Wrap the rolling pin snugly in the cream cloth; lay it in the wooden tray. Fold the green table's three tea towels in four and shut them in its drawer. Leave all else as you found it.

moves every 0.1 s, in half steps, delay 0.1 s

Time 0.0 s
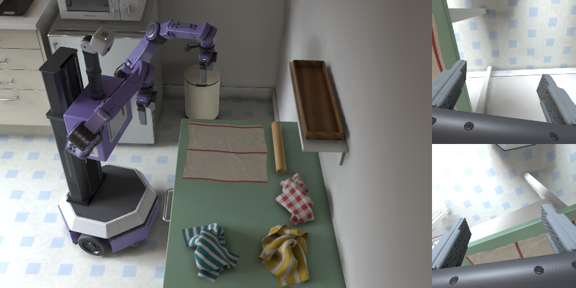C542 R437810632500600500525500597094e386788574 L497809707500600500525500597094e438784758

hold
B500500497
B500500488
B500500476
R499500498 B500500464
L499500496 B500500453
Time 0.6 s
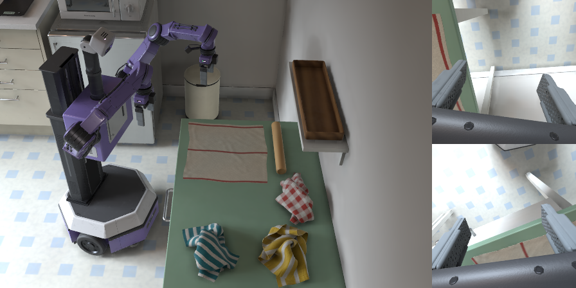C542 R434810628500600500530500595094e380788573 L498809699500600500531500595094e442784753

R499500498 B500500443
B500500434
B500500428
R499500498 L499498498 B500500423
B500500420
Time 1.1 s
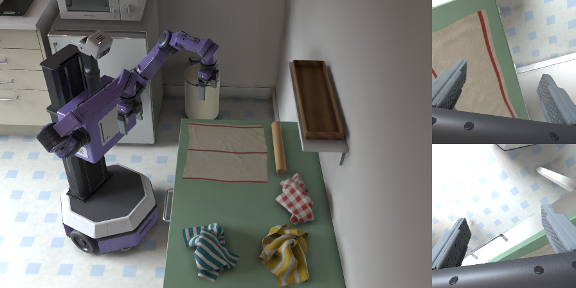C542 R421810614500600500550500587094e359788572 L499809670500600500550500587094e454784738

B500500418
L499500498 B500500419
B500500421
L500500500 B500500425
B500500431
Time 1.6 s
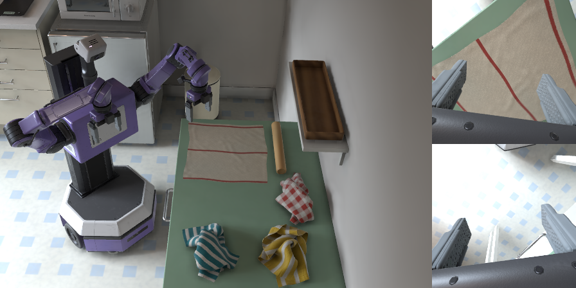C542 R396810600500600500574500567094e321788580 L487809628500600500575500567094e467784703

B500500439
B500500448
L501500502 B500500459
B500500470
L502500503 B500500482
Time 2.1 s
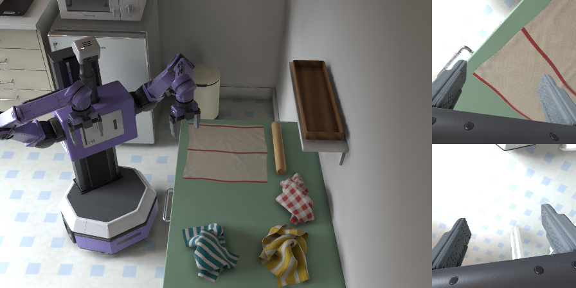C542 R381810595500600500585500553094e304788589 L476809607500600500585500553094e468784685

B502500493
R503500500 L502500503 B512500500
R503500500 B527500501
B542500501
B552500501
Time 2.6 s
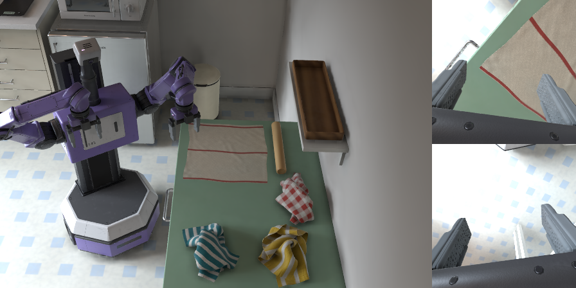C542 R385810587500600500586500552094e308788581 L480809598500600500586500552094e474784676

B555500501
B550500500
B539500500
B524500500
hold
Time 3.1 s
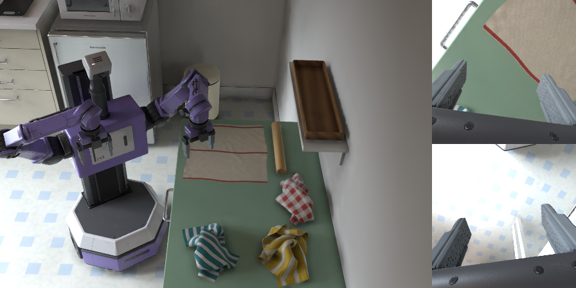C542 R397811567500600500586500552094e320788562 L492810578500600500586500552094e485784657

B502500500
hold
B502500500
B504500500
B505500500
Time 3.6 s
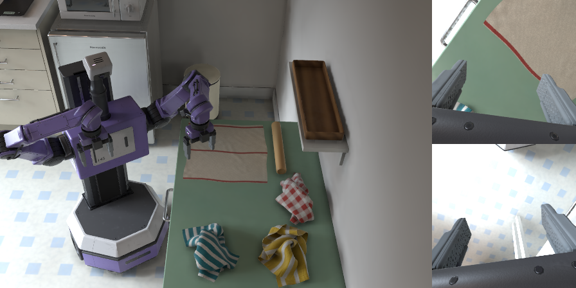C542 R398810567500600500586500552094e320788561 L493809578500600500586500552094e486784656

B505500500
B506500500
B507500500
B508500500
B509500500
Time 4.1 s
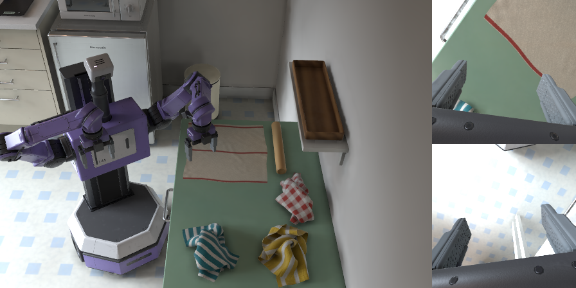C542 R399810564500600500586500552094e322788558 L494809575500600500586500552094e487784653

B509500500
B510500500
B510500501
B511500501
B511500500
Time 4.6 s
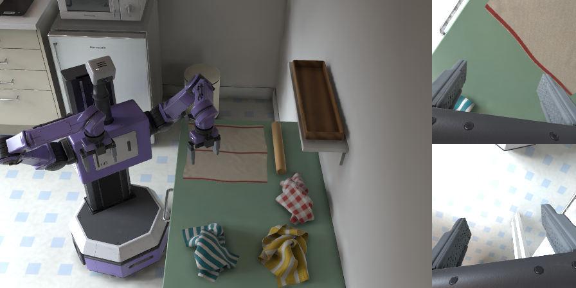C542 R402810559500600500585500552094e325788553 L497809570500600500586500552094e490784648

B511500500
B511500500
B511500500
B511500500
B511500500
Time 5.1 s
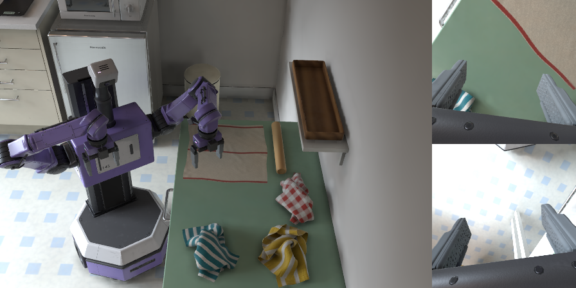C542 R405810554500600500585500552094e328788548 L500809565500600500586500552094e493784643

B511500500
B511500500
B510500500
B510500500
B509500500
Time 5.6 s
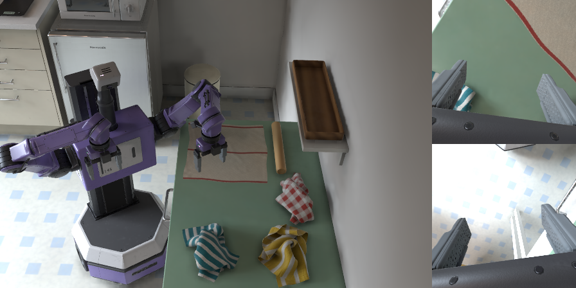C542 R408810550500600500585500552094e330788544 L503809561500600500586500552094e496784640

B509500500
B508500500
B507500500
B506500500
B506500500
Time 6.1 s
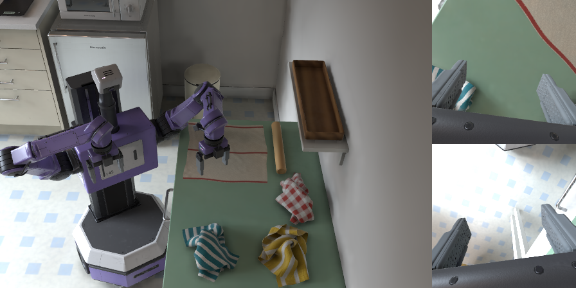C542 R410810546500600500585500552094e332788541 L505809558500600500586500552094e498784636

B505500500
B504500500
hold
B502500500
hold
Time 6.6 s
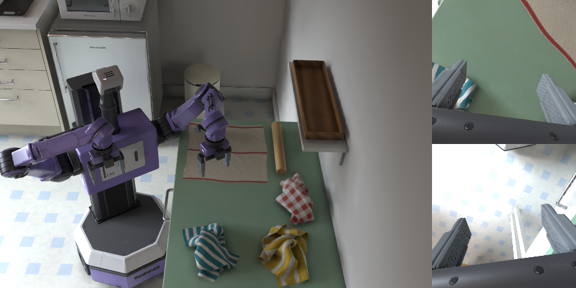C542 R411810545500600500585500552094e334788539 L506809556500600500586500552094e499784634

hold
hold
hold
hold
hold
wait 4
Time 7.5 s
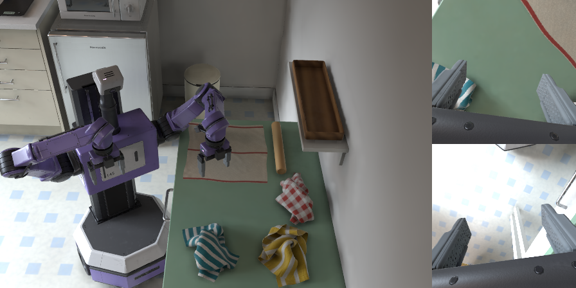C542 R411810544500600500585500552094e334788538 L506809556500600500586500552094e499784634

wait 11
Re498498497 Le504496502
hold
R500502500e497492492 L500502500e509490506
R500502500e497490490 Le512486506
Re495486486 Le513482508
Re495486486 Le516480508
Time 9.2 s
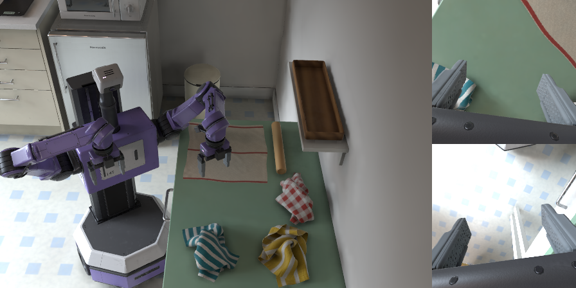C542 R411810545500600500585500552094e333787538 L506809556500600500586500552094e500783634

Re494484485 Le516478508
Re494480485 Le517476510
Re495478484 Le519474509
Re494476482 Le520472510
Re494476482 Le522470509
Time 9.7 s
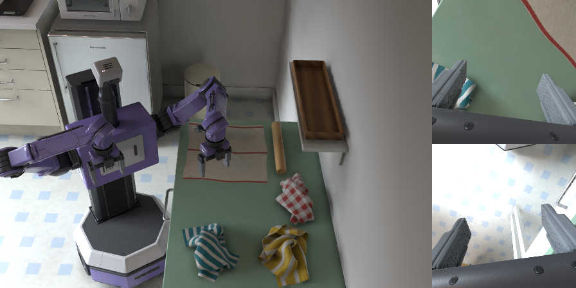C542 R411810544500600500585500552094e332783535 L506810556500600500586500552094e504779636

Re494474482 Le522468509
Re494472482 Le522466509
Re494470482 Le520464507
Re494470482 Le520464507
Re494470482 Le519464506
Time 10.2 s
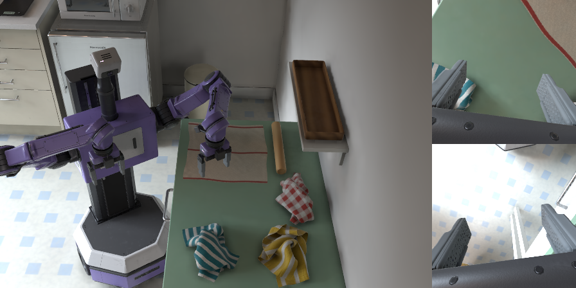C542 R411810544500600500585500552094e331777530 L506810556500600500586500552094e508771638

Re495470484 Le519464506
Re495470484 Le518464504
Re497470485 Le518464504
Re497470485 Le518464504
Re498470484 Le517464503
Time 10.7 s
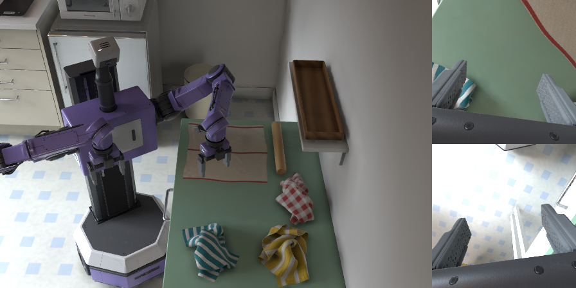C542 R411810544500600500585500552094e330772528 L506810556500600500586500552094e511765639

Re498468484 Le517464503
Re499468486 Le516464501
Re498468487 Le516464501
Re499470486 Le513464501
Re501470487 Le513464501
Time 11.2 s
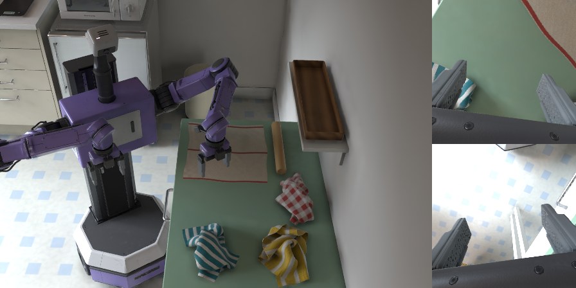C542 R411810544500600500585500552094e330765525 L506810556500600500586500552094e515758639

Re501470487 Le512464499
Re501470487 Le512466499
Re501470487 Le513466498
Re501470487 Le513464498
Re502468489 Le512464496
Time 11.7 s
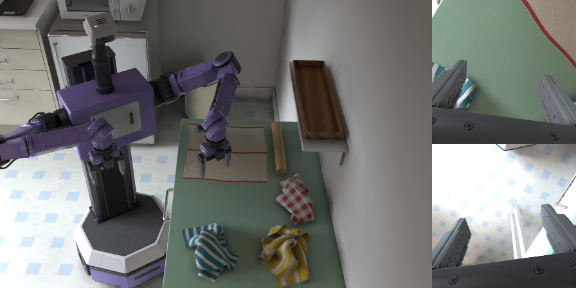C542 R411810544500600500586500552094e330759522 L506810556500600500586500552094e517751639

Re502472489 Le510466497
Re503476490 Le508470497
Re501480492 L500498500e508474497
R500498500e501482494 Le506478498
Re501484494 Le506482498
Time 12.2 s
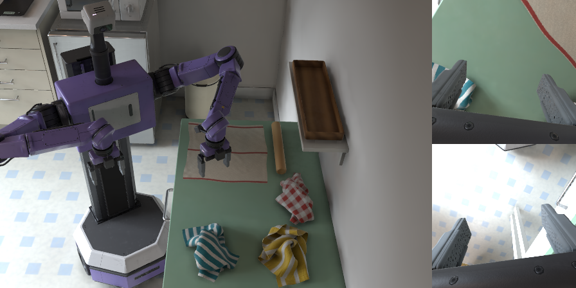C542 R411811544500600500585500552094e331754520 L506810555500600500586500552094e519744638

hold
Re500490497 Le503488500
L500498500
hold
hold
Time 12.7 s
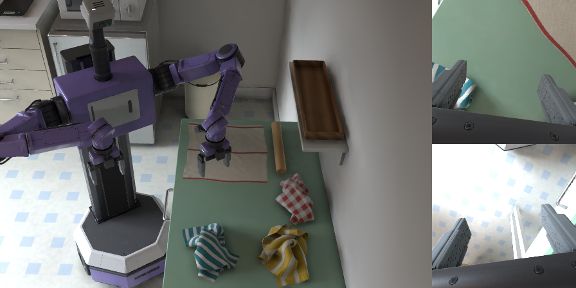C542 R411810544500600500585500552094e331752519 L506809556500600500586500552094e520741637

hold
B502500500
B511500500
B526500500
B541500500
B552500500
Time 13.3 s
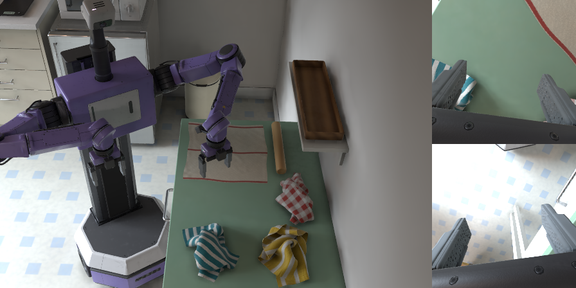C542 R413810542501600499585500552094e334751515 L508809553500600499586500552094e522741633

B557500500
B555500500
L498498504 B547500500
B534500500
B518500500
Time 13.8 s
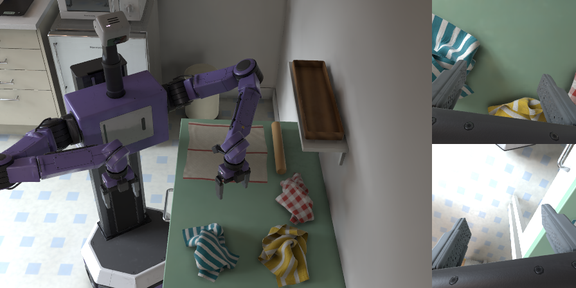C542 R429811515500600500585500552094e349751489 L524810526500600500586500552094e538741607

B505500503
B500500511
B499500521
L503500500 B500500532
B500500541
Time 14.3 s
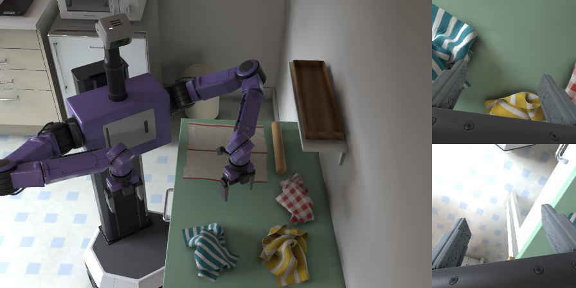C542 R432810514500600500584500554094e353751486 L526809528500600500584500554094e538741610

R503500500 B500500550
L501498504 B500500558
B500500565
R501498502 B500500571
B500500576
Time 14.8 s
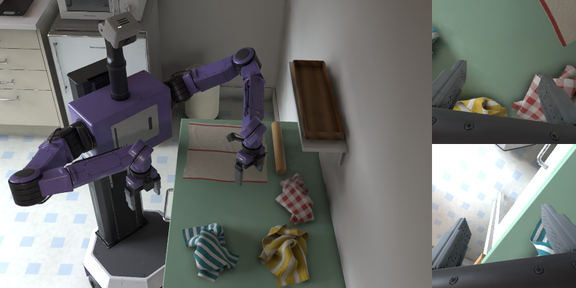C542 R448810519500600500572500569094e376751477 L539809551500600500573500569094e535741633

B500500580
B500500583
L500498503500498500500 B500500584
B500500584
R500500500 B500500583
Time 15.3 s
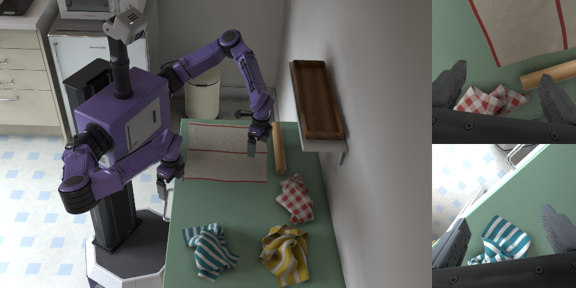C542 R473810535500600500547500588094e421751472 L549809593500600500547500588094e516741674

B500500581
B500500578
B500500573
L499500498 B500500567
B500500560
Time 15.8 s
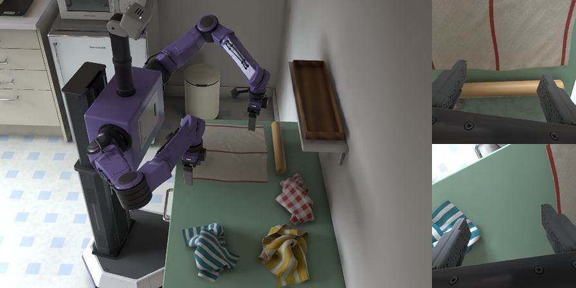C542 R489810554500600500520500598094e456751479 L545809632500600500520500598094e493741699

B500500552
R499500498 B500500543
L500500497 B500500534
B500500524
L500500497500502500500 B500500514
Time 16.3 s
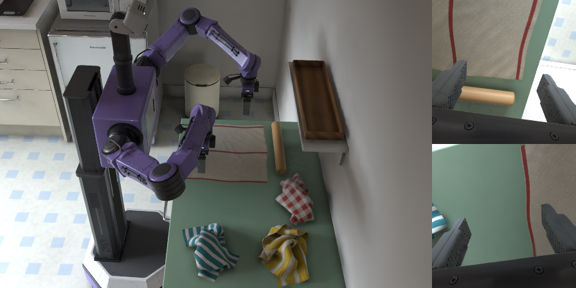C542 R495810567500600500505500600094e472751486 L539809652500600500504500600094e479741708

R499500496 L500500497
L500498497
R499500498
hold
L500500500
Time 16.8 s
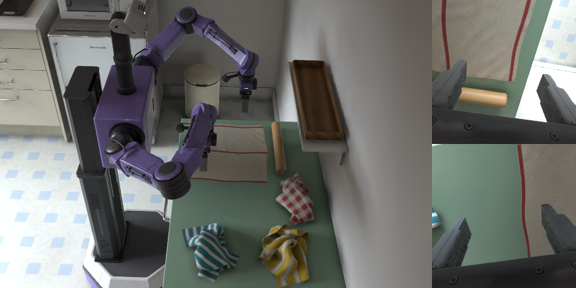C542 R496810568500600500502500600094e474751487 L538809654500600500503500600094e477741710

hold
hold
L502500496502506499500
L503500490500514497496
L507500485502524496500
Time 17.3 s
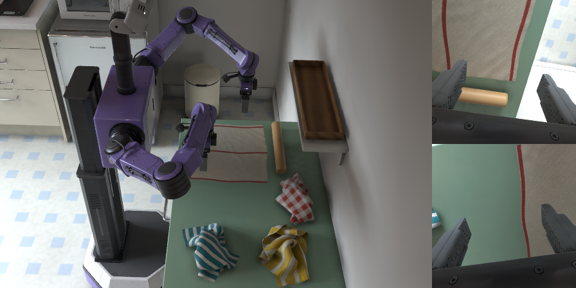C542 R496810568500600500503500600094e474751487 L538809654500600500504500600094e477741710

L509502481504532495500
L512504479505538494500
L514504475504540492496
L517506475504540492500
L517508475504540492497e517512490
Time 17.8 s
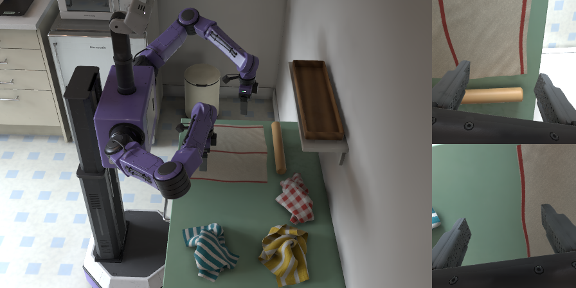C542 R496810568500600500503500600094e474751487 L540810650505600502527497596086e479741708

L519508476504540492500e519514489
L521510475504540492500e521516487
L524510475504540492500e521516487
L525512474504540492495
L527512473504540492500
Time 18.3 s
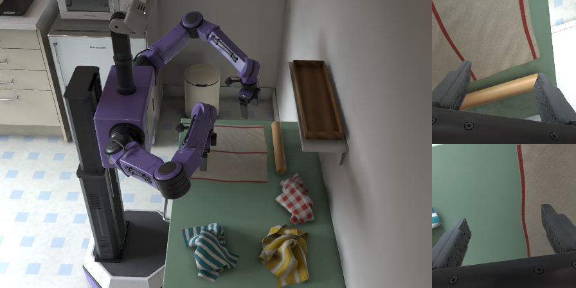C542 R496810568500600500503500600094e474751487 L544812645510599503552492585078e483744705

L527514473504540492500
L527516473504540492500
L528516474504538492496
L530516473504540492500
L532516472504540492500
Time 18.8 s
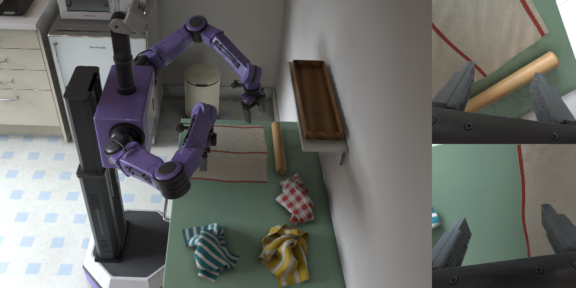C542 R496810568500600500503500600094e474751487 L551815639517599502575486565074e488747701

L532518472504540492500e521526485
L532518472504540492495
L533520474504540492500
L534520472505538494497
L536524471506538495500
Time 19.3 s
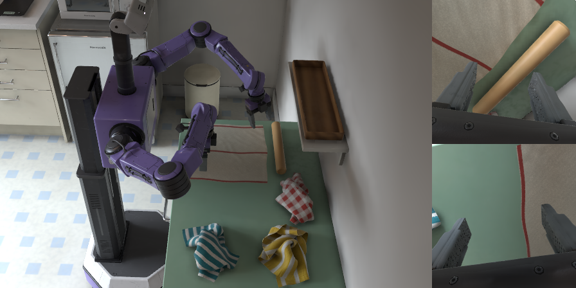C542 R496810568500600500503500600094e474751487 L557819633522598500589480542066e492752697

L539530472508538497500
L542536472509540496500
L544540472509540496495
L546542471508540494500e527540463
L549544472508538494500e526544461
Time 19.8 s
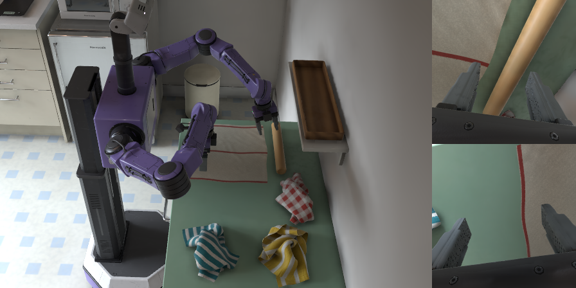C542 R496810568500600500503500600094e474751487 L565825628523597500596477518061e497756691

L541538475506532495500
L533530481505524496500
L519518489503516498500
hold
hold
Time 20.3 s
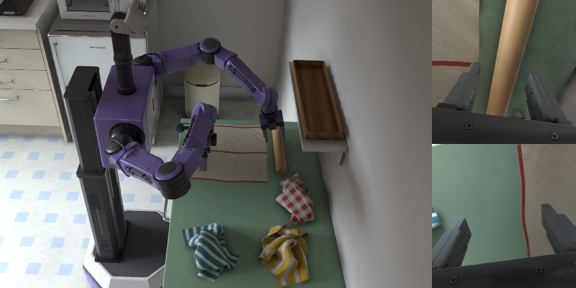C542 R496810568500600500503500600094e474751487 L572831624525597499597475498061e501763684

hold
hold
L506510501500500500497
L508520501
L513534501
L514544499500498500500
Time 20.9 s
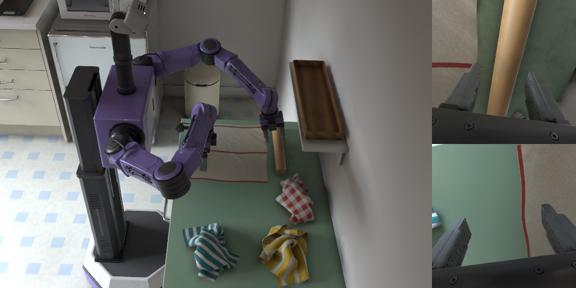C542 R496810568500600500503500600094e474751487 L572833624526597499597474497058e501763684

L516550498
L517552500500498500497
L514544499e507530485
L510534500
L506520501
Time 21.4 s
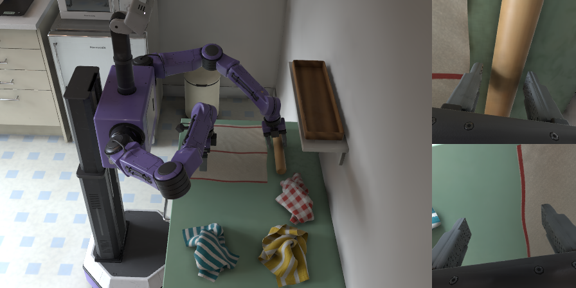C542 R496810568500600500503500600094e474751487 L575842624525597500597475498055e502768680

hold
hold
hold
L500500500499500498473
hold
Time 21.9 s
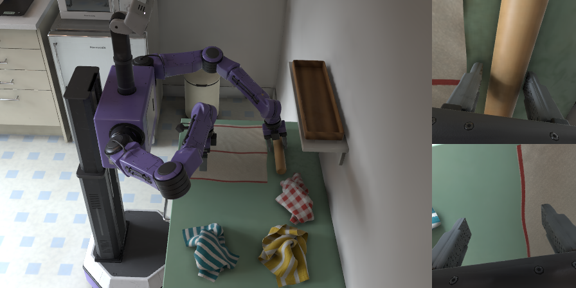C542 R496810568500600500503500600094e474751487 L576845624525597500597475498053e503770680

L500502500500500500500
hold
hold
hold
L496488501
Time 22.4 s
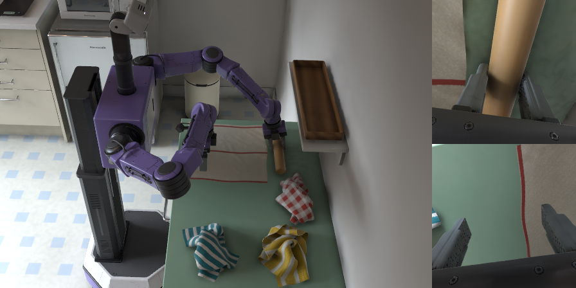C542 R496810568500600500503500600094e474751487 L576844624526597500597474498042e503770680

L488476501
L476458501501500502500
L462450498500502503500
L444454499500502507500e488470531
L432466498500500510500e486476535
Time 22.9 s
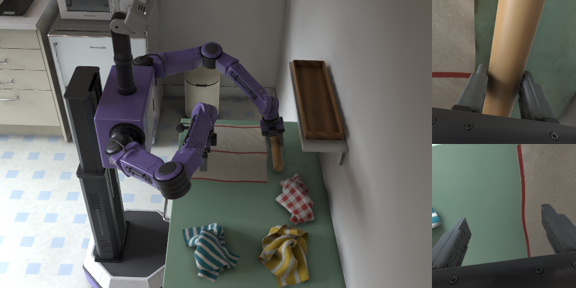C542 R496810568500600500503500600094e474751487 L572839624525597499597475498042e502766682

L413478497499500513500
L395486495501500514500
L379488494502500516500e478472541
L366490494502500516500e476474542
L362492495500500517500
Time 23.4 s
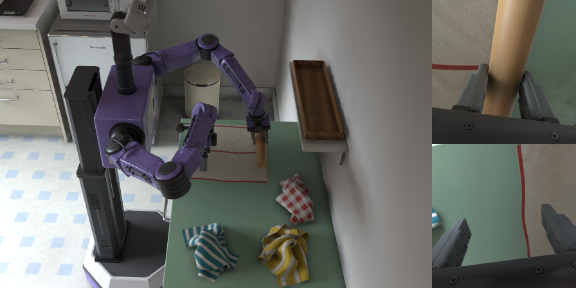C542 R496810568500600500503500600094e474751487 L551835623516599500599484498042e497760691

L362494495500500517500
L369496494500500517500e480476527
L379496494500502517500e484484522
L396502497501502514500e487490517
L409510497501500512500e491496514
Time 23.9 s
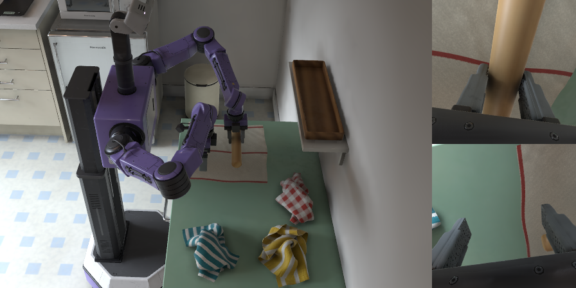C542 R496810568500600500503500600094e474751487 L528834622507600500600493498042e494756697

L423522500502500509500
L432530498500500507500
L447532499
L462528498501500504500
L478518501
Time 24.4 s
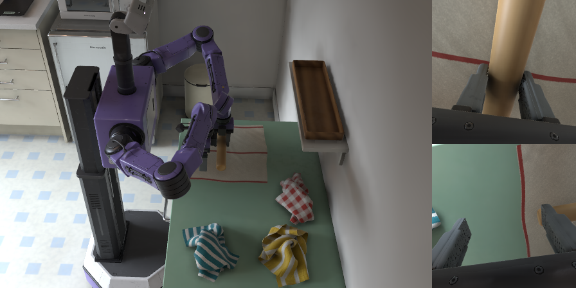C542 R496810568500600500503500600094e474751487 L514839622501600500600499498042e493757699

hold
hold
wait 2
L499500498
L499504498
L499506498
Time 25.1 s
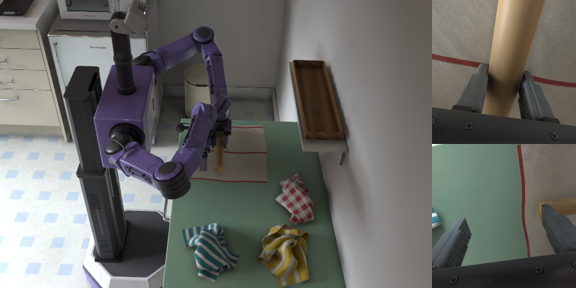C542 R496810568500600500503500600094e474751487 L512841622500600500600500498042e493757698

L500508500
L500506500
L500508500498500501500
L500508500
L499508498
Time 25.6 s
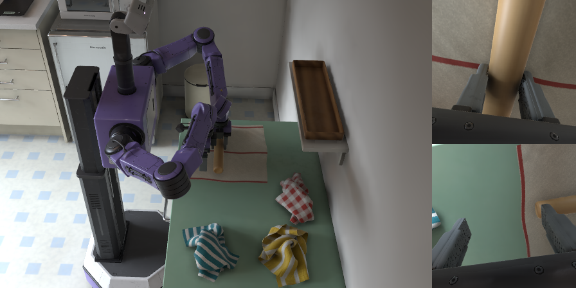C542 R496810568500600500503500600094e474751487 L512843622500600500600500497042e494758698

L499506498
L499506498
L500506500
hold
L500498500
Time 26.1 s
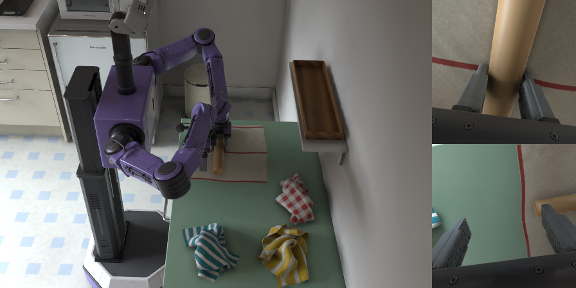C542 R496810568500600500503500600094e474751487 L512844622500600500600500497042e494759698

hold
hold
hold
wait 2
L498500501500500500514
hold
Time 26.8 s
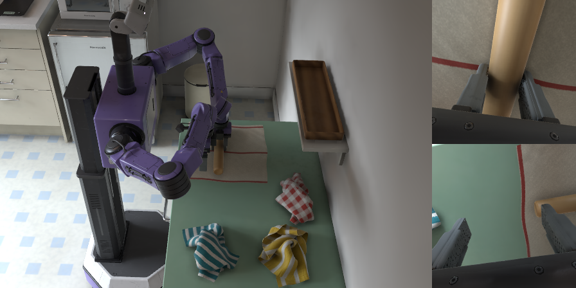C542 R496810568500600500503500600094e474751487 L512844622500600500600500498042e494759698

hold
hold
hold
hold
hold
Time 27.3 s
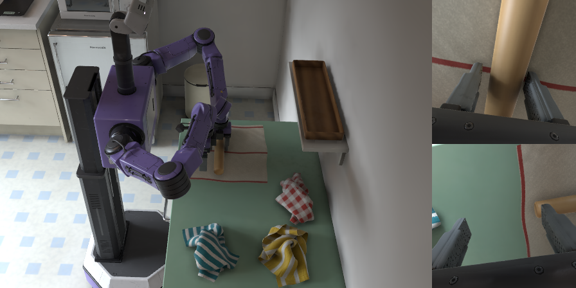C542 R496810568500600500503500600094e474751487 L512844622500600500600500498056e494759698

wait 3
R500502500e503496500 L500502500e503496498
Re504490499 Le505492496
Re507486500 Le506488495
Re507482500 Le508484494
Re507480500 Le508482494
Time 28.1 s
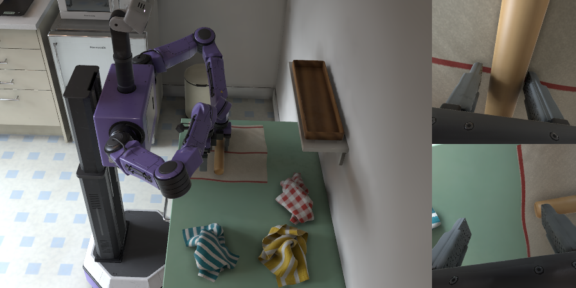C542 R496810568500600500503500600094e475750487 L512845622500600500600500497056e494758697

Re507478500 Le508480491
Re507476500 Le508478491
Re510476500 Le508478491
Re510474500 Le510476490
Re511472502 Le510476490
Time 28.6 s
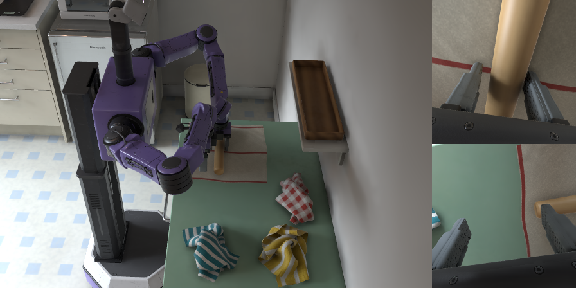C542 R496810568500600500503500600094e476746487 L512845622499600500600501498056e496754696

Re511470502 Le509476488
Re510470503 Le509476488
Re508472501 Le506476488
Re508474504 Le507476490
R500498500e507476502 Le506480491
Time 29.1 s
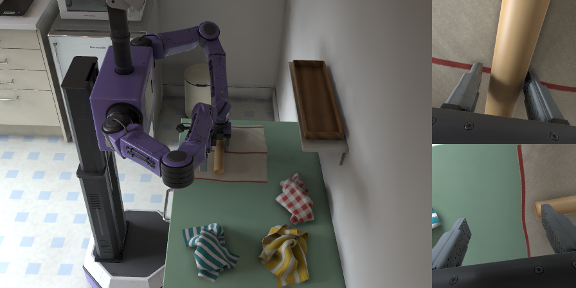C542 R496811568500600500503500600094e479740488 L512845622499600500600501497056e498749694

Re506480501 L500498500e504482492
Re504482499 Le502484493
R500498500
Re503490500 L500498500e502492496
hold
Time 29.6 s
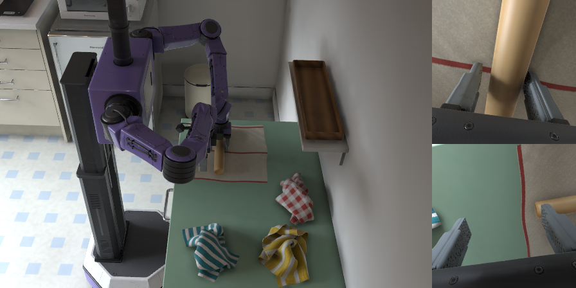C542 R496810568500600500503500600094e480736488 L512845622499600500600501497056e499745692

hold
hold
hold
R498500501500494500500 L500490500
R498502501500486500494 L500482500
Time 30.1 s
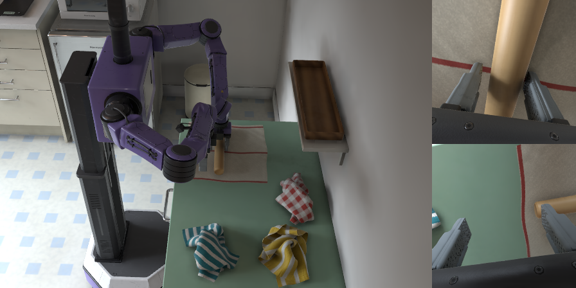C542 R496810568500600500503500600094e480735488 L512844622500600500600500497056e499745692

R497504502500474500500 L500470500
R496506505500466500497 L500462503
R495508506500462500500 L500458503
R494510509500460500496 L500460503
R494512509500460500500e508514507 L501464504
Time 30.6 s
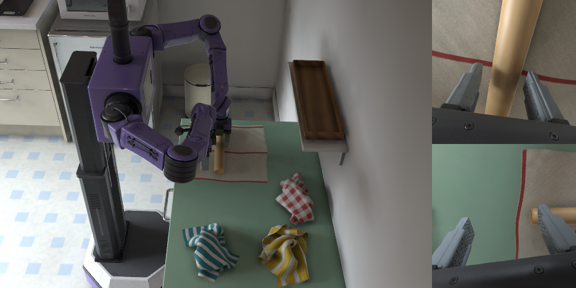C542 R495812569500600500481500598081e481736489 L512837622500600500600500497056e498740693

R493514510500460500496e508518507 L501470504e493486515
R493514510500460500500e508518507 L499478506502500499500
R492516513500460500495e510520510 L497486510502500499496
R491518514500460500500 L492490516
R490520517500460500495 L485492521
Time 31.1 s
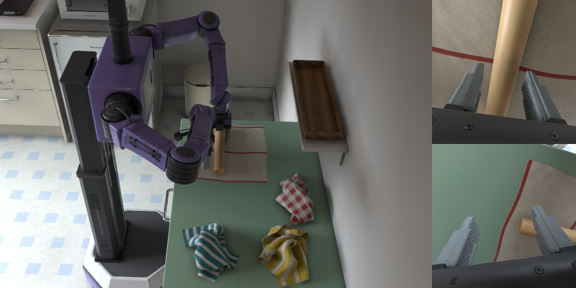C542 R494814571500600500457500590072e482739490 L512833623500600500600500498052e497738695

R487522519500460500500 L478494528
R485524521500460500496 L473496535500500500496
R484524522500460500500 L468496538
R483526525500460500495 L464496542
R483528525500460500500e517526523 L462496546
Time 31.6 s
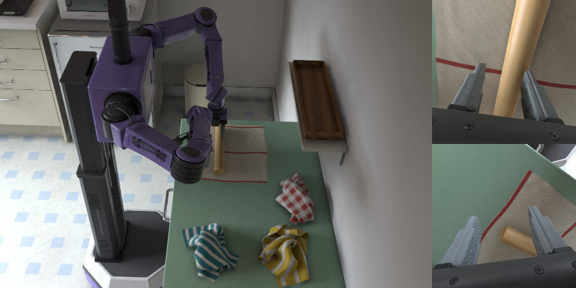C542 R491820576500600500431500573058e486743495 L506832630500600500600500498048e493736702

R483530525500460500495e515532524 L458496548500500500495
R482532526500460500500 L458498548
R483532527500460500495 L458498548e458502551
R483532527502460499500 L460500547e457504549
R483532527502460499495 L462502543501500502495e459506545
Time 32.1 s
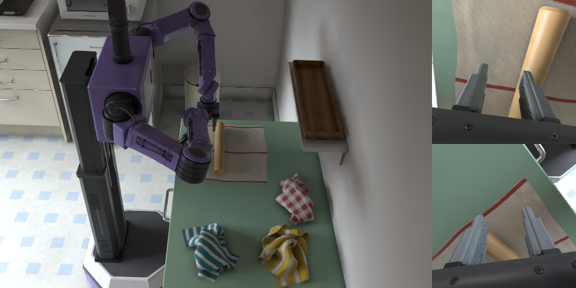C542 R488826581500600499414500551048e490749500 L498832640501600500600499498043e485736712

R485534526502460499500 L464506542e461508538
R485536526500460500495 L462512540501500502497e460512537
R485538526500460500500 L462520540
R483538527500460500494 L461526541500500500497
R482540530500460500500 L462532543
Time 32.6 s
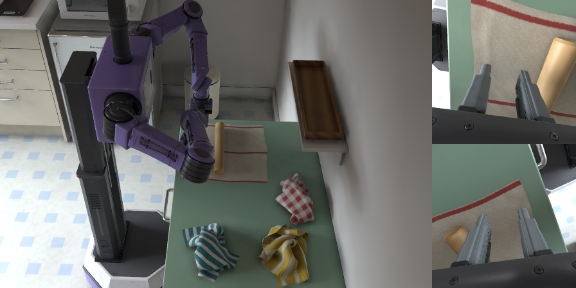C542 R485833586500600500403500525032e492755506 L491834648500600500600500498032e477738720

R484540529500460500500 L461534541
R486534525500466500500 L466532535
R489528518500474500500e503524520 L475524526
R493516510 L483514515
R496508505502492499497
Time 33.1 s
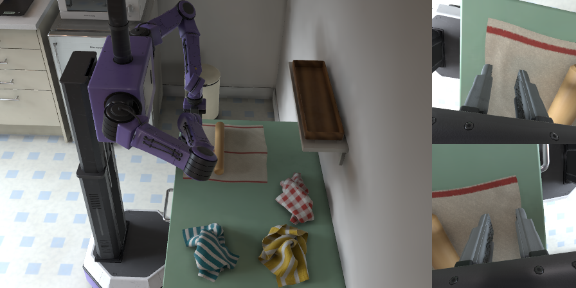C542 R482840591500600499400500504032e494759512 L485840655500600500600500498032e470741725

R498502501502498499497
hold
R500500500500500500500
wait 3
R500506500 L500508500
R502514499 L500516500
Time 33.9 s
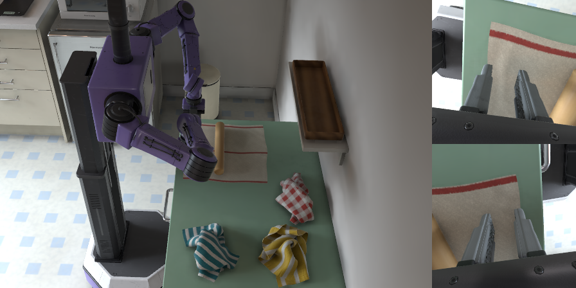C542 R482840591500600500400500502029e494760512 L484840655500600500600500498032e470741725

R503526500 L500528500
R503532500 L500532500
R503532500501500502500 L498532501e513514491
R502526499 L498526501e506514495
R502516499 L498516501e504512495
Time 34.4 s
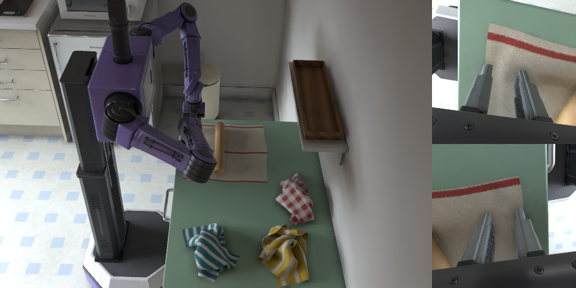C542 R483845591500600500400500502029e493762513 L484846655500600500600500497032e472743723

Le502504499
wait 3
R500502500 L500500500
L500502500
R500506500 L500504500
R500506500 L500506500
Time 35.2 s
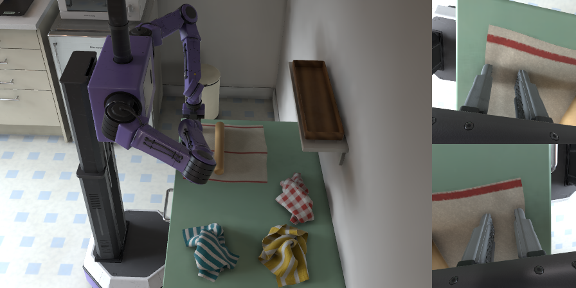C542 R483847591500600500400500502029e493763513 L484847655500600500600500498032e473744723

R500508500 L500506500
R500506500 L500506500501500502497
hold
L500504500
hold
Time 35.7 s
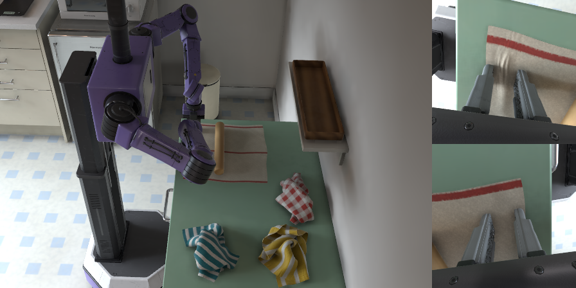C542 R483847591500600500400500502029e493763513 L484847655500600500600500497029e473744722

hold
R500506500500500500495 L501504502500500500495
R503504500 L503504500
R506504501500500500490 L506504501500500500495
R507504500 L508504501
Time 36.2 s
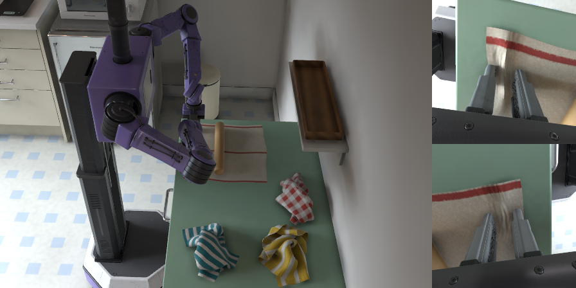C542 R483847591500600500400500502025e493763513 L484847655500600500600500498024e473744722

R509504498500500500495 L508504501500500500494
R510504500 L510504500
R510506500500502500495 L510504500500500500496
R510506500 L510504500
R509504498500500500497 L508504501500500500496
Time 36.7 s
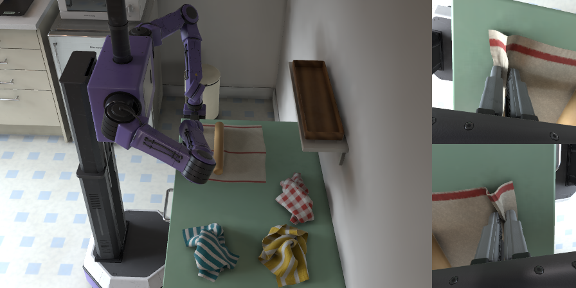C542 R484847591500600500400500502009e493763513 L485847655500600500600500497011e474744722

R510504500 L508504501
R509506498 L510504503
R510506500 L511504502502500499495
R509506498
hold
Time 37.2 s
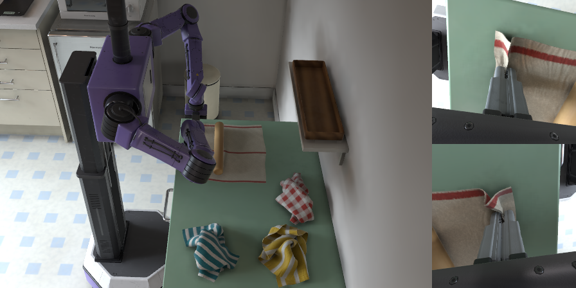C542 R485847591500600500400500502005e493763513 L487847655500600500600500497002e474744722

R504504499
hold
L503506500
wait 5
R504498499 L504498502
R504490499 L506490501
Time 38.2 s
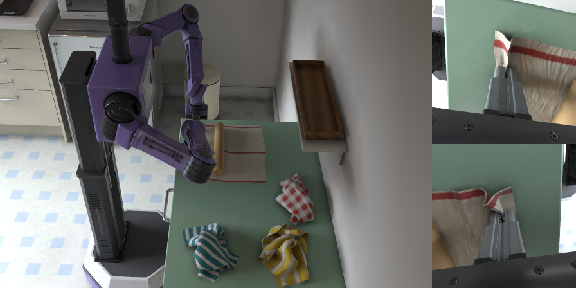C542 R486847591500600500400500502005e493763513 L487847655500600500600500497002e475744721

R506478498500502500500 L508478501
R507466500499502498495 L508466501
R509460498 L510460500
R512460499e504478495 L510460500500498500500
R514460499 L514460499
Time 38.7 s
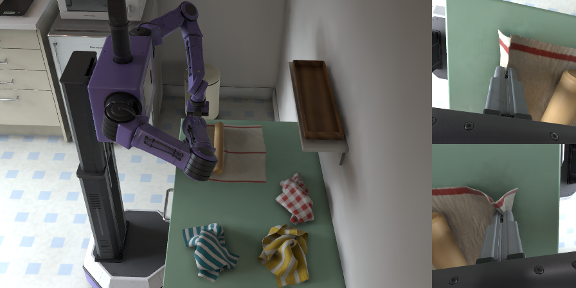C542 R487842591500600500400500503002e494759512 L489842655500600500600500497002e473741723

R519462499 L517462500
R522462499 L522462499
R523464498 L523464501500500500500
R524466499 L524466499
R527468500 L527468500e494490505
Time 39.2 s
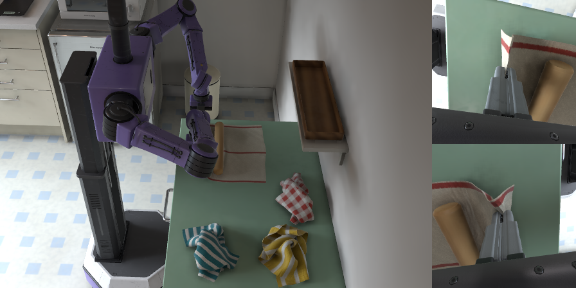C542 R491834591500600500400500503002e494753511 L493834655500600500600500498002e471737724

R532470499 L532470499
R534472500e500488493 L534472500
R536476498 L536476498
R536480498 L539480499
R540486498 L539486499
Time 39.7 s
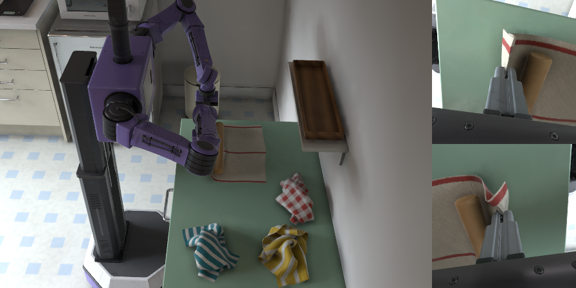C542 R498829591500600500400500503002e495751510 L500829655500600500600500498002e471735723

R542490499 L542490499
R543492498 L542492499
R542496499e500502500 L542496499
R543500498 L542500499
R540506498 L542506499
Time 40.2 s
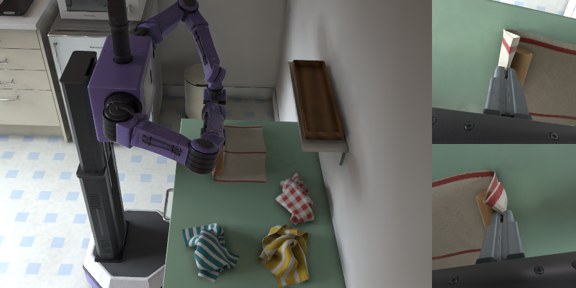C542 R506827591500600500400500503002e495749510 L507827655500600500600500498002e474733721

R540510498 L542510499
R539514499 L542514499
R537520500 L539520499
R534524500 L534524500e519516486
R530530498e499522506 L529530499
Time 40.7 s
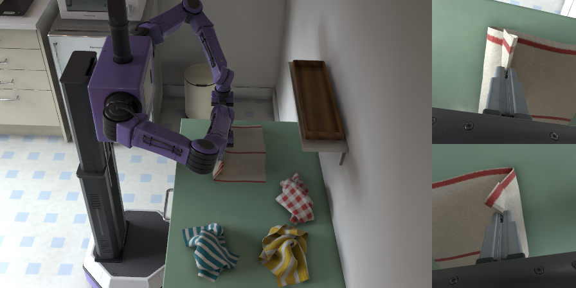C542 R514830590500600500400500503002e495751512 L515830654500600500600500498002e479733718

R525532497e499526508 L524532499
R519530499 L517530500
R512524499 L511524502
R504516499 L506516501
hold
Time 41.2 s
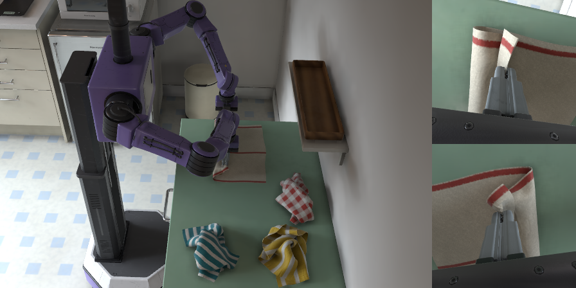C542 R518836590500600500400500503002e495755513 L519836654500600500600500498002e482737715

hold
hold
hold
L503500500500500500510
L504498499500500500509
L507498500
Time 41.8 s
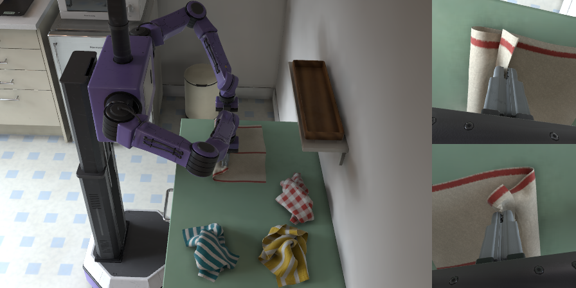C542 R518836590500600500400500503002e495755513 L520836654500600500600500498012e482737715

L507496500500500500505
L506494498
L503490498498502501500
L501478494
R500500500 L498466494
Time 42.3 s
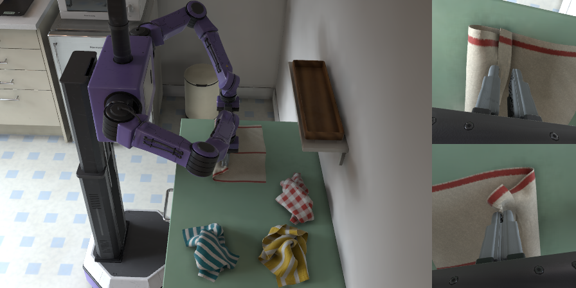C542 R518836590500600500400500503002e495755513 L521835654500600500600500497016e483736715

L495464489500500500500
L488472484500500500497
L477484472
L466494463
L459498458
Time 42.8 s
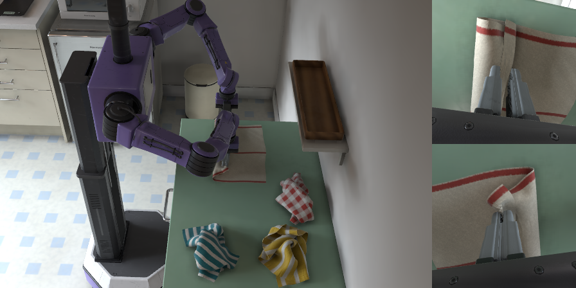C542 R518836590500600500400500503002e495755513 L519830651500600500600500497013e482734715

L458500459
L465506466e513506488
L474514475
L483518483500500500500
L490518490
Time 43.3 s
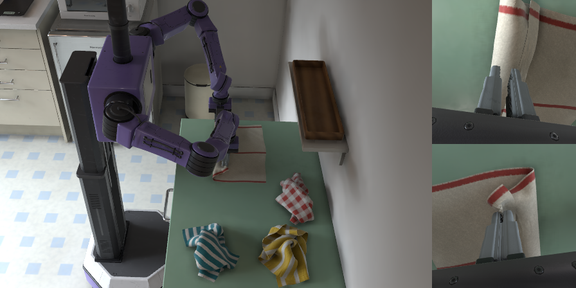C542 R518836590500600500400500503002e495755513 L511831644500600500600500497013e485734711

L494512495
hold
hold
hold
R503500500500500500510
R506500501500500500509
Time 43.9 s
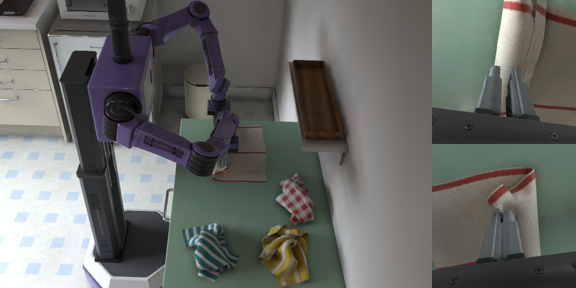C542 R518836590500600500400500503002e495755513 L511833643500600500600500497013e486735711

R507498500
R508498501500500500505
R507496502
R504492502
R501478504
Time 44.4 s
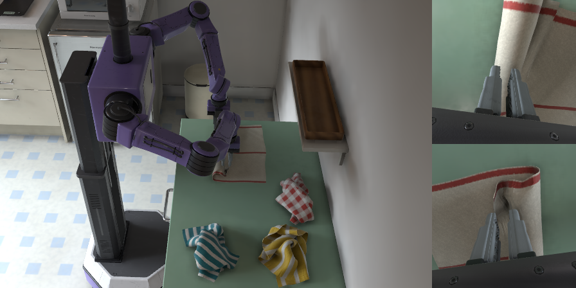C542 R519836590500600500400500503016e495755514 L511833643500600500600500497013e486735711

R499466506
R495464511e504486502 L500500500
R489472515
R478484528501500502497
R468492538
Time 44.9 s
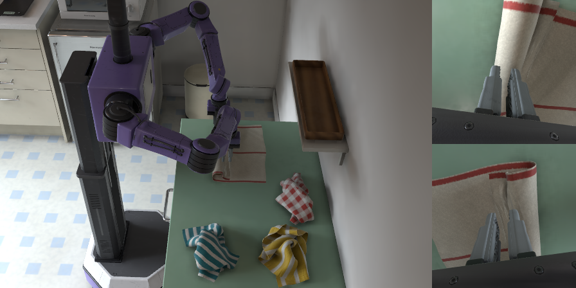C542 R519831592500600500400500503016e496752514 L511833643500600500600500497013e486735711

R460496544
R459500542
R466506535
R475514526e504514522
R483518517
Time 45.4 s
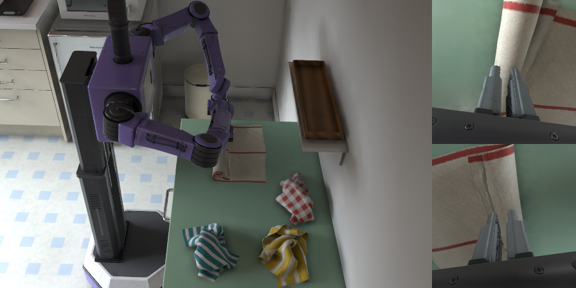C542 R512830599500600500400500503013e498752520 L511833643500600500600500497013e486735711

R490518510
hold
hold
R498502501
hold
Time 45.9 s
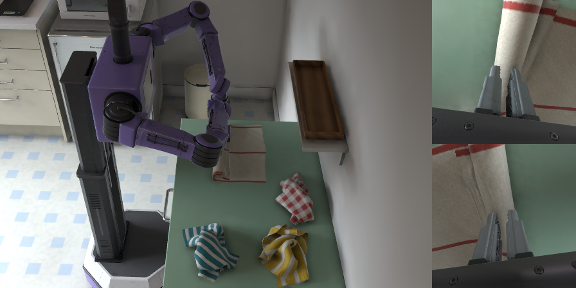C542 R510833602500600500400500503013e498754522 L511833643500600500600500497013e486735711

hold
R496504501 L496504501
R493510500 L492508499
R486516501 L484516499
R480520500 L480518500
R480518500 L481518501
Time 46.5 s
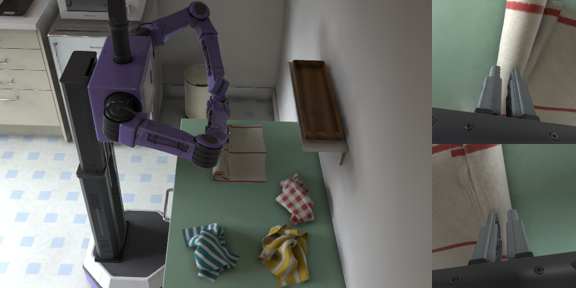C542 R508835602500600500400500503013e498755522 L509835643500600500600500497013e486736711

R484514499499498498500 L486514501
R490510500 L490510500
hold
hold
R500500500 L500500500
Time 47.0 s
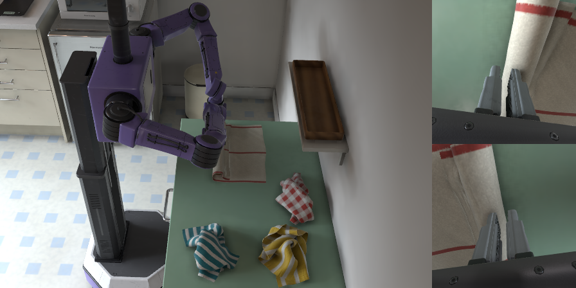C542 R506837602500600500400500502013e498756523 L507837643500600500600500497013e486737711

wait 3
L500502500
R500502500
L500504500
R500504500
R500504500 L500504500
R503504500 L503502500
R509502498 L509502498
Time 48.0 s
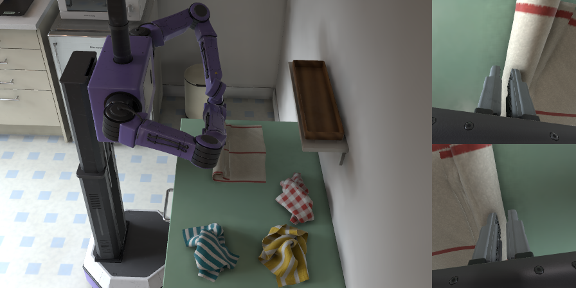C542 R506837602500600500400500502013e498756523 L507837643500600500600500497013e486737711

R514502499 L514502499
R519502499 L517500500
R519502499 L519502499
R519502499 L519502499
R519502499 L519502499
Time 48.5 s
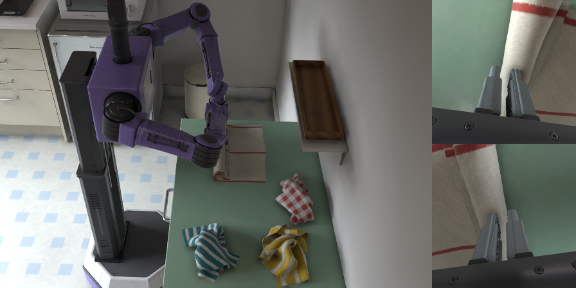C542 R509837602501600500400501502013e498755523 L510837643500600500600500497013e487736710

R519502499 L519502499
R520504500 L519502499
R520502500 L517502500
R517502500 L517502500
R519504499 L520502500
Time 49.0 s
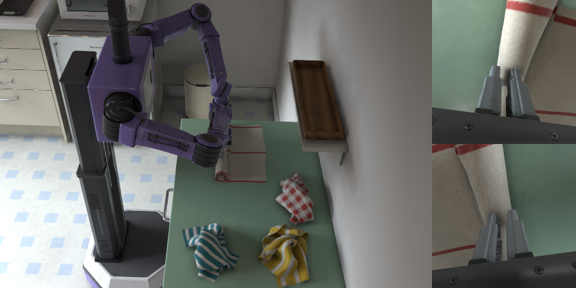C542 R512837602500600500400500502013e498755523 L513837643500600500600500497013e488736709

R520504500 L520504500
R520502500 L520504500
R519502499 L517502500
R517502500 L517502500
R517502500 L517502500
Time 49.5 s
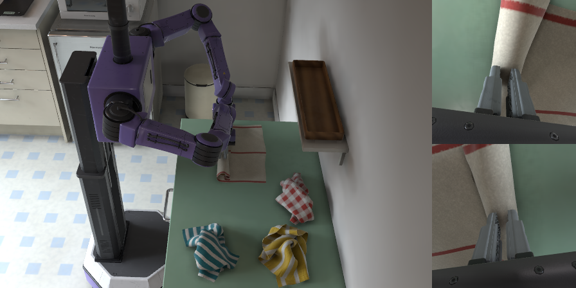C542 R516837602501600500400501502013e498755524 L517837643500600500600500497013e489736707

R517502500 L517502500500498500497
R519502499500500500497 L517502500
R519504499500500500496 L519504499
R522504499 L520504500
R522504499500500500504 L520504500
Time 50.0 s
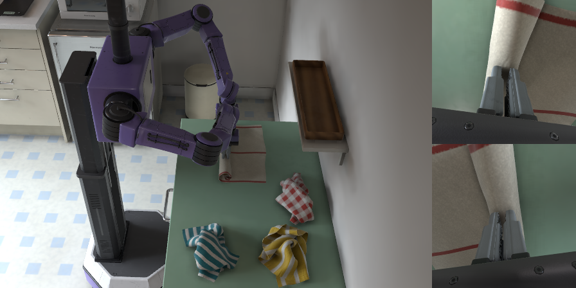C542 R519837602500600500400500502008e499755525 L520837643500600500600500498009e490736706

R522504499 L519504499
R520504500 L519504499500500500503
R519504499 L520504500
R519504499 L520504500
R522506499 L520504500
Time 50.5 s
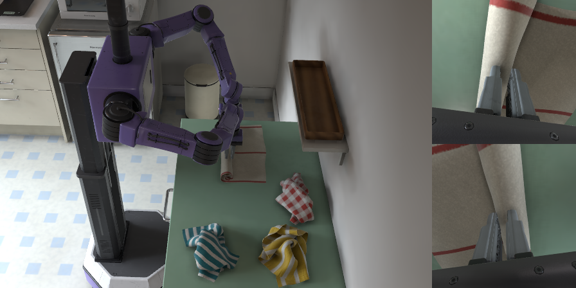C542 R522837602500600500400500502012e499755526 L524837643500600500600500498013e491736705

R522506499 L520504500
R519504499 L517506500
R519504499 L517506500
R514504499 L514506499
R512506499
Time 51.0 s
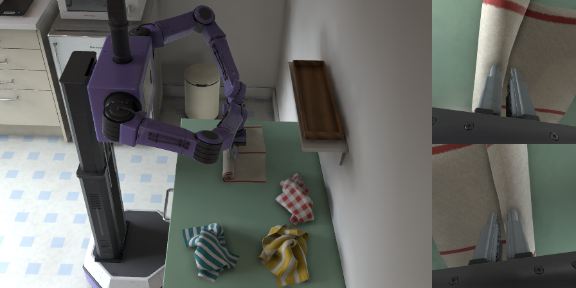C542 R527837601500600500400500502012e499755527 L528837643500600500600500498013e492737703

hold
R503504500
R500504500
hold
hold
hold
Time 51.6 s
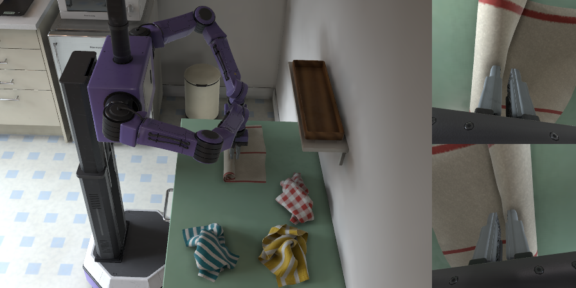C542 R528837601500600500400500502012e499755527 L529837642500600500600500498012e492737703

hold
hold
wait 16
R500496500 L498496501
R500490500 L498490501
R497484500500502500500 L497482502500502500500
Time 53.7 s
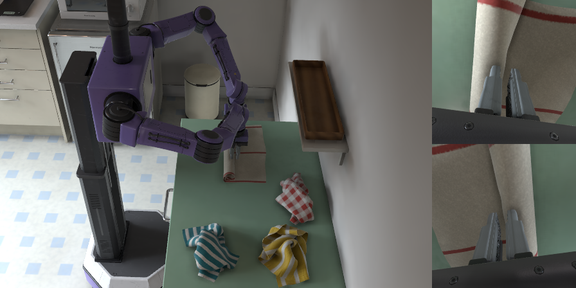C542 R528837601500600500400500502012e499755527 L529837642500600500600500498013e492737703

R492480499 L491480502
R473484500 L474484502
R456490500e499496488 L457492502
R447496502 L447496502
R447502502 L446500500
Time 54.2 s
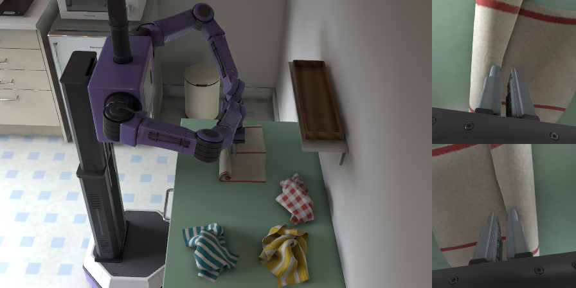C542 R523834601500600500400500503012e499752526 L524834643500600500600500497013e491734705

R460508500 L458508501e491504512
R473516500 L473514500e496512505
R487518499 L487520499
R494518502 L496518501
hold
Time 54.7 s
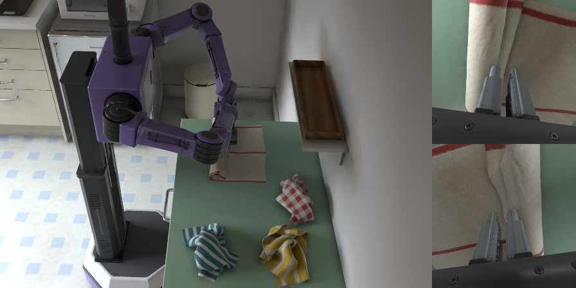C542 R517836601500600500400500503012e499753524 L518836643500600500600500497013e489735707

R498506501
L499502498
hold
hold
L500500500
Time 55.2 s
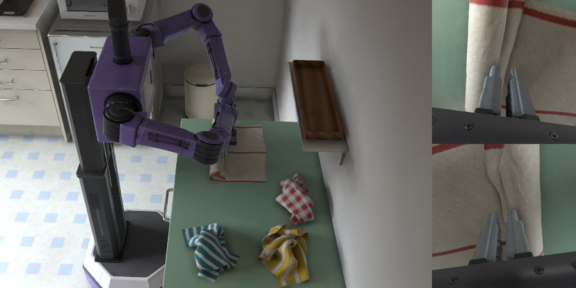C542 R517837602500600500400500503012e499754525 L518837643500600500600500497013e489736707

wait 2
R500502500 L500502500
R500504500
L500504500
R502504499 L503502500
R509502498 L507502500
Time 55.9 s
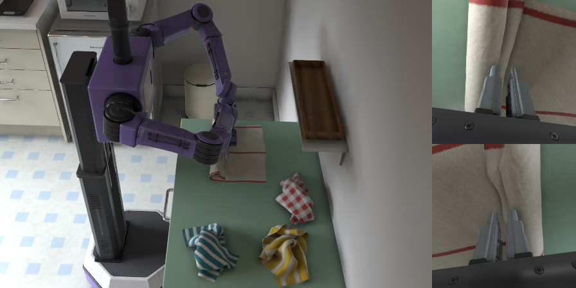C542 R517837602500600500400500503012e499754525 L518838643500600500600500497013e489736707

R513502498 L514500499
R517502500 L516500498
R517502500 L519500499
R517502500 L517502500
R517502500 L517502500
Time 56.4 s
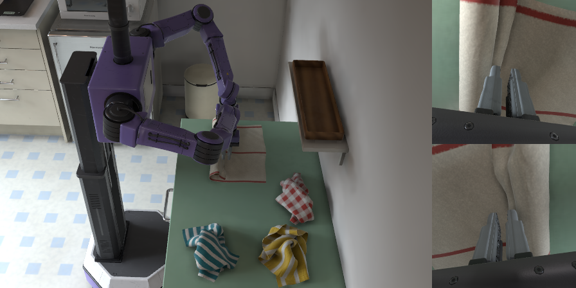C542 R520838601500600500400500503012e499754526 L521838643500600500600500497013e490736706

R517504500 L517504500
R519504499 L517504500
R519504499 L519504499
R517504500 L519504499
R517504500 L519504499
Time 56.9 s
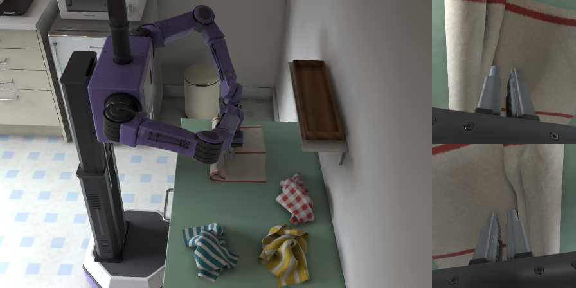C542 R523839601500600500400500503012e499755526 L524838643500600500600500497013e491736704

R517504500 L517504500
R517504500 L517504500
R517504500 L517504500
R517504500 L517504500
R519504499 L517504500
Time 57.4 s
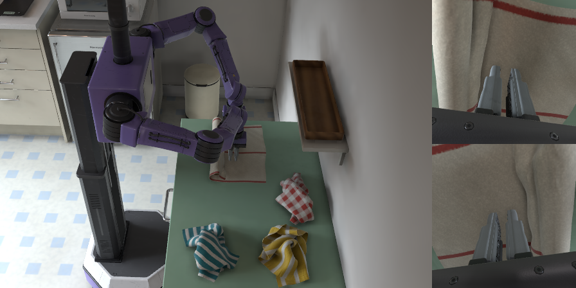C542 R527840601500600500400500503012e499755528 L528839643500600500600500497013e493737702

R519504499 L519504499
R519504499 L519504499
R517504500 L519502499
R518504501 L517502500
R518504501 L517502500
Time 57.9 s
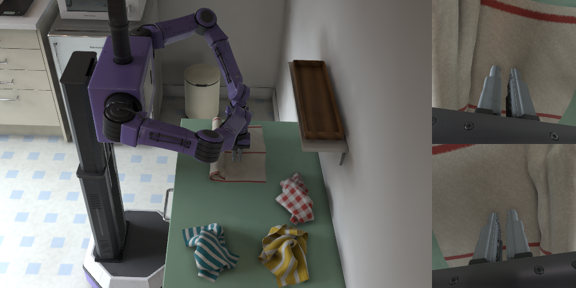C542 R531841601500600500400500503012e499756529 L532840643500600500600500497013e494738701

R517504500 L517504500
R519504499 L517504500
R519504499 L519504499
R519504499 L517504500
R517504500 L519504499
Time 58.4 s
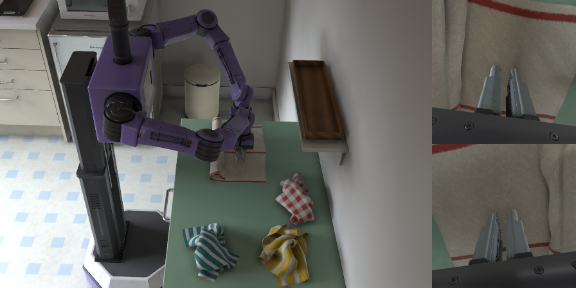C542 R534841601500600500400500503012e499756531 L535841642500600500600500497013e495739699

R517506500 L517506500
R517506500 L519506499
R517506500 L517506500
R517506500 L517506500
R517508500 L517506500
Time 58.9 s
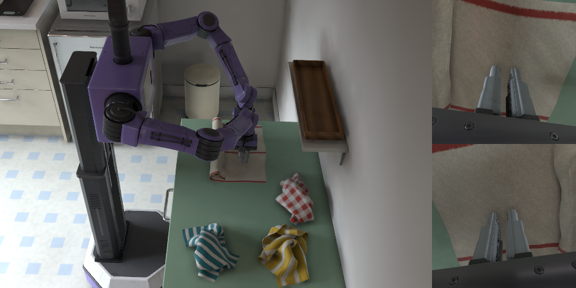C542 R538843601500600500400500503012e499757533 L539842642500600500600500497013e496740697

R514506499 L514504499
R510504500 L510502500
hold
hold
hold
R493486498 L492484499
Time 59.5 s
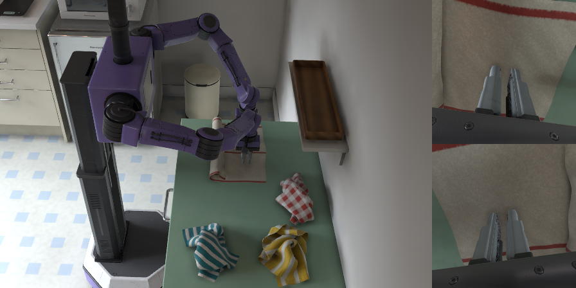C542 R540843601500600500400500503012e499758534 L541843642500600500600500497013e497741696

R484470499 L482470499
R472452498 L464452499
R460444500 L447448499
R450448499e500468466 L432454498
R441460501501500502500 L419468498503500500500e476470532
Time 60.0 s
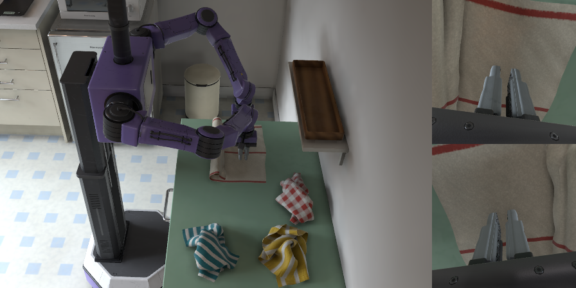C542 R534835601501600500400501503012e500752530 L534835642501600500600499497013e494734700

R434474501 L404482498e476480532
R430482502 L392490498e475484533
R430488502 L392494498e475486533
R432492502 L400496499
R446496500 L420502499
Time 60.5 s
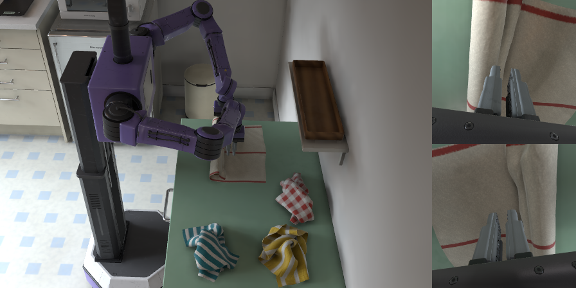C542 R521831601500600500400500503012e500749525 L514832642501600501600499497013e489731707

R457498499 L440506499
R470500500 L458516501
R476500501 L468520501
R484500502 L478522501
L488518501
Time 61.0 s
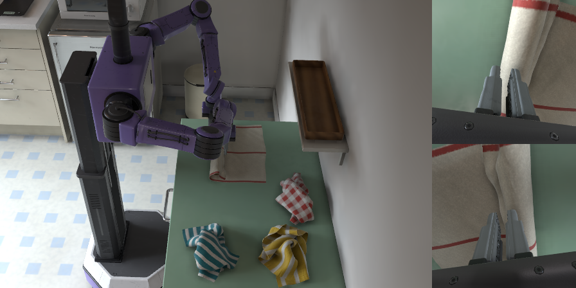C542 R515831601500600500400500503012e500747524 L505835642500600501600500497013e488731708

R496500501 L494512499
hold
hold
hold
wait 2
L500502500
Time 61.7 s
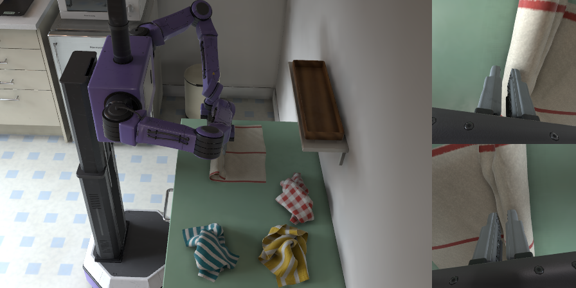C542 R514831602500600500400500503012e500747524 L504837642500600501600500497013e489732707

hold
L500504500
L500504500
hold
L503502500
L507502500
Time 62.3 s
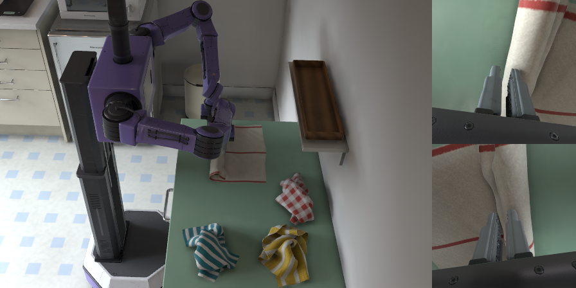C542 R514831602500600500400500503012e500747524 L504837642500600501600500497013e489732707

L513502501
L517502500
L520502500
L520502500
L520502500
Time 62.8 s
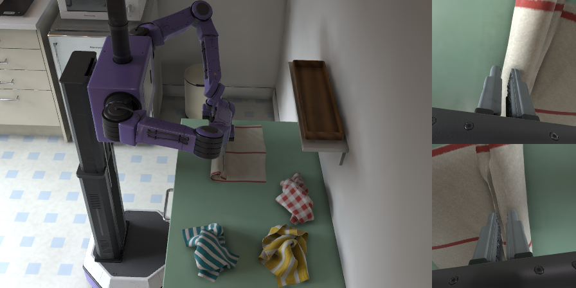C542 R514831602500600500400500503012e500747524 L506837642500600501600500497013e489732706

L517504500
L517502500
L517502500
L520502500
L520502500
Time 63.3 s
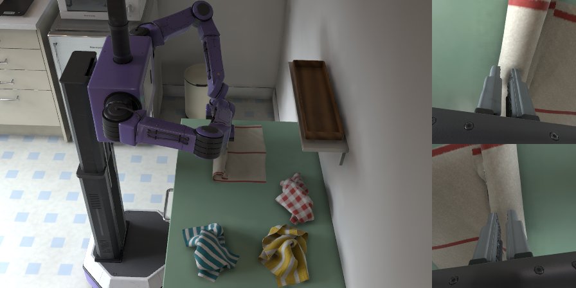C542 R514831602500600500400500503012e500747524 L510837642500600501600500497013e490732705

L518504501
L517504500
L517502500
L517502500
L520502500
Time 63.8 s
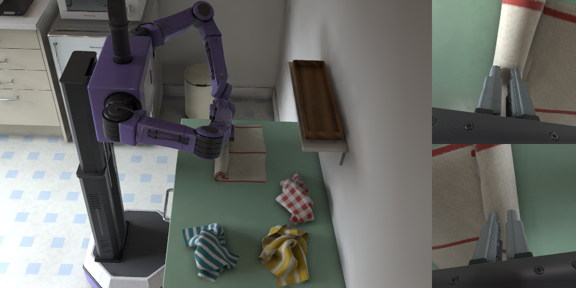C542 R514831602500600500400500503012e500747524 L514837642500600501600500497013e491732704

L519502499
L519502499
L517502500500500500497
L517502500
L520502500
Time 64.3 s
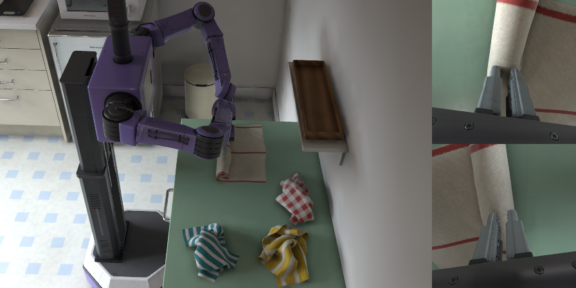C542 R514831602500600500400500503012e500747524 L517837641500600501600500497010e492732703

L520504500
L520504500
L518504501
L518504501500500500503
L517504500
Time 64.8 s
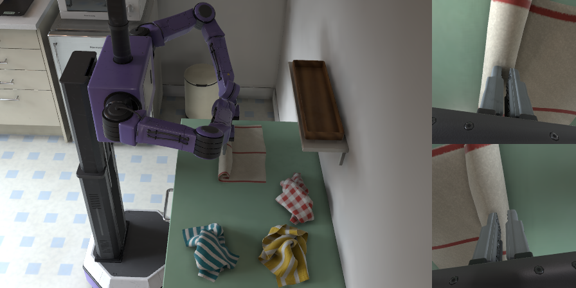C542 R514831602500600500400500503012e500747524 L521837641500600501600500497009e492732702

L518504501
L518504501
L520506500
L517506500
hold
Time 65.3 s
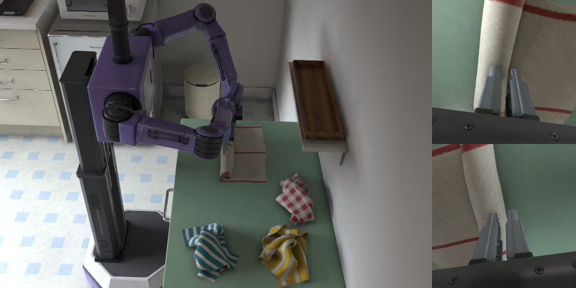C542 R514831602500600500400500503012e500747524 L525837641500600501600500497013e493733701

hold
hold
hold
hold
R502506499
R503512500 L500504500
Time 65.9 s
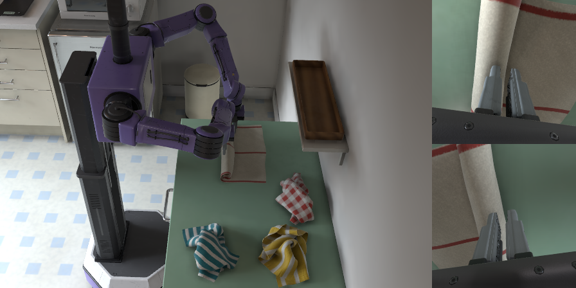C542 R514831602500600500400500503012e500747524 L526837641500600501600500497012e494733701

R504520499
R506524501 L500502500
R506522501
R503518500499500498500
R503510500
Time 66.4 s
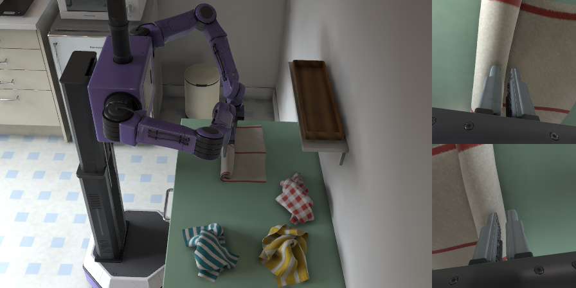C542 R514835602500600500400500503012e500749525 L526837641500600501600500497013e494733700

Re498512497
hold
hold
hold
R500502500 L501504502
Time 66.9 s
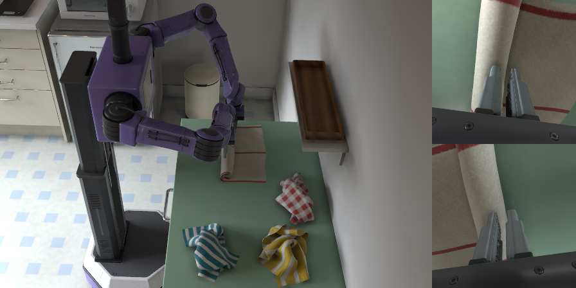C542 R515836602500600500400500503012e499751525 L526837641500600501600500497013e494733700

hold
R500504500
L500502500
R500504500
R500504500
R500504500
R500504500
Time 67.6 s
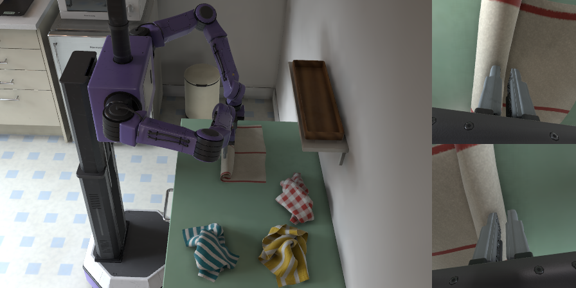C542 R515836602500600500400500503012e499751525 L526837641500600501600500497013e494733700

R500504500
hold
R502504499 L501504502
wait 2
L501496502
L501490502
L501480502
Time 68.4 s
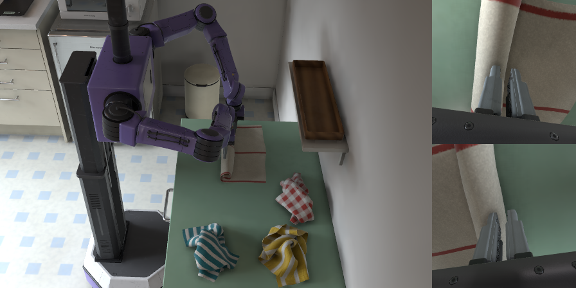C542 R515837602501600500400501503012e499751525 L526837641500600501600500497012e493732701

L501472502497498500500
L501472502
L503478500
L502486499500500500500
hold
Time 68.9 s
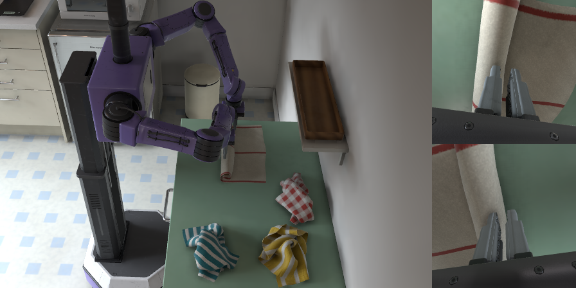C542 R515837602501600500400501503012e499751525 L526832642500600499600500498012e492730702

hold
R500502500 L500500500
hold
hold
R504502499
R510502500
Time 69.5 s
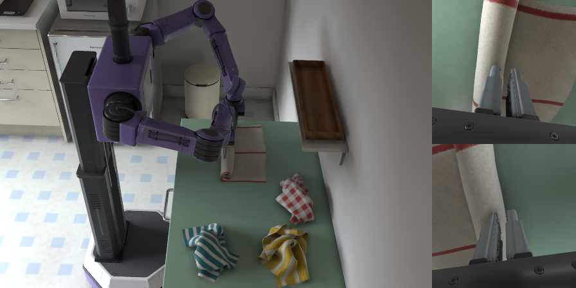C542 R514837602501600500400501503012e499751525 L526831642500600500600500498012e492729702

R516500498
R519502499
R519502499
R519502499
R519502499
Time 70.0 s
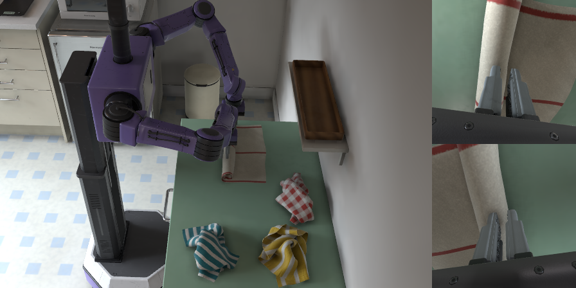C542 R517837602501600500400501503012e499751525 L526831642500600500600500498012e492729702

R519504499
R517502500
R517502500
R517502500
R520502500
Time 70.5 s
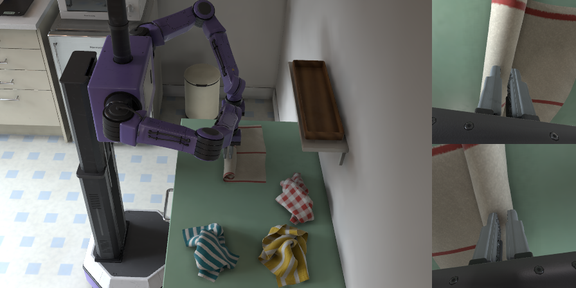C542 R521837601501600500400501503012e500751526 L526831642500600500600500498012e492729702

R520502500
R518502501
R517502500
R517502500
R519502499
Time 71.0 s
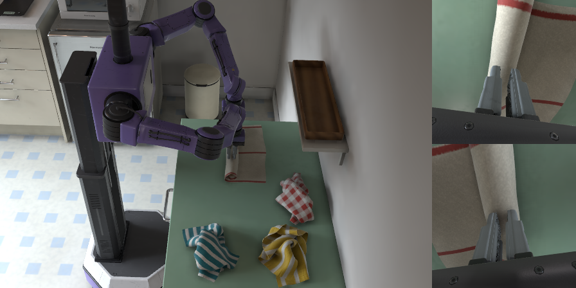C542 R525837601500600500400500503012e500751527 L526831641500600500600500498012e492729702

R519502499
R519502499
R519502499
R519504499
R517502500
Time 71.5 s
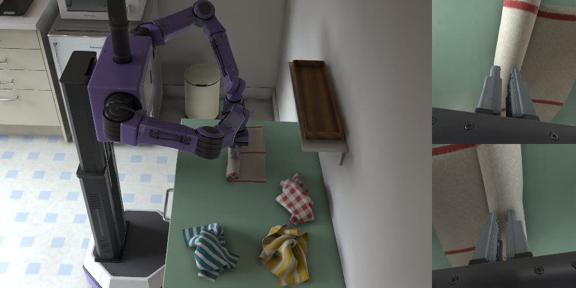C542 R529837601500600500400500503012e500751528 L526831642500600500600500498012e492729702

R517504500
R520504500
R520504500
R520504500
R517504500
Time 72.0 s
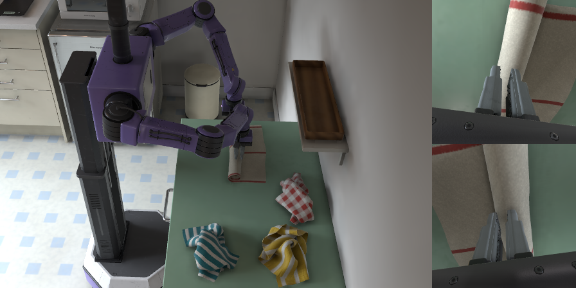C542 R532837601500600500400500503012e500752530 L526831641500600500600500498012e492729702

R517504500
R517504500
R517504500
R514504499
R510504500
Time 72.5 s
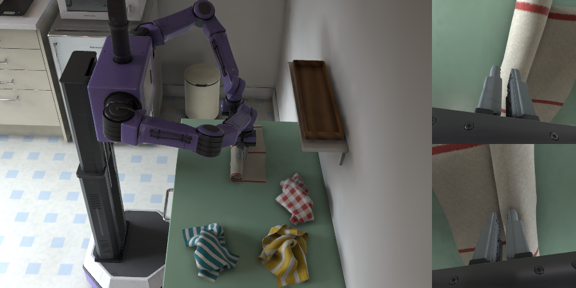C542 R536837601500600500400500503012e500752531 L526831641500600500600500498012e492729702

hold
hold
hold
L500504500
L500510500
L500518500
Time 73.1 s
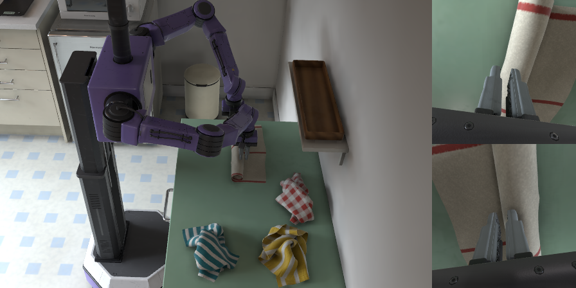C542 R537837601500600500400500503012e500752532 L526832641500600500600500498012e492729702

L500522500
R497504500 L500522500
L499518498501502502500
L499512498
R500504500
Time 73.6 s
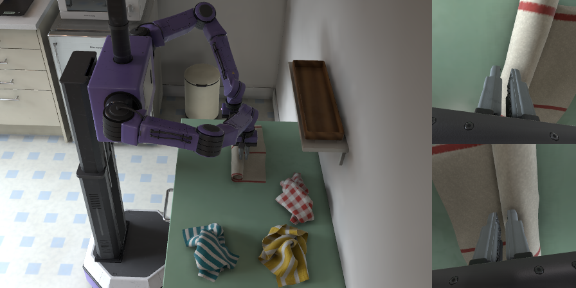C542 R537837601500600500400500503012e500752532 L526836641500600500600500497012e493731701

R500502500
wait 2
R498504501
L500502500
hold
L500504500
L500504500
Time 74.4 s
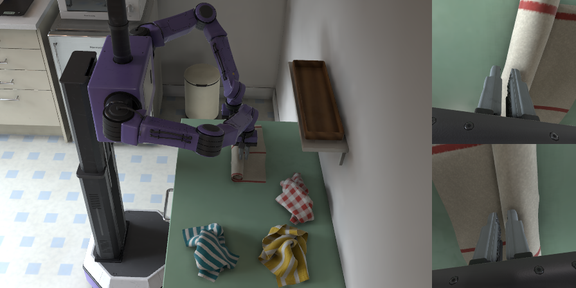C542 R537837601500600500400500503012e500752532 L526836641500600500600500497012e494732700

R499502498 L500504500
L501504502
R499504498 L501504502
hold
L500502500
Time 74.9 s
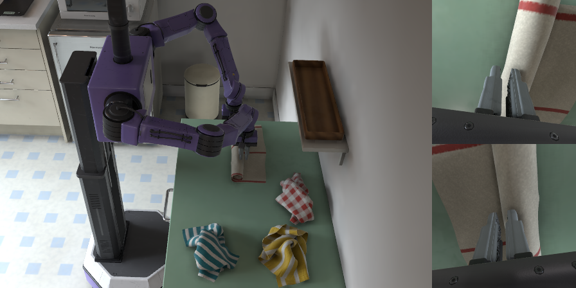C542 R537837601500600500400500503012e500752532 L526837641500600500600500497012e494732700

R500502500
hold
R500504500
hold
R500500500
R500496500 L500502500
R500494500
R500486500
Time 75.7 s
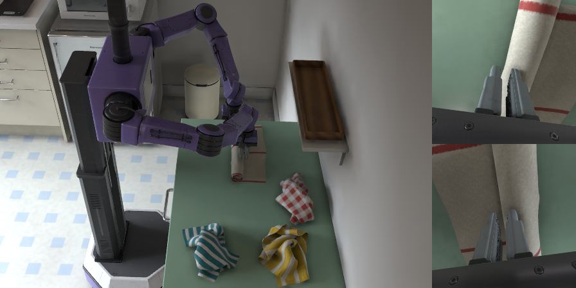C542 R537837601500600500400500503012e500752532 L526837641500600500600500497012e494732700

R500480500
R500476500501498502500
R500476500
R502480499 L500504500
R502484499500500500500
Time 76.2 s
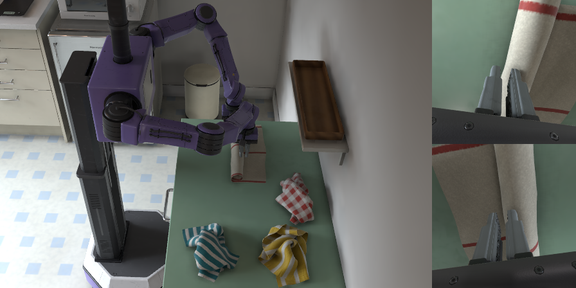C542 R537833601500600500400500502012e500750531 L526837641500600500600500497012e494732700

R500490500 L500502500
hold
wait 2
L503502500
L507502500
L513500501
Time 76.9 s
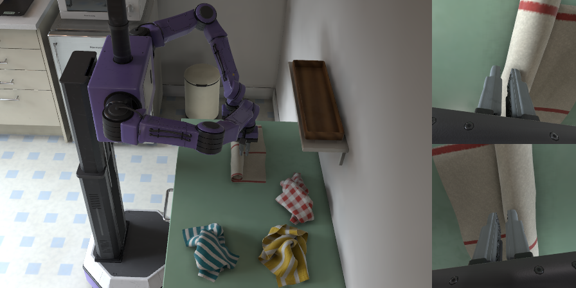C542 R537832601500600500400500502012e501748531 L526837641500600500600500497012e494732700

L517500500
L519502499
L519502499
L517504500
L517504500
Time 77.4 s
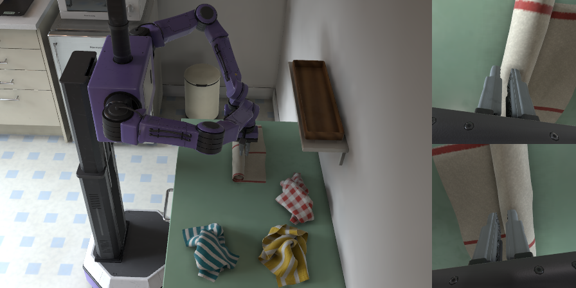C542 R537831601500600500400500502012e501748531 L529837641500600500600500497012e494732699

L519502499
L519502499
L519502499
L519502499
L519504499
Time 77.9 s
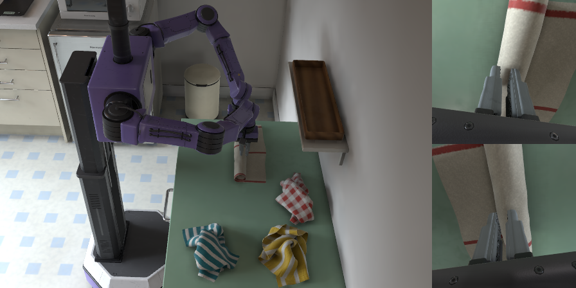C542 R537831601500600500400500502012e501748531 L533837641500600500600500497012e495733697

L519504499
L519502499
L517502500
L517502500
L517502500
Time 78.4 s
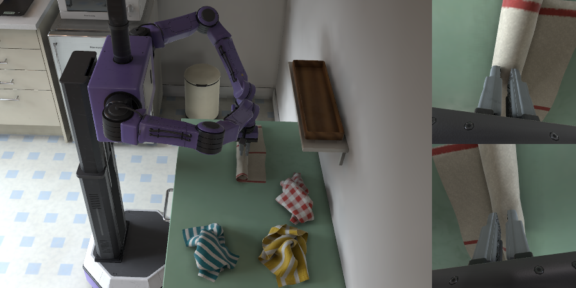C542 R537832601500600500400500502012e501748531 L536837641500600500600500497012e496733696

L517504500
L519504499
L519502499
L520504500500500500497
L520504500
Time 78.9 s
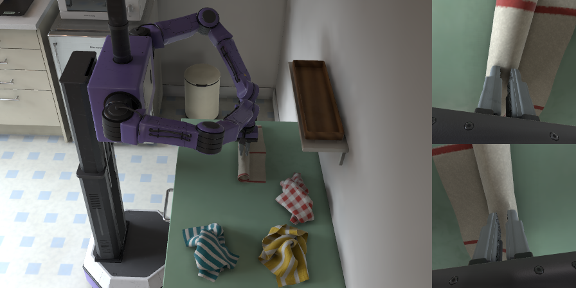C542 R537831601500600500400500502012e501748531 L540837641500600500600500497012e497734695

L520504500500500500503
L519502499
L519502499
L517504500
L517504500
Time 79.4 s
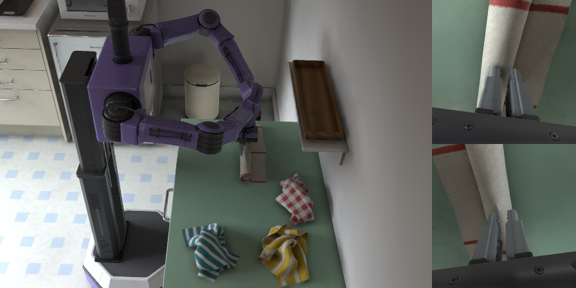C542 R537832601500600500400500502012e501748531 L544837641499600500600501497012e498735693

L517504500
L517504500
L520504500
L520506500
L517506500
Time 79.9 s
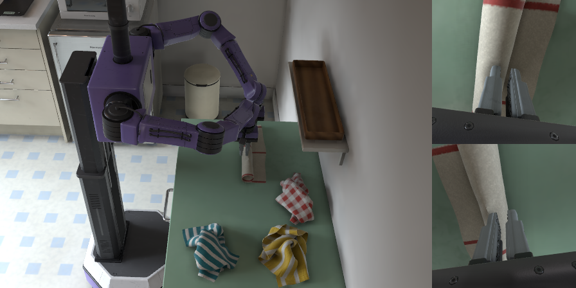C542 R537831601500600500400500502012e501748531 L547837641499600500600501497012e499736691

hold
hold
hold
hold
R500504500
R500510500
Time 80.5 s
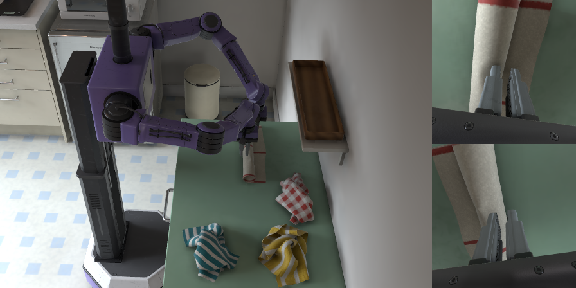C542 R537831601500600500400500502012e501748531 L549837641500600500600500497012e499737690

R500518500
R501522502 L498502501
R501520502
R501516502
Re498514501 L500504500
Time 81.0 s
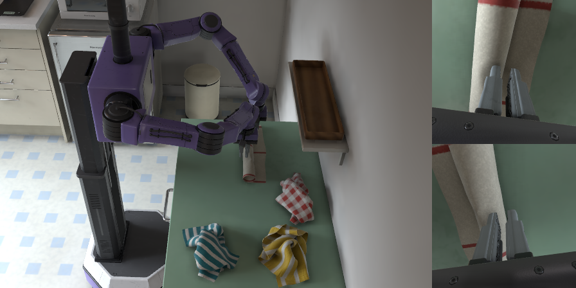C542 R537835601500600500400500502012e500750532 L549837641500600500600500497012e499737690

hold
hold
hold
hold
hold
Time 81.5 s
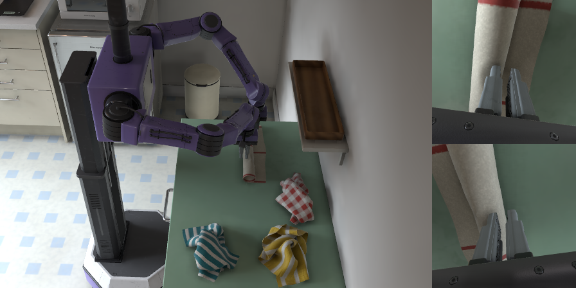C542 R537836601500600500400500502012e500752532 L549837641500600500600500497012e499737690

R500502500
hold
R500504500
R502504499
R500506500
hold
R500504500
R500504500
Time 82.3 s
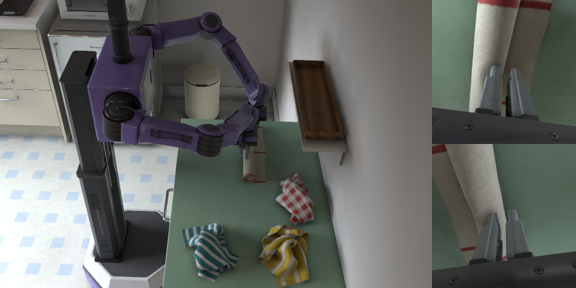C542 R537837601500600500400500502012e500752532 L549837641500600500600500497012e499737690

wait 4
R502502499
R502504499
hold
hold
L500496500
L500490500
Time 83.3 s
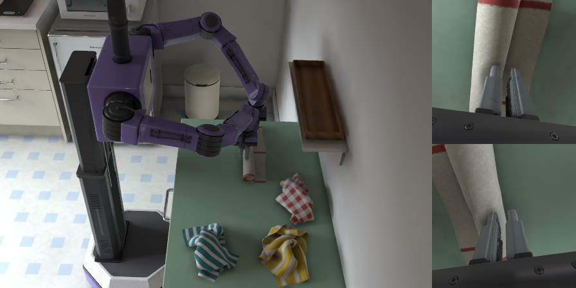C542 R537837601500600500400500502012e500752532 L549837641500600500600500497012e499737690

L500480500499498498500
L502472499
L503470500
L502476499
hold
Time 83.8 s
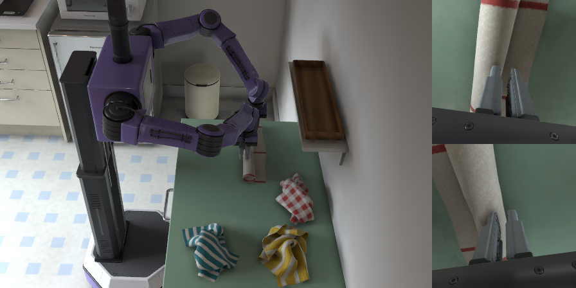C542 R537837601500600500400500502012e500752532 L549833641500600500600500498012e499734691

hold
L501498502
hold
hold
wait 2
R504502499
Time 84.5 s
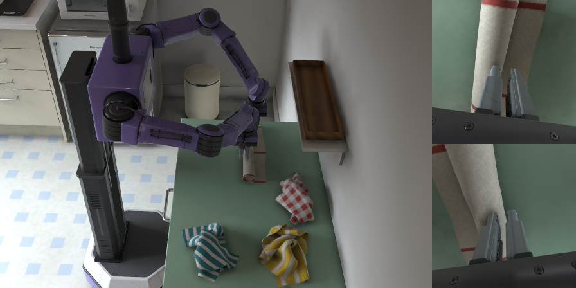C542 R537837601500600500400500502012e500752532 L549831641500600500600500498012e498733691

R510502500
R516502501
R519502499
R519502499
R517502500
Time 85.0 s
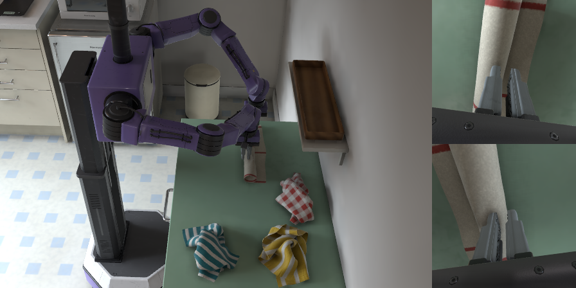C542 R539837601500600500400500502012e500752533 L549831641500600500600500498012e498733692

R517502500
R517504500
R519504499
R519504499
R520504500
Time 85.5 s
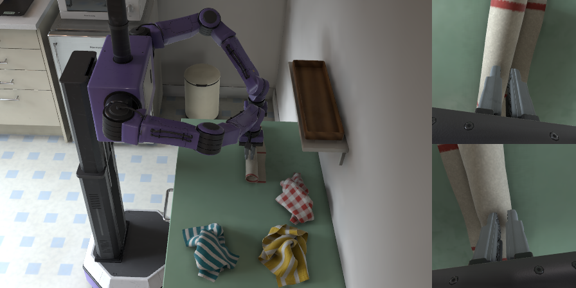C542 R543837601500600500400500502012e500753535 L549831641500600500600500498012e498733691

R518502501
R517502500
R517504500
R517504500
R518502501
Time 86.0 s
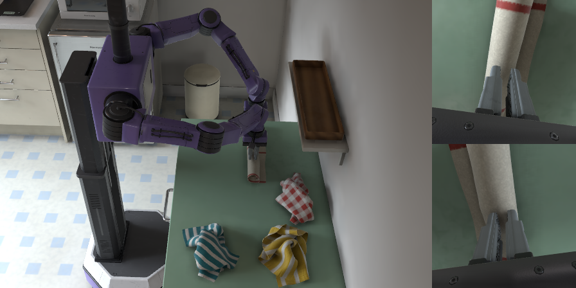C542 R547837601500600500400500502012e500753537 L549831641500600500600500498012e498733691

R518502501
R520502500
R518504501
R519504499
R517504500
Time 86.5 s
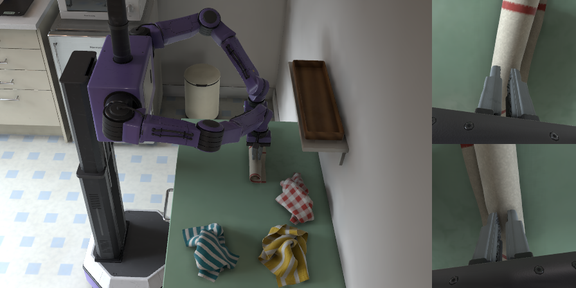C542 R551837601500600500400500502012e500754540 L549831641500600500600500498012e498733691

R517504500
R518504501
R518504501
R518502501
R517504500
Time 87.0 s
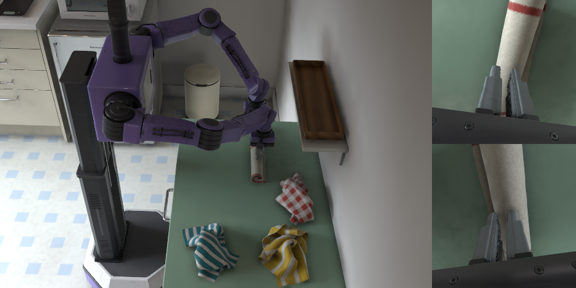C542 R554837601500600500400500502012e500755542 L549831641500600500600500498012e498733691

R518504501
R520504500
R520504500
R518504501
R517506500
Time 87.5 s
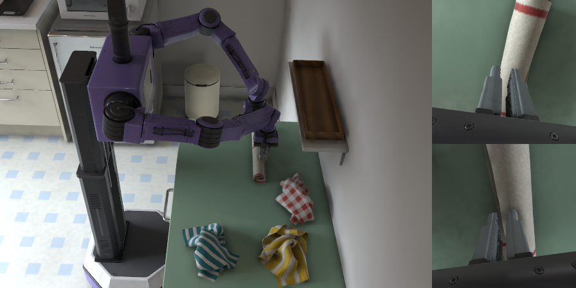C542 R558837601500600500400500502012e500756546 L549831641500600500600500498012e498733691

R517506500
hold
hold
R503504500
hold
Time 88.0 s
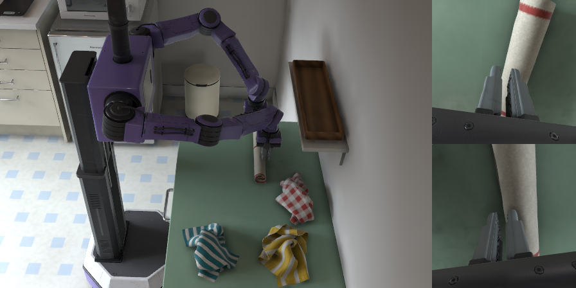C542 R560837600500600500400500502012e499756549 L549831641500600500600500498012e498733691

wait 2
L502504499
L502510499
L502520499
L502524499500502500500
L502524499
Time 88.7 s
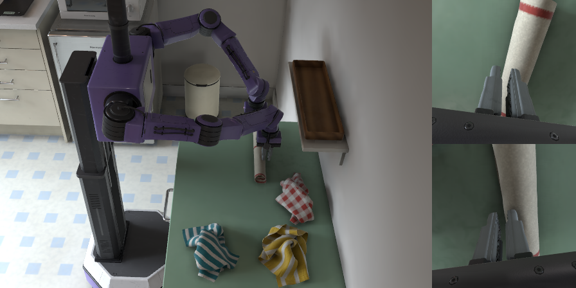C542 R560837600500600500400500502012e499756549 L550833641500600500600500498012e499734691

L502520499
hold
hold
hold
hold
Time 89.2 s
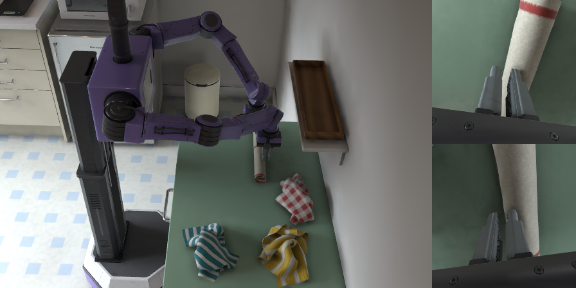C542 R560837600500600500400500502012e499756549 L550836641500600500600500497012e499736690

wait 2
L500502500
L500504500
hold
L500504500
L500504500
L500506500
hold
R501502502
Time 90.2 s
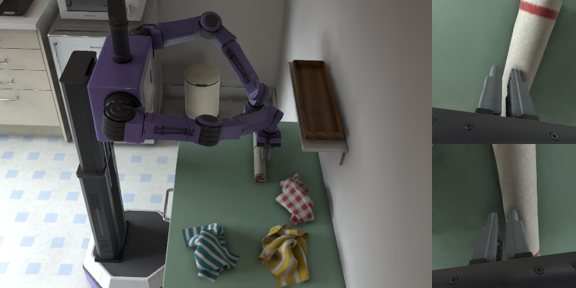C542 R560837600500600500400500502012e499756549 L550837641500600500600500497012e499736690

hold
R501504502 L502504499
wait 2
R500494500
R501488502500502497500
R502480499
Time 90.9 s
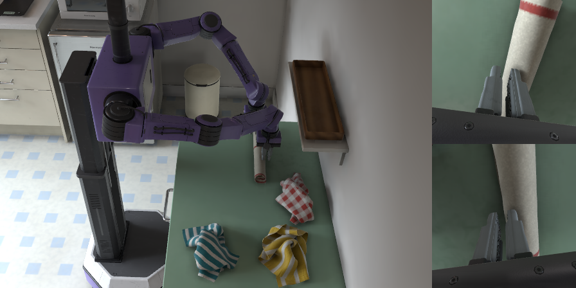C542 R560836600500600500400500502012e499756549 L550837641501600500600499497012e499736690

R503474498501502494500
R504478495500500493500
R501484492500500493500 L500502500
R501492482498500491500
R502494469500500490500
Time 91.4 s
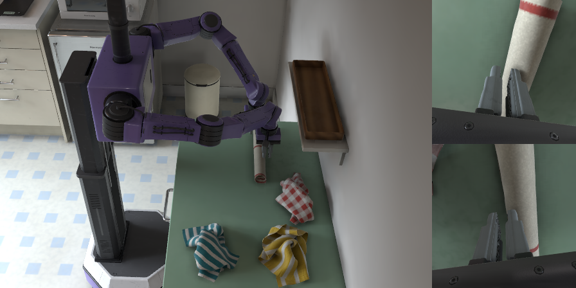C542 R560833599505600500400505503012e500752543 L550837641501600500600499497012e499736690

R502496456501500487500 L499504498
R500498446501500487500e501486430
R500500446500500490500
R500500456500500493500 L500502500
R500500473
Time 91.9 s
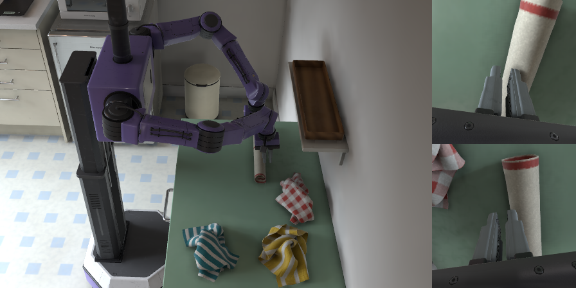C542 R560832591513599500401513503012e501750533 L550837641501600500600499497012e499736690

R501500487
L500504500
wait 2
L500502500
hold
R502502499
L500504500
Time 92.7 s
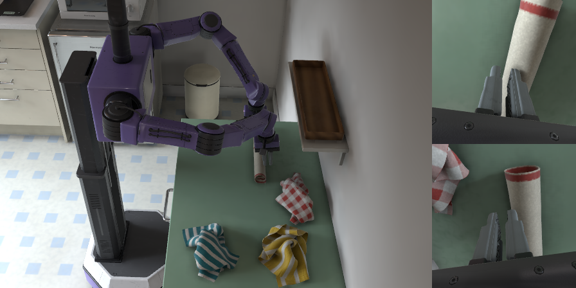C542 R560832588514599500401514503012e500749530 L550837641501600500600499497012e499736690

hold
L500502500
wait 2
L504502499
L509502498
L514502499
L517502500
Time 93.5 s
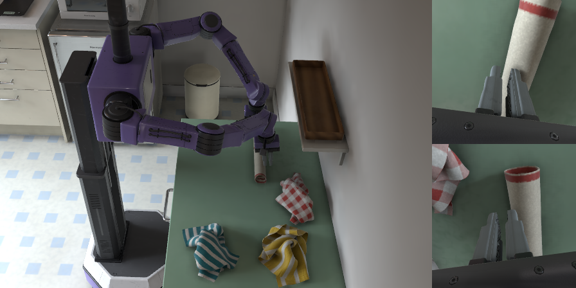C542 R561832588514599500401514503012e500749530 L550837641500600500600500497012e499736689

L519502499
L519502499
L519504499
L517504500
L517504500
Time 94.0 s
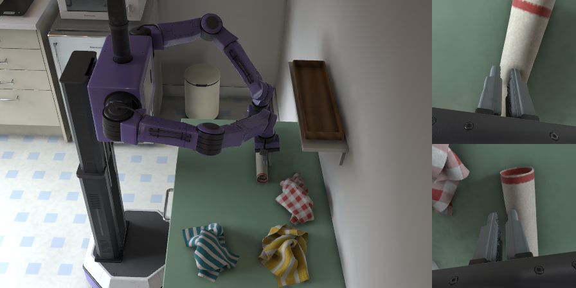C542 R561832588514599500401514503012e500749530 L554836641500600500600500497012e500737688

L517504500
L519504499
L519504499
L519504499
L517504500
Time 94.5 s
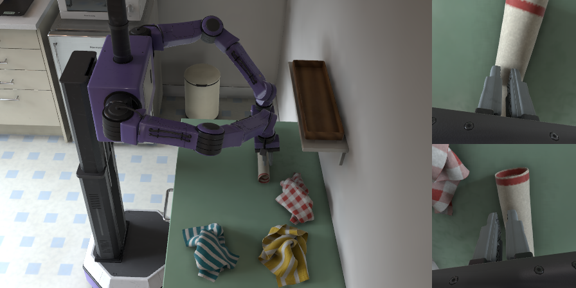C542 R561832588514599500401514503012e500749530 L558836640501600500600499497012e501738686

L517504500
L517504500
L517502500
L517502500
L517502500
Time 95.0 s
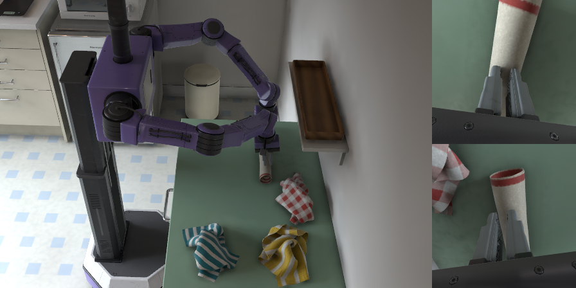C542 R561832588514599500401514503012e500749530 L561837640500600500600500497012e502740683

L519504499
L519504499
L519502499
L514502499
hold
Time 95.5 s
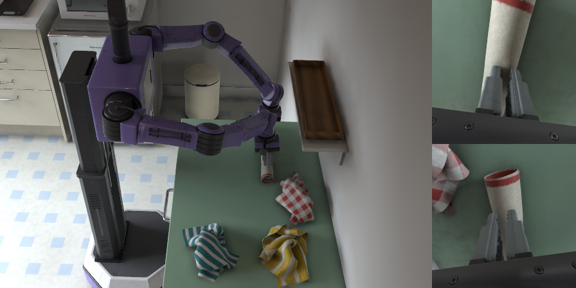C542 R561832588514599500401514503012e500749530 L565837640500600500600500497012e503742680

hold
hold
hold
R502504499 L500504500
R503508500
R503514500
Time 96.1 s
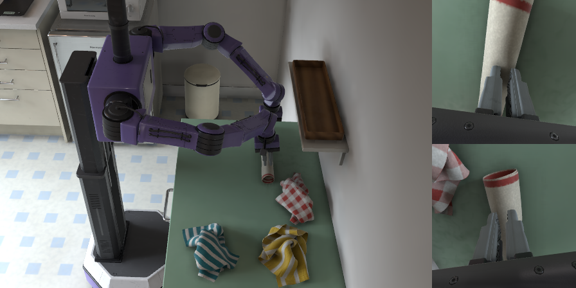C542 R561833588514599500401514503012e500749530 L566837640500600500600500497012e503742680

R503516500
R502516499
R500514500
hold
hold
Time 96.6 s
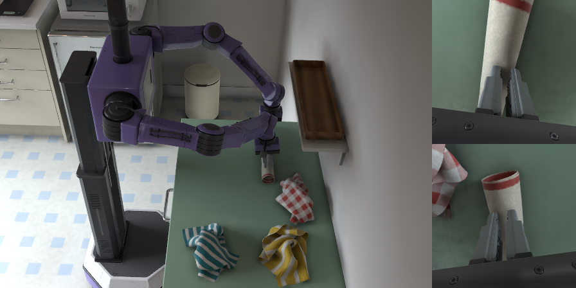C542 R561835588514599500401514503012e500750531 L566837640500600500600500497012e503742680

R501502502
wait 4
R502502499
hold
R502504499
R500504500
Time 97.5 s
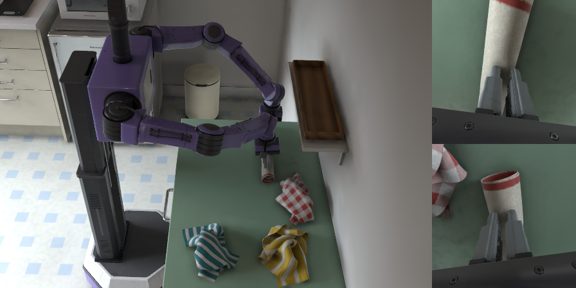C542 R561836588514599500401514503012e500751531 L566837640500600500600500497012e503742680

R500504500
R501504502
R501504502
hold
R500504500
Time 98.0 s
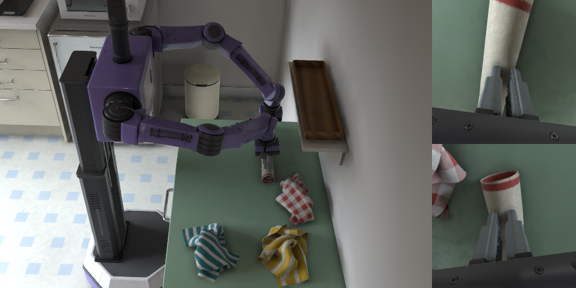C542 R561837588514599500401514503012e500751532 L566837640500600500600500497012e503742680

hold
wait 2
L500494500
R502504499 L500488500500500497505
L500480497500500493500
L500476493499500488516
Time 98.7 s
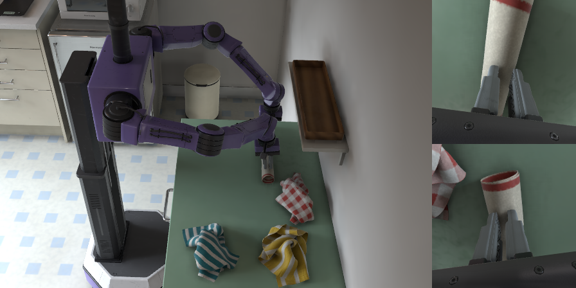C542 R561837588514599500401514503012e500751531 L566836640501600500600499497017e503742680

L497478482499500486500
R500502500 L493484470499498486515
L490490455499500486500
R500504500 L487492445499500486515
L487494438499500486500
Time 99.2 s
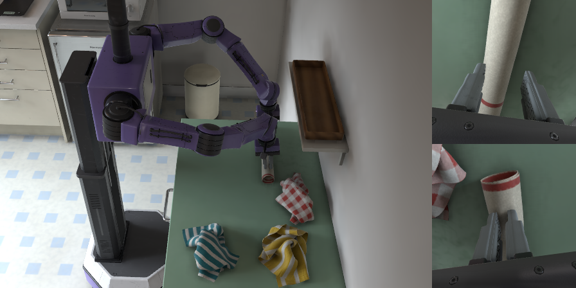C542 R561837588514599500401514503012e500751531 L564832635511599499599489498061e502736681

L485496439501500487503e504484475
L487502442501500487500e505494474
L488510449e504496472
L492518462500500493500e507506472
L493526473
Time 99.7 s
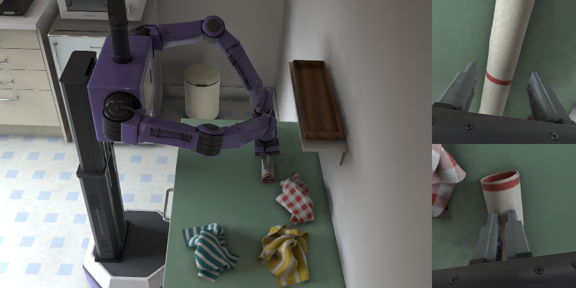C542 R561837588514599500401514503012e500751532 L562833623519598500598481498066e503733675

L498532487
L501538494500500500497
L506542498500500500497
L509544498500500500497
L510540500
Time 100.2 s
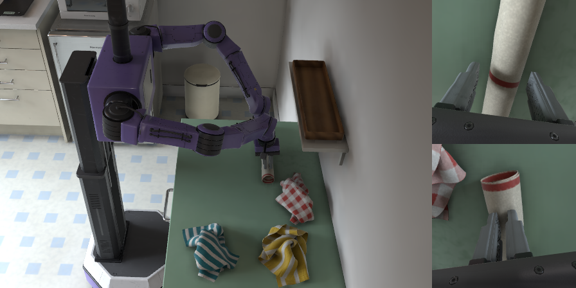C542 R561837588514599500401514503012e500751532 L561839621520598500598480498063e504737672

L510534500
L507522500
hold
hold
hold
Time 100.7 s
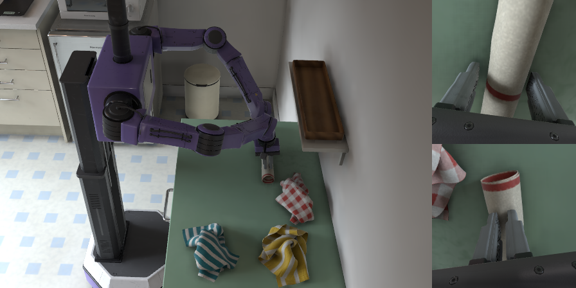C542 R561837588514599500401514503012e500751532 L563844621520598500598480498063e504742670

R500502500 L503500500500500500467
hold
R500504500
L500500500
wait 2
R499494498
R496488498500500497500
R491476494
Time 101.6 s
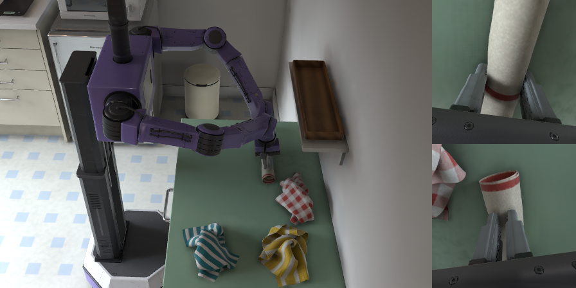C542 R561837588514599500401514503012e500751531 L563844621520598500598480498044e504742670

R486466491499500496503
R478460484502510496500
R471458474503522498500
R464458457506534498500e489458438
R457456445507540500504e482460424
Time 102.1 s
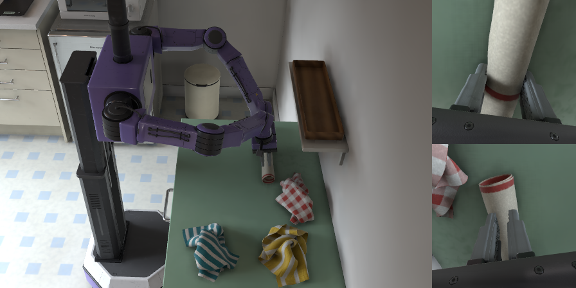C542 R558831586516599500402516507015e500745525 L563844621520598500598480498044e504742670

R452454428507542500500e472458411 Le500500500
R445454419507542500503e463454406
R442454411507542500500e455454404
R440454408507542500500e447458405
R441454409506542501500e440468405
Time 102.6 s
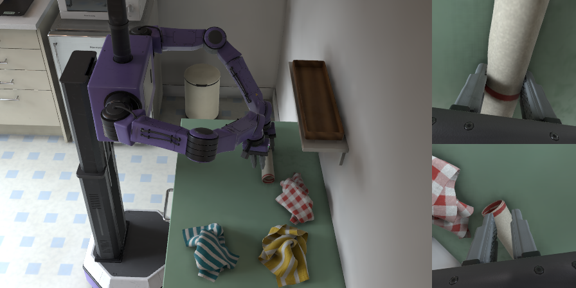C542 R547821570518598500409517537022e492735504 L563844621520598500598480498044e504742670

R445456414506542501504e439472413
R446458423507542502500e440476425
R449458431507542502500
R451458437505542504500
R451460439505542504504
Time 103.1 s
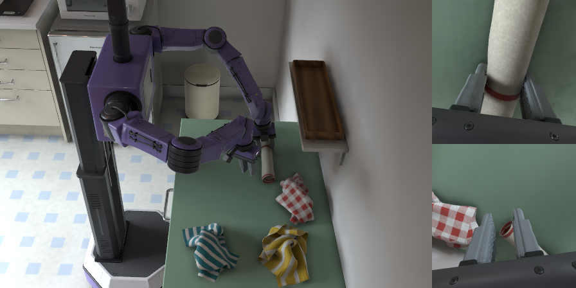C542 R538813556518598500421515560026e482730491 L563844621520598500598480498044e504742670

R452460441505542506500
R452462441505542506500
R454460444505544506500
R453462445505544504504
R455462449505542504500e432502458
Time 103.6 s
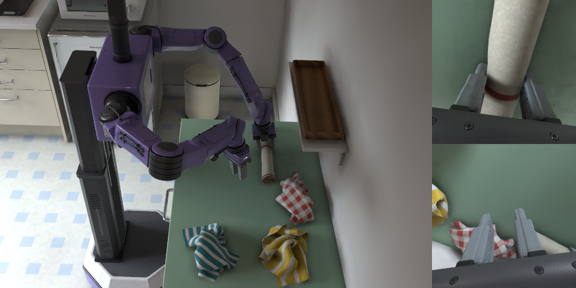C542 R527804543515599499444509582034e467726479 L563844621520598500598480498044e504742670

R455462449505542504500e432510461
R456462450505542506500
R457462452505542506503
R457464455505542506500
R455464456505542504500
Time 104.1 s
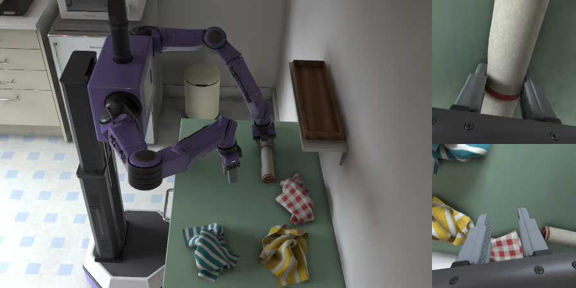C542 R518796533513599499470505595037e454728472 L563844621520598500598480498044e504742670

R456464458505542504500
R460466460505542504503
R466472468504536505500
R475478476504528505500
R485486486
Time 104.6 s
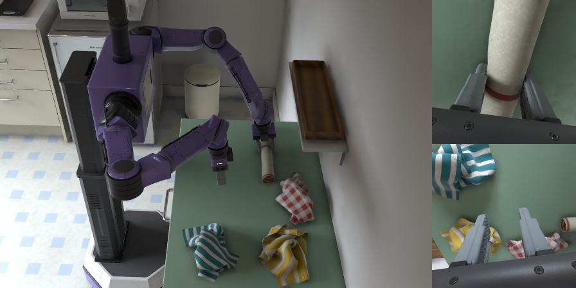C542 R511790526511599500495501600040e444733469 L563844621520598500598480498044e504742670

hold
hold
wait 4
R499500498
R497500500500502500500
hold
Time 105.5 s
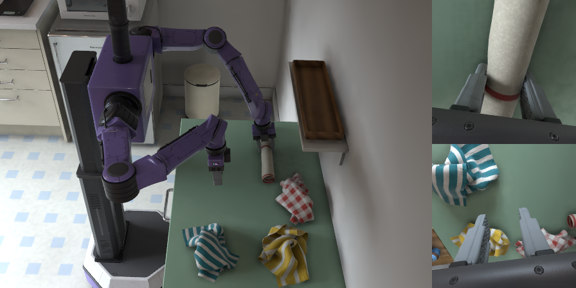C542 R509788524509600500502500600040e441734468 L563844621520598500598480498044e504742670

hold
R500498500
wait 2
L497494500
L493486500
L487470499499500498500
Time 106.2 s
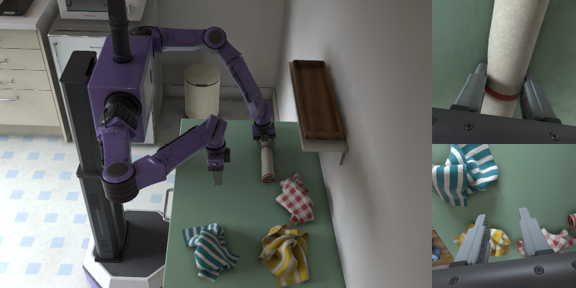C542 R509788524509600500502500600040e441734468 L563844621520598500598480498044e504741670

L484454499
L479440498500500497500
L476426498499500496500
L472412498500500493500
L468400496500500490500e481420531
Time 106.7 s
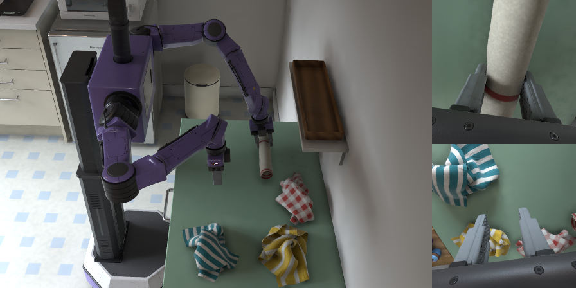C542 R509788524509600500502500600040e441734468 L560836621522598499598478498044e504733673

L465388496500500490500
L466380495500500490500
L472374493500500490500
L481374491502500489500e464422522
R500500500 L490374490501500487500
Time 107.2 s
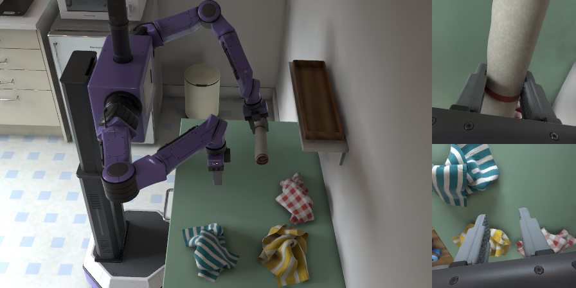C542 R509788524509600500502500600040e441734468 L554815620528596499596472498044e499716679

L497374490501500487500
L503372490499500486500
L505372489499500486500e462444513
L505372489499500486500e462450513
L506374488499500486500e464456509
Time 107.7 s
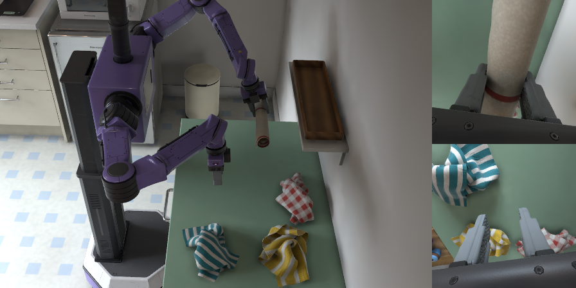C542 R509788524509600500502500600040e441734468 L553787618538593499593462498044e490701683

L507378490499500486500e466458505
L509384488501500487500e468462501
L512392489500500490500
L515400489501500492500
L523408491
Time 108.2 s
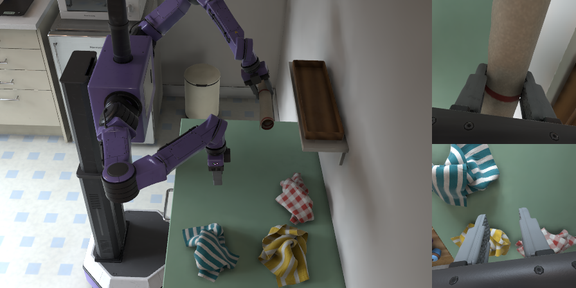C542 R509788524509600500502500600040e441734468 L555766616545589499589455498044e484695684

L532414489
L542420489
L549426489e511504475
L546440491e515508477
L536456491e513508481
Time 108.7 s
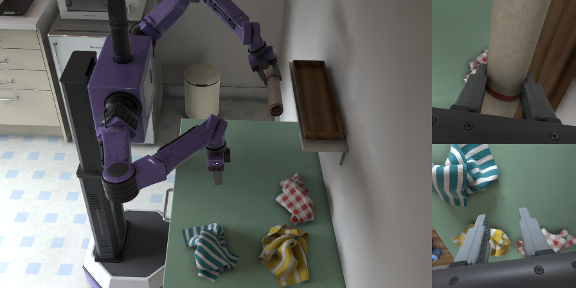C542 R509788524509600500502500600040e441734468 L561749614547588499588453498044e483692679

L522474496499500498500e508504487
Le502500493
hold
hold
hold
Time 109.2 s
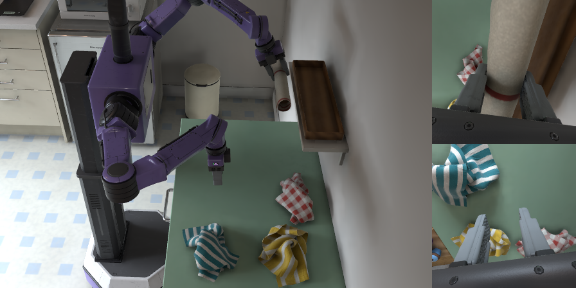C542 R509788524509600500502500600040e441734468 L566744613547588499588453498044e485693677

hold
L522498499
L543498498
L571498495
L590498494
L596500492
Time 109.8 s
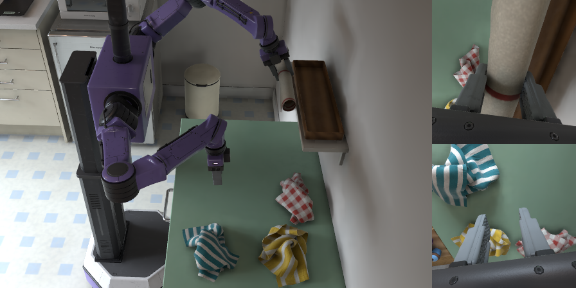C542 R509788524509600500502500600040e441734468 L572744613547588499588453498044e488695673

L593500491
L580500494
L568502495
L555512497
L548522497
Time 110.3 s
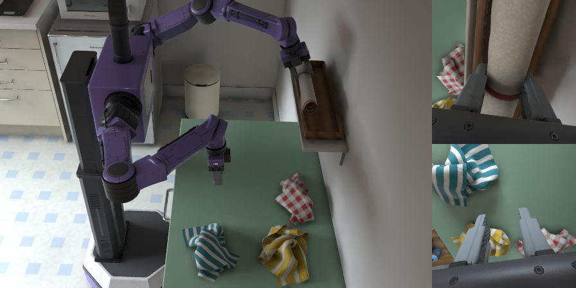C542 R509788524509600500502500600040e441734468 L589744611547588499588453498044e495705660

L540538498
L533550498
L523550498
L513540501
L504524499
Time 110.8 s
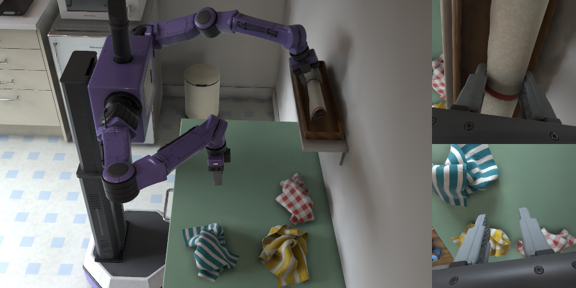C542 R509788524509600500502500600040e441734468 L598752611547588499588453498044e499714652

hold
hold
hold
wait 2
L498502501
L498504501
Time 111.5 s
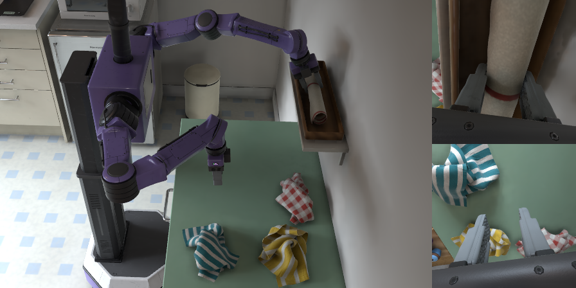C542 R509788524509600500502500600040e441734468 L598755611547588499588453498044e499715652

L498508501
L500508500
L499508498
L497508500
L497508500500502500500
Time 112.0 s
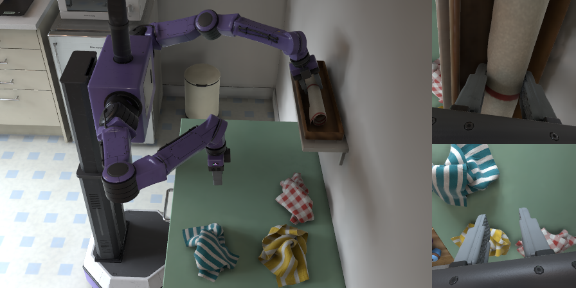C542 R509788524509600500502500600040e441734468 L598757611547588499588453498044e499715653

L498508501e506508508
L498508501
L498510501
L498508501
L497508500
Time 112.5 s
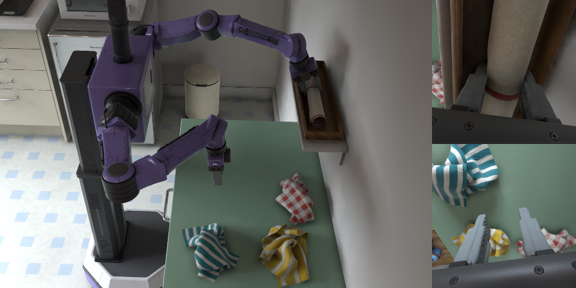C542 R509788524509600500502500600040e441734468 L598759611547588499588453497044e500716654

L497508500
L499508498
L498498501
hold
hold
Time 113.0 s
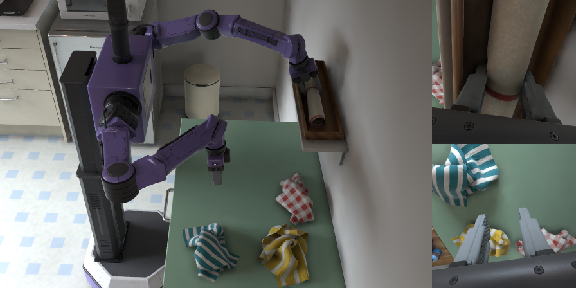C542 R509788524509600500502500600040e441734468 L598760611548588498588452497044e500716654

hold
hold
hold
L500496500500500500505
L502498499500498500510
L502498499500498500506
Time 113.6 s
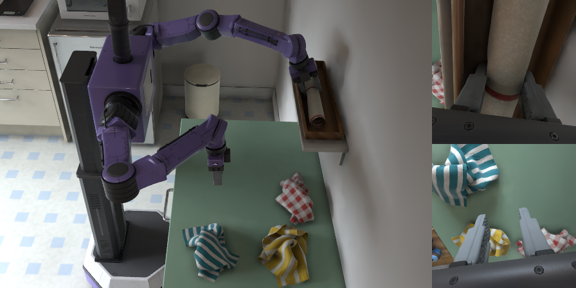C542 R509788524509600500502500600040e441734468 L598760611547588498588453497053e500716654

L502500499
L502500499500500500503
hold
hold
L498498501500500500505
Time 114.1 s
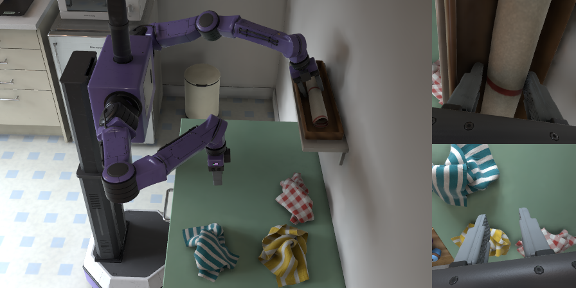C542 R509788524509600500502500600040e441734468 L599759611547588499588453498054e500717653

hold
hold
hold
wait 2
L496494501
L493486500
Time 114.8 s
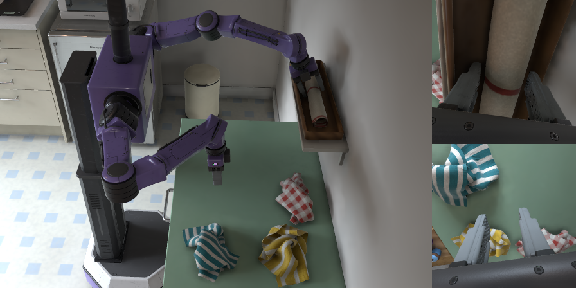C542 R509788524509600500502500600040e441734468 L598759611547588499588453498059e500716653

L488476501
L486468501
L481464501
L480464500
L481464501
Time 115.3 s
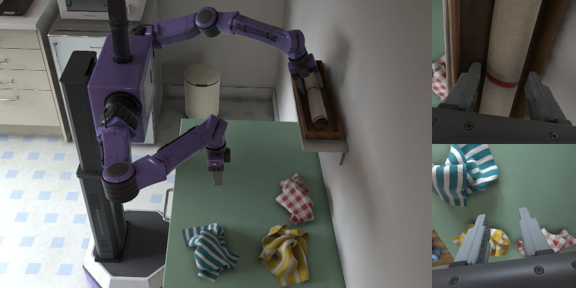C542 R509788524509600500502500600040e441734468 L596755611547588499588453498059e499713655

L481464501
L481464501
L481466501
L484470502
L487476499
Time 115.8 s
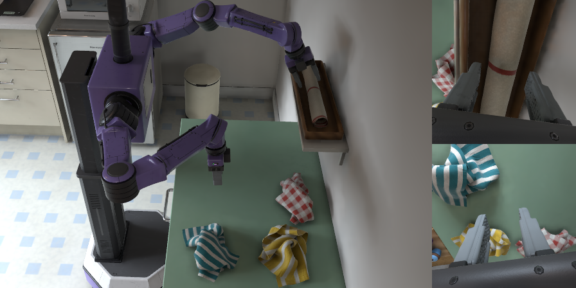C542 R509788524509600500502500600040e441734468 L593748611547588499588453498059e497708658

hold
hold
hold
hold
L481500501
L460500500498498501500
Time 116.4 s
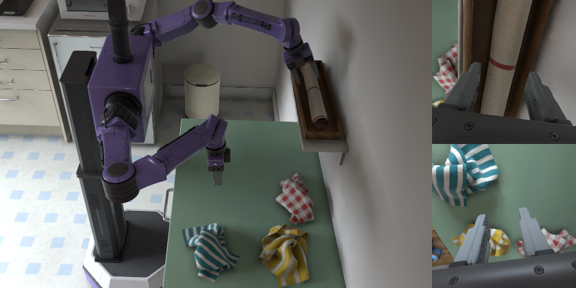C542 R509788524509600500502500600040e441734468 L591745611547588499588453498059e496706658

L432498498e476458555
L412498495e468452561
L404500491498498501500e464452556
L406502487498496501500e463456544
L415506485498494501500
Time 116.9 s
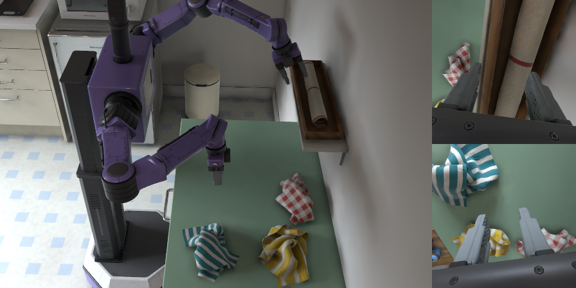C542 R509788524509600500502500600040e441734468 L577745610547588499588453500059e490697669

L423512482497494502500
L430530479496490501500
L434552474492484499500
L439582471489480498500e490488497
L444606467489480498500e499496486
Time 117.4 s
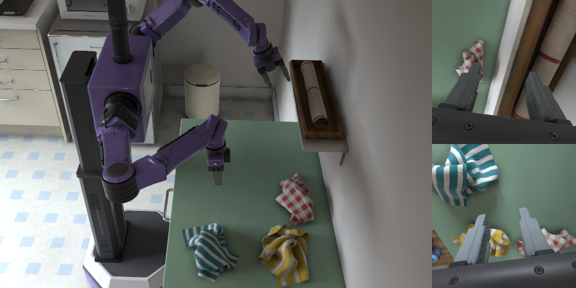C542 R509788524509600500502500600040e441734468 L562750606548588499588452507059e485691672

L453620463489480498500e509506471
L463626460489480498500e515510457
L475620459489482498500e520518446
L485610456489482498500e523524441
L492602456489484498500e524530438
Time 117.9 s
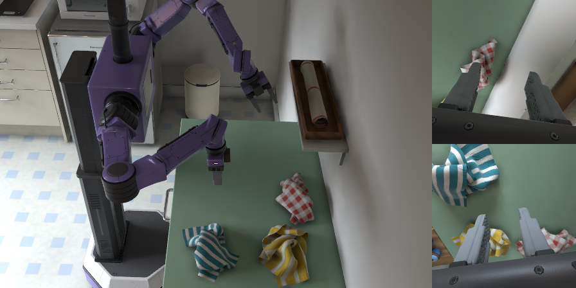C542 R509788524509600500502500600040e441734468 L555771599549587499585452522059e486692666

L498596454490484497500e524534435
L503596453490486497500
L506594451490486497500
L511592450490486497500
L517590448490484497500
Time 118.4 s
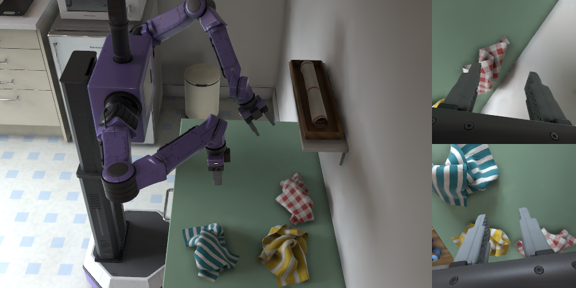C542 R509788524509600500502500600040e441734468 L554793589551586499581453535059e492702650

L523588446490484497500e522572435
L527584445490486497500e522580442
L527570453490488497500e522578459
L526554464493490498500e519570476
L519532479e515550489
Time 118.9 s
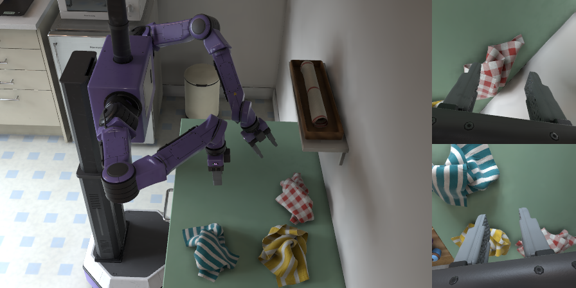C542 R509788524509600500502500600040e441734468 L559810579552585499576454546059e496716639

hold
hold
hold
hold
hold
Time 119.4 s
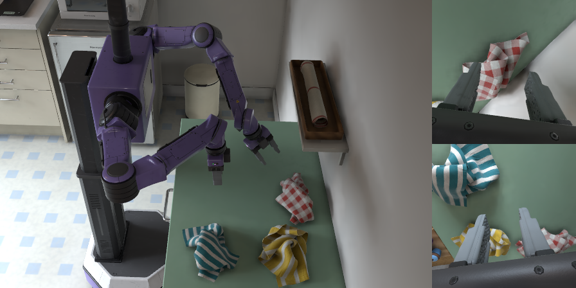C542 R509788524509600500502500600040e441734468 L561813577553585499575454548059e497720638

R500498500
Re500508500 L500498500e499504506
Re500516500 Le498508507
Re500524500 Le497512510
Re501530502 Le495516511
Re501534502 Le494520512
Re502538503 Le492524513
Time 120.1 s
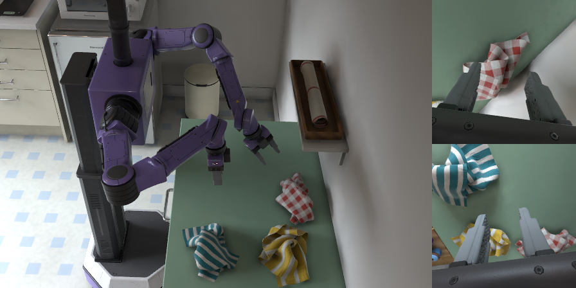C542 R509788524509600500502500600040e441738468 L561813577553585499575454548059e497722640

Re504538502 Le492526513
Re505538504 Le492526513
Re505536504 Le492526513
Re505532504 L500500500e494526512
Re504528502 Le494522509
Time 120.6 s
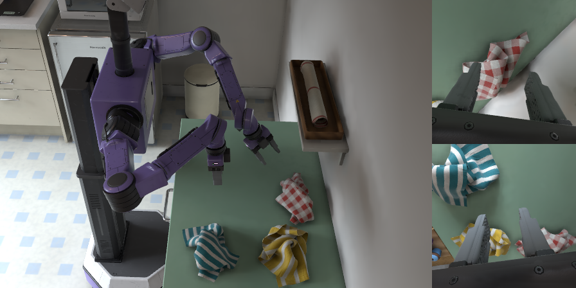C542 R509788524509600500502500600040e442746469 L561813577553585499575454548059e495727643

R500500500e504522502 Le496518508
R500502500e502516503 L500502500e496514505
hold
hold
hold
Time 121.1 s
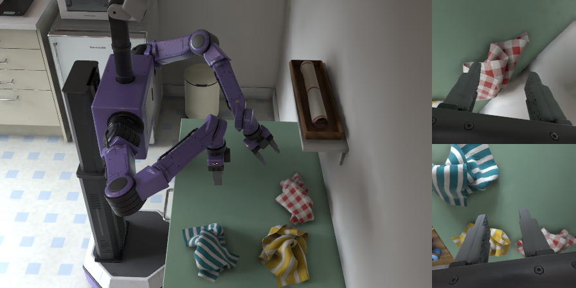C542 R509788524509600500502500600040e442749469 L561813577553585499575454548059e495730643

hold
L503504498493502500500
L506508495484502502495
L512512493474504505500
L516516491465504506493
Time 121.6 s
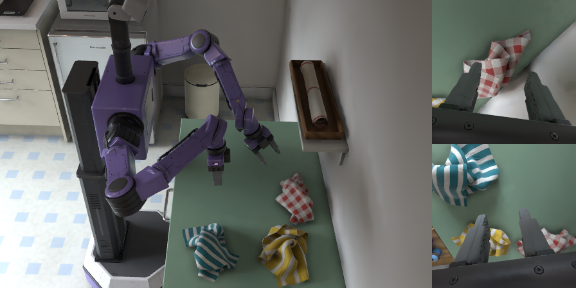C542 R509788524509600500502500600040e442749469 L561813576552585495575457550054e495730645

L519516489460504507500
L521518487458504506497
L522516486458504506500
L521516487456506505497e522540553
L519516486456506505500e522548553
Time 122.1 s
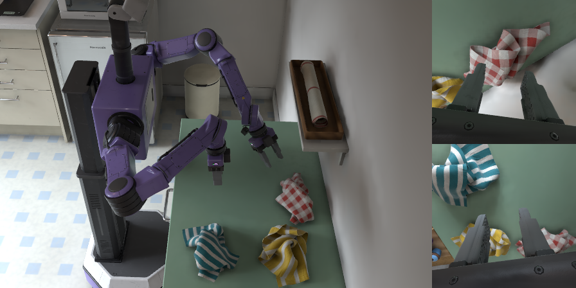C542 R509788524509600500502500600040e442749469 L565817574548583470578475557045e499735654

L521516487456506505496
L521516487458506506500
L521514487458506506497
L521514487458506506500
L522512489456504505496
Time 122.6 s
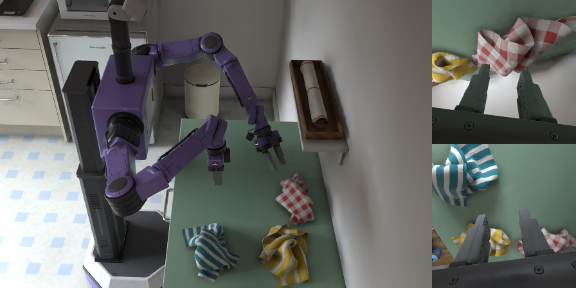C542 R509788524509600500502500600040e442749469 L569820570542571443582497558038e503748665

L520512490456504505500
L520512490456504505497
L520512490458504506500
L523512491458504506496
L522510493456504505500
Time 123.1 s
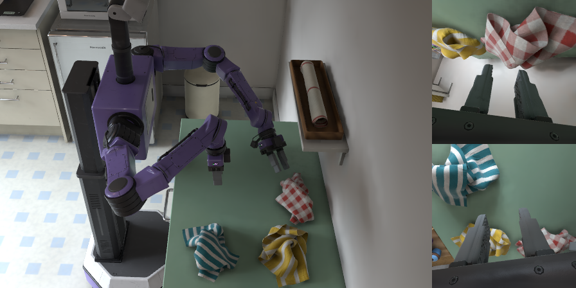C542 R509788524509600500502500600040e442749469 L573822568538555426583515554027e504764672

L522512496456504505500
L519510499464504504500
L514508499471502504500
hold
L503502498490500500500
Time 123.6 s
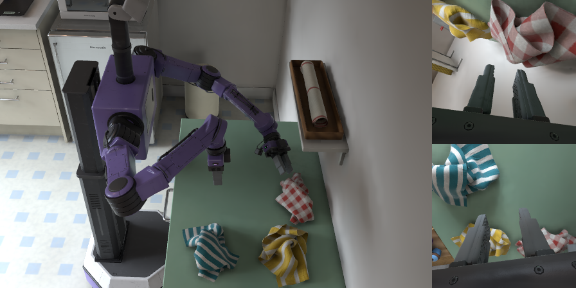C542 R509788524509600500502500600040e442749469 L577824567534536413583532545027e498790672

hold
hold
hold
hold
L499502496498498507497
L496504491497496512496
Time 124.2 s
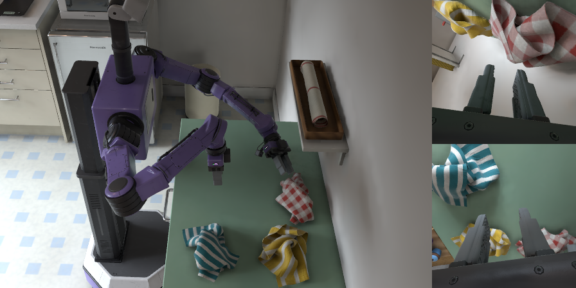C542 R509788524509600500502500600040e442749469 L577824567534534412583532545027e498792671

L497506485493492520500
L497506482490490527500
L497508480488488531500
L496510481488488531497
L497512482488488531500
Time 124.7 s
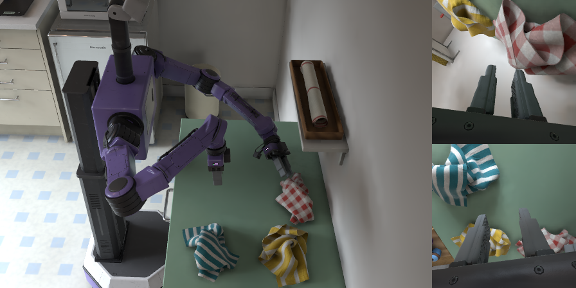C542 R509788524509600500502500600040e442749469 L577825564534534412576545547023e498791669

L499512488488490528500
L502512493491492522500
L505512494
L511514495
L515514497
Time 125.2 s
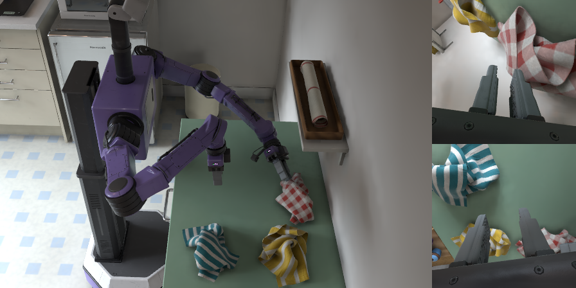C542 R509788524509600500502500600040e442749469 L577828561534534412563561548020e498791666

L513514498
L512510499
L507506500
hold
hold
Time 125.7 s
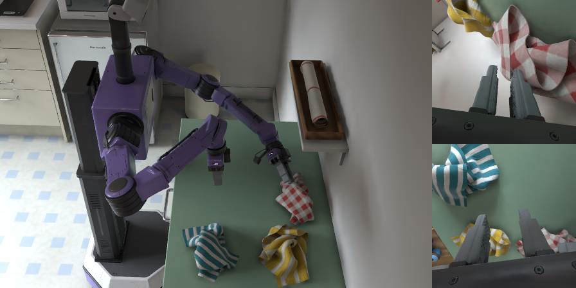C542 R509788524509600500502500600040e442749469 L579830561533534412563561547020e498793662

hold
L500502497
L502502493
L502504489
L503504483
L501504482
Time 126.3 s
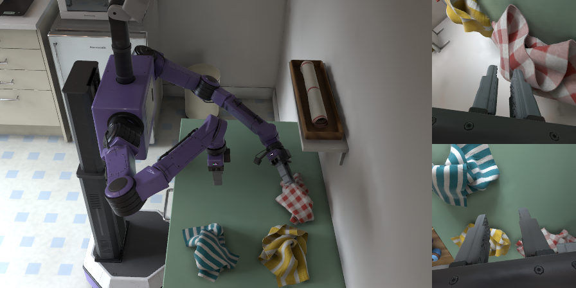C542 R509788524509600500502500600040e442749469 L580830560534534412563561548020e498793660

L503504480
L501504482
L501504482
L501504484
L502504486
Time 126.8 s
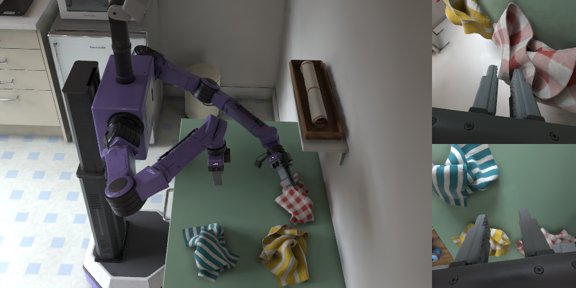C542 R509788524509600500502500600040e442749469 L580831556533534412563561547020e497793654

hold
hold
hold
hold
L500500500500500500480
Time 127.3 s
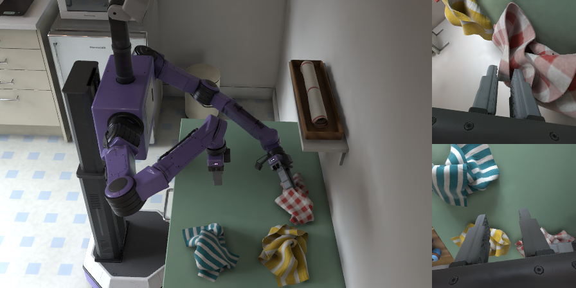C542 R509788524509600500502500600040e442749469 L580832555534534412563561548020e497793652

hold
hold
hold
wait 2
L496490508
L492480516
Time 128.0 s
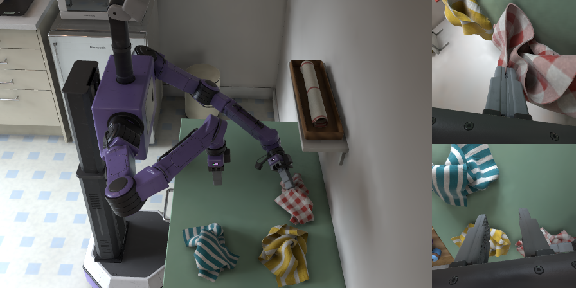C542 R509788524509600500502500600040e442749469 L580832555534534412563561548002e497793652

L486468525e509492560
L479458533502500499500e510484575
L476450538
L472446543500500500500
L469446545
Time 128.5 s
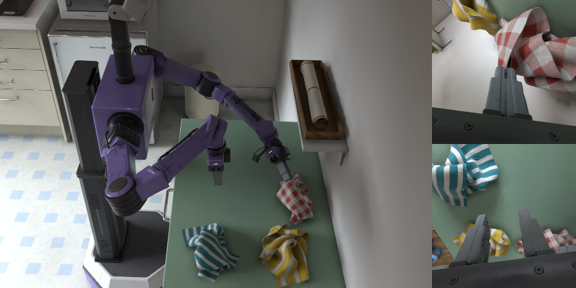C542 R509788524509600500502500600040e442749469 L577825560534534413563561549002e499790664

L467444546500502500500
L465440548506506495500
L462438550512510489500
L457438554517514483500
L451438558520518480500
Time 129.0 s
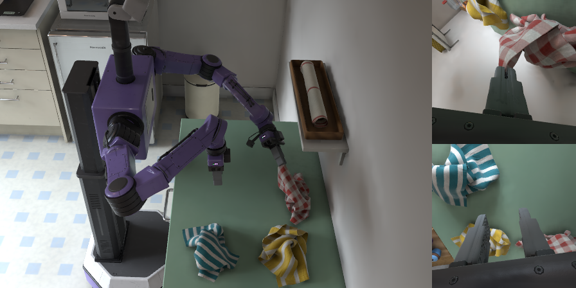C542 R509788524509600500502500600040e442749469 L570813570533536413566557549002e500780680

L446436562522520476500
L444432566524520475500
L444430566524520475500e472434570
L444428566524522475500e465442568
L447428563525522477500e463450562
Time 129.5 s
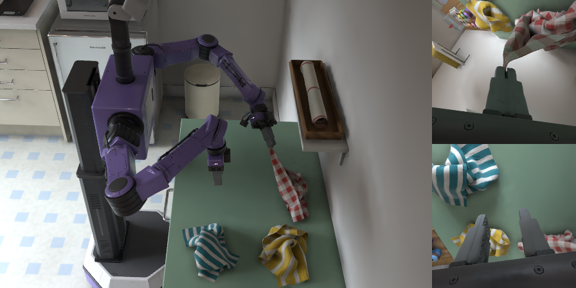C542 R509788524509600500502500600040e442749469 L560800582529544415580538547002e497765695

L451424561525522477500e463452554
L455422558524522475500
L463420554524520475500
L471418548522520479500
L476416542520520483500
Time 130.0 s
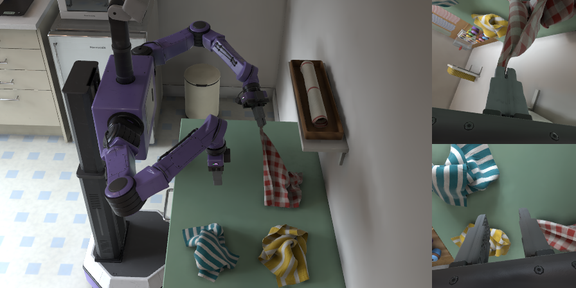C542 R509788524509600500502500600040e442749469 L551785594526553419590517540002e489755707

L480414540518518487500
L481412539516518488500
L483408537516518488500e486470508
L484406536516518488500
L485404533516518488500
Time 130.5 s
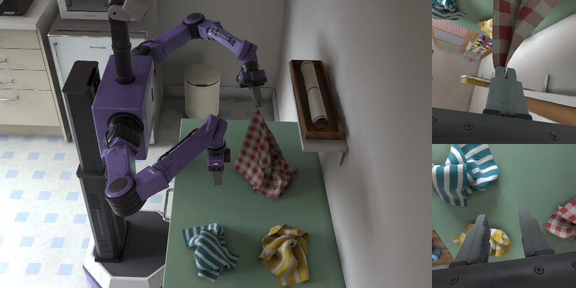C542 R509788524509600500502500600040e442749469 L546767603521561423596503529002e484747711

L486402532516518488500
L487398529515518489500
L487398529515518489500
L487396527515518489500e500460480
L489394525516518488500e503458473
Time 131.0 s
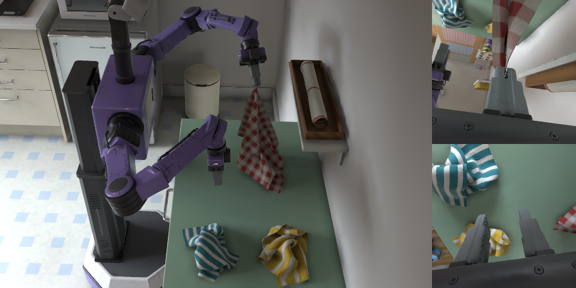C542 R509788524509600500502500600040e442749469 L544747609517567428598493517002e483738709

L492394523516516488500
L494396519515516489500
L495410514513514491500
L497428510510512493500
L499456506
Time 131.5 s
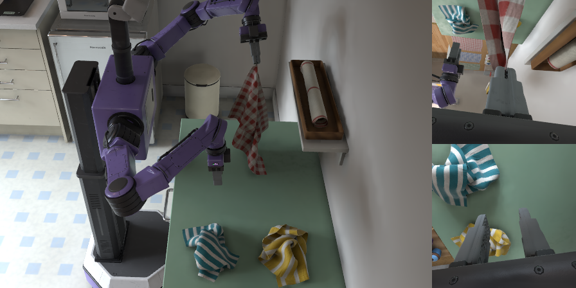C542 R509788524509600500502500600040e442749469 L543729613515572432599486506002e483731703

hold
hold
hold
hold
hold
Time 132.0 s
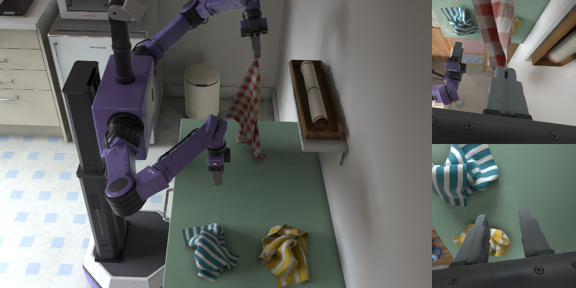C542 R509788524509600500502500600040e442749469 L543725613514573433599484504002e484728701

hold
hold
hold
hold
hold
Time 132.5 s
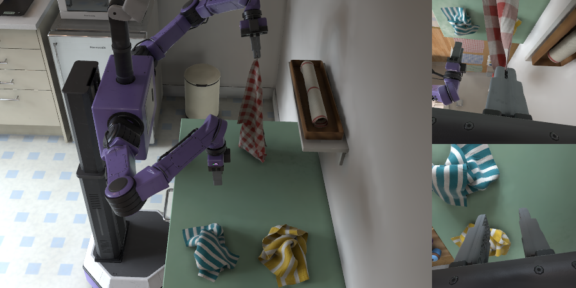C542 R509788524509600500502500600040e442749469 L543725613514573433599484504002e484728701

B492500500
B477500501
L493496500 B461500501
B451500502
B448500502
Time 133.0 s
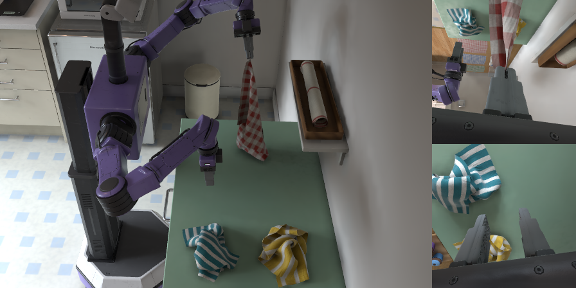C542 R499789524509600500502500600040e434749469 L533726614514573433599485504002e475728701

R496498501 B451500502
L507504500500500500500 B462500502
B477500501
hold
hold
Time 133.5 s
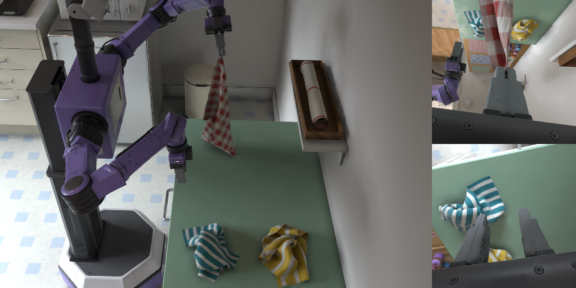C542 R478788526510600500502500600040e413749470 L511725615515573433599484505002e453728702

hold
hold
hold
hold
hold
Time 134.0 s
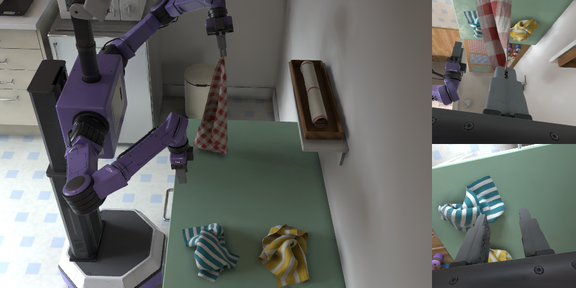C542 R479788526509600500502500600040e413749470 L512725615515573433599484505002e453728702

hold
hold
hold
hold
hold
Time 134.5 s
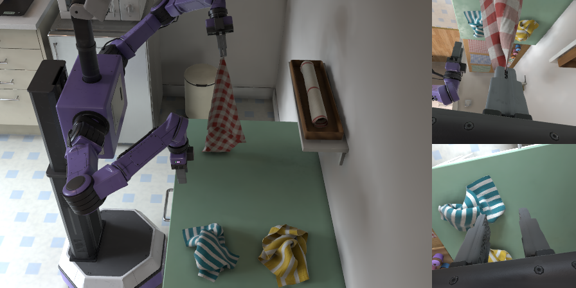C542 R479788525509600500502500600040e413749470 L512725615515573433599484505002e453728702

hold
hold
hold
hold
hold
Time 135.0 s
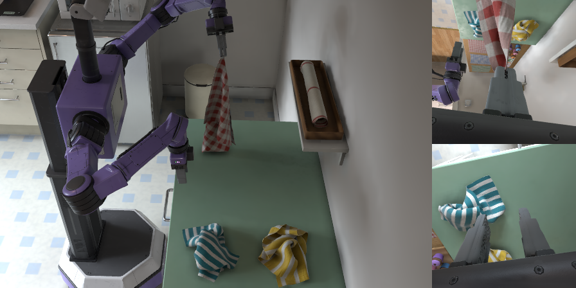C542 R479788525509600500502500600040e413749470 L512725615515573433599484505002e453728702

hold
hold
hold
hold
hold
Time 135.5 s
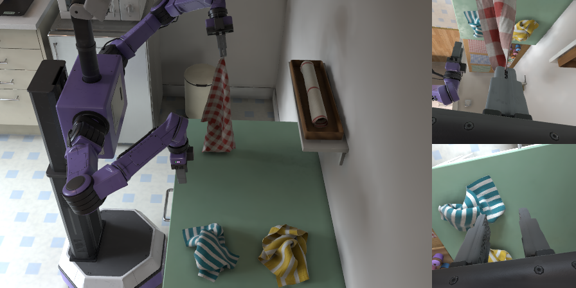C542 R479788525509600500502500600040e413749470 L512725615515573433599484505002e453728702

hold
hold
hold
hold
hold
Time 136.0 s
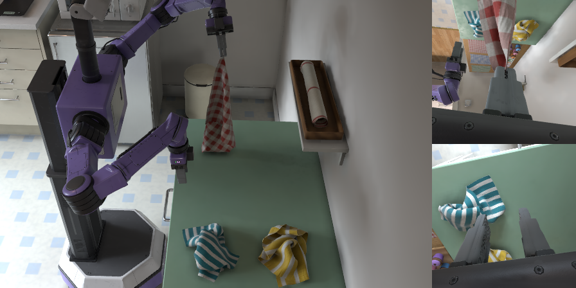C542 R479788526509600500502500600040e413749470 L512725615515573433599484505002e453728702

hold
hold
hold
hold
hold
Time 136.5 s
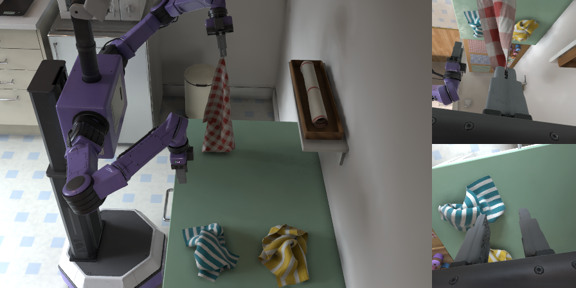C542 R479788525509600500502500600040e413749470 L512725615515573433599484505002e453728702

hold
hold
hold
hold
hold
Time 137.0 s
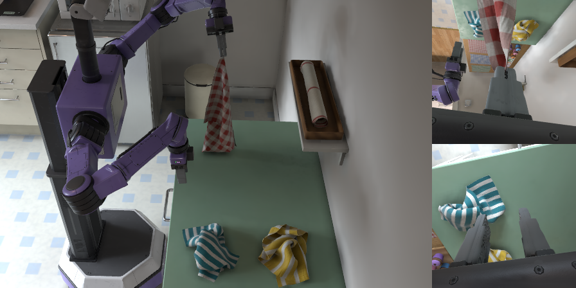C542 R479788526509600500502500600040e413749470 L512725615515573433599484505002e453728702

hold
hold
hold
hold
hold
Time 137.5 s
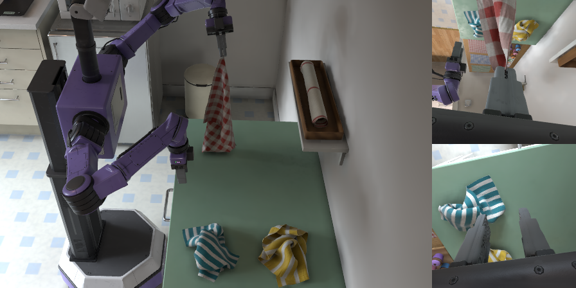C542 R479788526509600500502500600040e413749470 L512725615515573433599484505002e453728702

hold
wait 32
R505502506503494498500
R511504512509488496500
R520508520515480494500
R525510527518474491500
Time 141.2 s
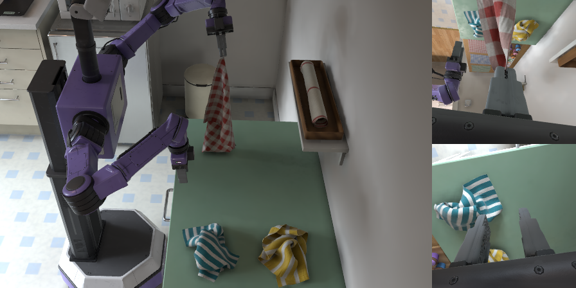C542 R480789527510599503498497600040e413749470 L512725615515573433599484505002e453728702

R526512533522470489500
R526512535523468488500
R524512537525466487500
R523510538526466488500
R521510539525466489500
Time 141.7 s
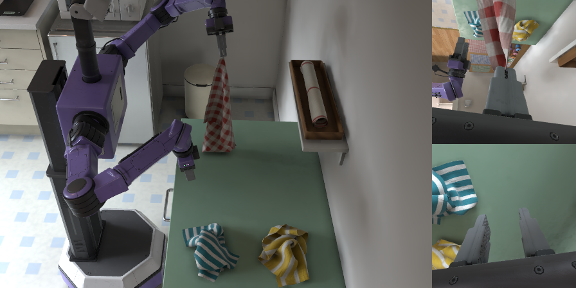C542 R485791533515597520476483596040e413751470 L512725615515573433599484505002e453728702

R520508540525468489500
R519508543523468488500
R516506543525468487500
R515506544526468488500
R512504543525468489500
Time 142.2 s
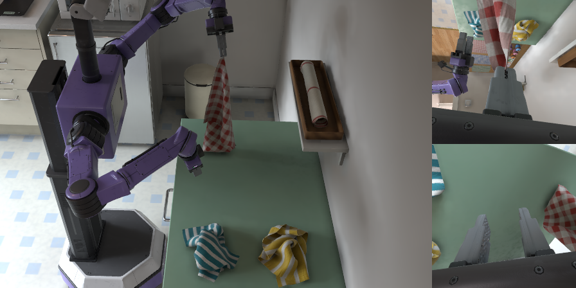C542 R489793541515591539454471584040e414752470 L512725615515573433599484505002e453728702

R512502546525468489500
R510502547523466488500
R507502547523466488500
R505500548525468489500
R503498548525468489500
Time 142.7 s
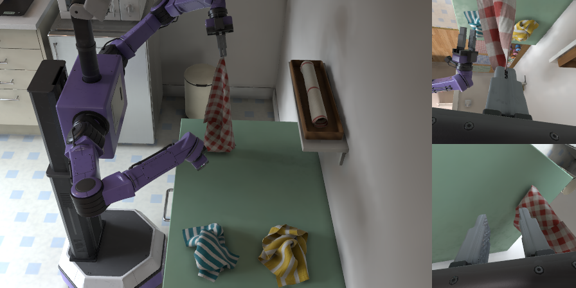C542 R491794552509581558432462563040e418752471 L512725615515573433599484505002e453728702

R501498549526468488500
R503496548525472484500
R501496549524478482500
R502494550524486475500
R502494550523494471500
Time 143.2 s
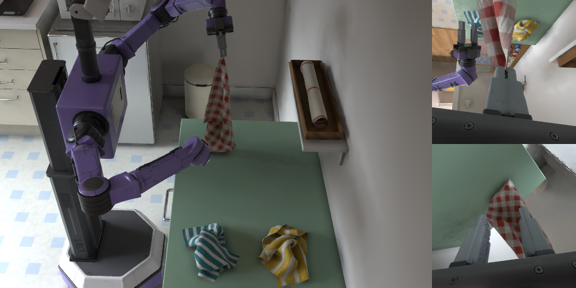C542 R492793560505570571419461544040e421752472 L512725615515573433599484505002e453728702

R502494553525500467500
R502492553525502467503
R501492556527502465500
R500490557527502465500
R498490558527502465500
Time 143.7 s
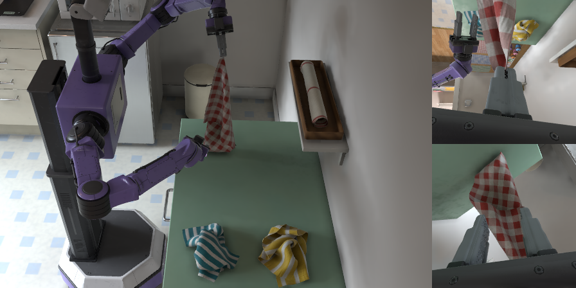C542 R492792571518555582411473537043e420755471 L512725615515573433599484505002e453728702

R495488561525504467500
R493488562525504467500
R492486563526502464500
R490486564526502464500
R489486563525502467500
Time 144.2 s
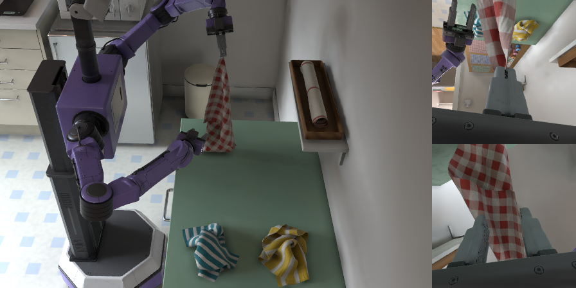C542 R492790584529534589407488535043e421758471 L512725615515573433599484505002e453728702

R489488553522502472500
R490490540516502478500
R495492524
R497496512505502494500
hold
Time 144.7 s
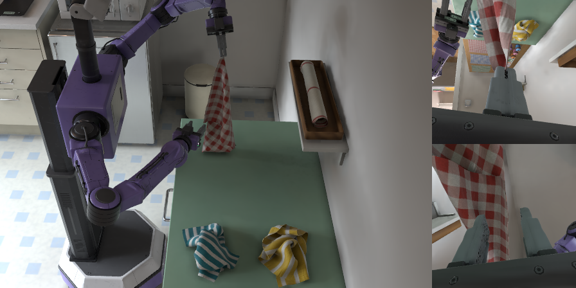C542 R490788592535518592406499535043e425764472 L512725615515573433599484505002e453728702

hold
hold
R500498500
R500502503
R502506509
R503514518
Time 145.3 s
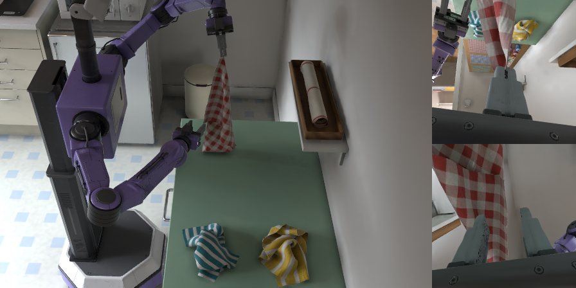C542 R490788593535517592407500536043e426765473 L512725615515573433599484505002e453728702

R507522527
R509526533502500499497
R512528536
R513524538
R511522539
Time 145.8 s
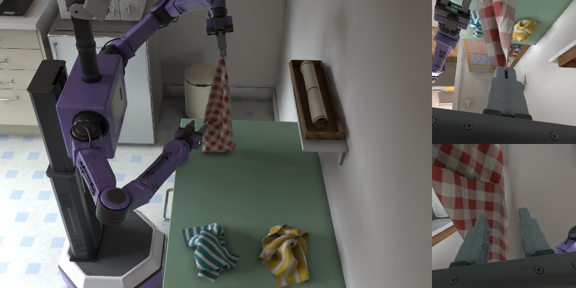C542 R492792599535517592407500536040e431768475 L512725615515573433599484505002e453728702

R511518539500500500495
R511518539
R512516541500500500496
R514514539
R515510541500500500497
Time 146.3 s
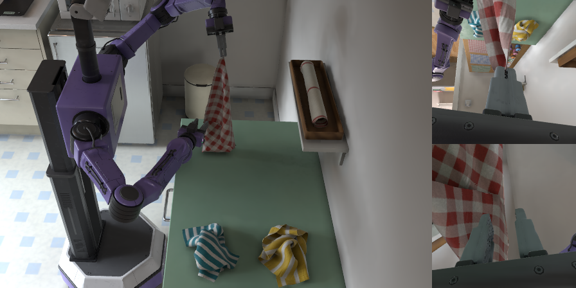C542 R494796607535516592406500535031e440771480 L512725615515573433599484505002e453728702

R516508543
R514506539
R512504533
R508502521
R504500512
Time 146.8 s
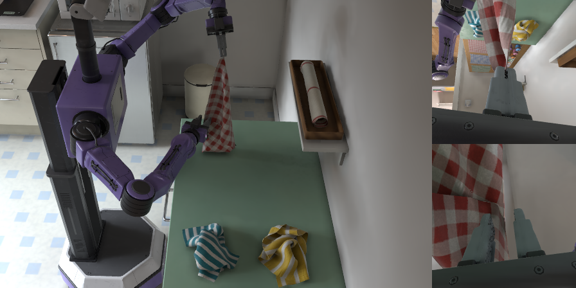C542 R497797614535516592406500535028e447771487 L512725615515573433599484505002e453728702

R501500504500502500497
R500500500500502500497
hold
hold
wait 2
R500498500500500500475
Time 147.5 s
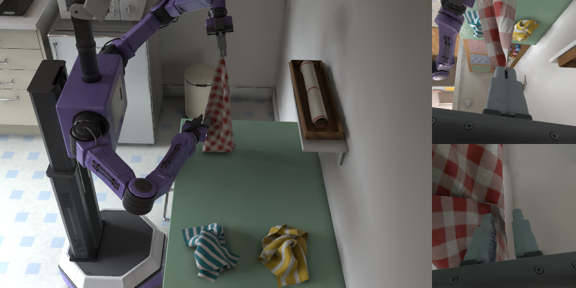C542 R498797615536516592407500536025e449771488 L512725615515573433599484505002e453728702

hold
hold
R498500501
hold
hold
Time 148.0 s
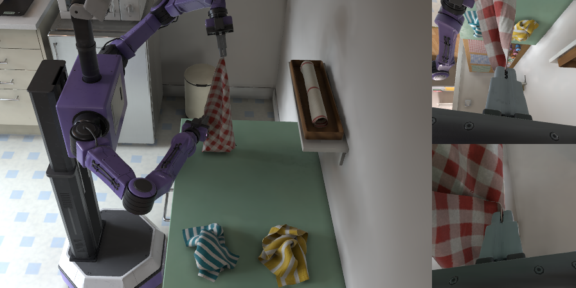C542 R498797615536516592407500536002e449771488 L512725615515573433599484505002e453728702

hold
R500500500
hold
hold
hold
hold
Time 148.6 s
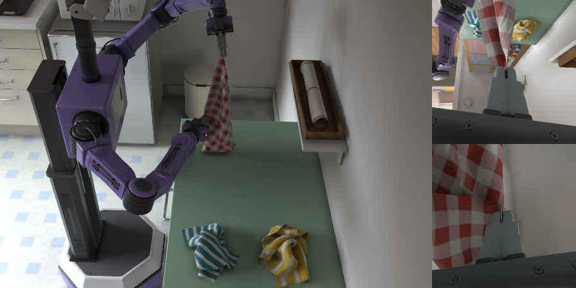C542 R498797615536516592407500536002e449771488 L512725615515573433599484505002e453728702

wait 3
R506492491494500499500 L504498505
R510486480487500499500 L509498513497498500500
R520474466479500498500 L517498520497496500500
R527468455472500496500 L523498528494494499500
R532460449468502496500 L525498531
R534458445466502495500 L526496533494494499500
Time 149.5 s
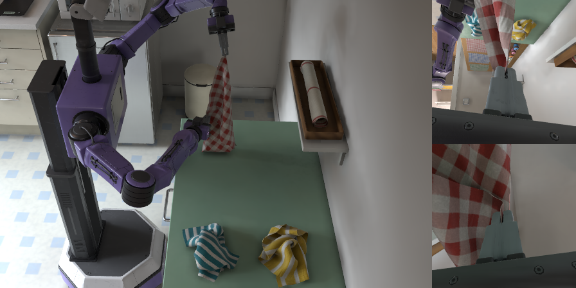C542 R500794611536524590407504536002e449758487 L515725617516572433599484506002e453728703

R537456446465504496500 L528498532496494498500
R537456446465504496500 L528498532494494499500
R539454449465504496500 L530498530494494499500
R539454452466502498500 L530498530494494499500
R540454453466502498500 L530498530496494498500
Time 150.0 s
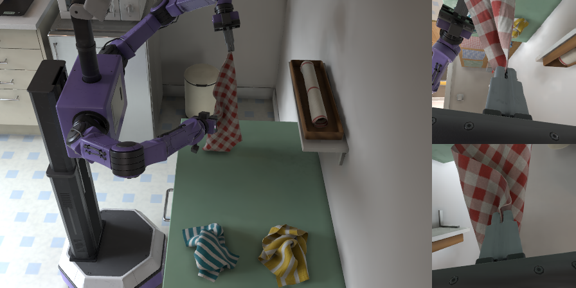C542 R507786601538543582407515535002e442731490 L520724624519570431598484511002e452730704

R540454456465502496500 L528498529496494498500
R539452459465504496500 L528498529496494498500
R539450462465504496500 L530498528494494499500
R540448466469502495500 L530498528494494499500
R541448468471502494500 L530500528493494500500
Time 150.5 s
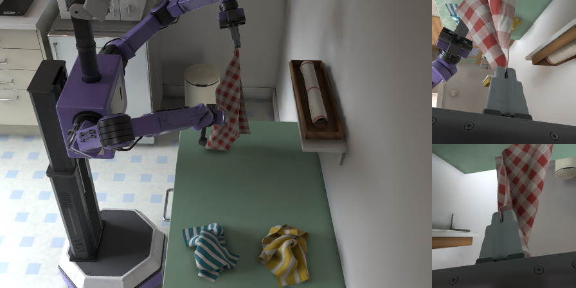C542 R515775591540561568409526531002e434711502 L527724630523567429597484516002e453731705

R542448469475500493500 L531502525494494499500
R542448472478500494500 L531504525493494500500
R543446474479500495500 L531504525493492500500
R543446474479500495500 L531506525493492500500e508514501
R543444474479500495500 L531506525493492500500
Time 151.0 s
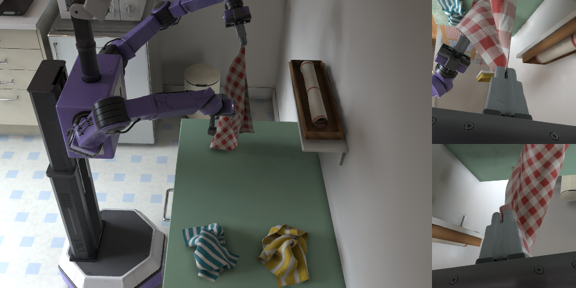C542 R523766586543569558410533527002e432706507 L532724634525564427597485520002e453732705

R544444475480500493500 L531510525493494500500
R545444477480498493500 L531510525493494500500
R545444477480498493500 L529512523494494502500
R546442478481500494500 L531512522496492501500
R547442480481500494500 L531514522496492501500
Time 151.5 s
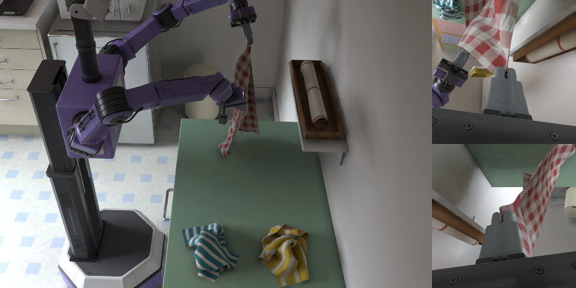C542 R532754580545576547411541520002e434703515 L539727640528560425596487525002e455735705

R547440483481500494500 L531516522494492499500
R548440485480500493500 L531516522493494500500
R547438486480500493500 L531516522493494500500
R546440488481500494500 L533516521493494500500
R540450490484500495500 L526514515496494501500
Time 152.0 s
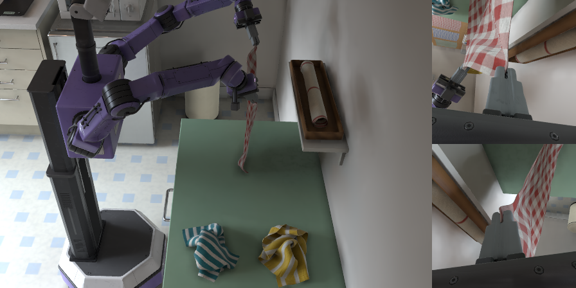C542 R541743577548579538412546515002e438703522 L545729644531557424595488530002e456737705

R532460494486500495500 L521512512496494501500
R519476496
L505502504
hold
hold
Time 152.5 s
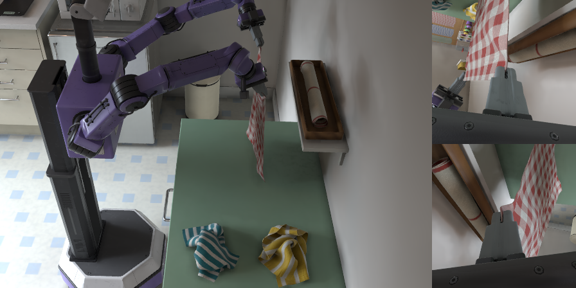C542 R547736576550581531414549511002e442704528 L549732646533555424594489533002e457738704

L500500500
R502500499
hold
hold
hold
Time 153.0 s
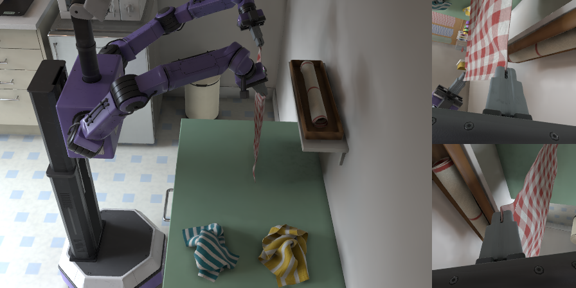C542 R547736576550581531414549511002e442705529 L549732646534555424594489533002e457738704

hold
hold
hold
hold
hold
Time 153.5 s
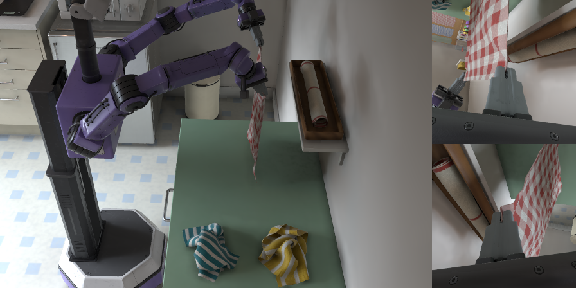C542 R547736576550581531414549511002e442705529 L549732646534555424594489533002e457738704

hold
hold
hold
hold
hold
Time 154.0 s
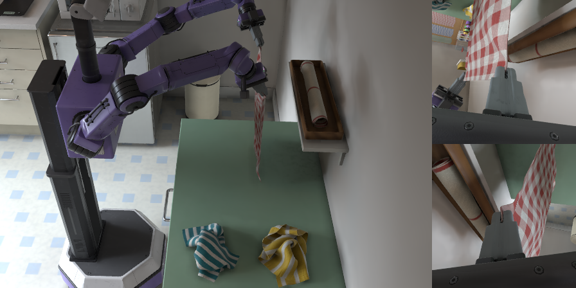C542 R547736576550581531414549511002e442705529 L549732646534555424594489533002e457738704

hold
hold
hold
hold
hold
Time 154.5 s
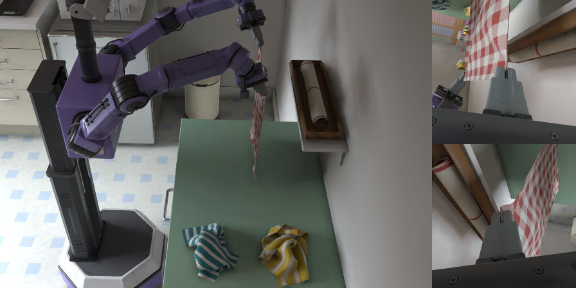C542 R547736576550581531414549511002e442705529 L549732646534555424594489533002e457738704

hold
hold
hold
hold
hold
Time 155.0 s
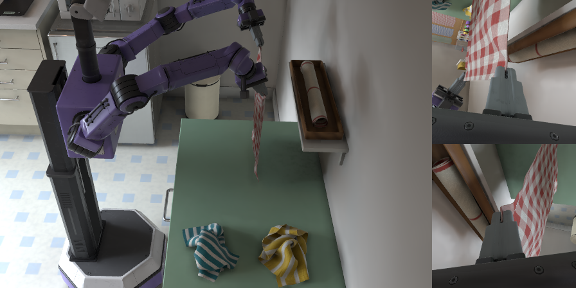C542 R547736576550581531414549511002e442705529 L549732646534555424594489533002e457738704

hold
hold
R490508500501498502500 L491506502
R482516499501498504500 L483516500
R469528498500498507500 L468528501
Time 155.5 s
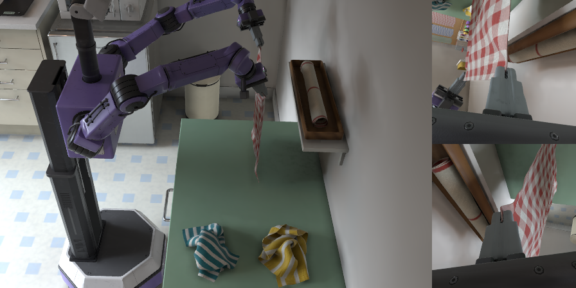C542 R546737576549581532413549511002e442704528 L548733646534555424594489533002e456739706

R460534500499498508500 L458536501
R453540500500498510500 L452540503
R450542499500498510500 L450542502e465530548
R447540499500498510500 L448540503501504502500
R447540499501498512500 L447540502500506503500
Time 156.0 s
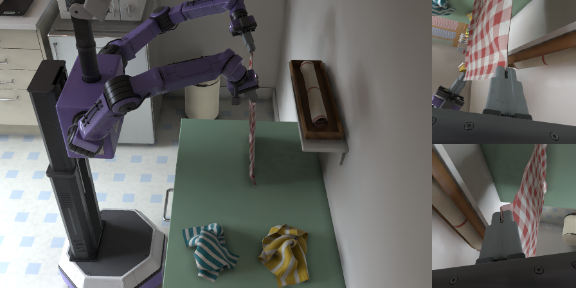C542 R537744576544584532410543510002e437702524 L539740647534555424594489533002e449744715

R446536500499498513500 L444534501500508503500
R443536500499498513500 L441534501501510504500
R441532501499498513500 L440532502501512504500
R438532501501498514500 L440532502501514504500
R437530502501496514500 L437530502501514504500
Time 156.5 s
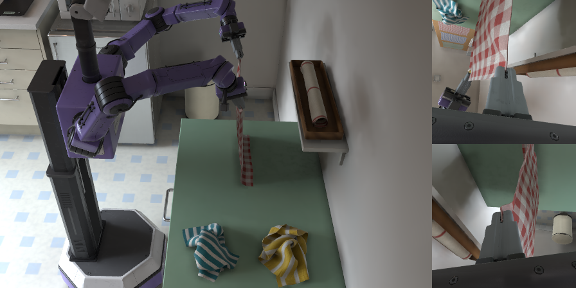C542 R526751576537587533407536509002e431700520 L528747647527556422596491527002e442748722

R436530500501496514500 L437530502502514506500
R436528500499496513500 L437528502502514506500
R436528500499498513500 L437528502501514504500
R436528500499498513500 L437528502501514504500
R437528502499498516500 L437530502501514504500
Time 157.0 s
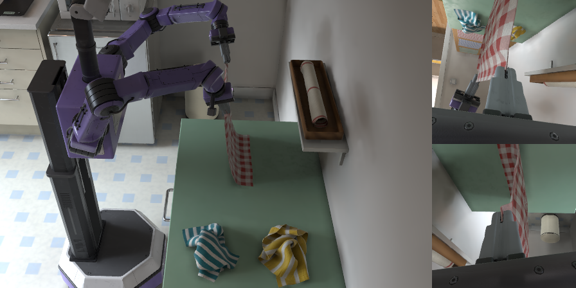C542 R514757576528590533404528507002e426699516 L515753647519557420598494518002e435751727

R437530502499498516500 L438530503501514504500
R438530501501498514500e489506471 L438532503502514506500
R438532501499498513500e493514460 L440532502502514506500
R441534501501496514500e501520454 L441534501502510509500
R441536501501496514500e502524456 L441536501502506513500
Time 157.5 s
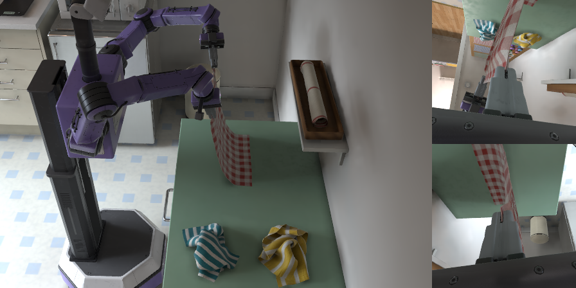C542 R502763576520592533402520506002e423699512 L504759648510558419599497510002e429753730

R441538501501496514500e505526456 L442538503503500518500
R441540501501498514500e505528456 L442540503503496520500
R441540501499498516500e509530458 L441540501504494522500
R443542500499498516500e513532461 L441542501504494522500
R446544500499496516500e514534462 L446544500505494524500
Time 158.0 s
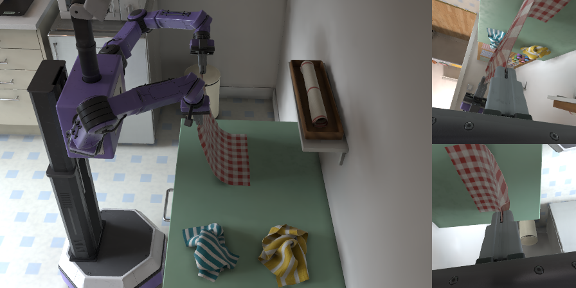C542 R490771577509594534400509504002e424706502 L491767648504560420599510512002e420757733

R453546500501496514500e517534465 L452546503505494524500
R458548501501496514500e518528474 L460548502504496522500
R466550500e514520482 L467550502503496518500
R473552500 L471552501
R476554501500500503500 L477554502
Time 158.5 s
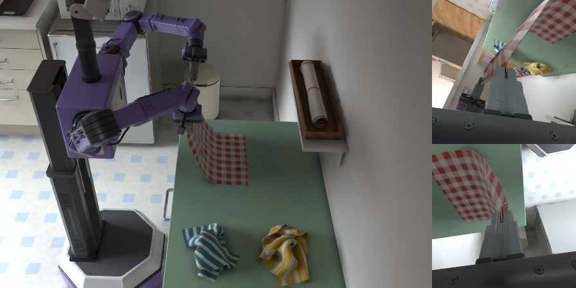C542 R482780577501594534400501502002e426710497 L484776648498562422596522516002e415759735

R478556501 L478558501
R480560500 L481560501
R484564499 L483564500
R487566499 L486566501
R490566500 L490566500
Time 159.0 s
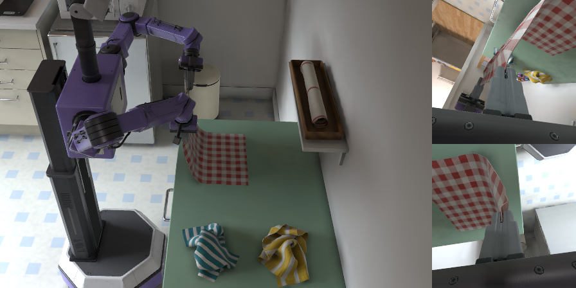C542 R478792577501594534400500502002e428712496 L480788648498562422596523516002e411761736

R493556500 L493558500
R494544499 L496546501
R497528500 L498528501
R499514498
hold
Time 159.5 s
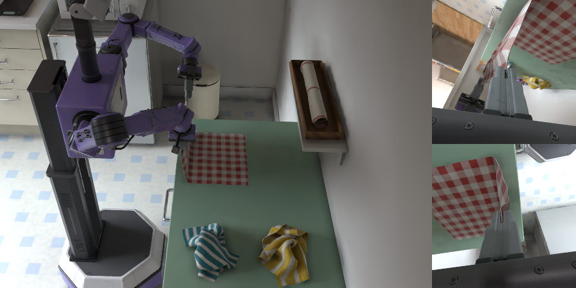C542 R477802577501594534400500502002e432713497 L479798648498562422596523516002e409762736

hold
hold
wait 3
R509502498 L510502500501496504500
R519504499498500501500 L523504498502492509500
R534508500497500502500 L540508498502486516500
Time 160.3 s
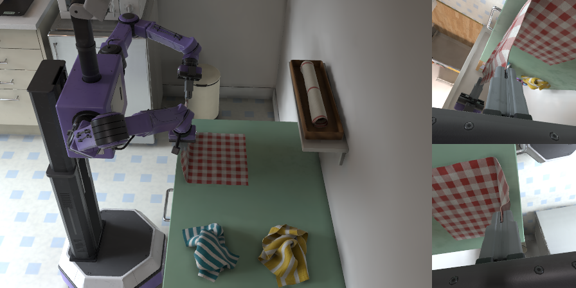C542 R478802577501594534400500502002e433713498 L480798648498563422595525518002e410762736

R546510498495500504500 L552512497503482520500
R553514498492500503500 L558516497505478524500
R555516497 L559518496505476524500
R553518498494500502500e539514526 L558520495505476524500e551502488
R553520498494500502500e541518525 L558520495505476524500
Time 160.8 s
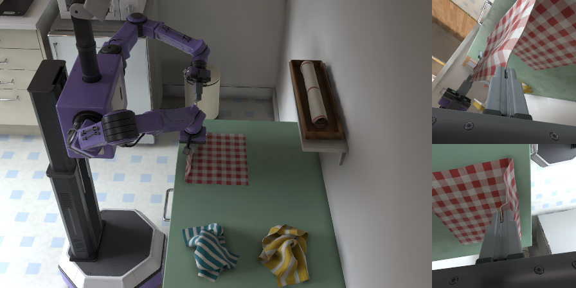C542 R487805576499595530400498502002e438714502 L489801648499564423588537530002e418761734

R553522498492500503500e540518528 L558522495505476524500
R553524498494500502500 L559524496505476524500
R553524498494500502500 L558524497505476524500
R550524498493500500500 L555526497505476524500
R550526498493500500500 L554528495505476524500
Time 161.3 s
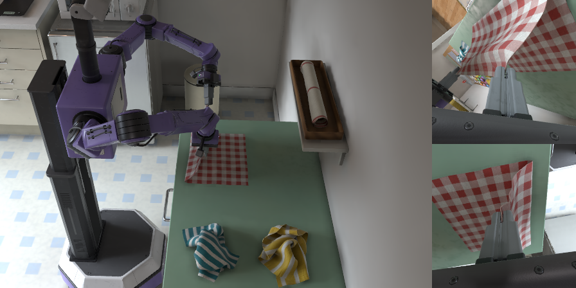C542 R498810576497597526400496502002e448719508 L502806647500567426573551545002e430761730

R550530498493500500500 L555532497505476524500
R552534497494500502500 L555536497504476522500
R552538497494500502500 L555540497504478522500
R552540497494500502500 L555542497504478522500
R550542498494500502500 L552544497504478522500
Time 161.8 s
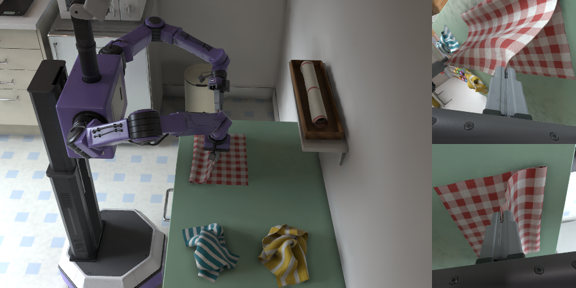C542 R508816576495598522400495502002e454723513 L512812646500569427558559556002e438761726

R549544499494500502500 L550546498504478522500
R548544497493500500500 L550546498504478522500
R546544498493500500500 L550546498505478521500
R545544497493500500500 L548546497507478522500
R542544496494500502500 L545546497505478521500e538518464
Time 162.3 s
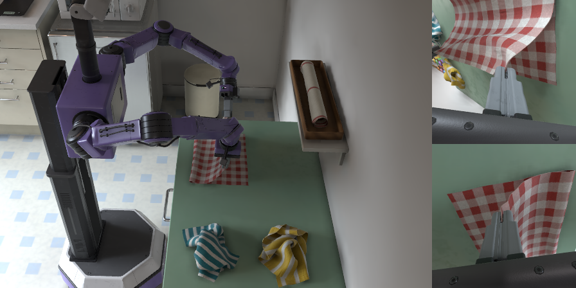C542 R517824575494598517400493502002e461730520 L522821646500571429539565565002e448762720

R540542498494500502500 L542544496505478521500
R538542497494500502500 L539544496504480519500
R536540498494500502500 L539544496504480519500
R536540498 L538544497503482518500
R535540497496500501500 L535544497503482518500
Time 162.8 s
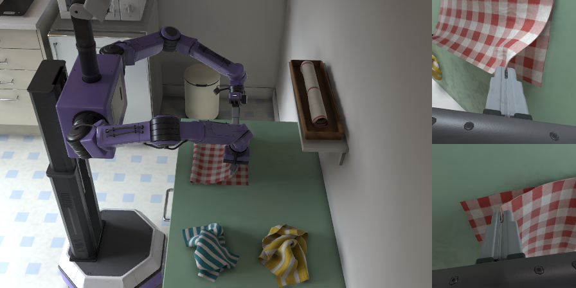C542 R526834575492599513400491502002e467740528 L531831645499573432518568572002e457766710

R530538498496500501500 L533544498503482518500
R528536497494500499500 L529542499503482518500
R523534498496500501500 L524538499502486513500
R519532499 L520534497502490509500
R514528499 L516532498
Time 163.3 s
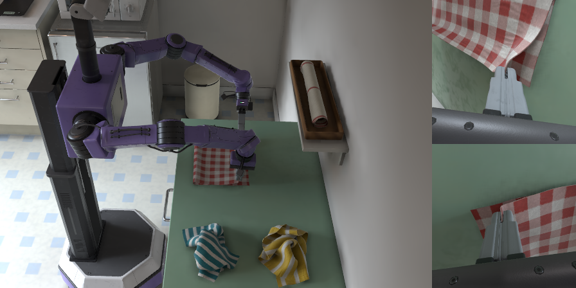C542 R532841574491599510400491502002e470749533 L537839645498574433503567574002e462770703

R513524501499500498500 L513528498
R509520498 L510522500
R506514501 L506516501
R504508499
L500504500
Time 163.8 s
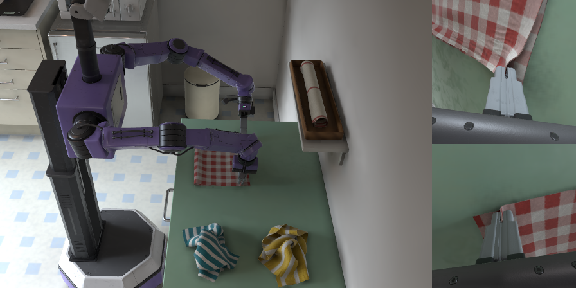C542 R533845574491599509400491502002e471752535 L539844645498574433502567574002e464773699

hold
hold
L500500500501500502500
hold
hold
hold
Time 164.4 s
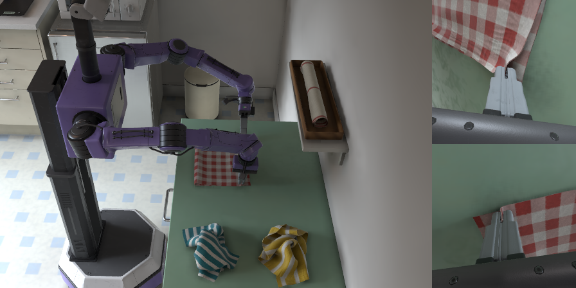C542 R534845574492599509400491502002e471753535 L539844644498574433502567574002e464773699

R501500502 L501500502
R505500506 L502500506
R509502508 L502500509
R509502508498500501500 L502498509502498499500
R505502506
hold
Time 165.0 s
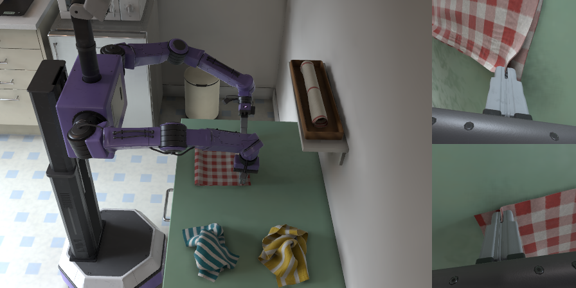C542 R535845575491599509400491502002e471754537 L539844646498574433502567574002e464773699

R501500502 L501500502500500500500
L500500500
hold
hold
R503500500500500500510 L500500500500500500510
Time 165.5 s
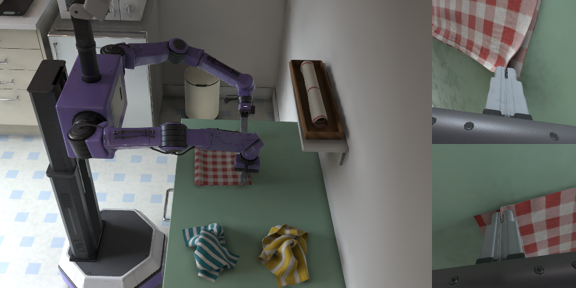C542 R535845576491599509400491502002e471755538 L540844646498575433502567575002e464773699

R504498499500500500513
R507498500 L500498503
R510496500502500499506 L500498503500500500505
R510496500 L499496506
R510492500502500499503 L499494508
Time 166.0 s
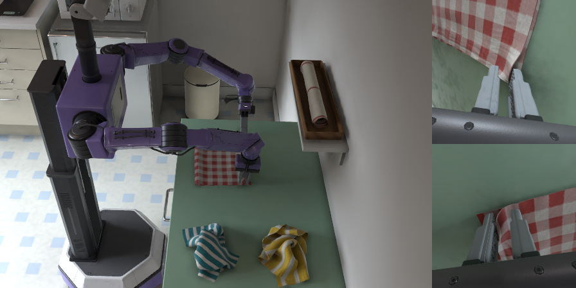C542 R536845576491599509400491502021e472756539 L540844646498575433502567575017e464773699

R510486500 L499488516
R510478497 L501484524499500498503
R509472496 L500478530
R506466495499502498504 L499474533500500500500
R498462491495512496500 L495470534510500500500
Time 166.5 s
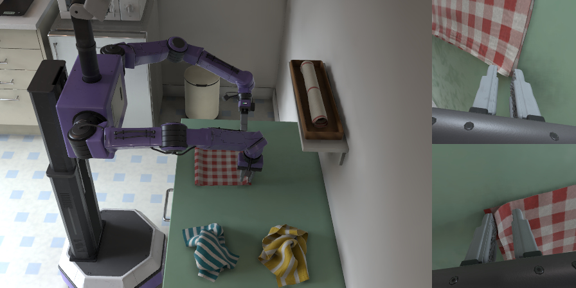C542 R538842575492599509400491502024e472756539 L540841650499574433502567574020e463771701

R491460484490522493500e492446479 L489466533520500500504
R477454475487532492500 L481456531527500500500
R468452469486536491500 L472450530529500499500e478450538
R463454470488532491500 L472452526524500499500
R468464474491524494503 L474462522520500500500
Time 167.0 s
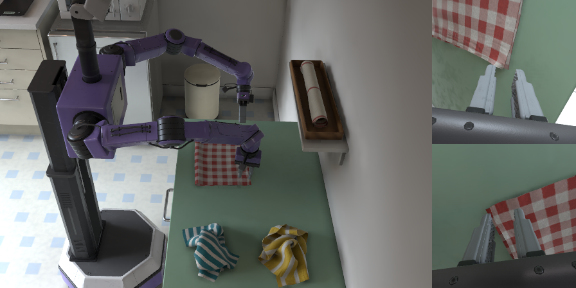C542 R536834572497600504402496517028e469745535 L537834656499582442502558582024e460764707

R478476484495514496500 L485476513
L492488506
hold
hold
hold
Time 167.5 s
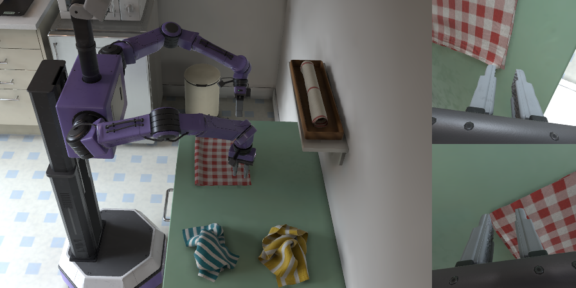C542 R532829569500600500404500528031e466736532 L534829659499587450502550587024e457759710

hold
L500500500
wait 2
R500502500
Re503498500 Le503496498
Re504494502 L500502500e503490498
Re507488502 Le505484494
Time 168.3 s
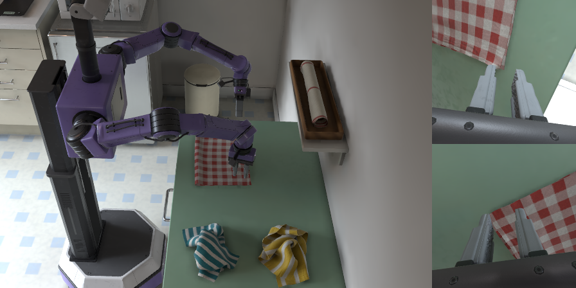C542 R532829569500600500404500528031e467736532 L534829659499586450502550586024e457759710

R500502500e509486506 Le505480494
Re509482506 L500500500e507476492
Re510480507 Le507474492
Re510478507 Le507472490
Re510480507 Le507472490
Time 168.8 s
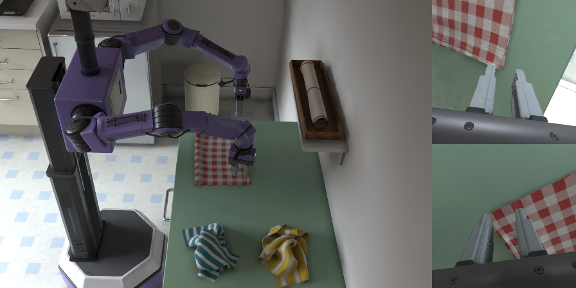C542 R532829569500600500404500528031e468732534 L534829659499586450502550586024e459754708

R500500500e508482507 Le507476490
R500498500e506484505 L500498500e504480492
Re505488504 Le504484495
hold
hold
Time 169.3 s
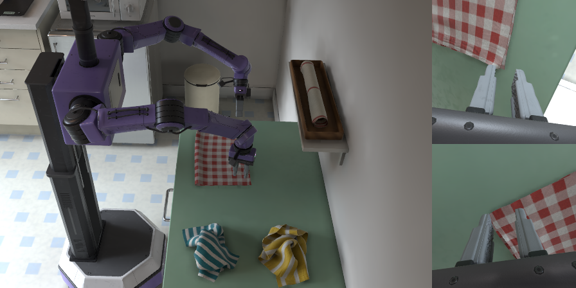C542 R532829569500600500404500528031e470729535 L534829659499586450502550586024e460750707

hold
hold
R476498498500498500500
R446498495500496500497
R410500492500490500500
R383500489500488500500
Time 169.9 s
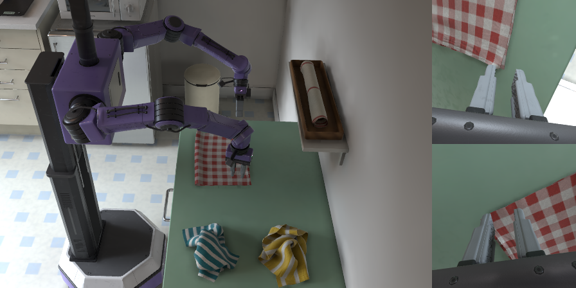C542 R526829568500600500403500526028e468724532 L534829659499586450502550586024e460750707

R370502489500486500500
R366506487500486503500
R369508487500484503500e471442484
R373510486500484503500
R379510487500484503500
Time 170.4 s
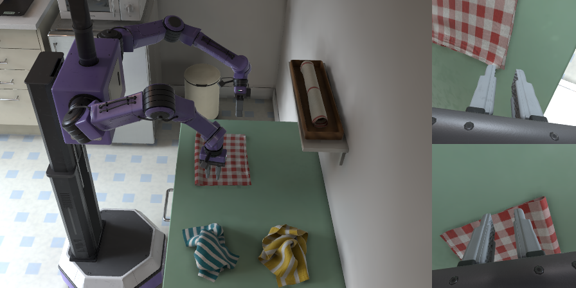C542 R500830566501600500401501516028e462710529 L534829659499586450502550586024e460750707

R385512488501484502500
R391512486500484500500
R396514487500486500497
R401518486499488498500
R409518487499490496500e481468586
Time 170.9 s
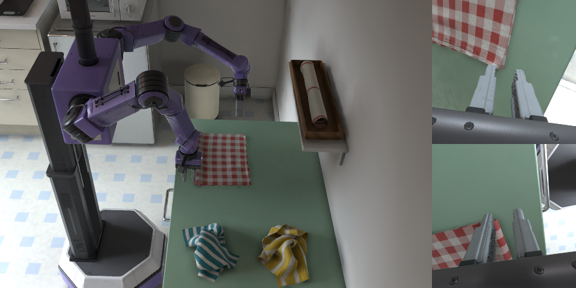C542 R481833564501600500400501506025e458703532 L534829659499586450502550586024e460750707

R436514490e488480561
Re497496512
R485504496e508510460
Re512520429
Re513528416
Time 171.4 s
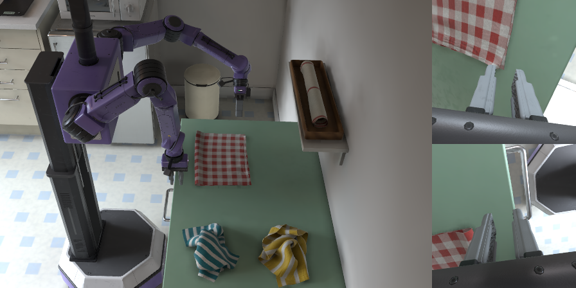C542 R470835562503600500400503503025e457700541 L534829659499586450502550586024e460750707

R484510495499500496500e511522450
R457524489499500488500e514526475 L498500501
R436540487498500484500e524544475
R429550488499500481500
R440554492501500477500
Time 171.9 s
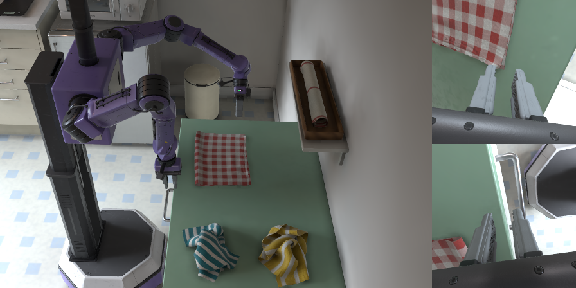C542 R462840560509600498400509502025e461708528 L534829659499586450502550586024e460750707

R454554494501500474497
R466554498502500469500
R474552502501500464500
R481552504502500462500
R485550503500500460500
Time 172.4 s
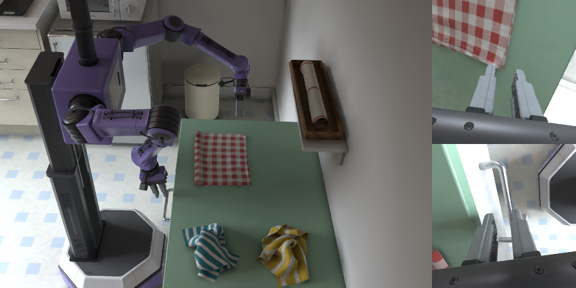C542 R455850559527596498404527502022e467725521 L534829659499587450502550586024e460750707

R491546502501500464500
R496536501500500470500
R498524501500500480500
hold
hold
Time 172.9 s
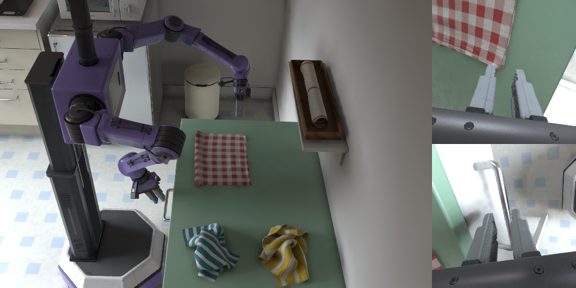C542 R454858560546589499411546502022e469746522 L534829659499587450502550586024e460750707

hold
hold
R502506499
R506512498
R510522497
R514528499
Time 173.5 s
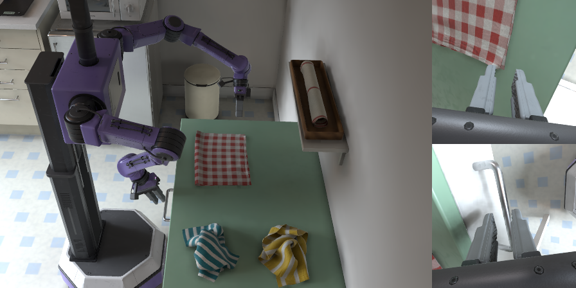C542 R454859560547588499412547502022e469748522 L534829659499586450502550586024e460750707

R516534498
R516534498
R518534497
R516532498
R514528499
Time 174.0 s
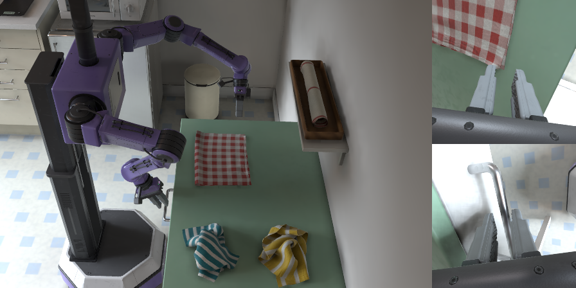C542 R457865559547588499412547502022e469751523 L534829659499587450502550586024e460750707

R512522499
R507514500
hold
hold
hold
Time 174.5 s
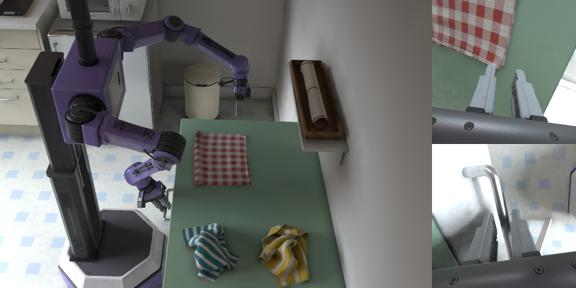C542 R459870559547588499412547502022e469754524 L534829659499586450502550586024e460750707

R500500500500500500478
hold
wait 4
R497500500
R493500500501502502500
R487500499
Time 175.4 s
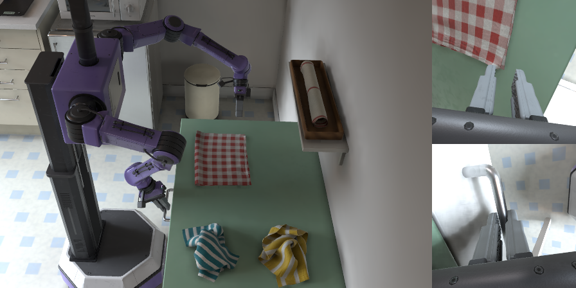C542 R459870559547588499412547501012e469754524 L534829659499586450502550586024e460750707

R481500501501502504500
R478500501
R478500501502502506500
R478500501
R481500501502502506500
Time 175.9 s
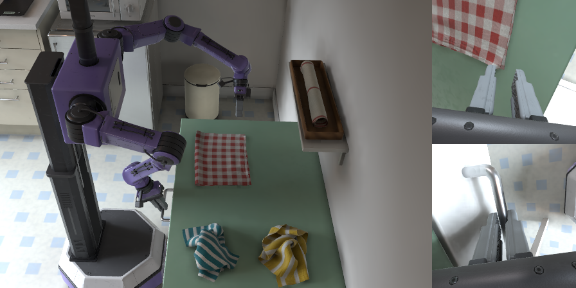C542 R457870559546589498411546501012e469755525 L534829659499586450502550586024e460750707

R480500503
R480500503502502506500
R478500501
R480500503502502506500
R480500503
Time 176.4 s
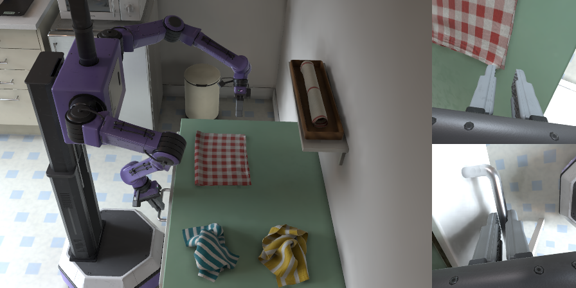C542 R454870559543590498410543501012e469755525 L534829659499587450502550586024e460750707

R480500503502502506500
R480500503504502505500
R480500503504502505500
R480500503504502505500
R480500503504502505500
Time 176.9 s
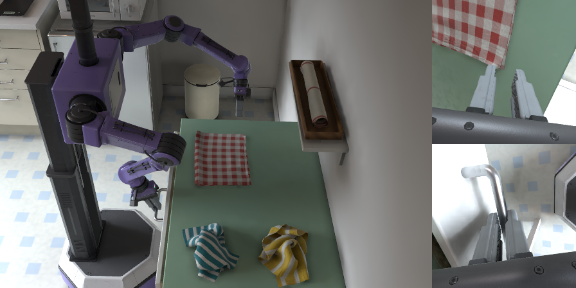C542 R450870559541591498409541501012e469756525 L534829659499587450502550586024e460750707

R480500503505502506500
R480500503
R480500503505502506500
R480500503504502505500
R480500503502502506500
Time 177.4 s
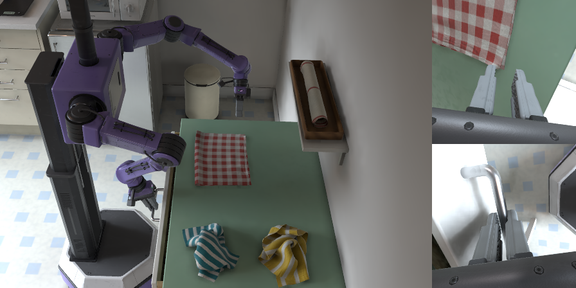C542 R447870559539592498408539501012e469756525 L534829659499587450502550586024e460750707

R480500503
R480500503502502506500
R480500503
R480500503504502505500
R478500504504502505500
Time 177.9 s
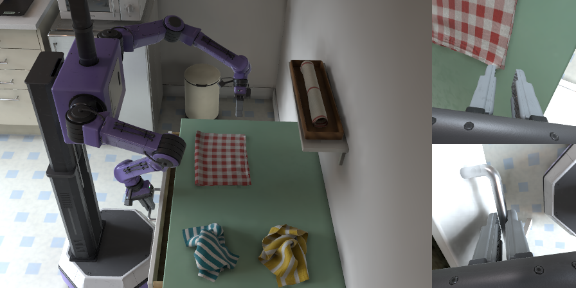C542 R444870559536593498407536501012e469757525 L534829659499587450502550586024e460750707

R478500504504502505500
R478500504505502506500
R480500503
R480500503505502506500
R480500503
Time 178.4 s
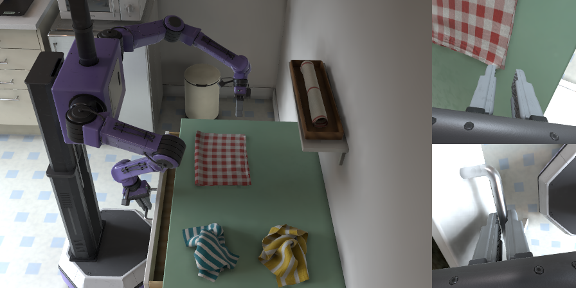C542 R440870559534594499406534501012e469758525 L534829659499587450502550586024e460750707

R480500503502502506500
R480500503
R481500504502502506500
R479500505
R478500504502502506500
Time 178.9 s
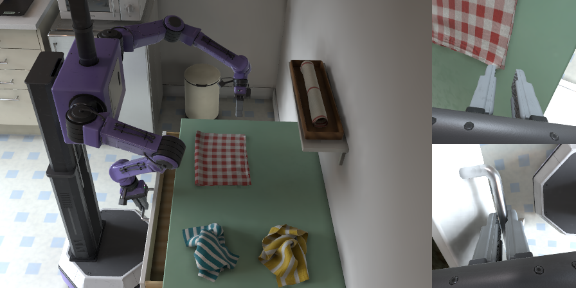C542 R437870559532595499405532501012e469759525 L534829659499587450502550586024e460750707

R478500504
R479500505504502505500
R479500505504502505500
R479500505505502506500
R479500505
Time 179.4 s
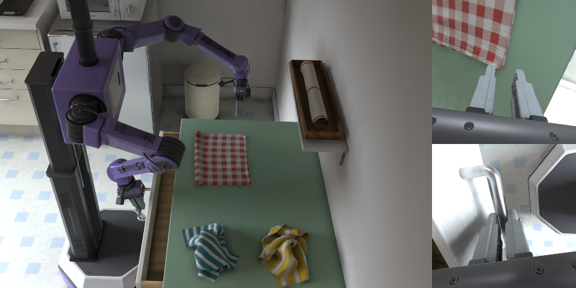C542 R434870560530596498404530502012e468761525 L534829659499587450502550586024e460750707

R481500504505502506500
R481500504
R481500504502504506500
R479500505502504506500
R479500505
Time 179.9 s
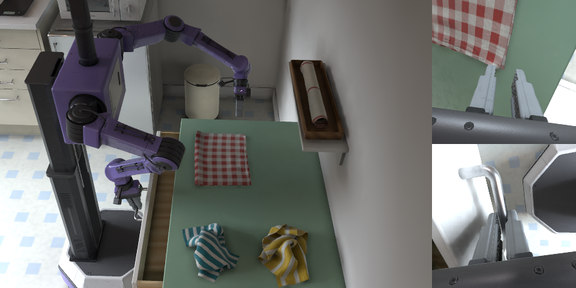C542 R430870560527596499404527502012e468761525 L534829659499587450502550586024e460750707

R481500504504502505500
hold
R491500504
R494500505
hold
hold
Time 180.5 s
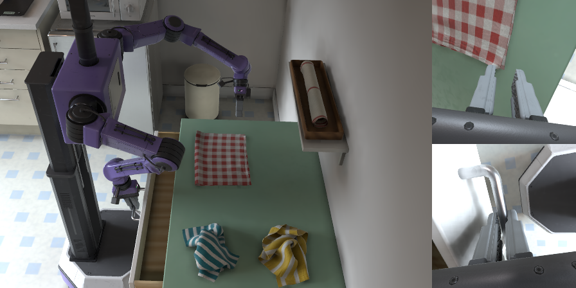C542 R428870560525597498403525502012e468762526 L534829659499587450502550586024e460750707

hold
R491500504
R486500505504504505500
R482500506
R479500505
R479500505504502505500
R479500505
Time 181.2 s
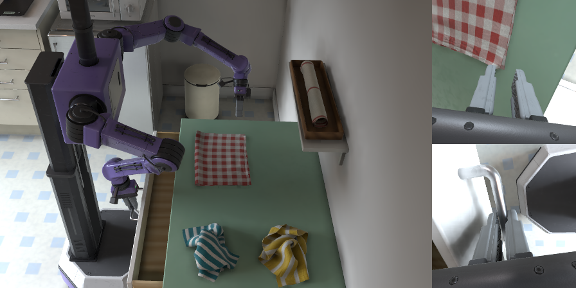C542 R426870560524597498403524502012e468764526 L534829659499587450502550587024e460750707

R479500505504502505500
R479500505504504505500
R479500505
R479500505504504505500
R481500504
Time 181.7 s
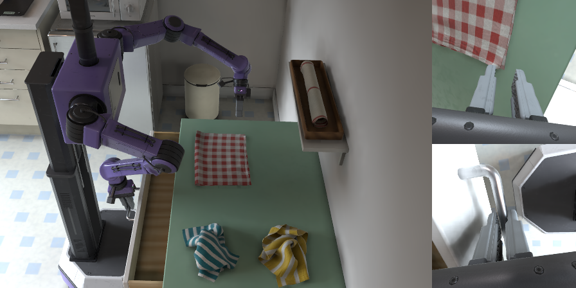C542 R422870560522598498402522502012e467765526 L534829659499587450502550587024e460750707

R482500506505502506500
R482500506
R479500505
R479500505504504505500
R479500505
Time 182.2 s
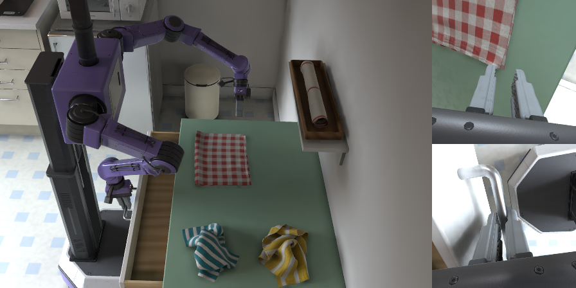C542 R419870560519598499402520502012e467767526 L534829659499587450502550587024e460750707

R479500505504504505500
R481500504
R481500504504504505500
R482500506
R479500505505504506500
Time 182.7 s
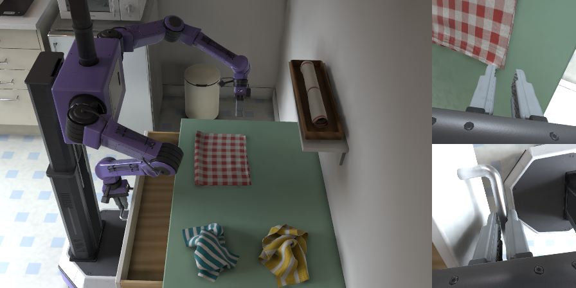C542 R416870560518598498402518502012e466768526 L534829659499587450502550586024e460750707

R479500505
R479500505
R479500505504504505500
R479500505504504505500
R479500505
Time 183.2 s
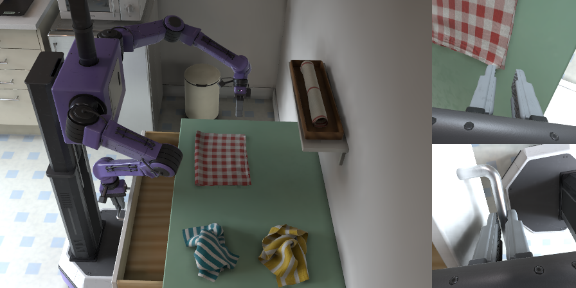C542 R413870560516599499401516502012e466770527 L534829659499587450502550587024e460750707

R479500505504504505500
R479500505505504506500
R479500505
R480500507
R480500507504504505500
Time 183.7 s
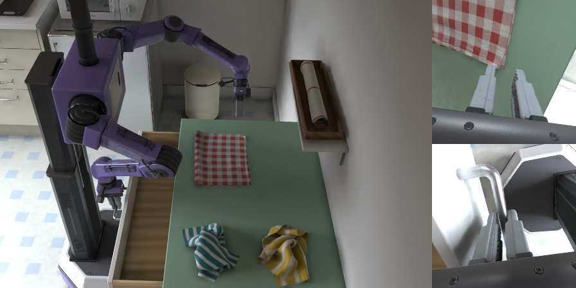C542 R409870560513599499401513502012e465772527 L534829659499587450502550587024e460750707

R482500506
R482500506504504505500
R480500507
R479500505504504505500
R479500505506504505500
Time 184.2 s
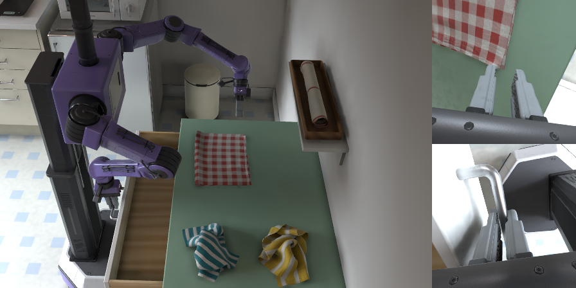C542 R406870560511599499401511502012e465773527 L534829659499587450502550587024e460750707

R479500505
R480500507504504505500
R480500507504504505500
R480500507504504505500
R480500507504504505500
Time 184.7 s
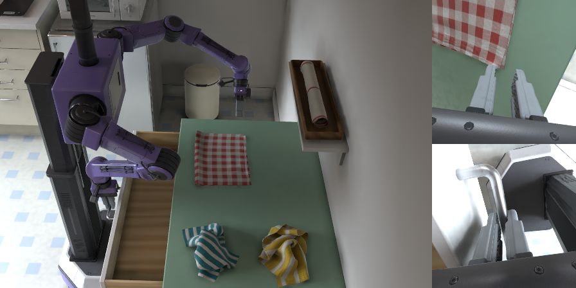C542 R403870560509600499400509502012e464775527 L534829659499587450502550587024e460750707

R479500505504504505500
R480500507504504505500
R480500507
R480500507504504505500
R480500507
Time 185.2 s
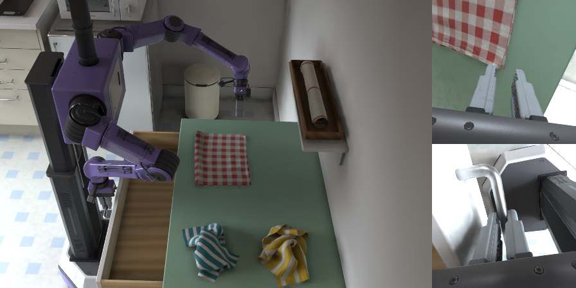C542 R400870560507600499400507502012e463777528 L534829659499587450502550587024e460750707

R480500507504504505500
R480500507
R480500507504504505500
R480500507
R480500507505504506500
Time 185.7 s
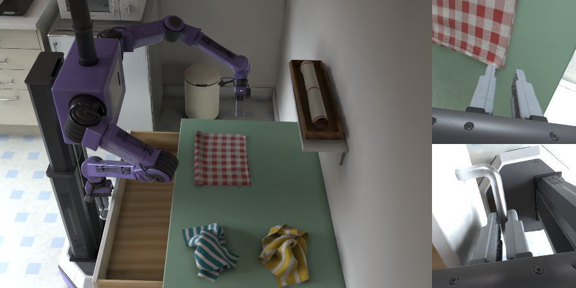C542 R396870560505600499400505502012e462779528 L534829659499587450502550587024e460750707

R480500507
R480500507
R480500507505504504500
R482500506504504505500
R485500506
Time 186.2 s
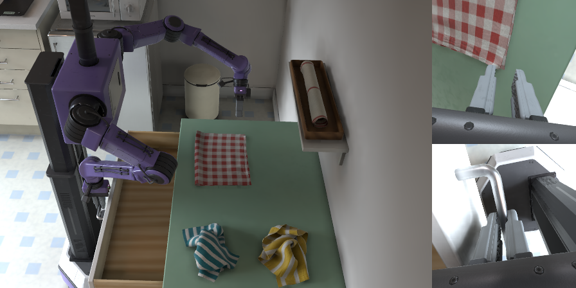C542 R393870560503600500400503502012e461781528 L534829659499587450502550587024e460750707

hold
hold
hold
R500500500500500500500
hold
hold
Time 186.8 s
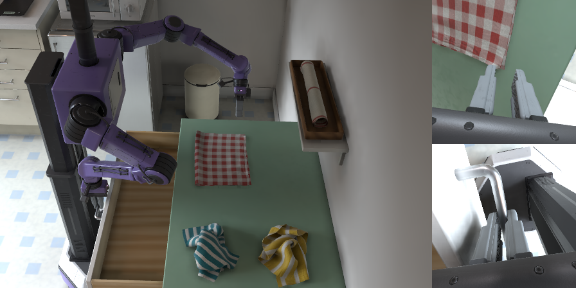C542 R392870560502600500400502502012e461782529 L534829659499587450502550587024e460750707

hold
R500500500500500500512
hold
hold
hold
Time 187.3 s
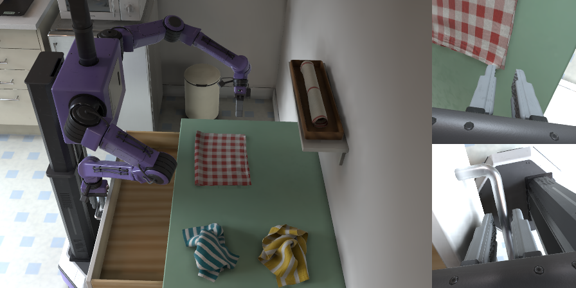C542 R392870561501600500400501501024e461781529 L534829659499586450502550586024e460750707

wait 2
R498490504502504503500 L500498497502508496500
R495482506505506506500 L500498493504516492503
R494468509504506509500 L499496488508526487500
R494462509502504513500 L499496486510532483500
R495458511500502517500 L499494486511536482500
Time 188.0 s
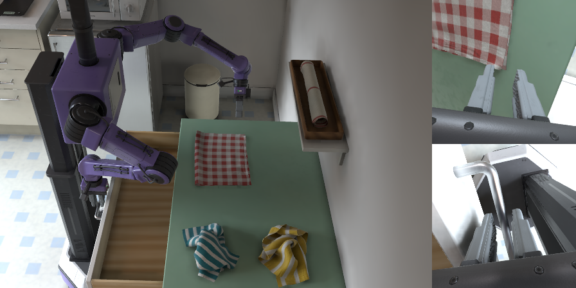C542 R391867561498600501400498504024e461780527 L534829658499588452512548587027e460749706

R494458512498500521500 L499496486511538482500
R494460512496500525500 L501496487510540483500
R494462512492500530500 L499498488510542483500
R496464515493500535500 L499498488510542483500
R496464518492498536500 L499498488509542481503
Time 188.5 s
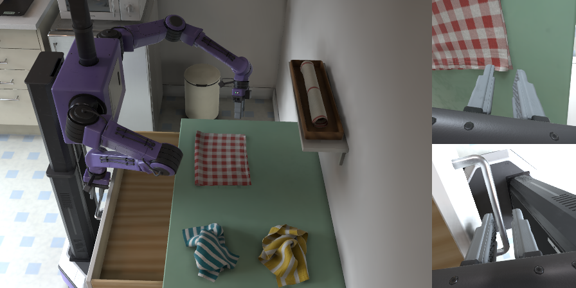C542 R390859564482598499402482505024e466770528 L534828655498591459541538583027e461748704

R498466521493498538500 L499498488509542481500
R499466523492498536500 L501498487510542483500e502500493
R499470523491500539500 L501498487510540483500e507506492
R501470522492500536500 L499500486510540483500
R505474524492502530500 L498500484508542484500
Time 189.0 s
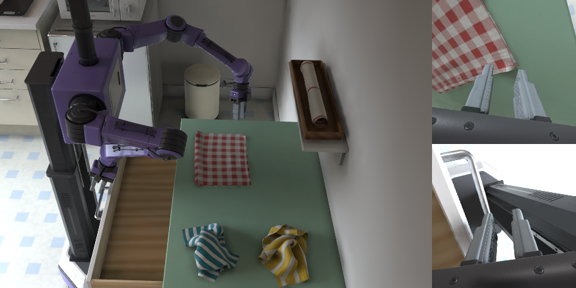C542 R389852567458590493409458505024e470757532 L534828653498594466567527569030e462748703

R511476525497502522500 L500500483509542486503
R519482523497504512500 L500500480509544486500
R533484521499504506503 L502500479509542488500
R544488520499506498500 L499502476509544488500
R556488519501506494500 L501502474509544488500
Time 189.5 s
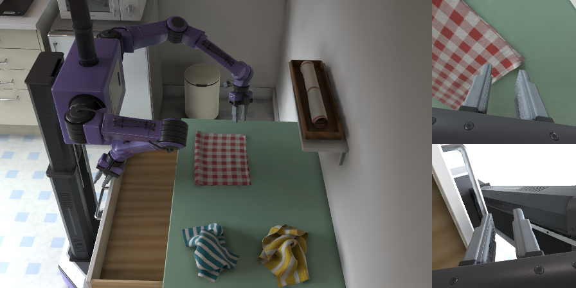C542 R393848572447585491415448508027e472749535 L534828649498596472587515547033e464748701

R563490518501506494500 L502502472509544488500
R567490518501506494500 L503502470509544488503
R573492518499506496500e495474469 L502502469507544490500e511506475
R576492519501506494500e495478469 L504504468507544490500e509512478
R576490519e495480469 L502504469507542490500e512508476
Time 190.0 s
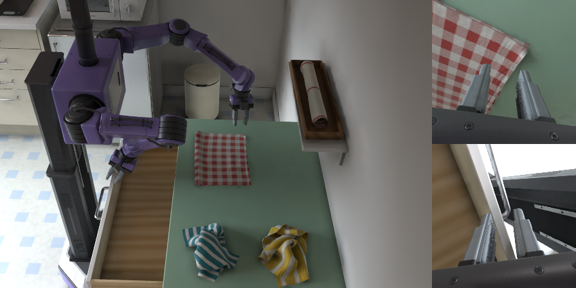C542 R406846576450587494414451512027e471742531 L534828643498598478598506519036e467748696

R574490520501506494503e495482476 L502504469509542488500e510506480
R574486523497512492500e496474481 L502502469507544490500
R574486523495520489500 L501504467508544491500
R575486524493526488500 L502506469509544496500
R579486526493530488500 L502506469511544495503
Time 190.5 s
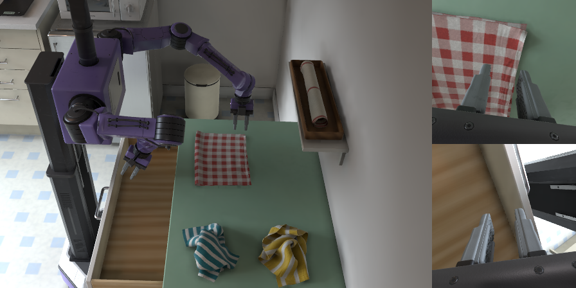C542 R421843580454589496413456520030e470737526 L535829637499599484599499489036e469749691

R582484527492530486500 L501506467509544496500
R583482528494530485503e494470499 L501506467509546496500
R583482528494530485500 L501506467509544496500
R583482528492530486504 L504506468511544495500
R583484528492530486500 L502508466511544495500
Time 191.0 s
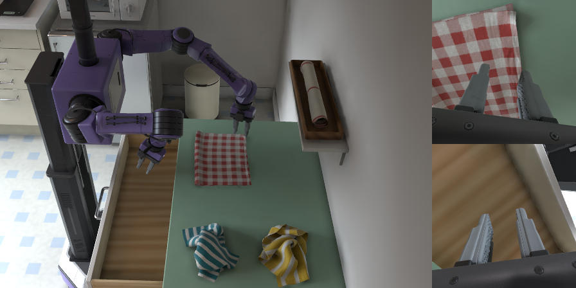C542 R437840585463593501415465539035e469731526 L535831631498600491591498459039e471750683

R580486528493530488500 L501508467511544495500
R578488529494530485500e499482516 L500508470509544496500
R576492529494530485500 L502506472509544496500e505512466
R573494528493534488500 L502506472508544497500
R570496528493538488503 L502508472503540498500
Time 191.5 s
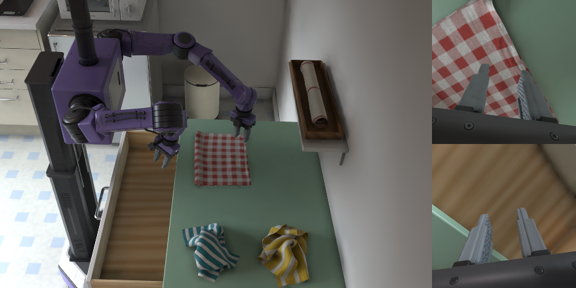C542 R455837592473596503424477560035e469726530 L535832624500600499573500431039e473752674

R569496526493542488500 L501506474502538499500
R567498528493544488500 L500508473500538500500
R566498529495544489500 L499506476500538500500
R566498529495544489500 L500506473500538500500
R565498527495544489500 L501506474499538498500
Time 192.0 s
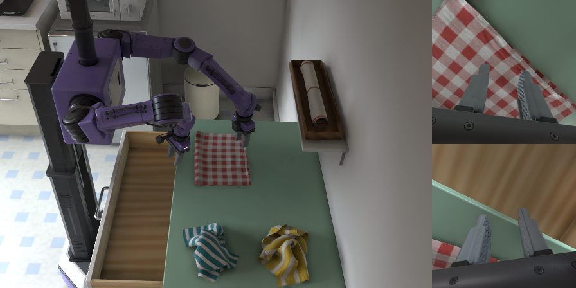C542 R467837596481598505441484579038e469724535 L536834619500600500554500416039e473754670

R565498527493544488500e499492536 L501508474499538498500
R562498527493544488500 L501508477500536500500
R560498528493544488500 L499508478500536500500
R559498526495544489500 L499506478500538500500e497516482
R557498527495544489503 L499506478500538500500
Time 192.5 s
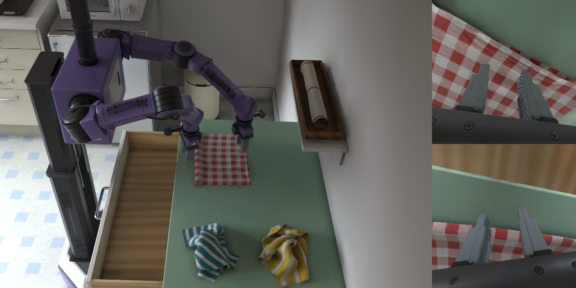C542 R481837602491599505470493595038e468722544 L536835614500600500528500404039e473756664

R556498526495544489500 L500506480500538500500
R553498525495544489500 L500508480500536500500
R545498521495536489500 L501506484499530498500
R533500518497528492500 L501504487499524498500
R520500510496516495500
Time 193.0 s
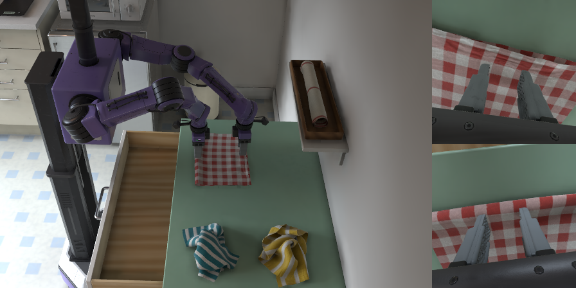C542 R491836607498600502497498600041e467721553 L536836610500600500505500400039e473758661

R509500506 L499500496500508500500
L499500498
hold
hold
R498506501 L501508502
R500514503 L501514502
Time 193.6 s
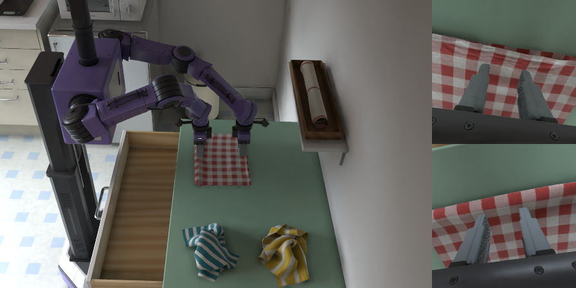C542 R492836608499600501500499600041e467721555 L536837610500600500501500400039e473759660

R499526506 L501526502
R499534506499498498500 L501534502
R499538508e506532515 L503540500500498500500
R499538508499498498500 L503538500
R498534507 L503532500
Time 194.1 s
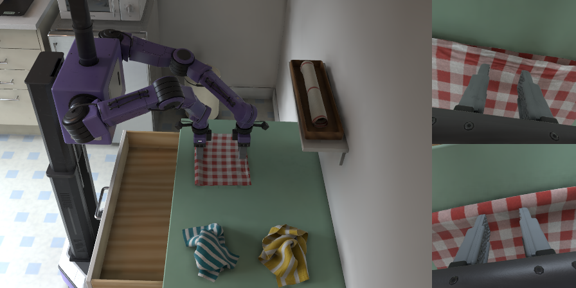C542 R492841609500600501499499600041e467725557 L536841610500600500501500400039e472761658

R498526504499498498500 L500526500
R500516503499498498497
R500508503500498500509 L500508500
R500502503500500500500
hold
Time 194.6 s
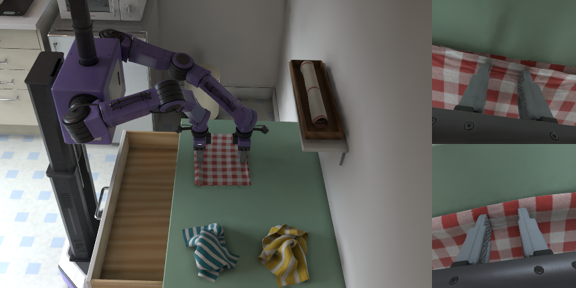C542 R491846610500600500498500600040e468729559 L536846610500600500502500400039e471764655

hold
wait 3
R499502498 L500500500
R499504498 L500504500
R499506498 L500506500
R500508500 L500508500
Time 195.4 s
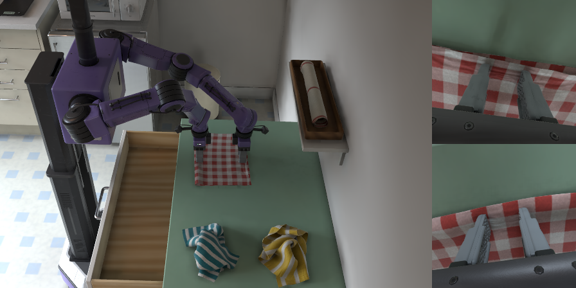C542 R491847610500600500498500600040e468729559 L536847610500600500502500400039e471764655

R500508500 L500508500
R500508500 L500510500
R500510500 L500508500
R500508500
hold
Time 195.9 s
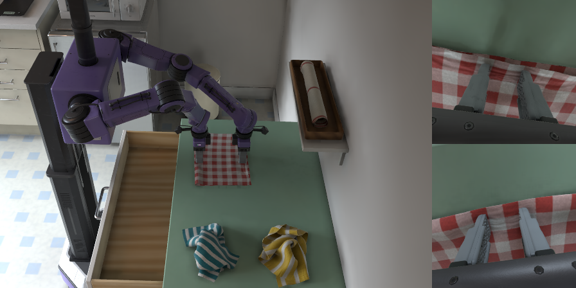C542 R491847610501600500498500600040e468730559 L536847610500600500502500400039e471764654

R500506500
R500506500501500502494 L500506500501500502495
hold
hold
L498508501
R500506500500500500495 L500508503498500501495
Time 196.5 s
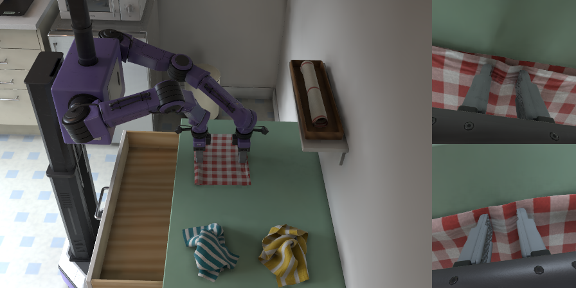C542 R491847610500600500498500600035e468730559 L536847610500600501502501400034e471764654

hold
R500508500
hold
R500506500500500500494 L501508502501500502495
hold
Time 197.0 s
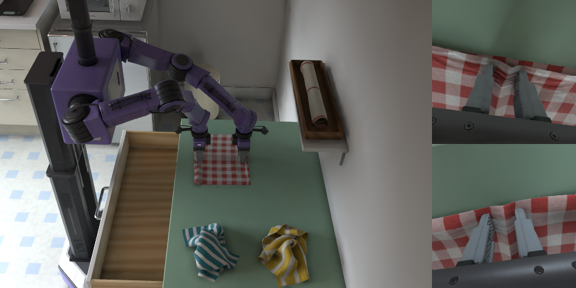C542 R491847610501600500499500600030e468730559 L536847610500600500502500400029e471764655

L500508500
L500508500500500500500
R500508500500500503494 L500508500500500500494
hold
hold
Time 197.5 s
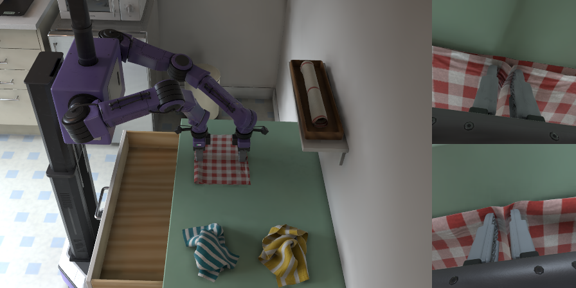C542 R491847610501600500499500600020e468730559 L536847610501600500502500400020e471764654

R500506500
R500506500500500500494 L501506502498500501494
L500508503
hold
L501508502501500502500
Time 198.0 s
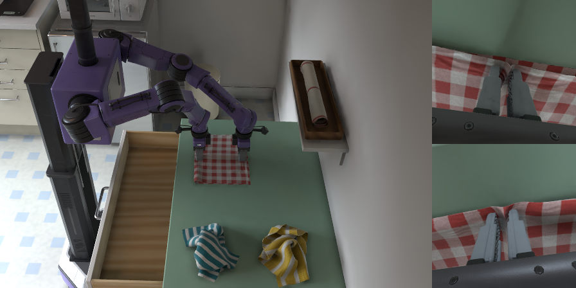C542 R491847610500600500499500600015e468730559 L536847610501600500502500400015e471764655

R502508499500500500495 L501508502501500502495
hold
R502506499
L500508500
R502508499501500502497 L500508500500500500497
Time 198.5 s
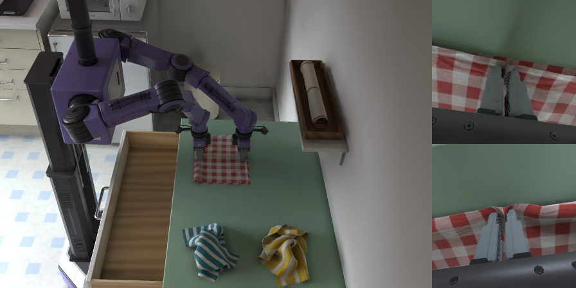C542 R491847610501600500499500600011e468730560 L536847610500600500502500400010e471764654

hold
R502506499 L501508502500500500503
hold
L501508502500500503495
hold
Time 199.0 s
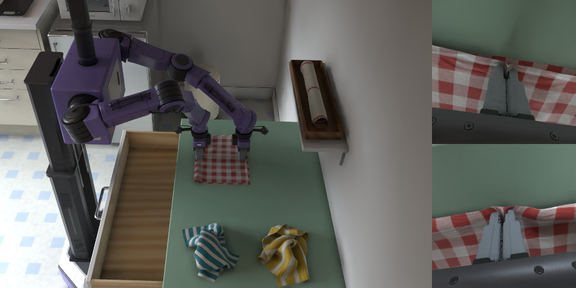C542 R491847610500600501499499600007e468730559 L536847610501600500502500400005e471764654

R500508500
hold
hold
R502506499
hold
hold
R502508499
hold
hold
R500506500
hold
hold
R502508499
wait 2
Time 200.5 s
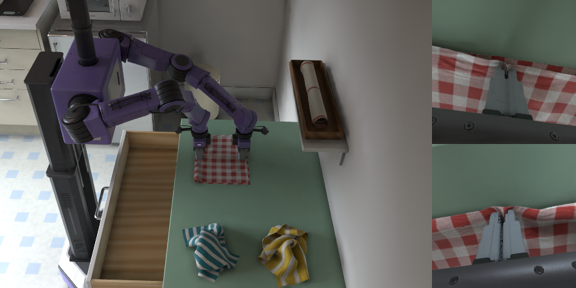C542 R491847610500600501499499600007e468730559 L536847610500600500502500400003e471764654

hold
R502506499
hold
hold
R500508500
hold
hold
R502506499
hold
hold
hold
R502508499
hold
hold
hold
R500506500
hold
hold
R502508499
hold
hold
hold
R502506499
hold
hold
R502508499
hold
hold
R500506500
hold
R502508499
hold
hold
hold
R502506499
hold
hold
R502508499
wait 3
L498508501
L497508502
L495506504
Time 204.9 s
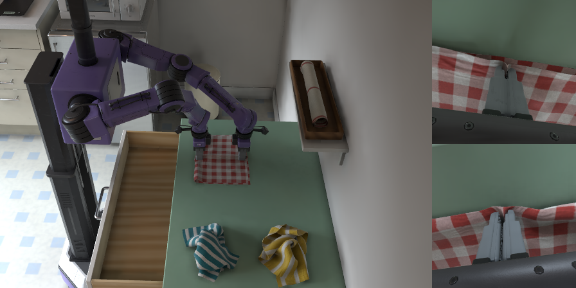C542 R491847610500600501499499600007e468730559 L536847610500600500502500400003e471764654

L492506503
L491504504
L491504504
L492504503500498500500
hold
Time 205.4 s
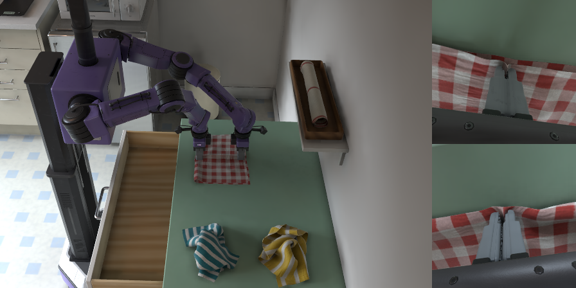C542 R491847610500600501499499600007e468730559 L535847610500600500502500400003e471764657

hold
L498502501
hold
hold
hold
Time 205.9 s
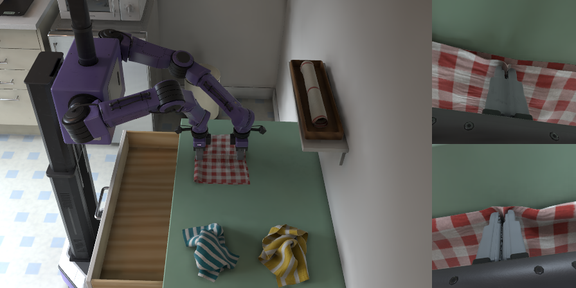C542 R491847610500600501499499600007e468730559 L534847610501600500503500400003e472763658

R500508500
R496508498 L498504501 B502500500
R490508500 L491504502 B505500500
R483508500 L484504502 B508500500
R477508499 L477504502 B511500500
R473508500 L471502501 B513500500
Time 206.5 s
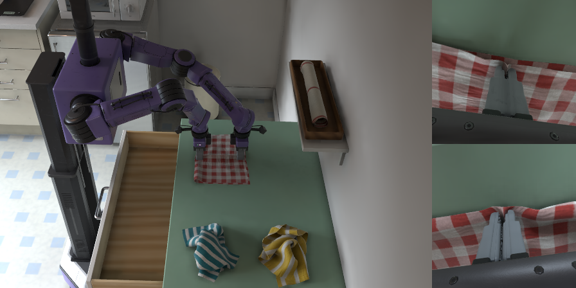C542 R492847610500600501498499600007e470728560 L535847611501600500503500400003e475762661

R467508499 L468504501 B514500499
R467508499 L466502500 B514500499
R469508498 L467502499 B513500499
R472506498 L471502501 B511500500
R476506498 L477502499 B509500500
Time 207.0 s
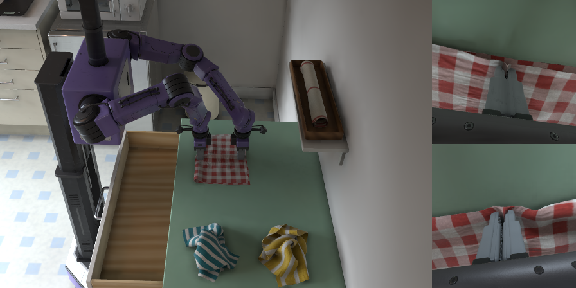C542 R492847610500600501499499600007e474726562 L535847611501600500503500400003e481760666

R483508497 L483502500 B506500500
hold
hold
hold
hold
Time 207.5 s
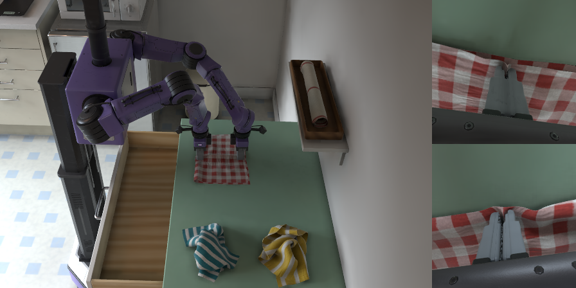C542 R492847610501600501499499600007e476724563 L534847611500600500503500400003e484759669

hold
R500500500500500500500
L500500500
hold
L500500500500500500510
L500498500500500500506
L500496500500500503515
L500492500
L500490500501500504527
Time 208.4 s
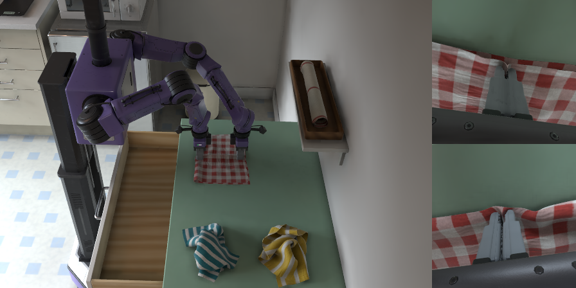C542 R492847610501600501499499600007e476724564 L534847611500600500503500400005e484759669

L502490499501500504500
L503492500499500506511
L503494500500500507500
L503496500500502507500
L503498500500502507500
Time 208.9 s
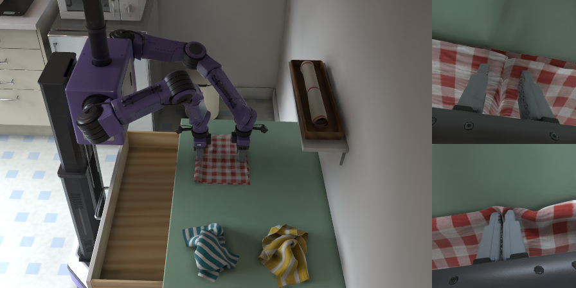C542 R492847610501600501499499600007e476724564 L535845611496600500502500400041e484759667

L506500501500500510500
L511500502501500512500
L516500501501500512500
L520502503499500513500
L521502502499500513500
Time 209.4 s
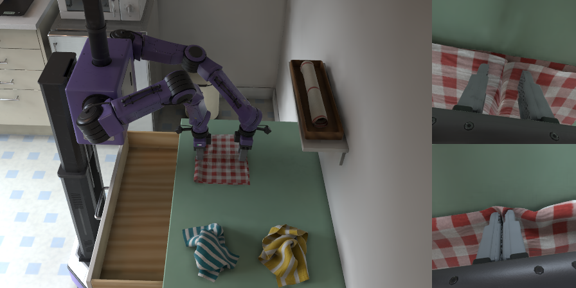C542 R492847610501600501499499600007e476724564 L537845611489599500502501400041e484761662

L520502503500500510500
L514504502500500507500
hold
hold
hold
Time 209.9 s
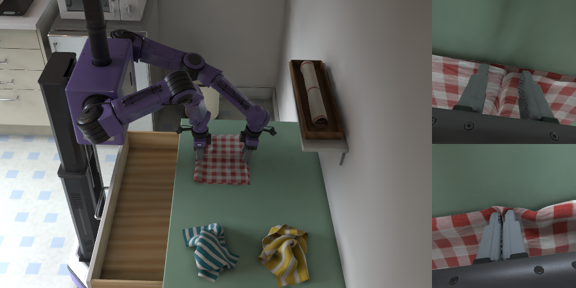C542 R492847610501600501499499600007e476724564 L540845611483599500502501400041e483763654

hold
R500498500
R500496500498500501500e505504489
R497496500e507506485
R494496499498498501495e508508484
R490498500e506506488
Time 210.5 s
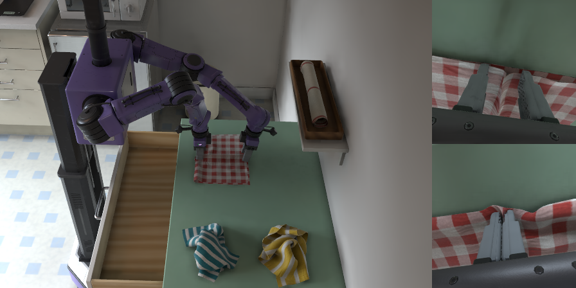C542 R492847610500600500499500600005e477724562 L540845611483599500502501400041e483763654

R488498501e505504489
R486500501e504504492
R486500501e504504492
R487500499e502502496
R490500500e500500497
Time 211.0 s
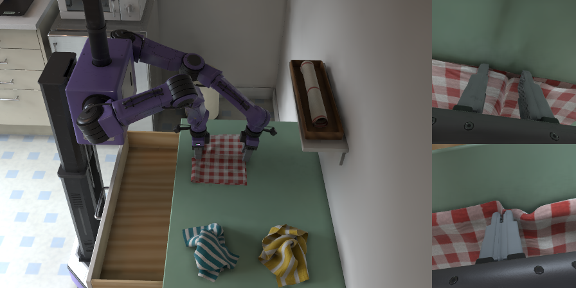C542 R489846610500600500498500600003e477725560 L540845611483599500502501400041e482763654

R493500500
hold
hold
hold
L499500498501500502500
L496500498
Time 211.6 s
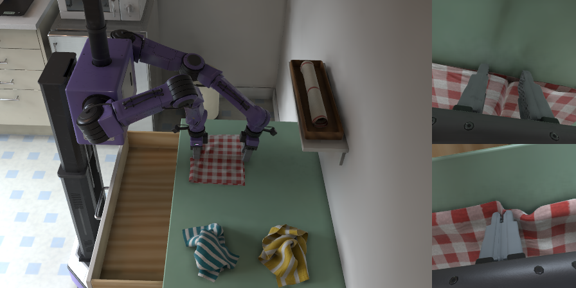C542 R488846610500600500498500600003e477725560 L540845611483599500502501400041e483763654

L492500496500500503500
L492500496500500503500
L493500498500500503500
L493502498
hold
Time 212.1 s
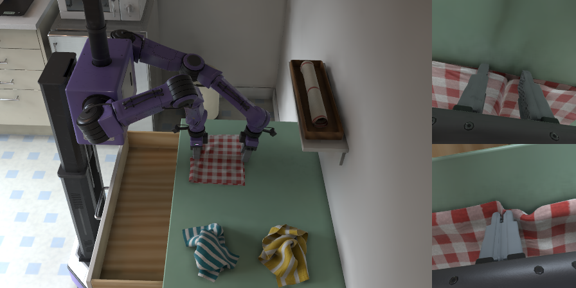C542 R488847610500600500498500600003e477725560 L539845611481598500502501400041e482764654

hold
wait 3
L500502500
L499506498
L497508500
L497508500
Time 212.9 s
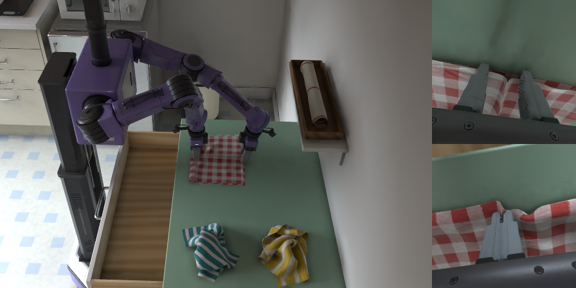C542 R488847610500600500498500600003e477725560 L538846611481598500502501400041e482764653

L498506501
L498506501
L498506501
L497508500
hold
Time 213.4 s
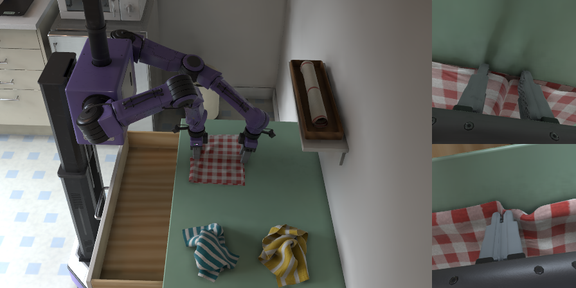C542 R488846610500600500498500600003e477725560 L538847611481598500502501400040e482764653

hold
L496506501
L494506499
L493504500
L490504500
R500498500 L487504499
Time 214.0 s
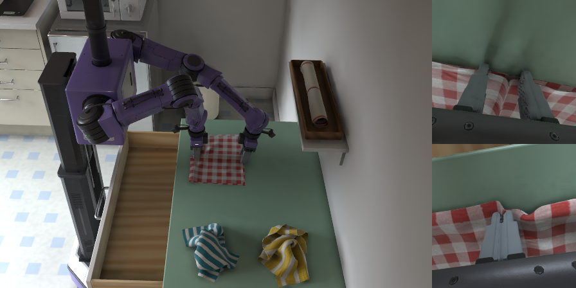C542 R488847610500600500498500600003e477725560 L538847611482598500502501400040e482764654

hold
L490504500
L490504500
L490504500
L490504500
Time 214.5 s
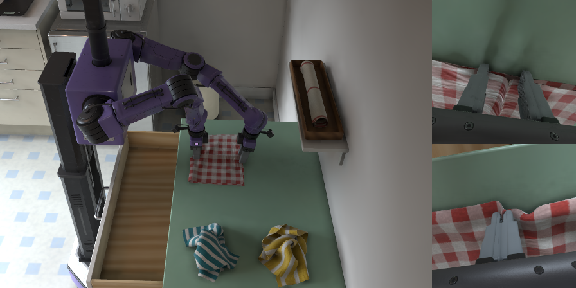C542 R488846610500600500498500600003e477725560 L536847610481598500502501400041e483763657

L488504501
L490504500
hold
hold
hold
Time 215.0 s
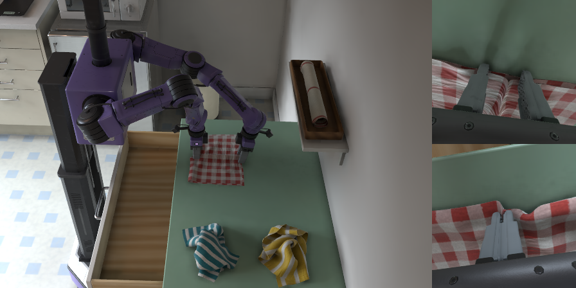C542 R488846610500600500498500600003e477725560 L535847611481598500502501400041e483763658

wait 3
L496504501501500502493
hold
L496506501
hold
L497506500500502503495
hold
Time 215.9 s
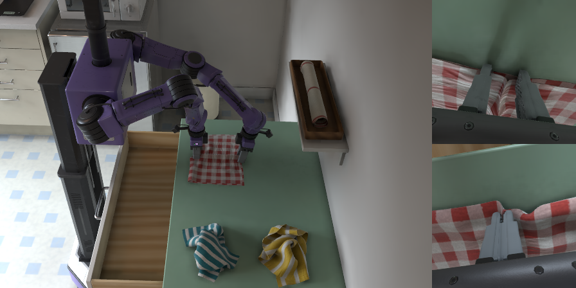C542 R488846610500600500498500600003e477725560 L535847610481598500502501400030e483763658

L497506502501502502494
hold
L498504504500500500494
hold
L498506504501500502494
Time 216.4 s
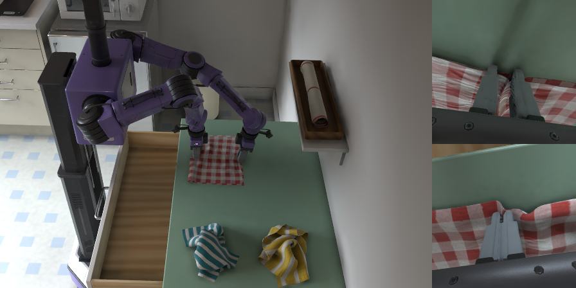C542 R488846610500600500498500600003e477725560 L535847610481598500502501400020e483763657

hold
L498506501501500502495
hold
L498506501500500500495
hold
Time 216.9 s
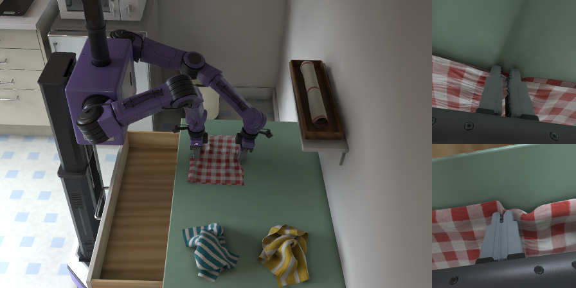C542 R488846610500600500498500600003e477725560 L535847610480598501502501400011e483763657

L498506501500500500495
hold
hold
hold
hold
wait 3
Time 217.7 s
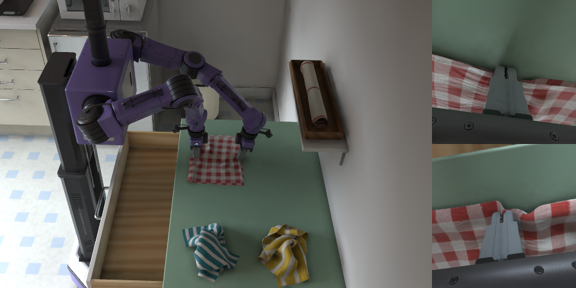C542 R488846610500600500498500600003e477725560 L535847610481598500502501400002e483763658

L500500500
L500498500500500503500
L500496500501502504500
L500494500502502506500
L497494500
L494496499
L491498502
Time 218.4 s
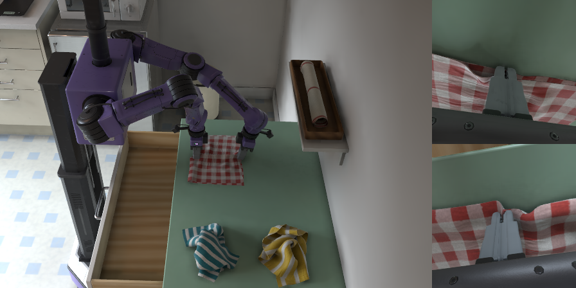C542 R488846610500600500498500600003e477725560 L534846610478597501501502400002e483763656

L488500501
L484500502
L480500500
L483498500
L486500501
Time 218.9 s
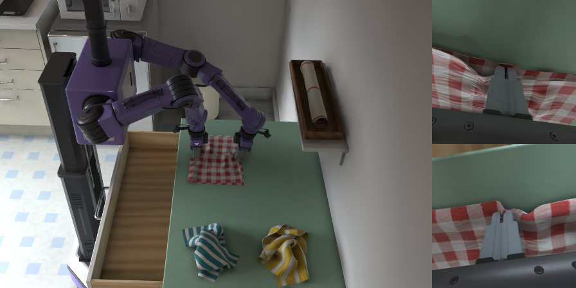C542 R488846610500600500498500600003e477725560 L532846611478598501501502400002e483762659

L490500500
hold
hold
hold
L500500497
L502500493498498501500
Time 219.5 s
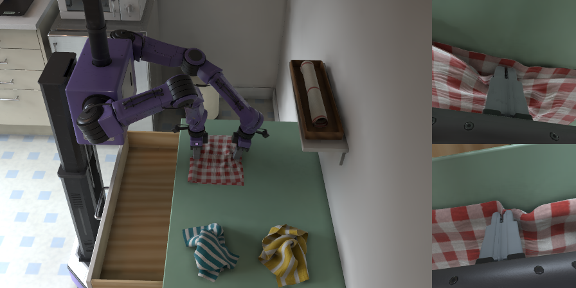C542 R488846610500600500498500600003e477725560 L530846611478597501501502400002e484762661

L505500489
L503500488
hold
hold
hold
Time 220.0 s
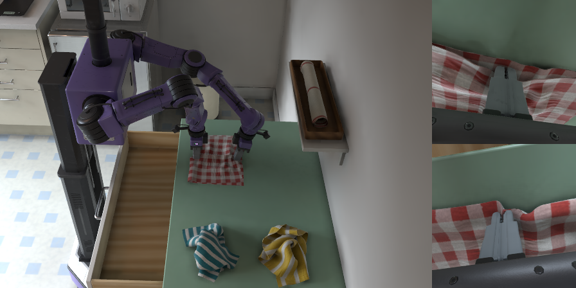C542 R488846610500600500498500600003e477725560 L531846609477597500502501400002e483762659

hold
L500500500500500500540
L500500500500500500540
L500500500500500500533
hold
hold
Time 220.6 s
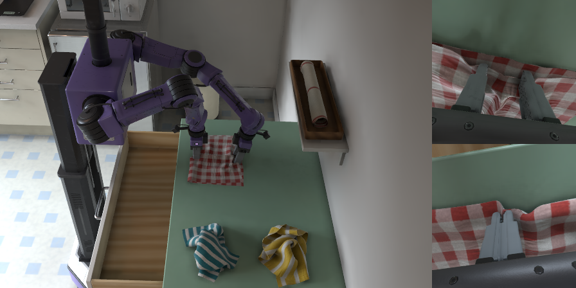C542 R488846610500600500498500600003e477725560 L531846609477597500502501400052e483762659

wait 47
L502496499
L503494500
L508494501
L513498501
L513502501
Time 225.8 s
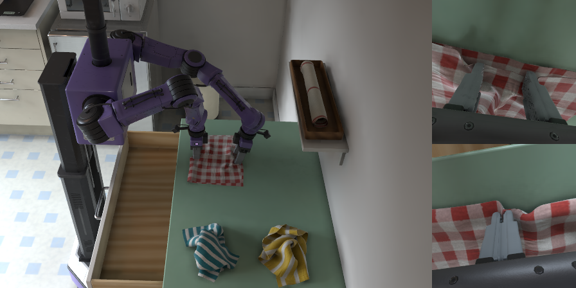C542 R488846610500600500498500600003e477725560 L532845609477597500502501400052e483762658

L508506501
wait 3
L500500500
hold
hold
L500500500503500498500
L500500500506502498500
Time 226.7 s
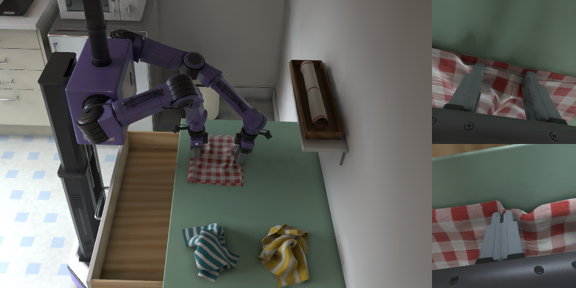C542 R488846610500600500498500600003e477725560 L533846609477597500502501400052e483763656

hold
hold
L499500498503500500500
hold
hold
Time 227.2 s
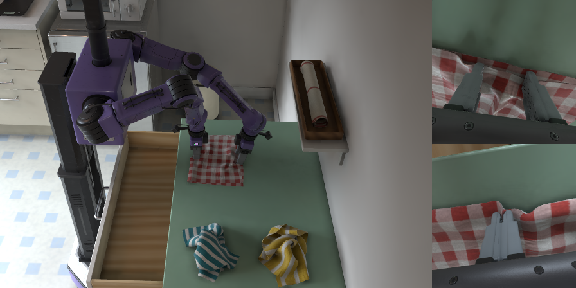C542 R488846610500600500498500600003e477725560 L533846609478597503501504400052e483763654

L500500500
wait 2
L498504501
L497506500
L497510500
hold
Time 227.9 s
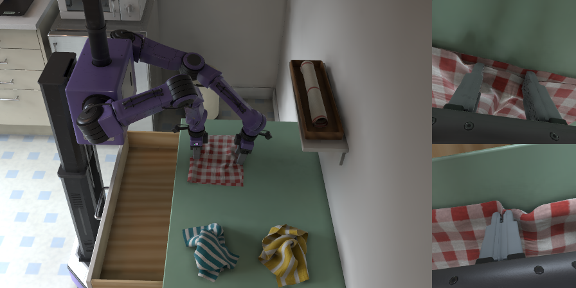C542 R488846610500600500498500600003e477725560 L533846609478598503502504400052e483763654

hold
L498508501
hold
L498506501501500502494
L498506504
L498506507503500500496
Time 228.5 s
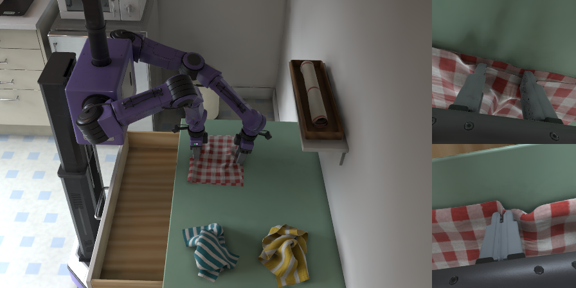C542 R488846610500600500498500600003e477725560 L533846609478598503502503400046e483763655

L497506510
L498506511503500500494
L498506511
L498506511501500502495
L498508511
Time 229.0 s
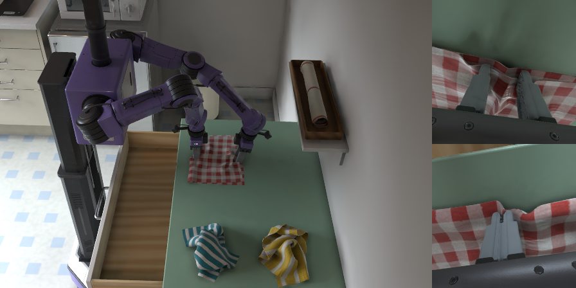C542 R488846610500600500498500600003e477725560 L533846610478598503502503400032e483762656

L500506510501500502495
L500508510
L498508511503500500495
L499508513
L499508513503500500495
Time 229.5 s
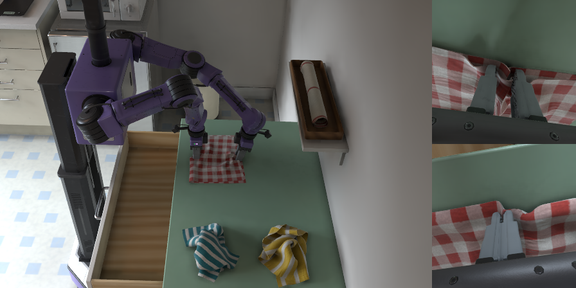C542 R488846610500600500498500600003e477725560 L533846611478598503501503400023e483762657

L499508513
L498506511501500502495
L498508511
L498506511500500500495
L500508510
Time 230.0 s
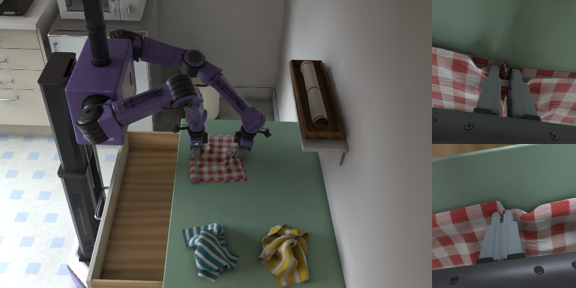C542 R488846610500600500498500600003e477725560 L533847613478598503501503400012e483762659

L498508511503500500494
L500506510
L499506513503500500495
L499508513501500502495
hold
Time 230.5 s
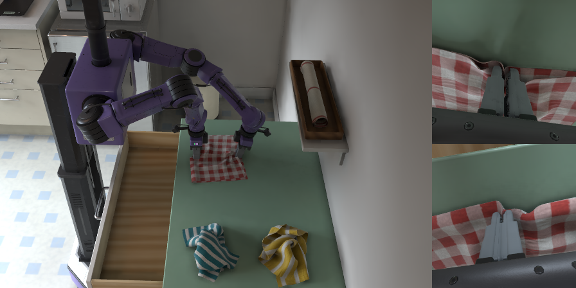C542 R488846610500600500498500600003e477725560 L532847614478598503501504400009e484761661

hold
hold
hold
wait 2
R501496502 L499502506502498499500
R501490502500498500500 L499496506500496500500
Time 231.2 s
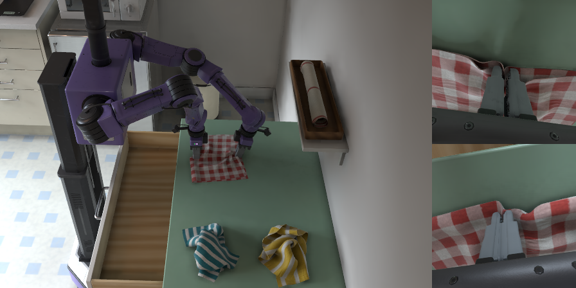C542 R488846610500600500498500600003e477725560 L532847615478598503501503400009e484761661

R501482502500496500500 L500486503499494498500
R501474502500494500500 L500474500499494498500
R500468500 L499466498499494498500
R500462500500496500500 L497462500499494498500
R498460501500496500500 L497458500499494498500
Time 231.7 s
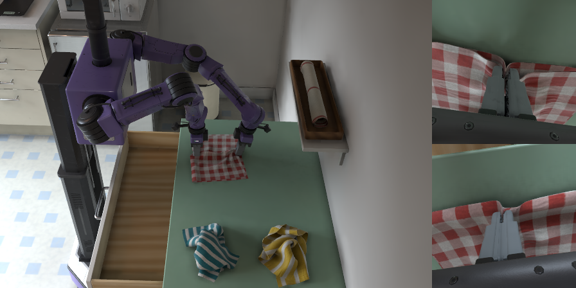C542 R488842610500600500495500600003e477722559 L532843615479598502505503400008e484759664

R498458501 L497456500500496497500
R497456500500496500500 L498454501
R497454500e495474479 L497452500500498497500
R496452498 L497450500500498497500
R497450500498498501500 L494448499500498497500
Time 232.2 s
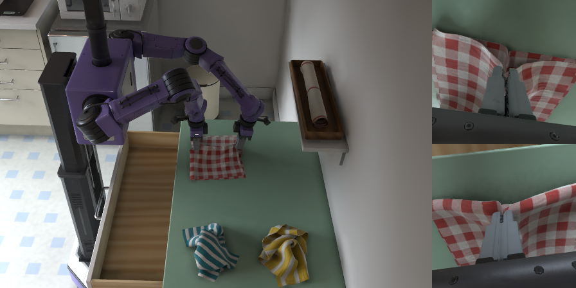C542 R488833610500600500493500600003e475716556 L532834615481598501508503400008e485753668

R496446501 L496446501500498497500e499472523
R496444501498496501500 L496444501500498497500
R494442499 L496442501500498497500
R494440499 L494440502500498497500
R492438499500498500500 L494436502500498497500
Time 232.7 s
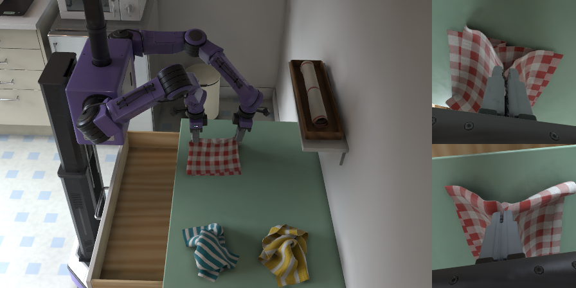C542 R487822610500600500491500600003e473710552 L531823615483599501509503400008e485746673

R492434499500498500500e484468472 L493434500500498497500
R492432499500496500500 L494432502500496497500
R492432499 L492434503
R492440499 L493442500500498497500
R493454498 L494454502e495476511
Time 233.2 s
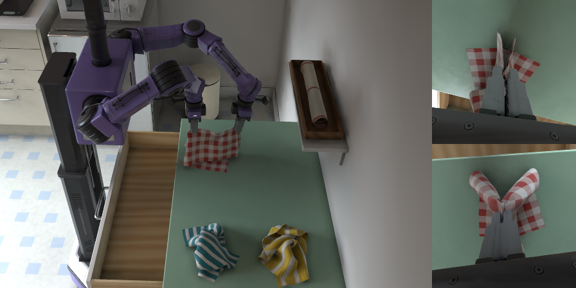C542 R485808610500600500489500599003e469702546 L530809615486599501511502401008e484736677

R496470501 L496470501e499492506
Le500498503
R500496500
hold
L500500500
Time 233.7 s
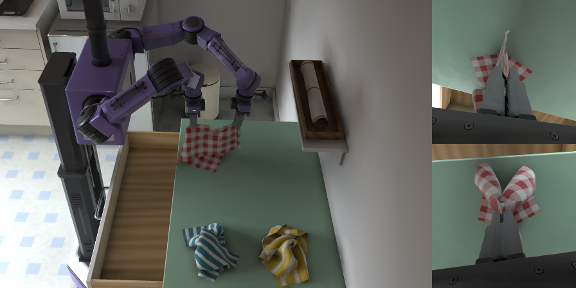C542 R485804610500600500489500599003e467700545 L529805615486599501511503401008e483735678

hold
hold
hold
hold
hold
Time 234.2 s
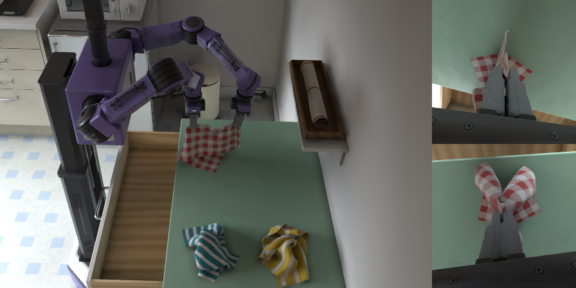C542 R485804610500600500489500599003e467700544 L529805615486599501511503401008e483735678

hold
hold
hold
hold
R499500498500492500500 L497500512498492501500
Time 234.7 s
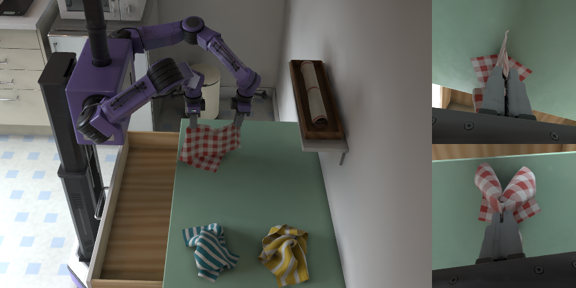C542 R485804610500600500489500599003e467700544 L529805615486599501511503401008e483735678

R495502496500486500500 L489500525498484501500
R492504493500476500500 L480500544498472501500
R490506493500470500500 L473498557497466502500
R490506493500466500500e511514482 L467498564497460502500
R490506493500464500500 L464500566496458505500
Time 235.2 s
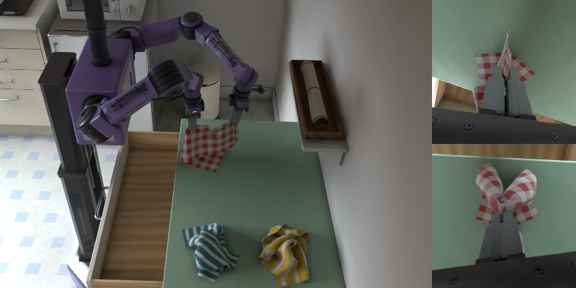C542 R484805609500600500476500597003e468701543 L526805622486599498526501403008e481733684

R488508491500462500500 L463500562498458504500
R488508491500462500500 L461500558498458504500e462494573
R488508491500462500500 L459500552498458504500
R488508491500464500500 L457500546496458505500
R488510491500464500500 L457502539496458505500
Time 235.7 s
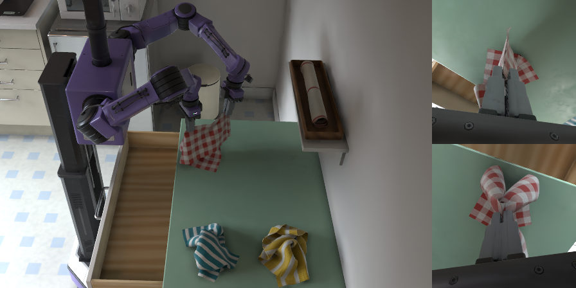C542 R482807607500600500450500587003e470704539 L518805635485598490555500417008e473731702

R488510491500464500500e510516483 L455502533496458505500
R490508493500466500500e511516485 L453502527499458508500
R490508493500468500500 L449502522501460512500
R490508493500468500500 L447504519501460514500
R488510491500470500500 L444506519502460516500
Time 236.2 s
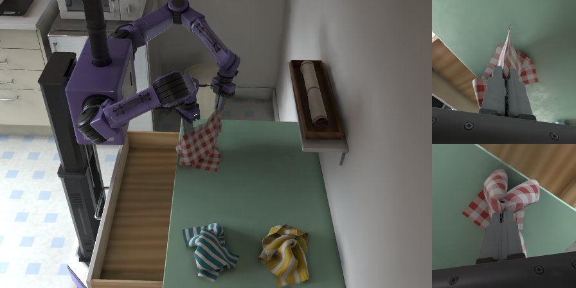C542 R480808606500600500433500574003e472706537 L509806640484598485575502434007e467730710

R490510493500470500500 L443508517502460516500
R488510494500470500500 L441510518502460516500e464506536
R488510494500470500500 L439512515501460514500
R488510494500470500500 L436514515501462514500
R488510494500470500500 L435514513502462516500
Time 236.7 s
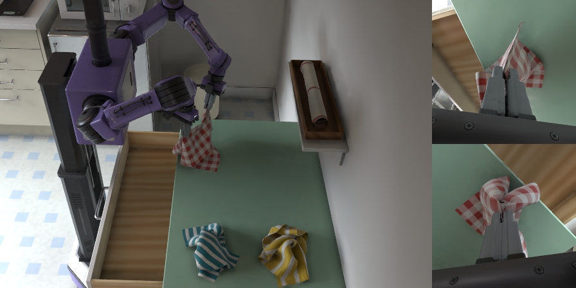C542 R477810604500600500419500559003e473708535 L498808644479596480590511457007e460730717

R490510493500470500500e509516488 L434516511502462516500
R490510493500470500500e509518488 L432516508500460517500
R491510494500470500500e507516490 L430520506500460517500
R489510495500470500500e507516492 L428520506501460514500
R489510495500470500500 L429520505501462514500
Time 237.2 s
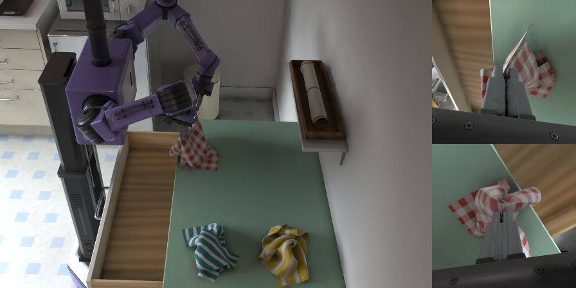C542 R475813603500600500408500539003e475712533 L483811646475593474597522486006e450733724

R490508497500474500500 L438516503501468512500
R492508496500480500500 L451512501501474512500
L472508498
L484504499
hold
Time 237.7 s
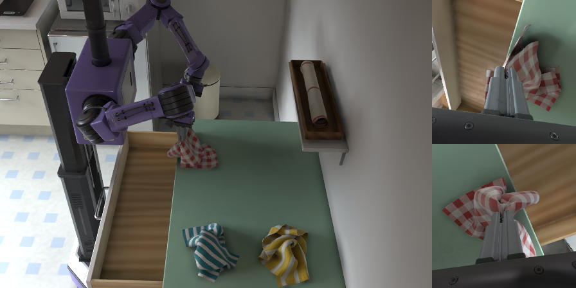C542 R474814603500600500404500527003e475713532 L474814646474592470596528502003e444735728

hold
hold
hold
hold
L501496502500500500505
L500492503500500500515
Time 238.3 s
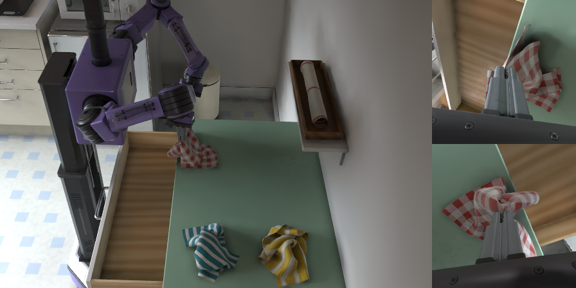C542 R474814603500600500404500526003e475713532 L474814646473592470596528502004e444735728

L501490504
L500488503500500500512
L500490503
L501492502502498499500
L510498500506490495500
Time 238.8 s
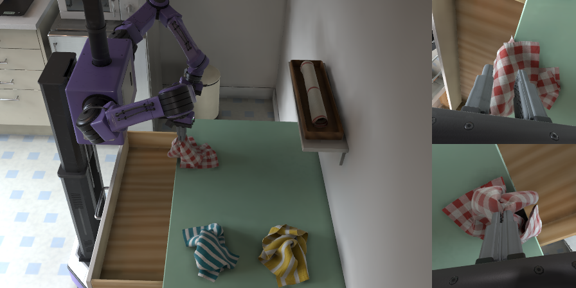C542 R474814603500600500404500527003e475713532 L474812647474592470596528502030e443735729

L522504499513482491500
L539510496518474487500e523488488
L555516494521470485500e539484476
L573522491523470483500e557478463
L585526490523470483500e567474453
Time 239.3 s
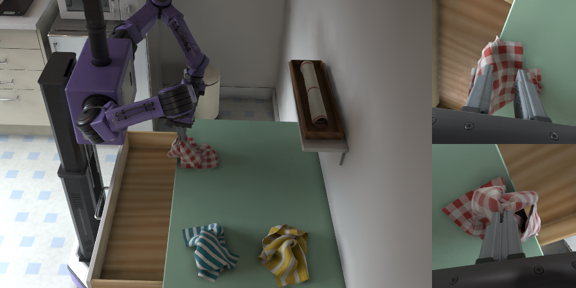C542 R474814603500600500404500527003e475713532 L480813646484596476596521518030e446733727

L579524489519474486500e563478454
L566520492515480489500
L541514495
L520508497
hold
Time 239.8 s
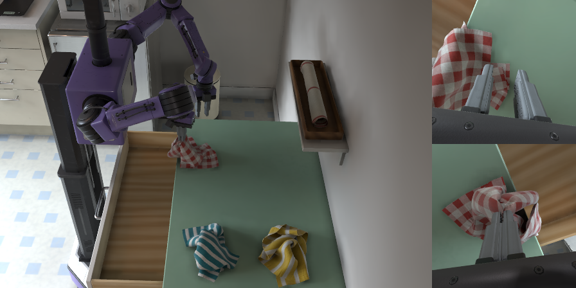C542 R474814602500600500404500527003e476713532 L493818645494599486593511534030e458729718

hold
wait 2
R502518503500496500500 L501500502503500498500
R506538508500492500500 L504500505508500497500
R509564513500488500500e520546527 L506502505511502495500
R513576518499484498500e524556532 L510504507514502495500
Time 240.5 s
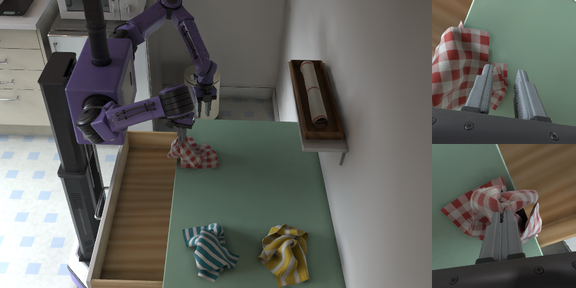C542 R474817603500600500403500524003e477716534 L494818645496599488594508534030e459728717

R512578516499482498500 L510504507515504494500
R511566515500482497510 L512504509515504494500
R507546510502484499505 L509504508514504495500
R504526505502486499500 L509504508511502495500
L508504507508502497500
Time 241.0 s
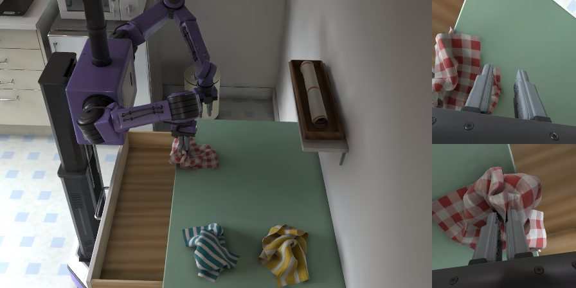C542 R476830606500600499401500514013e480725539 L496819647499600497594502533030e461727715

R501500502500492500519 L506502505
R501496502500494500500 L505502506502502499500
R501492502500494500511 L505504506
R504486499500494500500 L505504506500504500500
R511478495500492500500 L505504506500504500500
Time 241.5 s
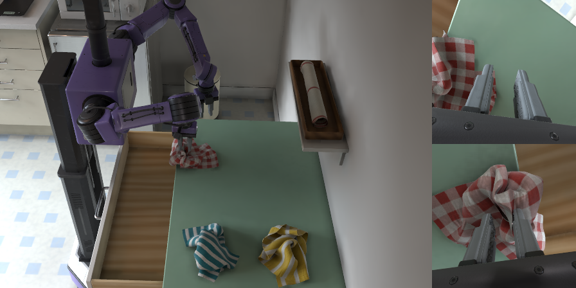C542 R477831606500600500400500508027e480726539 L497819648501600500595499532030e462726714

R526466491500490500500 L506502505500504500500
R538460487500488500504e495490466 L506502505500504500500
R548462485500488500500e497496465 L506502505500506500500
R553472484500488500500e499506468 L506502505
R555488484500490500500 L506502505500504500500
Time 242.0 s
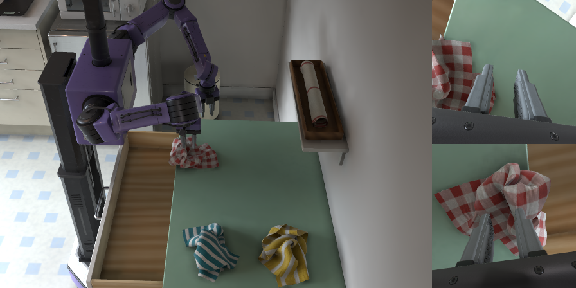C542 R482825605500600500400500501031e480724535 L498820649500600500596500529030e462727714

R557502486500490500500 L506502505500504500500
R559514486500490500500 L504504505
R562522487500490500500 L504504505500504500500
R564534485500490500500 L502504503
R567542486499490498500e508542494 L502504503500504500500
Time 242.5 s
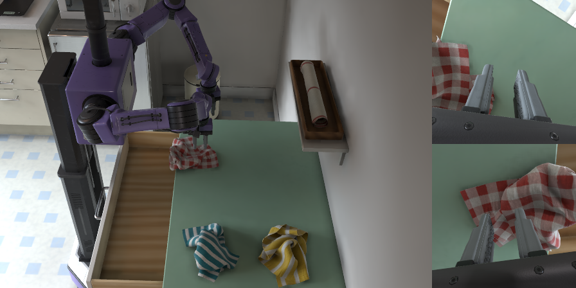C542 R493825602500600500400500494031e480727531 L500821650500600500597500526030e461727714

R558542487499492498500 L502504503
R547536490500494497500
R528524494502496499500
hold
hold
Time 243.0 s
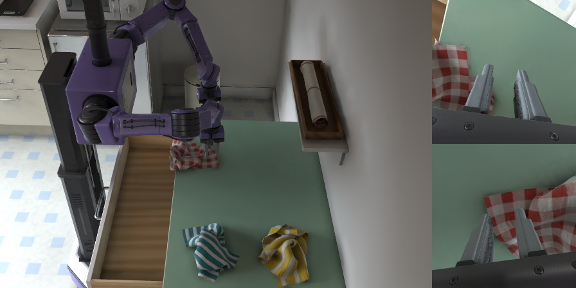C542 R504832599500600500401500489031e482734531 L500821651500600500597500524030e461728715

hold
hold
R500508500
R502516499
R502528499
R502534499
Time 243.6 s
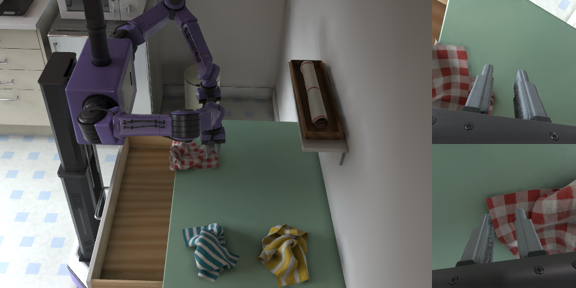C542 R505834599500600500401500488031e482735531 L500821651500600500597500524030e461728715

R502540499
R502542499e503528508
R503544498e503532508
R503542498e503534508
R502536499
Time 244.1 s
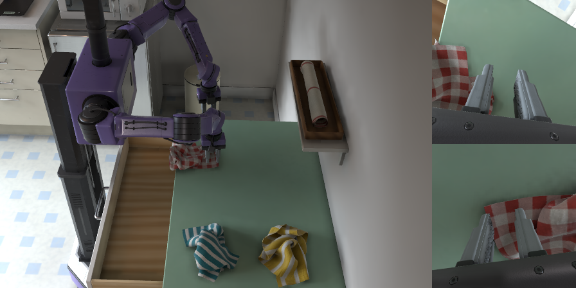C542 R505842599500600500401500488031e483742533 L500821651500600500597500524030e461728715

R502528499500500500500
R500516500
hold
hold
hold
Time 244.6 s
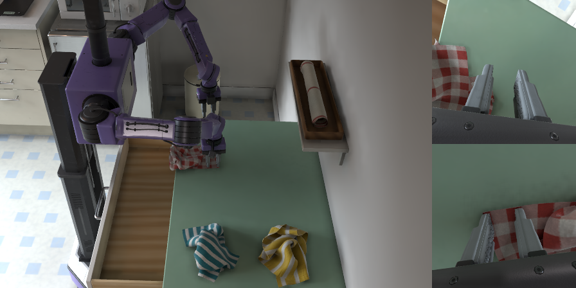C542 R505847599500600500401500488031e483744534 L500821651500600500597500524030e462728714

hold
R500502500
R500504500
R500506500
R500506500
R500506500
R500508500
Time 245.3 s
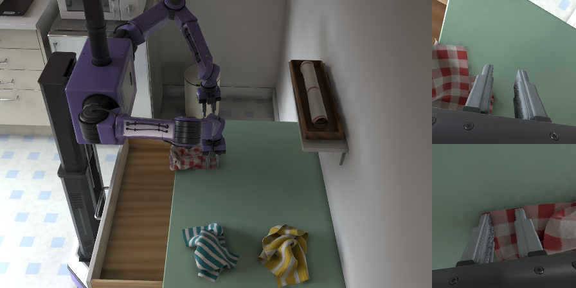C542 R505847599500600500401500488031e483744534 L500821651500600500597500524030e462728714

hold
R500506500500500500493
hold
hold
hold
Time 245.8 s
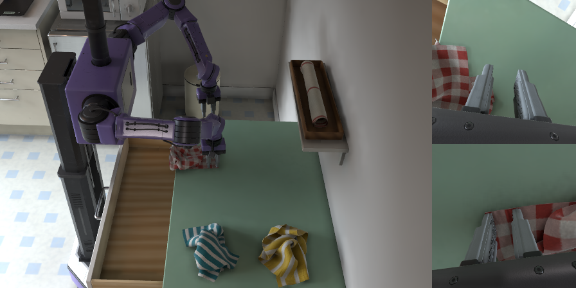C542 R505847599500600500401500488024e483744534 L500821651500600500597500524030e462728714

R499504498500500500495
hold
R502506499500500500494
hold
R502506499500500500495
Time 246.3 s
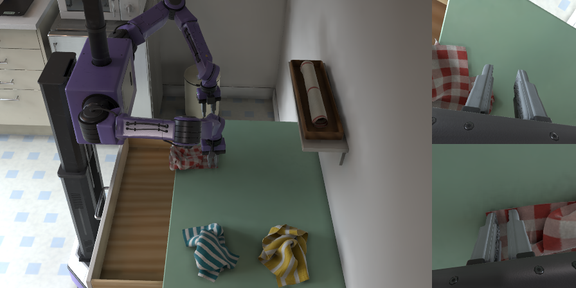C542 R505847599500600500401500488015e483744534 L500821651500600500597500524030e462728714

hold
R499504498500500500496
hold
R499506498
R499506498498500501495
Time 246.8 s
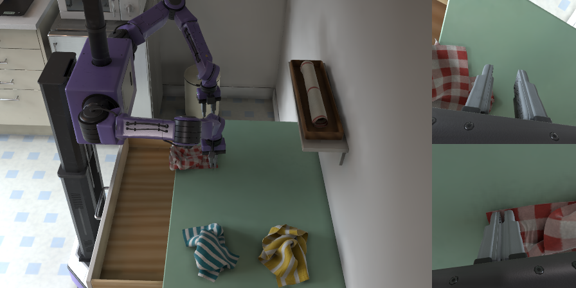C542 R506847599501600500401501488005e483744534 L500821651500600500597500524030e462728715

hold
hold
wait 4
R502496499
R500490497
R502480493500502500500
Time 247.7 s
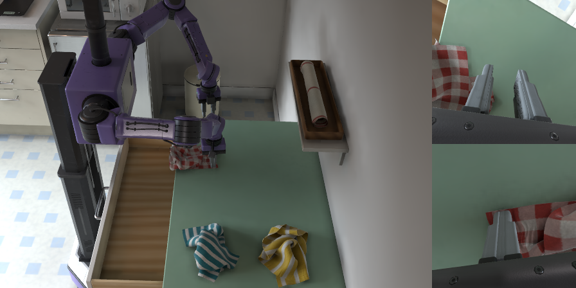C542 R505847599500600500401500488000e483744534 L500821651500600500597500524030e462728714

R502472489
R504472485
R505474479
R507480472501500502500
R510484463
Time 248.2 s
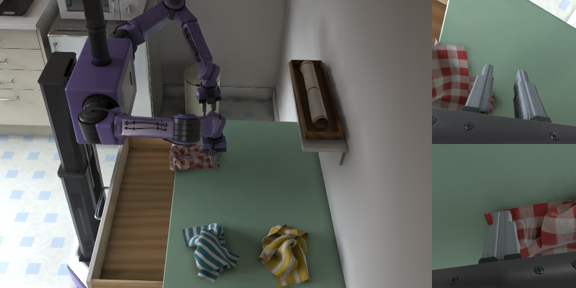C542 R506842596500600500401500489000e482740531 L500821651500600500597500524030e462728715

R512486452e492494456
R512488442
R512488429
R514490421
R517492411e477492428
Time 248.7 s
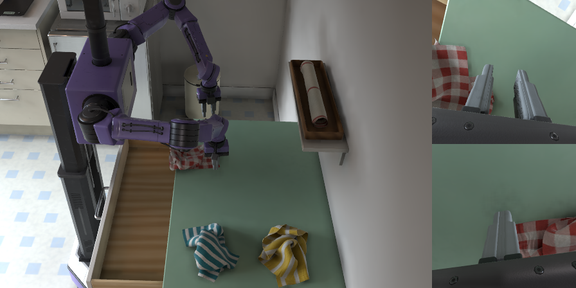C542 R509840586500600500401500489000e480738520 L500821651500600500597500524030e462728715

R517494408
R515496415
R512498432
R506500458
R502500479
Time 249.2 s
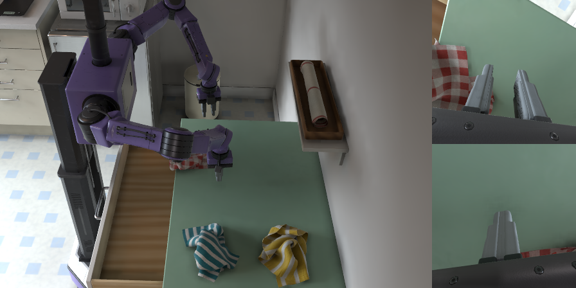C542 R511839569500600500401500489000e476737509 L500821651500600500597500524030e462728715

hold
hold
hold
R497500522500500500510
R493500548500500500515
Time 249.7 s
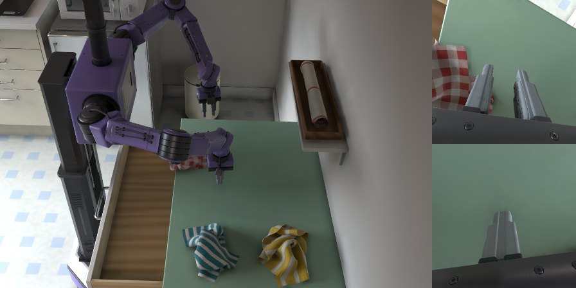C542 R512839568500600500401500489000e475737508 L500821651500600500597500524030e462728715

R488502578e524506557
R484502596500500500524e526506570
R481502603e526508575
R482502597500500497509e522508573
R483504585e516510563
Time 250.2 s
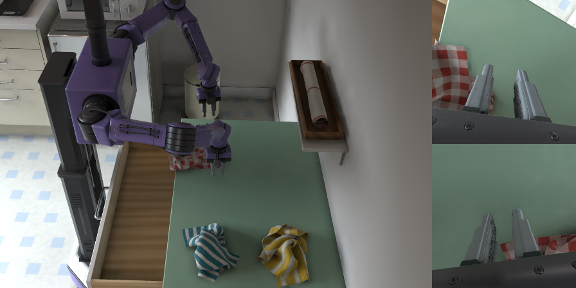C542 R509839584499600500401499489033e480737522 L500821651500600500597500524030e462728714

R482506570502500499503
R483510555
R486514542500500500500
R488526534
R489534525
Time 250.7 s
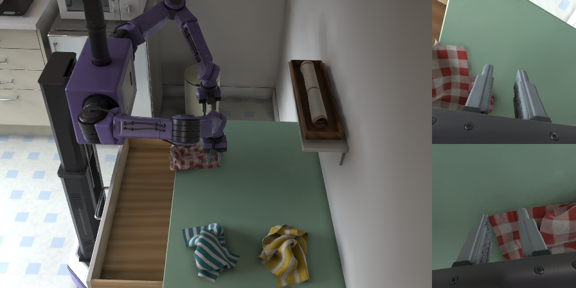C542 R506840596500600500401500489036e482739530 L500821651500600500597500524030e462728714

R490536517
R492530509
R495520504
hold
hold
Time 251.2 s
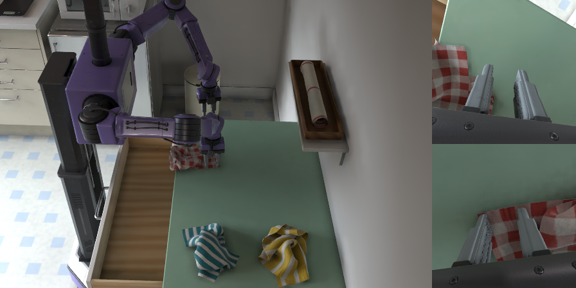C542 R504847599500600500401500489036e483743535 L500821651500600500597500524030e462728715

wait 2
R500500500
R500504500
R500506500
R500508500
R500508500
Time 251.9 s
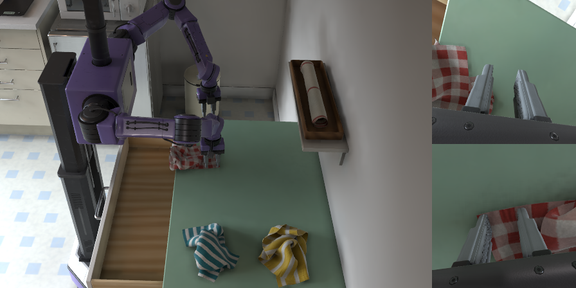C542 R504847599500600500401500489036e483743535 L500821651500600500597500524030e462728715

hold
hold
hold
R500506500
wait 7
R500506500500500500495
hold
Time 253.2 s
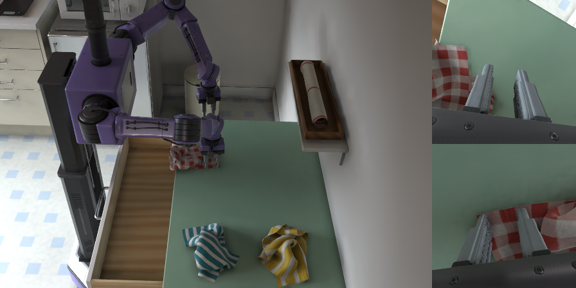C542 R504847599500600500401500489032e483743535 L500821651500600500597500524030e462728715

hold
hold
R500506500500500500496
hold
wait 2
R499506498500500500495
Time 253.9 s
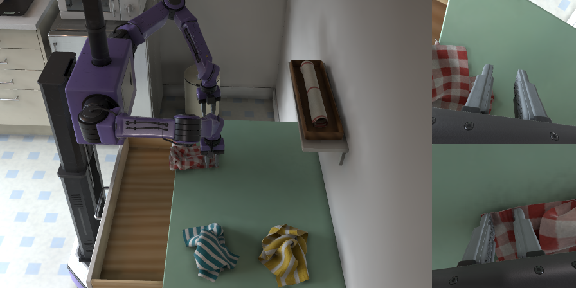C542 R504847599500600500401500489028e483743535 L500821651500600500597500524030e462728715

hold
hold
hold
R500506500500500500496
hold
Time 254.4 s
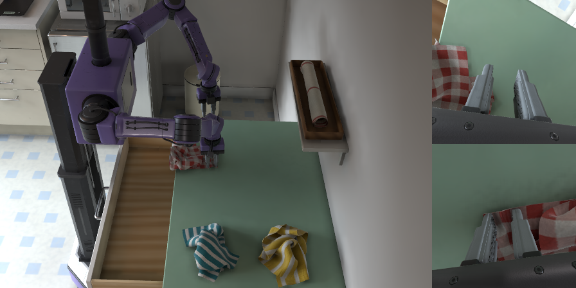C542 R504847599500600500401500489020e483743535 L500821651500600500597500524030e462728715

hold
hold
R502506499500500500495
hold
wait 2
R500506497500500500496
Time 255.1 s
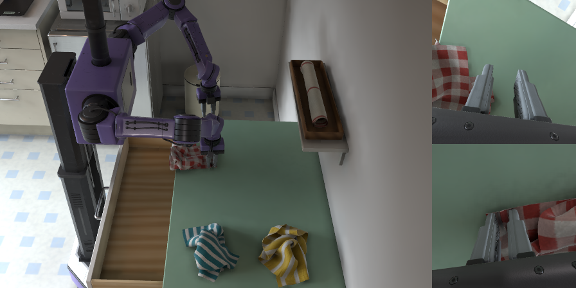C542 R504847599500600500401500489016e483743535 L500821651500600500597500524030e462728715

hold
hold
hold
R500506500498500501497 L502500499
hold
hold
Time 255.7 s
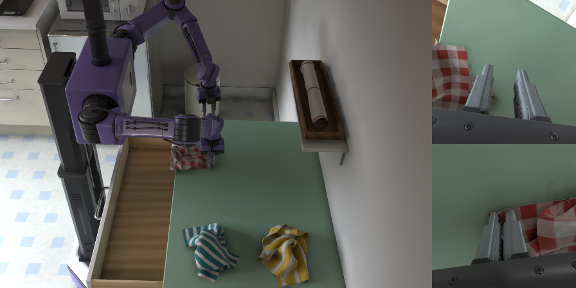C542 R504847599500600500401500489008e483743535 L500821651500600500597500524030e462728715

hold
R499508498500500500497
hold
R500506497500500500504
hold
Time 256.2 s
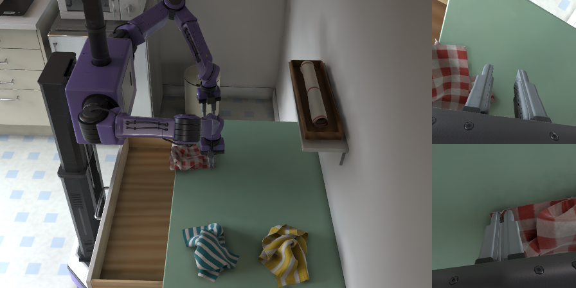C542 R504847599500600500401500489003e483743535 L500821651500600500597500524030e462728714

R500506497500500500495
hold
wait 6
R502498499
R502494496
R504484492
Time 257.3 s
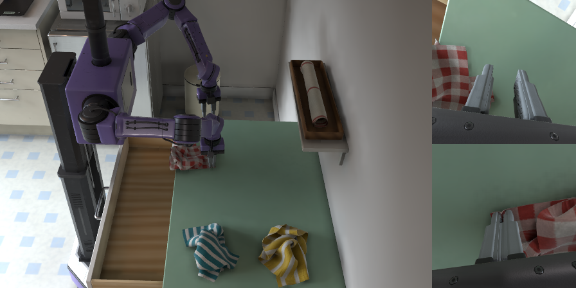C542 R504847599500600500401500489003e483743535 L500821651500600500597500524030e462728714

R505476489
R505472486
R507474482498500501500
R509478478
R510480473
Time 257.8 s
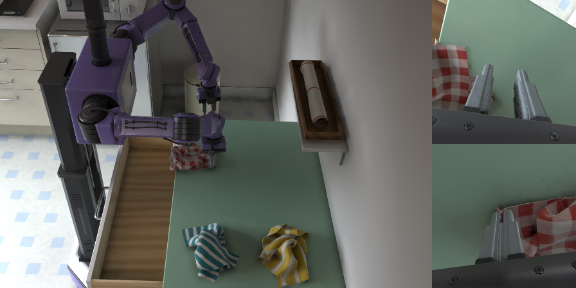C542 R505843597500600500401500489003e482740532 L500821651500600500597500524030e462728714

R511482465
R511484457e493492460
R512486449
R511488445
R514488438
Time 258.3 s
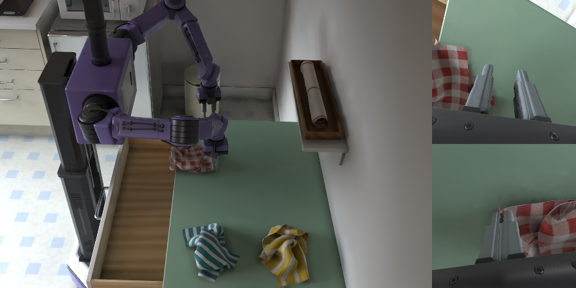C542 R508839589500600500401500489003e481737526 L500821651500600500597500524030e462728714

R515490432
R516492424
R516494421e479496441
R514496428e480502445
R513496443
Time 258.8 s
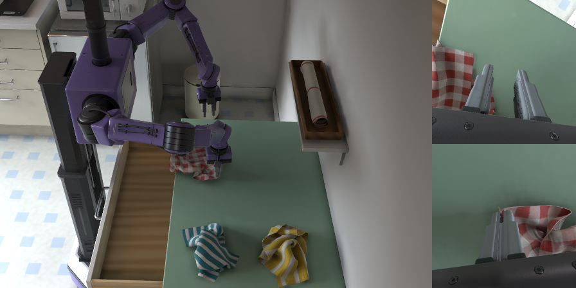C542 R511838575500600500401500489003e478735516 L500821651500600500597500524030e462728714

R507498465
hold
hold
hold
hold
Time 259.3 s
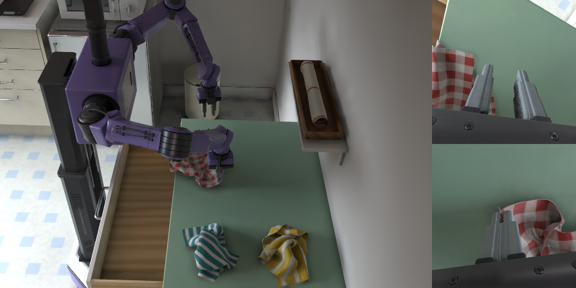C542 R512837569500600499401500489003e476735510 L500821651500600500597500524030e462728714

hold
L500500497500494500500
L499500496500486500500
L500502493500474500500
L499502488500466500500
L499504486500462500500
L499504486500460500503
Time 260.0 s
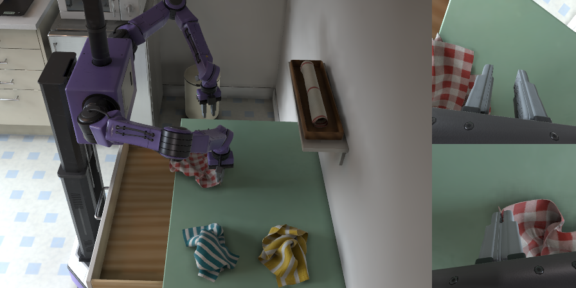C542 R512837569500600499401500489003e476735510 L500822650500600500594500535030e463727713

L499506486500460500500e512496486
L499508486500458500500e512498486
L500508483500458500500
L500510483500458500500
L499510481500460500500
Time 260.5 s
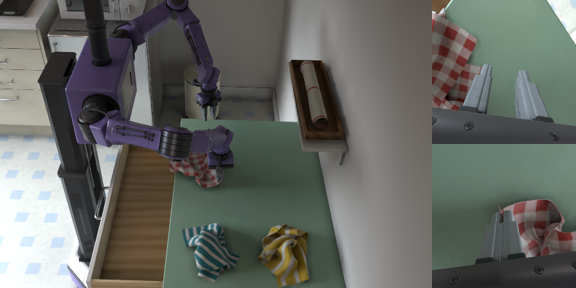C542 R512837569500600499401500489003e476735510 L500823647500600500580500560033e465725710

L499510481500460500500
L499510481500460500500
L499512481500458500500e514498482
L499514481500458500500
L499514481500458500500
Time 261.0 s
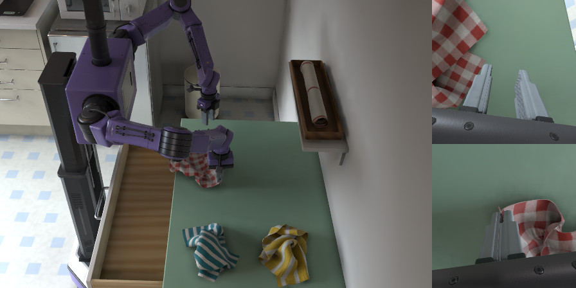C542 R512837569500600499401500489003e476735510 L500825643500600500560500580033e468724705

L499514481500460500500
L499514481500460500503
L497516480500460500500
L499516478500458500500e517504475
L499516478499458498500
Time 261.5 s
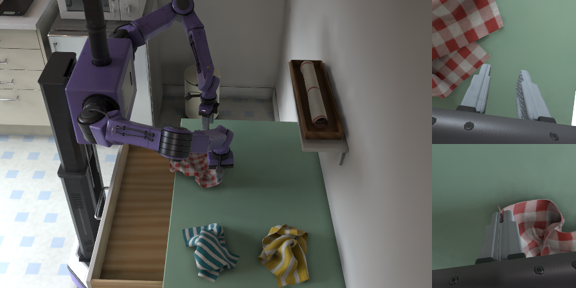C542 R512837569500600499401500489003e476735510 L500828639500600501532499595036e472723699

L499514478499458498500
L499516478500460500500
L497516480500460500500
L498518477500460500500
L498520477500458500500e514502472
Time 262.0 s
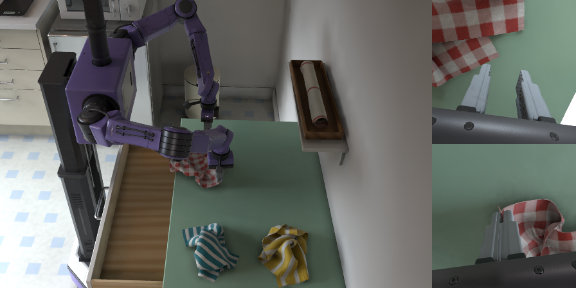C542 R512837569500600499401500489003e476735510 L499832635500600501504499600036e476723693

L498522477500458500500e516508471
L497524475500458500500
L498524474499460498500
L498528474499460498500
L497528472499460498500
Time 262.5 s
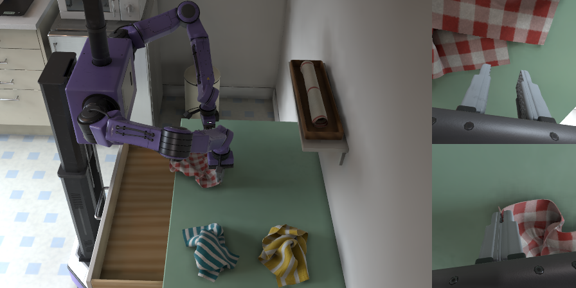C542 R512837569500600499401500489003e476735510 L499836630500600501475499597036e479724687

L497528472500460500500
L498524477500466500500e512510469
L497520482500472500500e509512478
hold
hold
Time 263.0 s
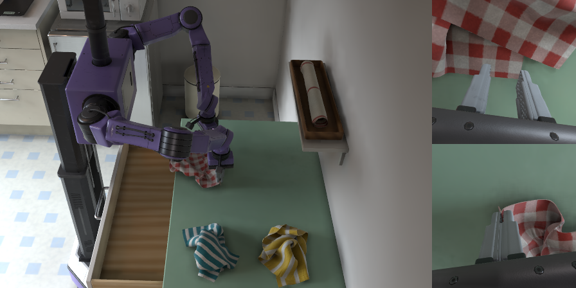C542 R512837569500600500401500489003e476735510 L498841625500600501453499588036e481727680

hold
hold
hold
L502506499
L502512499
L502520496
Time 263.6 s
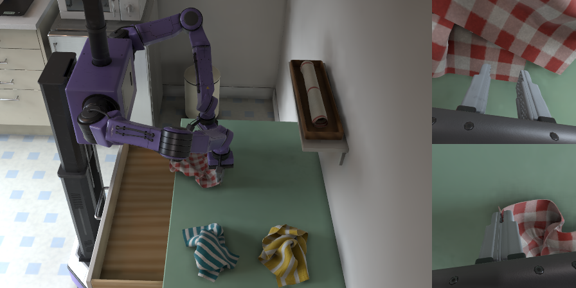C542 R512837569500600499401500489003e476735510 L499842625500600501451500587036e481727680

L502526496
L502524496498498501500
L502520499
hold
L500506500499500498500
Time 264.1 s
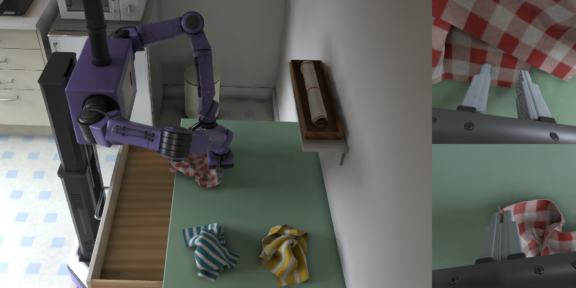C542 R512837569500600500401500489003e476735510 L499847624499600500450500587036e482730679

hold
hold
hold
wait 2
L500504500
L500506500
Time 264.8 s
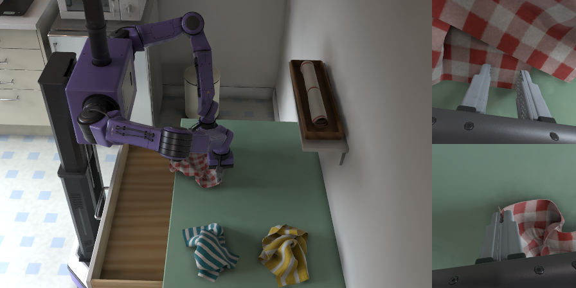C542 R512837569500600499401500489003e476735510 L499847624500600500450500587036e483730678

L500508500
L500508500
hold
L500506500
hold
R502500499
hold
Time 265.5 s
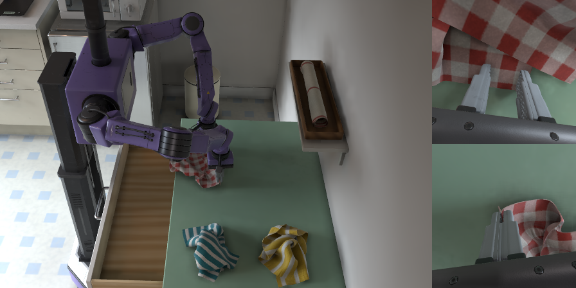C542 R512837569500600499401500489003e476735510 L499847624500600500450500587036e483730678

L500504500
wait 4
L500506500
L500506500500500500495
hold
hold
L500504500
L500504500500500500496
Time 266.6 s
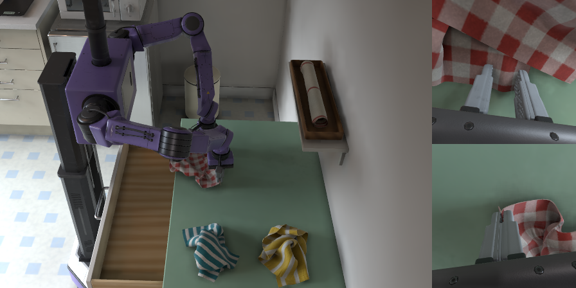C542 R512837569500600499401500489003e476735510 L499847624500600500450500587031e483730678

L500506500
hold
hold
L500506500500500500495
hold
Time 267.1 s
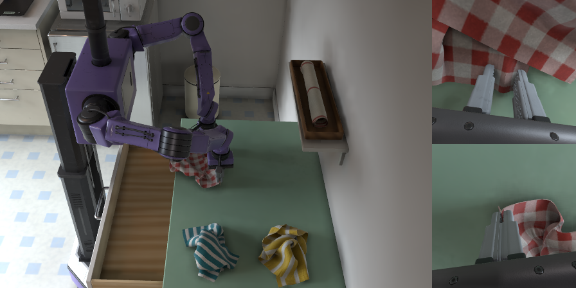C542 R512837569500600499401500489003e476735510 L499847624500600500451500587023e483730678

hold
L500504500
L500504500498500501496
L500506500
hold
L498506501500500500500
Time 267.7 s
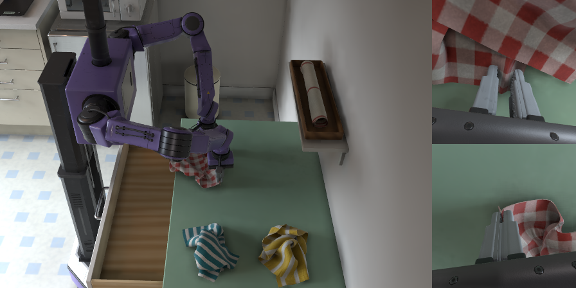C542 R512837569500600499401500489003e476735510 L499847624500600500451500587020e483730678

L498506501500500500496
hold
L500504500
hold
L500506500500500500495
hold
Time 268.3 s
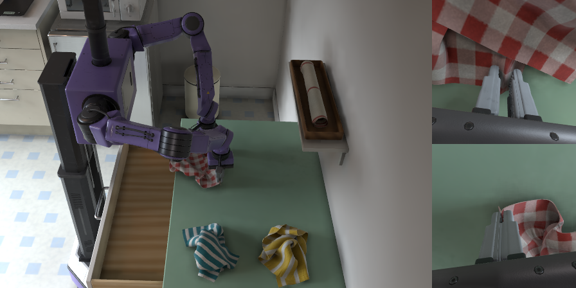C542 R512837569500600499401500489003e476735510 L499847624500600500451500587016e483730678

hold
hold
L500506500500500500497
hold
hold
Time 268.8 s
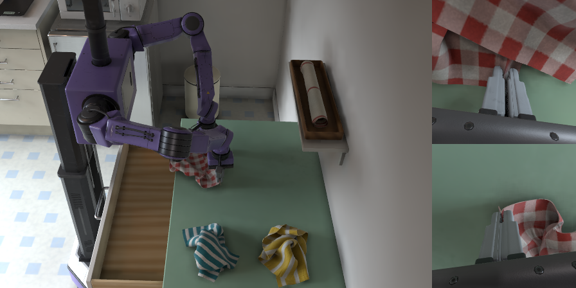C542 R512837569500600499401500489003e476735510 L499847624500600500451500587007e483730678

hold
L500504500500500500497
hold
L500506500
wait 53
R500498500 L501498502500504500500
R501496502 L502490503498506497500
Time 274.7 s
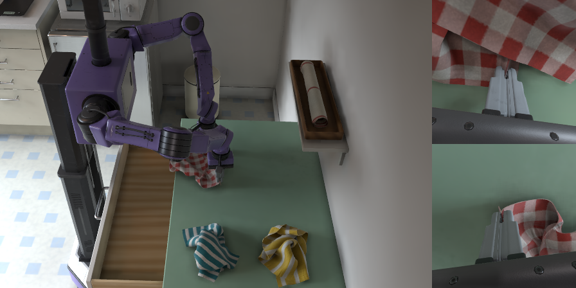C542 R512837569500600499401500489003e476735510 L499847624501600500451500587003e483730678

R501490502500500497500 L504478505498512494500
R500484503500502497500 L503466508497514492500
R500478503 L504456509497518490500
R500476503500502497500 L504452509496518488500
R501474504502502496500 L510450510497524485500e480466534
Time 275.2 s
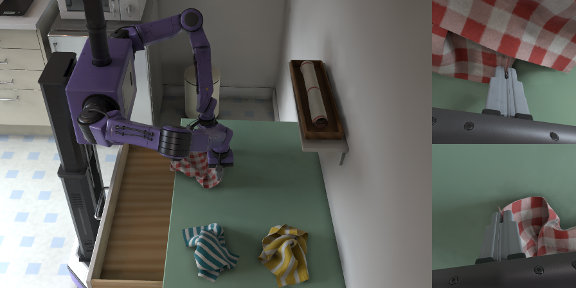C542 R512835569501600500401501489003e475733509 L500842625505600498458504591003e480724681

R502472506502502496500 L513448511495528484500
R503468508501504494500 L514446512495532479500
R503462508501504494500 L514442512493536478500
R504458509502504493500 L515440514493536478500
R504456509502502493500e490480490 L518438514493536478500e460472557
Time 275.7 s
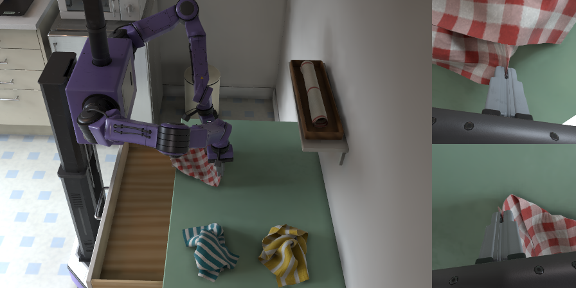C542 R512828571505600501400505491003e474728509 L502831627517598492479512597003e475717690

R505452511502502493500 L521436515493536478500e458478561
R505450511502502493500 L522436516493536478500e455482563
R507446512502504493500 L522434516495536479500e452482563
R505446514 L523432518495536479500
R508442514502502493500 L525430517493536478500
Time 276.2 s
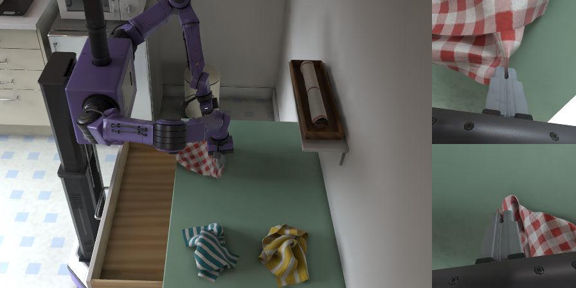C542 R514819573509600502401510493003e472724507 L506818630528594482506517598003e466713702

R508440514502502493500 L526430518493536478500
R509438513502502493500 L527428517493536478500
R508438514502504493500 L527428517493536478500
R509438513e489476498 L527426517493534478500e441514558
R511436515501504494500 L527426517492534479500e443522557
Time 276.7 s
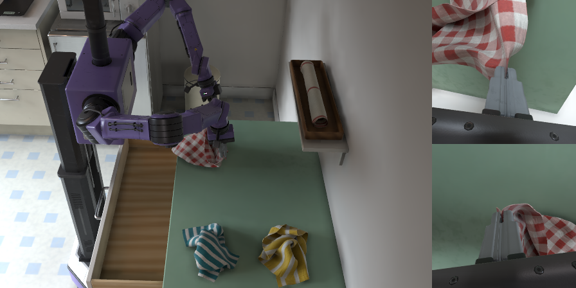C542 R515808575513599504401514495003e470718507 L511805634536589471530519593003e456712712

R512436513502502493500 L527426517492534479500e445528553
R512436513502504493500 L527424517495536479500e450532547
R512436513502502493500 L529424516495534479500
R514434512502502493500 L529422516496532481500
R518432511501502492500 L531424515494530482500
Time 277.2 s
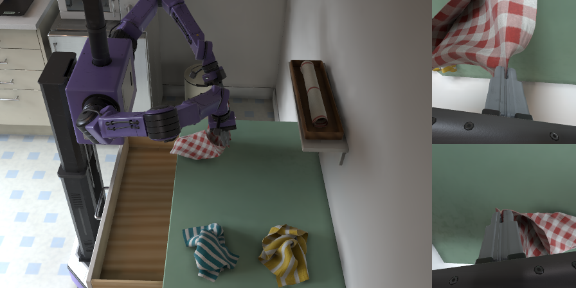C542 R517795578518598505402518498003e467713507 L516790637540581458554517582003e446717722

R521432512501502492500 L532422516494528482500
R527428513503502490500 L533422515494528482500
R528428512503502490500e492480509 L536420516494528482500
R531426512503502490500e494482509 L538420514494528482500
R534424512501502492500e495482514 L538418514494528482500
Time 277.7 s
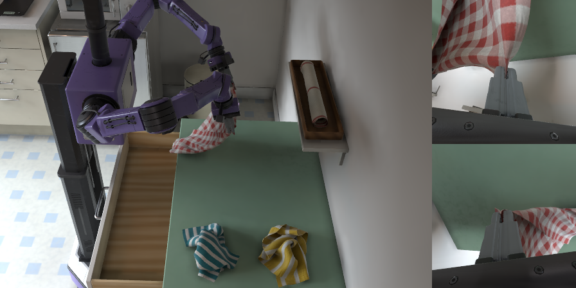C542 R522780581524597506403524499003e464707509 L524773640540574446573511568003e441722727

R537422513501502492500e495480516 L541418515494528482500
R538420512501504492500e497480520 L542416516494528482500
R541418512503504490500 L542416516494528482500
R543418511503502490500 L543414515494530482500
R545416511502502489500 L545414514495530484500
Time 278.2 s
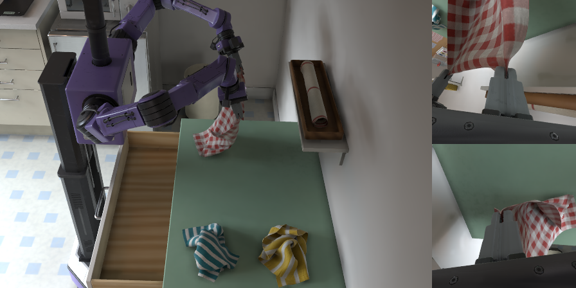C542 R530764583530595507405530502003e464703512 L532757644537567436585504552003e443723726

R547416513502502489500 L546412516494528482500
R548412512 L548412515494528482500
R547414513501502492500e504488536 L546414516494526482500
R540424510501502492500 L539426513495524486500
R530442508 L530442510496518488500
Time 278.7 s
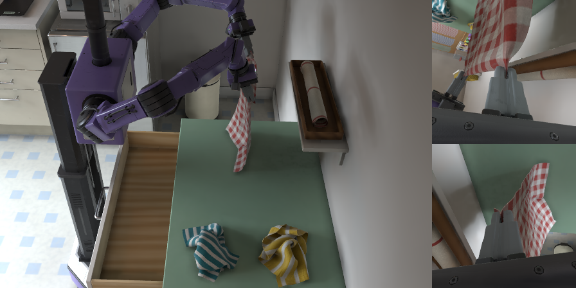C542 R538748585535593507406535503003e464700518 L540741646531561427593496536003e448720722

R518464504 L519464506
L510482503
R503494500 L503492500499502498500
hold
hold
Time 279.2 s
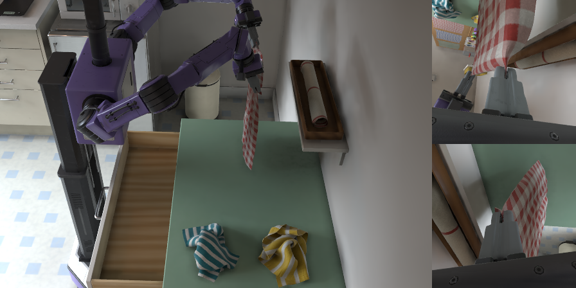C542 R542741586537592508407537503003e464699521 L544734648528558424595491529003e452719719

hold
hold
L498500501
hold
hold
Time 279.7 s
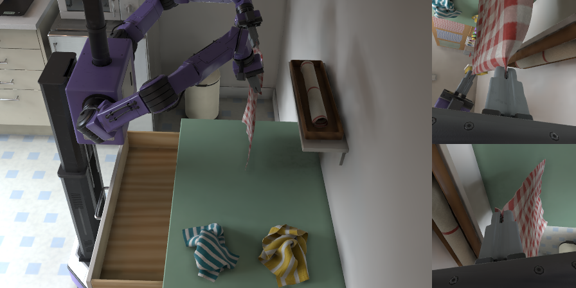C542 R542741586537592508407537503003e464699521 L544734648528558424596491528003e452719719

hold
hold
hold
hold
hold
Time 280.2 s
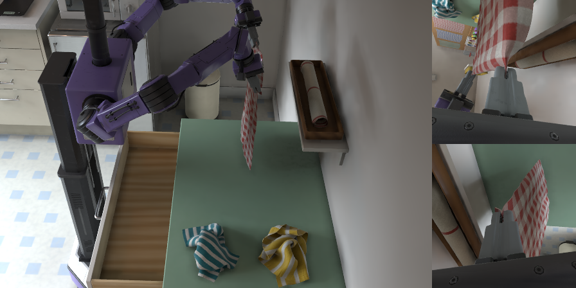C542 R542741586537592508407537503003e464699521 L544734648528558424595491528003e452719719

hold
hold
hold
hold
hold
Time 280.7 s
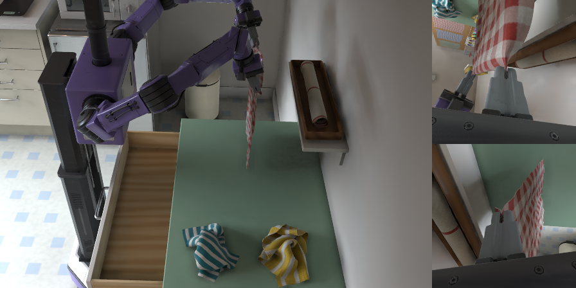C542 R542741586537592508407537503003e464699521 L544734648528558424595491528003e452719719

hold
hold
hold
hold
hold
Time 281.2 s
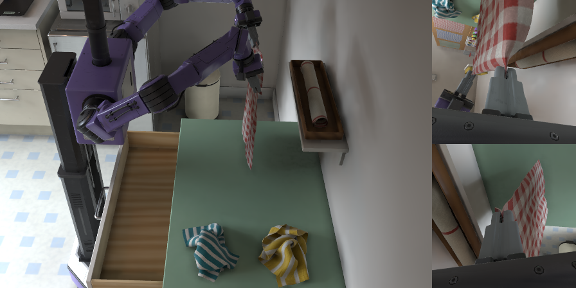C542 R542741586537592508407537503003e464699521 L544734648528558424595491528003e452719719

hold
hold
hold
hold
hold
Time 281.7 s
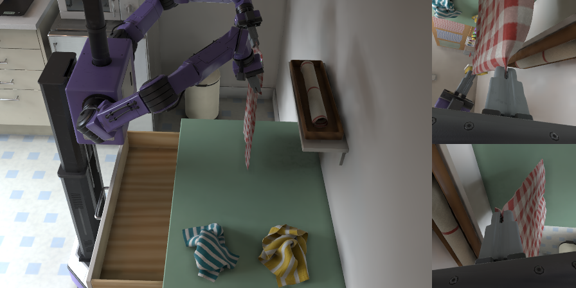C542 R542741586537592508407537503003e464699521 L544734648528558424595491528003e452719719

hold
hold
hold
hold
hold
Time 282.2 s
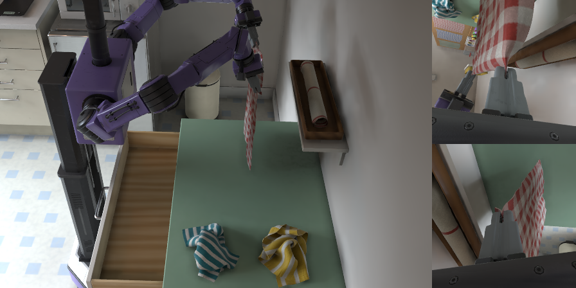C542 R542741586537592508407537503003e464699521 L544734648528558424595491528003e452719719

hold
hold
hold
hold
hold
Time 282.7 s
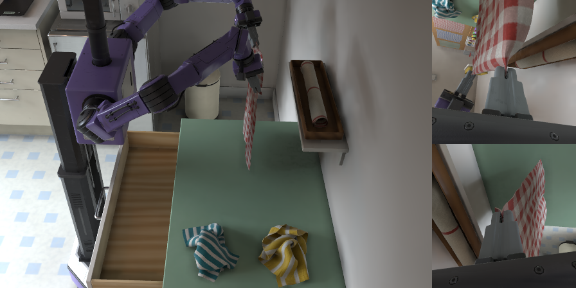C542 R542741586537592508407537503003e464699521 L544734648528558424595491528003e452719719

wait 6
R492508499 L491508502
R483518497501500502500 L483518500
R470532497501500504500 L470530502
R462540496500500507500 L460538502
R456546498500500507500 L452542503502500499500
R452546498500500510500e495506476 L448544503
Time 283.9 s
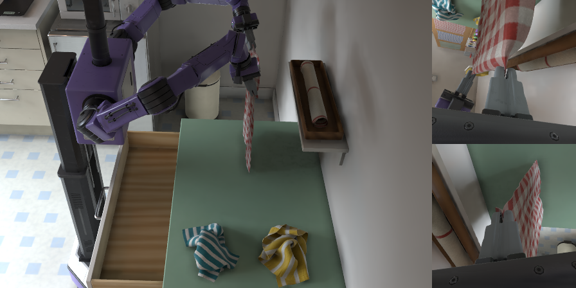C542 R538746586536593508407535504003e463699518 L540738648528558424595491529003e447722723

R449546498500502510500e496506478 L446542505
R446542497498502511500 L445540503501504502500
R443540500497500512500 L442538503500508503500
R440536499497500512500 L440536502500510503500
R438534501497500512500 L438534503500512503500
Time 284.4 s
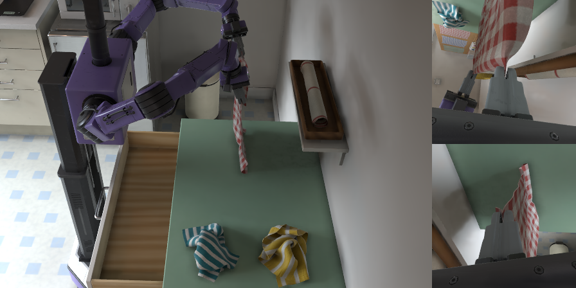C542 R529754586530595507405530504003e462700515 L530746648527558423596491527003e441726728

R437532502494500512500 L436532505501512504500
R436530500494500512500 L435530503501512504500
R436528500494500512500e492496493 L432530502501512504500
R433528500495500514500 L432528502500512503500
R433528500495500514500 L432528502500512503500
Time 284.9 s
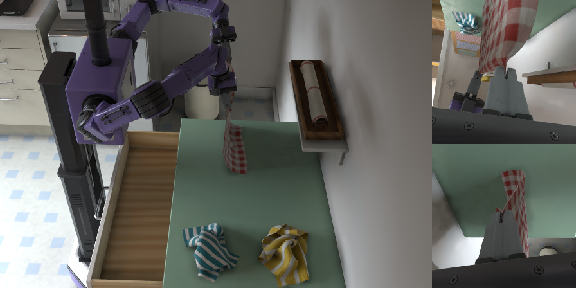C542 R515761587522598504402522503003e460698513 L516753649519558421598493519003e432734732

R433530500495500514500 L435528503501512504500
R434530501495502514500 L435530503501512504500
R436530500497502512500 L435532503501512504500
R437532502497500512500e498500497 L437534502501512504500
R438534501497500512500e502504496 L438536503502508509500
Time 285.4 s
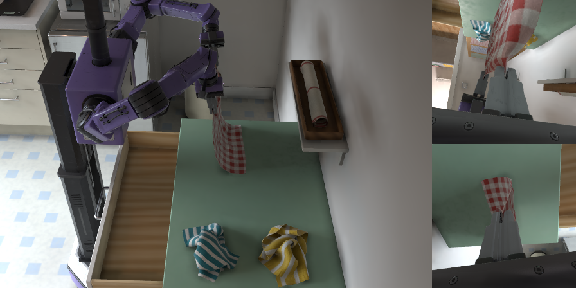C542 R503766587514599502401514503003e458697512 L505758649513558420599495513003e426739735

R438536501497500512500 L440538502502506513500
R438538501498500514500 L438540503501502519500
R437542502499500513500 L438542503504500522500
R437544502501500514500 L438542503503500525500
R438546501501500514500 L440544502505500526500
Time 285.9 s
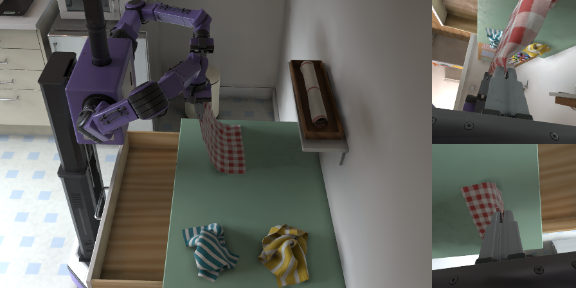C542 R490775587505600500400505503003e458698511 L491767649504560420599506510003e417747736

R444546499501500514500 L444546501505498526500
R452548498499500513500 L451550501505498526500
R461550501500500510500e518520501 L461552501504498522500
R468554501500500507500 L468554501503500515500
R477556502501500504500 L476556501503500510500
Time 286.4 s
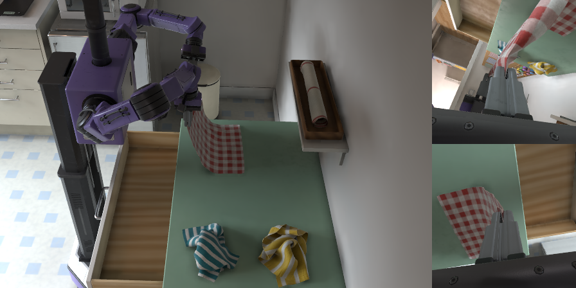C542 R480783587497600500400497503003e460699511 L482775650496562421597521511003e412751736

R480560500 L481558501e483502500
R483562500 L484562502e484504499
R484566499 L484564502
R487568499 L487568502
R492568499 L491568502
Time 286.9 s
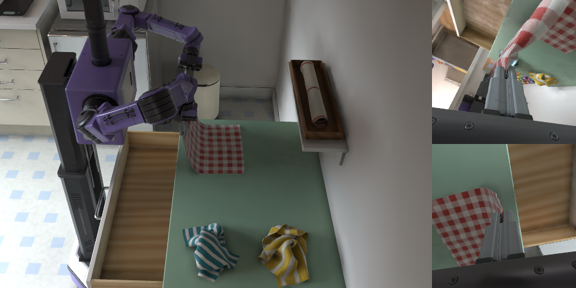C542 R476795588495600500400495503003e464704513 L478787650493562422596525511003e409752735

R494560499 L494562502
R497548500e520524510 L496548501
L497530500
R499514498
hold
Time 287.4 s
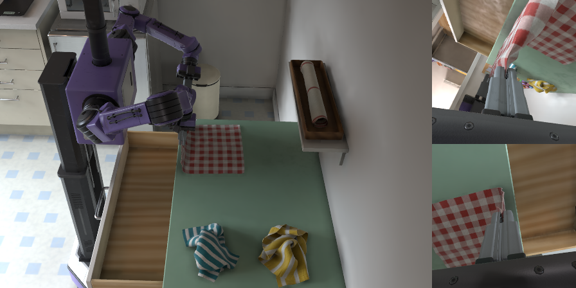C542 R475807588495600500400495503003e469708516 L476799650493562422596525511003e409753735

hold
hold
hold
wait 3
R506502501 L506500501504494502500
R513504501 L514502502508488504500
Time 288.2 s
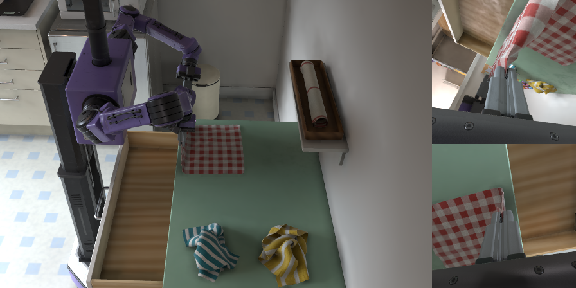C542 R475807587495600500400495503003e469708516 L476799650493562422596525512003e409753735

R520506500499498498500 L521504502513482508500
R527508500 L528506502515476511500
R531510502500498497500 L534510502518472511500
R533512501500498497500 L535512504519468513500
R534514502 L535514504521468512500
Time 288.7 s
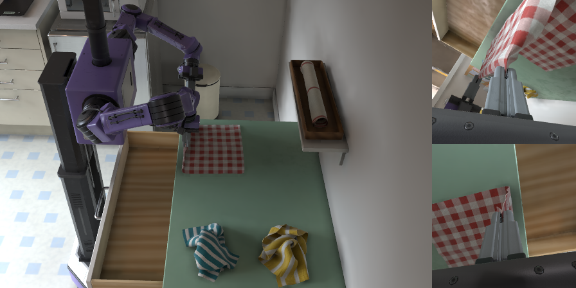C542 R479809588496600500400496502003e470710517 L481800650500569428592529528003e411751736

R534514502500498497500 L537514503521468512500
R534516502500496497500 L537516503521468512500
R534518502 L538518504519468513500
R536518501 L538520504519468513500
R536520501499498498500e514522505 L538520504519470513500
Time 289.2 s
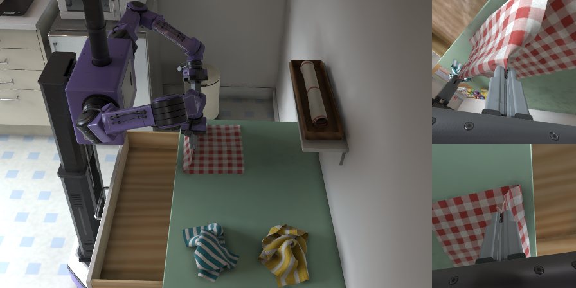C542 R487812588498600500400498500003e472713519 L489804651508580440579532553003e420747736

R536520501499498498500 L538520504521470512500
R536520501499498496500 L540522503521468512500
R536522501 L540522503521468512500
R536522501500498497500 L541524505519468513500
R536524501 L541524505519468513500
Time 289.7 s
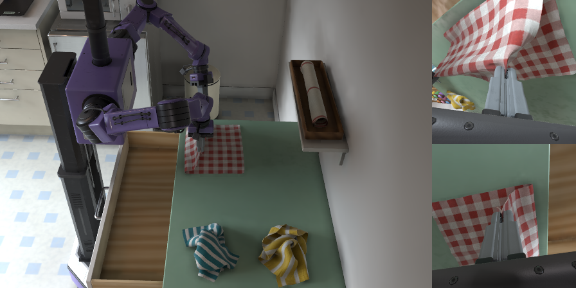C542 R493816589499600500400499499003e474716520 L496808651512587453564529571003e429742734

R537526503 L542528504519468513500
R538528502 L542532504521468512500
R540532503 L545536504521470512500
R540534503e514534512 L545538504521470512500
R540536503e515538514 L547540503519470513500
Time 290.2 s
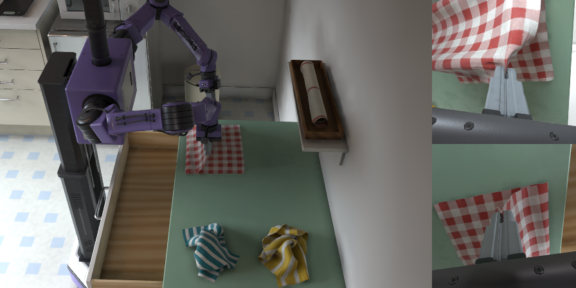C542 R501821589499600500400499498003e477721522 L505814652512594468545524586003e443736729

R540536503e514538512 L547542503519468513500
R538536502 L544544502519468513500
R537536503 L542544504521468512500e572490442
R536536501 L540544503521470512500e564496445
R534534502 L538542502518472511500
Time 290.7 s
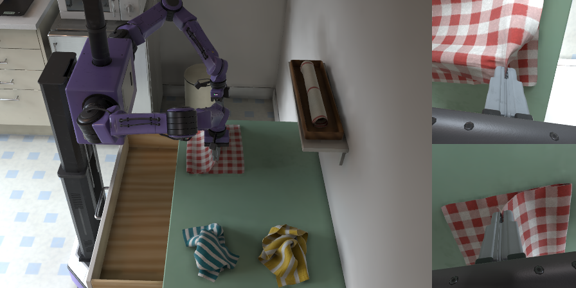C542 R509829590499600500400499498003e480728525 L514823653508598483523514596003e458732719

R531534502 L536542501515476511500
R530532503 L534540502513480508500
R528532502 L531540502509484506500
R528532502 L530542503508486504500
R526530501 L528542502508488504500
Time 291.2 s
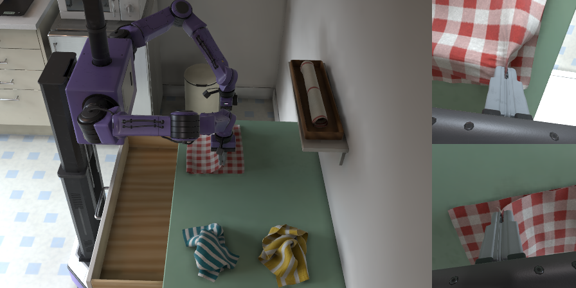C542 R516836590499600500400499498003e482735529 L521832653503600494506505600003e470733707

R524530502 L526542501508488504500
R521528502 L524538502508488504500
R518528501 L521536502507490502500
R516526501 L517534503e518526477
R511524502 L513532501503496500500e513524483
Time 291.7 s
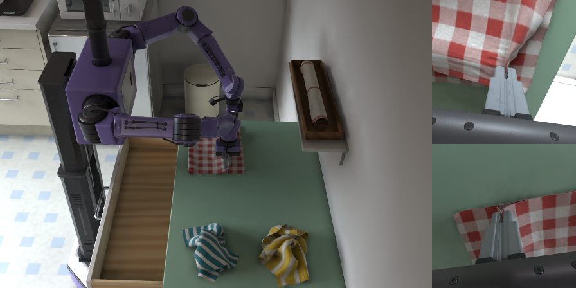C542 R520842591499600500400499498003e482741532 L526840654501600500498500600003e475737700

R508522501 L511530502e509524488
R507516500 L508524501
R504514499 L506518501500500500500
hold
hold
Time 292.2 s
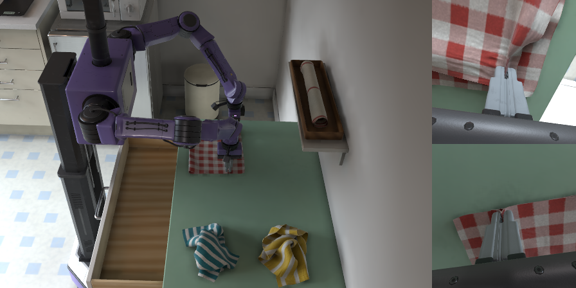C542 R521845591500600500400500498003e483743533 L528845654500600500498500600003e476741698

hold
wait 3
R498504501 L498506501
R498506501 L497510500
L497510500
R500504500499498498500
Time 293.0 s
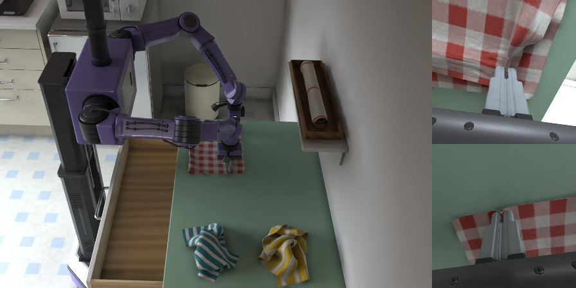C542 R521846591500600500400500498003e483744533 L528846654500600500498500600003e477741698

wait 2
R500500500500500500500
hold
L500502500
R500502500
hold
R499504498
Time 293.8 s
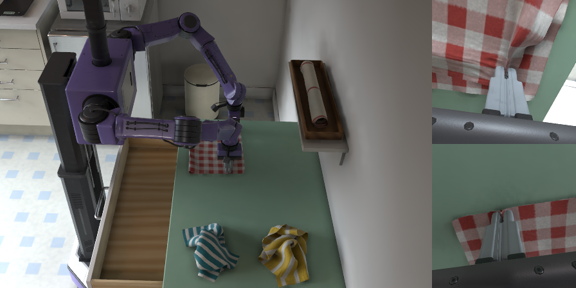C542 R521847591500600500400500497003e483744534 L528847654500600500498500600003e477741698

R499504498
R499506498 L500502500
hold
hold
R502504499500500500510 L501502502500500500506
R504504499500500500507 L501500504
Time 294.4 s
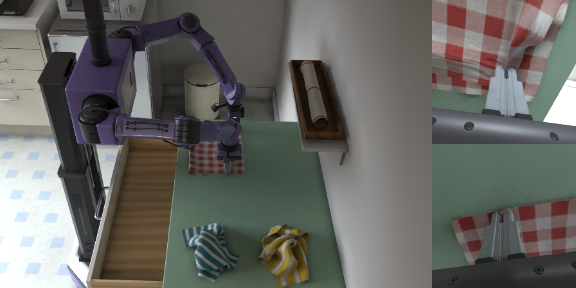C542 R521847591500600500400500497003e483744534 L528847654500600500498500600003e477742698

R506502501 L500500507500500500506
R507500500500500500504 L500500507
R510498500500500500510 L500500507500500500506
R510498500 L502500509
R510500500500500500506 L502500509500500500505
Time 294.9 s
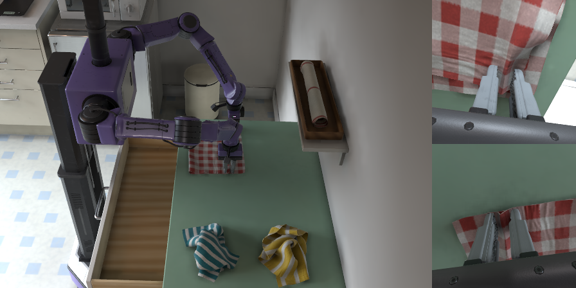C542 R522847591500600500400500497020e483745534 L528847655500600500498500600020e476742698

R508500501 L502500509
R508500501500500500505 L500500507500500500506
R510500500 L499500508
R510500500500500500506 L500500510500500500506
R509502498 L500500510
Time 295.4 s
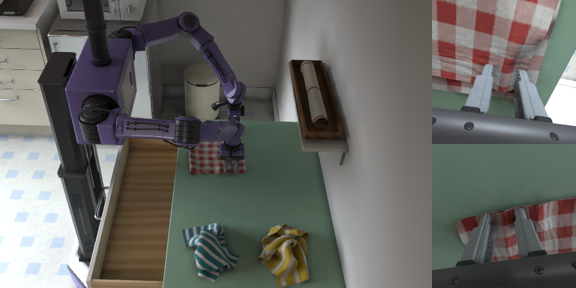C542 R524847591500600500400500498030e483745535 L528847657500600500498500600030e476741699

R507502500 L500500507
R504504499
hold
hold
R500496500 L500492500
R500486500 L500484500
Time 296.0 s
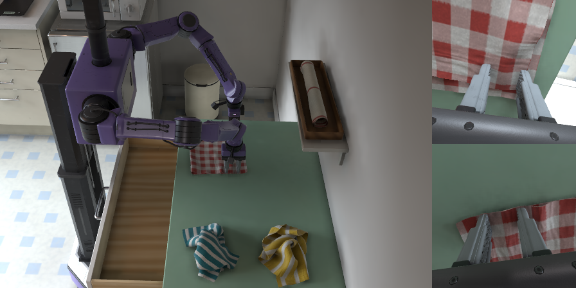C542 R525847591500600500400500497036e483746535 L528847658500600500498500600036e475741700

R500476500 L500474500501500502500
R500466500 L500466500
R500464500500502500500 L500464500
R498466501500504500500 L500466500500504500500
R497470500500516500500 L502470499500514500500
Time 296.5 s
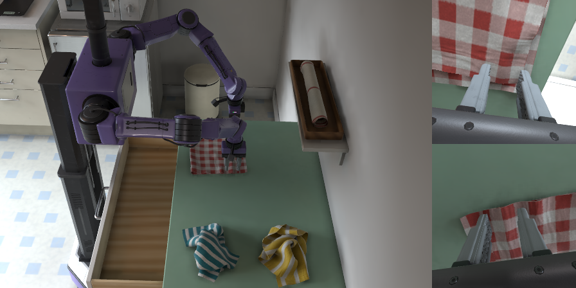C542 R525843591500600500400500498036e483743534 L528842658500600500498500600036e475738701

R493474498500528500500 L502474499500528500500
R486478495500538500500 L503478498500536500500
R478478494500540500503e496472488 L504478499500542500500e498502507
R470480492500542500500 L506480498500542500500e496506508
R463482490501542502500 L508482497500544500503
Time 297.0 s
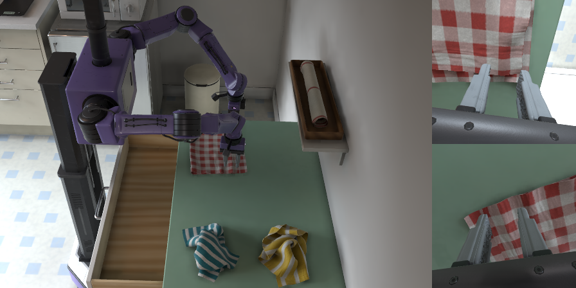C542 R524837591501600500401501515040e482737533 L528837658500600500515500599036e474736702

R457484489501542502500 L509484496500542500500
R452484488500544503500 L509486496500542500500
R445486489498544501500 L511488495500542500500
R441490487498542501500 L511492495500542500500
R446494487500534500500 L511494495500536500500
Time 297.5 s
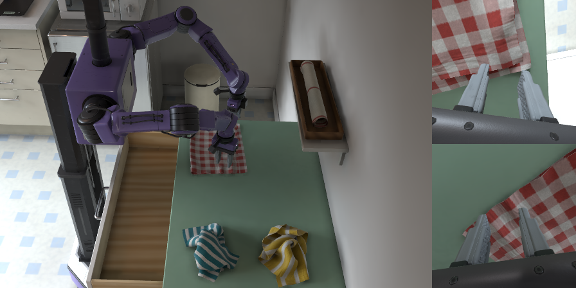C542 R515834589500600500410500544039e481729531 L530834657500600500543500590039e473737703

R457496489500526500500 L508496494500528500500
R474498492500516500500 L505498496
hold
hold
hold
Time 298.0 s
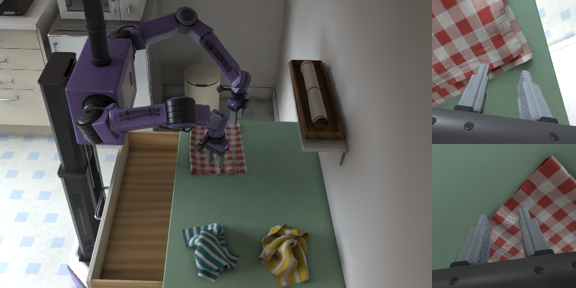C542 R507833587500600500419500559039e479723530 L532833656500600500559500581039e474737702

hold
R501500502500498500500 L500500497498508501500
R504500502500496500497 L500500493498518501500
R507500502500492500500 L502500489500530503500e502514499
R510500503500488500500 L501500484500538503503
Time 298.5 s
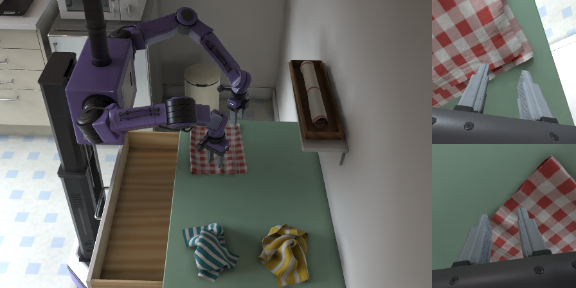C542 R508833587500600500418500558036e479723530 L532833655499600500565501576039e474738702

R511500502500486500500 L503500483500542503500
R512502503500486500497e504518492 L501500482497544502500
R512502503500486500500e504516495 L503500480497546502500
R511502505500486500500 L501500482497546502500
R511502502500486500500 L501500482497548502500
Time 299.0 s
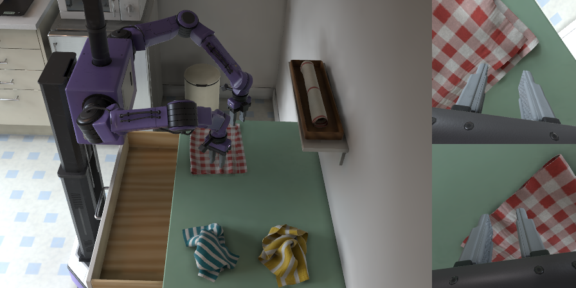C542 R510834588500600500414500550033e480725530 L532833652497600499583503555042e475740700

R510502503500486500496 L501500482497546502500
R510502503500486500500 L503498480497546502500
R510502503500486500500 L500500480498546504500
R511502505500486500500 L501500482500546503500
R511504505500486500496 L501500482498546501503e507516490
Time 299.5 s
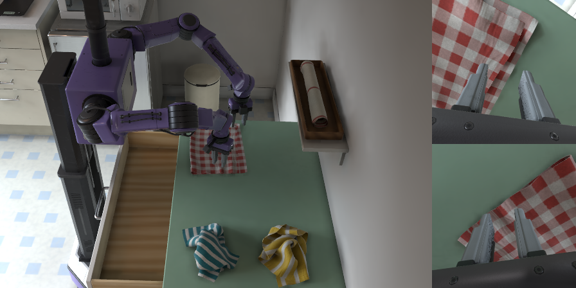C542 R512834588500600500409500542029e480727530 L532833649495600499596505526042e477742698

R511504505500486500500 L503498480497546502500
R510504503500486500500 L501500482497546502500
R510504503500486500500 L501500482497546502500
R510504503500486500496 L501500482498546501500
R512504503500486500500 L500500480498546501500
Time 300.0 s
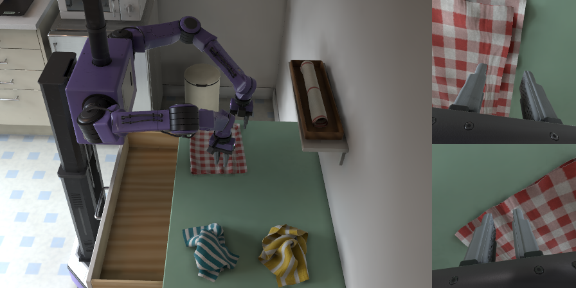C542 R514835589500600500405500533021e481729530 L533833645493600499600507494045e478745696

R511504505500486500500 L500500480498546504500
R510504503500486500500 L501500482498546504500
R510504503500488500500 L501500482495546504500e507514485
R510504503500488500500 L501500482495546504500e503520490
R510504503500490500497 L501502482494546502500e505520489
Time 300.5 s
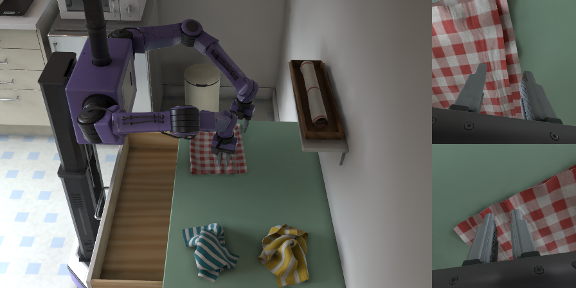C542 R516836590500600500403500524021e481732531 L533833641490600500592509463045e480746692

R511506505500490500500 L500504480494546505500
R511504505500490500497 L500504480494546505500
R508506504500490500500 L500506480494544505500
R510508503500490500500 L500508480492544503500
R510508503500490500500 L501508482492544503500
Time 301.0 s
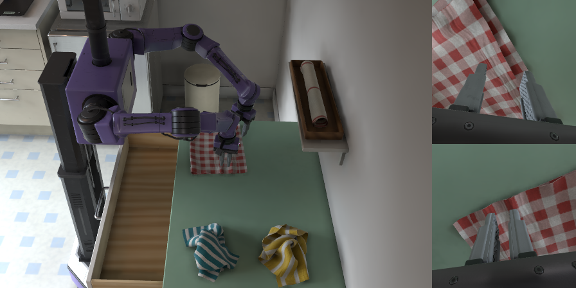C542 R518837590499600499401500517017e482734532 L533834637487599499576509435045e481750689

R511508505500490500500 L500510480492546503500
R509508506502490499500 L501512482494546505500
R508510504502490499497 L500512480494546505500e505524476
R508510504500490500500 L500512480494546505500
R510510503500490500500 L499514481494546505500
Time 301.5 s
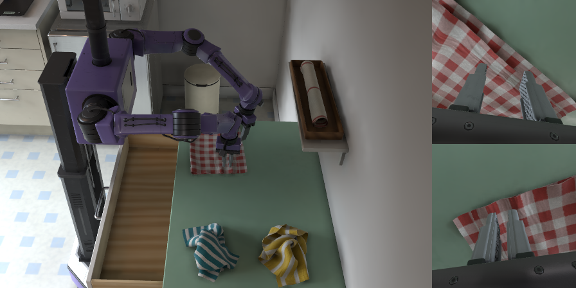C542 R520839591500600500400500510014e482736533 L533836633484599499551507414045e482753685

R511510505500490500500 L501514482492546503500
R508510504500490500500 L500516483492544503500
R510510503500490500500e501518502 L501514482492544503500
R510510503500490500500e502522503 L501514482494544505500
R507510502 L501512484494538505500
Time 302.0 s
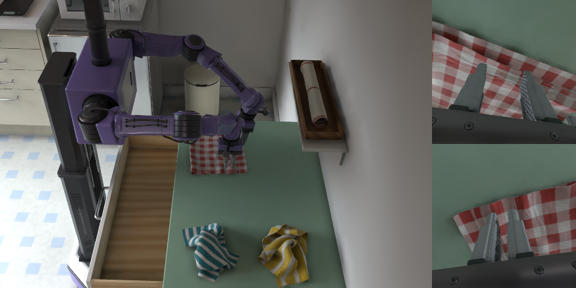C542 R522841592499600500400499503014e483739534 L534839630481598500522504403045e482757680

R507508502500494500500 L501510487495530504500
hold
L499502496
hold
hold
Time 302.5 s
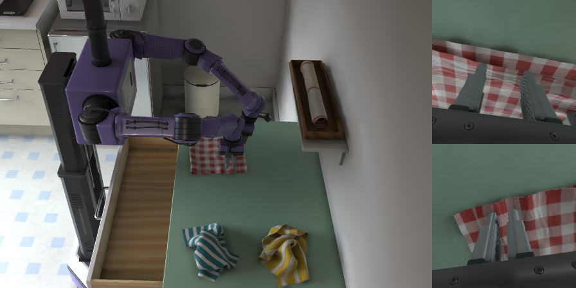C542 R523842592499600500400499499014e483742534 L534840628479598500506502400045e483759676

R503504500 L500504500
R506506501 L501510502
R510512503 L502516503
R512516503502500499500 L504520505
R514518505 L504522505
R515518504 L504522505
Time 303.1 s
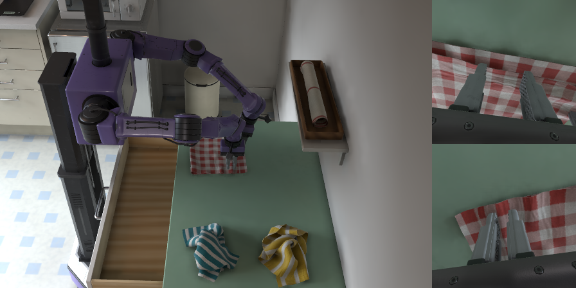C542 R524843593499600500400499499014e483743536 L534842628479598500506502400045e483760675

R512514503 L502520503500502497500
R511512502 L501516504
hold
L500504503500500500500
hold
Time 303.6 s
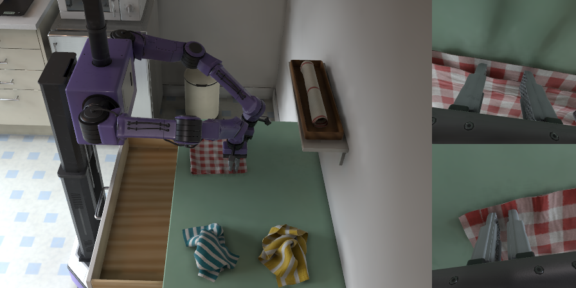C542 R527846593500600500400500499014e483746537 L535846629480598501505502400045e483762675

hold
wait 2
L500502500
L499504498
L497508500
L497508500
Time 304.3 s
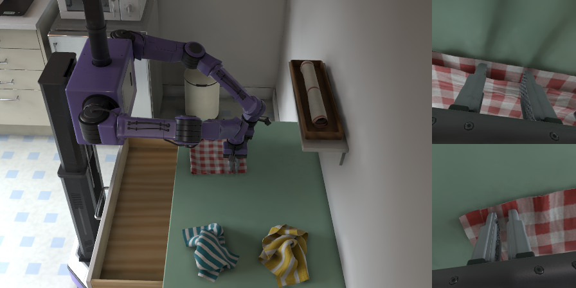C542 R527846593500600500400500499014e483746537 L535846629479598501505502400045e483762674

L497510500
hold
L498508501
L498506501
hold
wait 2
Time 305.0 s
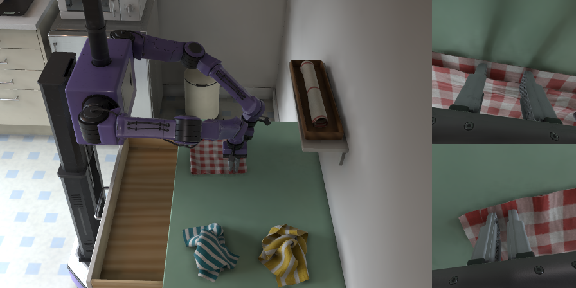C542 R527846593500600500400500499014e483746537 L535847629480598500505501400045e482762675

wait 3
R501502502
R501504502
hold
R500504500
R502504499
R502504499500500500497
R502504499
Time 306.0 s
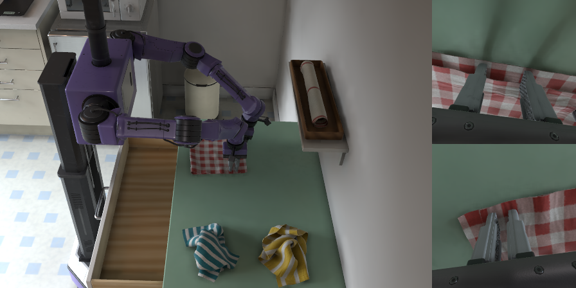C542 R527847593500600500400500499014e483747538 L535847629480598500505501400045e482762675

R500504500
hold
R503504500
R506502501
R508502501
R511502502
R512504503
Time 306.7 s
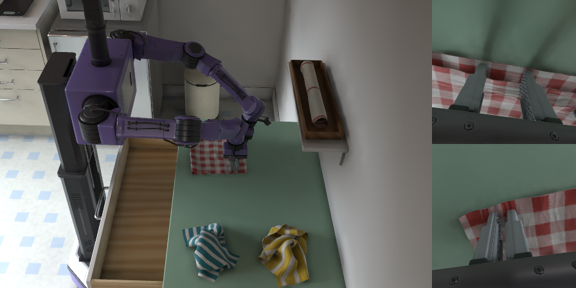C542 R527847593500600500400500499012e483747538 L535847629480598500505501400045e482762675

R512502503
R514502502
R513502501
R513502501
R512502503
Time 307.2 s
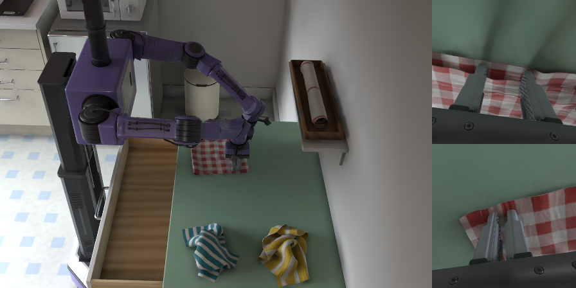C542 R530847594500600500400500499012e483749540 L535847629480598500505501400045e482762675

R512502503
R512502503
R510504503
hold
hold
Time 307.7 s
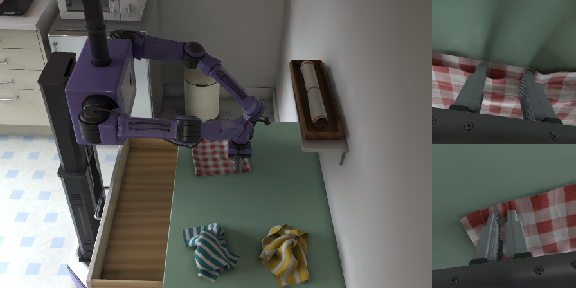C542 R532847594500600500400500499012e483750541 L535847629480598500505501400045e482762675

hold
R503496500
R503488500
R503480500
R502472499499500498500
R502470499
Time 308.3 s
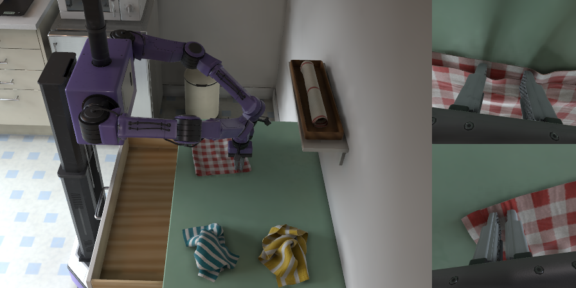C542 R532845595500600500400500499011e483748541 L535847629480598500505501400045e482762675

R499470498499504498505
R492474499500514500500
R480476497500526500505
R466478495501534502500
R454480492501536502504
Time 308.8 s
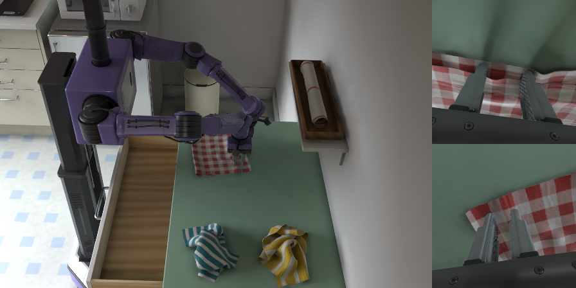C542 R530840594501600500400501508020e483741539 L535847629480598500505501400045e482762675

R439482488501538502500e495452474
R431484486500536500500e493448473
R435488488498532501500e492458476
R446490490498524501500e494466485
R465496493e496480491
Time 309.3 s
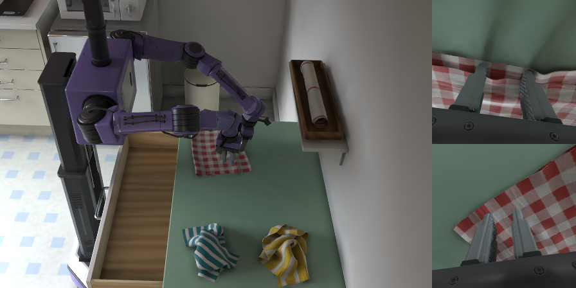C542 R520836592501600500405501530024e482733534 L535847629480598500505501400045e482762675

R485498496501508502500
R494500499
hold
L498508501
hold
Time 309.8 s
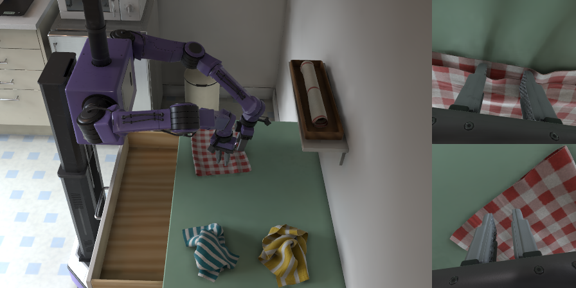C542 R515836592500600500407500536024e481731533 L535847629480598500505501400045e482762675

L498506501
hold
R503502500
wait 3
R496502508500506500503
R489502515500514500505
R479502525500524500500
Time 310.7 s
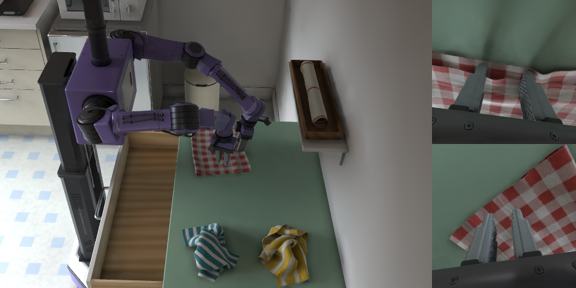C542 R515836592500600500407500537024e481731533 L535847629480598500505501400045e482762675

R472500533500532500507
R468500538498536501500
R470500540500538500500
R468502541500540500500
R467502539500540500504
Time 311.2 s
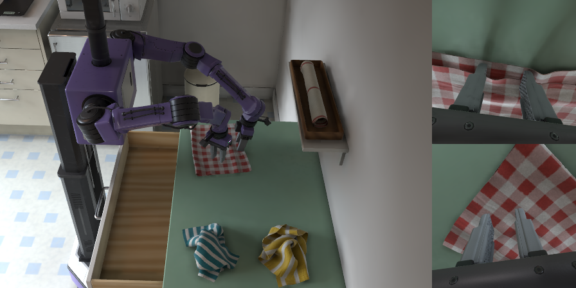C542 R510836598500600500417500555031e481728540 L535847629480598500505501400045e482762675

R465502540500540500500e494486542
R464502539500540500500e494490539
R465502540500540500500e492490540
R465502540500538500504
R465504540500538500500
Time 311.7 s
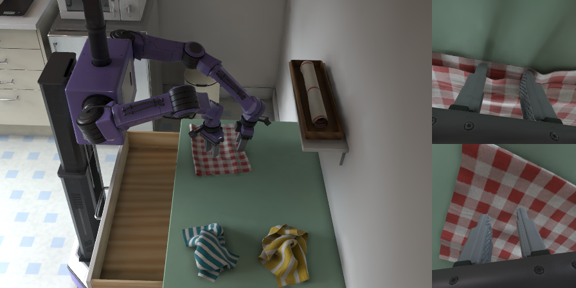C542 R503836606501600500435501576035e480725548 L535847629480598500505501400045e482762675

R465504540500540500500
R466504538500540500500
R466504538501540502500
R463508537501538502500e490502537
R464514539500538500503e495514531
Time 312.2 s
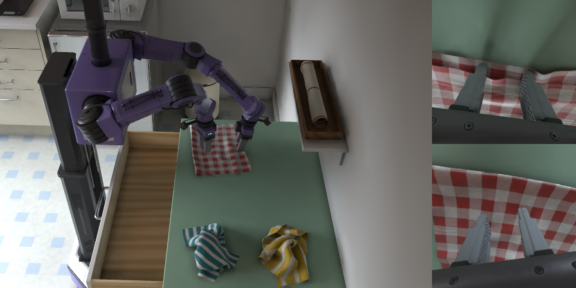C542 R496837614501600499458501591039e477722558 L535847629480598500505501400045e483762675

R462520540500540500500e499522526
R466522538500538500500e501528524
R469520532500532500500e500524520
R476516525500524500500e501522514
R485512513500516500500e500512510
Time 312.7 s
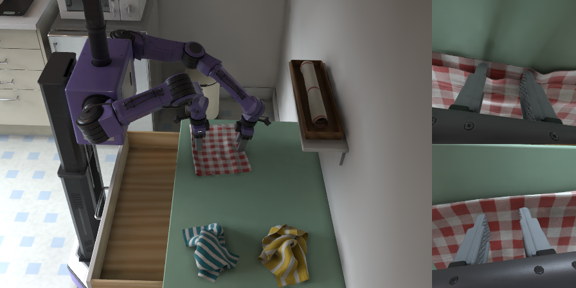C542 R489840622500600499483501599042e476726564 L535847629480598500505501400045e483762675

R493506508
hold
hold
hold
R500504500
R500508500e504510495
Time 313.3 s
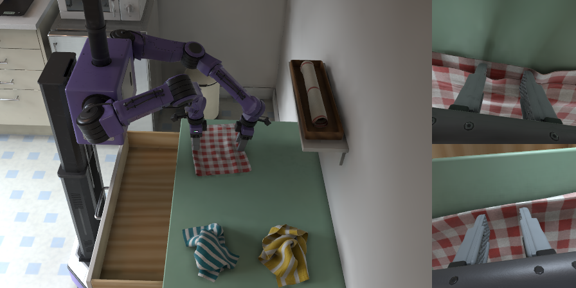C542 R487842624500600499490501600042e476728565 L535847629480598500505501400045e482762675

R500512500e507518492
R502514499e509522488
R502516499503500500500e508522491
R502516499e507518490
R500516500e507520492
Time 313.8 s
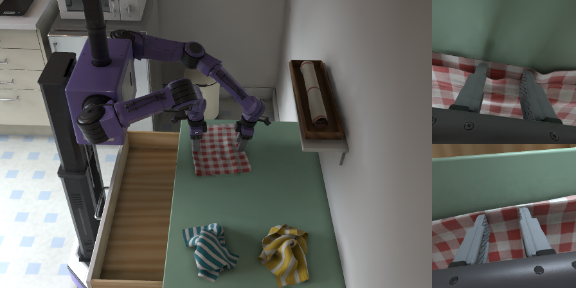C542 R487844623500600500490500600042e478731564 L535847629480598500505501400045e482762675

R500516500e507522492
R500516500e507526492
R500516500e506522491
hold
hold
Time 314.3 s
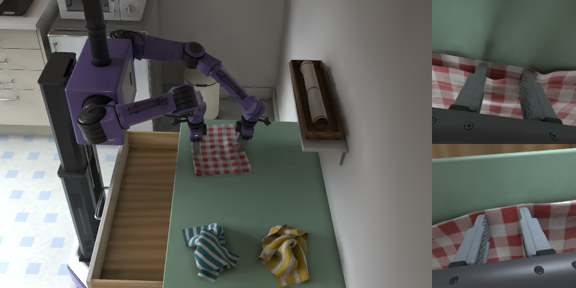C542 R487847623500600500490500600042e479736562 L535847629480598500505501400045e482762675

hold
hold
hold
R502504499
L498508501
R500506500
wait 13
R502508499501500502497 L498506501501500502494
R502506499501500502496
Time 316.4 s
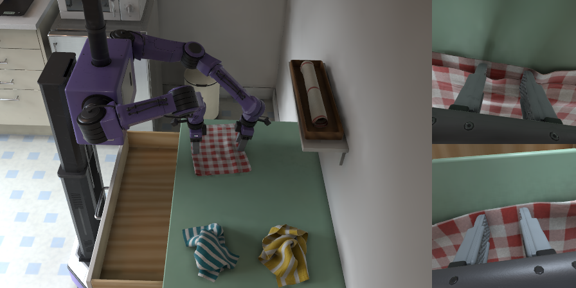C542 R487847623500600500490500600042e479736562 L534847629480598500505501400042e482762675

L498508501
R501506502
R501506502500500500497 L498508501501500502496
hold
hold
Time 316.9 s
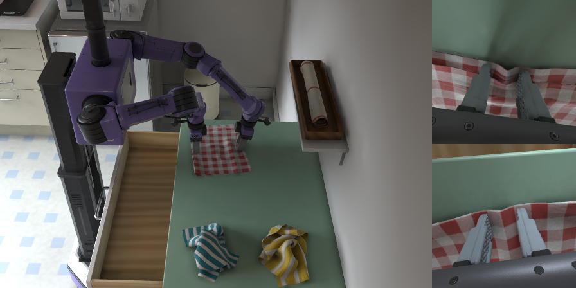C542 R487847623500600501490500600036e479736562 L534847629480598500505501400036e483762675

hold
R500508500500500500496 L500508503501500502496
hold
R500506500
hold
R500506500500500503495 L500508503503500500495
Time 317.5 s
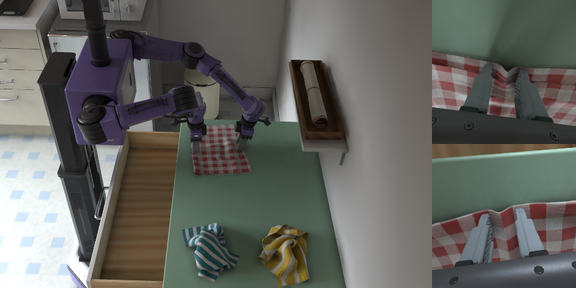C542 R487847623501600500490500600032e479736562 L534847629480598500505501400032e483762674

hold
hold
hold
R500508500500500500496 L500508503501500502496
hold
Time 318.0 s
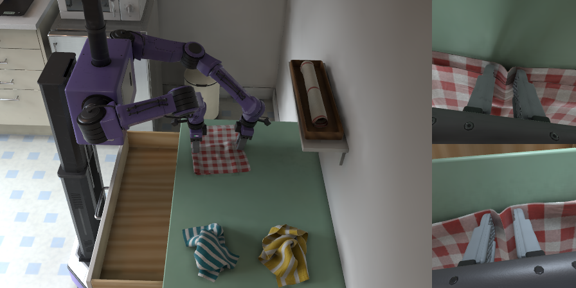C542 R487847623500600500490500600028e479736562 L534847629480598500505502400027e483762674

R500506500
hold
R500506500500498500495 L500510503501500502496
hold
L498508504
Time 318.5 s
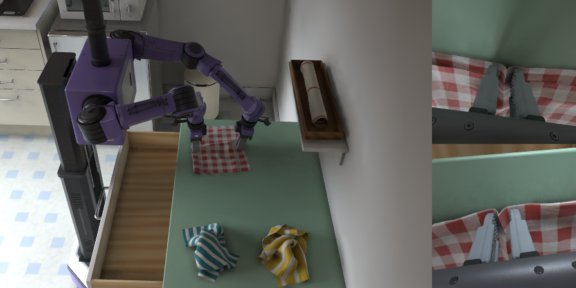C542 R487847623500600500490500600020e479736562 L534847629480598500505501400020e483762674

R500508500
R500508500500500503496 L500508503501500502495
hold
R500506500
hold
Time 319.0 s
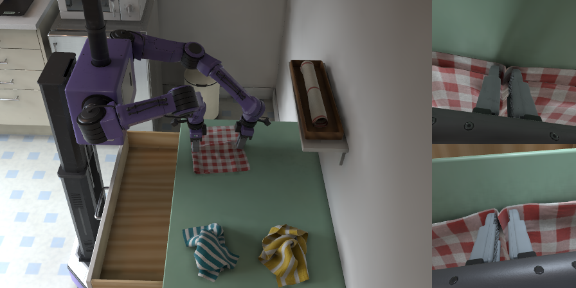C542 R487847623500600500490500599017e479736562 L534847629480598500505501400015e483762674

R500506500500500500495 L500510503500500500496
hold
L501508504
hold
R502508499501500502497 L500508503501500502497
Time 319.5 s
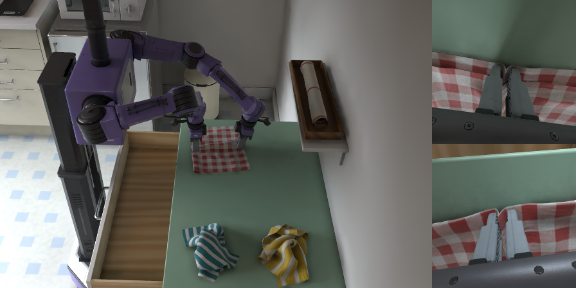C542 R487847623500600501490500600012e479736562 L534847629480598500505501400012e483762674

R500508500500500503505 L500508503501500502497
hold
R501506502498500501490
R501506502500500500497 L498510504501500502497
R501508502500500500503 L500508503501500502504
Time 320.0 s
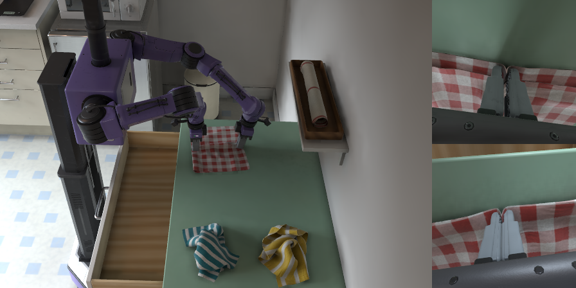C542 R487847623500600500490500600004e479736562 L534847629480598500505501400009e483762674

R500506500500500500495 L498508504501500502490
hold
hold
hold
hold
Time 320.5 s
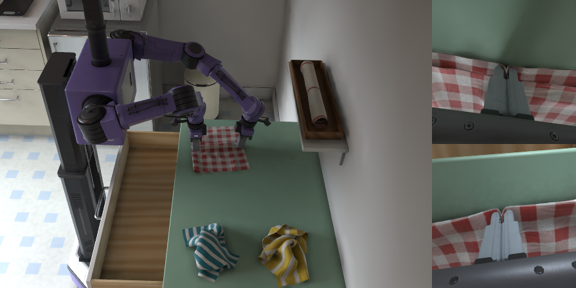C542 R487847623500600500490500600004e479735562 L534847629480598500505501400005e483762674

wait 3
R500498500 L500500503
R500488500 L500488503
R501472502 L500472503
R501456502 L501456502500498500500
R500448500 L500448500
R500444500 L499444498
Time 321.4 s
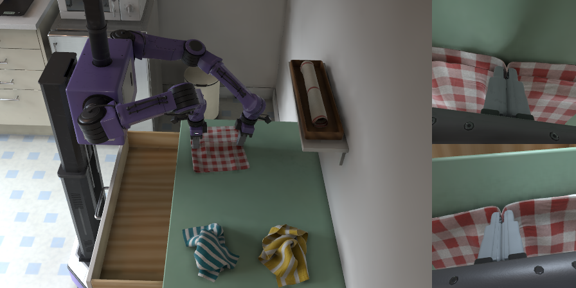C542 R487842624500600500490500600004e479731561 L534841629479598500506502400004e483759676

R499446498e499468481 L500444500
R500444500 L500444500501498502500
R500446500 L500446500
R500444500 L500446500e498478514
R500446500 L500444500
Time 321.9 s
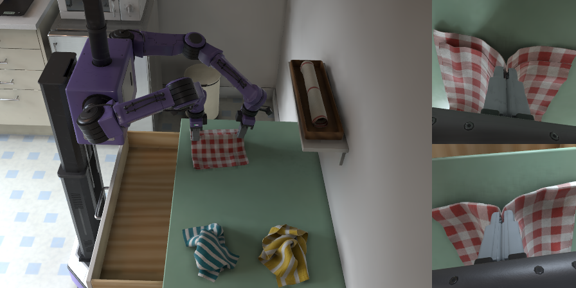C542 R487831623500600500490500600004e478724558 L534830629479598501507502400004e483752679

R500446500 L500444500
R502444499 L500444500
R500444500 L500446500500498500500
R500444500e495474484 L500444500
R500446500 L499444498
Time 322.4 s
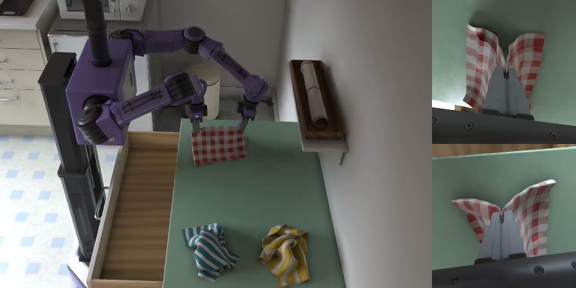C542 R487819623500600500490500600004e476717555 L534819629479598500507502400004e483747681

R500446500498500501500 L500444500
R500448500 L499448498501498502500
R500454500 L500454500e498484504
R500464500 L500464500e498486501
L500478500e500492500
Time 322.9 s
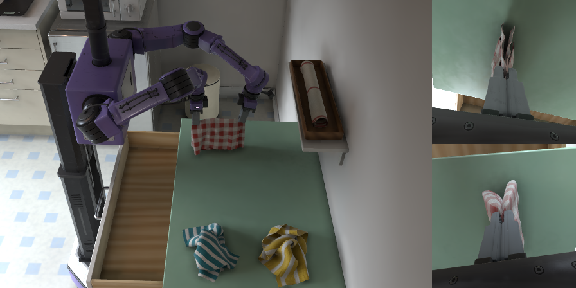C542 R487810623500600500490500600004e475713552 L534809629479598501508502400004e483742682

R500490500 Le500498500
R500496500
hold
hold
hold
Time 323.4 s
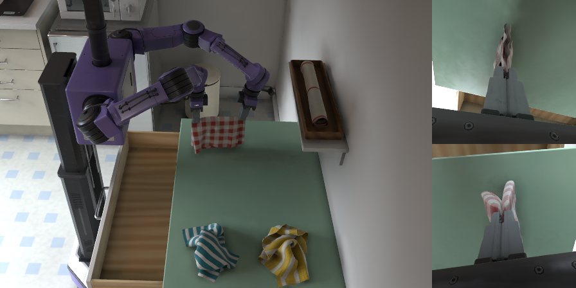C542 R487808623500600500490500600004e474712552 L534808629479598501508502400004e483742682

hold
hold
R499500498
hold
hold
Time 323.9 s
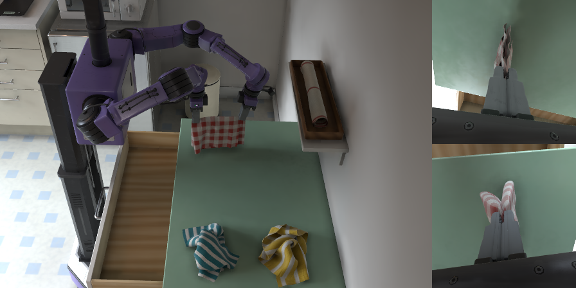C542 R487808623500600500490500600004e474712552 L534808629479598501508502400004e483742682

hold
hold
hold
hold
hold
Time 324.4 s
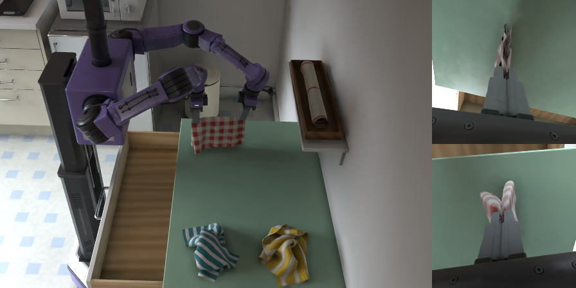C542 R487808623500600500490500600004e474712552 L534808629479598501508502400004e483742682

hold
hold
hold
hold
hold
hold
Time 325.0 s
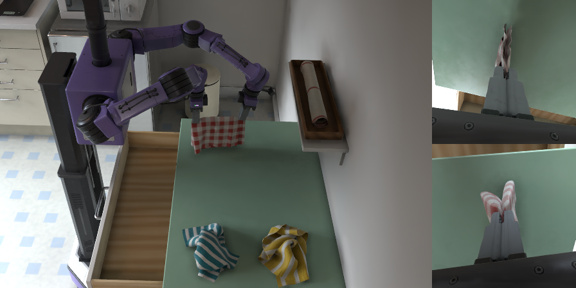C542 R487808623500600500490500600004e474712552 L534808629479598501508502400004e483742682

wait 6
R499498496500494500500 L500500503499494498500
R500498490500488500500 L499500508499486498500
R500496483502478499500 L496498515498476497500
R502496476502472499500 L494498519498470497500
R503496473501466502500e510510463 L494498522498466497500
R505498469500464500500e510512460 L492498523498464497500
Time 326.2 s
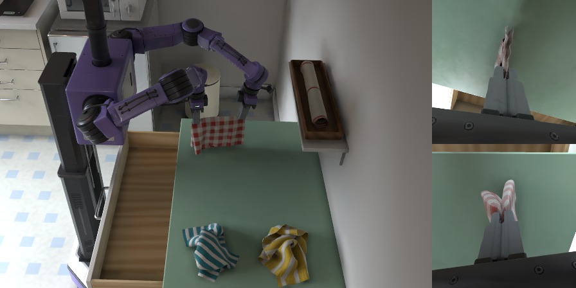C542 R487808621500600500481500598004e475712549 L534808631480598498518501402004e482741686

R506498468500464500500 L489498525499462498500
R505500466500464500500 L486498525499462498500
R506498468500462500500 L482498526502462499500
R506498468500462500500 L481498524502462499500
R509498468500462500500 L478498524502462499500
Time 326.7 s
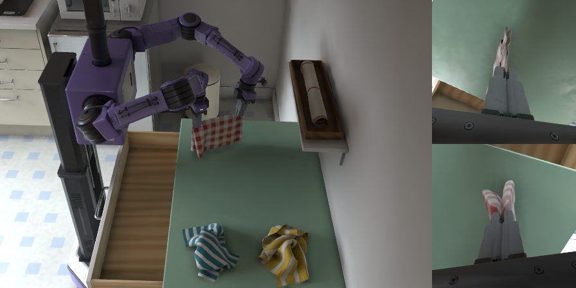C542 R489808614500600501455499589004e476714540 L531808636484598492545500411004e478738695

R509498468500462500500e506516464 L475498523502462499500
R510500470498462501500e506518464 L475498523500462497500
R513500471500462500500e506520464 L474498522502462499500
R514500472500462500500e504518468 L471500521502462499500e474496539
R513500473500462500500e504518468 L469500518503462498500
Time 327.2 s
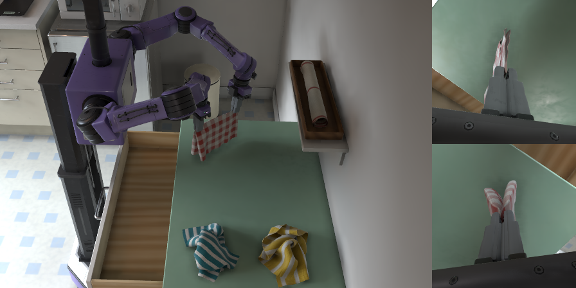C542 R491807608499600500433499574004e477718532 L527807641488599489567500426004e473736703

R514500475500462500500 L466500518504462499500
R514500475500462500500 L463500514504464499500
R512502476501462502500 L461500514506464501500
R512502476501462502500 L459502512506464501500
R512502479502464503500 L455502510506462501500
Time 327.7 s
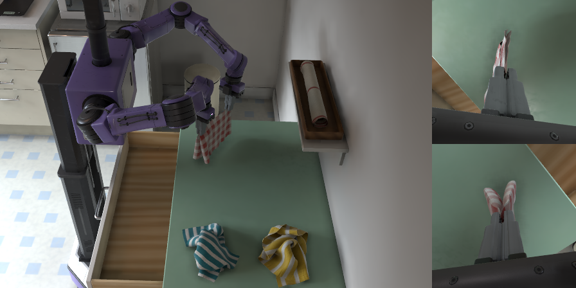C542 R493807604499600501417499556004e478720527 L520807644492599489582501443004e469734709

R510502480502464503500e502524472 L454502509507462502500
R507502482501464504500e502526476 L449502508505462504500
R505502484502462506500 L446504507506464505500
R501504484502462506500 L441504504506464505500e477494522
R496504488503464508500 L436506505507464510500e478496521
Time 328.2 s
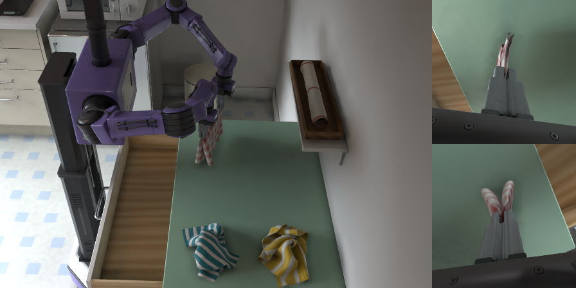C542 R495808600496600501405495531004e478726522 L510808646493599491595504469004e463731714

R483508490503466510500 L427506502505466511500
R471510494502468513500 L418508503505470514500
R453512497501474519500 L411512503503476518500
R440514499501480519500 L408512503503480520500
R431516501501486519500e503518498 L406516504503486520500
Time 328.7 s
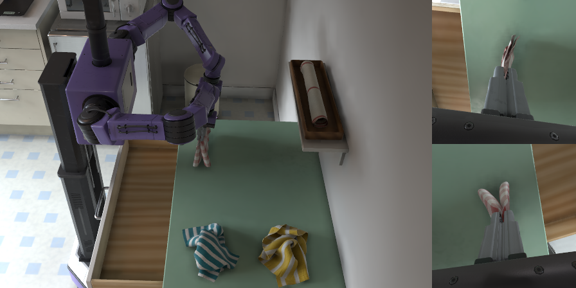C542 R490810598487599501401487509004e478729520 L495810646487599492599512490004e458731718

R426518500500488517500e502520496 L408520503501490519500e480512520
R421524501501492514500 L410524502501494514500e479518518
R421530501501496512500 L412532502501496512500e478522521
R422538502500498507500 L418538503
R424546501 L424546501
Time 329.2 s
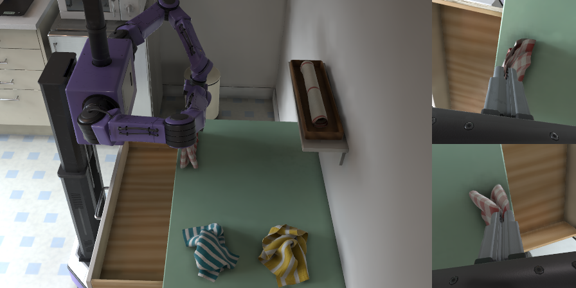C542 R477814598477597501403477503004e479732519 L478814647477597492597522496004e454733722

R431556501 L432556502
R438564501 L440564502
R451572501500500497500e509540518 L451572501499500498500
R461574501501500494500e508544514 L460576500499500496500
R473568500 L473568500500500493500
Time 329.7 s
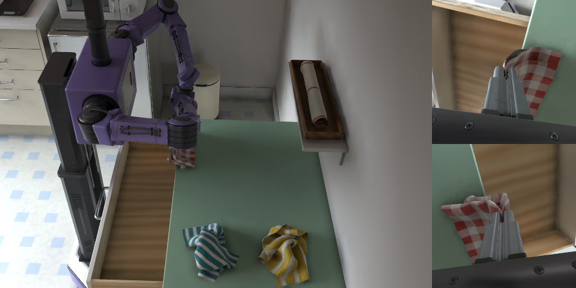C542 R463827599476597500403476503004e481739523 L464827647476597492597524496004e453739724

R483554500501498494500 L483554500
R490534500 L492532499
hold
hold
hold
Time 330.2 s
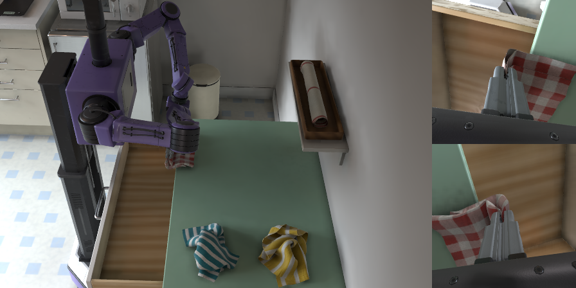C542 R460835599479598501402479502004e481743525 L461835647479597492598521496004e454742723

hold
R493512500500502500500 L490512500
R483526500 L478526501
R467544499 L464544502499498498500
R456556500500500497500e503536520 L454556502499498496500e498534501
R447564502e502544526 L447564502e500542500
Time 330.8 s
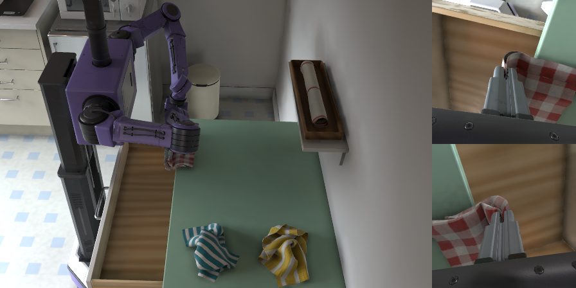C542 R458839599479598501402479503004e482744526 L459839647479597492598521496004e454744723

R444568501501500494500e501550529 L444568501499498496500
R444568501500500493500e500550537 L444568501500498493500
R444568501501500492500e498548538 L444570501498500491500
R442568503500500490500e497552540 L443568500500500490500
R441568501501500487500 L443568500499500488500
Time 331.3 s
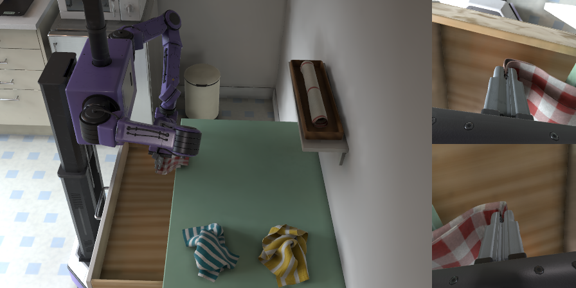C542 R447852599483598500402483503004e482754532 L448852648483598492598517497004e455752722

R441566501499500486500 L443566500499498486500
R441564501500500483500 L441564501499498481500
R440560502500500480500e482562553 L438562501499498478500
R437556502501500477500e477564554 L437556502499500478500
R445544503500500480500e475558548 L446544500499500478500
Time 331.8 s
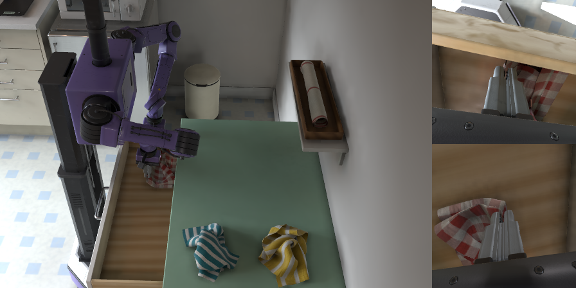C542 R434867599494600500400494503004e479768544 L435867648494599492600506498004e453766720

R457532502501500484500 L457530499500500483500
R474518502500500490500 L473518497499500488500
hold
hold
hold
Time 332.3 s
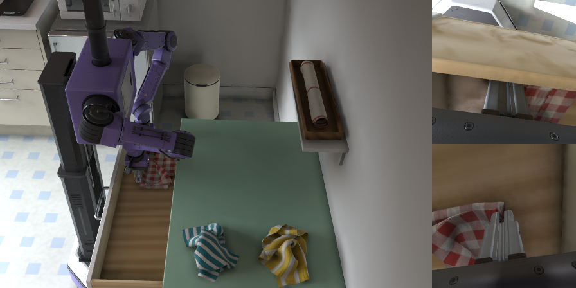C542 R427872600503600500400503503004e476773549 L428872648503600491600496498004e451772719

R499500498
hold
R503494500501498502500 L504492502500498503500
R512484499501498504500 L513480501500498507500
R524466499500498510500 L526464501501500512500
R538450497500498517500 L538450502502502516500
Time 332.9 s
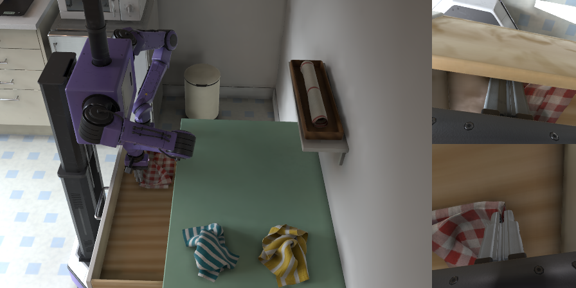C542 R429870600501600500400501502004e478771548 L430870648501600491600499498004e451769720

R546438498500500520500 L547438500500502520500e509438516
R553432498501500522500 L553432498501500522500e507436517
R556432499500500520500 L555430497501500522500e508438511
R559432499501500519500 L558430497501500519500
R559432499500500517500e507444445 L559432496500500517500
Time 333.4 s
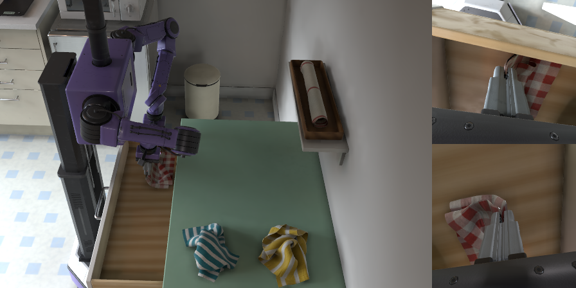C542 R438858599489599500401489502004e481760540 L439858648488599492599511498004e452759722

R562432499501500514500e503448450 L560434498501500514500
R556440499501500512500e500460456 L558440497499500513500
R547452500500500507500 L547452500
R532468499499500506500 L532466499
R517482500 L517482500
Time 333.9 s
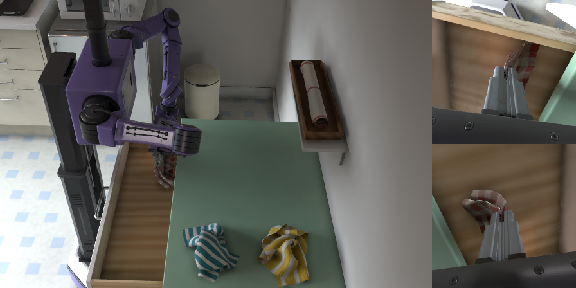C542 R449846599480598501402480502004e482750530 L450846648480598491598520498004e453749723

R507492500 L507492500501500502500
hold
hold
R500500500
L497502500
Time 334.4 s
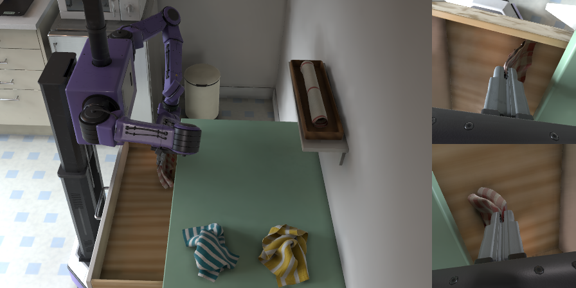C542 R450845599479598500402479502004e482749529 L452845648479597492598521497004e454748723

R493506500 L492506499500502500500
R483514500 L483514500
R473524500 L473524500
R463532500500500497500 L463532500499500498500
R458538501e500530520 L457538499
R456540500501500494500e499532523 L456540500499500496500
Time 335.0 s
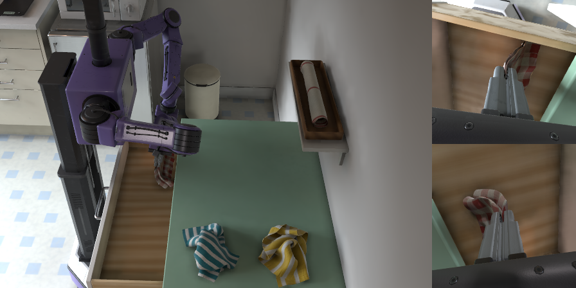C542 R447848599480598500402480502004e482751531 L448848648479597492598521497004e454750723

R456540500501500494500e497538522 L456540500498500494500
R458540501500500493500 L456540500498500491500
R458542501500500490500 L457540499500500490500
R458542501499500488500 L458542501501500487500
R461542501501500487500 L461542501501498487500
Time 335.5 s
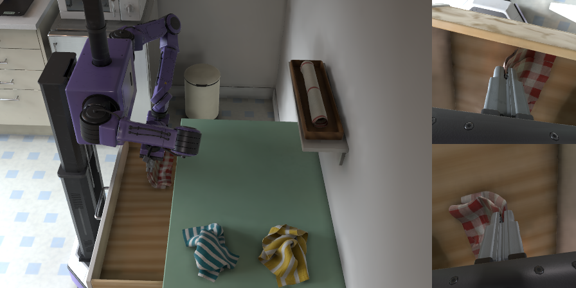C542 R438856599484599500401484502004e482758537 L439856648483598491599516496004e454756722

R461542501501500487500 L461544501499498486500
R463544500501500484500 L461544501499498486500e483548497
R463546500501500484500 L461546501498500484500
R466546500500500483500 L466546500498500484500
R468546501500500483500e478550538 L468546501500500483500
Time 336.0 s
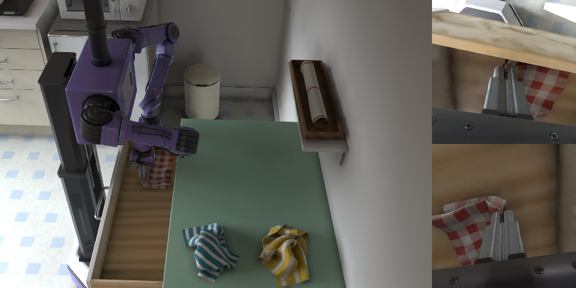C542 R430866599494600500400494502004e479767546 L431866648494599491600506497004e452767720

R474540502501500484500e479544533 L476540501499500486500
R481532501501500487500e482536523 L482530499499498488500
R490520500 L489518498
L494508499499500496500
hold
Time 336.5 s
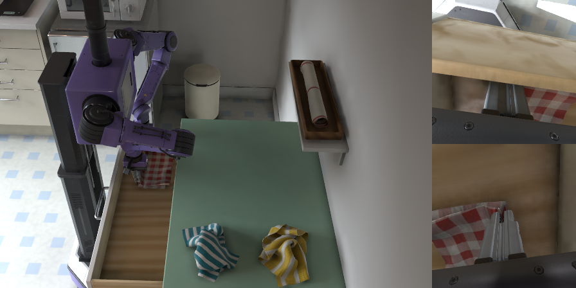C542 R426873600503600500400503503004e476773551 L427873648502600491600498498004e450772719

R500500500
L500500500
hold
R498500501500500500510 L500500500500500500510
R496498501 L498500501502498499509
R494498499500498500522 L496500501502498499513
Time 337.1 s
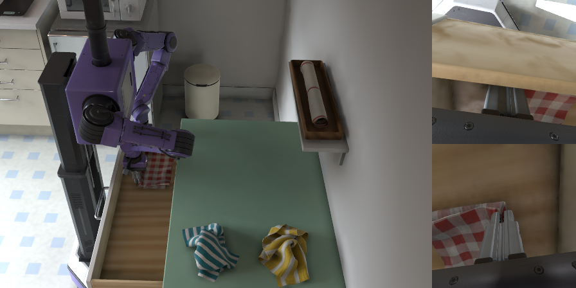C542 R426873600504600500400504503014e476774551 L427873648503600491600497497013e450773719

R493498500
L494500499
R496500501498500501500
hold
hold
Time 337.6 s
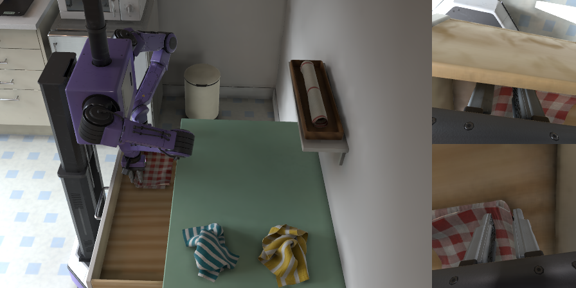C542 R425873600503600500400503502026e476774552 L426873648503600491600496498026e450774719

hold
hold
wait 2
R502484499501500504500 L503484500501500504500
R504470499502500509500 L506468501501500512500
R513452498500502517500 L513452501501502519500
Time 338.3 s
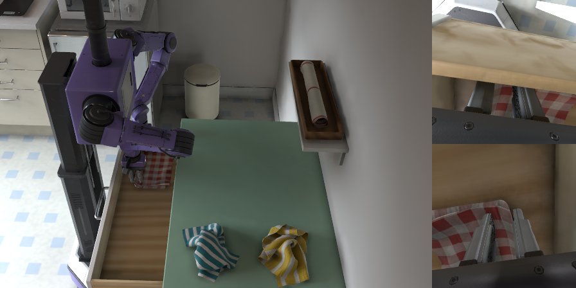C542 R425871600501600500400501502026e477772551 L426871648501600492600498498026e450772719

R523442498501502522500e525448452 L523442501501502524500
R539438499501502524500e525442442 L536438498499502526500
R549440499502500523500e521442437 L548438497499500523500
R556444499501500519500e517442443 L555442497500500520500
R559444499502500516500e511446450 L560446498500500517500
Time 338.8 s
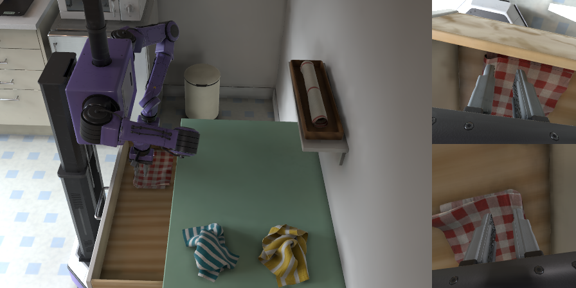C542 R431861599488599500401488503026e480764543 L432861648487599492599513497026e452762722

R560446498499500513500e509448451 L562446499501500514500
R562446497501500512500 L563448501501500512500
R564450493500500510500 L564448503
R564452493 L564452503500500507500e498466504
R554460493 L555460504
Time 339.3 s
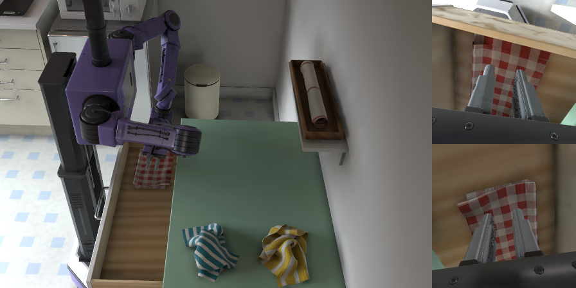C542 R443850598479598501402479503026e482753533 L444850648479597492598521497026e454752723

R544470495500500503500 L544470502
R526482498 L526482501
hold
R504496499
hold
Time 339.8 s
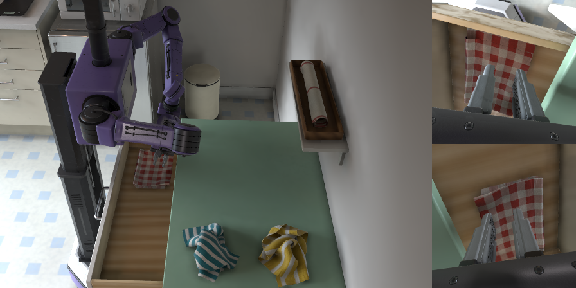C542 R450845598478597501403478503026e482748528 L451845649477597492597523497026e453748723

hold
hold
R511484485500498500500
R524466465e491476454
R542440439500496500500e480456418
R554426418501496502500
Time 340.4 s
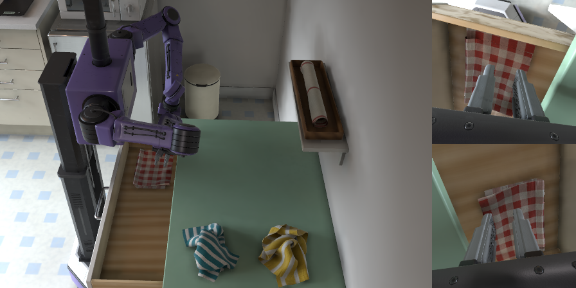C542 R452842595478597501403478502026e482746526 L451845649477597492597523497026e453748723

R563420404500496503500
R565422395500494503503e442442384
R564428391496494501500e435450391
R565434385493492498504e428458394
R563438379491490494500e423462405
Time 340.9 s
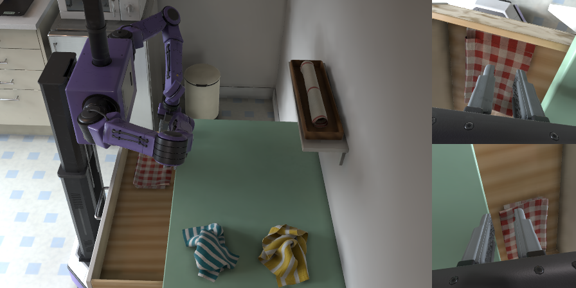C542 R465827575477597500403477499032e472735503 L451845649477597492597523497026e454747723

R563442372488490494500e420468415
R562446368487490492500e415474418
R562450365486490491505e414484427
R561454363486490491500e414494434
R562460361486490491503e419506443
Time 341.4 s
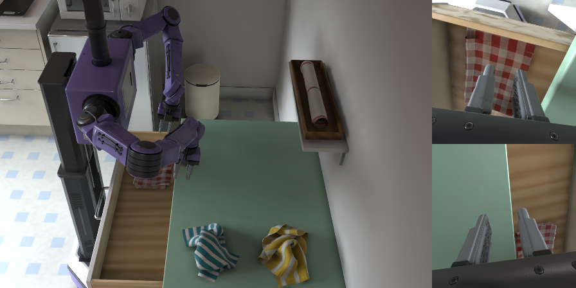C542 R478815547484598491402483493037e452729483 L451845649477597492597523497026e454747723

R563468359486490491500e425514451
R563478359484490492500e432518458
R566486360484490492500
R566490360481488491500
R568492359481486491500
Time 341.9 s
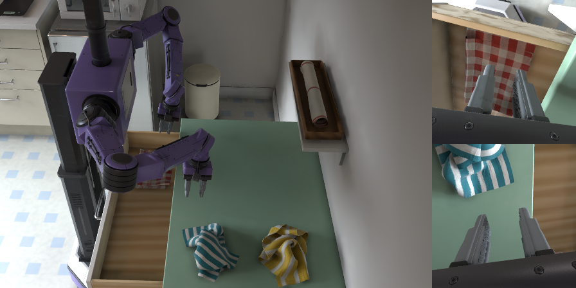C542 R490810523490598483401488488040e440732475 L451845649477597492597523497026e454747723

R568494359480486493500
R569494358480486493500
R567496362480486493500
R557498381484488495500
R546498407486492495500e495512496
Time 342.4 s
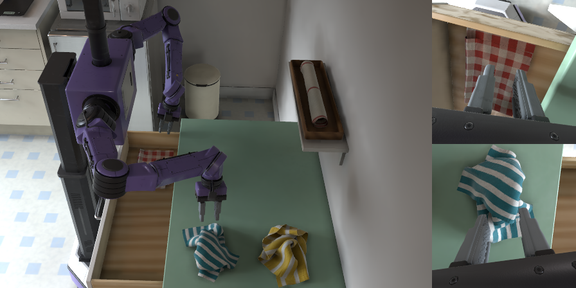C542 R503809495497595470402491480040e434735472 L451845649477597492597523497026e454747723

R527498443490494497500
R515498469
hold
hold
hold
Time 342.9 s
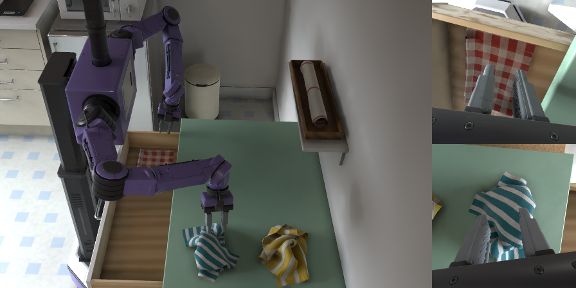C542 R508809486499594466403491477040e434736472 L451845649477597492597523497026e454747723

hold
R516516498506496501500
R533534498513492501500
R555560497521488502500
R566580496528484502500
R566594496532480504500
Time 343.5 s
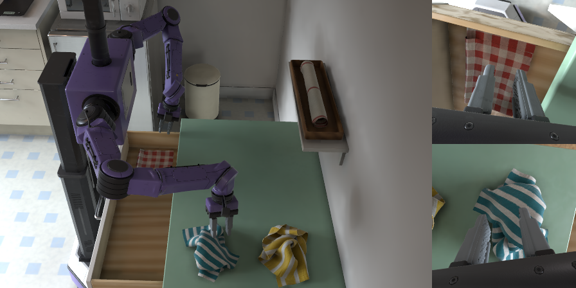C542 R513815485499596472404492473040e437736473 L451845649477597492597523497026e454747723

R560602498534480502500
R550608501533482501500
R538608502529484499500e547550523
R527596503523488498500
R517576503518492497500
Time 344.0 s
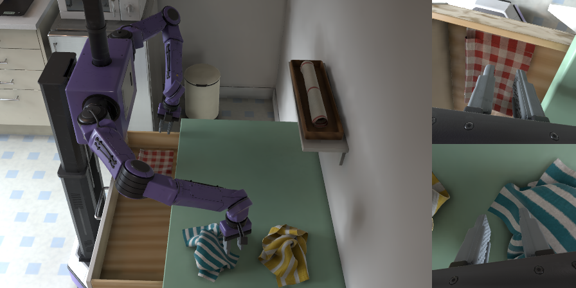C542 R523835485499600494408496460040e449742478 L451845649477597492597523497026e454747723

R510548503
hold
R501508502
hold
hold
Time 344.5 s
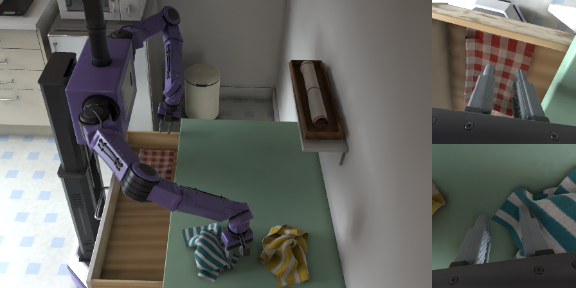C542 R525843485500600500409500458040e452747481 L451845649477597492597523497026e453748723

R500502500500498500500
R500504500
R500510500
R499512498
R497514500
R497516500
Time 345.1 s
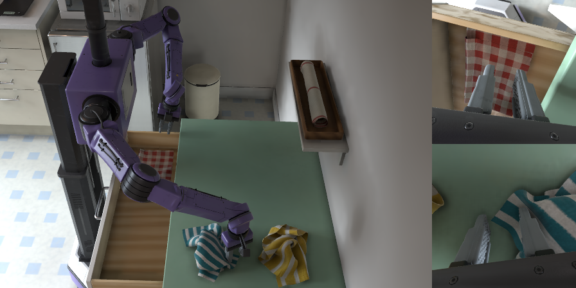C542 R525845485500600500410500457040e453748481 L451845649477597492597523497026e453748723

R498516501
R498516501500498500500
hold
hold
hold
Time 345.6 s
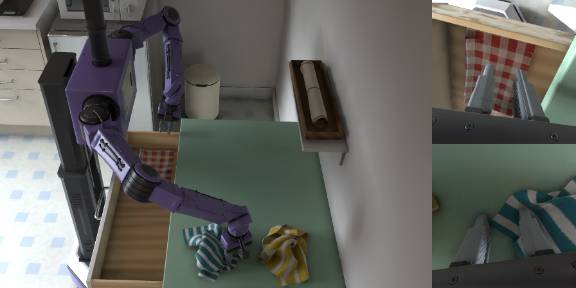C542 R525847485500600500410500456040e453749481 L451845649477597492597523497026e453748723

hold
hold
hold
R500504500
R500506500
hold
hold
hold
R500508500
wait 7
R500506500
hold
R500508500
R500508500503500500495
hold
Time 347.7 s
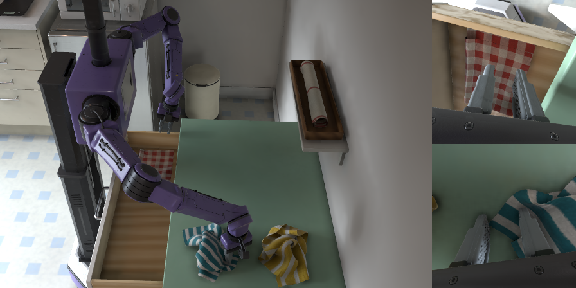C542 R525847485500600499410500456040e453749482 L451845649477597492597523497026e453748723

hold
R499506498500500500500
R499508498500500500496
hold
hold
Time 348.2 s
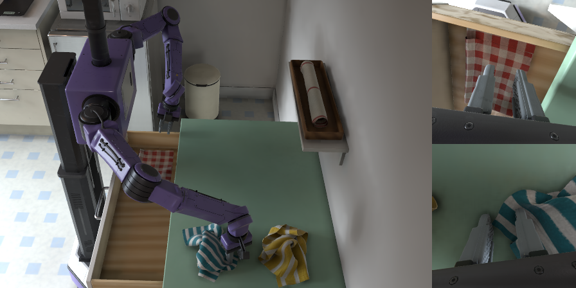C542 R525847485500600500410500456032e453749482 L451845649477597492597523497026e453748723

hold
R500506500500500500495
R500508500
hold
hold
R500508500500500500496
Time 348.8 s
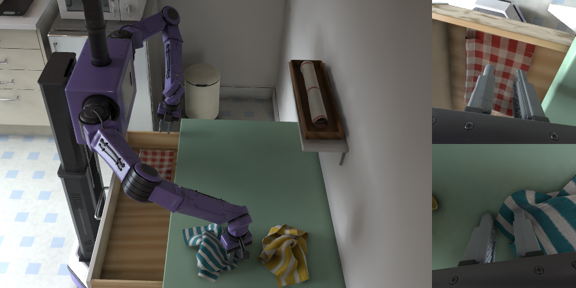C542 R525847485500600500410500456028e453749482 L451845649477597492597522497026e453748723

hold
hold
hold
R500506500503500500495
hold
R499508498
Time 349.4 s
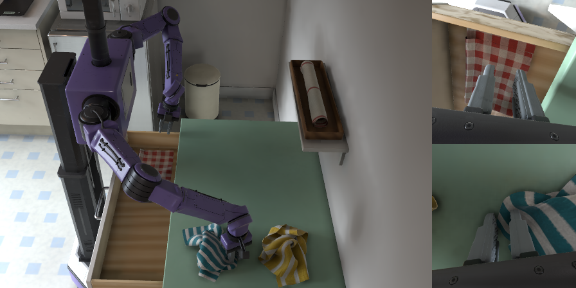C542 R525847485500600500410500456020e453749481 L451845649477597492597523497026e453748723

R500508500500500500500
R500508500500500500496
hold
hold
R500506500
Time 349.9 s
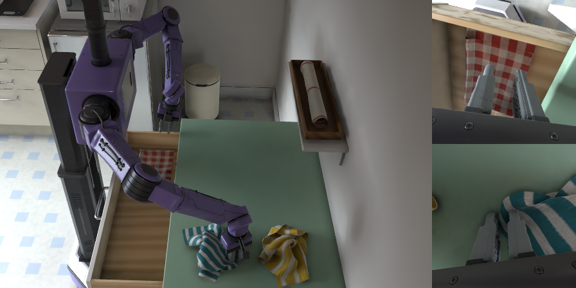C542 R525847485500600500410500456016e453749481 L451845649477597492597522497026e453748723

R500506500500500500495
hold
R499508498
hold
R500506500500500500497
hold
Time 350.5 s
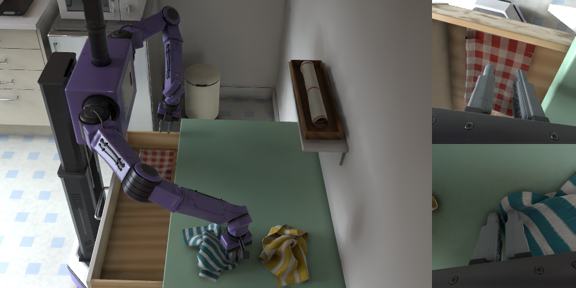C542 R525847485500600500410500456009e453749481 L451845649477597492597522497026e453748723

R500508500
hold
R500506500501500502497
hold
R499508498500502500505
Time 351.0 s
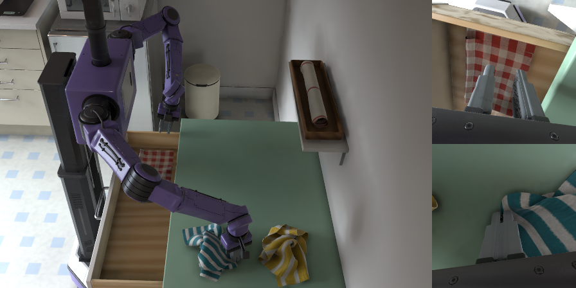C542 R525847486500600500410500456002e453749482 L451845649477597492597523497026e453748723

hold
R499508498500500500495
hold
hold
hold
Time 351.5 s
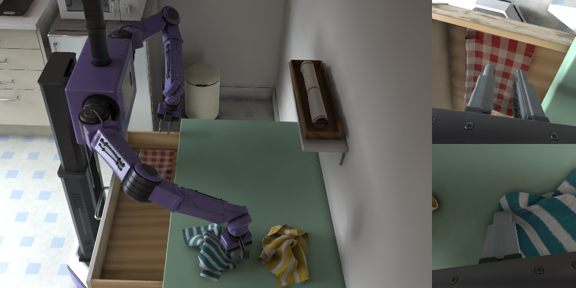C542 R525847486500600500410500456000e453749481 L451845649477597492597523497026e453748723

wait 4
R503506500
R509506506
R515506511
R521506515
R523506518
R524506519
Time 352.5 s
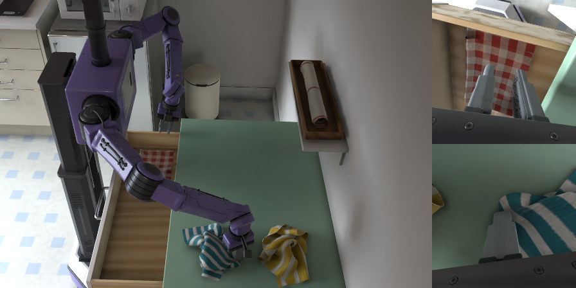C542 R527847487500600500410500456000e455749483 L451845649477597492597522497026e454748723

R524506519
R524506519
R525506517
R524506519
R522506516
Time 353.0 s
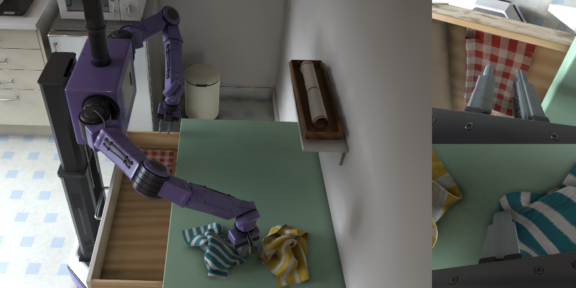C542 R532847491500600500410500456000e459750486 L451845649477597492597522497026e453748723

hold
R509506506
hold
hold
hold
hold
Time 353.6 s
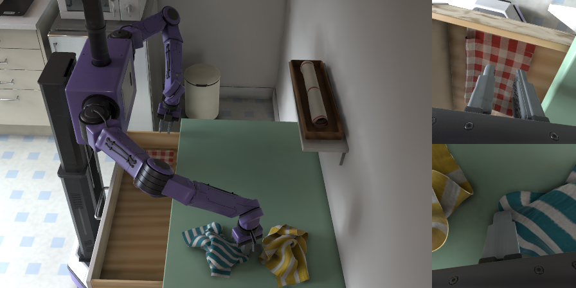C542 R534847492500600500410500456000e462750489 L451845649477597492597523497026e453748723

R500506500500514500500
R500506500500526500500
R500506500500538500500
R500506500500540500500
R500506500500542500500
R500504500500542500500
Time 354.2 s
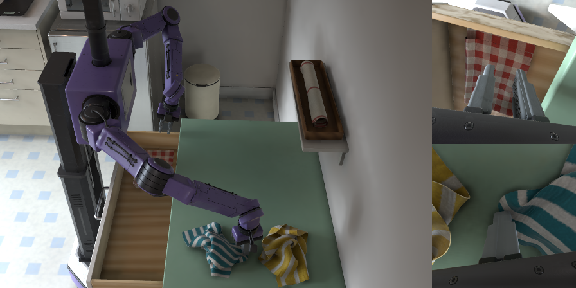C542 R534847492500600500404500471000e462750489 L451845649477597492597523497026e453748723

R500504500500544500500
R499504498500544500500
R497504500501544502500
R497504500501542502500
R500504500500542500500e501500502
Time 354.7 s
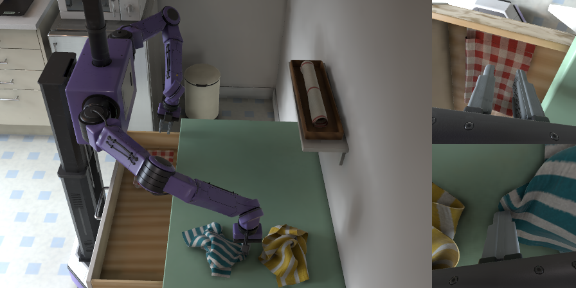C542 R534847492500600500400500500000e463748490 L451845649477597492597523497026e453748723

R500504500500542500500
R500504500500542500500
R499502498500542500500
R500502500500542500500
R500502500500544500500
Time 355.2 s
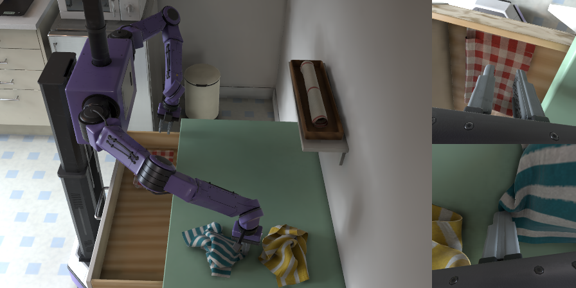C542 R534847492500600500404500528000e463748490 L451845649477597492597523497026e454747723

R500502500500544500500
R500500500500542500500
R500500500500542500500
R500500500500542500500e500500500
R500498500500542500500
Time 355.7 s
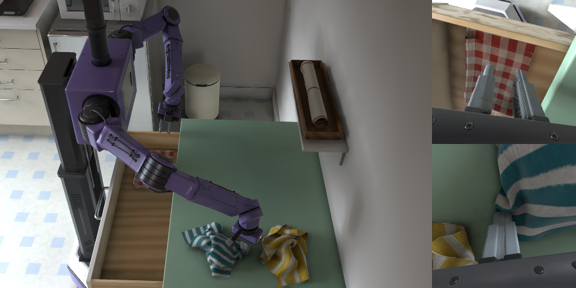C542 R534847492500600500418500557000e464746491 L451845649477597492597523497026e454748723

R497498500500542500500
R497498500500542500500
R500498500500542500500
R500496500500542500500
R500496500500542500500
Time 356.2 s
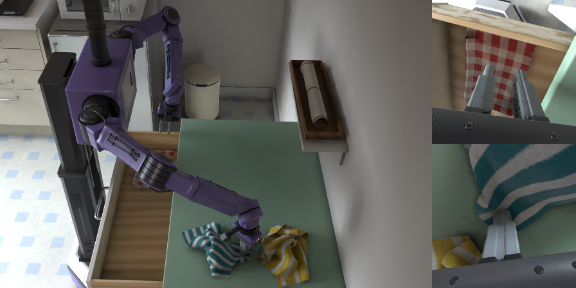C542 R534847492500600500436500577000e464746491 L451845649477597492597523497026e454748723

R500496500500542500500
R500496500500542500500
R500496500500542500500
R500496500500542500500
R500496500500542500500
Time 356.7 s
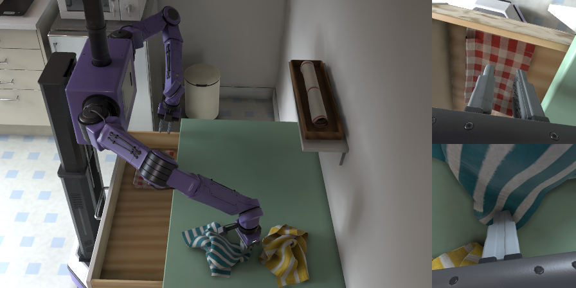C542 R534846492500600500461501592000e465744492 L451845649477597492597523497026e454748723

R500496500500542500500e501496502
R500494500500542500500
R500494500500540500510
R500492500500538500500
R500492503500532500538
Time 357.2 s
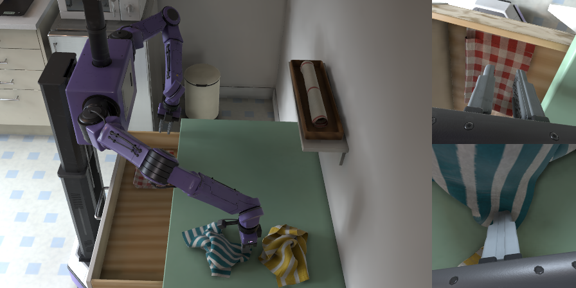C542 R534845492500600499492501600011e465742492 L451845649477597492597523497026e453748724

R498486511500522500500
R496480518
R497482517
hold
hold
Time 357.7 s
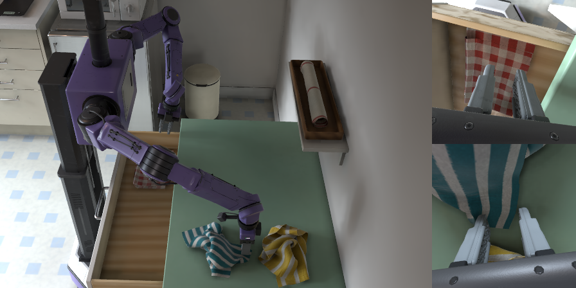C542 R534842495500600499504501600040e465739492 L451845649477597492597523497026e453748724

hold
hold
R500500500500492500500
R500498500500482500500
R499498498500468500500
R499500498501458502500
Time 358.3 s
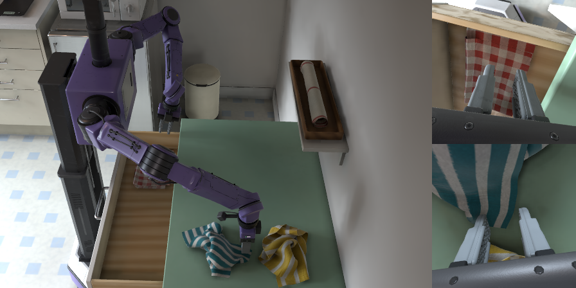C542 R534842495500600499498501600040e465739492 L451845649477597492597523497026e453748724

R498500497501452502500e492514489
R499500496500450500500
R499500496502450499500
R499500496502450499500
R499500498500450500500
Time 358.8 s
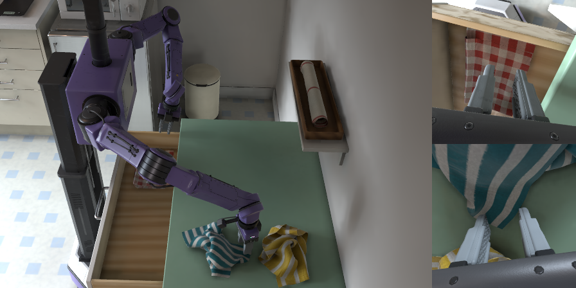C542 R533842494500600500463500593040e463741490 L451845649477597492597523497026e453748723

R498498497500450500500
R499500498500448500500
R499500496500448500500
R499500496500450500500
R499500496500450500500
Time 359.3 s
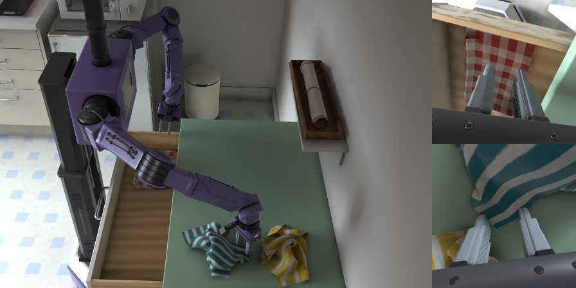C542 R533842493500600500435500576040e463742489 L451845649477597492597523497026e453748723

R499498498500450500500
R498498497500450500500
R498498497500450500500e490510490
R498500497500450500500
R498500497502448499500
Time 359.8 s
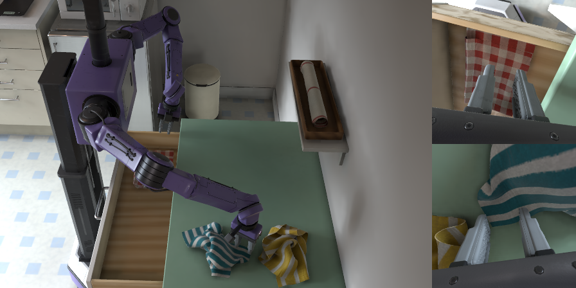C542 R533842493500600500413500550040e462743488 L451845649477597492597523497026e453748723

R500500497502448499500
R499500496500448500500
R500500497500450500500
R498500497500450500500
R498500497500450500500
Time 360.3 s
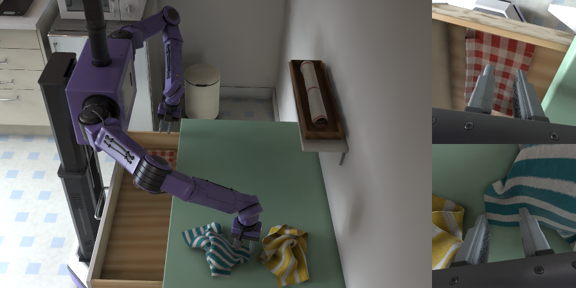C542 R533842492500600501401500516040e460745487 L451845649477597492597523497026e453748723

R498500497500450500500
R499500498500450500500
R500498497500450500500
R500498497500450500500
R499498496500458500500
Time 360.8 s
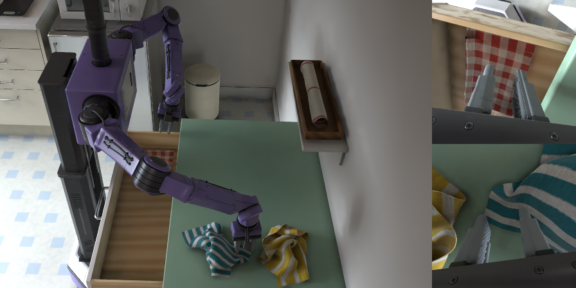C542 R533842491499600500403500478040e460746487 L451845649477597492597523497026e453748723

R499500498500468500500
R499500498500480500500
hold
hold
hold
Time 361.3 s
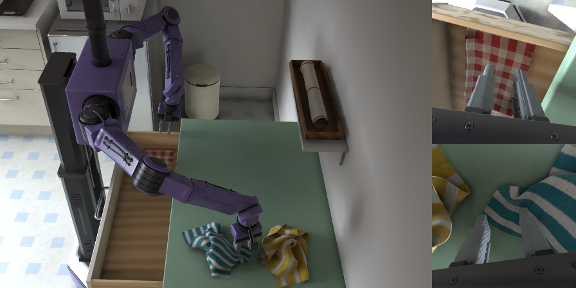C542 R532842491499600500407500463040e460746486 L451845649477597492597523497026e453748723

hold
R500502500
R500508500
R500512500
R498514501e497512500
R498514501
R500514500500500497500
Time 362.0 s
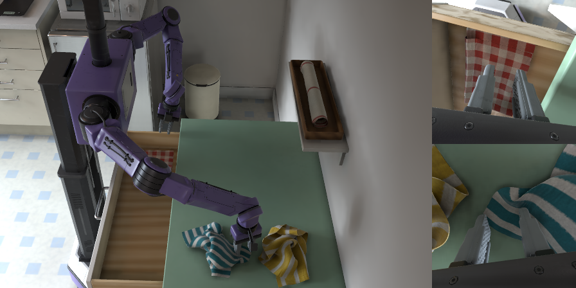C542 R532844491499600500407499463040e460747487 L451845649477597492597523497026e453748723

R500514500
R499514498
R500514500
R500514500
R500512500
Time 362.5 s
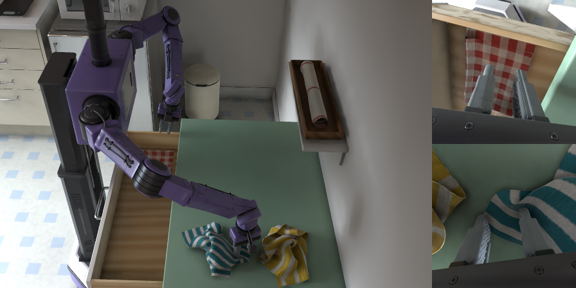C542 R532847491500600501407501463040e460749487 L451845649477597492597523497026e453748723

hold
R500504500
R500504500500500500497
hold
hold
R500500500
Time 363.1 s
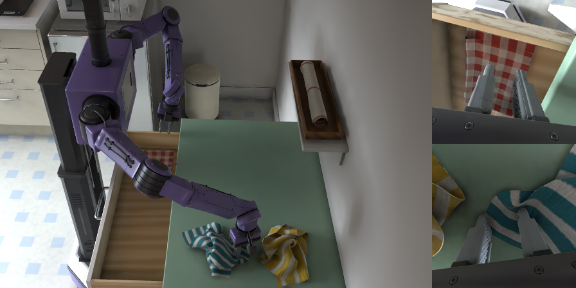C542 R532847491501600500407501463037e460749487 L451845649477597492597523497026e453748723

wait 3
R500500500500500500503
hold
R500502500
R500504500500500500497
R500506500
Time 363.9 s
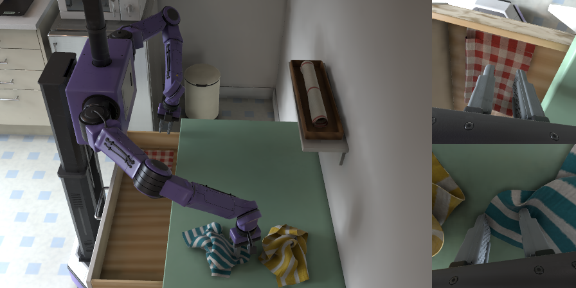C542 R532847491500600501407501463040e460749487 L451845649477597492597523497026e453748723

R500508500
hold
hold
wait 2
R500508500500500500503
hold
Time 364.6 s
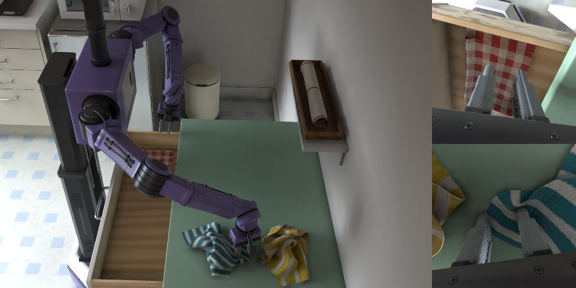C542 R532847491501600500407501463038e460749487 L451845649477597492597522497026e453748723

R499508498500500500497
hold
hold
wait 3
R499508498500500500495
hold
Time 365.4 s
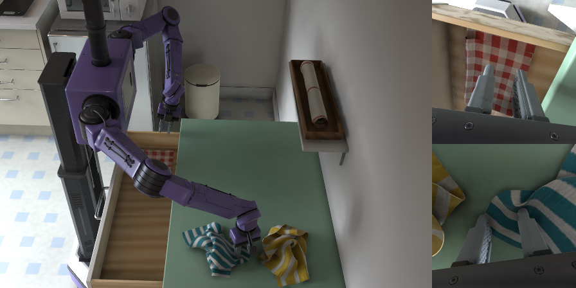C542 R532847491501600500407501463038e460749487 L451845649477597492597522497026e453748723

hold
hold
R500508500501500502496
hold
hold
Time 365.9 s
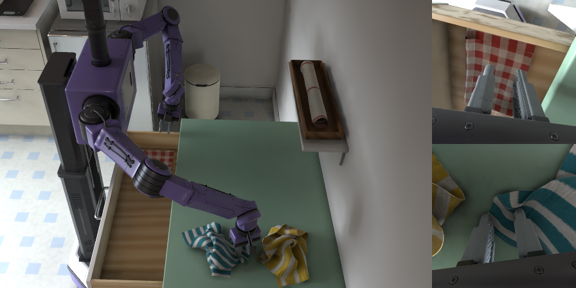C542 R532847491501600500407501463030e460749487 L451845649477597492597522497026e453748723

hold
R499508498500500500496
hold
hold
hold
R499508498500500500496
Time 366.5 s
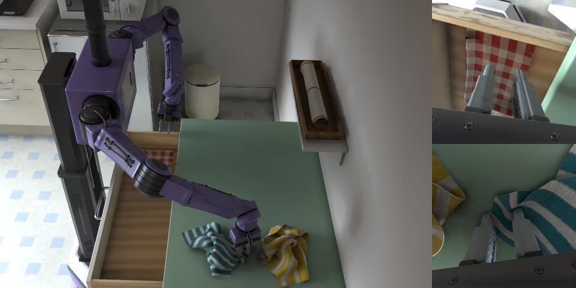C542 R532847491501600500407501463026e460749487 L451845649477597492597523497026e453748723

hold
hold
hold
R500508500501500502495
hold
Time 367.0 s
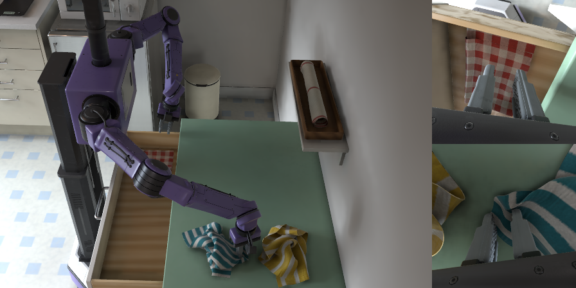C542 R532847491501600500407501463018e460749487 L451845649477597492597523497026e453748723

hold
hold
R499508498498500501496
hold
hold
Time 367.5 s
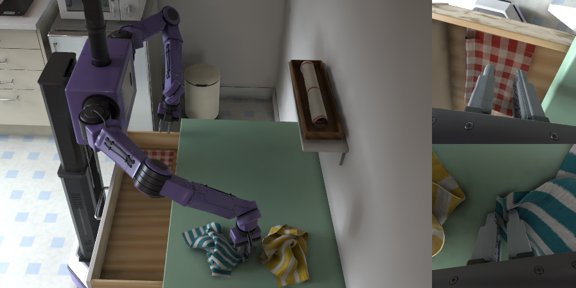C542 R533847491501600500407501463015e460749487 L451845649477597492597523497026e453748723

hold
R499508498500500500496
hold
hold
hold
R497508500501500502497
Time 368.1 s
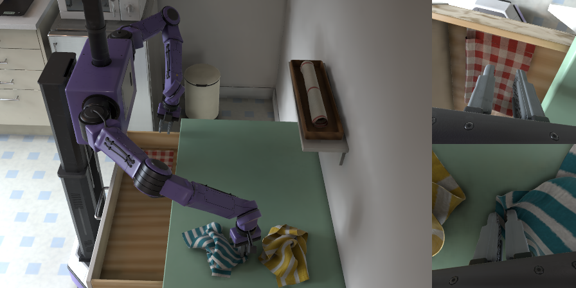C542 R533847491501600500407501463012e460749487 L451845649477597492597523497026e453748723

hold
hold
hold
R499508498500500500497
hold
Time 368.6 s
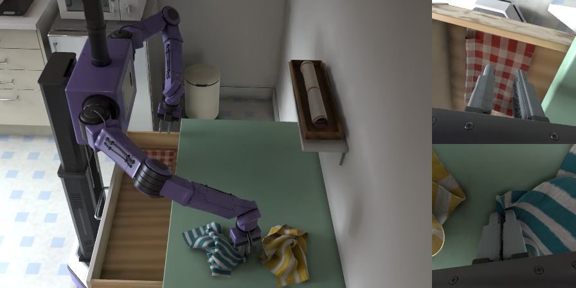C542 R533847491501600501407501463008e460749487 L451845649477597492597523497026e453748723

hold
hold
hold
hold
hold
hold
hold
hold
hold
R499508498
hold
hold
hold
hold
hold
hold
hold
hold
hold
hold
hold
hold
hold
hold
hold
hold
hold
R499510498
hold
R499508498
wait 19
R499510498
hold
R499508498
hold
hold
hold
hold
hold
hold
hold
hold
R500498500
R497494500
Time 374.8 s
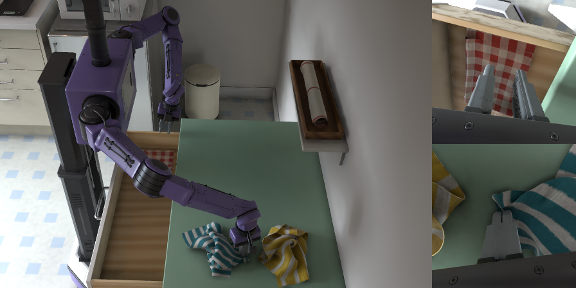C542 R532847491501600501407501463000e460749487 L451845649477597492597523497026e453748723

R497482502500500503500
R497472502
R496462505
R495462504
R497472502
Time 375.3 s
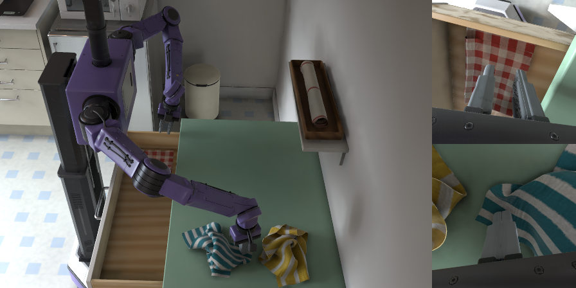C542 R532844492500600500407500463000e459747486 L451845649477597492597523497026e453748723

hold
hold
hold
R500500500500508500507
R501502502500516500512
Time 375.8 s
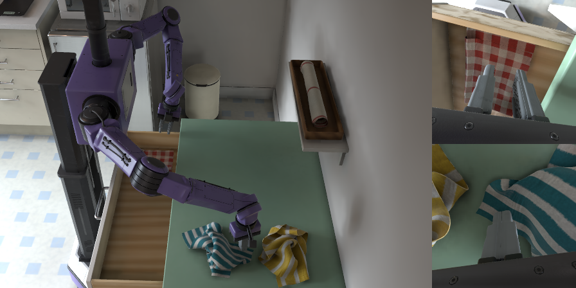C542 R532840492500600500407500463000e458745485 L451845649477597492597523497026e453748723

R501504502500528500500
R502504503500536500508
R502504503500542500500
R501504504500544500508
R501506504500544500500
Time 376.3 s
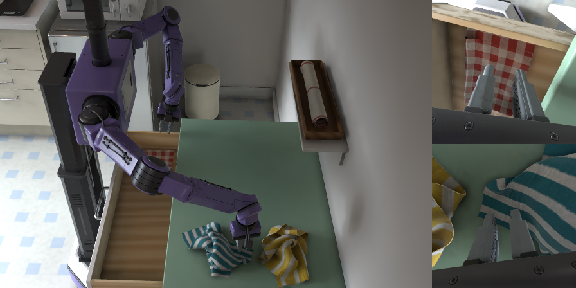C542 R532841492500600500401500484028e459744486 L451845649477597492597523497026e453748723

R502504506500544500508
R504504505500544500500
R502504503500546500508
R502504503500546500500e505502504
R502506503500544500504
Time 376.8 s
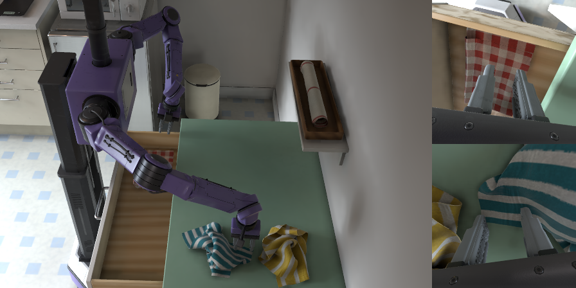C542 R532842493500600500401500511044e461744487 L451845649477597492597523497026e453748723

R502504503500536500500
R501504502500528500500
R501502502500518500500
hold
hold
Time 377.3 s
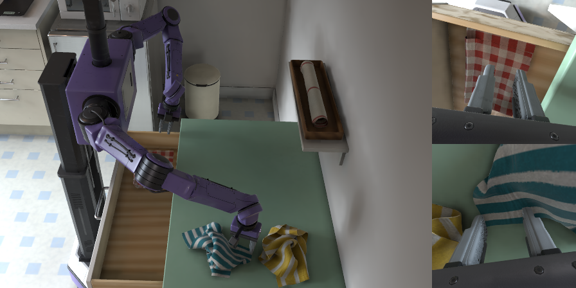C542 R533843494500600501407500536048e461744488 L451845649477597492597523497026e453748723

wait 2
R500502500
R500506500
R500510500
R500514500
R499514498497500500500
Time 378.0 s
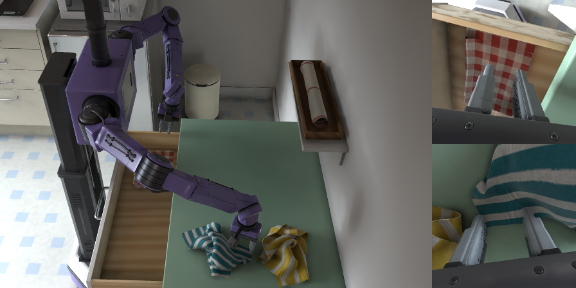C542 R533844494500600500407500536048e462745489 L451845649477597492597523497026e453748723

R497516500
R497516500
R498516501
R500512500
R500508500
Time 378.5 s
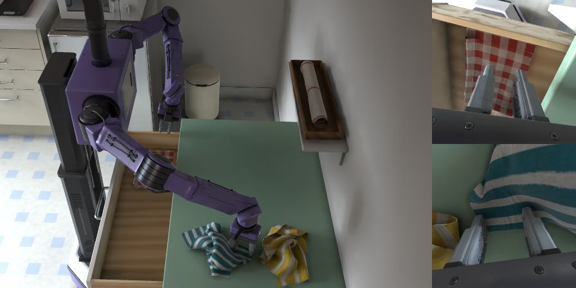C542 R533847494500600499407500536048e463746490 L451845649477597492597523497026e453748723

hold
hold
hold
R500504500
hold
R500506500
hold
hold
hold
hold
hold
R500508500
hold
R500506500
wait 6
R500508500500500500495
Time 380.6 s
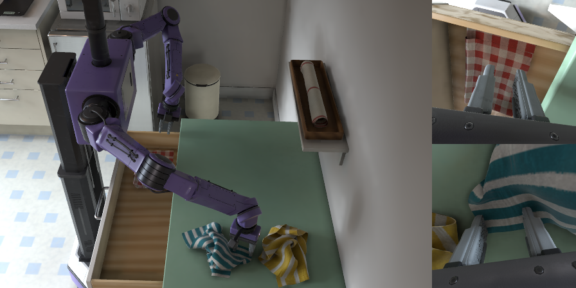C542 R533847494500600499407500536048e463746490 L451845649477597492597523497026e453748723

hold
R500506500
hold
R502506499500500500495
hold
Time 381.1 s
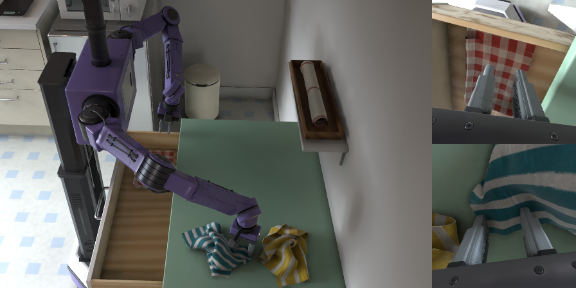C542 R533847494500600499407500536039e463746490 L451845649477597492597523497026e453748723

hold
hold
R499508498500500500496
hold
R499506498
hold
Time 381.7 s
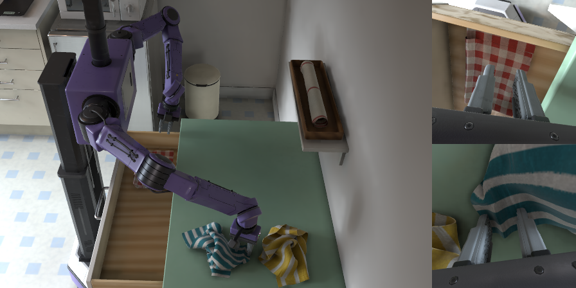C542 R533847494500600500407500536035e463746490 L451845649477597492597523497026e453748723

R500508500500500500495
hold
hold
R499506498
R499506498500500500495
hold
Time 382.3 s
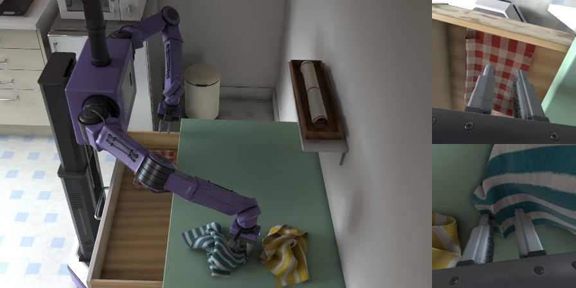C542 R533847494500600500407500536030e463746490 L451845649477597492597522497026e453748723

R500508497
hold
R502506499500500500496
hold
hold
R499508498
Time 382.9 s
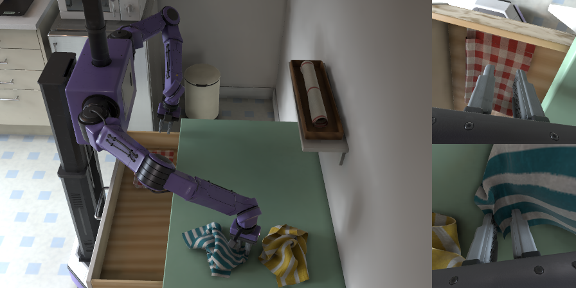C542 R533847494500600500407500537022e463746490 L451845649477597492597523497026e453748723

R499508498500500500495
R499506498
hold
hold
R499508498498500501495
hold
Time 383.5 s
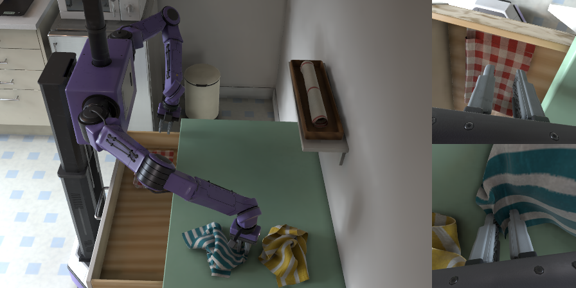C542 R533847494500600500407500537018e463746490 L451845649477597492597523497026e453748723

R502506499
hold
R502506499500500500496
R499508498
hold
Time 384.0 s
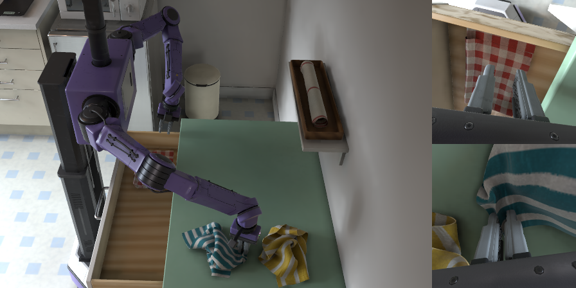C542 R533847494500600499407500537010e463746490 L451845649477597492597523497026e453748723

R499506498
R499506498500500500495
R499508498500500500495
hold
hold
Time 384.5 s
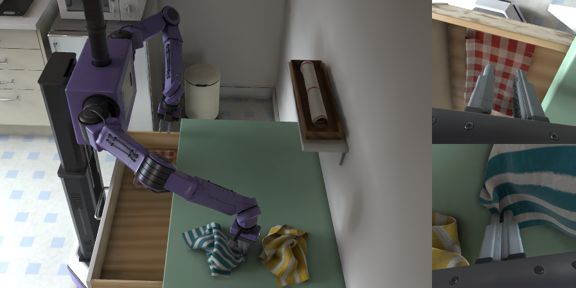C542 R533847494501600500407501536003e463746490 L451845649477597492597523497026e453748723

R499506498
hold
R499508498
hold
hold
hold
hold
R499506498
hold
R499508498
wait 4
R499506498
hold
R499508498
hold
hold
hold
R499506498
hold
R499508498
hold
hold
hold
R499506498
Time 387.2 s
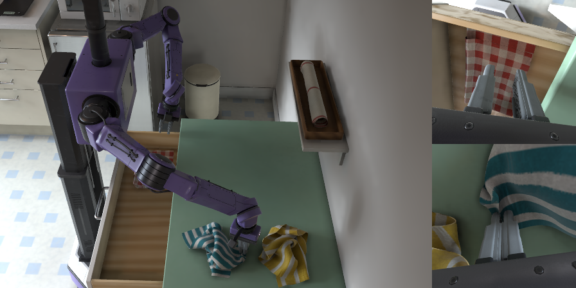C542 R533847494501600500407501537003e463746490 L451845649477597492597523497026e453748723

hold
R499508498
hold
hold
hold
R499506498
hold
R499508498
hold
hold
hold
R499506498
hold
R499508498
hold
hold
hold
R499506498
hold
R499508498
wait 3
R499506498
hold
hold
R497486500500500500500
R493466500500502497500
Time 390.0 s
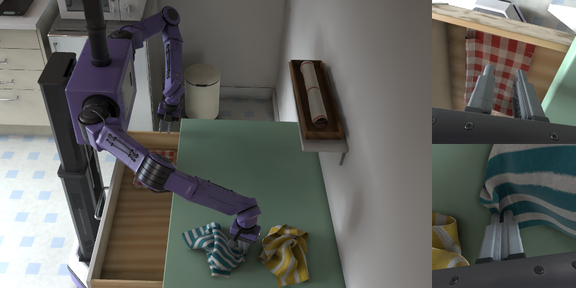C542 R533847494501600500407501537003e463746490 L451845649477597492597523497026e453748723

R488438501501504494500
R484414505501504492500
R479400508500506490500
R477396512502508489500e436448457
R475396513502510486500e427460454
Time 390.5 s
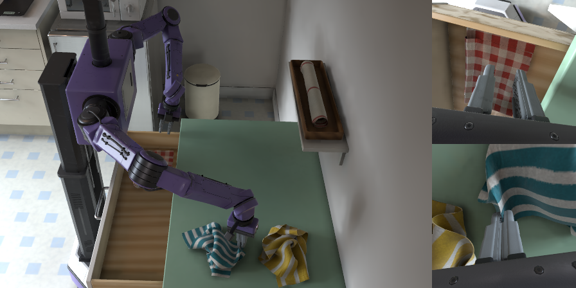C542 R530836494505600500408504538003e456737484 L451845649477597492597523497026e453748723

R472398516503514483500
R468398521503516480500
R466398525503518480500
R465398530503516480500
R466398535503516480500
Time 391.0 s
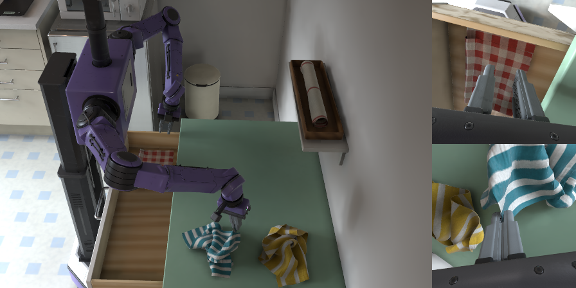C542 R525815497517599500413515547003e440731475 L451845648477597492597523497026e453748723

R468400538505516479500
R472402540505518479500
R478404541505518479500
R484406542505518479500
R490406547506518478500
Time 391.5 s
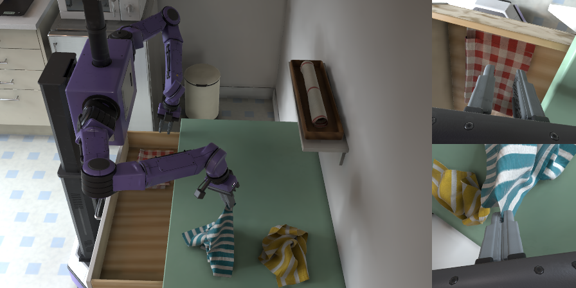C542 R518793506532595500423526558003e424733470 L451845649477597492597523497026e453748724

R492406553509518478500
R494406559509518478500e492498499
R495408564509518478500e498488501
R494410566509518478500e504476505
R496410572511516477500e506462508
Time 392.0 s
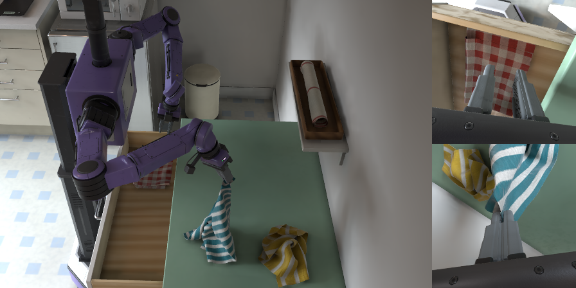C542 R517776515545589500434533568003e422733469 L451845649477597492597523497026e453748724

R496412575511516477500e514460512
R498414578511516477500e519452516
R499418580512518479500e525446521
R500422582512516479500
R502426583512516479500
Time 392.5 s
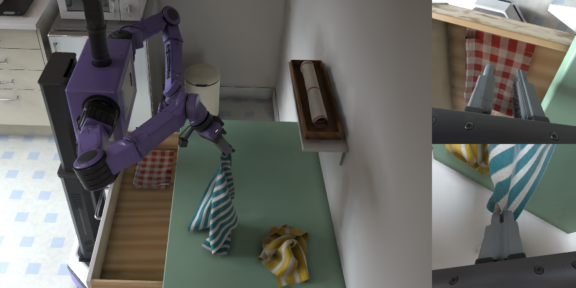C542 R516759530558581499449537577003e425725472 L451845649477597492597523497026e453748723

R500428584512516479500
R500432584513516481500e531438539
R501434586515514484500e534442542
R502438588517514485500e534442547
R502440590517514485500e530434555
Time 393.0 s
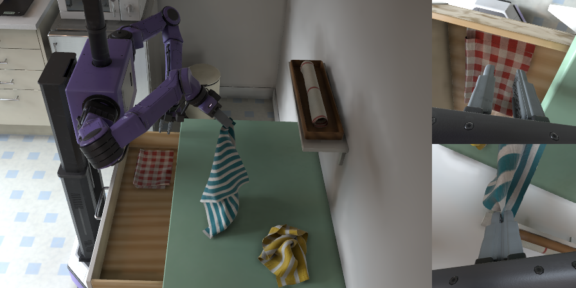C542 R517743548569572499464536586003e432709481 L451845649477597492597523497026e453748723

R501442593517514485500e526430563
R501444596517514485500e524430569
R501446599517514485500e523432575
R502448600517514485500e520434582
R501450603517512485500e518438586
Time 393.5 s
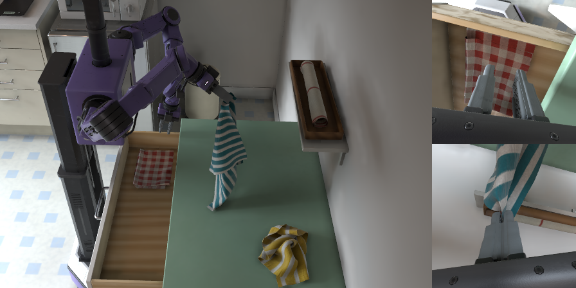C542 R517733565575566499476530592003e437697492 L451845649477597492597523497026e453748723

R502454600515512487500e515444588
R502464588513510488500
R502474568510508490500
R501484542
hold
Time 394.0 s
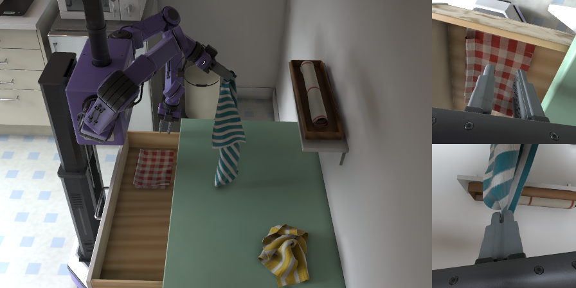C542 R518724585581559498486522597003e440686510 L451845649477597492597523497026e453748723

R499496506
hold
hold
hold
hold
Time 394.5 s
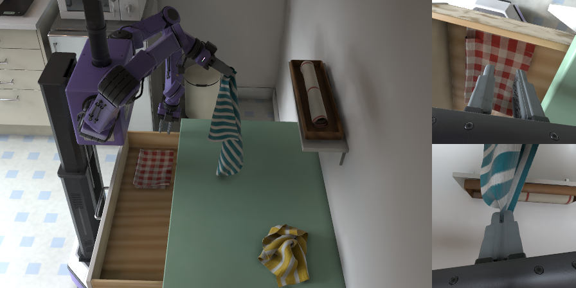C542 R518724586581558498487521597003e440685511 L451845649477597492597523497026e453748723

hold
hold
hold
hold
hold
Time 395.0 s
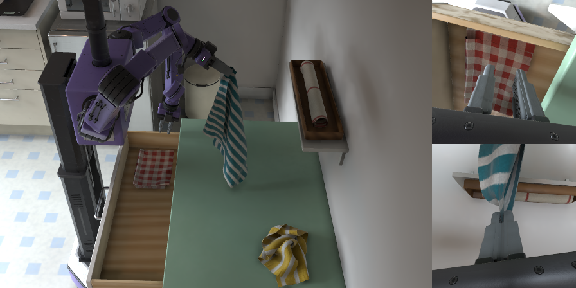C542 R518724586581558498487521597003e440685511 L451845649477597492597523497026e453748723

hold
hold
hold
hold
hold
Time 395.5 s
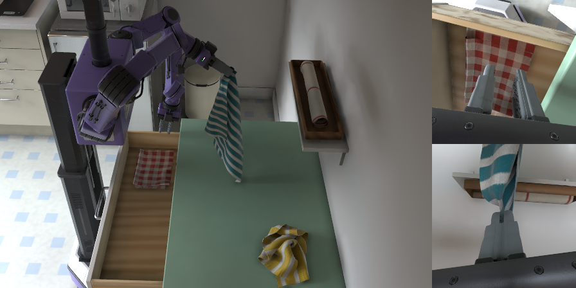C542 R518724586581558498487521597003e440685511 L451845649477597492597523497026e453748723

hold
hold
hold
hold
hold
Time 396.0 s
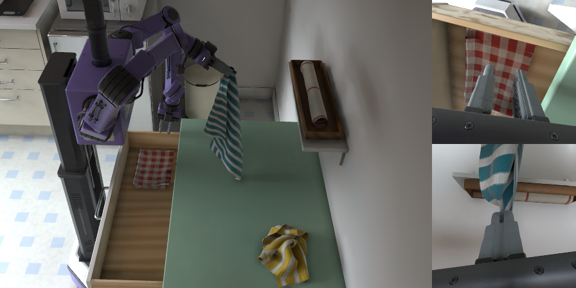C542 R518724586581558498487521597003e440685511 L451845649477597492597523497026e453748723

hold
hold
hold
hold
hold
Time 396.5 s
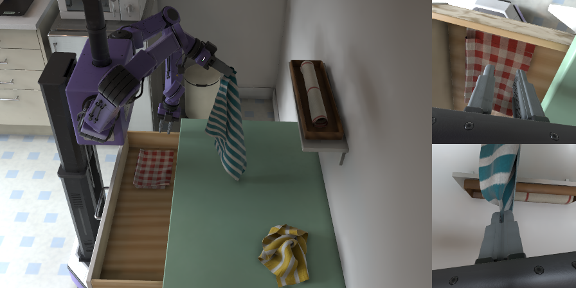C542 R518724586581558498487521597003e440685511 L451845649477597492597523497026e453748723

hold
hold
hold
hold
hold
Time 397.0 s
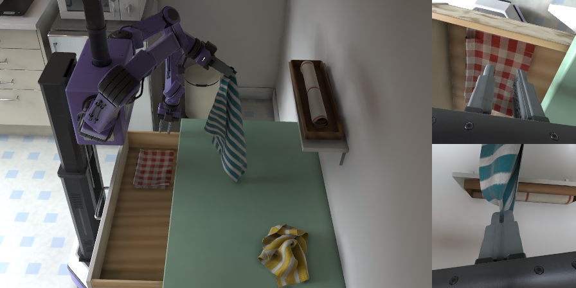C542 R518724586581558498487521597003e440685511 L451845649477597492597523497026e453748723

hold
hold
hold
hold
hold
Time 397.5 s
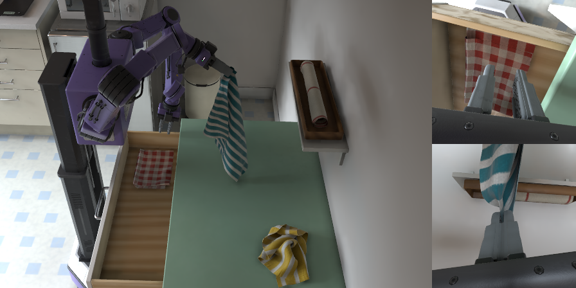C542 R518724586581558498487521597003e440685511 L451845649477597492597523497026e453748723

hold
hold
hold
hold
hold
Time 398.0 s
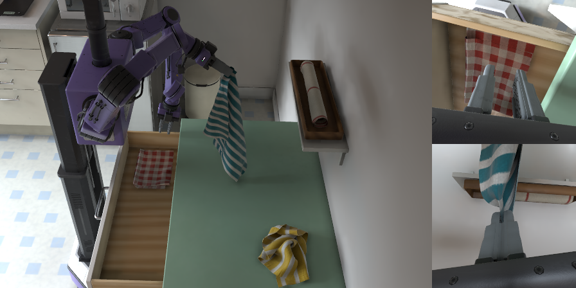C542 R518724586581558498487521597003e440685511 L451845649477597492597523497026e453748723

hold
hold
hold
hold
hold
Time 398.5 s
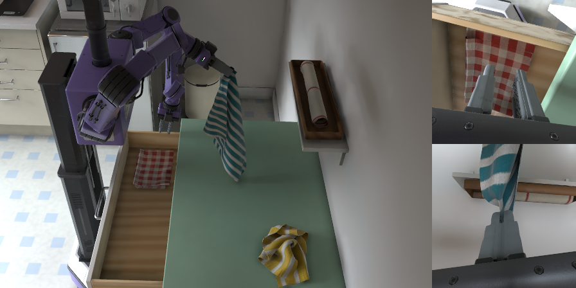C542 R518724586581558498487521597003e440685511 L451845649477597492597523497026e453748723

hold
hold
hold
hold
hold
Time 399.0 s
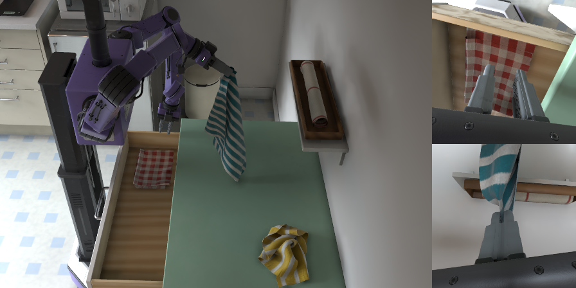C542 R518724586581558498487521597003e440685511 L451845649477597492597523497026e453748723

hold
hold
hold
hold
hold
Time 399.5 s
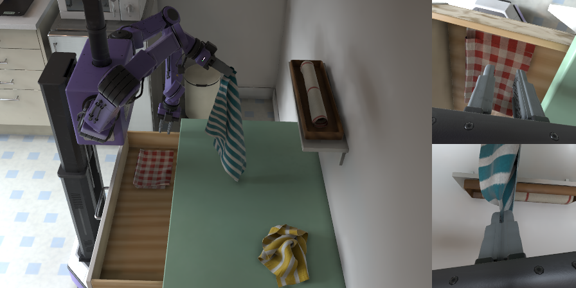C542 R518724586581558498487521597003e440685511 L451845649477597492597523497026e453748723

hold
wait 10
L495498494499494506505
L488496487495486511514
L479492475493476520500
L475490469489468525509
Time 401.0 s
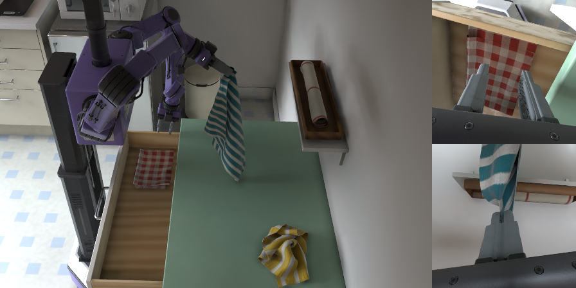C542 R518724586581558498487521597003e440685511 L451845648475596491597525499040e454748723

L476486463487464529500
L476484461486462532510
L480484460486462532500
L486482461486462532500
L490482460486462532500
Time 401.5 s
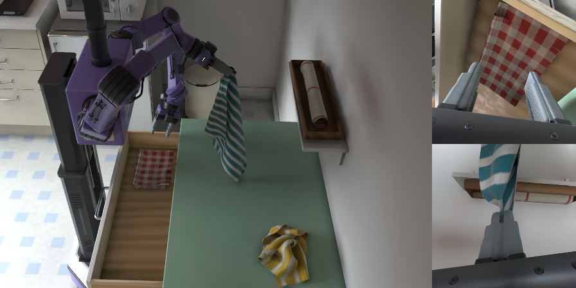C542 R518724586581558498487521597003e440685511 L446843641461589476588544519059e453749724

L495480459488460531500
L499478458489460533500e490514507
L502476459489460533500
L503476460489460533500
L506474461489460533500
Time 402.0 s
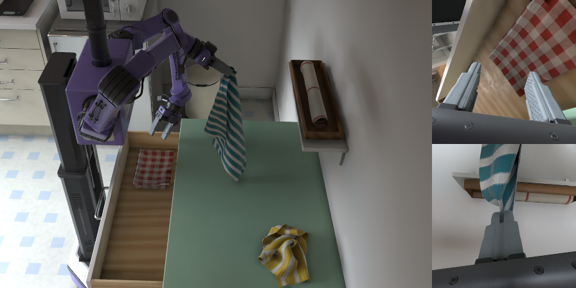C542 R518724586581558498487521597003e440685511 L445839633452576457568563536059e452751724

L509474461491460532500
L509474461492460533500
L513474463492460533500
L517476465492462533500
L521474465492462533500
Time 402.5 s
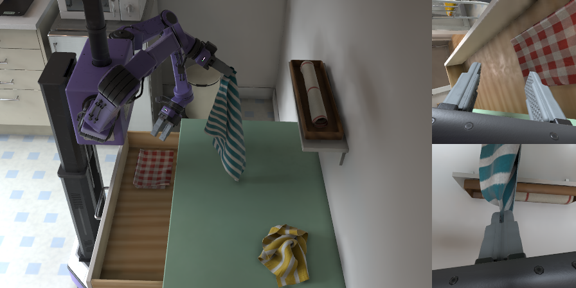C542 R518724586581558498487521597003e440685511 L447833624450561438537580548059e451753725

L525474467492462533500
L526474468492462536500
L526474471492462536500
L526474471492462536500
L527474473492464536500
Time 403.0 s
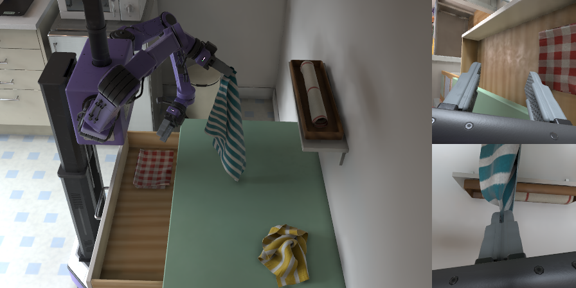C542 R518724586581558498487521597003e440685511 L451828618455547424508587549059e450755725

L528474474492464536500
L529474476491466539500
L531474478491466539500
L531474478490466540500
L530474480488468538500
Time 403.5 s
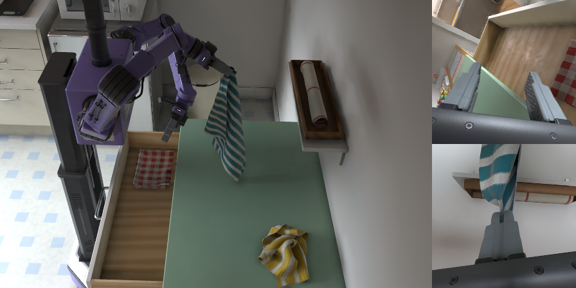C542 R518724586581558498487521597003e440685511 L457823613465532412474587542059e449758725

L530474480487468539500e485522503
L533474484487470539500e484522505
L532476486487470539500
L535478490487470539500
L534480492485470541500
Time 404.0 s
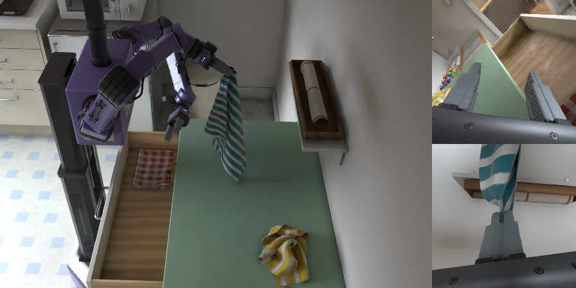C542 R518724586581558498487521597003e440685511 L463818609479515403441576525059e446762726

L535480497484470539500
L536482498482470540500
L537484500483470537500
L537488500481470539500
L538492502483468537500
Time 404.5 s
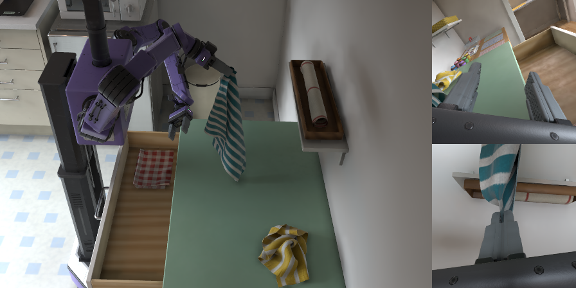C542 R518724586581558498487521597003e440685511 L471814609497501400419558503059e443766726

L541494505480468537500
L542498509482466536500
L543498515480466534500
L544500520480464534500
L544502522482464533500
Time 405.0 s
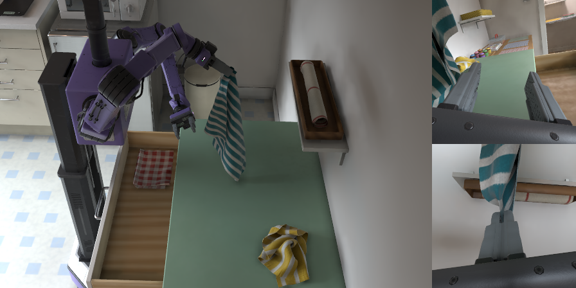C542 R518724586581558498487521597003e440685511 L479813610521491403409535478059e439770726

L542506526484462532500
L541508532485462531500
L540512538488460531500
L538514539490460530500
L532514536492466526500
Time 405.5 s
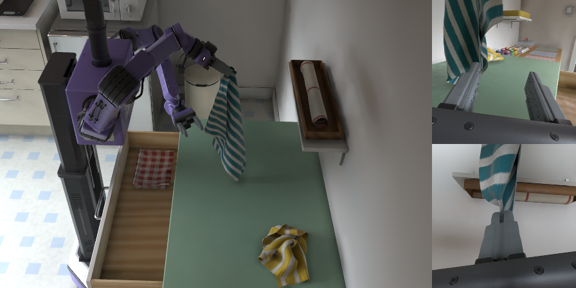C542 R518724586581558498487521597003e440685511 L487814615544488411412514454059e435772727

L524510529493472520500
L514506519
hold
hold
hold
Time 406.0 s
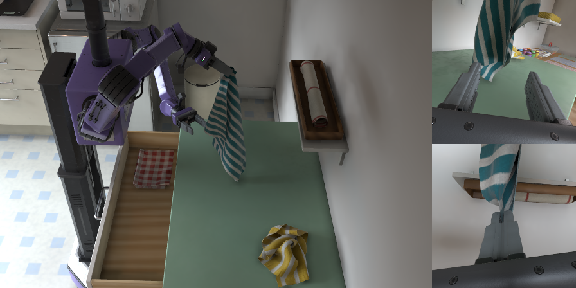C542 R518724586581558498487521597003e440685511 L491816621560491421421500439059e432773728

hold
L507502490500500500497
L515502477499502498493
L528504460
L537504448498502497495e529542469
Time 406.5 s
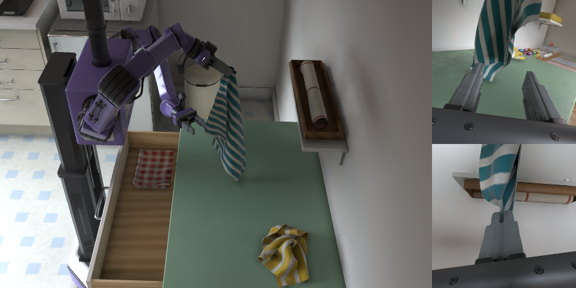C542 R518724587581558498487521597003e440685511 L493816619560491421420500439052e434775726

L541502440496504498500e533546464
L541500438496504498496
L541498438
L542498439
L544496438
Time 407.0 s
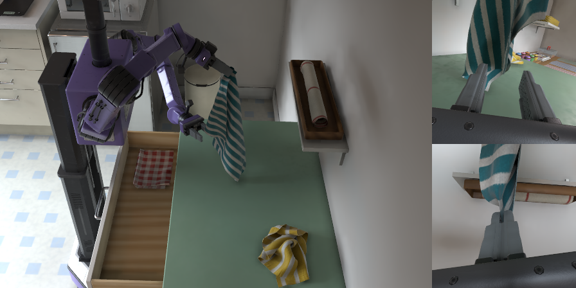C542 R518724586581558498487521597003e440685511 L501817607558488420419500441043e441784718

L543492441500500500497
L537490448
L528492460
hold
hold
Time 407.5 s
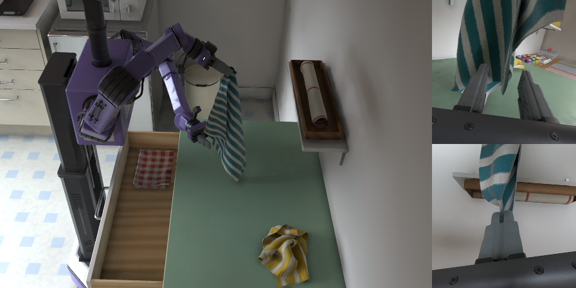C542 R518724586581558498487521597003e440685511 L508815596558487420419500441040e447788711

L503498498
hold
hold
L500500500
L500500500500500500460
hold
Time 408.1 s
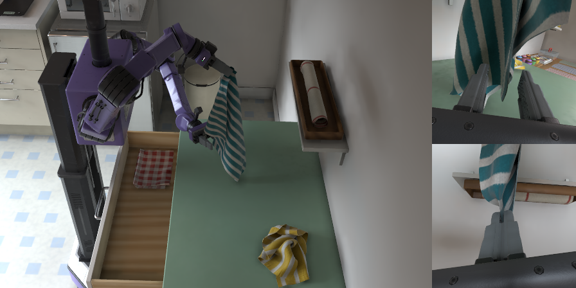C542 R518724586581558498487521597003e440685511 L509815596558488420419500441036e447788711

hold
hold
hold
hold
hold
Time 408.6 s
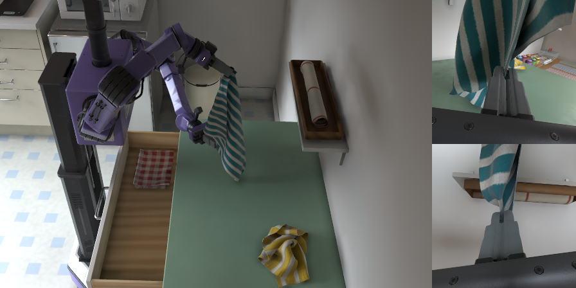C542 R518724586581558498487521597003e440685511 L509815596558488420419500441005e447788711

hold
L498500501
hold
hold
hold
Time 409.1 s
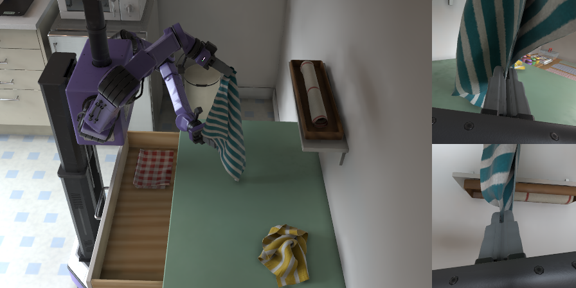C542 R518724586581558498487521597003e440685511 L509815596558488420419500441005e447788711

hold
hold
hold
hold
hold
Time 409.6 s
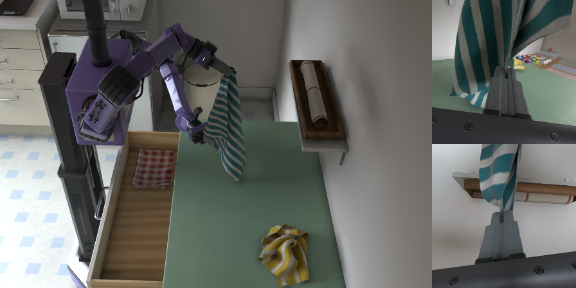C542 R518724586581558498487521597003e440685511 L509815596558488420419500441002e447788711

hold
hold
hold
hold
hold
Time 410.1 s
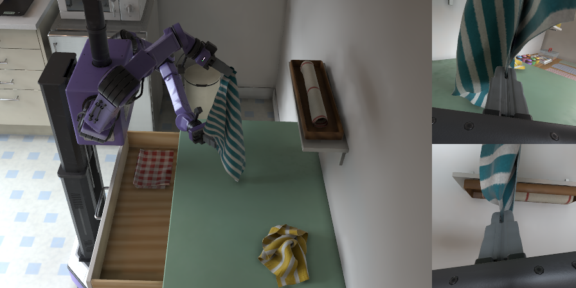C542 R518724586581558498487521597003e440685511 L509815596558488420419500441002e447788711

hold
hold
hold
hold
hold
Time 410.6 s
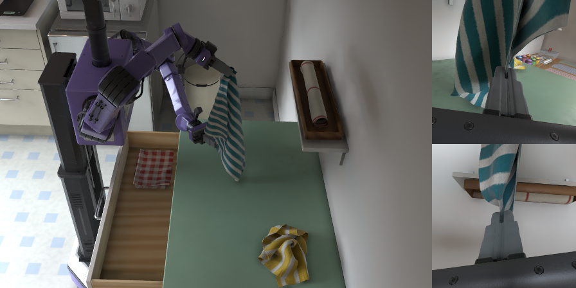C542 R518724586581558498487521597003e440685511 L509815596558488420419500441002e447788711

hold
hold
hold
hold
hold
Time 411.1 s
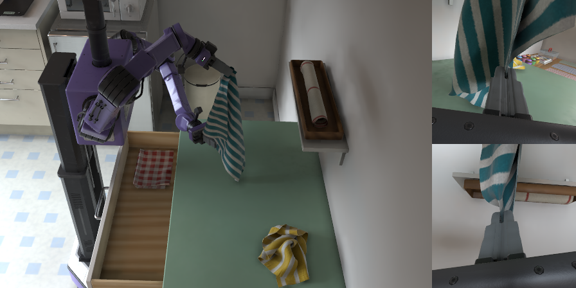C542 R518724586581558498487521597003e440685511 L509815596558488420419500441002e447788711

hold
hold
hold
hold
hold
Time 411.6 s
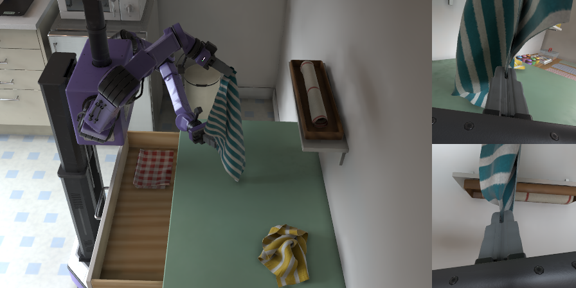C542 R518724586581558498487521597003e440685511 L509815596558488420419500441002e447788711

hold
R501502487502496499500 L503488500502502493500
R499506476503492498500 L507476502505502484500
R501512457508486497500 L511458505507504472500
R500518446509480496500 L515444507510506463500
R502522439509476496500e492574397 L514434509511506457500
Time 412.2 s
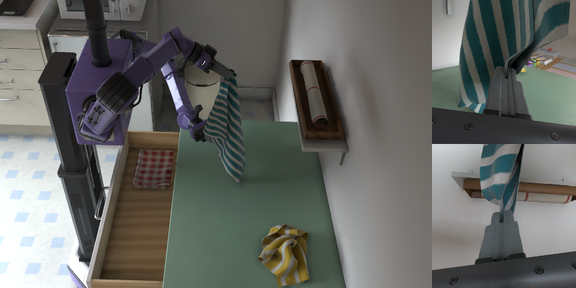C542 R518725581582557505481519596003e438690502 L510810596555484418419512443002e448786712

R501528437509476496500 L514430509511506455500
R501530437510476497500 L515430511511506455500
R501534440510476497500 L514430512511506455500
R499536441511474495500 L515430514512506456500
R499542441511474495500 L513430515512506456500
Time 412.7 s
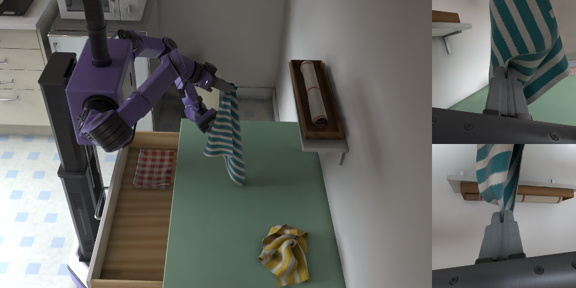C542 R518731569581554523465513593003e434708482 L513796599545475414425541448002e452779715

R499546438512472493500 L515428517514504455500
R498552437512470493500 L513428518514504455500
R498558437512470493500 L514426519514504455500
R498562440511470492500 L513426521514504455500
R499566444511470492500 L513428521514504455500
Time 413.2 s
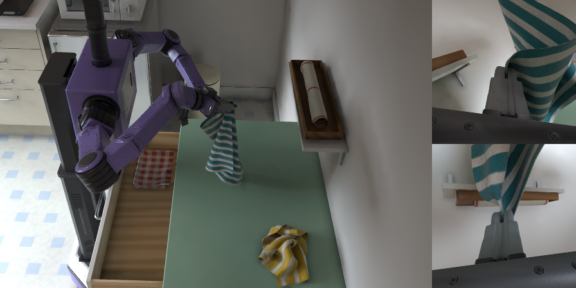C542 R518742557577547543447508585003e423732470 L516782602534471411440567456002e454770718

R498568450511470492500 L510430520514504455500
R498570457512470493500 L509432518514504455500
R497570465512470493500 L507436517514504455500
R499570471512472493500 L506438515514504455500
R497572475512472493500 L506440515514502455500
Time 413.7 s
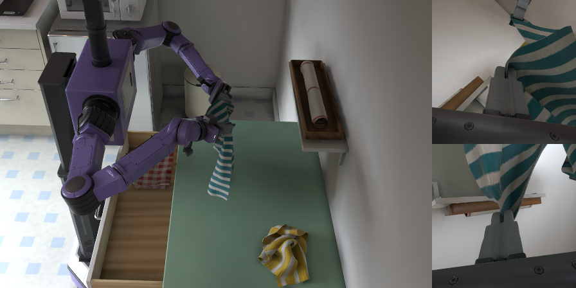C542 R517754549569540561433504574003e413746467 L518769605524471407460584464002e455763720

R498574477512474493500 L505442514514502455500
R496576481512474493500 L505444514515502457500
R495578484511474495500 L504446512515502457500
R496576488511474495500 L503448510514502458500
R497566492509478496500 L503458508513502463500
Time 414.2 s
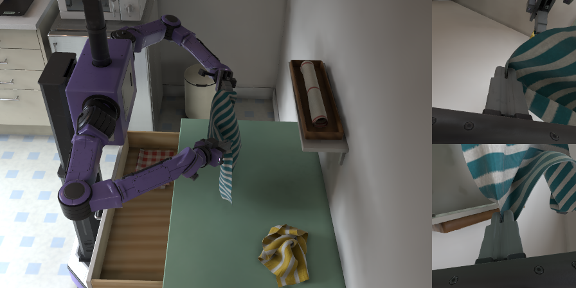C542 R517771544556531577419501559003e409753468 L519757608513476404491596474002e455755721

R498552497508482497500 L502468506509500471500
R497532500505490496500 L501482504507500482500
L500490503503500490500
hold
hold
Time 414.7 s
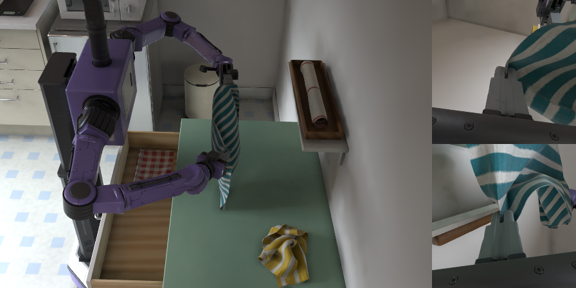C542 R516778544551527582415500553003e411752468 L519753609510478403503598479002e455752722

hold
hold
hold
hold
hold
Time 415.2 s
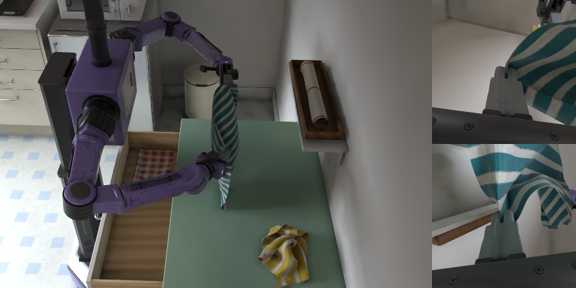C542 R516778544551527582415500553003e411752468 L519753609510478403503598479002e455752722

hold
R500500500500500500540
R500500500500500500540
R500500500500500500533
hold
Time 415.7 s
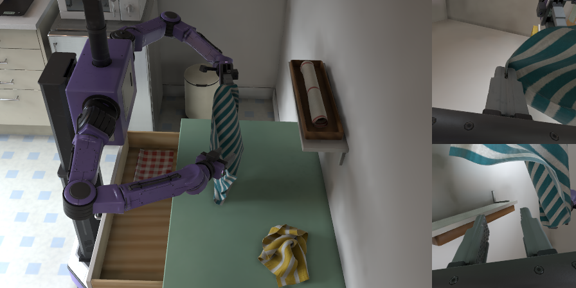C542 R516778544551527582415500553043e411752468 L519753609510478403503598479002e455752722

hold
hold
hold
hold
hold
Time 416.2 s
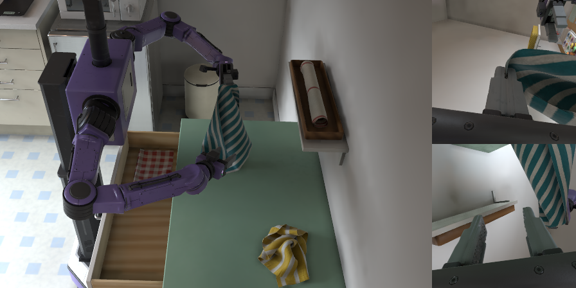C542 R516778544551527582415500553050e411752468 L519753609510478403503598479002e455752722

hold
hold
hold
hold
hold
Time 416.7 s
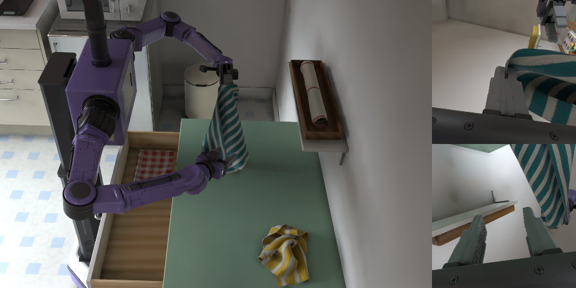C542 R516778544551527582415500553050e411752468 L519753609510478403503598479002e455752722

hold
hold
hold
hold
R497502500500498500500 L501494502502500493500
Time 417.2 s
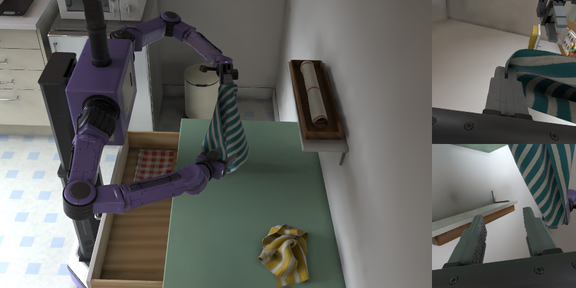C542 R516778544551527582415500553050e411752468 L519753609510478403503598479002e455752722

R496504498502498499500 L500486503505502486500
R494508495502496499500 L501474504508502477500
R492510493503496498500 L500468507510502470500
R490510493504496499500 L500464507511502467500
R491510494504496499500 L500462510512504466500
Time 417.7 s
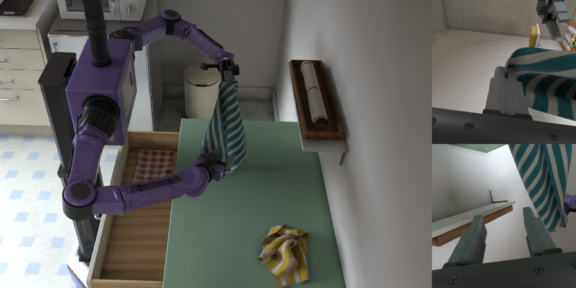C542 R515779543549526583414500551050e411753468 L519749610506481402515597483002e456750722

R491510494503496498500 L500462510513504463500
R491512494503496498500 L500464510513504463500
R491512494503496498500 L500466507513504463500
R491512494506496498500 L500466507513504463500
R490510497 L500468507513504463500
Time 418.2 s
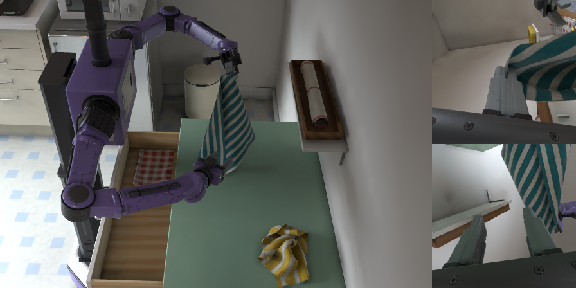C542 R513782542547523585413500549050e409755468 L519741612500490400541591491002e456745722

R490510497505496496500 L499470508513504463500
R490510500503496498500 L496470508514506465500
R490510500503496498500 L496470508515506467500
R490512500504496499500 L498472507517508465500e507480492
R490512500506496498500e496504501 L498472507518508467500e505482494
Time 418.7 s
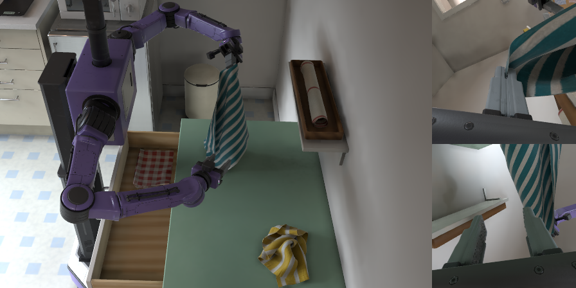C542 R511784542545519587411500546050e408758468 L519735613495501400561579497002e457740721

R490510500 L498474507518508467500
R490510500505498496500 L499474508518508467500
R488510501503498498500 L497476510517508465500
R488510501505496496500 L497476510517506465500
R488510501 L496478508517506465500
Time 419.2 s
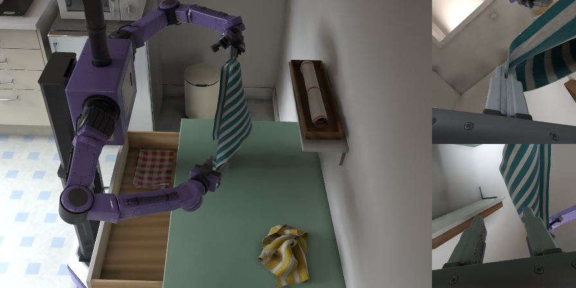C542 R510786542544516588411500545050e407759469 L519731615491513401577564502002e458737720

R490510500506496498500 L498478507518508467500
R490508500 L498480507518508467500
R490510500503496498500 L498484507518508467500
R490510500503496498500 L498486507521506467500
R491510502505496496500 L499488508522506469500
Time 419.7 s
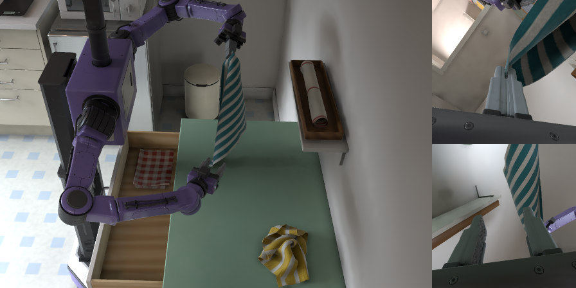C542 R508788542542513590410500543050e406761469 L518727616491527404589545504002e458732719

R491508502506496498500 L500488507525504469500
R492510503 L500490507525504469500
R491510504504496499500 L499490506525504469500
R491510504504496499500 L500490507523504471500
R492508506505496496500 L499490508523504471500
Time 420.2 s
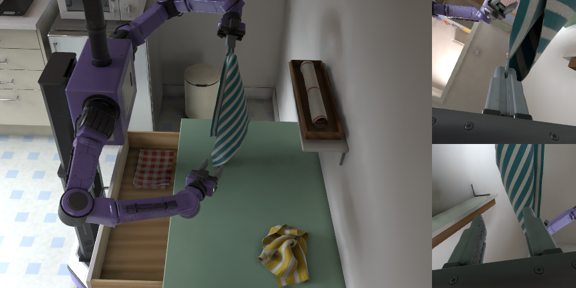C542 R506790542540509591408500540050e406762470 L518725618495544410597524506002e458727717

R492510506503496498500 L500490507525504469500
R492510506503496498500 L500492507525504469500
R494508505504496499500 L500494507526504471500
R494510505506496498500 L500494507526504471500
R495508506 L500494507524502472500
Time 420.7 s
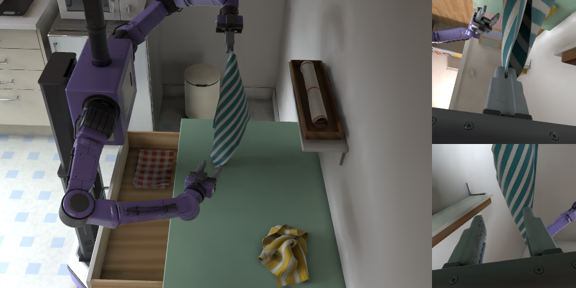C542 R505791543538506592407500538050e406764470 L518723619503558419600502506002e457722716

R495508506503498498500 L500496507519502476500
R496506505502498499500 L499498506516502481500
hold
hold
L500500500
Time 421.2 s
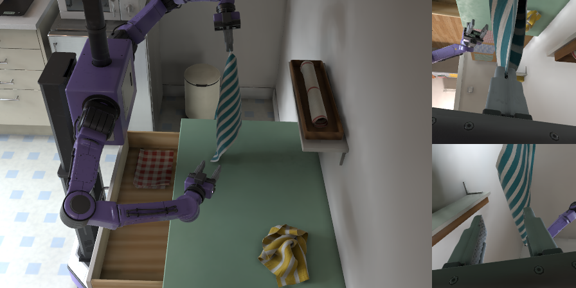C542 R504793544536504593407500536050e407766471 L518723620511567426599488504002e456718715

hold
hold
hold
hold
hold
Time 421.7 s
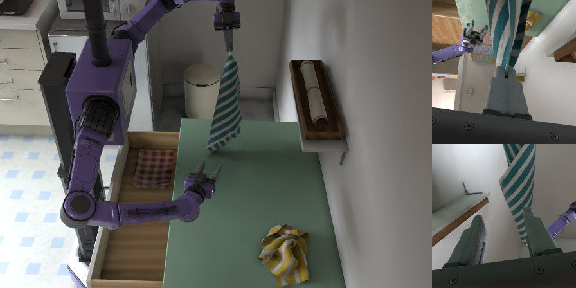C542 R504793544536504593407500536050e407767471 L518723620511567427599488504002e456718715

hold
hold
hold
hold
hold
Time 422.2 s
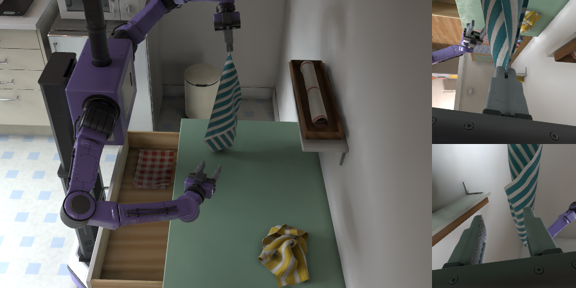C542 R504793544536504593407500536050e407766471 L518723620511567427599488504002e456718715

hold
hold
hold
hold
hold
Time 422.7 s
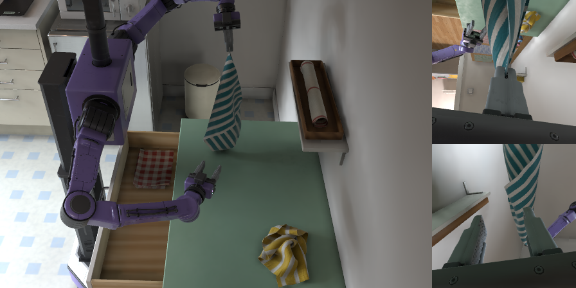C542 R504793544536504593407500536050e407766471 L518723620511567427599488504002e456718715

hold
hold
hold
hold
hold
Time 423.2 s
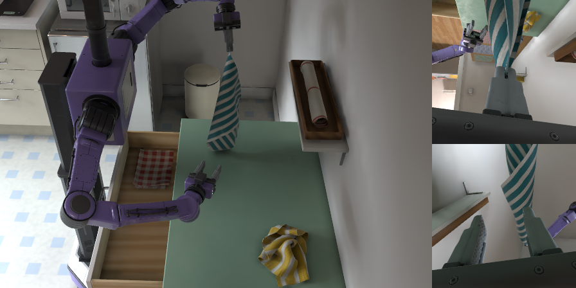C542 R504793544536504593407500536050e407766471 L518723620511567427599488504002e456718715

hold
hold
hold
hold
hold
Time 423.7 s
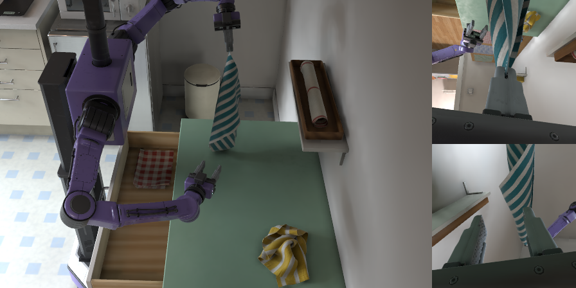C542 R504793544536504593407500536050e407766471 L518723620511567427599488504002e456718715

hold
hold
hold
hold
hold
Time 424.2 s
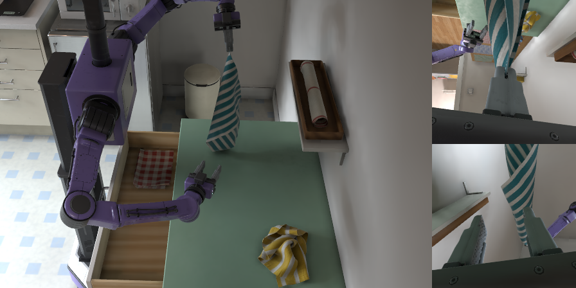C542 R504793544536504593407500536050e407766471 L518723620511567427599488504002e456718715

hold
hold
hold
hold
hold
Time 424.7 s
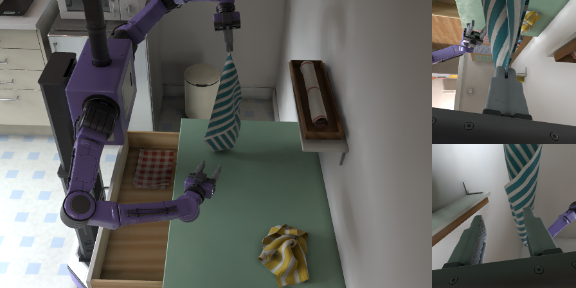C542 R504793544536504593407500536050e407766471 L518723620511567427599488504002e456718715

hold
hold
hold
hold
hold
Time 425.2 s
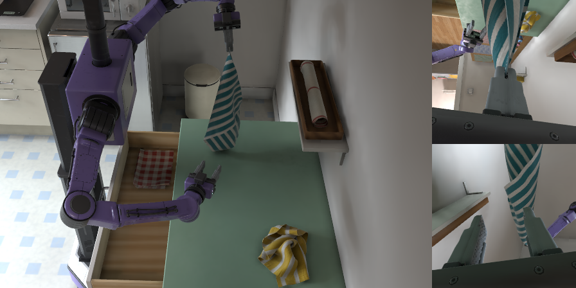C542 R504793544536504593407500536050e407766471 L518723620511567427599488504002e456718715

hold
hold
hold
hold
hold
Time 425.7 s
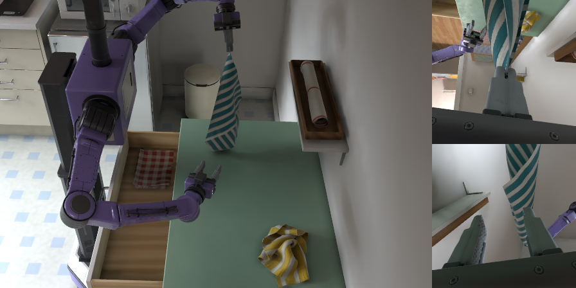C542 R504793544536504593407500536050e407766471 L518723620511567427599488504002e456718715

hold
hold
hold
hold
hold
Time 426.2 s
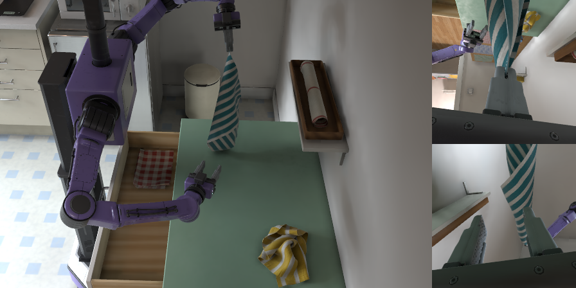C542 R504793544536504593407500536050e407766471 L518723620511567427599488504002e456718715

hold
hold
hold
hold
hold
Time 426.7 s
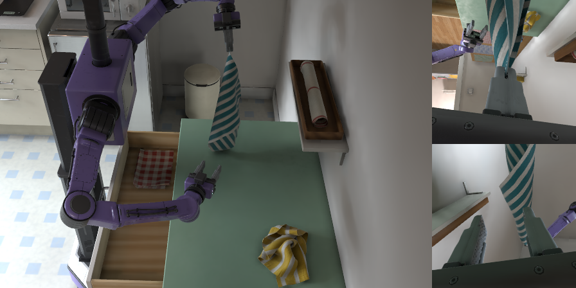C542 R504793544536504593407500536050e407766471 L518723620511567427599488504002e456718715

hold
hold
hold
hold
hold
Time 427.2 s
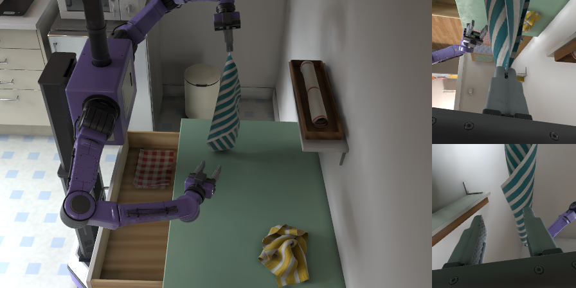C542 R504793544536504593407500536050e407766471 L518723620511567427599488504002e456718715

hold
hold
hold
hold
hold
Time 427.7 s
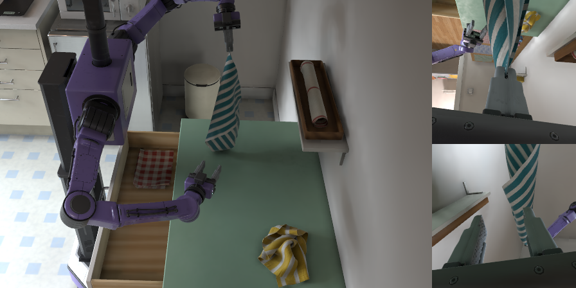C542 R504793544536504593407500536050e407766471 L518723620511567427599488504002e456718715

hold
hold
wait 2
L500498500500500497500
L500498500502504493500
L500498500505508489500e505504496
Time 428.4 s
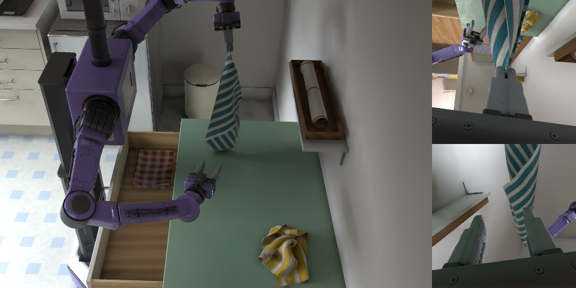C542 R504793544536504593407500536050e407766471 L518723620511567427599487504002e456718715

L499496498509514481500
L499496498511518477500
L499494498513520473500
L497494500513522471500
R498500501 L496494498513522471500
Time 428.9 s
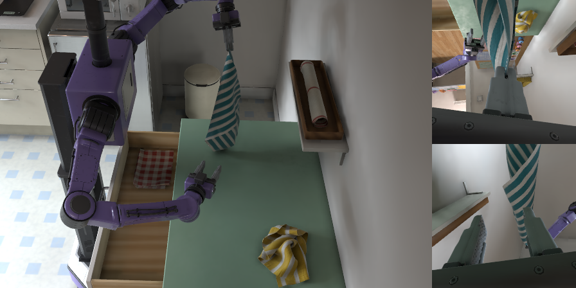C542 R504793544536504593407500536050e407767471 L518722620513570430596472490002e457718714

L498496497515522469500
L498496497516522471500
L499496498517522473500
L499494498518522474500
L499494498521520477500
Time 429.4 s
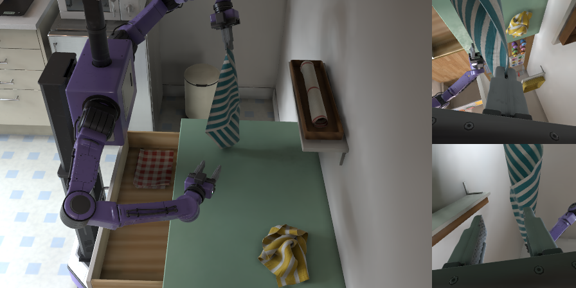C542 R504793544536504593407500536050e407767471 L518721620517575436586456472002e458716712

L499494498523520478500
L499496498523520478500
L499496498523522478500e511488482
L499496498523522478500
L497496500525522479500
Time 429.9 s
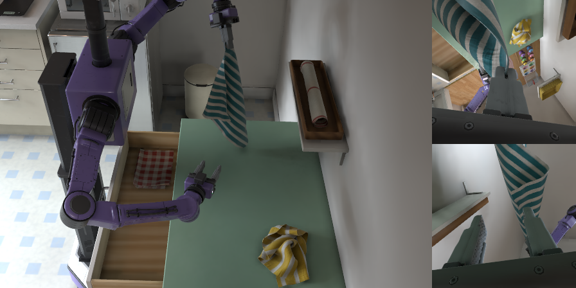C542 R504793544536504593407500536050e407767471 L517720619521581445573450453002e460713709

L499494498525520479500
L498494497525522479500
L498494497526524481500
L498494497525526484500
L499494498526526488500
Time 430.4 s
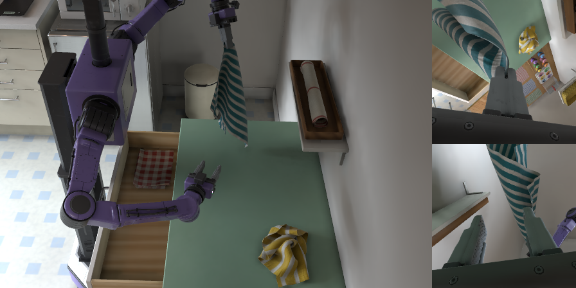C542 R504793544536504593407500536050e407767471 L517719619524587456557451434002e461709704

L499494498526526491500
L499494498526528491500
L499494498526528491500
L499494498526528491500
L499496498526528491500e513490471
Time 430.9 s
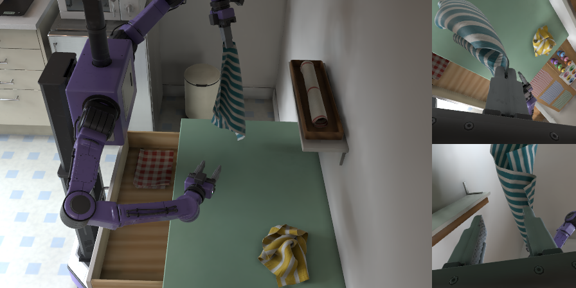C542 R504793544536504593407500536050e407767471 L517718619523591467542460419002e463706699

L499498498526528491500
L499498498522530493500
L499500498520532493500
L499500498516534495500
L499500498516536495500
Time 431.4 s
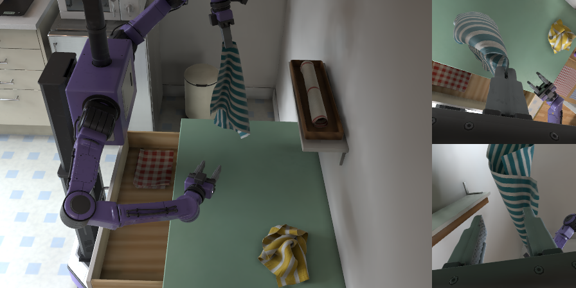C542 R504793544536504593407500536050e407767471 L517718618522595477520473406002e465704693

L499498498515536497500
L499498498515536497500
L499500498515534497500
L497500500515536497500
L497500500514536495500
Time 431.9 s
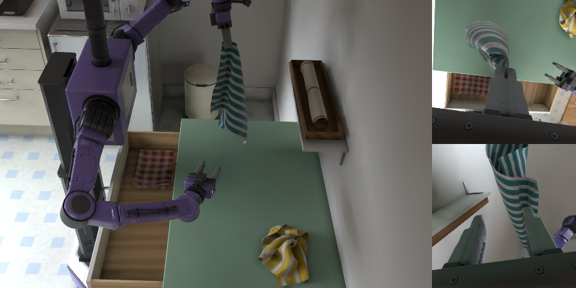C542 R504793544536504593407500536050e407767471 L517718618519597482498482402002e466704691

L499500498511536495500
L499500498508536494500e512516496
L499500498507538492500
L499500498507538492500
L499500498507538492500
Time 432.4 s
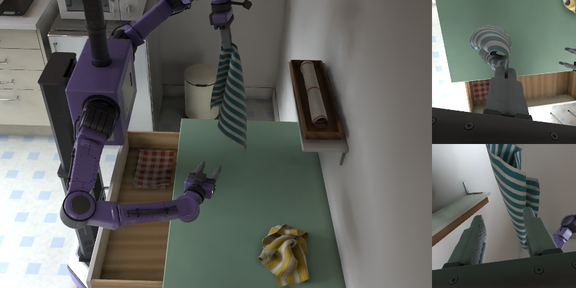C542 R504793544536504593407500536050e407767471 L516718617519597484472490405002e468706689

L498500497508538494500
L496500498508538494500
L496500498508538494500
L499500498506538495500
L499498498505538494500
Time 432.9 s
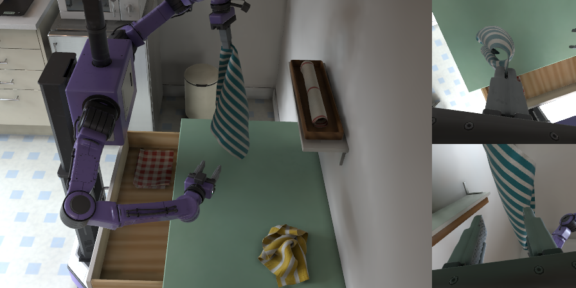C542 R504793544536504593407500536050e407767471 L516718617519597484448496415002e470708688

L499500498505538494500
L499500498507538492500
L499500498508536494500e512516493
L499498498506530495500
L499500498505524496500
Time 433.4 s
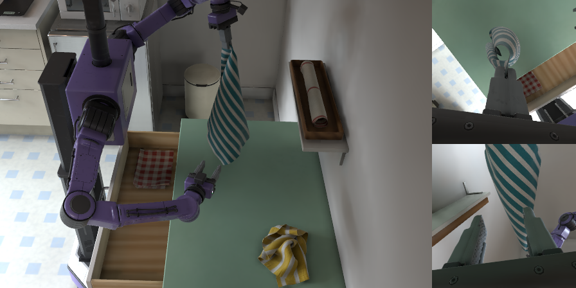C542 R504793544536504593407500536050e407767471 L516718617519597484428503431002e472710688

hold
hold
hold
hold
hold
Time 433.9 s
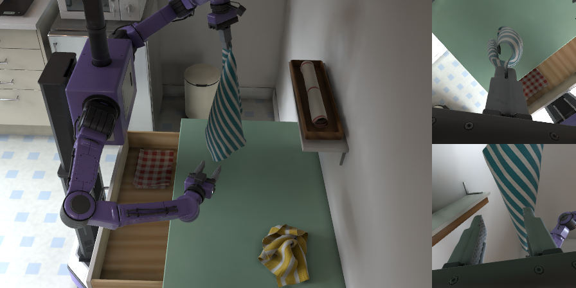C542 R504793544536504593407500536050e407766471 L516718616519597484422505437002e473711687

hold
hold
hold
hold
hold
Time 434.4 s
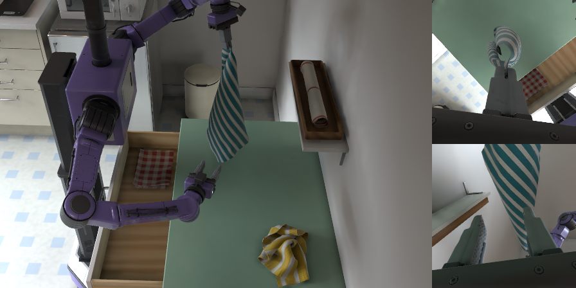C542 R504793544536504593407500536050e407766471 L516718616519597484422504437002e473711687

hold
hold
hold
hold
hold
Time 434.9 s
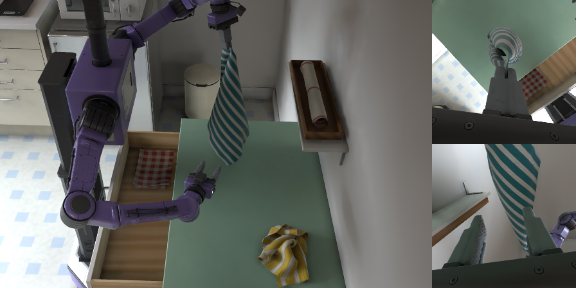C542 R504793544536504593407500536050e407766471 L516718616519597484422504437002e473711687

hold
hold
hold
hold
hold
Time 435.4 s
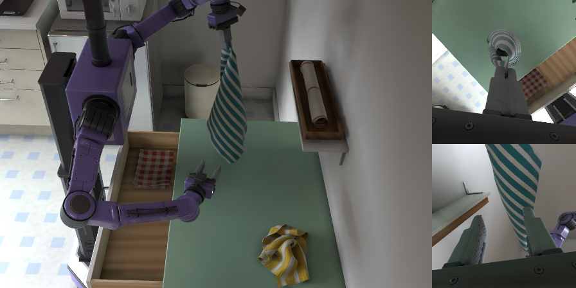C542 R504793544536504593407500536050e407766471 L516718616519597484422504437002e473711687

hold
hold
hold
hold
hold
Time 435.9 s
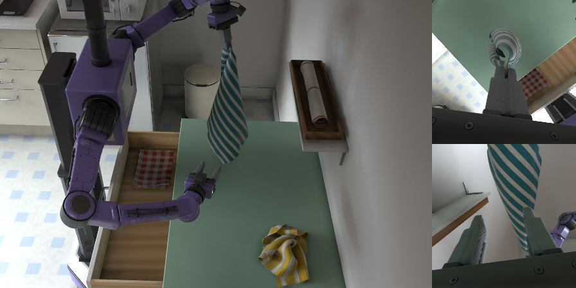C542 R504793544536504593407500536050e407766471 L516718616519597484422504437002e473711687

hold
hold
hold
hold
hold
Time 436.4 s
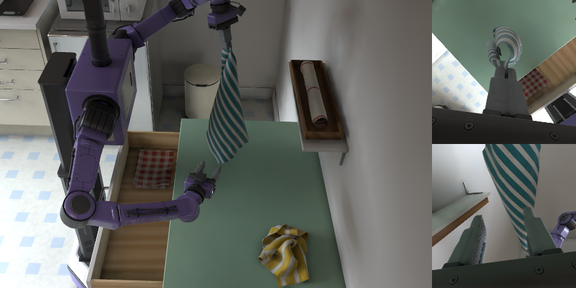C542 R504793544536504593407500536050e407766471 L516718616519597484422504437002e473711687

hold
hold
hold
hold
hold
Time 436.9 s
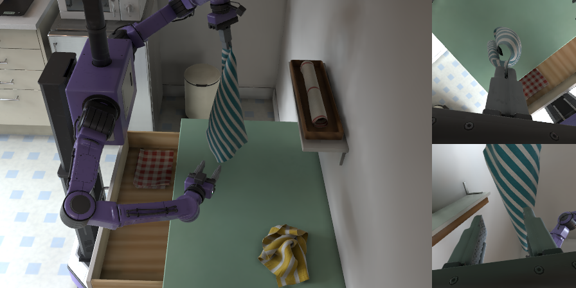C542 R504793544536504593407500536050e407766471 L516718616519597484422504437002e473711687

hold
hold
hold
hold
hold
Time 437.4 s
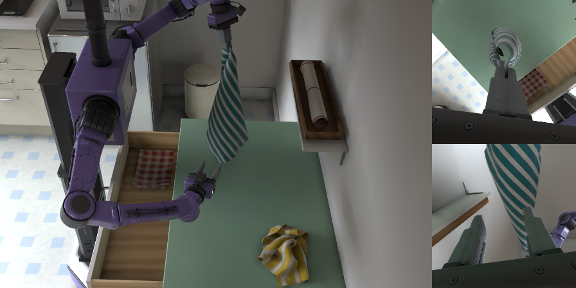C542 R504793544536504593407500536050e407766471 L516718616519597484422504437002e473711687

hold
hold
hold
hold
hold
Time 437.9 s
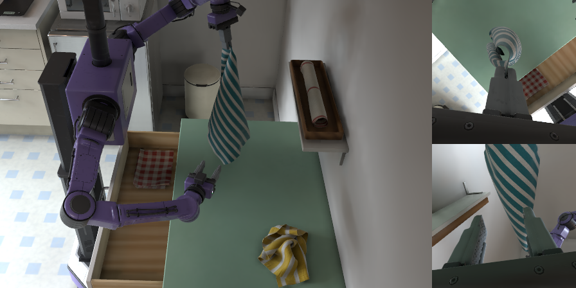C542 R504793544536504593407500536050e407766471 L516718616519597484422504437002e473711687

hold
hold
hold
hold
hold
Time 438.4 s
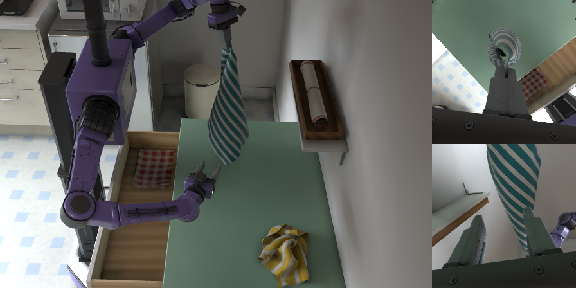C542 R504793544536504593407500536050e407766471 L516718616519597484422504437002e473711687

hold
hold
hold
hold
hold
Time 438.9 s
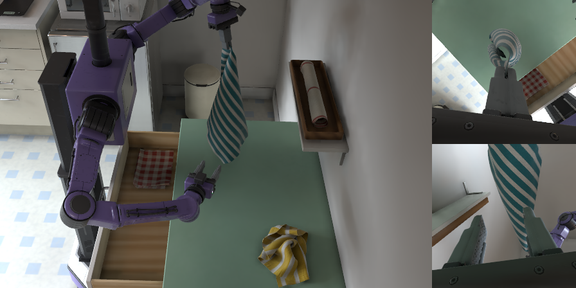C542 R504793544536504593407500536050e407766471 L516718616519597484422504437002e473711687

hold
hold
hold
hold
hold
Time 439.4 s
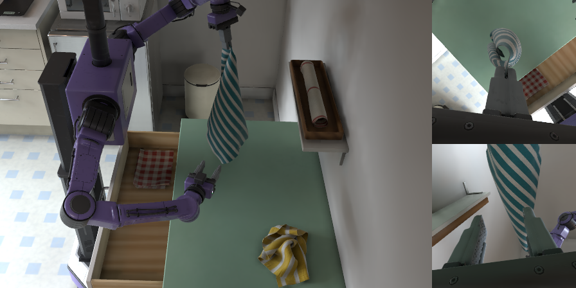C542 R504793544536504593407500536050e407766471 L516718616519597484422504437002e473711687

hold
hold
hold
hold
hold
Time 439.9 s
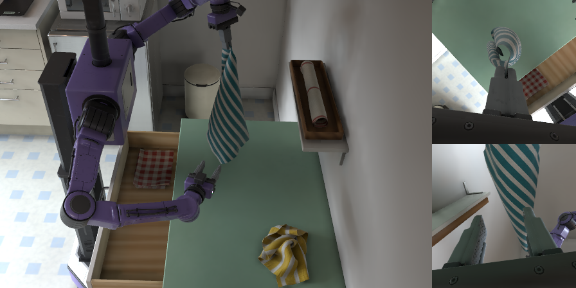C542 R504793544536504593407500536050e407766471 L516718616519597484422504437002e473711687

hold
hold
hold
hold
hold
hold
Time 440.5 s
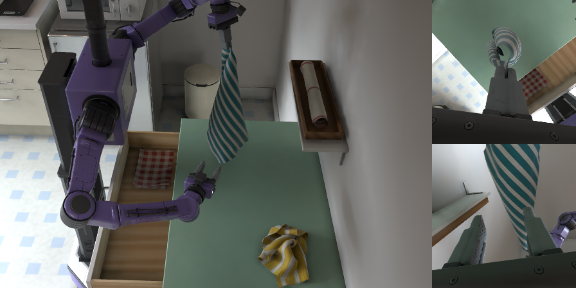C542 R504793544536504593407500536050e407766471 L516718616519597484422504437002e473711687

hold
R498498501500500500497
R496498508503500500497 L499500498500496500500
R490496517503502500496 L500500497498492501500
R482496530504502499500 L502500493497484502500
R476494538503504498497 L503498490495478504500
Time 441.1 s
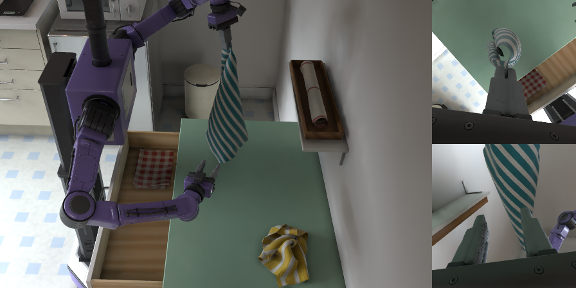C542 R503793546537503593407500537044e406767471 L516718616519597484424504435002e473711687

R475494543505504496500 L503498488495474504500
R476492545506506498496 L503498488494474505500
R480492547 L503500488494472505500
R480492547504504499500 L503500488495472506500
R483492547503504498500 L503500488495472506500
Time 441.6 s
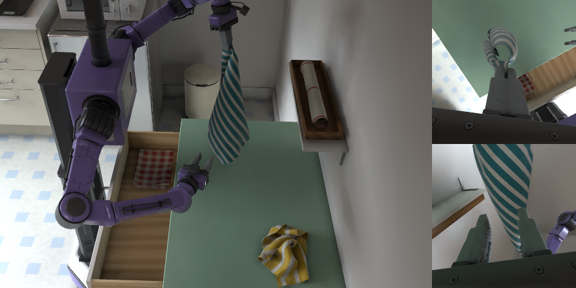C542 R498791556540499592408500540037e402770472 L516718613518597484438499422002e472709685

R485492548506506498500 L503500488495472504500
R487492547 L503500488495472504500
R487492547506504498500 L503500488495472504500
R490492547505504496500 L503500488495472504500
R492494546 L503498488494472505500
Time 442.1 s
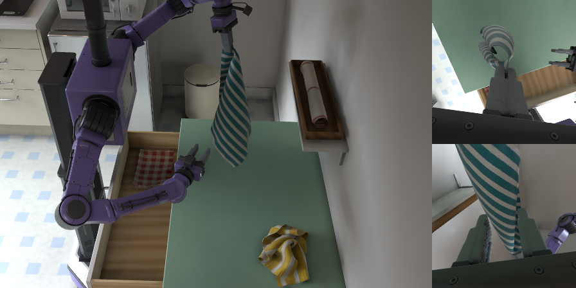C542 R496790564542496591409499542037e401773474 L517718611518597484453495412002e471707683

R494492546503506498500 L503498488494472505500
R497492547504506499500 L503500488494472505500e501496487
R498492548504506499500 L503500488495474504500
R502492546505504496500 L503500488495474504500
R502492546505504496500 L505498486495472504500
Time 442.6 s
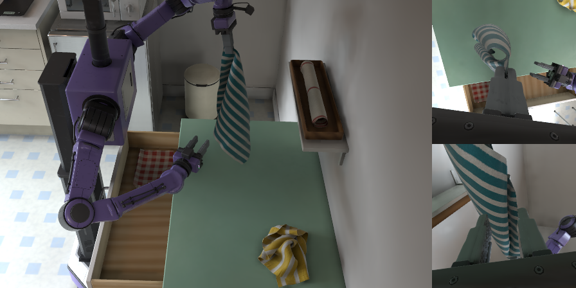C542 R495788574546492589411500546037e403780477 L518718608518597484472489405002e471705681

R504492546505504496500 L505498486495472504500
R504492546503504498500 L503500488494472505500
R506494545503504498500 L502500489495474504500
R506494538 L503500490495478504500
R507496530503504500500 L502498493497482502500
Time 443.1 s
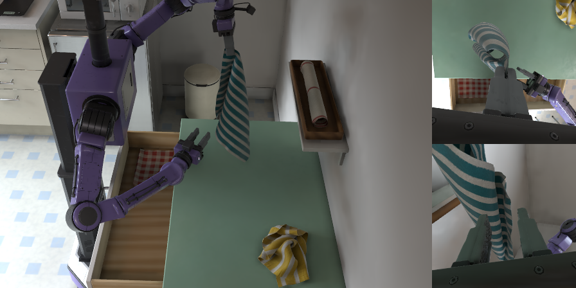C542 R496787583547488587412500548037e406786480 L519718606518597484489486402002e470703679

L502500496
R502498509 L500500497498494501500
hold
hold
hold
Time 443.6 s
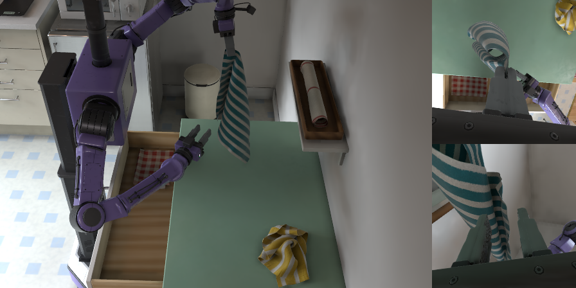C542 R497786586549488586413499549037e408789482 L519718605518597484496484401002e470702678

hold
hold
hold
hold
hold
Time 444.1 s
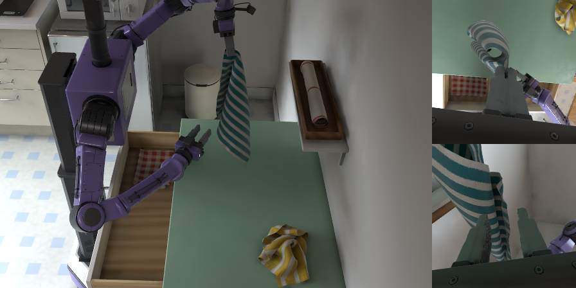C542 R497786586549488586413499549037e408789482 L519718605518597484496484401002e470702678

hold
hold
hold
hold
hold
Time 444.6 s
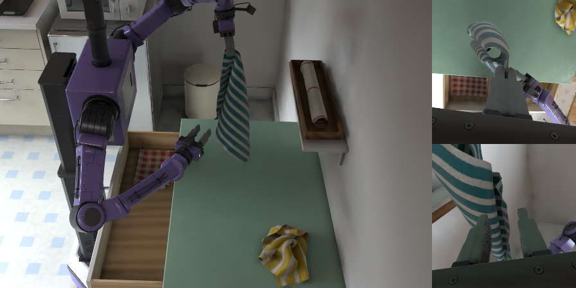C542 R497786586549488586413499549037e408789482 L519718605518597484496484401002e470702678

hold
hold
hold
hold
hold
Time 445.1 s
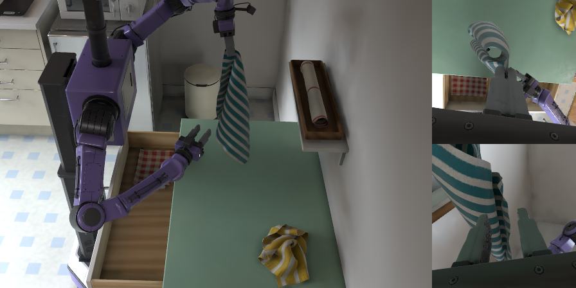C542 R497786586549488586413499549037e408789482 L519718605518597484496484401002e470702678

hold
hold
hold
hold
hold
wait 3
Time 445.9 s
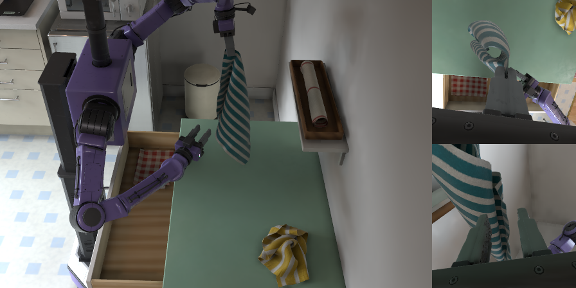C542 R497786586549488586413499549037e408789482 L519718605518597484496484401002e470702678

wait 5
R500502500
R501504494
R503506488497502500500
R506510478496504501500
R508516467494508502500
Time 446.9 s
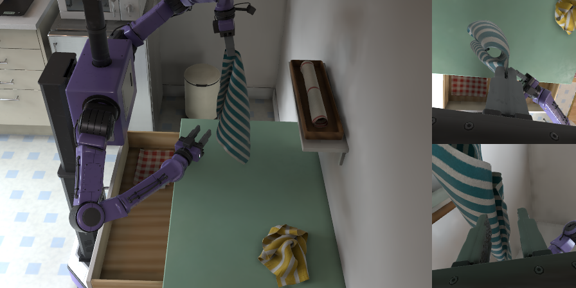C542 R497787585549488586413500550037e407788481 L519718605518597484496484401002e470702678

R510522456492510503500
R511526447491512504500
R509528438488512504500e473462480
R509530431486512505500
R508532427484512505500
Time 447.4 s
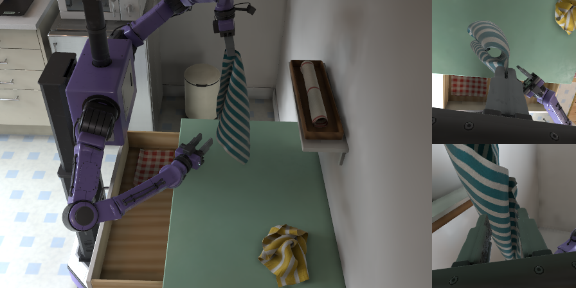C542 R498791576555494584416501555037e403784479 L519718605518597484495484401002e470702678

R506532424481512504500
R504530425479512505500e477440475
R503528426476510505500e481434474
R501524430476508505500e488428474
R499522438475504503500e497428475
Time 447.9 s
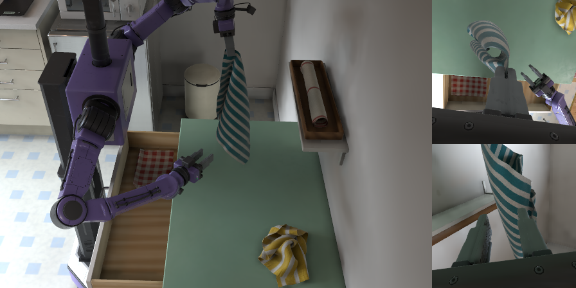C542 R500798560561508579421506561037e397770473 L519718605518597484495484401002e470702678

R499516448477500502500e505428476
R499512461477496502500e516428478
R499506476478492501500e527428480
R498504494481488501500e537436483
R498500511484486499500e547444486
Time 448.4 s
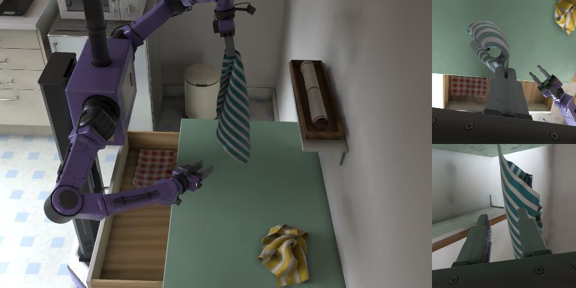C542 R499801551560522577420515558037e400756469 L519718605518597484496484401002e470702678

R498496528489482498500e556454489
R498492544494480499500e562464489
R495490558499478498500e564478495
R494488569502478499500
R492484578506478498500
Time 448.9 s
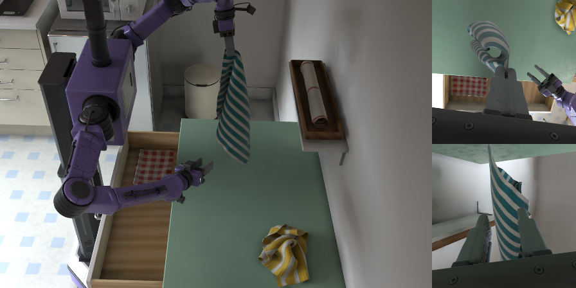C542 R499800558550526583413518547037e411749467 L519718605518597484496484401002e470702678

R490478582512480499500e565504507
R489474583517482500500e558522507 Le500504500
R490470582520484500500e548536512
R489466580524486499500e540546510
R491462579527490500500e537552513
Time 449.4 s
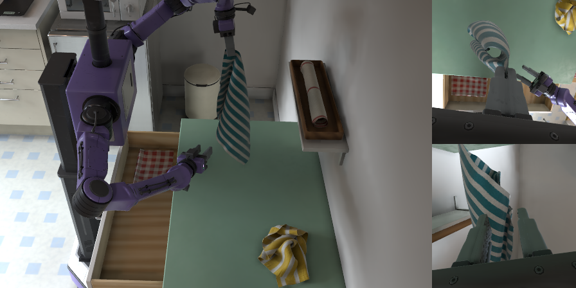C542 R497796571540520589409516537037e421751468 L519718605518597484496484401002e470703678

R494458569530492500500e528558514
R499458556527496500500e518556514
R500458544527498500500e513552515
R502460533526502501500e505548514
R506462525524504502500e499546513
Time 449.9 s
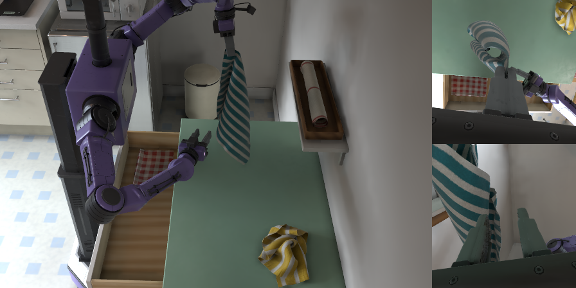C542 R496788585535503594407509534037e427761471 L519718605518597484496484401002e470702678

R506466518521504502500e497542512
R508470511520504503500e494540512
R508476507518504501500e493534510
R508480504516506501500e494528509
R508484501e493522508
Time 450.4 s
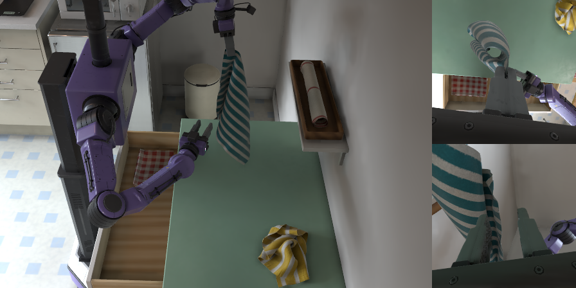C542 R498781589537488592407502538037e426770474 L519718605518597484496484401002e470702678

R506488501508504501500e494516505
Re495512504
hold
hold
hold
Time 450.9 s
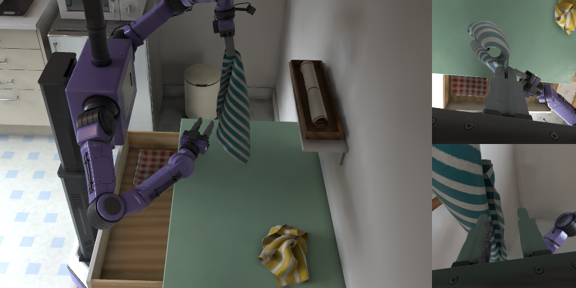C542 R499779589539485591408500540037e425773474 L519718605518597484496484401002e470702678

R504498509
R508498521500500500497
R515498534
R519498546
R522494551
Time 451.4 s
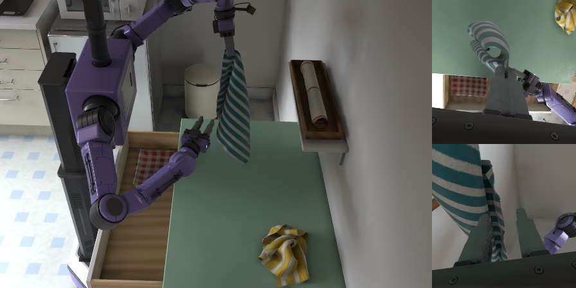C542 R500779591539484591408500540034e427775476 L519718605518597484496484401002e470702678

R523496555
R523494555
R523496555499500498497
R523494555499500498497
R522496553
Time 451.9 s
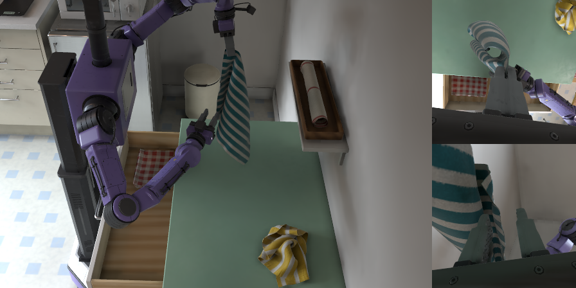C542 R505778603539484591408500540031e437783484 L519718605518597484496484401002e470702678

R519496546
R513498535
R508498521
hold
hold
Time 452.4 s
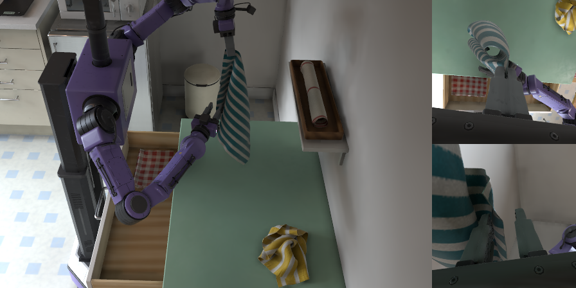C542 R508778611539484591408501539031e442786489 L519718605518597484496484401002e470702678

hold
hold
hold
hold
hold
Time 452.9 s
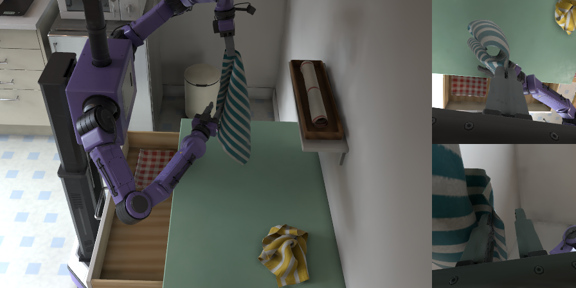C542 R508778611539484591408501540031e443786489 L519718605518597484496484401002e470702678

hold
hold
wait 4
R500506500
R500512500
R500522500
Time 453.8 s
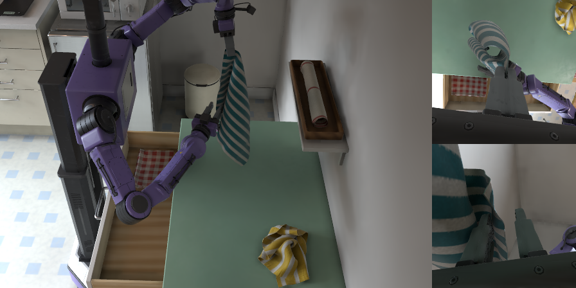C542 R508778611539484591408501540031e443786489 L519718605518597484496484401002e470702678

R500528500
R501534502
R501534502501500502500
R501530502
R500522500
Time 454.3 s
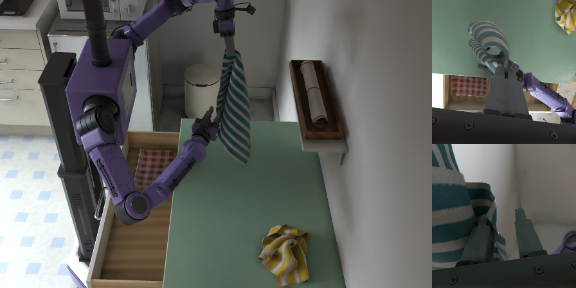C542 R509784611539484591408500540031e441788491 L519718605518597484496484401002e470702678

R500514500
hold
hold
hold
hold
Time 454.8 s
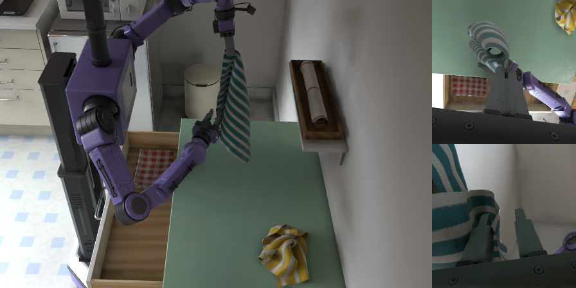C542 R509786611539484591408500540031e441790491 L519718605518597484496484401002e470702678

hold
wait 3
R500500500500500500469
hold
hold
hold
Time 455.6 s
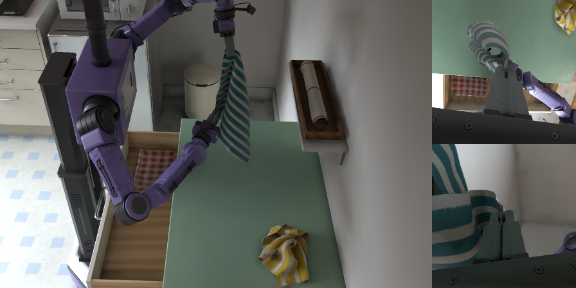C542 R509786611539484591408500540007e441790491 L519718605518597484496484401002e470702678

hold
hold
hold
hold
hold
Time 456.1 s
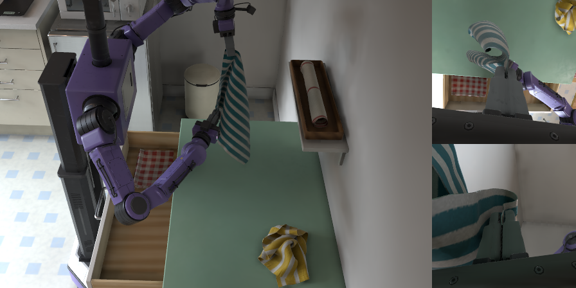C542 R509786611539484591408500539007e441789491 L519718605518597484496484401002e470702678

hold
hold
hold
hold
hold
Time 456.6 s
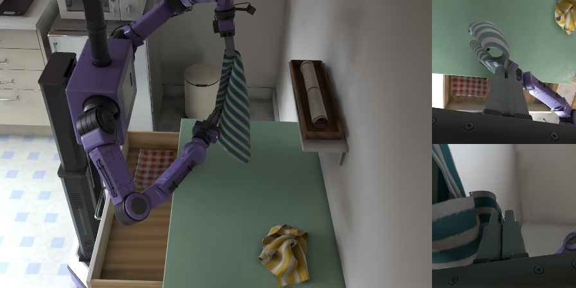C542 R509786611539484591408500540007e441790491 L519718605518597484496484401002e470702678

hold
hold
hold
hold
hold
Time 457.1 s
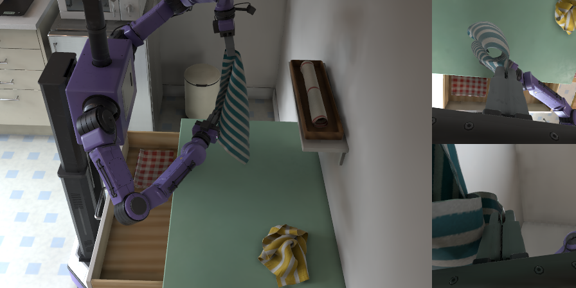C542 R509786611539484591408500540007e441790491 L519718605518597484496484401002e470702678

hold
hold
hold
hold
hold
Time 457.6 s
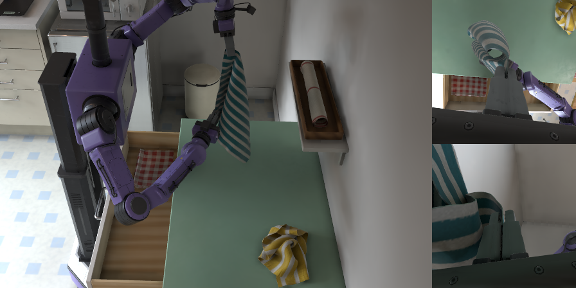C542 R509786611539484591408500540007e441790491 L519718605518597484496484401002e470702678

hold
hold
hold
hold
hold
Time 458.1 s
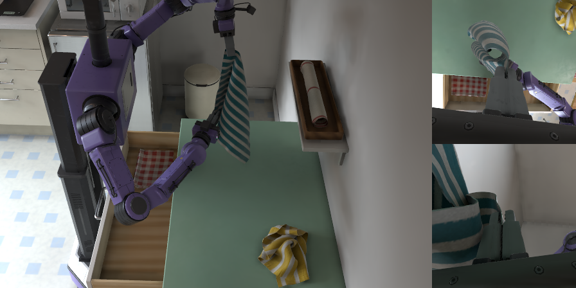C542 R509786611539484591408500540007e441790491 L519718605518597484496484401002e470702678

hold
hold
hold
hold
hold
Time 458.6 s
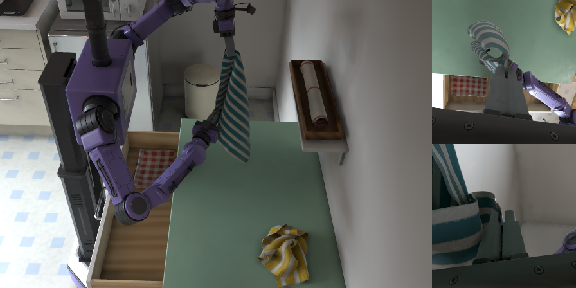C542 R509786611539484591408500540007e441790491 L519718605518597484496484401002e470702678

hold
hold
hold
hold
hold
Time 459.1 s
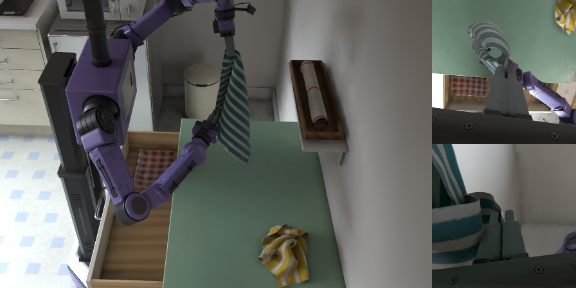C542 R509786611539484591408500539007e441789491 L519718605518597484496484401002e470702678

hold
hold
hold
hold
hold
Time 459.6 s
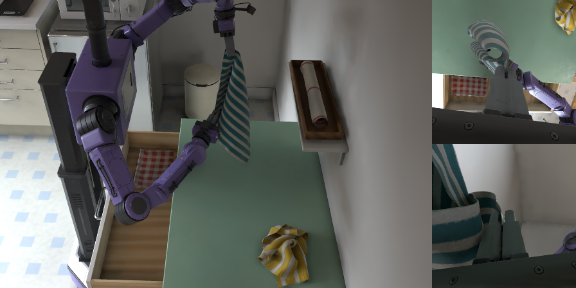C542 R509786611539484591408500540007e441790491 L519718605518597484496484401002e470702678

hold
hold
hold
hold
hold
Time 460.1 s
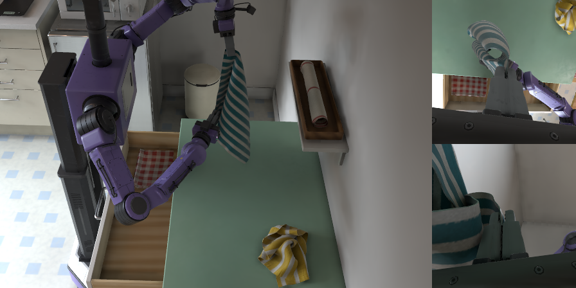C542 R509786611539484591408500540007e441790491 L519718605518597484496484401002e470702678

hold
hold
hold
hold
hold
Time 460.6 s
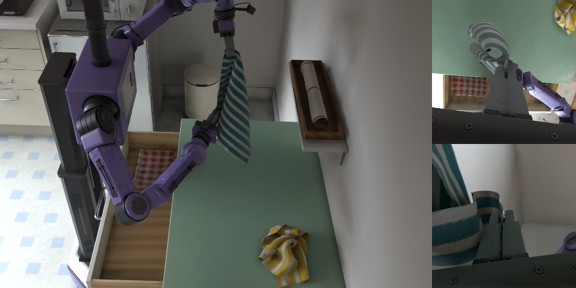C542 R509786611539484591408500540007e441790491 L519718605518597484496484401002e470702678

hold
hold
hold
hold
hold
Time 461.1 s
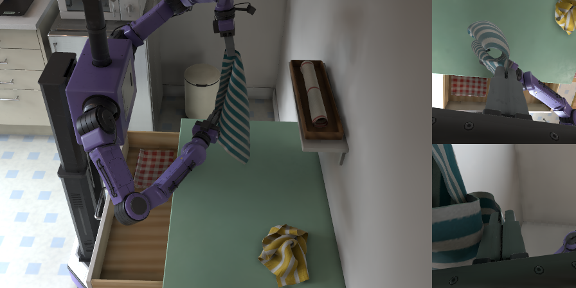C542 R509786611539484591408500540007e441790491 L519718605518597484496484401002e470702678

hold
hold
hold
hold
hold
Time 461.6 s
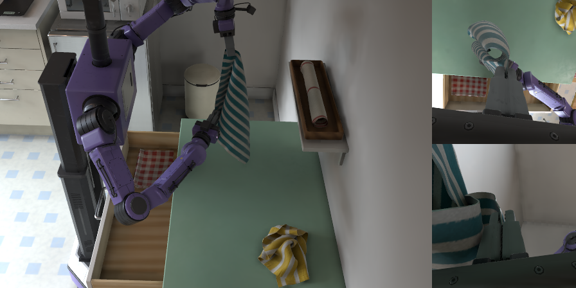C542 R509786611539484591408500540007e441790491 L519718605518597484496484401002e470702678

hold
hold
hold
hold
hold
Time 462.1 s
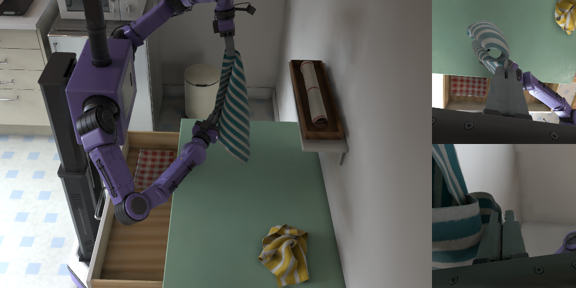C542 R509786611539484591408500540007e441790491 L519718605518597484496484401002e470702678

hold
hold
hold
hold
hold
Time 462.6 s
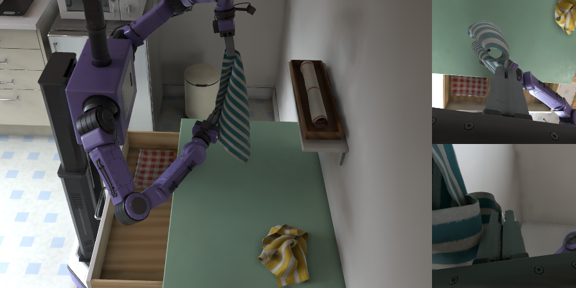C542 R509786611539484591408500540007e441790491 L519718605518597484496484401002e470702678

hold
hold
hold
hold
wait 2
R497498492496500501500 L500500507498494504500
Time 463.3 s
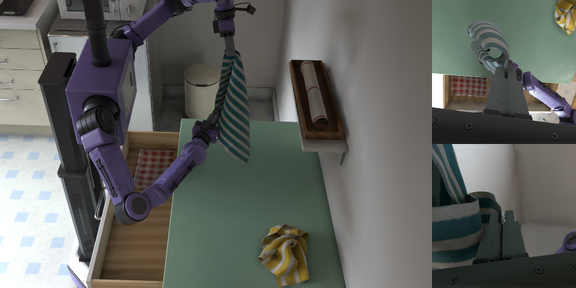C542 R509786611539484591408500540007e441790491 L519718605518597484496484401002e470702678

R494496485491498502500 L501502514496490508500
R488494474485496503500 L503504525492482513500
R486492468481494504500 L505504531489476515500
R486488463476492505500 L507506537487472519500
R490486463476492505500 L508506538487472519500
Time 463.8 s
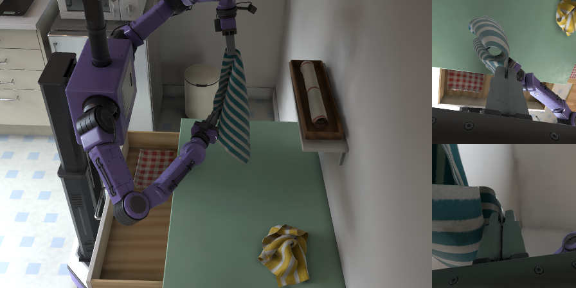C542 R507785607537492592407501538007e442780484 L519719609513597481506480402002e469703682

R493482463476492505500 L510506540485472521500
R496480464476492505500 L511506539487470519500
R498476464476492505500 L511504539487470519500
R502474466476494505500 L513506538487470519500
R504470468476492505500 L514506539485470521500e500516527
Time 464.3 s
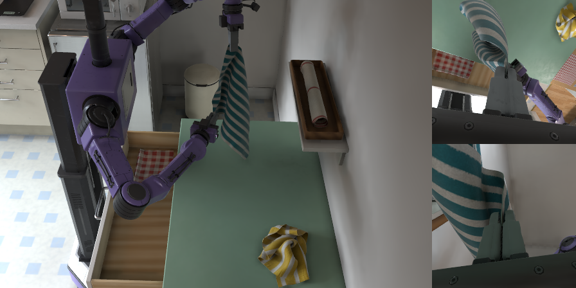C542 R506782601533507594406503533007e445762478 L521720616505597474527474407002e468704686

R505468469475492506500 L516506538485472521500
R509466471475492506500 L516506538485472521500
R512464472475494506500 L516506538487472519500
R515464474476494505500 L516506538487470519500
R519460476476492505500 L516506538487470519500
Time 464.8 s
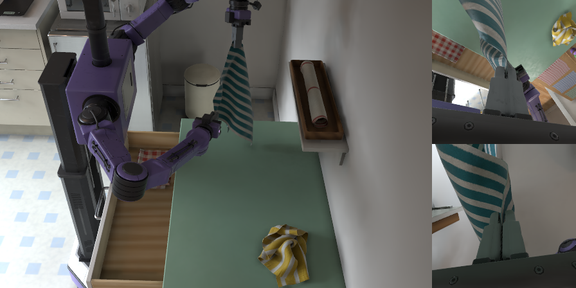C542 R506776594528523593404504527007e446740477 L524721623498594465548470418002e468707691

R522460476475492503500e500396527 L518506539487470519500
R525458479474492505500 L518506539487470519500
R527456480474494505500 L521506539487470519500
R529454482475494506500 L521506539485472521500
R531452482476492505500 L521506539484472519500
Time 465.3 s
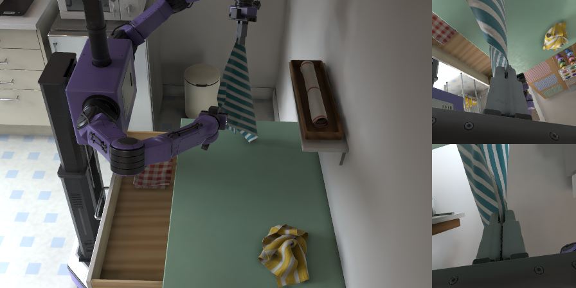C542 R511768590522539589403505522007e445720481 L528722631494590456568472432002e467709695

R534450482476492505500 L520506537484472519500
R535448487476492505500 L520506537487470519500
R537448490476492505500 L521506539487470519500
R541446495476492505500 L521506539487470519500
R544444495476492505500 L523506538487470519500
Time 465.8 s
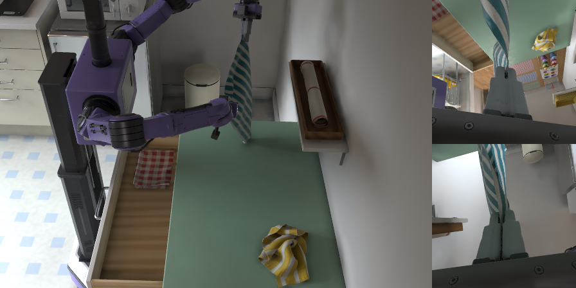C542 R518757586515556582401504515007e447704492 L533724639492583445585477452002e466712700

R548440497476494505500 L524506539487472519500
R549440496476494505500 L526506538485472521500
R550440498476494505500 L524506537485472521500
R550440498478492504500 L524506537487472519500
R551438502478492504500 L523506535486472518500
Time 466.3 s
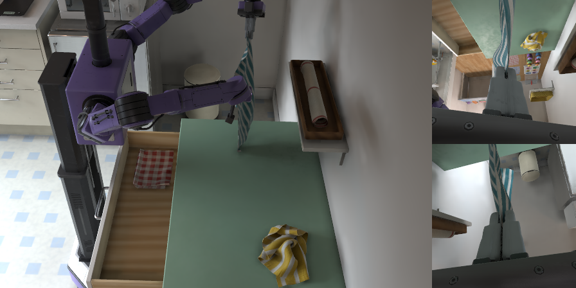C542 R527747585509568573401503510007e450697502 L537725646492577436594485470002e466714702

R554438505478492504500 L523506535487472517500e501520514
R555436511478494504500 L523506535487472517500
R555438517478494504500 L523506535489474518500
R546446516482496503500 L520504530489478515500
R535460514487496502500 L515504524492482513500
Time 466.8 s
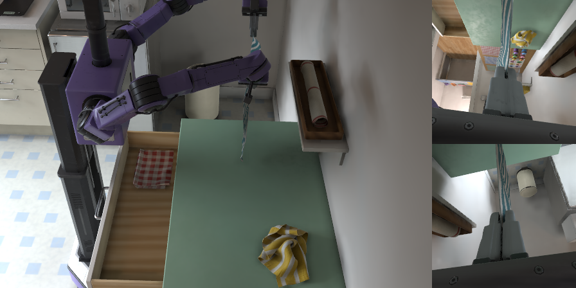C542 R539733587503579561400500504007e461696522 L542726654496569428600496491002e466718704

R520476507 L509502513
L504500505498494504500
hold
hold
hold
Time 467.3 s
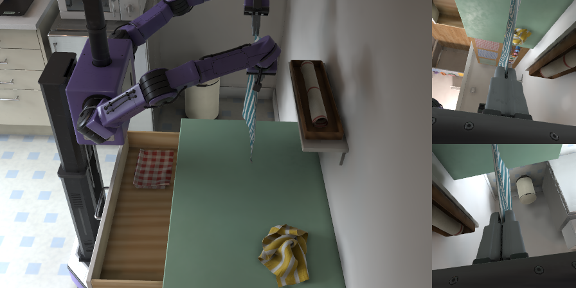C542 R542729588502582557400500503007e464697527 L544727656498567426600500498002e466718704

hold
hold
hold
L499498498
hold
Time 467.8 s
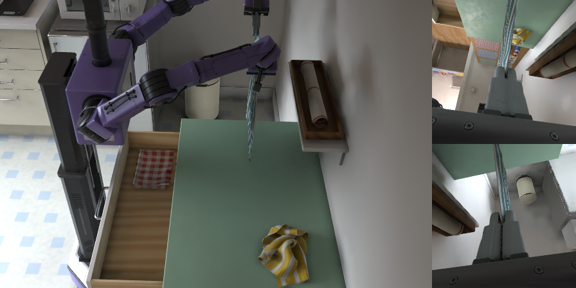C542 R542729588502582558400500503007e464697527 L544727656498567426600500498002e466718704

R500498500
hold
hold
hold
hold
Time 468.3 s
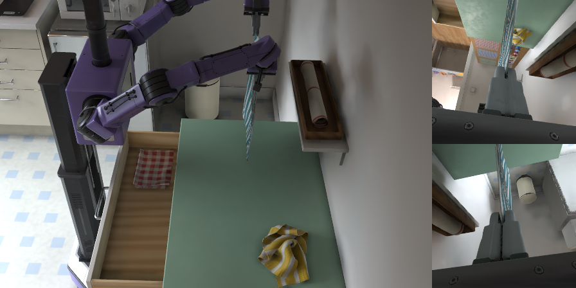C542 R542729588502582558400500503007e464697527 L544727656498567426600500498002e466718704

hold
hold
hold
hold
hold
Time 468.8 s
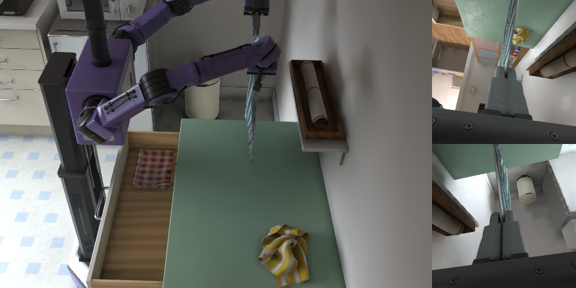C542 R542729588502582558400500503007e464697527 L544727656498567426600500498002e466718704

hold
hold
hold
hold
hold
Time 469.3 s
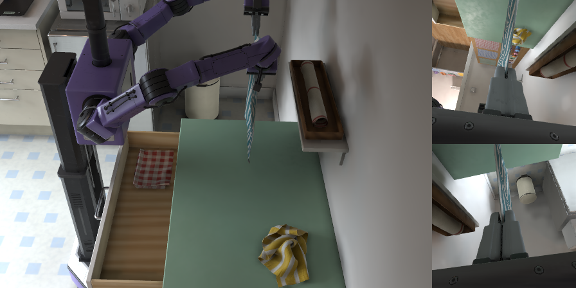C542 R542729588502582558400500503007e464697527 L544727656498567426600500498002e466718704

hold
hold
hold
R494516499 L494514499
R488532497498498501500 L488532501
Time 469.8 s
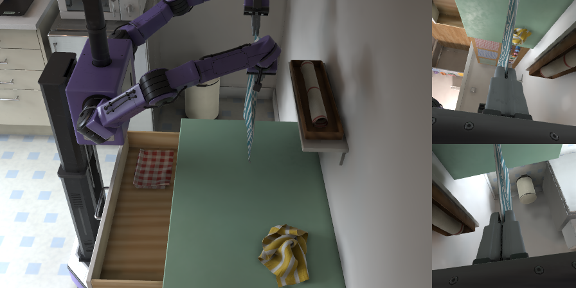C542 R542729588502582558400500503007e464697527 L544727656498567426600500498002e466718704

R478554497 L477554502499500498500
R468566496 L468568504
R456574498 L456576505
R447574499499500498500 L448576503
R439568498 L438570503
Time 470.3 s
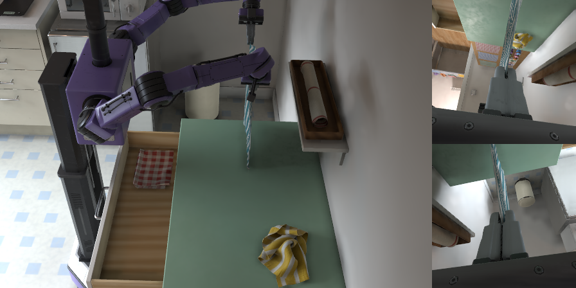C542 R536742588501582557400500503007e460695520 L538740657499567426600500498002e459724715

R430562499 L431562501
R423554500 L422552502
R417546502 L418544503501500502500
R414540501 L415538503
R413536499 L412536502
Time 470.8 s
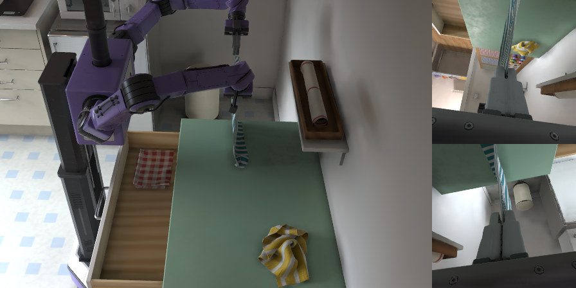C542 R523752588502582557400501503007e453692513 L524750657499567426600500498002e449729724

R411534501 L411534501
R411534501 L411534501
R413536499 L412536502503500500500
R414538501 L415538503
R416542500 L418540503
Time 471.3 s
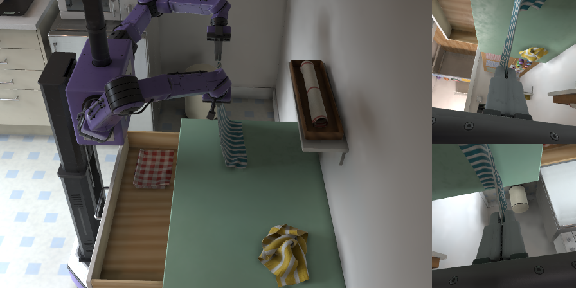C542 R505759588502582557400501503007e443690506 L507757657499567426600499498002e434736732

R417544502 L418544503
R420548502 L420548502503502500500
R421550501 L421552501
R424556501 L424556501504502502500
R428560500 L430560502
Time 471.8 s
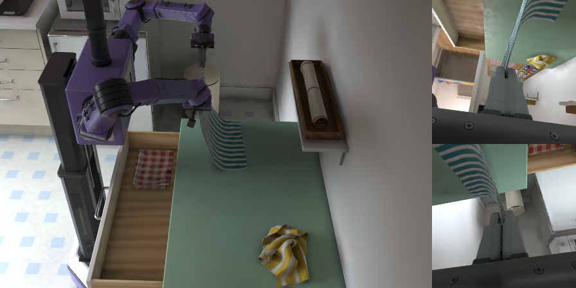C542 R489769589502582557400500503007e436689502 L491766658499568427600499498002e420744736

R440570499 L440568502
R452576498 L451576501503500500500e443524497
R464584499 L464584502
R473588500 L474590502
R480590500 L481592501503500500500
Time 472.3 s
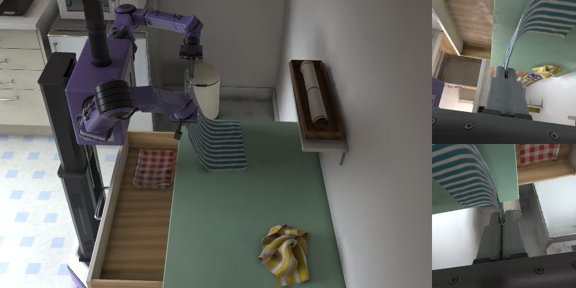C542 R478785589501582557400500502007e439690502 L480783658499569428600500498002e406752735

R484590499 L486590501503500500500
R492576499 L490576500
R494558499 L496558501503500500500
R496536498 L498536501
hold
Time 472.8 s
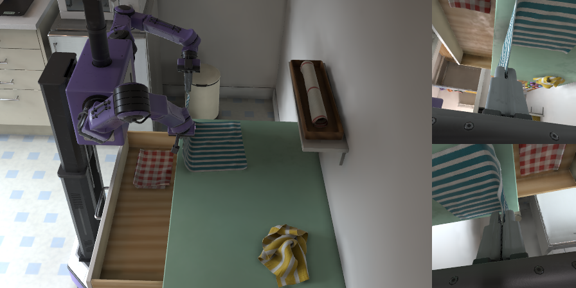C542 R476799589501582557400500502007e448694505 L478796658498570429600500497002e404752735

R499506498
hold
hold
hold
R515504504500498503500 L511504502501500502500
R530510508499498506500 L526508505504500505500
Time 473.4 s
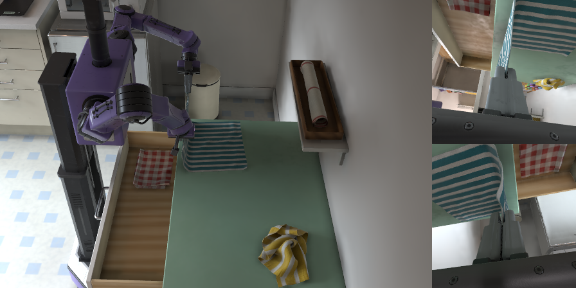C542 R476800589502582557400500502007e449695505 L478798658498570429600500497002e404752735

R552518509500496510500 L548518507503502508500
R568524512499496513500 L564524510504502512500
R578530512498494514500 L574532510504502512500
R580534511498494514500 L574536510505502514500
R579538509495494514500 L574540510505504514500
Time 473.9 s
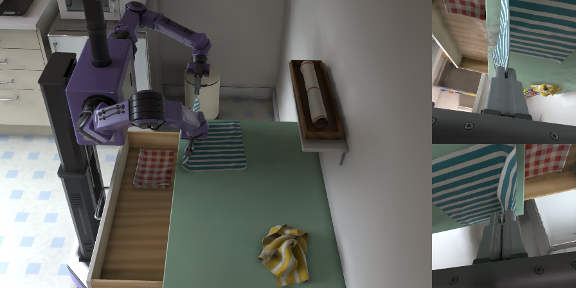C542 R487804591493583556400493499007e458701507 L488802660492572431600507496002e417748736

R576540509495494514500 L571542512505504514500
R574544510496494515500 L570546511505504514500
R573548511498494514500 L568550512504502512500
R570552511498494514500 L566556509505502514500
R567556510497494512500 L564558510504502512500
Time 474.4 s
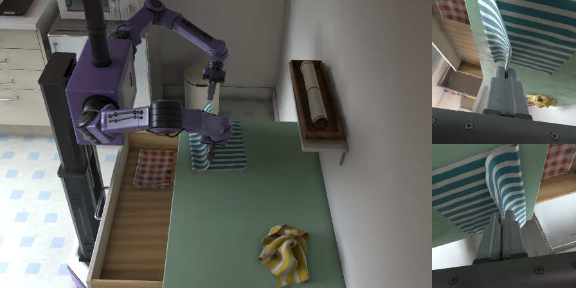C542 R502813593482583553402482495006e470713513 L502811662483572433598517493002e438743731

R564558510495494514500 L562560509505504514500
R562562509495494514500 L559564509505504514500
R560562508493494515500 L558566507505504514500
R560564508495494516500 L558568507506504515500
R559566506493494518500 L555568507506506515500
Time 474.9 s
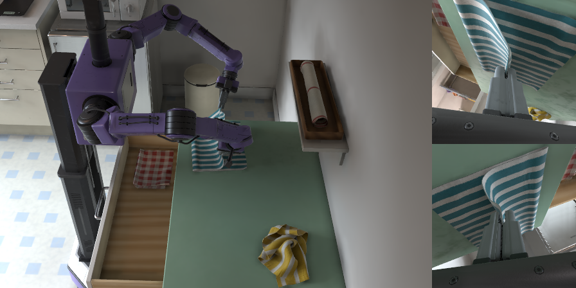C542 R515825595471582549404472491006e479728523 L514824664474572436596527491002e456745722

R556568506492494516500 L554568505506506515500
R554568505491494514500 L551570505506506515500
R551564505491494514500 L550568503503504515500
R541554505491496512500 L541556502503504510500
R534540505493496508500 L531542502502502509500
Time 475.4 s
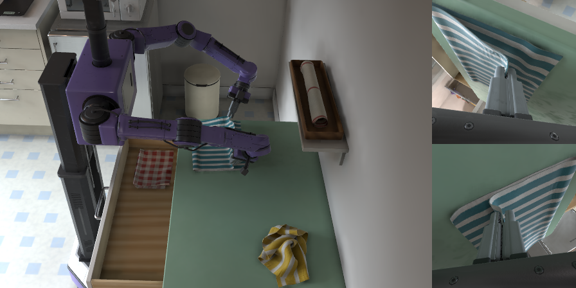C542 R526838596459581543409460489006e483750539 L525837665463571439592538488002e472755705

R520526503494498505500e462602590 L521528502
Re468570565
hold
hold
hold
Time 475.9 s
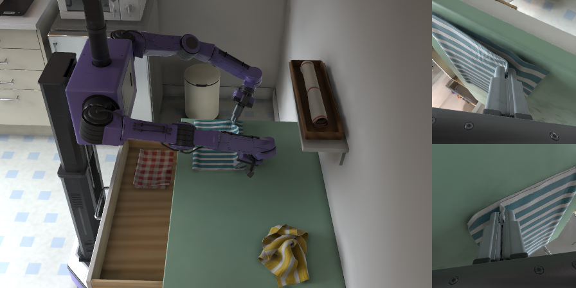C542 R530842596456581540410457489006e478768554 L529842665461570440591541488002e476764693

hold
hold
L500500500500502500500
hold
hold
hold
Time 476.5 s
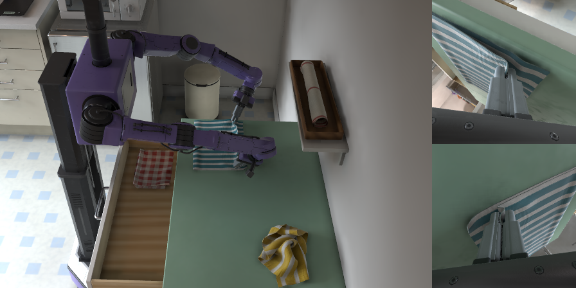C542 R530843596456581540410457489006e477769555 L529842665460570440591540487002e477764692

hold
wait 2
R507500502501502494500e511482485 L504500499499500498500
R511500502501502492500e516466471 L509500498499500496500
R512500499501502492500
L504502499499498496500
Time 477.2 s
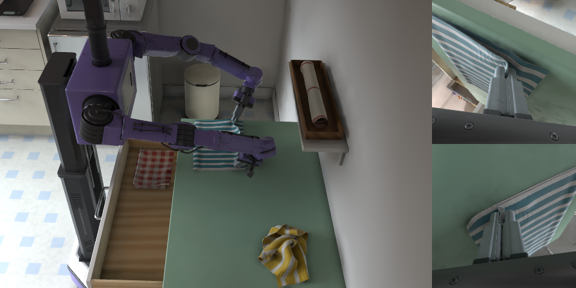C542 R531843597459582540409459489006e479765552 L530842665461570440591539487002e477765692

hold
hold
hold
hold
hold
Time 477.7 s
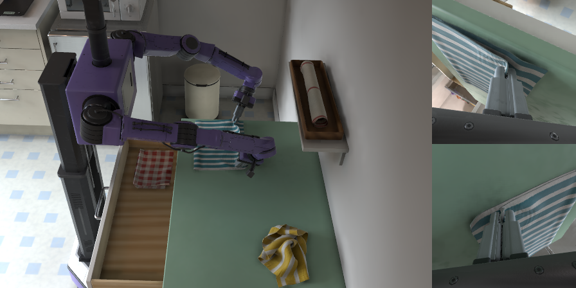C542 R531843596460582541409461490006e480764551 L530842665463570439592538488002e476764693

hold
R500500500500500500510 L500498500500500500510
R498500501500500500518 L500498500500500500522
hold
L499498498502500499500
hold
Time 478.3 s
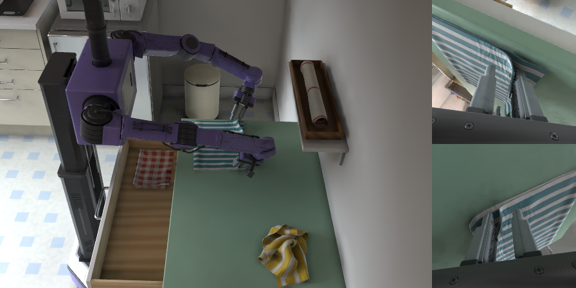C542 R531843597460582541409461490024e480764551 L530842665463571440592538488024e476764693

R499500498498500501500
hold
hold
hold
hold
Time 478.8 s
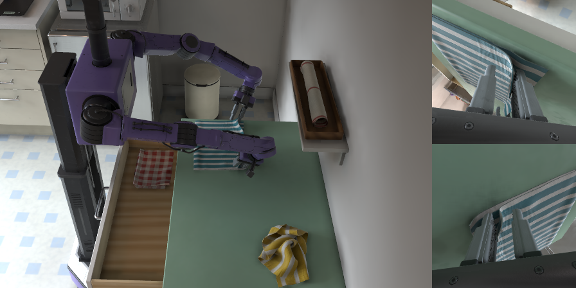C542 R531843596460582540409460490024e479765551 L530842665463571440592537488024e476763694

R505486494497500492500 L506488505504498495500
R511474487497502485500 L511476512506496488500
R516464481496502481500 L516466518508496484500
R515460477495502479500 L515462521509496481500
R515458477495502479500 L517460520509496481500
R516460478495504479500 L517462520509496481500
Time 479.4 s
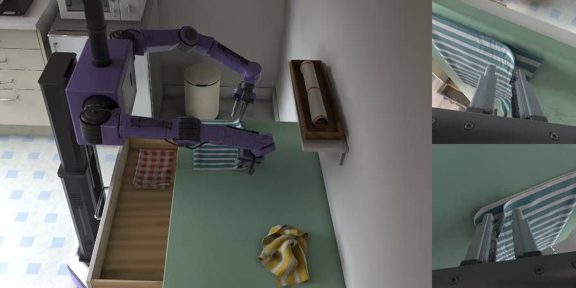C542 R533839594467586539406468491024e483752544 L532838667470576442595531491024e475757700

R511472485 L513472515505496486500
hold
hold
R502498499499500498500
hold
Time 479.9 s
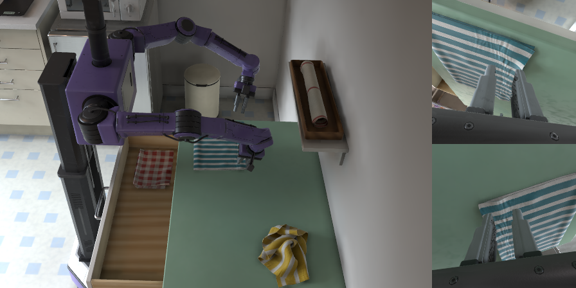C542 R535833591476590537403477494024e483742539 L534833670478580444597523494024e472751705

hold
hold
R495498504497506500503 L502498493503506498503
R489496508494512502505 L505496486505514494506
R481492514490520503500 L509492476509524488500
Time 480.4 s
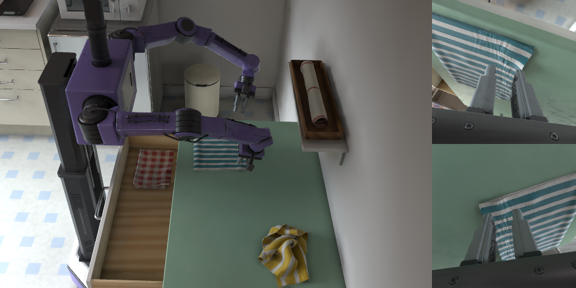C542 R535833591477590536403477494027e483741539 L534833670478580444597523494025e472751705

R474490519487528502504 L512490469511532485504e515492479
R469490522486532501500 L514488465513536483500
R468492524483534500504 L513490463511538482504
R467494526484534502500 L513492463513538481500
R466494528484534502503 L513492463513540481504
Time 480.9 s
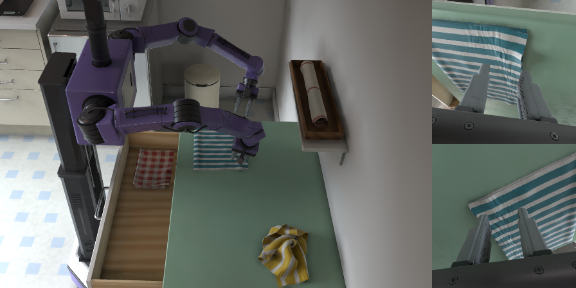C542 R530832595482593532404476514037e482732541 L537831664475586455596515475038e475749701

R465496530484534502500 L513494463514540482500
R467496526484532502500 L512494466513538483500
R475498521488524501500e495482516 L507498475511526487500
Re505506479 L505498486
Re512528449
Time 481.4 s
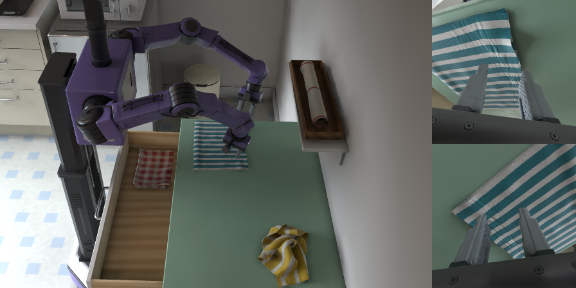C542 R524831601487596525410478538040e479724548 L539830657476592469587507452042e478746695

Re514542435
Re512550432
Re510556436
Re507562438
Re505570442
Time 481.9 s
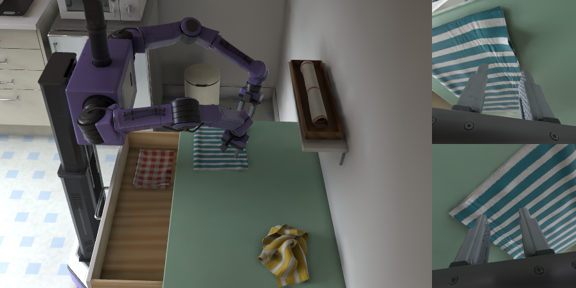C542 R523831601488596525411478540040e482734535 L539830657477593471587506451042e478745695

Re502574449
R502500499e497580452 Le501500502
Re494582462
R500500500e491588467
R495500504497504500504e491570482 L499500496500506497504
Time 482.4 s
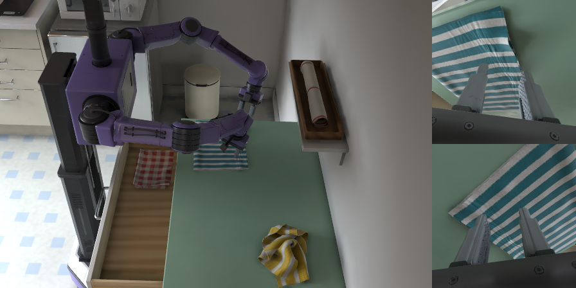C542 R523831601488596525411478540040e482746527 L539830657477593471587506451042e478745695

R485502511493516500500e496532495 L502500486504518492500
R475500523488526501500e502498509 L505500474506530488500
R466500532487534499500e507480520 L507500465508538487500
R463500537487538499500e508476524 L505502459506540491500
R461502541487542499500 L505502459504542492500
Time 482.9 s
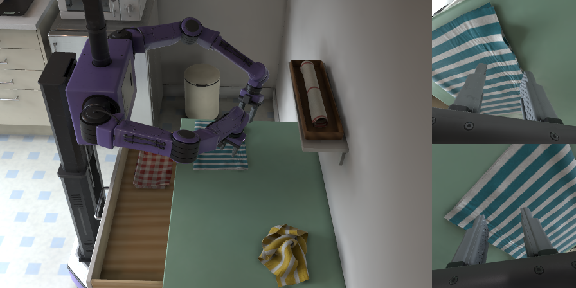C542 R520831604490597521416480550044e481753526 L540830653478595476580503440046e480745692

R460506544487544499500 L504504458502542493500
R460506547487544499500 L502504459502544493500
R458508548488544501500 L502506459502544493500
R460510547490542500500 L503506460502544493500
R460512547489542498500e503486555 L503508460502544493500
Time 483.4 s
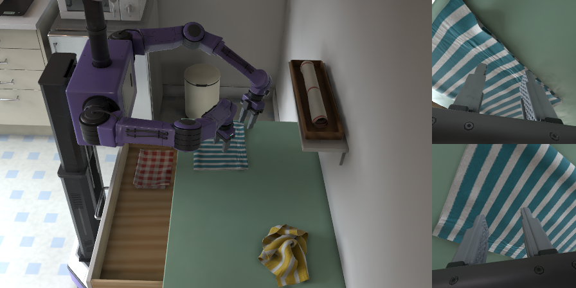C542 R512832614496599514437487576044e483746536 L541831645477596486556501417046e483746683

R462512546489542498500e501490556 L503508460502544493500
R463512544487544499500 L503508463502542493500
R466514542488544501500 L501510467502542493500
R470516540490544500500 L500510470501540494500e504516475
R473520537490544500500 L499512471499538496500
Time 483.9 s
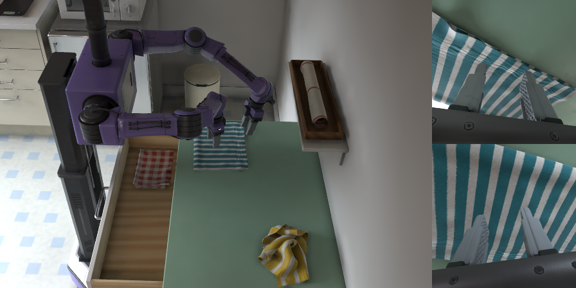C542 R505835622499600507459493591044e483744545 L541832638478597493532501405046e484747677

R476526535493544500500e493510552 L497514472500536497500
R478532534493544500500 L495518476500534497500
R480536530494540502500e490528540 L495516479502530499500
R485530523496534501500 L494516482500524500500
R489522515497524500500 L495512489500516500500
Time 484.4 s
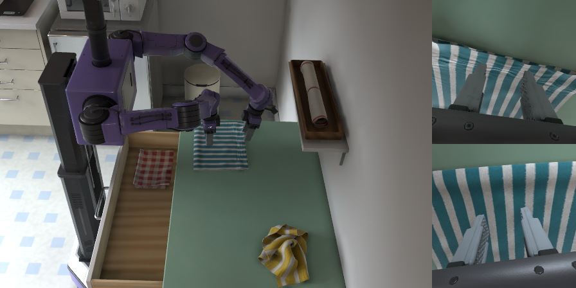C542 R500841630500600501491499600044e481747558 L541836632479598500506501400046e485751671

hold
hold
R500502500500502500500
hold
hold
R500500500
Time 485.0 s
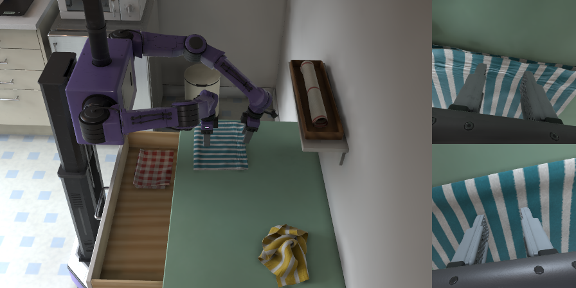C542 R499843631500600500500500600044e480748559 L540837631479598501501501400046e485751670

R500504500
R500508500
R500512500
R500514500
R500514500
R500514500
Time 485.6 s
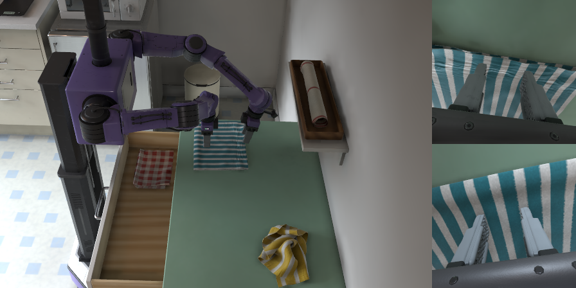C542 R499845631500600500500500600044e480749560 L540837631479598501501501400046e485751670

R500514500
R500514500
hold
hold
hold
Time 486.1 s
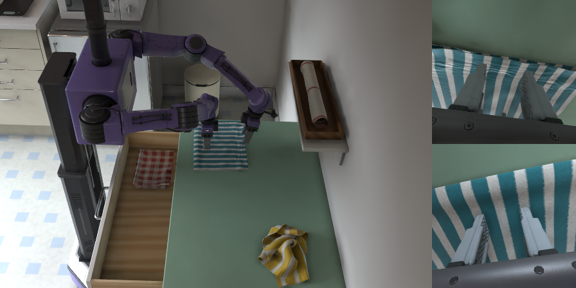C542 R499847631500600500500500600044e480751561 L540837631479598501501501400046e485751670

hold
hold
R500504500
hold
hold
R500506500
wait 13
R500506500498500501495
hold
hold
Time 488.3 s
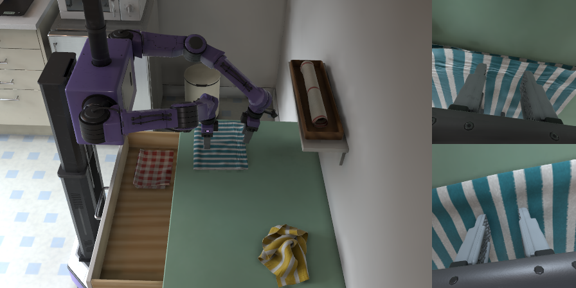C542 R499847631500600500500500600040e480751561 L540837631479598501501501400046e485751670

R499508498500500500500
R499506498500500500495
hold
hold
hold
R499506498500500500495
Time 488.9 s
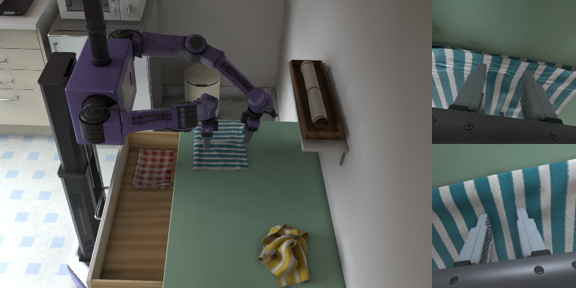C542 R499847631500600500500500600035e480751561 L540837631479598501501501400046e485751670

hold
hold
hold
R500508500498500501495
hold
R500506500
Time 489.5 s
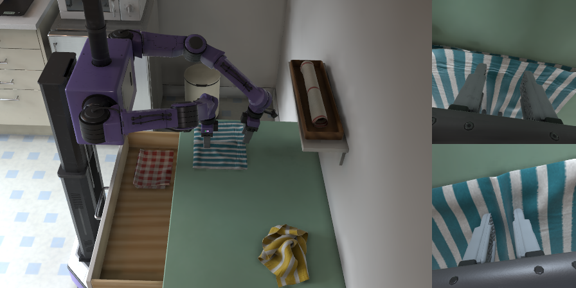C542 R499847631500600500500500600027e480751561 L540837631479598501501501400046e485751670

hold
R499506498500500500495
hold
hold
hold
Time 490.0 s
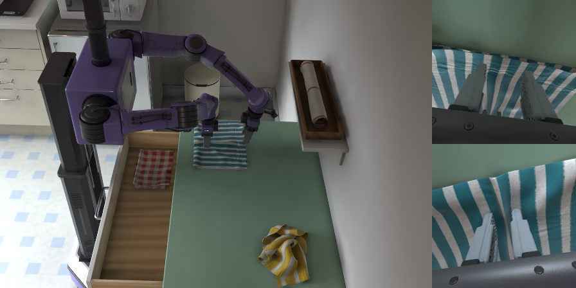C542 R499847631500600500500500600023e480751561 L540837631479598501501501400046e485751670

R499508498500500500495
hold
R499506498
hold
R499506498498500501494
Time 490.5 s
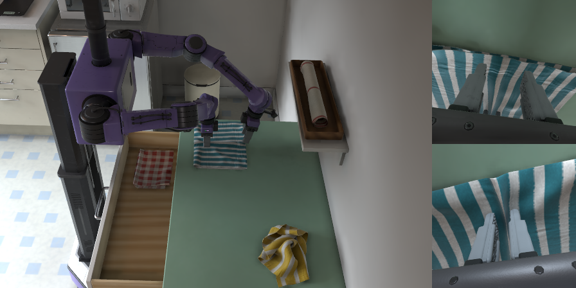C542 R499847631500600500500500600018e480751561 L540837631479598501501501400046e485751670

hold
hold
hold
R502508499500500500496
hold
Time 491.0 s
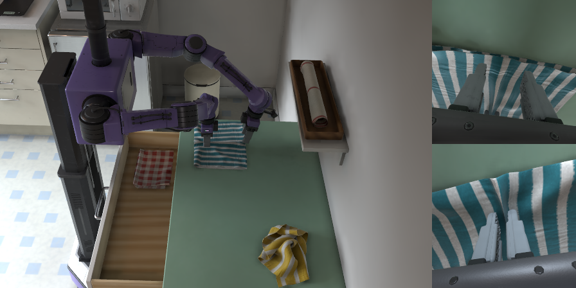C542 R499847631500600500500500600009e480751561 L540837631479598501501501400046e485751670

R500506497
hold
R502506499500500500495
R502508499500500500495
R500506497
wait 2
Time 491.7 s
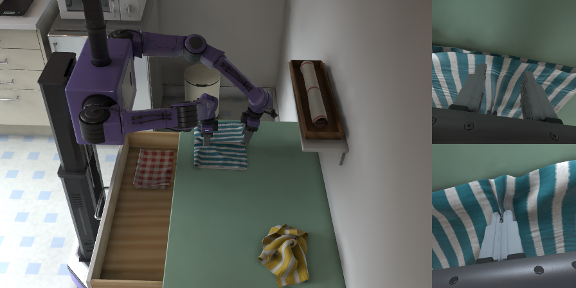C542 R499847631500600500500500600003e480751561 L540837631479598501501501400046e485751670

hold
R500508497
hold
hold
R500506497
hold
hold
hold
R500508497
hold
R500506497
hold
hold
hold
R500508497
hold
hold
R500506497
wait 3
R500508497
hold
hold
R500506497
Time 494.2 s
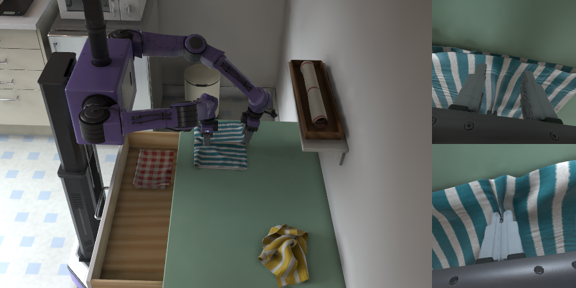C542 R499847631500600500500500600003e480750561 L540837631479598501501501400046e485751670

hold
hold
hold
hold
hold
R500508497
hold
hold
R500506497
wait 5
R502508499
hold
R500506497
hold
hold
hold
R500508497
hold
hold
R500506497
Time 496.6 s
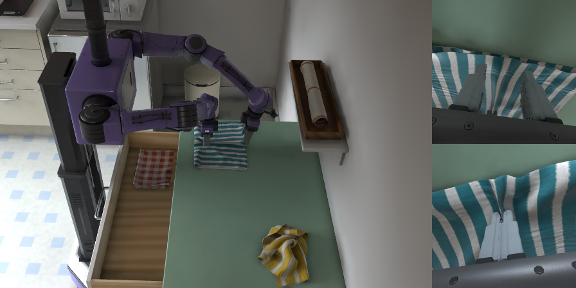C542 R499847631500600500500500600003e480750561 L540837631479598501501501400046e485751670

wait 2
R500498500
R500494497
R499494498498498501500
R499492498
R494494499
R490496500
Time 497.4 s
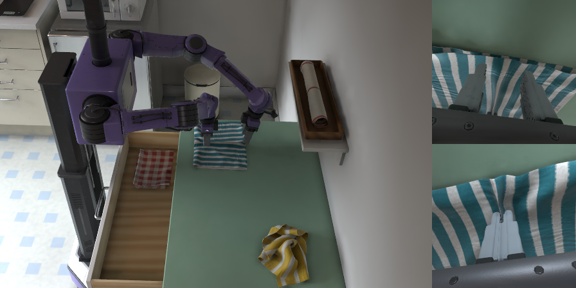C542 R499846631500600499499501600003e480749561 L540837631479598501501501400046e485751670

R484498499
R482498499
hold
hold
R496500501
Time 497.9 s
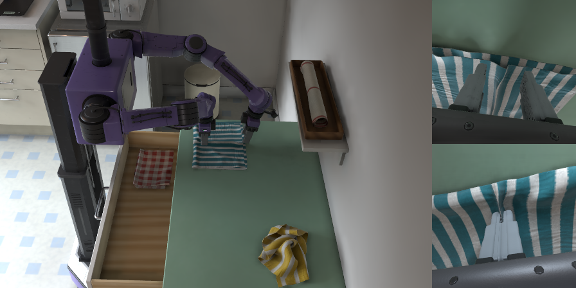C542 R496846631500600499499501600003e480748561 L540837631479598501501501400046e485751670

hold
hold
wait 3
R500498500500502500521
R500496500502502499540
R498494501502502499540
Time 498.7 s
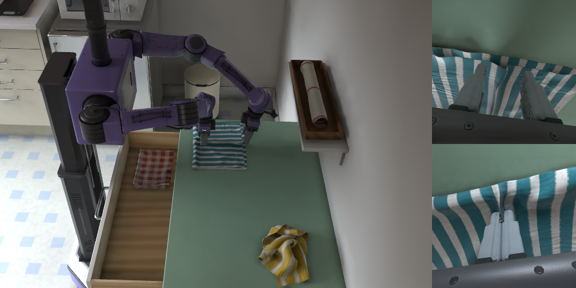C542 R496846631500600499500501600035e480748561 L540837631479598501501501400046e485751670

R498494501502502499511
hold
R500496500500500500500
hold
hold
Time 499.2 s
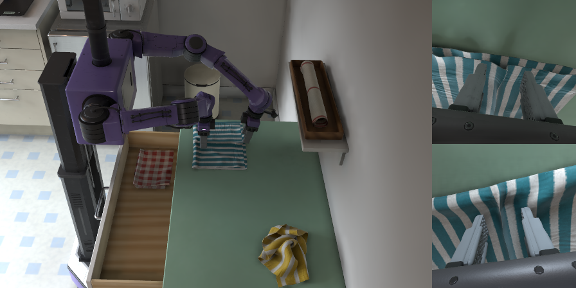C542 R496845631500600500500500600046e480747561 L540837631479598501501501400046e485751670

R500500500
hold
R497496500 L498502501
R492486499 L496510501500502500500
R483480500 L491518504
R470480500e502484493 L485528503
R464488502 L482532506
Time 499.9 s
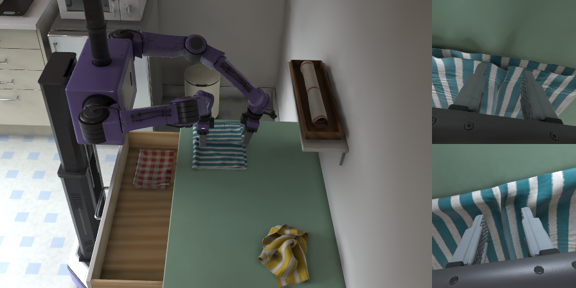C542 R493842631500600500500500600046e480744560 L539839632479598501500501400046e485752671

R463496500 L484530505499500498500
R471500501 L488522504
hold
hold
R497500500
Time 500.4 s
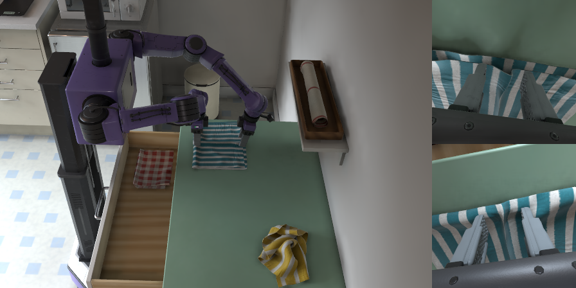C542 R488842631500600500500500600046e480743560 L537843632480598500500500400046e484753673

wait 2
R499502498 L500500500
R499506498 L500504500
R499512498 L500506500
R499514498 L500510500
R499516498 L500510500
R499516498 L500510500
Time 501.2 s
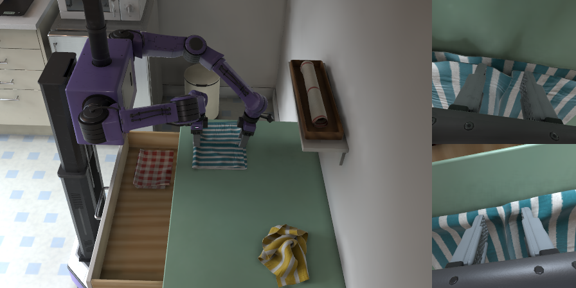C542 R488843631500600500500500600046e480744560 L537844632480598500500500400046e484754673

R499516498500498500500 L500508500
R499514498500498500497 L500508500501500502500
R499514498 L499510498
R499512498
hold
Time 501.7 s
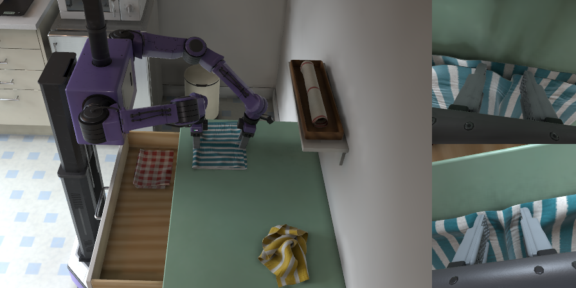C542 R488846631500600500499500600043e480746561 L537846632479598501500501400046e484755671

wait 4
L500502500
R499502498 L498504501
R499504498
L498506501
R500506500
hold
L498508501
hold
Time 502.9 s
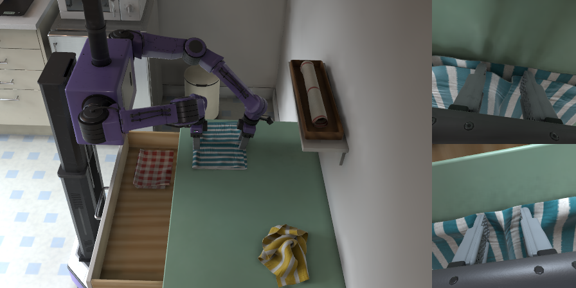C542 R488847631500600500499500600043e480746561 L537847632479598501500501400046e484756671

hold
hold
hold
L498506501
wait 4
L498508501
hold
R500506500501500502497 L498508501501500502493
hold
hold
hold
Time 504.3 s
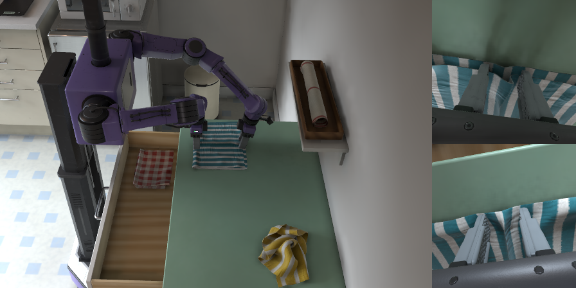C542 R488847631500600501499499600041e480746561 L537847632479598501500501400039e484756671

R500506500498500501495 L498508501500500500496
hold
R500506500498500501495 L498506501501500502495
R502508499500500500500 L498508501501500502500
R500508497
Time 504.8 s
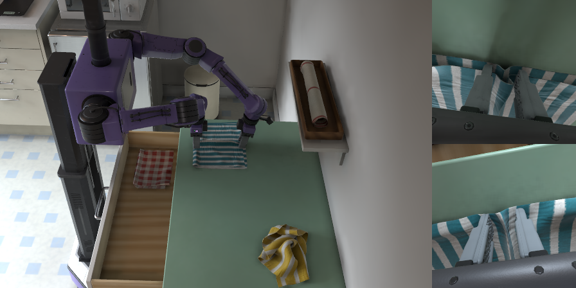C542 R488847631500600500499500600032e480746561 L537847632479598500500500400031e484755671

R500506497
R500506497498500501494 L500508503501500502495
hold
hold
hold
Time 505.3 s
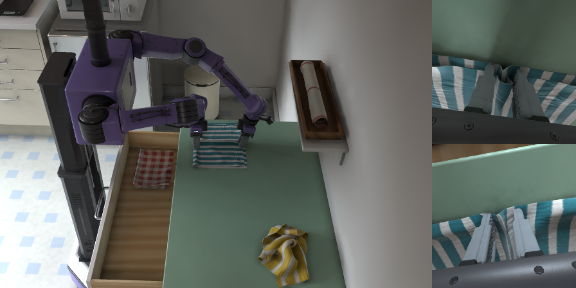C542 R488847631500600501499499600026e480746561 L537847632479598501500501400026e484756671

R502508499500500500496 L498508501500500500495
hold
R502506499
hold
R502506499497500500494 L501508502501500502496
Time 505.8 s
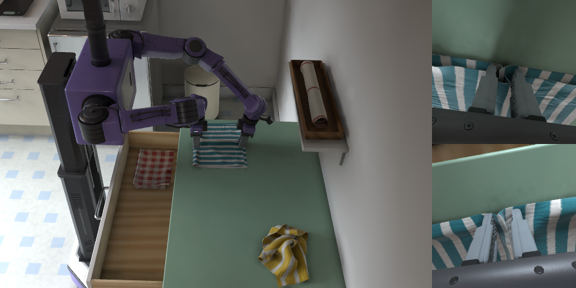C542 R488847631500600501499499600023e480746561 L537847632480598500500500400022e484755671

hold
hold
hold
R502508499500500500496 L500510500500500500495
hold
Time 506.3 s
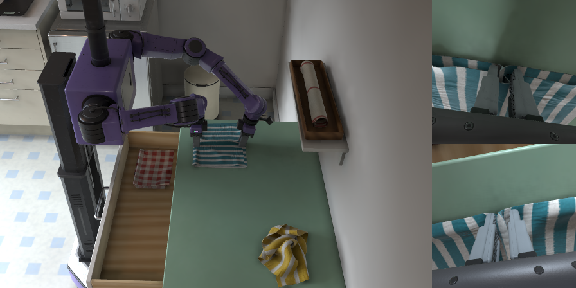C542 R488847631500600500499500600014e480746561 L537847632479598501500501400014e484756671

R500506497500500500495 L500508503500500500495
hold
R502506499498500501494 L500508503501500502493
R502506499498500501494 L500508503501500502493
R502508499498500501494 L501508502501500502494
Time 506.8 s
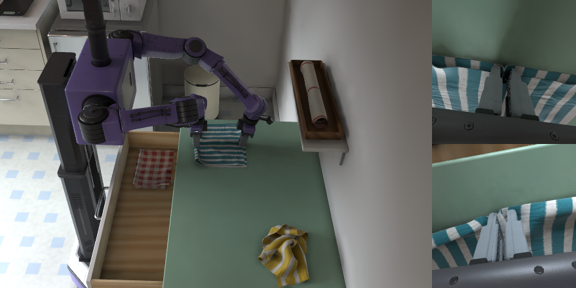C542 R487847631500600501500499600011e480746561 L537847632480598500500501400012e484755671

R502506499498500501494 L501508502501500502494
R502506499500500500495 L498508501501500502494
hold
hold
hold
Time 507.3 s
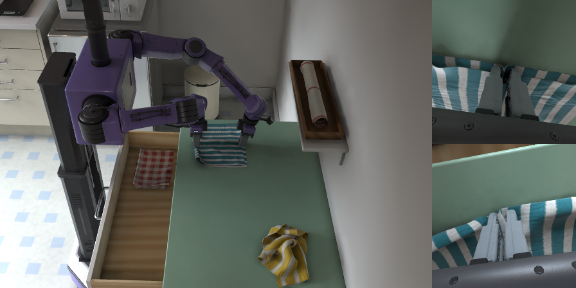C542 R487847631500600501500499600011e480746561 L537847632479598501500501400012e484755671

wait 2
L501502502500500500510
L501502502500500500526
L501498502
L500496500
hold
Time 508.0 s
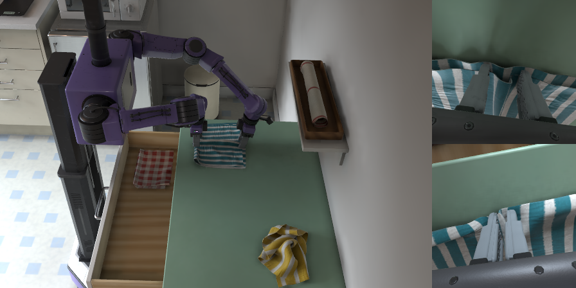C542 R488847631500600501500499600011e480746561 L537846632479598501500501400038e484755671

hold
hold
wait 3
L506500501499498496500
L510498500500498490500
L517496500499498481500
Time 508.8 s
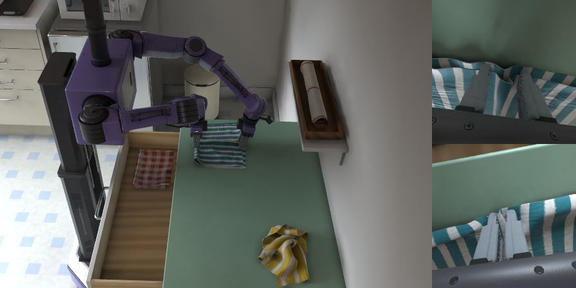C542 R488847631500600501500499600011e480746561 L537846632481598501501501400038e484754672

R500508497497500500500 L522494499498500477500
L522494499498500477500
L516496498499500481500
L512498499
L506500498500500493500
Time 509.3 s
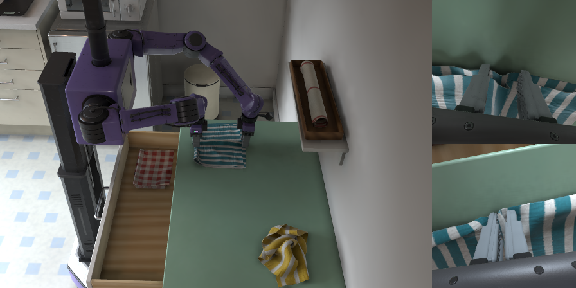C542 R487847631500600500500500600011e480746561 L540845632495600500501500400038e484750676

hold
hold
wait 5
L503502500
hold
hold
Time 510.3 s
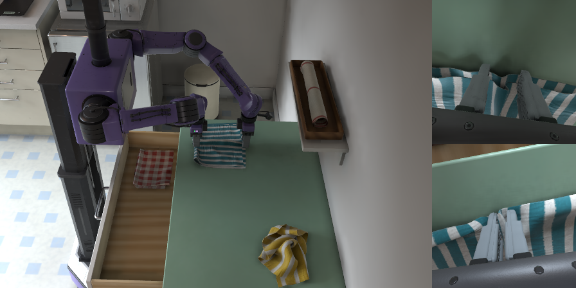C542 R487847631500600500500500600011e480746561 L541845632496600500501500400038e484750676

hold
L500500500
hold
L500502500
L500508500
L498512501
L497514500501502502500
L497512500
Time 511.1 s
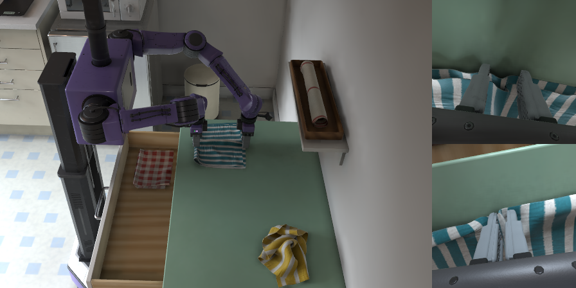C542 R487847631500600500500500600011e480746561 L541846632496600500501500400038e484750676

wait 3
L500502500
L500504500
L500506500
hold
L500506500
hold
L500508500
hold
hold
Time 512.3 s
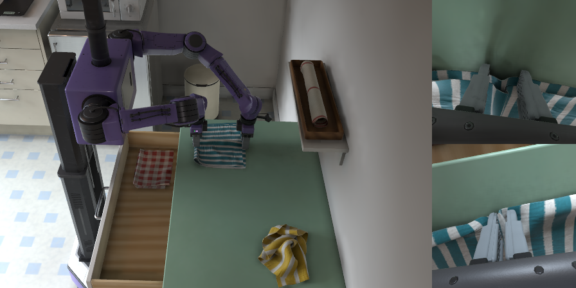C542 R487847631500600500500500600011e480746561 L540847632496600500500500400038e484751675

hold
L500506500
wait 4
L500508500
hold
hold
L500506500500500500494
hold
hold
L501508502
L501508502500500500495
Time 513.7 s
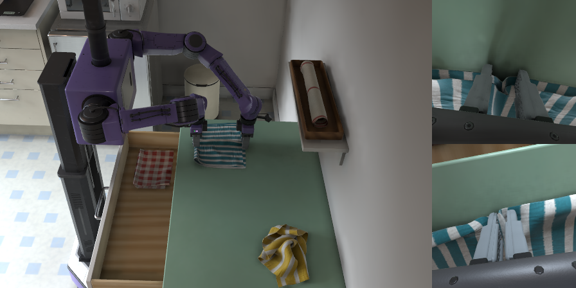C542 R487847631500600500500500600011e480746561 L540847632496600500500500400032e484751675

hold
hold
hold
L501506502500500500495
hold
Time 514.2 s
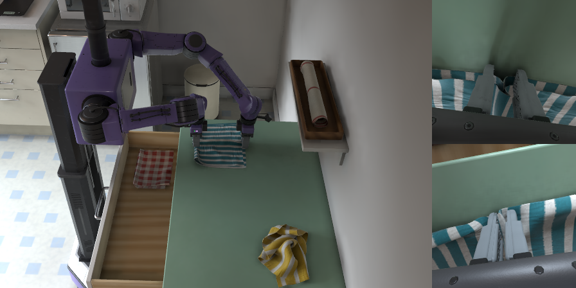C542 R487847631500600500500500600011e480746561 L540847632496600500500500400023e484751675

hold
L500508500
L500508500500498500495
hold
hold
L501506502
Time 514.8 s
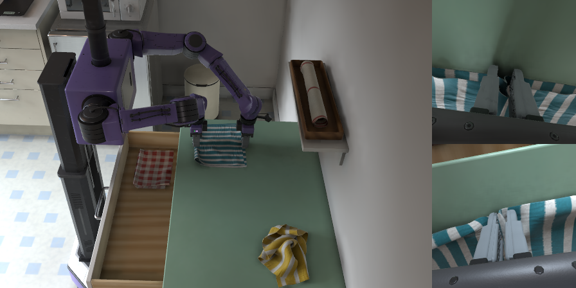C542 R487847631500600500500500600011e480746561 L540847632496600500501500400018e484751675

L501506502500500500494
hold
L500508500
hold
L500508500500500500496
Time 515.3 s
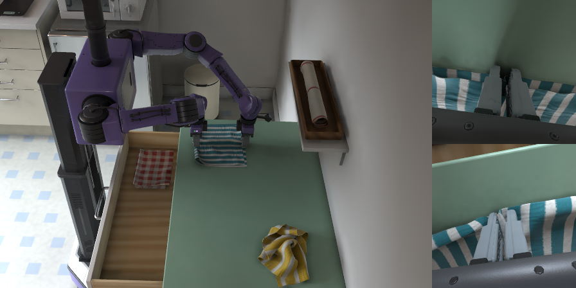C542 R487847631500600500500500600011e480746561 L540847632496600500501500400013e484751675

hold
L500506500
hold
L500508500500500500495
L500508500500500500495
hold
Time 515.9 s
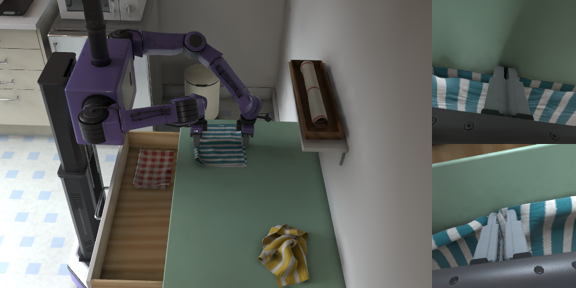C542 R487847631500600500500500600011e480746561 L540847632496600500501500400004e484751676

hold
hold
L500506500500500500490
hold
L500508500
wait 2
R502498499 L500498500
R502488499 L500488500
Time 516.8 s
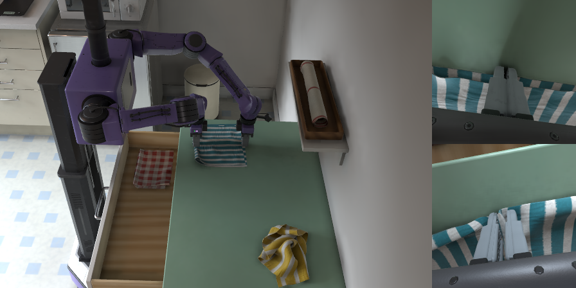C542 R487847631500600500500500600011e480746561 L540847632496600500501500400004e484751676

R502474499500498500500 L500474500
R502460499 L502460499
R500452500 L500450500501500502500
R499450498e502468489 L500448500
R500450500e501472492 L500448500
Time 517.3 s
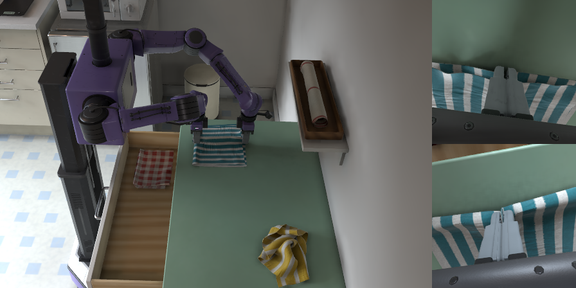C542 R488842631500600500499500600004e480741560 L540842632496600500500500400004e484747677

R500448500e501470487 L500450500
R500448500e500472490 L500448500
R500448500e500474490 L499448498
R500450500 L499448498500498503500
R500448500 L500448500
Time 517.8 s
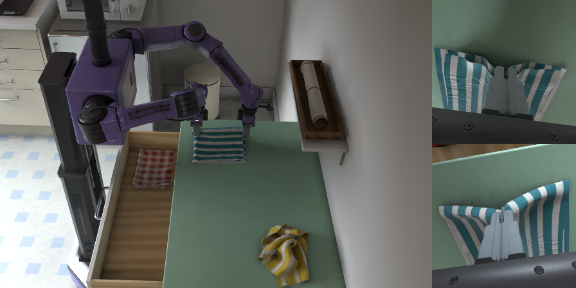C542 R488832631500600500499500600004e480735558 L540832632496600500501500400004e484741679

R500450500498498501500 L500450500
R500448500 L500448500
R500448500 L500448500
R500448500e496472491 L498448501501500502500
R500450500e496476488 L497450500
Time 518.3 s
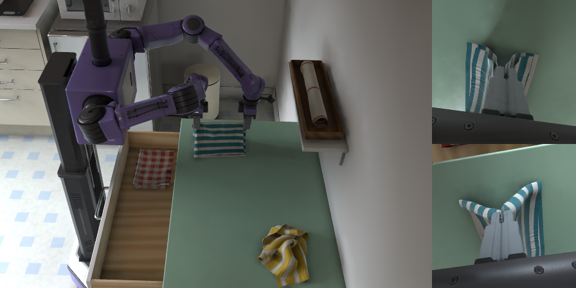C542 R488821631500600500498500600004e480729556 L540821632494600500501500400004e483735681

R500450500e496476488 L500448500
R500450500e495474489 L499448498
R500450500e494474492 L500450500
R497458500e494478492 L499458498500500503500
R500466500e495484494 L500466500
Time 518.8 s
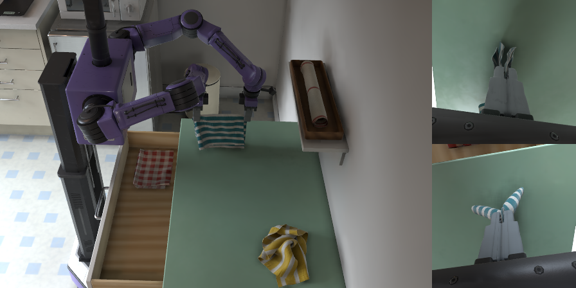C542 R488811631499600500498500600004e479724554 L540811632494600500502501400004e482730682

R500480500
L500490500
hold
hold
hold
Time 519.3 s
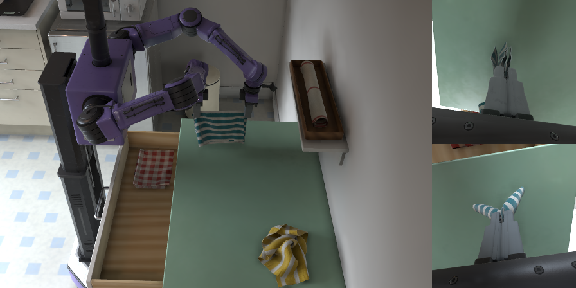C542 R488807631499600500498500600004e478722553 L540807632493600500501500400004e481728682

hold
hold
hold
L497500500
hold
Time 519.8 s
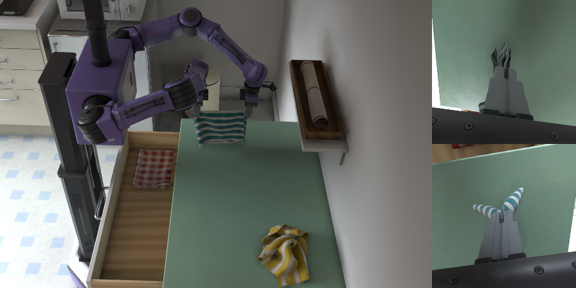C542 R488807631499600500498500600004e478722553 L540807632493600500501500400004e481728682

hold
hold
hold
hold
hold
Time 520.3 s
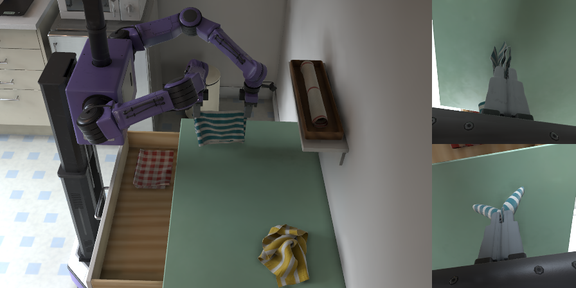C542 R488807631499600500498500600004e478722553 L540807632493600500501500400004e481728682

hold
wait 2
R500498490500492497500 L500498500500492500500
R499498478500486497500 L500498503500486500500
R498498464500476497500 L496498505500476500500
R499498451500470500500 L494498505499468498500e495494514
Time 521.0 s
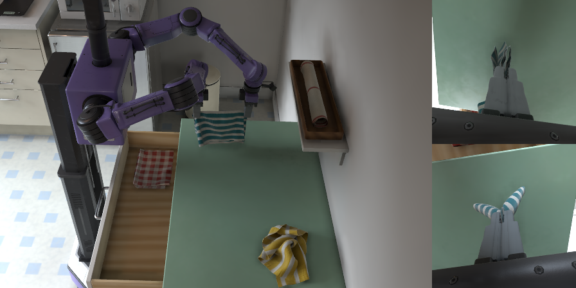C542 R488807630500600500495500600004e478721552 L540807632493600500505500400004e481728682

R500498443500464500500 L491496504499464498500e493492518
R501498437500462500500e508508432 L488496504500462500500
R502498434500460500500e506512431 L484496502500462500500
R503498433500462500500 L481498501501460502500
R503496433498462501500 L479498498500462500500
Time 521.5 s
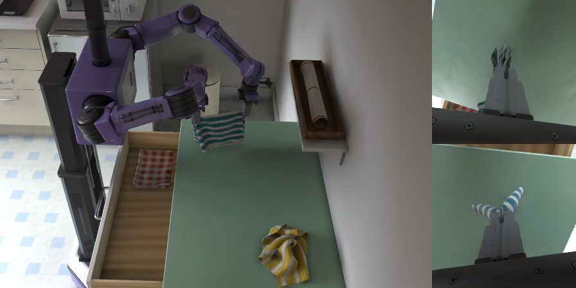C542 R488806619501600500472500596004e479722540 L538806633494600498528500404004e480726685

R505498432498462501500 L476498495500462500500
R504498430497460500500e494510430 L474498495500462500500
R505498429500460500500e491514427 L471498491500460500500
R508498430500462500500e488516427 L469498488501460502500
R510498428500462500500e485516429 L467498485501460502500
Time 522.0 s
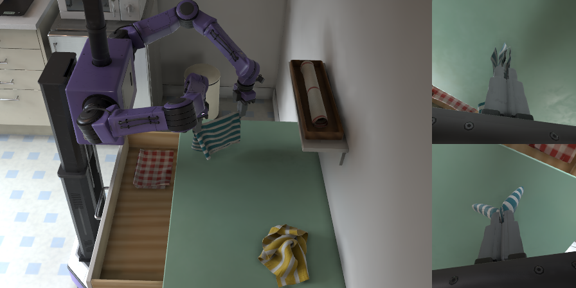C542 R489806604501600501445500583004e478724523 L533806632495600496555500416004e477720686

R510500428498462501500e482516429 L466498480501462502500
R510500426497462500500e479516431 L463500480500462500500
R510500426498462501500e475518429 L461500477500462500500
R510500426500462500500e471520427 L458500474501462502500
R512500425501462502500 L456498468502462503500
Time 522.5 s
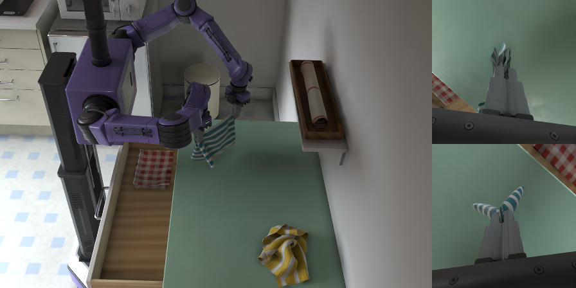C542 R491806591500600500427500568004e475727511 L526806629496600495573500432004e476716686

R510500423502462503500 L453500463504462505500
R509500421501462504500 L449500458504462505500
R508500420502462506500 L447500455502462506500
R506500421502462506500e455524436 L443498450502462506500
R502500419502462509500e453524440 L440500445503462508500
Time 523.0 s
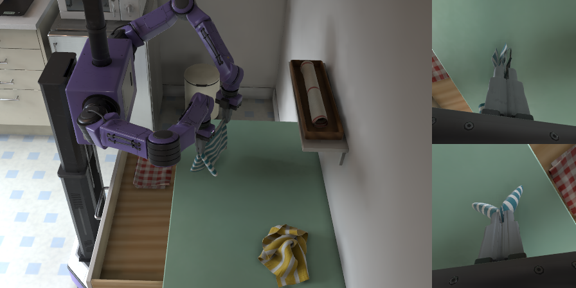C542 R493806574498600502410497544004e466732494 L516806620494600496590503456004e474709680

R498500417502462509500e451524444 L436500440503464510500
R493500416503464510500e449520448 L433500435503464510500
R487500418503468510500e448522449 L429500433503468510500
R480500423501470512500 L426500433502470513500
R473502426499474513500 L423502435501474514500e500490456
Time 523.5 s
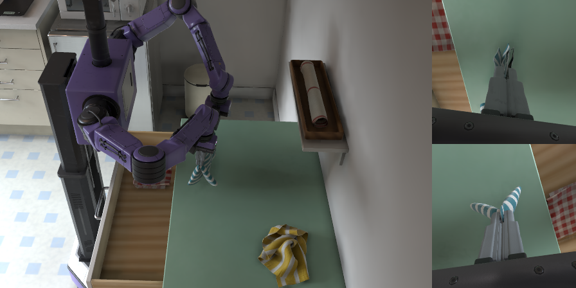C542 R492806557491600503403490520004e455736483 L503806608489599496597510479004e474705669

R464502430501476514500 L421502436501478514500e498496460
R455504436500480517500 L419502440502482516500e499500461
R447502442501484519500 L415502445501484519500
R436504450500488520500 L410502452501486519500
R426506457500490520500 L406506457500490520500
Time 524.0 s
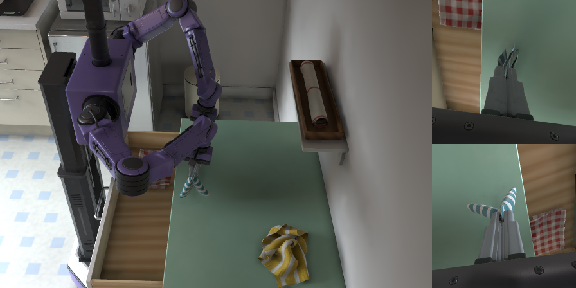C542 R484806544480598502402480505004e445739476 L487806596479598495598521493004e473704661

R414508467500494520500 L402508468500494520500
R407512474500496520500 L402512475500498520500
R404524484499498518500 L404524484500500520500
R410540489499500516500 L410538489501500514500
R431558494 L431558494
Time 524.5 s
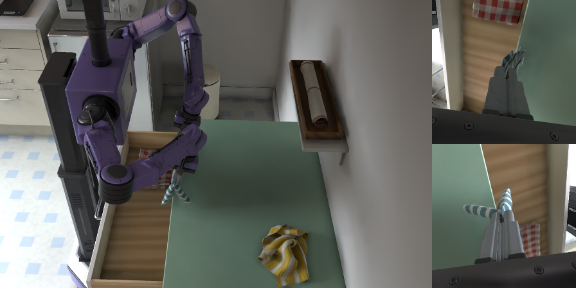C542 R469808538469595501405469502004e436741472 L470808590468595494595532497004e473705658

R455574496500500503500 L456574498500500503500
R476586498499500496500 L477588499499500496500e517540463
R488596501500500490500 L488596501498500491500
R496598501501500487500 L496598501499498486500
R498596501500500483500 L498596501498498484500
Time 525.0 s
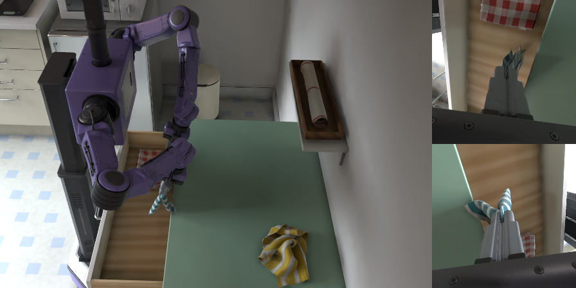C542 R459823537467594500406467502004e433745471 L460823589466594495594534497004e476711650

R500580500501500484500e501526502 L499580498498498484500
R500562500501500484500 L500562500499500486500
R500538500 L500538500
hold
hold
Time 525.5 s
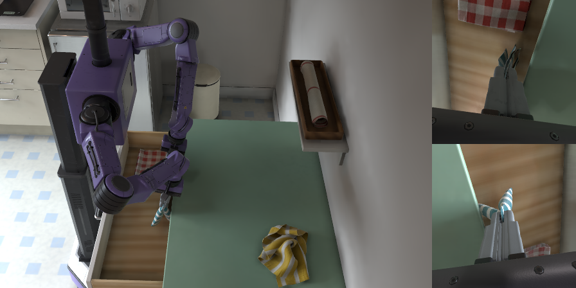C542 R459839537475597501403475502004e434750471 L460839589475597494597525497004e476716640

hold
hold
hold
hold
hold
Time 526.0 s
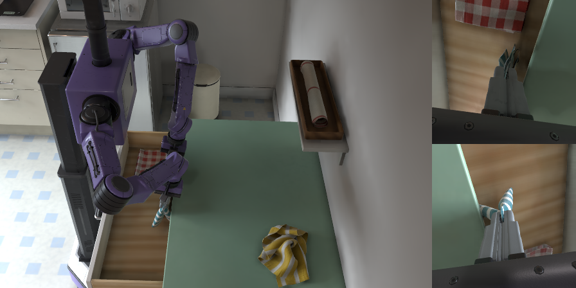C542 R459839537477597501403477502004e434750471 L460839589476597494597524497004e475716639

hold
hold
hold
hold
hold
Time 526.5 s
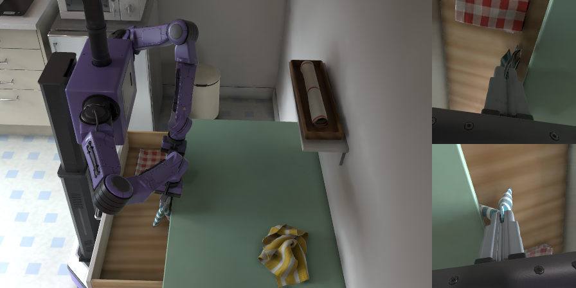C542 R459839537477597501403477502004e434750471 L460839589476597494597524497004e475716639

hold
hold
hold
hold
hold
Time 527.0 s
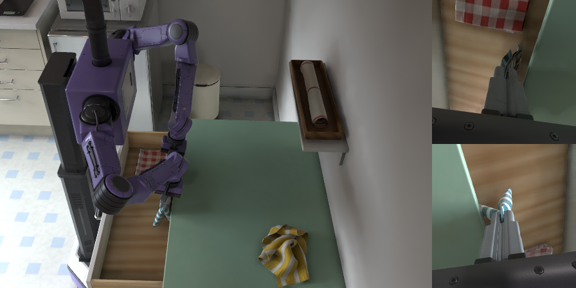C542 R459839537477597501403477502004e434750471 L460839589476597494597524497004e475716639

hold
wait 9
R504510502499500496500 L504510502499500496500
R506520501500500493500 L507520502498500491500e497504485
R501534502498502491500 L504534505499498488500e497514480
R496542501500502493500 L495542504e502524479
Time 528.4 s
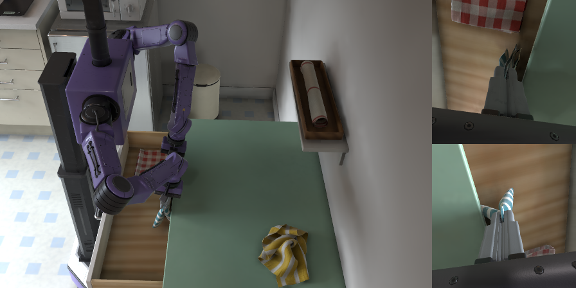C542 R460841537479598500402479502004e434750471 L461841589478597494598521497004e475717638

R478540501500500497500 L478540501500500497500e505530484
R462534503500500503500 L463534500500500503500e510534493
R450526502500500507500 L450526502500500507500e514536502
R442520503501500512500 L442520503498500511500e516540508
R438514501501500514500 L440514502499500513500e519540516
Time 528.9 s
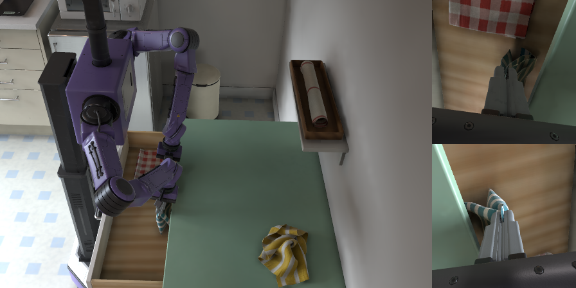C542 R454848538478598500402478502004e435753472 L455848590479597494598521497004e476722636

R440512502501500514500 L440512502499500516500e520542520
R447508502499500513500 L447508502501500514500e517538520
R458504501500500510500 L458504501e514530519
R474500502500500507500 L476502501500500507500e508522511
L487500499e505510506
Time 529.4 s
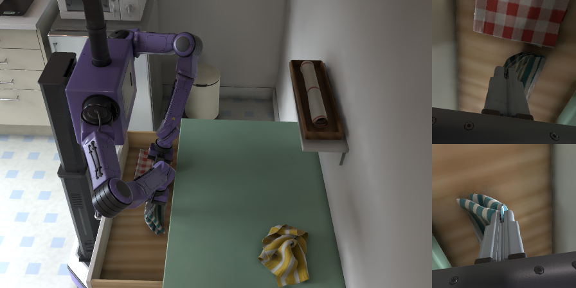C542 R444850538470595501405470502004e433754471 L445850590470595494595530497004e480730639

R496500501 Le502504503
hold
hold
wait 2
Le505512511
Le516532535
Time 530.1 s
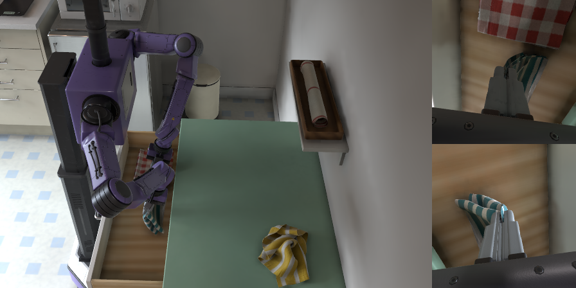C542 R443850538469595501405469502004e433754471 L444850590469595494595531497004e480731640

Le525556561
Le527574577
Re500500500 Le522590583
Le514598587
L500500500e503606582
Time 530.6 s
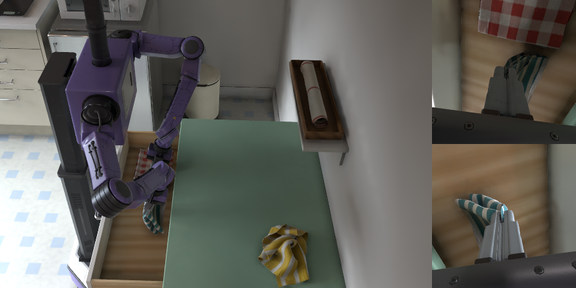C542 R443850538469595501405469502004e433754471 L443850590468595494595531497004e485745654

Le494608579
R496502501 L498502501e486600565
R487506499 L491508502e487570539
R477514499 L480514503500500497500e489544513
R464522499 L466522500e492528493
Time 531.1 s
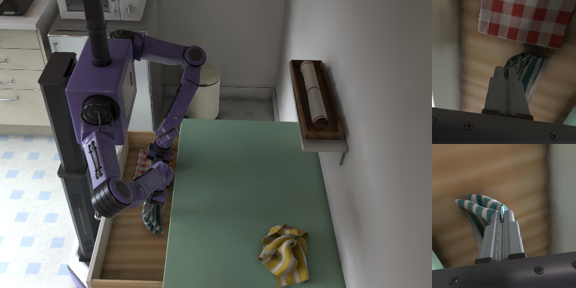C542 R441851538469595501405469502004e432754471 L442851590469595494595531497004e483763665

R457528499500500497500 L457526499e494524485
R453532500 L453532500500500497500e493526480
R451534501499500496500 L454534502499500496500
R452536503500500493500 L454538502500500493500
R455538503500500490500 L456540500500500490500
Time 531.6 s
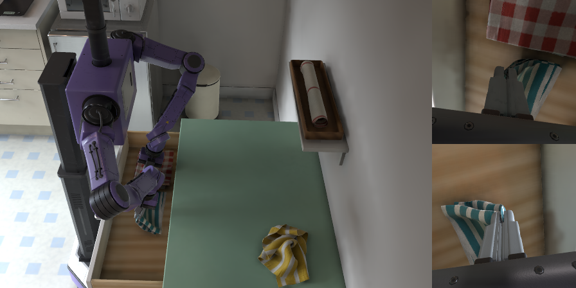C542 R432858538471596500404471503004e431757471 L434857590472596494596528497004e482768661

R458540501499500486500 L458540501499500486500
R460542500500500483500 L460542500498500484500
R460544500500500480500 L461542501499500481500e484532467
R461544501500500480500 L462542503499500478500e480536465
R464544502501500477500 L464544502501498477500
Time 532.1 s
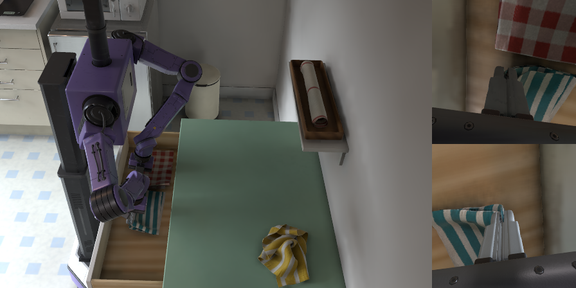C542 R425865538481598500402481503004e430760472 L426865590481598494598519497004e480772656

R467540502499500478500 L468542501499498478500
R473534500500500480500 L473536500499498481500e477540475
R481524501 L481524501499500486500e479536488
R488514501501500492500 L488514501
hold
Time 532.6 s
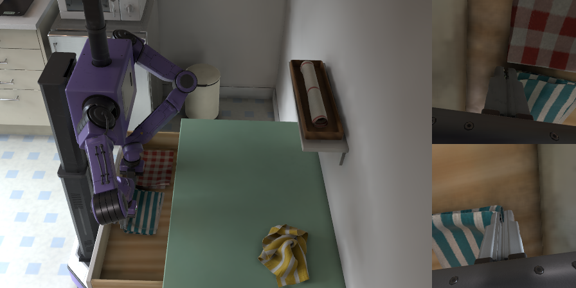C542 R419873538494600500400494503004e430765473 L421873591494600493600506497004e475781649

hold
R500500500 L500500500
hold
R500500500500500500508 L500500500500500500510
R498498501 L497498500498500501508
R496498501500500503514 L493498500500500503510
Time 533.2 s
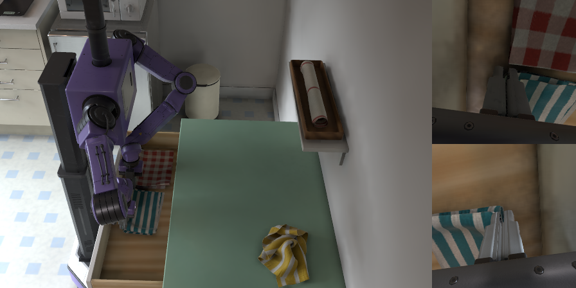C542 R419873538494600500400494503011e429766473 L420873591495600494600505497014e474781649

R491498502 L490498500499500506500
R490498500499500506500 L487498499499500506500
R491498502
L493498500500500503500
hold
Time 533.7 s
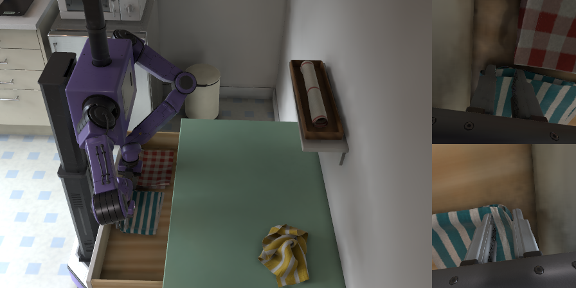C542 R417873538492600500400492503025e430766473 L419873591492599493600508497024e474781650

hold
hold
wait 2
R497492500500498507500 L500494500500500507500
R497484500501498514500 L497486500499500513500
R494472499502500523500 L497474500501500522500
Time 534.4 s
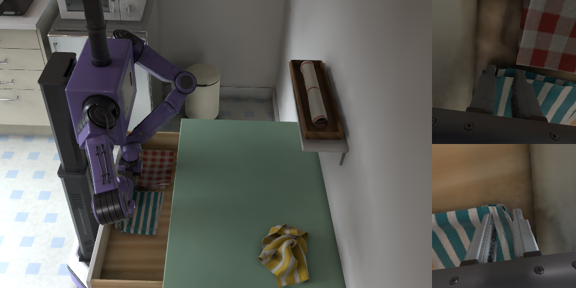C542 R417872538490600500401490502025e430766473 L418872591490599493599510497024e474781650

R497462500501500529500 L498464501501500529500
R510454500501500532500 L510454500502500530500e520472537
R526448501501500529500 L524448499501502529500e521468542
R538448502501500522500 L540448498501502522500
R547450500501500514500 L550450498499500516500
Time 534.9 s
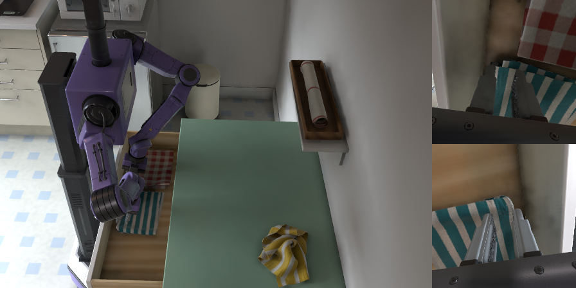C542 R419864538472596501404472502025e430760472 L420864591472596494596528497024e478777656

R554454500500500510500e499480496 L555454497500500510500
R559458499500500507500e500484497 L558458497499500506500
R560460501 L559460499501500504500
R562462499 L562462499500500503500
R562462499 L563462501e510468527
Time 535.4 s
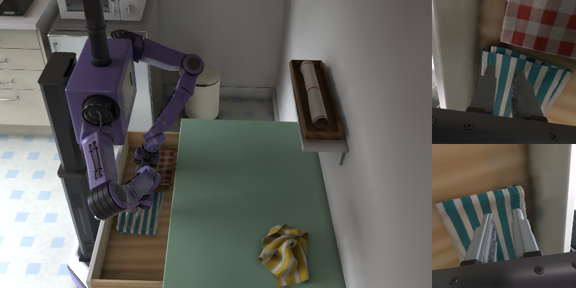C542 R431854538466594501406466502025e430755471 L432854590466594494594534497024e482767663

R562462497 L561462502e509468526
R562462497 L561460502e508470524
R561460495499500498500 L561460502500500497500e507470522
R561460495499500496500 L562460504
R560462493 L560462503501500494500
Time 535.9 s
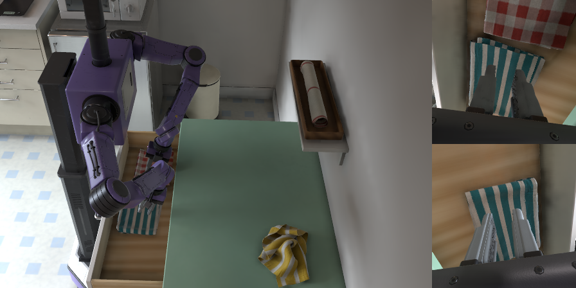C542 R442847537466594501406466502025e431753471 L443847590466594494594533497024e483762667

R551468495499500496500 L551468505
R541476495 L540476503499500496500
R525486497500500497500 L524484502
hold
hold
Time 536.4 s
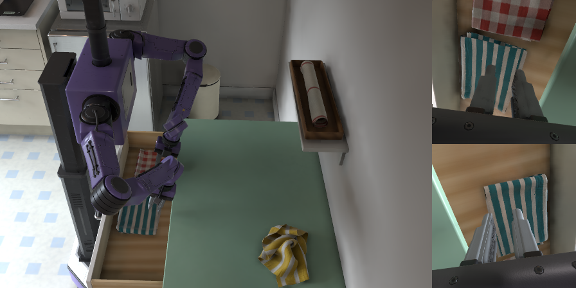C542 R451842536469595501405469502025e432750471 L452842591469595493595531497024e484757670

L500500500
hold
hold
R518486491498508497505
R541470482494516495515
R571448468491528492500
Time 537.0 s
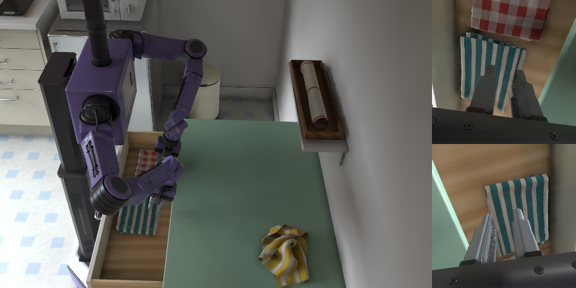C542 R452841536470595501405470504039e431749470 L452842591469595494595531497024e484757670

R591436458490536490510
R599432452488544487500
R599436449488546487506
R593442451489546485500
R586448452492546486505
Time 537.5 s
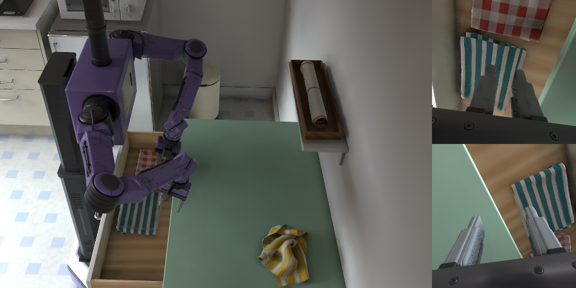C542 R470829527478597501407478531056e428746469 L452842591469595494595531497024e484757670

R580454454494546485500
R574458456494548485506
R570462456494548485500
R566464459494548485506
R565466460495546484500
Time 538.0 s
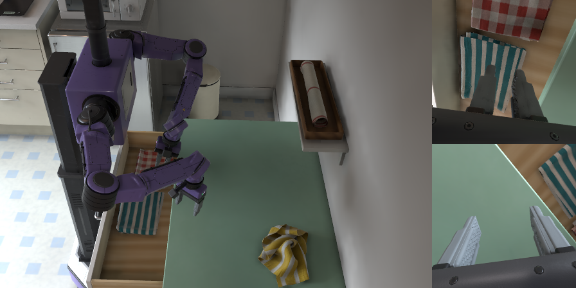C542 R485820518488599502421489560073e426744469 L452842591469595494595531497024e484757670

R564468458495546484505
R566472459495548484500
R568476458495548484503
R571478458497548482500e513500501
R576480459500546483500e515500504
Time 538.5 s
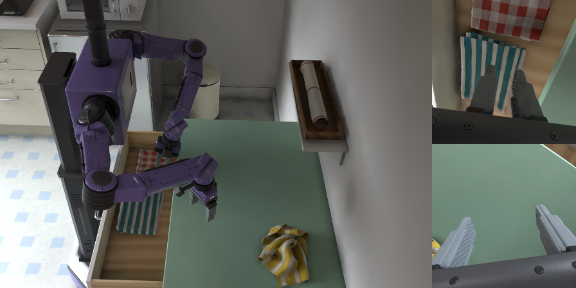C542 R497814510498600502441498581081e426743469 L452842591469595494595531497024e484757670

R579482459501546482500
R582484460504546482503
R584486458504546482500
R586486459506546481500
R589488459505546479500
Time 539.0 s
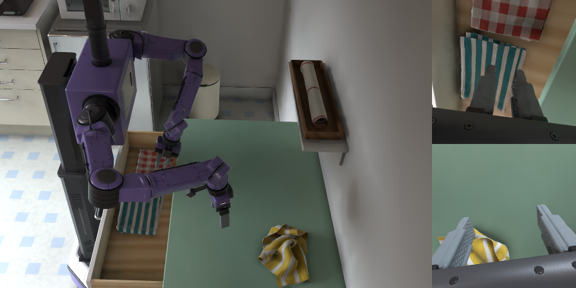C542 R513811502511599501470502595084e431742470 L452842591469595494595531497024e484757670

R588490461506544481500
R575494467503538483500
R560496473503528488500
R537498486501518492500
hold
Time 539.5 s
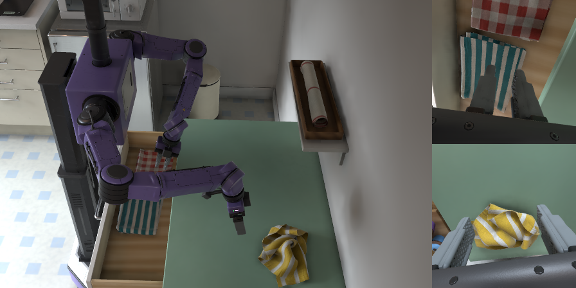C542 R530809494522597500500500600084e438740473 L452842591469595494595531497024e484757670

hold
hold
hold
R509504516499504498500
R518508534498510497500e522506509
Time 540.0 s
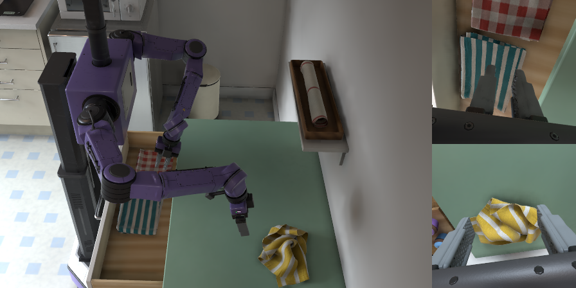C542 R531809494524597499503500600084e438740473 L452842591469595494595531497024e484757670

R533516558496518495500e545504521
R544520574498524494500e560500531
R555522581497528492500
R562524581495530494500
R566524576496532495500
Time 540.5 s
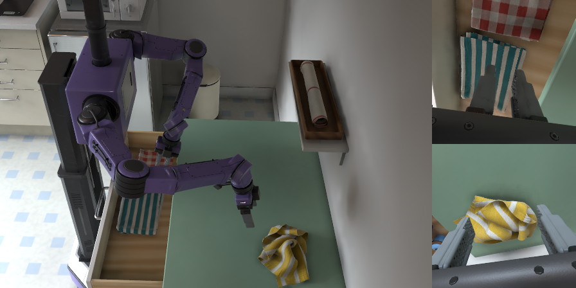C542 R539813506526596494517502599084e447740477 L452842591469595494595531497024e484756670

R570524572496532498500
R576524566496532498500
R579522561494532499500
R571518550496528498500e572520584
R557514537497522500500e551520569
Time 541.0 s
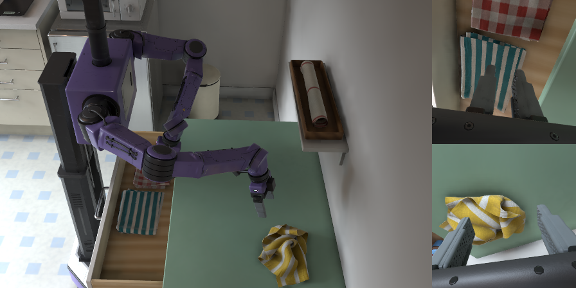C542 R554818519525596485538505592084e465740492 L452842591469595494595531497024e484756670

R535508521
hold
hold
hold
hold
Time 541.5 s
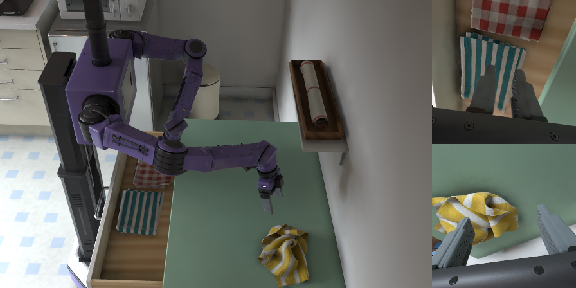C542 R559819523524596482545505589084e472742502 L452842591469595494595531497024e484756670

R499502496500492500500
R498504491498484501492
R498508484497472502500
R497510480497464502490
R497512475497458502500
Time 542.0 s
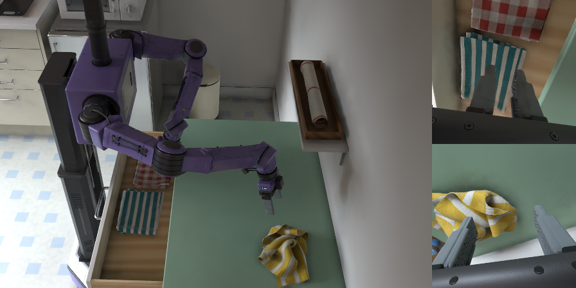C542 R559820522525596484536507593069e471743501 L452842591469595494595531497024e484756670

R497512475497456502494
R497512475495456504500
R497512475495456504494
R497512475496456505500e488516484
R497512475496456505494e485516483
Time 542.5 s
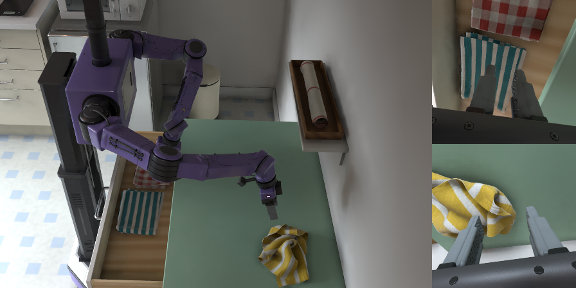C542 R559822516527596489503510599057e468745496 L452842591469595494595531497024e484757670

R497512475496456505500e487516485
R497512475495456504494e487516485
R497512475495456504500
R495512476497456502494
R497512475498456504500
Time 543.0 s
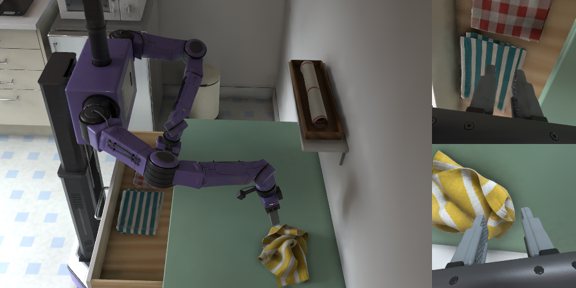C542 R558825512526596494476512596039e466747494 L452842591469595494595531497024e484757670

R497512475498456504497
R497510480497462502500
R497508485497470502500
hold
hold
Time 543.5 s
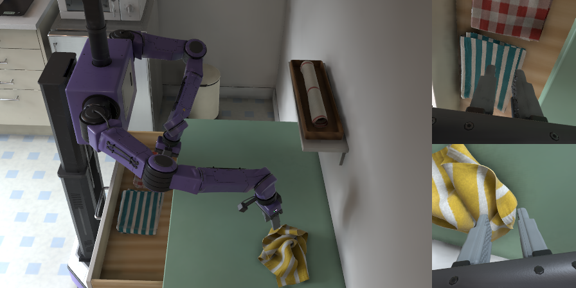C542 R557827507525597500450513586036e465750492 L452842591469595494595531497024e484757670

R499500498
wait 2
R502506499
R505512496
R506522495
R508528494
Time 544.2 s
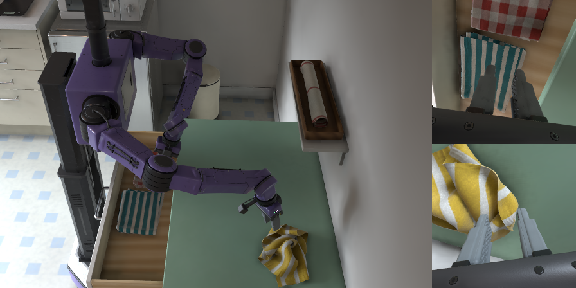C542 R558828507525597500449513585036e465750493 L452842591469595494595531497024e484757670

R511534495498500501500
R510534497
R510536497
R510536500
R509536498
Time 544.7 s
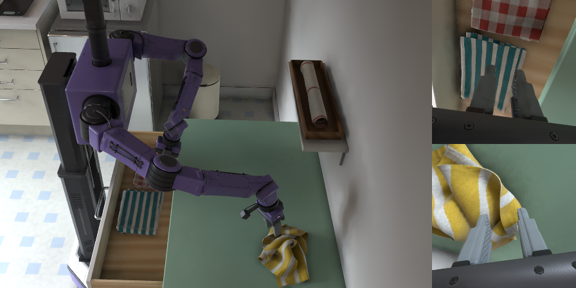C542 R560835506524597499449513585036e468754497 L452842591469595494595531497024e484757670

R507534500
R507530500
R506522501
R503514500
hold
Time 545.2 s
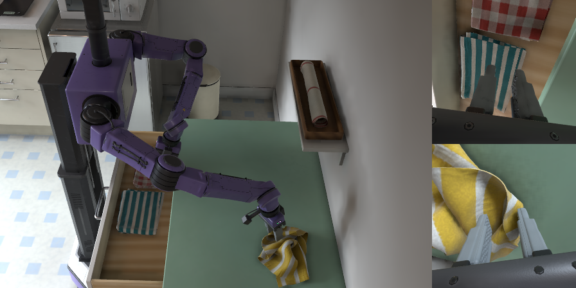C542 R561841506524597499449513585036e470757500 L452842591469595494595531497024e484757670

hold
R500500500
hold
hold
R500500500500500500490
R500500500500500500490
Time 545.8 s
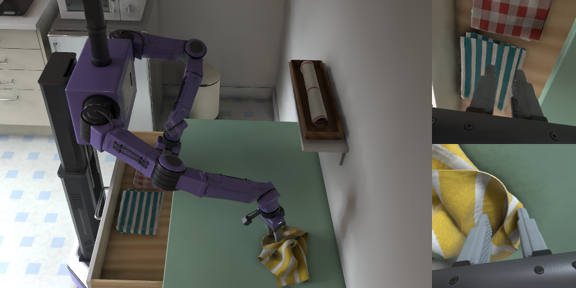C542 R561841506524597499449513585034e470757501 L452842591469595494595531497024e484757670

R500500500500500500490
R500500500500500500490
R500500500500500500492
R500500500500500500492
R500498500500500500494
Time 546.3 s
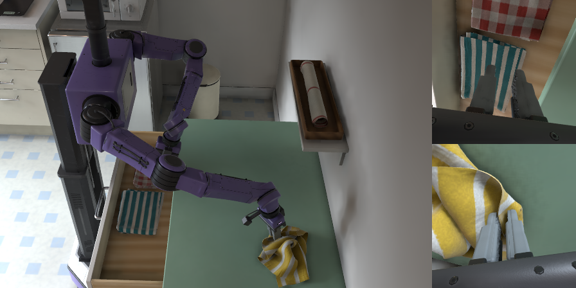C542 R561841506524597499449513585006e470758501 L452842591469595494595531497024e484757670

hold
R500498500500500500495
hold
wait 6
R498496501500498500500 L495496504501494504504
R496490501500496500500e492502489 L489492505500490510510
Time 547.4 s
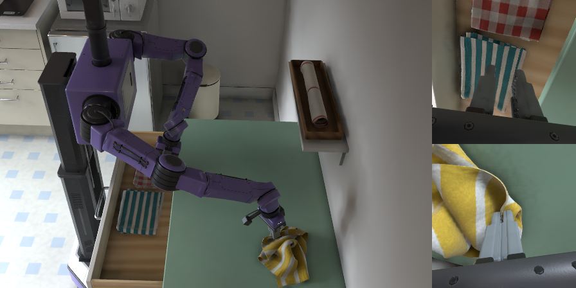C542 R561841506524597499449513585003e470757501 L452842591469595494595531497024e484757670

R493478500500494500500 L482484509499482518500
R488470501500494500500 L477480512499476526506e491514539
R487460502500494500500 L477476512498472528500e489516545
R484456502500494500500 L477474512500470530506
R481450504500492500500 L478472511500470530500
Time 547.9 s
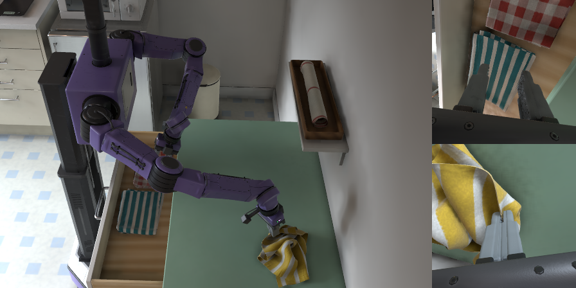C542 R560837506524597500447514583003e468756497 L449839593459591489590542508040e483758676

R478448504503492500500 L478472511500470530504
R476444505503490500500 L482470509500470530500
R472440506503488500500 L484468509498470528500
R468434514502484499500 L488466507498470528500
R463426520503478500500 L490464507497470530500
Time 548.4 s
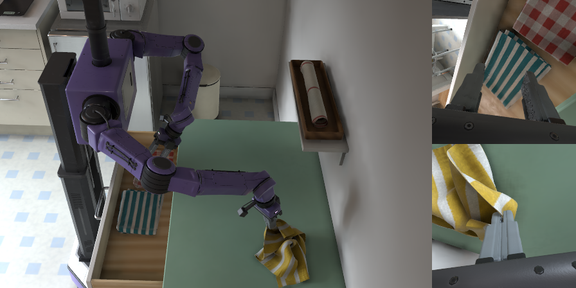C542 R555825507525597502441513580003e462748489 L445832595444580477575560527050e480759687

R458416531504476499500e460472462 L491464504498470531500e478512548
R454408539504474499500e458472464 L491462504498470531500e477512547
R452404545504474499500e459474468 L492462503498470528500e476512545
R451402548504474499500 L495460504498470528500
R452406553504474499500 L496462505498472528500
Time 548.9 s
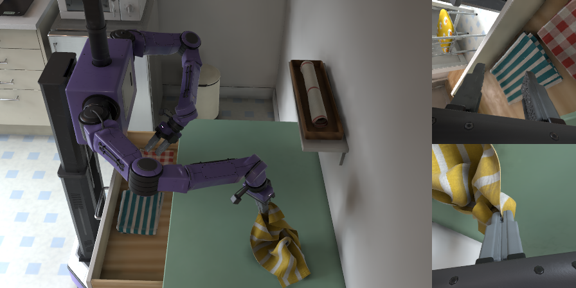C542 R547808514525596508429513569003e453742481 L443825596435567463554574540050e476761696

R457408556504474499500 L498462504497472530500
R461412558504472499500 L500462503498472528500
R466414562506472501500 L502464503497474527500
R467418566506472501500 L505464504499474526500
R469418572507472500500e504480505 L508464504498474524500
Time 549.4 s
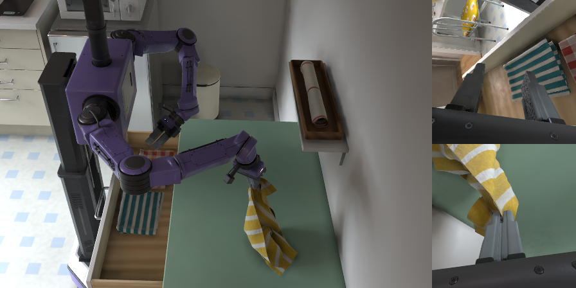C542 R539792523524596515419512557002e450738479 L443818596432555451533582547050e472761702

R471420578507472500500e509482508 L510464503498474524500
R473422582507472500500 L511464505496474525500
R475428585507472500500 L514464505496474525500
R478432588507472500500 L516466505496474525500
R482438590507474500500 L516466505498476524500
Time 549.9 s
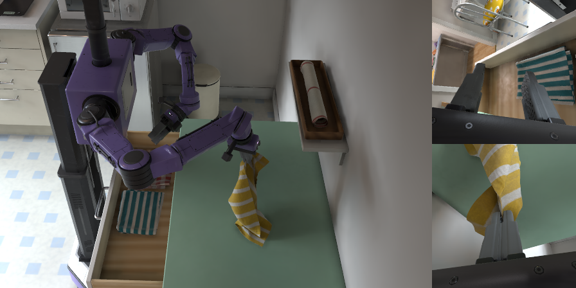C542 R533775540521595524409510539002e452733482 L445810597435541437508587549050e465761711

R486444592507476500500 L516466505499476526500
R489450593507476500500e536482536 L516466505498476524500e467504529
R491456593508478501500e537486537 L518468507498474524500
R494458596508478501500e541488542 L519468509498474524500
R493462599507480500500 L520468510496474525500
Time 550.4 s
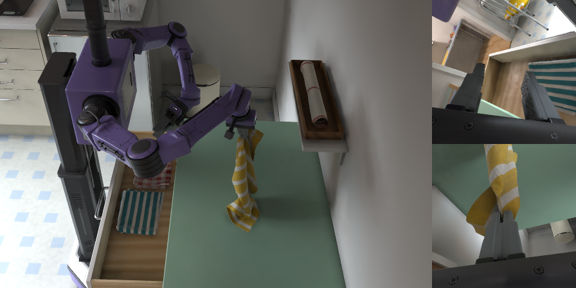C542 R531764559516593532403508524002e459728489 L449804598440530426484587547050e459762717

R494462604507480500500 L523466511496476525500
R495466605507480500500 L525468511496476525500
R495470608509480498500 L527468513498476524500
R496474607509480498500e541490562 L527470513497476522500
R497480594507484500500e537498557 L523474511497480520500
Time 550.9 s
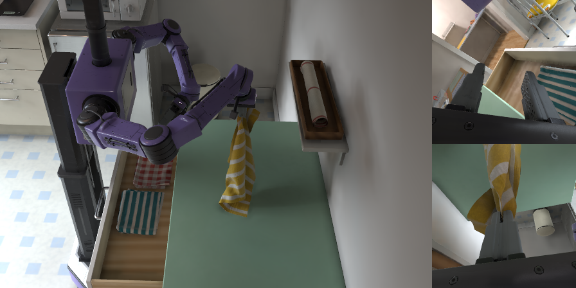C542 R530758579511592538401507511002e468724500 L454797601450519416462583541050e452761722

R497486574504488499500 L518480507498484514500
R499492546 L511488505500490510500
R499496523502496499500
hold
R500500500
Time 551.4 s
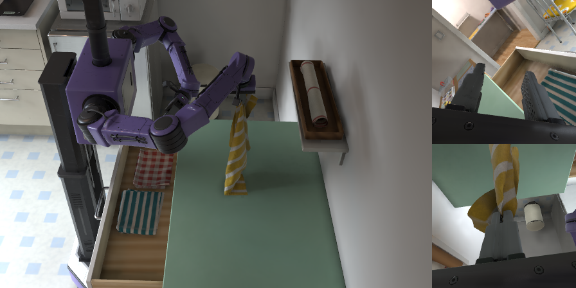C542 R529755591508591541400507504002e472724507 L456794602456515411452580537050e449760724

hold
hold
hold
L500500500
hold
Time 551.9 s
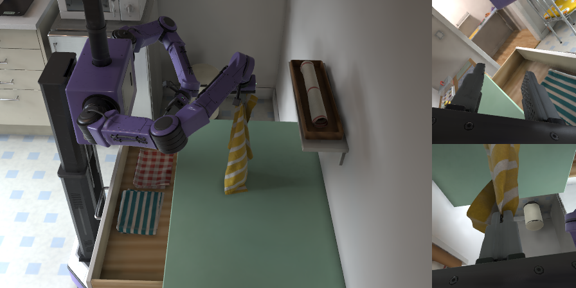C542 R530755591508591541400508504002e472724506 L456794602456515411452580537050e449760724

hold
hold
hold
hold
hold
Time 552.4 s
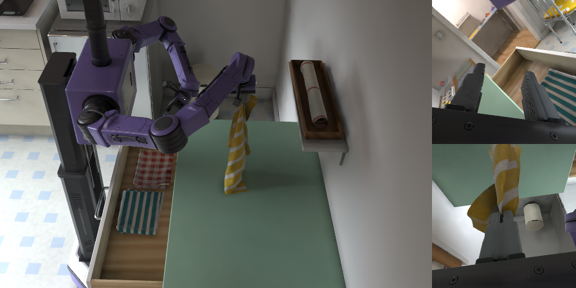C542 R530755591508591541400508504002e472724506 L456794602456515411452580537050e449760724

hold
hold
hold
hold
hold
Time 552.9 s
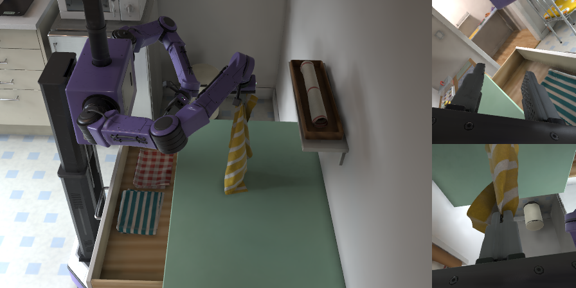C542 R530755591508591541400508504002e472724506 L456794602456515411452580537050e449760724

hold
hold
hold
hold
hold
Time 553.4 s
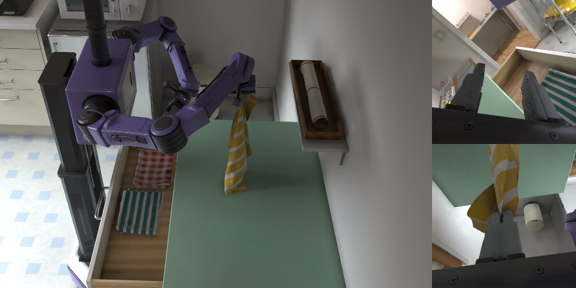C542 R530755591508591541400508504002e472724506 L456794602456515411452580537050e449760724

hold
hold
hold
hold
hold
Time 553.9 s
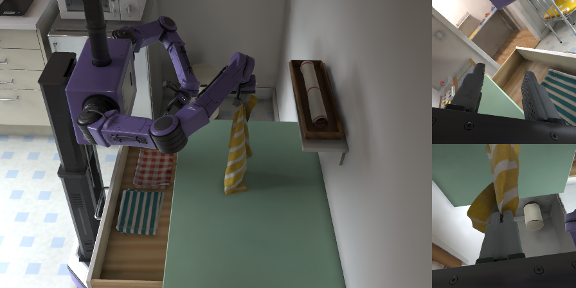C542 R530755591508591541400508504002e472724506 L456794602456515411452580537050e449760724

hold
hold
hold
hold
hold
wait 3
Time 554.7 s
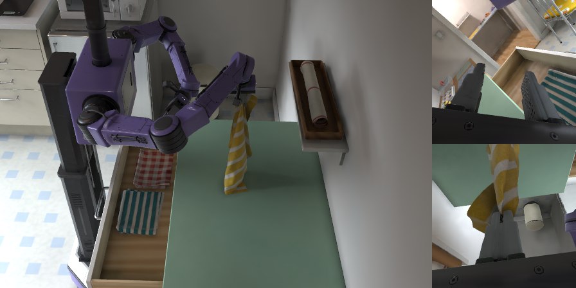C542 R530755591508591541400508504002e472724506 L456794602456515411452580537050e449760724

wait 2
L515492514497498500500
L531482529496498498500
L553470548492496496500
L569460561492494496497
L583454566489492495500
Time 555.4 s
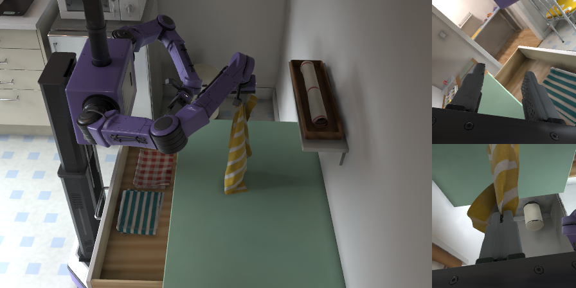C542 R530755591508591541400508504002e472724506 L460792605457513411452581535050e447758726

L590452565489492495500
L591452557489494495500
L594454550489494495500e503494500
L596454536489494495500e517498493
L597456528489492495497e525504487
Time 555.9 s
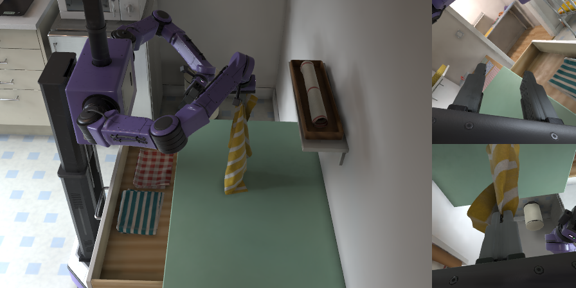C542 R530755591508591541400508504002e472724506 L480782619463508408453584526047e445755728

L600454518489492495500
L605454512489492495500
L610454508489492495500
L614456506488492494500
L614458503488492494500
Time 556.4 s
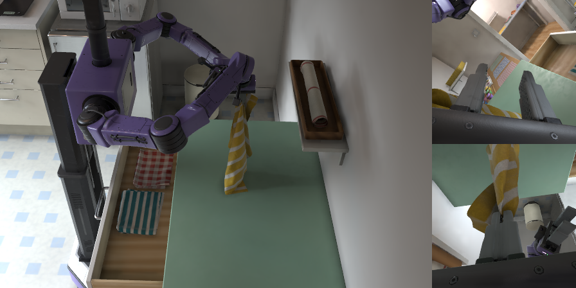C542 R529755591508591541400508504002e472724507 L498774622467503406455587519044e451755724

L614458503489492495497
L613460502489492495500e557510449
L612462500489490495500
L608470495489490495500
L604474486489492495496
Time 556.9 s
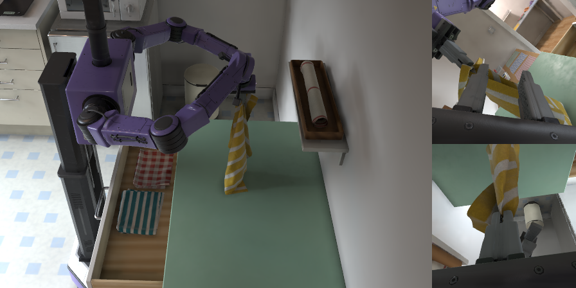C542 R530755591508591541400508504002e472724506 L521765623472497404457590510041e463756714

L598478465489492495500
L590480444490492497500
L574486436493492498500
L555490443496494498500
L533494461
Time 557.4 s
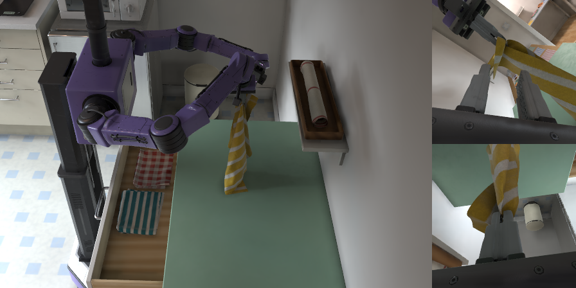C542 R530755591508591541400508504002e472724506 L540761616476491403459591501037e475757698

hold
hold
hold
hold
hold
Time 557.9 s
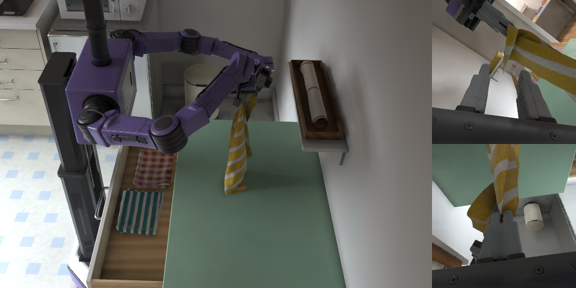C542 R530755591508591541400508504002e472724506 L544760611477490403460592500037e478757693

hold
hold
hold
L497500490498500501497
L493498478
L488496459500500500497
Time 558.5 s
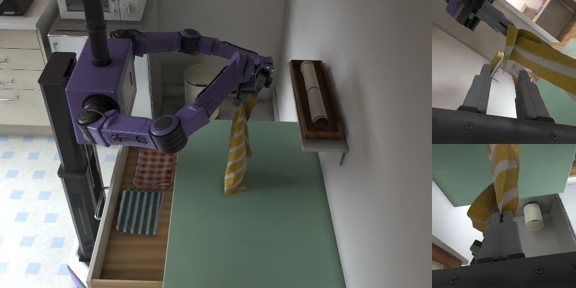C542 R530755591508591541400508504002e472724506 L544760611478490403460592500034e478757693

L485494446500500500494
L482492439
L484494437
L485494446
L489496458e503504490
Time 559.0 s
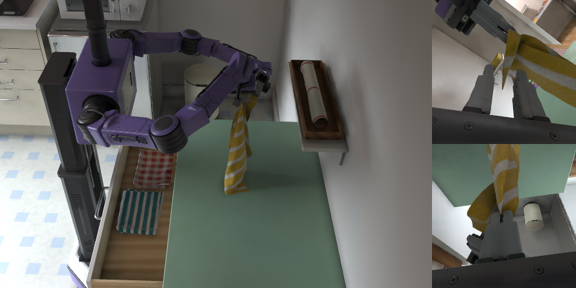C542 R530755591508591541400508504002e472724506 L541759599477490403460592500028e479756690

Le501506494
L496498488
hold
hold
hold
L500500500500500500472
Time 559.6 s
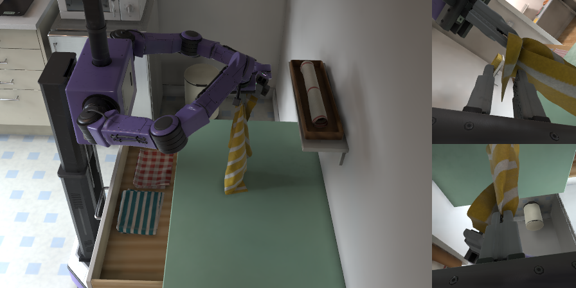C542 R530755591508591541400508504002e472724506 L540759596477490403460592500028e480757689

hold
hold
hold
hold
hold
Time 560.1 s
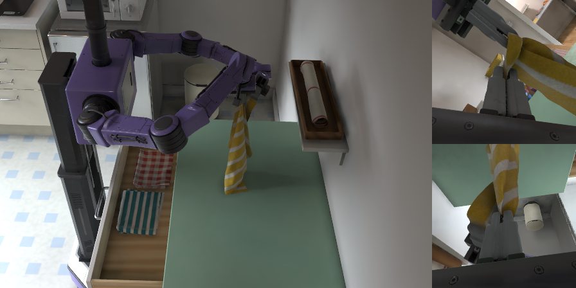C542 R530755591508591541400508504002e472724506 L540759596477490403460591500006e480757689

hold
hold
hold
hold
hold
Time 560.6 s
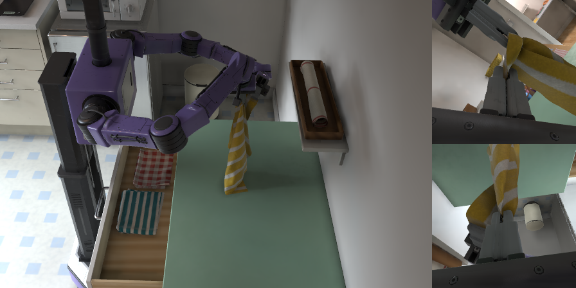C542 R530755591508591541400508504002e472724506 L540759596477490403460592500006e480757689

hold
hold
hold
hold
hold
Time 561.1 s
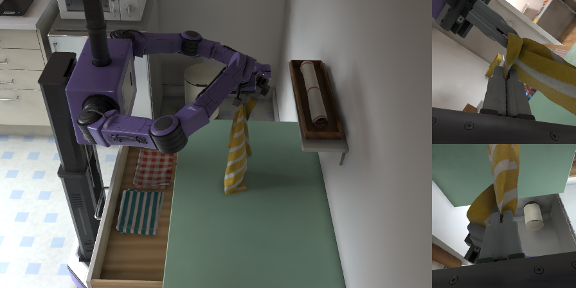C542 R530755591508591541400508504002e472724506 L540759596477490403459591500006e480757689

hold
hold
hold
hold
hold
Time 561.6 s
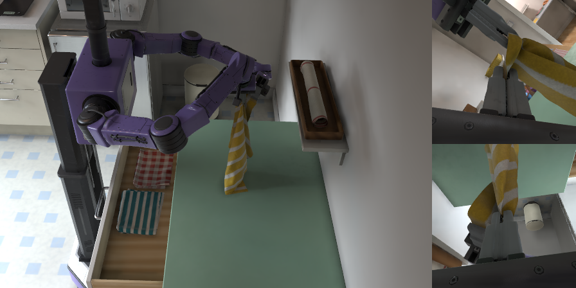C542 R530755591508591541400508504002e472724506 L540759596477490403460592500006e480757689

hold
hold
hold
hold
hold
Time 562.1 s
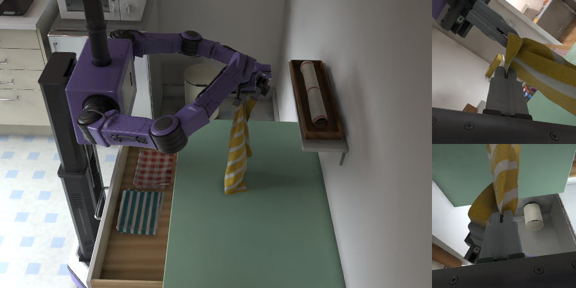C542 R530755591508591541400508504002e472724506 L540759596477490403460591500002e480757689

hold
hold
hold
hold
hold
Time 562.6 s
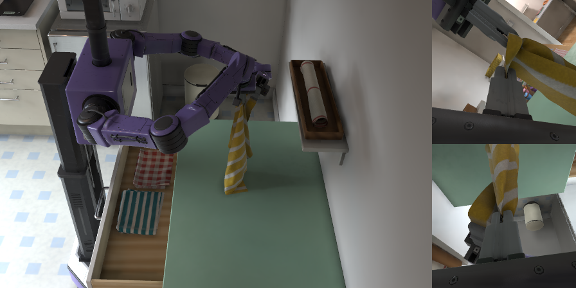C542 R530755591508591541400508504002e472724506 L540759596477490403460591500002e480757689

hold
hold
R500500500500500500528
hold
hold
hold
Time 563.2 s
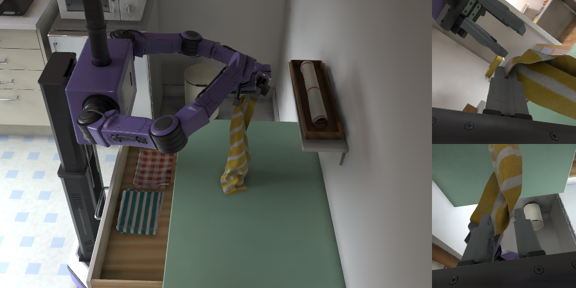C542 R530755591508591541400508504030e472724506 L540759596477490403460591500002e480757689

hold
hold
hold
hold
hold
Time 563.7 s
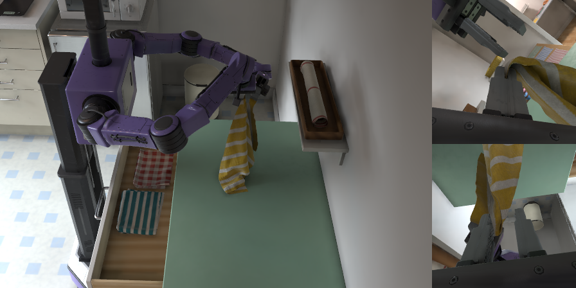C542 R530755591508591541400508504030e472724506 L540759596477490403460592500002e480757689

hold
R495488489503500500500 L495496504502504493500
R491476474507502500500 L493490508505508486500
R485460456512502499500 L488484514508512477500
R480450445514504499500 L485480516510516470500
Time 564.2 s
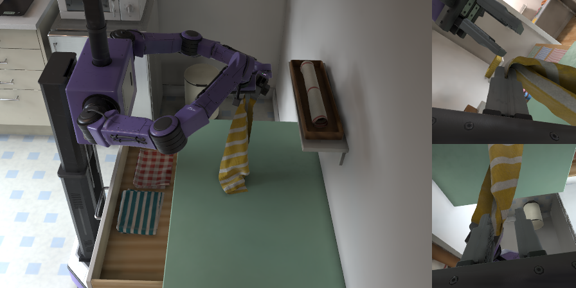C542 R529753589509590543400508504030e470724503 L540758597475492404463593502002e480755689

R479448441517504500500 L482478516511520467500
R480454445517504500500 L482476516511522465500
R484468455517502500500 L485476513511522465500
R488482464516502498500 L485474511513522463500
R492492472514502499500 L486474508514522465500
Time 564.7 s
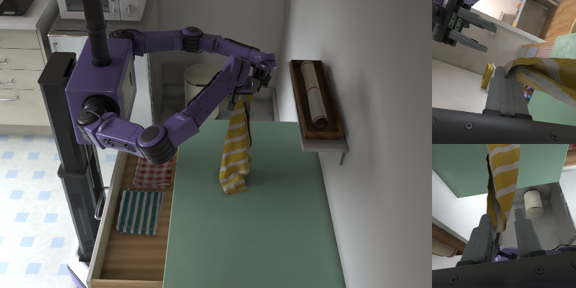C542 R525745579510585552401508508030e463724494 L537754599463504407484598511002e481750687

R492500476514502499500 L485472506514522465500
R493504480516502501500e483530473 L485472506512522466500
R494508482516502498500 L486472505511522465500
R495510484516502498500 L486472505511522465500
R495512484516502498500 L486472505513522463500
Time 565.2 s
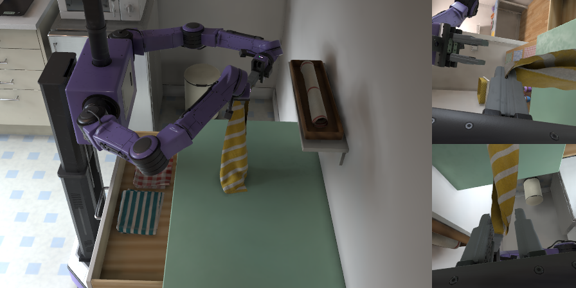C542 R524745574512579560401507510030e459729488 L534749601453522415510597520002e483743681

R497514485514502499500 L488470507513520463500
R495516486514502499500 L486470505513522463500
R496516488514502499500 L489470505511522465500
R497518490517502500500 L489470505511522465500
R497520490517502500500 L491470504511520465500
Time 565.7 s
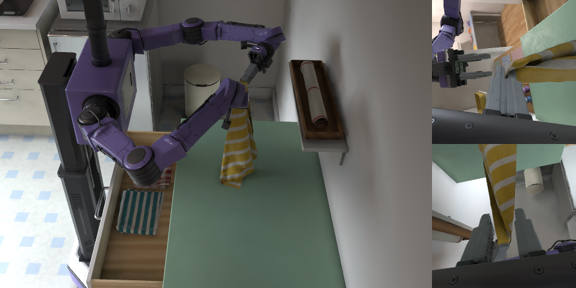C542 R523748572514572568401507512030e454734483 L532743602449542425537590524002e484735676

R497522490516502498500 L491470504513520463500
R497522492514502499500 L492472506514520465500
R497522492514502499500 L490472507514522465500
R496520495514502499500 L492472506514522465500
R496522495516502498500 L492472506513522463500e494470482
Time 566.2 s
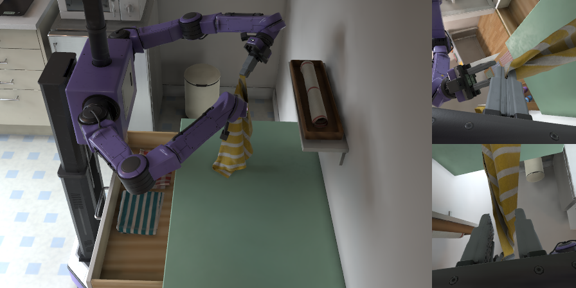C542 R523752570515564575401506514030e450739479 L530737603452560436561575524002e483726671

R496520495516502498500 L491474504511522465500e492472489
R496522495517502500500 L492476506511522465500e492472493
R498522497517502500500 L494476505511522465500e490470493
R498524497517502500500 L494476505513520463500
R496526498517502500500 L495476504513520463500
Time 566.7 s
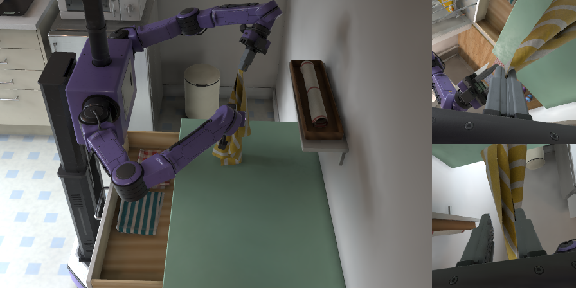C542 R522756569516555582401505516030e446743477 L529732604460576448581556519002e481720669

R495526496519500499500 L495474504513520463500
R496526498519500499500 L495474504511522465500
R496526498519500499500 L494476502511522465500
R496528498519502499500 L495476504513522463500
R496532498517502500500 L495476504513520463500
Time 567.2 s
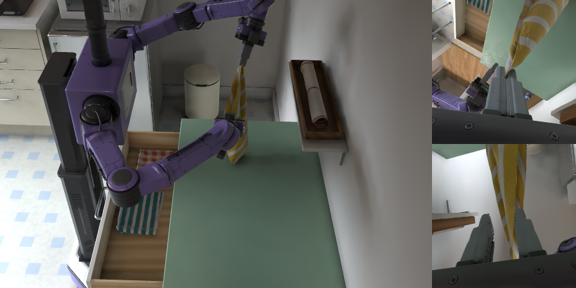C542 R521762568517543589402504517030e441747474 L527727605475589461595530508002e478714669

R496534498517502500500 L495474504513520463500e492484506
R496534498518502501500 L497476502511520465500
R497534500519502499500 L497476502512522466500
R499536498519502499500 L498476501512522466500
R499536498519502499500 L496476501513522463500
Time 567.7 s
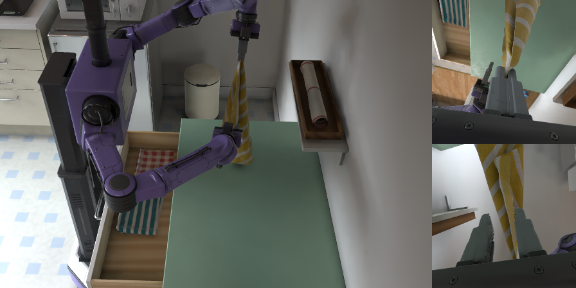C542 R521768568518533593402502519030e439751473 L527723605491595470600508497002e477711670

R499536498517502500500 L496476501511520465500
R497530500514500499500 L496480501510518470500
R497524500512500499500 L498484501508512477500
R498514501 L500490500505508486500
hold
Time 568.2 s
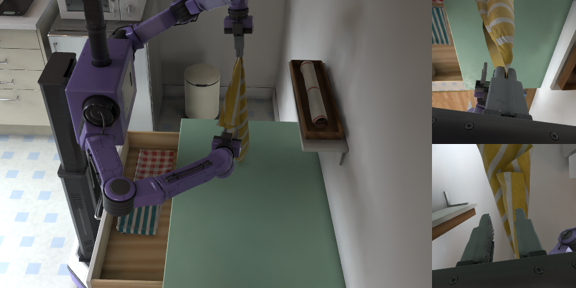C542 R520775568519521596402500520030e437755473 L526718605510597478598486483002e475709673

hold
hold
hold
hold
hold
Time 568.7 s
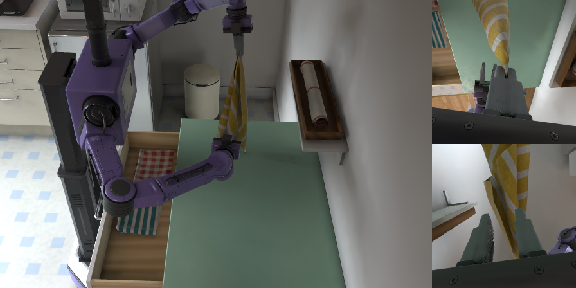C542 R520775568519521596402500520030e437755473 L526718605512597479597484482002e475709672

hold
hold
hold
hold
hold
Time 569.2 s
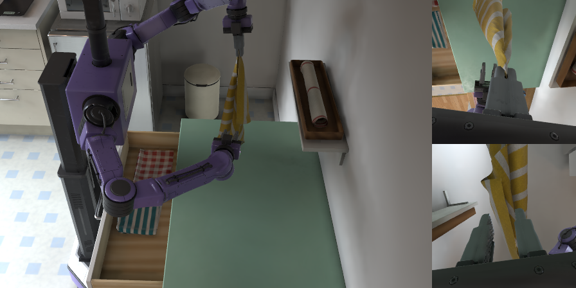C542 R520775568519521596402500520030e438755473 L526718605512597479597484482002e475709672

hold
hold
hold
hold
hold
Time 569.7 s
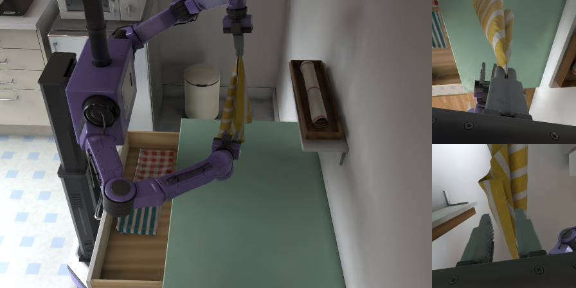C542 R520775568519521596402500520030e438755473 L526718605512597479597484482002e475709672

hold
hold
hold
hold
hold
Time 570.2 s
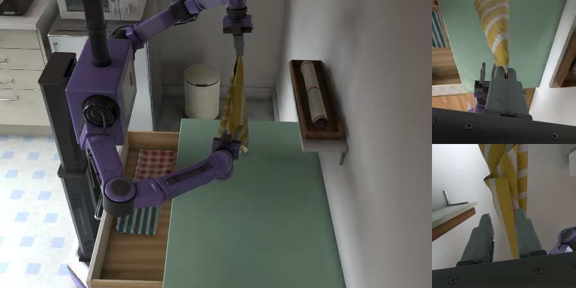C542 R520775568519521596402500520030e438755473 L526718605512597479597484482002e475709672

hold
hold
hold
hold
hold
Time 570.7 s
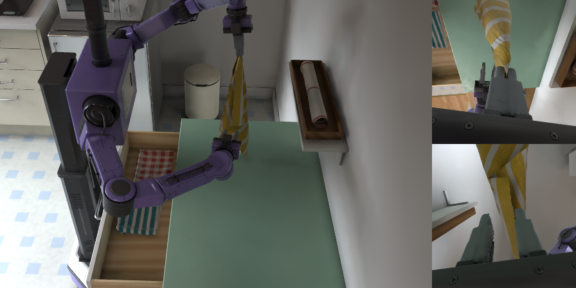C542 R520775568519521596402500520030e437755473 L526718605512597479597484482002e475709672

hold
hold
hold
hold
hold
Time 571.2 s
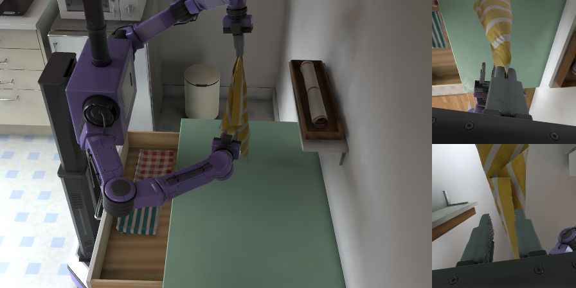C542 R520775568519521596402500520030e438755473 L526718605512597479597484482002e475709672

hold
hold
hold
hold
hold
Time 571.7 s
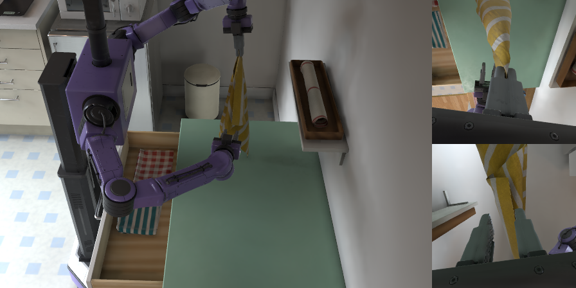C542 R520775568519521596402500520030e438755473 L526718605512597479597484482002e475709672

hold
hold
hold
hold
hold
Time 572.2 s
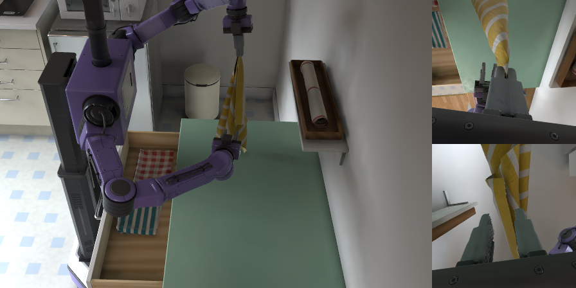C542 R520775568519521596402500520030e438755473 L526718605512597479597484482002e475709672

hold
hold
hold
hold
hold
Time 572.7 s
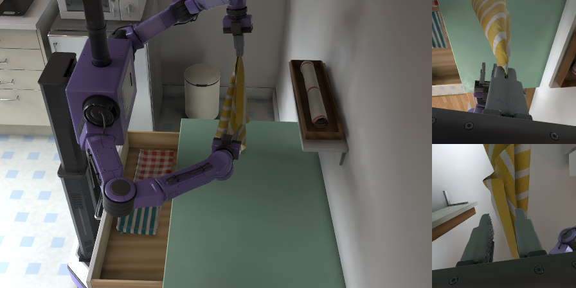C542 R520775568519521596402500520030e438755473 L526718605512597479597484482002e475709672

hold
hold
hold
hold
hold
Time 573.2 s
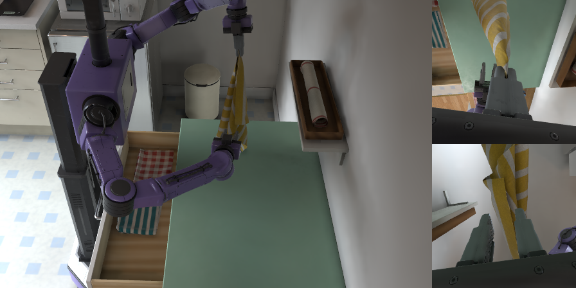C542 R520775568519521596402500520030e438755473 L526718605512597479597484482002e475709672

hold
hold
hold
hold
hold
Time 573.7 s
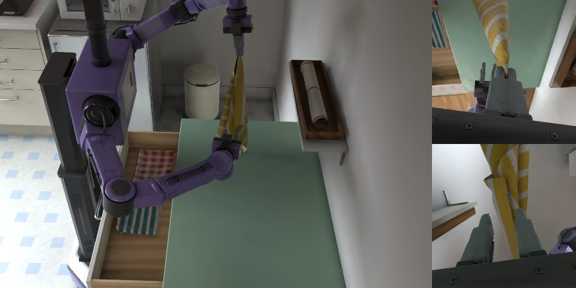C542 R520775568519521596402500520030e438755473 L526718605512597479597484482002e475709672

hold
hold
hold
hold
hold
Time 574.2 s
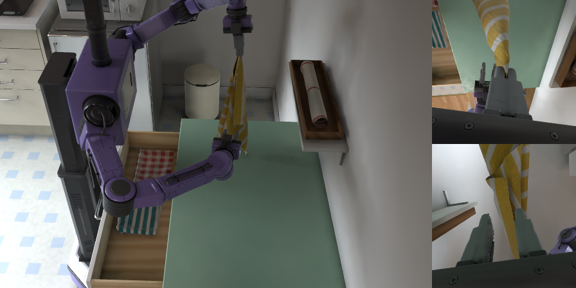C542 R520775568519521596402500520030e438755473 L526718605512597479597484482002e475709672

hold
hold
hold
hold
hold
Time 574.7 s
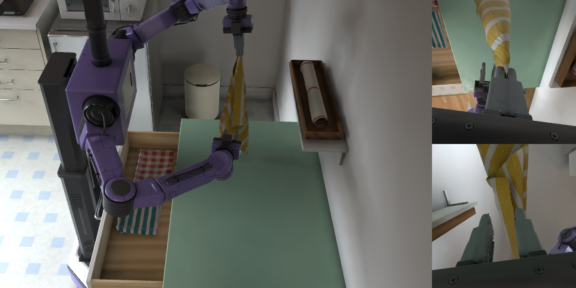C542 R520775568519521596402500520030e438755473 L526718605512597479597484482002e475709672

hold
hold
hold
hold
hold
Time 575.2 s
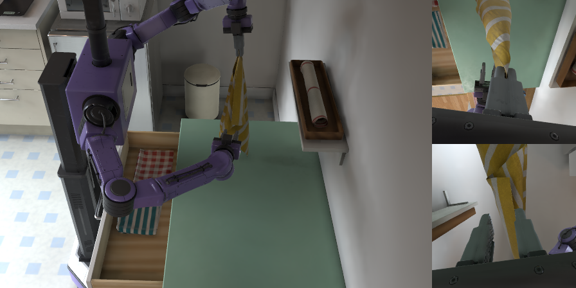C542 R520775568519521596402500520030e438755473 L526718605512597479597484482002e475709672

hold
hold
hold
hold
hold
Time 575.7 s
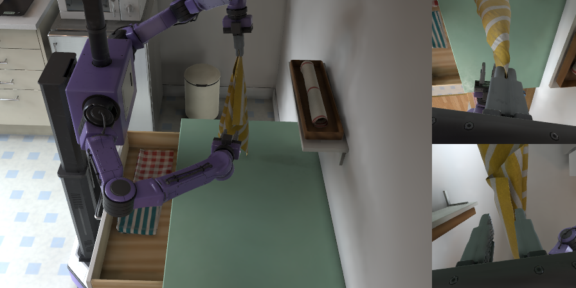C542 R520775568519521596402500520030e438755473 L526718605512597479597484482002e475709672

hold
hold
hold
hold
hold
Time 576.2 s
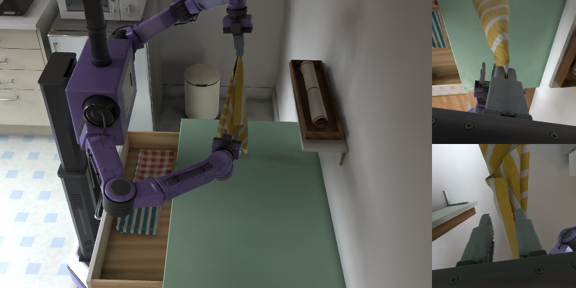C542 R520775568519521596402500520030e438755473 L526718605512597479597484482002e475709672

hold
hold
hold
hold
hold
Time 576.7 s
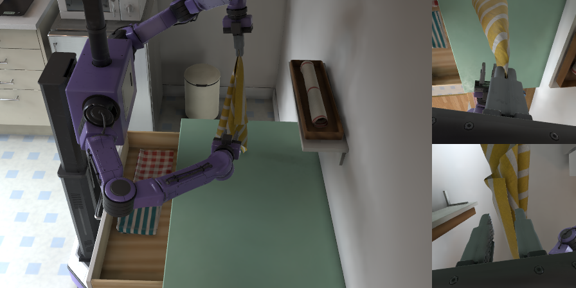C542 R520775568519521596402500520030e438755473 L526718605512597479597484482002e475709672

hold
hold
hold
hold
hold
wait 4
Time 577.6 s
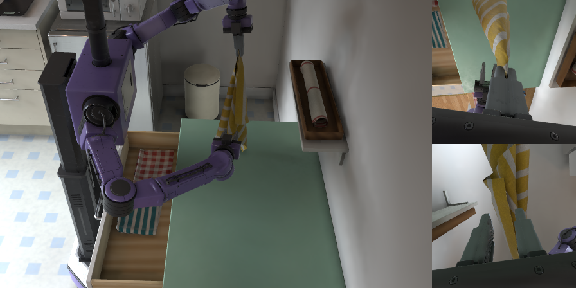C542 R520775568519521596402500520030e438755473 L526718605512597479597484482002e475709672

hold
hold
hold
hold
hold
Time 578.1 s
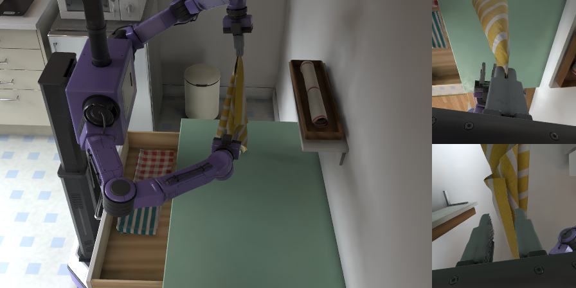C542 R520775568519521596402500520030e438755473 L526718605512597479597484482002e475709672

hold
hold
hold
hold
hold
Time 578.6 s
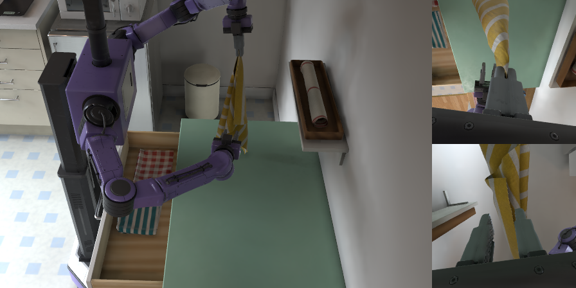C542 R520775568519521596402500520030e438755473 L526718605512597479597484482002e475709672

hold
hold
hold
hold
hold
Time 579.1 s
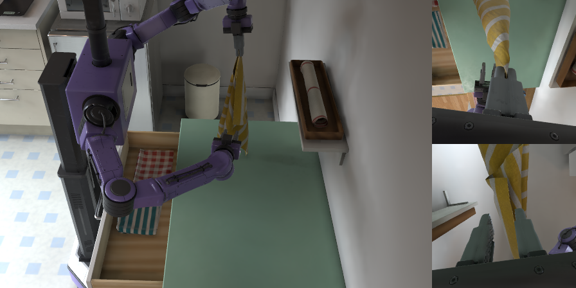C542 R520775568519521596402500520030e438755473 L526718605512597479597484482002e475709672

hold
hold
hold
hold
R496504505503508500500
R490508510504516499500
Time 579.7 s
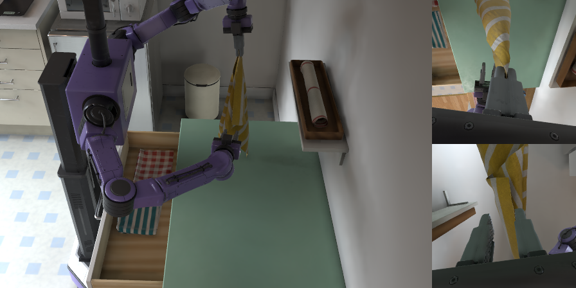C542 R520775568519521596402500520030e437755473 L526718605512597479597484482002e475709672

R483512517508526497500
R478514524509532496500
R476516528509538496500
R477518529509540496500
R478518531511542495500
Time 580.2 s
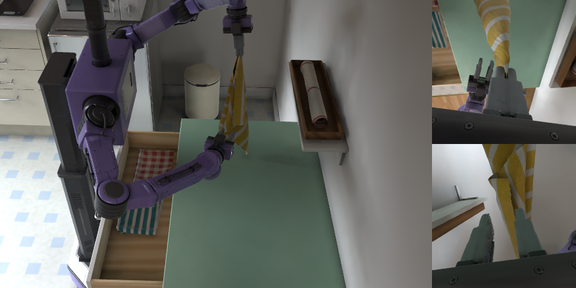C542 R518778571535515592407501536030e432755471 L526718605512597479597484482002e475709672

R480518530511542495500
R481520531509540496500
R483518527508536497500
R486518525505536496500e456618535
R489518525505540494500e454624549
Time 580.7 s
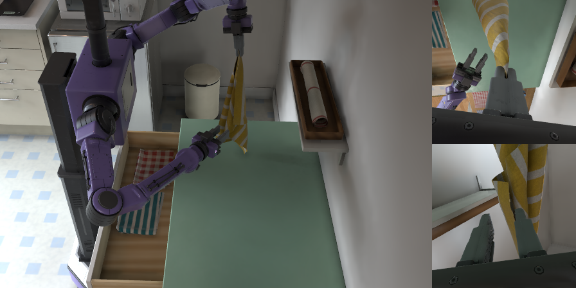C542 R514781578559508580420500559030e425766472 L526718605512597479597484482002e475709672

R488516528507542492500e455628563
R488512531507544490500e456626575
R490510534509544488500e459620587
R490510537507544490500e464610596
R493510538508542491500e467602604
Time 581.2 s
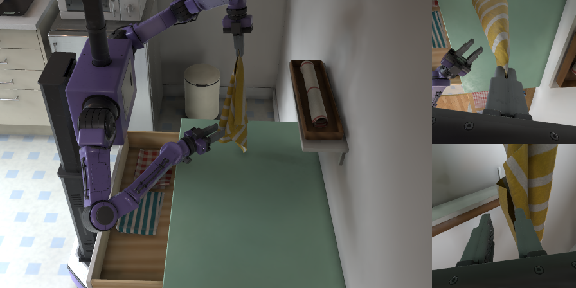C542 R511784584579501561439501579030e417791484 L526718605512597479597484482002e475709672

R496508538508542491500e473590609
R506508538507542490500e486580612
R518506541506542491500e504568616
R527504537504538492500e518552606
R529502533501530494500e525536585
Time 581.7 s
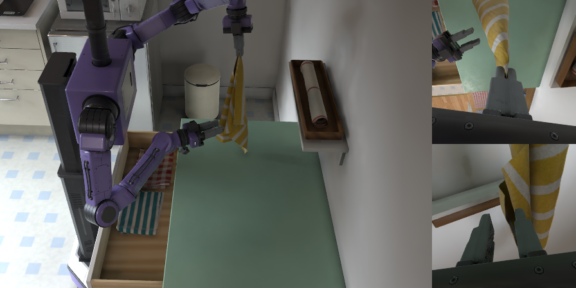C542 R512786591593493536464500593030e412809505 L526718605512597479597484482002e475709672

R523502521499520496500e521520556
R513500511e515510531
Re507504512
hold
hold
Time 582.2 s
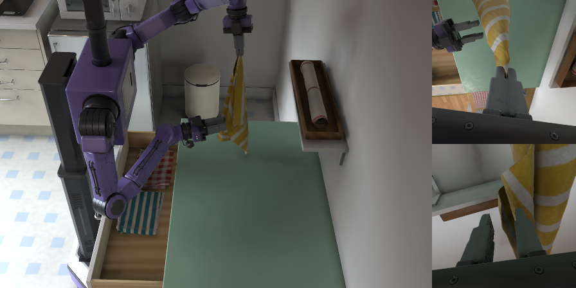C542 R516787595597490522478500598030e416813517 L526718605512597479597484482002e475709673

hold
hold
hold
hold
hold
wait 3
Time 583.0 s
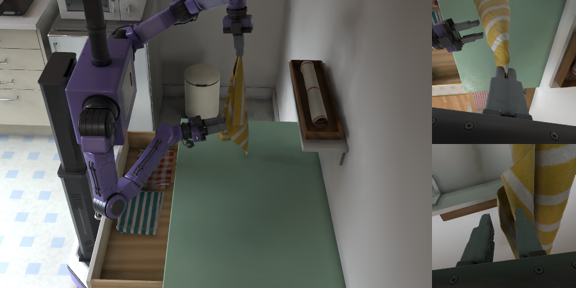C542 R516787595597490522478500598030e416813517 L526718605512597479597484482002e475709672

hold
hold
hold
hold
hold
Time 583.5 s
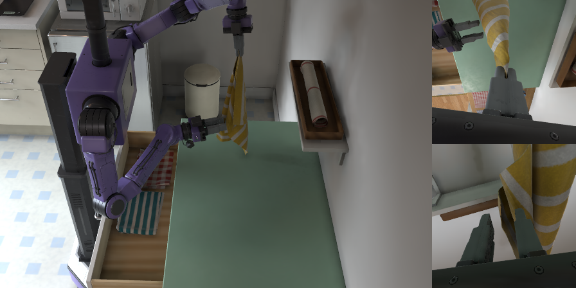C542 R516787595597490522478500598030e416813517 L526718605512597479597484482002e475709673

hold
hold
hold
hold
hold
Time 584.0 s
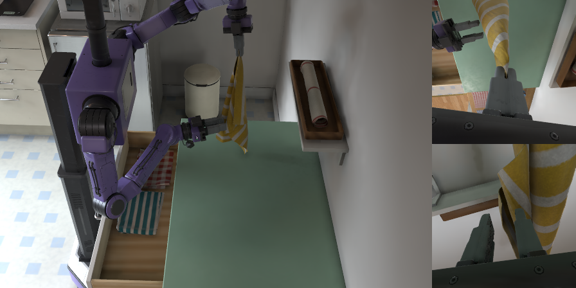C542 R516787595597490522478500598030e416813517 L526718605512597479597484482002e475709673

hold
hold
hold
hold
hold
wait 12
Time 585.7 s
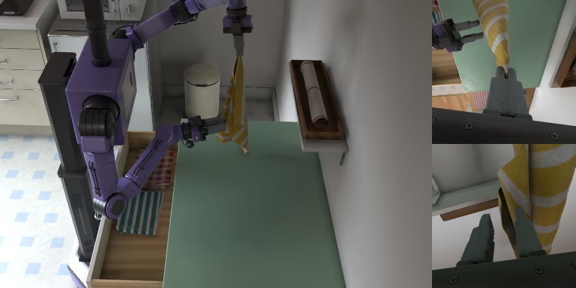C542 R516787595597490522478500598030e416813517 L526718605512597479597484482002e475709672

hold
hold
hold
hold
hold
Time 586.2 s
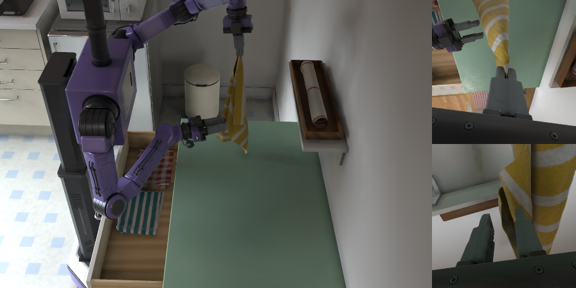C542 R516787595597490522478500598030e416813517 L526718605512597479597484482002e475709672

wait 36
R506498498
R511498495500500500497
R518496491e520494490
R525496489e528492487
R528496492e533492491
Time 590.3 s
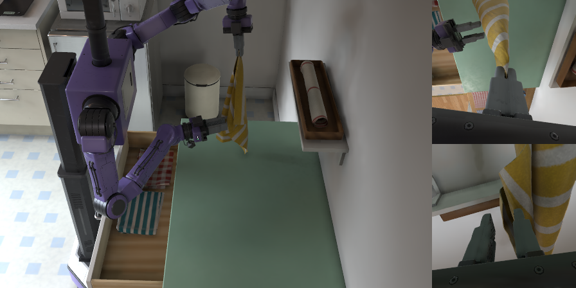C542 R518786594597490522478500598027e418813515 L526718605512597479597484482002e475709673

R532496496e532494496
R531496502e534494500
R531494505e538492502
R532496506e542490499
R532496506e542488499
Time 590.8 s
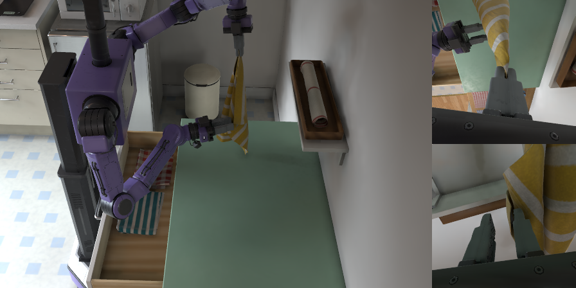C542 R523785594597490522478500598027e424812515 L526718605512597479597484482002e475709672

R533496508e538490504
R530496508e533492508
R526496508
R519498506
hold
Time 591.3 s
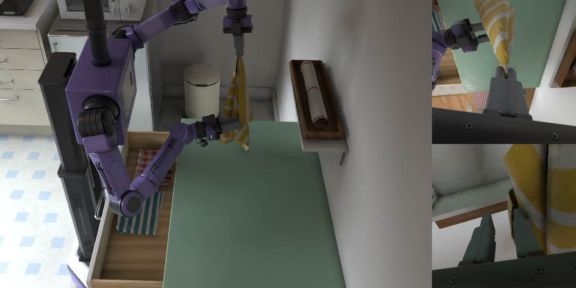C542 R530785596597490522478500598027e432810516 L526718605512597479597484482002e475709673

hold
R501500502
hold
hold
hold
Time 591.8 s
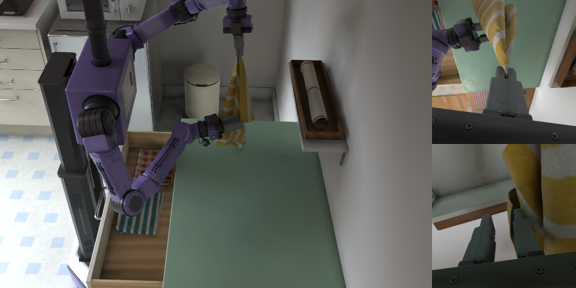C542 R531785596597490522478500598027e432810516 L526718605512597479597484482002e475709673

hold
hold
hold
hold
hold
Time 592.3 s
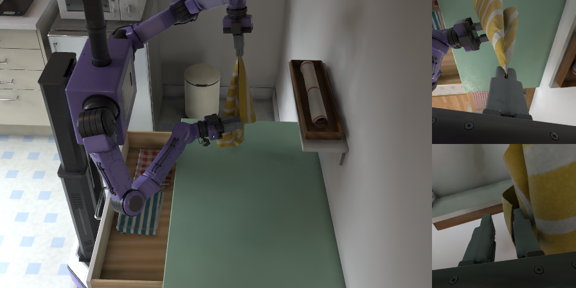C542 R531785596597490522478500598027e432810516 L526718605512597479597484482002e475709673

hold
hold
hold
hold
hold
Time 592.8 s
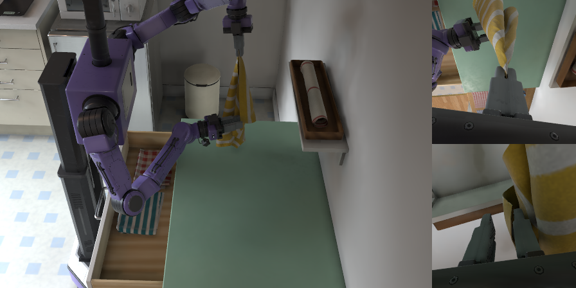C542 R531785596597490522478500598027e432810516 L526718605512597479597484482002e475709673

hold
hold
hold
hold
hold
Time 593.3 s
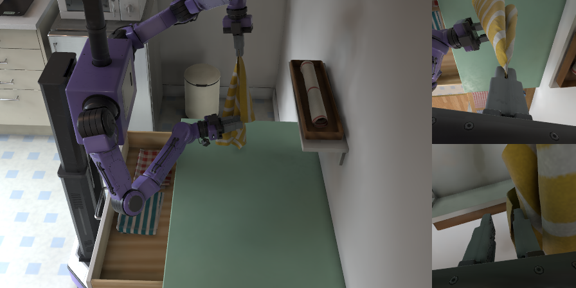C542 R531785596597490522478500598027e432810516 L526718605512597479597484482002e475709673

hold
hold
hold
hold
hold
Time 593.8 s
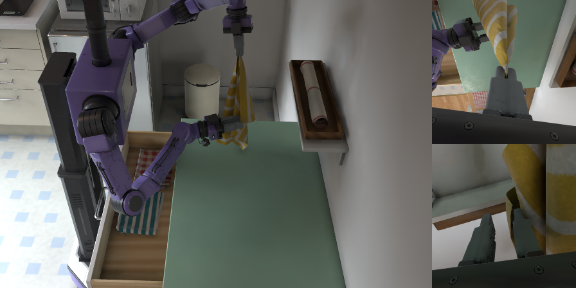C542 R531785596597490522478500598027e432810516 L526718605512597479597484482002e475709673

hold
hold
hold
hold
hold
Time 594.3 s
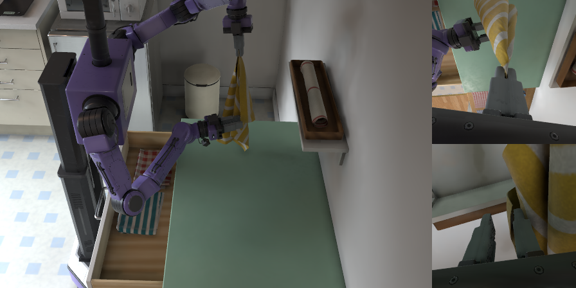C542 R531785596597490522478500598027e432810516 L526718605512597479597484482002e475709673

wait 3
R502500499500498500500
R502502499500494500500
R504506499500490500500
R504508499500486500500
R506510501500484500500
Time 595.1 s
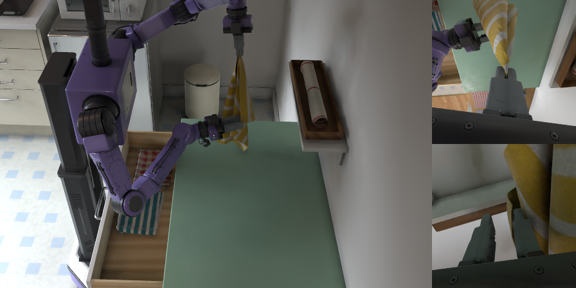C542 R532785596596490525475500597027e433809514 L526718605512597479597484482002e475709673

R506510501500482500500e514478462
R506512501500482500500e518474460
R506510498500484500500e520470460
R504510499501486502500
R504508499500490500500
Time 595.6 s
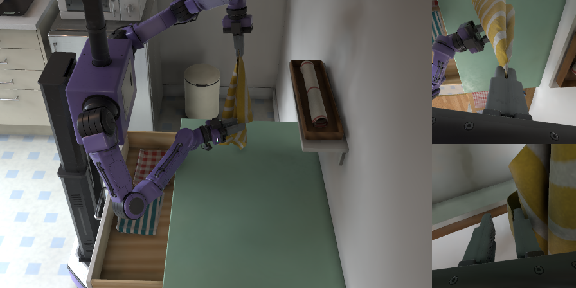C542 R533787596593490536464500593027e436804507 L526718605512597479597484482002e475709673

R503506500500492500500
hold
hold
hold
hold
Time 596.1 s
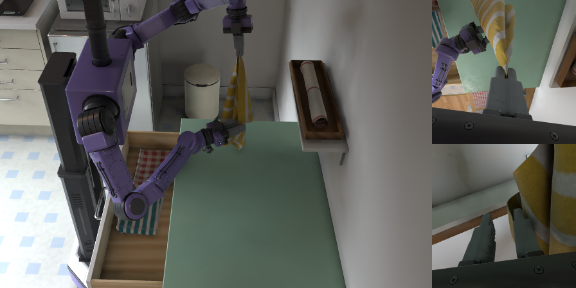C542 R533788596591490540460500592027e436803505 L526718605512597479597484482002e475709673

hold
hold
hold
hold
hold
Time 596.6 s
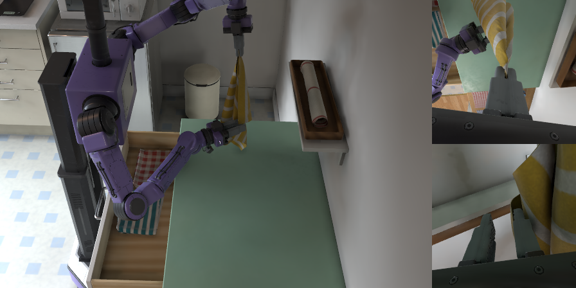C542 R533788596591490540460500592027e436803505 L526718605512597479597484482002e475709673

hold
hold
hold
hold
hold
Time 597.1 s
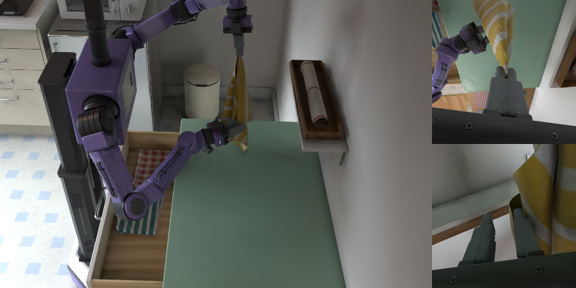C542 R533788596591490540460500592027e436803505 L526718605512597479597484482002e475709673

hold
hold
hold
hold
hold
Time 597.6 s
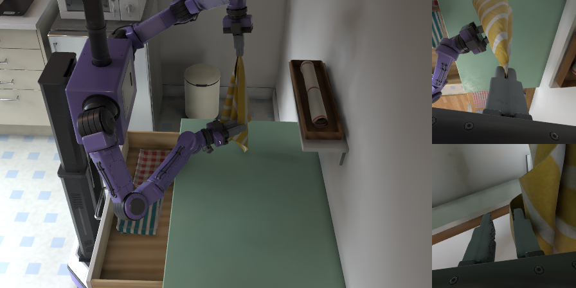C542 R533788596591490540460500592027e436803505 L526718605512597479597484482002e475709673

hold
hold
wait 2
R501496502
R502494503
R505490504
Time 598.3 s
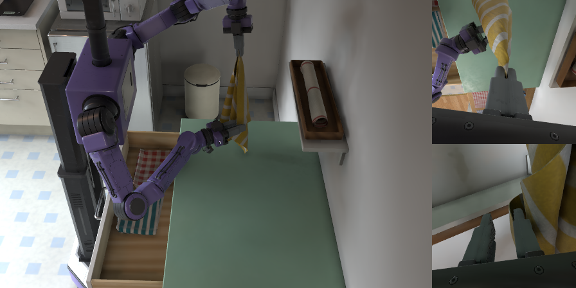C542 R533788596591490540460500592027e437803505 L526718605512597479597484482002e475709673

R506488505
R509486506
R508488507
R506488505
R505490504
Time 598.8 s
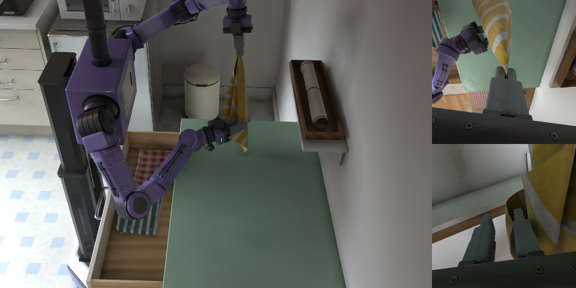C542 R535786597591490540460500592027e439802506 L526718605512597479597484482002e475709673

R504494502
hold
hold
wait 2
R500502503
R501506504
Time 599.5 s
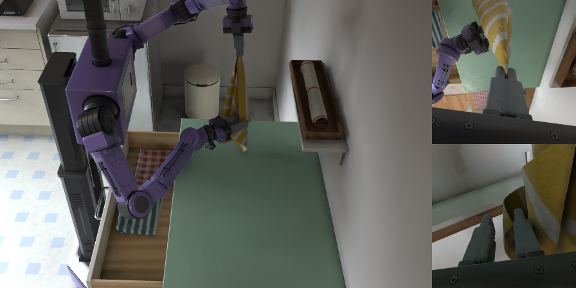C542 R536785598591490540460500592027e440802506 L526718605512597479597484482002e475709673

R502508506
R501508504
hold
hold
hold
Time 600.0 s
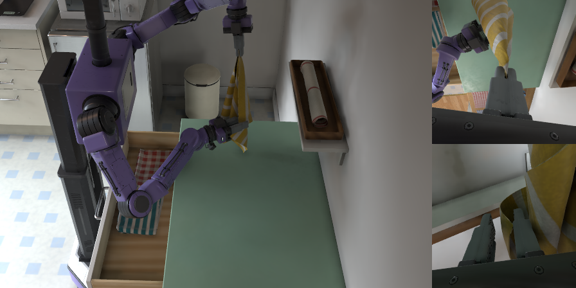C542 R536786598591490540460500592027e440802507 L526718605512597479597484482002e475709673

hold
R501500502
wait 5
R499500498500500500473
hold
hold
R500500500
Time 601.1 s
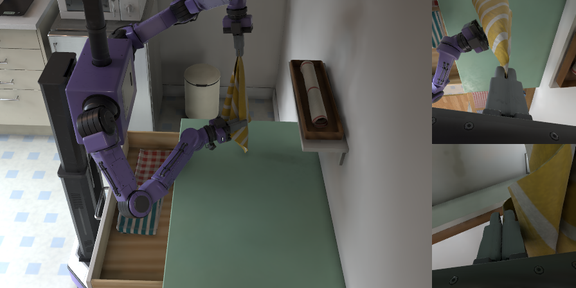C542 R536786598591490540460500592006e440802507 L526718605512597479597484482002e475709673

hold
hold
hold
hold
hold
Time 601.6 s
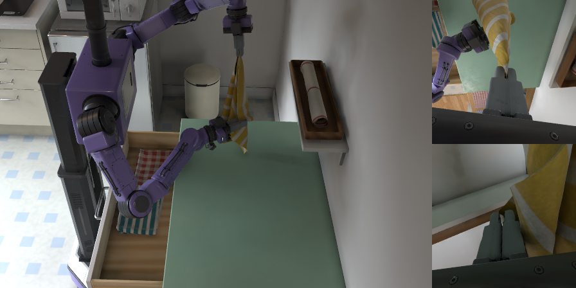C542 R536786599591490540460500592006e440802507 L526718605512597479597484482002e475709673

hold
hold
hold
hold
hold
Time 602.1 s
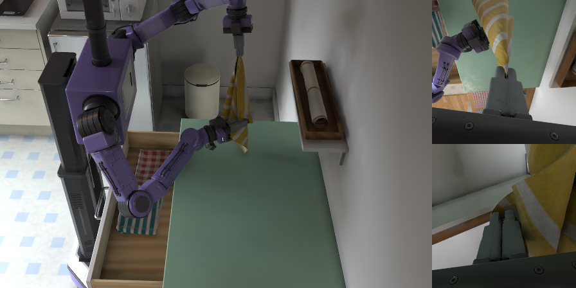C542 R536786598591490540460500592006e440802507 L526718605512597479597484482002e475709673

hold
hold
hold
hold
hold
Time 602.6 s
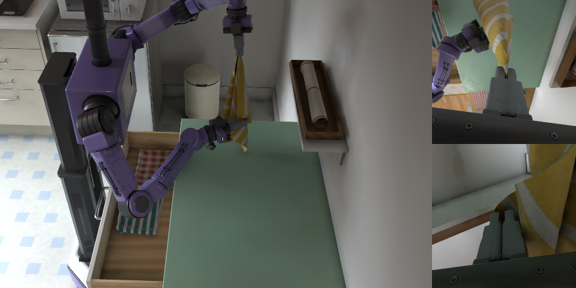C542 R536786598591490540460500592006e440802507 L526718605512597479597484482002e475709673

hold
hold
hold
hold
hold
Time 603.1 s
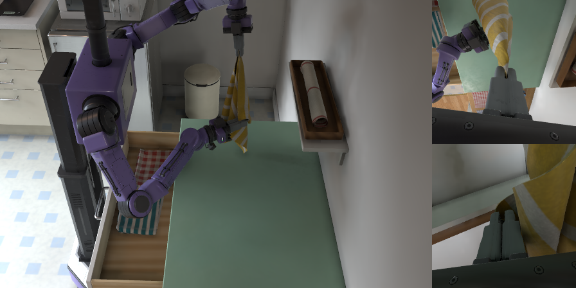C542 R536786599591490540460500592006e440802507 L526718605512597479597484482002e475709673

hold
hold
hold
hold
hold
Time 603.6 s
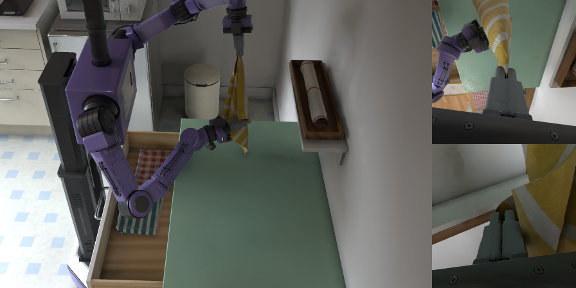C542 R536786599591490540460500592006e440802507 L526718605512597479597484482002e475709673

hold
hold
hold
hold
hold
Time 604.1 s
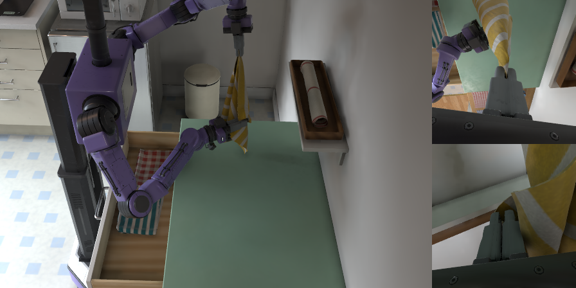C542 R536786599591490540460500592006e440802507 L526718605512597479597484482002e475709673

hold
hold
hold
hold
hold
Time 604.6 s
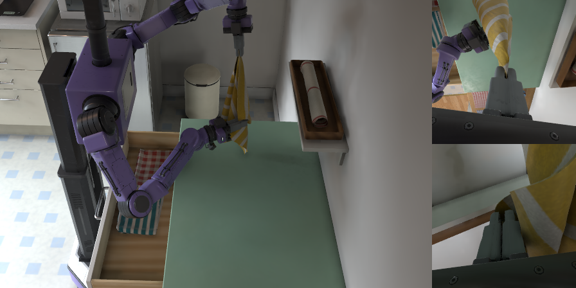C542 R536786598591490540460500592006e440802507 L526718605512597479597484482002e475709673

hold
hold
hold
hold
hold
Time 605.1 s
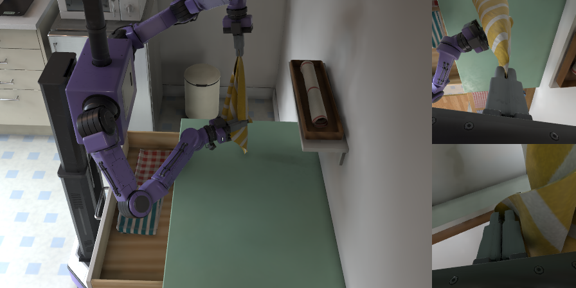C542 R536786598591490540460500592006e440802507 L526718605512597479597484482002e475709673

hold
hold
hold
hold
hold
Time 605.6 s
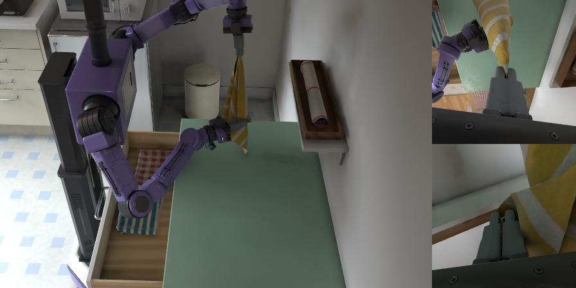C542 R536786599591490540460500592006e440802507 L526718605512597479597484482002e475709673

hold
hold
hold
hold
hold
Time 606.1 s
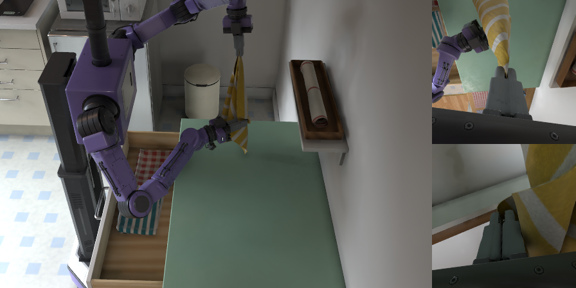C542 R536786598591490540460500592006e440802507 L526718605512597479597484482002e475709673

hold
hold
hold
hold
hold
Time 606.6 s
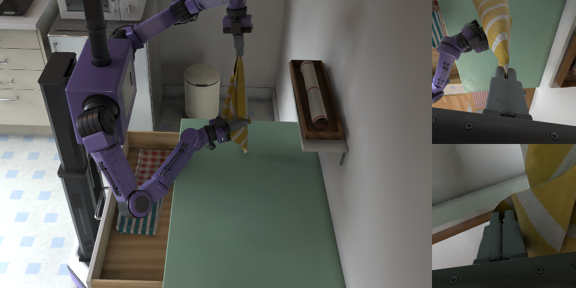C542 R536786599591489540459500591006e440802507 L526718605512597479597484482002e475709673

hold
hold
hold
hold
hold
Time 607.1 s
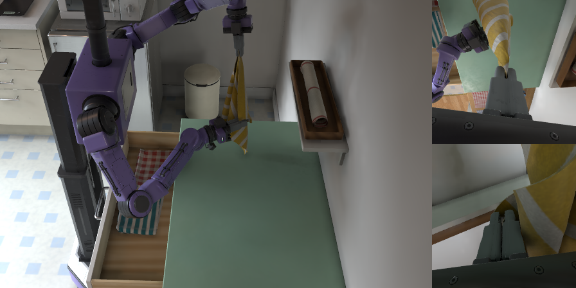C542 R536786599591490540460500592006e440802507 L526718605512597479597484482002e475709673

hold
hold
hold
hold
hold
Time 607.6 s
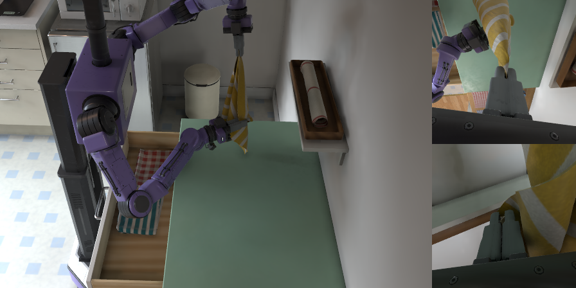C542 R536786598591490540460500592006e440802507 L526718605512597479597484482002e475709673

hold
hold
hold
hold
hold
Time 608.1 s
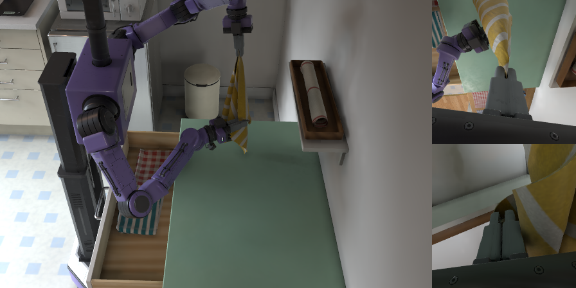C542 R536786598591490540460500592006e440802507 L526718605512597479597484482002e475709673

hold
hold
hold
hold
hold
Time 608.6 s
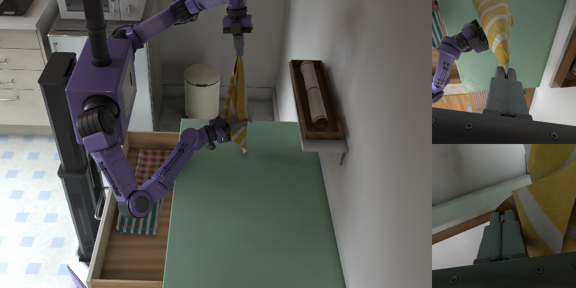C542 R536786599591490540460500592006e440802507 L526718605512597479597484482002e475709673

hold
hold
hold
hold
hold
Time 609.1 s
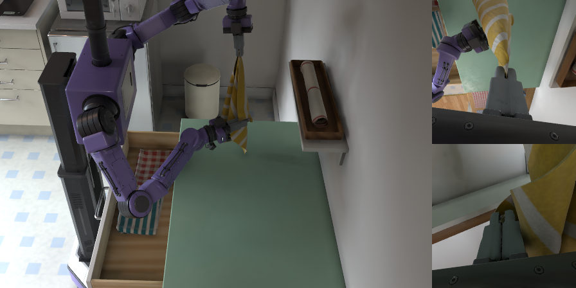C542 R536786599591490540460500592006e440802507 L526718605512597479597484482002e475709673

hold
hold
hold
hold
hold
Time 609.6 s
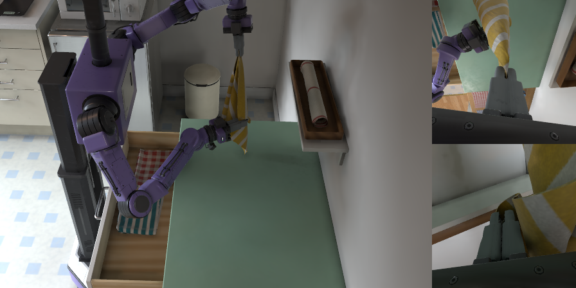C542 R536786598591490540460500592006e440802507 L526718605512597479597484482002e475709673

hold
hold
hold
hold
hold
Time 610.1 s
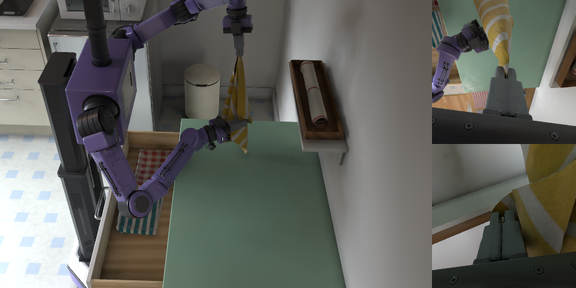C542 R536786599591490540460500592006e440802507 L526718605512597479597484482002e475709673

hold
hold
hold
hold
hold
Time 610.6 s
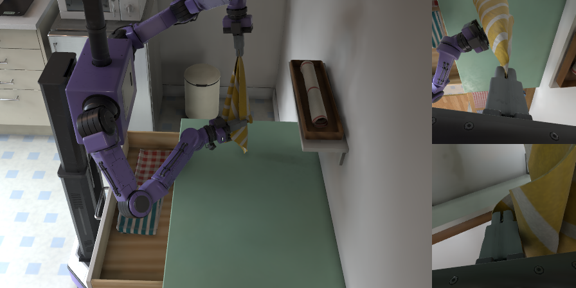C542 R536786598591490540460500592002e440802507 L526718605512597479597484482002e475709673

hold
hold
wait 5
R500498500500494500500 L500500503
R500498497500488500500 L501498504497500500500
R501496494498478501500 L502498509
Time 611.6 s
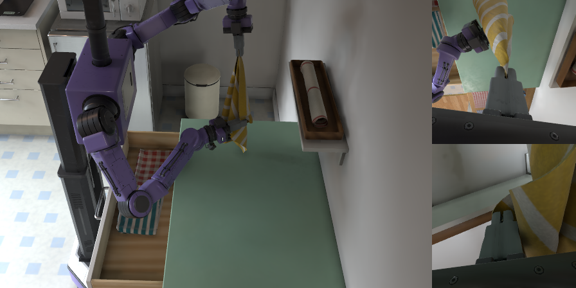C542 R536786599591490541459500591002e440801506 L526718605512597479597484482002e475709673

R501494494498472501500 L502498513496500501500
R502492493498466501500e510460453 L503498515e503510510
R502490493500464503500e510460456 L503496518497500502500
R502490493498464504500e509460458 L503496518497500502500
R501488492497464502500e512458462 L504496519494498502500
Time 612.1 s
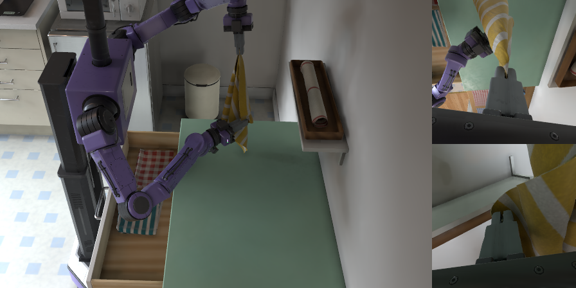C542 R536785597581491558441500581002e442794497 L527717608511596476597484483002e476710675

R501488492497464502500 L504498519
R501488492497464502500 L504498519494498502500
R502488493495464504500 L505498521494500502500
R501488492494464505500 L505496521494500502500
R501486492492464506500 L504496522494500502500
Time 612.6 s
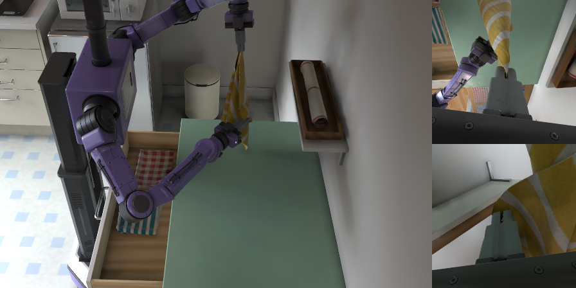C542 R537782596564494576424500564002e446785491 L528717612510596473598485484002e476711679

R505486489492464506500 L505496524494500502500
R503484490491464504500 L505498524494498502500
R503482490491464504500 L506498525492498503500
R503478488489466505500 L507498530492498503500
R503478488486468505500 L508500531491500504500
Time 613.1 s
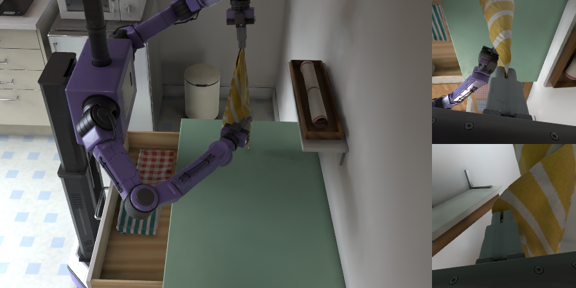C542 R537779594544501590410501544002e451775488 L529716616509594468598486486002e475713683

R505474486482470506500 L509500536490500503500
R505470486479472505500 L510500537488498504500
R505466486478472507500 L511500542488498504500e498520528
R505464486476472508500 L512502543488498504500
R505460486475474506500 L513502545488498504500
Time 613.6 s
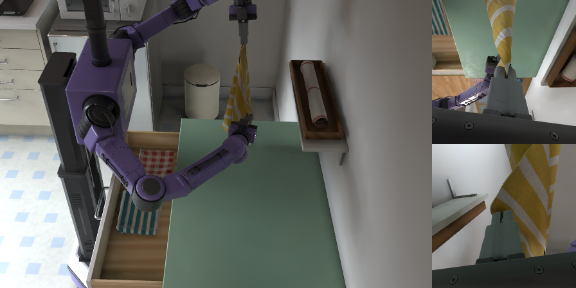C542 R538775592527512596404501527002e457766488 L531716623507592462598487487002e475715687

R507458485474476505500 L514504547486498505500
R505454486471480504500 L514504547486498505500
R505450486469482505500 L514506549485498506500
R506446488468484504500 L515508551485496506500
R506444491467486502500 L515508551482496506500
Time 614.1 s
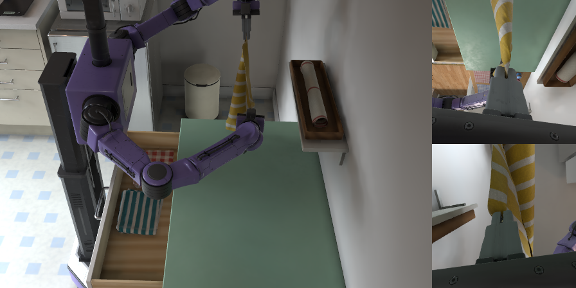C542 R539765589509532594400500510002e464752492 L534717633504588453599490490002e474719694

R507442492467488502500 L517510550482496506500e497528527
R505438494466492500500 L518512549482498506500
R505436494464496502500e522430533 L518514549482498506500
R505434496464498502500e520430537 L519516546482498506500
R505432496464500502500e518428541 L519518546482496506500
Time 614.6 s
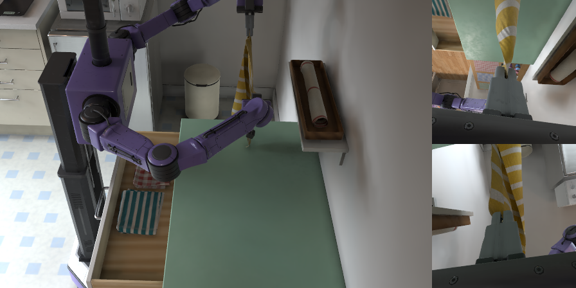C542 R540753587502554584400500503002e469738498 L537720643502582442599493493002e473725699

R506430498464500502500e518430549 L519518543482496506500
R504428499466500500500 L519518543480496507500
R504428502467500499500 L520520540480496507500
R505428506467500499500 L519522536483496507500
R504430509470500500500 L518522531483498507500
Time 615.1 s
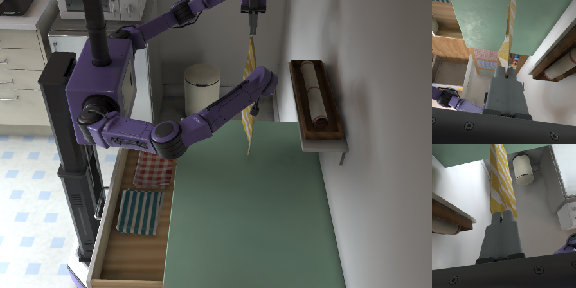C542 R541741587502570571400500503002e472727506 L541723650500574433600496496002e472728702

R504440509473500500500 L515518527486498505500
R502454506480500500500 L513514521488498504500
R501470504 L507508512
R500484500494500499500
hold
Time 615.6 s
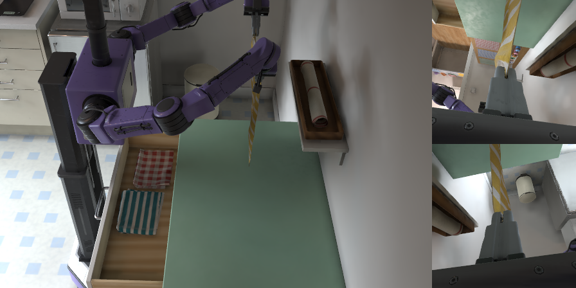C542 R542730589502582558400500503002e473716519 L544727656498567426600500497002e472731703

L500500500
hold
hold
hold
hold
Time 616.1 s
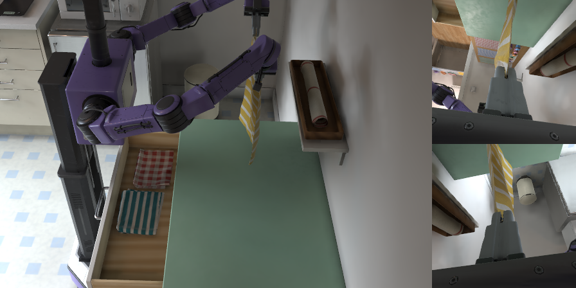C542 R542729589502582557400500503002e473715519 L544727655498567425600500497002e472731703

hold
hold
hold
hold
hold
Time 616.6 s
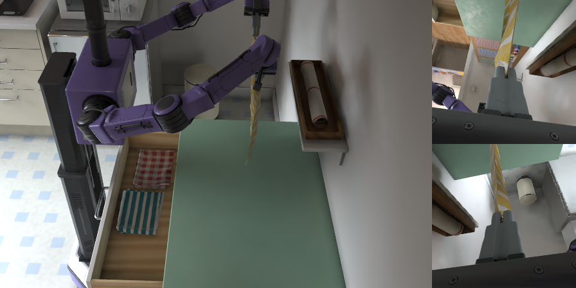C542 R542729589502582557400500503002e473715519 L544727655498567425600500497002e472731703

hold
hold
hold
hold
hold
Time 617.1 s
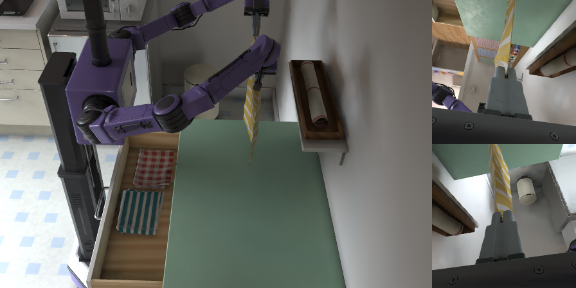C542 R542729589502582557400500503002e473715519 L544727655498567425600500497002e472731703

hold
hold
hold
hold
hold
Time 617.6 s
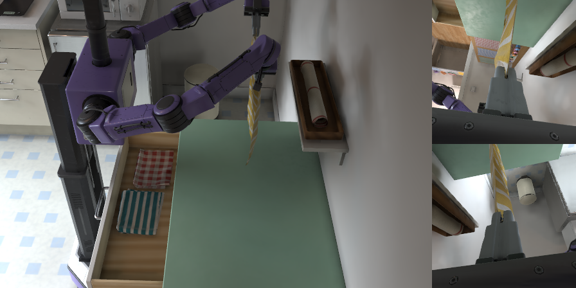C542 R542729589502582557400500503002e473715519 L544727655498567425600500497002e472731703

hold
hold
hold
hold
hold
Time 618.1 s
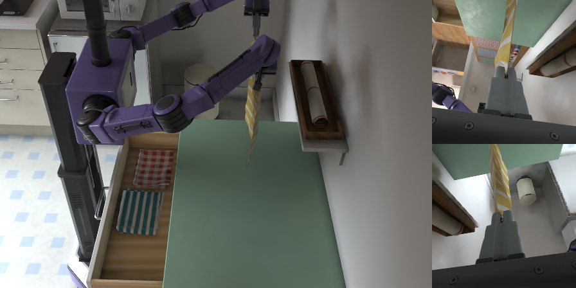C542 R542729589502582557400500503002e473715519 L544727655498567425600500497002e472731703

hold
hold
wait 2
R496510498 L496510501
R492522499 L490522503
R485538496 L484538505
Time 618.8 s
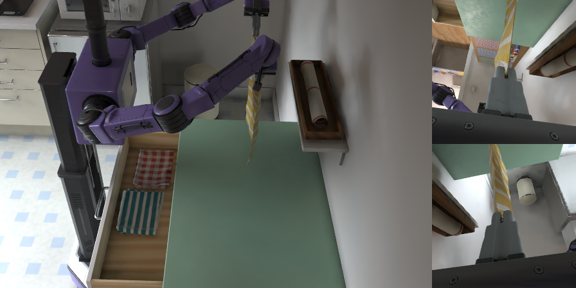C542 R542730589502582557400500503002e473716518 L544728655498567425600500498002e472732704

R478548497 L478548507503500500500
R472554496e492530452 L472556506e475544541
R468558496 L469558505
R466556498 L464556504
R462554498 L462554506
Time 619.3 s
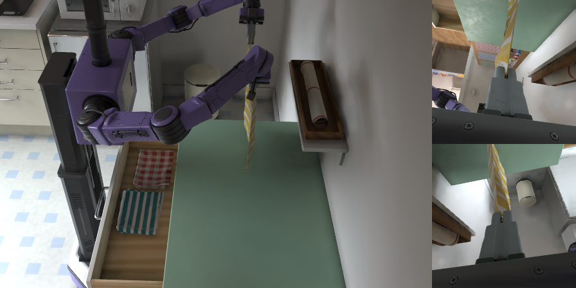C542 R537741589502582557400501503002e472721509 L539738656498567426600500498002e467740712

R456550498 L456550505
R452546498 L452546505
R446540497 L446540505
R443536497 L444536504
R442532498e476516458 L441532504
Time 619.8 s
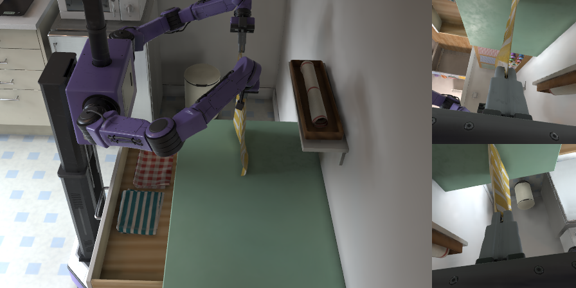C542 R528750589502582557400501503002e468724501 L529747657499567426600500498002e458746720

R439530498e478520459 L438530503
R437526499e477518462 L438528503
R437524499e476514463 L438526503503500500500
R437524499 L436524505
R437524499 L436524505
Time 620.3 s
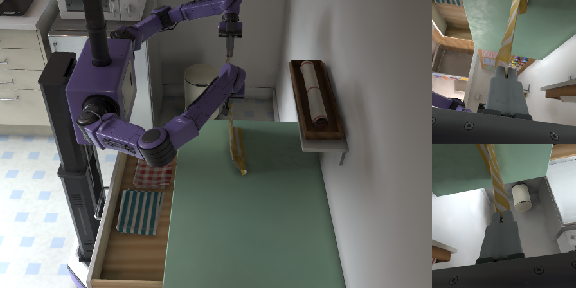C542 R517755589502582557400501503002e464726495 L519752657499567426600500498002e449747726

R437524499 L436524505
R437524499 L436526505503502500500
R437524499 L438526503
R437526499 L439528505
R437528499 L441530504504500502500
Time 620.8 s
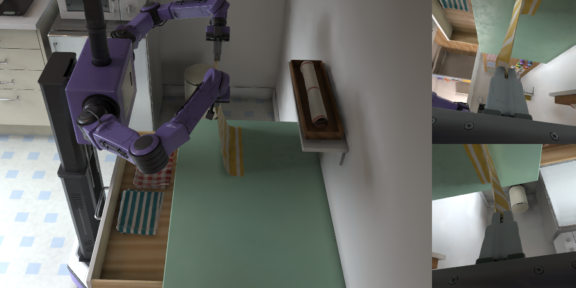C542 R504760589502582557400501503002e458727488 L505757657499568426600499498002e434746733

R440530499 L441532504
R442532498 L441534504
R442534498e478520477 L441534504
R442534498 L444536504
R443536500 L444538504503500500500
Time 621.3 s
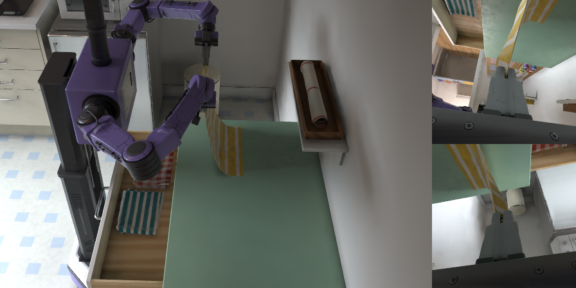C542 R494766589502582557400500503002e454729484 L495763658499568427600500498002e424744735

R443538500 L444540504
R446540500 L446542505504500499500
R450544499 L451546504
R454548499 L458550504
R463554500 L465554503503502500500
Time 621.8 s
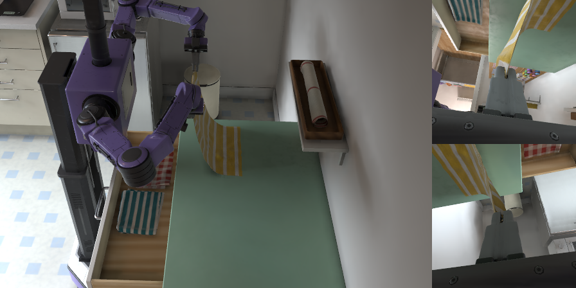C542 R482775590502582557400500503002e450733480 L484772658499569428600500498002e410740736

R469558498 L471558504
R474562499 L475562503
R479562498 L481564504506500501500
R482562499e498530497 L484566505
R484564499 L486566505e494496499
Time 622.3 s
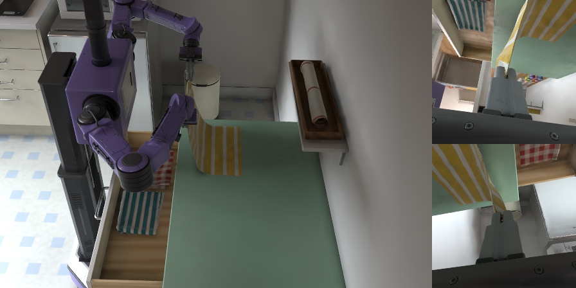C542 R478786590502582557400500503002e449736479 L480783658498570428600500497002e406739735

R487564499 L490566503
R492562499 L492564503
R493554498 L495556504
R494542499 L495544504
R496526498 L497528502
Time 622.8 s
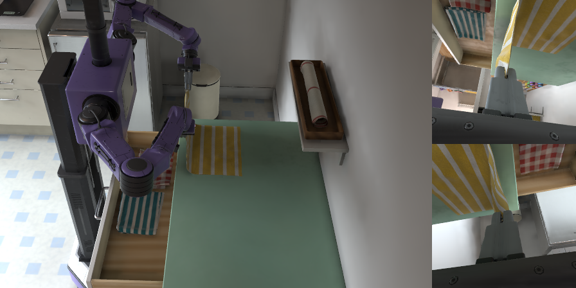C542 R476798590502582557400500503002e450741479 L478795658498570429600500497002e406739735

hold
hold
R499500498
L500500503
hold
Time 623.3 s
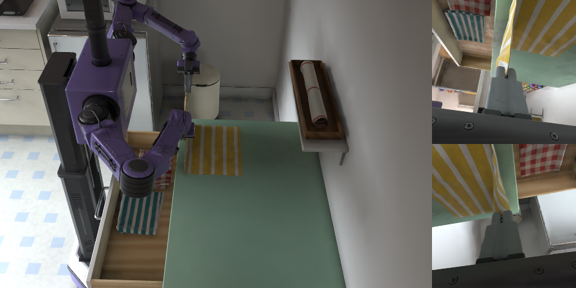C542 R476800590502582557400500503002e450742479 L478798658498570429600500498002e407739735

hold
hold
hold
hold
hold
R509500498501498502500 L510504503504500502500
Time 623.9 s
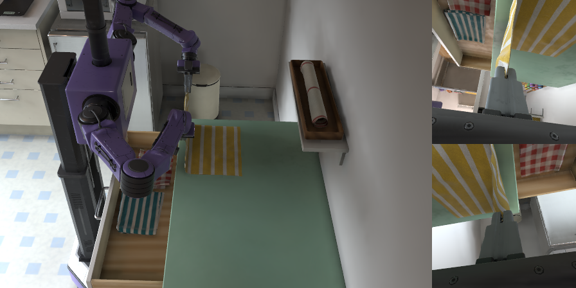C542 R476800590502582557400500503002e451742479 L478798658498570429600500498002e407739735

R520504497501498504500 L521506502505502504500
R535508497500496507500e513508508 L536512501505502506500
R546514498500496510500e519514513 L548518502506504508500
R553518498498496511500 L554522503506504508500
R553520498498496511500 L556524501504504509500
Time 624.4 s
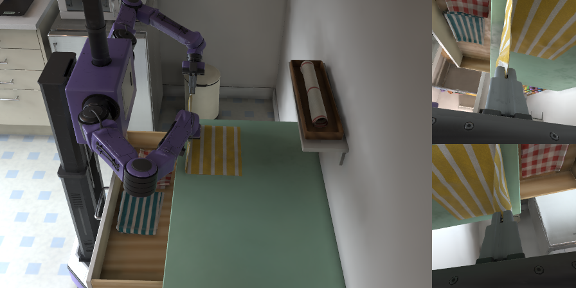C542 R481802590497582557400496501002e453743481 L483800658495572430600504496002e413742736

R553522498497496510500 L556524501504504509500
R552524497497496510500 L553526501504504509500
R552526497495496511500 L553528501505504511500
R552528497495498511500 L553530501505504511500
R550530498497498512500 L551534502505504511500
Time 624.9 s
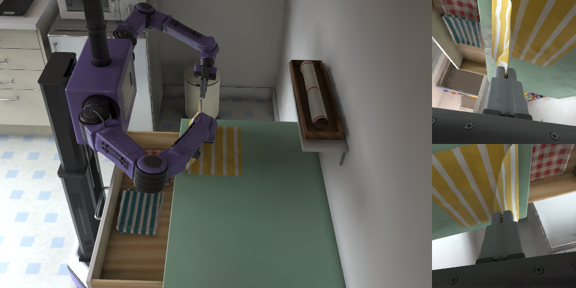C542 R493807590489584554401488498002e461745487 L495805658487572432599512493002e429750734

R549532499498498511500 L551536502504504509500
R546534498498496511500 L548538502504504509500
R546536498499496508500e525528531 L546540501504504509500
R543540498497496510500 L543542501504504509500e554532473
R542542496497496510500 L543544501504504509500e550536471
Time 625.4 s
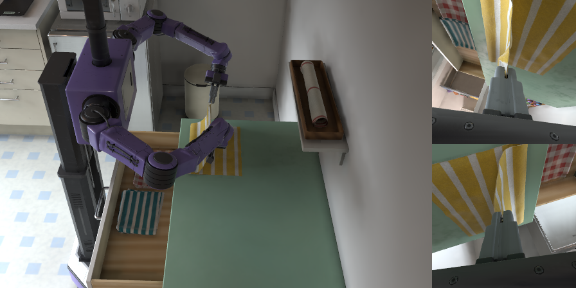C542 R503814590481583552402480496002e467749494 L505813658480572434598518490002e441756729

R540544498498498511500 L541546502504504509500
R540542498498498511500 L541546502504504509500
R539544499498498511500 L538546502505504511500
R538546497497496510500 L538548502505504511500
R538546497497496510500 L537548503505504511500
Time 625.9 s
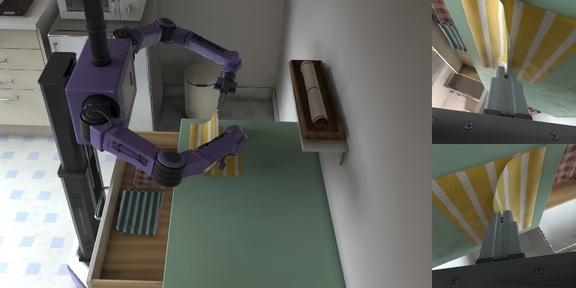C542 R510822589474583550404473495002e471753500 L512821658474572435596525488002e449761724

R535546497495496511500 L536550501505504511500
R535546497497496512500 L534550502505506511500
R533548498495496514500 L534552502507506512500
R532548496494496512500 L531552502507506512500
R530550498494496512500 L531554502507506512500
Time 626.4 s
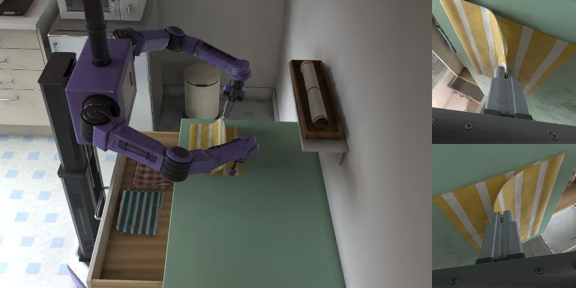C542 R518832589465582546407464493002e476759513 L520831658465570438593534486002e462767712

R528550497495496511500 L528554502507506510500
R526550498495496511500 L527552503507506510500
R522544496496498508500 L521546502
R516534498496498505500 L517536503506504505500
L510522503
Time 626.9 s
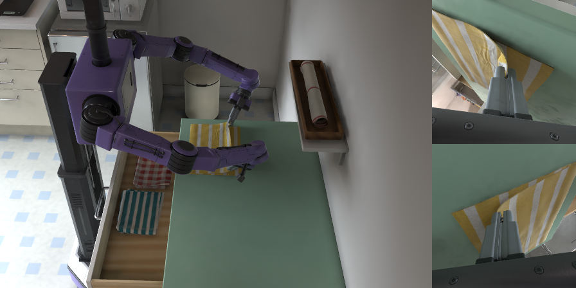C542 R523841589458580543410458492002e479765526 L525841658459570441590540484002e470771699

R503510498
hold
hold
hold
R495490496502502496500 L494488502499500498500
R489476495502504493500 L487474499498498494500e476494545
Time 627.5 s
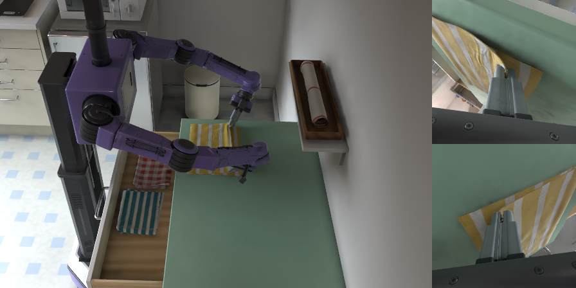C542 R523843589458580542410457492002e479766528 L525842658458570442590540484002e471772697

R481458494505506489500 L477454499495496489500
R474446495507506485500e483466413 L469440498494494485500
R466438495507506482500e477464408 L463432500494492485500
R463434497509506481500 L461430501494494485500
R459434498508506484500 L457430502495494486500
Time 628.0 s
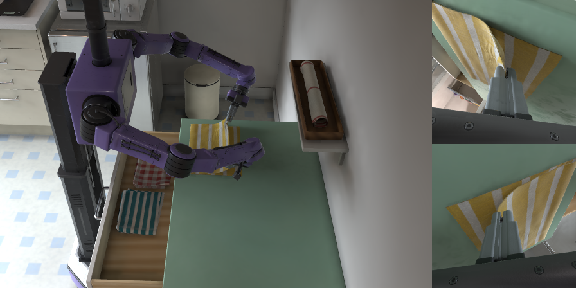C542 R520835589466582545407465494002e477760515 L522834657465571438593533486002e463769710

R454436499508506484500 L455432503495494486500
R450436499507504485500 L452432503497494485500
R448438501505504486500 L450434502498496487500
R447438502505504486500 L447436502498496487500
R446440500506504488500e463474446 L445440503497496490500
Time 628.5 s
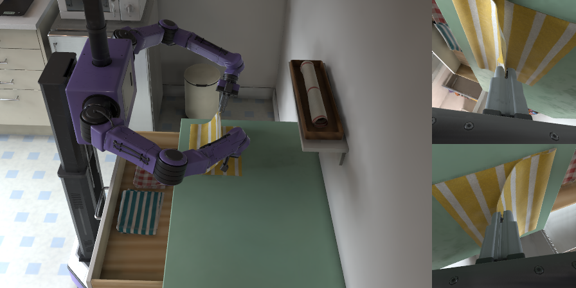C542 R510822589478584550403477497002e470750499 L512820657477572435597522490002e448760725

R443442500506504488500 L444442504497496490500e434466538
R440446499505502489500 L440444502497496490500e432466535
R436452500503502488500 L435450503499496488500e425470533
R433456500503502488500 L432454502499496488500
R428462500503504488500 L428460503499498488500
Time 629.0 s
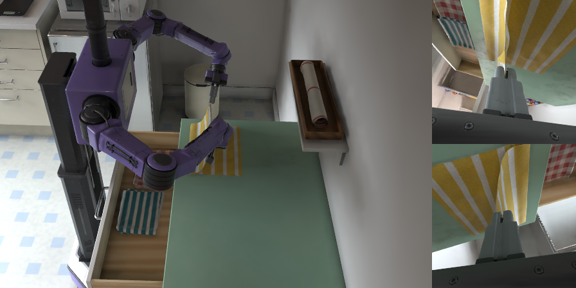C542 R500812589486584552401484498002e464747491 L502810658484572433599515492002e437754731

R426466500503504490500 L425466503498498491500
R423470500503504490500 L424470504498498491500
R421472501503502490500 L422474502498496491500
R420476502501502492500 L422476502
R421480501501502492500 L422480502500498493500
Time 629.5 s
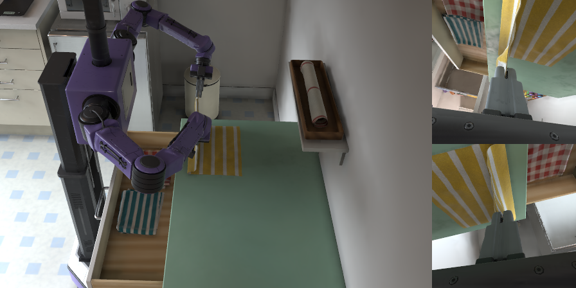C542 R486805589494584554400492501002e457743484 L488803658491572431600508495002e421746735

R432486502 L432486502
R446490500502500496500 L447490502499498496500
R466494500 L468494501
R483496500502500499500
L494500502
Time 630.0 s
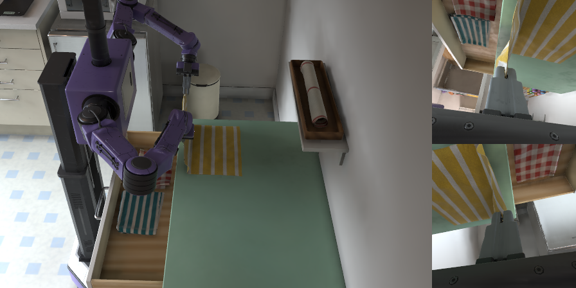C542 R474803590498584554400496502002e452741481 L475800658495572431600504497002e407739735

hold
hold
hold
hold
hold
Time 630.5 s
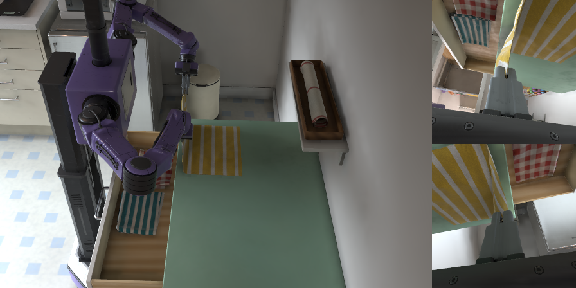C542 R473803590498584554400496502002e452741481 L475800658495572430600504497002e406739735

hold
hold
hold
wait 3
R507502500 L508502501
R519504499501498502500 L520506500503502500500
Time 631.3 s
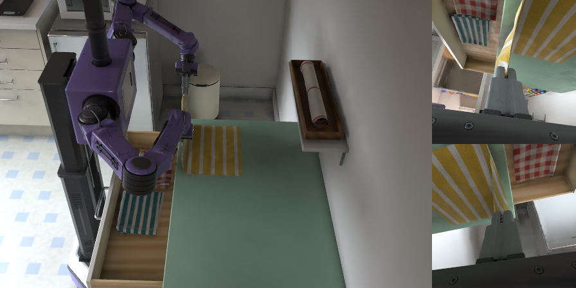C542 R473803590498584554400496502002e452741481 L475800658495572430600504497002e406739735

R533508498501498504500 L536510501502504503500
R545512497501498504500 L547514500504504505500
R550516498500498507500e517514510 L554518500502504506500
R553520498500498507500 L556520499504502505500
R553520498500498507500 L556524499502502506500
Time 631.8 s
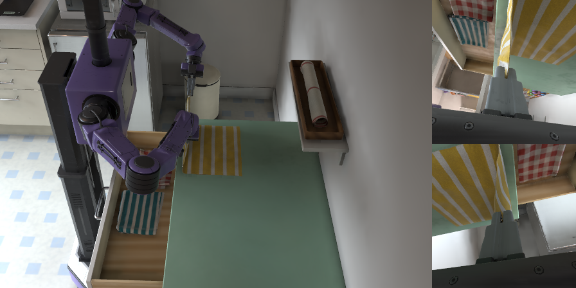C542 R481805590495584554400493501002e456742483 L482802658491572431600507494002e417744736

R552524497500498507500 L554526500503502508500e563540491
R552524497500498507500 L554528500503504508500
R553526498499496508500 L553528498503504508500
R552528497499496508500 L552530499503504508500
R550530498499496508500 L549532499504504509500
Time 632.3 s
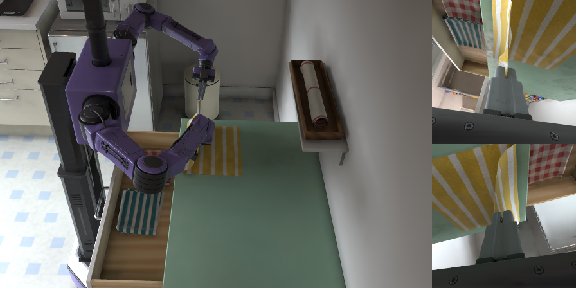C542 R491810589489584553401488499002e461745488 L493808658486572432599512492002e430751734

R546534496499498508500 L547536500504504509500
R545536497499498508500 L546538498504504509500
R542538496497498510500 L544542500504504509500
R540540498498496511500 L542544499504504509500
R540542498498496511500 L540544500504504509500e550534471
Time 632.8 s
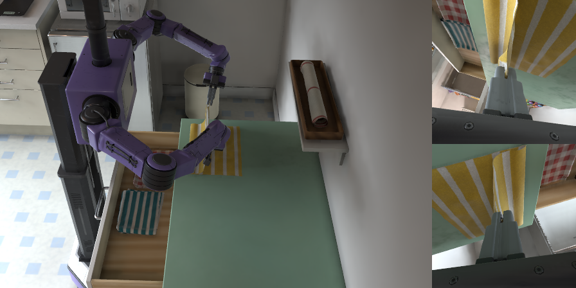C542 R501817589482584552402481497002e466749494 L502815657479572434598518490002e441757729

R538544497498496511500 L540544500504504509500
R538544497497498510500 L539546499504504509500
R538544497497498510500 L539546499504504509500
R538544497495496511500 L537548500505504511500
R538544497497496512500 L536548501505504511500
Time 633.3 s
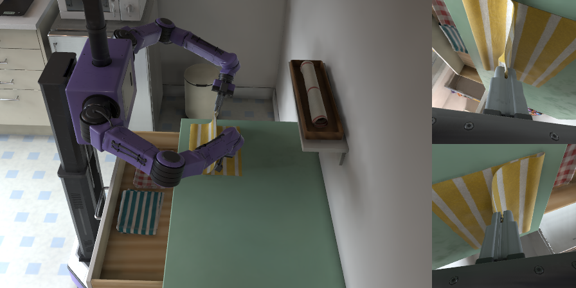C542 R508825589475583549404474495002e471753502 L510824657473571435596525487002e451763722

R536544498495496514500 L536548501505506511500
R535544497495496514500 L534548500505506514500
R533546498494496512500e520536557 L536548501507506512500
R535546497494496512500 L533550501507506512500
R533546498495496514500 L533550501507506512500
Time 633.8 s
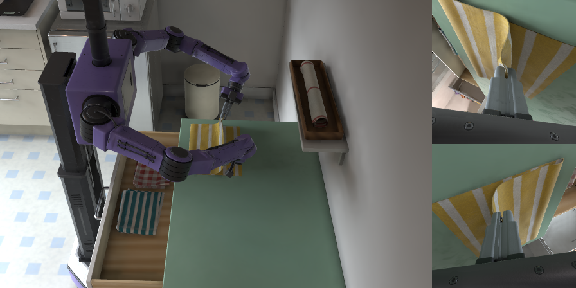C542 R516834588466582545407465493002e476759513 L517833657464570438593534485002e462768712

R530546498495496514500 L533548501507506512500
R526538498495496511500 L527540500505504511500
R520530497496498508500 L520532500506504508500
hold
R504508499500500503500
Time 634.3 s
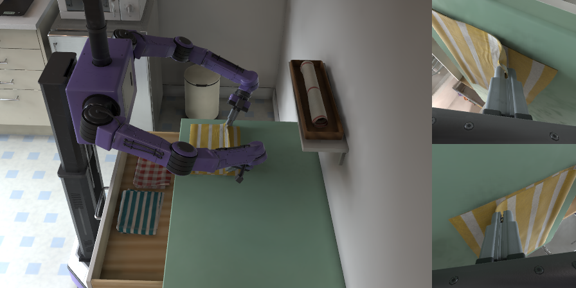C542 R521841588458581542410457492002e478764524 L523841657457569441590541483002e469771700

L501502502
hold
L500500503500500500500
hold
L501500502
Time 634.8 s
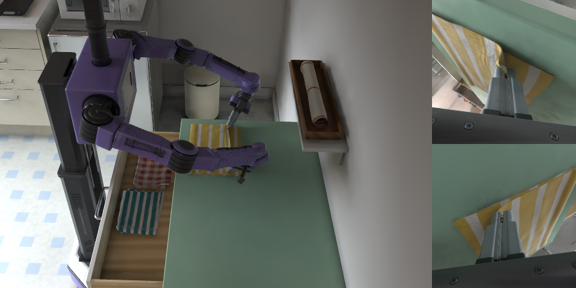C542 R522842588457580542410456492002e479765526 L523842657457569442589542483002e471772698

L508500501
L517500503
L525502504500500497500
L528502504
L525500504500498497500
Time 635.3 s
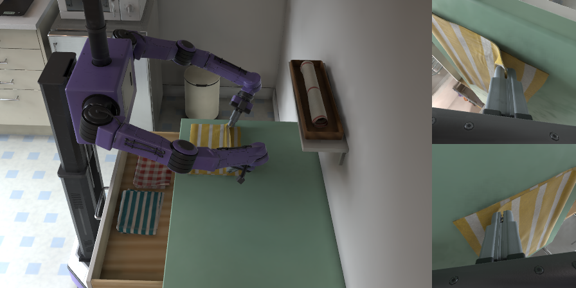C542 R522842588457580542410456492002e479765526 L525843657457569442589542483002e472772695

L517500503
hold
hold
hold
hold
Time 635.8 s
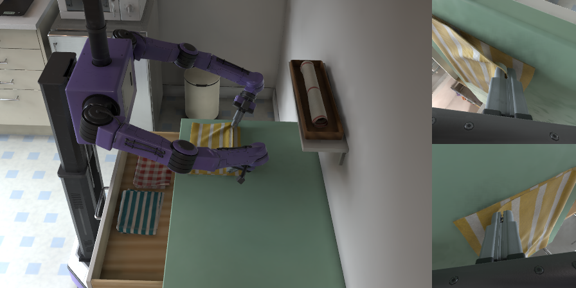C542 R522842588457580542410456492002e479765526 L529843657458569441590541484002e474772690

hold
L500500500500500500500
hold
hold
hold
L498500501500500500522
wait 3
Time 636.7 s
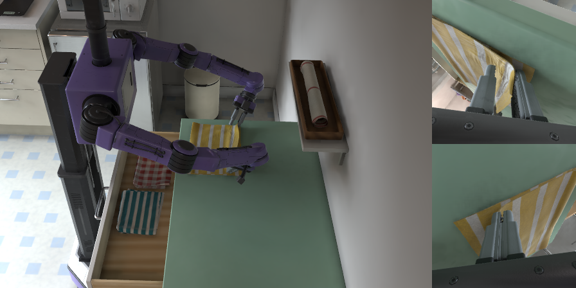C542 R522842588457580542410456492002e479765526 L529843657458569441590541484024e474773690

hold
hold
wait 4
L506490508502500496500
L513478518504500495500
L519464526505500489500
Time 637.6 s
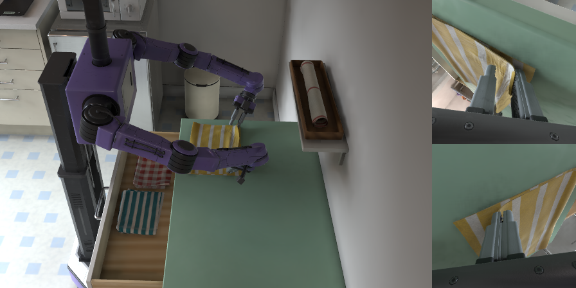C542 R522842588457580542410456492002e479765526 L529842658459570441590540484024e474772691

L521456529506500488503
L522454523507502482500
L519458516507506482500
L515462504506518481500
L511464495506528481503
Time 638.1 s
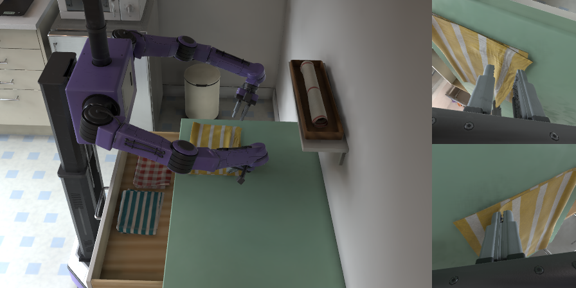C542 R522842588457580542410456492002e479765526 L533834662465576445594532484027e473766698

L509466486506538481500
L507470480506540481500
L506470471505542479500
L506474468505542479504
L506474464505542479500e508492487
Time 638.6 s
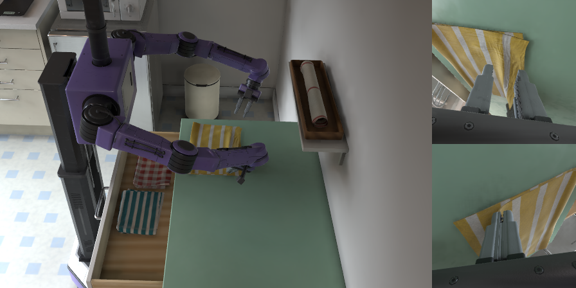C542 R522842588457580542410456492002e479765526 L535828659463582457590520461034e475762697

L504480462505542479500e511494485
L505484459505540479500
L502488459505540479503
L502492459506540481500
L502496462506542481500
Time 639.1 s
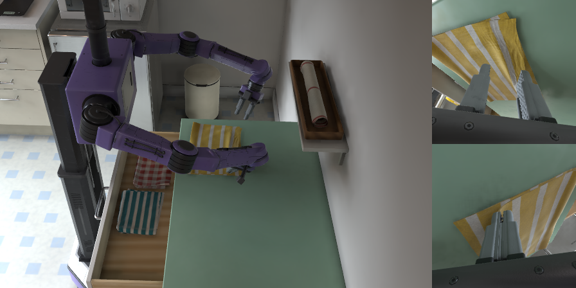C542 R522842588457580542410456492002e479765526 L536824651465589470578509438037e477760694

L502500462506542481500
L502502462505542479503
L500504460505540479500
L500504460505540479500e503506488
L500504460506540478500
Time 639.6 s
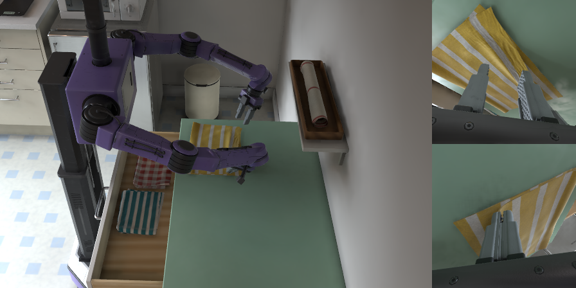C542 R522842588457580542410456492002e479765526 L536824644470594482560503420040e478759691

L501506457505542479500
L501508454505542479500
L500510453505542479504
L501512450505540479500
L499514448505540479504e505512479
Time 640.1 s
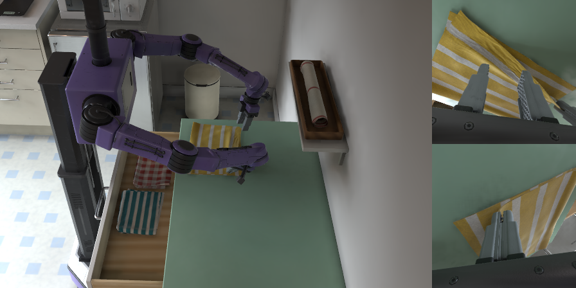C542 R522842588457580542410456492002e479765526 L536826636480598492534500406041e479760688

L499518448505540479500e503518478
L498520450505540479500
L500518456504534482500
L500514466502526486500
L499510478501516492500
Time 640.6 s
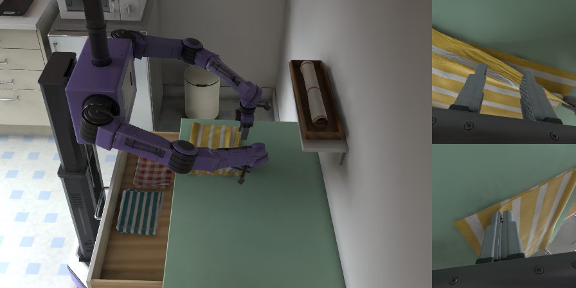C542 R522842588457580542410456492002e479765526 L536829626493600499508500400045e480763684

hold
hold
hold
hold
R494494502502500499500 L500502500
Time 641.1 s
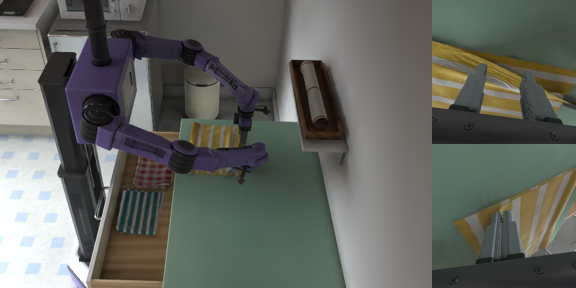C542 R522842588457580542410456492002e479765526 L536830623497600500501500400045e480763682

R488488507 L501506502500502500500
R480480510504502495500 L501512502
R473476515502502493500 L501518502500504500500
R475476513504504492500 L501522502500504500500
R477478512504504492500 L500526500500504500500
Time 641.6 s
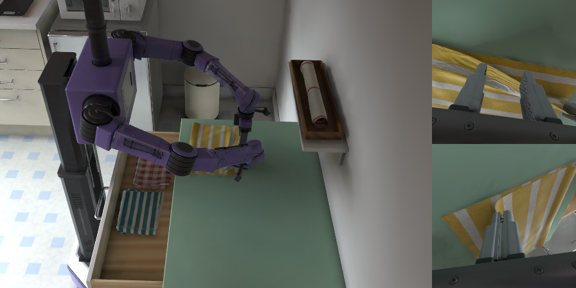C542 R518839590461581544409460493002e478762520 L537833623496600500499500400045e480764682

R483482510 L500528500
R484486509502502496500 L498532501500502500500
R489490505500500497500 L496536501
R491492504500500497500 L494538502e493522498
L494536502
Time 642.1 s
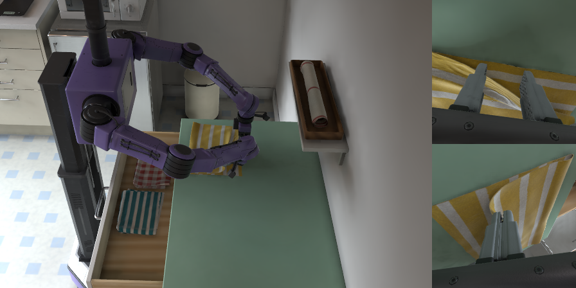C542 R515836592464582545407463493002e477760515 L536840623496600501497501400045e480767681

L496528501
L498518501
hold
hold
hold
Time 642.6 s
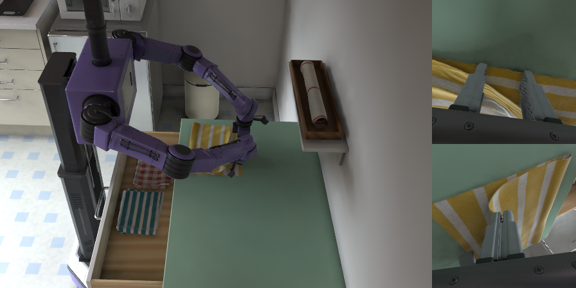C542 R515836592465582545407463493002e477759515 L536843624496600501497500400045e479769680

hold
L499502498
L499504498
L499508498
L500510500
L500510500
L500510500
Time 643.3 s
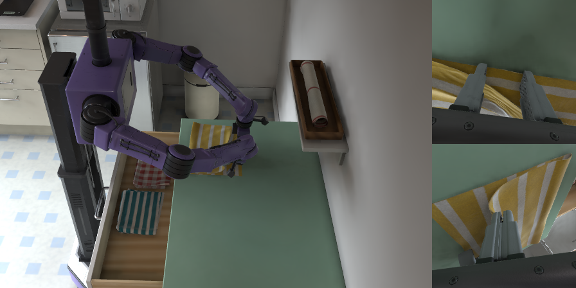C542 R515836592464582545407463493002e477759515 L536845623496600501498500400045e479770680

L498510501
L498512501
L497512500
L499510498499500498500
L499510498
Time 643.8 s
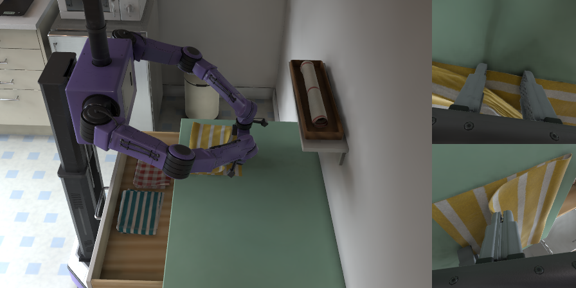C542 R515836592464582545407463493002e477759515 L535847624496600501497501400045e479770679

L500510500
L500510500
L500500500
hold
hold
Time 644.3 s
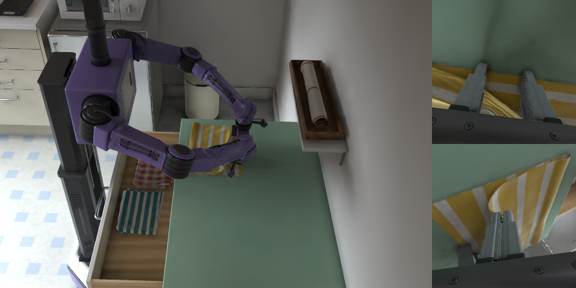C542 R515836592465582545407464493002e477759515 L535847623497600500497500400045e479771679

hold
hold
hold
hold
L500502500
L500504500
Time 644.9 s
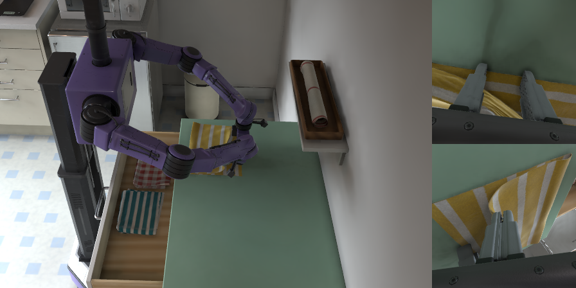C542 R515836592465582545407463493002e477759515 L535847623497600500497500400045e479771680

L500506500
hold
hold
hold
hold
L500508500
hold
L500506500
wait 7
L500506500500500500495
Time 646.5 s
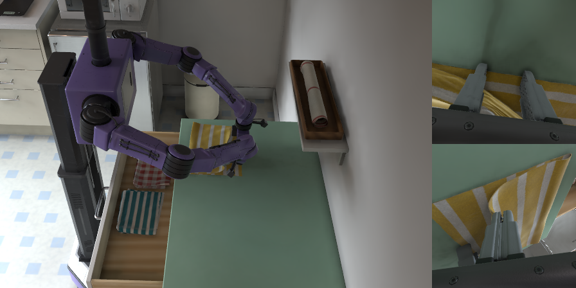C542 R515836592465582545407463493002e477759515 L535847623497600500497500400045e479770679

hold
hold
hold
L500508500500500500495
hold
L498506501
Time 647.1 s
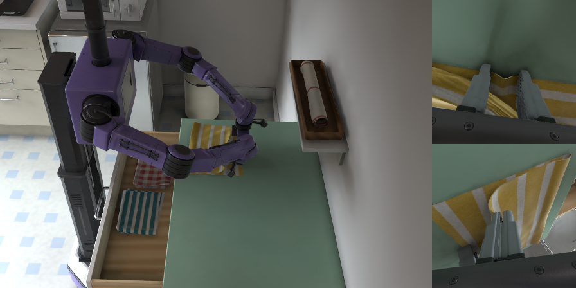C542 R515836592465582545407463493002e477759515 L535847623497600500497500400036e479770679

hold
L500506500501500502495
hold
hold
hold
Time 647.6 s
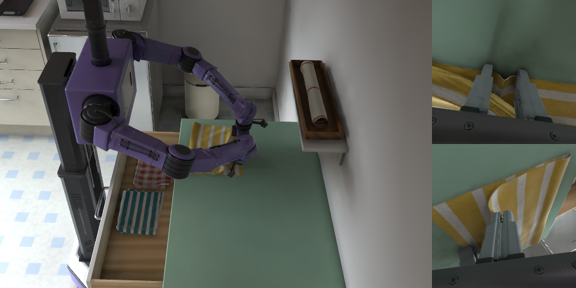C542 R515836592465582545407463493002e477759515 L535847623497600501497500400031e479770679

L500508503500500500496
hold
L500506503
hold
L500506503500500500495
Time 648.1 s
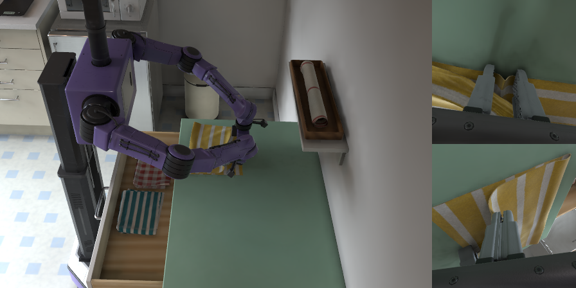C542 R515836592465582545407463493002e477759515 L535847623497600500497500400027e479770679

hold
hold
L500508500
L500508500501500502495
hold
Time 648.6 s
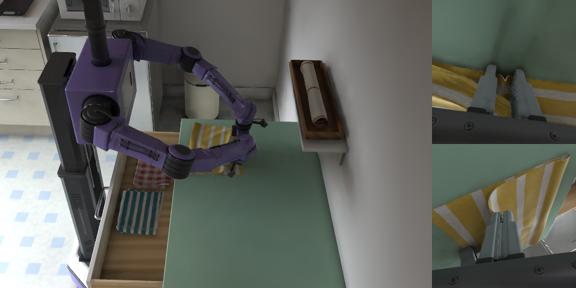C542 R515836592465582545407463493002e477759515 L535847623497600500497500400018e479770679

hold
L500506503
L500506503500500500495
hold
hold
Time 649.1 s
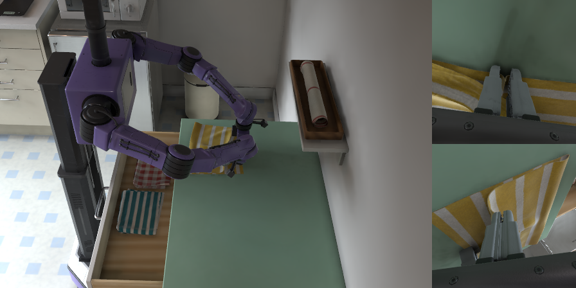C542 R515836592465582545407463493002e477759515 L535847623497600500497500400013e479770679

hold
L498508501500500500496
hold
hold
hold
L500506500501500502495
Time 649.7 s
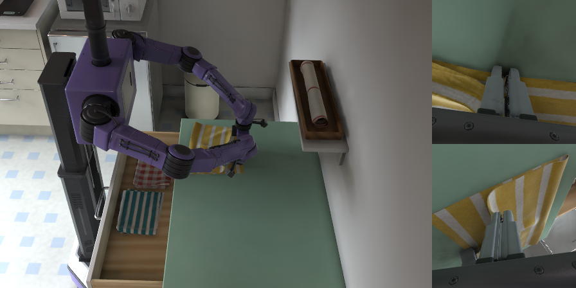C542 R515836592465582545407463493002e477759515 L535847623497600500497500400009e479770679

L500506500501500502495
hold
hold
L498508501
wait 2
L500506500
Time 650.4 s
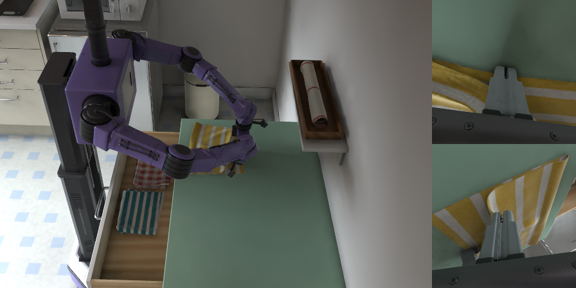C542 R515836592465582545407463493002e477759515 L535847623497600501497501400003e479770679

hold
hold
L498508501
hold
hold
L500506500
hold
hold
L498508501
hold
hold
hold
L500506500
hold
L500508500
hold
hold
hold
L498506501
hold
hold
L498508501
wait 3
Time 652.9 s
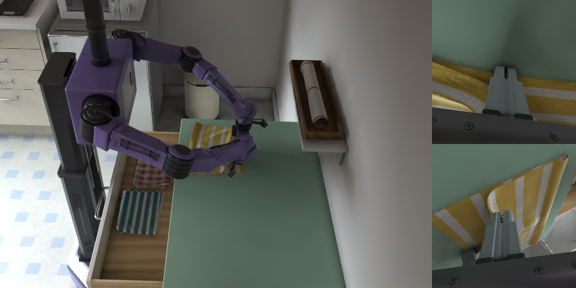C542 R515836592465582545407463493002e477759515 L535847623497600501497501400003e479770679

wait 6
L500506500
hold
L500508500
hold
hold
hold
hold
hold
L498506501
hold
hold
L498508501
hold
hold
hold
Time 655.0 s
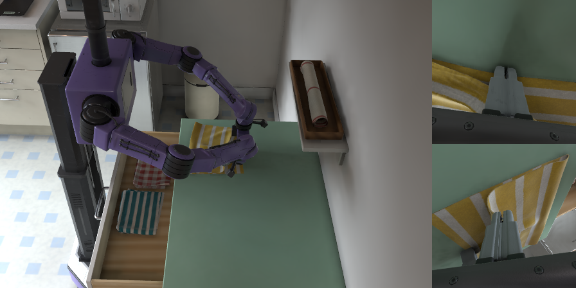C542 R515836592465582545407463493002e477759515 L535847623497600501497501400003e479770679

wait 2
R507502500
R514504499500500503500
R523506501498498504500
R528510502498498504500
R533512501498498504500
R532514499498500504500
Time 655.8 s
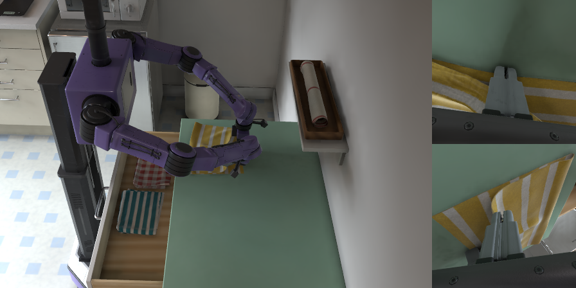C542 R518837592463581544408462493002e478760518 L535847623497600501497501400003e479770679

R532516499498500507500
R530518500498498507500
R532520499
R530522500496498505500
R523520501
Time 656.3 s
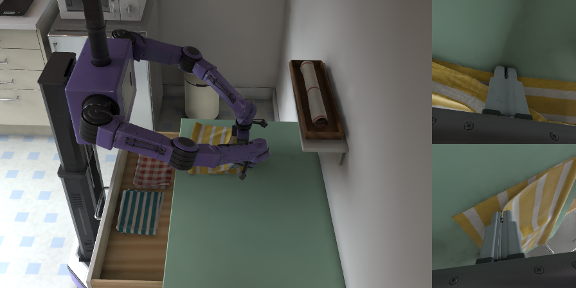C542 R524840592459580543410458492002e479764528 L535847623497600501497501400003e479770679

R516516501
R510510500498500501500
hold
hold
hold
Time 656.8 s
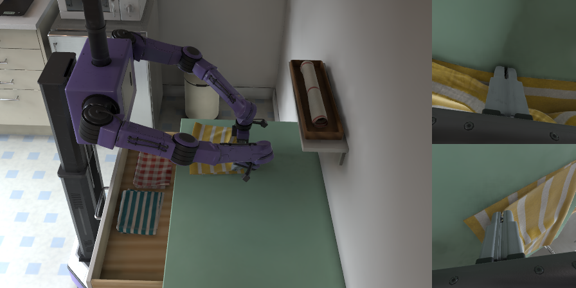C542 R527843592458580542410456493002e479767537 L535847623497600501497501400003e479770679

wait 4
R503500500
hold
hold
hold
R500502500500500500522
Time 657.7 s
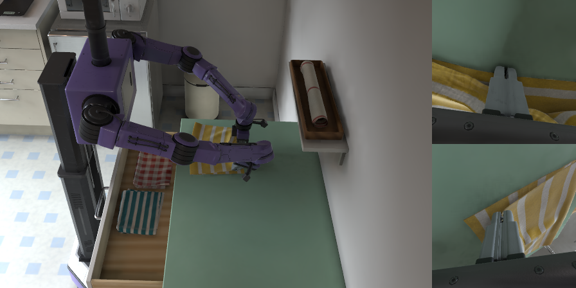C542 R527843592457580542410456493002e479767537 L535847623497600501497501400003e479770679

hold
hold
hold
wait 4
R508490494
R515480487499500496500
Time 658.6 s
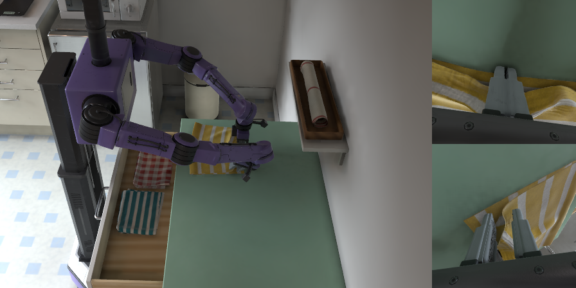C542 R527843592457580542410456493024e479767537 L535847623497600501497501400003e479770679

R520464480500500493500
R521458477499502488503
R517454483497508490500
R511458487494514492500
R500460497489524495500
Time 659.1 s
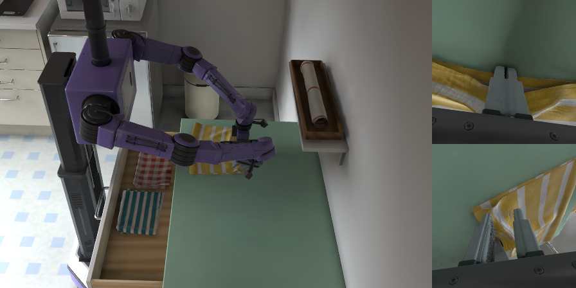C542 R530836588463583542408462495027e480762531 L535847623497600501497501400003e479770679

R490464507486532498504e495460442
R478466514483538500500
R469468518484542502500
R459468522484542502500
R453472524482542503504
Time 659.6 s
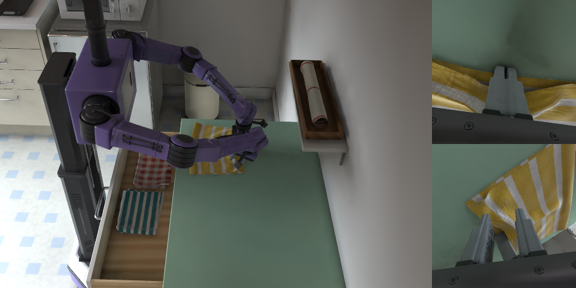C542 R527828590474588541409464521031e480753520 L535847623497600501497501400003e479770679

R450476527482542503500
R450482529482542503500
R451488531482542503500
R452494530482542503503e500454507
R455498530482542503500
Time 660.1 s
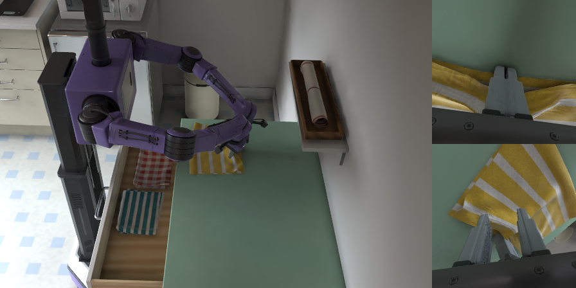C542 R516824596485593535422468553038e479739516 L535847623497600501497501400003e479770679

R456500532481542501500
R456502532481542501500
R456502535481542501500
R457504536484542502500
R457504539484542502504
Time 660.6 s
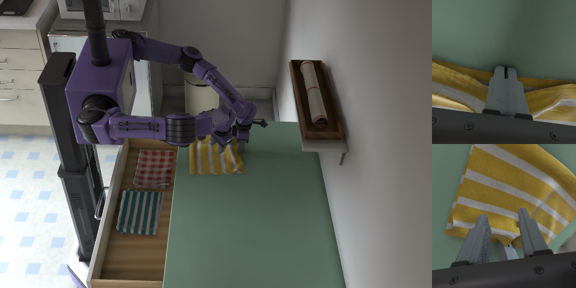C542 R508824603493596526441475577038e479729524 L535847623497600501497501400003e479770679

R456506542484542502500e500456572
R455508543481542501500
R454510546481542501500
R453512547481542501500
R452514550481542501500
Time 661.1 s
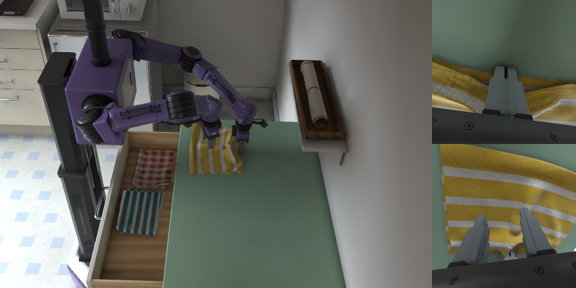C542 R499826610498599516464484592042e479722536 L535847623497600501497501400003e479770679

R452516550481542501503
R452520553481542501500e480490601
R452524553484542502504e478500595
R458522548487536502500e484512573
R467518536490528500500e492520550
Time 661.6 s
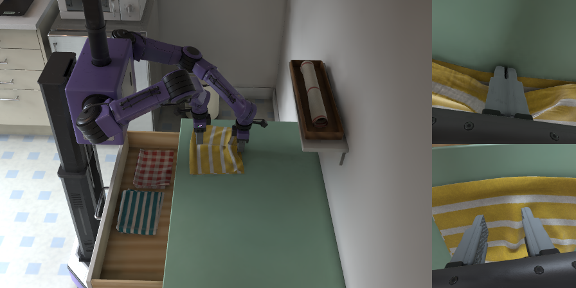C542 R490830621500600504492496600046e476718557 L535847623497600501497501400003e479770679

R479512523493516500500
R491506512
hold
hold
hold
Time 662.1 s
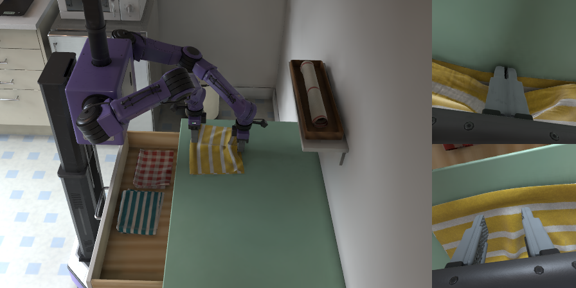C542 R486831625500600500502500600046e475720563 L535847623497600501497501400003e479770679

R500508500
R498518501e508518497
R497530502e514534492
R497538502e517544493
R494544502e513544498
R494546502e512544499
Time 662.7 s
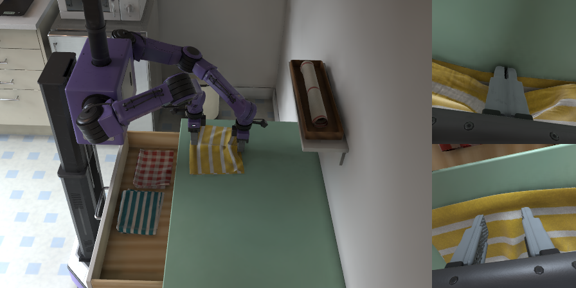C542 R486836625500600500502500600046e476725563 L535847623497600501497501400003e479770679

R492540503502502499500e510540497
R497532502e509536496
R498520501
R500510500500500500500
hold
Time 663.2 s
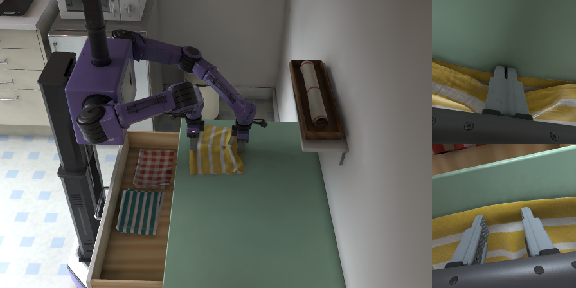C542 R485843625500600501503499600046e479733562 L535847623497600501497501400003e479770679

hold
R500500500
hold
R500502500
R500506500
R500510500
R500512500
R501512502
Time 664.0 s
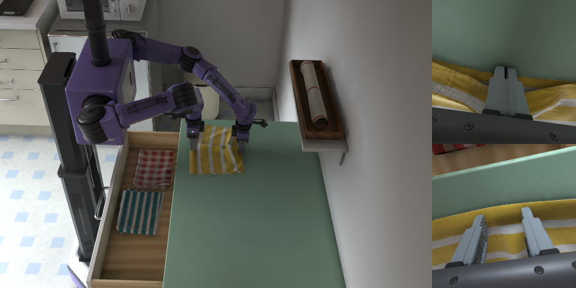C542 R484844625500600500502500600046e479733562 L535847623497600501497501400003e479770679

R503512500e503516498
R502512499e505520494
R502512499e507526490
R500512500e506522491
R500514500500500500497e504518495
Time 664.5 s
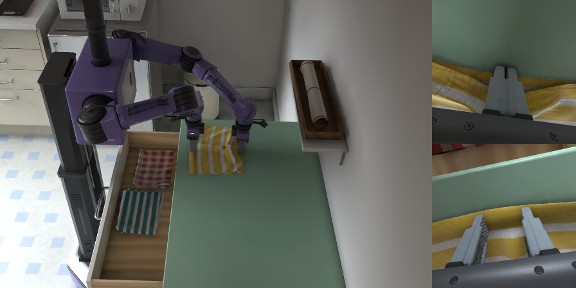C542 R484846625500600500502500600046e479736562 L535847623497600501497500400003e479770679

R500514500e501514502
R500514500e500508503
R500510500e500506503
R500500500 L500500500
hold
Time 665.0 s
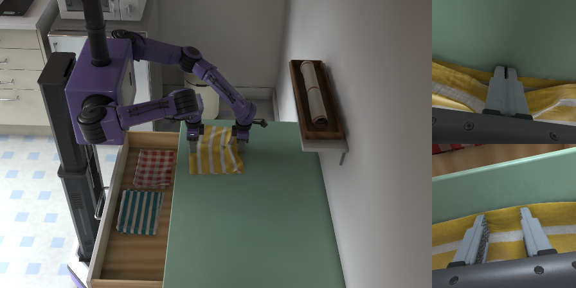C542 R484847625500600500502500600043e479738561 L535847623497600501497501400003e479770679

R500500500500500500503
hold
hold
hold
R500502500500500500497
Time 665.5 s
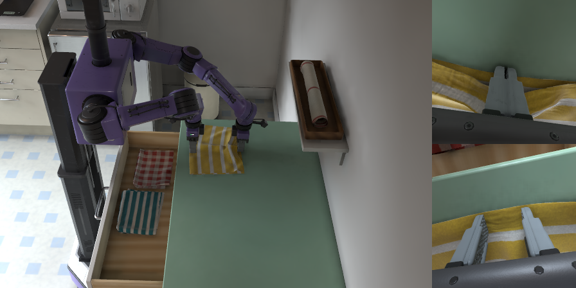C542 R484847625500600500502500600046e479738561 L535847623497600501497501400003e479770679

hold
R500504500
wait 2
R500506500
R500506500500500500503
hold
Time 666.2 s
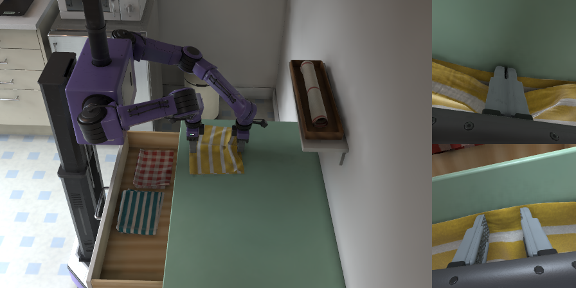C542 R484847625500600500502500600044e479738562 L535847623497600501497501400003e479770679

L503502500
hold
hold
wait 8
R500504500500500500494
hold
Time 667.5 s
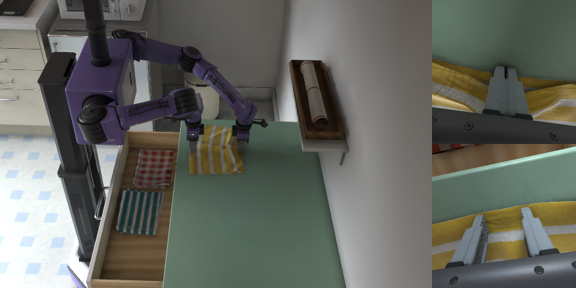C542 R484847625501600500503500600045e479738562 L536847623497600501497501400003e479770679

R500506500
hold
R500506500500500503495
hold
hold
R500506500500500500500
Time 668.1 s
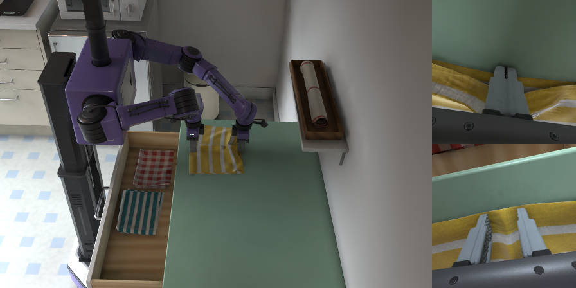C542 R484847625500600500503500600036e479738562 L536847623497600501497501400003e479770679

R500506500500500500495
hold
hold
hold
R500506500500500500495
hold
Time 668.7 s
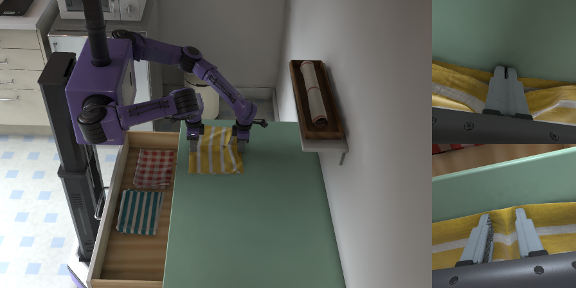C542 R484847625500600500503500600032e479738562 L536847623497600501497501400003e479770679

hold
hold
R502506499500500500494
hold
hold
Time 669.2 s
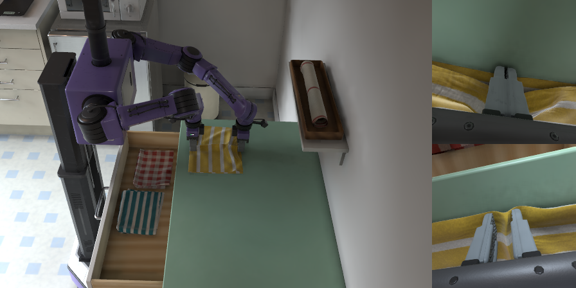C542 R484847625500600500503500600023e479738562 L536847623497600501497501400003e479770679

hold
R500506500500498500495
hold
hold
hold
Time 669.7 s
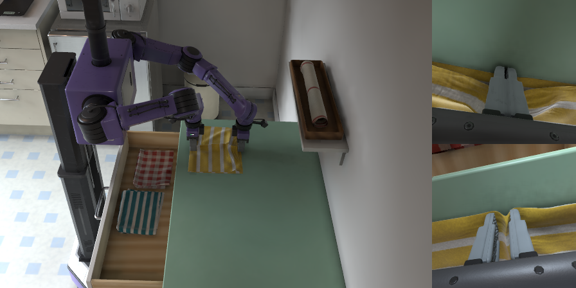C542 R484847625501600500502500600018e479738562 L536847623497600501497501400003e479770679

R500506500500500500494
hold
hold
hold
R500504500498500501496
hold
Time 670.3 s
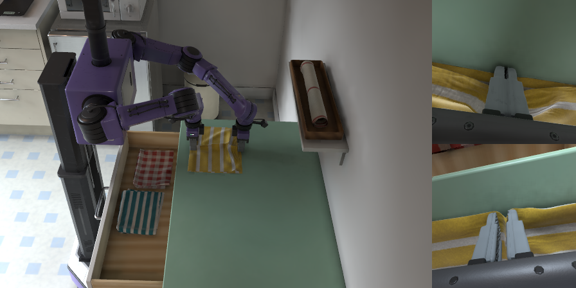C542 R484847625501600500502500600013e479737562 L536847623497600501497501400003e479770679

R502506499
hold
R500506497500500500495
hold
hold
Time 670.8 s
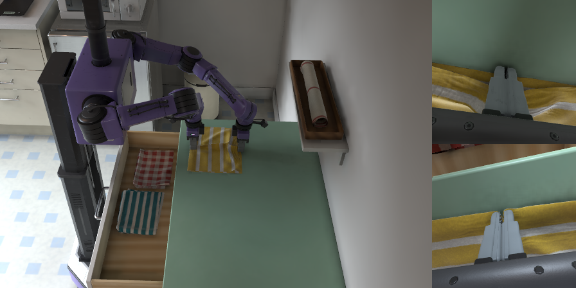C542 R484847625500600500502500600004e479738562 L536847623497600501497501400003e479770679

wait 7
R500498500 L500494500
R500490500 L500484500
R500476500501502502500 L500470500500502500500
R500462500501504502490 L500460500
R499454498 L500454500
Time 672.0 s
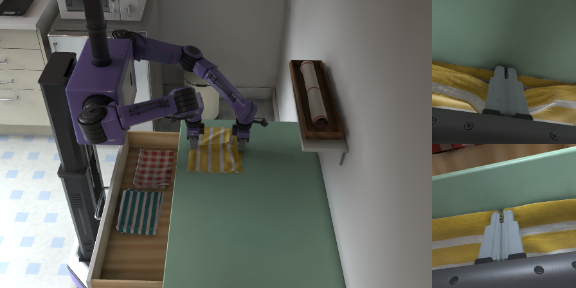C542 R485845625500600500503500600004e479735561 L536845623497600501497501400003e480768680

R499454498 L499454498498502501500
R500454500e499472486 L500454500e501484512
R501454502e499474486 L500454500
R500454500e498472487 L500454500
R500452500e498474487 L500452500
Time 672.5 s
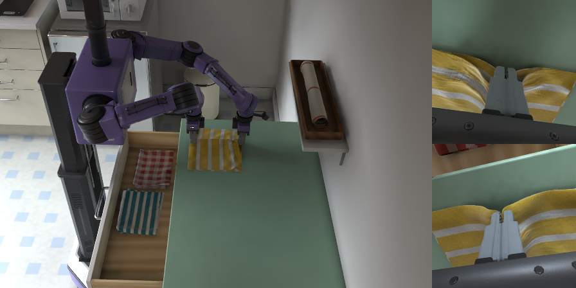C542 R484836625500600500504500600004e479729559 L536835623497600500496500400003e480764683

R499452498 L500452500
R499452498 L499452498
R499454498 L499452498
R499454498 L499452498500498500500
R499454498 L497454500
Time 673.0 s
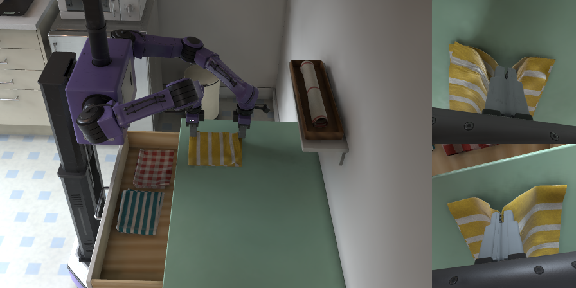C542 R485827625500600500504500600004e478723556 L535826623497600500496500400003e481759684

R498452497 L497454500
R498452497500498500500e495476484 L497454500e502482506
R498452497e495478484 L496452498e501482504
R498454497e495480484 L498452497e502482503
R498454497e494476485 L498452497
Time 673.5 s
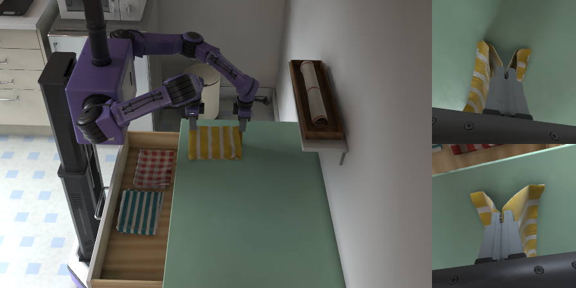C542 R484817625500600500503500600004e477718553 L535817623497600500497500400003e481755686

R496454495e492476486 L498452497500498500500
R495454496e492476486 L496454498
R496462495 L496462498
R498470497498498501500 L496470498
R499482498 L499482498
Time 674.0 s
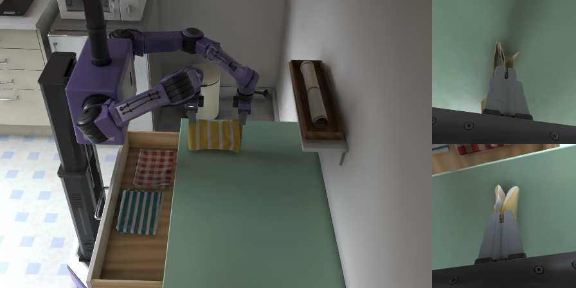C542 R483809624500600500503500600004e475714550 L534808623497600500497500400003e481751686

hold
R500496500500500500500
hold
hold
hold
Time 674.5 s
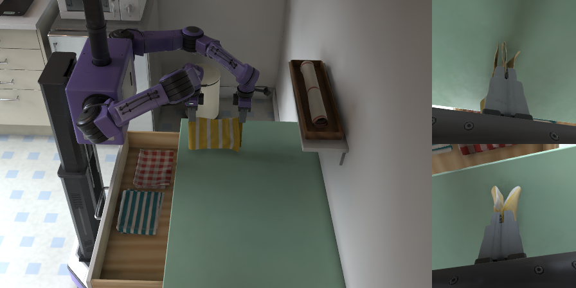C542 R483807624500600500502500600004e475713550 L534806622497600500498500400003e482750686

hold
hold
hold
R497500500
hold
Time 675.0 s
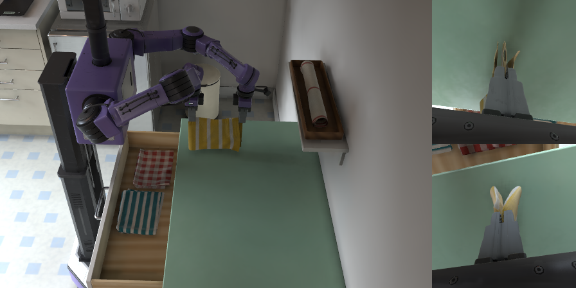C542 R483807624500600500502500600004e475713550 L534806622497600500498500400003e482750686

hold
hold
hold
hold
hold
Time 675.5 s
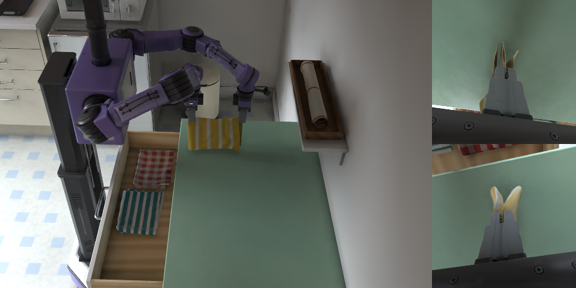C542 R483807623500600500502500600004e475712550 L534806622497600500497500400003e482750686

hold
hold
hold
hold
hold
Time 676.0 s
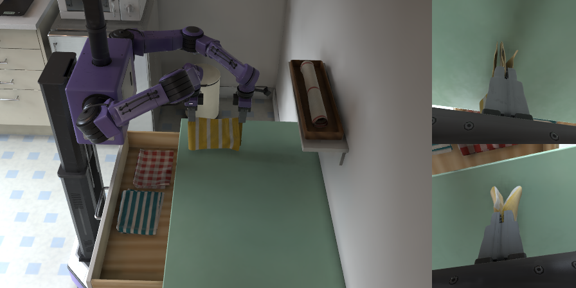C542 R483807623500600500502500600004e475712550 L534806622497600500497500400003e482750686

hold
hold
hold
hold
hold
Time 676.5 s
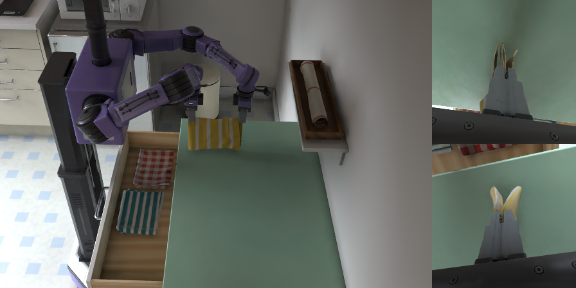C542 R483807623500600500502500600004e475712550 L534806622497600500498500400003e482750686

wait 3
R500500497
R500498490500494500500 L498498501500494500500
R500496480500488500500 L498498501500488500500
R501492467500480500500 L498496501500480500500
R502490456500474500500 L497494500500474500500
R504490448500470500500e503502443 L497492500500470500500
R506492444500470500500e504504438 L497492500500468500500
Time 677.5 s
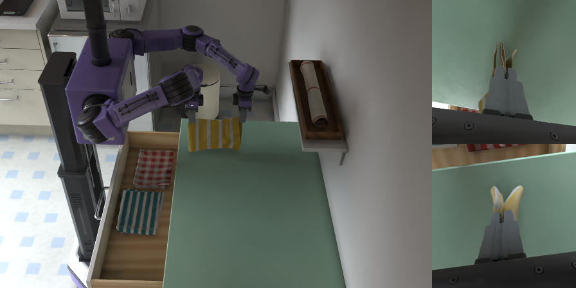C542 R483806618500600500491500600004e475712543 L534805623497600499508500400003e481749687

R506492444500468500500e501506437 L497494500501468502500
R507494445500468500500e501506440 L497494500501468502500
R508494447500468500500e499508441 L496494501501468502500
R511494445500468500500e497508442 L494494499500468500500
R514494445499468498500e495510442 L493494500500468500500
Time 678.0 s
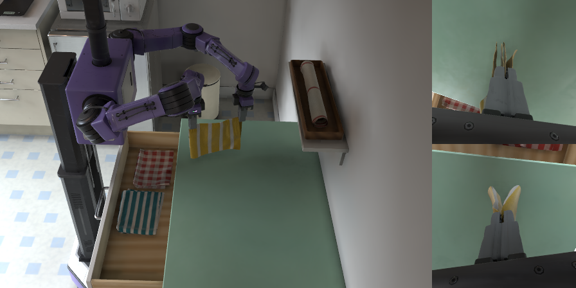C542 R485804607500600501470499595004e475713530 L533804623496600499530500405003e481746687

R514494445500468500500 L492494499500468500500
R515496447500468500500 L492494499500468500500
R517496448498468501500 L490494497500468500500e498492507
R518496447498468501500 L490496497500468500500e498496507
R519496449500468500500 L488496497500468500500
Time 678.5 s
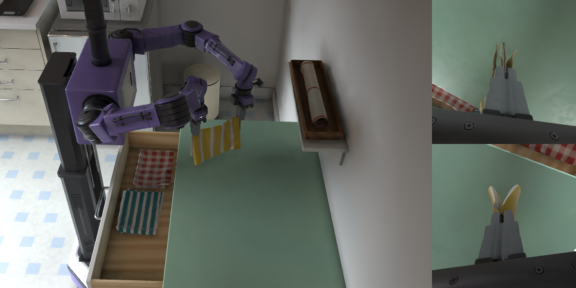C542 R488803597500600501451499587004e474715521 L532803622497600498549500413003e481745688

R521498450500468500500 L488496497500468500500
R523498451500468500500 L486496495500468500500
R523498451499468498500 L488496494501468502500
R526496451500468500500e486522451 L487498492501468502500
R527498453500468500500 L487498492501468502500
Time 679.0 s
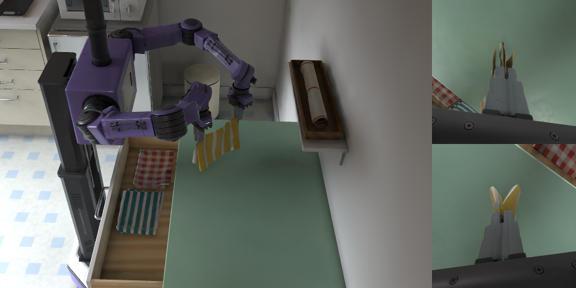C542 R492803586500600501432499573003e471719509 L529802621497600498569500427003e481743689

R530498453500468500500 L486498491501468502500
R531498455500468500500 L486498491501468502500e500496500
R531498455500468500500 L487496489501468502500
R534498455501468502500 L486496488501468502500
R535498457501468502500 L486496488501468502500
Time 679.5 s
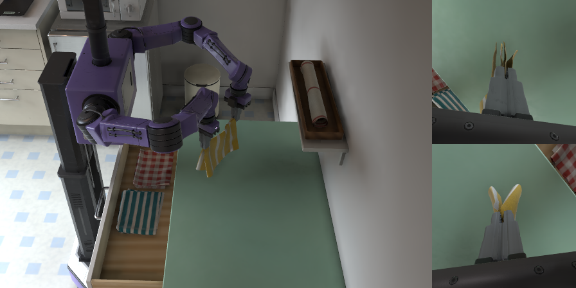C542 R498802577499600501417499556003e468723502 L527802619497600498583501444003e481741689

R536498458503468500500e487524472 L487498485501468502500
R538498460503468500500e488526474 L487498485501468502500
R538498460503468500500e489528475 L485500483501468502500
R539498462500468500500 L485498483501468502500
R540500463500468500500 L484498482501468502500
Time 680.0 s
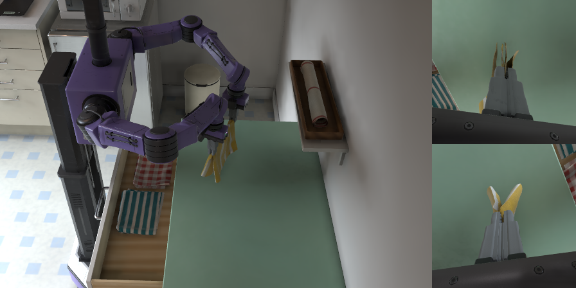C542 R505802570498600503408497538003e466727497 L524802617496600498592503462003e481739688

R541498465500468500500 L486498481501468502500
R541500468501468502500 L485498479500468503500
R541500468501468502500 L486498478500468503500
R541500468501468502500 L485500476500468503500
R542498469501468502500 L485500476501468502500e503496488
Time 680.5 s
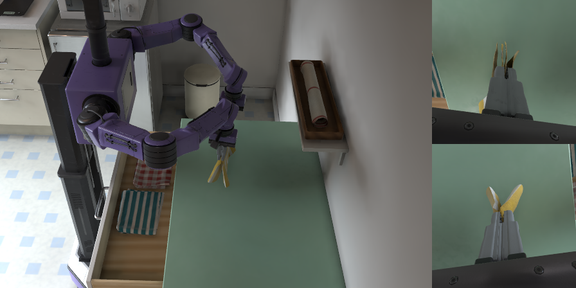C542 R514802562496600502401496514003e466731495 L521802613495600497599504486003e482736685

R543500471501468502500 L487500475500468500500
R544500472501468502500 L485500473498468501500
R545500474500468500500 L487500472498468501500
R544500475500468500500e509516508 L489500471500468503500
R545500477500468500500e511516512 L489500468500468503500
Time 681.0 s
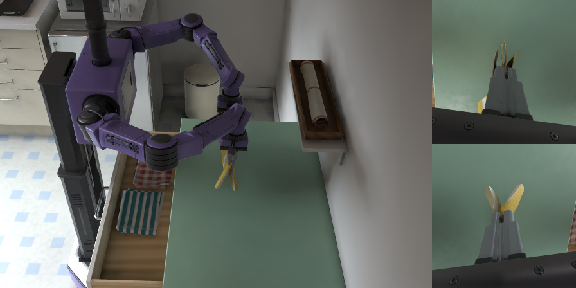C542 R523802556494600502400494492003e468733497 L518802607495600496600505508003e482734682

R545500477501468502500e513516515 L489500468500468503500
R546500478500468503500e517518520 L491498467500468503500
R546498481500468503500 L492498466500468503500
R547500483498468501500 L492500466500468503500
R547500483500468500500 L493500463500468503500
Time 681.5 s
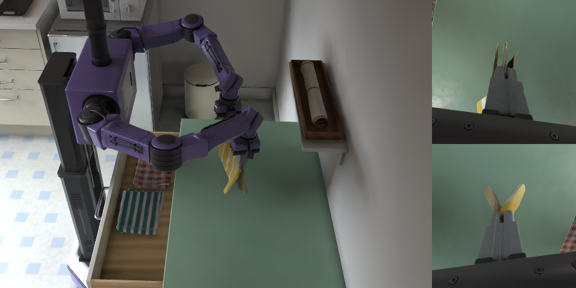C542 R532802552492600501405493470003e471736501 L517802601494600495595507530003e483732677

R545500484500468500500 L493500463498468501500
R544500485500470503500 L494498462498470501500
R539498489500474503500 L496500468498474501500
R530500493498480501500 L498500474498480501500e503502480
R519500496500488500500
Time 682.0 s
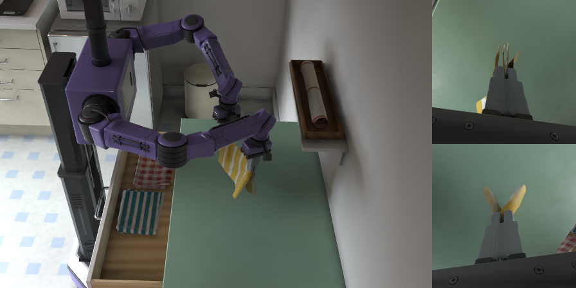C542 R541802549490600499413491451003e475738507 L516802594494600493587508549003e484730672

hold
L498498497500498500500
hold
hold
L500500500
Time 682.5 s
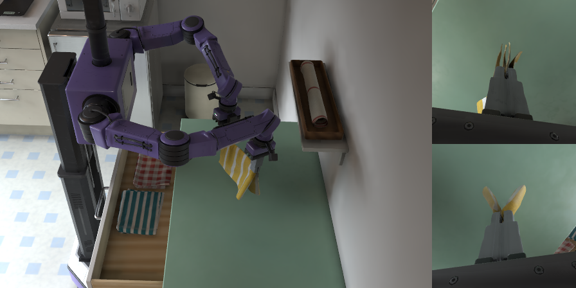C542 R542802549490600499415491448003e475739508 L515802592494600493585509552003e484731671

hold
hold
hold
hold
hold
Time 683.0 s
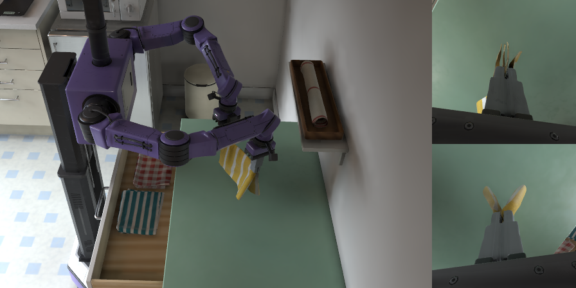C542 R542802549490600499415491448003e475739508 L516802592494600493585509552003e484731671

hold
hold
hold
hold
hold
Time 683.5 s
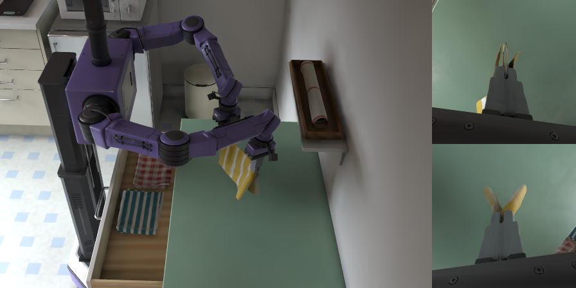C542 R542802549490600499415491448003e475739508 L515802592494600493585509552003e484731671

hold
hold
hold
hold
hold
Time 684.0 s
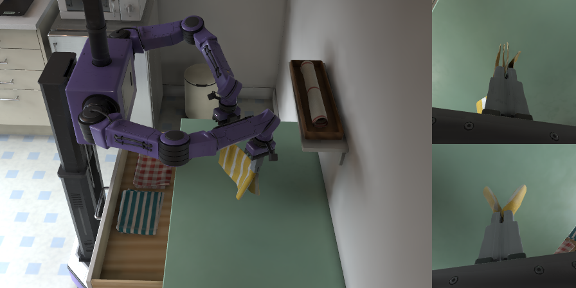C542 R542802549490600499415491448003e475739508 L515802592494600493585509552003e484731671

hold
B495500500
B482500500
B469500500
B463500500
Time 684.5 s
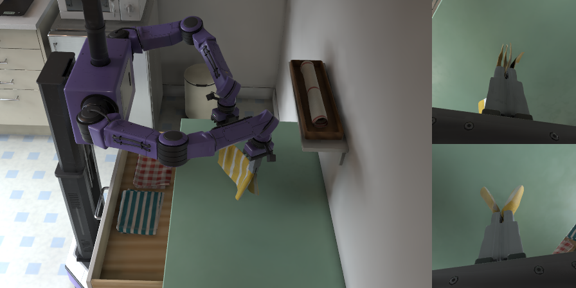C542 R539803549490599499415490448003e472739508 L513803592494600493585509552003e481731671

B469500500
B483500500
B495500494
B501500482
B501500467
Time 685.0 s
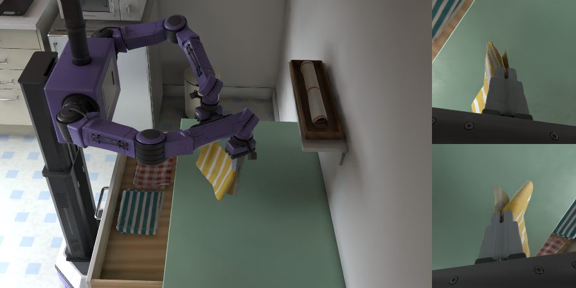C542 R526801548491600499414491449003e460739507 L500801591495600493586508551003e469731671

R494498495 B501500453
L486492495 B500500442
R491496494 L492496496 B500500433
B499500427
B500500423
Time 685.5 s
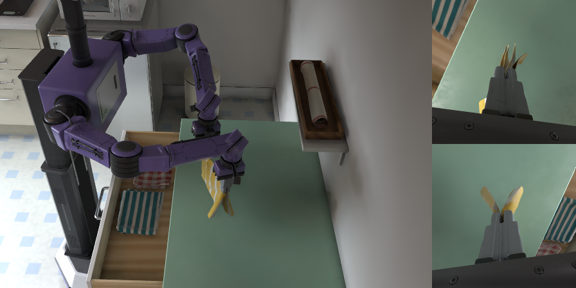C542 R513802520491600501406492466003e442739495 L496801568493600494594508534003e480731654

B500500423
L496498498 B500500425
B500500430
L498498501 B500500438
B500500449
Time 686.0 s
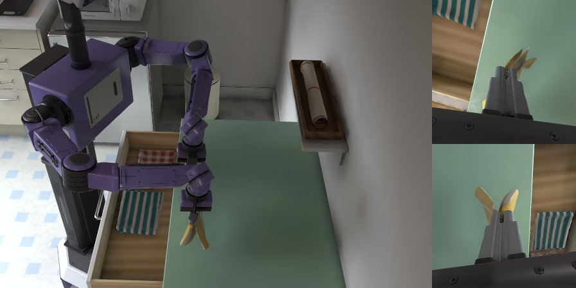C542 R486802487491600503401491492003e411739482 L482802538492600496599508507003e490731625

B500500462
R502498503 B500500476
R502498503 L501500504 B500500489
R504498505 L504500505
L504500505
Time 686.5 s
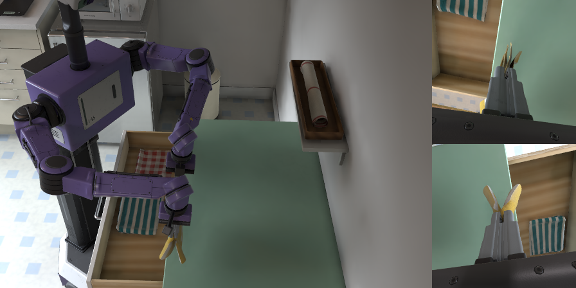C542 R474802477491600504400491503003e396739479 L475802528491600497600509497003e492731611

hold
hold
hold
hold
hold
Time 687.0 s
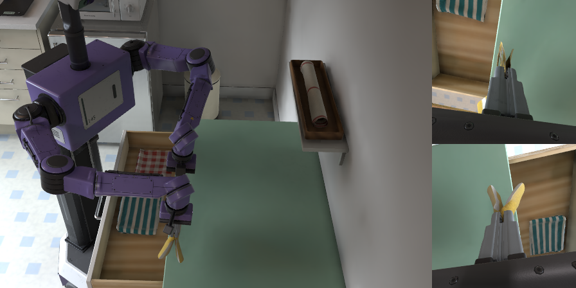C542 R475802477491600504400491502003e396739479 L476802528491600497600509498003e492731611

hold
hold
hold
hold
hold
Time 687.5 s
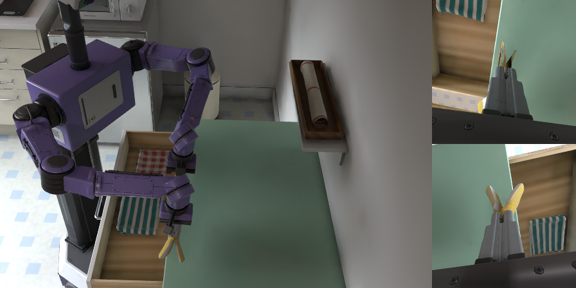C542 R475802477491600504400491502003e396739479 L476802528491600497600509498003e492731612

hold
hold
hold
hold
hold
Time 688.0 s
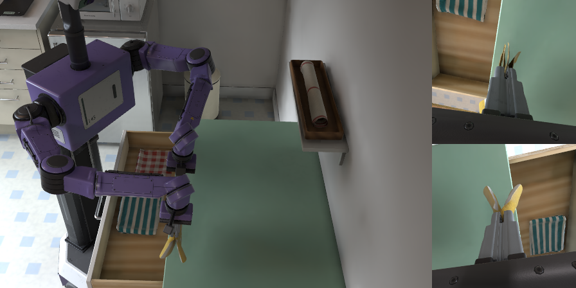C542 R475802477491600504400491502003e396739479 L476802528491600497600509498003e492731611

hold
hold
hold
hold
R498500501
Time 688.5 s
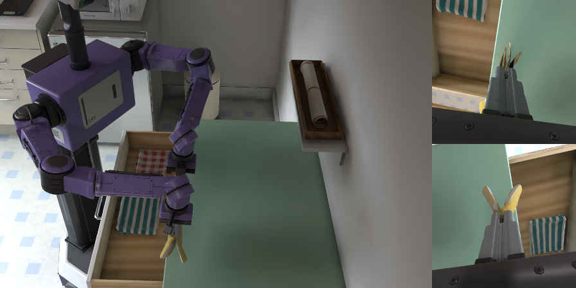C542 R475802477491600504400491502003e396739479 L476802528491600497600509498003e492731611

R491500502 L491500502
R483500500 L483500500
R470500500 L468500501
R460500500 L460500500
R454500502 L453502500
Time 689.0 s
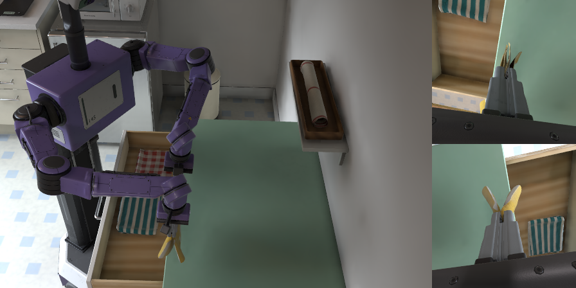C542 R471802477492600504400491502003e392738477 L472802528491600497600509498003e492730611

R451500501 L451502501
R451500501 L451502501
R451502501 L451500501e493500488
R451504501 L451502501e493500488
R451506501500500500500 L451504501
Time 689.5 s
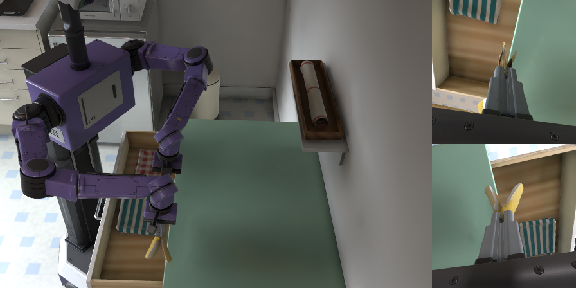C542 R462802477492600504400492502003e384737474 L463802528492600497600508498003e490729609

R452508503 L451508501
R452512503500500497500 L454512502500500497500
R455516503e451516487 L455518503
R458522501499500496500e452518488 L460522502499500496500
R466530500499500496500 L466530500499500496500
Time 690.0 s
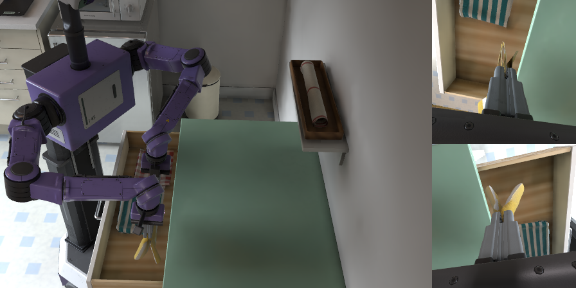C542 R452805478493600504400493502003e373739470 L453805529493600497600507498003e488728605

R476538501501500494500 L473538500499500496500
R483542500 L483542500501500494500e493518483
R490546500501500494500 L488546501499500496500
R494548502 L494546502499500496500
R496548501498500494500 L498548501498500494500
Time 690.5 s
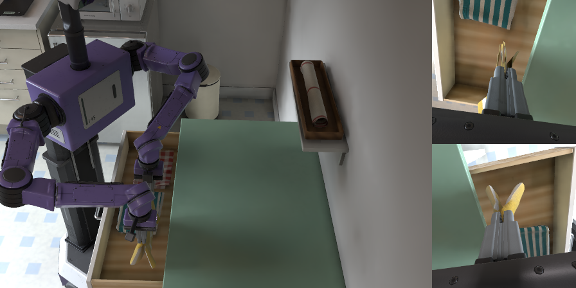C542 R449812477496600504400496502003e368741469 L450812529496600497600504498003e486730602

R498548501498500494500 L498548501500500493500
R498548501500500493500 L500548500500500493500
R501548502500500493500 L503548500500500493500e493524483
R506548501501500492500e493524498 L504548499500500493500e495526486
R512546499500500490500 L510546500500500490500
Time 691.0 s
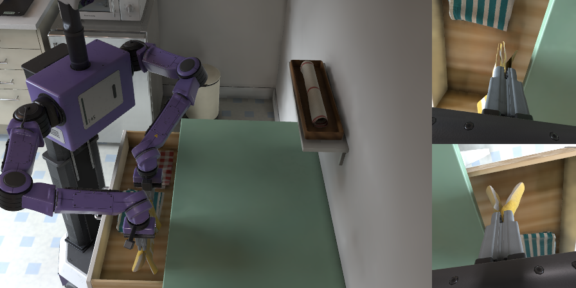C542 R448823478501600504400501502003e367746469 L450823529501600497600499498003e485735599

R517544500499500488500 L516546501499500488500
R522544499498500487500 L520544500499500488500
R523544501499500486500 L523544501499500488500
R523544501499500486500 L524542499499500486500
R523542501499502486500 L524542499499500486500e492518489
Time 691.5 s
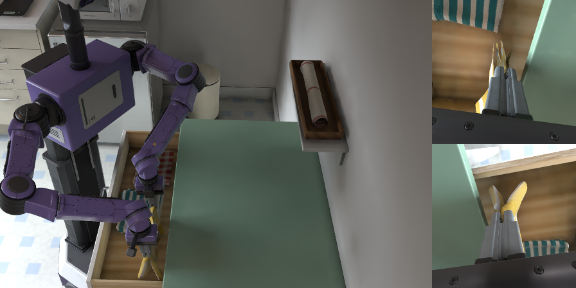C542 R452831477508600503400508502003e368749469 L453831529508600497600492498003e483737597

R522534499501502487500 L522534499499500488500
R517526500500502490500 L517526500500500490500
R513514501500500493500 L511514502
L506508501499500496500
hold
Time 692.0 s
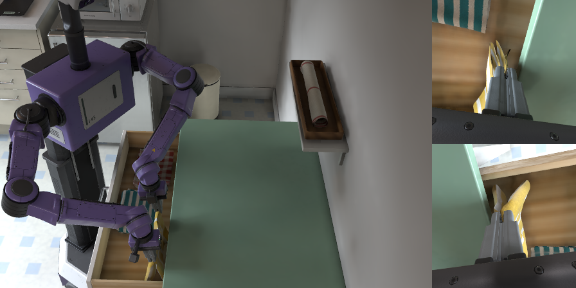C542 R456837477515599503401515503003e369753470 L457837529515599497599485498003e482740594

hold
hold
hold
hold
hold
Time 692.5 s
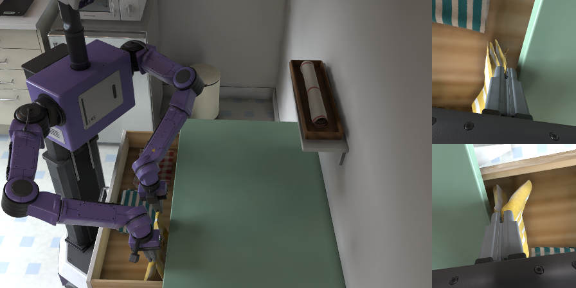C542 R456837477516599503401516503003e369753470 L457837528516599496599484498003e482740594

hold
hold
hold
hold
hold
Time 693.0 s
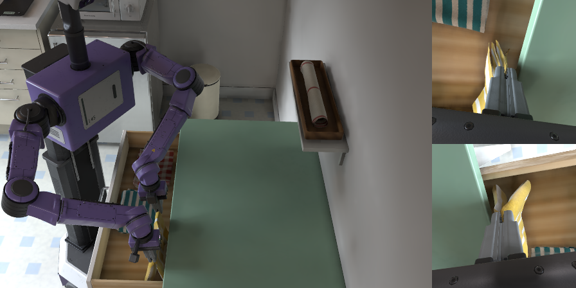C542 R456837477516599503401516503003e369753470 L457837528516599496599484498003e482740594

hold
hold
hold
hold
hold
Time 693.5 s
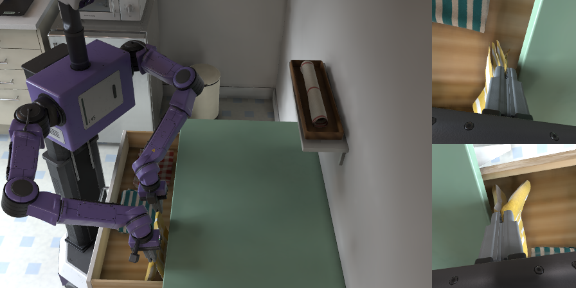C542 R456837477516599503401516503003e369753470 L457837528516599496599484498003e482740594

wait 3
R506504501500500497500 L506504501500500497500
R513510501501500494500 L513510501499500496500
R517518500500500493500 L517518500500500493500
R514524499500500490500 L516524501498500491500
R504530499 L506530501500500493500
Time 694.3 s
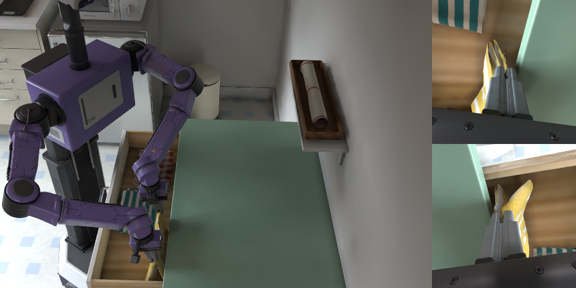C542 R457839478518598503402517502003e370753470 L458839528517598496598483498003e482741594

R493532500 L494532502
R480526500e480514500 L480526500e489520488
R473516500 L471518501
R466510500498500501500 L467510502
R464506502500500503500 L462506503500500503500
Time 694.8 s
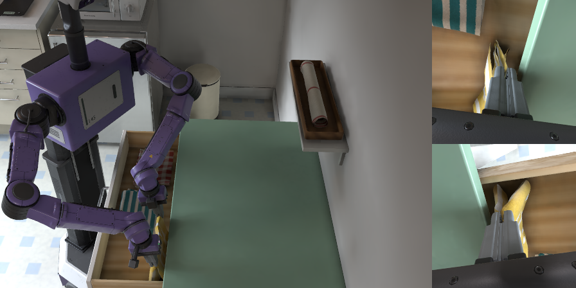C542 R456844477521598504402521502003e368756470 L457844529520598496598480498003e479744592

R461504501501500504500 L461504501
R461502501501500504500 L461502501499500506500
R461502501500500507500 L461502501499500506500
R461504501 L461504501500500507500
R461506501500500507500 L461506501500500507500e492512493
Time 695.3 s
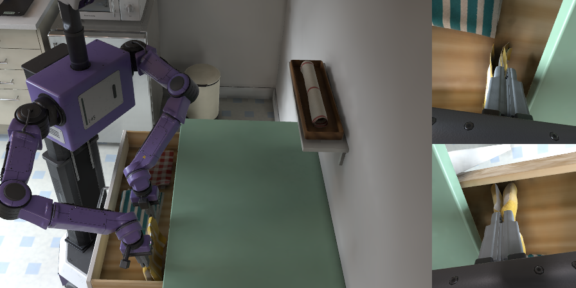C542 R448845478518598503402518502003e362755469 L449845529518598496598482498003e477744589

R461508501500500507500 L461508501500500507500e494516495
R461510501500500507500 L461508501500500507500
R462512503502500509500 L461510501500500507500
R461514501500500510500 L461512501502500509500
R464514502 L464514502499500508500
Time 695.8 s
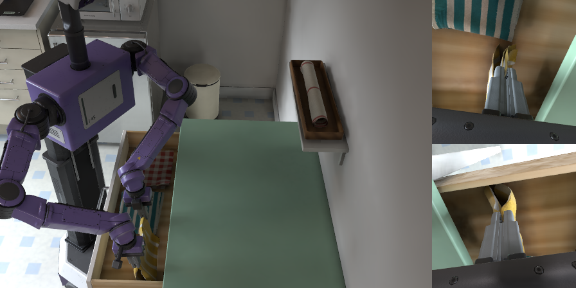C542 R440847478513599504401513503003e358754469 L441847529513599496599487498003e475747588

R464514502499500508500 L464514502499500508500
R466516500500500507500 L466516500499500508500
R466518500500500507500 L466518500500500507500
R466520500500500507500 L468520501500500507500
R468522501500500507500e487510502 L468522501500500507500e492526496
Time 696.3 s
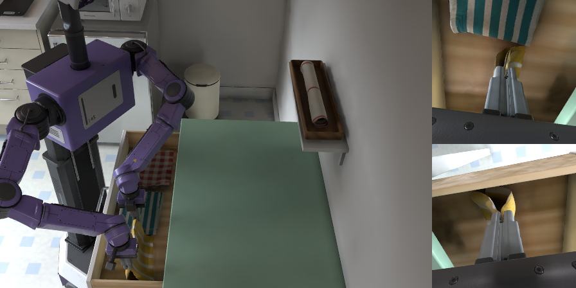C542 R433850478508600503400508502003e356754469 L435850529508600496600492498003e473749587

R468524501500500507500 L468524501500502507500
R471524501500500507500 L470524502500502507500
R471526501500500507500 L471524501500500507500
R473526500500500507500 L474526502500500507500
R474528502500500507500 L474528502499500508500
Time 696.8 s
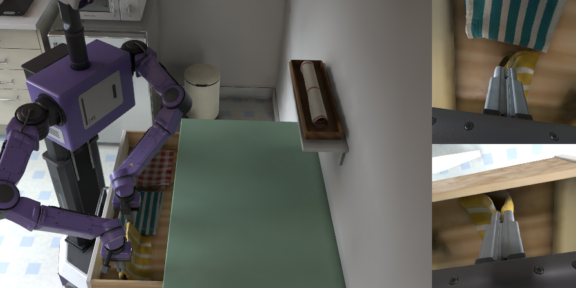C542 R427855478503600504400503502003e354756470 L428855529503600497600497498003e471755586

R476530501500500507500 L474530502499500508500
R477530502500500507500 L477530499
R478530501500500507500 L478530501499500506500
R478530501499500506500 L478530501499500506500e490530500
R478532501499500506500 L478530501499500506500e491538504
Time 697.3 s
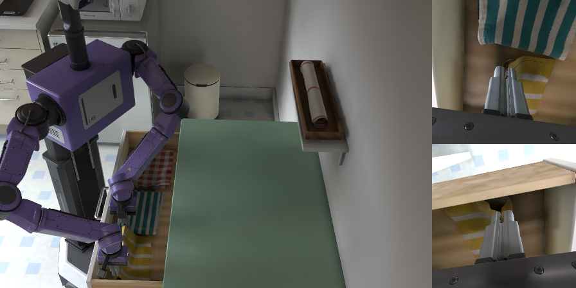C542 R422861478498600504400498502003e355758470 L423861529498600496600502498003e469760585

R478532501 L478532501e489542505
R478530501500500503500 L478532501501500504500e488544507
R481530501500500503500 L481530501e488542507
R483526500 L483526500
R488520501 L488520501
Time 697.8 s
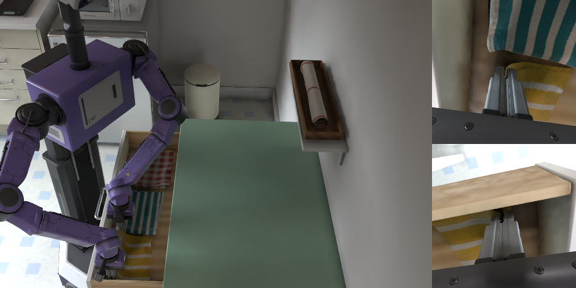C542 R418867478495600504400495502003e355760470 L419867529495600497600505498003e466768586

R493512500 L493512500
hold
hold
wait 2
R498502501 L500502500
R497504500 L498506501
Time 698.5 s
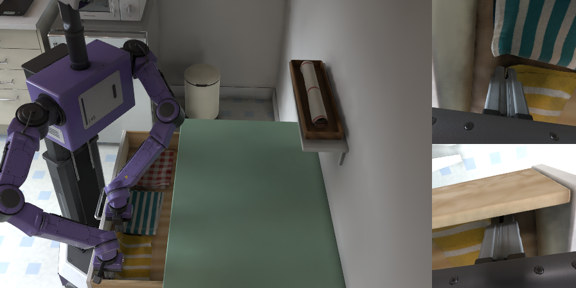C542 R417869478495600504400495502003e355760471 L418869530495600497600505498003e465769586

R496508501 L496508501e498512504
R496510501 L496510501e498520507
R494510502 L494512499e497528512
R496510501 L494512499498500501500e497526512
R496510501 L496510501
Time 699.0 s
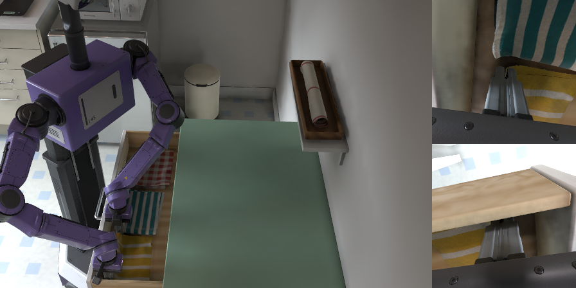C542 R416871479495600504400495502003e355761471 L417871530495600497600505498003e465773587

R496508501 L496508501
hold
hold
R500500500
hold
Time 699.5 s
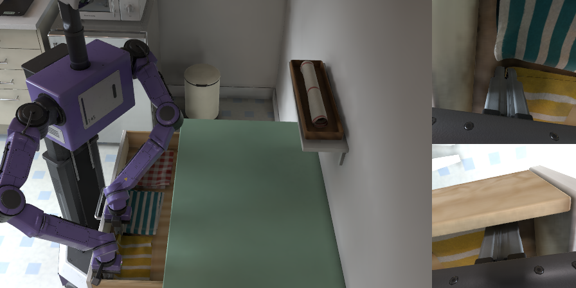C542 R415872479495600504400495502003e356761471 L416872530495600496600505497003e464774588

hold
R500500500500500500521 L500500500500500500521
hold
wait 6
R498496501500500503500 L498496501501500502500
R497490500 L497492502501500504500
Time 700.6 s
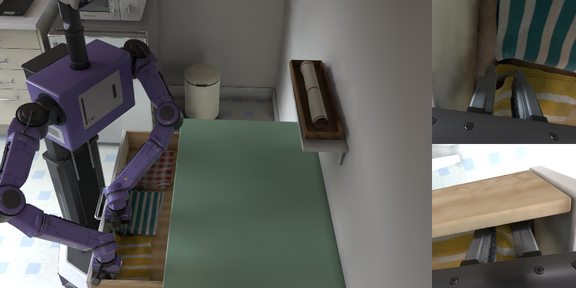C542 R415872478495600504400495502024e356761471 L416872530494600496600506497024e464774588

R496484501499500506500 L496484501502500506500
R494480499500500507500 L493480500500500507500
R494478499502500509500 L493476500500500507500
R496478501502500509500 L496476501500500507500
R496476501502500509500e499496498 L497476500500500507500
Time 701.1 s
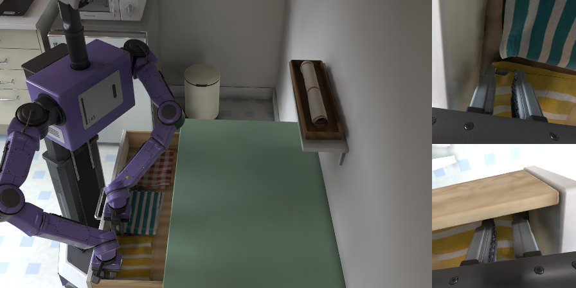C542 R414869478490599504401490502024e356760470 L415869530490599497599510498024e466773588

R498476501500500507500e497498500 L498478501500500507500
R500478500499500506500 L500478500
R501478502 L502478499501500504500
R503478500 L503478500
R503478500 L503478500
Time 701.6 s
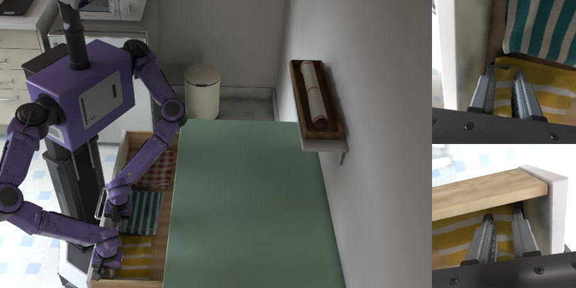C542 R414864478487599504401487502024e355759470 L415864530486599497599514498024e469771589

R504476499 L504476502e512488503
R506472501501500502500 L504472499e512488503
R507468500 L507468500e514488505
R507464500500500500500 L507462500
R509460498 L508460501
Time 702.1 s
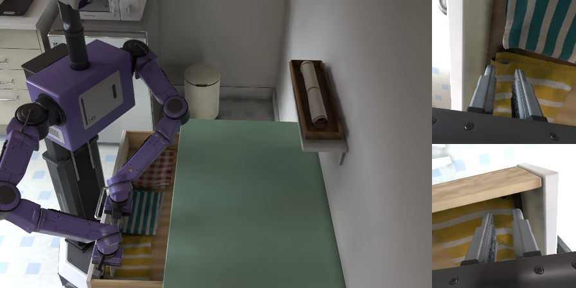C542 R415858478486599504401486502024e354757470 L416859530486599497599514498024e472768590

R508460501 L510460500500500497500
R508460501500500497500 L510460500
R510460500 L510460500500500497500
R512454499500500497500 L510454500500500497500e513472501
R516446501499500496500 L514448499501500494500e514468502
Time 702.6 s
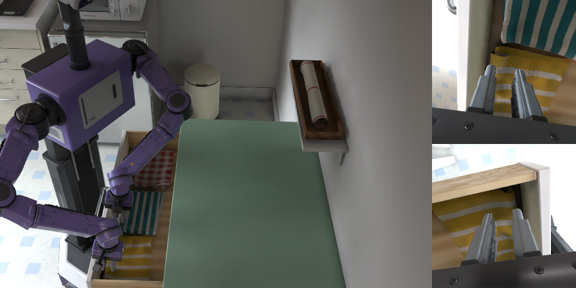C542 R417850478488599504401488502024e351753470 L418850529488599497599512498024e474762590

R518438501501500494500 L516438501501500494500e513464501
R518432501500500493500 L519432499500500493500
R517430500 L517430500500500493500
R517428500500500493500 L519428499500500493500
R519428499500500493500 L518428501500500493500e514450505
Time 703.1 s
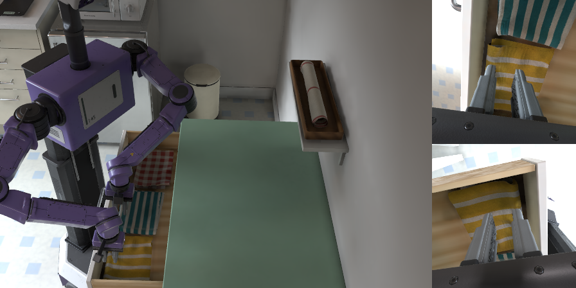C542 R420839478492600504400492502024e348750470 L421839529492600497600508498024e477755590

R518430501500500493500 L517430500500500493500e512452506
R514440499501500494500 L514440499501500494500e509460506
R513454501 L512454499501500494500e505468504
R507472500 L507472500
hold
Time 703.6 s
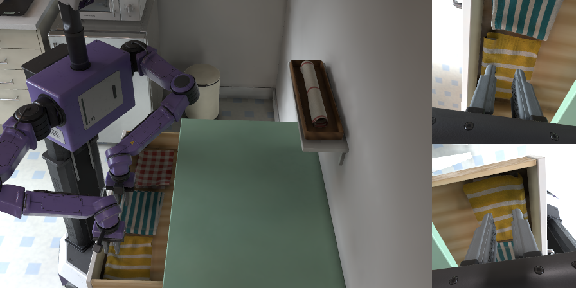C542 R423826478496600504400496502024e345747470 L424826529496600496600504498024e479746591

hold
hold
hold
R488510504499500498497 L509492506500500500503
R474522509498500497493 L518486511500500500508
R455536516 L534476520
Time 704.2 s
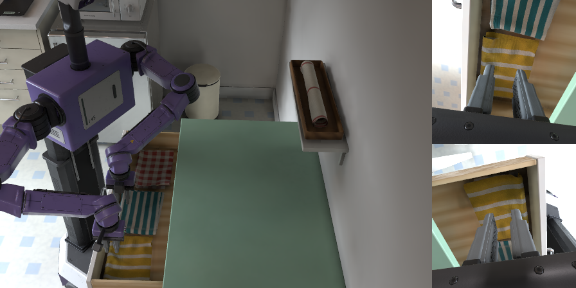C542 R422827479497600504400497502017e344747470 L426825530497600497600503498032e480744592

R442546523495500496496 L543470528500500500505
R434552528 L552466534e540480548
R434552531495500496497 L554466537500500500505e541482552
R435548533496500495500 L557468540e541484556
R438544533e447508522 L561468542503500500505e538480559
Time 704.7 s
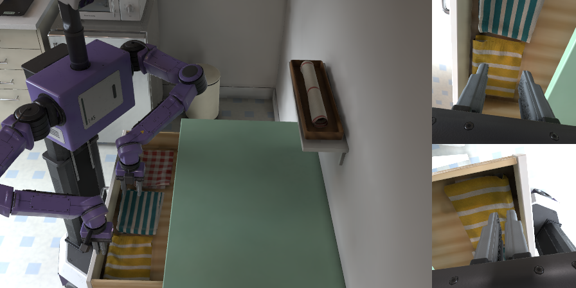C542 R410836484499600500400499502010e334748473 L435818536496600496600504498042e487740601

R439542535499500496500 L563468548e537478564
R440538537499500496497 L565468552502500499504e536478570
R443534537 L567466555e536480576
R444530539 L567468558500500500505
R446530542500502497500 L568470559
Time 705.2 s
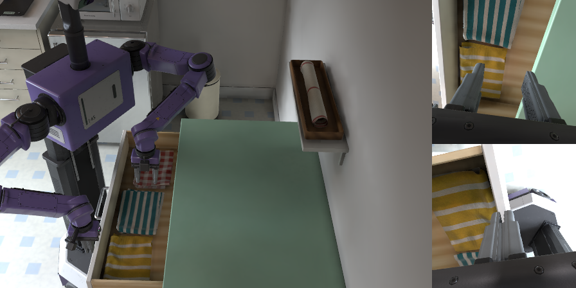C542 R398844491502600500400502502004e325749478 L448812546497600497600503498056e495736616

R450530544500500497495 L569472561500500500505
R454532546500500497500 L568472559e522488591
R461534548500500497500 L568474559503500500503e518494589
R466536555499500496500 L566476556
R471540561 L567478555502500499503
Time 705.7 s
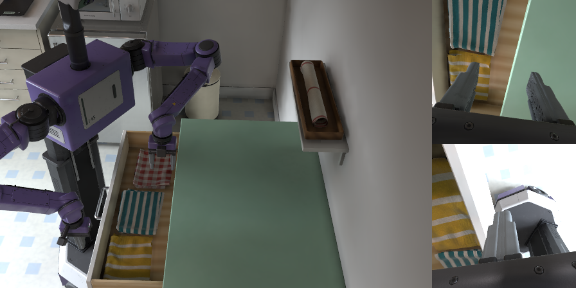C542 R390850499504600500400504503000e320749480 L460807557496600496600504498064e499734630

R474542569499500496500 L565480554
R473546575 L565482554502500499503e503502582
R475546581501500494500 L563482553
R478546585 L563484553501500502504
R483542589 L562484551
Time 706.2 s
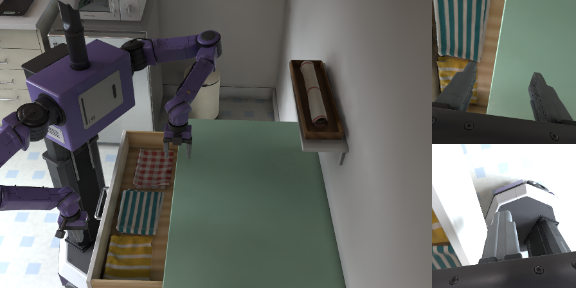C542 R384859513506600499400506503000e324752478 L473803567496600497600504498074e500733646

R489538590500500497500 L561486552
R493532589499500496500 L558486552
R496528590e567566493 L557488550502500499505
R501522589 L554490550
R503520589500500497500 L553490548502500499503e486512555
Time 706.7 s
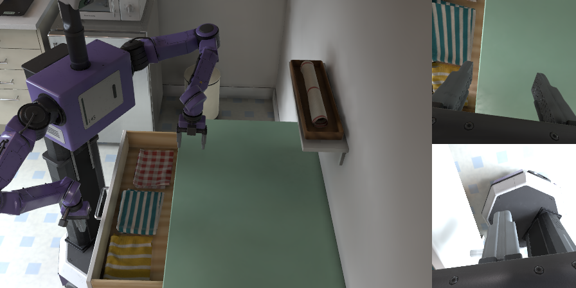C542 R383866531509600499400509503000e338762474 L485800577496600497600504497079e498733661

R505516591 L550490548
R506514592500500497500 L550492548
R509512593 L550492548
R510508592 L546494546500500500503
R511506579502500499500 L538494539
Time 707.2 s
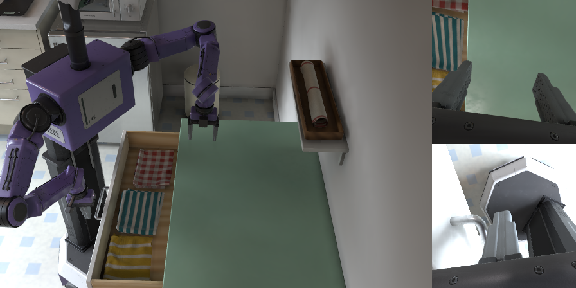C542 R384869549510599499401510503000e352777477 L495798587496600497600504497085e495735671

R509502563 L528496529
R507502537e517532520 L517498517
hold
hold
R501500502
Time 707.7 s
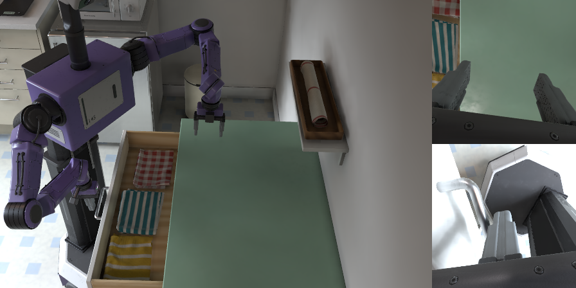C542 R385870558510599499401510503000e359787482 L500798592496600497600504498085e493736676

hold
hold
R503498500
R507498500
R510498500499500498500
R514500499
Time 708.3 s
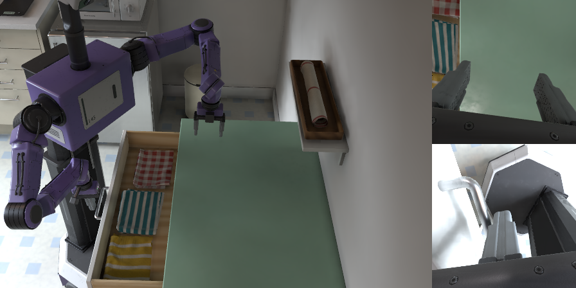C542 R386870559510599500401510503000e359787482 L500798592496600497600504498085e493736676

R516500501
R517500500
R516498501502500499500
R517498500
R517498500500500497500
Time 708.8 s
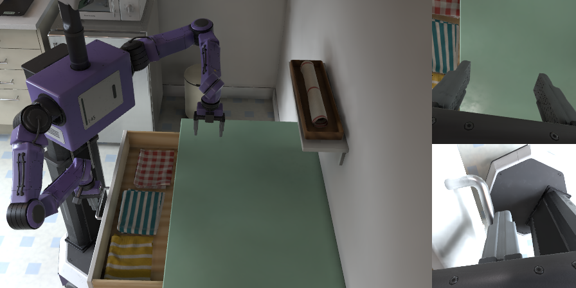C542 R389870559511599499401511503000e361788483 L500798592496600497600504498085e493736676

R520498500
R520498500499500496500
R520498500
R520498500
R520498500502500496500
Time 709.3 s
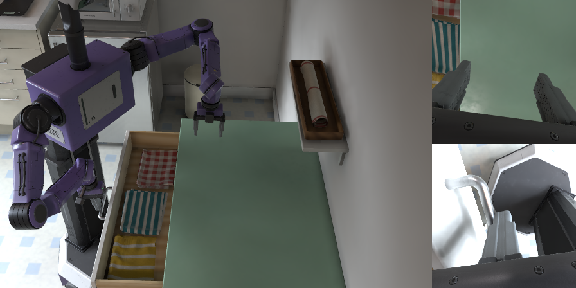C542 R392870558512599499401512502000e363788483 L500798592496600497600504498085e493736676

R520498500501500494500
R519498499
R519498499499500496500
R519498499
R519498499499500496500
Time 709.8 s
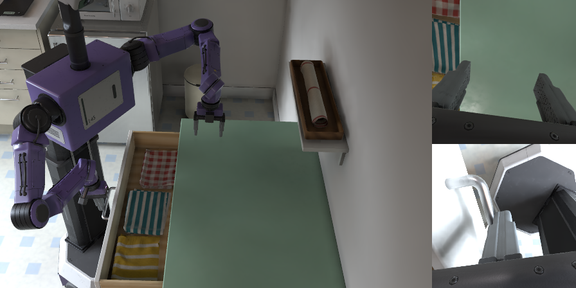C542 R396870558515599500401515502000e365788483 L500798592496600497600504498085e493736676

R519498499
R519498499499500496500
R519498499
R519498499499500496500
R520498500501502494500e498502501
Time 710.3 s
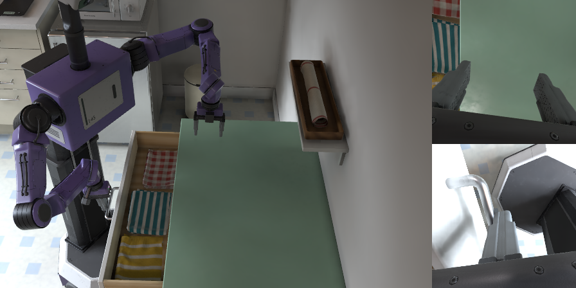C542 R399870558516599499401516502000e366788483 L500798592496600497600504498085e493736676

R520498500e498502501
R520498500
R519498499499500496500
R519498499
R519498499499500496500
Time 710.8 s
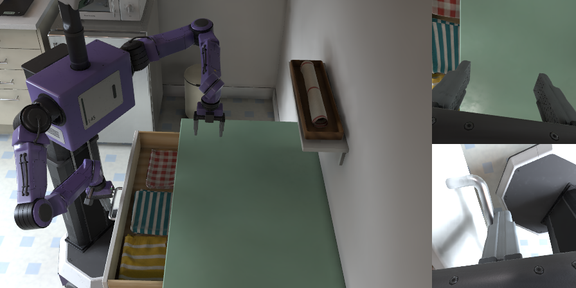C542 R402870558519598499402519503000e367788484 L500798592496600497600504498085e493736676

R519500499
R519500499501500494500
R519500499
R519500499
R519500499499500496500
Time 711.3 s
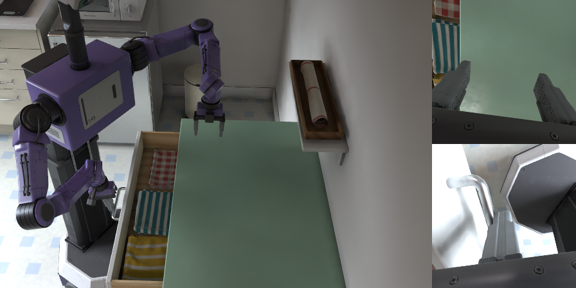C542 R405870558521598500402521502000e368788484 L500798592496600497600504498085e493736676

R519500499
R519500499
R519500499500500497500
R519500499499500496500
R519500499
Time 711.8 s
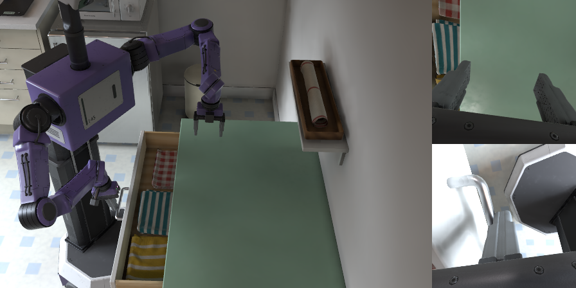C542 R409870558523597500403523502000e370788484 L500798592496600497600504498085e493736676

R517500500499500496500
R517500500
R517500500500502497500
R519500499500502497500
R519500499499500496500
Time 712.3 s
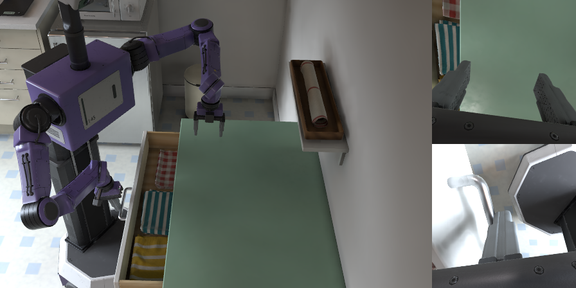C542 R412870558525597499403525502000e371788484 L500798592496600497600504498085e493736676

R519500499499500496500e500502503
R519500499
R519500499500500497500
R516500498500500497500
R516500498
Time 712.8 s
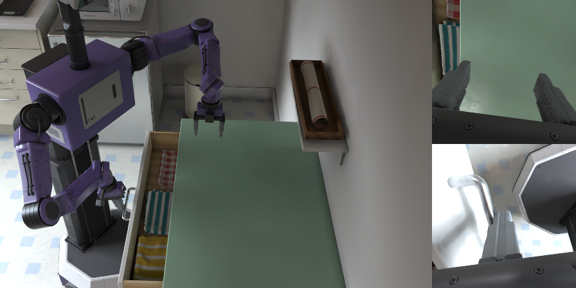C542 R416870558527596500404527502000e372788485 L500798592496600497600504498085e493736676

R516500498499500496500
R519500499
R519500499
R519500499500502497500
R519500499
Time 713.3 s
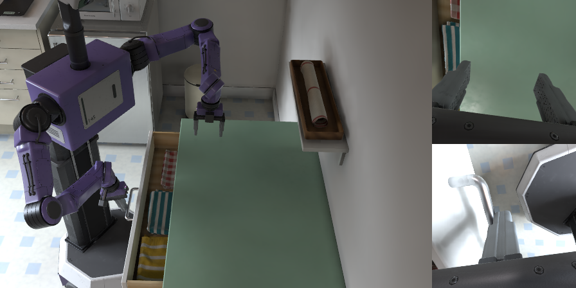C542 R418870558528596499404528502000e373788485 L500798592496600497600504498085e493736676

R519500499499500496500
R519500499
R518500497499500496500
R518500497
R518500497
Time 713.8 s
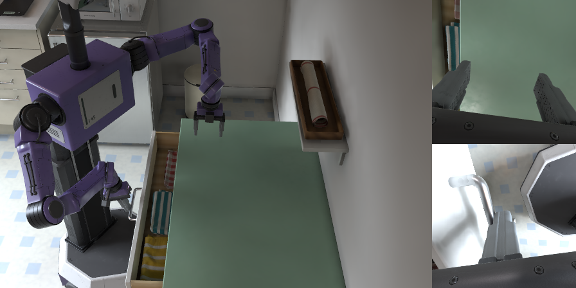C542 R422870558530595499405530502000e375788486 L500798592496600497600504498085e493736676

R519500499500500497500
R519500499
R519500499499500496500
R516500498
R516500498
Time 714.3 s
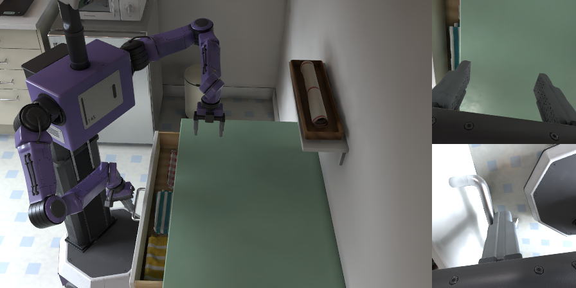C542 R425870558532595500405532502000e377788486 L500798592496600497600504498085e493736676

R516500498500502497500
R519500499e501506504
R519500499499502496500e501506504
R519500499
R518500497
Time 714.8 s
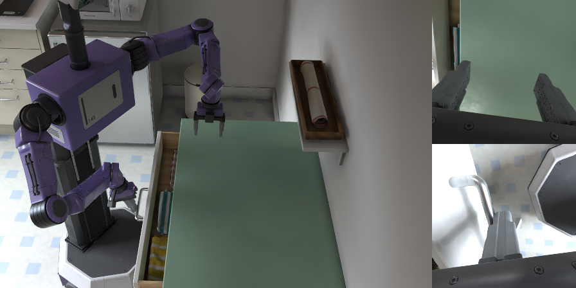C542 R428870558534594499406534503000e377788486 L500798592496600497600504498085e493736676

R518500497500500497500
R518500497500500497500
R519500499
R519500499499500496500
R518500497
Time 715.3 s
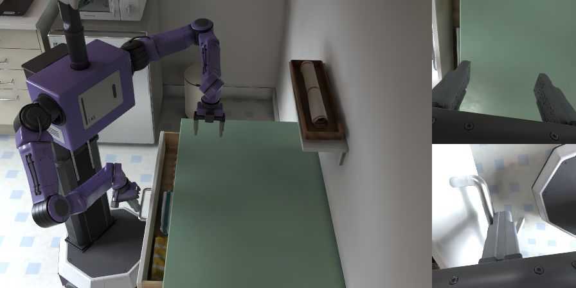C542 R432870558535594500406535502000e379788487 L500798592496600497600504498085e493736676

R516500498
R516500498
R518500497500500497500
R519500499499500496500
R519500499
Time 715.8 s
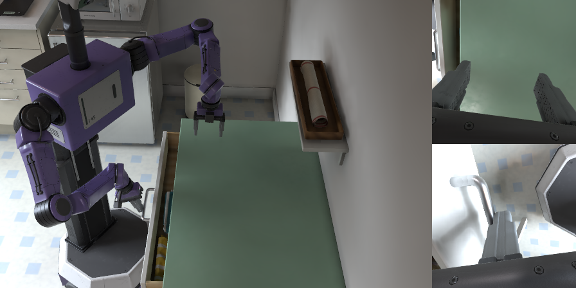C542 R435870558537593500407537502000e380788487 L500798592496600497600504498085e493736676

R519500499
R516500498500502497500
R516500498
R516500498500502497500
R519500499
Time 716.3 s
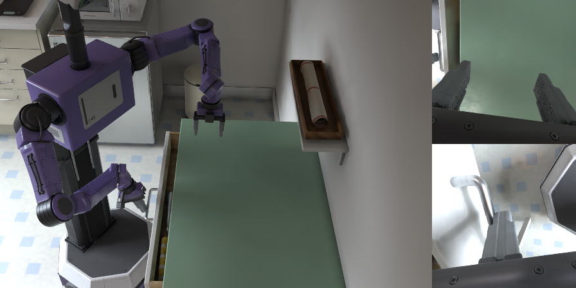C542 R438870557538592499408538502000e382788488 L500798592496600497600504498085e493736676

R519500499
R519500499499500498500e502504503
R516500498
R516500498500500497500
R516500498
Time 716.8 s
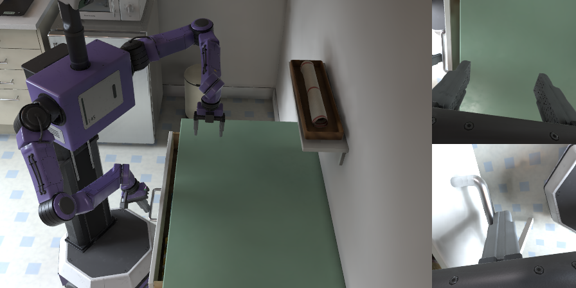C542 R441870557539592499408539502000e383789489 L500798592496600497600504498085e493736676

R516500498500500497500
R516500498
R516500498
R519500499499502498500
R519500499
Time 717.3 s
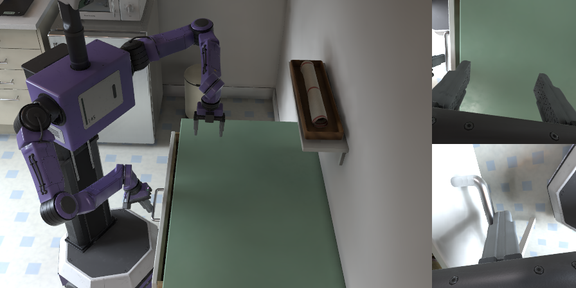C542 R444870557540592500408540502000e384788489 L500798592496600497600504498085e493736676

R519500499
R516500498500500497500
R516500498
R516500498
R519500499
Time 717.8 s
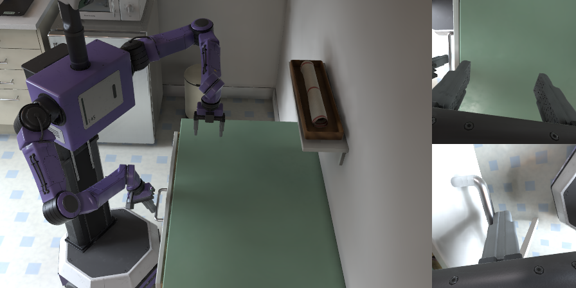C542 R447871557541591499409541502000e386788490 L500798592496600497600504498085e493736676

R519500499
R519498499499502498500
R516498498
R514498499
R512498499500500497500
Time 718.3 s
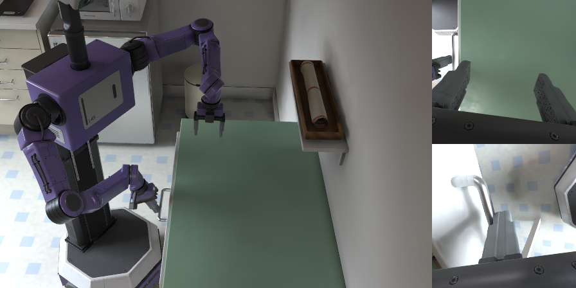C542 R451871557542591499409542502000e388788491 L500798592496600497600504498085e493736676

hold
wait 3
R502498499
R504500499
R506500498
R509500498
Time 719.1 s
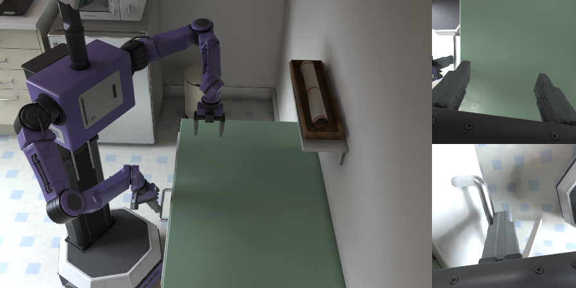C542 R452871557542591499409542502000e389788491 L500798592496600497600504498085e493736676

hold
R509500498
R508500497
R509500498
R508500497
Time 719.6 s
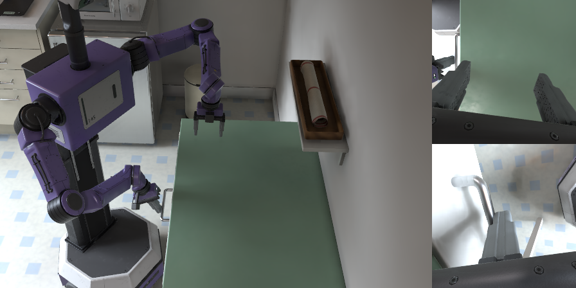C542 R453871557542591499409542502000e390788491 L500798592496600497600504498085e493736676

R509500498
R508500497
R508500497
R508500497e500504503
R508500497e500504503
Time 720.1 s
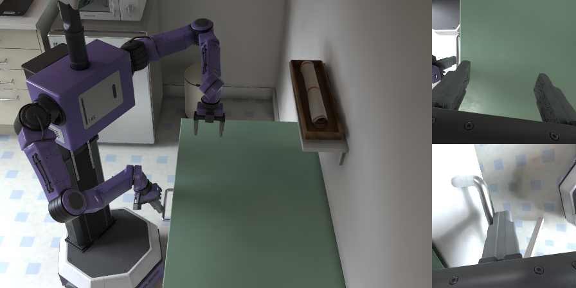C542 R454871557542591500409542502000e390788492 L500798592496600497600504498085e493736676

R508500497e501504504
R508500497e502502503
R509500496
R509500496
R510500497
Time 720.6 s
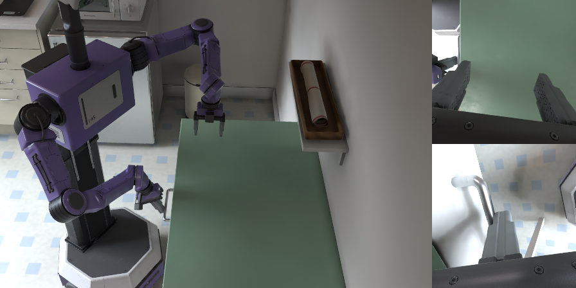C542 R456871557542591500409542502000e391788492 L500798592496600497600504498085e493736676

R512500496
R502500499500500500500
hold
hold
R502500499499502498500
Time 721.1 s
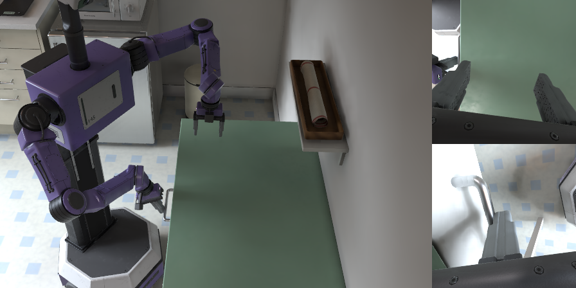C542 R456871557542591500409542502000e391788492 L500798592496600497600504498085e493736676

hold
hold
R485496496499502498500
R469492495499502498510
R447482492499502498506
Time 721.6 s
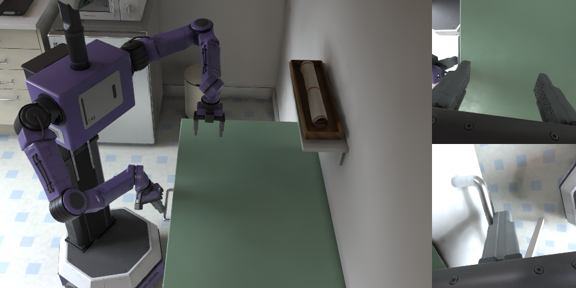C542 R456871557542591499409542502000e391788492 L500798592496600497600504498085e493736676

R440472489500500500504
R436464480500500503500
R442458468501500504519e453474460
R450450455499500506500e450464455
R455444446500500507512e447454452
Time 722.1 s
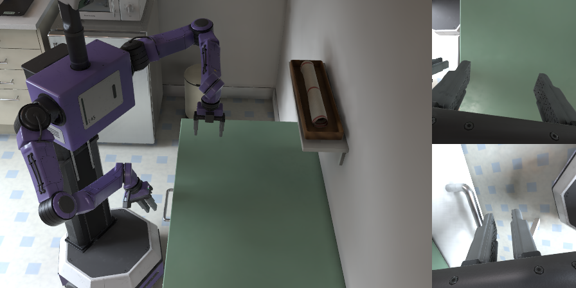C542 R443864553542591499409542503023e381784484 L500798592496600497600504498085e493736676

R465440442500500507500e451448454
R472438441500500507514e454444457
R479438441500500507500e454444462
R483438443500500507515e455444466
R486438443500500507500e456444470
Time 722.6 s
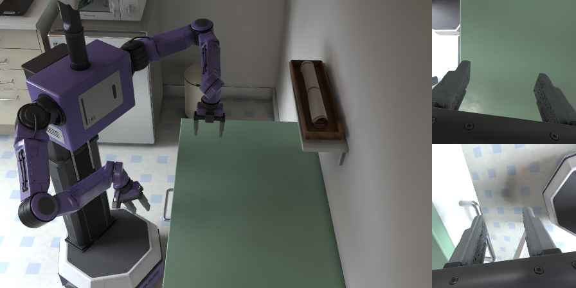C542 R437853543538592499408538503049e373775477 L500798592496600497600504498085e493736676

R487438442500500507515e454444474
R489436441500500507500e453446480
R490438443500500507507
R493446450499500506500
R496458461499500506500
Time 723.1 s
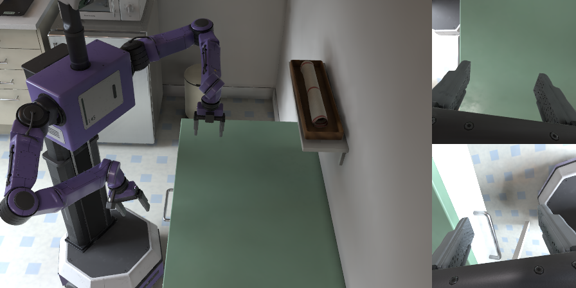C542 R435841531534594499406534503086e363764471 L500798592496600497600504498085e493736676

hold
R501488487
hold
hold
hold
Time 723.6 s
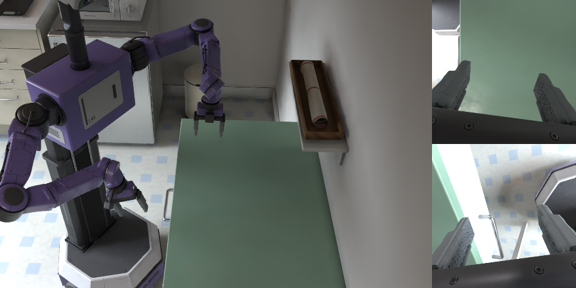C542 R434835526531595499405531503086e360759470 L500798592496600497600504498085e493736676

hold
hold
hold
hold
hold
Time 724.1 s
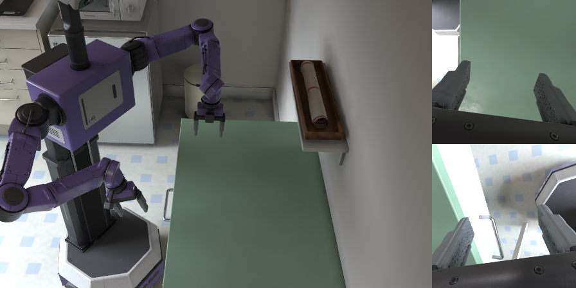C542 R434835526531595499405531503086e360759470 L500798592496600497600504498085e493736676

hold
hold
hold
hold
hold
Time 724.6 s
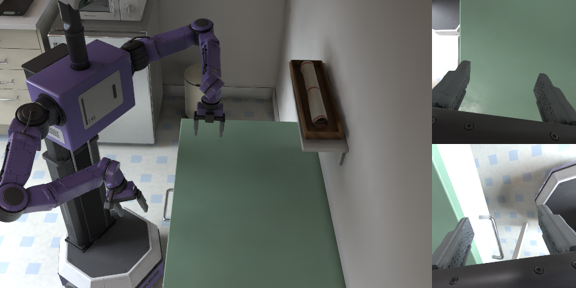C542 R434835526531595499405531503086e360759470 L500798592496600497600504498085e493736676

done
